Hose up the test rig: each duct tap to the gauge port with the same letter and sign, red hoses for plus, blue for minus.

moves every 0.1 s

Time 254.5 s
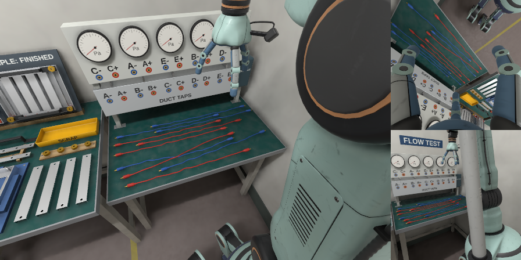C547 R520561359500600499420500440142t500418647i571541647m429541647e532510275 E463546

hold
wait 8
R498500498500501500500t500501500i499500500m501500500
R487500490500507500500t500512500i490494500m510494500
R475500481500513500500
R468500476500515500500t500511500i491495500m509495500
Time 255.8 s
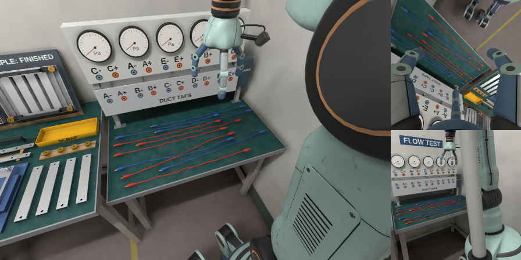C547 R513561354500600500413500450126t500429647i562535647m438535647e533509272 E463546

R468500476500515500500t500507499i491495499m509495499
R468500476500516501500t500506500i491495500m509495500
R468500476500516501500t500505500i491495500m509495500
R469500477499516501500t500506500i490494500m510494500
R471500478499515501500t500507500i490494500m510494500
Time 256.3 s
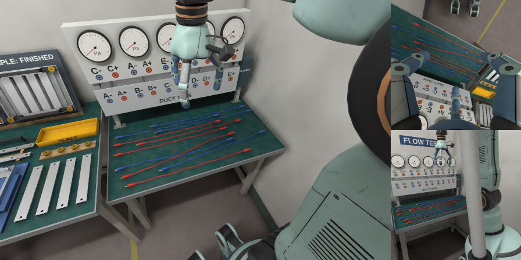C547 R496561341500600500402500478101t500438647i549528647m451528647e536508266 E463546

R482500487499509501500t500508500i490494500m510494500
R494500495t500508500i490494499m510494499
Rt500508500i490494495m510494495
R500500501500500500500t500508500i490494491m510494491
Rt500508500i489493487m512493487
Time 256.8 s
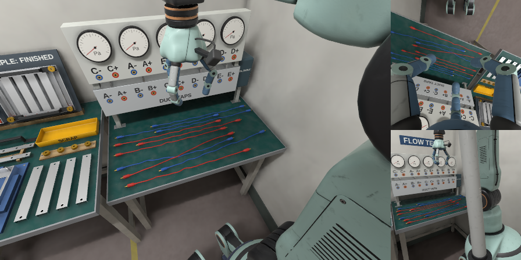C547 R493561339500600499401500483068t500450647i533519641m467519641e536508265 E463546

R500500500t500511495i490494490m510494490
Rt500512492i490495494m509495494
Rt500512489i491495498m509495498
Rt500512489i495497499m505497499
Rt500510493i496497500m505497500
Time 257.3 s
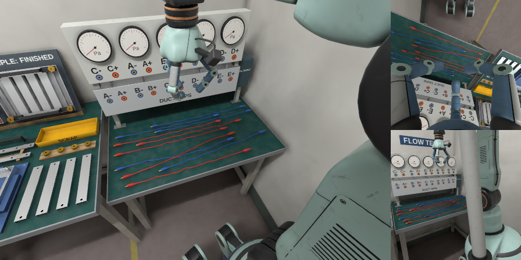C547 R493561339500600499401500483037t500468634i521512633m479512633e536508265 E463546

Rt500508497 B502500496
Rt500506499i498499500m502499500 B507501483
Rt500505500 B513503466
Rt500504500 B519504450
Rt500503500 B524504440
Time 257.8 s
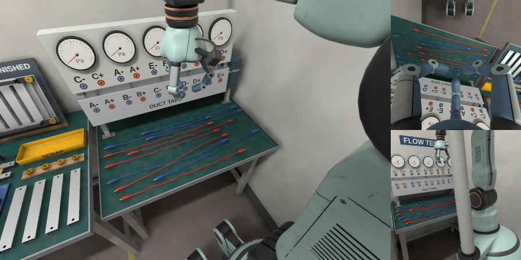C547 R493561339500600499401500483028t500477633i519511633m481511633e538508265 E463546

B526504436
B526503436
B523503443
B518503453
B512502469
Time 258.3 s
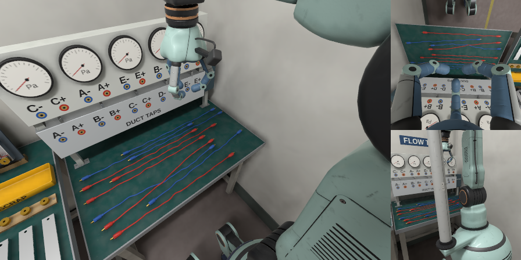C547 R493561339500600499401500483027t500478633i519511633m481511633e537508264 E463546

B505501487
hold
hold
hold
hold
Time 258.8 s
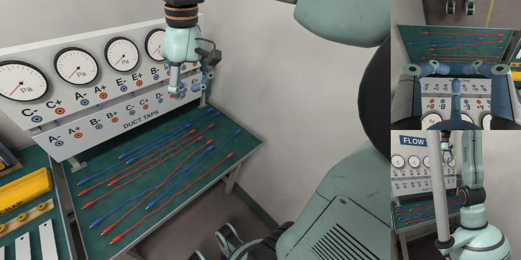C547 R493561339500600499401500483027t500478633i519511633m481511633e536508265 E463546

hold
hold
hold
R500496500e500496500
R500489500e500489500
R500482500e501483500
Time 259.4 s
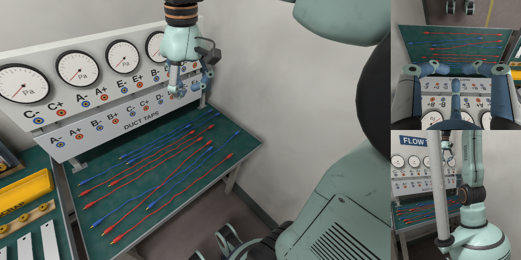C547 R493561339500600499401500483027t500478633i519511633m481511633e536509266 E463546

R500477500e500480500
R500474500e500480501
R500475500e500480501
R500479501e500481501
R500480501e500480500
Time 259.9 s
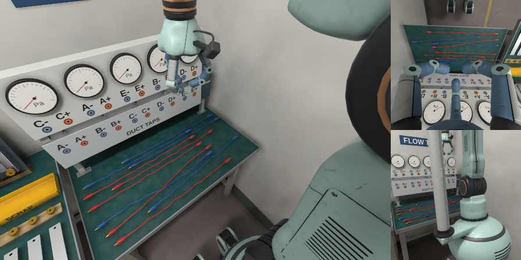C547 R492558340500600499401500483027t500478633i519511633m481511633e536509267 E463546

R499481500e500480500
R499479500e501479499
R500480500e500479499
R500480500e501478499
R500486500e501477499
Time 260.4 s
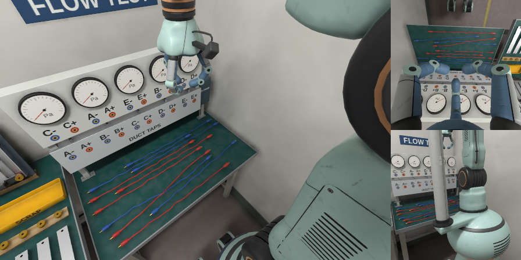C547 R492559340500600499401500483027t500478633i519511633m481511633e535509267 E463546

Re501485499
hold
hold
hold
hold
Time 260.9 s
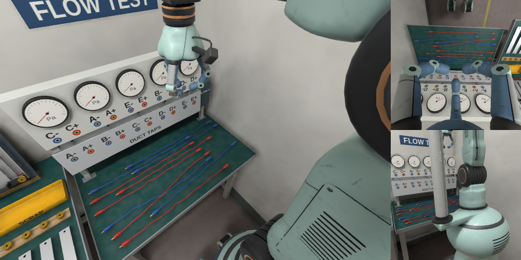C547 R492561340500600499401500483027t500478633i519511633m481511633e535508267 E463546

hold
E512501
E537503
E564505
E579506
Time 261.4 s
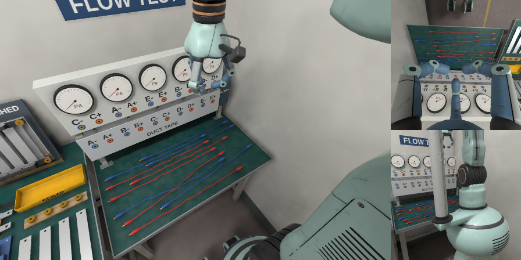C548 R510561340500600499400500500027t500478633i519511633m481511633e541508261 E472547

E571506
hold
hold
hold
hold
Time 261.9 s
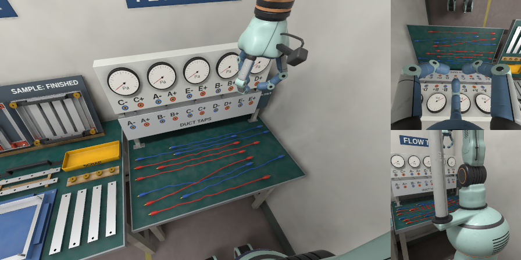C549 R532560336500600499402500520027t500478633i519511633m481511633e547508252 E484548

hold
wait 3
R500504503500501499500
R500511509501504498500
R499521517502507496500
R498532525504509494500
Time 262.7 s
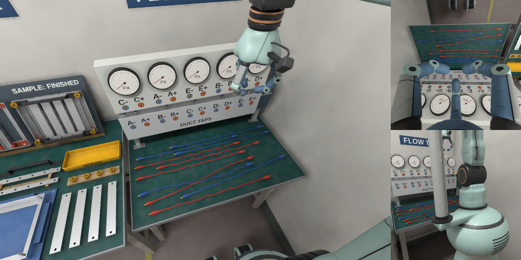C549 R532567341504600501404504527027t500478633i519511633m481511633e546508255 E484548

R496542531506511493500
R493552535508513492500
R489560536510513492500
R483568536512511494500
R476574533514509496500
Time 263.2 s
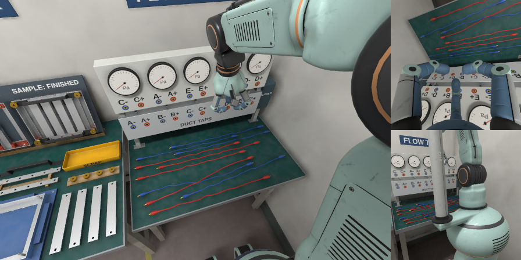C549 R527599360519597515413510549027t500478633i519511633m481511633e541511271 E484548

R467580527515508499500
R457583519515505503500
R448584509514502509500
R441581497511500514500
R437575486508499519500
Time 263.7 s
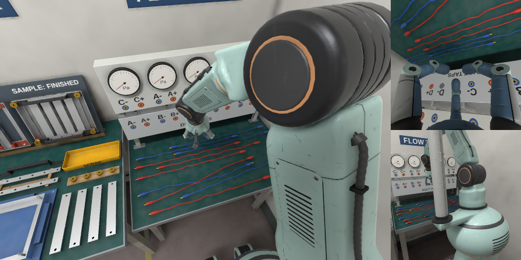C549 R501642366509593536417487555027t500478633i519511633m481511633e528522290 E484548

R434566476504499523500
R435555468498498525500
R437547459493498527500
R443538452488498526500
R449532445484498524500
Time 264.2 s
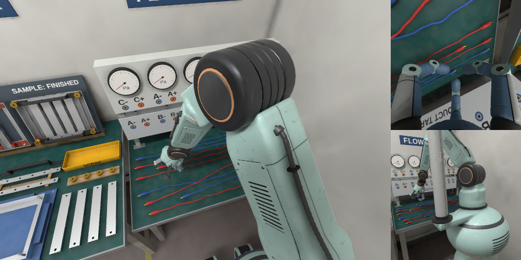C549 R467668346468591526429458557027t500478633i519511633m481511633e515533299 E484548

R458525442480497520500
R467519442478497517500
R475514444478498513500
R483509452480498509500
R489506460483498507500
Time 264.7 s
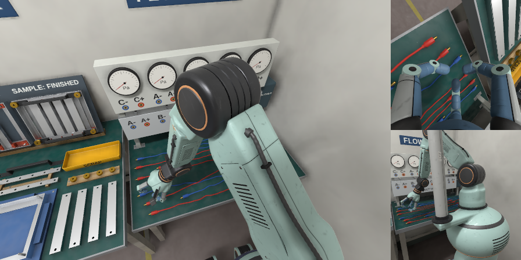C549 R452676317446584493437466570027t500478633i519511633m481511633e507541303 E484548

R494504471487499505500
R497502482492499503500
R498500492
R499500498499500500500
hold
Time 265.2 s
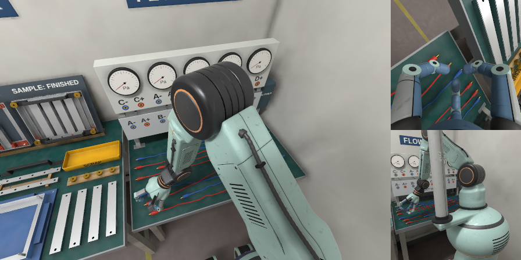C549 R450676310443581484438471572027t500478633i519511633m481511633e505543304 E484548

hold
R498500511
R495501523
R492502535
R491502543
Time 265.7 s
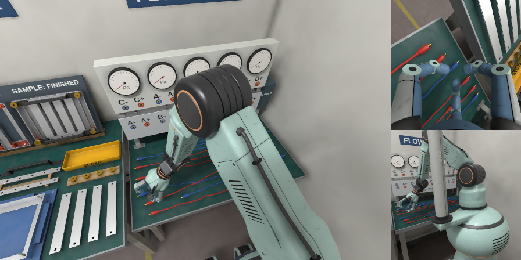C549 R448677321443581484437471572027t500478633i519511633m481511633e506546307 E484548

R490502546
R490502547
R489502547
R489502546
R489504545
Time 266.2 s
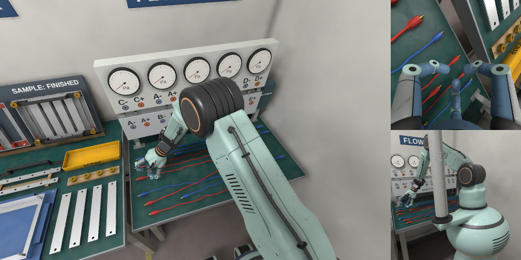C549 R442678347444581483437471572027t500478633i519511633m481511633e507556315 E484548

R488507542
R487513535
R487518528
R489518521
R491515514
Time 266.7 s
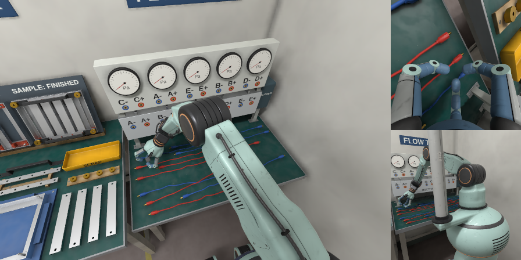C549 R435686362444581483437471572027t500478633i519511633m481511633e504573322 E484548

R495509507
R498503502
hold
hold
hold
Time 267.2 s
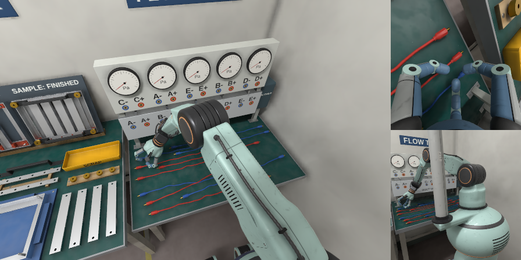C549 R434688364443581484438471572027t500478633i519511633m481511633e504576323 E484548

R493507497
R486514493
R484517492
R485517493
R490515496
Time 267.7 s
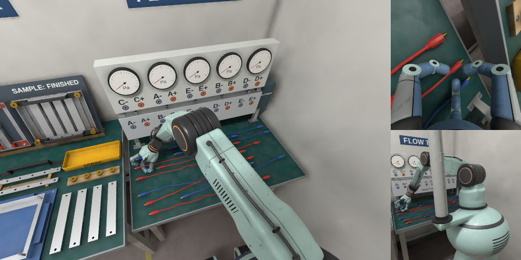C549 R428695361444581484437471572027t500478633i519511633m481511633e500582322 E484548

R495512498
R499507499
hold
R500501500
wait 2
Rt500504501i496498500m504497500
R500502501
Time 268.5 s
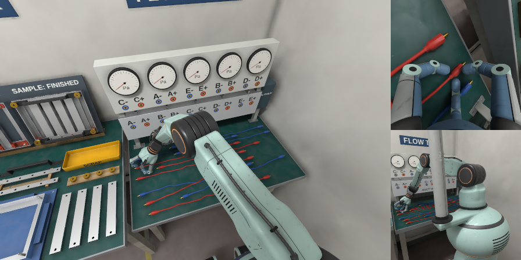C549 R427697360444581484438471573026t500479632i518510633m482510633e499585322 E484548

R499503501t500504500i496498500m504497500
R499503501t500504500i495497500m505498500
R499503500t500504500m505498500
R499503500t500504500i496497500m505498500
R500503500t500504500i499500500m502499500
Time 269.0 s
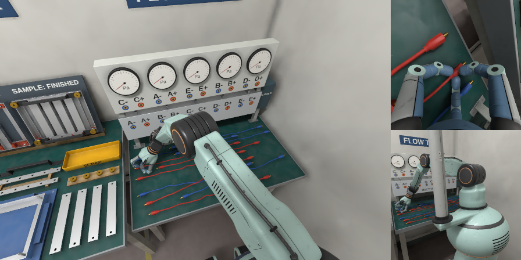C549 R427698360443581484438471572014t500486633i514507633m488507633e498585322 E484548

R500504500t500500499i498500499
Rt500502498i495498497m504497497
Rt500502498i493497497m505496496
Ri494497497
Ri496498499
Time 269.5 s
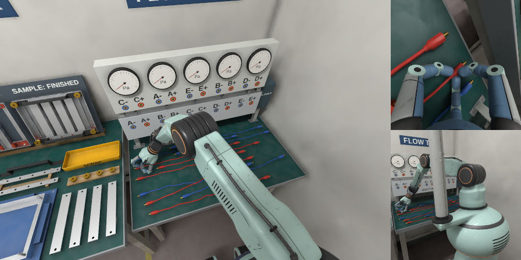C549 R427698361443581484438471573011t500486632i511507631m489507633e498586322 E484548

Rt500503498i498498500
hold
Ri499499501
R499502499
hold
R499501499
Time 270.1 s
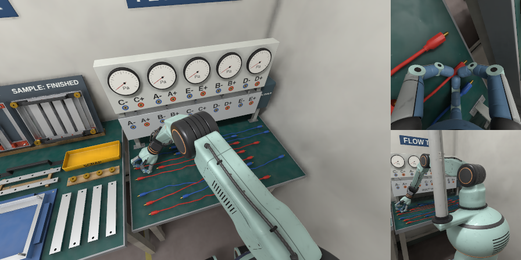C549 R427698360443581484438470572009t500487632i511506630m490506632e498585322 E484548

R499499500
R499493500
R499486500i500499501
R500484500t500504498i498498500m504497497
R500486499m505496496
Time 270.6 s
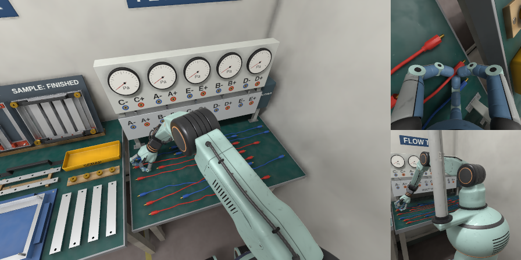C549 R427693360443581484438470572008t500487632i511505631m490506632e499581321 E484548

R500491500500499500500t500505497i497498499m506496496
R500497500t500505497i496498498m507495495
Rt500506497i496498498m507494495
Rt500506496i496497497m508494493
hold
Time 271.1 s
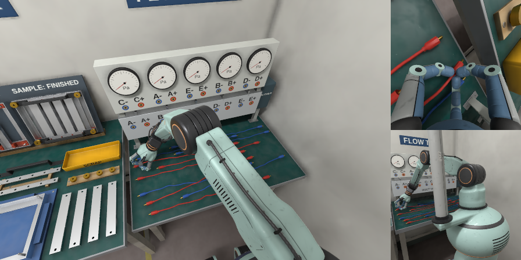C549 R427691360443581484437470572006t500488632i509504631m490506632e499580321 E484548

hold
R502496499501504501500i495498498m509494494
R505491497502509502500
R508487495503513504500
R509485493504515505500t500506497
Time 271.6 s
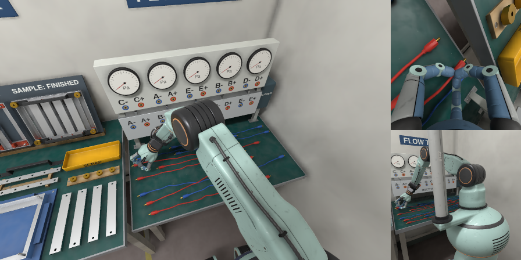C549 R429688359439579493447466578003t500488632i506502628m492506633e501572319 E484548

R510484494504517504500
R510485494504517503500
R510485495504517504500
R510484495504517504500
R510484496504518503500t500507496i496499498
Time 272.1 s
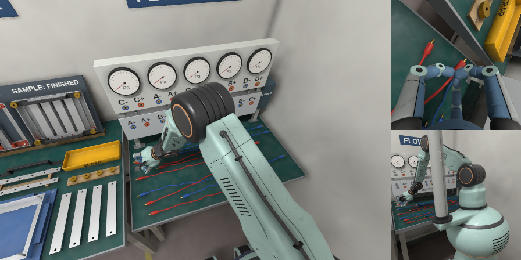C549 R434679357435574519476457587003t500489632i506502628m492507633e503557313 E484548

R509484497503518503500
R509484498503518502500
R508483499503518502500m509492492
R508483500503518501500
R508483500502518501500
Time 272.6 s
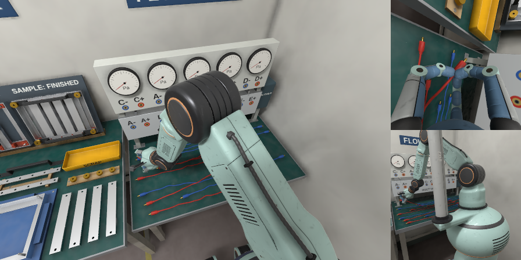C549 R439670356443570544507451587002t500489632i505503629m492507633e502547305 E484548

R508483501502518500500
R507483503502519500500i495498498m510492492
R506483505501519499500t500508495i494497497m511491491
R506483506500519498500t500509494i493496495m512491489
R506483507499519498500t500510493i492496494m513490488
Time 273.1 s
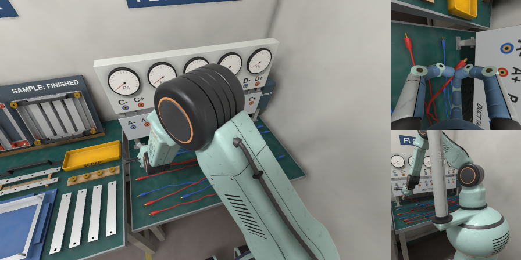C549 R444661359462569561535449579002t500489633i505502629m492507634e500541297 E484548

R505483509498518497500i492496495
R505483510497518497500t500509494i493497496m512491489
R505484510497518497500t500510493i492496495m513490488
R505484510498519496500t500507495i495498498m510492492
R504484511498518496500
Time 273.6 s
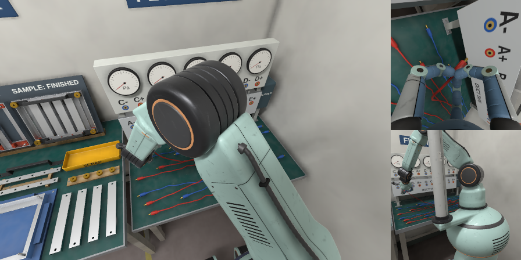C549 R447651364488573567556450565002t500489633i505502629m492507634e499538292 E484548

R501486518497515497500t500508495i494497497m511491491
R499490526498512497500i495498498m510492491
R496495528499507498500
R495498524
R496499514
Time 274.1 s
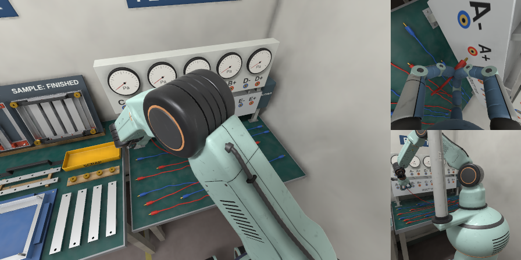C549 R446647376503576565565449556002t500489633i505502629m492507634e497543296 E484548

R499500505
hold
hold
hold
R499500501499502501500
R498500502498503502500
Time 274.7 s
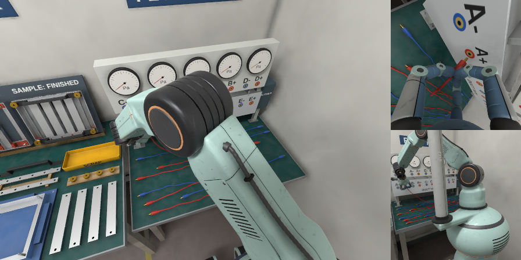C549 R446647378503576565566450556002t500490633i505502629m492507634e497544297 E484548

R498501502498504502500
R498500502498504502500
R498500502498503502500
R499501502498503502500
R499501502
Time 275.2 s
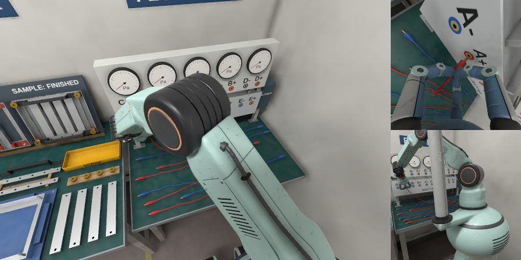C549 R445647379504578562571454553002t500490633i505502629m492507634e496545298 E484548

hold
hold
hold
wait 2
R499500502
R499500504
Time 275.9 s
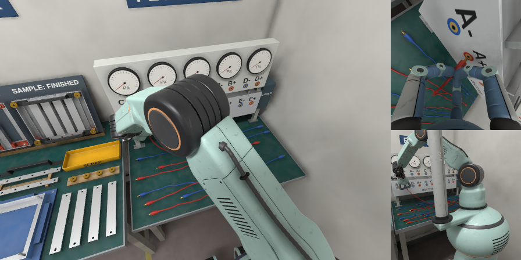C549 R444647380504578562572455553002t500490633i505502629m492507634e496546298 E484548

R499500505
R498500505
R498500505
hold
Rt500509494i494497496m511491490
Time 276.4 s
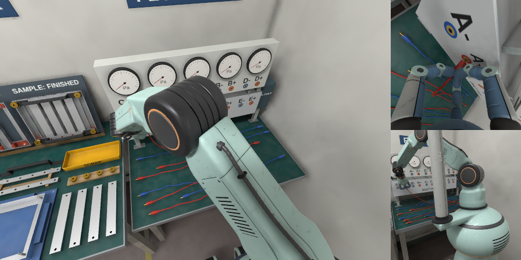C549 R444647381504578562572455553002t500489633i505502629m492507634e495547299 E484548

Rt500510493i493496495m513490488
Rt500511492i492496494m514490487
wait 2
R500500502506498501500t500512492i491495494m515489486
R500500502513495501500
R500500502515494501500i490495493
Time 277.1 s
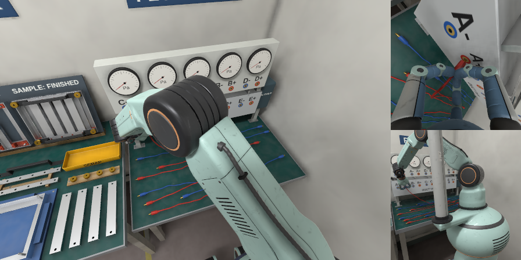C549 R444647382501573569570450551001t500489633i505502629m492507634e495546298 E484548

R499499503515494502500
R499499503515494502500
R499499503516494502500
R499500503516493501500
R498500504516493501500
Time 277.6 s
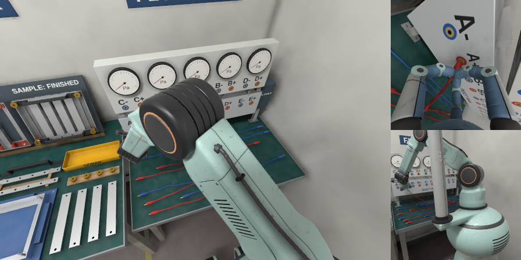C549 R444647382491551585566439544002t500489634i504502629m491506634e494547298 E484548

R498500505516494502500
R497499507515494502500
R496499509509496502500
R496499511504498501500
R496499513
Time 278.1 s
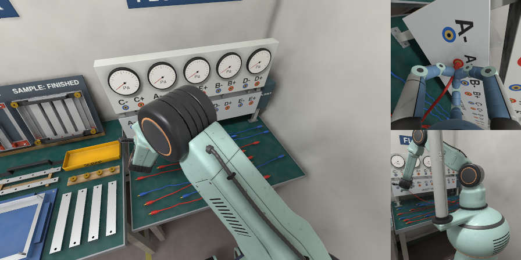C549 R443646383483534592564433537003t500489633i504502629m490506634e491552301 E484548

R496499515
R495499516
R495498515
hold
Rt500512493i492496495m517490489
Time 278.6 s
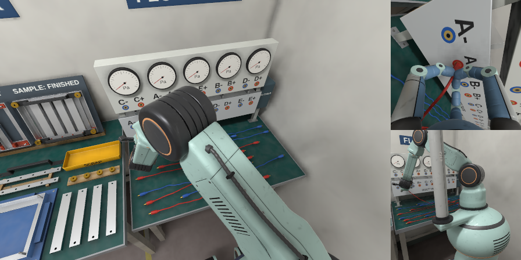C549 R443647385483534592564432537003t500489633i504502628m489506633e491553302 E484548

Rt500509495i496498498m513492492
Rt500506497i499499501m510494495
Ri500500501m509495496
hold
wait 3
R497498508t500505499m507496498
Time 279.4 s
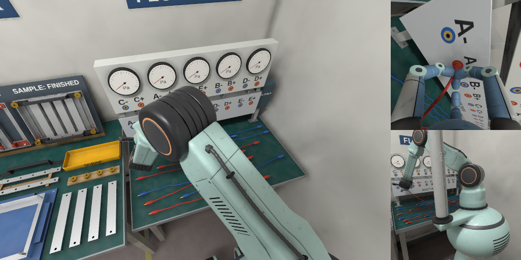C549 R443647385483534592564432537004t500488632i504503629m489506632e491553302 E484548

R499498503500500500500t500502499m503498499
R499498502496502499500t500499500i501501500m499501500
R499497501491503498500t500497500i503502500m497502500
R500495497488504497500t500495500i505503500m495503500
R501493492486504496500t500490500i512507502m492504500
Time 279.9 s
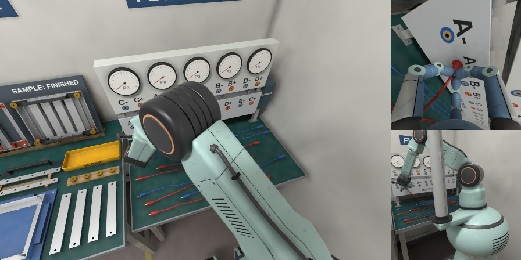C549 R443646383487545588563435542009t500485632i506504629m487507633e493548298 E484548

R500490488485504496500t500493500i511506503m494503500
R499487487486504496500i509505503
R499491492491502498500i505503502m499501500
hold
hold
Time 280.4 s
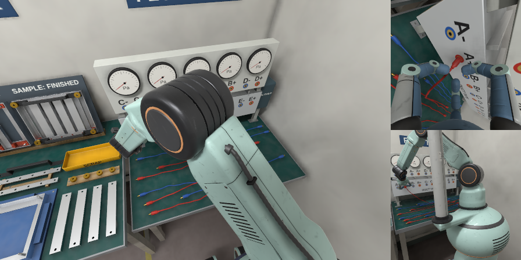C549 R443642378494561579562441551026t500478632i518510632m481510633e496542295 E484548

R500500500
R500499498i501500500
R503497488
R508496477500501500500
R519497471500505501500
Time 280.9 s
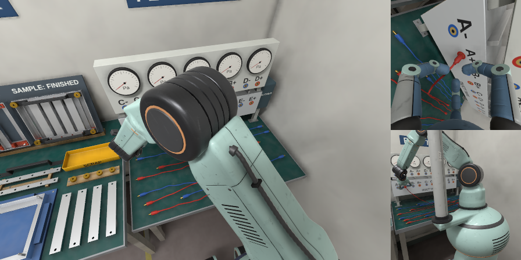C549 R445641373494561579563441550027t500478632i519510632m481511633e497539292 E484548

R529501471499510502500
R536507481499514503500
R539512491499516504500
R541514497498518504500
R541514499498518504500
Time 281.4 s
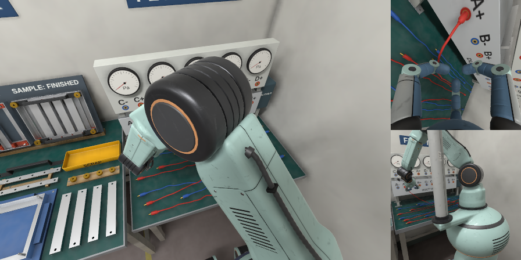C549 R464645364510563577577446534027t500478632i519510632m481511633e501535290 E484548

R540514499499517504500
R540515499499517504500
R540514501498518504500
R540514502498518504500
R538514504499517504500
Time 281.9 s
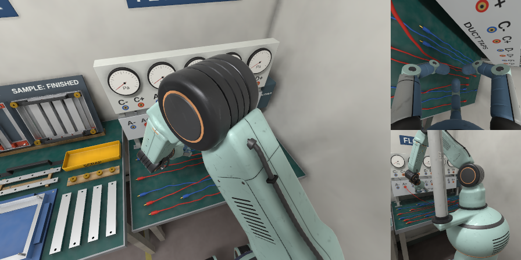C549 R487653364529566569588453508027t500478632i519510632m481511633e503537295 E484548

R539515506499517504500
R539514507498517504500
R538513509498517503500
R537514511499517503500
R537514512499517504500
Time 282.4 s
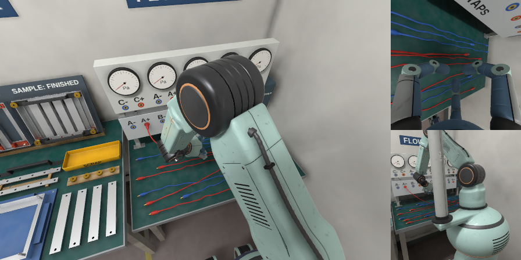C549 R508661368544570556589459480027t500478632i519510632m481511633e508541303 E484548

R537514514499517504500
R537514516499517504500
R536514517499517504500
R535513518499517504500
R535513519499517505500
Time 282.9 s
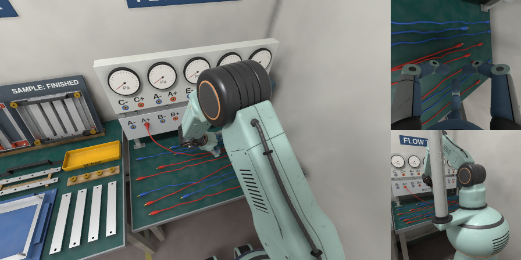C549 R528668376554575538581466453027t500478632i519510632m481511633e516547314 E484548

R536514519499517505500
R535514519499517504500
R535515520499516503500
R529520521499513503500
R523525522499509503500
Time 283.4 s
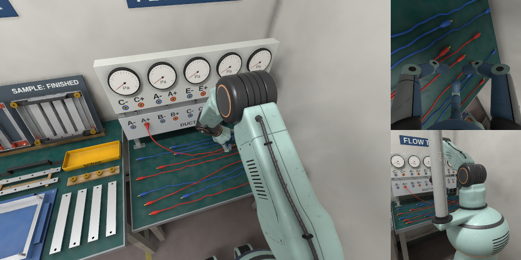C549 R546677386557580519566470431027t500478632i519510632m481511633e526558325 E484548

R514524519500505501500
R506520515
R501511508
hold
hold
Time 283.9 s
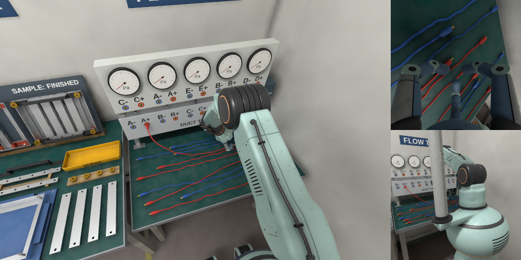C549 R550686393557581516563470428027t500478632i519510632m481511633e528568330 E484548

hold
hold
R498509501501498501500
R498518502502497501500
R498521502503497501500
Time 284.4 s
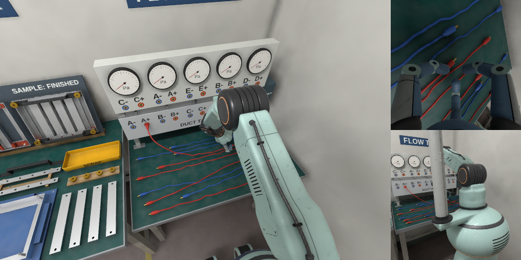C549 R550690393556581519565472429027t500478632i519510632m481511633e528570330 E484548

R499520502
R500516501501499501500
R502512501
R501506501
hold
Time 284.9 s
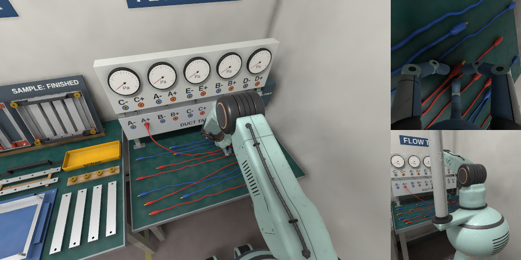C549 R550697394554581521566474430027t500478632i519510632m482511632e528576332 E484548

hold
hold
R501502500t500505500i496498500m503497501
R501503500
Ri496498500
R501504501t500504500i496498500m503497501
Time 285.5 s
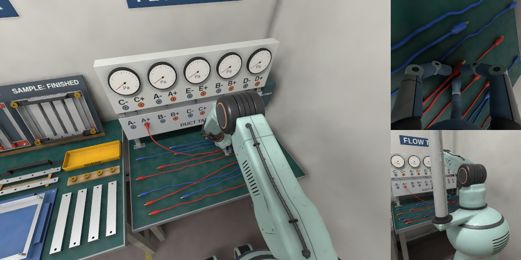C549 R550697394554581521566474430019t500482633i515509632m485510632e528576332 E484548

Rt500504500i496498500m503497500
R501504501t500504500i496498500m499499501
Rt500505500i496498500
Rt500505500i496497500
R502504500500500499500t500505500i500499500m497499501
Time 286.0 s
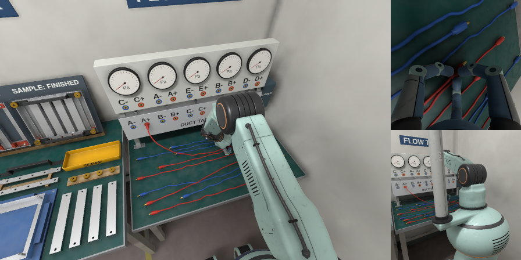C549 R549697394554581522567474430012t500488633i511506633m487510632e527576332 E484548

Rt500505499i501500500
R501504500t500502498i498499499m500498500
Rt500504497i494497497m503496499
hold
Rt500503498m503496499
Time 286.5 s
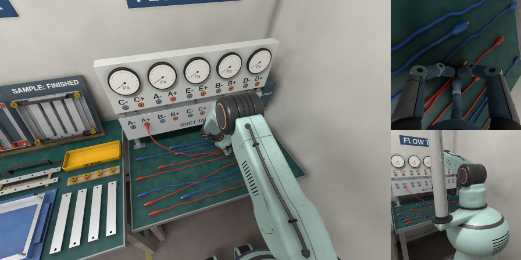C549 R549697394555581522566474430009t500489632i509506631m488510631e527576332 E484548

hold
hold
hold
R502503500
hold
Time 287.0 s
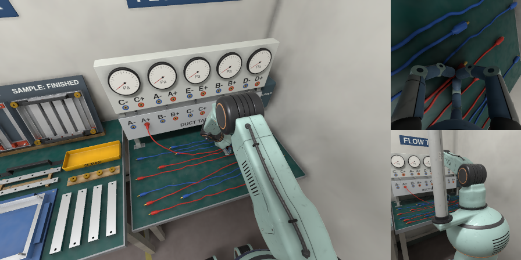C549 R549697394555581522566474430006t500490632i507505629m488509631e527576332 E484548

R501502500
R501501500
hold
R501499500i499499501
R501493500
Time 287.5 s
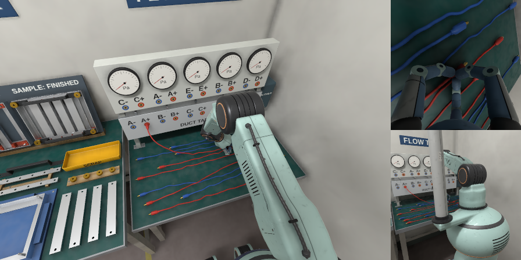C549 R550697394555581522566474430006t500490632i506504630m488508632e527576332 E484548

R500487500t500504498i499498500m504497498
R500484500i498498499m505496497
R500485500
R500492500t500504498
Rt500505497
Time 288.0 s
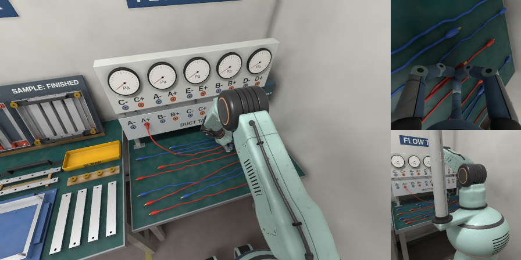C549 R550691394555581522566474430004t500490633i505503630m489509632e528570331 E484548

R500500500i498499499
hold
hold
R500508500498500499500
R500515500497501499500
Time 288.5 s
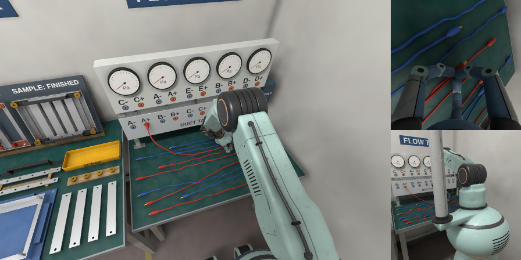C549 R550693394555581520566472430004t500490633i504503630m489509632e528572331 E484548

R500517500497501499500
R500514500499500500500m503494497
R500508500
hold
Rt500505497i498498498m505494496
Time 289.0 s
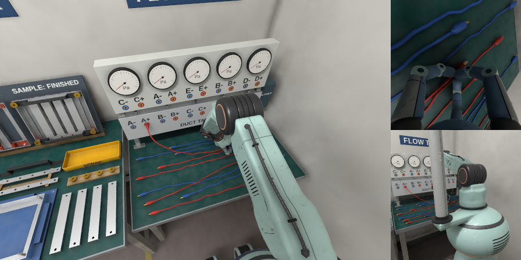C549 R550697394556581519566471430004t500490632i504503630m489509632e527577333 E484548

Rt500506496i497497497m506494495
Rt500507496i495496497m507493495
Rt500508495i494496496m508492494
Ri494496495m509492493
Rt500504496i499499497m505494495
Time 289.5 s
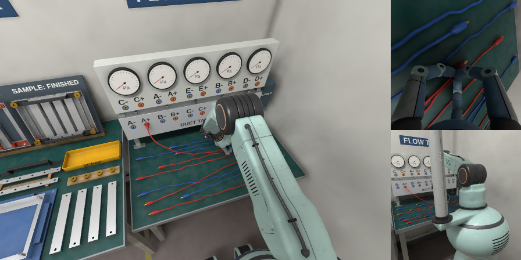C549 R550697394555581519566471430003t500490633i503503630m491510632e527577333 E484548

Rt500495499i508504501m497498499
Rt500489501i514507503m491502502
R501500501500500499500t500488501i514507503m490503502
Rt500488501m492502502
R501501501t500490501
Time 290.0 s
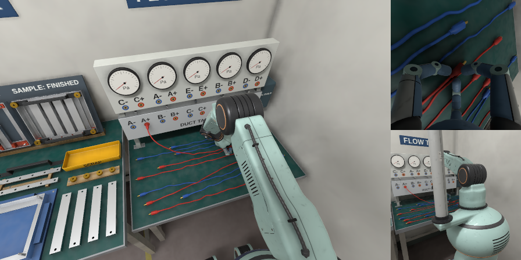C549 R550697394556581519565471430024t500481631i517510632m482511632e527577333 E484548

Rt500491501m498499500
Rt500492502
R500502502t500493503
hold
Rt500494504
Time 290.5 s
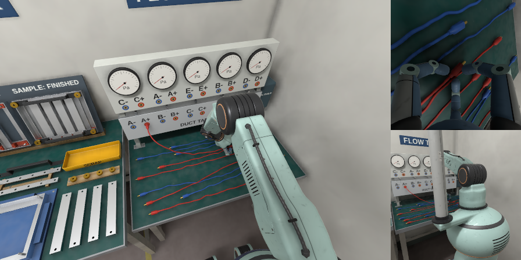C549 R550697394556581519566471430027t500478631i518510632m481511632e528577333 E484548

hold
Rt500495504
hold
Rt500502502i496498500m504498500
Rt500504501
R500503501t500505500m504498500
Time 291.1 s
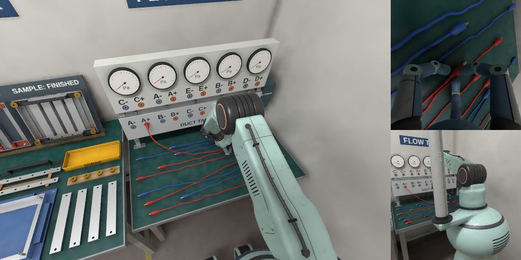C549 R550697395555581519566471431021t500481633i516509632m484509632e528577333 E484548

Rt500504500i496498500m504498500
Rt500504500i496498500m504498500
Rt500504500i496498500m504498500
R503503499t500499500i496498500m504498500
Ri496498500m504497500
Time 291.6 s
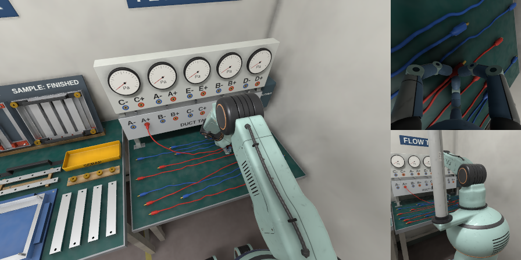C549 R550697395556581519566471430012t500483633i511506632m489507633e528577333 E484548

Ri496498500m504497500
Ri496497500m504497500
Rt500502500i499499499m502499499
Rt500505498i496498497m505498496
Rt500506498i496498497
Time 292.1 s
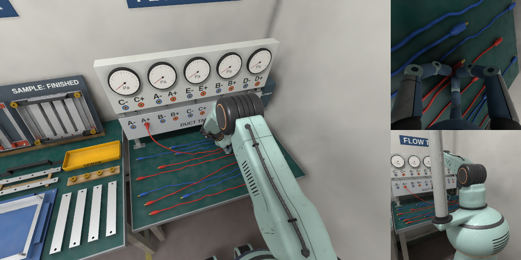C549 R550697395556581519566471430008t500483632i508504631m492505632e528577333 E484548

hold
hold
R502503499
R502504499
hold
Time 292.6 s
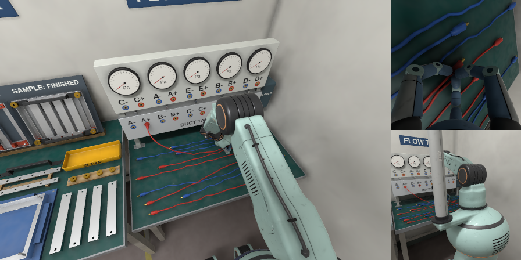C549 R550697395556581519566471430005t500484632i507503630m493504631e528577333 E484548

R502505499
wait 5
Rm503498499
hold
R502504499
R502503499
hold
R502501499
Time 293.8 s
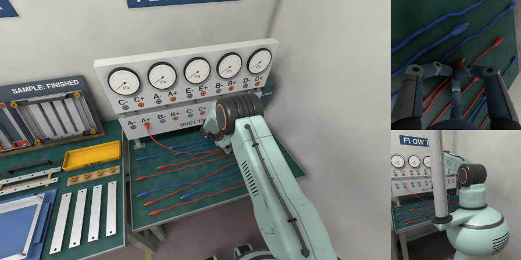C549 R550697395556581519566471430005t500484632i507503630m493505631e527577333 E484548

R502495498
R502488498
R501485499t500504498i496499499m504497498
R501486499t500503499i495498498m505497497
R500491500t500503502i498500503m503499502
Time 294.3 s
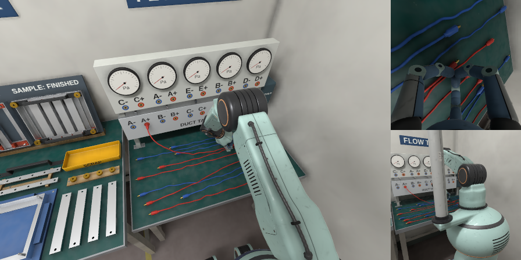C549 R551691394556581519566471430000t500489631i506502631m494503631e528572331 E484548

Rt500503502i497500502m503499501
R500500500t500503502
R500500500t500505500
Rt500506499
Rt500503498i495498497m505497496
Rt500503497m506497495
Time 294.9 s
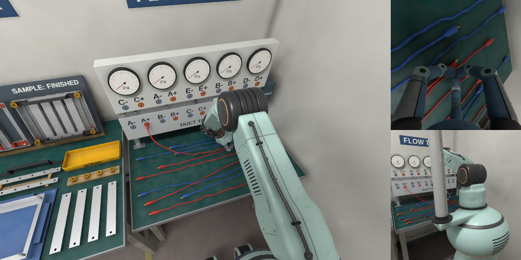C549 R551691394556581519565470430000t500492634i506503634m493504635e528572331 E484548

R499495500t500500498i497498497m503498497
R497487499t500494499i505503498m496502498
R493483497t500488500i512507499m489506498
R488484495t500488501i513508500m488507499
R487492495500499500500t500492500i509506501
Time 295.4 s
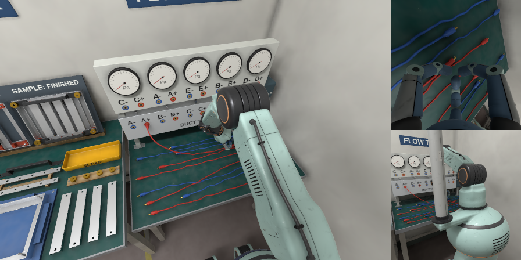C549 R547685393556581519566471430018t500482633i514508632m486508632e526567329 E484548

R488503495
R492506497
hold
R500501499
hold
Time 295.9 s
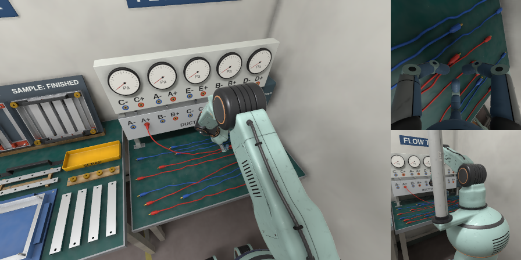C549 R544686391556581519566471431027t500478633i518511633m481511633e524567328 E484548

hold
R507506502499499501500
R514511505
R518515506
R519515506
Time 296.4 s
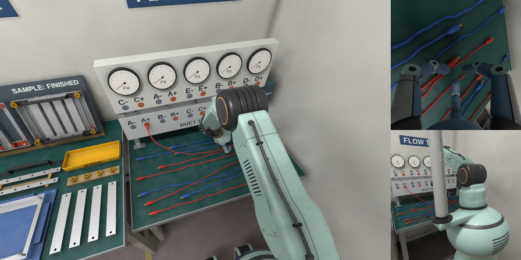C549 R549690393555581519567470432027t500478633i518511633m481511633e527570330 E484548

R517515505501499500500
R512515504
R508514502
R503511501
hold
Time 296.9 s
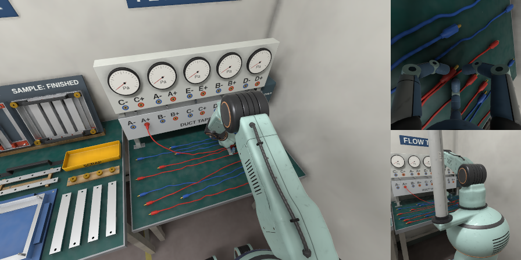C549 R555697395555581520567471432027t500479632i518511633m481511633e530576333 E484548

hold
R501502500
hold
hold
R501503500t500505501i495497500m505498500
R501504500499500499500
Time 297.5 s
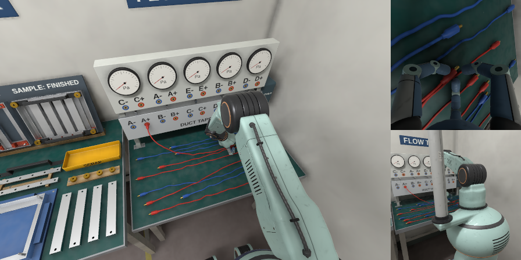C549 R555697395554581521568472432023t500481633i517510633m483510633e531576333 E484548

R501504499m505498500
Rt500505500i495497500m505497500
R503505498t500500499i495497499
Rm504497500
R503505498i495497500m500499500
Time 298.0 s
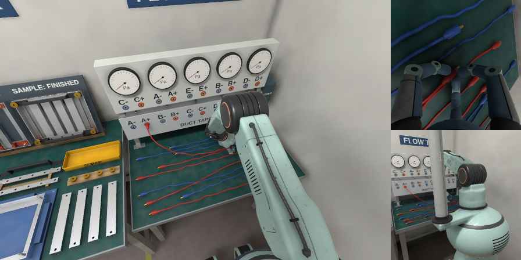C549 R554697395554581521568472432013t500481633i510506633m488507633e531576333 E484548

Ri496497500
Ri496497500
Rt500502500i499499499m502499499
Rt500505498i496497496m505497497
Rm506497497
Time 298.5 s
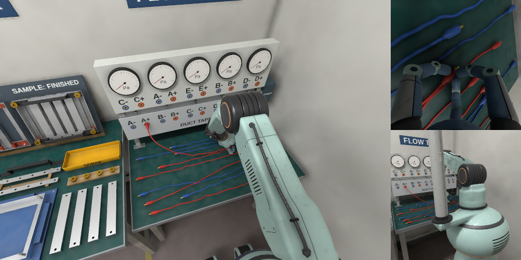C549 R554698395554581521568472432010t500481632i507504632m489507632e531576333 E484548

R502505498i495497496
Rt500506498i495497497m505496496
Rt500506497m506495495
Rt500507497i494496496
R502504498m507494494
R502501498t500508496i493495495
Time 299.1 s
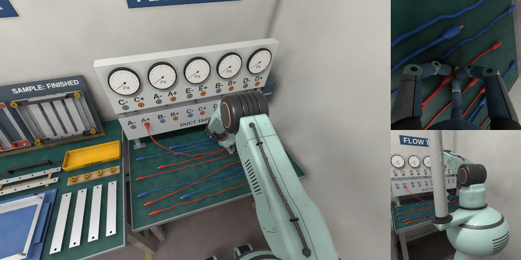C549 R554697395554581521568472432009t500481633i506504631m491507632e531576333 E484548

R502498496
R501495489
R500492480
R498494473499500499500t500504498i498501500m503496498
R498498471t500502500i498501501m503497499
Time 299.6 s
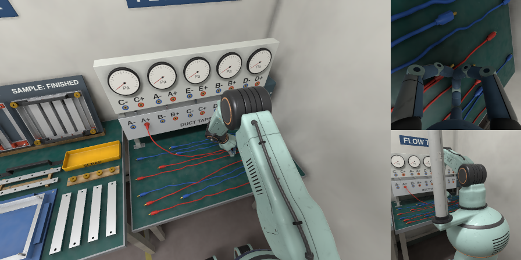C549 R554695387555581520568471432001t500487630i503500629m493505630e530570331 E484548

R499500471499501499500t500503502i499502504m501498502
R500501476t500503502i500502504m502498502
Rt500504501i500502502m503497501
R499501497t500506500m505496499
Rt500506499
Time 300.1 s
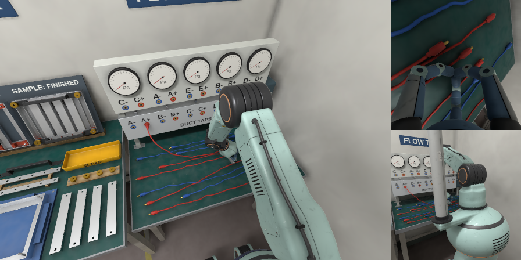C549 R554695378556581519567470432000t500489634i504501633m492505635e528567329 E484548

R500500500t500507499m504497498
R500500500t500503497i497499498m504498496
Rt500500498i499500499m502499497
Rt500493498i506503499m496503498
Rt500489500i512507500m490506499
Rt500489500i513508500m490506499
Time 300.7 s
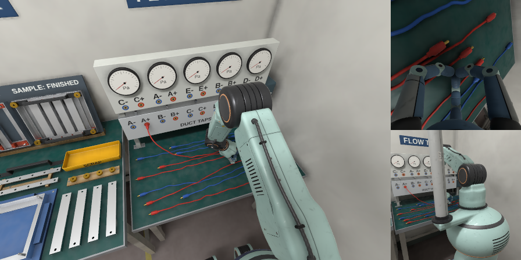C549 R554695378556581519567469432008t500486633i509505632m490506633e528567329 E484548

Rt500493500
Rt500497499i505503500
Rm498501500
hold
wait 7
R498490499
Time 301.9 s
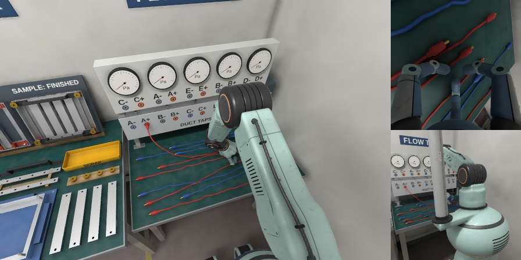C549 R554695378556581519567470432027t500479633i518511633m482511633e528567329 E484548

R494479497
R485477493
R478482490
R476490488501500501500
R479496489
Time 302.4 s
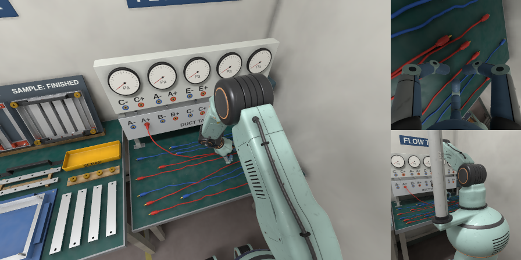C549 R546686374555581520567471432027t500479633i518511633m482511633e524558324 E484548

R488500493
hold
hold
R500500500
hold
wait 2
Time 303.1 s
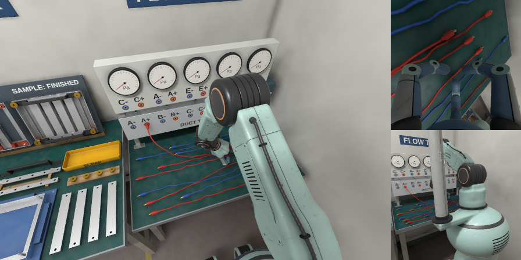C549 R543686372555581520567471432027t500479633i518511633m482511633e522558323 E484548

R502503506499503500500
R504505512499507500500
R505507515498510499500
R505507516498511499500
R506508516498511500500
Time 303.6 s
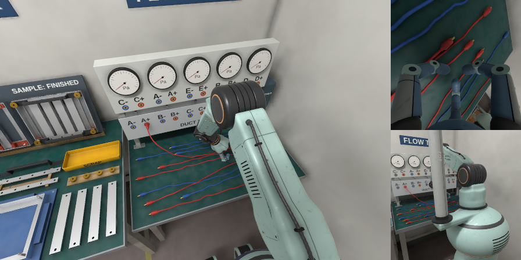C549 R545689379558581508556468423027t500479633i518511633m482511633e523565327 E484548

R506508516499510500500
R506507516499510500500
R506507516499510500500
R505509515498510500500
R504511514499508499500
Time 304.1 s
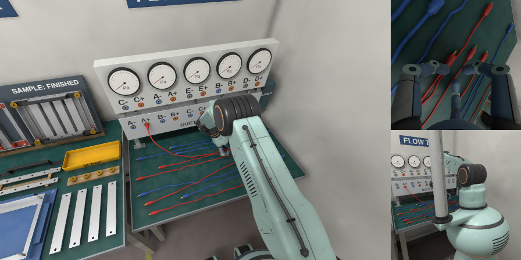C549 R548693387559581495540465415027t500479633i518511633m482511633e526578332 E484548

R504512510500505499500
R503511506
R501507503
hold
hold
R500503499t500505500i496497500m505497500
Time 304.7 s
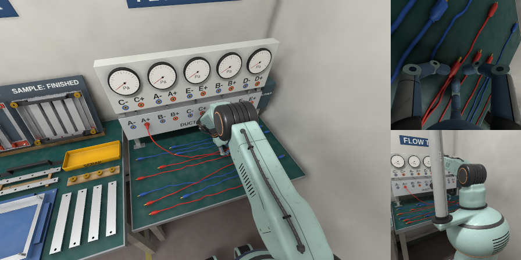C549 R549697389559581493537466414026t500479632i518511633m482511633e527585334 E484548

R500504500
R500505499499500500500
Rt500504501i496498500m505497500
R501504498t500503501i496498500m505497500
Rt500498501i496498500
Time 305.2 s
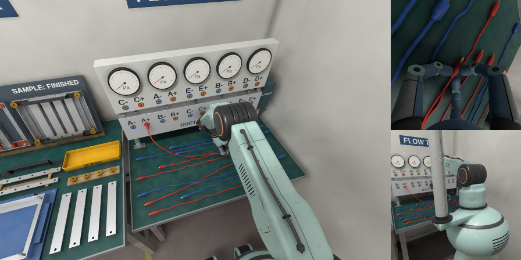C549 R548698390558581494537466414014t500485633i513508633m487508633e527586334 E484548

R501505499i496497500m505497499
Ri501500500m505496499
Rt500501500i499500500m501499499
Rt500503499i496498498m503498497
Rt500504498i494497497m504497496
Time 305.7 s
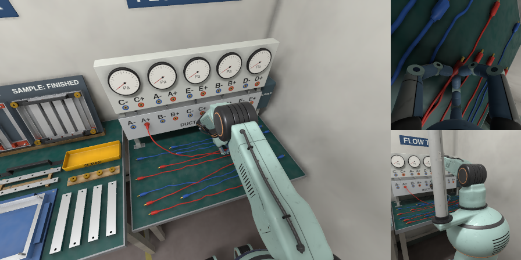C549 R548698390558581494537466414011t500485632i513507632m491507633e527586335 E484548

hold
Rt500504498m505496496
hold
hold
R501504498
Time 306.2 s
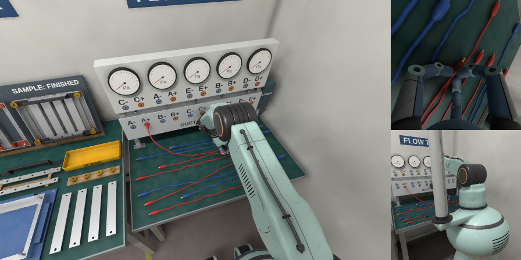C549 R548698390559581494537466414007t500486631i509505629m491507633e527586335 E484548

hold
hold
hold
R501503499
hold
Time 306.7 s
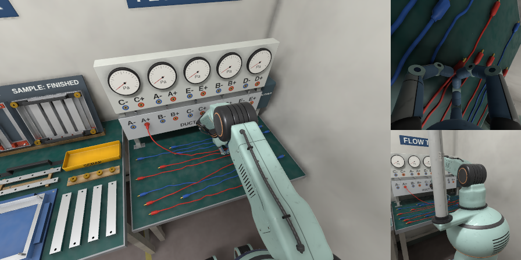C549 R548698390559581493537466414006t500486631i508505629m492507633e527586334 E484548

R501502499
Rt500503499
R501499498t500504498i498499500m505495496
R502493496
R502487495t500505498i497498499m507494495
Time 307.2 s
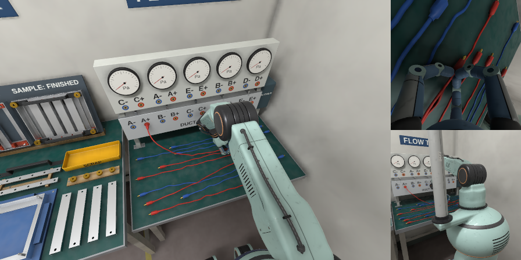C549 R549696389559581493537465414004t500487631i507503629m493506632e527584334 E484548

R502485494i497499499m506495495
R501485494t500506497i496498498m508494494
R501491496t500507496i495498497m509493493
hold
hold
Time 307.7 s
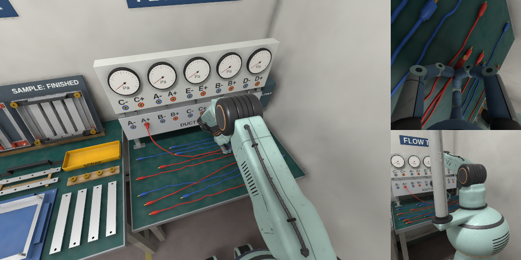C549 R549691387559581493538465414002t500488632i506502629m493507633e527578333 E484548

R500500500i495498498
hold
hold
hold
R494494498500496498500
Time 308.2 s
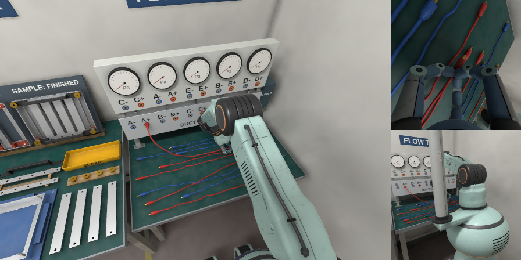C549 R549691387559581493537465414002t500488632i505502629m493507633e527578333 E484548

R487486495499492496500
R481479493499488494500
R478476491499485492500
R477474491499484492500
R476474491498484492500
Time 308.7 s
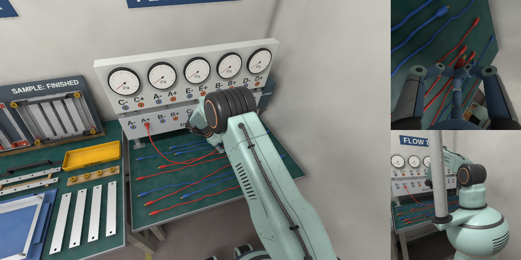C549 R540680383568573507552459425002t500488632i505502629m493507633e518568327 E484548

R476474491498484492500
R476474491498484493500
R477474492498484493500
R476473493498483493500
R476473493498483494500
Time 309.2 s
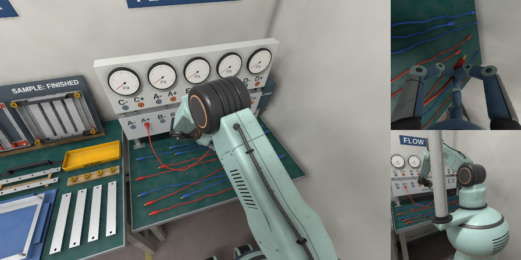C549 R527665379572564527567449446002t500488632i505502629m493507633e510556317 E484548

R476473493498484495500
R475472493497483495500
R474472493497483495500
R475472494496483496500
R475471496496483497500
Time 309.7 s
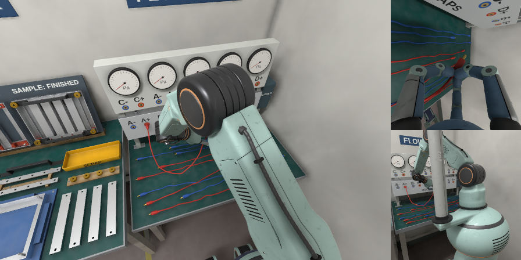C549 R513650376565560546575440472002t500488632i505502629m493507633e507544306 E484548

R475471497496483498500
R474472497495483499500
R474472498494483499500
R475472499494483500500t500507496m509492492
R476472500493484501500
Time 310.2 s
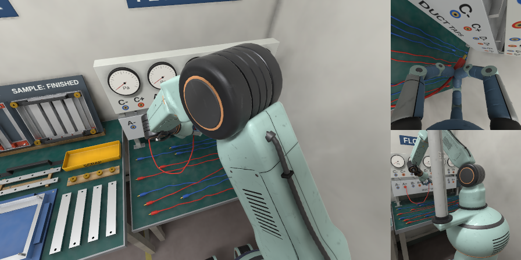C549 R499634375549564559578437503002t500488632i505502629m493507633e511532295 E484548

R475471500493483501500t500508495i494498497m510491491
R475472501493483501500
R475472503494484501500t500507495i495498497m509492492
R476477511495486501500
R478482519495489500500
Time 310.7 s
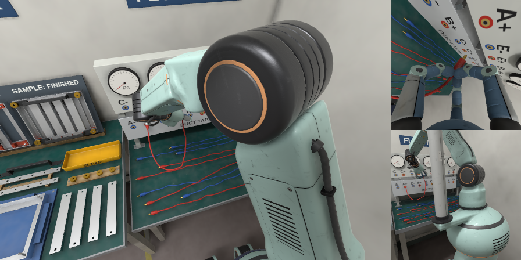C549 R485620377530572562573441534002t500489633i505502629m493507634e516525288 E484548

R484490524497494500500
R490497524
R496500515
hold
hold
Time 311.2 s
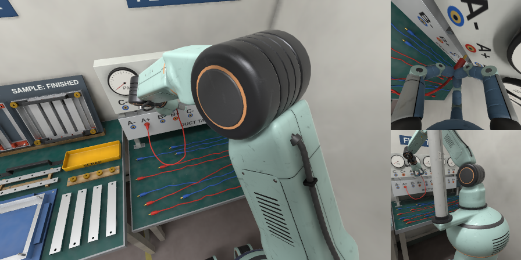C549 R480618386527574562571442539002t500489633i505502629m493507634e514528292 E484548

hold
hold
hold
hold
hold
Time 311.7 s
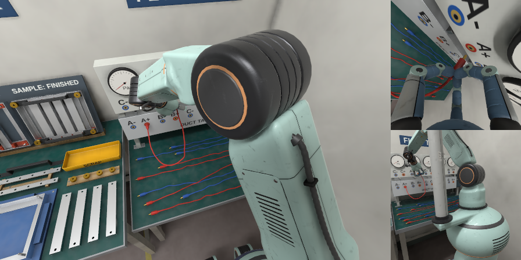C549 R480618386527574562571442539002t500489633i505502629m493507634e514528292 E484548

hold
hold
R499500503501499500500
R498500505502498500500
R498500506502497500500
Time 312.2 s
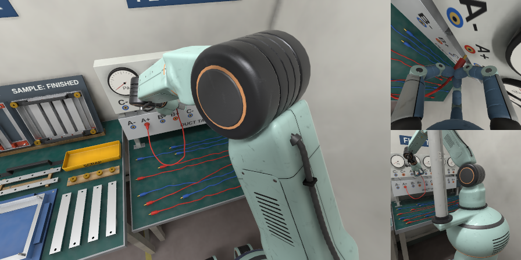C549 R479617387526573563571441539002t500489633i505502629m493507634e514529292 E484548

R498500506502497500500
hold
hold
hold
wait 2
R500500501
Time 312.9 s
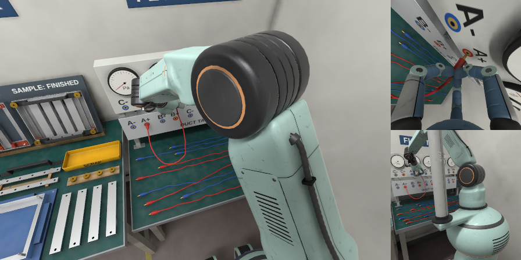C549 R479617389524572565570440540002t500489633i505502629m493507634e514529293 E484548

R500500502
R500500504
R499500505
R498500505
R498500505
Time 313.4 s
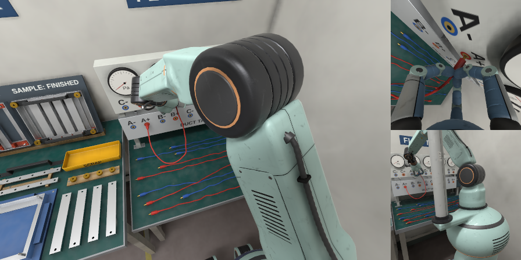C549 R478618391524572565570440540002t500489633i505502629m493507634e513530294 E484548

Rt500508495i495499497m510491491
R500500503t500509494i494498496m511490490
Rt500509493i493497495m512489489
Rt500510493i492497494m513489488
hold
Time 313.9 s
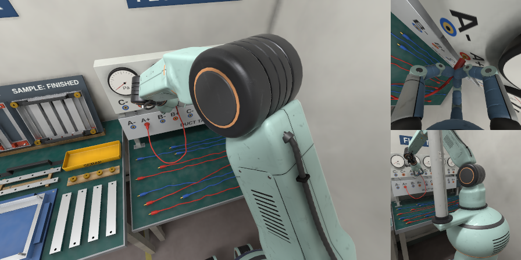C549 R478617391524572565570440540001t500489632i505501629m493507634e513530294 E484548

hold
hold
hold
R500500503506495499500t500511493i491496494m514488487
R499500503512490498500m514488486
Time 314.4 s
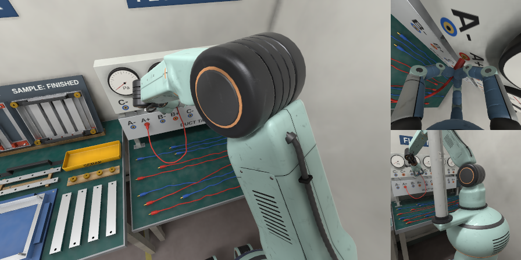C549 R478617391522568570567437540001t500489632i504501629m493507634e514530294 E484548

R499500502514488497500
R499501502513487497500i491496493m515488486
R498501502513487497500
R498501503513487497500
R499501504514487497500
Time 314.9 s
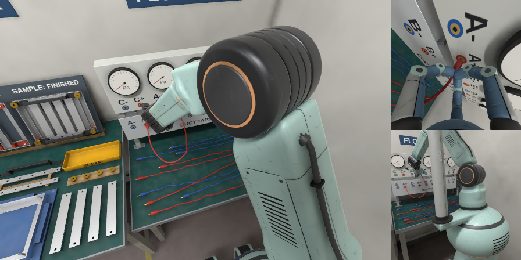C549 R478617392506547588554424537001t500489633i504501628m493508634e516527292 E484548

R499501504514487497500
R497501505513487497500
R496500507512488498500
R496500509508492499500
R495500511
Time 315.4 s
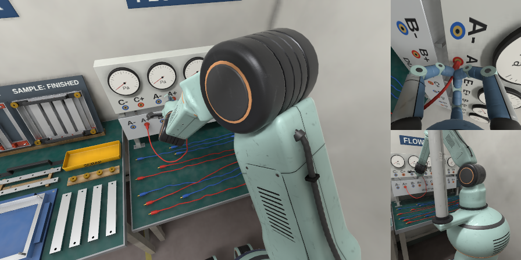C549 R477617393491531595545416531002t500488633i504501628m493508633e516529295 E484548

R495501512
R495501514501499500500t500511493i493497496m513488489
R496501514t500507496i496500499m506491495
R498500514t500505498i499502501m501492499
Rt500505498i499502501
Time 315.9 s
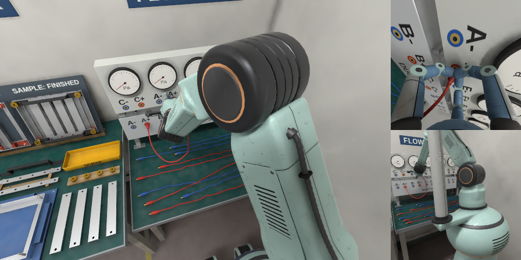C549 R475617396490530595545416531001t500488632i505500629m498508631e516530296 E484548

hold
R503500503t500506497i497501499m502491497
Rt500507496m503491496
Rt500508496i495500498m504491495
Rt500508495i495500497
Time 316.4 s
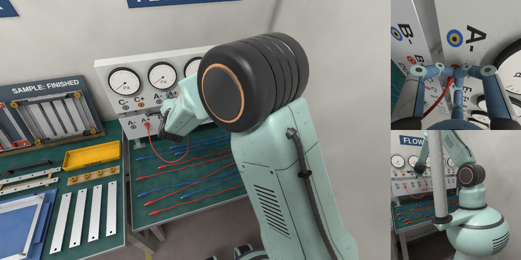C549 R475617396490530595545416531001t500488633i505500629m498508631e516530296 E484548

Rm505491494
R504500502t500504496i499503499m500494496
R504500501500501500500t500497499i507507502m491499500
R504500500496504499500t500492500i513510503m485503501
R504499497491506497500t500491500i513510504m485503502
R502497494488507496500t500492500m486504503
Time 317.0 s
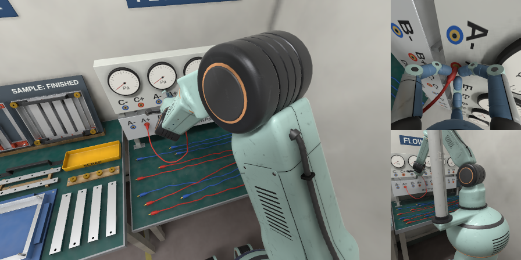C549 R476617396495536593544417534019t500481633i515508631m487510631e516529294 E484548

R498493491487508496500i504503501m493501501
R497490488486509496500t500499500m497500500
R496489487487508497500t500501500m500499500
R497493490491505498500t500502500
hold
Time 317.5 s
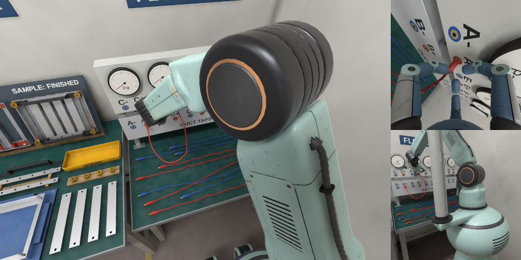C549 R475613390510555583545423546028t500478633i519511633m481511633e516525289 E484548

hold
hold
hold
hold
R501502501503498501500
R502504501505497502500
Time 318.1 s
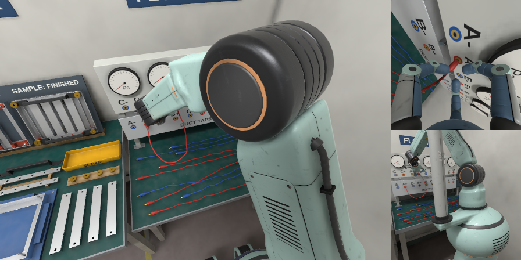C549 R475613390509554584545423545027t500478633i519511633m481511633e517525289 E484548

R503505500506497502500
R503505500506496501500
R503506500506496501500
R503506500506496502500
R503505500506496502500
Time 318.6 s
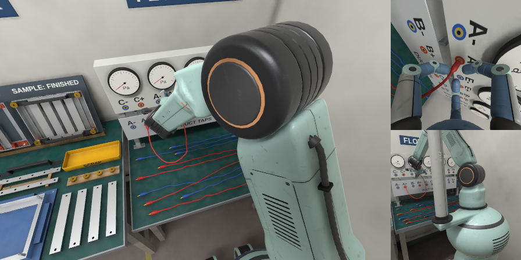C549 R477616390501545590544419539027t500478633i519511633m481511633e517526290 E484548

R502504500506496502500
R501503501505497502500
R500502501504498501500
R501502501504498501500
R501502502504498501500
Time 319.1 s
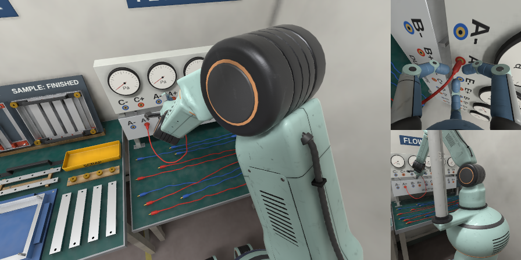C549 R477617391495536593545417534027t500478633i519511633m481511633e517527292 E484548

R501501502504498501500
R500501501503497501500
R500501501503497501500
R500502501504498501500
R500502502504498501500
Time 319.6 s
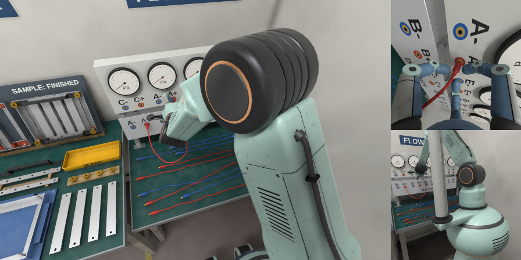C549 R477618392490530595545416531027t500478633i519511633m481511633e516529294 E484548

R501502502503498501500
R501500501502499501500
hold
R500500499
hold
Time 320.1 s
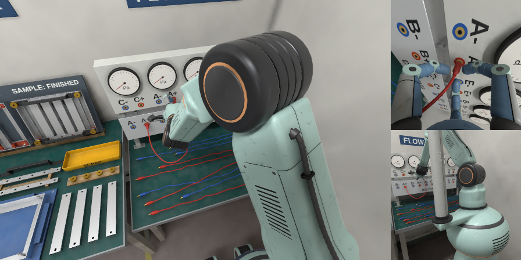C549 R477618392488527596545416529027t500478633i519511633m481511633e516530296 E484548

Rt500505500i496498500m504497500
R500500500500500499500
Ri496498500m504497500
Rt500504500i496497500m505498500
Rt500504500i496497500m505498500
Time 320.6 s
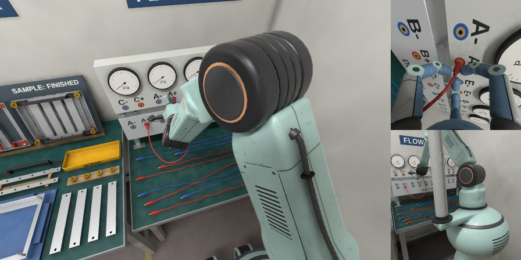C549 R477618392488527596545415529017t500484633i515508633m486508633e516530295 E484548

Rt500504500i496498500m505498500
Rt500504500i495498500m505497500
Rt500504500i495498500m504497500
Rt500502500i496497500m500499500
Ri500499500m501499499
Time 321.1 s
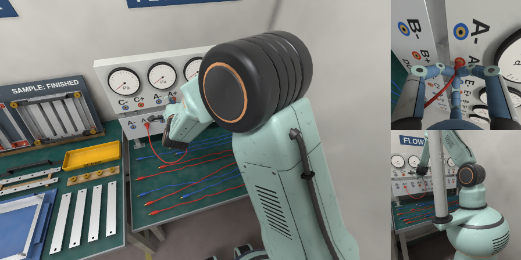C549 R477618392488527596545415529006t500488633i508505633m490506634e516530295 E484548

Rt500504497i495497496m506496495
R499501501
R499500501t500504497
R499500501m506496496
R499500502t500505497i496498497m507496495
Ri495497497m508495495
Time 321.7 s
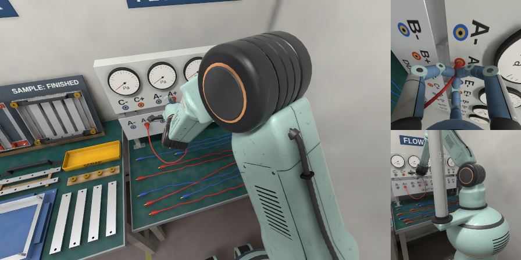C549 R477618392488527596545415529004t500489632i507504631m491506633e516530296 E484548

hold
Rt500506496i494496496m509494494
Ri493496495m510494493
Rt500507496
Rt500508495i492495494m511493492
Ri491495494m512493492
R499500504i491495493m512493491
R499500505t500509494i490494492m513492490
R498500507
R498501509t500510493i489494491m515492489
R497501510
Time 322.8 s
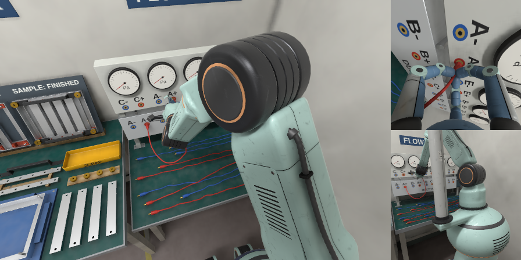C549 R477618393489527596545415529004t500489632i507504630m491505632e516530297 E484548

R497500511t500511493i488493491m516491488
R497500511
Rt500512492i487493490m517491487
Rt500513491i486492489m518490486
hold
Rt500514491i485492488m519490485
hold
Rt500515490i484491487m520489484
R496500512
R496500514
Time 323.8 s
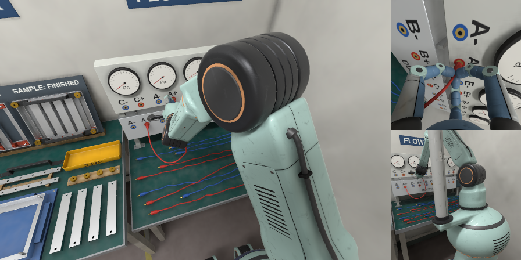C549 R477618394489527596545415529004t500489632i507504630m490505632e516530297 E484548

R496500515
R496502512
hold
hold
hold
R498502508t500512492i486492489m518490486
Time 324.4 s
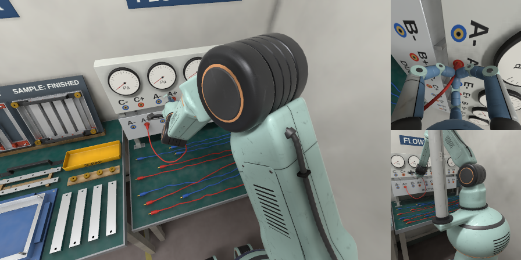C549 R476618395489527596545415529004t500489632i507504630m490505632e515531297 E484548

R499502503500500500500t500504496i496498495m508496493
R500501502495503498500t500493500i507505501m496503499
R500500500490506497500t500489501i512507502m491506500
R499497496487508496500t500488502i513508504m489506502
R498494491485509496500t500493501i509505503
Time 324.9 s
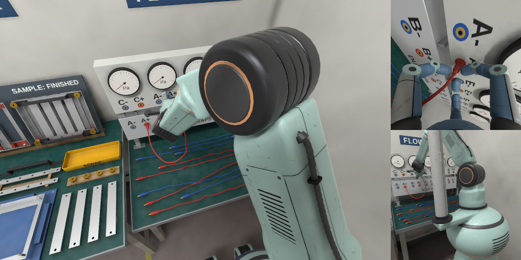C549 R477617392499541591544418537025t500478633i517510632m483510632e516528293 E484548

R497490488485509496500t500498500i503502501m497502501
R496488486486508496500t500501500
R497493491491505498500m501500500
hold
hold
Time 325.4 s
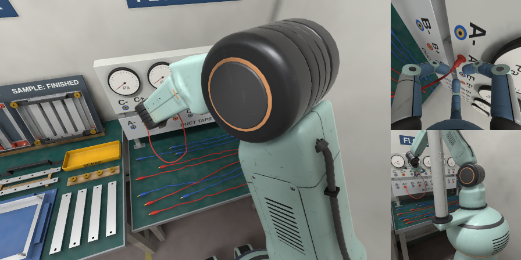C549 R476614388509555583545423546027t500478633i519511633m481511633e517525288 E484548

hold
R502497487
R503496474
R500499463500498501500
R494507456499495502500
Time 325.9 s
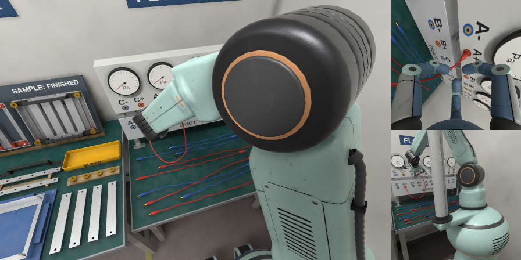C549 R476614375506555583544424547027t500478633i519511633m482511633e519521283 E484548

R486518458499492503500
R480527465499490503500
R476532468499489504500
R475534469499489505500
R476535469499488505500
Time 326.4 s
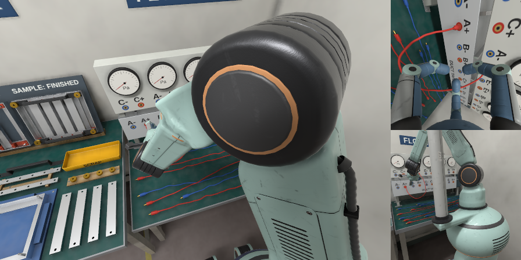C549 R464629356487556582540427556027t500478633i519511633m482511633e515522280 E484548

R479536470498487504500
R486540471496486504500
R493543473494485504500
R504542479492485504500
R513542484490485503500
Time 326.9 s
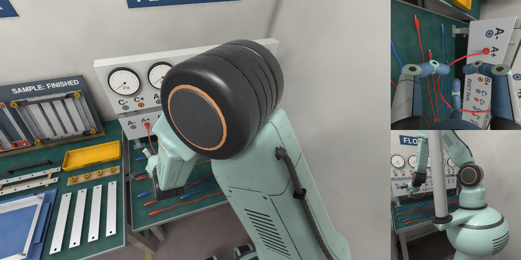C549 R460651342462561569528436572027t500478633i519511633m482511633e506529287 E484548

R523540489488486501500
R529537493487486500500
R534535497487487499500
R537534499487487499500
R538534501486487499500
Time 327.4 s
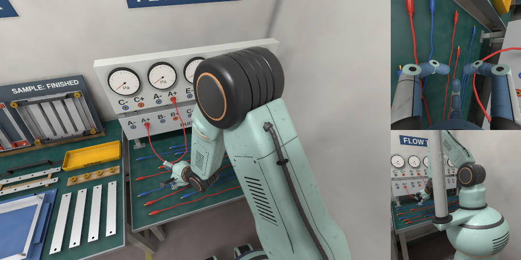C549 R476672338449575542508456589027t500478633i519511633m482511633e514537304 E484548

R536532503487488499500
R528528513489489499500
R518524525491491499500
R507515533494495499500
R496507535498498499500
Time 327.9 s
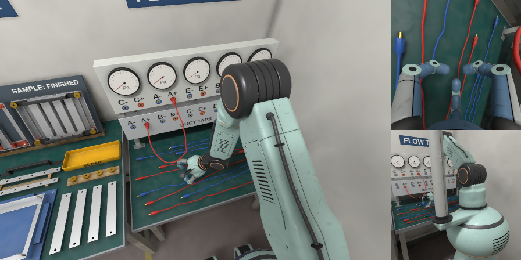C549 R486684349445581522495471596027t500478633i519511633m482511633e526548318 E484548

R490502535
R489502535
R489501536
R489501535
R489501535
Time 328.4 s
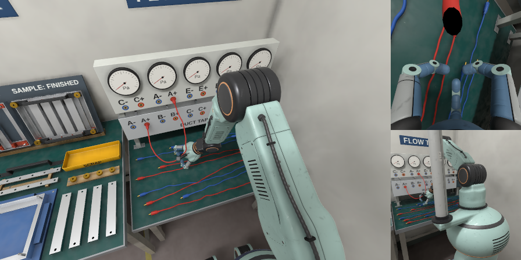C549 R480685369446581521494471596027t500478633i519511633m482511633e525554322 E484548

R490502535
R490502535
R490502535
R491501531
R493501524
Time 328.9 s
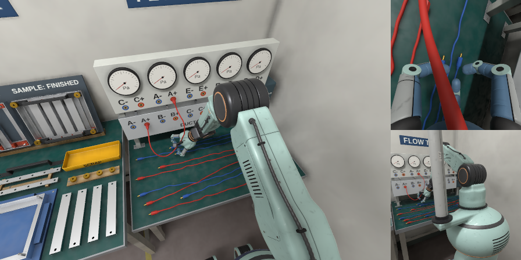C549 R475686387446581521494471596027t500478633i519511633m482511633e524563326 E484548

R496500514
hold
R500500500
hold
hold
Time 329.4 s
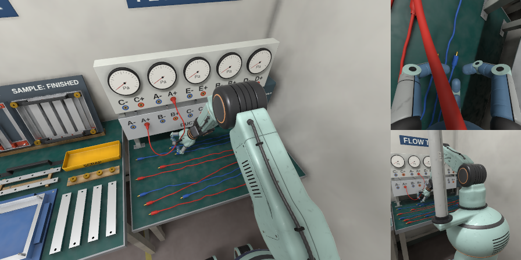C549 R475686389445581522494471595027t500478633i519511633m482511633e524565327 E484548

R491508503498499500500
R483515505497499501500
R479519507497499502500
R481519507497499501500
R487517506
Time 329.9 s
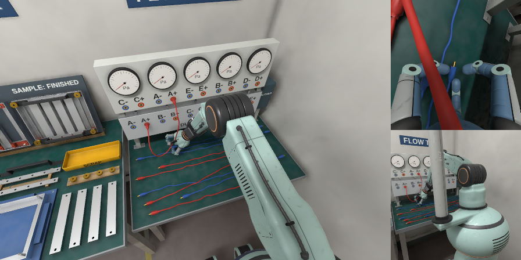C549 R466694392444581516493476597027t500478633i519511633m482511633e520575330 E484548

R493513505500499501500
R497508502
R500503500500500500500m499499500
R500500500
hold
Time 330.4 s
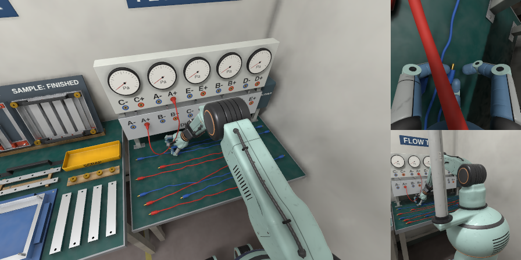C549 R465697393444581516492476597027t500479632i519511633m481511633e519580331 E484548

hold
hold
hold
R500502500t500504500i496497500m504498500
R500503500
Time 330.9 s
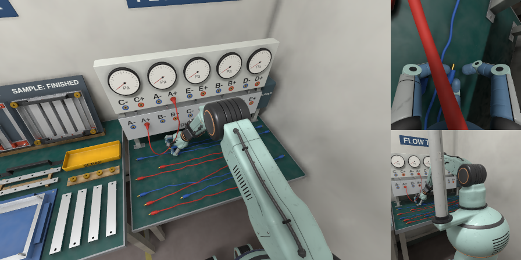C549 R465697393444581516492475597024t500480632i517510633m483511633e519580331 E484548

R500503501t500504500i496497500
R500503501t500504500i495497500m504497500
R500504501t500499500m504497500
Ri495498500
Ri495497500m504496500
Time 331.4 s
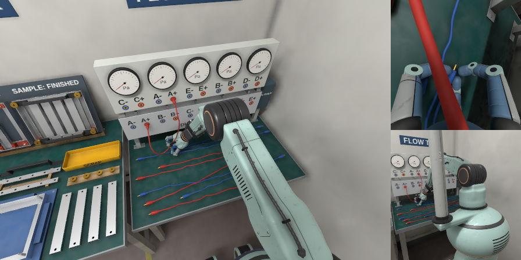C549 R465698393444581516493476597015t500482632i511507633m488509633e519581331 E484548

Ri495497500m504496500
Ri495497500m504496500
Ri495497500m504496500
Ri499500500m505495499
Ri500500499m505495499
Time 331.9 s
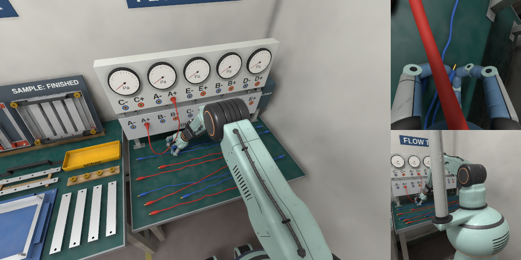C549 R465698393444581516493476597010t500481632i507504634m492507634e519581331 E484548

R500504499m506495498
Rm506494498
Rm506494498
Rm506494498
Rt500503500i497498498m503495496
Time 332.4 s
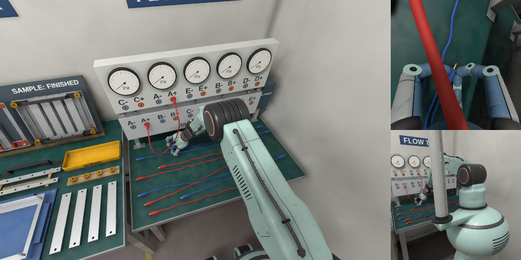C549 R465698393444581516493476597009t500481632i509504633m496506636e519581331 E484548

Rt500505498i493497495m506493493
Rt500508497i490495493m509491490
R500501499
R500498498
R503495493i490494493
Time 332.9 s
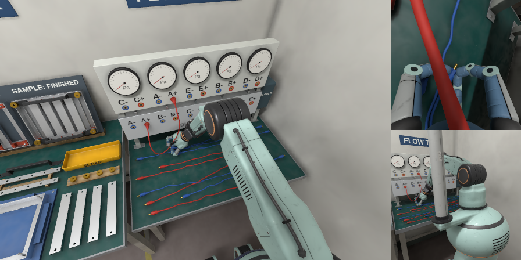C549 R465697392444581516492476597008t500481633i508504633m496507635e519580331 E484548

R506492485501500500500
R509492479502500500500
R511496475
R512499474502500499500
R512500473
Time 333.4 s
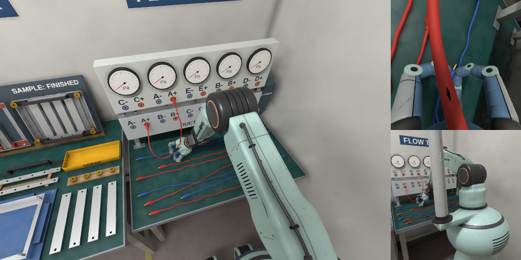C549 R471695380444581519493472596008t500481633i508504633m495506635e521570328 E484548

R511500474501500499500
R512501475502500499500
R509506479
R505512488
R502512495
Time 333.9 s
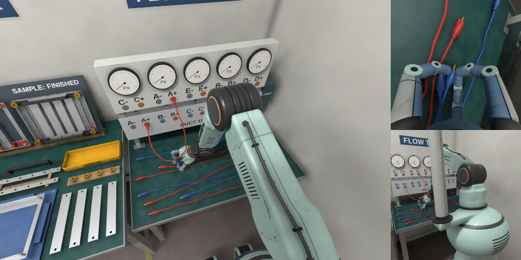C549 R475697370445581521492470595007t500482632i508503633m497508634e521566327 E484548

hold
hold
hold
hold
hold
hold
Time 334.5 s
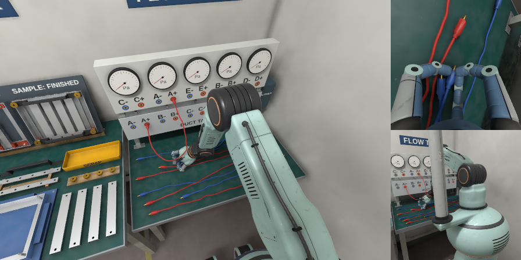C549 R475697370445581520493471595007t500483632i508502633m497508634e521567327 E484548

R500500500500500500500
hold
hold
Rt500507496
R500500500m507490493
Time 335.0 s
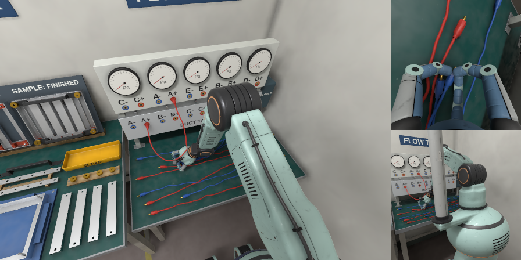C549 R475697370445581520493471595004t500483632i507499631m499507632e521566327 E484548

hold
Ri491500496
Rm506490494
hold
Rt500504498i494502497m505492495
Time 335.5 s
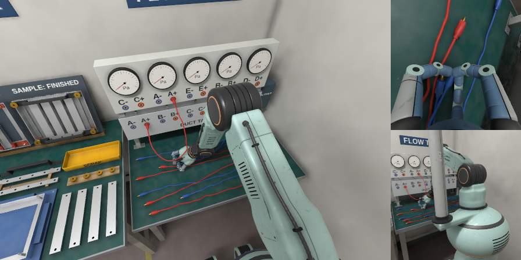C549 R475697370445581520493471595003t500485631i505497630m500507632e521566327 E484548

Rt500501499i501506500m496496498
Rt500496501i510511502m486502500
Rt500493501i514513502m481505500
Ri513510503m483504502
Ri507506501m486504503
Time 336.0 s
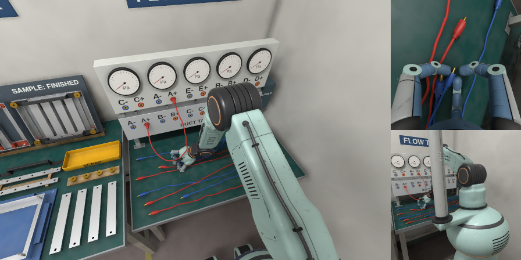C549 R475697370445581520493471595021t500481632i516508632m486510631e521566327 E484548

Rt500497501m493501501
Rm498500500
Rt500497502m501499500
Rt500497502
hold
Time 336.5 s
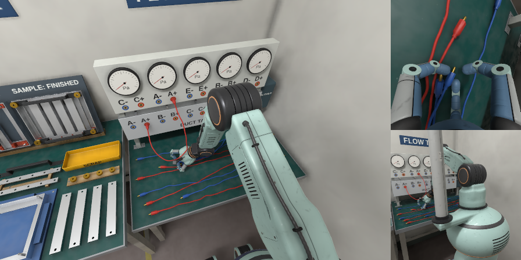C549 R475697370445581520493471595027t500479632i519511632m480511633e521566327 E484548

Rt500497502
R499502500t500496502
R499504501
R500504501501499500500
R501504500501496500500
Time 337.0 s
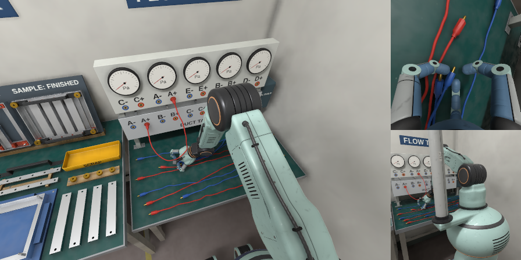C549 R475697370445581520492471595027t500479632i519511632m481511633e521567327 E484548

R502504501501494500500
R503504501501494500500
R505503501501494500500
R506503501501493500500t500497502
R506503501501493500500
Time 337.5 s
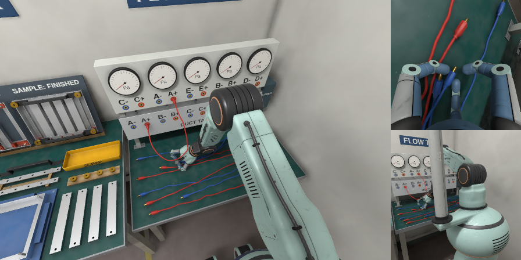C549 R476697370443581514483471594028t500478632i519511632m481511633e523568328 E484548

R505503501501493500500t500497502
R505503501501493499500
R506503502501493499500t500497502
R506503502501493500500
R505503502501493500500
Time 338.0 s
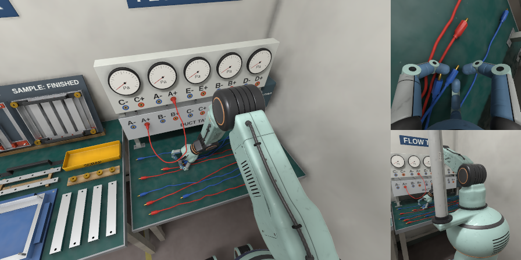C549 R477697370442581508472471592028t500478633i519511632m481511633e525569329 E484548

R505503502501493500500
R505503501501492500500
R505503501501492500500
R505503502501493500500
R505502502501493500500t500498501
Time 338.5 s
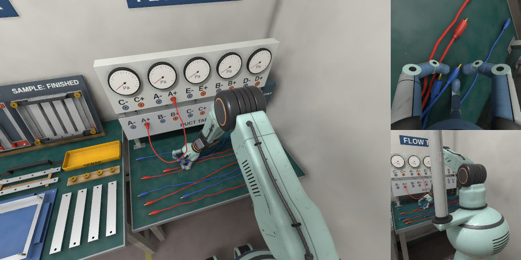C549 R478697370441581501462471588028t500478633i519511632m481511633e526570330 E484548

R505502502501493500500
R505503502501493500500
R505502501501493500500
R506502502501493500500
R505504502501494500500
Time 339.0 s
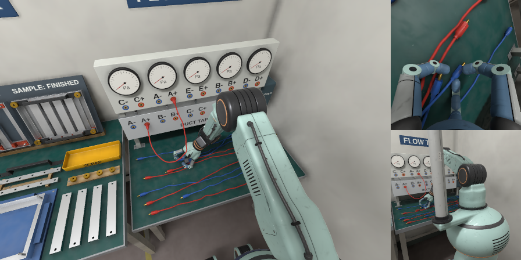C549 R480697370442581494452471583027t500479633i519511632m481511633e527572331 E484548

R504504502501495500500
hold
hold
R502503501t500497501
hold
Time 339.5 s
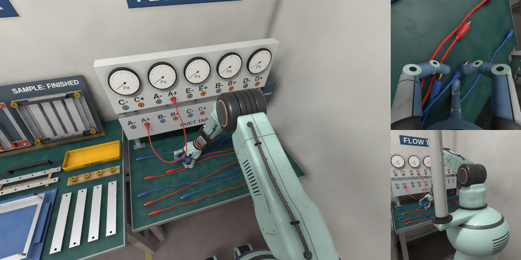C549 R480697370442581492449472581027t500479633i519511632m481511633e528573332 E484548

hold
hold
hold
R500503503t500504501i496498500m505497500
R498504503
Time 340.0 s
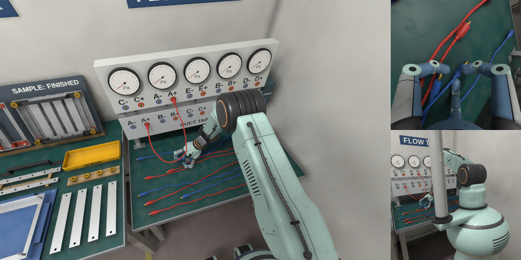C549 R480697370442581492449472581025t500479633i518510632m483510633e527573332 E484548

R498504503t500505500i496498500
R498505503t500499499i496498500m505497499
R498505503i496498500m505497499
Rt500498500i496498500m505497500
R499505502t500500501i500500501m501500500
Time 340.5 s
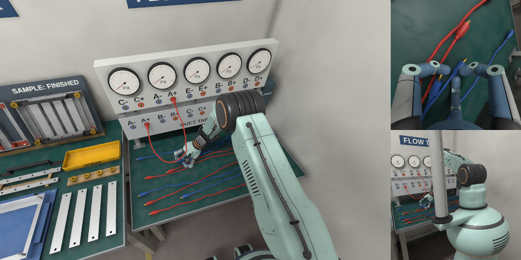C549 R479698371442581492448472581016t500480632i513507632m489506633e527574332 E484548

Rt500503500i498499498m502499498
Rt500505499i495498497m504498497
hold
hold
R499505502m503498498
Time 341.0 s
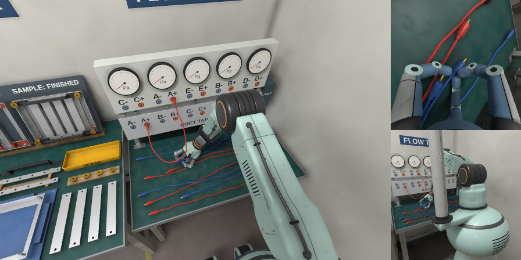C549 R479698371442581492449471581011t500483631i510506629m491506632e527574332 E484548

Rt500502500m503498498
Ri498499501
hold
Rt500502500i498499501
Rm503498498
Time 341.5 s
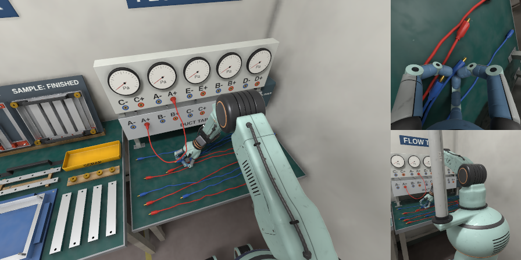C549 R479698371442581492449471581009t500484631i510506629m492505631e527574332 E484548

Ri497499501
hold
hold
R499504500
R499503500t500502500
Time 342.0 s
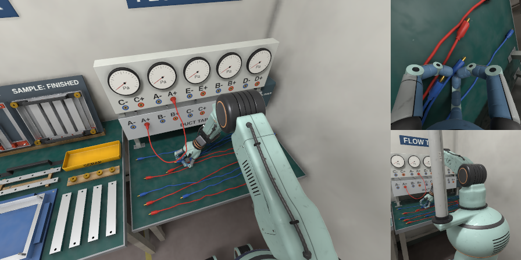C549 R479698371442581492449471581007t500485631i509505629m493505631e527574332 E484548

Ri498499501
R499502500i498499501
R499500500
R499494500
R500488500t500503499i497498500m503497499
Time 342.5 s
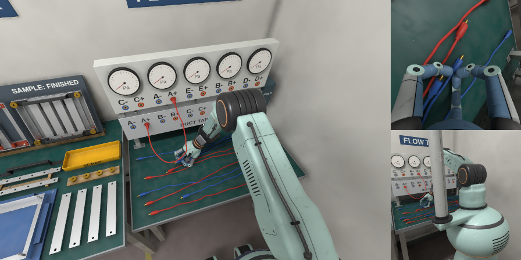C549 R479696371442581492448471581005t500485632i508504630m493505630e527573331 E484548

R500484500t500504498i497498499m504497498
R500486500i496498499m504497498
R500493500t500499502i501502503m499501502
Rt500503502i498500502m502499502
Ri497500502m503499502
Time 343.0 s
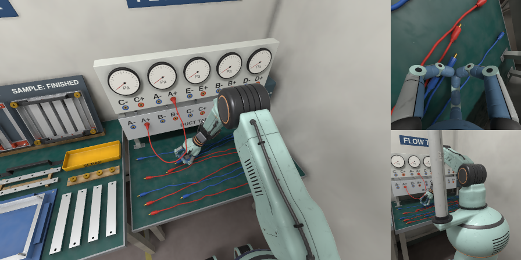C549 R479691371442581492448471581002t500489632i507503632m493503633e528568330 E484548

Rt500504501i496498501
Rt500505500
Rt500505500i497499499
R500498500t500494499i507505498m493504498
R502491500t500486500i512507498m488507498
R505485501t500487500
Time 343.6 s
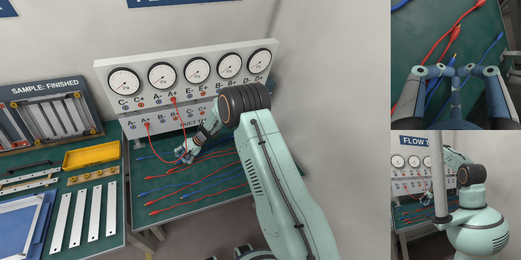C549 R480690371442581492449471581009t500486633i510506632m489506633e528567329 E484548

R509482502500499500500t500492499
R512486503t500498499
R513497503500499500500
R511505503500499500500
R505505502
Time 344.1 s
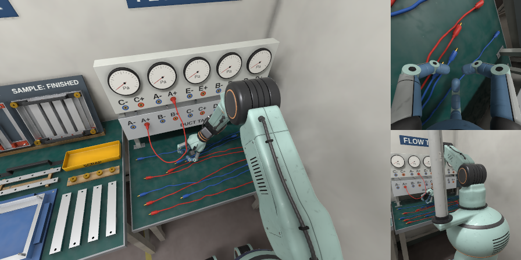C549 R485685372442581492447470580026t500479633i518510632m482510633e531564329 E484548

hold
hold
hold
hold
R493505497498499500500
R486510494495497499500
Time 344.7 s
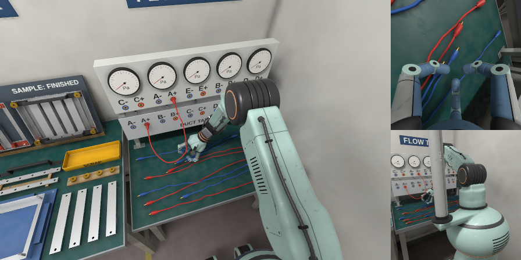C549 R485686372442581490447471580026t500479633i518510633m482510633e531565329 E484548

R480513492494497499500
R479513491494497499500
R482514492494497499500
R486515494495498499500
R492513496
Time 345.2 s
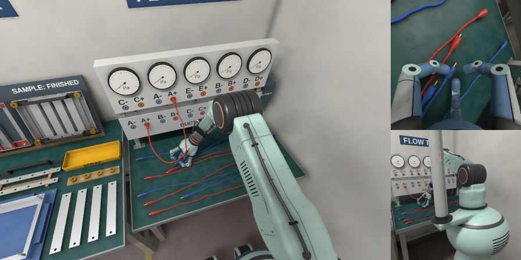C549 R475694368445580478442481579026t500479633i518510633m482510633e525575331 E484548

R496510498
R499506499
hold
R500501500
hold
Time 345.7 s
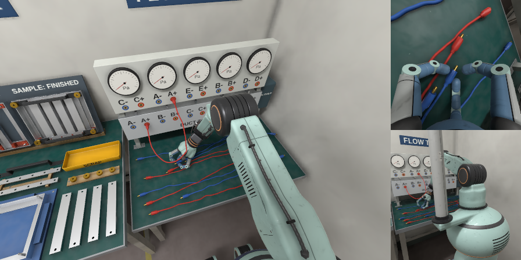C549 R474697367445580478442481579026t500479633i518510633m482511633e524577331 E484548

Rm499500500
hold
Rt500506500i496498500m503497500
R500502500t500505500
R500503500t500505500i496498500m503497500
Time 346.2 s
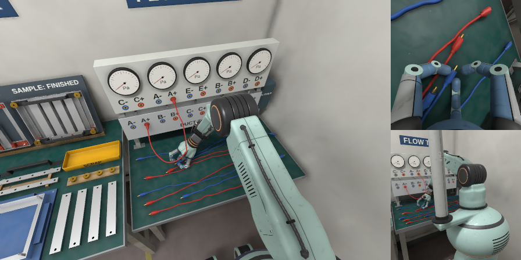C549 R474697367445580479442481579020t500483633i516509633m484510632e524577332 E484548

R500503500t500504500i496498500m503497500
R500503499t500499500i496498500m503497501
R499504499i496497500m498500501
Ri496497500
Ri496497500
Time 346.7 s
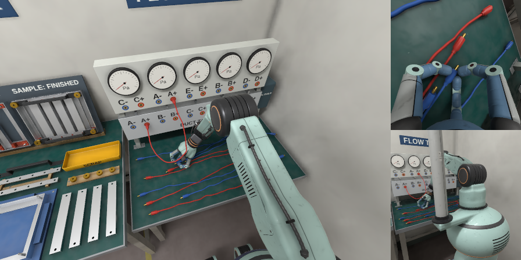C549 R474697367445581479442481579013t500483633i511506633m488509631e524577332 E484548

Ri495498500
Ri495498500
Rt500501500i498500499m498499501
Rt500504498i496498496m502497499
Ri496497496m503497499
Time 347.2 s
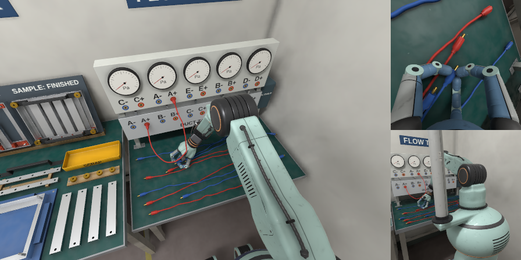C549 R474697367445581479442481579011t500483633i507505632m488509631e524577332 E484548

Rt500504498i496497497
R500503499t500505498i495497497m503496499
Rt500506497i495496496m503496497
Ri494496496m504495497
Rt500507496i493495495m505494496
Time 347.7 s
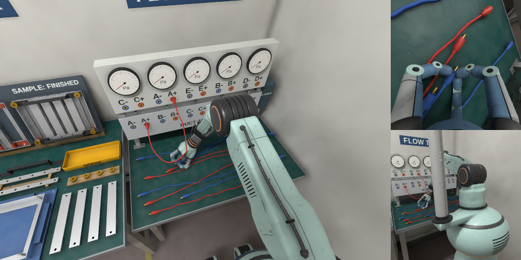C549 R474697367445580479442481579010t500484633i507504631m490509631e524577332 E484548

hold
hold
R500499500
R501496498
R504493492501500501500
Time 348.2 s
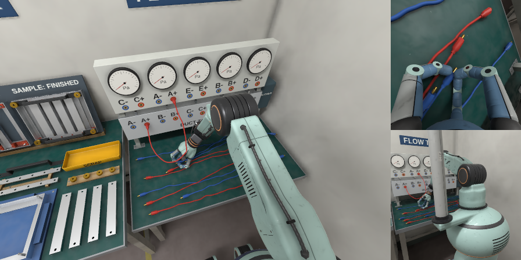C549 R475696366444580478442481579006t500484633i504502630m491509631e524577331 E484548

R508491484503499501500t500506497i497498499m502495499
R512494478503500501500i499500501m500497500
R513498475503500501500i498500500m502498499
R513501475503500501500t500503499i497499499m503497498
R509501484502500500500t500504498i496498498m504496497
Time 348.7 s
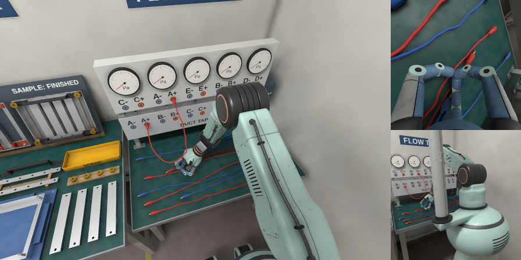C549 R481694354443580483442475578001t500488631i503501630m491506630e526567329 E484548

R503500495t500505498i495498497m505496497
R500500500500499500500t500500501i501502503m498500502
Rt500504501m502498502
R500500500t500504501i501501502
Rt500505500m504497500
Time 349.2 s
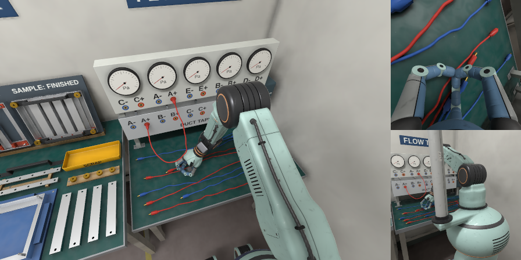C549 R481694354443581483442475577001t500490634i504503633m491505634e527566328 E484548

Rt500506499m505497499
Rt500502498i499499499m502499498
Rt500504497i496497497m504498496
Rt500501497i498498498m503499497
Rt500496499i504502500m498502499
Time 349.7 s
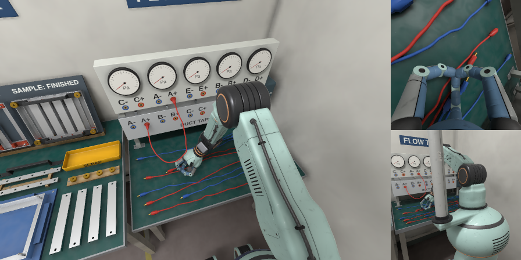C549 R481694354443581483442475577000t500491633i504503632m492504633e527566328 E484548

Rt500489500i512506500m492505500
Rt500488501i514508501m490506500
Rt500491500i511506500
hold
hold
hold
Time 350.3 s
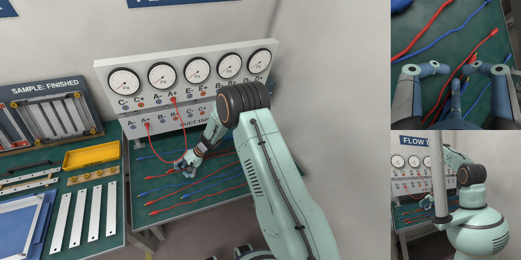C549 R481694354443581483442475577027t500478633i518511632m482511633e527566328 E484548

hold
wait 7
R503489501
R507478501500499500500
R514478499501495500500
R520484496502490500500
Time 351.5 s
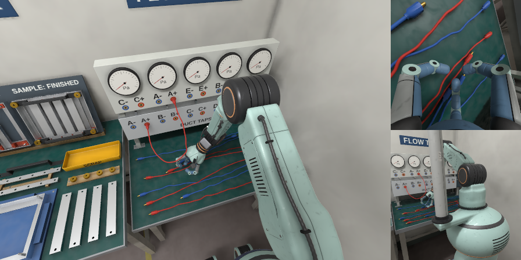C549 R485687354444581481438474574027t500478633i518511632m482511633e529560327 E484548

R523492495502487501500
R523498494502486501500
R520501494502487501500
R515501496502490500500
R508501498
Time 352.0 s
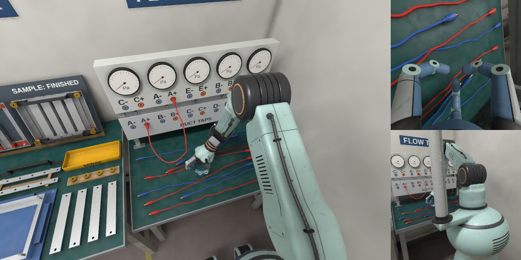C549 R496686351448581473424470558027t500478633i518511632m482511633e534559327 E484548

hold
hold
R500500500
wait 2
R501500509500498500500
R502500519500497500500
R503500527500497500500
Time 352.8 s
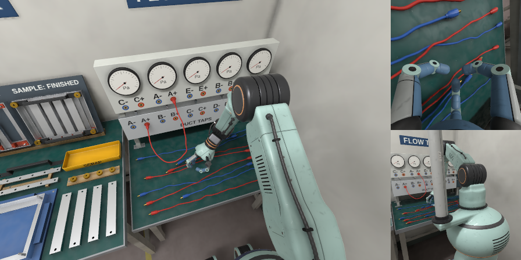C549 R496686355449581472423471556027t500478633i518511632m482511633e535561328 E484548

R504500531500497500500
R504501533500496500500
R503500533500496500500
R503500527500497500500
R502500519500498500500
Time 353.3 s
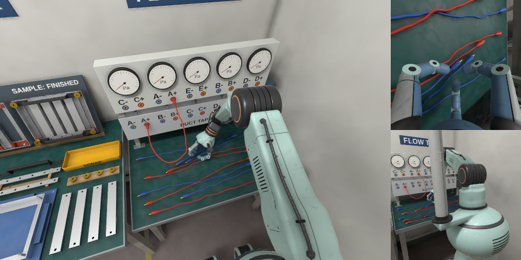C549 R498686371451581468419471551027t500478633i518511632m482511633e537572333 E484548

R501500510
hold
R500500501
hold
R500500500
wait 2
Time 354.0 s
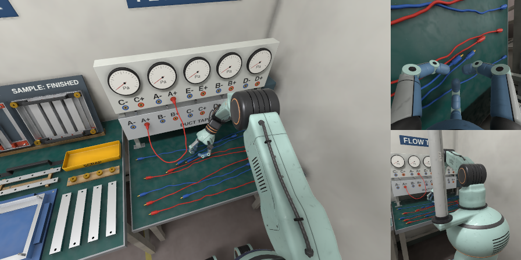C549 R499686374451581468419471550027t500478633i518511632m482511633e537574333 E484548

R494508498500499500500
R487516495500498500500
R485520494500498500500
R487520495
R492517497500499500500
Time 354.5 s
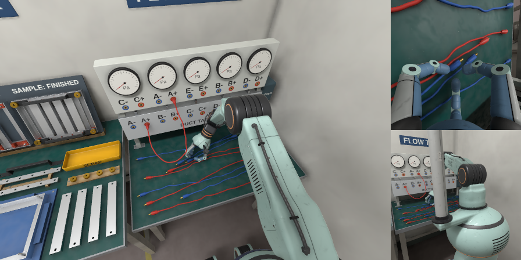C549 R493693372452581466417471548027t500478633i518511632m482511633e533580334 E484548

R496513498
R498507499
hold
hold
R499502500t500506500i496498500m505497500
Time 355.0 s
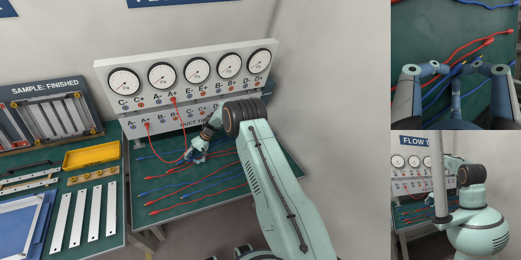C549 R492697372452581466417471548026t500479632i518511632m482511633e532583335 E484548

R499503500
Ri496498500
R499503500t500499499i496498500m505497499
R498504500t500498500i496498501m505497500
Ri496497500
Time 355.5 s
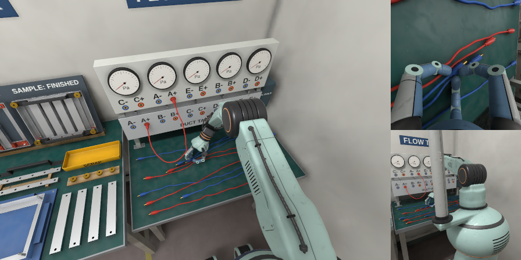C549 R492697372452581466417471548015t500482632i513508633m488507632e532583335 E484548

Ri496497500m504498500
Ri495497500m505497500
Ri500500499
R499504500t500503500i497499498m503499498
Rt500505498i494498496m505497495
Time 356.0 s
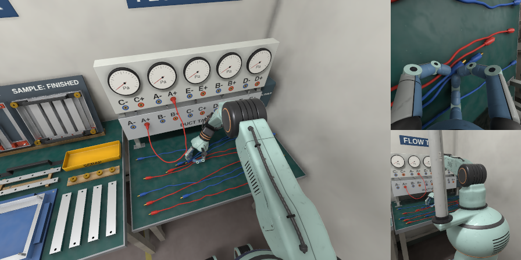C549 R492697372452581466417471548011t500481632i510506632m492505634e532583335 E484548

hold
Rt500504499i496498498
hold
Rm504498498
hold
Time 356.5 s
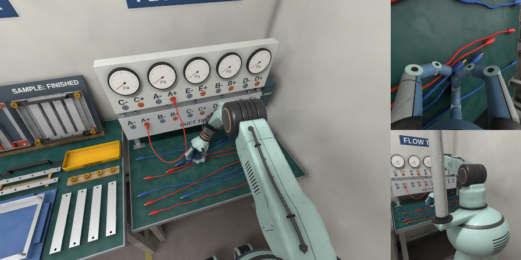C549 R492697372452581466417471548007t500483632i507504630m493504632e532583335 E484548

hold
hold
R499503500
hold
R498502500i497499500
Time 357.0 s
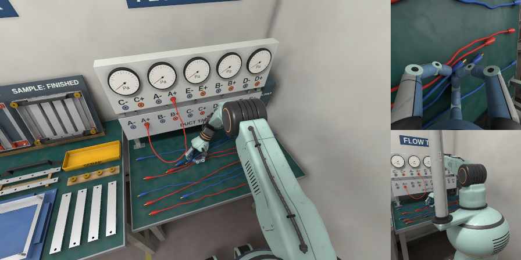C549 R492697372452581466417471548007t500483632i507504630m493504632e532583335 E484548

hold
R498501500
R499499500t500504498
R499494500m504498497
R499487500t500505498i497498499m505497497
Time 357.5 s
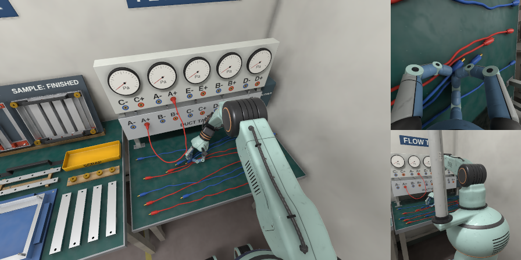C549 R492696371452581466417471548005t500484632i507504631m493504632e532582335 E484548

R500484500i496498498m505496496
R500486500t500503499i495498497m506497496
R500491500t500502502i497500502m503499501
Rt500503502
Rt500503502m502500501
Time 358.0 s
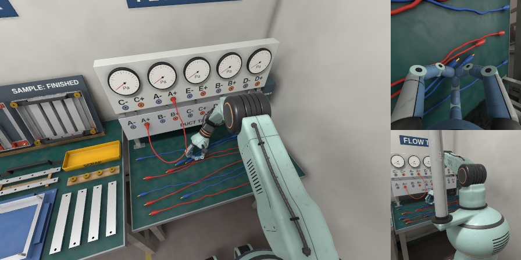C549 R492690371452581466417471548000t500489633i506502633m494502634e533577334 E484548

Rt500500501i502502500m498502499
R501494501t500489500i512508499m488508498
R503487502t500489500
R507483504500501500500
R511485505500502500500
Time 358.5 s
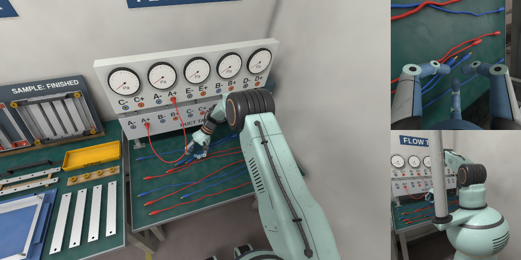C549 R494685373452581467418471548024t500479633i517510632m483510632e534574333 E484548

R513493506500502500500
R513503505500503500500i501501500
R508507502
R504504501
hold
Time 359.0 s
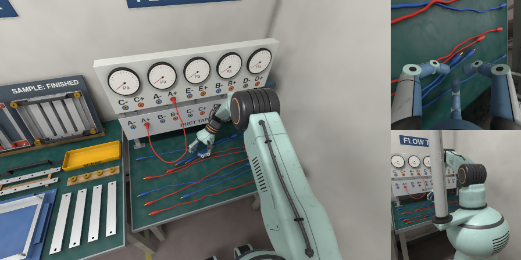C549 R499685374451581468419471551027t500479633i518511632m482510632e537574333 E484548

hold
hold
R494508498500498500500
R488516495500497500500
R486521494500496500500
R487521495500497500500
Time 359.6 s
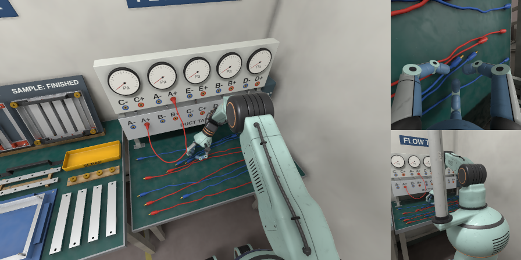C549 R495691373452581466417471548027t500479633i518511632m482510632e534579334 E484548

R492518497500498500500
R496513498
R498507499
hold
hold
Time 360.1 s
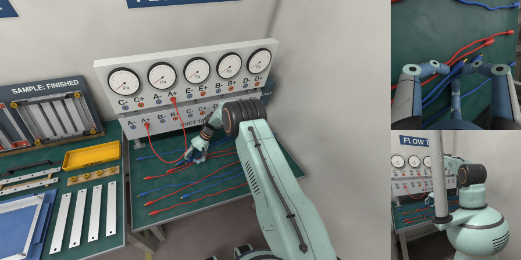C549 R492697372453581465416471546027t500479633i518511632m482510632e532583335 E484548

R499502500t500506499i496498500m504498500
R500503500t500506499
R499503500t500503500i496497500
R498503500t500498500i496497500m504498500
R498503500i496497500m504498500
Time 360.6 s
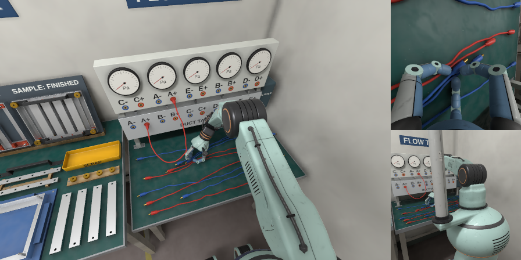C549 R492697372453581465416471546019t500481632i514508633m485508632e532584335 E484548

R498504500i496498500
R499504500t500499501i496498500m504498500
Ri496498500m504498500
Ri499500500m504498500
Ri501500500m504497500
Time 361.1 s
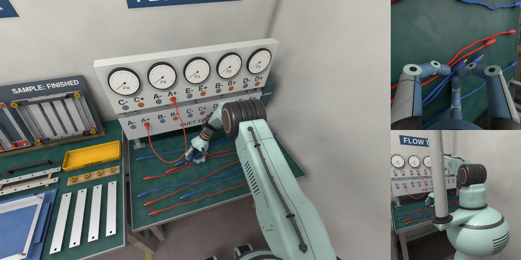C549 R492697372453581465416471546012t500481632i510506633m491506632e532584335 E484548

Rm504497500
Rt500501500i499499499m501499499
Rt500503499i495498497m503498497
Rt500504500i494497497m503498497
Rm503498497
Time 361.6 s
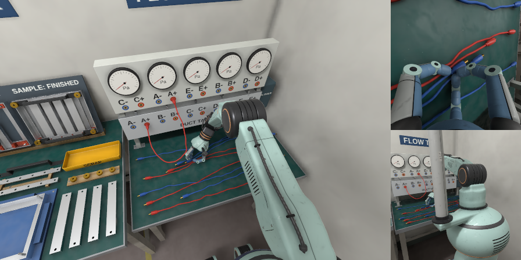C549 R492697372453581465416471546008t500482631i509505631m493504631e532584335 E484548

Rt500503500
Rt500503499m503498498
Ri497499500
hold
hold
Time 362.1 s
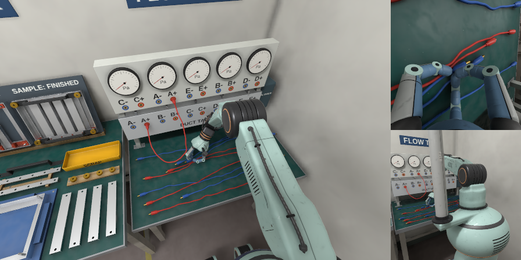C549 R493697372453581465416471546004t500483631i506503630m494503631e532584335 E484548

R498502500t500503499
hold
R498501500t500499502i497499502m499502502
hold
hold
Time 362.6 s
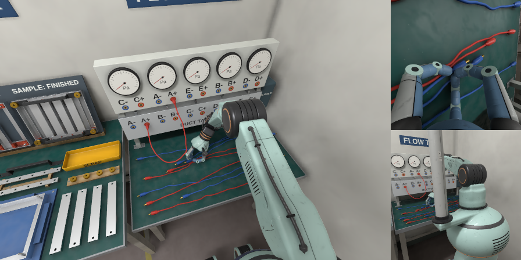C549 R492697372453581465416471546005t500483632i505502632m492503633e532584335 E484548

Ri496498501
R500500500500500500500i496498500
Rt500503499i498499498m504499497
Rt500507497i493497494m510496493
Rt500510494i489495490m514493489
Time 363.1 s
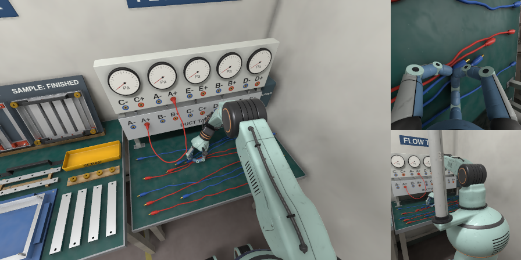C549 R493697372453581465416471546002t500485632i503500632m492503633e532583335 E484548

Rt500509495i488495490m514493489
Rt500505498i490497493m511495493
Ri491498494m510496494
Rt500503502i496501501m505499501
R506499497
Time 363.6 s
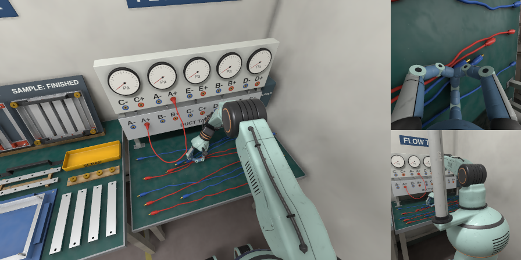C549 R493697372453581465416471546000t500488631i504500632m493502633e532583335 E484548

R516496493500499500500t500504501m506499500
R524493490t500506500m503499498
R528493489500499500500t500506499m503499497
R522498491t500507499
R513507494500499500500t500507498
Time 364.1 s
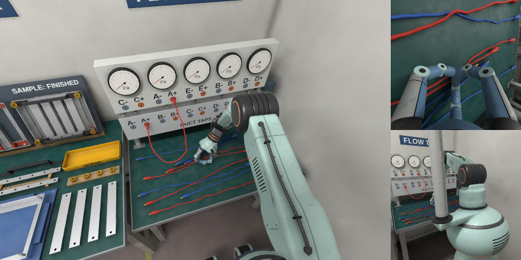C549 R504695367453581465416471545000t500492635i504503635m492504636e538577335 E484548

R504510498t500504498i499499497
R501506500t500504496i497497495m507496495
R501502500t500506495i491493493m510494493
Rt500509493i485491489m513491489
Rt500512491i482489486m516490486
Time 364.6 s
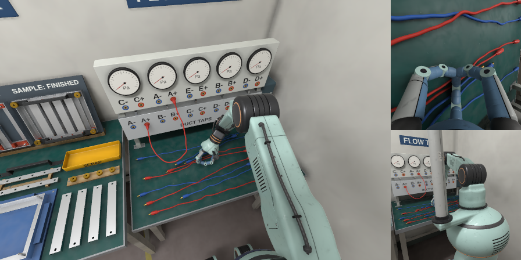C549 R505697367453581465415470544000t500493634i505503635m493505635e539579335 E484548

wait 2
Rt500511492
hold
R500500499499500500500t500507494i488492489m512492489
Rt500497497i500499495m501499494
Rt500487500i512506498m491505497
R500500499t500485501i514508499m488507499
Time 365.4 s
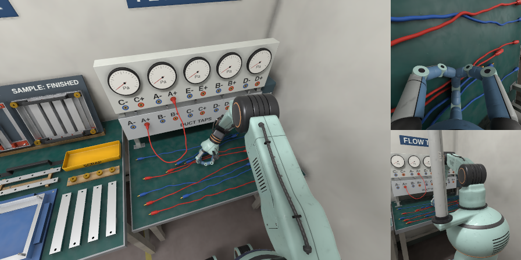C549 R505697366453581464415471544001t500490632i506504632m492505632e539579335 E484548

R499500499t500489501m487507500
Rm490505501
R499500500t500499499m492504501
R499501500
hold
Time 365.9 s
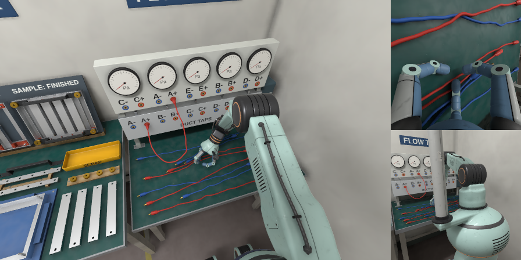C549 R505697366453581464415471544027t500479633i518511633m481511631e539579335 E484548

Rm496502502
hold
Rm496501503
hold
Rm496501503
R499501500t500502500i498498500m497501503
Rt500505500i496497500m502498501
R499502500i496497500m503498501
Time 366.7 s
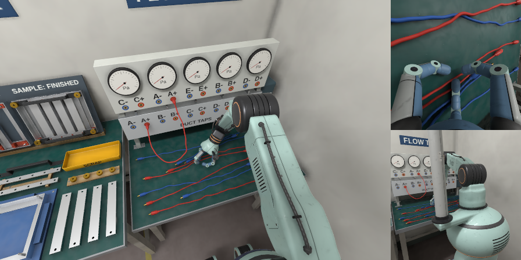C549 R505697366453581465415471544023t500482633i516509633m482510632e539578335 E484548

R499503499t500504500i495497500m504498501
R500504498t500504500i495497500m504498500
R500504498499499501500t500504500i495497500m504498500
Rt500504500i495497499m499499500
Rt500504500i495497499
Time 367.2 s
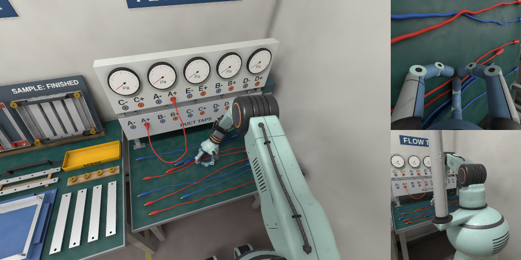C549 R505698366453581464415470544012t500488633i509505633m485510632e539579335 E484548

R498503497t500504500i495497500
Rt500504500i496498500m498499501
R499503498t500505500i496498500
Rt500505500i495497500
Rt500505500
Rt500506499i495496499m498500501
Rt500507499
Rt500504496i495495495m500498500
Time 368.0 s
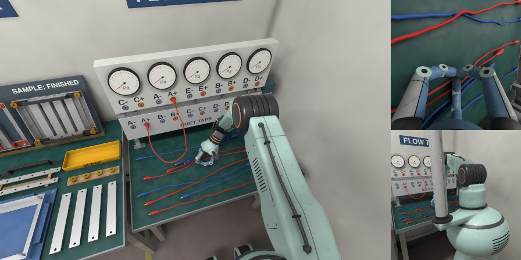C549 R505698366453581465415470544005t500494635i504505636m485511631e539579335 E484548

R499502498t500507494i491492491m505495498
R499501498t500510491i486489487m510493495
R499496498t500512491i485488486m512492494
R499488499
R500483500m507495496
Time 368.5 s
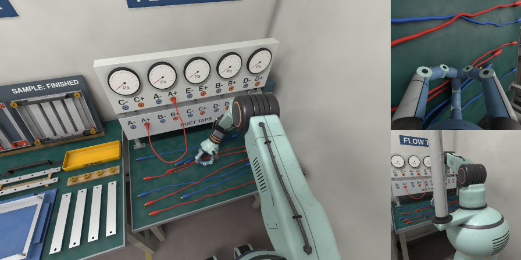C549 R504695366453580464415470544000t500496633i502505634m490506630e539578335 E484548

R500484500m507496495
R500489500
Rt500509492i489490487m506496495
Rt500505496i494494493m501499499
Rt500501497i499497496m497501501
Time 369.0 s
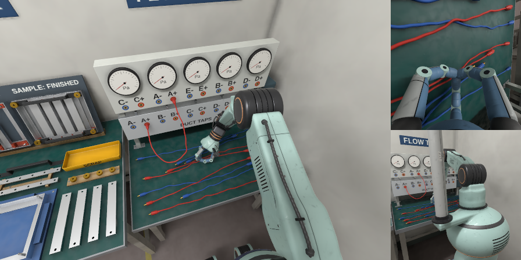C549 R504691366453580464415470544000t500495633i503506634m490506630e539574334 E484548

Rt500501498
Rt500501498i499497497
Rt500501499i498498498
R501492501t500498499i501499498m499501501
R503481502t500490500i508503499m497502501
R500476492499504501500t500484500i514507500m495503502
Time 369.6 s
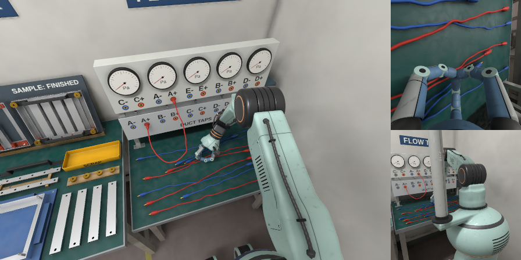C549 R505687366453580464415470544005t500492632i505506632m487508631e539571333 E484548

R493480476498509504500t500485501i515507501m495503502
R486486463498513506500i510505501m496502501
R482493455497515507500i505501500
R480497453497515507500
R479498453497516507500t500501500
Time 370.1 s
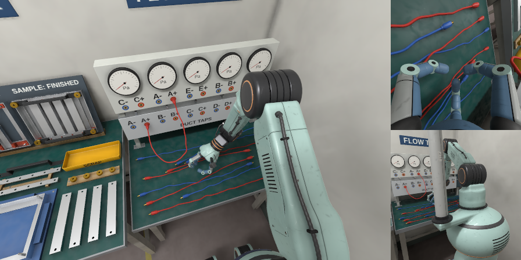C549 R497680347438574474431464563029t500477633i519512632m482511633e539556326 E484548

R476498456497516507500
R473499460497517505500
R470501468497517503500t500501500i500499500
R468502477498517501500
R466504486498517499500
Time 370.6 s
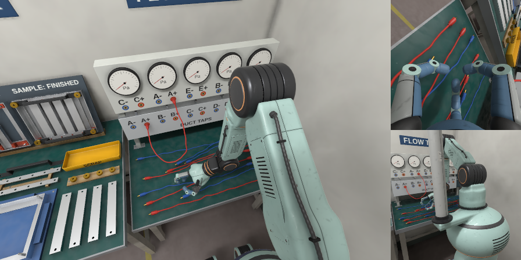C549 R482680328427568492457464583028t500478633i519511632m481511633e530551322 E484548

R464505493499518496500
R462505501499517494500
R461506506499517493500
R460506510499516493500
R460506512499516492500
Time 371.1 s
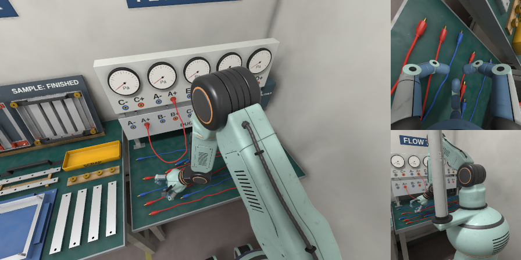C549 R462683329436576512481469593028t500478633i519511632m481511633e511550313 E484548

R464505517500514493500
R469504524500511495500
R478503527500507497500
R488502526
R495501518
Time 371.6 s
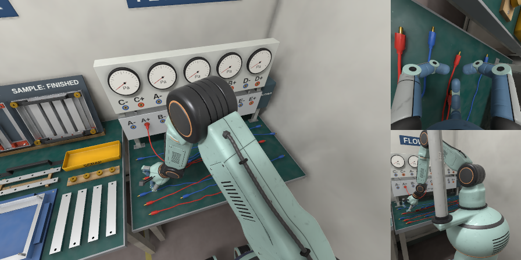C549 R448686341446581522494471595028t500478633i519511632m481511633e502553310 E484548

R499500508
R500500501
hold
hold
R494508503
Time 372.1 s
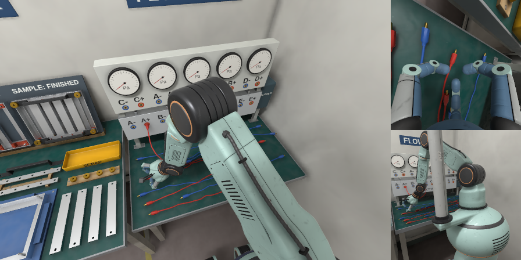C549 R447686343446581522494471595028t500478633i519511632m481511633e502554310 E484548

R488517506
R486521506
R488520505
R492517503
R496513501
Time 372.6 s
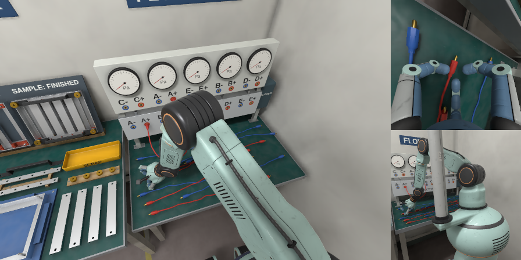C549 R441696346446581522494471595028t500478633i519511632m481511633e497564313 E484548

R499507500
hold
hold
R500501500t500505500i496498500m504498500
R500502500
Rm504498500
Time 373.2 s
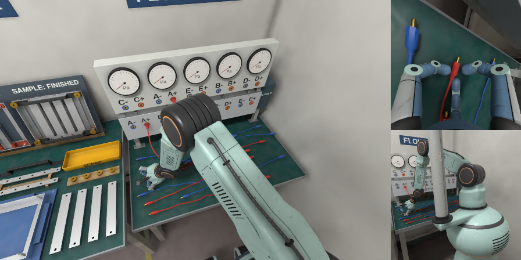C549 R441698346446581522494471596022t500482632i517510632m484509633e496565313 E484548

R500502501t500504500i496498500m505497500
R500503501i496498500
Rt500498500i496498500m500500499
R500503501i496497500
Ri499499500
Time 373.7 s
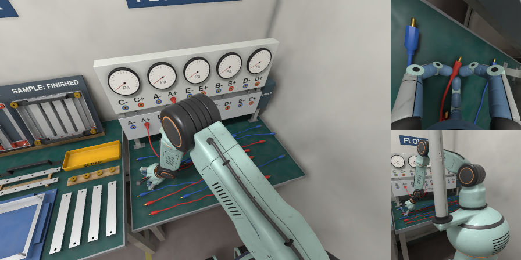C549 R441698346446581522495471596016t500484632i512507632m486509632e496566314 E484548

Rt500503499i498498498m504497498
Rt500505498i496498497m506496497
Rt500504499
Rm504497498
hold
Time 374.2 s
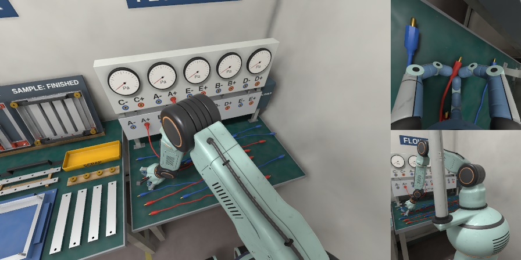C549 R441698346445581522495471596012t500484632i510507630m489507631e496566314 E484548

hold
Rt500504498i497497499m504497498
Rt500505497i496497498m505496497
hold
R500502500t500503498i499498500m502497498
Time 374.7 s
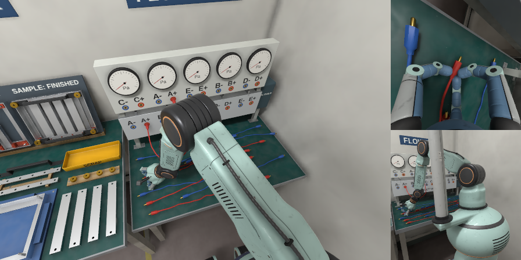C549 R441698346445581522495471595010t500484632i509507629m490507631e496566314 E484548

R500501500i500498501
hold
R500500500
R500496500
R500489500
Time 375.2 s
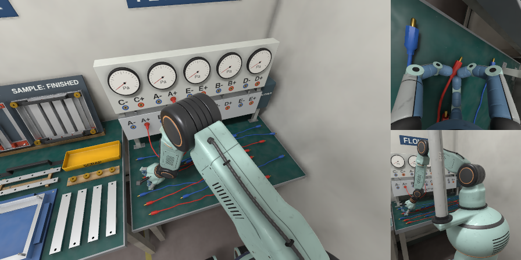C549 R441697346446581522494471595010t500484632i509506630m490507631e497565313 E484548

R500484500t500505498i498498499m503496497
R500484500i497499499m504495497
R500489500t500506497i497499498m504494496
R500495500t500505498i497498498m504495497
Rt500504499i496497498m505498498
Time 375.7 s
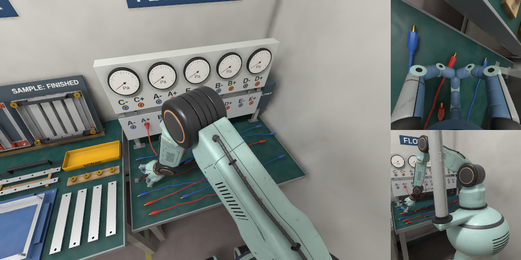C549 R441691346446581522494471595000t500490630i507504629m494502629e498560311 E484548

Rt500501503i500500504m501501504
Rt500502503i499500504
Rt500503502i498499502m502500503
Rt500500501i501501500m499501501
R501494499t500487499i511507499m488507500
R503486499t500487499
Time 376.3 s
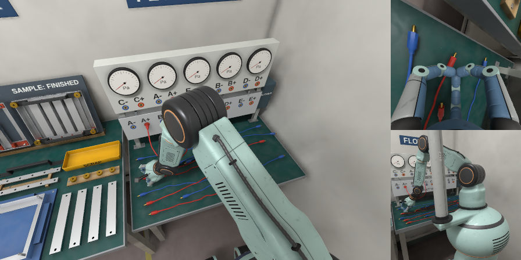C549 R441690346446581522495471595005t500489633i509505633m492505633e499559311 E484548

R507483497
R512485494
R514493493
R513503493
R508506496
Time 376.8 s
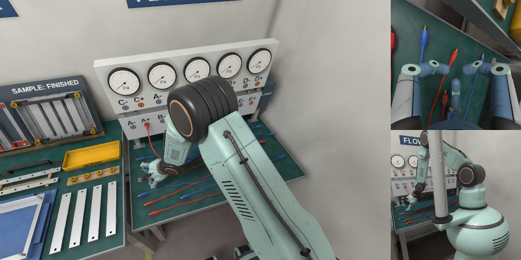C549 R447685343446581522494470595027t500478632i518511632m481511633e502553310 E484548

hold
R501501499
R500501499
hold
hold
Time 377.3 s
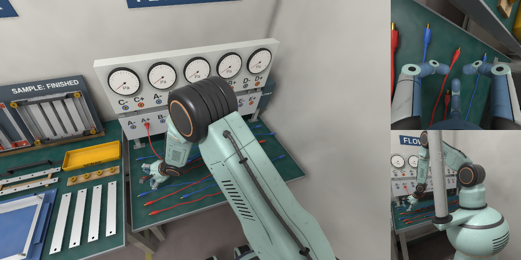C549 R448686343446581522495471595027t500478632i518511632m481511633e502553310 E484548

R495505502500497500500
R490511504500493500500
R487514505500492500500
R486515505500492500500
R487515505500492501500
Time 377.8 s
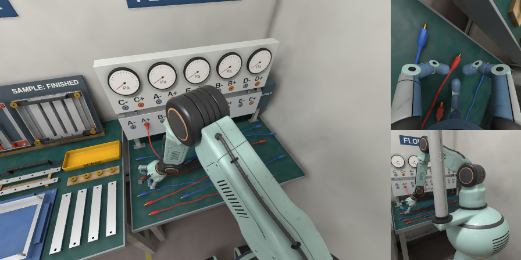C549 R442692345443581515482471594027t500478632i518511632m481511633e500560313 E484548

R490515504500494501500
R494514502500497500500
R496511500
hold
R500502500
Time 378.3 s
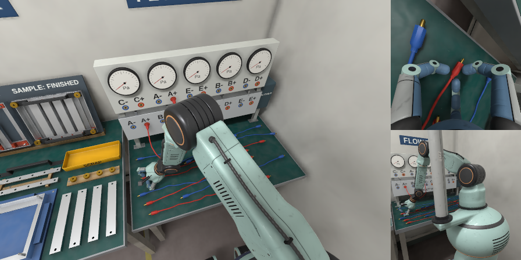C549 R439697345442581512479471593027t500478632i518511632m481511633e498566315 E484548

hold
hold
Rt500505500i496497500m505497500
R500502500
R500503501t500505500
R500503501t500504500i496498500m505497499
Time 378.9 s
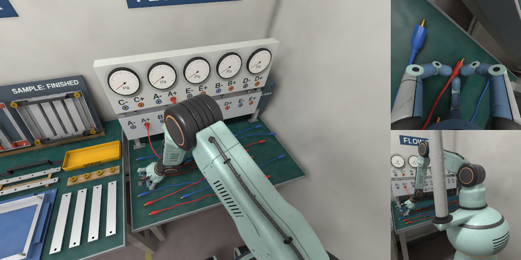C549 R439698345442581512479471593017t500483632i515508632m486508633e498567315 E484548

R500503501i496498501m505497500
Rt500503501i496498500
R500503501t500499500i499499499m500500499
R499504501t500502498i496498497m502498497
Rt500503497i495497496m503498496
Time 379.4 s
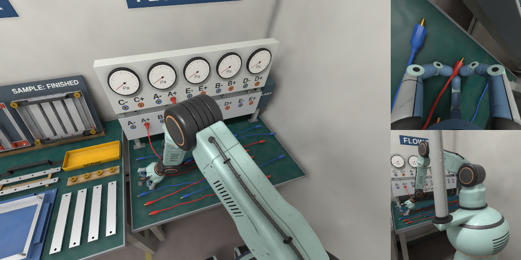C549 R439698345442581512479471593013t500485632i513508632m489507632e498567315 E484548

Ri495497497
Rt500502499i497498499m503498498
R500503501i499499501
hold
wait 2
Rt500503499i500500502m502497499
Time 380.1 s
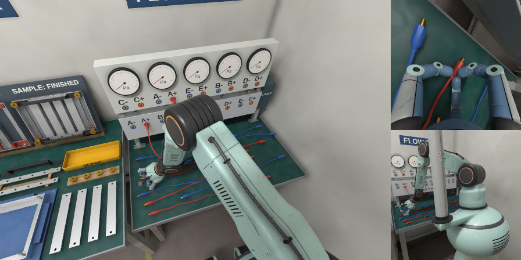C549 R439698345442581512479471593011t500485632i511506630m490507631e498567315 E484548

R500502501
R500501501t500503498
R499499500m501496498
R499493500
R500487500t500504498i499499501m503496497
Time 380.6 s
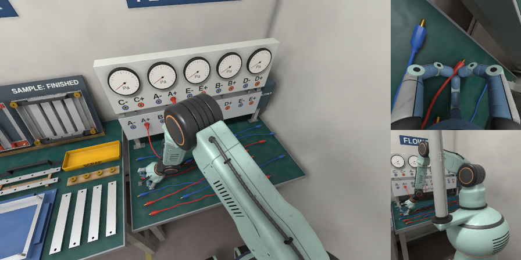C549 R439697345442581512479471593010t500486631i511506631m490505632e498566315 E484548

R500484500i496498498
R500485500i495497497m505496497
R500491500t500505498i494497496m506496496
Rm507495495
Rt500507496i496498498m507494494
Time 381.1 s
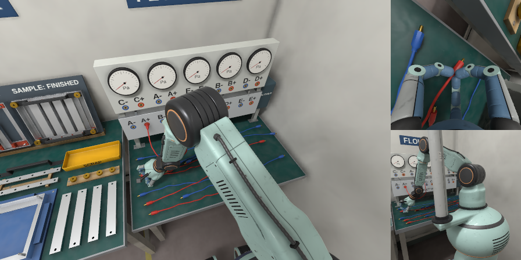C549 R439691345442581512479470593004t500487631i506503628m491506632e499561313 E484548

Rt500507496i498499500m507493494
Rt500506497i497498499m508495494
hold
R501500498
R504499488
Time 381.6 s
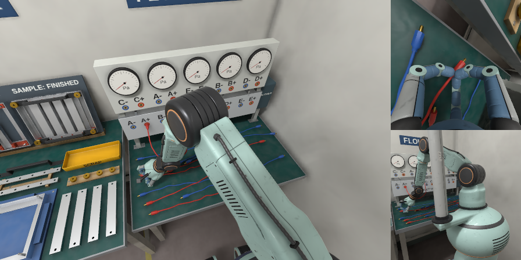C549 R439691345442581512479471593003t500488632i505503628m491506632e499561313 E484548

R510498477i496498499m509494494
R523495474499503501500
R536491478497506503500
R546489489497508504500t500507496m509494493
R552488499496510504500t500508495i495498497m511493492
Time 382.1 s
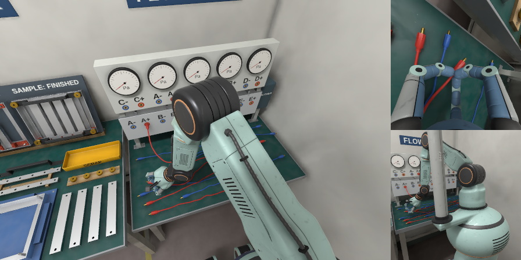C549 R454687335440579515487472595002t500488632i505502629m491506633e505553312 E484548

R553488504496511504500t500509494i494497496m512492490
R553487505496511505500t500510493i492496495m513491489
R552488505496510505500m513491489
R553487505496510504500
R552487505496511504500
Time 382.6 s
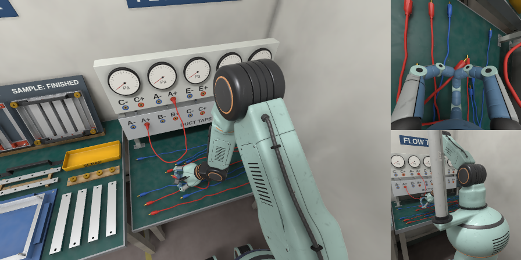C549 R483680337437575522509479597002t500489633i505502629m492506633e525547317 E484548

R551486507496512505500
R551485511495513505500
R548484514495514505500
R545482518495515506500t500509494i494497496m512492490
R539481523495515507500t500508495i495498497m511493491
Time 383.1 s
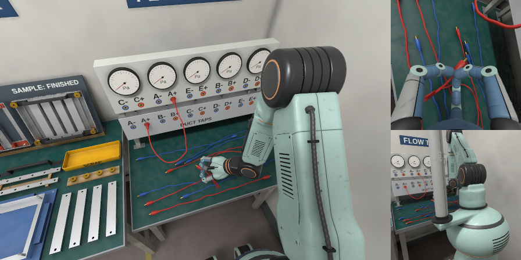C549 R509671344437571532535490593002t500489633i505502629m492506633e546541316 E484548

R530481527494515507500i495498498m510493492
R521480531494516507500
R511480535495517506500
R503480538495516506500t500509494i494497496m512492490
R497480541495516507500i493496495m513491489
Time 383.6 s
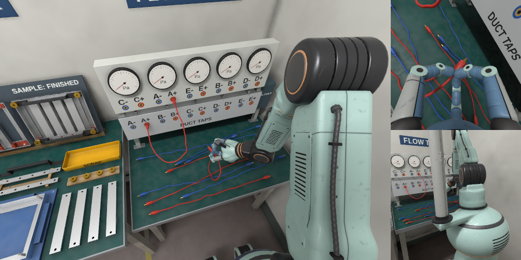C549 R519660361439567543561506579002t500489633i505502629m492506634e551536312 E484548

R493480543495516507500t500510493i492496494m514490488
R490480544495516507500i493496495m513491489
R490481543495515506500i492496494m514490488
R490484543496513505500
R490489541497509504500
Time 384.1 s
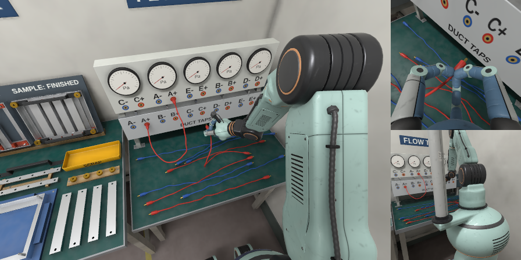C549 R515650385445564553579520558001t500489633i504502629m492506634e547534310 E484548

R491495534499505502500
R493499526
R496499514
Rt500508495i495498498m510492492
R500500500
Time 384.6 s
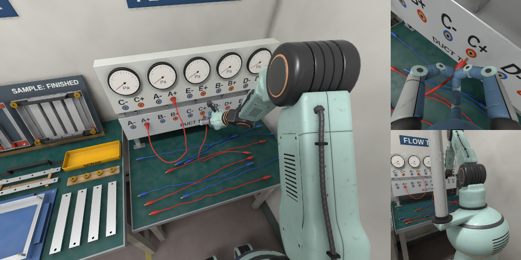C549 R512649397446564554581522554001t500489633i504502629m492506634e545538313 E484548

R500500500
Rm511492491
hold
hold
hold
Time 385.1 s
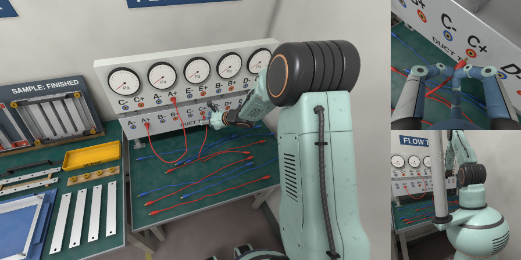C549 R512649397446564554581522554001t500489634i504502629m492506634e545538314 E484548

R500499501498498500500
R500497502496497499500
R500496503496497498500
R500496503496497498500
R500497503496497499500
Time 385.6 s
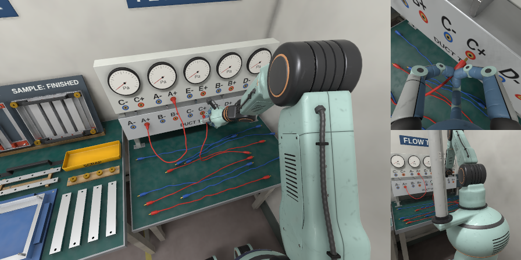C549 R511648398445568548579524557001t500489634i504502629m492506634e545538313 E484548

R501498503496498499500
R501499502
R500499501
hold
R500500500500499500500
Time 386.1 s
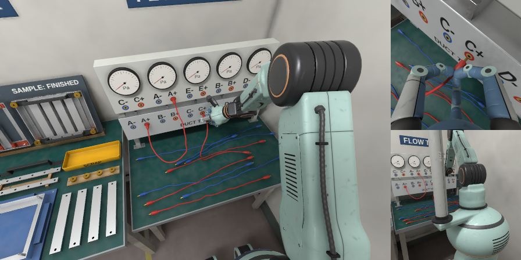C549 R512647398444570545578525557001t500489634i504502629m492506634e546538314 E484548

hold
hold
hold
R500500501
R499500502
R499500504
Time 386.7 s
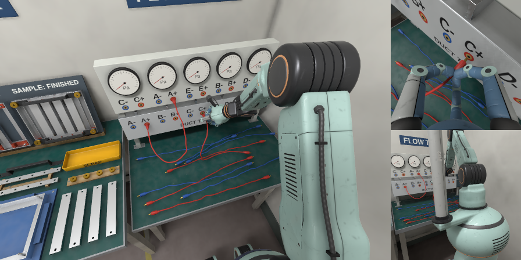C549 R511647399444570544578525558001t500489634i504502629m492506634e546538314 E484548

R498500505
R498500505
R499500505
hold
Rt500509494i494497496
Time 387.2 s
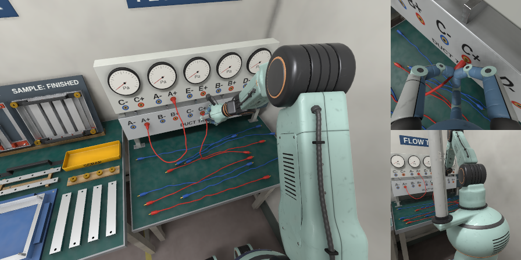C549 R511647401444570544578525558001t500489634i504502629m492506634e545539315 E484548

Rt500510493i493496495m513491489
Rt500511492i492496494m514490487
Ri491495494m515490487
hold
hold
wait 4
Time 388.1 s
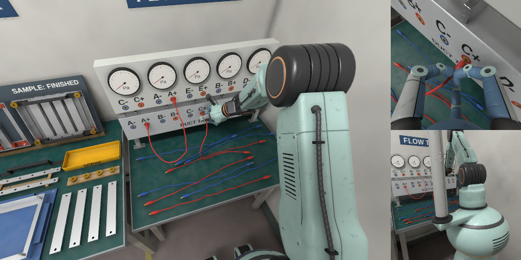C549 R511647401444570544578525558001t500489634i504502629m492507634e545539315 E484548

hold
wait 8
R498500501506503501500
R498500501512506502500t500512491i490495493m516489486
R499500501515507502500i490495492m516489485
R500500502515507502500t500513491m517489485
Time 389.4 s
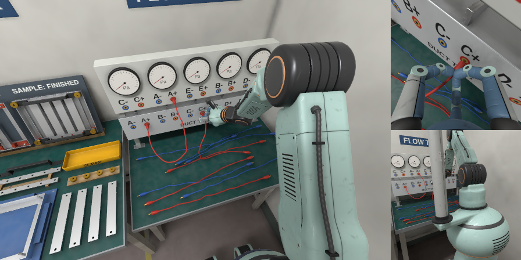C549 R510647401447560559581518555001t500489634i504502629m491506635e544539315 E484548

R500500502515507502500
R499500503515507502500
R499500503515507502500
R499499503516507502500
R499499505516507502500
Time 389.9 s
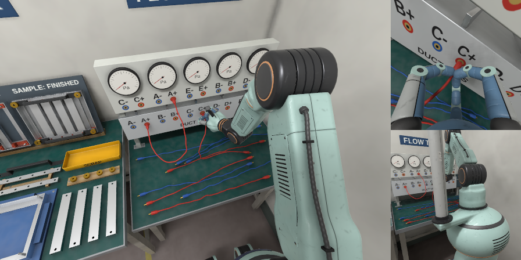C549 R511647402454539579588507548002t500489634i504502630m491506635e541542317 E484548

R498500506515507501500
R498499508510505501500
R497499511
R497498513
R496499514
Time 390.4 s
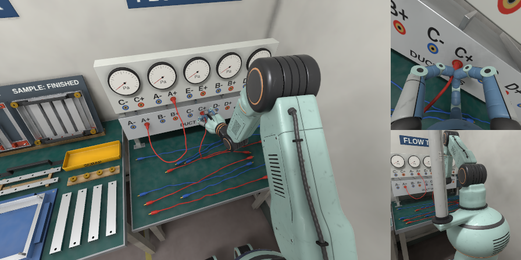C549 R510647404458531585590503544002t500489634i504502629m490506634e539547321 E484548

R496499513
R496498515
hold
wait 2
R497498509t500512492i492496495m516491488
R498498504501500500500t500503496i501501500m507496494
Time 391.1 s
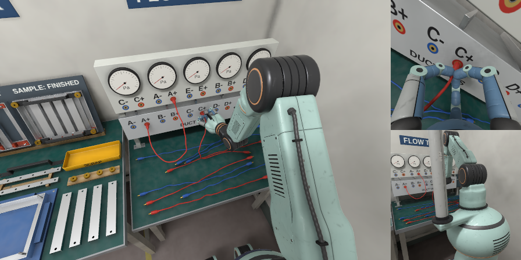C549 R510647404458531585590503544002t500488633i504502629m490506634e539547321 E484548

R499497503497497499500t500494499i511507503m496503498
R500497501492494498500t500490500i515509504m491505499
R503495497489493497500t500489501m490506500
R506493493487492497500t500494500
R508490491487491497500m497502500
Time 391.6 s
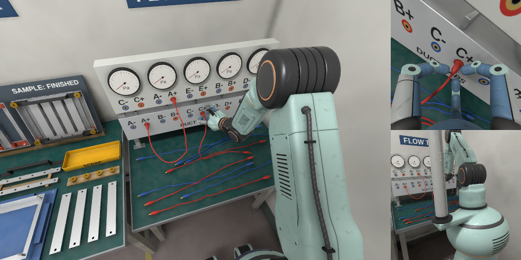C549 R511645402451544575585506552027t500478633i517510632m481511633e543540316 E484548

R511489491488492496500t500501500
R508492494492495497500t500501500m501499500
hold
hold
hold
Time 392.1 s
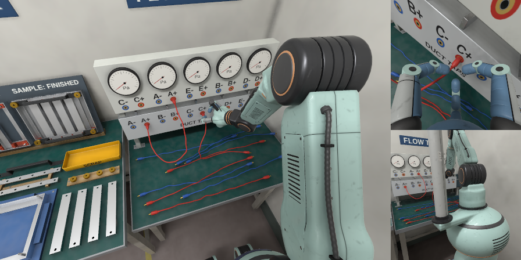C549 R514642399447555565581510557027t500479633i518511633m481511633e546536311 E484548

R505498488500501500500
R511496476500502500500
R517497469500506499500
R520501469499510499500
R518506476499514499500
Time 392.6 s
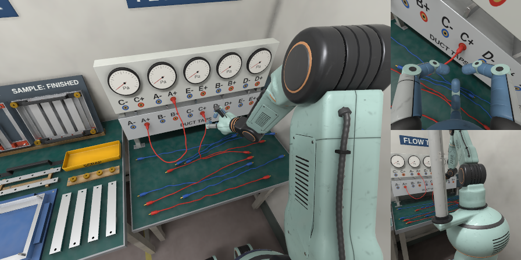C549 R521642387454555569586509550027t500479633i518511633m481511633e547530305 E484548

R515510486499517498500
R514513491499518498500
R514513492499518498500
R514513492499518498500
R513512492499518498500
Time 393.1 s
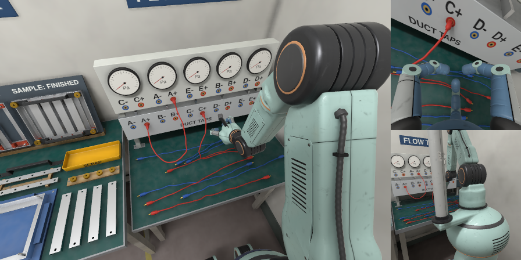C549 R530648381480558579598507520027t500479633i518511633m481511633e542530305 E484548

R513512492499519498500
R514512493499519497500
R513512495498518498500
R513513496497518498500
R513512497496518498500
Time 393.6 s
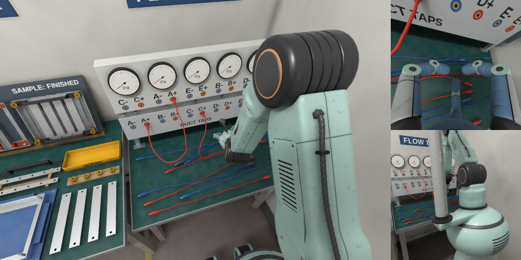C549 R538655378509560579599503486027t500479633i518511633m481511633e536533307 E484548

R513512498495518499500
R512512499495518499500
R512512500495518499500
R511512501494517499500
R511511502493517499500
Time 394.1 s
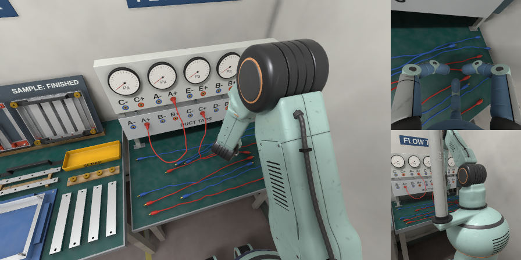C549 R545661377534567566589498455027t500479633i518511633m481511633e531537311 E484548

R511511503493517500500
R510511504493517500500
R510511504492517500500
R510511505492517500500
R510510505492516501500
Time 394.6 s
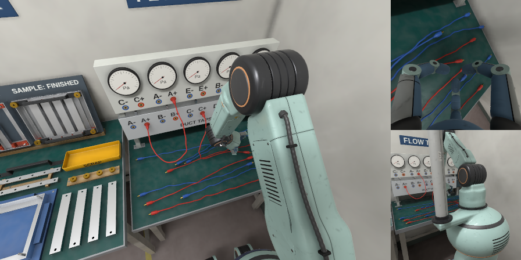C549 R552668379552575542571490430027t500479633i518511633m481511633e529543316 E484548

R510510506492516501500
R510511506491516501500
R511511506491516501500
R510511506492516501500
R510512505492515501500
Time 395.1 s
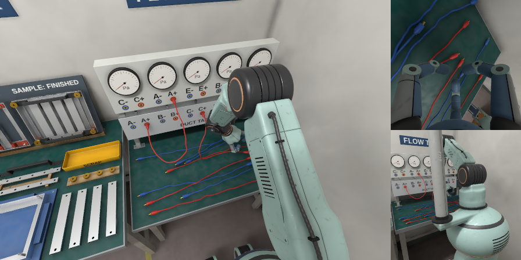C549 R557673381559580513548479415027t500479633i518511633m481511633e531554323 E484548

R512517505492514501500
R513523504493512501500
R511525502496507500500
R508523500
R505514500
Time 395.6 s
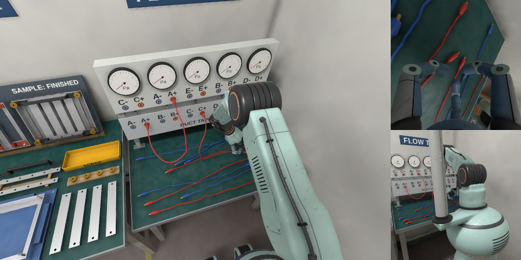C549 R563685382559581494533470410027t500479633i518511633m481511633e534568331 E484548

hold
hold
hold
hold
R509507500503501500500
R519514501506501500500
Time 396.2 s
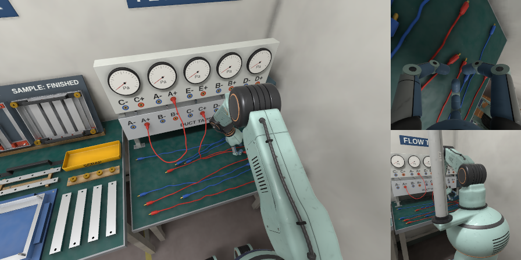C549 R565687383559581496533472410027t500479633i518511633m481511633e535569332 E484548

R523518502507501499500
R521518502507501499500
R514516501505500500500
R506513499
R502508499
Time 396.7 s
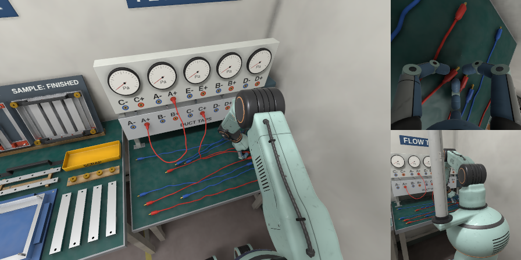C549 R573696383559581503531480407027t500479633i518511633m481511633e540574334 E484548

hold
hold
R500502500t500505500i496497500m504497500
R500503500
R500503500i495498500m504497500
R501503501t500504500i495498500m503497500
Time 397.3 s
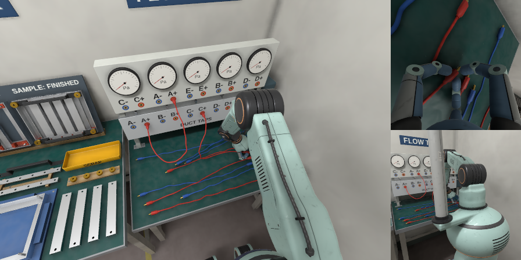C549 R573697383559581503532480407018t500483633i515508633m486509632e540575334 E484548

R501503501i495498500m503497501
Rt500501500i496497500m500498501
R501503500t500499500i495497500m498499501
Ri495497500m498499500
Ri495497500
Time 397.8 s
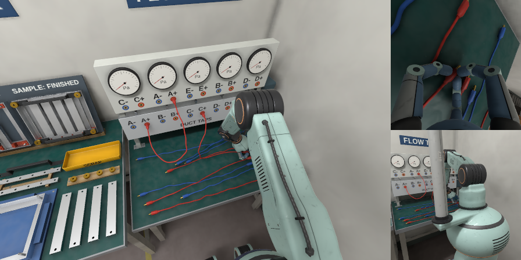C549 R573697384559581503532480407012t500484633i509505633m488509632e540575334 E484548

Rt500503499i498499498m501497499
Rt500505497i496498496m504496497
Ri496498496
Ri495497496m504495497
Rt500505497m504494497
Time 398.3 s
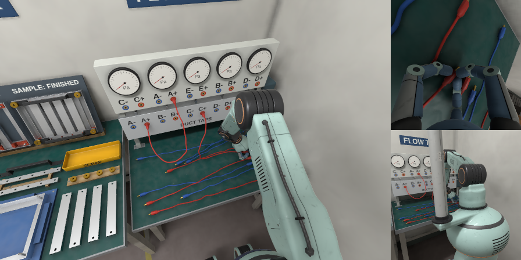C549 R573697384559581503532480407010t500484633i507504631m489509632e540575334 E484548

Rt500506497m505494497
Rt500507496i496498498m505493496
hold
hold
R500499500t500507495i497497499m505492495
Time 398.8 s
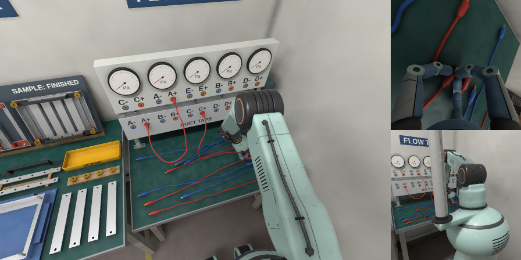C549 R573697384559581503532480407009t500484633i506504630m490509632e540575334 E484548

R501495500
R505488499i499498500m504492495
R510484498499500500500t500506496i501500501m503493496
R518489498497500500500
R525496497495501500500
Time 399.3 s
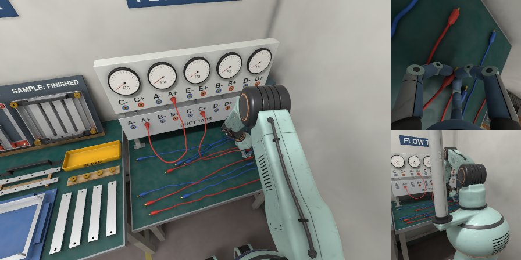C549 R578692383559581502532479408009t500484633i506503631m489509632e543571333 E484548

R528499496495501500500
R528500496495500500500
R525504496496500500500
R520509497497500500500
R511513498
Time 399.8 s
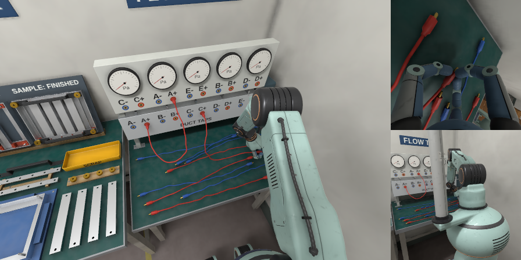C549 R592694381559581494531471410009t500484633i506503631m489509632e551573334 E484548

R503514499t500506495m503492495
R499509500
hold
hold
Rt500505496m504494496
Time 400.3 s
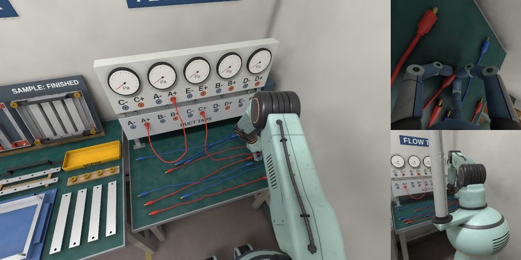C549 R592698380559581494531471410009t500484632i507503631m489509632e551576335 E484548

Rt500502499m501498499
Rt500499500i501501500m499501500
Rt500496500i503502500m497502500
Rt500494500i505503500m495503500
Rt500492500i512507501m492503500
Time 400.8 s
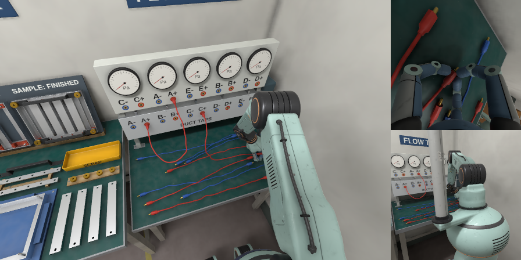C549 R592698380559581494531471410017t500481632i510506631m486511632e551576335 E484548

Rt500495500i510506501m495501500
Rm497499501
Rt500498501i503502501
hold
hold
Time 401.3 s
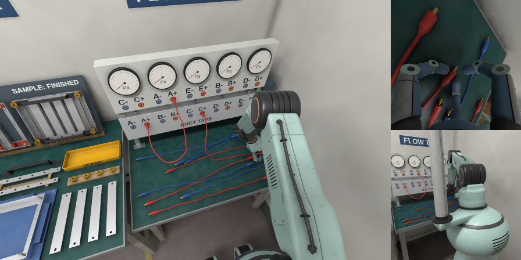C549 R592698380559581494531471410028t500477632i519511632m482511633e551576335 E484548

Rm499499500
Rt500499501
Rm499499500
R500500500
R495499500
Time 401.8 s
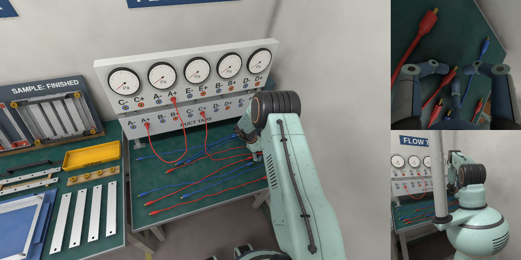C549 R592697380559581494531471410028t500477633i519511632m481510633e551576335 E484548

R490499500
R488499499t500501500
R489500499t500502500
R493501500m500501500
hold
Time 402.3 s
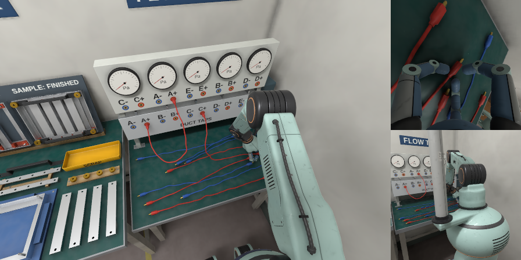C549 R587697380559581494531471410027t500478633i519511632m481510633e548576335 E484548

R500500500
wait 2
R500501502t500505500i496498500m505497500
R500503503
R500503502i496498500
R500503501t500504500i496497500m505497500
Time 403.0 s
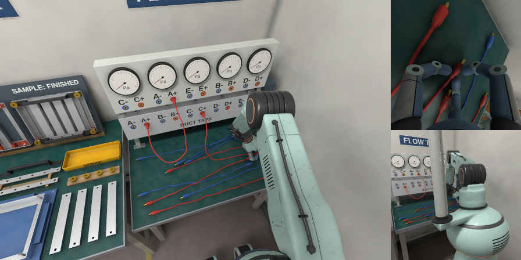C549 R587698381559581494531471410019t500483633i515509632m485509633e548576335 E484548

Rt500504500i496497500m504497500
R501503499499499500500t500504500i496497500m504497500
R501503499t500505500i499500500m504497500
R501503500500500500500t500501499i498499499m502499498
Rt500503497i495497497m504497496
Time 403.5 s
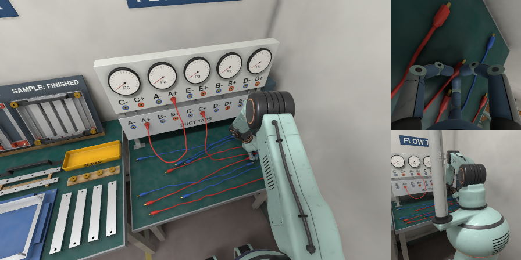C549 R587698381559581495532471410013t500487634i514508633m489507634e548577335 E484548

hold
hold
Ri496498499
hold
Ri498500501
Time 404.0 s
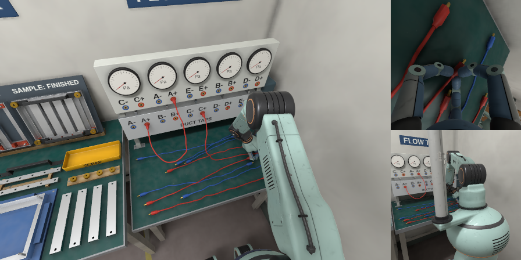C549 R587698381559581495532471410010t500486632i512506630m490507632e548577335 E484548

Ri499500501
hold
R501501500
hold
R501499500m503497498
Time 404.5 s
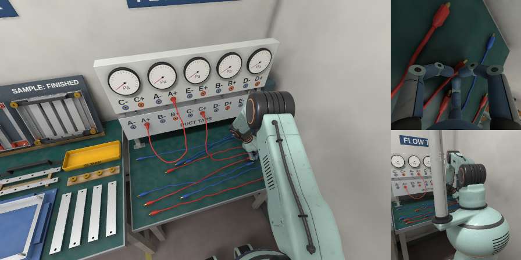C549 R587698381559581495532471410010t500487632i512507630m490506632e548577335 E484548

R500493500
R500486500
R500484500t500503498i498498500m504496497
R500485500t500504498i497498499m505496496
R500491500t500505498m505495496
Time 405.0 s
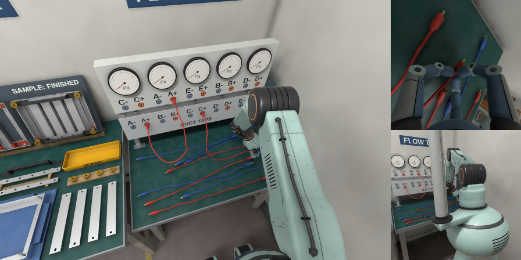C549 R587692381559581495532471410008t500487632i510506631m491506632e548571333 E484548

Rt500506497i496498498m506495495
Ri496498498m507494494
Rt500506496m508493494
Rt500507496i498498500
Ri496498498m508494494
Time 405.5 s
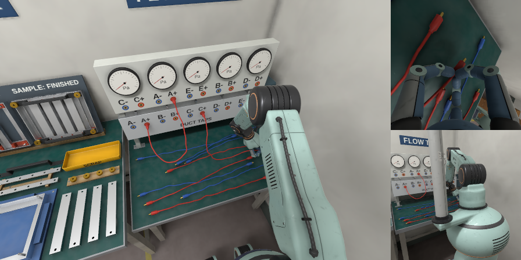C549 R587691381559581495532471410004t500488632i506503629m492506632e548571333 E484548

hold
R498499499
R489496494501497499500
R478492488501494497500
R465487481502491495500
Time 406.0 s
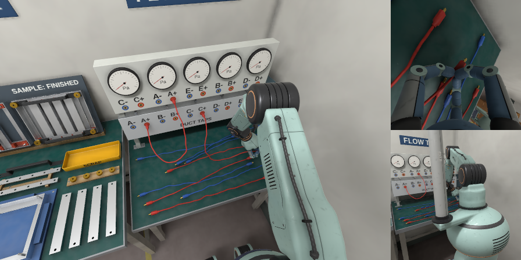C549 R582689379560580498535471411003t500489632i505503628m492507633e544567332 E484548

R457484478503489494500
R455484476503488494500
R454483475503488494500m509493493
R454483476503488494500
R454483477503488494500t500507496i496498498
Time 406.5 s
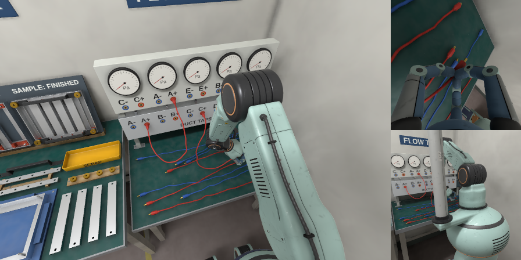C549 R559680366567572517551472419002t500489632i505503628m492507633e526555323 E484548

R453483477503487494500
R454483477502487494500i495498498m510492492
R455482478502487494500t500509494i494497496m512491490
R455481479502486494500i493496495m513490489
R455481481502486495500t500510493
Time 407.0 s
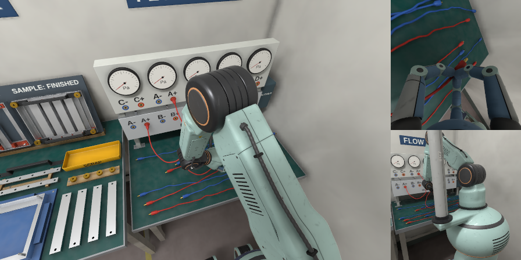C549 R534670355568563539567469433002t500489632i505503628m492507633e509548310 E484548

R453481481502486495500
R453480482502485495500i493496496
R454480484501485495500
R454478485500484496500
R454477487500484497500t500507495i496498498m510492492
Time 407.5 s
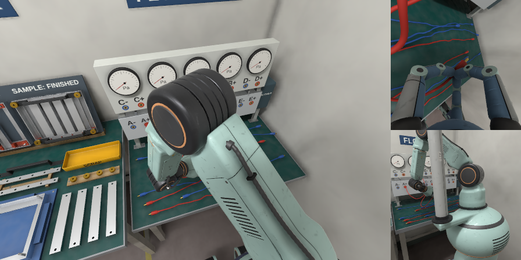C549 R508658346558556559581464454002t500489633i505502628m492507633e497542295 E484548

R454477490500483497500t500508495i495498498m510492491
R454476493499482497500i496498498m510492492
R456475497498482498500
R459475501497482499500
R463476505495482500500
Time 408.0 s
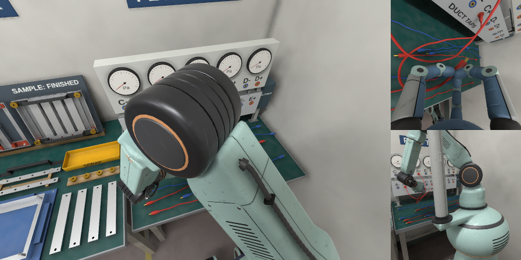C549 R483645344539555574590459484002t500489633i505502629m492507634e497534284 E484548

R466476509494483501500
R470476515493483502500
R474477518493483502500
R476478520492484502500t500509494i494497497m511491490
R476477521491484503500t500508495i495498498m510492492
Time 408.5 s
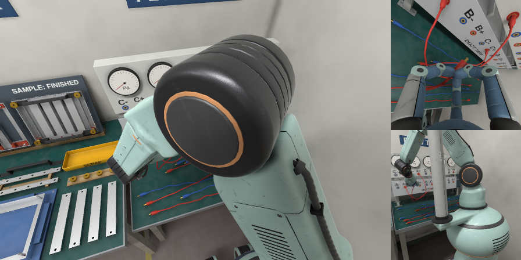C549 R467633351514566574591462517002t500490633i505502629m492507634e507525280 E484548

R477477522491484503500i495498497m511492491
R477477522492484503500
R476477523492484502500i495498497m510492491
R476478524492484502500
R478482528493486502500
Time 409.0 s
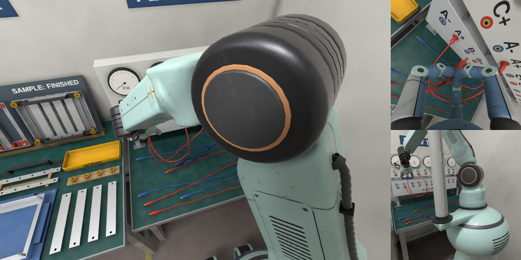C549 R453621363490577563583471548001t500490633i505502629m492507634e515522282 E484548

R481486532495490502500t500509494i494497497m511491491
R486493531t500508494i495498497m510492491
R491498526499498501500
R496500514500499500500
R499500504
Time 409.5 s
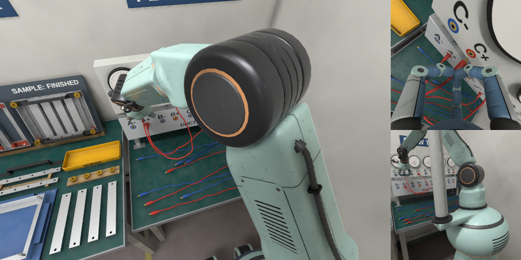C549 R446617377483580557578475557001t500490633i505502629m492507634e512527289 E484548

hold
hold
hold
hold
hold
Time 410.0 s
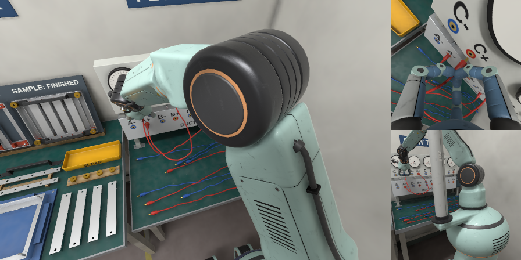C549 R446617377483580558578475557001t500490633i505502629m492507634e512527289 E484548

hold
hold
hold
hold
hold
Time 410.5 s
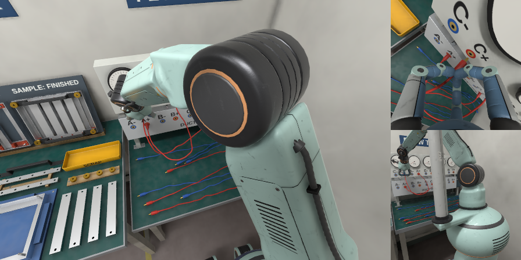C549 R446617377483580558578475557001t500490633i505502629m492507634e512527289 E484548

hold
R500500502499500500500
R499500504497501500500
R498500504496501500500
R498500503
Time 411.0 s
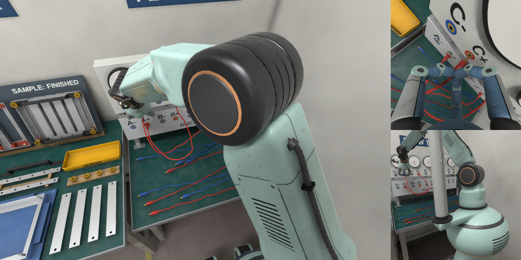C549 R445617378484582555579477557001t500490633i505502629m492507634e512528290 E484548

R499500501498500500500
hold
hold
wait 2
R499500501
R499499502
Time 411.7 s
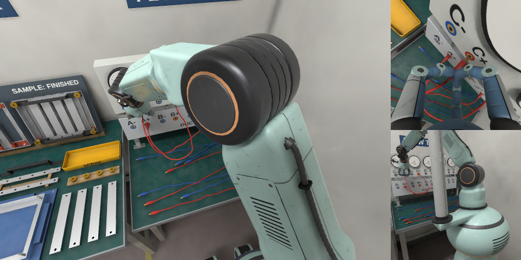C549 R445617379484583554579478558001t500490633i505502629m492507634e511529291 E484548

R499499504
R498499505
R498500505
R499500505
R499500504t500509494i494497497m511491490
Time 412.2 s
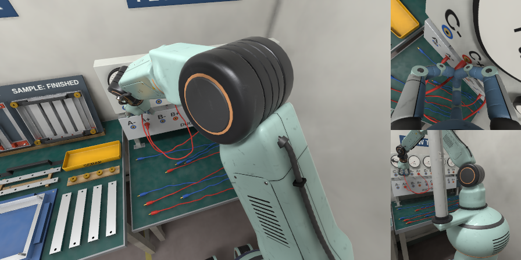C549 R444617381484583553579478558002t500490633i505502629m492507634e510530292 E484548

hold
Rt500510493i493497496m513490489
Ri492496495m514490488
Rt500511492i492496494m514490487
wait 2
R501501502508500501500t500512491i491495493m516489486
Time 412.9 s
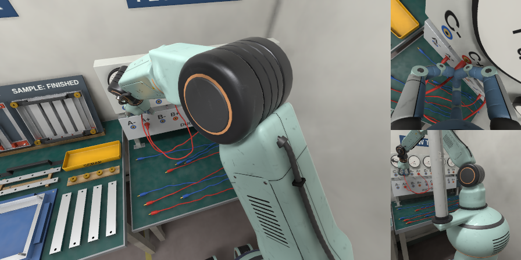C549 R444617381484583553579478558001t500490634i505502629m492507634e510530292 E484548

R501501502515499502500i490495493
R500500502517498502500
R499500502517498502500m516489485
R499501502517498503500
R499501503517498503500
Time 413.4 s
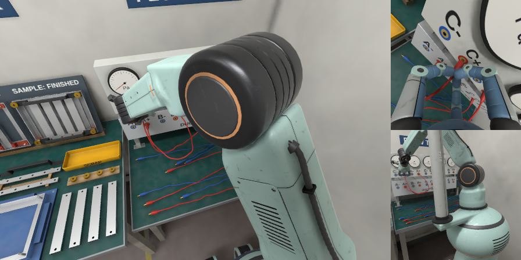C549 R444617382480564574578465551002t500489634i504502629m492507634e511528289 E484548

R499501504517498502500
R498501505517498502500
R498501505518498503500
R497500506517498503500
R496500508511499502500
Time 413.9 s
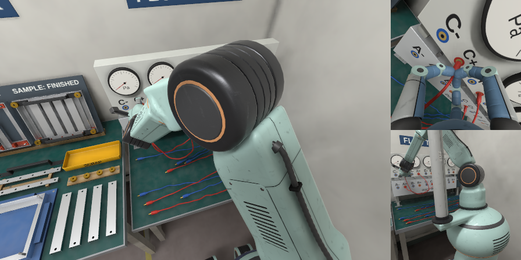C549 R444617383474537589578454542002t500489634i504502629m491507634e507531291 E484548

R496499510
R496498512
R496499515501500501500
R496500516
R496500517
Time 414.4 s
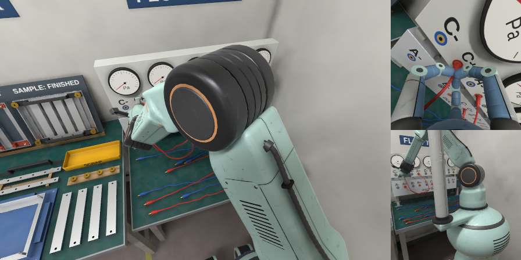C549 R443617384474535590578453541003t500489633i504502629m490506633e506532292 E484548

R496499514
R496499514
hold
hold
R498499508t500512493i493496495m516490489
R499499504t500503496i501501499m507496494
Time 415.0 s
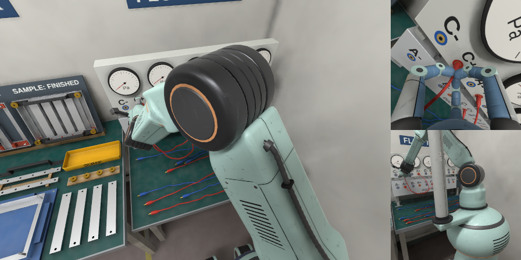C549 R443617384474535590578453541003t500489633i504502629m490506633e506532292 E484548

R500499502496500499500t500494499i511507503m496502498
R500498501490500497500t500490500i515509504m491505499
R502495497486500496500t500489501m490505500
R503492492485500496500t500493501
R503489489485500496500t500498500m497501501
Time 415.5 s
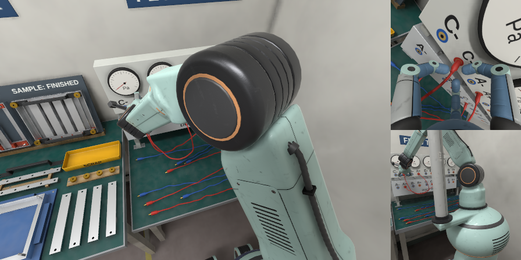C549 R444615381477554581576458550028t500477633i518511633m481511632e510528288 E484548

R503487488486500496500i501500500
R501491492491500497500t500501500
R500497497496500499500
hold
hold
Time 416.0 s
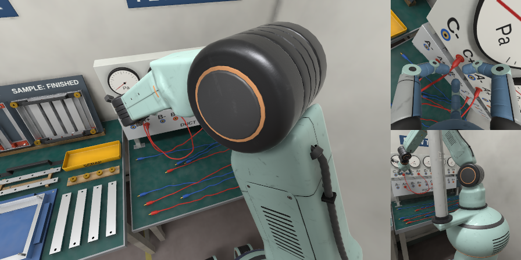C549 R445612378478563574575462554028t500478633i519511633m481511633e513525285 E484548

R504497489
R508496476500499500500
R513501465499496499500
R516509460499493498500
R519520464499489498500
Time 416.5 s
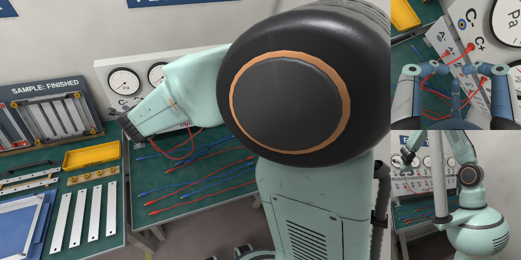C549 R451614363474564572570461560027t500478633i519511633m481511633e519519279 E484548

R521529468498485497500
R522535470497483497500
R521536472497483497500
R521538473497483496500
R520537474497483496500
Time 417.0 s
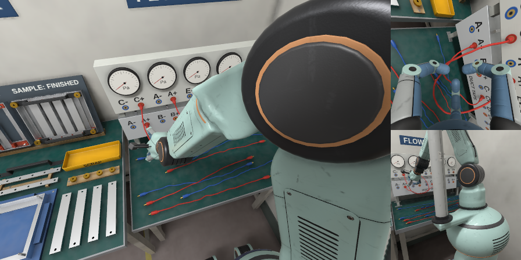C549 R462633346457569559545460580027t500478633i519511633m481511633e524517278 E484548

R518536478497483497500
R518537480497482497500
R517537483497482497500
R516536486497482497500
R515537488497482497500
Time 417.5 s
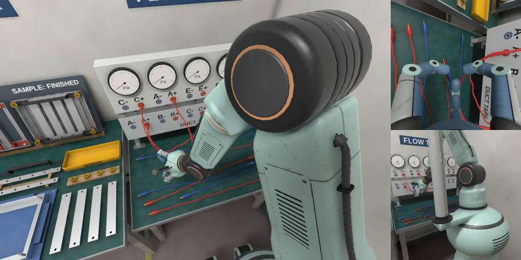C549 R471653336445574539515463592027t500478633i519511633m481511633e523523290 E484548

R515537491498483497500
R514536494498483497500
R513536497497483496500
R513536498497483496500
R513536499498482497500
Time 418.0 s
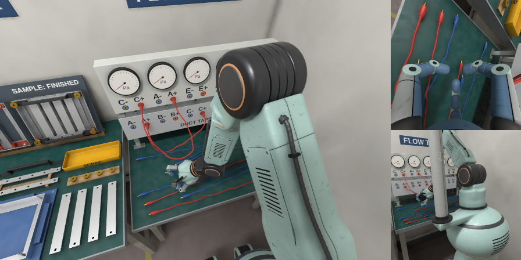C549 R478673333441579516483468593027t500478633i519511633m481511633e523537308 E484548

R509531503498483497500
R506528508498484497500
R502521515499485498500
R499514521499485499500
R495507526500486499500
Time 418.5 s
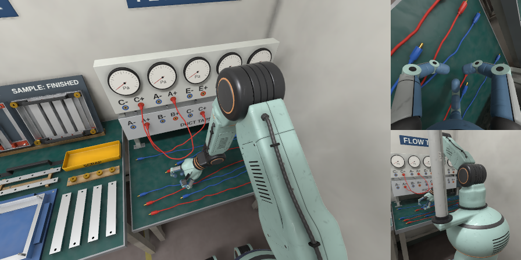C549 R480685340441581497455471585027t500478633i519511633m481511633e525550319 E484548

R492504530500487499500
R491502530500488500500
R492501530500488500500
R493501527500489500500
R494501521500492500500
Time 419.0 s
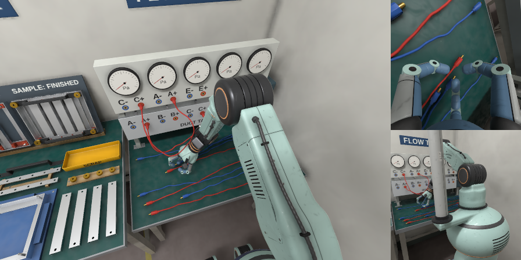C549 R475686355443581484438471573027t500478633i519511633m481511633e524559324 E484548

R496501512501495500500
hold
R500500500500500500500
hold
R500500500
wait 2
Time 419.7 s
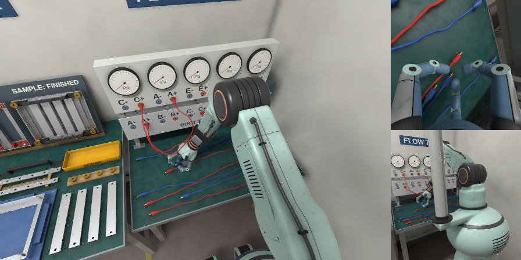C549 R475686357444581483436471571027t500478633i519511633m481511633e524561326 E484548

R493508498
R486516497
R484520497
R486520498
R490518497
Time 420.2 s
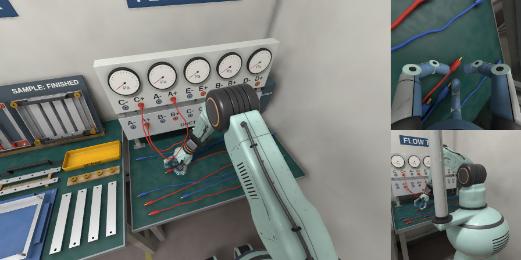C549 R469694356444581483436471571027t500478633i519511633m481511633e520568327 E484548

R495513498
hold
R500502500
hold
hold
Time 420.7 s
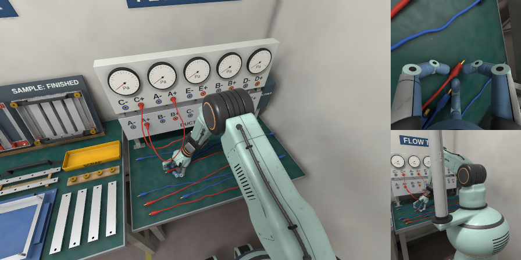C549 R467697356444581483436471571027t500478633i519511633m481511633e518571328 E484548

hold
R500502500t500505500i495498500m505498500
R500503500
R500503500t500505500m505498500
R500503501t500504500i496497500m505497500
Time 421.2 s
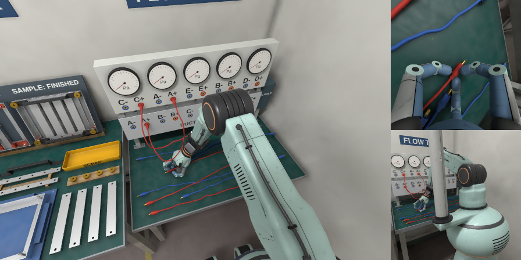C549 R468698356444581483436471572019t500483633i515509633m485509633e518571328 E484548

R499503501t500504500i496497500m504497500
R499504501t500504500i496497500m505497500
Rt500504500i499500500m505497500
Rt500501499i497499499m502499498
Rt500502497i494497496m504497495
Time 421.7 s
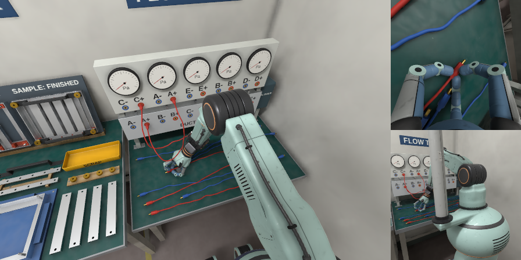C549 R468698356444581483436471571013t500486633i514508633m489507634e518572328 E484548

hold
Rt500502498m504497497
Ri496498500
Ri498499502
hold
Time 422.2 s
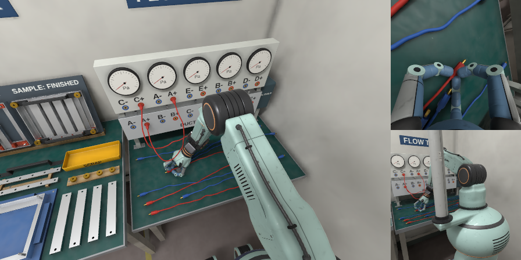C549 R467698356444581483436471571010t500486632i511506630m489507632e518572328 E484548

Ri499500502m503497497
hold
hold
R499502500t500503499
hold
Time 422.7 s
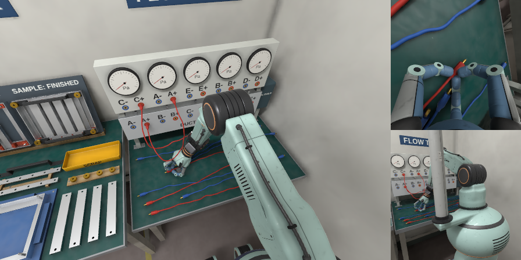C549 R468698356444581483436471571010t500486632i511506630m490506632e518572328 E484548

R499501500i500499502
R499499500m503497497
R499493500
R500487499
R500485499t500504498i497498499m504496498
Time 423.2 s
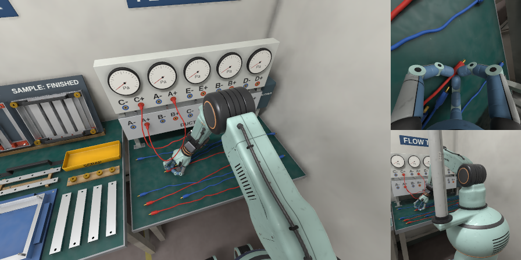C549 R468695356444581483436471571009t500487632i511506632m490506631e519569327 E484548

R500486500t500504497i496498498m505495497
R500491500t500505497i495498498
R500497500t500506496i496498498m506494495
Rt500507496i496498498m507493494
Rm508493494
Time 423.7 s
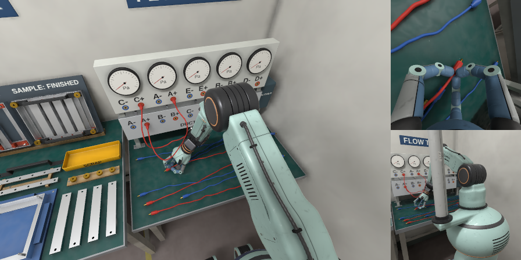C549 R468691356444581483436471571005t500487632i508504630m491506632e519566326 E484548

hold
Ri496498498m509494494
R501500498
R504499488
R507498476
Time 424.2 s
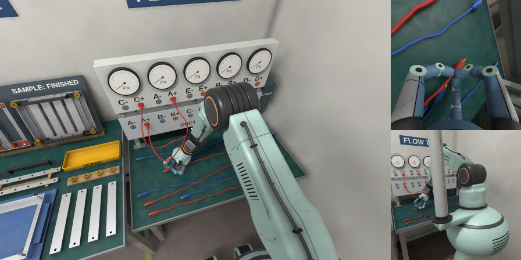C549 R468691353444581483436471571003t500488632i506503629m491506633e519565325 E484548

R509498466
R511498460
R515498459500501500500
R519496463500502501500
R529491480499508502500
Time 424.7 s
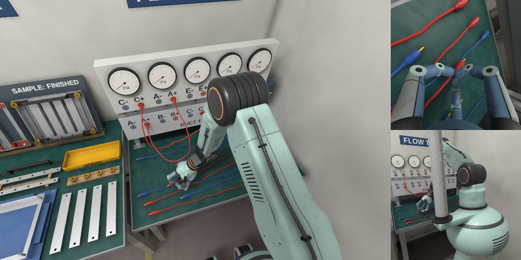C549 R476689333443581485438470573003t500488632i506503629m491506633e521556321 E484548

R537487502497513503500
R540486517497515503500t500507496i496498498m509494493
R540486525497517503500
R540486527497517504500
R540485528497517504500t500507496i496498498
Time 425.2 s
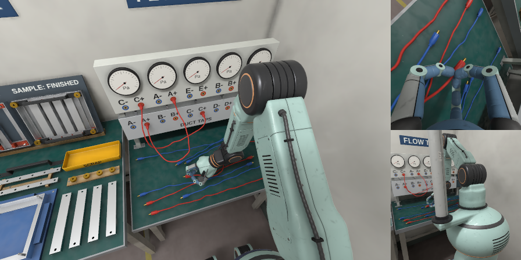C549 R496682342435576499464471588002t500489633i505502629m492506633e538550322 E484548

R539485528498518504500
R538486527498518503500
R539485528498517503500
R539485529498517504500
R539485528498517504500
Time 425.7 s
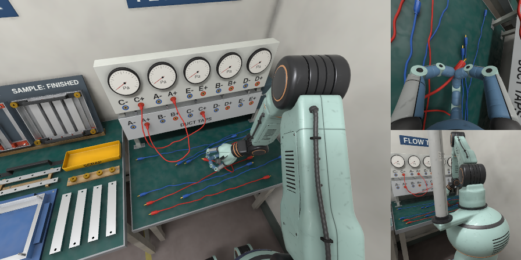C549 R517673358433572517496473596002t500489633i505502629m491506633e553546320 E484548

R539485528498518504500
R539486527498517503500
R540485528498517503500
R539485528498518504500
R539485528498518504500
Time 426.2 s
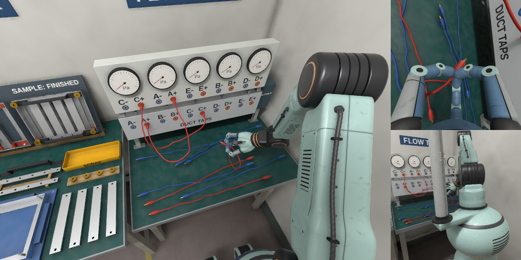C549 R539665373437568536530479593002t500489633i505502629m491506633e564544317 E484548

R538485528498517503500
R538485528498518503500
R538485528498518504500
R537485528498517504500t500508495i495498497m511493492
R538485528498518504500t500507495i496498498m510493492
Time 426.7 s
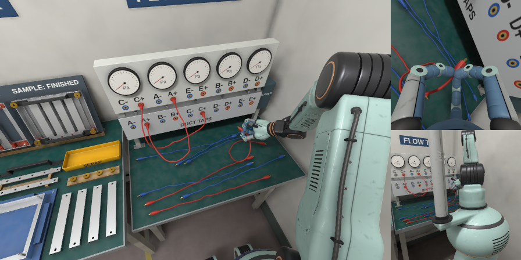C549 R560657389446566552559486579002t500489633i505502629m492506633e571543315 E484548

R538485528498518503500t500508495i495498498
R538485528498518503500i495497497m511492491
R535486529498517503500t500509494i494497496m512492490
R526488533498513503500t500510493i492496495m513491489
R515491535499510502500m514490488
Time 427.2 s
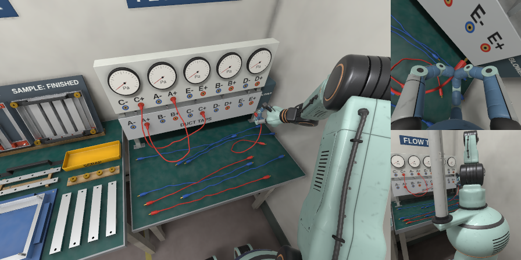C549 R579649406460566563581494558002t500489633i505503629m492507634e575545315 E484548

R504496531
R496498525
R496500514
Rt500508494i495497497m510492491
hold
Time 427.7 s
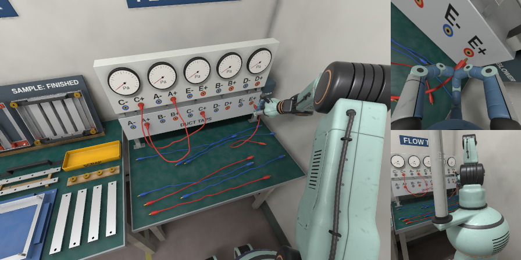C549 R579648417462566565584494554002t500489633i505502629m492506634e575549318 E484548

hold
R500500500500501500500
hold
hold
hold
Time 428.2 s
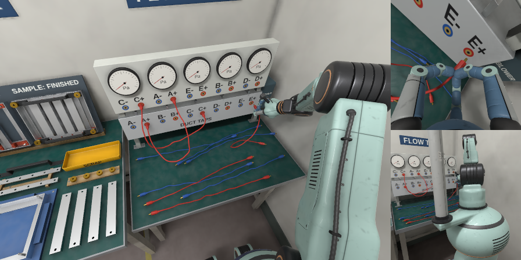C549 R579648417463566566584494553002t500489633i505502629m492506634e574549318 E484548

R498499502498499500500
R497499505496498499500
R496499506495498498500
R497499505495498498500
R498499503496499499500
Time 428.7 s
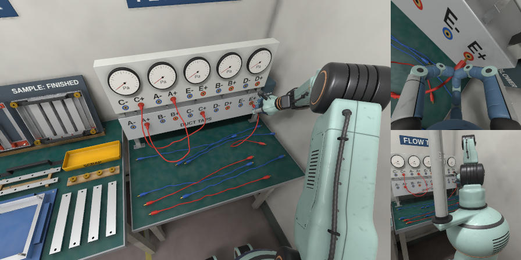C549 R578648419463571559582496556002t500489633i505502629m492506634e573550319 E484548

hold
hold
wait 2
R500500501
R500500502
R499500504
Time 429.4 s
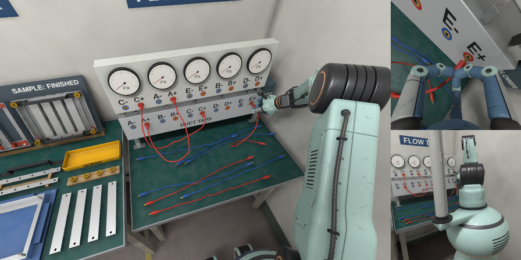C549 R578648419463572559583497556002t500489633i505502629m492506634e573550320 E484548

R499500505
R498500505
R498500505
hold
Rt500509494i494497496m512492490
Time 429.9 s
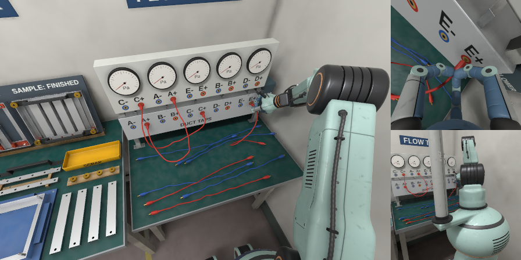C549 R577648421463572559583497556002t500489633i505502629m492506634e573552321 E484548

Rt500510493i493496495m513491489
Rt500511493i492496495m514490488
hold
hold
Rt500511492i492496494
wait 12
R499500502507501501500t500512492i491495494m516490487
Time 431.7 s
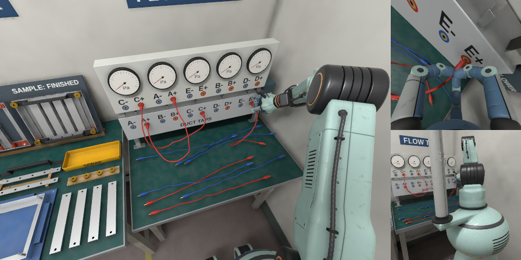C549 R577648421462571560583496556001t500489633i504502629m491506634e573552321 E484548

R499500502514502502500t500512491i490495493m516489486
R500499502516502502500
R500499502517503502500
R499499503517503502500
R499499504517503502500
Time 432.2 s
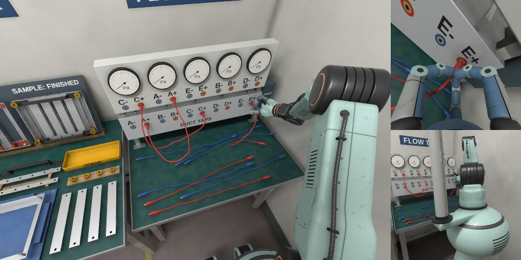C549 R577647422463549579585484549002t500489634i504502629m491506634e574552321 E484548

R499499504517503502500
R499498505516502502500
R499498507511501501500
R498499509505501500500
R496498510
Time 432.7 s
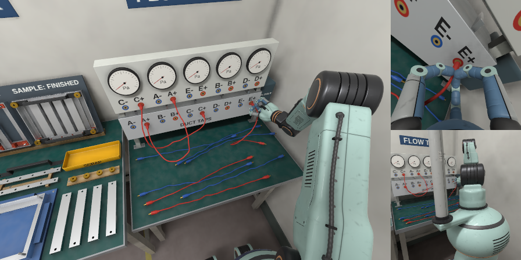C549 R577647423465534588587477543002t500488634i504502629m490505634e575556323 E484548

R495499512
R495499514
R495499515
R496498513
R495498514
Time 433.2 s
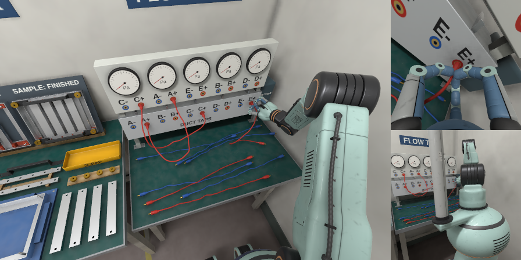C549 R577647425465534587587477543003t500488633i504502629m490505633e575557324 E484548

R495498515
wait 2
R497498508t500512493i493497495m516492489
R498498503501500500500t500504496i501501500m507497494
R498498502496498499500t500494499i511507503m496503498
R499497500491497497500t500491500i515509504m492505499
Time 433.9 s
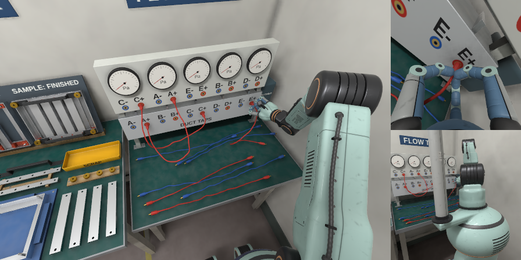C549 R577647424465536586587478545004t500488632i505503629m489506632e575556322 E484548

R501494496488496496500t500489501i514508504m491506500
R504493493486496496500t500494501i508505502m492505501
R507489491485496496500t500498500m497502501
R507488490486496496500
R505492493491498497500t500501500
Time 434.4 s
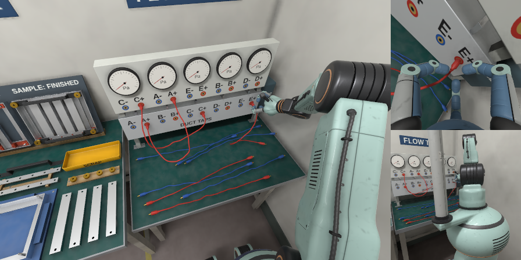C549 R579643420462558572581484556028t500478633i519511633m481511633e574548318 E484548

R502496497
hold
hold
R504497488
R509495475500501501500
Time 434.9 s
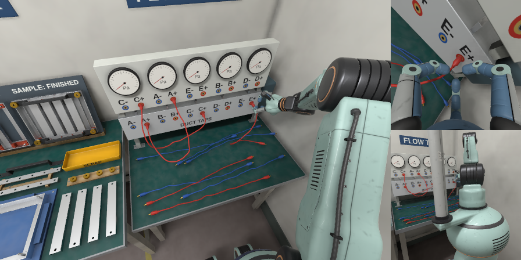C549 R580642417463561570581485557027t500479633i519511633m481511633e574545316 E484548

R512496468501505504500
R511500468502509507500
R509504477503513509500
R504507487504515510500
R502510492503515510500
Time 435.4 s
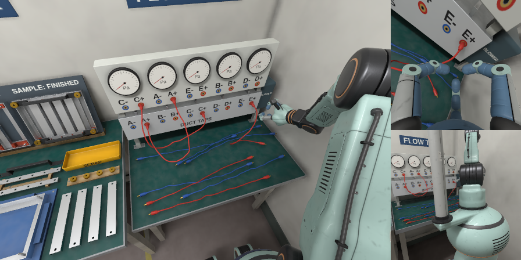C549 R585642404469553579592494540027t500479633i519511633m481511633e576540311 E484548

R502510492503514510500
R502509492504515510500
R501509493504515511500
R501509494503515511500
R501509494503515510500
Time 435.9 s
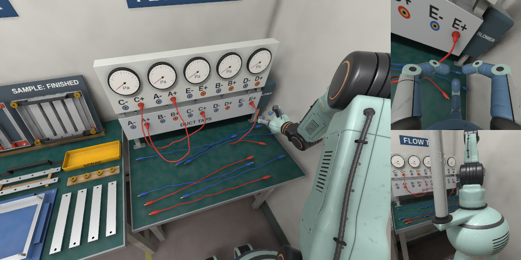C549 R586647400483543589598511513027t500479633i519511633m481511633e575542313 E484548

R501508493504515510500
R501508493504515510500
R501508493503515510500
R501509493503515511500
R501509494504515511500
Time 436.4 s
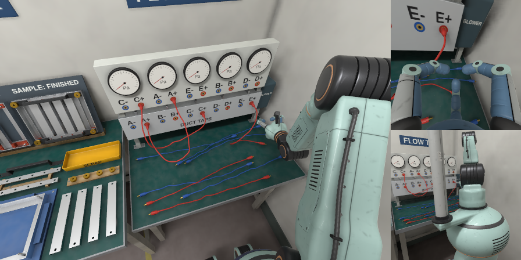C549 R588651396501536593594530487027t500479633i519511633m481511633e572546317 E484548

R501508494504515510500
R501508494504515510500
R501509493504516510500
R501508493504516510500
R501508494503515510500
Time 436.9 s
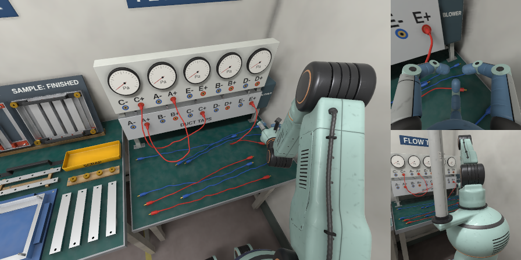C549 R589655392522531592579549464027t500479633i519511633m481511633e566551322 E484548

R501509494503515510500
R501509493504516509500
R501508493504516509500
R501509494504516510500
R501508494503516510500
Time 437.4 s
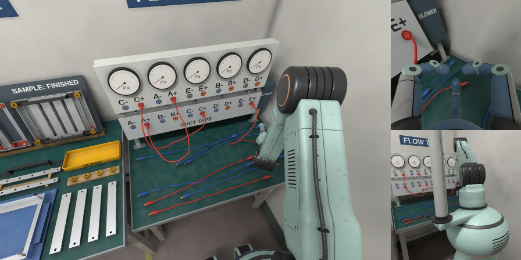C549 R591660389542531585556565448027t500479633i519511633m481511633e558555326 E484548

R501508494503516509500
R501508494504515509500
R501509494504516510500
R501508494503516509500
R501508494503516509500
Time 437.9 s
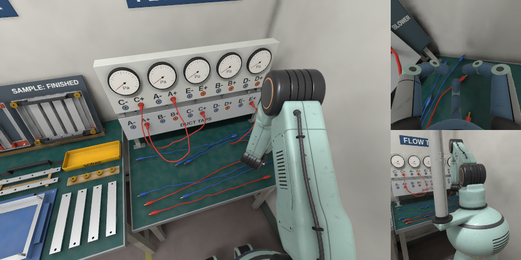C549 R592664385560535572527576441027t500479633i519511633m481511633e550557327 E484548

R501508494503516509500
R502508494504516509500
R502507495504516509500
R502507494503516509500
R502507494503516509500
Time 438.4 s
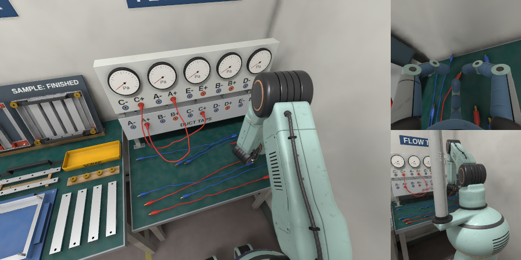C549 R593669381572542555495582443027t500479633i519511633m481511633e546558328 E484548

R502507495503516509500
R502507495503516509500
R502507495503516509500
R502507495503516508500
R502507495503516508500
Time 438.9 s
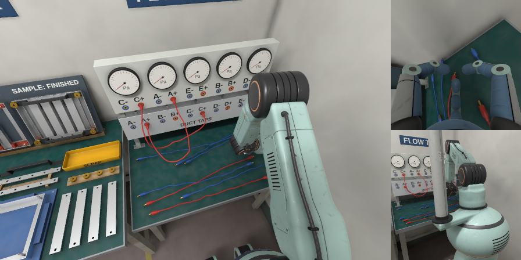C549 R594673378578552535466582454027t500479633i519511633m481511633e544559328 E484548

R502507495503516509500
R503507495503516509500
R503506495504516509500
R503507495504516509500
R503507495503516508500
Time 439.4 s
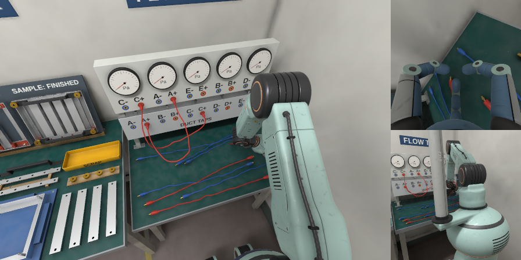C549 R596677374576563515442577474027t500479633i519511633m481511633e546559328 E484548

R503507495503516509500
R503507495503516509500
R503507494503516509500
R503507494503516509500
R504507496503516508500
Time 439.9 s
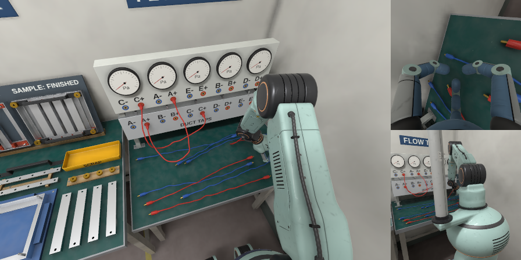C549 R597681371567574497426567499027t500479633i519511633m481511633e550560329 E484548

R501508504503515508500
R497508515503513507500
R493506526502508505500
R490504534
R489502537500501501500
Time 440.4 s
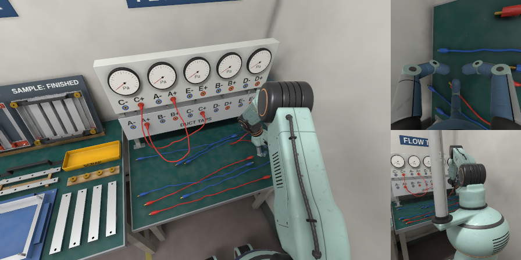C549 R594685381557581488421559516027t500479633i519511633m481511633e552568332 E484548

R489502536
R490502531
R492502526
R496501515
R499500505
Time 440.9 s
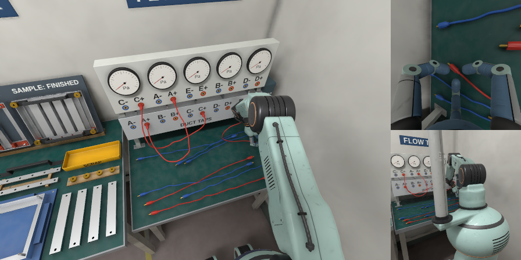C549 R590686396557581487421558517027t500479633i519511633m481511633e551581336 E484548

hold
hold
hold
hold
hold
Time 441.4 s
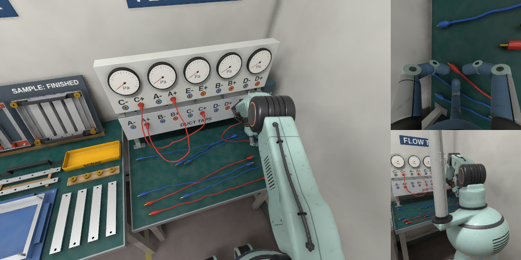C549 R590686396557581488421558517027t500479633i519511633m481511633e551581336 E484548

hold
hold
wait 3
R502502502500496500500
R503505504500492499500
R503506504500491500500
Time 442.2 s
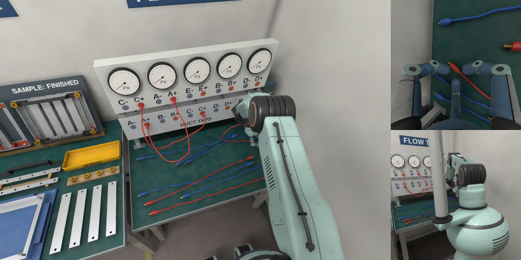C549 R591687397558581491420559512027t500479633i519511633m481511633e551580336 E484548

R503506504500490500500
R504506505500489500500
R504506505500489500500
R505506504500489500500
R504506504500489500500
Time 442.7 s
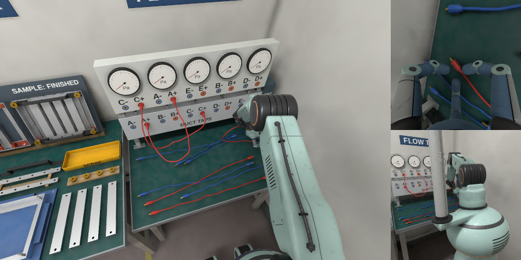C549 R593690399559581502419559496027t500479633i519511633m481511633e552579336 E484548

R504506505500489499500
R504506505500489499500
R504508504501490500500
R505509503501491500500
R504511502500494500500
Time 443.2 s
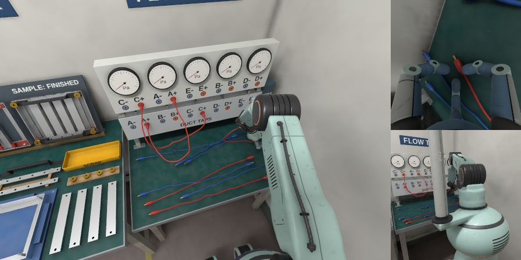C549 R595694402557581514422559481027t500479633i519511633m481511633e553579336 E484548

R503512500
R502508500
hold
hold
R501502498t500505500i496497500m505497500
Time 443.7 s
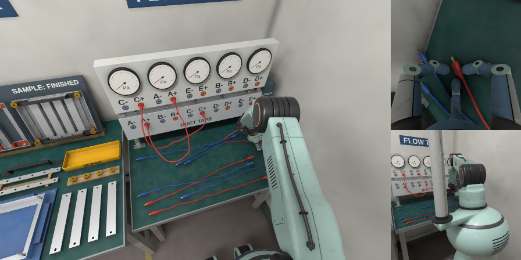C549 R596698402557581515422559479027t500479633i519511632m481511633e554582336 E484548

R501505497
R501505497i496498500
R501505498t500504500i496499501m505498500
Rt500504500i496499501m505499500
R501505500t500499500i496499501m505499500
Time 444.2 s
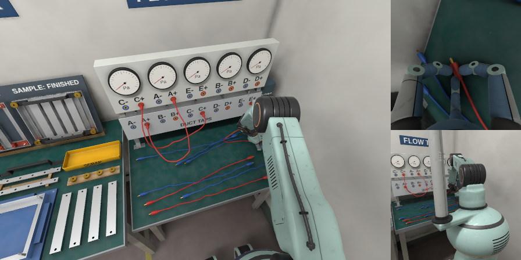C549 R596698401557581515422559479015t500484633i514507633m487507633e554582336 E484548

R501506500i500501500m503499500
Rt500502499i496499498m503499498
Rt500504498i494500497m504499497
Rm504500497
hold
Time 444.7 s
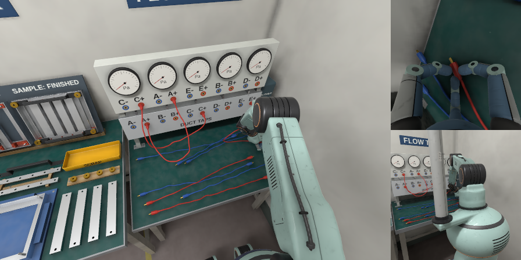C549 R596698401557581515422559479014t500483632i514506632m488505632e554582337 E484548

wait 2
Ri495499497
R501504500
R501503500
hold
R501501500
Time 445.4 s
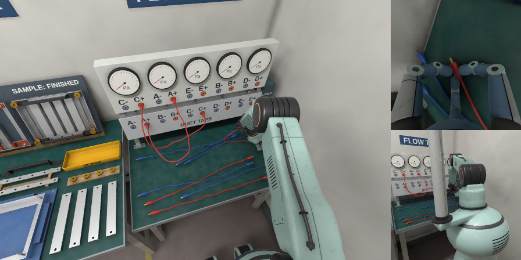C549 R596698401557581515422559479013t500485631i514506632m488505632e554582336 E484548

R501495500
R501488500i494498496m505499497
R501485500i493497496m506498497
R500486499t500502500m507498496
R500491500i492496495
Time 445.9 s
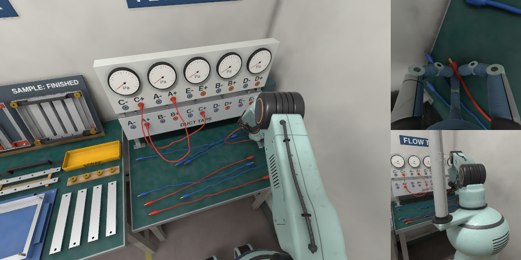C549 R596692401557581515422559479011t500487631i513506632m488505632e554577335 E484548

Rt500502499i491497494m508497494
Rt500504498i491497495m508496495
hold
Rm509497495
Rt500503499
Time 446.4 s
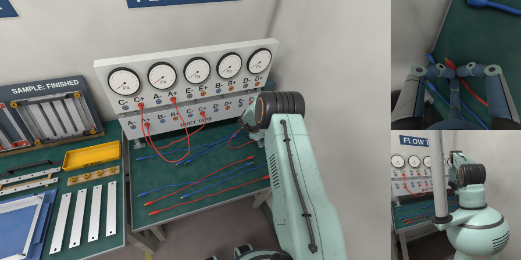C549 R596692401557581515422559479005t500490629i510504631m490503631e554576335 E484548

Ri492497496m509498495
hold
Rt500503499i491496495m509497494
Rm510496493
Rt500503499i490496493
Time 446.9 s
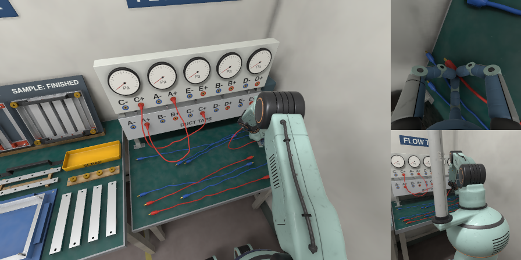C549 R596692401557581515422559479003t500492629i510504632m491503632e554576335 E484548

hold
R494495498499497499500i490496493
R487488495499493497500t500502500i490497494
R480480492498488496500i491497494m510496494
R474475490497485495500
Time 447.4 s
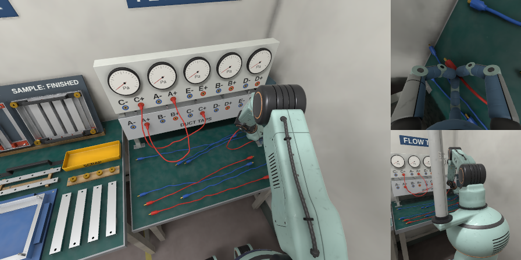C549 R590686399558579521428562468003t500492629i510504632m491503633e551570333 E484548

R471473489496483494500
R471473489496483494500
R472474489496483494500
R471473490496483494500
R471473490496484494500
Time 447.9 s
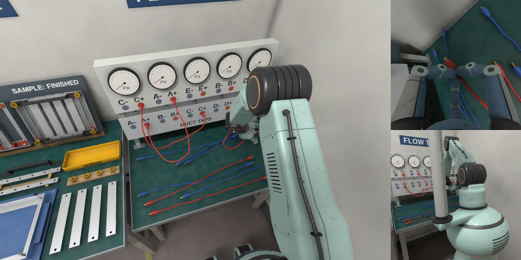C549 R574671393558574535450566443003t500492629i510504632m491503633e541554325 E484548

R470473491496483494500
R470473491496483494500
R471473491496483494500
R471473492497483494500
R471473493497483495500
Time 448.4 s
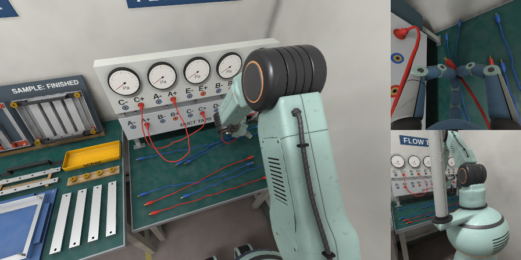C549 R558656389552570549479566427003t500492629i510504632m491503633e535540314 E484548

R470472494496483494500t500503499i490496493
R470472494496483494500t500504499i489496493m511496492
R470473495496483494500t500505498i488495491m513495490
R470472496496483494500t500506497i487494490m514494489
R470472497497483495500
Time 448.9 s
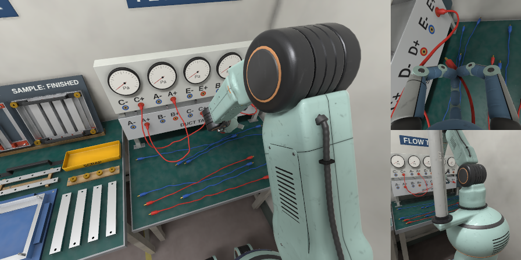C549 R541641386542569559511561421002t500493629i510504633m491503633e531529302 E484548

R469472497497483495500t500504498i488494491m513494490
R470473498496483494500
R469473499496483494500i487494491
R469472499497483494500t500505498i487494490m514494489
R469472499497483494500i486494490
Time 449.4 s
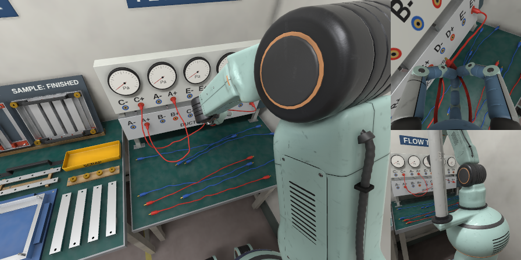C549 R524626385530569566543552426002t500494629i509504633m491503634e531521290 E484548

R470475506497484495500t500505497i486493489m515493488
R472480516497487496500
R477486522498491498500t500505497i486493489m516493488
R485494524
R492498517
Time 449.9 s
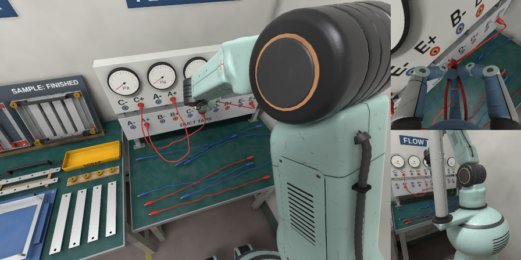C549 R513619395522570568557547432001t500494630i509504633m491502634e530522290 E484548

R496499508i485493489
Rt500506496
hold
hold
R500500500503498499500m516494488
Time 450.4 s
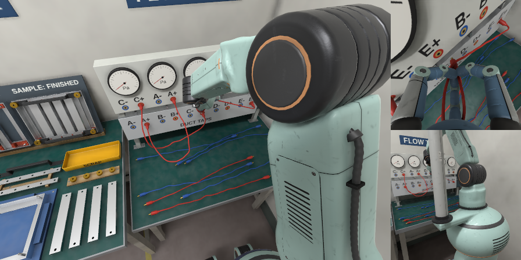C549 R512618396522570568557548433000t500495630i509504633m491502634e529522291 E484548

R500500499505496499500
R500500499506495499500i485492488
R500500499507495500500m517494487
R500500499507495500500
R500500499507494499500
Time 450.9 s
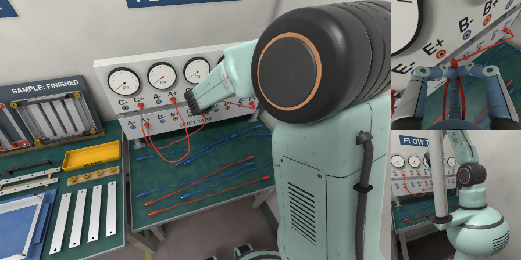C549 R512618396516561578563554445000t500495630i509504633m491502634e530521290 E484548

R499500499507494499500
R499501499507494500500
R500501499507494500500
R500500499507494499500
R499500499507495499500
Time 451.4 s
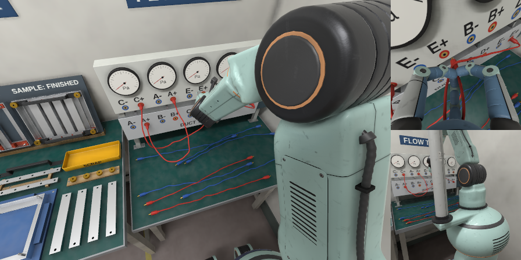C549 R512618396508551586570559459000t500495630i509504634m491502634e531521290 E484548

R499500499507495500500
R499500499507494500500
R499500499507494499500
R499501499507494499500
R499501499507494500500
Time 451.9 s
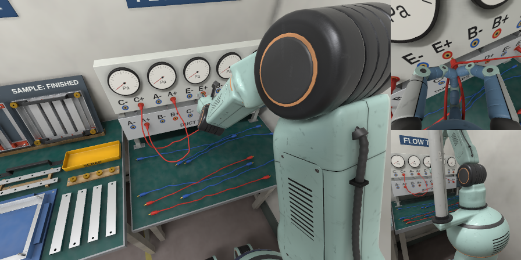C549 R512618396499540592574562474000t500495630i509504634m491502634e532522292 E484548

R499500499507494500500
R499500499507494500500
R499500499506494499500
R498500499505495499500
R498500499504497500500
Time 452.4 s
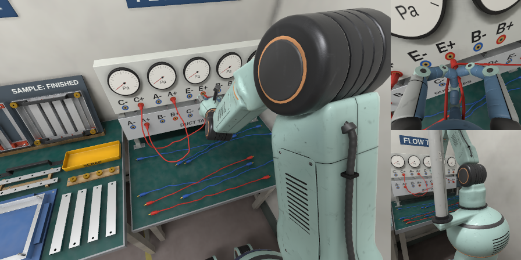C549 R512617396491530595576563487000t500495630i509504634m491502634e532524295 E484548

hold
R498500499t500506496
hold
hold
Ri484492488
R500500498i485492488
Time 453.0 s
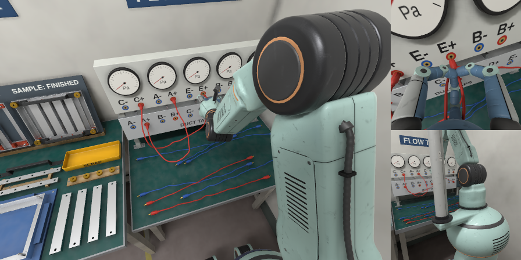C549 R512617396491529595576564488000t500495631i509504634m491502634e532524296 E484548

R501499492t500500498i490495492m511497491
R502497484t500491501i501502497m499503496
R503495477t500484502i509506499m491508498
R503494473t500483503i511507500m490509499
R501495476t500481505i510506501m491508500
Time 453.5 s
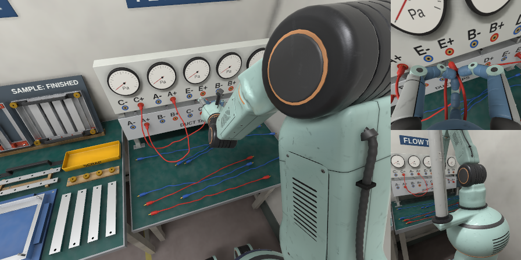C549 R514616388491529595576564488012t500491627i514508632m485508632e533521290 E484548

R498495481500499500500t500480507i504503501m493506500
R496496487t500479507i501501500m495504500
Rt500485505
Rt500502500
Rt500507499m500498500
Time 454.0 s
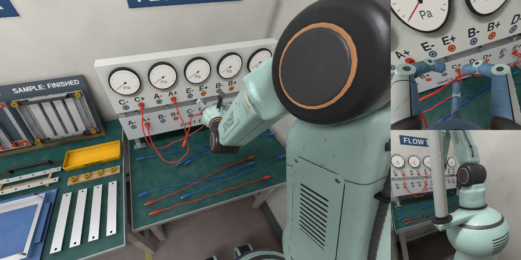C549 R514614383490529595576564488035t500471634i519511633m478514633e535519287 E484548

Rt500507499m501498500
Rt500504499m502497500
Rm503497500
Rm503497500
hold
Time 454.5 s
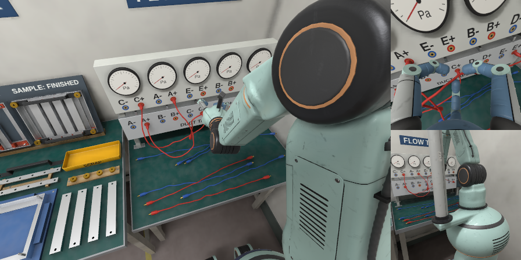C549 R514615383490529595576564488028t500478633i519511633m480512633e534519287 E484548

Rm502498499
Rm502498499
hold
hold
hold
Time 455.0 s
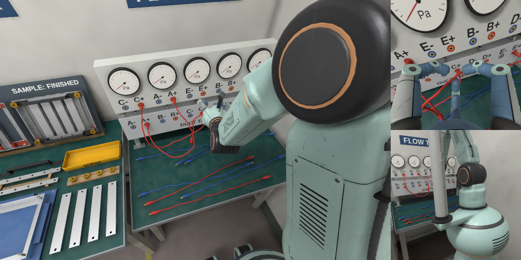C549 R514615383490529595576564488026t500479632i519511633m482510632e534519287 E484548

hold
hold
Rm499500500
hold
R501497500502501501500
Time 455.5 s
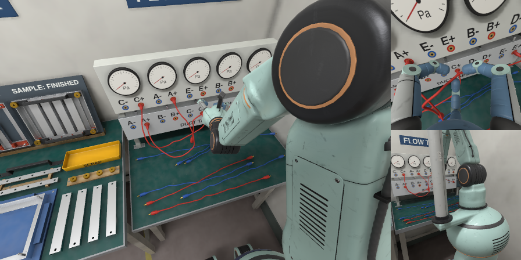C549 R514615383490529595576564488027t500479632i519511633m482510633e534519287 E484548

R503493500504501501500
R504492500504501501500
R504491499504502501500
R504491499505502501500
R505491499505502501500
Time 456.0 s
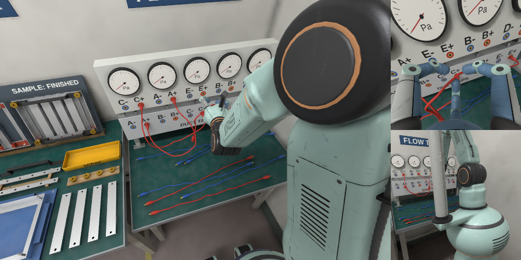C549 R516610383492521597575566491027t500479632i519511633m481511633e535519287 E484548

R508493497505503502500m501500500
R510494493506503502500
R513497489506503501500
R516499486505504501500
R517503485504504501500
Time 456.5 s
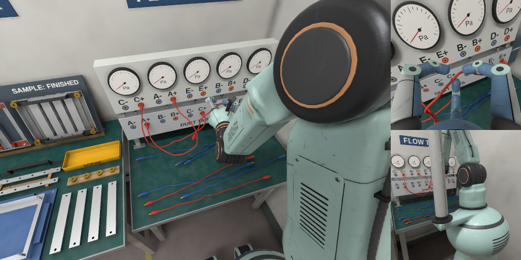C549 R523607379498512599572569494027t500479632i519511633m482511633e535519287 E484548

R518507485504504501500
R517513489503504500500
R515520495502503500500
R511525501
R507527504m499500500
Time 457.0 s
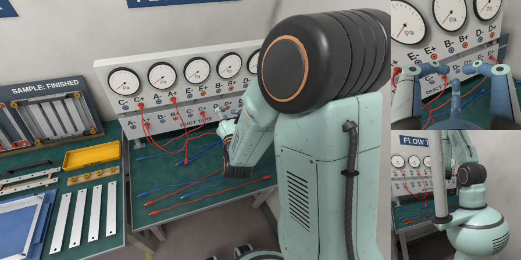C549 R531615374503507600572569493027t500479632i519511633m482511633e534525298 E484548

R506527506499500500500
R505528506498500499500
R505528506498500499500
R505527506498500500500
R505528506
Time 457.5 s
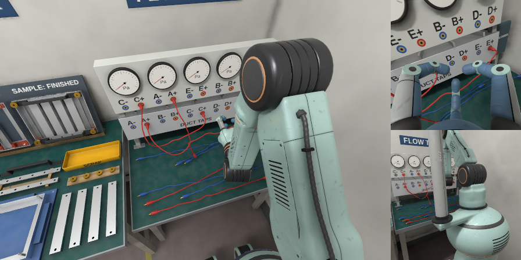C549 R534630377503510599572569491027t500479632i519511633m481511633e533538311 E484548

R505527506498500500500
R505526505
R504523505
R502515503499500500500
hold
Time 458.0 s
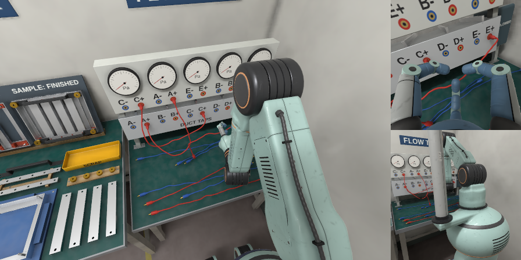C549 R536643380503512599572569490027t500479632i519511633m481511633e533549320 E484548

hold
R496502500497498498500
R492504501493496497500
R489505501491495496500
R488506501491494495500
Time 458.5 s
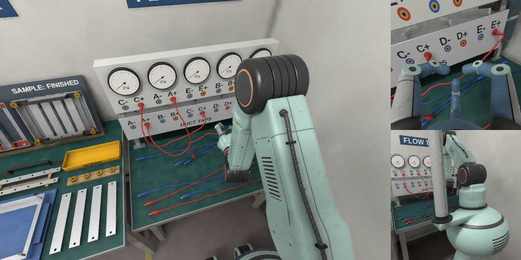C549 R533645380499520598575565487027t500479632i519511633m481511633e533545318 E484548

R487506501490493495500
R488506501489493495500
R488506501489494495500
R488507501490494496500
R487506501490493496500
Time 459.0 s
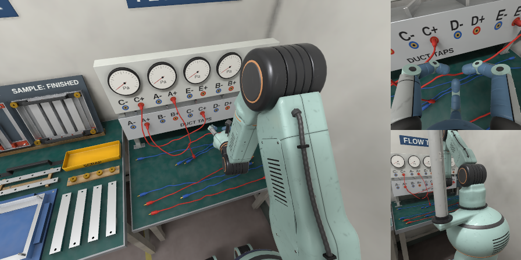C549 R526649381490538592582555486027t500479632i519511633m481511633e534539313 E484548

R487506501490493495500
R488506501490494495500
R488506501490494495500
R488506502490494495500
R488507501489493496500
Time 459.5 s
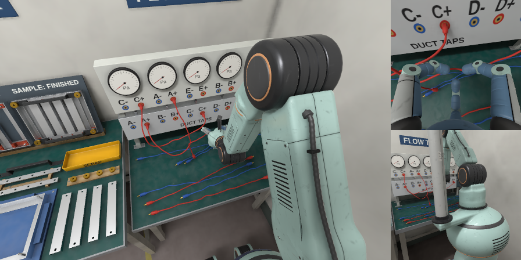C549 R519653381484556582589544487027t500479632i519511633m481511633e534534308 E484548

R487506501489493496500
R488506501490494495500
R489506501492495496500
R490505502493496497500
R494503501495497498500
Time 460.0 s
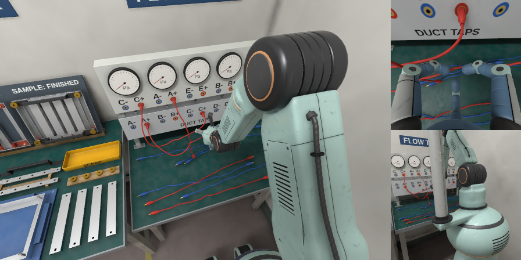C549 R513657381481570569593536489027t500479632i519511633m481511633e533533306 E484548

hold
hold
hold
R499506505
R498513510
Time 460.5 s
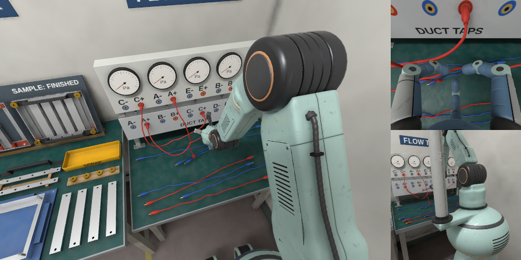C549 R512658382481571567593535490027t500479632i519511633m481511633e532533307 E484548

R497516511
R497513510
R498508506
hold
hold
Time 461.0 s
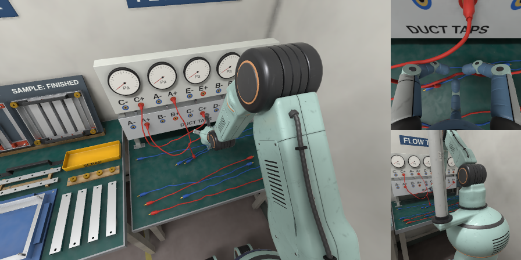C549 R511663386481571567593535490027t500479632i519511633m481511633e531539312 E484548

hold
Rt500505500i496497500m505497500
hold
Ri496497500
Rt500504500i495498500m505497500
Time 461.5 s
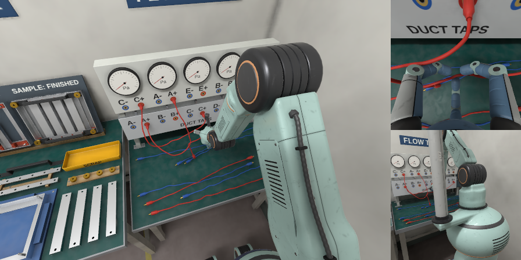C549 R511663386481571568593535490018t500483632i515508633m486508633e531539312 E484548

Rt500503500i495498500m505497500
Rt500504500i495498500m505497500
Rt500504500i495497500m505497500
Rt500504500i495497499m505497499
Rt500504500i495497499m506497499
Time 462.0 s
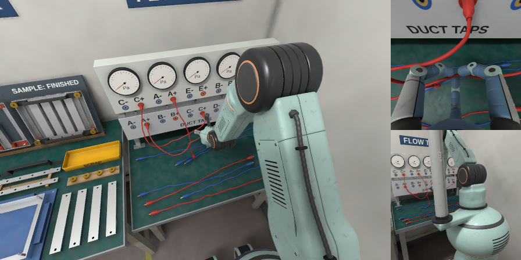C549 R511663386481571568593535490008t500488633i511506634m490505634e531539312 E484548

Rt500505500m506497499
Rt500503499i498499498m502500498
Rt500503498i494496496m506498496
Rt500505496i490494493m509495493
Rt500507495i488493492m511494492
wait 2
Rt500506496
R500499500
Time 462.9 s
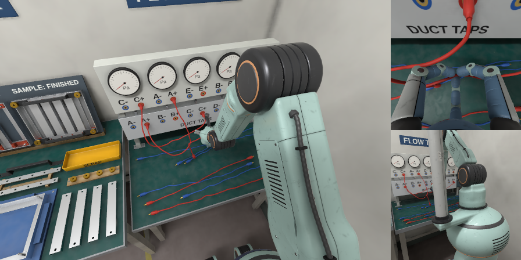C549 R511663386481571568593535490004t500490633i509505634m492505634e531539312 E484548

R500496499
R501487498
R503478497
R505472496
R505470495
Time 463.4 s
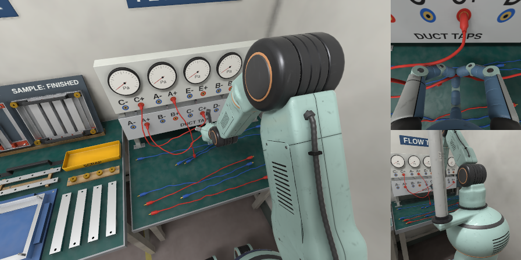C549 R512655385481571568593535490004t500490633i509505634m492505634e533532306 E484548

R505469495
R505469495
R506469495
R507468496
R507469496
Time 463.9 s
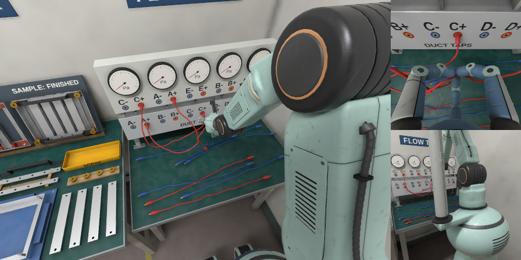C549 R515638382481571568593535490004t500490632i509505634m492505634e538521293 E484548

R507470495
R510471494
R515474493
R521485491
R526495490
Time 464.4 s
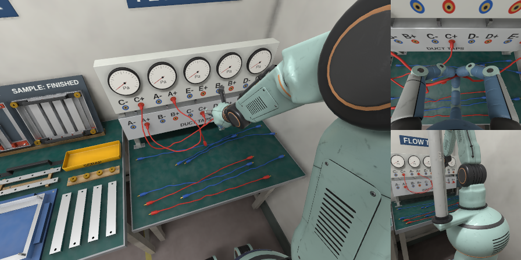C549 R522624378481571568593535490004t500490632i508505634m492505634e542514280 E484548

R529504490
R528510493
R524518498
R520523503
R516527507
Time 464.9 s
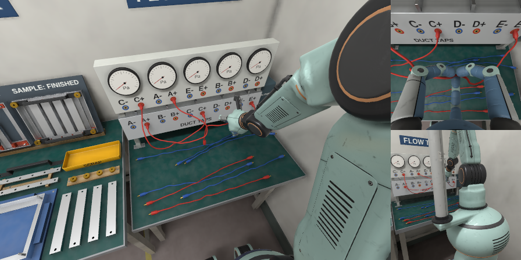C549 R536631376480571567593535490003t500490632i508505634m492505634e546516284 E484548

R513528509
R512529510
R512528510
R510525509
R508520507
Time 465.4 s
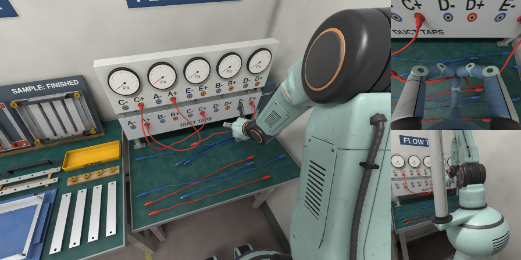C549 R542646381480571567593535490003t500490632i508505634m492505634e549525299 E484548

R505511504
hold
hold
hold
R504493500
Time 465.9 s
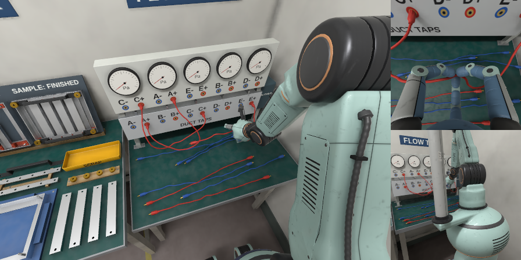C549 R543649382481571568593535490003t500490632i508505634m492505634e549527302 E484548

R509486499
R512482498
R513483499500500499500
R515485500
R517489501
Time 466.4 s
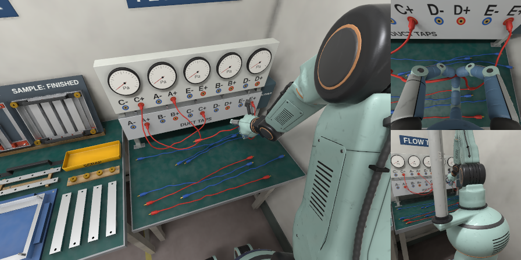C549 R550641381481571568593534490003t500490632i508505634m492505634e552522295 E484548

R518494502
R519498502
R518500503
R517500503
R518500502
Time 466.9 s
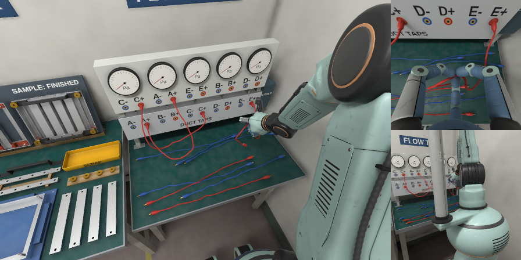C549 R559639383481571568593534490003t500490632i508505633m492505634e556522295 E484548

R516500502
R510501501
hold
R500500500
hold
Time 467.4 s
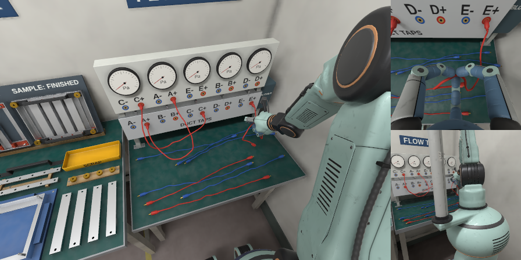C549 R564639383481571568593534490003t500490632i508505633m492505634e558523296 E484548

hold
hold
hold
hold
hold
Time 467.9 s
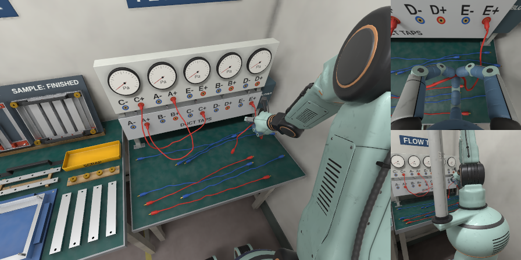C549 R563639383481571568593534490003t500490632i508505633m492505634e558523296 E484548

hold
hold
hold
hold
hold
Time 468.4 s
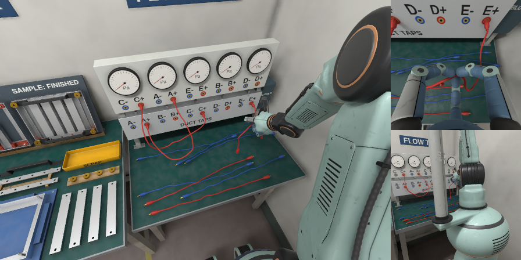C549 R563639383481571568593534490003t500490632i508505633m492505634e558523296 E484548

hold
hold
hold
hold
hold
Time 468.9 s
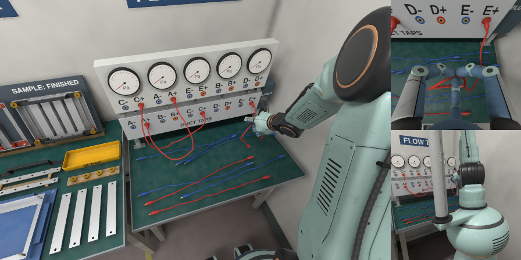C549 R563639383481571568593534490003t500490632i508505633m492505633e558523296 E484548

hold
hold
hold
hold
hold
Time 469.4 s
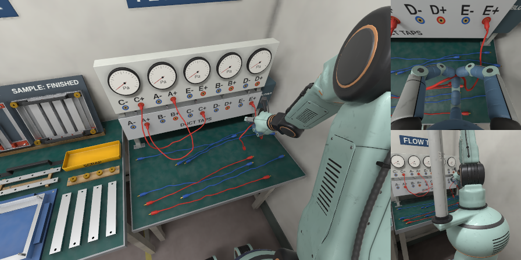C549 R563639383481571568593534490003t500490632i508505633m492505633e558523296 E484548

hold
hold
hold
hold
hold
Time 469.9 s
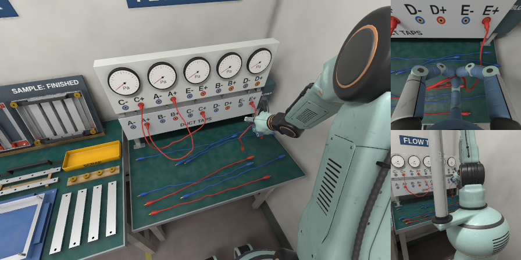C549 R563639383481571568593534490003t500490632i508505633m492505633e558523296 E484548

hold
hold
hold
hold
hold
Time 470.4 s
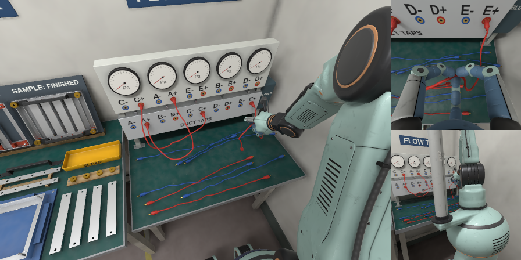C549 R563639383481571568593534490003t500490632i508505633m492505633e558523296 E484548

hold
R488502501
R476505502
R469507502
R466508502500500501500
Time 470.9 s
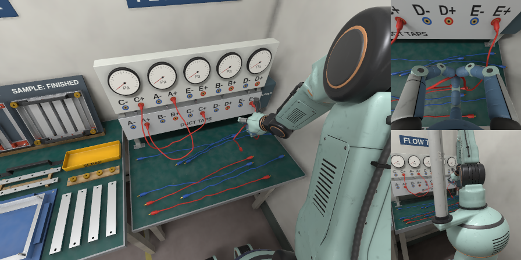C549 R555641384481571568593534490003t500490632i508505633m492505633e554523297 E484548

R465508502
R466507502
R466507502
R467508502
R472513502
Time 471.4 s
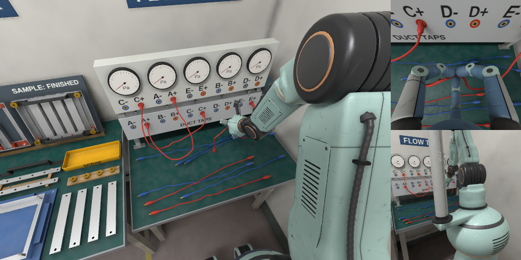C549 R537645385481571568593535490003t500490632i508505633m492505633e546525300 E484548

R480518502
R490520502
R499520501
R505521501499500500500
R510521502498500500500
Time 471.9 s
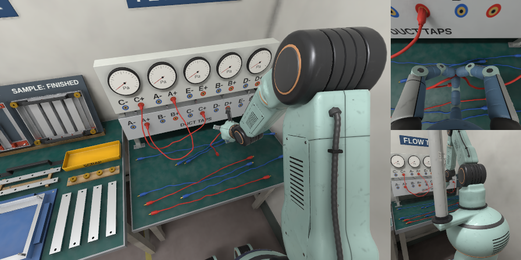C549 R532656386481572567593535490003t500490632i508505633m492505633e544532308 E484548

R516523503497500500500
R521523503496500499500
R523522504496500499500
R524521504496500499500
R525522504496500498500
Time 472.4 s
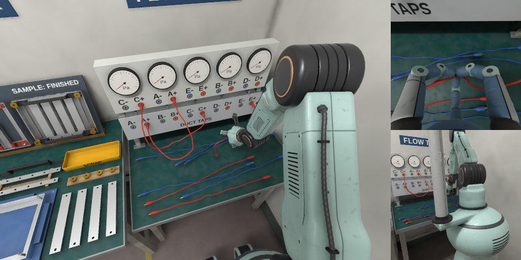C549 R543668387482576562594533487003t500490632i508505633m492505633e550540316 E484548

R524521504497500498500
R524521504497500499500
R524521504496500499500
R523520504496500499500
R522518504496500499500
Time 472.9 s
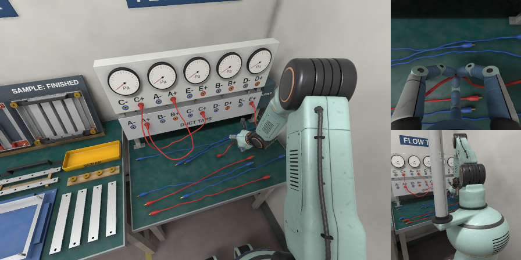C549 R556680390483581557594530486003t500490632i508505633m492505633e557549322 E484548

R522518504496500499500
R521517504496500498500
R520516504496501498500
R520515505497501499500
R519514504497500499500
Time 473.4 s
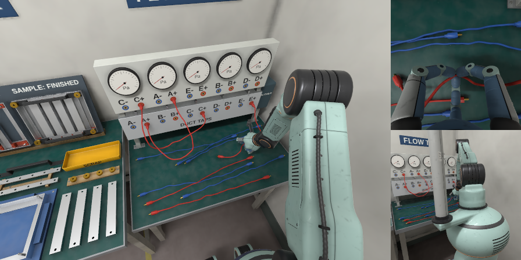C549 R567689392485585551595527483003t500490632i508505633m492505633e564557326 E484548

R517512504497500499500
R510508502498500499500
hold
hold
hold
Rt500504497i493496494m508495494
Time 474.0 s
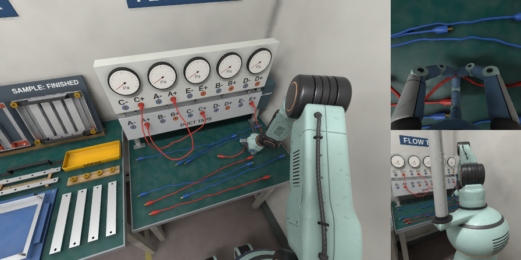C549 R572692393486586548595525483003t500490632i508505633m492505633e567560327 E484548

Rt500497499i501501497m500500497
Rt500488500i510506499m490506499
Rt500486501i513508500m487508500
Rt500487501i513508500m487508500
Rt500494500i507504500m493504500
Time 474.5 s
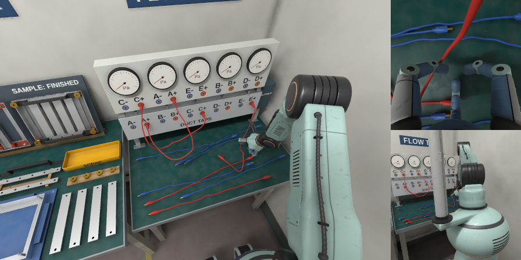C549 R572692393486586548595525483031t500476633i520512632m480512632e567560327 E484548

hold
hold
hold
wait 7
R499489494501497499500t500502500i499499500m501499500
R498478487502493497500t500504499i496498498m504498498
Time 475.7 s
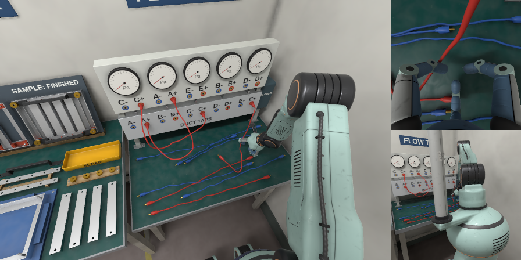C549 R572689391485586549596524486033t500476632i521512632m479512632e567559326 E484548

R495472483503490496500t500502500i499500500m501500500
R492473481503487495500t500503499i497498499m503498499
R489481483504485495500t500501501i499499501m501500501
R488491487504485494500t500501500i498499500m502499500
R487496489504485494500t500498501i501501501m499501501
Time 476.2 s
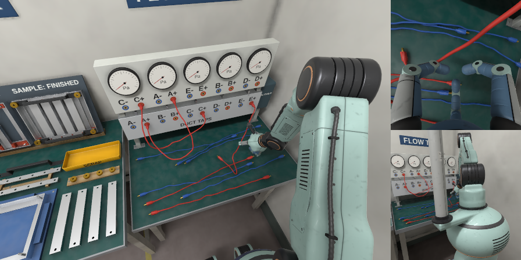C549 R566679382482584551598514512026t500479632i518511632m482511632e565547320 E484548

R486498490504486495500t500501499i498499499m502498499
R486499490504486495500t500500501i500500501m500500501
R486499489504485494500
R487499490504485494500t500500501
R487499491504485495500
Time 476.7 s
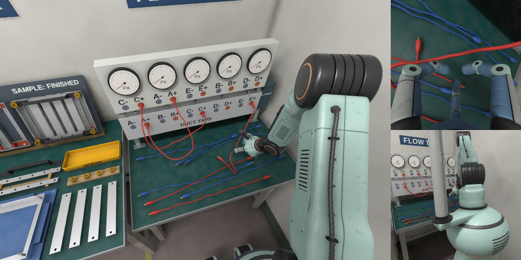C549 R559678377476582551592502539027t500479633i518511633m482511633e562545318 E484548

R486499490504485495500
R486498490504486494500
R486499490504486494500
R487500491504486495500
R487502492503486495500
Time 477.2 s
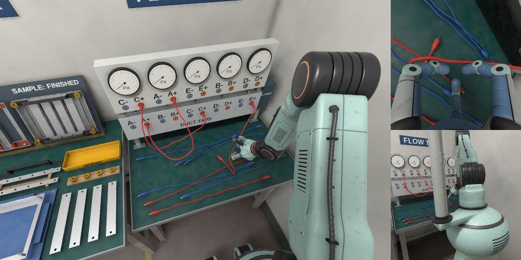C549 R551678371471581551578489562027t500479633i518511633m482511633e560544318 E484548

R487504494503486495500
R488506496503488496500
R489508497503488496500
R489509498503488496500
R488509498503489496500
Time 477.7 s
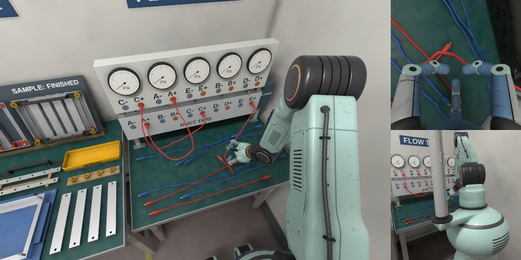C549 R545681369466581548560479577027t500479633i518511633m482511633e558546320 E484548

R488509498504489496500
R489509498504489495500
R491508498503491496500
R492506499502492497500
R495504500
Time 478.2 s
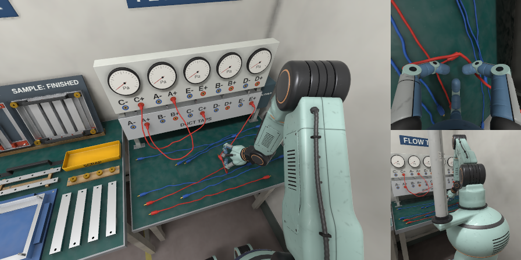C549 R539685369464581546544471585027t500479633i518511633m482511633e556550323 E484548

hold
hold
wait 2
R500492499
R501484498
R501478497
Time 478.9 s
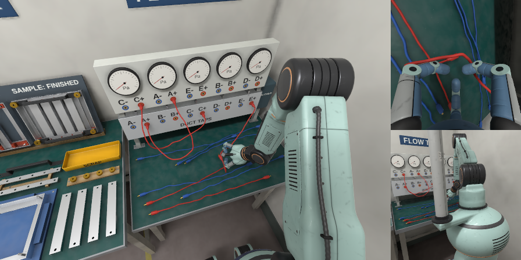C549 R539682368464581546544471585027t500479633i518511633m482511633e556547321 E484548

R501476497
R500478498
R500484499
R500491499
hold
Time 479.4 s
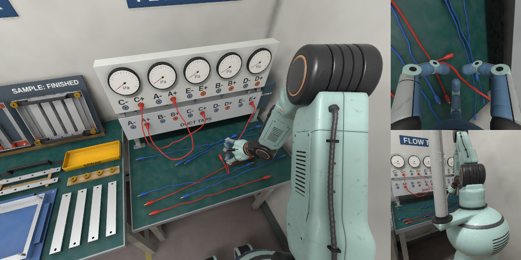C549 R540673367464581546544471585027t500479633i518511633m482511633e555539315 E484548

hold
hold
hold
R494492505500503500500
R488484509500506500500
R484484512500509500500
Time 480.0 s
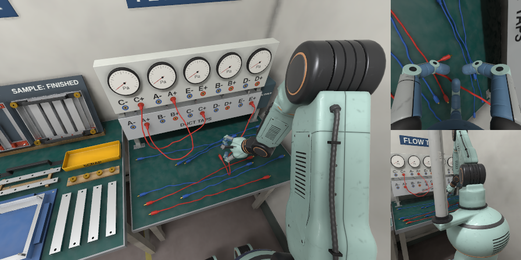C549 R537669369466581548547471583027t500479633i518511633m482511633e552537312 E484548

R483489513500511500500
R484497514500512500500
R485503513500512500500
R485505512500512500500
R485505512501512500500
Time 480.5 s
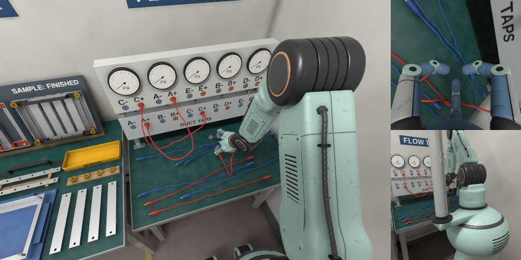C549 R529668376477581554564471571027t500479633i518511633m482511633e543536312 E484548

R487506511500512500500
R488509509500513500500
R492514505500512500500
R496519502500511500500
R499524499501511500500
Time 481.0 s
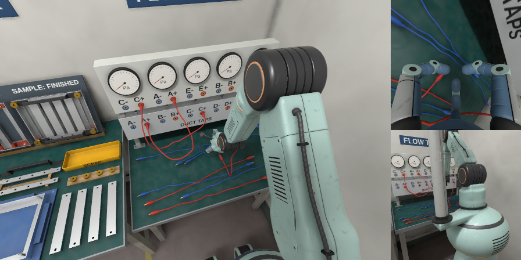C549 R524674380490581557578471555027t500479633i518511633m482511633e535542316 E484548

R502525495501511500500
R507523490500508500500
R511518487500504500500
R512514486
R511510487500501500500
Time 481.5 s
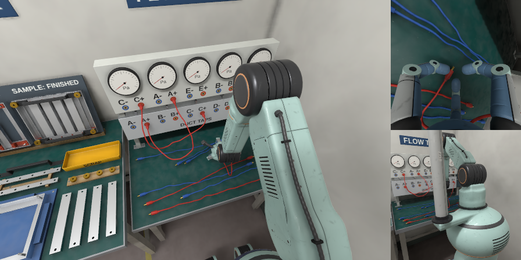C549 R528685375496581559584471545027t500479633i518511633m482511633e533550321 E484548

R507505492
hold
hold
hold
hold
R502504500500496500500
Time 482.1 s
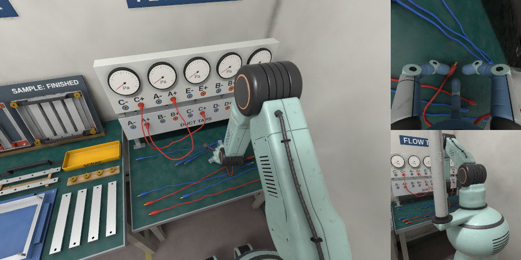C549 R530687373496581559584471546027t500479633i518511633m482511633e534551322 E484548

R504507500500492500500
R506508499500490500500
R506508499500490500500
R506509500500490500500
R506510500500490500500
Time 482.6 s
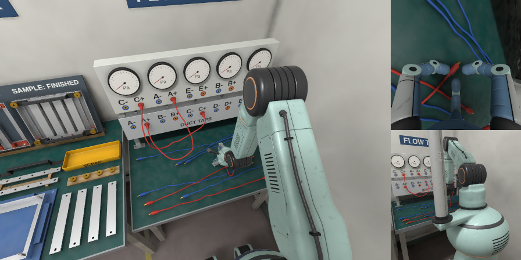C549 R533691373486581557574471560027t500479633i518511633m482511633e540554325 E484548

R506511500500490500500
R504511501500491500500
R503512501500494500500
R501512502
R500508501
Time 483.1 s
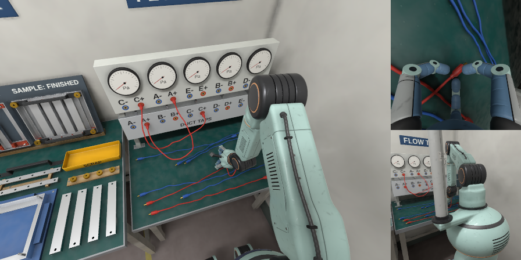C549 R534697374480581555567471568026t500479633i518511633m482511633e545561329 E484548

hold
Rt500499500
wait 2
R500501500t500504501i496497500m504497500
R500502500
R500503500t500505500i496497500m505497500
R500503501t500504500i495498500m505497500
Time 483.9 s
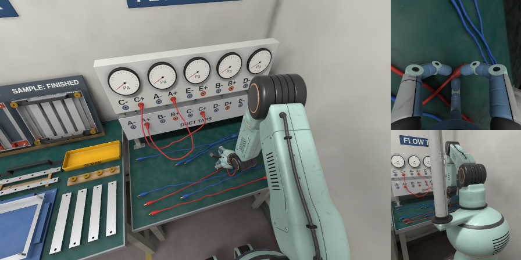C549 R534698373479581555567471568018t500483633i515508633m485508633e545561329 E484548

R500503501t500504500i495498500m505498500
R500503501t500504500i495498500m505497500
R500504500t500504500i499500500m500500499
R500504500t500504500m500500499
Rt500504500i499501500
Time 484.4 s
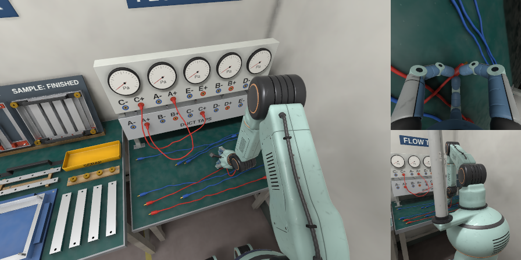C549 R534698374480581555567470568012t500488633i514507633m488507633e545561330 E484548

Rt500501499i496498498m504497498
Rt500502498i493496497m506496497
Rt500502497
Ri494497498
Ri497498499
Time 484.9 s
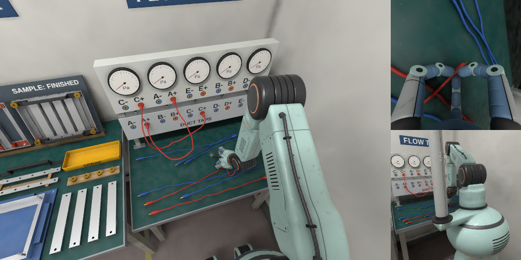C549 R534698374480581555567470568009t500489632i511506630m489507633e545562330 E484548

Ri498499501
R500502501
R500500501m503496497
R500494501
R499487500i499499501
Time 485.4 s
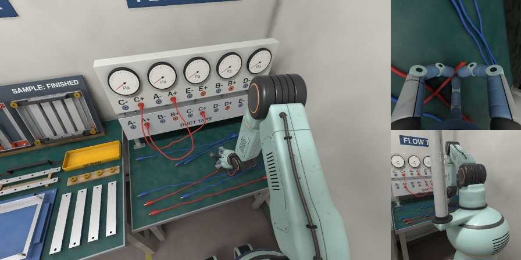C549 R534697374480581555567471568008t500488632i511506631m490506632e545560329 E484548

R499483500t500504497m504496497
R500484500i498498499
R500491501t500505496m505495496
R500497500i497498498m506495495
Rt500506495m507494494
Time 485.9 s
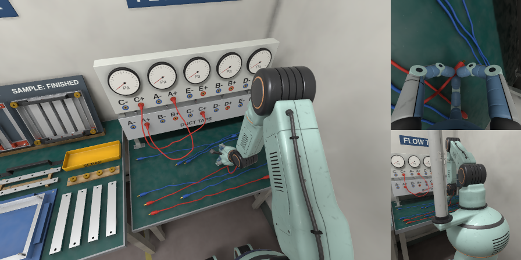C549 R534691374480581555567471568007t500489632i510505631m490506632e545555326 E484548

Rt500506496i494497496m509494494
hold
hold
hold
hold
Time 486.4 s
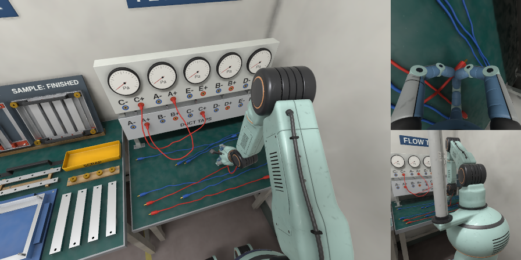C549 R534691374480581555567471568003t500489632i506503628m491507632e545555326 E484548

R499488495501500498500
R498474489501501495500
R495461485502502492500
R493452483503502491500
R492448485503502490500t500508496i496498499m509493493
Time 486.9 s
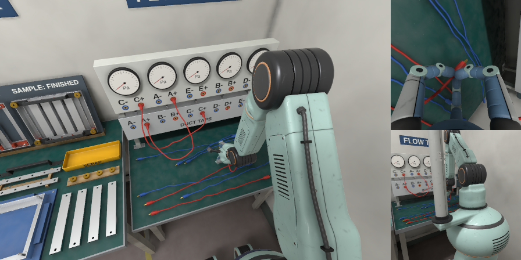C549 R533675368489581558565462565003t500489632i506503628m492507632e540540315 E484548

R491448490503502490500t500508495i495498498m511492491
R489447496503502490500t500509494i494497497m512491490
R488447503503502490500t500510493
R486448510503502490500
R484452516503502491500i494497496m513491489
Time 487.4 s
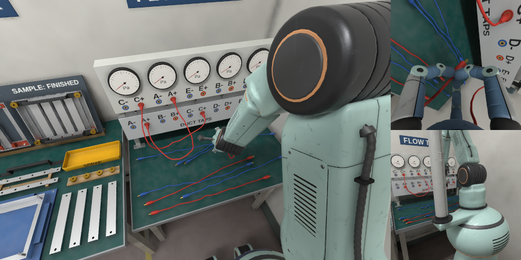C549 R527647367506577563559446560002t500490632i505503628m492507633e535521291 E484548

R482454523503502491500
R482457528503502492500t500507496i497498499m509492493
R483460530502502492500
R483463530502502492500
R483470532502501494500t500508495i496498498m510492492
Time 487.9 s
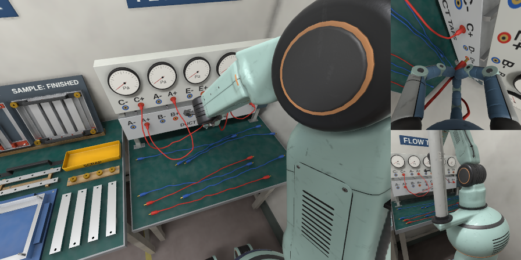C549 R518623382520572567552435555002t500490633i505503629m492507634e533518285 E484548

R485479534501501496500t500509494i494497497m512491490
R489489532t500510493i493496496m513490489
R493497526501500499500t500511493i493496495m513490488
R497500515
R499500505t500508495i496498498m510492492
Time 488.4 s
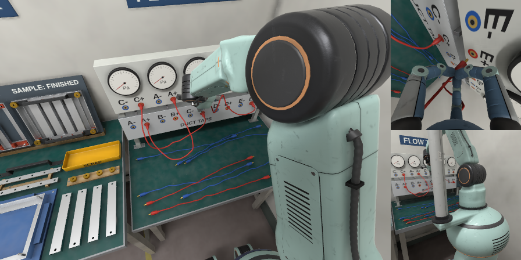C549 R513618396523571567550432554002t500490633i505503629m492507634e529523292 E484548

Rm510491491
hold
Rt500508494
hold
hold
R499500502501500501500
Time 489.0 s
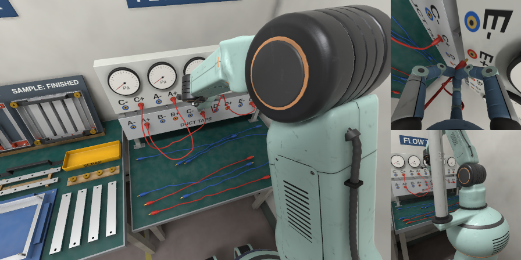C549 R513618397523570567549432554002t500490633i505503629m492507634e529523292 E484548

R497500504502500502500
R497500504502501502500
R498500504502501502500
hold
hold
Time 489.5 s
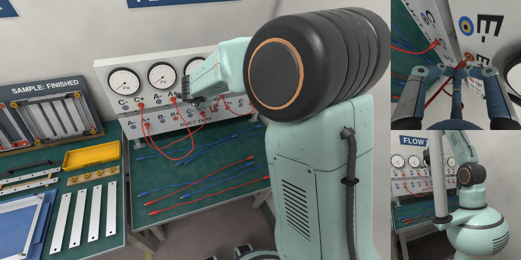C549 R511618399521569569552432552002t500490633i505503629m492507634e529523293 E484548

R499500500
hold
hold
hold
R500500501
R500501502
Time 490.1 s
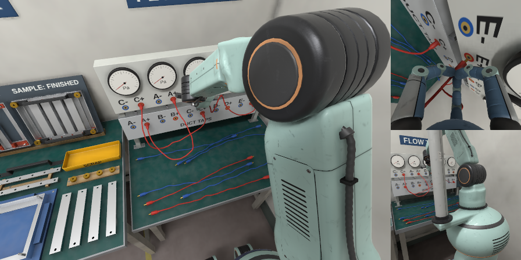C549 R511618399521569569552432552002t500490633i505503629m492507634e529523293 E484548

R499501503
R498500504
R498500505
R499500505
R499500504
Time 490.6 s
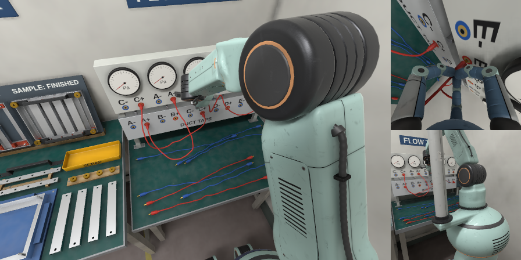C549 R511618401521569569552432552002t500490633i505503629m492507634e528525295 E484548

Rt500509494i495497497m512491490
Rt500510493i493496496m513490489
Rt500511492i492495494m514490487
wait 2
R500499502507496501500t500512491i491495493m515489486
R501499502513491502500m516489486
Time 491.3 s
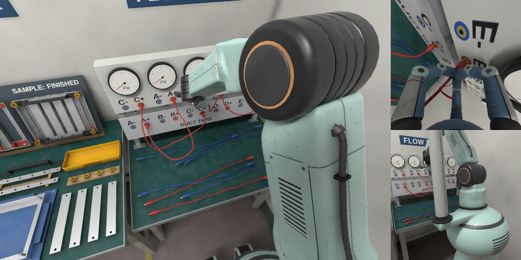C549 R511618401520566572551430550001t500490634i504503629m492507634e528524294 E484548

R501500501515489503500t500513491
R500501501516489503500t500512492i492495494m515489487
R499501502516489502500t500510494i495497497m512491490
R498500503516489503500t500511492i493496495m513490488
R499500504516489503500t500512492i492495494m515489487
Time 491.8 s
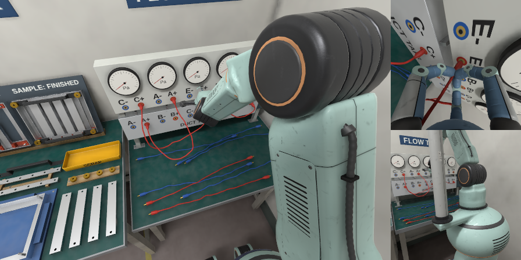C549 R510617402500543590546420538002t500490634i505503629m491507634e531524295 E484548

R498500506515490503500t500513490i491494492m516488485
R497500508510493502500
R495499510
R495499512
R496499513
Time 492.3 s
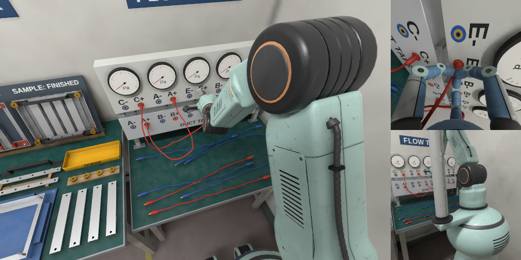C549 R509617404490530595545417531002t500490633i504503629m490507634e531527299 E484548

R496499514
R495499516
hold
hold
hold
R497500509t500512493i493496496m515490489
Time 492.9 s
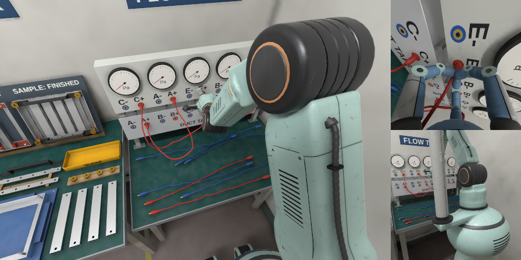C549 R509617404490531595545417532003t500489633i504502628m490507633e531527300 E484548

R499500505501500500500t500503496i501501500m506496494
R499499503496503498500t500493499i511506503m495502498
R499498501492505497500t500489500i514508505m491504500
R499496496489507496500t500488502i514508505m490505501
R500494491488508496500t500493501i508504502
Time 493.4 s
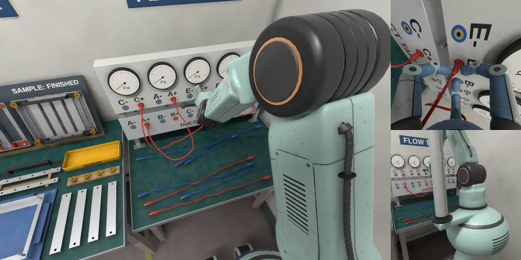C549 R510617402500542591544419538025t500479633i517510632m482510633e531524295 E484548

R498489488487508496500t500498500i503502501m497501500
R496489487487507496500
R496492491492504498500t500501500m501500500
Rm501500500
R500500500499501500500
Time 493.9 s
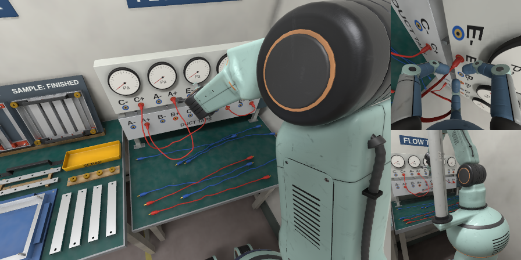C549 R509613398509555583544423546028t500478633i519511633m481511632e531520288 E484548

hold
hold
R502498487
R504498473500499500500
R505506462499496500500
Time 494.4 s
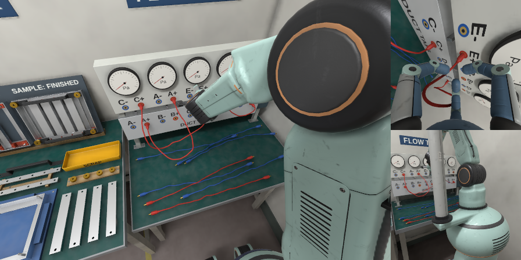C549 R510613390508555583544423547027t500478633i519511633m481511632e532518285 E484548

R504518459497494500500
R502531464495491501500
R500542470494489501500
R500547473493488501500
R499548474493487501500
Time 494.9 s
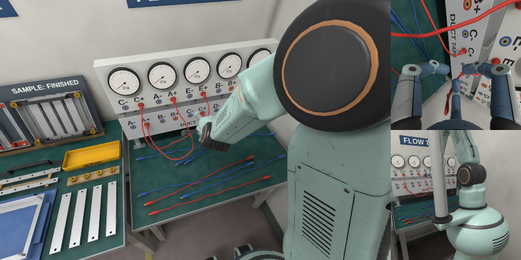C549 R510633371492563577534429561027t500478633i519511633m482511632e533518284 E484548

R499547474493487501500
R498547474493487501500
R498548473493486501500
R497547474493485501500
R496546475492484502500
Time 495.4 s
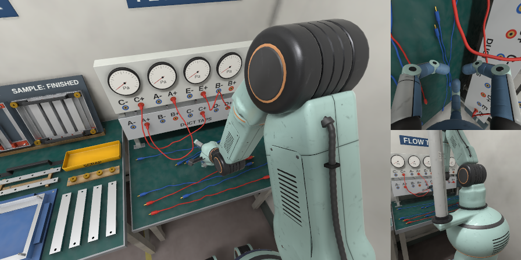C549 R508659357472571564518438577027t500478633i519511633m482511632e531528300 E484548

R495543476492484502500
R494539478491483501500
R493533482491483501500
R492527486491483502500
R491522489492483502500
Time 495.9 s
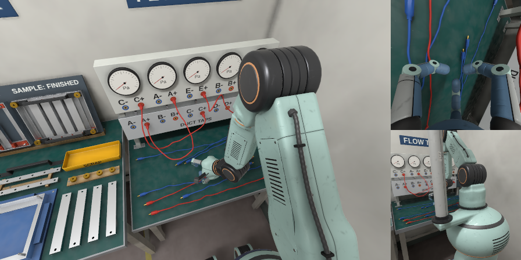C549 R504677346453579540494452587027t500478633i519511633m482511632e533541314 E484548

R490516492492483501500
R489511494491483501500
R489508496491483501500
R489507498492483501500
R488506501492483502500
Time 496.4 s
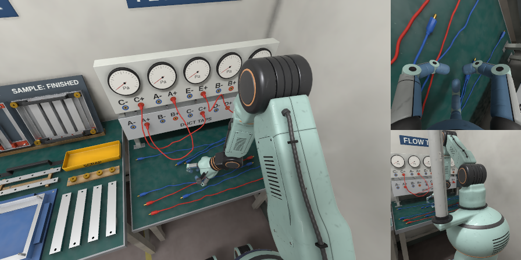C549 R497683343443581512467465588027t500478633i519511633m482511632e535546319 E484548

R488506504493483501500
R488505512495484501500
R487504521496485501500
R489503528498486500500
R490503532499486500500
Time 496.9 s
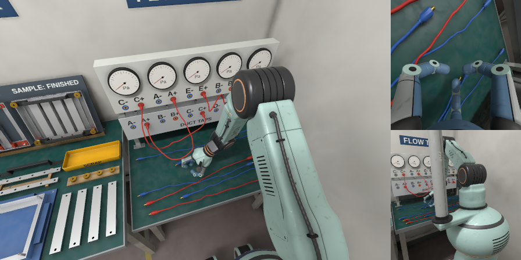C549 R491685353442581489444470577027t500478633i519511633m482511632e533554324 E484548

R489502535500486500500
R490502535500487500500
R491502531500489500500
R493501525501491500500
R496500514501495500500
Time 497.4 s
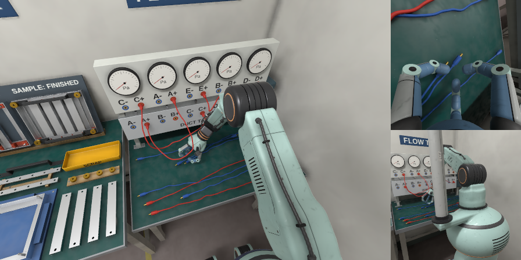C549 R486686369446581477429471564027t500478633i519511633m482511632e531567330 E484548

R498500505
hold
hold
hold
R496505498500503500500
R492511497500506500500
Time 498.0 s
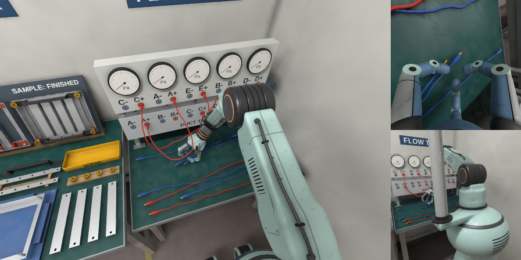C549 R485687369446581478430471565027t500478633i519511633m482511632e530568330 E484548

R488514496500508500500
R488514496500508500500
R489515496500507500500
R491515498500505500500
R495513498
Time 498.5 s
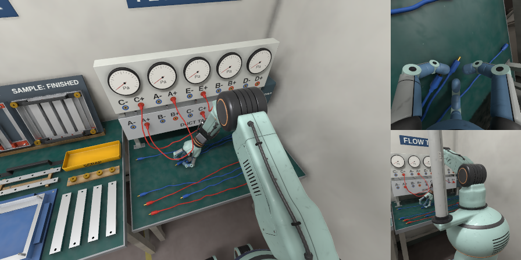C549 R479695368443581485439471573027t500478633i519511633m482511632e527572331 E484548

R498510499500501500500
R499505500
R499502500
hold
hold
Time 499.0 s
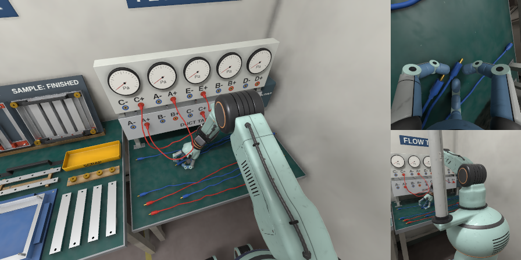C549 R479697367443581485439471574027t500479633i519511633m482511632e526574331 E484548

R500501500t500505500i495497500m504497500
R500502500
hold
R500502501t500504500i495497500m504498500
R500503501t500504500i495497500m504498500
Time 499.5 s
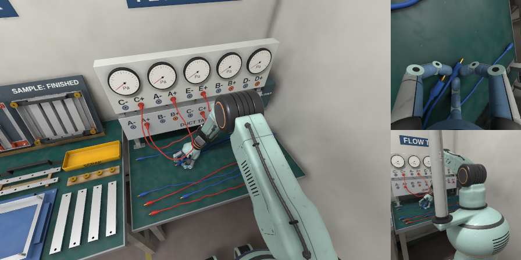C549 R479698367444581485439471574017t500484633i514508633m485508633e526574332 E484548

Rt500504500i498499500m504498500
R500503500t500499500i499500500m504497500
Rt500501498i496498497m502499498
Rt500503497i494496496m504497496
Rm503498497
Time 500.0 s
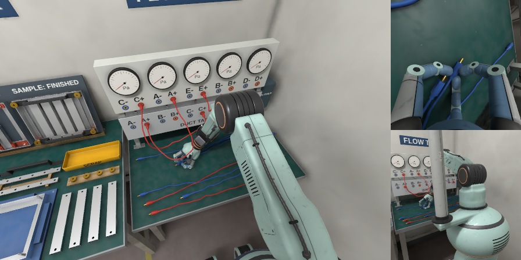C549 R479698367443581485439471574013t500485632i513507632m489507632e526575332 E484548

Ri495497498
Ri498499500
hold
Ri500501502m502496497
hold
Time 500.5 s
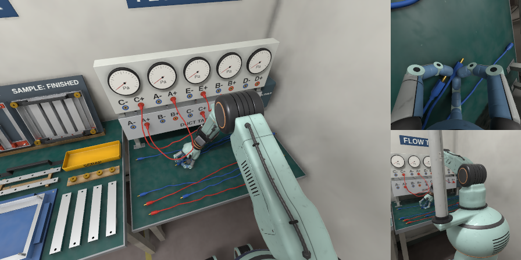C549 R479698367443581485439471574011t500485632i511505629m489507632e526575332 E484548

hold
Ri500501503
R500501500
Rm503495497
R499500500
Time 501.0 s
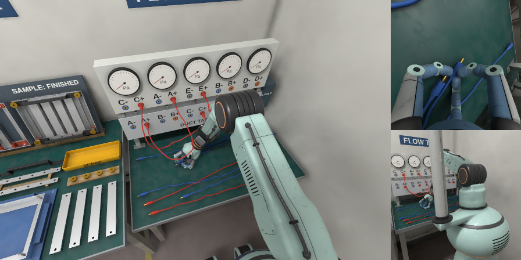C549 R479698367443581485439471574011t500485632i510506630m489507632e526574332 E484548

R499499500
R499493500
R500487500t500504497i500499501m503495496
R500484500t500505498i495497497m504496497
R500486500
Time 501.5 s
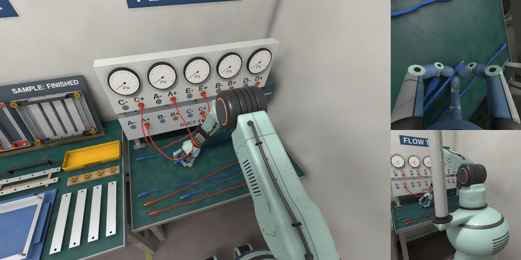C549 R479692367443581485439471574008t500487631i510505632m489505631e527570330 E484548

R500491500i495497496
Rt500505497i496498497m506495495
Rt500506496m508495494
Ri499499500m507494494
Rt500506497i497498499m508496495
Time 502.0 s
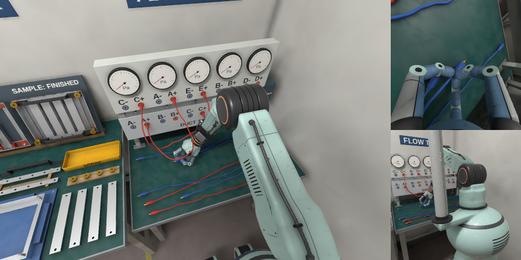C549 R479691367443581485439471574004t500488631i505503628m490505631e527569330 E484548

Rm508496495
R500500498
R503500488
R507499476t500506496i496498499m509495494
R510498466
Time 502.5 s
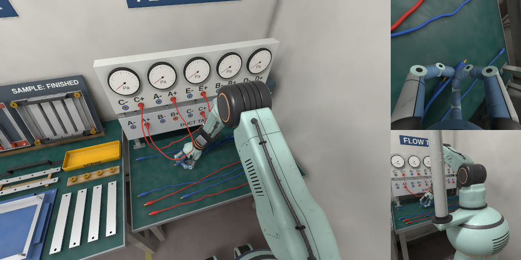C549 R481690360443581485439471574003t500489632i505503628m490506632e527566328 E484548

R512498460
R513498457
R513496458499501500500
R514491462498505501500
R515485468497510502500t500507496m509494493
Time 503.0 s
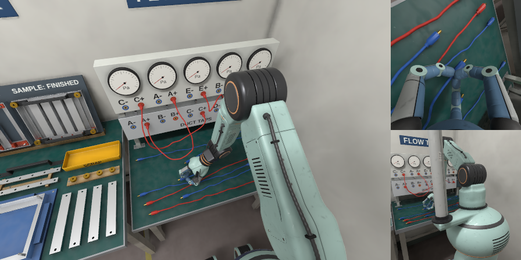C549 R488687339442580488444471578003t500489632i505503628m491506633e530555324 E484548

R514480479495513503500
R513478490494515503500
R511478496494516503500m510494493
R510478496494516503500i496497498
R511478496494516503500
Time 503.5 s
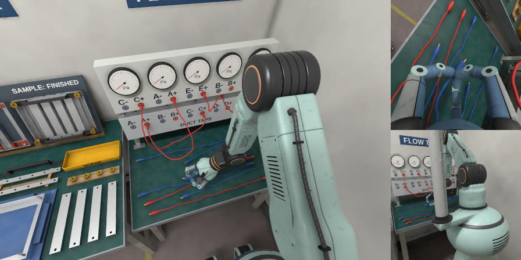C549 R494675334435576498471478593002t500489633i505503629m491506633e536544317 E484548

R511478496494516504500t500507495
R510478497494516504500
R510477499494517503500
R509477500495517503500
R509477501495517503500
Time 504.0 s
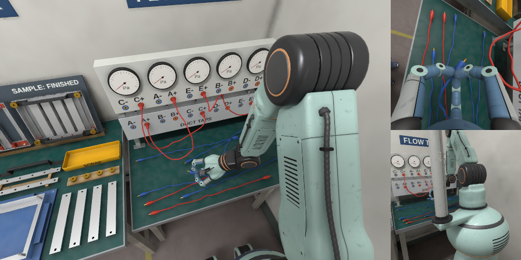C549 R500662333432572512504487599002t500489633i505503629m491506633e542533309 E484548

R509477502494516504500
R508477504494516504500
R508477506495517503500
R507477506495517503500
R507476507494517503500
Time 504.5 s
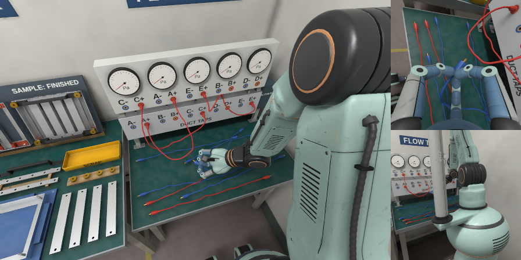C549 R504650336434570526535498594002t500489633i505503629m491506633e544524297 E484548

R507476509494516504500
R506477510495516504500
R506477510495517503500
R505477510494517503500
R505478512494517503500
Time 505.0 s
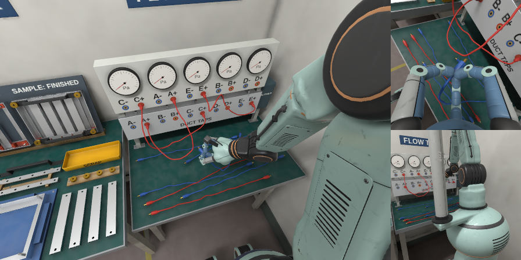C549 R508637342439570538562511578002t500489633i505503629m491506633e545516283 E484548

R504480518495516503500
R501485525496514503500
R495496531497510502500
R492506535499505501500
R491511537500502500500
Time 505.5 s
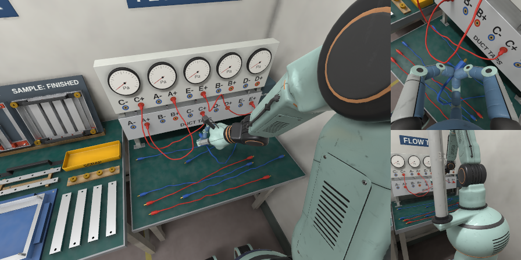C549 R506635358445570545575517564002t500489633i505503629m491506633e544516283 E484548

R490512534t500508494i494497496m511493491
R490513533t500509494i493496496m512492490
R490513534t500510493i492495495m513491489
R490513534
R490512533m514491489
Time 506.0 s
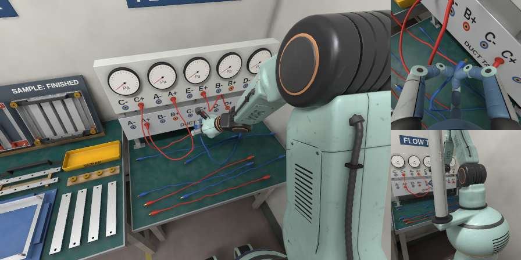C549 R501642376445570545574517565002t500489633i504502629m491506634e541525299 E484548

R491512533t500511493
R491512533
R492511529
R493508523t500511492i491495494m514491488
R496504513t500510493i493496495m513492489
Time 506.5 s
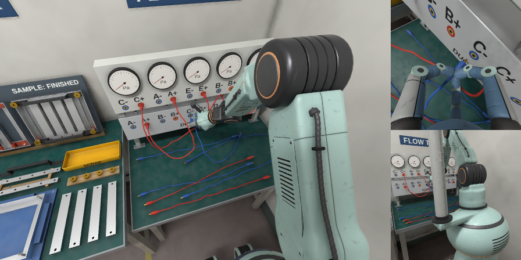C549 R496647392445570545574517565002t500489634i504502629m491506634e538535310 E484548

Rt500511492i492495494m514491488
Rt500510493i493496495m513492489
Rt500508494i495497497m511493491
hold
hold
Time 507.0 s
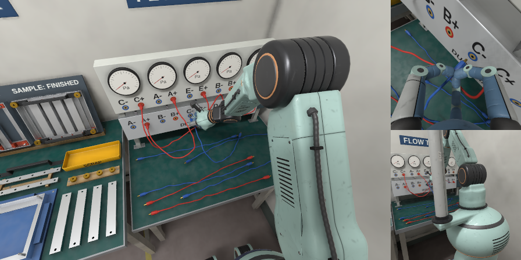C549 R496647392445570546575517564002t500489634i504502629m491506634e538536311 E484548

hold
hold
hold
R501499502500502501500
R501499503500503502500
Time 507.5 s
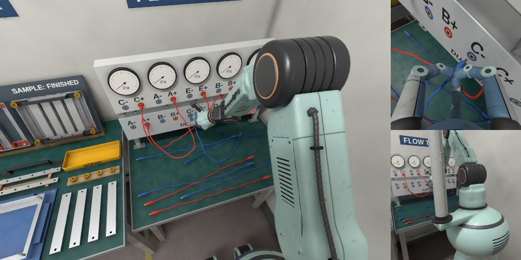C549 R496647393445569547576518563002t500489634i504502629m491506634e538536311 E484548

R500499504500504503500
R500499504501504503500
Rt500509494i494496496
Rt500510493i493496495m513492489
Rt500508494i495497497m511493491
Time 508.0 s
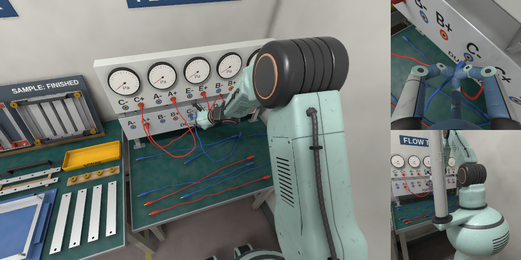C549 R496647394445567549578519560002t500489634i504502629m491506634e538536311 E484548

hold
hold
R500500502
R499501503
R498501504
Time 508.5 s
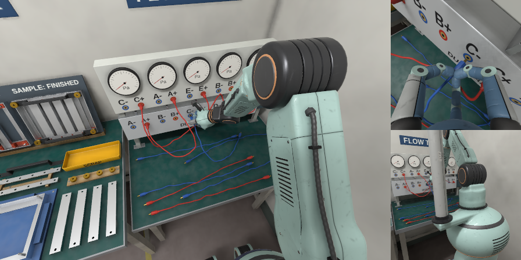C549 R496647395445567549578519560002t500489634i504502630m491506634e538536311 E484548

R498500505
R499500506
R499500506
hold
Rt500510493i494496496m512492490
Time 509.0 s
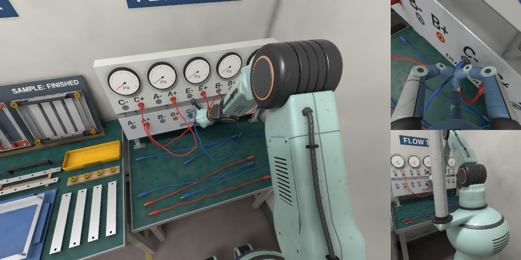C549 R496647397445567549578519560002t500489634i504502629m491506634e538537312 E484548

Ri492496495m514492489
Rt500511492i491495494m515491488
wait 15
R498500502506503502500t500512491i491495493m516490486
R498500501513507503500t500513491m517490486
R499501501516509503500i490494492
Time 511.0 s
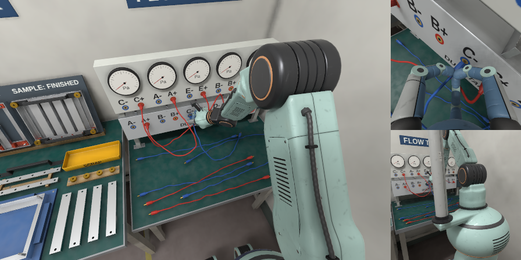C549 R495647397446561557580516558001t500489634i503502629m490506634e536537312 E484548

R499501502516509503500t500513490
R499500503516508503500
R499499504517509503500
R499500505517509503500
R499501506516508503500
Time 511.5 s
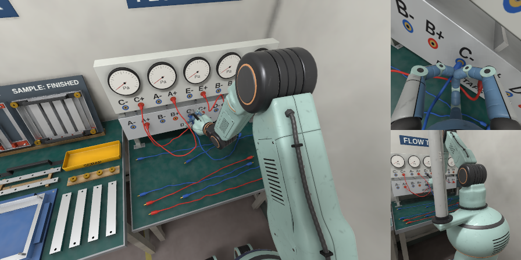C549 R495646397454539580588505548002t500489634i503502630m490506634e531542316 E484548

R499500508511506502500
R498499509
R497498511
R497498513
R497499514
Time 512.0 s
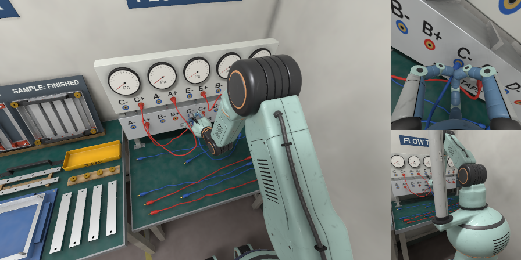C549 R495647399458531585590503544002t500488634i503502629m489505634e529546318 E484548

R496499516
R496498517
R496499517
hold
hold
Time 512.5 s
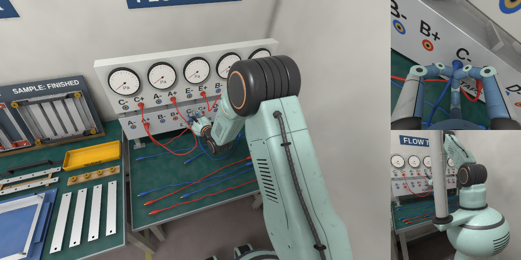C549 R495647400458531585590502544003t500488633i503502629m489505633e529546319 E484548

hold
hold
R497498509t500512492i493496494m516492488
R499498504501500501500t500504496i501501499m507497494
R499498502497497500500t500494499i512507503m496503498
R500497501492495498500t500490500i515509504m492505499
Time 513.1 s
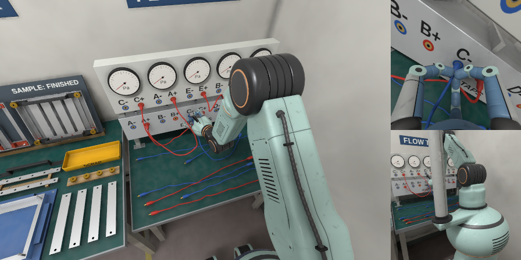C549 R495646399455534583589504546008t500487632i508505629m488507632e530545317 E484548

R503494498489493497500t500489501i514508504m491506500
R506494493488492497500t500494501m492505501
R509491491487492496500m494504501
R510489491487492496500
R509491494492495497500m499503500
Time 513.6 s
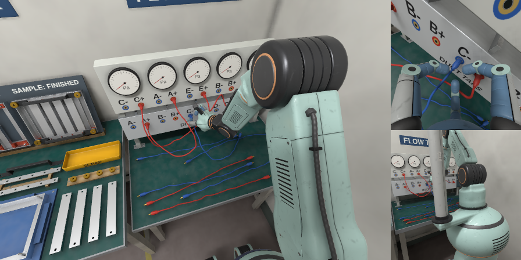C549 R498642395448553566582510556030t500478633i518511632m478511633e537535310 E484548

hold
Rm502500500
Rm502499500
Rm503499500
hold
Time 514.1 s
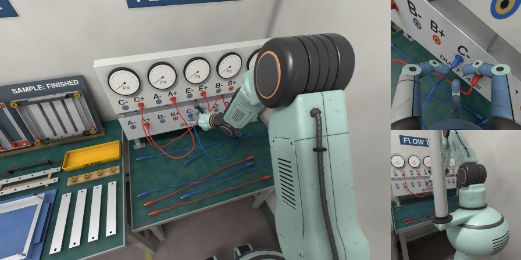C549 R499642395448555566582510557028t500478633i519511632m480512632e538534309 E484548

Rm502499500
hold
hold
hold
hold
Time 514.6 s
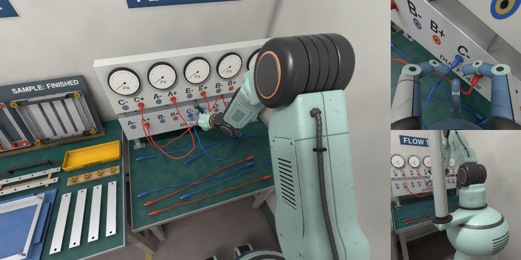C549 R499642395448555566582510557027t500478633i519511632m482511632e538534309 E484548

hold
R504494490
R509487479
R514480470
R517479466
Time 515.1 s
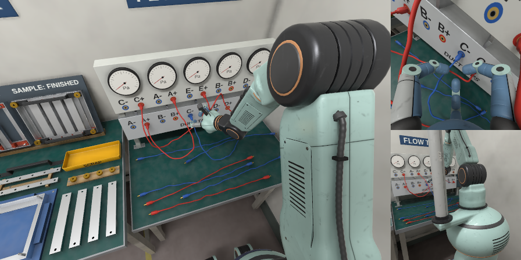C549 R503636385448554566582510557027t500478633i519511632m482511632e540528303 E484548

R523483465500502499500
R529491469501504498500
R535508481502507496500
R540523493503510495500
R541531501503511494500
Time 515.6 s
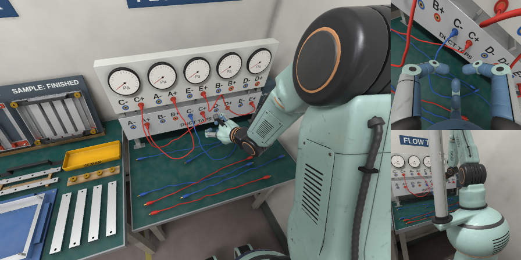C549 R522639374460555573588503547027t500478633i519511632m482511632e545523296 E484548

R539532504503511493500
R539533507501512492500
R538533510498512491500
R537532513495512490500
R535531516493512490500
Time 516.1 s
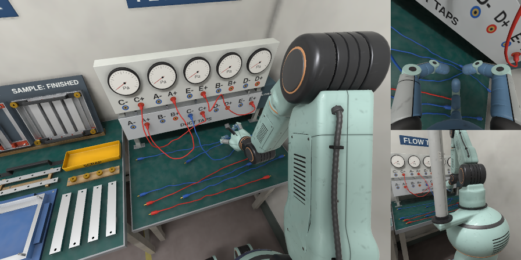C549 R543657379485561578595489528027t500478633i519511632m482511632e548533309 E484548

R532529518491511490500
R529527520489510490500
R527525521488510491500
R526525522487510491500
R523526524488509491500
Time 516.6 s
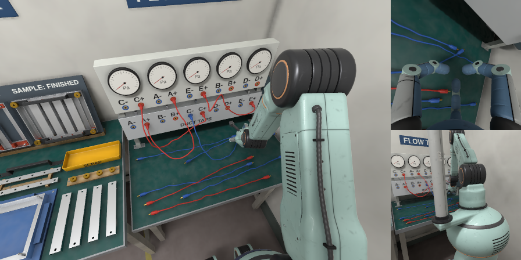C549 R560672390510577563596476514027t500478633i519511632m482511632e549542318 E484548

R519527526490508492500
R510526528493505495500
R502523529496503498500
R498520527
R497515521
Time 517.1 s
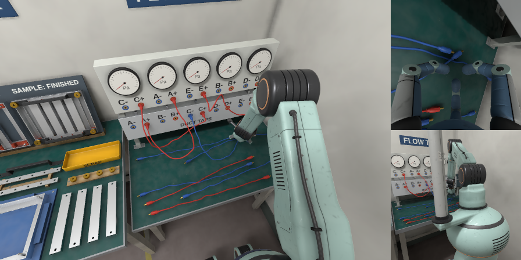C549 R563685404519581555595471510027t500478633i519511632m482511632e548557327 E484548

R498508512
hold
hold
hold
hold
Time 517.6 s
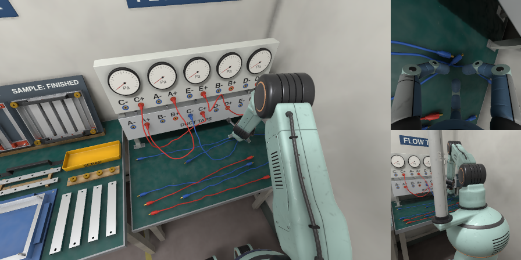C549 R563686406519581555595471510027t500478633i519511632m482511632e548560329 E484548

R497508496500502499500
R494517492500505499500
R493521491501505500500
R495521493501505500500
R497517497
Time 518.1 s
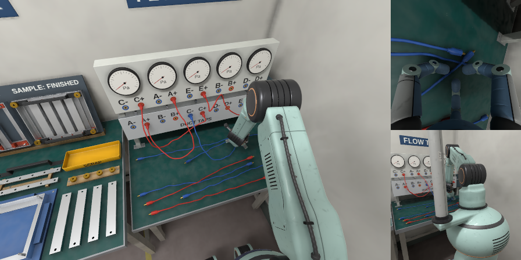C549 R561695403524581554596471502027t500478633i519511632m482511632e545566331 E484548

R499512500
R501506500
R501502500
hold
hold
R500502500t500505499i496497500m504498500
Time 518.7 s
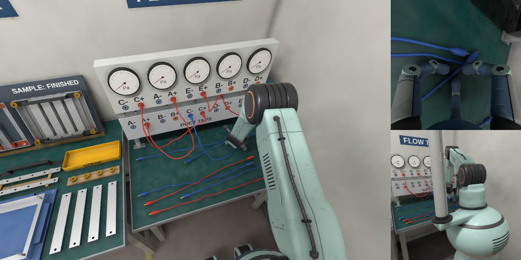C549 R561697403524581554595470502027t500478633i519511632m482511632e545569332 E484548

R500503500
R500503500t500505500m504497500
R500503500t500504500i496498500m504497500
R501503500t500503500i496498500m504497500
R501503500t500504500i496498500m504498500
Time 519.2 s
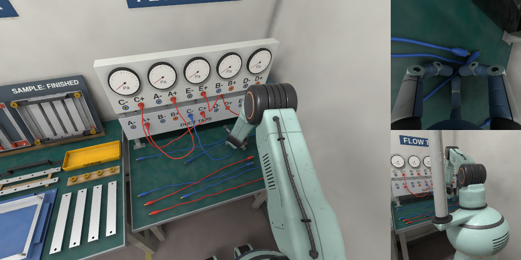C549 R561698403523581554596471502013t500485632i513507633m488507633e545569333 E484548

R501503500t500504500i496497500m504498500
Rt500504500i496497500m504497500
Rt500504500i496498500m504497500
Rt500504500i495498500m504497500
R500502500t500504501i495498500m504497500
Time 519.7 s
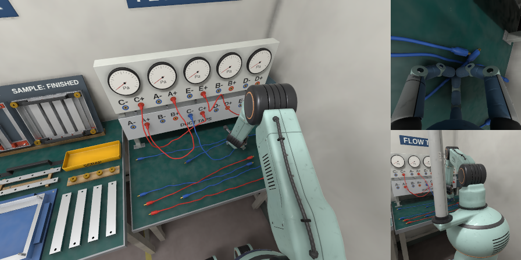C549 R561698403524581554596471502003t500490633i507504633m492505633e545569333 E484548

Rt500505500i495497500m505497499
Rt500506500i495497500m505496499
Rt500502499i494497499m501498498
Rt500504497i496497497m504496496
Rt500507495i493495493m508494493
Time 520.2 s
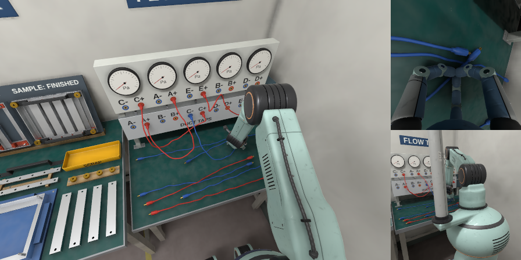C549 R561698403524581554596470502000t500492634i505503635m493506634e545569333 E484548

R501498501t500509494i490494491m511492491
R501493500t500509494i489493491m512492491
R502486498t500508495i491494492m510492492
R505482494t500506496i494496494m508494494
R512486486t500505497i495497495m507494495
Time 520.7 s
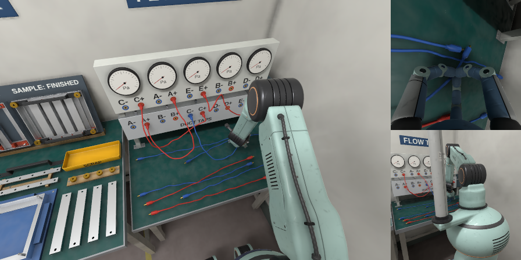C549 R562692401524580554596470502000t500492634i504503634m493506634e546565331 E484548

R518493480499500500500
R520498477
R520500478
R516505482500501500500
R511511487
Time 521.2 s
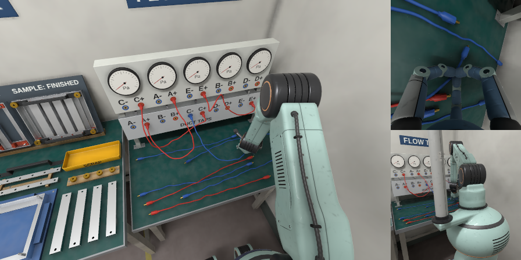C549 R572693390524581554596471502000t500492634i504503634m493506635e551560329 E484548

R506516493
R502516498
R500510500
hold
hold
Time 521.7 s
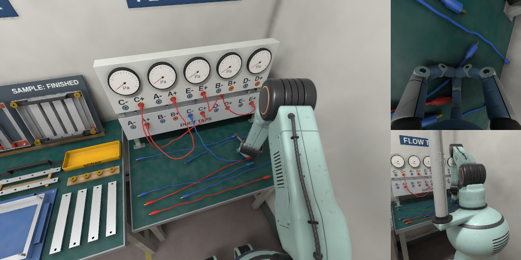C549 R573698389524581554596471501000t500492634i504503634m493506635e553564331 E484548

hold
hold
Rt500504497i497498496m505495496
Rt500497498i504502497m498499497
Rt500489499i512506498m491503498
Rt500487500i513507499m489505498
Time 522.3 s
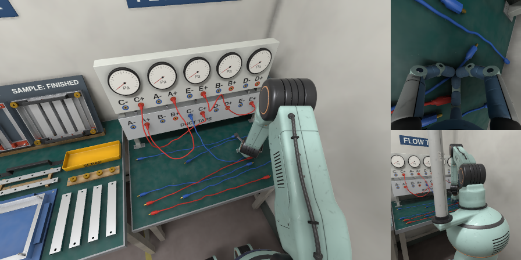C549 R573698389524581554596471502009t500486633i510506632m489506632e553564331 E484548

Rt500489500m489506500
hold
Ri503502500
Rt500498500m497501500
hold
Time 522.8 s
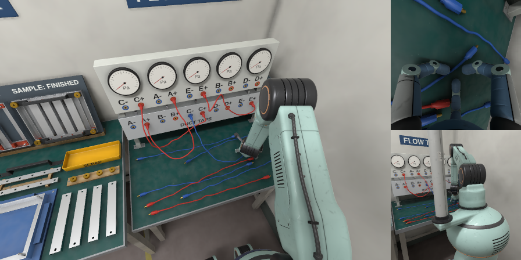C549 R573698389524581554596471502027t500479632i519511633m481511632e553564331 E484548

hold
Rt500498501
Rm500500501
hold
Rm501499501
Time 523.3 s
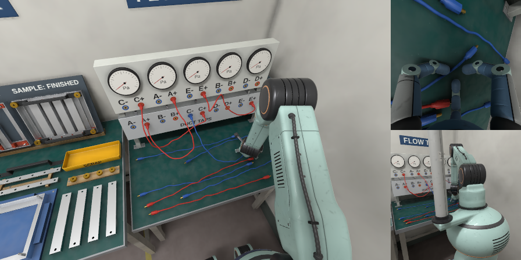C549 R573698389524581554596471502028t500478632i519511633m480512633e553564331 E484548

hold
hold
Rt500498501
hold
hold
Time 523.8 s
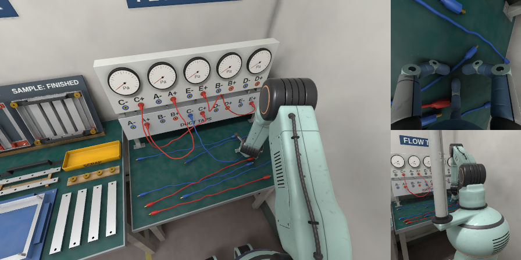C549 R573698389524581554596471502028t500478632i519511633m481511633e553564331 E484548

Rm501499499
R499497499t500498502
R499488497
R500479499t500500501
R503475503t500502499
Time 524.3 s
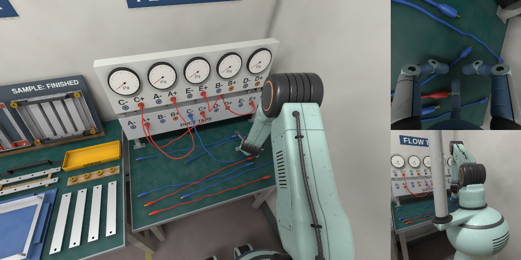C549 R573691388524581554596471502028t500477634i519511633m482510632e552560329 E484548

R506479507
R508486512m500501500
R507493511
R504498506
hold
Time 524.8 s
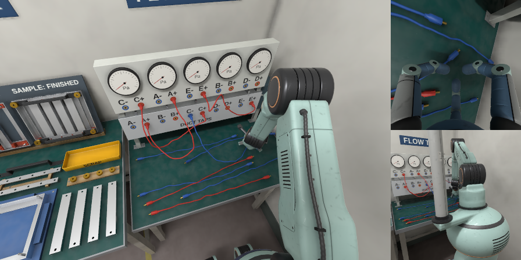C549 R576686393524581554596471502027t500478633i519511633m482511632e554556326 E484548

hold
hold
R500500500500499500500
hold
hold
R500508507500499500500
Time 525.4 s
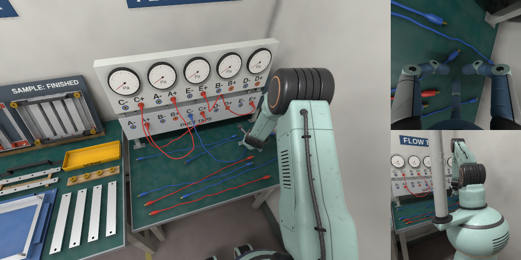C549 R576686393523581554596471502027t500478633i519511633m482511632e554556326 E484548

R500516514500498500500
R500520517500498500500
R500520515500498500500
R500518510
R500513505501499500500
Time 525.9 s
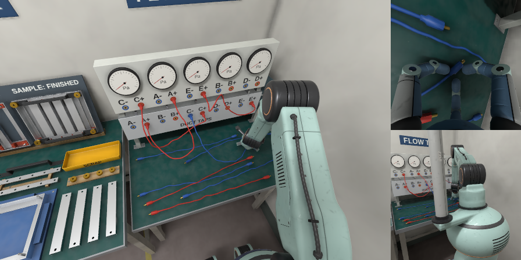C549 R576696400522581554595471505027t500478633i519511633m482511632e555566331 E484548

R500507502
hold
hold
R500501500t500505500i496498500m504497500
R500502500
R501503500i496498500
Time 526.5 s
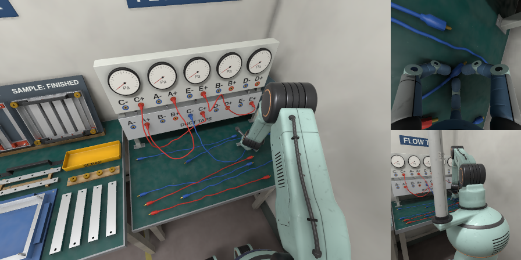C549 R576698400521581555595471506021t500482633i517510633m484509633e555568332 E484548

R501503500t500504500i496497500m504497500
Ri496497500m504498500
R501503500t500504500i496497500m504498500
Rt500504500i499500500m504497500
R500503500t500504500i500501500m500499500
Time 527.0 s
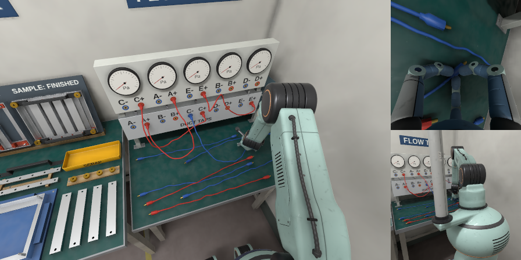C549 R576698401522581555595471506012t500486633i514507633m488507633e556568332 E484548

Rt500501499i497499499m502499499
Rt500502498i494497497m505497496
Rm505496496
Rt500502498
Ri496498499
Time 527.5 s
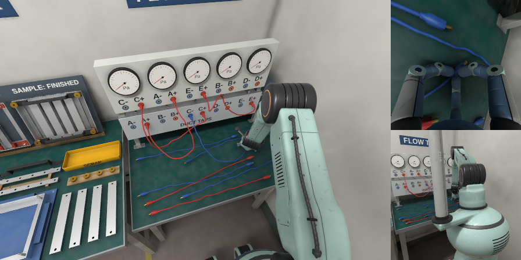C549 R576698400522581555595470506010t500487632i512506630m489507632e556568332 E484548

hold
R500503501
Ri499499501m503498498
R500502501
R500500500
R500494500t500502498
R500487501m503497497
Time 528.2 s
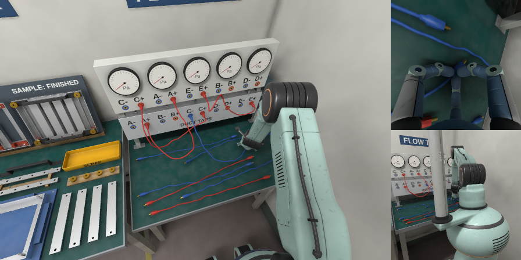C549 R576696400522581555595471506008t500488632i511506631m490506632e555567332 E484548

R500483501t500504498i498499500m505496497
R500484500t500504498i497498499m505496496
R500490500t500505498m506495496
Rt500505497i496498498m507495495
Rt500506496m507494494
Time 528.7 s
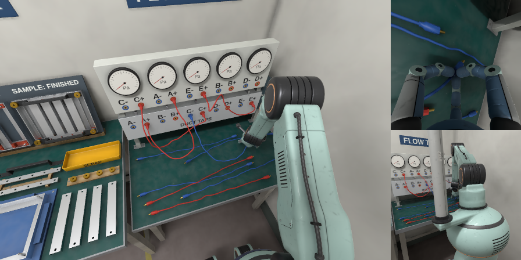C549 R576691400522581555595471506007t500488632i509505631m490506632e555562330 E484548

Ri496498498m508493493
hold
Rt500507495i497497499m509493493
Rt500506496i496498498m509494494
hold
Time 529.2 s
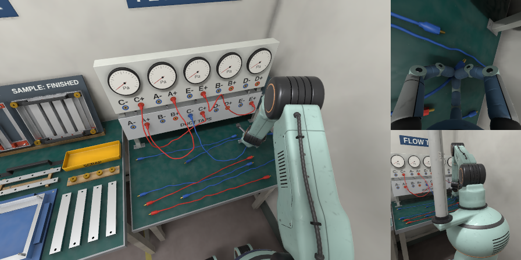C549 R576691400522581555595471506003t500488632i506503629m491506633e555562330 E484548

hold
hold
hold
R492492494500499500500
R482483486501498500500
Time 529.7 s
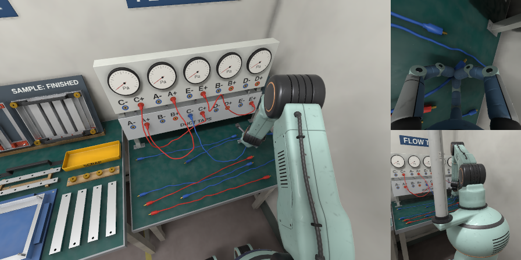C549 R573689399521581555595470507003t500489632i505502628m491506633e554561329 E484548

R473475480502498499500
R468470476503497499500
R466468474503496500500t500508496i496498498m509493492
R466468473502496500500t500509495i495498497m511493491
R466468473502497499500t500509494i494497496m512492490
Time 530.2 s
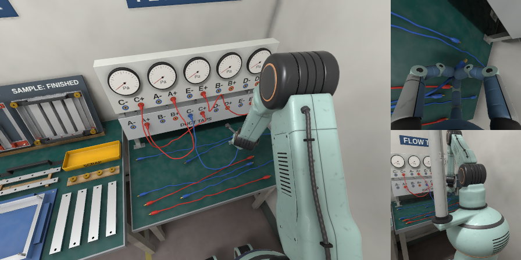C549 R556672385518577561594469511002t500489632i505503628m492507633e545544319 E484548

R466468474503497499500t500510493i493496495m513491489
R465468475503497500500
R465468475502496500500i493496496
R465469475502496500500
R464469475502496500500
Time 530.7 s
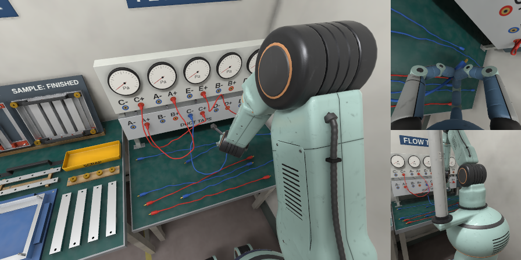C549 R537655371515574566593468516002t500489633i505502628m492507633e536529302 E484548

R464469475502496500500
R464469476502497500500
R462469476502496500500
R462470477502496500500
R461469478502496500500
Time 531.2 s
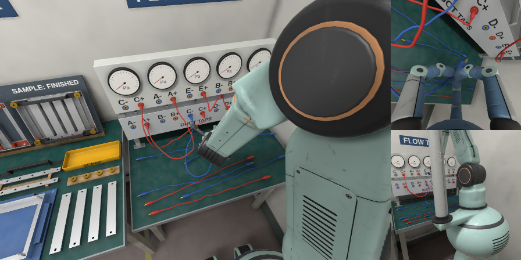C549 R517638358510571570592466521002t500489633i505502628m492507633e532517283 E484548

R460470479502495500500
R459472479501495500500
R459473481501495500500
R457473483501495500500
R456474484500495500500
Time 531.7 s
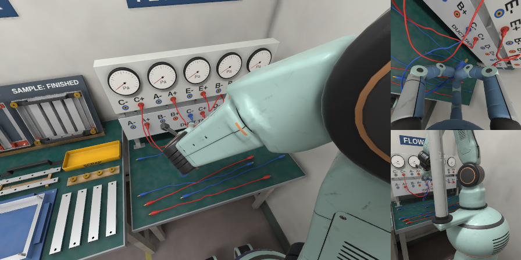C549 R494622348504569573589465528002t500489633i505502628m492507633e533512269 E484548

R455476487500494500500t500509494i494497497m511491490
R453478490499494500500t500508495i496498498m510492492
R450482495498493500500t500507495
R449487501497492500500
R450494510496492500500i496498498
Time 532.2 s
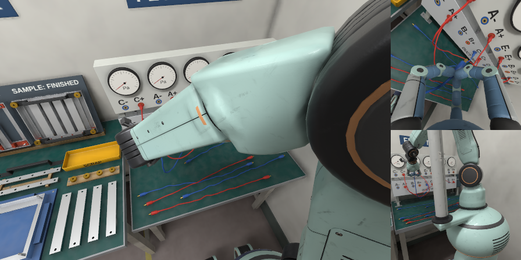C549 R467613345496571570585465540002t500489633i505502628m492507634e529512268 E484548

R451501518495492500500
R452506523494492500500t500509494i495497497m511492490
R453508526494492500500i494497496m512491489
R456509526495492500500t500510493i492496495m513490488
R458509528495492500500
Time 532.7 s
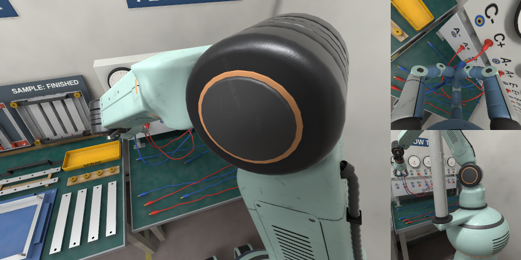C549 R441616357487579561578470555002t500490633i505502628m492507634e513521278 E484548

R464507530495494501500
R472505533497496501500
R482503531
R491501526500499500500
R497499515
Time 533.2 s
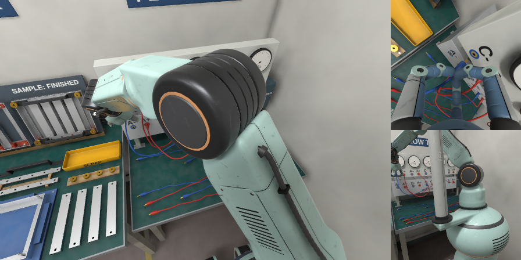C549 R430618372484581556575472561002t500490633i505502629m492507634e503532289 E484548

R500500505t500508495i496498498m510492492
hold
hold
hold
R500500500500500501500
R499499502501500501500
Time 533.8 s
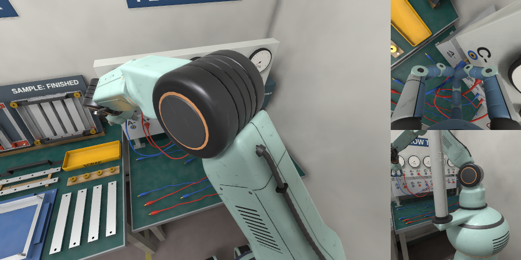C549 R430618373484581556575473561002t500490633i505502629m492507634e503533289 E484548

R499498506502501502500
R499498506
hold
hold
hold
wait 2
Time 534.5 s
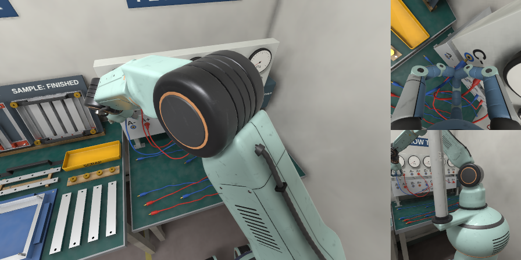C549 R429618374483580558576473559002t500490633i505502629m492507634e503533290 E484548

R499499501
hold
R499499503
R499500505
R499500505
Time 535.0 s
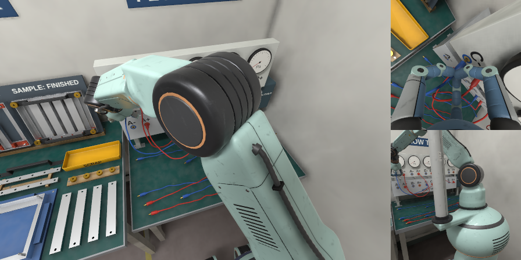C549 R429617376483580558576473559002t500490633i505502629m492507634e503534291 E484548

R498500505
hold
Rt500509494i494497497m512491490
Rt500510493i493496496m513491489
Ri492496495m514490488
Rt500511492
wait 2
R500500503508500502500t500512491i491495493m515489486
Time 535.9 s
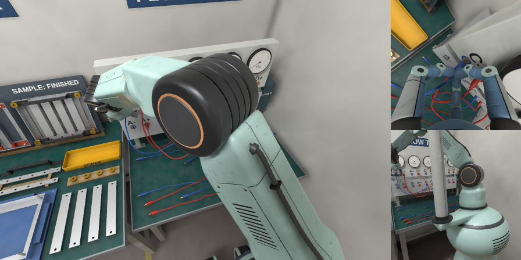C549 R429617377483580558576473559002t500490633i504502629m491507634e502535291 E484548

R500500503516499503500m516489486
R499501502519499504500
R499501502519499504500
R499501503519499504500
R499501503519499504500
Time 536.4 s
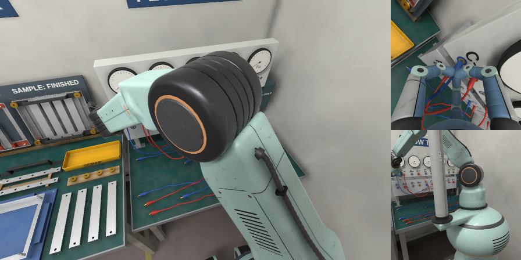C549 R429617378478556580577460550002t500489633i504502629m491507634e502533288 E484548

R498500503520499504500
R497500505519498504500
R496500507512498503500
R496499510
R496499513
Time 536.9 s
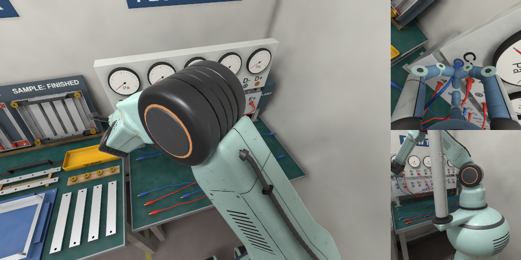C549 R428617378474535590578453541003t500489633i504502629m490506634e498536290 E484548

R496499515
R496499516
R496499518
hold
hold
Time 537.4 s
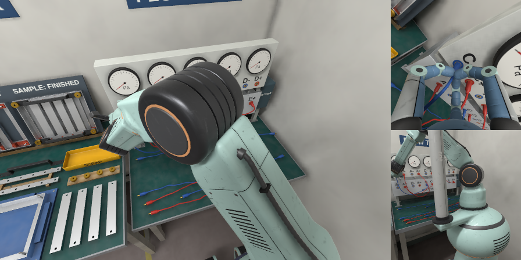C549 R427617380474535590578453541003t500489633i504502628m490506633e498537291 E484548

R495499514
hold
hold
R497499509t500511493i493496495m515491489
R499499504t500503497i501501500m506496495
R499498502496501499500t500493499i511507503m496502498
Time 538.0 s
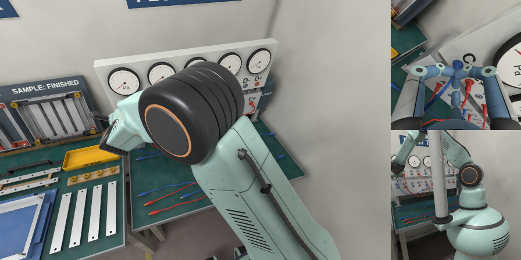C549 R428617379474535590578453541003t500488633i504502628m490506633e498536290 E484548

R500497501490501497500t500490500i514509504m492505499
R501495497486500497500t500489501i513508504m490506500
R502493492485500496500t500494501m493504501
R503488489485500496500t500498500m497501501
R503487488486500496500t500501500m500500501
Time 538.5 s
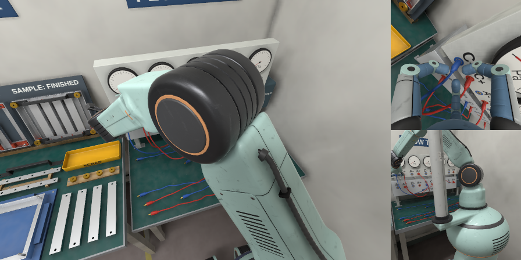C549 R429614376477557579576459551028t500478633i518511632m481511632e503531287 E484548

R502491492491500498500t500501500
R500497497
hold
hold
R504497488
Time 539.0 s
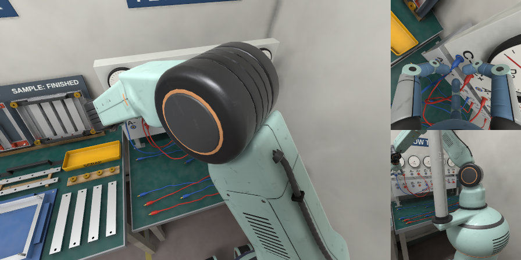C549 R429612374478563575575462554027t500479633i518511632m481511633e505529285 E484548

R509496474499499499500
R518500465498497499500
R526509464497495499500
R532519469496493498500
R536528474495491497500
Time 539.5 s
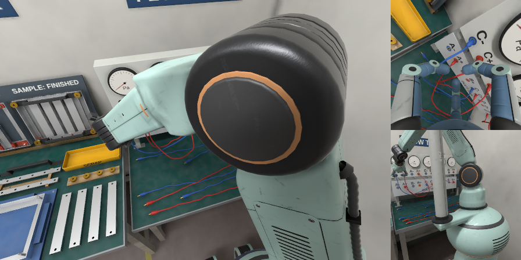C549 R440615357474566571570462561027t500479633i518511632m481511633e514521278 E484548

R537533478495491497500
R537534479495491497500
R538535480494489497500
R537534483495487496500
R534531487496486497500
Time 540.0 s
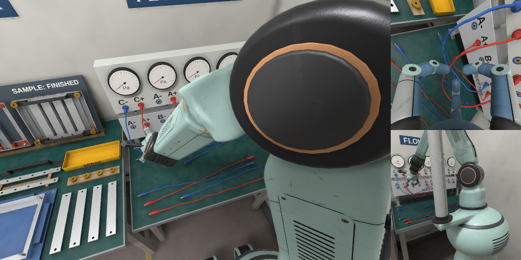C549 R460634346465574558554465577027t500479633i518511632m481511633e522518278 E484548

R529528490496486497500
R527527492497485497500
R526525494498484498500
R524524496498483498500
R522523497498482498500
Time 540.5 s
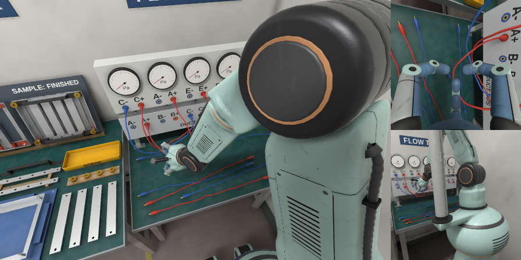C549 R475648341454578543529467590027t500479633i518511632m481511633e526520286 E484548

R520522499498481498500
R518521500499481499500
R517520501499481499500
R516518502499481499500
R516517503500481499500
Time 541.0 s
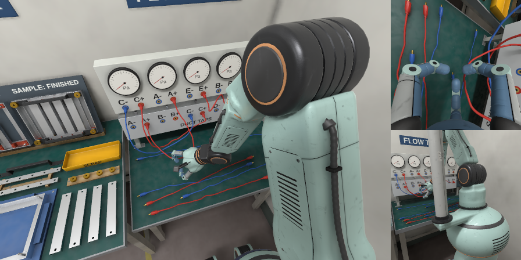C549 R484659341444579523496469595027t500479633i518511632m481511633e530528299 E484548

R515516503500481499500
R514516504500481499500
R513515505500481499500
R512515505500482499500
R512515505500482499500
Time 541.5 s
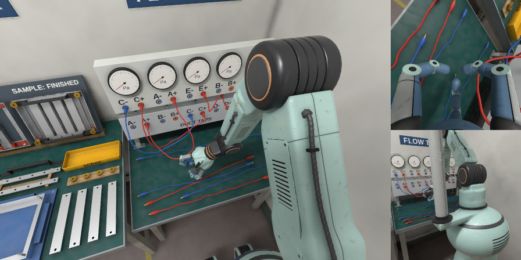C549 R491667342440580503463470588027t500479633i518511632m481511633e535536311 E484548

R512515505500481499500
R512515504500481499500
R512515504499482499500
R512515505499482499500
R512516505500482500500
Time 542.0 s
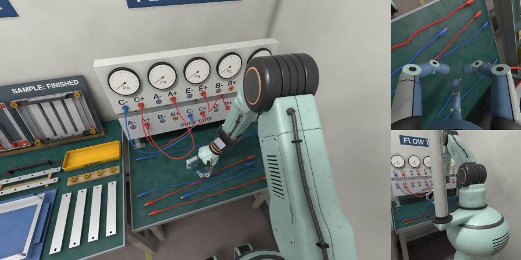C549 R498675344444581481435471570027t500479633i518511632m481511633e537547320 E484548

R512516505500482500500
R511516510500484499500
R508516520500489499500
R503514528
R497509532500505500500
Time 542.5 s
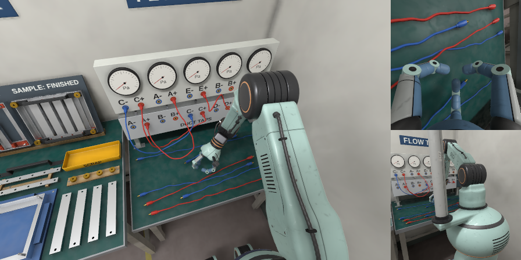C549 R503684352450581468420471552027t500479633i518511632m481511633e538559328 E484548

R492504534501511500500
R490502533501513500500
R491502530501513500500
R493501525501511500500
R495501518500508500500
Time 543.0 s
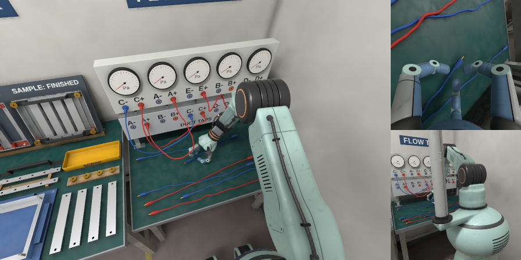C549 R499685369445581480432471568027t500479633i518511632m481511633e538566331 E484548

R497500509
hold
hold
hold
hold
R493508499501501500500
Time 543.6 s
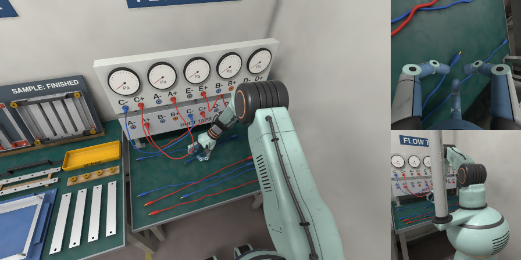C549 R498685372444581481435471570027t500479633i518511632m481511633e538566331 E484548

R486517498
R483521497
R485520497
R490518497
R496514499
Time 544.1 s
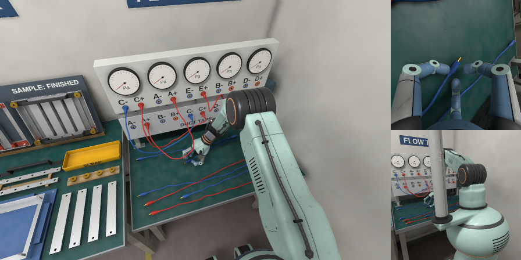C549 R491695370444581482435471570027t500479633i518511632m481511633e533574333 E484548

R499508499
hold
hold
hold
R500501500t500505500i496497500m504497500
R500503501
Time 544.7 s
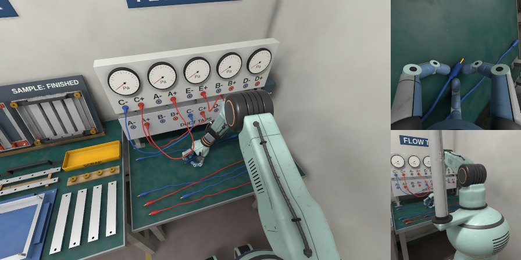C549 R490697370444581482435471570023t500481633i517510633m483510633e533575333 E484548

Rm505497500
R499503500t500504500i496497500m505498500
R499503500i496498500m505498500
R499504500t500504500i496498500m505497500
Rt500499500i499500500m505497500
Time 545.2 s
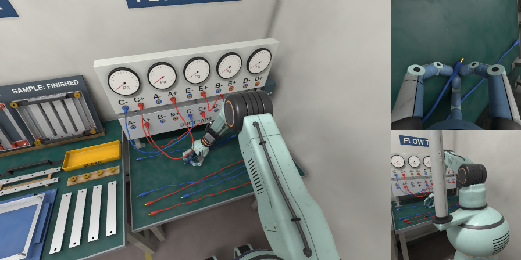C549 R490698371444581482435471571014t500485633i514508633m489507633e533576334 E484548

Rt500501499i497498498m502498498
Rt500503498i494497497m503497496
Rt500503498
Ri496498498
Ri498498500
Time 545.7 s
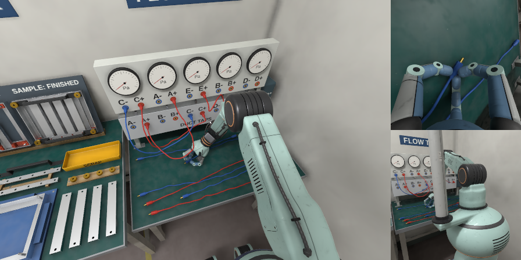C549 R490698371444581482435471571011t500485632i511506630m490507632e533576334 E484548

hold
hold
hold
Rt500504498i500499502
R500502500
R500501500m502496498
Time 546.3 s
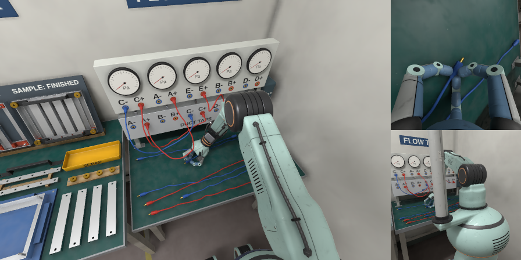C549 R490698371444581482435471571011t500485633i511506630m490507632e533576333 E484548

R499499500t500504497
R499494499
R500487499
R500484500t500504498i495498497m504496497
R500485501
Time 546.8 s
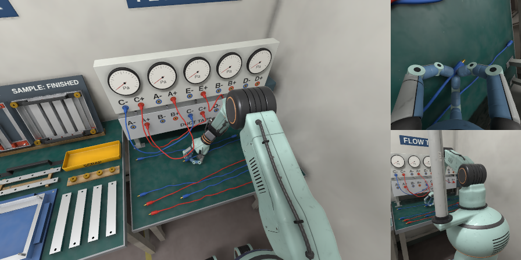C549 R490692370444581483435471570008t500486631i510505631m490505632e533572332 E484548

R500491500t500504498i495498497m505496497
Rt500505497i496498498m506495495
Rt500506496i497498498m507495494
Rt500507496i497497499m508494494
Rt500507496m508493494
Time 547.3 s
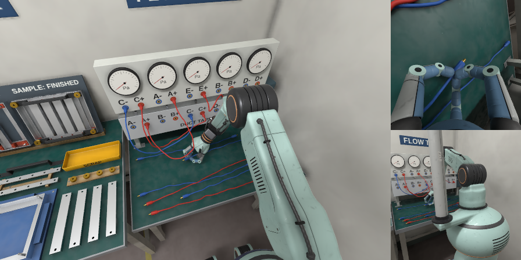C549 R490691370444581482435471570003t500488631i506503628m491506632e533570331 E484548

Rt500506497i497499499m508495494
hold
hold
Rt500506497i496499499m509493493
hold
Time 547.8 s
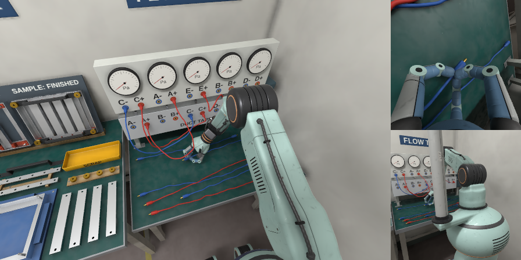C549 R490691370444581482435471570003t500489632i505503628m492506633e533570332 E484548

hold
hold
hold
hold
hold
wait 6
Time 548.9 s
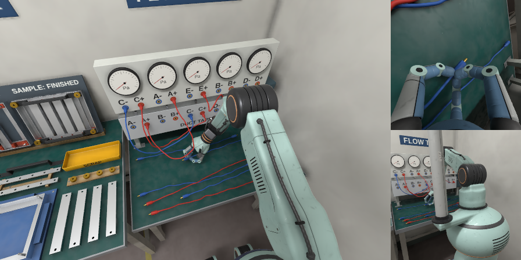C549 R490691370444581482435471570002t500489632i505502628m492506633e533570332 E484548

hold
hold
hold
hold
hold
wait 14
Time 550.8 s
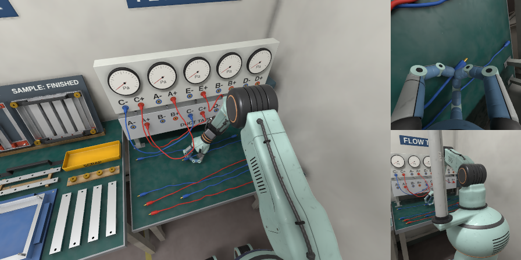C549 R490691370444581482435471570002t500489632i505502628m492506633e533570332 E484548

hold
hold
R501499487t500507496i496498499
R503498473
R502496463501502500500
R499495459500504500500
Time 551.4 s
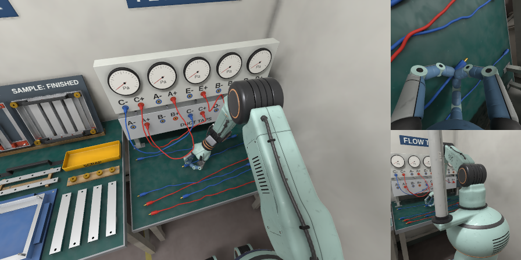C549 R491690358444581485437470572002t500489633i505502629m492506633e533564329 E484548

R494492457499506500500
R491490458500508500500
R496487467501511500500t500507495i496498498m510492492
R503485479502514499500
R512484493503516498500
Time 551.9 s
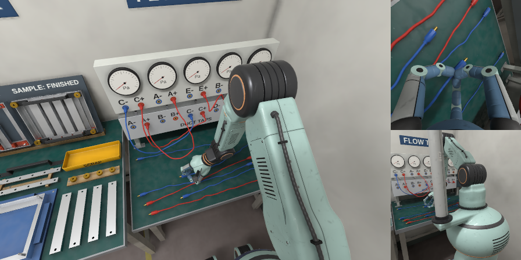C549 R490683341443582498453469583002t500489633i505502629m492506634e531550321 E484548

R519485504504516497500
R521485510505517497500
R521485511505517497500
R520485510505517497500
R521485510505518497500
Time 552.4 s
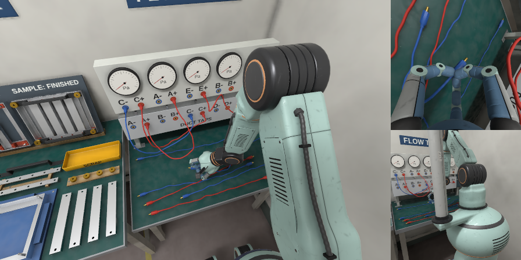C549 R502675347451584523479463590002t500489633i505502629m492506634e535539313 E484548

R521484511505518497500
R520484513505517496500
R519485514505517496500
R519485515505518497500t500508495i495498497m511492491
R519484517505518497500m510492492
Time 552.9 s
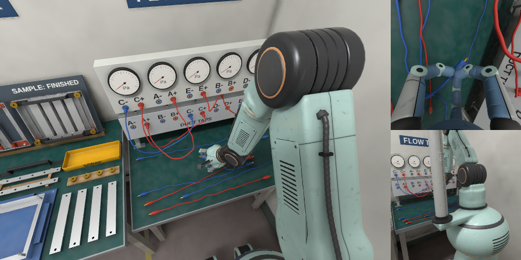C549 R513667355468583545507455589002t500489633i505502629m492506634e537531306 E484548

R518484518505517497500t500509494i494497496m511492490
R518485519505517496500t500510493i493497495m513491489
R518485520505518496500t500509494i494497496m512491490
R517484522506518497500t500509493i493496495m513491489
R517485523506518497500t500510493i492496495m514490488
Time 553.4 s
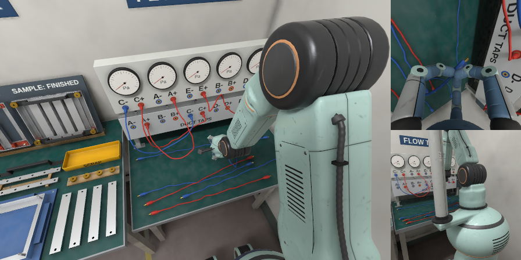C549 R523658366489580559531446578001t500489633i505502629m492507634e536527301 E484548

R517485524505518496500
R517485524505518496500
R516485524506518497500
R516486525505518497500
R513487530505516497500i493496496m513490489
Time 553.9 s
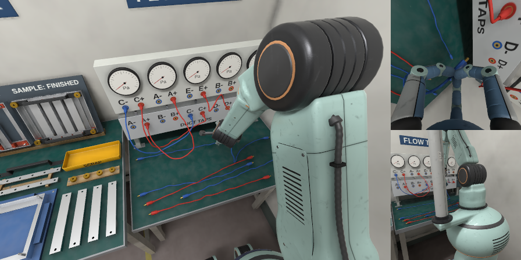C549 R533650380515574566550437560001t500489633i504502629m493507634e534527300 E484548

R508489535504513497500i492496495m514490488
R500493539502509498500t500508495i495498498m510492491
R494496538501505499500
R492498533i495498497
R493499525t500509494i493497496m512491490
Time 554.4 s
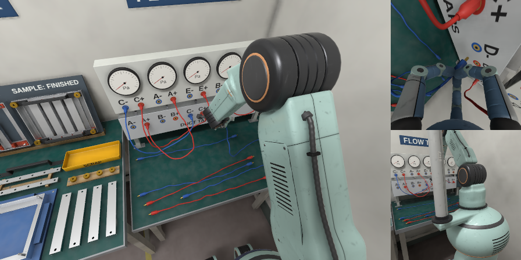C549 R532647399524571566555434552001t500489634i505502629m493507634e532533307 E484548

R495500514t500508494i494498497m510491491
R498500505
hold
hold
hold
hold
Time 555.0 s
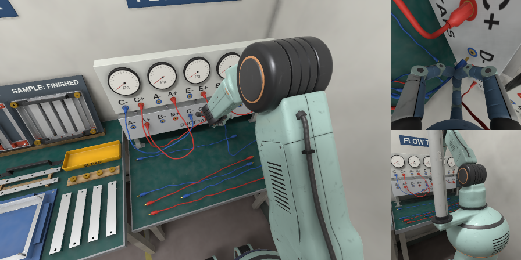C549 R531647402524571566554434552001t500489634i505502629m493507634e531535309 E484548

hold
hold
hold
hold
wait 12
R499499501499501501500
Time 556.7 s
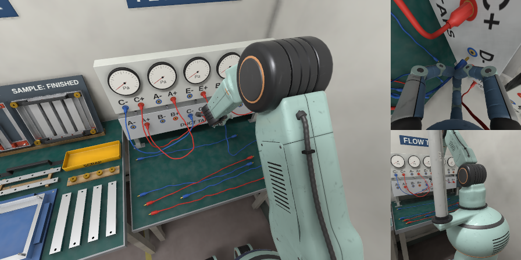C549 R531647402524571566554434552001t500489634i505502629m493507634e531535309 E484548

R498499502499503501500
R498500503498504501500
R498500503497504501500
R498500503498504501500
R498500503498503501500
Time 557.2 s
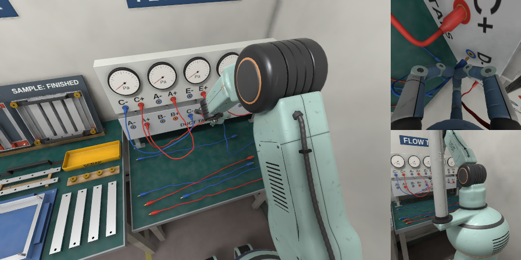C549 R530647403527574562559437550001t500489634i505502629m493507634e530536310 E484548

hold
hold
hold
hold
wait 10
R500500501
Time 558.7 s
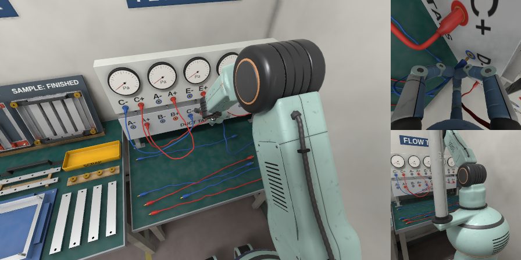C549 R530647404527575561560438550001t500489634i505502629m493507634e530537310 E484548

R500501503
R500501505
R499500505
R498500505
R498500505
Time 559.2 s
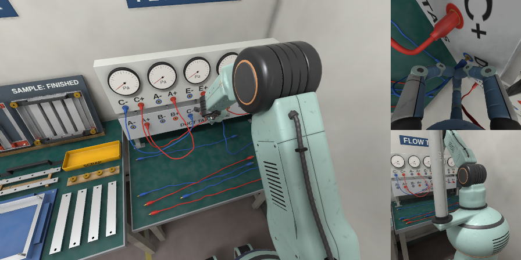C549 R529647406527575561560438550001t500489634i504502629m493507634e530538311 E484548

hold
Rt500509493i494497496m512491489
R500500502t500510493i493496495m513490488
Rt500511492i491496494m514489487
hold
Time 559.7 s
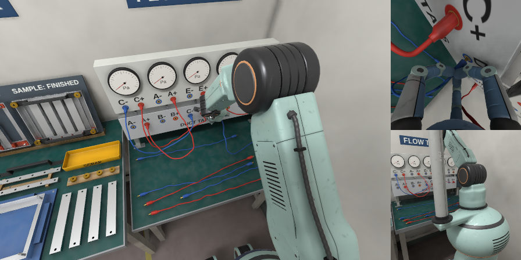C549 R529648406527575561560438550001t500489634i504502629m493507634e530538311 E484548

hold
R500500498
R501500495
R501500495t500510493i493497495m513490489
Rt500509494i495498497m511491490
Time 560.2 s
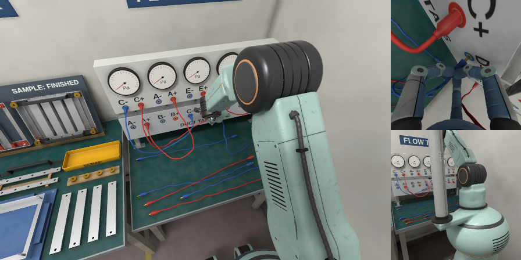C549 R530648405527575561560438550001t500489634i504502629m493507635e530537311 E484548

hold
hold
hold
R501500500
hold
R500500502
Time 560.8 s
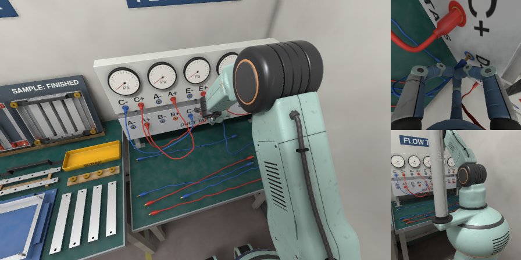C549 R530648405527575561560438550001t500489634i504502629m493507635e530537310 E484548

R499500503
R499500504
R499500504
R499500503
Ri494497496m512490489
Rt500510493i492496495m513490488
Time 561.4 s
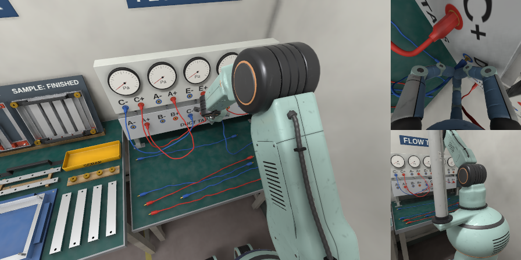C549 R529648406527575561560438550001t500489634i504502629m493507635e530538311 E484548

Rt500511492i491496494m514489487
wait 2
R501500498
R502500495
R502500495t500510493i493497495m513490488
Rt500509494i495498497m511491490
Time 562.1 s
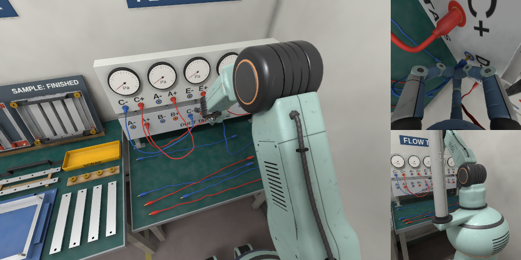C549 R530648405527575561560438550001t500489634i504502629m493507635e530537310 E484548

hold
hold
hold
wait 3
R499500502
R498500504
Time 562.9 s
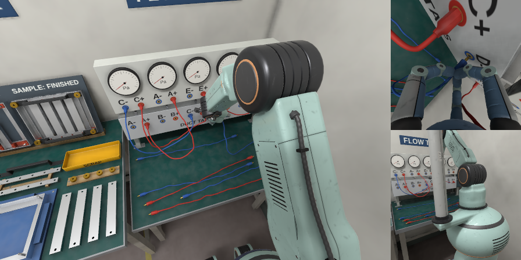C549 R530648405527575561560438550001t500489634i504502629m493507635e530537311 E484548

R498500505
R499500505
Rm511490490
Rt500510493i493497495m512489488
Rt500511492i492496494m514489487
Ri491496494
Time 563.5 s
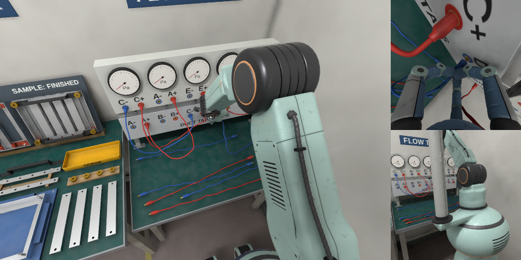C549 R529648406527575561560438550001t500489634i504502629m493507635e530538311 E484548

hold
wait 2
R500499503506496500500t500512491i490495493m516488485
R500499502512492500500
R499500501515489501500t500513491i490495492
R498500501515488501500t500510493i493497495m513490488
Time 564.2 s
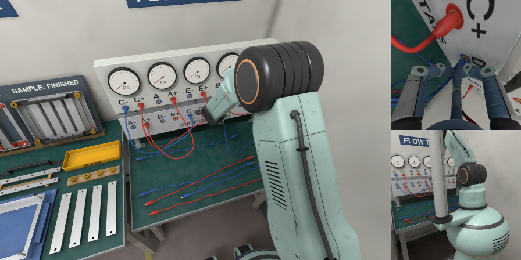C549 R529647407520565573555431547001t500489634i504502629m493507635e531538311 E484548

R498500501515488501500i492496495m514489488
R498500502516488501500t500512492i491495494m515489486
R498500503516488501500t500513490i490495492m516488484
R498500503516488501500m517488484
R498500505515488501500
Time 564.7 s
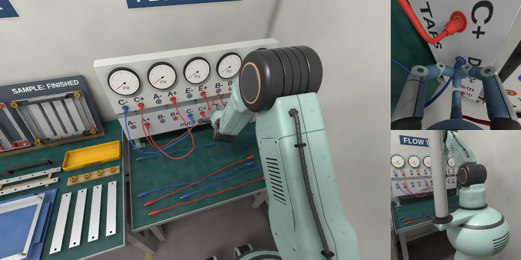C549 R528647407501543590547420537001t500489634i504502629m492507635e534542316 E484548

R497500506515489501500
R497500507510493501500
R497499510
R496498512502499500500
R496499512
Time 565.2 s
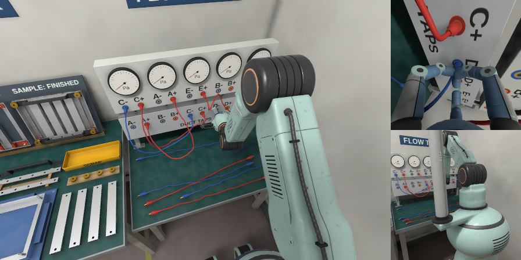C549 R527647409491530595545416531002t500489634i504502629m491507635e536547320 E484548

R496499513
R495499514
R495499514
hold
hold
R497499508t500512492i492496494m517490487
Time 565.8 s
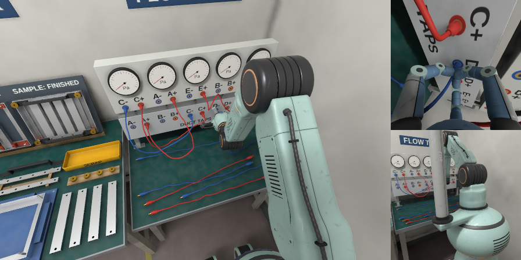C549 R527647410491530595545416531002t500488633i504502628m490506634e536547321 E484548

R498499503501500499500t500504495i500500499m508495493
R498498502497502498500t500494499i510506503m496501498
R498497500492505497500t500490500i515509504m491504499
R498495496489507496500t500489501m490505499
R499494492487508496500t500494500m492505500
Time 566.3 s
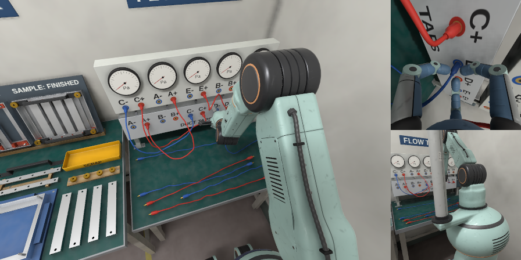C549 R527646407500542591544418538024t500479633i516509632m483510632e535542316 E484548

R499490488486508496500t500498500m497502501
R497488487487507496500m500500501
R497492491492504498500
Rt500501500
hold
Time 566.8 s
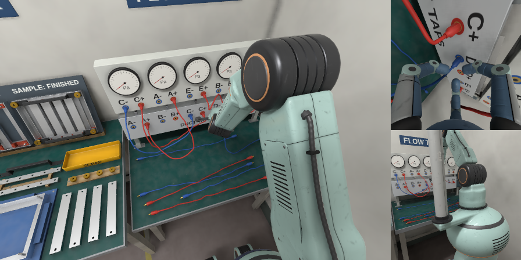C549 R527643403509555583544423546027t500478633i519511633m481511633e532534308 E484548

hold
R502497487
R504494473
R508492462500501500500
R511493458500503501500
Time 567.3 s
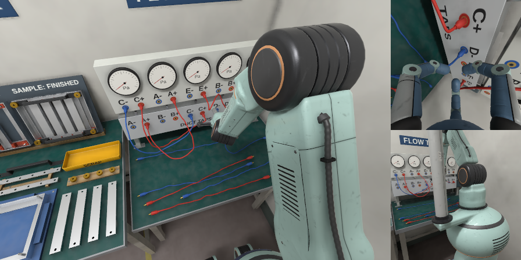C549 R529640390509554583545423545027t500479633i519511633m482510633e533529303 E484548

R519501465499508503500
R527510477499513506500
R531516490500515507500
R531519498500516507500
R530520502499517508500
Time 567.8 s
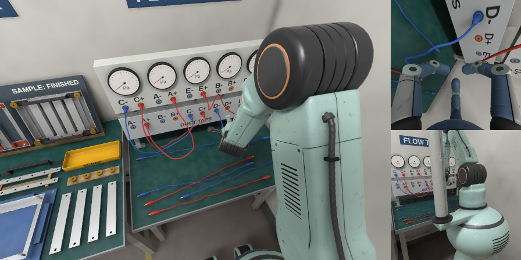C549 R544647382523557579563430532027t500479633i519511633m482510633e535529303 E484548

R530520503499517508500
R530519503499517507500
R530520504499517507500
R529519505500517508500
R530519506500517508500
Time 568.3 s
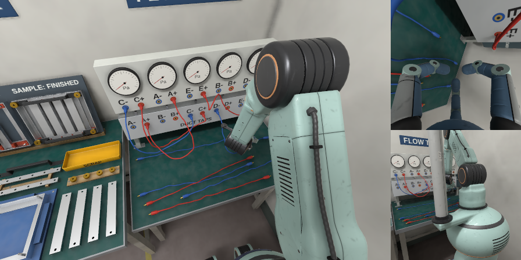C549 R561658384538562568580441509027t500479633i519511633m482510633e539536312 E484548

R530519506499516507500
R529520507499516507500
R529520509500517507500
R529519510500517508500
R528519511499516508500
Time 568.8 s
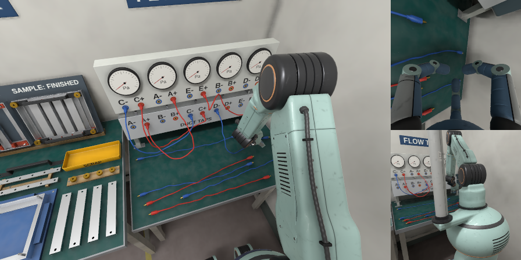C549 R577669388548569554587453484027t500479633i519511633m482510633e545545319 E484548

R528519512499516507500
R528519512500517507500
R528519513500517508500
R528519513500516508500
R527519514500516508500
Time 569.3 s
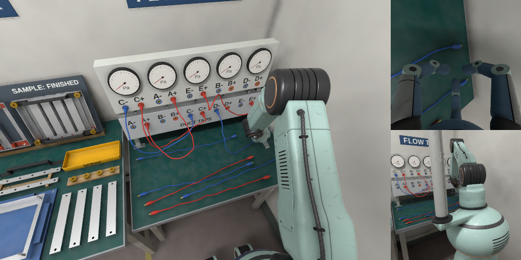C549 R593679395552577538583465457027t500479633i519511633m482510633e553556327 E484548

R525518518499515507500
R521516523499514506500
R509511524500509504500
R498505523
R495501514
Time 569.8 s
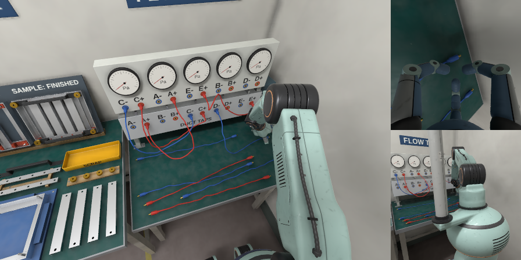C549 R598685406551581528577470444027t500479633i519511633m482510633e557569332 E484548

R498500505
hold
hold
hold
R504508504500501500500
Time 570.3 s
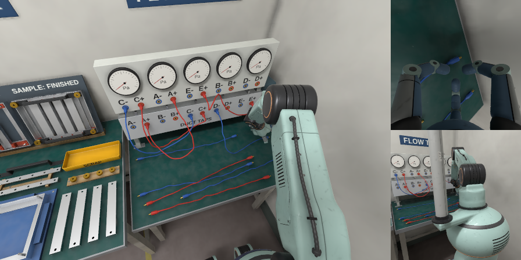C549 R598686407551581529577470444027t500479633i519511633m482510633e557570333 E484548

R509517508
R511523509500501500500
R510522507
R507518504501501500500
R503513502
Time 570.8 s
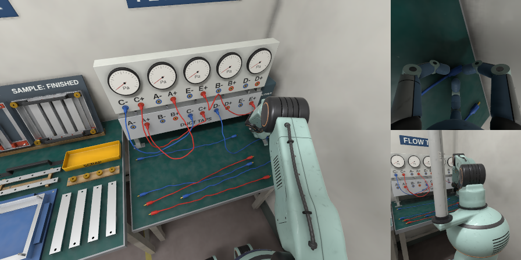C549 R603697410552581527576471442027t500479633i519511633m482510633e560581336 E484548

R501507501
hold
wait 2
R500502500t500505500i496498500m505497500
R500503500
R500503499i496498500
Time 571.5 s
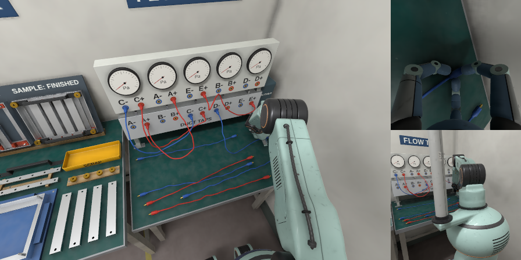C549 R603698411552581528576471442021t500482633i516509633m485509633e560583336 E484548

R500503499t500504500i496497500m505497500
R500504499t500504500i496497500m505497500
Rt500504500i496497500
R501504500t500504500i499500500m500499499
Rt500500499i498500499m502498498
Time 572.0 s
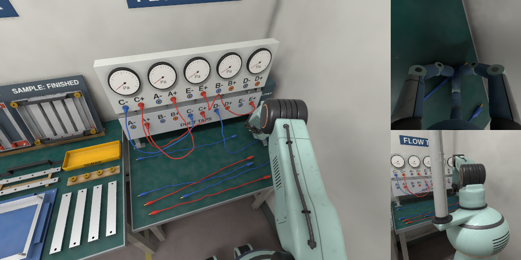C549 R603698411552581528576471442013t500487633i514507633m488507634e560584336 E484548

Rt500502498i495498497m506497496
Ri494497497m506496496
hold
Ri496498499
Ri498499500
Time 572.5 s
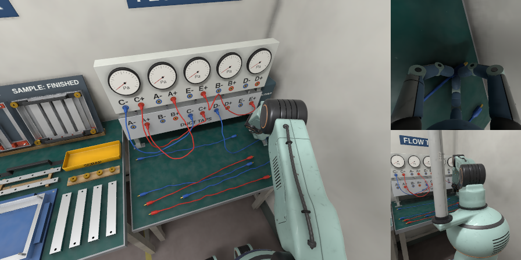C549 R603698411552581528576471442010t500487632i511506630m489507633e560584336 E484548

Ri499500501
Rt500503498
R500503500m505496496
R500502500
Ri499499501m504496497
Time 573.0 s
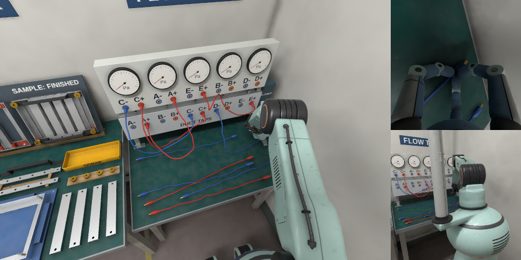C549 R603698411552581528576471442009t500488632i512507630m490506632e560584336 E484548

R501500500
R501493500
R500487500
R500484500t500503498i498498500m505496497
R500485500t500505497i497498499m506495496
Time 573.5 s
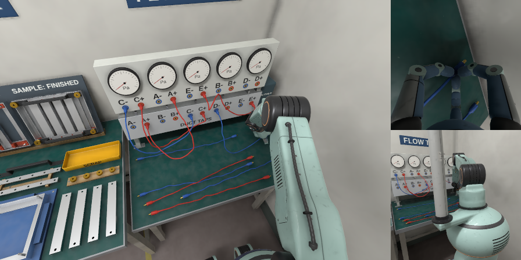C549 R603693411552581528576471442008t500488632i511506631m490506632e560580335 E484548

R500491500i496497498m507495495
Rt500506496m507494494
hold
Rt500507495i496498498m508493493
hold
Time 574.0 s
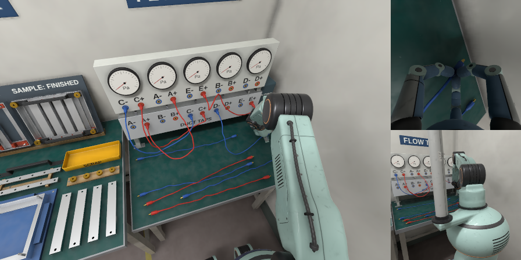C549 R603691411552581528576471442007t500488632i510505631m491506632e560578335 E484548

hold
hold
R503499488
R507496475500498500500
R506488466503495500500i497497499m508492493
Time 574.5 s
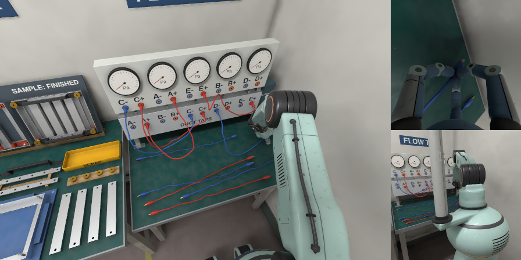C549 R605690405552581529577471443007t500488632i510505631m491506632e561573333 E484548

R502481464505491500500
R496475469506488500500t500506496i493497495m509494493
R492472476507486499500t500507496i492496495m510494493
R491472480508484499500t500508495i491496493m511493491
R490472482509484500500t500509494i494497496m512492490
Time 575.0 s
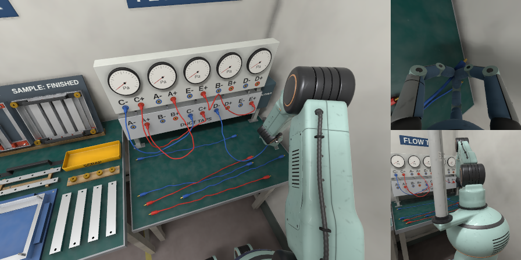C549 R602677390544575549588476459002t500489632i505502628m492506633e563552324 E484548

R489471483509484501500i494497496m512491489
R488470485508483501500i494497497
R487470488507483500500
R486468491506483500500
R484467496505482501500
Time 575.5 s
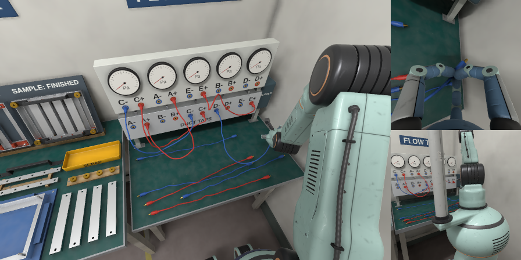C549 R595660383524567570597481484002t500489632i505502628m492507633e565538312 E484548

R483467500504482502500
R482466504502482502500
R481465509501481502500
R479465514499481502500
R478466518498481503500
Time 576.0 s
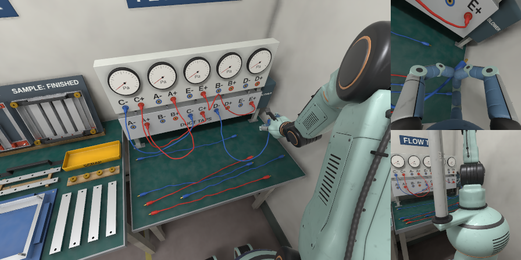C549 R584642386497565576597485517002t500489632i505502628m492507633e564527300 E484548

R477466521497482503500
R477466523497482502500
R476466525497482502500t500508495i495498498m511492491
R476468525496482503500t500506496i497499499m509493493
R479475528497485502500
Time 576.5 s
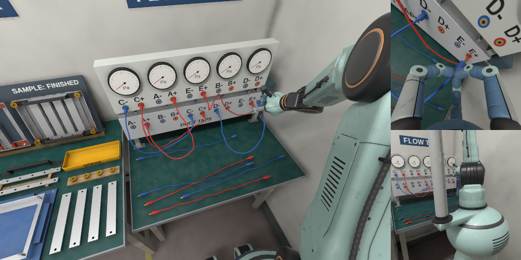C549 R570624398470568567587491548002t500489632i505502628m492507633e562525297 E484548

R481482531498489501500t500507496
R485490530499494501500
R490496525
R495499515m510492492
hold
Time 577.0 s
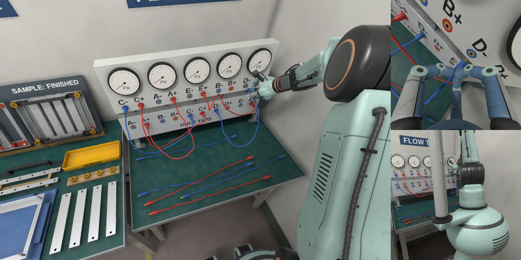C549 R563619412463569562582493557002t500490633i505503628m492507633e562530304 E484548

R500500500
R500500500
hold
hold
hold
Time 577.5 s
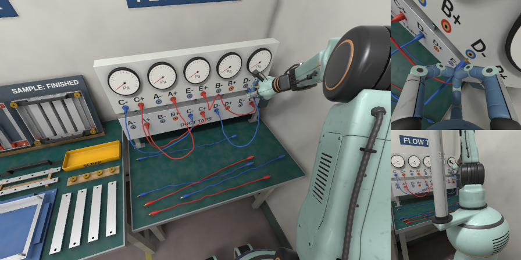C549 R563619412463569562582493557002t500489633i505503628m492507634e562530304 E484548

hold
hold
hold
hold
hold
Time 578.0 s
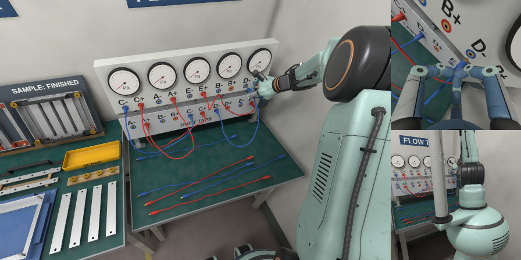C549 R563619412463569562582493557002t500489633i505503628m492507634e562530304 E484548

hold
hold
hold
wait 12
R499501502500501501500
R498502504501502502500
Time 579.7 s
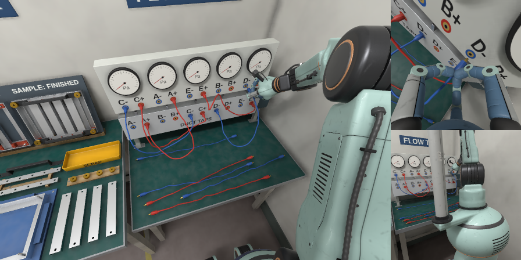C549 R563619413463569562582494556002t500489633i505502628m492507634e562530304 E484548

R497503505502503503500
R498503504502503502500
R499501502501502501500
R499500501
hold
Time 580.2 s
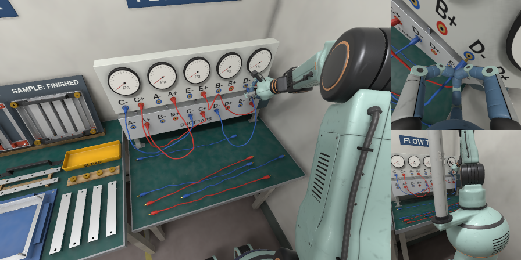C549 R562620414463566565585495553002t500489633i505502628m492507634e562531305 E484548

hold
hold
hold
hold
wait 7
R499499500
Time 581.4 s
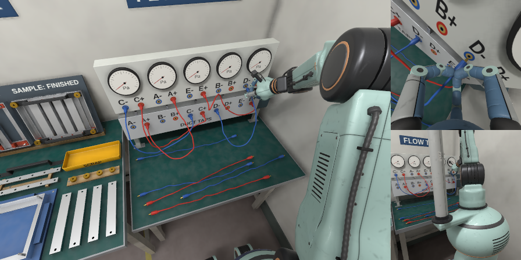C549 R562620414463566565585495553002t500489633i505502628m493507634e562531305 E484548

R499498501
R498499503
R498500505
R498500506
R499500505
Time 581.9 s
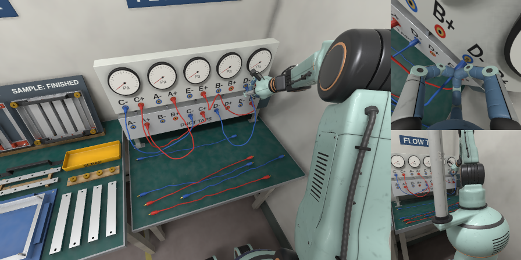C549 R561619416463566565585495553002t500489633i505502628m492507634e562532306 E484548

R499500503
Rt500508495i495498498m511491491
R500500502t500509494i494497497m512491490
R500500502t500510493i493496495m513490488
Rm514490488
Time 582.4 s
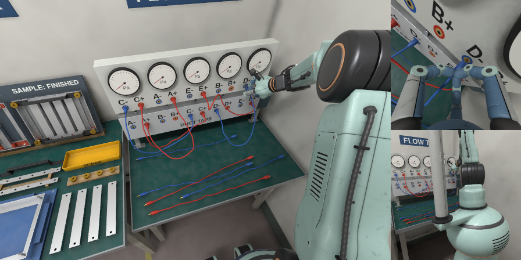C549 R561619417463566565585495553002t500489633i505502628m492507634e561532307 E484548

hold
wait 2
R499499502508500501500t500511492i492496494m515489486
R499498502516501502500
R500497502518502501500
R500496503519502501500t500512492i492496494
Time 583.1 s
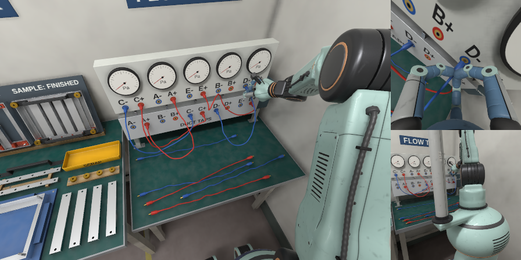C549 R561619417463553576585487550002t500489633i505502628m492507634e562531306 E484548

R499496505519502501500
R500497506518503501500
R499498507512502501500
R498498509
R497498511
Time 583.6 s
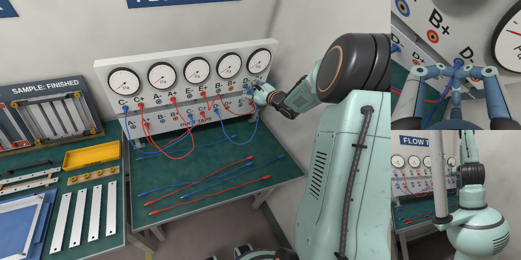C549 R562617418465533588587477543002t500489633i505502628m491506634e562533309 E484548

R495499512
R495500513
R494500515
R494500517
R494501516
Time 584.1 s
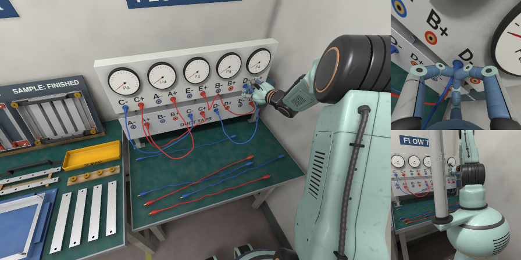C549 R561617420465534587587477543003t500488632i504502627m490506632e562534310 E484548

hold
hold
hold
R497499509t500511494i494497497m515491490
R498499504500500500500t500503497i502502501m506496495
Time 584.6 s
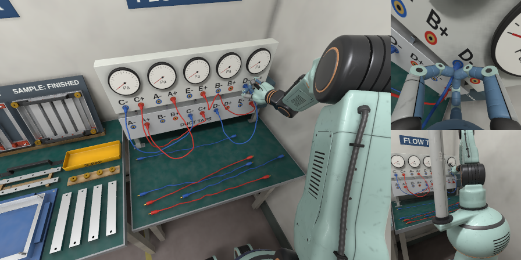C549 R561617420465533588587477543003t500488632i504502627m490506633e562534310 E484548

R499499502496498499500t500494499i511507504m495502499
R499498501491497497500t500490501i514509505m491504500
R501495497487496496500t500489502m490505501
R504492493485496495500t500494501
R507489490485496495500m497502500
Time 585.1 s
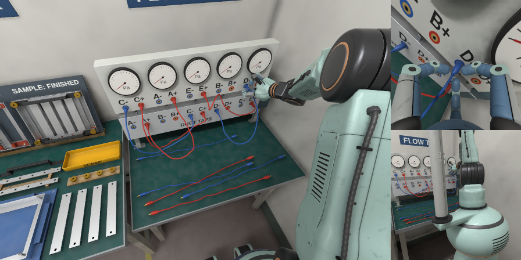C549 R562616418463550578583481552026t500478633i517510632m482511633e562531305 E484548

R507488489486497496500
R505492493491498497500m501500500
hold
hold
R500501500
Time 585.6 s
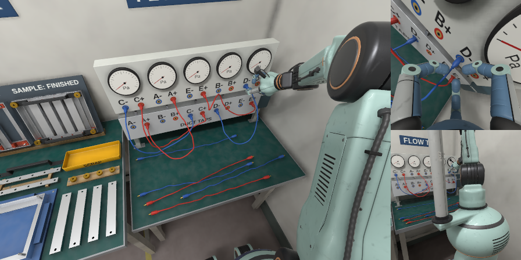C549 R564612414463561569581485557027t500478633i518511632m481511633e562528302 E484548

R501500498
R505497488
R509495476500502501500
R512497466499505503500
R514501462498509505500
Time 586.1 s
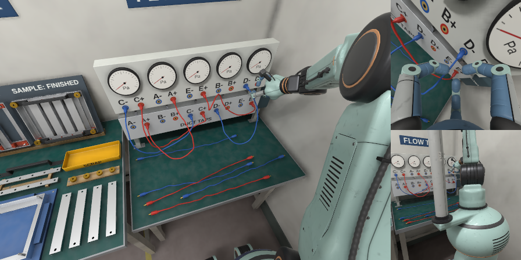C549 R567611405464561571583487554027t500478633i518511632m482511633e562524296 E484548

R511507470497513507500
R508512480497515508500
R506514485496515508500
R506513486496516508500
R506513486497516509500
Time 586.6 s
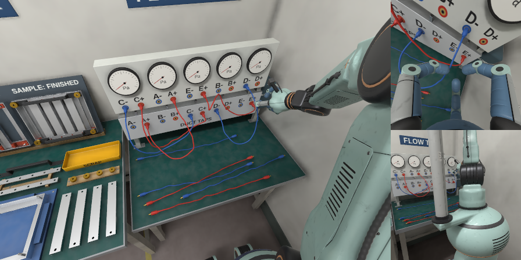C549 R572617393475561576596502529027t500478633i518511632m482511633e560520289 E484548

R505513485497515509500
R506513485496516508500
R505512486496516508500
R505512486497516508500
R506513487497515508500
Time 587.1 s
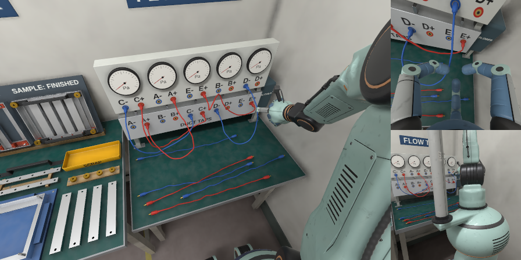C549 R576624385488562577598519500027t500478633i518511632m482511633e558518288 E484548

R506513487497516509500
R506513487497516509500
R505513486497516508500
R504513487497516508500
R504513488498516508500
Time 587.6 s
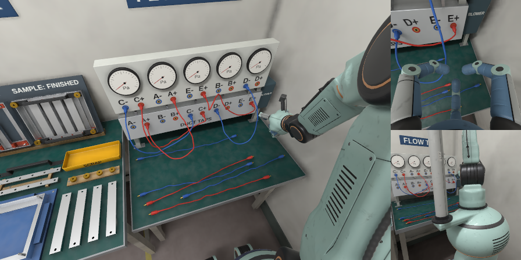C549 R579631378501566576589533470027t500478633i518511632m482511633e557518287 E484548

R504514488498516508500
R503514489498516508500
R503514489499516508500
R502514490499516508500
R502515490499517508500
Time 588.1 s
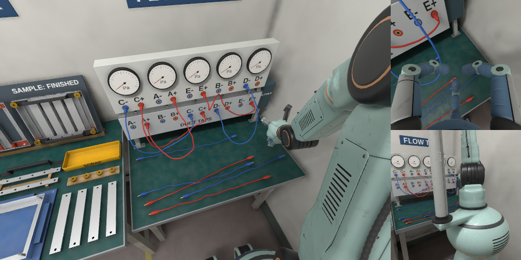C549 R581639372513569572570545444027t500478633i518511632m482511633e556519290 E484548

R501515491500517508500
R501515492500516508500
R501516492500517507500
R500516493501517507500
R499516493501516507500
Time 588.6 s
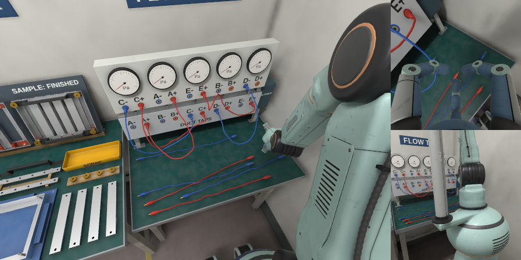C549 R582647367525571566542553427027t500478633i518511632m482511633e555522295 E484548

R499515494501517507500
R498516494501517507500
R498516495502517506500
R497516496502517506500
R497516497502517506500
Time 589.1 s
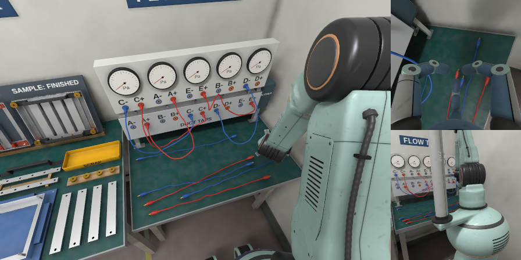C549 R582656364536573558510559420027t500478633i518511632m482511633e552527302 E484548

R497516498503517506500
R496516498503517506500
R495515498503517506500
R495515499503517505500
R495516499503517505500
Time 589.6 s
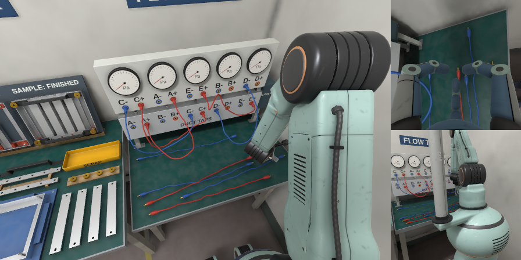C549 R580664362545574549478563425027t500478633i518511632m482511633e548534310 E484548

R496516499503517505500
R495516499503517506500
R495515499503516506500
R495516498503517505500
R496516499503517505500
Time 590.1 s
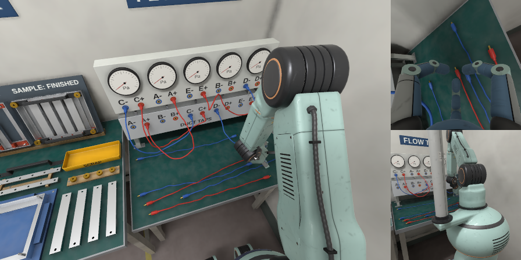C549 R578673361552577538450563441027t500478633i518511632m482511633e544541316 E484548

R496516500503517506500
R495517499503516506500
R493519502502513506500
R491519507502509505500
R490514511502500504500
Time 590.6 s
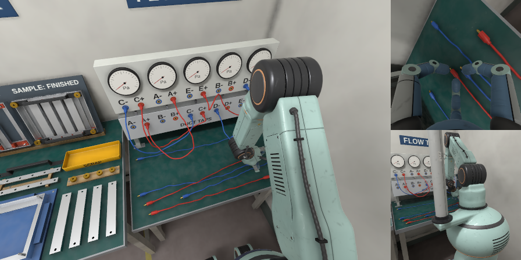C549 R574683362553580528430559460027t500478633i518511632m482511633e541549322 E484548

R491507513501491502500
R492504513500487500500
R493503512500486500500
R494502511500488500500
R495502508500491500500
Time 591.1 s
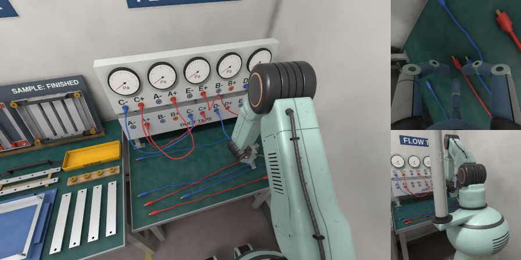C549 R570685369545581538439559447027t500478633i518511632m482511633e541551323 E484548

R497502504500495500500
hold
hold
R500499500
hold
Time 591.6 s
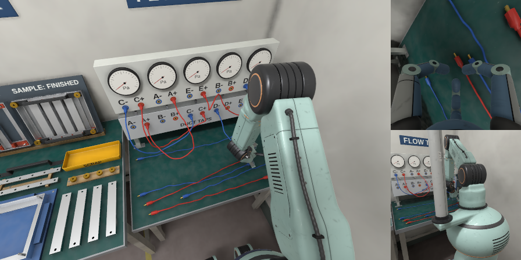C549 R569686370543581540441559444027t500478633i518511632m482511633e542551324 E484548

hold
hold
R507508506501501500500
R514516511501503500500
R517519513500504500500
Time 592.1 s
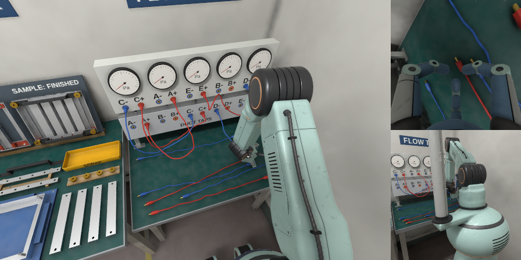C549 R573690373544581539440559446027t500478633i518511632m482511633e543555326 E484548

R515519511500503501500
R510517507
R505514503500501500500
R502508501
R500503500
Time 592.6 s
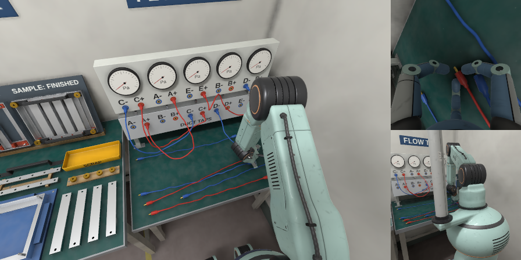C549 R577697376545581538438558448027t500478633i518510632m482511633e546563330 E484548

hold
hold
Ri500502501
hold
hold
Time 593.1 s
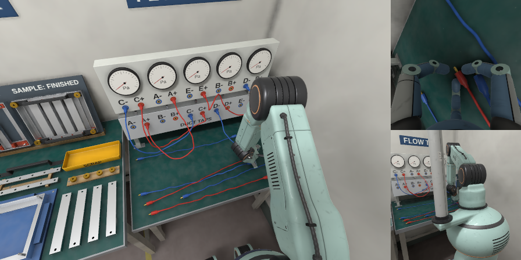C549 R577697376545581538438559448027t500478633i519510632m482511633e546563330 E484548

Ri500502501
Rt500505500i495499500m504497500
R500501500i495498500
R500502500t500505500m504497500
R500502500t500504500i495498500m505497500
R500502500t500504500i499500500m501500500
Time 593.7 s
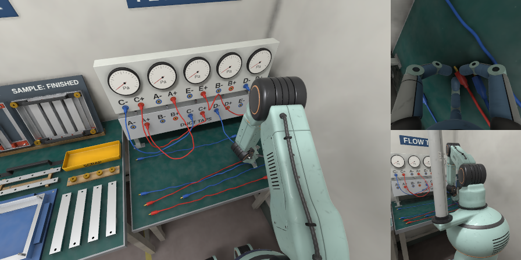C549 R577698376545581538438559448017t500484633i515507633m485508633e546563330 E484548

R500502500t500504500i500501500m500501500
R500502501t500504500
Rt500504500
Rt500504500
Rt500505500m500501500
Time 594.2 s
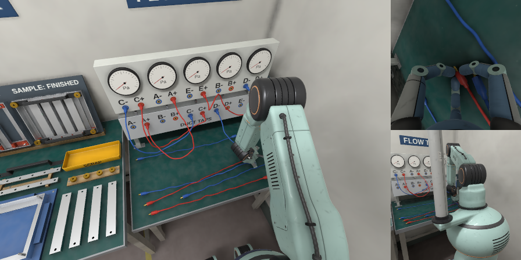C549 R577698376545581538438559448013t500490633i515507632m485508633e546564331 E484548

Rt500505500
Rt500501499i497500499m503499499
Rt500502497i494498497m506497497
Rt500501497
Rt500503498i493497497m506497497
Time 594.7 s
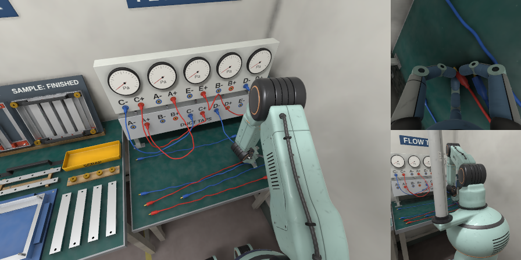C549 R577698376545581538438559448010t500491632i514507632m487506632e546564330 E484548

Rt500504498i492497496
Rm506498497
Rt500505497i491496494m507498496
R500499500
R501496500m508498496
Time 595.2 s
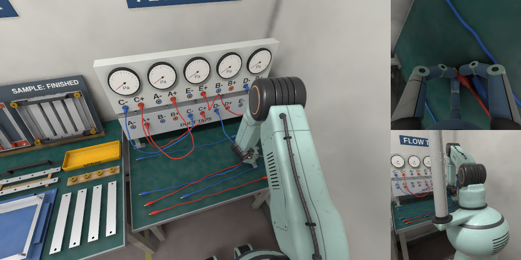C549 R577698376545581538438558448009t500493631i514507633m487506632e546563330 E484548

R507493501
R517492502t500502499i490494493
R521497503i490495493
R516505503t500501500m508499495
R510508502
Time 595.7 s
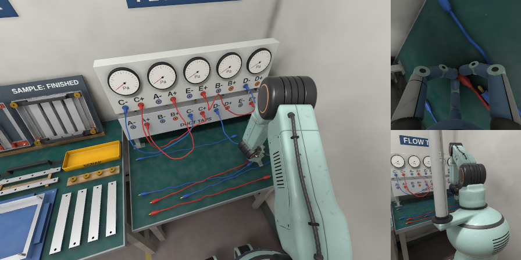C549 R584697377545581538438558448008t500494630i514507633m487506632e551563330 E484548

Rm509499495
Rt500499502i492496495m506501497
Ri492496494
Ri491495494
hold
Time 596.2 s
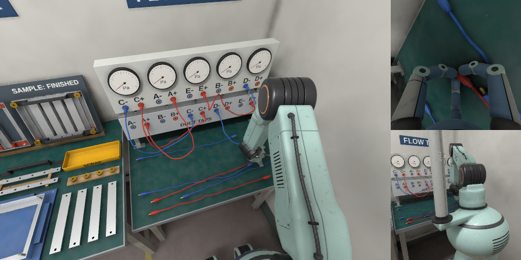C549 R585697377545581538438559448009t500493632i514506633m487507633e552564330 E484548

Ri491497494m507500496
hold
Ri493498496m506499497
Ri497499498m502500499
Rt500499500i501500500m499500500
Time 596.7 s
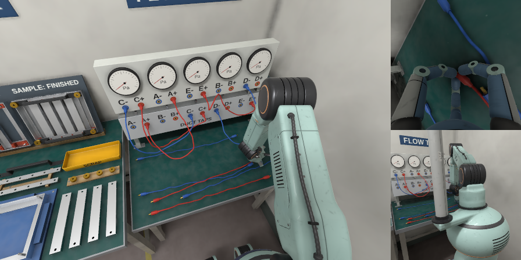C549 R585697377545581538438559448009t500493632i514506632m487507633e552564330 E484548

Rt500497500i503502500m497502500
Rt500494500i505503500m495503500
Rt500487500i508506500m492505500
Ri504504500m496502500
Rt500492501i500502500m499501500
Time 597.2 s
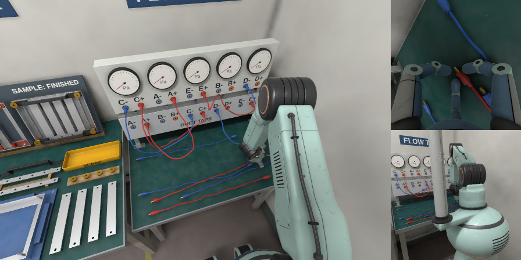C549 R585697377545581538438559448028t500481632i521511632m480511633e552564330 E484548

hold
hold
hold
hold
hold
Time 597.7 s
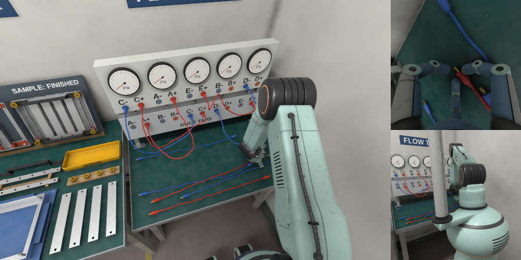C549 R585697377545581538438559448027t500479633i519510632m481511633e552564330 E484548

hold
hold
R494499498500502500500
R488498496500503499500
R486498496500503499500
R488500496500503500500
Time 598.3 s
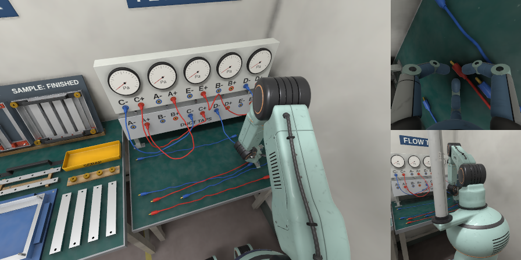C549 R580697376547581536436559451027t500479633i519510632m481511633e548563330 E484548

R492501498
R497500499500501500500
hold
hold
hold
R502500498
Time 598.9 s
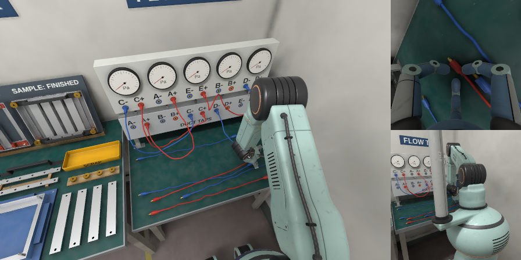C549 R579697375547581535436559452027t500479633i519510632m481511633e547563330 E484548

R504499496
R503500496
hold
hold
hold
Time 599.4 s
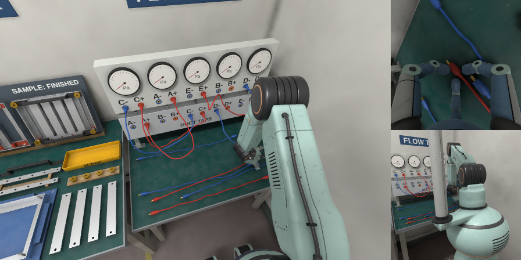C549 R580697374547581535436559452027t500479633i519510632m481511633e547563330 E484548

R501502501t500506500i496498500m504497500
R501503500
R500503500t500506500i496498500m504497500
R499502500t500505500i496498500m505498500
R500502500t500499500i496498500m505498500
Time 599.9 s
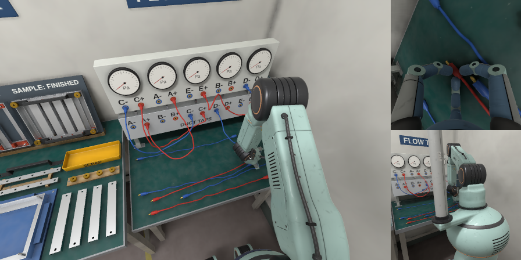C549 R580698374547581536436559452015t500485633i514508632m487508633e547564331 E484548

R500503500i496498500m505498500
Ri496498500m502499500
Ri496498500m500500499
Rt500502499i498499498m503499498
Rt500504497i496498496m505498496
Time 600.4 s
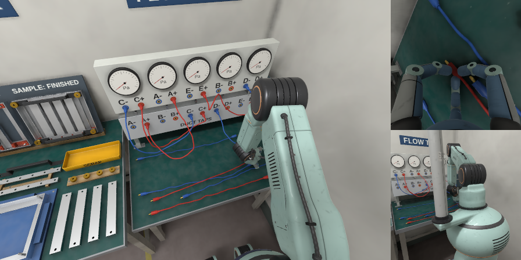C549 R580698374547581535436559452013t500483633i511506633m488506633e547564331 E484548

Rt500504498m506498497
hold
Ri496499498
Rm504499498
Rt500501501
hold
R500501500
R500500500
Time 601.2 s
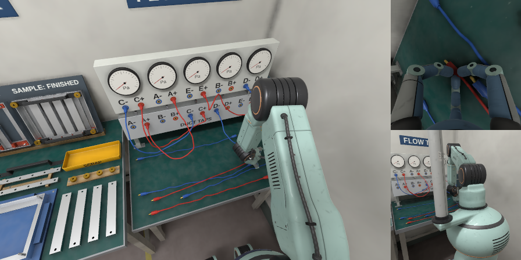C549 R580698374547581536436559452009t500486631i511506632m490505632e547564331 E484548

R500498500i496498497
R501492500i495498497m505498497
R501487500t500501499i494497496m506498496
R500484500t500502499i493497496
R499485499i493497495m507498495
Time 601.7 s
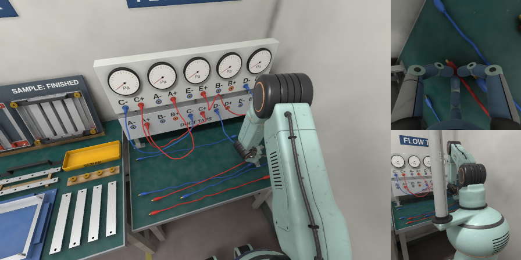C549 R580693374547581536436559452008t500487631i511505632m490505632e547559329 E484548

R500491500t500502499i492497495m508498495
Rt500502499i491497494m509497494
Rt500505498i490495494m510495494
Rt500505497i490495493m511495493
Rt500505497i489495492m511494492
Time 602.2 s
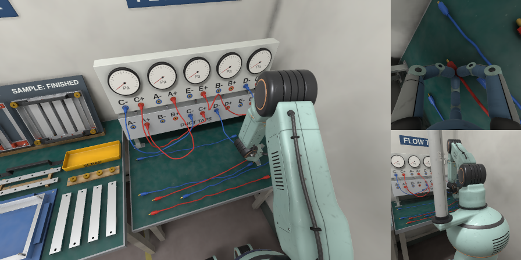C549 R580691374547581535436559452005t500490629i510504632m490504632e547557327 E484548

Rt500505498i488494491m513494491
Rt500504499i487495491m513495490
Rt500502500i488496492m512496492
Rt500501501i490497494m510497493
hold
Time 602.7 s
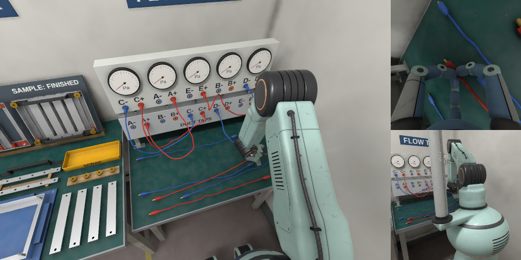C549 R580691374547581535436559452003t500492628i510503632m491503633e547558328 E484548

R499499498
R495495488
R489489478500499500500
R482482471499497498500
R477476470498494495500
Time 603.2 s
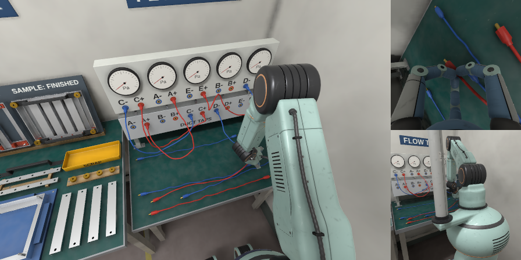C549 R575686366547580536437560450003t500492628i510503633m491503633e544552324 E484548

R473473477497490493500t500502500i489496492m511496492
R471472486496487491500t500503499i488495491m512495491
R470471491496486489500t500504499i486495490m514495490
R471472493496486489500
R473473495496485490500m514494489
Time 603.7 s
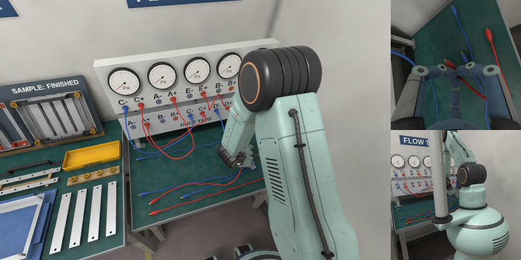C549 R560671358551574543462565434002t500493629i510503633m491503633e532540313 E484548

R475474496496485490500t500503499i487495491m513495491
R477477498496486490500i487495490m514494490
R479479501496486490500
R481481503496486490500t500502500i488496492m512495492
R483483505497486490500
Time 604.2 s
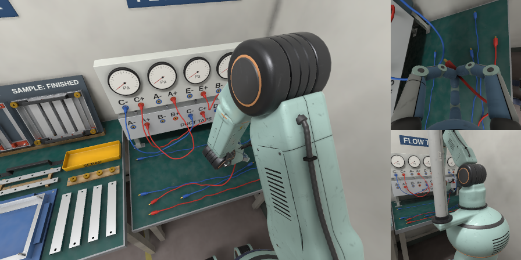C549 R548658358551568552494563423002t500493629i510503633m491503634e526532304 E484548

R485484507497486490500m512495491
R487486508496486490500t500503499i488495491
R489488509496486490500
R490489511497486491500
R491490512497486491500
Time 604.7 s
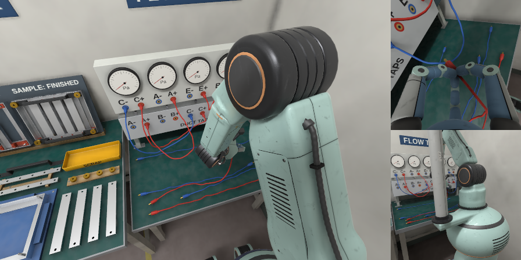C549 R541650363548563561526556422002t500493629i510503634m491503634e525529300 E484548

R492491513497486490500
R493492513497487490500
R493492514497487491500
R495492520497487491500
R499494527497488492500
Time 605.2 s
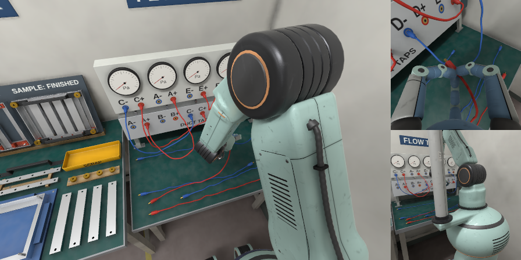C549 R537646371543558569555544429002t500493629i510503634m491503634e526529300 E484548

R504497534497491494500
R508500538498494496500
R510502540i487495491m513495491
R511504538t500504498i486494489m514494489
R512504537t500505497i485494488m515494488
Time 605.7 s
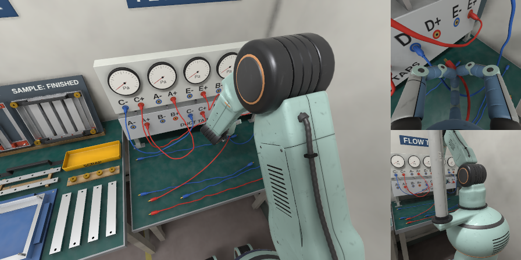C549 R541646391540558571564538433002t500493629i510503634m491503634e529534307 E484548

R512504535
R511503531
R508503525
R504501515t500504499i486495490m514494490
R501500505t500503499i488496491m512496491
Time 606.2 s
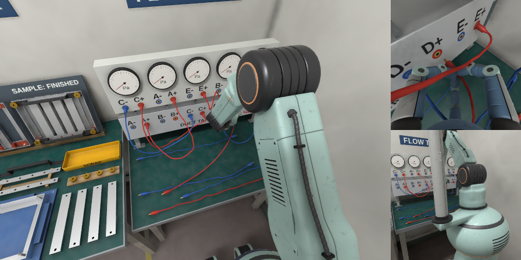C549 R546648406540558571564538433002t500493629i510503634m491503634e532540314 E484548

hold
Rm512495491
hold
hold
R499500501502498500500
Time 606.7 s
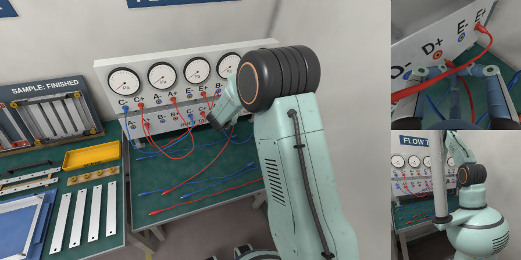C549 R546648406540558571564538433002t500493630i510503634m491503634e532540314 E484548

R499500502503496500500
R499500503503496500500
R499499503503497501500
R499499503503496501500
R499499503503496501500
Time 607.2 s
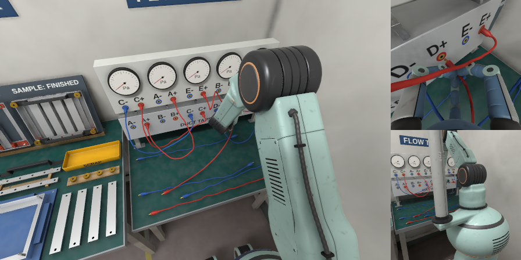C549 R545647408534554577568542440002t500493630i510503634m491503634e533541314 E484548

hold
R499500500
hold
hold
hold
R499501501
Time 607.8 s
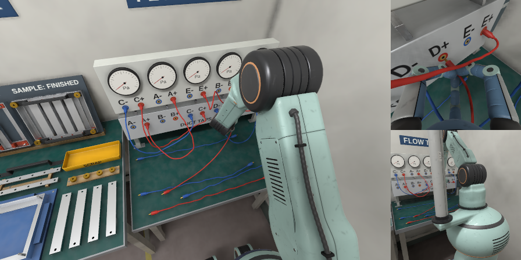C549 R545647408532553578569544442002t500493630i510503634m491503634e534541314 E484548

R499502503
R498501504
R498500505
R498500506
R499500505
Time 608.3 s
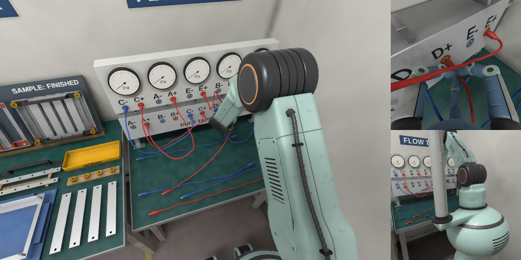C549 R544648411533553578569544442002t500493629i510504634m491503634e533542316 E484548

R499500503i487495491m513495491
Rt500504498i486494490m514494489
Rt500505497i485493488m515493488
Ri484493488m516493487
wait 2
R500500503505495501500t500506496i483492486m517492486
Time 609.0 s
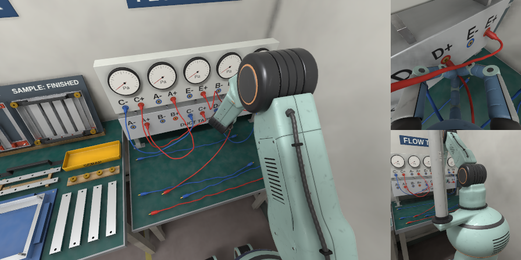C549 R544647411532552579569544443002t500494629i510504634m491504634e533542316 E484548

R501500503510490503500
R501500503512489504500
R500500503512489505500
R499499503512488505500
R499499504512488505500
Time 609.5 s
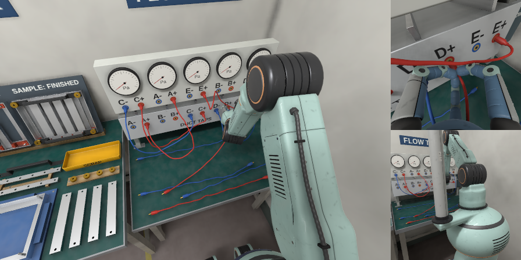C549 R544647411511536593574559468002t500494629i510504634m491504634e538545319 E484548

R499499506512488505500
R499499506511488504500
R498499507508492503500
R496499510
R495498512
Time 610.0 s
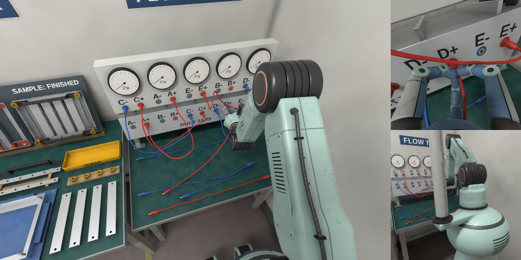C549 R543647413498525597574566485003t500494629i510505633m490505633e543550324 E484548

R495498514
R495498516
R494498517
hold
hold
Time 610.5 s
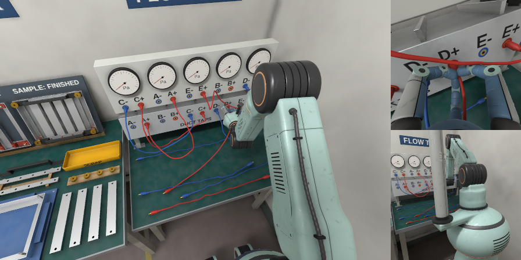C549 R542647414498525597574566484003t500495628i510505633m490505633e543551324 E484548

hold
R497499508t500503498i484492489m516491489
R499499504t500496502i494497495m506497495
R499498502497503499500t500487504i504503499m495503499
R498497501493507498500t500484505i508506500m491506500
R497495496491510497500t500487503i510507501m490507501
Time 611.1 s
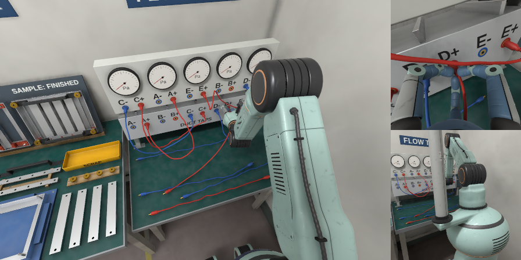C549 R543647413503529596574564478014t500484632i512507632m487507632e542548321 E484548

R497495491490511497500t500494501
R496492488490512497500i503502500m497502500
R494491486490511497500
R495494490493507499500m501499500
hold
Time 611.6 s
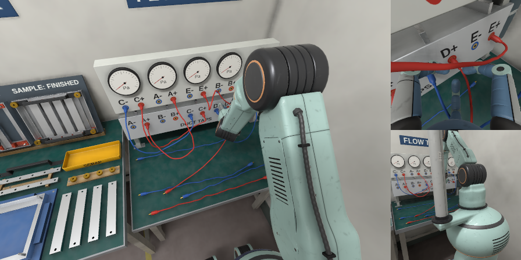C549 R541644408521544587570555455028t500478633i519511632m481511633e535539314 E484548

R501500500
hold
hold
hold
hold
R494497489
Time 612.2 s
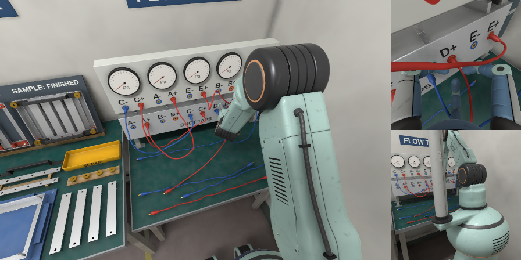C549 R541644407521544587570555455028t500478633i519511632m481510633e535539313 E484548

R488493476
R483490465500499499500
R480491460500498498500
R479496461501494496500
R480503466503490493500
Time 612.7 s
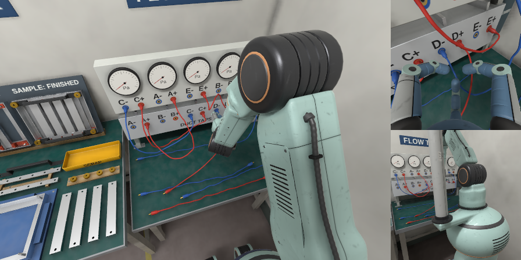C549 R531640388518542589575552460028t500478633i519511632m481510633e530532305 E484548

R484509475503487491500
R486513481503485490500
R488514485503485490500
R489514486504485490500
R489514486504485489500
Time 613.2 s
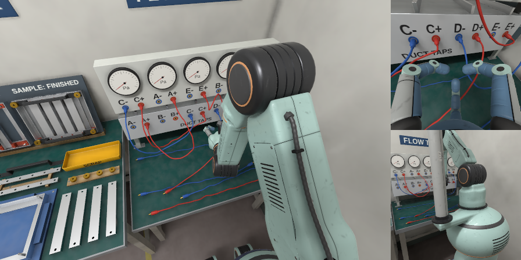C549 R524647378500535594592538486028t500478633i519511632m481510633e527538310 E484548

R489513486503486490500
R490513486503486490500
R490513486504485490500
R490513486503485490500
R490513486503485490500
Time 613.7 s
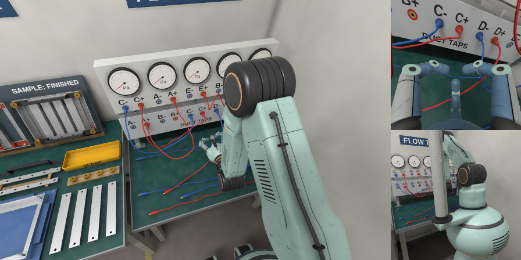C549 R517653370481531593597519514028t500478633i519511632m481510633e528547318 E484548

R490513486503485490500
R489512486503485490500
R489512486503484490500
R490512487503484491500
R489512487503484491500
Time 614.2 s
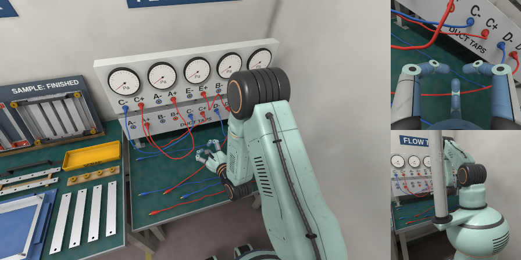C549 R511660362460531586591500542028t500478633i519511632m481510633e531555324 E484548

R489511487503485491500
R489511486503484491500
R490511487502484491500
R490510487502484491500
R489510487502484491500
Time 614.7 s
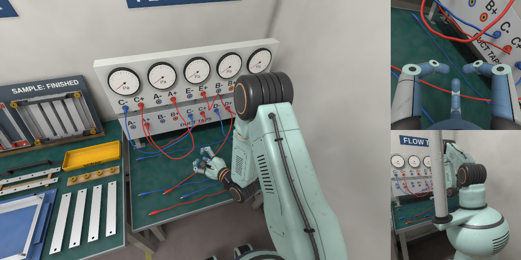C549 R504666355442536574574483566028t500478633i519511632m481510633e536559327 E484548

R489510487502484491500
R489509487502484491500
R490509488502484491500
R490509488501483491500
R490508488501483492500
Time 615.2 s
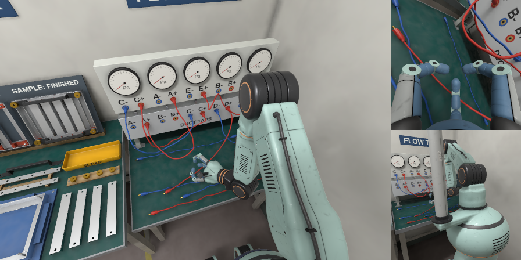C549 R498671347429544555547470583028t500478633i519511632m481510633e539559327 E484548

R490507488501484492500
R489507488501484492500
R489507489501483492500
R489507489501483491500
R490507489501484491500
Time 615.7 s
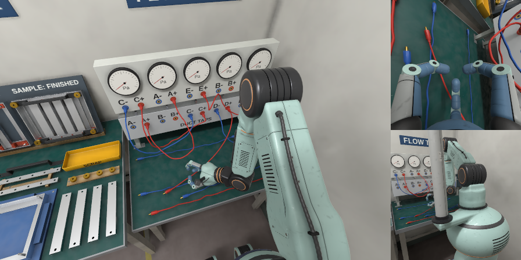C549 R492675340423554534514463592028t500478633i519511632m481510633e538555326 E484548

R489506489500484492500
R490506490500483492500
R490506490501483492500
R489506489501484492500
R489506489500484492500
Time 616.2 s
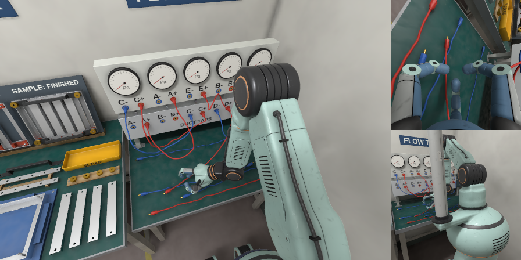C549 R486679334425565511480462590028t500478633i519511632m481510633e534552323 E484548

R489507489500483492500
R489507488501483492500
R488507488501484492500
R488507488501484492500
R488506489501484492500
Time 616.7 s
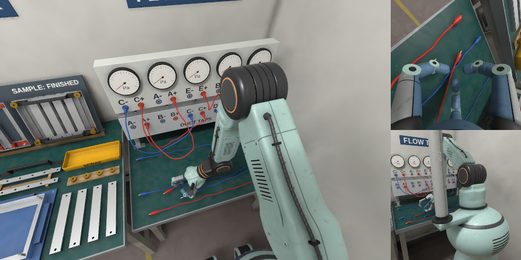C549 R481683327436576490448466579028t500478633i519511632m481510633e527551320 E484548

R487506494500484492500
R486507500500486493500
R488505511501492496500
R491503519501497498500
R496501514500499499500
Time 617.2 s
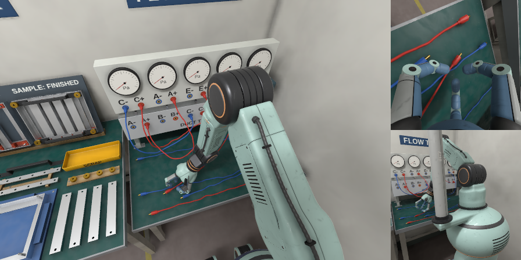C549 R475686331445581481433471568028t500478633i519511632m481510633e520552319 E484548

R499500505
hold
hold
hold
R493507499503501502500
R486514498507501503500
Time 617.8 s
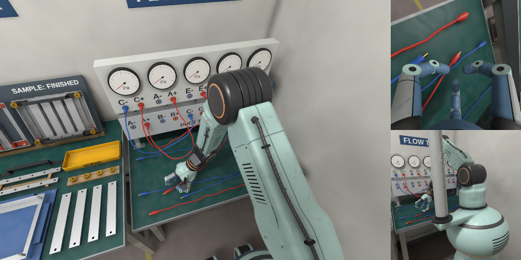C549 R474687331444581482433469568028t500478633i519511632m481510633e519554320 E484548

R484519497508501503500
R486519498507501503500
R491517498
R495513499
R499507499501500500500
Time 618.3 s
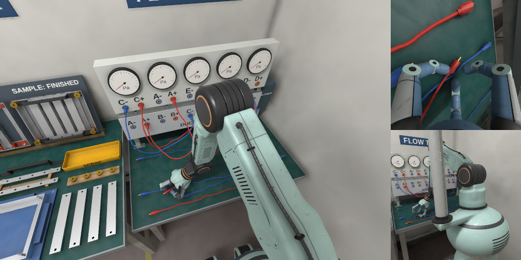C549 R467696330441580490435460565028t500478633i519511632m481510633e514561322 E484548

hold
hold
hold
Rt500504501i496498500m505498500
hold
Rm505498500
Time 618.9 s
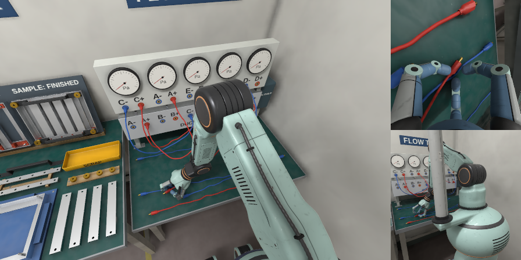C549 R468696330441580490435460565021t500482633i517510632m484509633e514561322 E484548

R499501501t500504500i496497500m505497500
Rt500504500i496497500m504497500
Rt500504500i496497500m504497500
Rt500504500i496498500m505497500
Rt500499500i496498500m500500499
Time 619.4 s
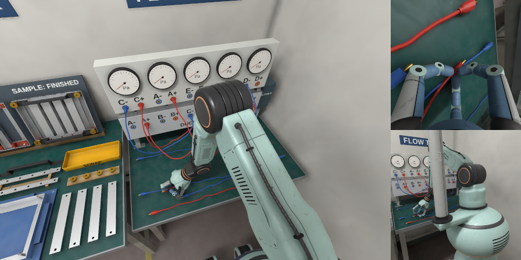C549 R467697330441580491435460565010t500487633i512507633m489507634e514562322 E484548

Ri496498500
Rt500498499i496498500
Ri496498500m499500500
Ri496497500
Rt500502499i498499498m502499499
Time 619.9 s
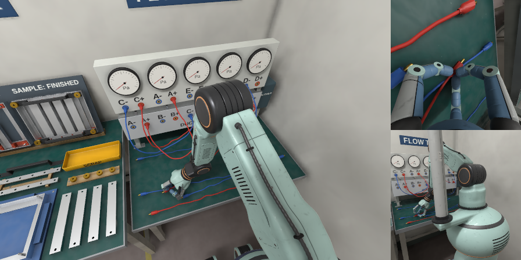C549 R467696330441580491435460565008t500485632i507504633m489507633e514562322 E484548

Rt500504498i496498496m505497497
Rt500504498
Rt500503499
Ri498499499
R500501500i499500500m501498499
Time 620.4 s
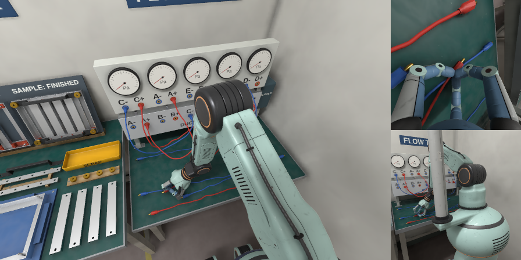C549 R468697330441580491435460565002t500489631i505503630m492505631e514562322 E484548

R500502500
Ri498499499m502498499
R499503500t500502499
hold
hold
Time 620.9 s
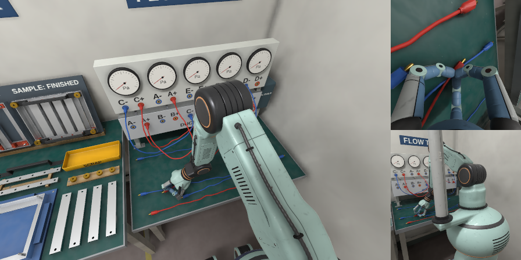C549 R467697330441580491435460565001t500489631i505502630m493506630e514562322 E484548

Rt500501500
Rt500501500
Rt500502500i497499499m503497499
Rt500502499i496498498m503496498
Rt500503499m504496498
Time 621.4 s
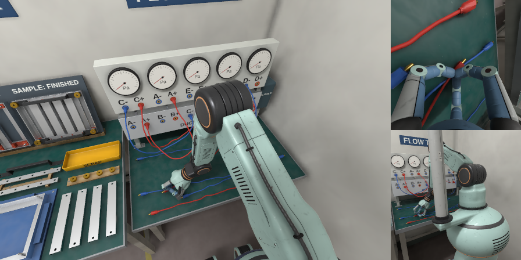C549 R467697330441580491435460565000t500490631i505502630m493506630e514562322 E484548

Rt500503498i495497497m505496497
Rt500504498i494497496m505495496
Ri493497496m506495496
R499501500t500505498
Rt500505497i492496495m507494495
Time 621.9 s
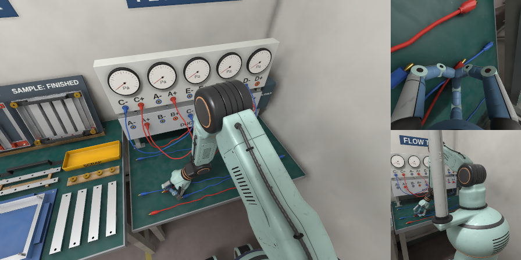C549 R467697330441580491435460565000t500491630i505502630m493505630e514562322 E484548

R500500500t500506497i491496494m508494494
Ri490495493m509494493
R499496500t500502502i499500502m502498502
R499489500t500503502
R500484500
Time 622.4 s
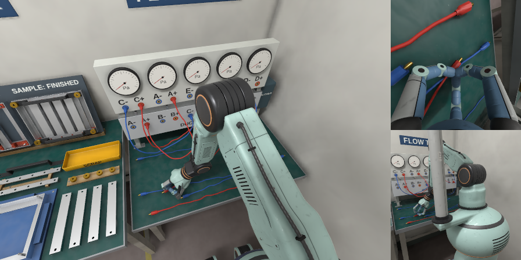C549 R467694330441580491435460565000t500491633i506503633m493505634e514560321 E484548

R500484500i499500499m502498499
R500489500t500505496i493497495m507496494
Rt500508493i488494491m512493490
R500499500t500510492i486492489m514492488
hold
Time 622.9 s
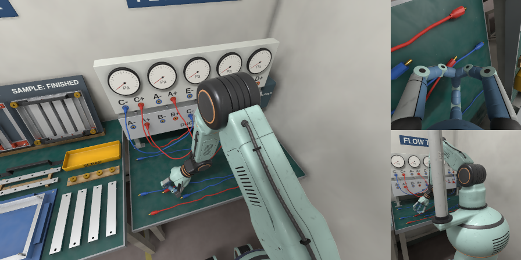C549 R467690330441580491435460565000t500492633i505503632m494504633e515556319 E484548

R500500500t500507495i490494493m510494492
R501498500t500505496i493496494m507495494
R503489500t500499498i500499497m501499497
R506482501499500500500t500490500i510505500m491504499
R512485502496500498500t500485501i515508500m487507500
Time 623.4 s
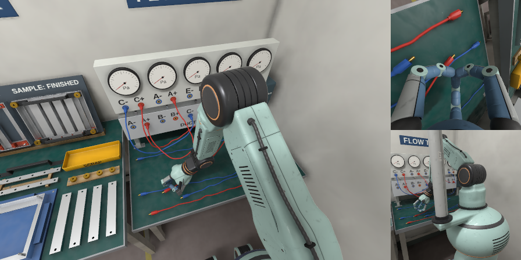C549 R470685331441580490435461565006t500487632i509504631m490505631e517552318 E484548

R516493502493500497500t500488501m488507501
R515502502492500497500
R511506502493499498500
Ri501501500
R501502500
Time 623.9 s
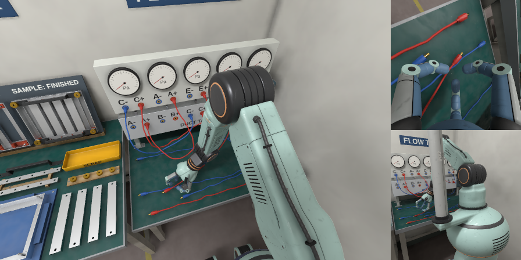C549 R475685331444581481434470569029t500478633i520511632m480511633e521552319 E484548

Rt500501500i499500501m501500500
hold
hold
Ri499500500
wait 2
R492508500500502500500
R484516500500503500500
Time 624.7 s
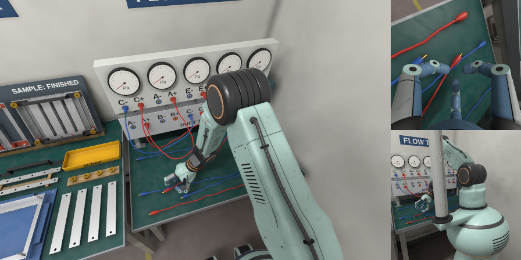C549 R473688331444581482435471570027t500479633i519511633m481511633e520554320 E484548

R482521500500503500500
R483521500500503500500
R489518499
R495514499
hold
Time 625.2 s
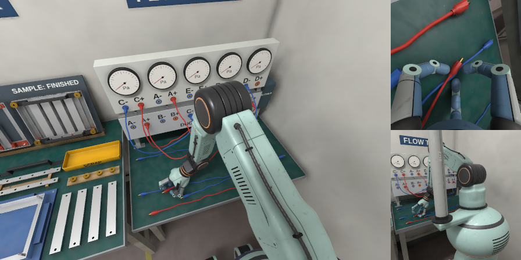C549 R467697331444581483437471572027t500479633i519511633m481511633e514563322 E484548

R500502500
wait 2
R500501501t500505500i495497500m505497500
R500502501
R499503501
Rt500504500i495497500m505497500
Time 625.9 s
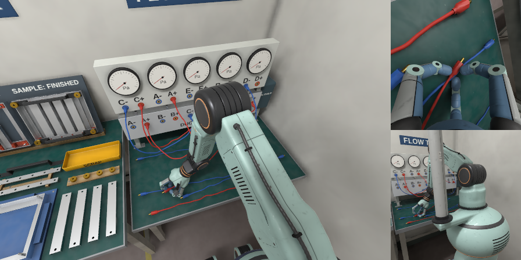C549 R467698331444581483437471572018t500483633i514508633m485508633e513563323 E484548

R499503500t500504500i495497500m505497500
Rt500501500i499500500
Rt500499499i499500499m506497499
R499504500t500503498i495498497m504497497
Rt500504498i493496496m506496496
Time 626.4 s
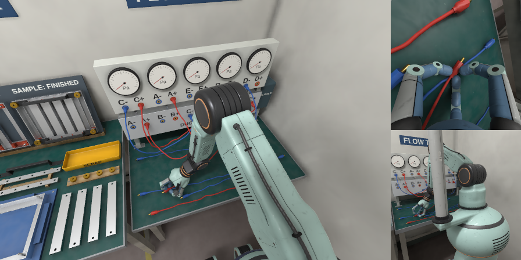C549 R467698331444581483437471572014t500484632i514508633m489507634e513563323 E484548

hold
hold
Ri496498499
R499502500
hold
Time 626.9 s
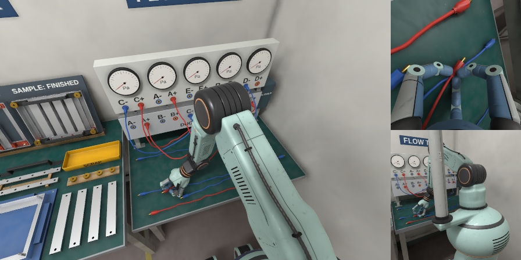C549 R467698331444581483437471572010t500485633i510505629m489507634e513563323 E484548

R499501500t500504498m505496496
hold
R499499500
R499493500
R499487500i498499500
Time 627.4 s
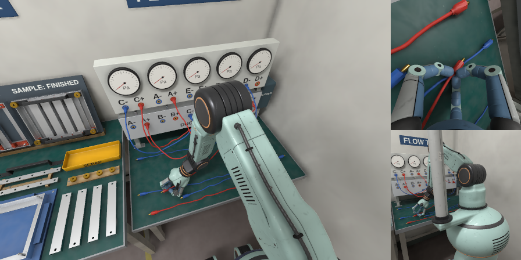C549 R467695331444581484437471572006t500487632i508505630m491506632e514562322 E484548

R500484500t500504498i497498499m504497496
R501486500
R500491500m504496497
hold
Rt500504497i498499499m505495495
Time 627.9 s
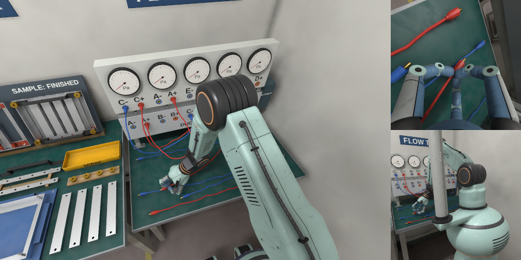C549 R467691331444581484437471572004t500487632i506503629m492506632e515557320 E484548

Rt500503498i499500500m504495496
hold
Rt500504498i498499500m505494496
R502498500t500506497i496498498m507493494
R508490502501503501500
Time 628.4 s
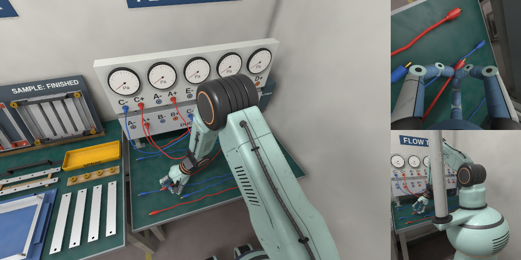C549 R467690331443581484437470572003t500488632i505502629m492506632e515557320 E484548

R516479504501506502500t500507496m508493493
R525469505502509503500i496498498
R531462506502511503500
R532459506502511503500t500508496m509493493
R533458507503511504500t500509495i494498497m511492492
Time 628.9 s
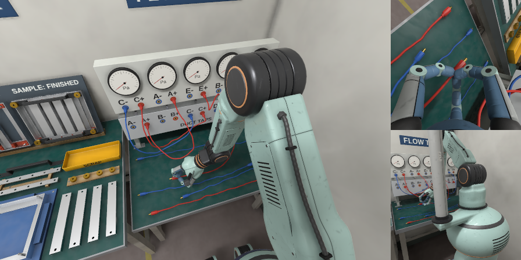C549 R482671334437578499454464581002t500488633i504502629m492507633e527541313 E484548

R533460507503512504500t500510494i493497496m512491491
R533460508502512504500t500510493i492496495m513490490
R534460509502512503500m513490489
R534461510503513503500
R535461511503514503500
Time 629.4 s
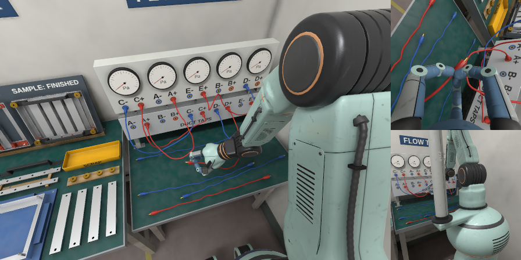C549 R500649340434573518477457587002t500489633i504502629m492507634e541525298 E484548

R535462511502514503500
R536463513502513503500
R536464514503514503500
R537465516503514502500
R537467517502514502500
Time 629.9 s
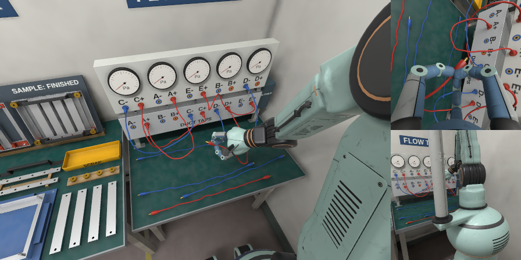C549 R520629348438568539502452588002t500489633i504502629m492507634e549514280 E484548

R537469519502515502500
R537472521502516502500
R538474524501516501500
R539478526501517500500
R539482529501517500500t500509494i493497496m512491490
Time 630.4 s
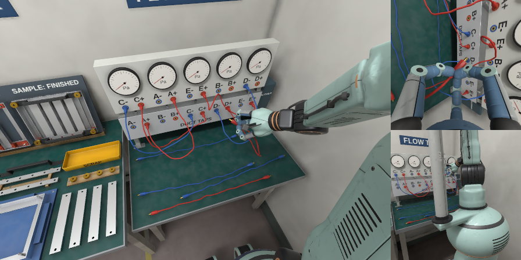C549 R541615361451566557529451582002t500489633i504502629m492507634e550511271 E484548

R538486532500517500500t500510493i492496495m513490489
R538493536500518499500t500511492i492496494m513490488
R535499537499517498500m514490488
R535504539498517498500
R534507540498517497500
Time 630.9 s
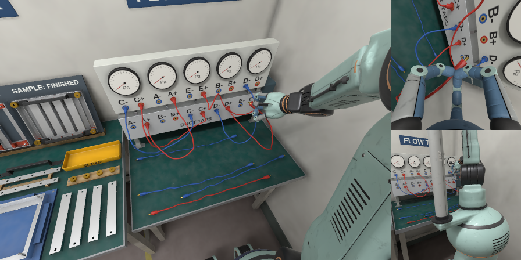C549 R562614381472568568552452570001t500489633i504502629m493507634e553513278 E484548

R533508540499517497500
R531508539499516497500m513489488
R530508540498516497500
R529507541498515498500
R520506541499512498500
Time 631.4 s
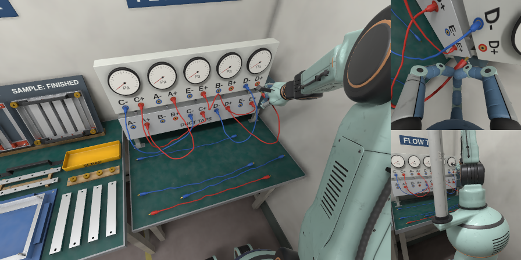C549 R579618403495571570568452555001t500489633i504502629m493507634e558521292 E484548

R512504541499509498500
R501502535
R495501527
R495500514t500510494i493497496m511490490
R497500505t500508494i495498497m510491491
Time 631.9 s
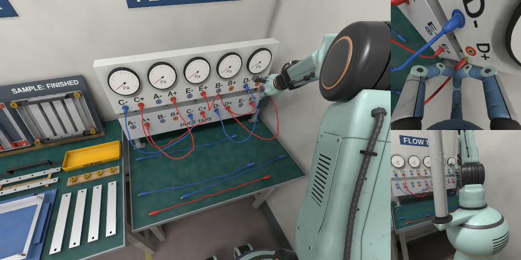C549 R580618417500572569571451551001t500489634i504502629m493507634e559528303 E484548

R499500500501501500500
hold
hold
hold
hold
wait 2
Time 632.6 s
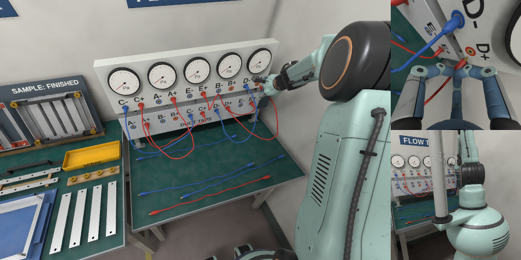C549 R580618417500572570571451550001t500489633i504502629m493507634e559528303 E484548

R499501502500500502500
R499501503500500505500
R499501503500500506500
R499502502500501506500
R498502502500501506500
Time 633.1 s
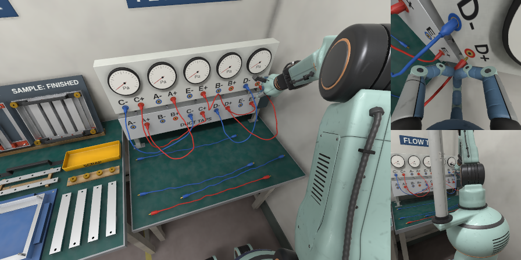C549 R579619418495571570575457550001t500489633i504502629m493507634e560529304 E484548

R499501503500500506500
R499501503500500506500
R499502502500501505500
R499501501500500503500
hold
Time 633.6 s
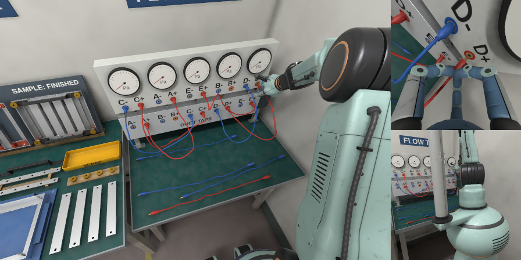C549 R578620419489571570579464549001t500489633i504502629m493507634e562531305 E484548

R500500500
hold
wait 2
R500500501
R500500502
R500500503
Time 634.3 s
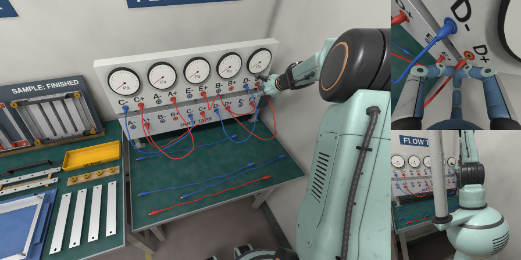C549 R578620420488571570579464549001t500489633i504502629m493507634e562531306 E484548

R499500505
R498500506
R498500505
Rt500509494i494497497
Rt500510494i493497496m512490490
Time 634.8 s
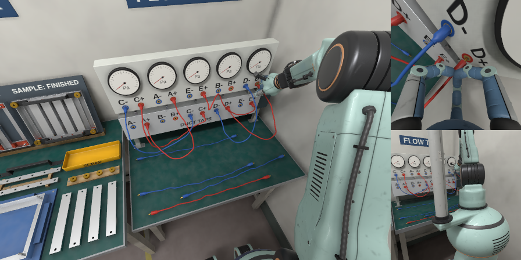C549 R578620422488571570579464549001t500489633i504502629m493507634e562532307 E484548

Rt500511493i492496495m513489488
Rt500511492i492496494m514489487
hold
hold
R499499503506498500500t500512492i491495493m515488486
R498498503512496500500t500512491
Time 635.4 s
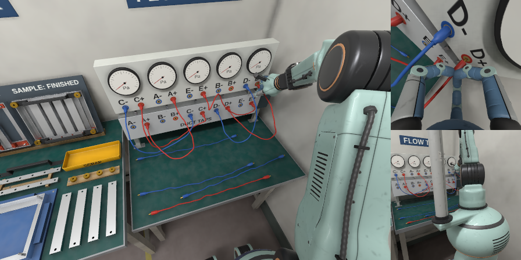C549 R578620422487567573578461549001t500489633i503502629m492507634e562532307 E484548

R499498502515496500500i491495493m516488485
R499498502515496500500
R499498503515496499500
R498497504516495499500
R497497505516495499500
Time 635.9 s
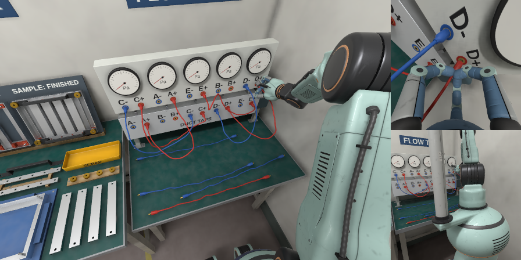C549 R577618422481545587574448543001t500489633i503501629m492507635e564533307 E484548

R497497506515495499500
R497497509510497500500
R496499510505499500500
R495499512
R495499514
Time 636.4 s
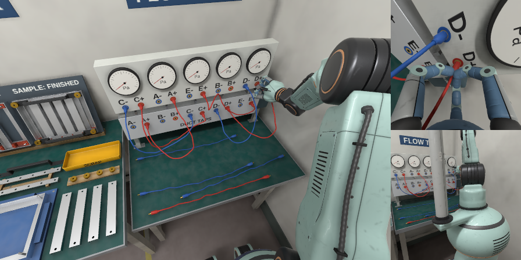C549 R577617424478535591573443539002t500488633i503501629m491507634e566535310 E484548

R495500515
R495500515
hold
hold
hold
R497501509t500512493i493497496m515490489
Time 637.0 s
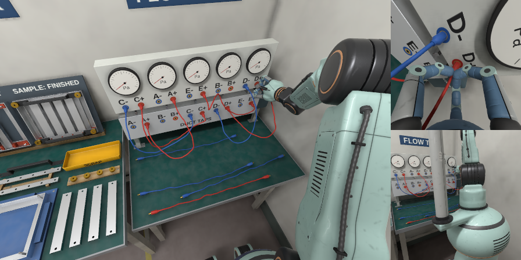C549 R576617425479535591573443539003t500487633i503501628m491506633e565536311 E484548

R498501504500500500500t500504496i501502500m506496494
R498500502495500499500t500495499i511508503m495502498
R498499501490500497500t500491500i515510504m491504499
R500496496487501496500t500490501i514509504m489505500
R502493491486502496500t500494501m492504501
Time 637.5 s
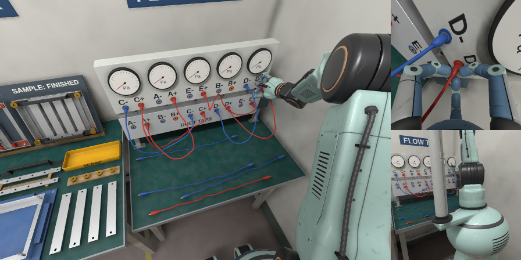C549 R577617423480547586571446546021t500480633i515509632m484509632e564533307 E484548

R502488489485502496500t500498500i503502501m497502501
R502487489485502495500
R502491493t500501500
R502497497497501499500
hold
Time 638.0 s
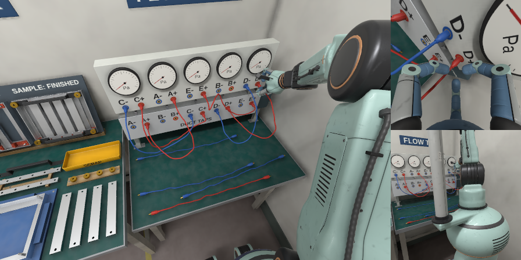C549 R578612418486563576569451553027t500478633i518511632m481511633e561528302 E484548

hold
hold
R502497488
R506494474
R508491462500499500500
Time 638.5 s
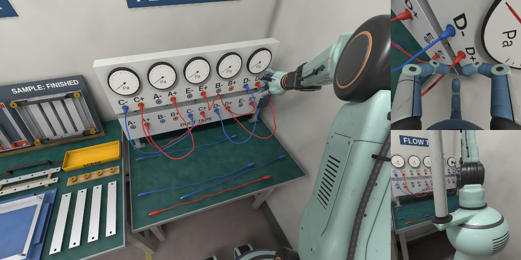C549 R579611413486563576569451553027t500479633i518511632m481511633e561525298 E484548

R507492456500498500500
R497499454502495501500
R484507456503492502500
R473515461504489503500
R466520466505486503500
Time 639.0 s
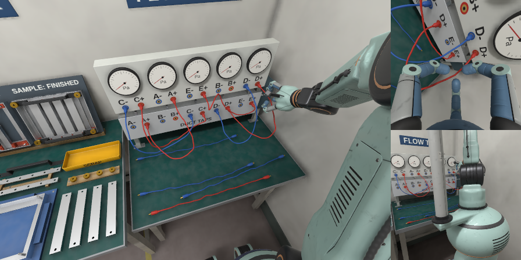C549 R574612390476559577564450558027t500479633i518511632m481511633e559517285 E484548

R464522470505485504500
R462523470505485504500
R462523470505486504500
R462522470505486504500
R463523471505485503500
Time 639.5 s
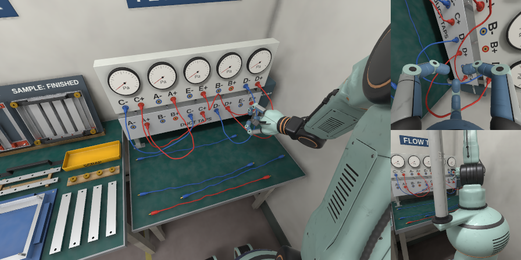C549 R553624373453549573551447568027t500479633i518511632m481511633e560519289 E484548

R462523471505484503500
R462523472504485503500
R460524472503485502500
R459524474503485501500
R460523476502485500500
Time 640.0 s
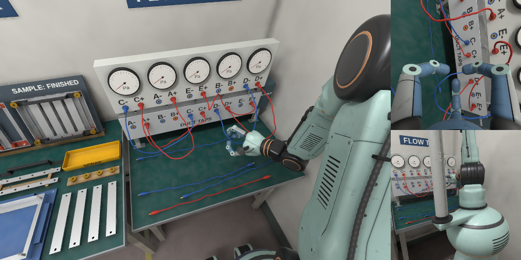C549 R531636358433541561533443575027t500479633i518511632m481511633e561527300 E484548

R460524476501485498500
R459524477500485497500
R458523479500485497500
R457524480499485496500
R457524481498485494500
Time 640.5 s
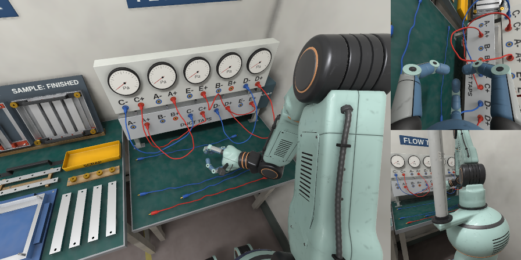C549 R508649345421545541509442581027t500479633i518511632m481511633e553535311 E484548

R456524482498485493500
R455524484497485492500
R456524485497486491500
R457523487497486490500
R457522488496486489500
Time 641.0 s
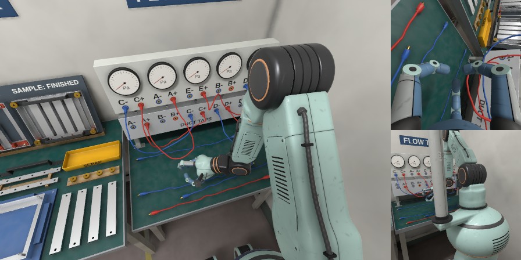C549 R484662335421559516477447582027t500479633i518511632m481511633e535540314 E484548

R457522488496486489500
R456523488496486489500
R456523488496486489500
R457523488496486489500
R456523491496487490500
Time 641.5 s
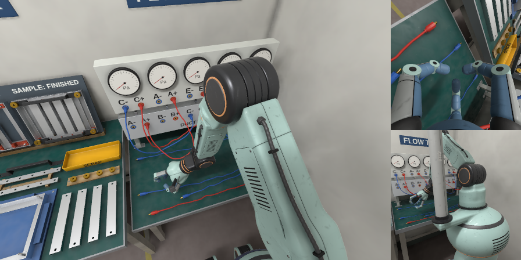C549 R461675328434574491446461575027t500479633i518511632m481511633e516546313 E484548

R456522497497489490500
R464517512498495493500
R473511525498501496500
R482506532499506498500
R488503534500508499500
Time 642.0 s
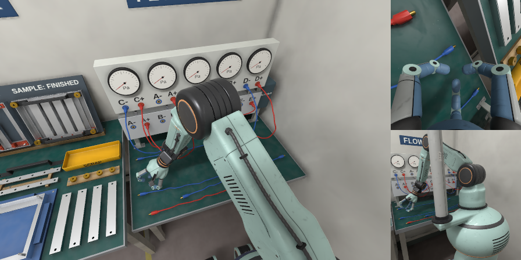C549 R444684336444581484438471573027t500479633i518511632m481511633e505557314 E484548

R490502536500508500500
R490502537500508500500
R490502536501508500500
R490502535501508501500
R489501536500509501500
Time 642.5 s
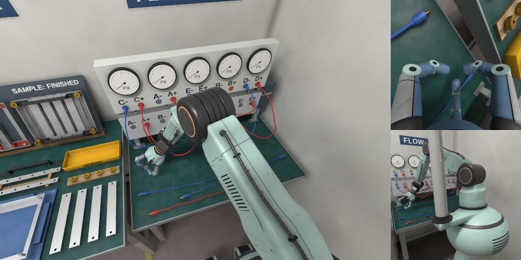C549 R438685356442581492449471581027t500479633i518511632m481511633e504565319 E484548

R490502535500508500500
R491502531501507500500
R492501526501506500500
R496500514
hold
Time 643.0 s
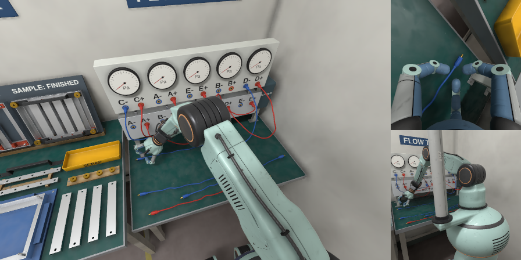C549 R434686371441581499458471586027t500479633i518511632m481511633e504573322 E484548

R500500500
hold
hold
hold
hold
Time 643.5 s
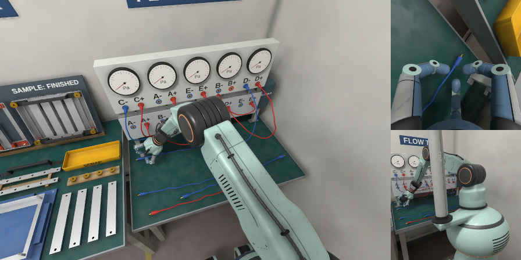C549 R434686371441581499458471586027t500479633i518511632m481511633e504573322 E484548

R493508503
R486516507
R483521508
R484521507
R489518503
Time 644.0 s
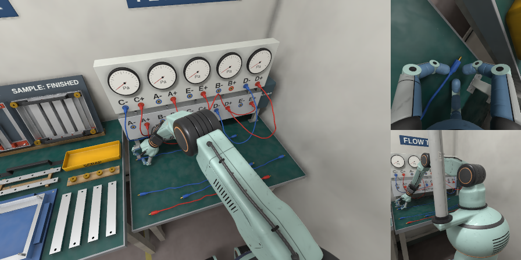C549 R427695374442581499458471586027t500479633i518511632m481511633e500584323 E484548

R495514501
R498507500
hold
hold
R500501500
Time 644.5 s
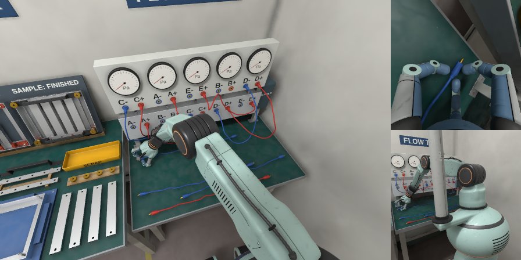C549 R426697374441581499458471586027t500479632i518511632m481511633e499588323 E484548

Rt500499500
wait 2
R500502500t500504501i496497500m504497500
hold
R499503501t500504501i496497500m504497500
R499504501t500504500i496498500m505497500
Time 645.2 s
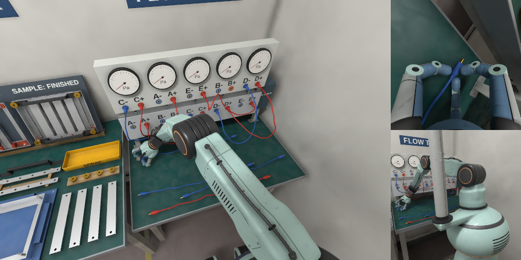C549 R426698374442581499458471586019t500483633i515508633m485509633e499588323 E484548

Rt500504500i496498500m505498500
Rt500504500i496498500m505498500
R499504501t500504500i499500500m501500500
Rt500501499i497498498m502498498
Rt500503497i495497496m504497496
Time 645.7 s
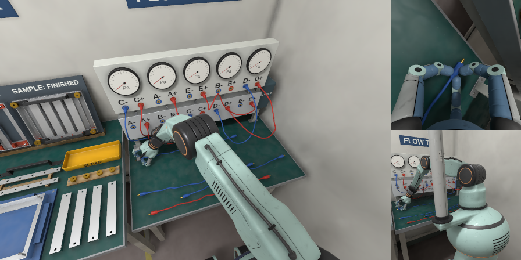C549 R426698374441581499458471586013t500486633i514508633m488508633e499589323 E484548

Rm504496496
Ri496497498m503497497
Ri498499501
R500503501500500500500
hold
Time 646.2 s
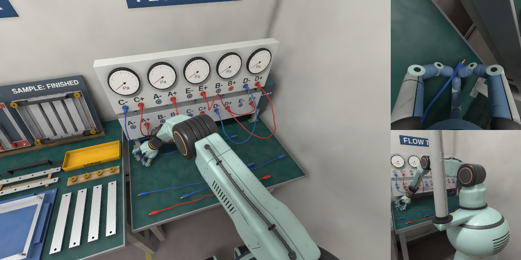C549 R426698374441581499458471586010t500486632i511506630m489507632e499589323 E484548

Ri499500502m502496498
hold
hold
R499502500i500500502
hold
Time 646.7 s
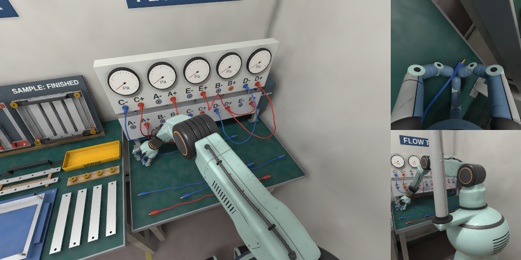C549 R426698374441581499458471586010t500486632i511506630m489507632e499589323 E484548

R500501500
R500499500
R501493497
R502487493t500503498i499499501m503496497
R502484491t500504498i496498497m504496497
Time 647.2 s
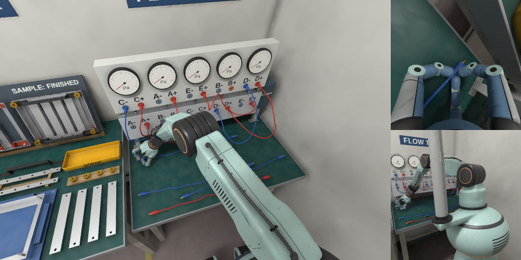C549 R426695372441581499458471586010t500487631i511506632m489506632e500585322 E484548

R502485492i495498497
R501491495t500505497i495497496m506495496
Ri496498498
Rt500505497m507495495
Rt500507496i498498500m508494494
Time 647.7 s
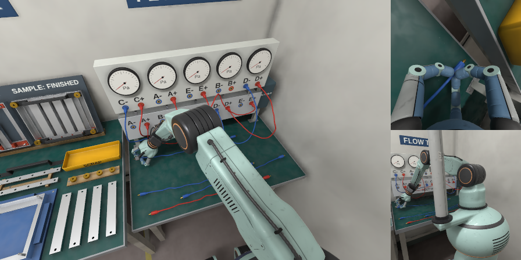C549 R427691370441581499458471586004t500488631i506503628m490505632e500579321 E484548

Rm508493493
Ri496498498m510494493
Rt500508496i495497497m511493492
R501500498t500508495i494497496
R502499487t500509495m512492491
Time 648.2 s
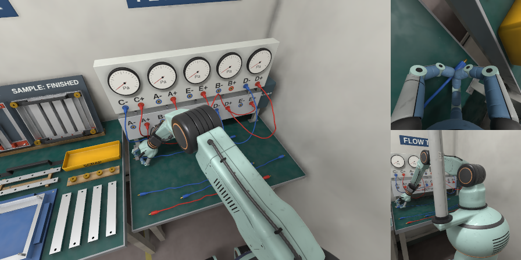C549 R427691370441581499458471586002t500489632i505502628m491506633e500579321 E484548

R503498474
R505498463
R506498457t500509494i493496496m512491489
R506497455t500506496i496498499m509493493
R504495454499501500500
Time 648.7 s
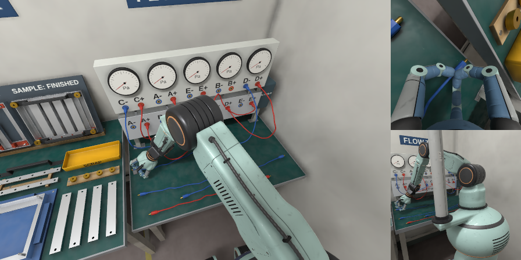C549 R430690350441581499458471586002t500489632i505502628m492507633e498567315 E484548

R502490454499502500500t500507496
R500486454500503500500
R498482454500504500500
R497479455499505500500m510492492
R499476461498507501500
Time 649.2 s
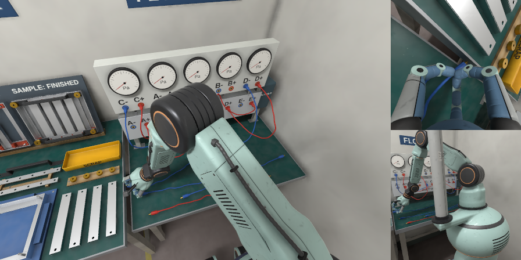C549 R430682326441581503464471589002t500489633i504502629m491507634e495552303 E484548

R503476470497510502500t500509494i494497497m512492491
R511479488495514503500t500510493i493496495m513491489
R518483506494516504500t500511492i492496494m515491488
R521486515493516505500t500509494i493496496m513491490
R522487517493516505500t500508495i495497497m511493492
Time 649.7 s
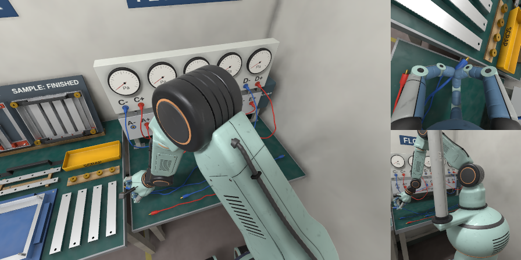C549 R437671321438578512490478597001t500490633i504502629m492506634e501541298 E484548

R522486516494517505500
R522486514494517505500m511492491
R523487512494517505500
R523486511494517505500
R524486509493517505500
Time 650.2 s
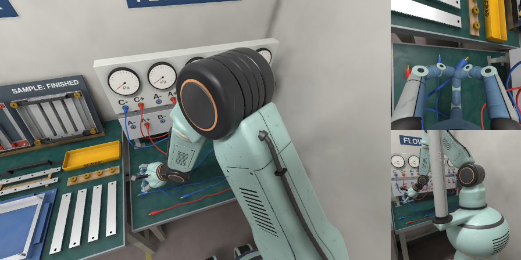C549 R449663329437574523523490597001t500490634i504502630m492506634e510535298 E484548

R524486507493517505500
R525486504494516505500
R525486502494516505500
R525486501494517504500
R526486500494517504500
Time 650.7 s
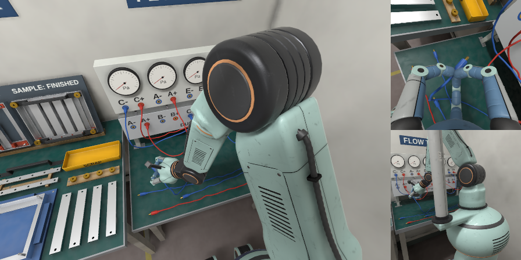C549 R463655331439572534552505585001t500490634i504502630m492506634e518527294 E484548

R526486499494516505500
R526486500493517505500
R522487507494516504500
R516489517495514504500t500509494
R507493529496509503500
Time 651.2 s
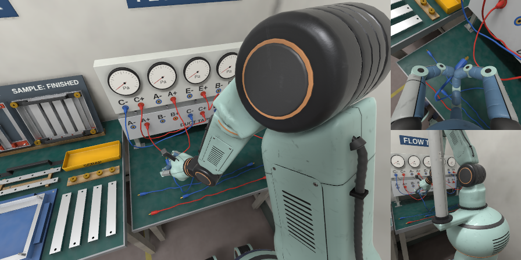C549 R475648335444571543574519565001t500490634i504502630m492506634e526521288 E484548

R497497536498504501500
R491499539
R489500537i494497496
R489499537
R489499537
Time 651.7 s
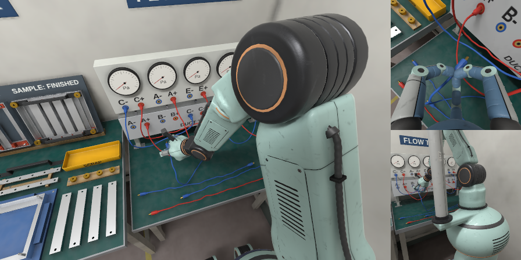C549 R471648355445571544576521562001t500490634i504502630m492506634e526526295 E484548

R490500538
R490500538
R490500536
R489500536
R491500533
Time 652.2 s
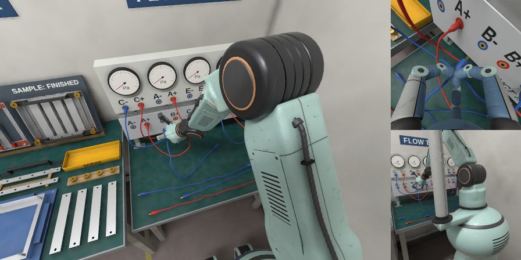C549 R465648375445571544576521562001t500490634i504502630m492506634e523533303 E484548

R493499526
R496499515
hold
hold
hold
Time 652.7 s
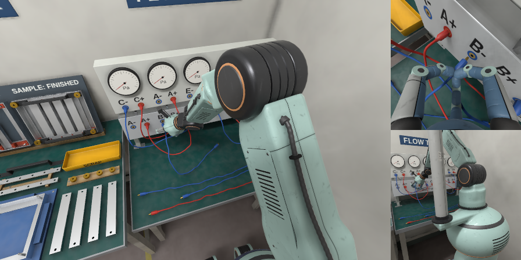C549 R463648382445571544576521562001t500490634i504502630m492506634e522536306 E484548

hold
R501499502
R502499505
R501499506
R499500505
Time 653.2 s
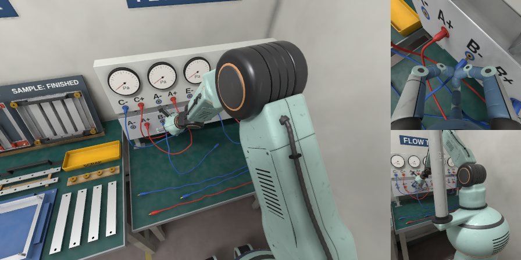C549 R464647384445571544576521562001t500490634i504502630m492506634e522536307 E484548

R498500506
R498500506
hold
Rt500510493i493496495m512491489
Ri492496494m514491488
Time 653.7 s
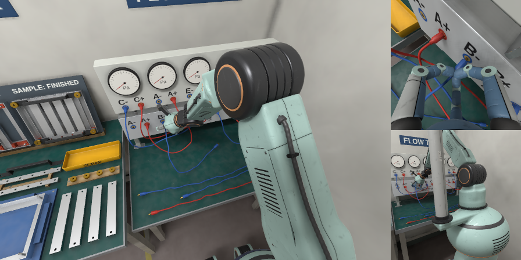C549 R463647386445571544576521562001t500490634i504502630m492506634e522537308 E484548

Rt500511491i491495493m515490487
hold
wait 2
R498500501505503502500t500512491i490494492m516489486
R498500501510505503500t500513491
R499500500513507503500
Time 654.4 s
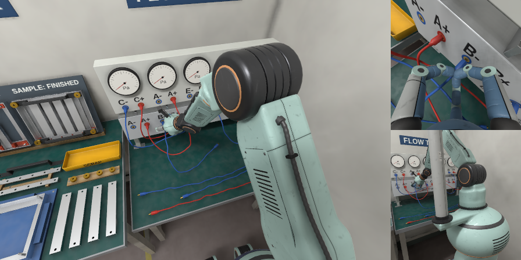C549 R462647386445565553578517560000t500490634i504502630m492506634e521537307 E484548

R499500501514508503500i490494492
R500501502514508503500
R499501503514508503500
R499501503515508503500
R499500503515508503500
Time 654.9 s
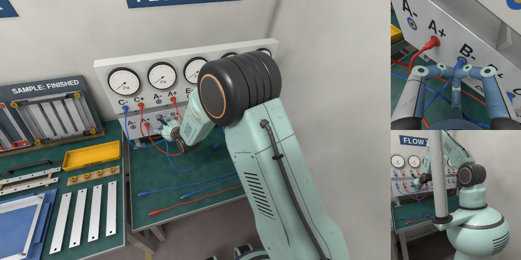C549 R463647387451545575586507551000t500490634i504502630m492506634e516540308 E484548

R499500504515508503500i490494491
R498500505514508503500
R497500508510506502500
R497499510505503501500
R497499512
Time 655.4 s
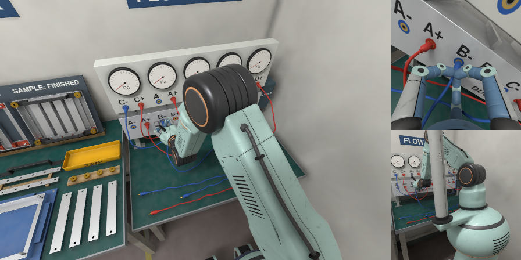C549 R462646387458530585590502544000t500490633i504502630m492506634e509547311 E484548

R497499514
R496499516
R495499517
R495499518
hold
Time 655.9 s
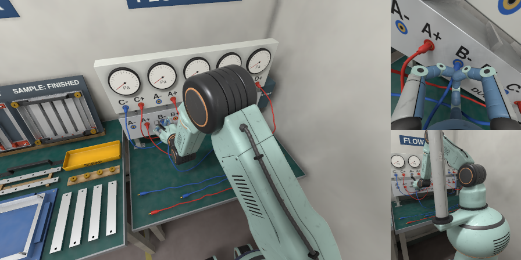C549 R462647389458531585590502544000t500490633i501501626m490506633e509548311 E484548

R496499514501500501500i493496496
hold
hold
hold
hold
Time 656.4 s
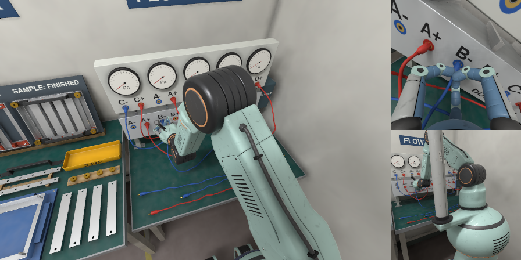C549 R462647389457531585590502544000t500490633i500501626m490505633e509548311 E484548

hold
R499498507t500512492i495496497m518490487
R500498503500500501500t500506495i502500501m510495492
R500497502496498499500t500495498i512506505m499501497
R501496501492495498500t500490499i518509506m492505499
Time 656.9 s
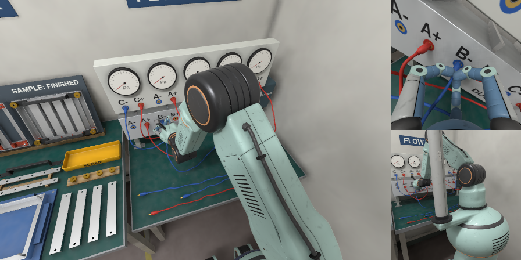C549 R462646389456534583589503546004t500488632i504503628m489507633e510546310 E484548

R504494497489492497500t500489500i519510506m491505499
R506494493487492497500i511506503m492504500
R508491491486492496500t500497500m496502500
R509489490487492496500
R508492494492495497500
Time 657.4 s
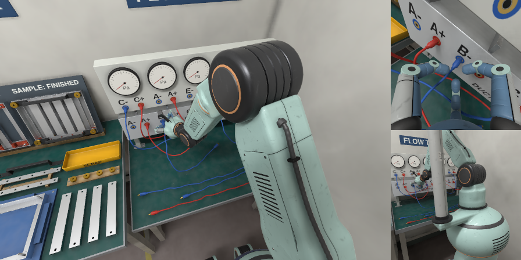C549 R465642384448554566582510556028t500478632i519511633m481511632e520536305 E484548

hold
hold
hold
hold
hold
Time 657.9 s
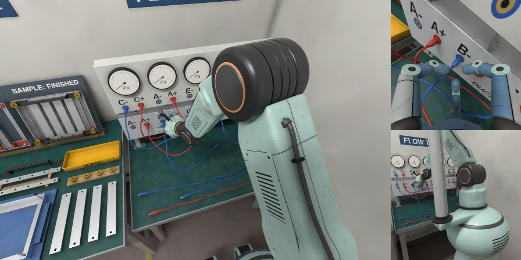C549 R466642384448555565582510557028t500478632i519511633m481511632e521534304 E484548

hold
hold
hold
hold
R505497488
R510494475
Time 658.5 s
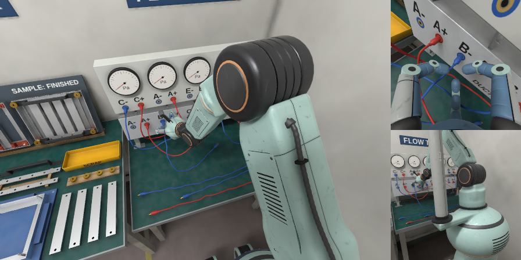C549 R467642380448555565582510557028t500478632i519511633m481511632e521533303 E484548

R514491465
R516490460
R518490457
R519492456499501500500
R523500458498504499500
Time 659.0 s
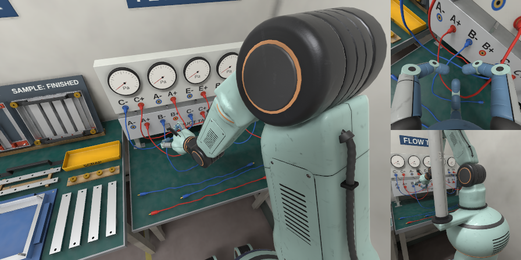C549 R477637358449555566583510555028t500478632i519511633m481511632e526523291 E484548

R526510464497507497500
R528522475495511495500
R528530485494514494500
R527534491494516494500
R528534493494516493500
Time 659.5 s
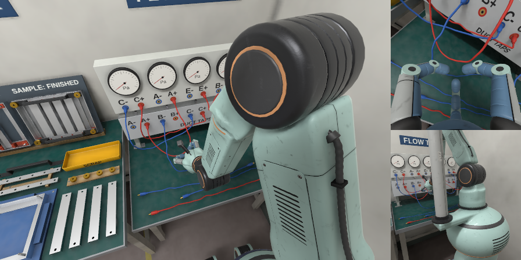C549 R493651348471565570594506534028t500478632i519511633m481511632e523524292 E484548

R528533494494516493500
R527532495493516494500
R526530498493517494500
R526527502494516493500
R526525504494516493500
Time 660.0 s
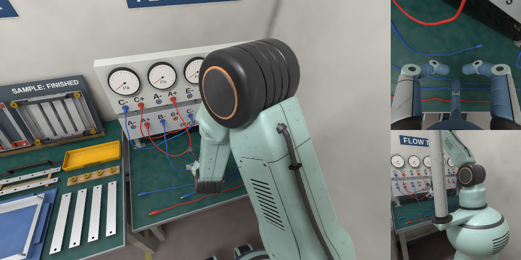C549 R508667347500575566600497504028t500478632i519511633m481511632e516533300 E484548

R525523507494516493500
R525521510494516493500
R524518513494516494500
R524515515494516494500
R523514517494516493500
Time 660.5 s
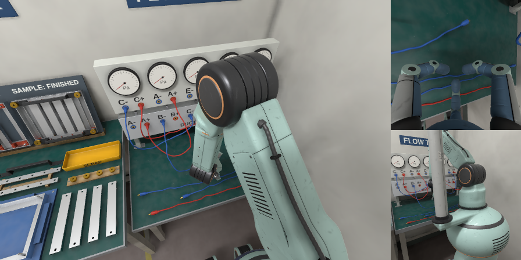C549 R522678353527580553596484476028t500478632i519511633m481511632e515541308 E484548

R523514519494516493500
R522514521494515494500
R516512528495509495500
R507510536496502495500
R498507538498495497500
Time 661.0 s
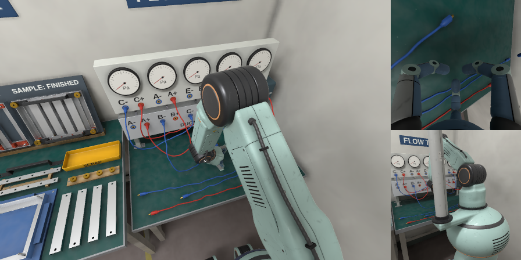C549 R531684368543581540589471463028t500478632i519511633m481511632e517551317 E484548

R492504535499489499500
R489502534500487500500
R489501533501487500500
R489501529501489500500
R491500524500491500500
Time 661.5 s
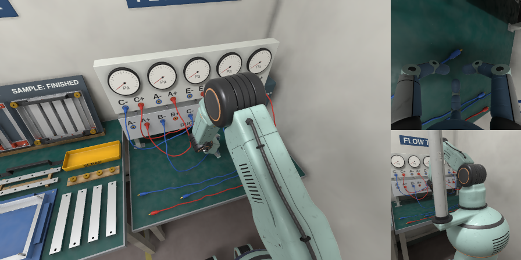C549 R525686385534581548594471483028t500478632i519511633m481511632e519557321 E484548

R495500514500494500500
hold
R500500500
hold
hold
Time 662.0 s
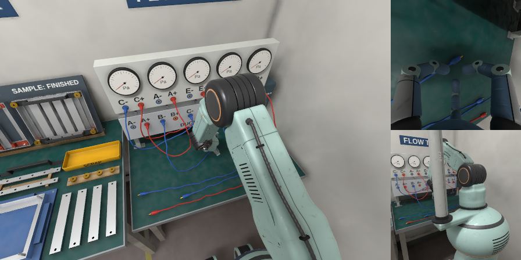C549 R524686388532581549595471487028t500478632i519511633m481511632e519558322 E484548

R503509506
R507517511
R508521513500501500500
R507520512
R505518508
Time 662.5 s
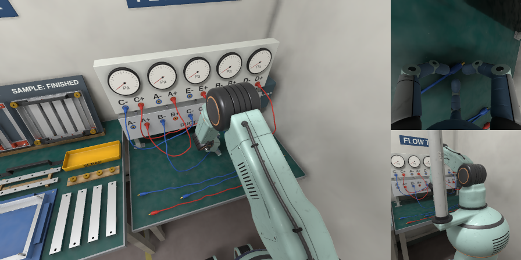C549 R527695393533581549595471486028t500478632i519511633m481511632e520566326 E484548

R503513503
R501507501
hold
hold
R500503500t500505500i496498500m504498500
R500505500
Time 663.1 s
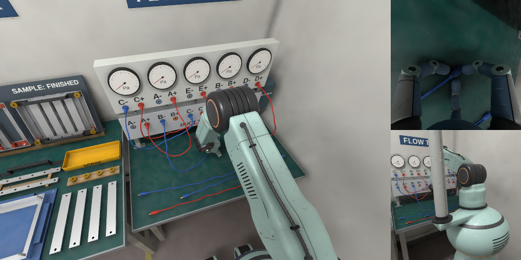C549 R528698394532581549595471486026t500479632i518510633m482511632e521569328 E484548

R500506500i496498500
R501506500t500504501i496498500m504497501
Ri496498500
R502506500t500503501i496497500m503496500
R501507500t500504500i499500500m499499500
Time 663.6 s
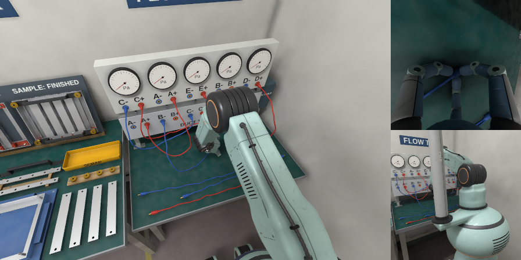C549 R527698394532581549595471486016t500485633i515508633m487509633e520570328 E484548

Rt500505500
Ri499500500
Rt500504500i499500500
Rt500500499i498499499m500498499
Rt500502498i495497498m503496498
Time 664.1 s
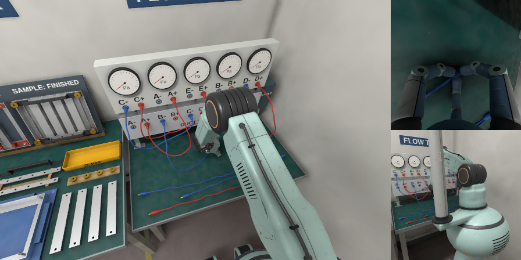C549 R527698394533581549595471486013t500490633i516509632m487510632e520570328 E484548

Ri494497497m503495497
hold
Ri495498498m503496498
R501505501i497499500
R501504501t500503498i499499501
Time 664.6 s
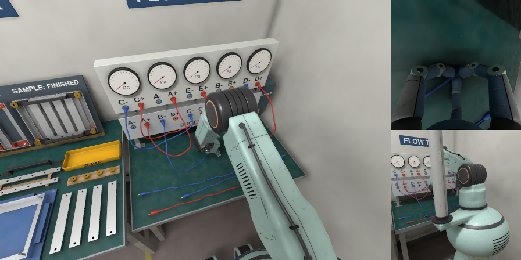C549 R527698394533581549594471486011t500489632i512508630m488509632e520570328 E484548

hold
R501502501
R501495501
R501489501
R501485500t500503498i497498499m503497498
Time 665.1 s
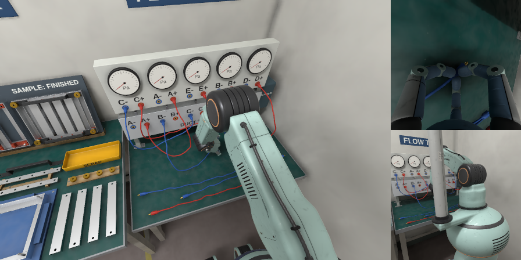C549 R528696394532581549595471486009t500490632i512507631m488508631e521568327 E484548

R500485500t500504497m504496497
R500491500i496498498m505496497
R500497500t500505497m506495496
Rt500506496i497498498m507495496
Rm507495495
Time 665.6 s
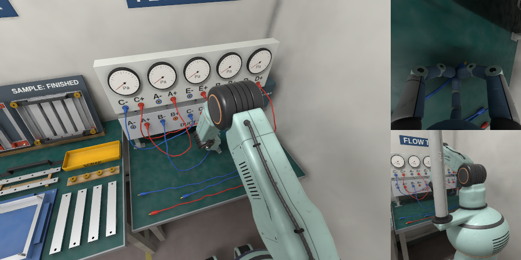C549 R528692394532581549595471486007t500490632i509505629m489508632e521564326 E484548

hold
Rt500506496i497498499m507494495
hold
hold
hold
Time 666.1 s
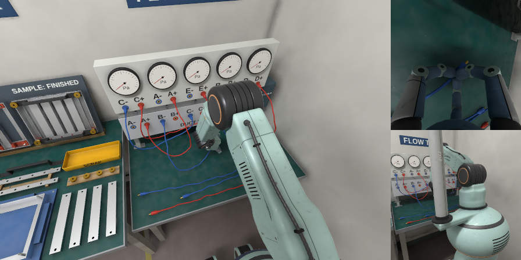C549 R528692394532581549595471486003t500491632i506504628m490508632e521564326 E484548

hold
hold
R501499487
R503497474
R503493465501499500500
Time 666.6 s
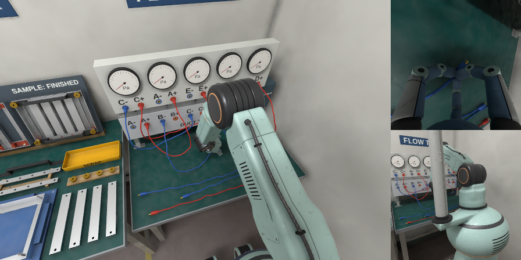C549 R528691388532581549595471486003t500491632i506504628m490508632e521562325 E484548

R503488462501497501500
R499475465501494503500
R495464471501491504500t500508495i497498498m508493493
R491456478501488505500i495497497m510492492
R489452483502486506500t500510494i494497497m511491491
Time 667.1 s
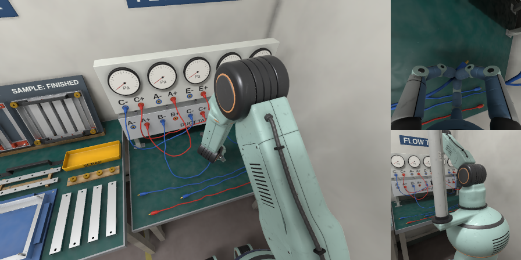C549 R526676371520581555597477499003t500492632i506504628m491509632e524543313 E484548

R490452486502485506500
R491451488502485506500i495496497
R494449491503484507500t500510493i494495496m511490490
R498451494503485507500
R504458498502487506500
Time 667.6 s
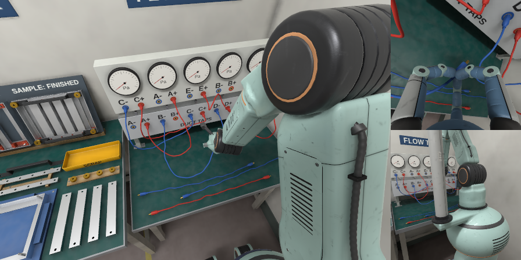C549 R521649365493579561596488525002t500492633i505504628m491509633e536521292 E484548

R508467502502489504500
R509471504502489504500t500509494i496496497m510491491
R512473506502490504500t500508495i497497499m508492493
R515476509501491503500
R517477510501491503500
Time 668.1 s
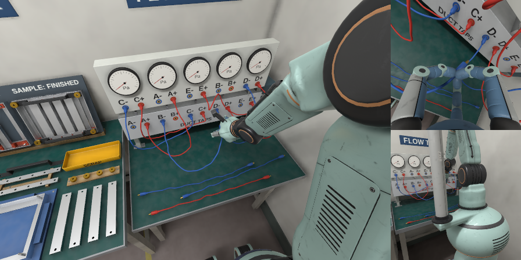C549 R527633368476575561590494543002t500492633i506504629m491509633e544515281 E484548

R520477513501491504500
R527474518502489505500
R529474524502488505500
R522478530501489504500
R509484534501492503500
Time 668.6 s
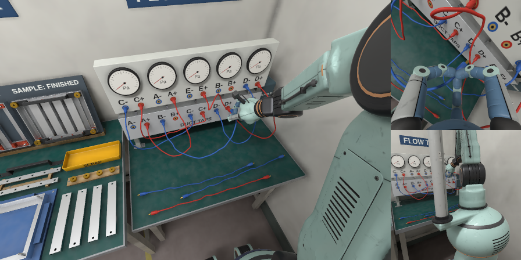C549 R539620379459571557581500559002t500492633i506504629m491509633e550515283 E484548

R495492535501495502500
R485498535
R480502533
R479503528t500509494i495496497m510491492
R482503524t500510493i494495496m511490490
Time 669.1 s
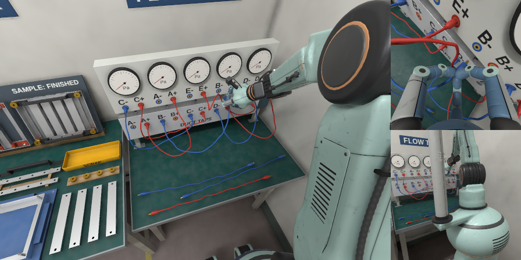C549 R532618397455570555578501563002t500492633i505504629m491509633e550522294 E484548

R488502517t500511492i493495495m512490489
R494501508t500509494i496496497m509491492
R498500502i497497498
R500499500
hold
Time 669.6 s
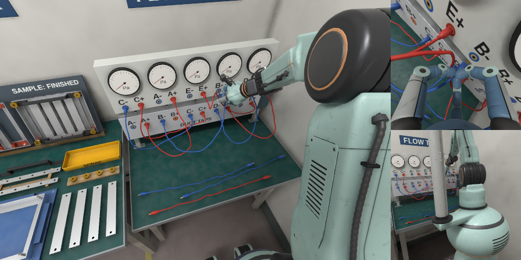C549 R528619402455570556578501562002t500492634i505505629m491509634e549524298 E484548

hold
hold
hold
hold
R499500502502500501500
R499500504504501502500
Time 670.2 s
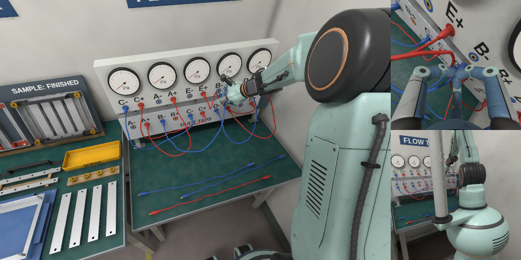C549 R528619402454569557578500562002t500492634i505505629m491509634e550524298 E484548

R499500505504502502500
R500500504504502502500
hold
R500500501501501500500
hold
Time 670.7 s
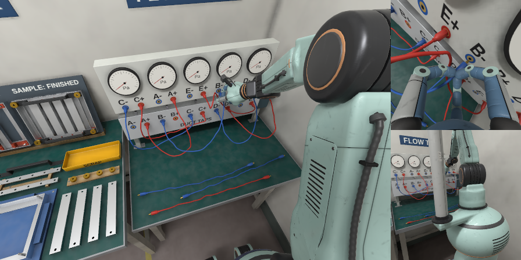C549 R528619404455565561580499560002t500492634i505505629m491509634e549524298 E484548

hold
hold
R500500501
R500500502
R499500504
R498500505
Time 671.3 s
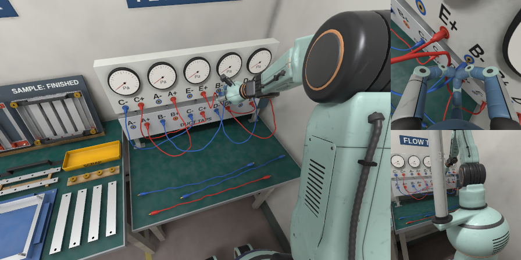C549 R528619405455564562580499560002t500492634i505505629m491509634e549525299 E484548

R498500505
R498500505
Ri496496497m510491491
R500500503t500510493i495495496m511491490
Rt500511492i494495495m513490489
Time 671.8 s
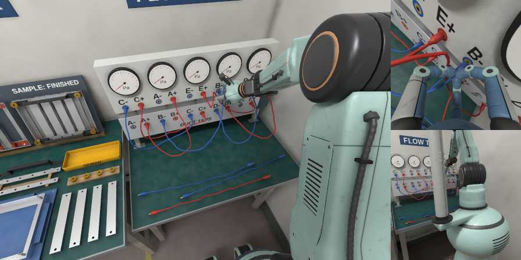C549 R528619406455565562580499560002t500492634i505505629m490508634e549525300 E484548

Ri493494495
hold
Rt500512492
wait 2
R499499502507503503500t500513490i492494493m515489487
R499499502514506505500
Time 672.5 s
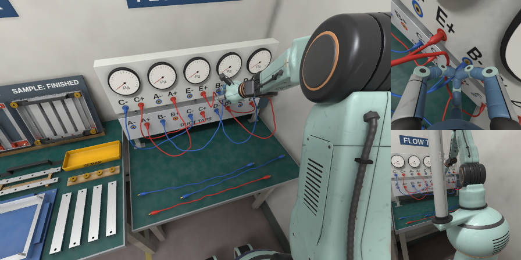C549 R527618406455562564581498559002t500492634i504504629m490508634e549525300 E484548

R499499503517507505500
R499498504517507505500
R500498505517508505500
R500498506516508505500
R499498508511505503500
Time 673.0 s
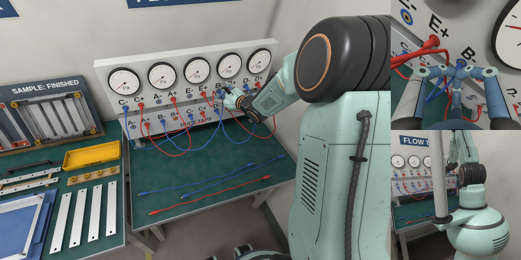C549 R528617407460535585589490546002t500492634i504505629m490508634e548527302 E484548

R499499510
R498499511
R497499513
R497499514
R497498516
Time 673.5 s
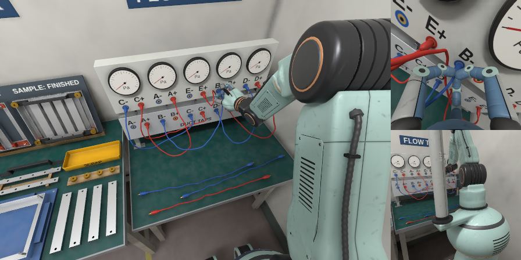C549 R527617409461532586589489544003t500492633i504505629m489508633e548528304 E484548

R497499514
R496499516
hold
hold
hold
R497499509t500512493i494494496m514490490
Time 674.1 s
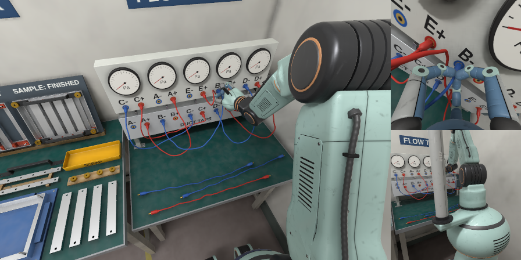C549 R527617410461533586589489544003t500491633i504505628m489508633e547528305 E484548

R499499504501500500500t500502497i502499500m506495495
R499499503496498499500t500491500i511504504m496501499
R500498501491496497500t500487500i514506504m492503500
R501495497488495496500t500486501i513506504m491503501
R504493493487494496500t500493500i507504502m492503501
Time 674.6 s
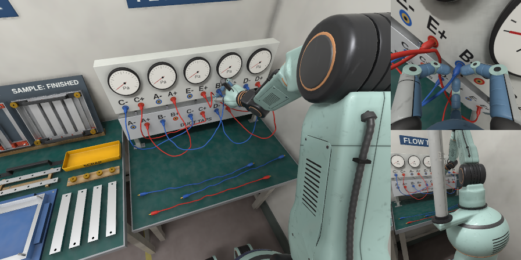C549 R528616408458545579586492551025t500478633i517510632m482510633e548526300 E484548

R508490491486494496500t500498500m497501500
R510488490486495495500t500501500
R506492493m501500500
R502497498497499499500
hold
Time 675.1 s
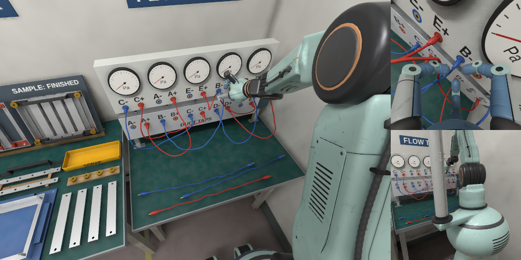C549 R531613404456559568582496557027t500479633i518511633m481511633e550522295 E484548

hold
hold
R507497489
R514494478
R521494469500502500500
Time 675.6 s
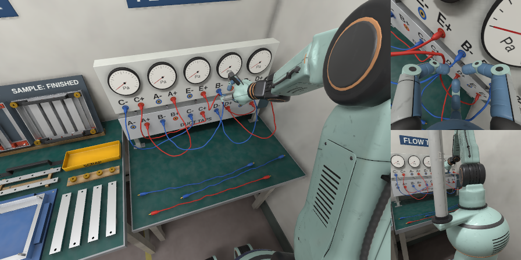C549 R535611398456559568583496556027t500479633i518511633m481511633e550520291 E484548

R524500464500505499500
R522514465501510499500
R518529470501514499500
R515538475500516498500
R512541478500517498500
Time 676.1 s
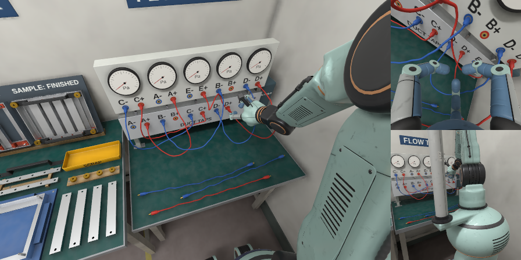C549 R545623382474558577593494536027t500479633i518511633m481511633e551516284 E484548

R511541479501518498500
R512540479501519498500
R513539479500519498500
R513537481499518498500
R513536481498518498500
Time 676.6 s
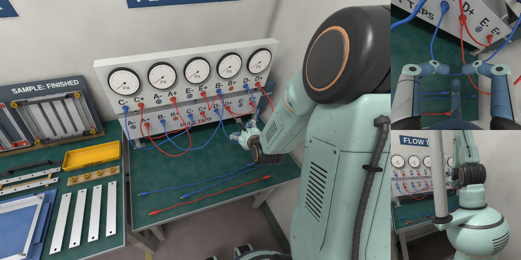C549 R553645370502559581599491504027t500479633i518511633m481511633e548523296 E484548

R513533481497518498500
R513529481496518498500
R513528481495518499500
R513525482494518499500
R513523484494518499500
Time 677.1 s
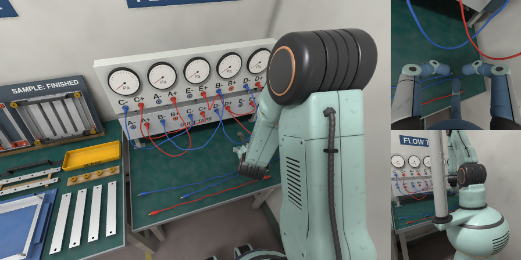C549 R561660360529565570595487473027t500479633i518511633m481511633e542532308 E484548

R513520485493517500500
R514518485492516500500
R514515485492516500500
R513514486491516500500
R513513487491516501500
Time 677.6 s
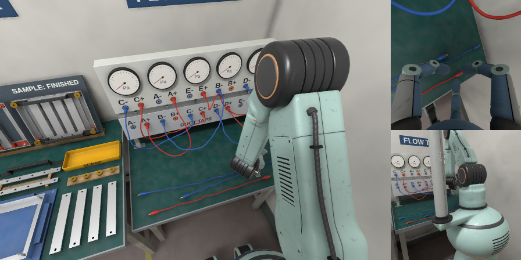C549 R569669351547574548583481448027t500479633i518511633m481511633e539536312 E484548

R514512487491516501500
R514513486491516501500
R514515486491515501500
R515519489491514500500
R515524491493512500500
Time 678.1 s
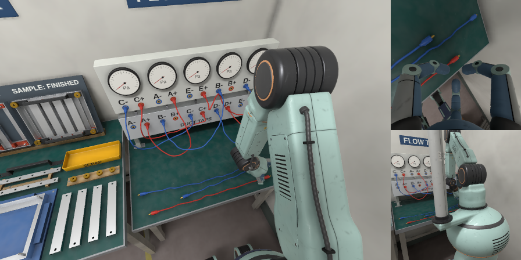C549 R577678344556580521566472431027t500479633i518511633m481511633e541541316 E484548

R512526496496507501500
R509523500
R505513500
hold
R500500500
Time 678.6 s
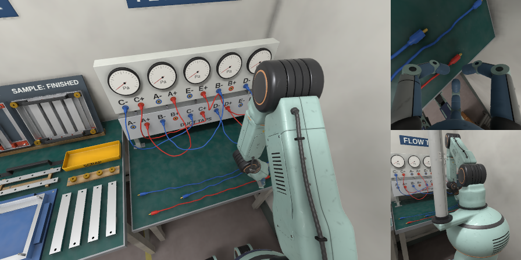C549 R580686343556581517564471429027t500479633i518511633m481511633e543549322 E484548

hold
hold
R506508502500500499500
R512517504
R514521505
R512520505500501500500
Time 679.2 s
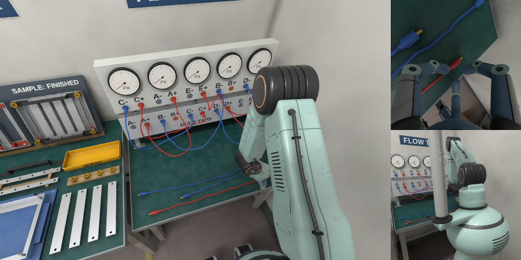C549 R584692345557581517563470429027t500479633i518511633m481511633e546555326 E484548

R508517503
R504513501
R502507500
hold
hold
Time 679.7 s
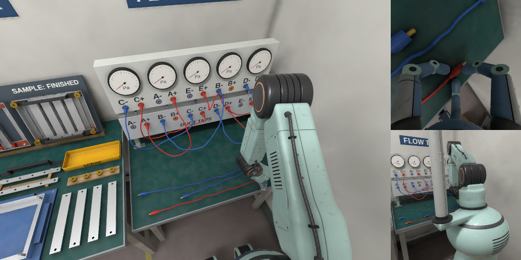C549 R586697345557581516563470428027t500479633i518511633m481511633e548560329 E484548

R500501500t500505500i496497500m504497500
R500502500
R500503500i495497500m504497500
R500503500t500504500i495497500m504497500
Ri495498500m504497500
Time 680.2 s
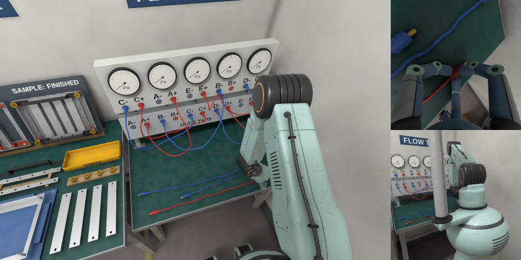C549 R586698346557581517563471428016t500485632i514508633m486508633e548561329 E484548

R501504499t500504500i499500500m504497500
Rt500504500m504497500
Rt500504500m500500499
Rt500500499i497499498m502499498
Rt500502497i493497496m505496496
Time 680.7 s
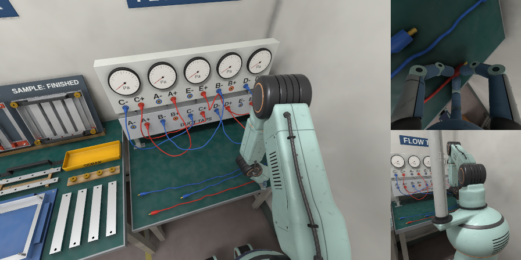C549 R586698346557581516563470428013t500487633i515508632m488508633e548561329 E484548

R501503500
Ri495497498m504496497
Ri497498500
Rt500502499i499499501
hold
R501502500
hold
R501501500i499499502
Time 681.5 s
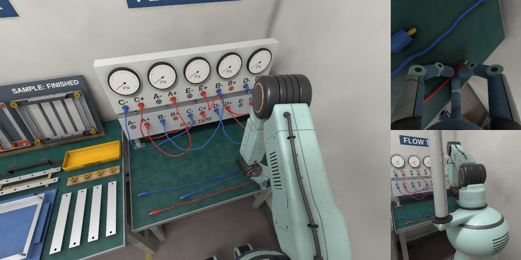C549 R586698346557581516563470428009t500488631i512506630m490506631e548561329 E484548

R501499500
R501493500
R500487500t500503498
R500484500t500504498i498499499m505497497
R500485500t500505498i497498499m505496497
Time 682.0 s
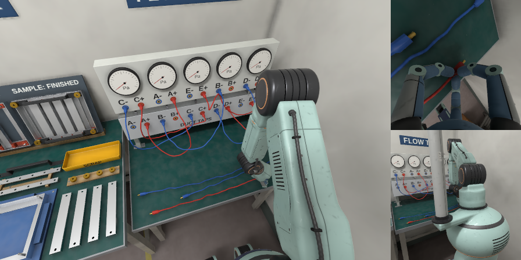C549 R586692345557581516563470428008t500488632i511505632m490506632e548557327 E484548

R500491500t500505497i496498498m506495496
Rt500505497i496497498m507494495
Rt500506496m508494494
Rm508493493
hold
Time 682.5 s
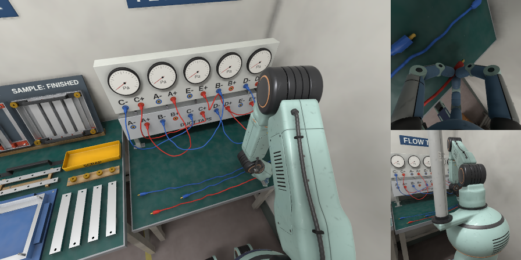C549 R586691345557581516563470428004t500489632i507503629m491506632e548554326 E484548

Rt500507496i494498497m509494494
hold
R499499500500499500500
R491494501500496498500
R481488502499492497500
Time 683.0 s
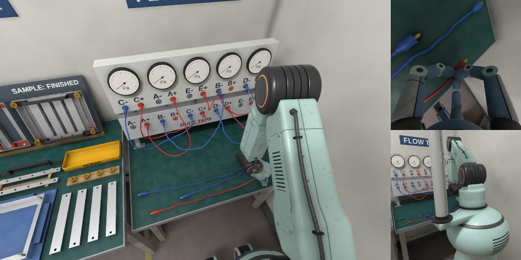C549 R584689346557580519565469431002t500489632i505503628m491507633e546554325 E484548

R471482502498487496500
R466478502498484495500
R463476502498483494500
R464476503498484494500
R464477503497484494500
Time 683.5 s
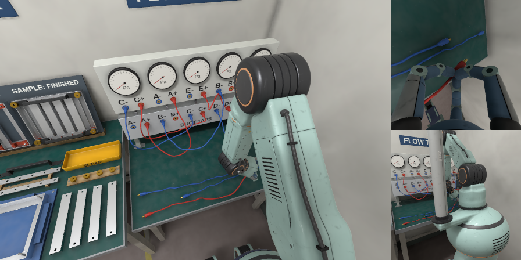C549 R565677348558575533579459454002t500489632i505503628m491507633e533545318 E484548

R463477502497483494500t500507496m509493493
R462477502498483494500
R463478502498483494500
R463478501497483494500i496498498
R463478502498484494500
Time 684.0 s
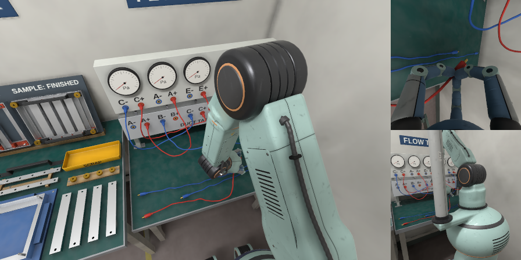C549 R545664349553570547584448483002t500490633i505503628m491507633e522536306 E484548

R462479501498484494500
R462480501498483494500
R462480500498484495500
R460480500497484495500
R460482499497484494500
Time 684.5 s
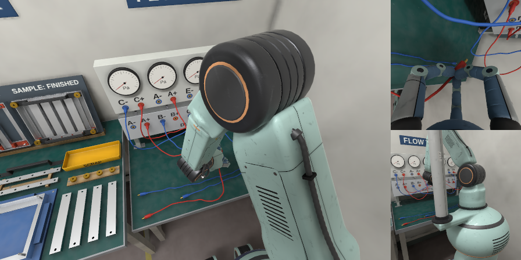C549 R524653350544568559579439511002t500490633i505503628m491507633e516529295 E484548

R459482499498483494500
R460484498498483495500t500507495
R459484498498483495500
R459485497498484494500
R458485498498484494500
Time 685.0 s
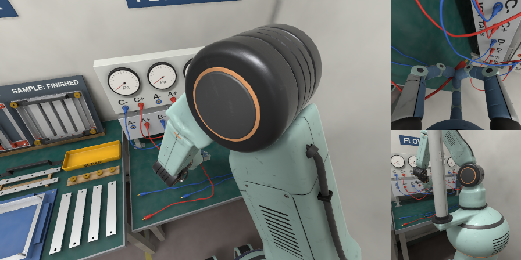C549 R501644349531566568564432536002t500490633i505503628m491507633e513525286 E484548

R459487501498484495500
R460489506498485495500
R466493517498488496500
R474498528498491497500
R484503535499494499500t500508495i496497498m510492492
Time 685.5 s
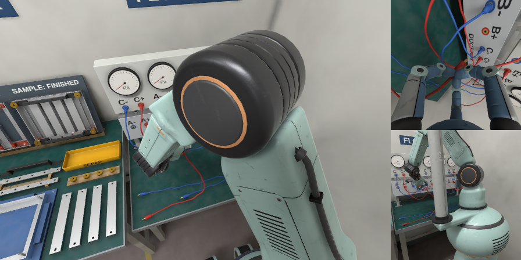C549 R482641358521567572548429552002t500490633i505503628m491507633e510526285 E484548

R492507537500497500500i494497497m511492491
R496508537t500510494i493496496m513491490
R497508537t500510493i492496495m513490489
R498508536
R498509536t500511492i492495494m514490488
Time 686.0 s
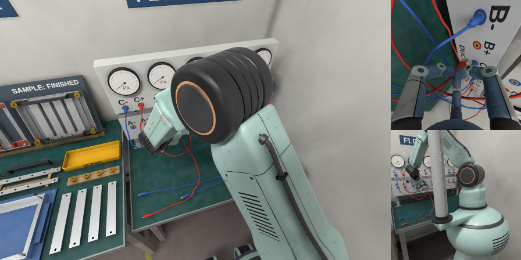C549 R480645378520567572548430553002t500490633i504503629m492507634e507535296 E484548

R498507532
R498506526
R499503514t500510493i494496496m512491489
Rt500509494i495497497m511492491
Rt500508494m510492491
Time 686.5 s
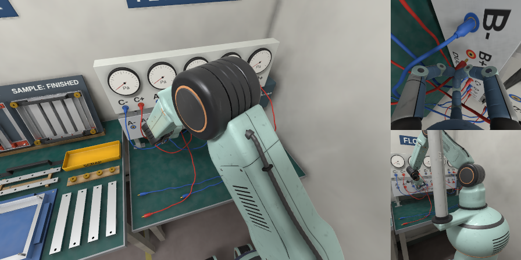C549 R479647387519567572548429552001t500490633i505503629m492507634e506540301 E484548

hold
hold
R499500502499502500500
R497500504498503500500
R497500505497504501500
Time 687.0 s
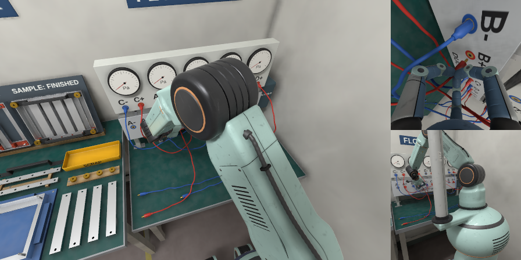C549 R478647388521568570550431552002t500490633i505503629m492507634e506541302 E484548

R497500504497504501500
R498500502
hold
hold
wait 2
R500500502
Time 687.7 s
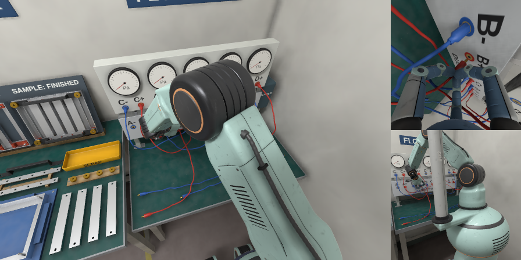C549 R478647388523570568551432552002t500490633i505503629m492507634e505542302 E484548

R500500503
R500500505
R499500506
R498500506
R498500505
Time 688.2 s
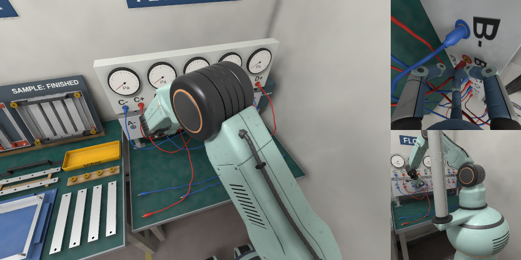C549 R477647391523570568551432552002t500490633i504503629m492507634e505543303 E484548

Rt500509494m511492491
Rt500510493i494496496m512491489
Rt500511492i493496495m514490488
Ri492496494
hold
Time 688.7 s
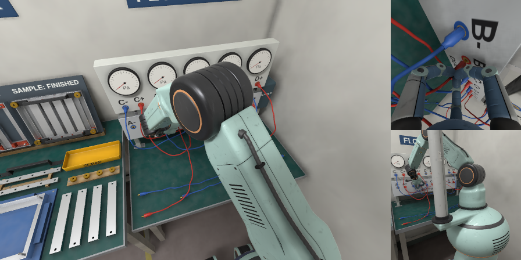C549 R477647391523570568551432552002t500490633i504503629m491507634e505543304 E484548

hold
hold
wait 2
R500500502507496501500t500512491i491495493m515489486
R501501502513491503500m516489486
R500501502516489503500
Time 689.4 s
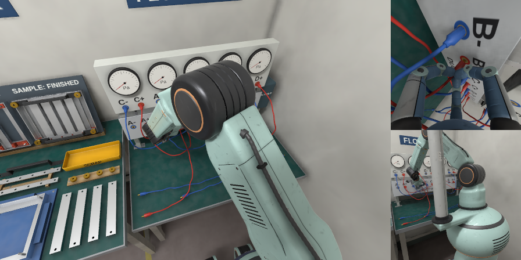C549 R477647392515561578549427548001t500490633i504503629m491507634e505542303 E484548

R499500503517489503500
R498500503517489504500
R498500503517489504500
R498500504517488503500t500513491
R497500505516489503500
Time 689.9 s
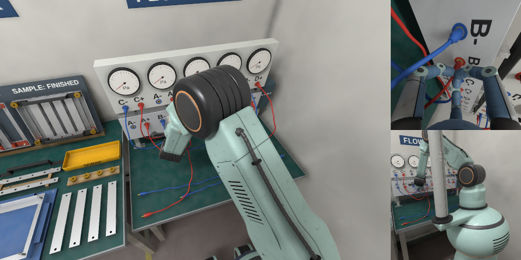C549 R477647392495536593545417534002t500489633i504503629m491506634e505546307 E484548

R496500508510493503500
R495499510
R495498512
R495499515
R495499517
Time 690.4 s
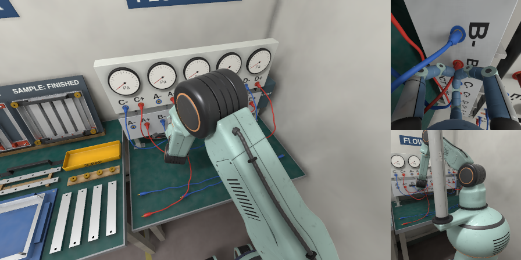C549 R476647394491531595545416532003t500489633i504503628m490507633e505549310 E484548

R495499515
hold
hold
hold
R496499509t500511493i493496495m515491489
R498499504501500500500t500503496i501501500m506496494
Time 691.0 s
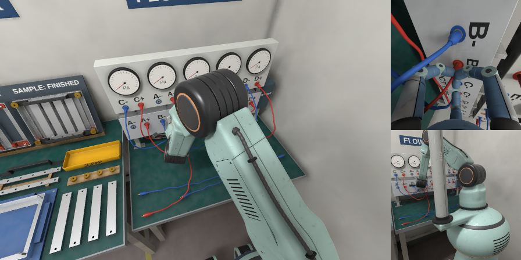C549 R476647394491531595545416532003t500489633i504503628m490506633e505549310 E484548

R498498502497502499500t500493499i511506503m496502498
R498498501492505497500t500490500i514508504m492505499
R498496496489506497500t500489501i513508504m490505500
R499493491488507497500t500494501i508504502m493504501
R498490487487508496500m497501501
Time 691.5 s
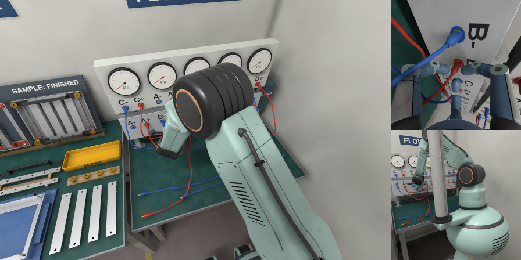C549 R476646392501544590544419539026t500478633i517510632m482511632e506543304 E484548

R497489486487507496500
R496492491492504498500
hold
R500500500499501500500t500501500
hold
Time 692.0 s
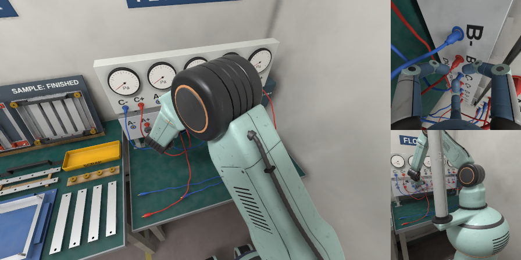C549 R475643388509555583545423546028t500478633i519511632m481511633e506539300 E484548

hold
hold
hold
hold
hold
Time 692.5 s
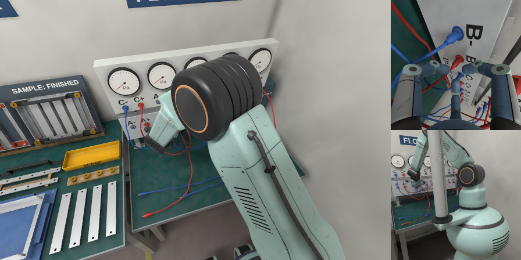C549 R475643388509555583545423546027t500479633i519511632m481511633e506539300 E484548

hold
R498495488
R496489474
R494484462
R493484456500499500500
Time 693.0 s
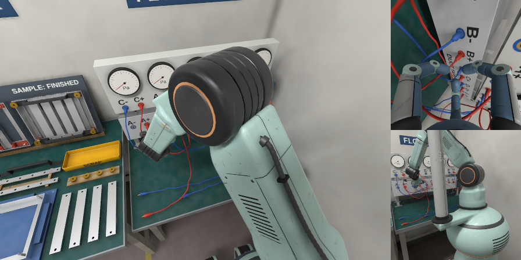C549 R473638376508555583545423546027t500479633i519511632m481511633e507534294 E484548

R493488454498495500500
R493495455496491500500
R495505463494488500500
R496513471493484500500
R497517477492483500500
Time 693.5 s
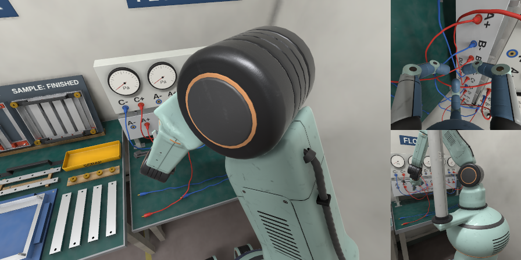C549 R470639355491562578533428561027t500479633i519511632m481511633e511525284 E484548

R497517479492483500500
R497517478492483500500
R497517478492483500500
R497517478492483500500
R497517479492483501500
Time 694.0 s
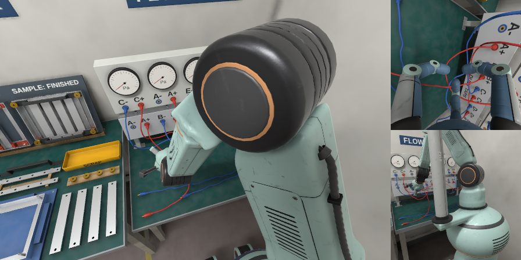C549 R468649343468572562511438578027t500479633i519511632m481511633e515524285 E484548

R496517479492482501500
R496518478493482500500
R495518478493483500500
R495518478492483500500
R495517478492482500500
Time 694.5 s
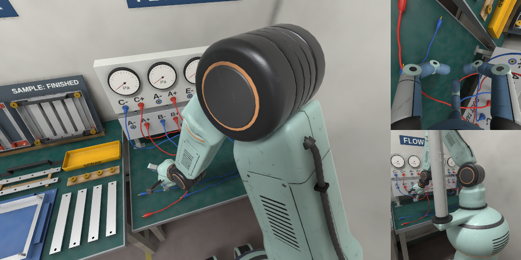C549 R465659330452579538485449585027t500479633i519510632m481511633e515526290 E484548

R496517478492482500500
R495518477492483501500
R494518478493483501500
R493517478493482500500
R494517478492482500500
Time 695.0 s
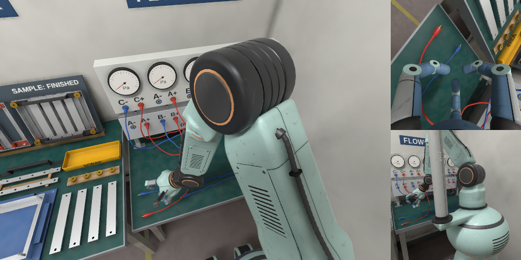C549 R461668317443582510458461582027t500479633i519510632m481511633e513532297 E484548

R494518478492482500500
R493519478492483500500
R492523478493484500500
R491528480494486501500
R491528488497492501500
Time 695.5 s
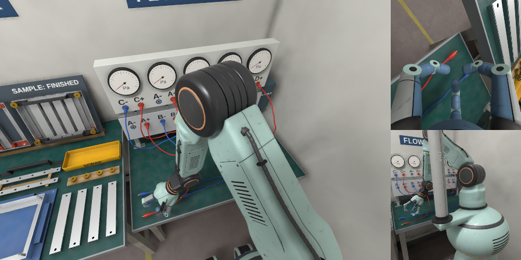C549 R457681305444581484436470571027t500479633i519511632m481511633e507543305 E484548

R492525494499497500500
R496514498
R499505499
hold
hold
hold
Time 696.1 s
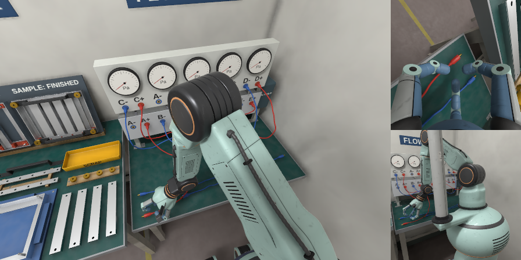C549 R456686304444581483436471571027t500479633i519511632m481511633e503550308 E484548

R494508499
R488517497
R487521496
R488521496
R492517497
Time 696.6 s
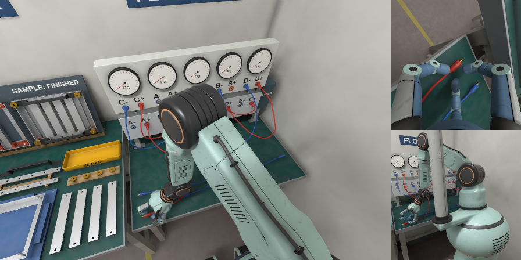C549 R451694303444581483436471571027t500479633i519511632m481511633e497558309 E484548

R496512499
R499507500
hold
Rt500499500
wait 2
R500501500t500504500i496498500m504498500
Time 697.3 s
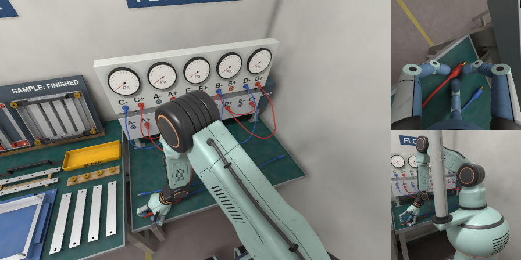C549 R449697303444581483436471571027t500479632i519511632m481511633e495561310 E484548

R500502500
R500503500i496498500m504498500
Rt500504501i496498500m505498500
R500503501i496498500m504498500
Rt500503501i496498500m504497500
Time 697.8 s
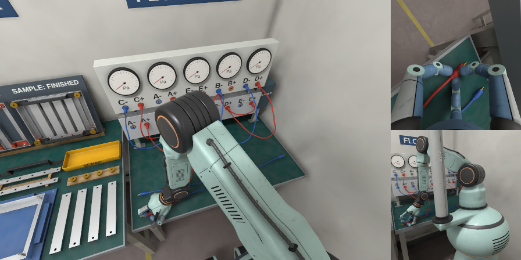C549 R450698303444581482435471571015t500485632i514508633m487508633e495561310 E484548

R499503501t500504500i500501500m502499500
Rt500504500i500501500m500500499
Rt500505500
R499503500t500500499i497498499m503498498
Rt500502498i495496497m506496497
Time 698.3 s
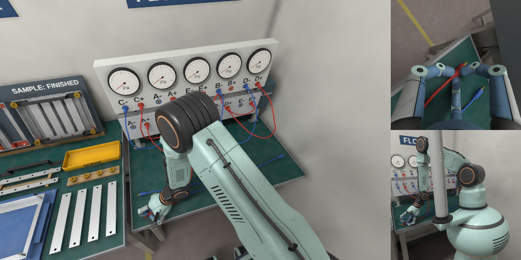C549 R449698303444581483436471571013t500489633i514509632m488508633e495561310 E484548

hold
hold
Rt500502498i497498499m504496497
Ri498500501
R500502500
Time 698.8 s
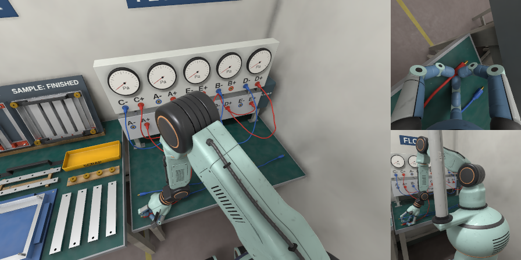C549 R449698303444581483436471571009t500488632i511507630m490506632e495562310 E484548

R500499500i499500502
R500493500
R500487500t500503498i499499501
R500483500t500504498i498498499m504496497
R500484500t500505497i497498498m505496496
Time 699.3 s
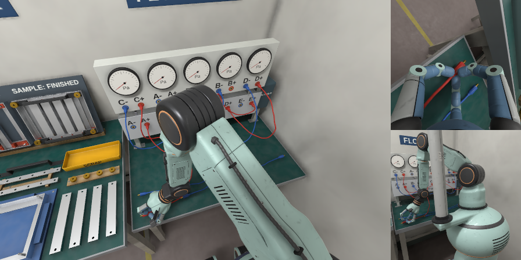C549 R450692303444581483436471571008t500488632i511506631m490506632e497557308 E484548

R500491500i496497498m506495496
Rt500506496m507495495
hold
Ri495497497m509495494
hold
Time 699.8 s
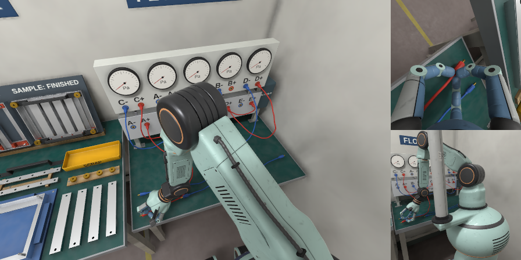C549 R450691303444581483436471571004t500489632i507504628m491507632e497555307 E484548

hold
Rt500506497i497499499m508493494
hold
hold
hold
Rt500507496i497498499m509493493
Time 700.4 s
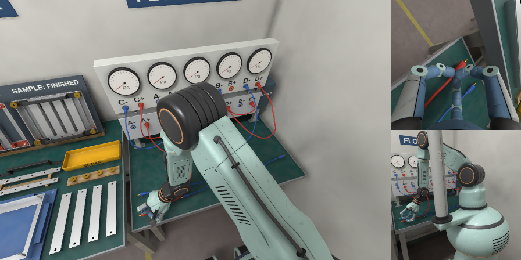C549 R450691303444581483436471571003t500490632i506503628m492507633e497555307 E484548

R501498501
R505488505
R509476510
R514466514500501501500
R519460517
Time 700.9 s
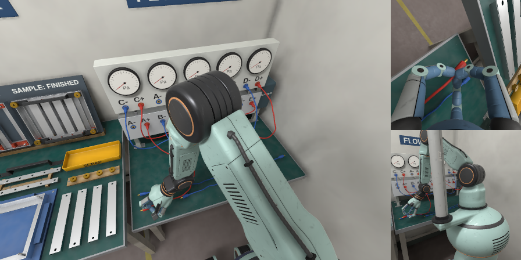C549 R453682307443581483436470571002t500490633i506503629m492507633e504547306 E484548

R524459520499504503500t500508495i496498498m510492492
R528462522498507506500t500509494i495497496m511491490
R530471521497510509500t500510493i494496495m512490489
R530479519497512511500t500510493i493496495m513490488
R529484518498513512500
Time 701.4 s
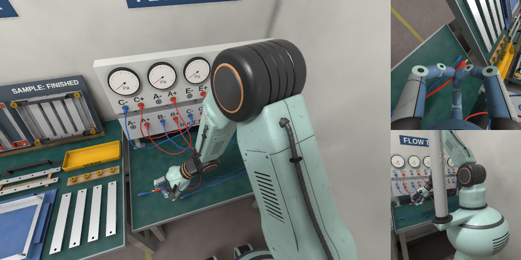C549 R468663317431572490452466581002t500490633i505503628m492508633e522535305 E484548

R528486517498514512500t500507495i497498498m509492492
R527487517497514512500
R527488516497513512500
R528487516497514512500
R529486517497515511500
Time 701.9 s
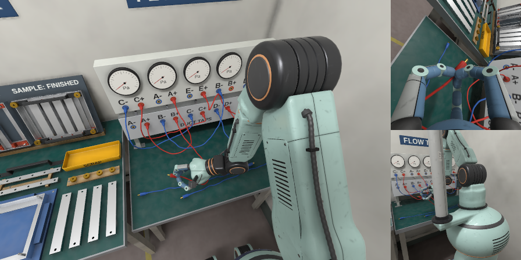C549 R482655327417555507483462591002t500490633i505503628m492508633e536536310 E484548

R531486518497515510500
R531485520496515510500
R533484521496516509500t500508495i496497498m510491492
R534483522495516507500i496498498
R534482523494516505500
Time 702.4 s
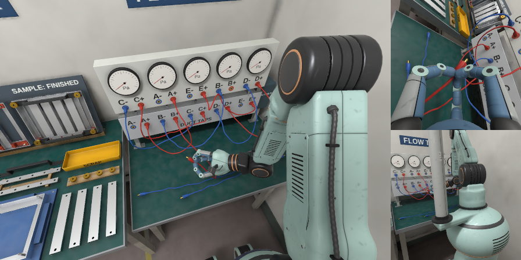C549 R500646339414542529516469594002t500490633i505503629m492508634e549535310 E484548

R535481525494517503500
R536481526494517501500
R536481526493517500500i495497497m510491491
R536480526492517499500i496497498
R534481526491516497500i495497497
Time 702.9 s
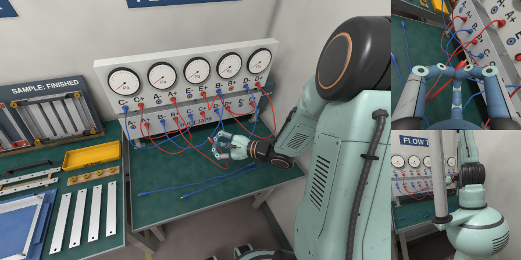C549 R520636353425545549546482587002t500490633i505503629m492508634e556525299 E484548

R533482526491516496500t500509493i494497496m512490489
R534481526490516495500t500509494i495497497m511491491
R534481526490515495500i494497496m512490489
R533481527490515495500t500510493i493496495m513490488
R534481528490516494500i494496496m512490489
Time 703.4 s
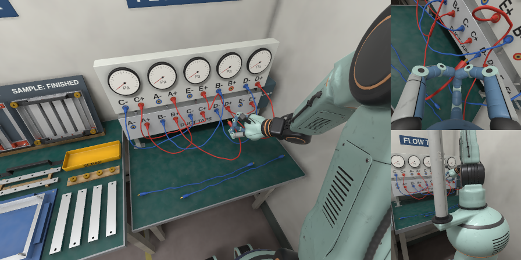C549 R539627368445561557568493573002t500491633i505503629m492508634e555517287 E484548

R532482528491515494500i493496495m513489488
R524484533492513496500t500511493m514489488
R516487539494510497500
R504493541496506498500
R495497540498503499500
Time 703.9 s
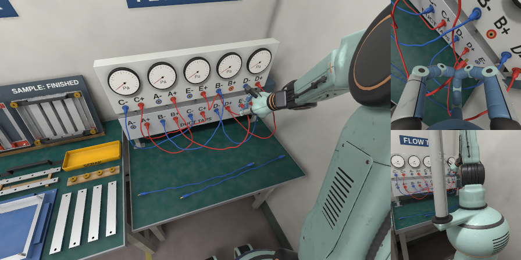C549 R550620387462572558581496559002t500491634i505503629m492508634e554518288 E484548

R490499538t500511492i492495494
R490500536
R490500532
R492500526
R495500514t500510493i494496496m512489489
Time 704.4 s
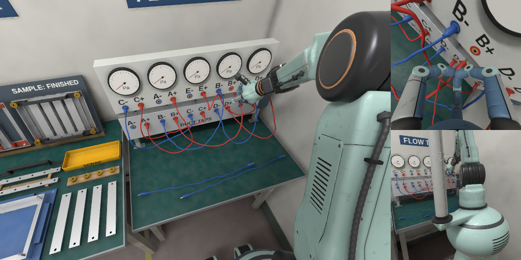C549 R545619405462572558581496558002t500491634i505503629m492508634e554525299 E484548

Rt500508494i495497497m511491491
hold
hold
hold
R499499502502501500500
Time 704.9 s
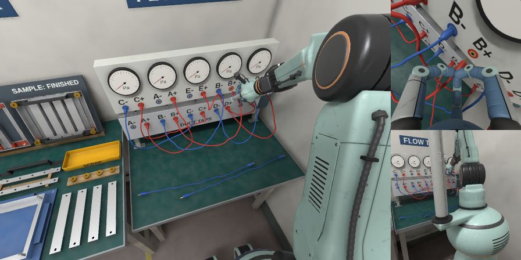C549 R545619406462572558581496558002t500491634i505503629m492508635e554526300 E484548

R498498504504502501500
R498498504505502501500
R498499504505501501500
hold
hold
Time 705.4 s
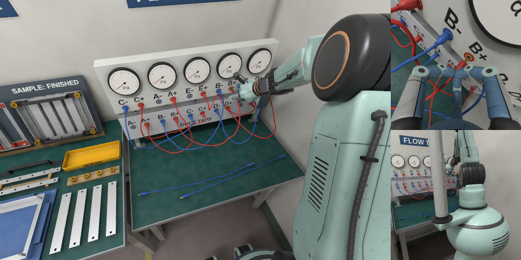C549 R544619408463567564583493555002t500491634i505503629m492508635e554526300 E484548

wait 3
R500500501
R500499502
R499500504
R499500505
R498500505
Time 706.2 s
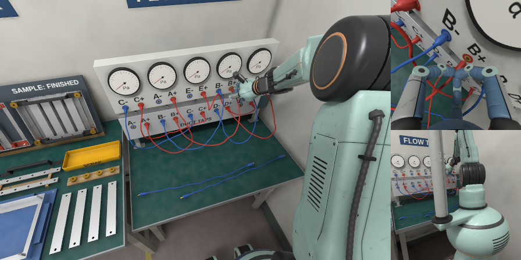C549 R544619410463567564583493556002t500491634i505503629m492508635e554526301 E484548

R498500505
R499500504
Rt500510493i494496496m512490489
Ri493496495m513489488
Rt500511492i492495494m514489487
hold
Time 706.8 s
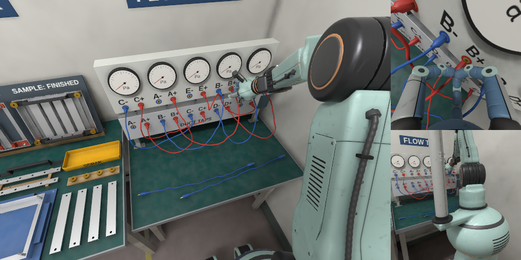C549 R543619411463567564583493556002t500491634i505503629m492508635e553527302 E484548

hold
R499499502508502501500t500512491i491494493m516488486
R499499502515503502500t500513491
R499499502518503503500m516488485
R500498503519503503500
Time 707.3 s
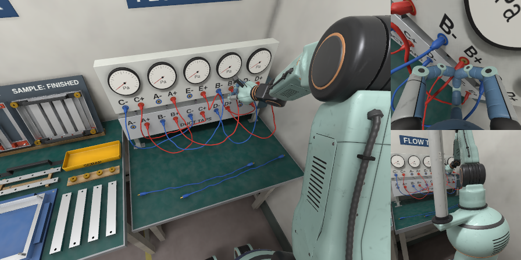C549 R543618411463552577585485550002t500490634i504503630m491507635e553526301 E484548

R500498504520503502500
R500498505519503502500
R499498507513503501500
R498499508
R497499510
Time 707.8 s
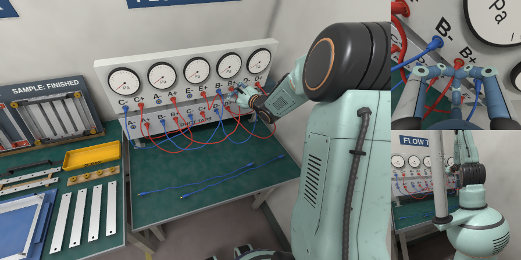C549 R543617412466534588588477543002t500490634i504503630m490507634e553529305 E484548

R497499512
R496499513
R496499515
R496499515
R496499514
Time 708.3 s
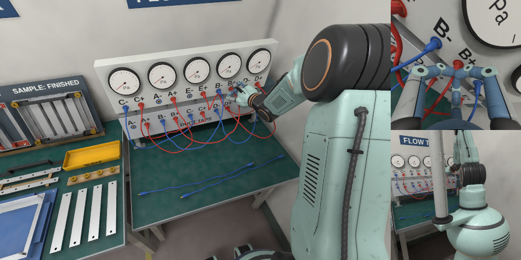C549 R543617414466534588587477543002t500490633i504503629m490507634e553529306 E484548

R496499515
hold
hold
R497499509t500512492i493496495m516490488
R499499504500499500500t500503496i501501500m506496494
R499499502496498499500t500493499i511506503m495502498
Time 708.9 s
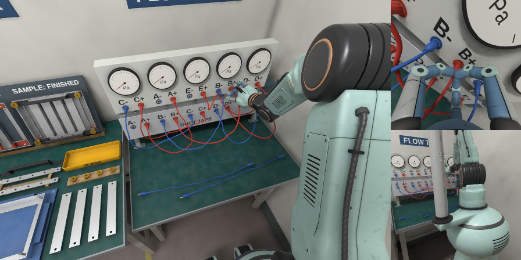C549 R543617413466535587587477543002t500489633i504502629m490507634e553529305 E484548

R499498500491497498500t500489499i514508504m491504499
R501495496488496496500t500488501i513508504m490505500
R504493492486496496500t500493501
R507489490485496496500t500498500m497502500
R508487490486496496500i501500500
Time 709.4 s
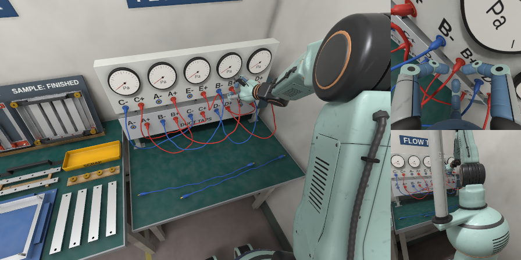C549 R544615410462555575583483554028t500478633i518511633m480511632e554525299 E484548

R506492493491497497500t500501500m501499500
hold
R500500500
hold
R500499498
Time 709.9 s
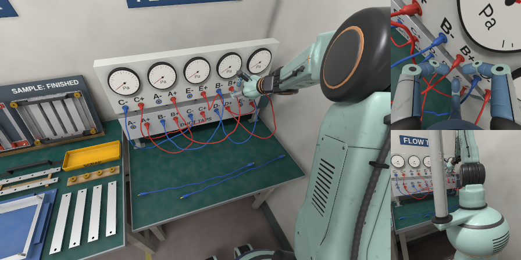C549 R546612408462561569581485557027t500478633i519511633m481511632e554523297 E484548

R504497488
R508494476
R510492464
R509493456500498500500
R500500453502494500500
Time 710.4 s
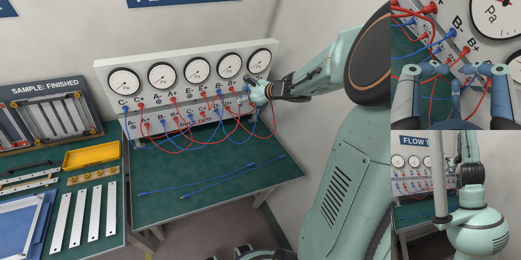C549 R550610394461561569580485558027t500479633i519511633m481510632e554517286 E484548

R488509455503491499500
R477518461504487499500
R469523466504485500500
R466525469504484500500
R465526468505483500500
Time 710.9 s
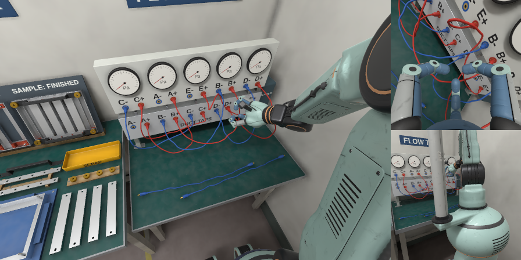C549 R537619373447556563565479573027t500479633i519510633m481510632e553515282 E484548

R465525468505483500500
R466525470505484500500
R464526471505483499500
R464526472504483498500
R463526473503483497500
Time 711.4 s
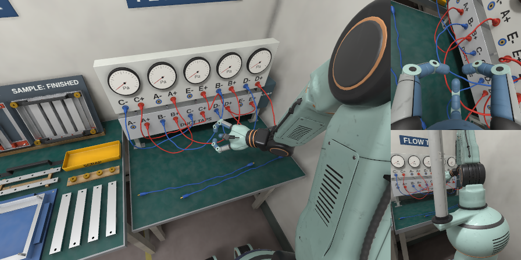C549 R517632356430552549540470587027t500479633i519510633m481510632e552520292 E484548

R461527474503483497500
R461527477503484496500
R460527479502483495500
R460526481502483494500
R459526482502484493500
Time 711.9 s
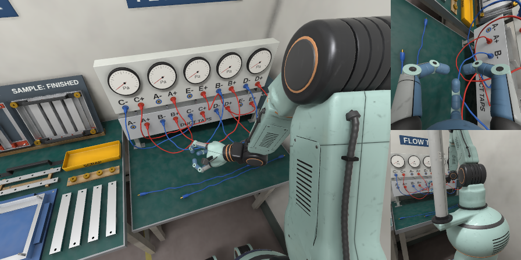C549 R495647343422556529508464593027t500479633i519510633m481510632e543528303 E484548

R459526484501484493500
R460525486501484492500
R460525488501484491500
R460525490501484491500
R459525490500485490500
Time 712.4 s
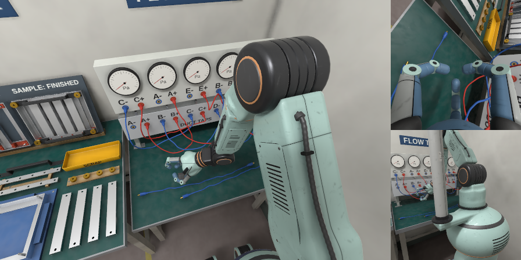C549 R473661335427568507474463589027t500479633i519510633m481510632e528536308 E484548

R460524490500485490500
R460524490501485491500
R459526490501485491500
R464528491501488492500
R469530492501490494500
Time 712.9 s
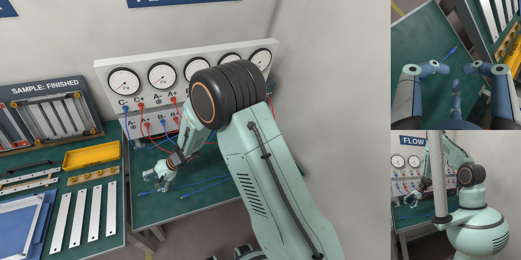C549 R452676329440579489445469578027t500479633i519510633m481510632e511546310 E484548

R479528495
R489524497500498499500
R496514499
hold
hold
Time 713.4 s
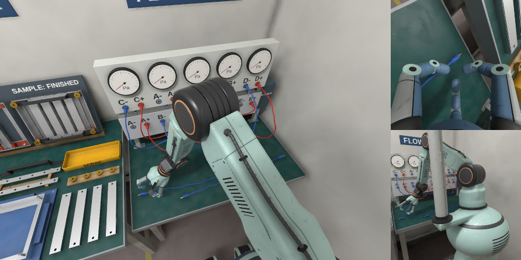C549 R446686327443581486440471574027t500479633i519510633m481510632e504555312 E484548

hold
hold
R494508498500501500500
R488517496
R486521495
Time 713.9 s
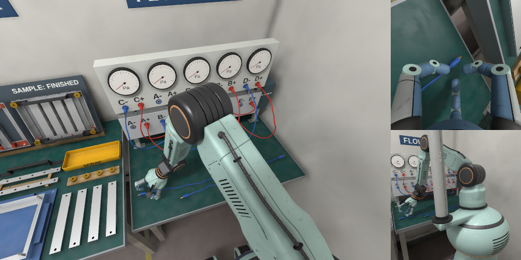C549 R443691326443581486441471575027t500479633i519510633m481510632e501558313 E484548

R488520496
R492517497
R497514498
R499508500
hold
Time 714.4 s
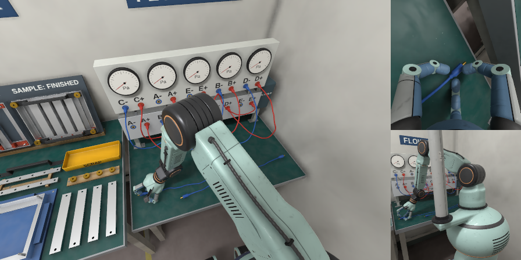C549 R440697325443581486441471575027t500479632i519510633m481510632e497565314 E484548

hold
Rt500505500i496498500m504498500
R500502500
R500503501i496498500m504498500
R499503501t500504500i495498500m504498500
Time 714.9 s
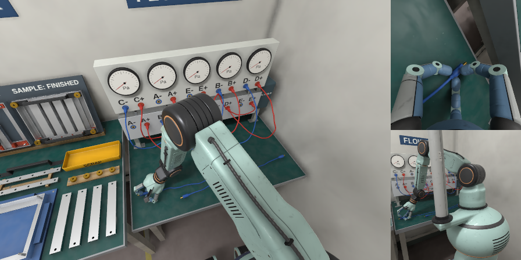C549 R440698325443581486441471575018t500483632i515509633m485509632e497566314 E484548

R499503501i496498500m504498500
R499504501t500504500i496497500m504498500
Rt500504500i499500500m504498500
Rt500504500i499500500m499500500
Rt500501499i496499498m503498498
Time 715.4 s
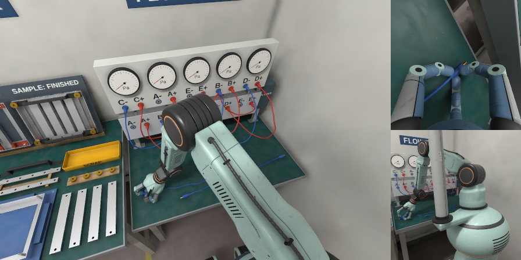C549 R440698325443581486441471575013t500487633i515508633m488508633e497566314 E484548

Rt500502498i494497497m505497496
hold
hold
Rt500502498i497498500
Ri499499501m504497497
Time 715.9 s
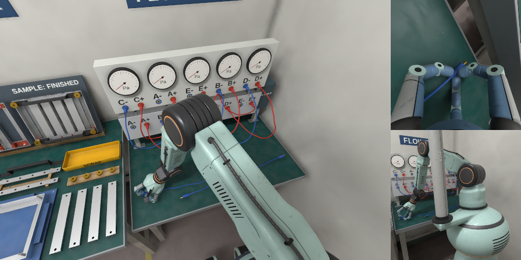C549 R440698325443581487441471575010t500487632i511506630m489507632e497566314 E484548

hold
R500502500m503497498
R500501500
R499499500
R500493500
R500486500m502498498
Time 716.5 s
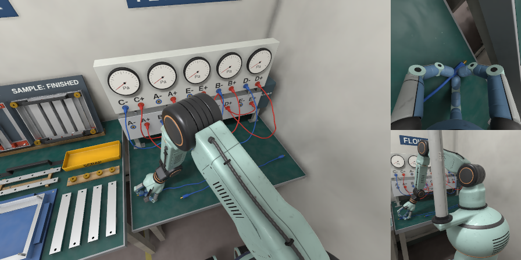C549 R440697325443581487441471575009t500487631i511506631m490506631e497565314 E484548

R500484500t500504498i498498499m503497497
R500486500i497498499m504497497
R500491500t500505498i497497499m505496497
Rt500505497i496497499m506495496
Rt500506496i496497498m507494495
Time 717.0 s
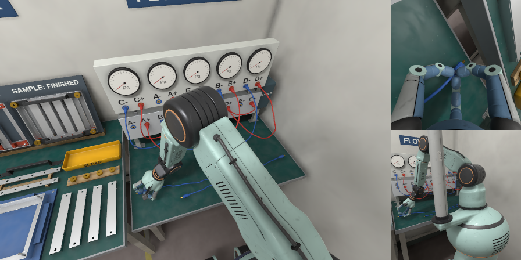C549 R440691325443581487441471575007t500488632i510504631m490506632e499560312 E484548

Rt500507496m508494494
hold
hold
R498496501502504502500i495499498m509494494
R496491501505508504500
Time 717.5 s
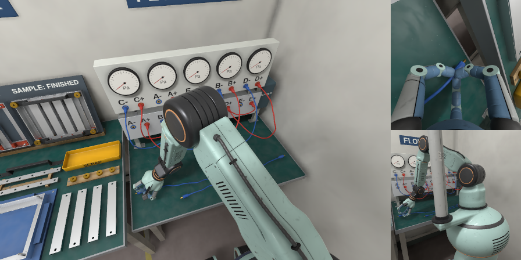C549 R440690325442580489443469576003t500489632i506503629m491507632e499559311 E484548

R494486502508511505500
R494484502509513505500
R494483503509514505500
R493484503509515506500
R493483503510516506500
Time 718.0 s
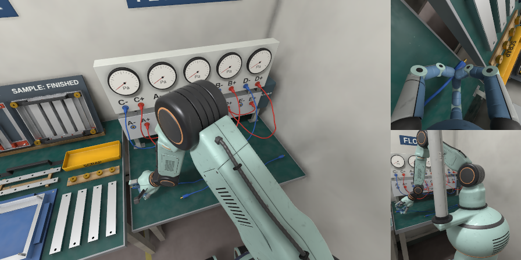C549 R436682328435574516465452581003t500489632i505503628m491507633e497552305 E484548

R493483503510516505500t500508496i495498498m510493492
R493482504509516504500t500509495i494497497m511492491
R492482504509517504500t500510494i493496496m512491490
R492482503509517504500t500508495i494497497m511492491
R492481503508517503500t500509493i493496495m513491489
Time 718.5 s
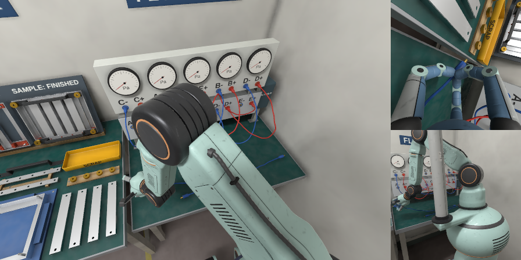C549 R432672330439564547494437577002t500490633i505503629m491507633e491548295 E484548

R491480504507518502500t500510493
R491480504507518502500i492496495m513490489
R491480504506518501500
R490479505504519500500
R490479505502519498500
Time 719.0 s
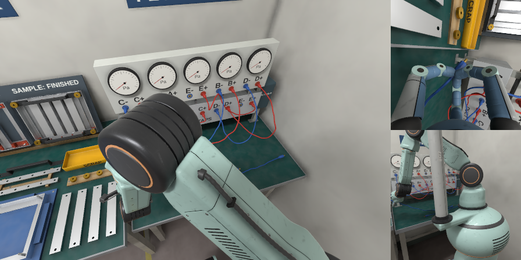C549 R428661334457556571519429567002t500490633i505503629m491507634e485545283 E484548

R490478505501519497500i493496496m512491490
R490478505499518496500t500509494i494497497m511492491
R490479505497518495500t500508495i496497498m510492492
R490479505495518495500
R491481504494517495500i495497497
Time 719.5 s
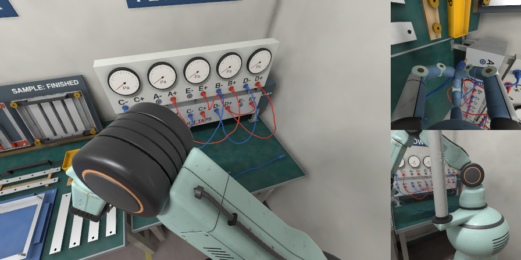C549 R423649337487560579535428560002t500490633i505503629m491507634e483543277 E484548

R491480505494517494500
R492481506494517494500
R495484513495516494500
R499489522495514495500
R505497530497510497500
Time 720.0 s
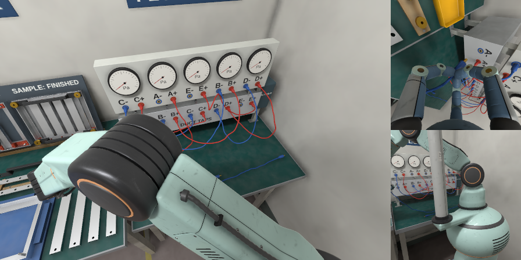C549 R421640343517568572545430556002t500490633i505503629m491507634e479549278 E484548

R509504536499505498500
R512509537
R512509536
R513510536
R512510535
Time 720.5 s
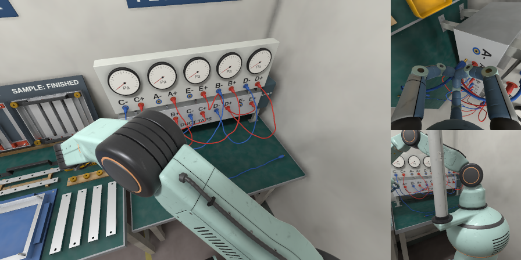C549 R427644362521568570546430555002t500490633i505503629m491507634e480555288 E484548

R511508530
R509507525
R505504514
hold
hold
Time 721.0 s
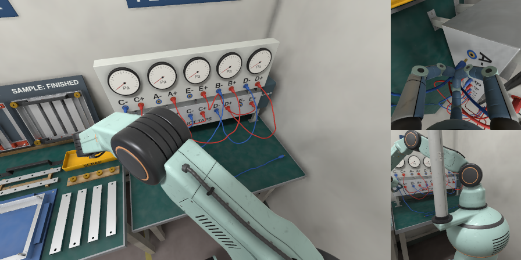C549 R430647372521568570546430555002t500490633i505503629m491507634e481558293 E484548

hold
hold
R499500502501501502500
R497500504502502503500
R497500505502502503500
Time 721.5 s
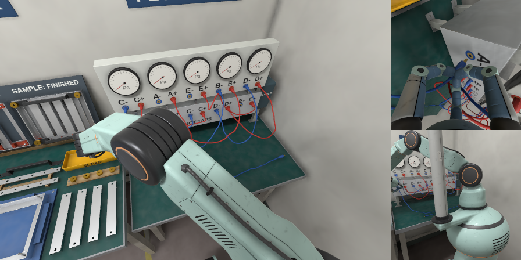C549 R429647374520568571549430552002t500490633i505503629m491507634e481559293 E484548

R497500504502502503500
R498500502502501502500
R499500500501500501500
R500500500
hold
hold
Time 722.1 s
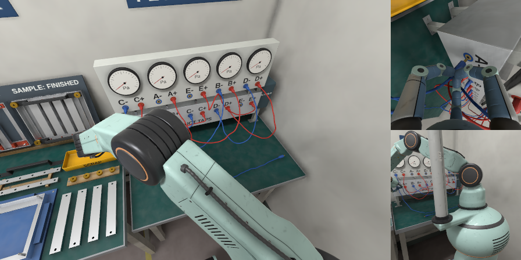C549 R429647374519567572551431550002t500490633i505503629m491507634e481560293 E484548

hold
R501500501
R501501503
R500501505
R499500505
R498499505
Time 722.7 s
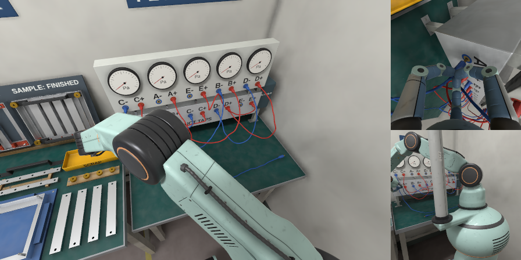C549 R429647376519567572551431551002t500490633i505503629m491507634e481561294 E484548

R499500505
R500500504t500509494m511492491
Rt500510493i493496495m512491489
Rm514490488
Rt500511492i492495494
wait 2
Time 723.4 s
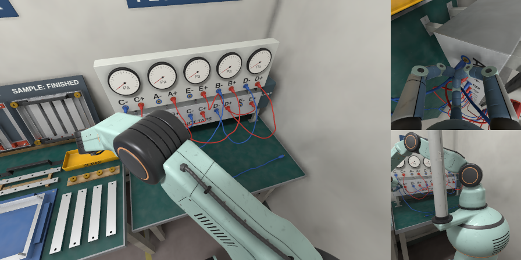C549 R429647377519567572551431551002t500490633i505503629m491507634e481561295 E484548

R500500503506496501500t500512491i491495493m515489486
R500500503513492502500
R499500503515490503500i490495493m516489486
R499500502515490503500
R499500502515490503500
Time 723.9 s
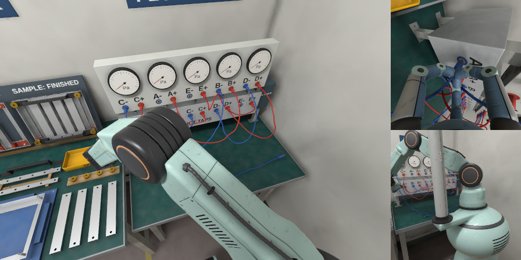C549 R428647378505549587547422541002t500490633i504503629m491507634e481558294 E484548

R498501503515490502500
R498500504515490502500
R498500506514490503500
R497500508509493502500
R496500510
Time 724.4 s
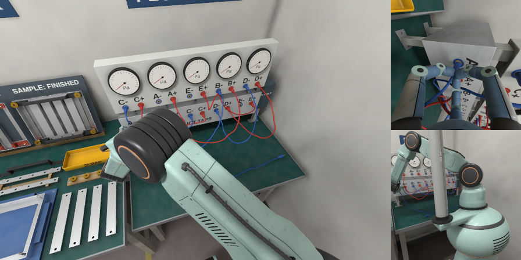C549 R427647378491530595544416531002t500489634i504502629m490506634e481560295 E484548

R496500513
R496500515
R496500514
R495499515
R495499515
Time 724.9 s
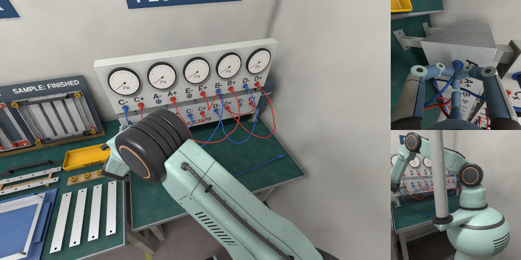C549 R427647380491531595544416531003t500489633i504502628m489506633e481561296 E484548

Rt500513492i492495494m517490488
Rt500510494i495497497m514492491
Rt500508497i498499500m510494495
Rt500506498i500500502m508495497
hold
Rm509495497
R497499509t500502499i504501501m505497498
R499499503500500501500t500495500i510505502m498501500
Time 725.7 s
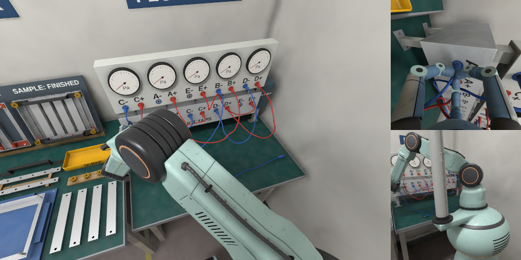C549 R427647380491530595544416531004t500489632i504503630m489506632e481561296 E484548

R499499502496503500500t500491500i514508502m493504500
R499498500492505498500t500490500i512507502m492505500
R500497494489507497500m492505500
R500494490487508496500t500497500m494504500
R498490488487508496500
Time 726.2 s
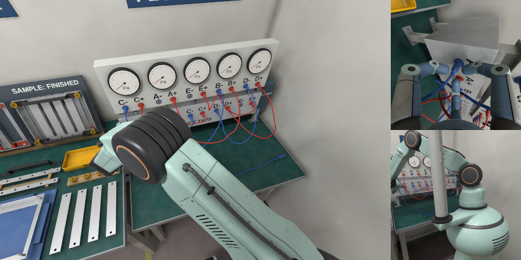C549 R427646377501544590545420539028t500478632i518511632m481511632e482558293 E484548

R496488487487507497500
R497493491492504498500m499501501
R499497496m500500501
Rm501500501
Rm502499500
Rm503499500
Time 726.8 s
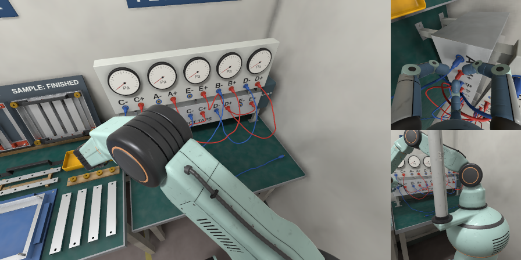C549 R427643373509555583545423546029t500478632i519511632m479512633e482555291 E484548

R499499498
R495494489m502500500
R490489478m502500500
R486484467501502501500
R484483459502503503500
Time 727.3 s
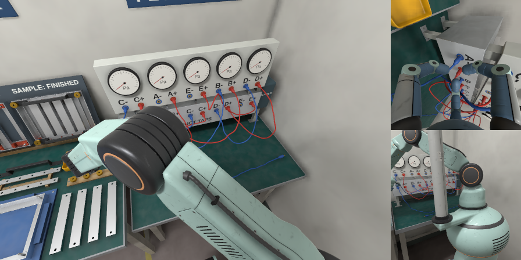C549 R423638364509554584546423545027t500478632i519511632m481510633e481552286 E484548

R490487462505506506500
R497493468508510509500
R502499475510511510500
R506502479510512510500
R510504483510512511500m499500499
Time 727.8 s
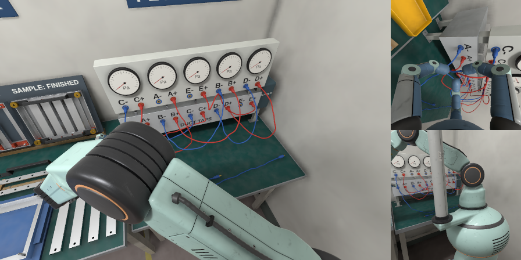C549 R422635348515544589564427525027t500478632i519511632m482511633e476552277 E484548

R514507485510512511500
R519510488510511510500m499500500
R521511490510511510500
R524513492510512511500
R524513493510512511500
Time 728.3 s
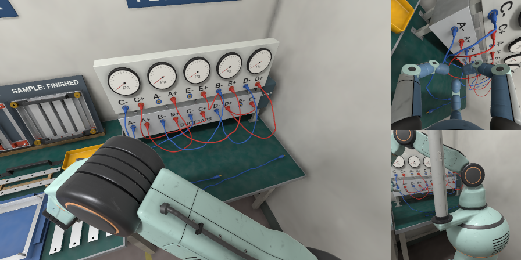C549 R432639342527531591580440497028t500478632i519511632m481511633e472556275 E484548

R524513493510512510500
R523512493510512510500
R524512493510512511500
R524513493510512511500
R523512493510511510500
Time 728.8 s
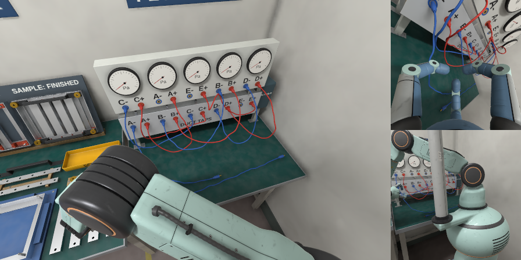C549 R446646338542521589586461468028t500478632i519511632m481511633e469563275 E484548

R522512493510511510500
R522512494510512511500
R522512494510512511500
R522511494510512510500
R522512495510512510500
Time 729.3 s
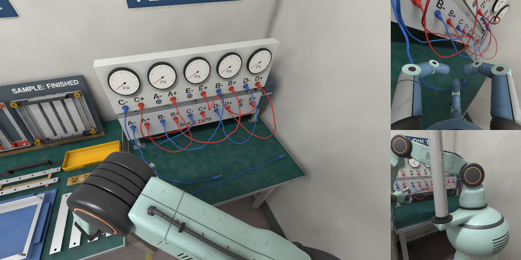C549 R458652334557514581582486445028t500478632i519511632m481511633e467569277 E484548

R521511496510512510500
R521511496509512511500
R520511497509512511500
R520511497510512510500
R520510498510512510500
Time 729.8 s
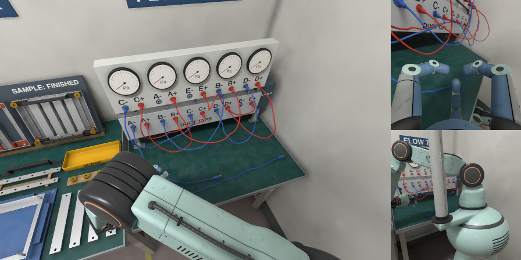C549 R470658332571512570568514428028t500478632i519511632m481511633e467575281 E484548

R519510499509512510500
R518509499509512510500
R518509500509513510500
R517509500510513510500
R516509501509512510500
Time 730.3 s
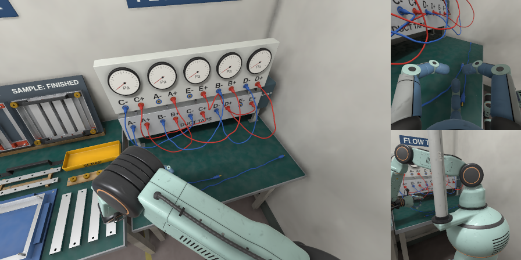C549 R480663331583516554545539420028t500478632i519511632m481511633e469578287 E484548

R516508501509512510500
R516507502509513510500
R515508502509513510500
R514508503509513510500
R513507503509513510500
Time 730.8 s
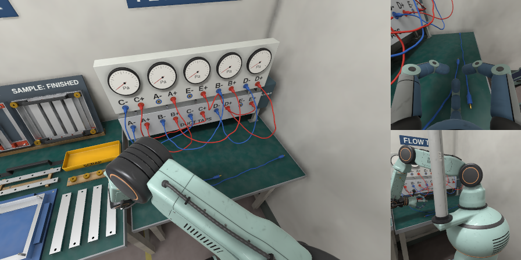C549 R489668331590524537517559421028t500478632i519511632m481511633e473578293 E484548

R513506503509512510500
R513506503509512510500
R512506503509513510500
R512506504509513510500
R511506504509513510500
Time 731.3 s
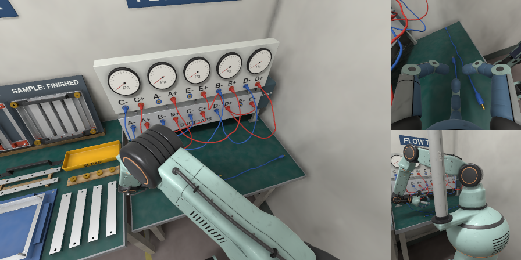C549 R496672332591536520487572432028t500478632i519511632m481511633e478575299 E484548

R511505504509513510500
R512505504509513510500
R512506504509513511500
R511506505509513511500
R512505504509512510500
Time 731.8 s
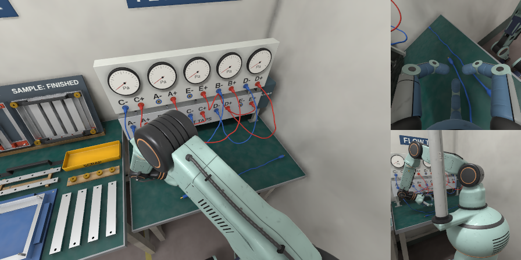C549 R502675334586551506458577452028t500478632i519511632m481511633e485569305 E484548

R512505504509512510500
R512506504508513510500
R512506505509513510500
R513506504509513510500
R513505504509513510500
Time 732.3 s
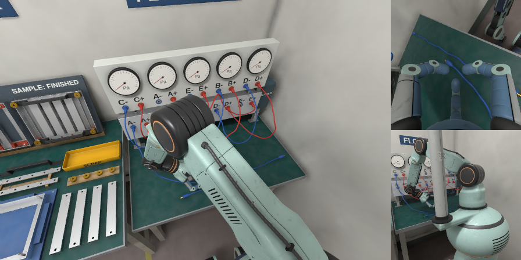C549 R508679336575566497435573478028t500478632i519511632m481511633e494563309 E484548

R514506504509513510500
R514507505509512510500
R514508507509512510500
R513508510508511509500
R510509516505508506500
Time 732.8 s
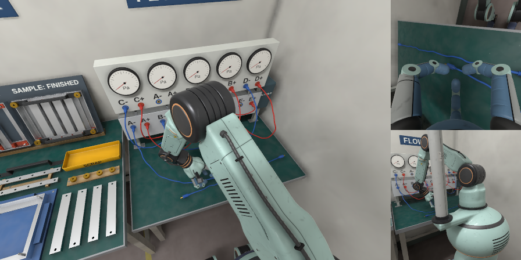C549 R515683339561579493421561506028t500478632i519511632m481511633e503557313 E484548

R506508521502504503500
R503505514
R501502505
R500500500
hold
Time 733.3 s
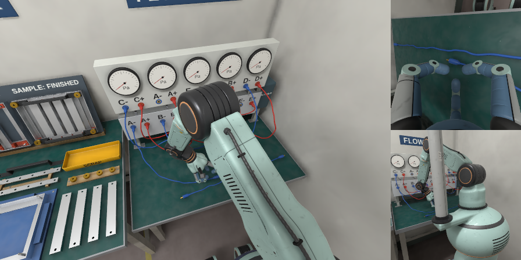C549 R517686345559581492420559510028t500478632i519511632m481511633e506560316 E484548

hold
hold
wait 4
R500511498500499501500
R501521496
R502524497501499500500
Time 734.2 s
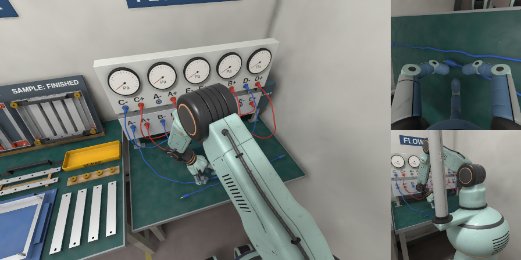C549 R517690344558581493419559509028t500478632i519511632m481511633e505562317 E484548

R502521498501499500500
R503516499
R504509501500498500500
R505504502
R506501502500497500500
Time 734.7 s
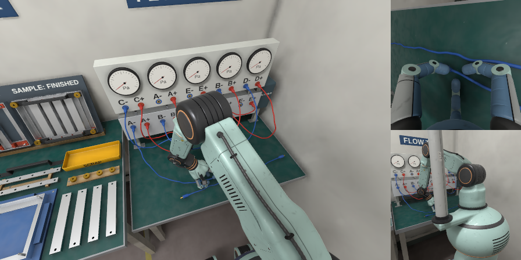C549 R519697344558581494419559508028t500478632i519511632m481511633e504568319 E484548

R506500502500496500500
R506500501500496500500
R505500501500497500500
R505500501501497500500
R505500501501496500500
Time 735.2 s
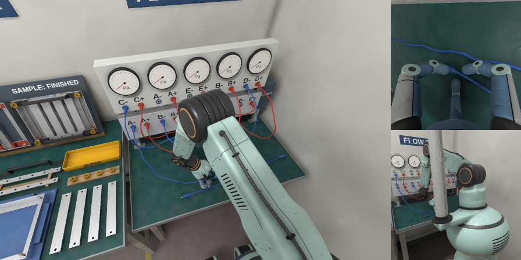C549 R522697345559581499419559502028t500478632i519511632m481511633e505567320 E484548

R505500501500496500500
R505501502500496500500
R505501501500497500500
R504500501i500500501
hold
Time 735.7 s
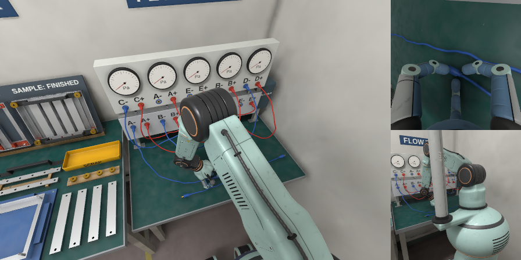C549 R524697346558581502419558498028t500478632i519511632m481511633e506566320 E484548

hold
hold
R500501500t500505500i495498500m505497500
R500503500
R500503500i495498500
R500503500t500504501i495498500m505498500
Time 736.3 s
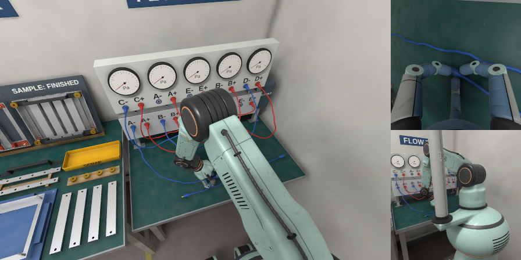C549 R524698346558581502419558498018t500483632i515507633m485508633e506566320 E484548

Rt500503501i495498500m505498500
R501503500t500499500i495499500m505498500
Ri495498500m501500500
R500504500t500501499i497500498m503499498
Rt500504498i495499496m505498496
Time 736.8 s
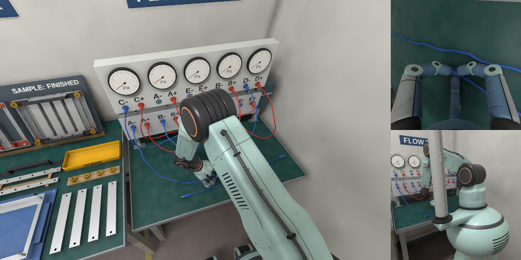C549 R524698346558581502419558498013t500482632i512504633m487506633e506566320 E484548

hold
R501503500m506498497
hold
hold
hold
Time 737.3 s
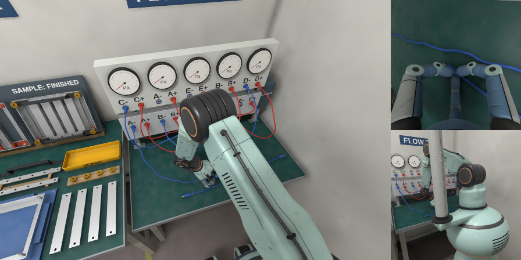C549 R524698346558581502419558498011t500485630i511504632m488505632e506566320 E484548

hold
hold
hold
R501502499
hold
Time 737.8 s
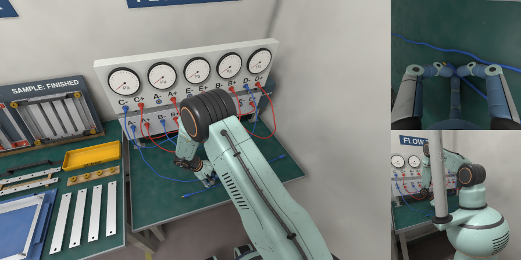C549 R524698346558581502419558498010t500486630i511505632m489505633e506566320 E484548

R501501500
R501500500i496499498
R501499500
R501493499
R500486500t500501500i496498497
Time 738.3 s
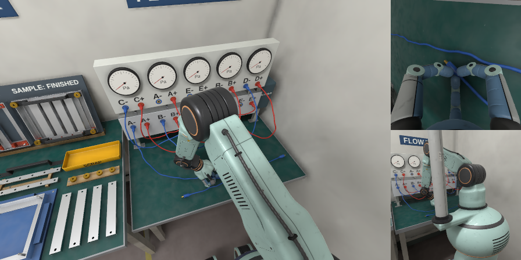C549 R525696345558581502419558498009t500486630i511505632m490505632e506565320 E484548

R500484500t500502500i495498497m504498497
R500486500t500502499i494497496m505498496
R500491500t500502499
Rt500502499i493497495m506498496
Rt500502499i492497494m507497495
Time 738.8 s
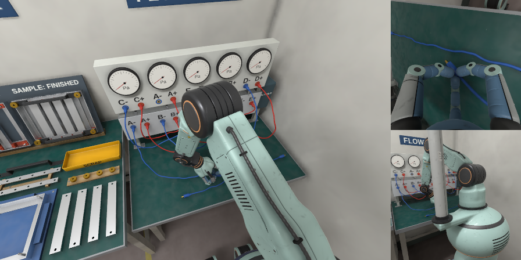C549 R524691345558581502419558498007t500488630i510504632m490504632e507560318 E484548

Rt500502499
hold
hold
R496494497499495499500m508498495
R492487494499490499500
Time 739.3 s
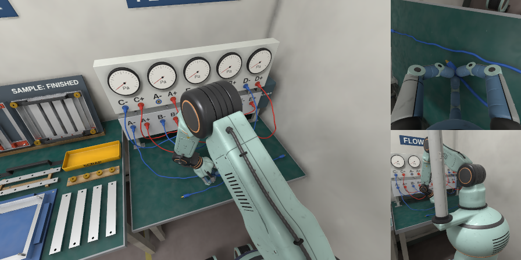C549 R523689345559581504420559493007t500488629i510504632m490504632e507559317 E484548

R488480492499486498500
R486476490499484498500
R485475490499483498500
R484474491498482497500
R484475492498482497500
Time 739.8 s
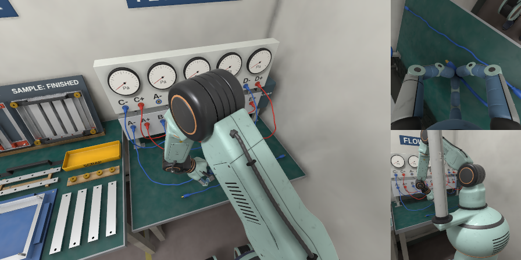C549 R516676340558579521428562468007t500488629i510504632m490505632e503548307 E484548

R484475493498482497500
R484475495498482497500
R484474496499482497500i491497494
R483474498499482498500m508499496
R483475500498483498500
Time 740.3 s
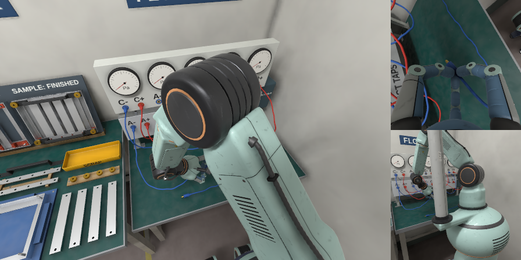C549 R506662339551577538446563444007t500488629i510504632m490505632e504536295 E484548

R482475502498483497500
R481475504499482497500t500503499m509496494
R481474506499482498500t500503500
R481474508499482498500
R480474511499482497500i490497494m509497494
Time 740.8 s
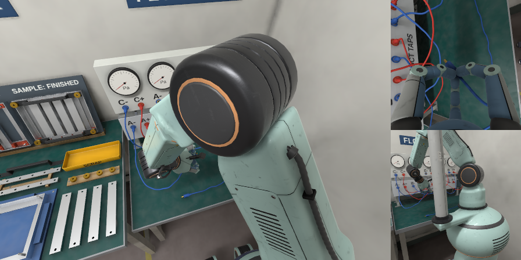C549 R496648342540576552472563428004t500492628i510503632m490504632e509528286 E484548

R479474514498482497500t500501501
R478475518498482498500m510496494
R477474521499481498500
R476474524499482497500t500502500i489496493m511496493
R475474526499482498500
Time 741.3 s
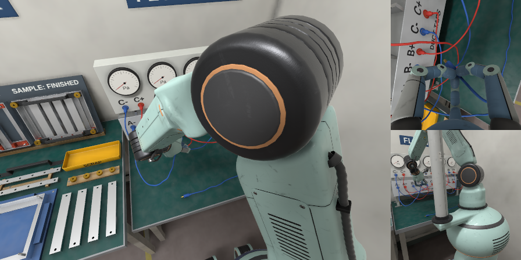C549 R483634354524576560500562421003t500492629i510503633m490503633e514523282 E484548

R476475527499482498500i488496492m511496492
R476474528499481498500t500503500m512495492
R475474529499481498500t500503499m512495491
R475475529499482498500i487495491m513495491
R478480532499486498500t500504498
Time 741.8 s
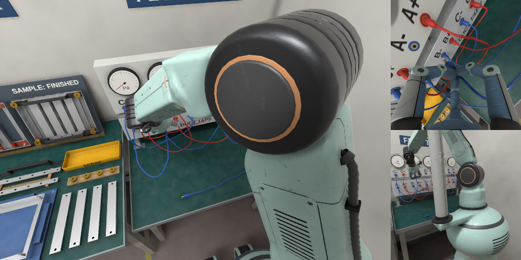C549 R469621369507577563529559424003t500493629i510503633m491503633e517522283 E484548

R481486534500490498500i486494490m514494490
R486492532500494499500t500504498i485494489m515494489
R491498525
R496500514t500505498
R499500505
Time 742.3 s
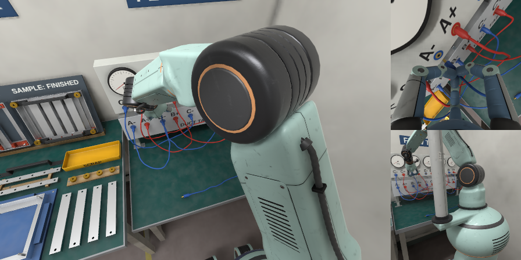C549 R463618382503578563535558426002t500493629i510503634m491503634e514527289 E484548

hold
hold
hold
hold
R500499501501499500500
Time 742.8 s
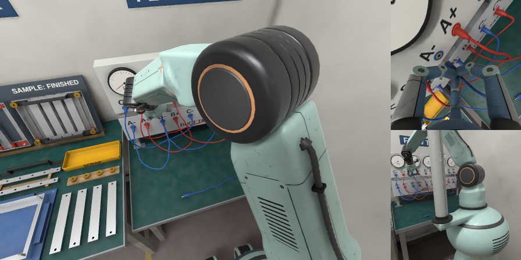C549 R463618382503577563535558427002t500493629i510503634m491503634e514527290 E484548

R499499503502498499500
R499499504502498499500
R499500504501498499500
R500500502
hold
hold
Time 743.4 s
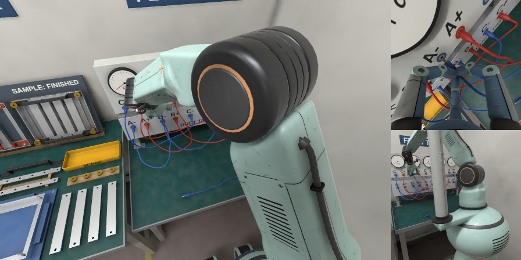C549 R463618384502576565538559429002t500493629i510503634m491503634e514527290 E484548

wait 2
R500500502
R500499503
R500499504
R499500505
R498500506501500500500
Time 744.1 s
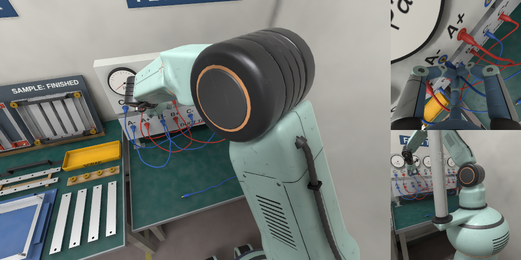C549 R463618385502576565538559429002t500493629i510503634m491503634e514528291 E484548

R498500505
R499500503
hold
hold
R500500502
hold
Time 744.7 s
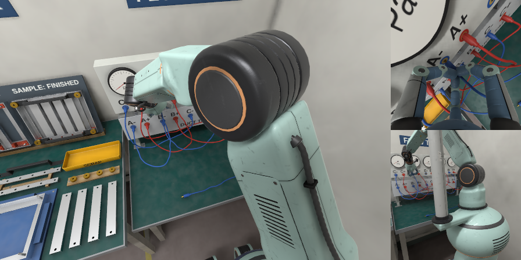C549 R462617387502576565538560430002t500494629i510504634m491504634e513528292 E484548

hold
R501500503507498502500t500505497i483492487m516492487
R501500503514497504500t500506497i483492486m517492486
R500500502517496505500
R499501502518495506500i482492486
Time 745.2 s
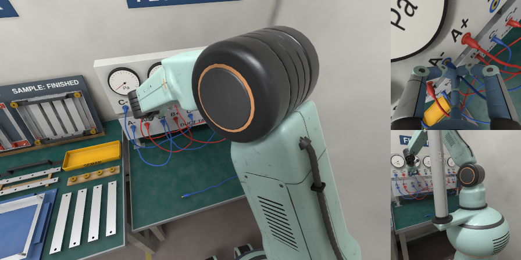C549 R463617387496564577538572442002t500494629i510504634m491504634e514527290 E484548

R499501502518495506500
R499501503517495506500
R498501504517495505500
R497501505517495505500
R496499508511497504500
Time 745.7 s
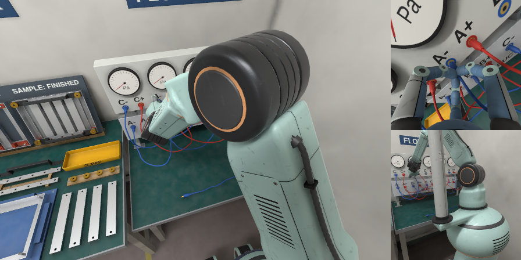C549 R462617388484537592534589470002t500494630i510504634m491505634e513529292 E484548

R496499510
R496499512
R496499515
R496500516
R496499515
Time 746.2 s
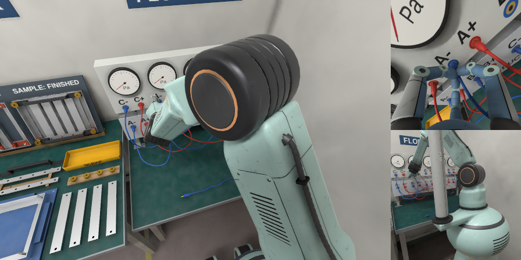C549 R461617390483534592533590473003t500494629i510505633m490505633e512530294 E484548

hold
hold
hold
hold
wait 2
R498499509t500503498i484491489m516491489
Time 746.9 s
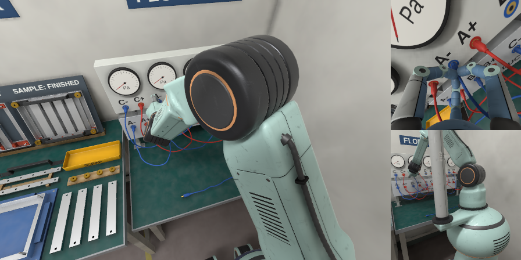C549 R461617390483534592533590473003t500495629i510505633m490506633e512530294 E484548

R500499504500500500500t500496501i493497494m506496494
R500499503496501499500t500487504i504503499m495503499
R500497502491503497500t500484505i508506500m491505500
R501494497488504496500t500487503i510507501m491507501
R501493491486504496500m493505501
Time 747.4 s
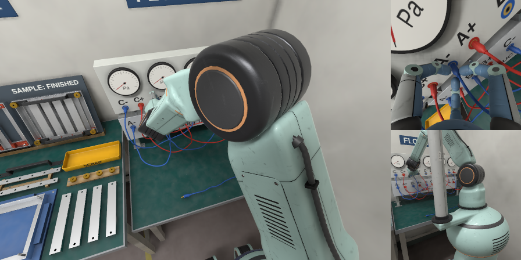C549 R462617388488545588535585461022t500480633i516509632m484509632e514527290 E484548

R500489488485504496500i503502500m497502500
R499488487486504496500
R499492491491502498500m501499500
hold
hold
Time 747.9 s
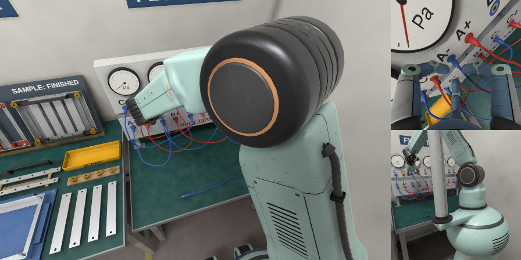C549 R462613383494561579537575445028t500478633i519511633m481511633e517524286 E484548

hold
R503496488
R506493475
R511491464500500499500
R516492460499500498500
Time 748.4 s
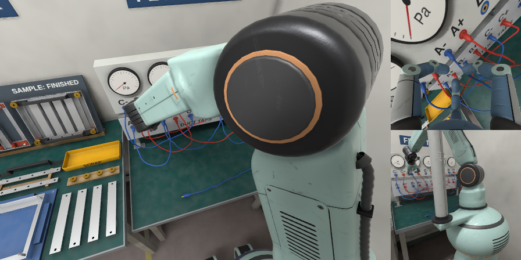C549 R465610374494561579537575445028t500478633i519511633m482511633e520519280 E484548

R526500465498498495500
R537510474498497492500
R543519486497496490500
R545523495497496489500
R546524498497495489500
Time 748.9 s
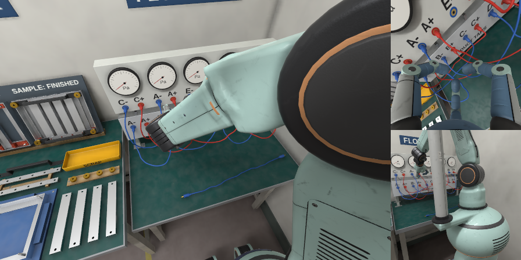C549 R484616362498564577551567445028t500478633i519511633m482511633e529514274 E484548

R547525498496495488500
R546524497496496488500
R547525497497496488500
R546525498497495488500
R546525498497495488500
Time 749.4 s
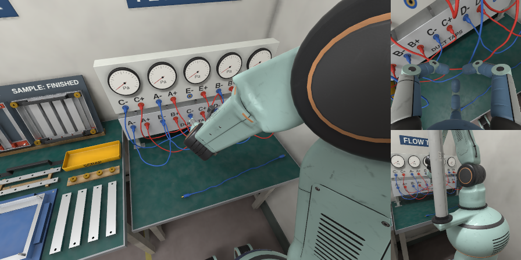C549 R509630361505569573569550448028t500478633i519511633m482511633e533514277 E484548

R547525498497495489500
R547524498496495489500
R547525499496495489500
R546524500496495489500
R546524499496494490500
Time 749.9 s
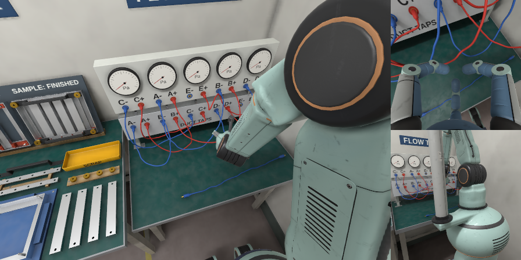C549 R535643360512572569582531453028t500478633i519511633m482511633e537518286 E484548

R547524499496494490500
R548525500495494490500
R547524501495494490500
R546524501495494490500
R546524501495494490500
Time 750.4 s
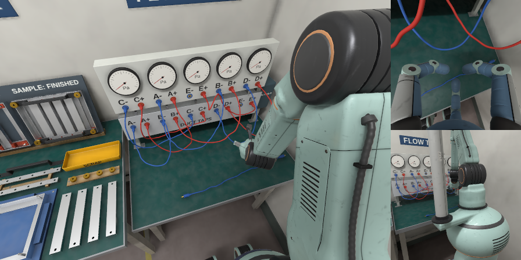C549 R560656359517575564592512461028t500478633i519511633m482511633e546525299 E484548

R548524501494494490500
R547523501494494491500
R547523501494494491500
R548523502494493491500
R547523502494493491500
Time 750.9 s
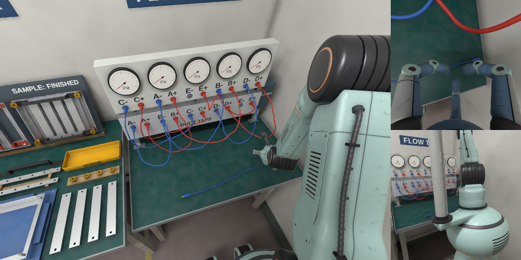C549 R586669360523579558596492474028t500478633i519511633m482511633e562535310 E484548

R547524502494494490500
R546523502493494490500
R545523502493495491500
R538521506494500493500
R530519511495505494500
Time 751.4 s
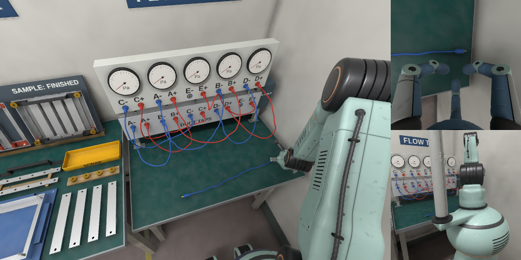C549 R610682362530581550595474484028t500478633i519511633m482511633e576547316 E484548

R515512515497509496500
R502505515499512498500
R495501514501513499500
R494502513501513500500
R495502512500511500500
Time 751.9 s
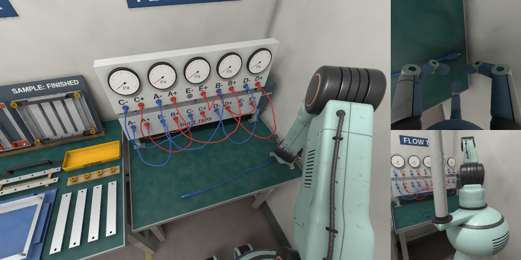C549 R613686369543581541589471465028t500478633i519511633m482511633e572553322 E484548

R496501510500509500500
R497500506500505500500
hold
R500500500
hold
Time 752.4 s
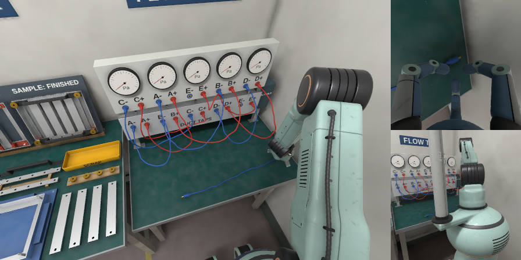C549 R612686372546581537586470459028t500478633i519511633m482511633e569554323 E484548

hold
R503509504500499500500
R505517509500498500500
R506521510500497500500
R506520509500497500500
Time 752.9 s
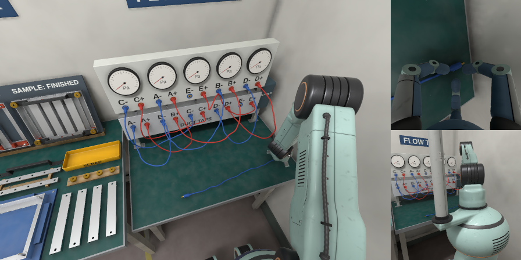C549 R614693375545581538587470461028t500478633i519511633m482511633e571560326 E484548

R504517506
R503513503
hold
R500502500
hold
hold
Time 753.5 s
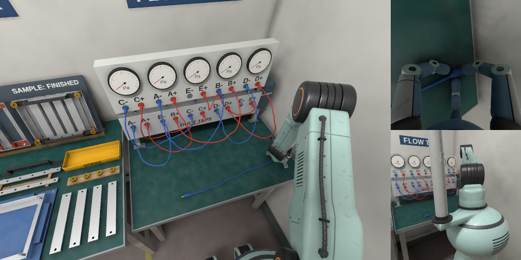C549 R615698377544581539588471462027t500479632i519511633m482511633e573565328 E484548

Rt500505500i496497500m504498500
R500502500
R501503500i496498500m504498500
R501503499t500504500i495498500m504497500
R501503499i495498500m504497500
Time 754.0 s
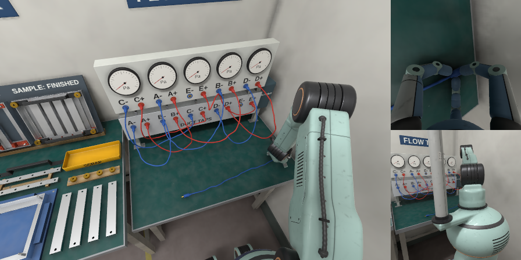C549 R615698377544581539588471462016t500484632i514508633m486508633e573566328 E484548

Rt500503500m504497500
R500503500t500504500i500499500m501500500
R500504500t500500499i497499498m503499498
Rt500502498i494497496m505497496
Rt500502498m506496497
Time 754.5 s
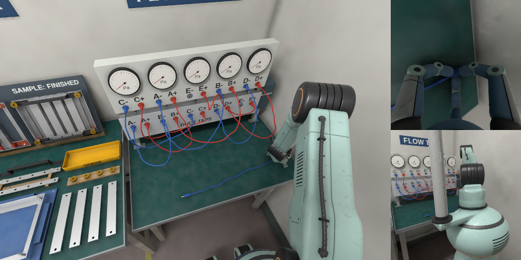C549 R615698377544581539588470462013t500486632i512507631m488507632e573566328 E484548

hold
Ri496497499
hold
hold
hold
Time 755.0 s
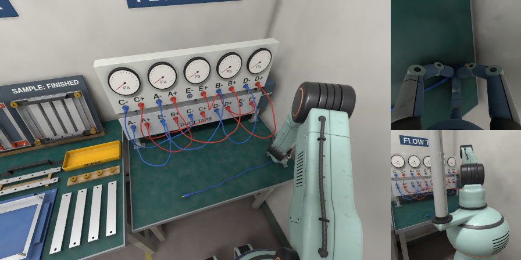C549 R615698377544581539587470462010t500486632i510505629m489507633e573566328 E484548

hold
hold
hold
R500502500
hold
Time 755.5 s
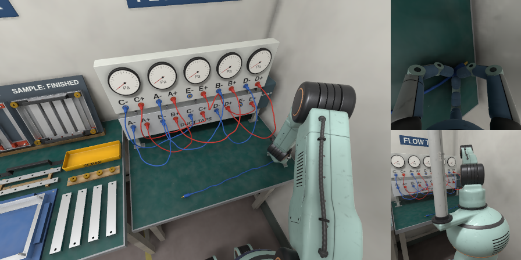C549 R615698377544581539588470462008t500486632i510505629m490506633e573566328 E484548

R500501500
hold
R500499501m502499498
R500493501
R500487500
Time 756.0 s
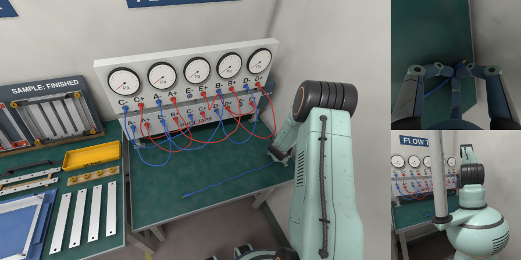C549 R615696377544581539588470462007t500487632i508504629m491506632e573564327 E484548

R500484500t500504498i498499500m504497498
R500485500t500505498i497499499m505497497
R500492500t500505497i496498498m505496496
R500497500t500506496i495497497m506495495
Rt500506496m507493495
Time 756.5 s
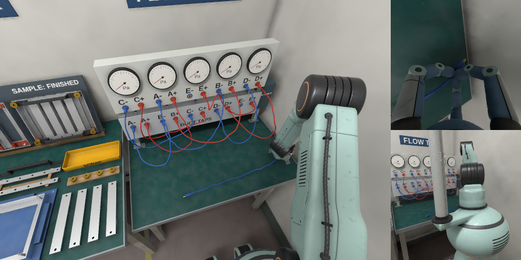C549 R615691377544581539588470462003t500488632i505502628m491507632e572560325 E484548

Rt500506496
hold
hold
hold
R501493489
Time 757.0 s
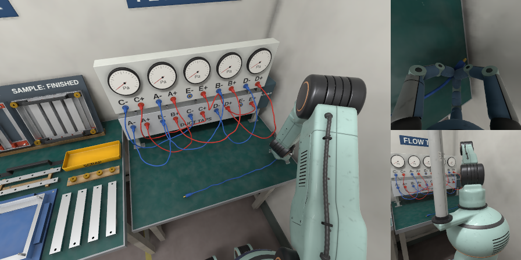C549 R615691376544581539588470462003t500488632i505502628m492507633e572560325 E484548

R501485477501499500500
R498475471501496501500i497499499m506492494
R494469470501493502500
R488466478502489503500t500507496i496499498
R484465487502485504500t500508495i495498497m508491492
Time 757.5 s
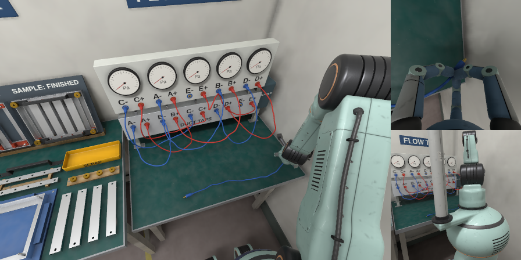C549 R611676363536581547593474473003t500488632i505502628m492506633e573544315 E484548

R482466492502484505500t500509494i494497496m509490491
R482466493503483505500m510490491
R482468495503483505500t500510494i493497496m513492490
R481467497503483505500
R482469499503483504500
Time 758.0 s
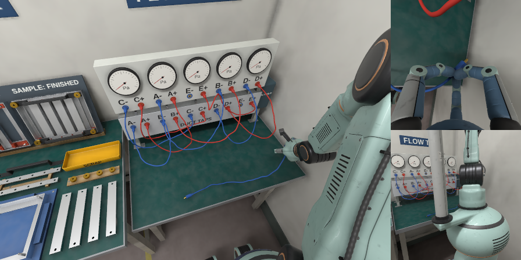C549 R600658360512580559599483502002t500489632i504502628m492507633e571529300 E484548

R482471502503483504500
R482473506502484505500
R482474510502484505500
R483477513502484505500
R483478517503484504500
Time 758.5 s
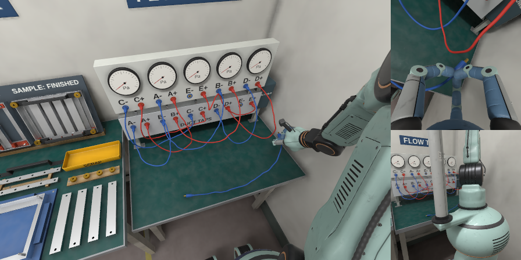C549 R590644365488577562595491530001t500489633i504502628m492507633e568522291 E484548

R483480521503484504500
R482482525503485504500t500508494i494497497m511491490
R482485528502486504500t500507496i496498499m509492492
R482487531502486504500
R482493534502489504500i496498498
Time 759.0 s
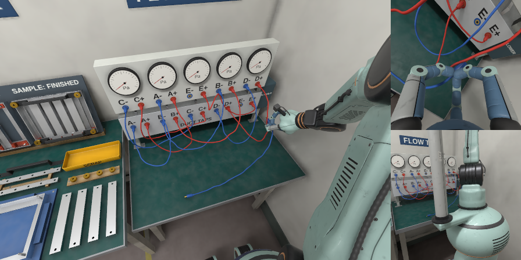C549 R580635380466573559584495554002t500489633i504502629m492507634e568524294 E484548

R483501535502493503500i495498498m510492492
R485506535t500509494i494497497m511491491
R486509533i493496495m512491489
R486509532t500511492i492496494m514490487
R485507530t500508494i495498497m510492491
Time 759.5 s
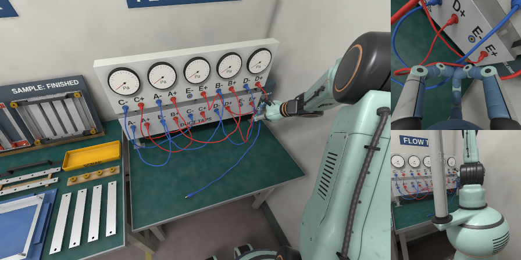C549 R571639398462572559582496557001t500489633i504502629m492507634e568532305 E484548

R485507528
R485507525
R487511521
R490516516
R491518512
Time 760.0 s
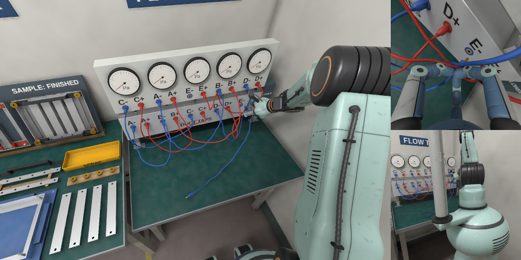C549 R565645410462572559582496557001t500489633i504502629m492507634e566540314 E484548

R493517510
R496512505
R498505502t500509494i494497496m511491490
Ri493496496m513490489
Rt500511493i492496495m514490488
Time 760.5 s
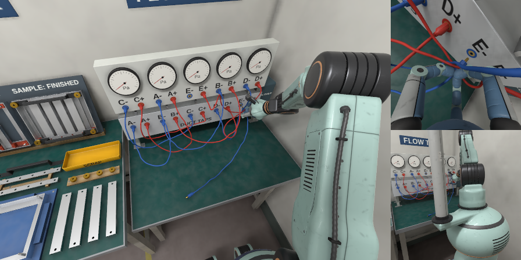C549 R563648412463571559582496557001t500489633i504502629m492507634e566543317 E484548

hold
Rt500511492
Ri491495494m514489487
hold
hold
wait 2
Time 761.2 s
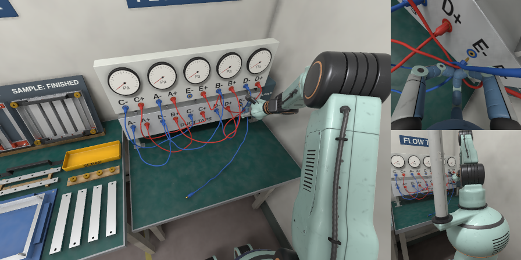C549 R563649412463571559582496557001t500490633i504502629m493507634e565543317 E484548

R499500502497500500500
R498500504495501500500
R497501505494501501500
R498501505494501501500
hold
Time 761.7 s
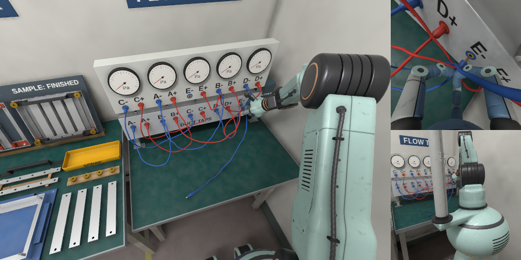C549 R562648414463576554583501556001t500490633i504502629m493508634e565545318 E484548

hold
R499501500
hold
hold
R499502502
R499502504
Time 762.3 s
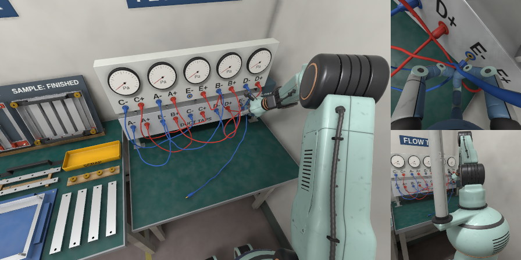C549 R562649414463576554583501556001t500490633i504502629m493508634e565545318 E484548

R498502505
R498502505
R498502505
R498502506
hold
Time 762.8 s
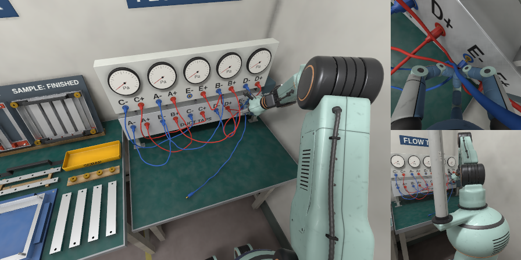C549 R562649417463576553583501556000t500490633i503502628m492508634e565546320 E484548

R498501504
hold
hold
hold
hold
hold
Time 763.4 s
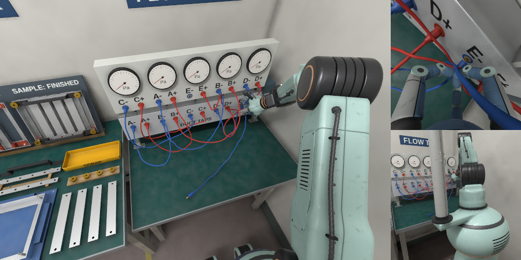C549 R562649417463576554583501556000t500490633i502502628m492508635e565547320 E484548

R498501502507501501500t500512492i492495494m515488486
R497500502515502502500t500512491m516488485
R498499502519502502500i491495493
R499499502519502502500
R499498503519502502500
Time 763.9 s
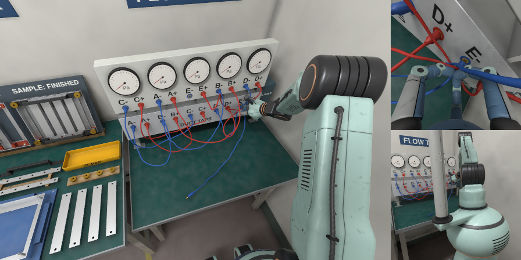C549 R561648417463560571585490552001t500489633i502502628m492507635e565546319 E484548

R499497504520503502500
R499497505520503501500
R499498506519502501500
R498497508513501501500
R497498511
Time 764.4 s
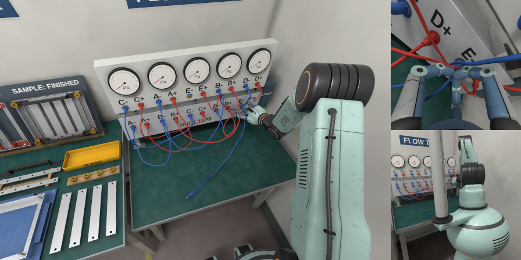C549 R561647418465535587587478544001t500488634i502501628m490507634e566551322 E484548

R496497513
R496497515
R495498516
R495499515
R495499515
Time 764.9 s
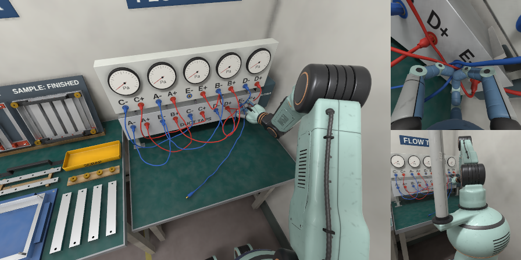C549 R561647420465535587587478544002t500488633i502501627m490506633e566552324 E484548

hold
hold
hold
hold
R496499508t500512493i494496497m516490489
R497499503501500500500t500504496i503501501m507496494
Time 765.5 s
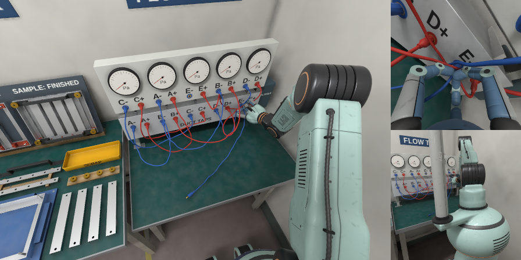C549 R561647419465534587587478544002t500488634i502501628m490506633e566552323 E484548

R498499501496499498500t500494498i513507504m496502498
R499498500491497497500t500491500i517509505m492504499
R501495497489496496500t500489501i517510505m490504500
R504493493487496495500t500494501i514508504m491504501
R507489490486496495500t500498500i510506503m494504501
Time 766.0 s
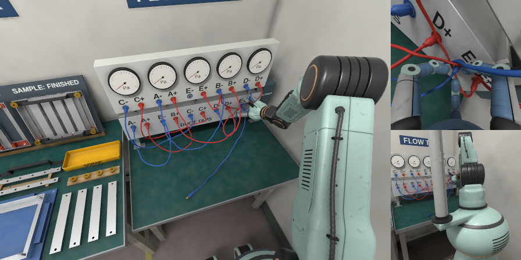C549 R562645416463552577583481553029t500478633i520511633m480510632e566546319 E484548

R508487490487497496500i507504502
R505491494491498497500i499500500
R502497498i496498499m502500500
Rt500501500i495497499m503499500
Ri496498499m503498500
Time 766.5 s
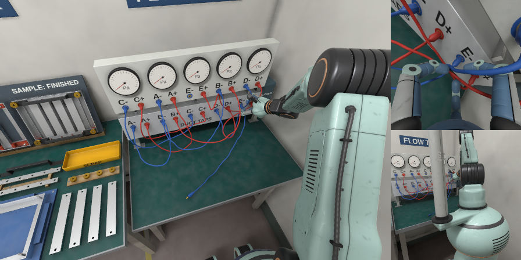C549 R564642414463561570581484557029t500478633i520511633m481512633e566541315 E484548

Rt500501499
hold
R500500499t500494499i505503500m494503500
R506499494t500485502i511506502m489506502
R512498487t500484502m490506502
R516497481t500491503i507504502
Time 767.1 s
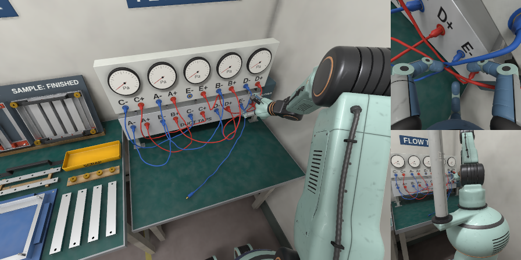C549 R567642410463561570581484557050t500465634i528516634m472516634e567540313 E484548

R517497478t500499501
R516496474
R515495470
R515494467
R514494466
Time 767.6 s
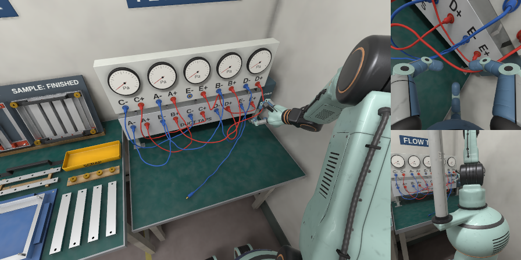C549 R576639394463561570581484556052t500466635i530517635m471517635e571534306 E484548

R511494471
R507496479
R504498489
hold
R500500500
hold
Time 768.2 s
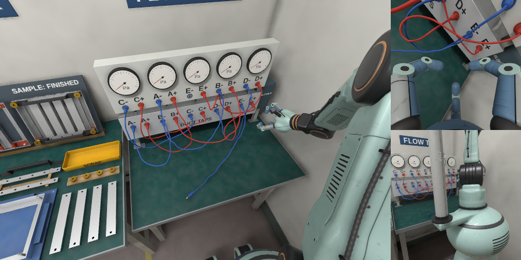C549 R578637387463561570581484557052t500466635i530517635m471517635e572530301 E484548

R500500498t500507498i495497498m505497498
R503500488t500513498i489494498m510494498
R504501476500498500500i490494498
R498504468501492498500t500499499i499500498m500500499
R490508465501487497500t500506497i491495496m509495496
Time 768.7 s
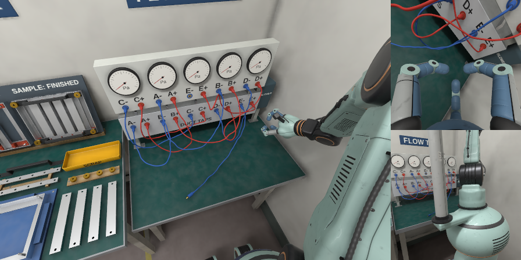C549 R578638378460561568578483560032t500477633i521512633m479512633e573528298 E484548

R483511469501484497500t500502500i498499500m502499500
R480513475502482497500
R479513478502481497500i501500501
R479513478501482497500
R479512478501482497500
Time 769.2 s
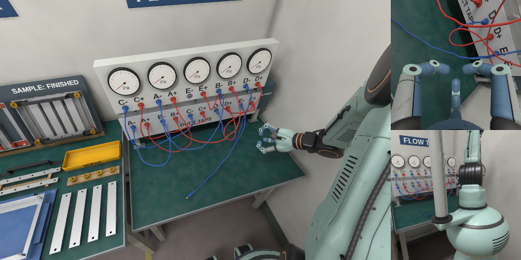C549 R568644363444562555554477581027t500479633i519511633m481511633e575529299 E484548

R479512478501482496500
R479512479501482496500
R479512480502482497500
R478513480502482497500
R477513482501482497500
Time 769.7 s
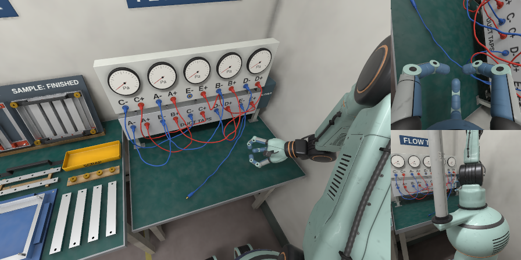C549 R556651351433564537523471593027t500479633i519511632m481511633e574532302 E484548

R476512483501482496500
R476512485501482496500
R476512486501482497500
R476513487502482497500
R475513488502482496500
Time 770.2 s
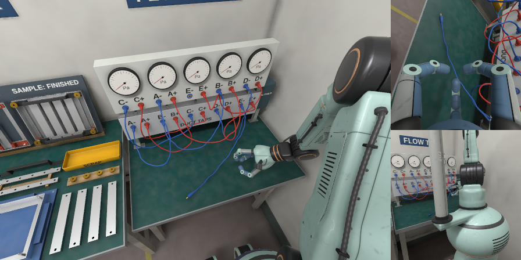C549 R542658342428568514488468594027t500479633i519511632m481511633e569535308 E484548

R474512490501483496500
R473512491501482497500
R474512492502482497500
R474511493502483497500
R473511494502483496500
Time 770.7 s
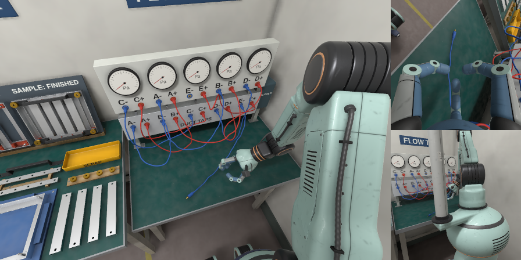C549 R528665336432573493456466583027t500479633i519511632m481511633e560538313 E484548

R473512495502483496500
R473512496502482497500
R473512496501482497500
R472511497501483496500
R471512496502483496500
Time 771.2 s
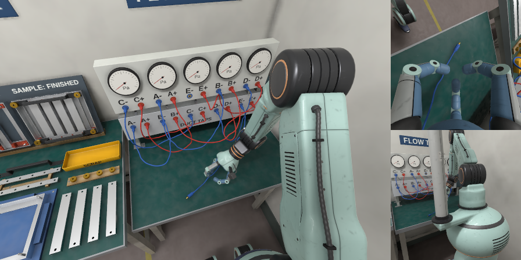C549 R514671333442577474429468563027t500479633i519511632m481511633e547542318 E484548

R471513495502483497500
R473518494502484497500
R475523494502487498500
R482525494501493499500
R490524495
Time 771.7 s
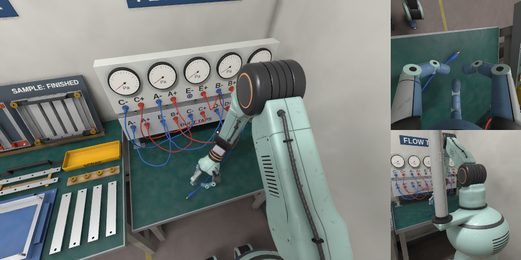C549 R501682330454581463414471542027t500479633i519511632m481511633e535551322 E484548

R497514497
R500504499500500500500
hold
hold
hold
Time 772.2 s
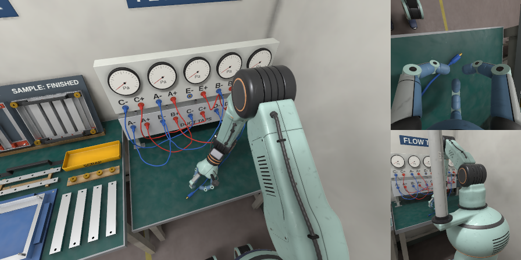C549 R500686329455581463414471541027t500479633i519511632m481511633e533554324 E484548

R495508496
R490517491
R489521489
R490521491
R493518494
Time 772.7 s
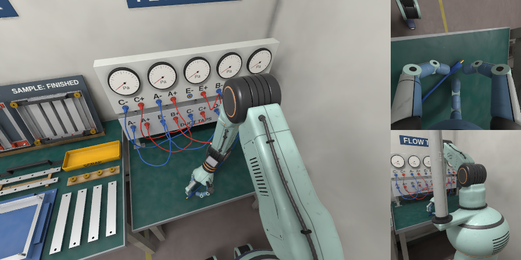C549 R495695325455581462414471541027t500479633i519511632m481511633e529560326 E484548

R497513497
R499507498
hold
hold
R499501500t500505500i496498500m504498500
R499502500
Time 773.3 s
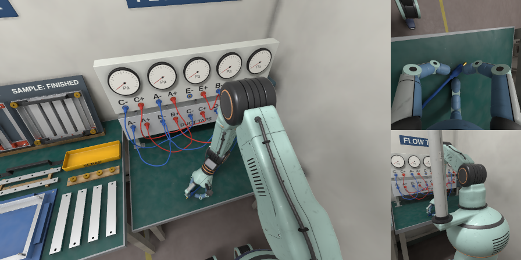C549 R495697324455581462414471541026t500480632i518510632m482511633e528563327 E484548

R499503500i496498500m504497500
Rt500504500i496498500m504497500
R499503501i496498500m504497500
Rt500503501i496498500m504497500
R500503500t500504501i500499500m500500499
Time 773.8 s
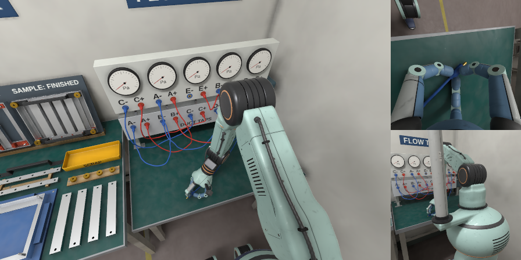C549 R495698325455581463414471541014t500486632i514508633m487507633e528563328 E484548

Rt500499500i499500500m501500499
Rt500501498i496498497m504497497
R499503500t500501498i494496497m505496497
hold
Ri496498499
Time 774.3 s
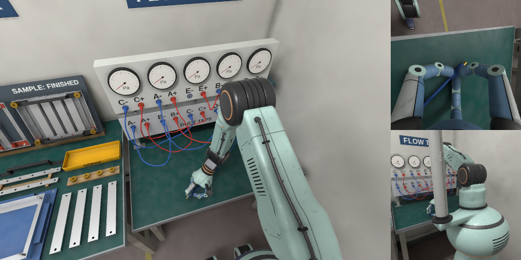C549 R495698325455581463414471542012t500487632i512507630m488508632e528563328 E484548

Ri498499500
hold
Rt500502498i499499501
hold
R499501500
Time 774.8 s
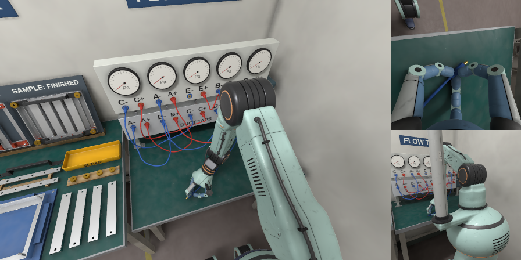C549 R495698325455581463414471541010t500487631i512507630m489507632e528563328 E484548

hold
R499499499
R500493499t500502499
R500486500m502497498
R500483500t500503499i496498498m503497498
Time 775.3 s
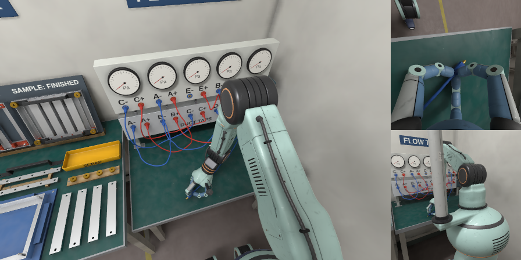C549 R495695324455581463414471541009t500487631i511506631m490506631e529560326 E484548

R500485500t500504498m504496497
R500491500t500505498i495497497
Rt500506497m506495496
Ri496498498m507494495
Rt500506496i497498499m508493494
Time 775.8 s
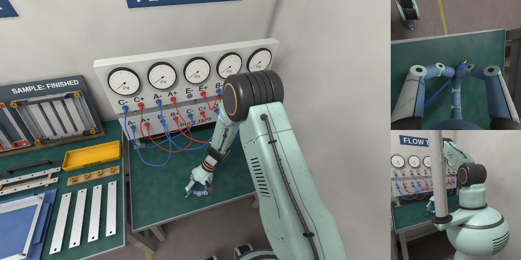C549 R495691324455581463414471541004t500489632i506503628m490506632e529557325 E484548

Rt500506497i497498499m509494494
hold
hold
hold
hold
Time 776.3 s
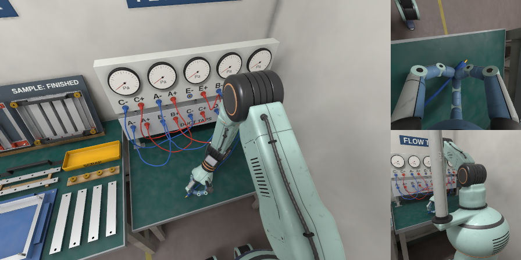C549 R495691324455581463414471541003t500489632i505503628m491507633e529557325 E484548

hold
hold
R501494502501505500500
R503488505503510499500
R504481507504513498500
R504478509505516498500
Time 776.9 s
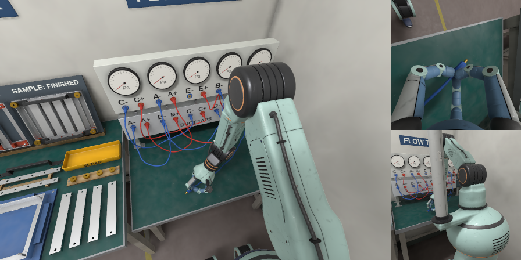C549 R496685327451583474421470553003t500489632i505503628m491507633e531551322 E484548

R504477510505518499500
R504477509505518499500
R504477509505517498500
R504477509505517498500
R504477508505518498500
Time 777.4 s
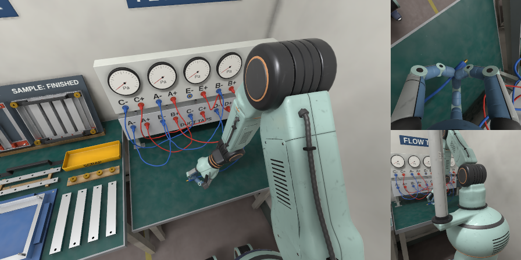C549 R498672333449586499441466573003t500489632i505503628m491507633e534537311 E484548

R503477508505518498500
R503477509505517498500
R503476510505517499500
R503477509505518499500
R503477509505518498500
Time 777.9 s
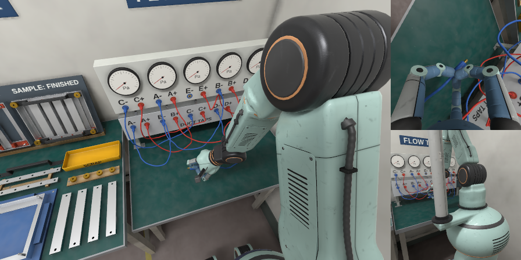C549 R500660338456587524467460586003t500489632i505503628m491507633e535525297 E484548

R503477509506517498500
R503477509506517498500
R503477510505518498500
R502477510505518498500
R502479509505517499500
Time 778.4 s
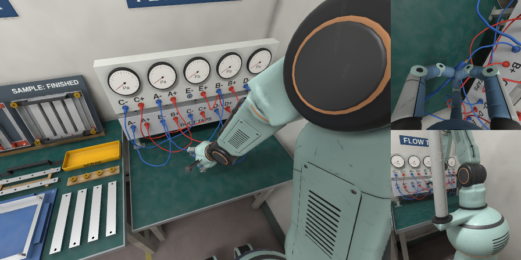C549 R502647344471585544494452587002t500489632i505503628m491507633e535517283 E484548

R503481507504515499500
R503483507504514499500t500507496i497498499m509493493
R502483508504513499500
R502483508504513498500
R503483508504514498500
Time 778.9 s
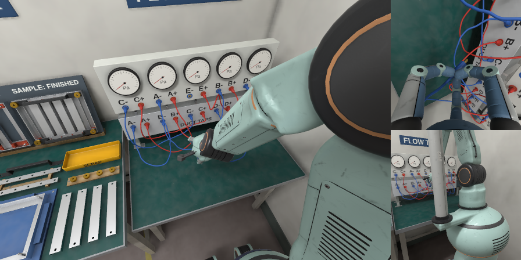C549 R504638348485581556514446583002t500490633i505503628m491507633e536513275 E484548

R503481508504516498500
R503478509505518498500
R503478509505519498500
R503478509505519498500
R503479509505518498500
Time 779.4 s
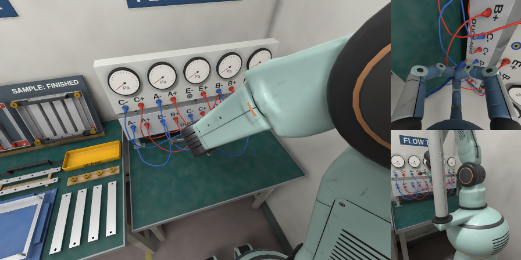C549 R506626354508576565537438569002t500490633i505503628m491507633e536512271 E484548

R501479514505517499500
R499480522505516499500
R495484530503513498500
R492491537502508499500
R490497539
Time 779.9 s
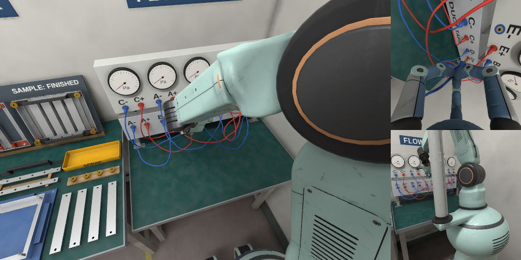C549 R504618368524572565550433555002t500490633i505503628m491507633e531515276 E484548

R490499538t500508495i496498498m510492492
R490499538t500509494i495497497m511492491
R489500537i494496496m512491490
R490500534t500510493i493496496m513490489
R492500530
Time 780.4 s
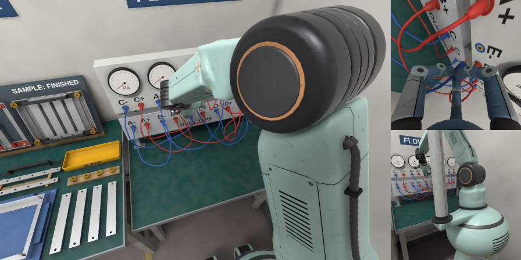C549 R499618388524572565550433555002t500490633i505503628m492507634e524522288 E484548

R494500521
Rt500509494i495497497m512491490
R500499502t500508495i496498498m510492492
R500499500
hold
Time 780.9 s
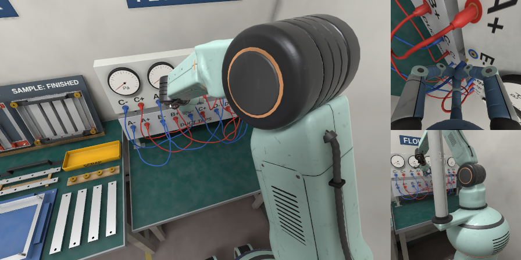C549 R497618392524572566550433555002t500490633i505503629m492507634e523525292 E484548

hold
hold
hold
hold
hold
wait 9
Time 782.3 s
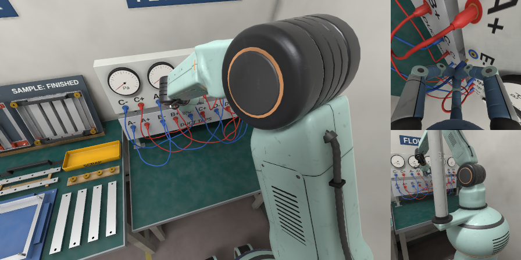C549 R497618392524572566550433555002t500490633i505503629m492507634e523525292 E484548

hold
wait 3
R498499504502500501500
R496499507503501502500
R496500505
R498500502501500501500
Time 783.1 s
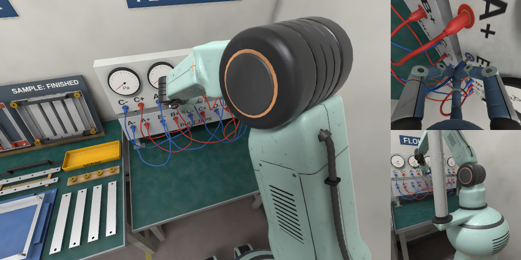C549 R496618394523570567552432553002t500490633i505503629m492507634e522525293 E484548

R500500500
hold
hold
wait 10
R500500501
R500500503
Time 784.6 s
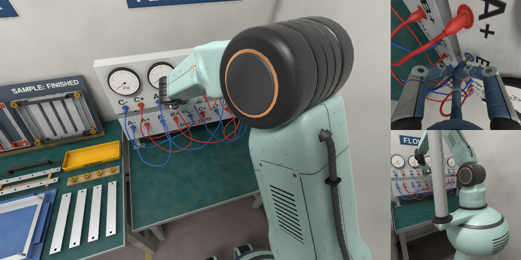C549 R496618394522570568552432553002t500490633i505503629m492507634e522525293 E484548

R499501504
R499501505
R499500505
R498499505
Rt500509494i495497497m511492491
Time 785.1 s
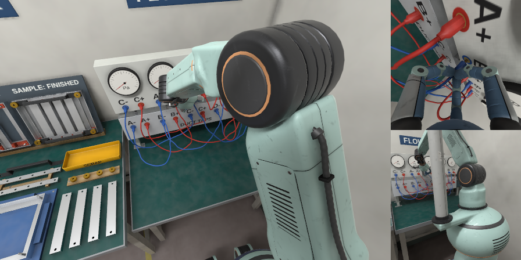C549 R495618397523570568552433553002t500490633i504503629m491507634e521527294 E484548

R499500503t500510493i494497496m512491489
Ri493496495m514490488
Rt500511492
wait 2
R501500502506496500500t500512491i492495493m515489486
R501500502511493501500i491495493m516489486
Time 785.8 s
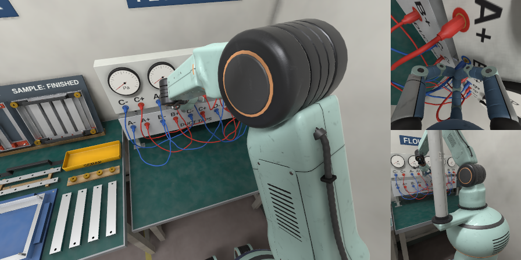C549 R496618397520566572550430551001t500490633i504503629m491507634e522526294 E484548

R500500502513492502500
R500500502513491503500
R499500502513491503500
R499500502514491503500
R499500503514491502500
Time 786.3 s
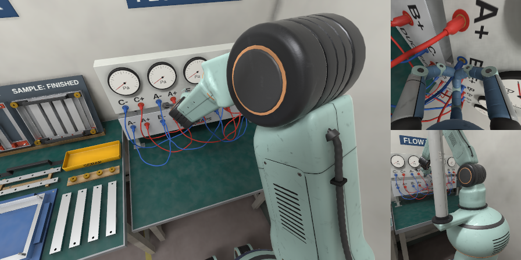C549 R495617398504547588546421540002t500490633i504503629m491507634e524525293 E484548

R499500504513490502500
R498500506513490503500
R497500507513491503500
R496500509
R495500511503498501500
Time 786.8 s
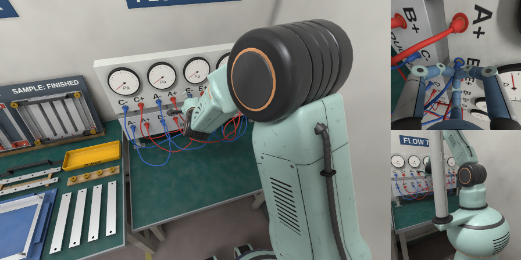C549 R495617398491531595544416532002t500489633i504503629m490506634e524527297 E484548

R495499513
R494499515
R495500515
R495500515
R496500515
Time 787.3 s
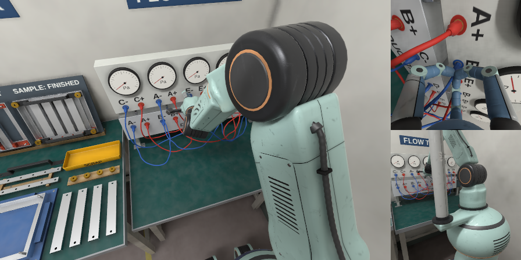C548 R494617400491531595544416532003t500489632i504502628m490506633e524528299 E484548

R496500515
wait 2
R497500509t500511493i493496496m515491489
R499500504501500500500t500503497i501501501m506496495
R500500503497502499500t500493500i511506504m495502499
R500499501492505497500t500490501i514509505m491505500
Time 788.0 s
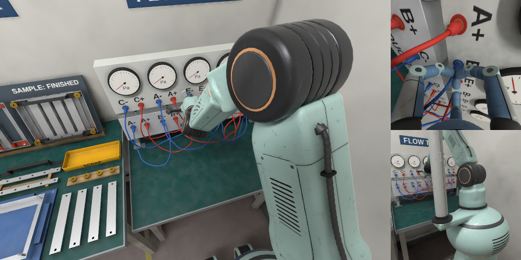C549 R495617399494534594544417533008t500486632i509505630m490506631e525527296 E484548

R499496497489507497500t500489501i514508504m489505501
R498493491487508497500t500494500i507505502m493504501
R498490487487508496500i503502500
R496489486488507497500
R497493491492505498500t500501500
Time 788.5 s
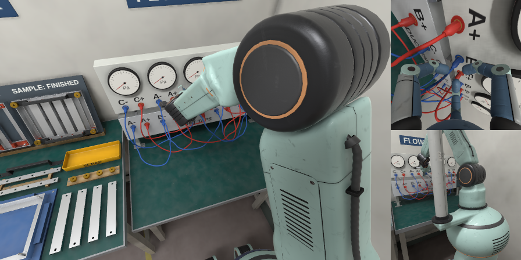C549 R494613394508553584545422545028t500478632i519511632m481511633e525522289 E484548

R499498497
R500501500499500500500
Rm501500500
hold
R501499498t500494500i505503500m495503500
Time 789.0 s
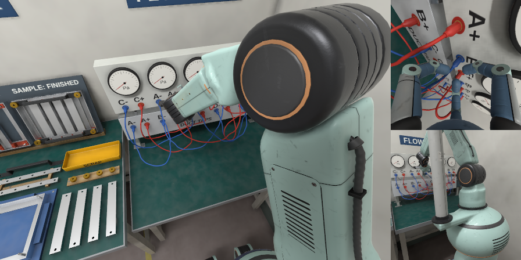C549 R494613393509555583544423546027t500479632i519511632m481511633e525522288 E484548

R503497488t500491500i508504500m492504500
R505496477
R512498468499499502500
R521502463498498503500
R532510469497496505500
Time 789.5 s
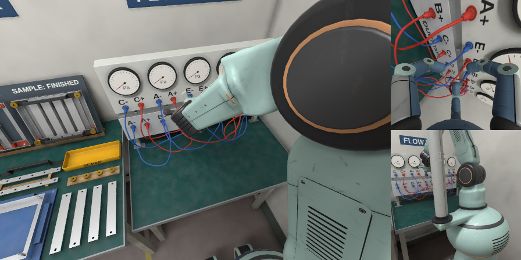C549 R501613378505556583546425548045t500470632i526515632m474515633e531516279 E484548

R538518477496494506500
R542523482496494507500
R543525484496494507500
R542524485495494507500
R542524484495493507500
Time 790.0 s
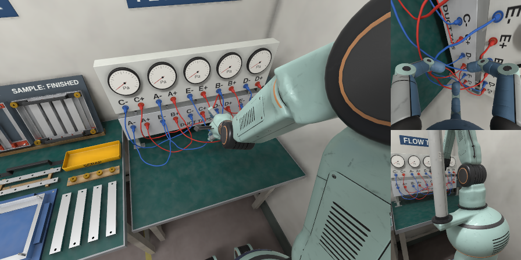C549 R523626368488562578549436559045t500470632i527515632m473515633e540513276 E484548

R543524484495493508500
R543526484495493508500
R542526484495493508500
R541525484495493507500
R543526483495493507500
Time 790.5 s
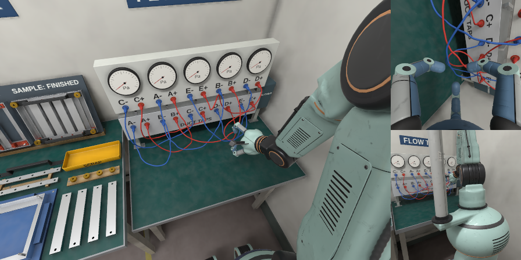C549 R545639359469565569549449570045t500470632i527515632m473515633e551517286 E484548

R543525483495493508500
R543525483495493508500
R541524484496494507500
R533520487497495505500
R524515490497496504500
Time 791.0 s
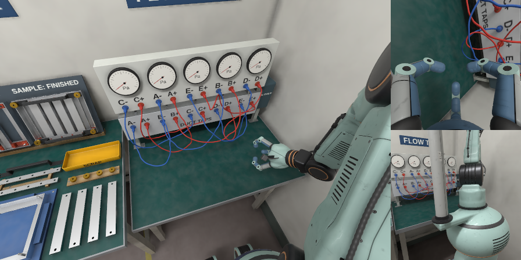C549 R565651351453564561547461579045t500470632i527515632m473515633e573527297 E484548

R512508494
hold
R500500500
hold
hold
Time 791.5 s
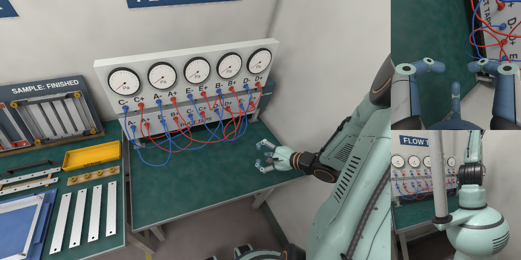C549 R567652350452564559547462580045t500470632i527515632m473515633e577529298 E484548

hold
hold
hold
hold
hold
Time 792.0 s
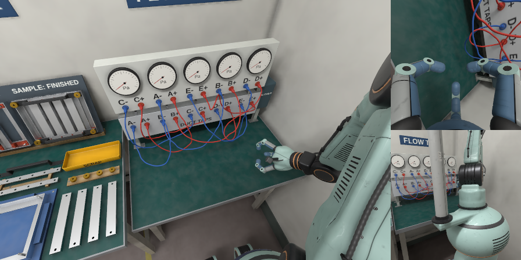C549 R567652350452564559547462580045t500470632i527515632m473515633e577529298 E484548

done
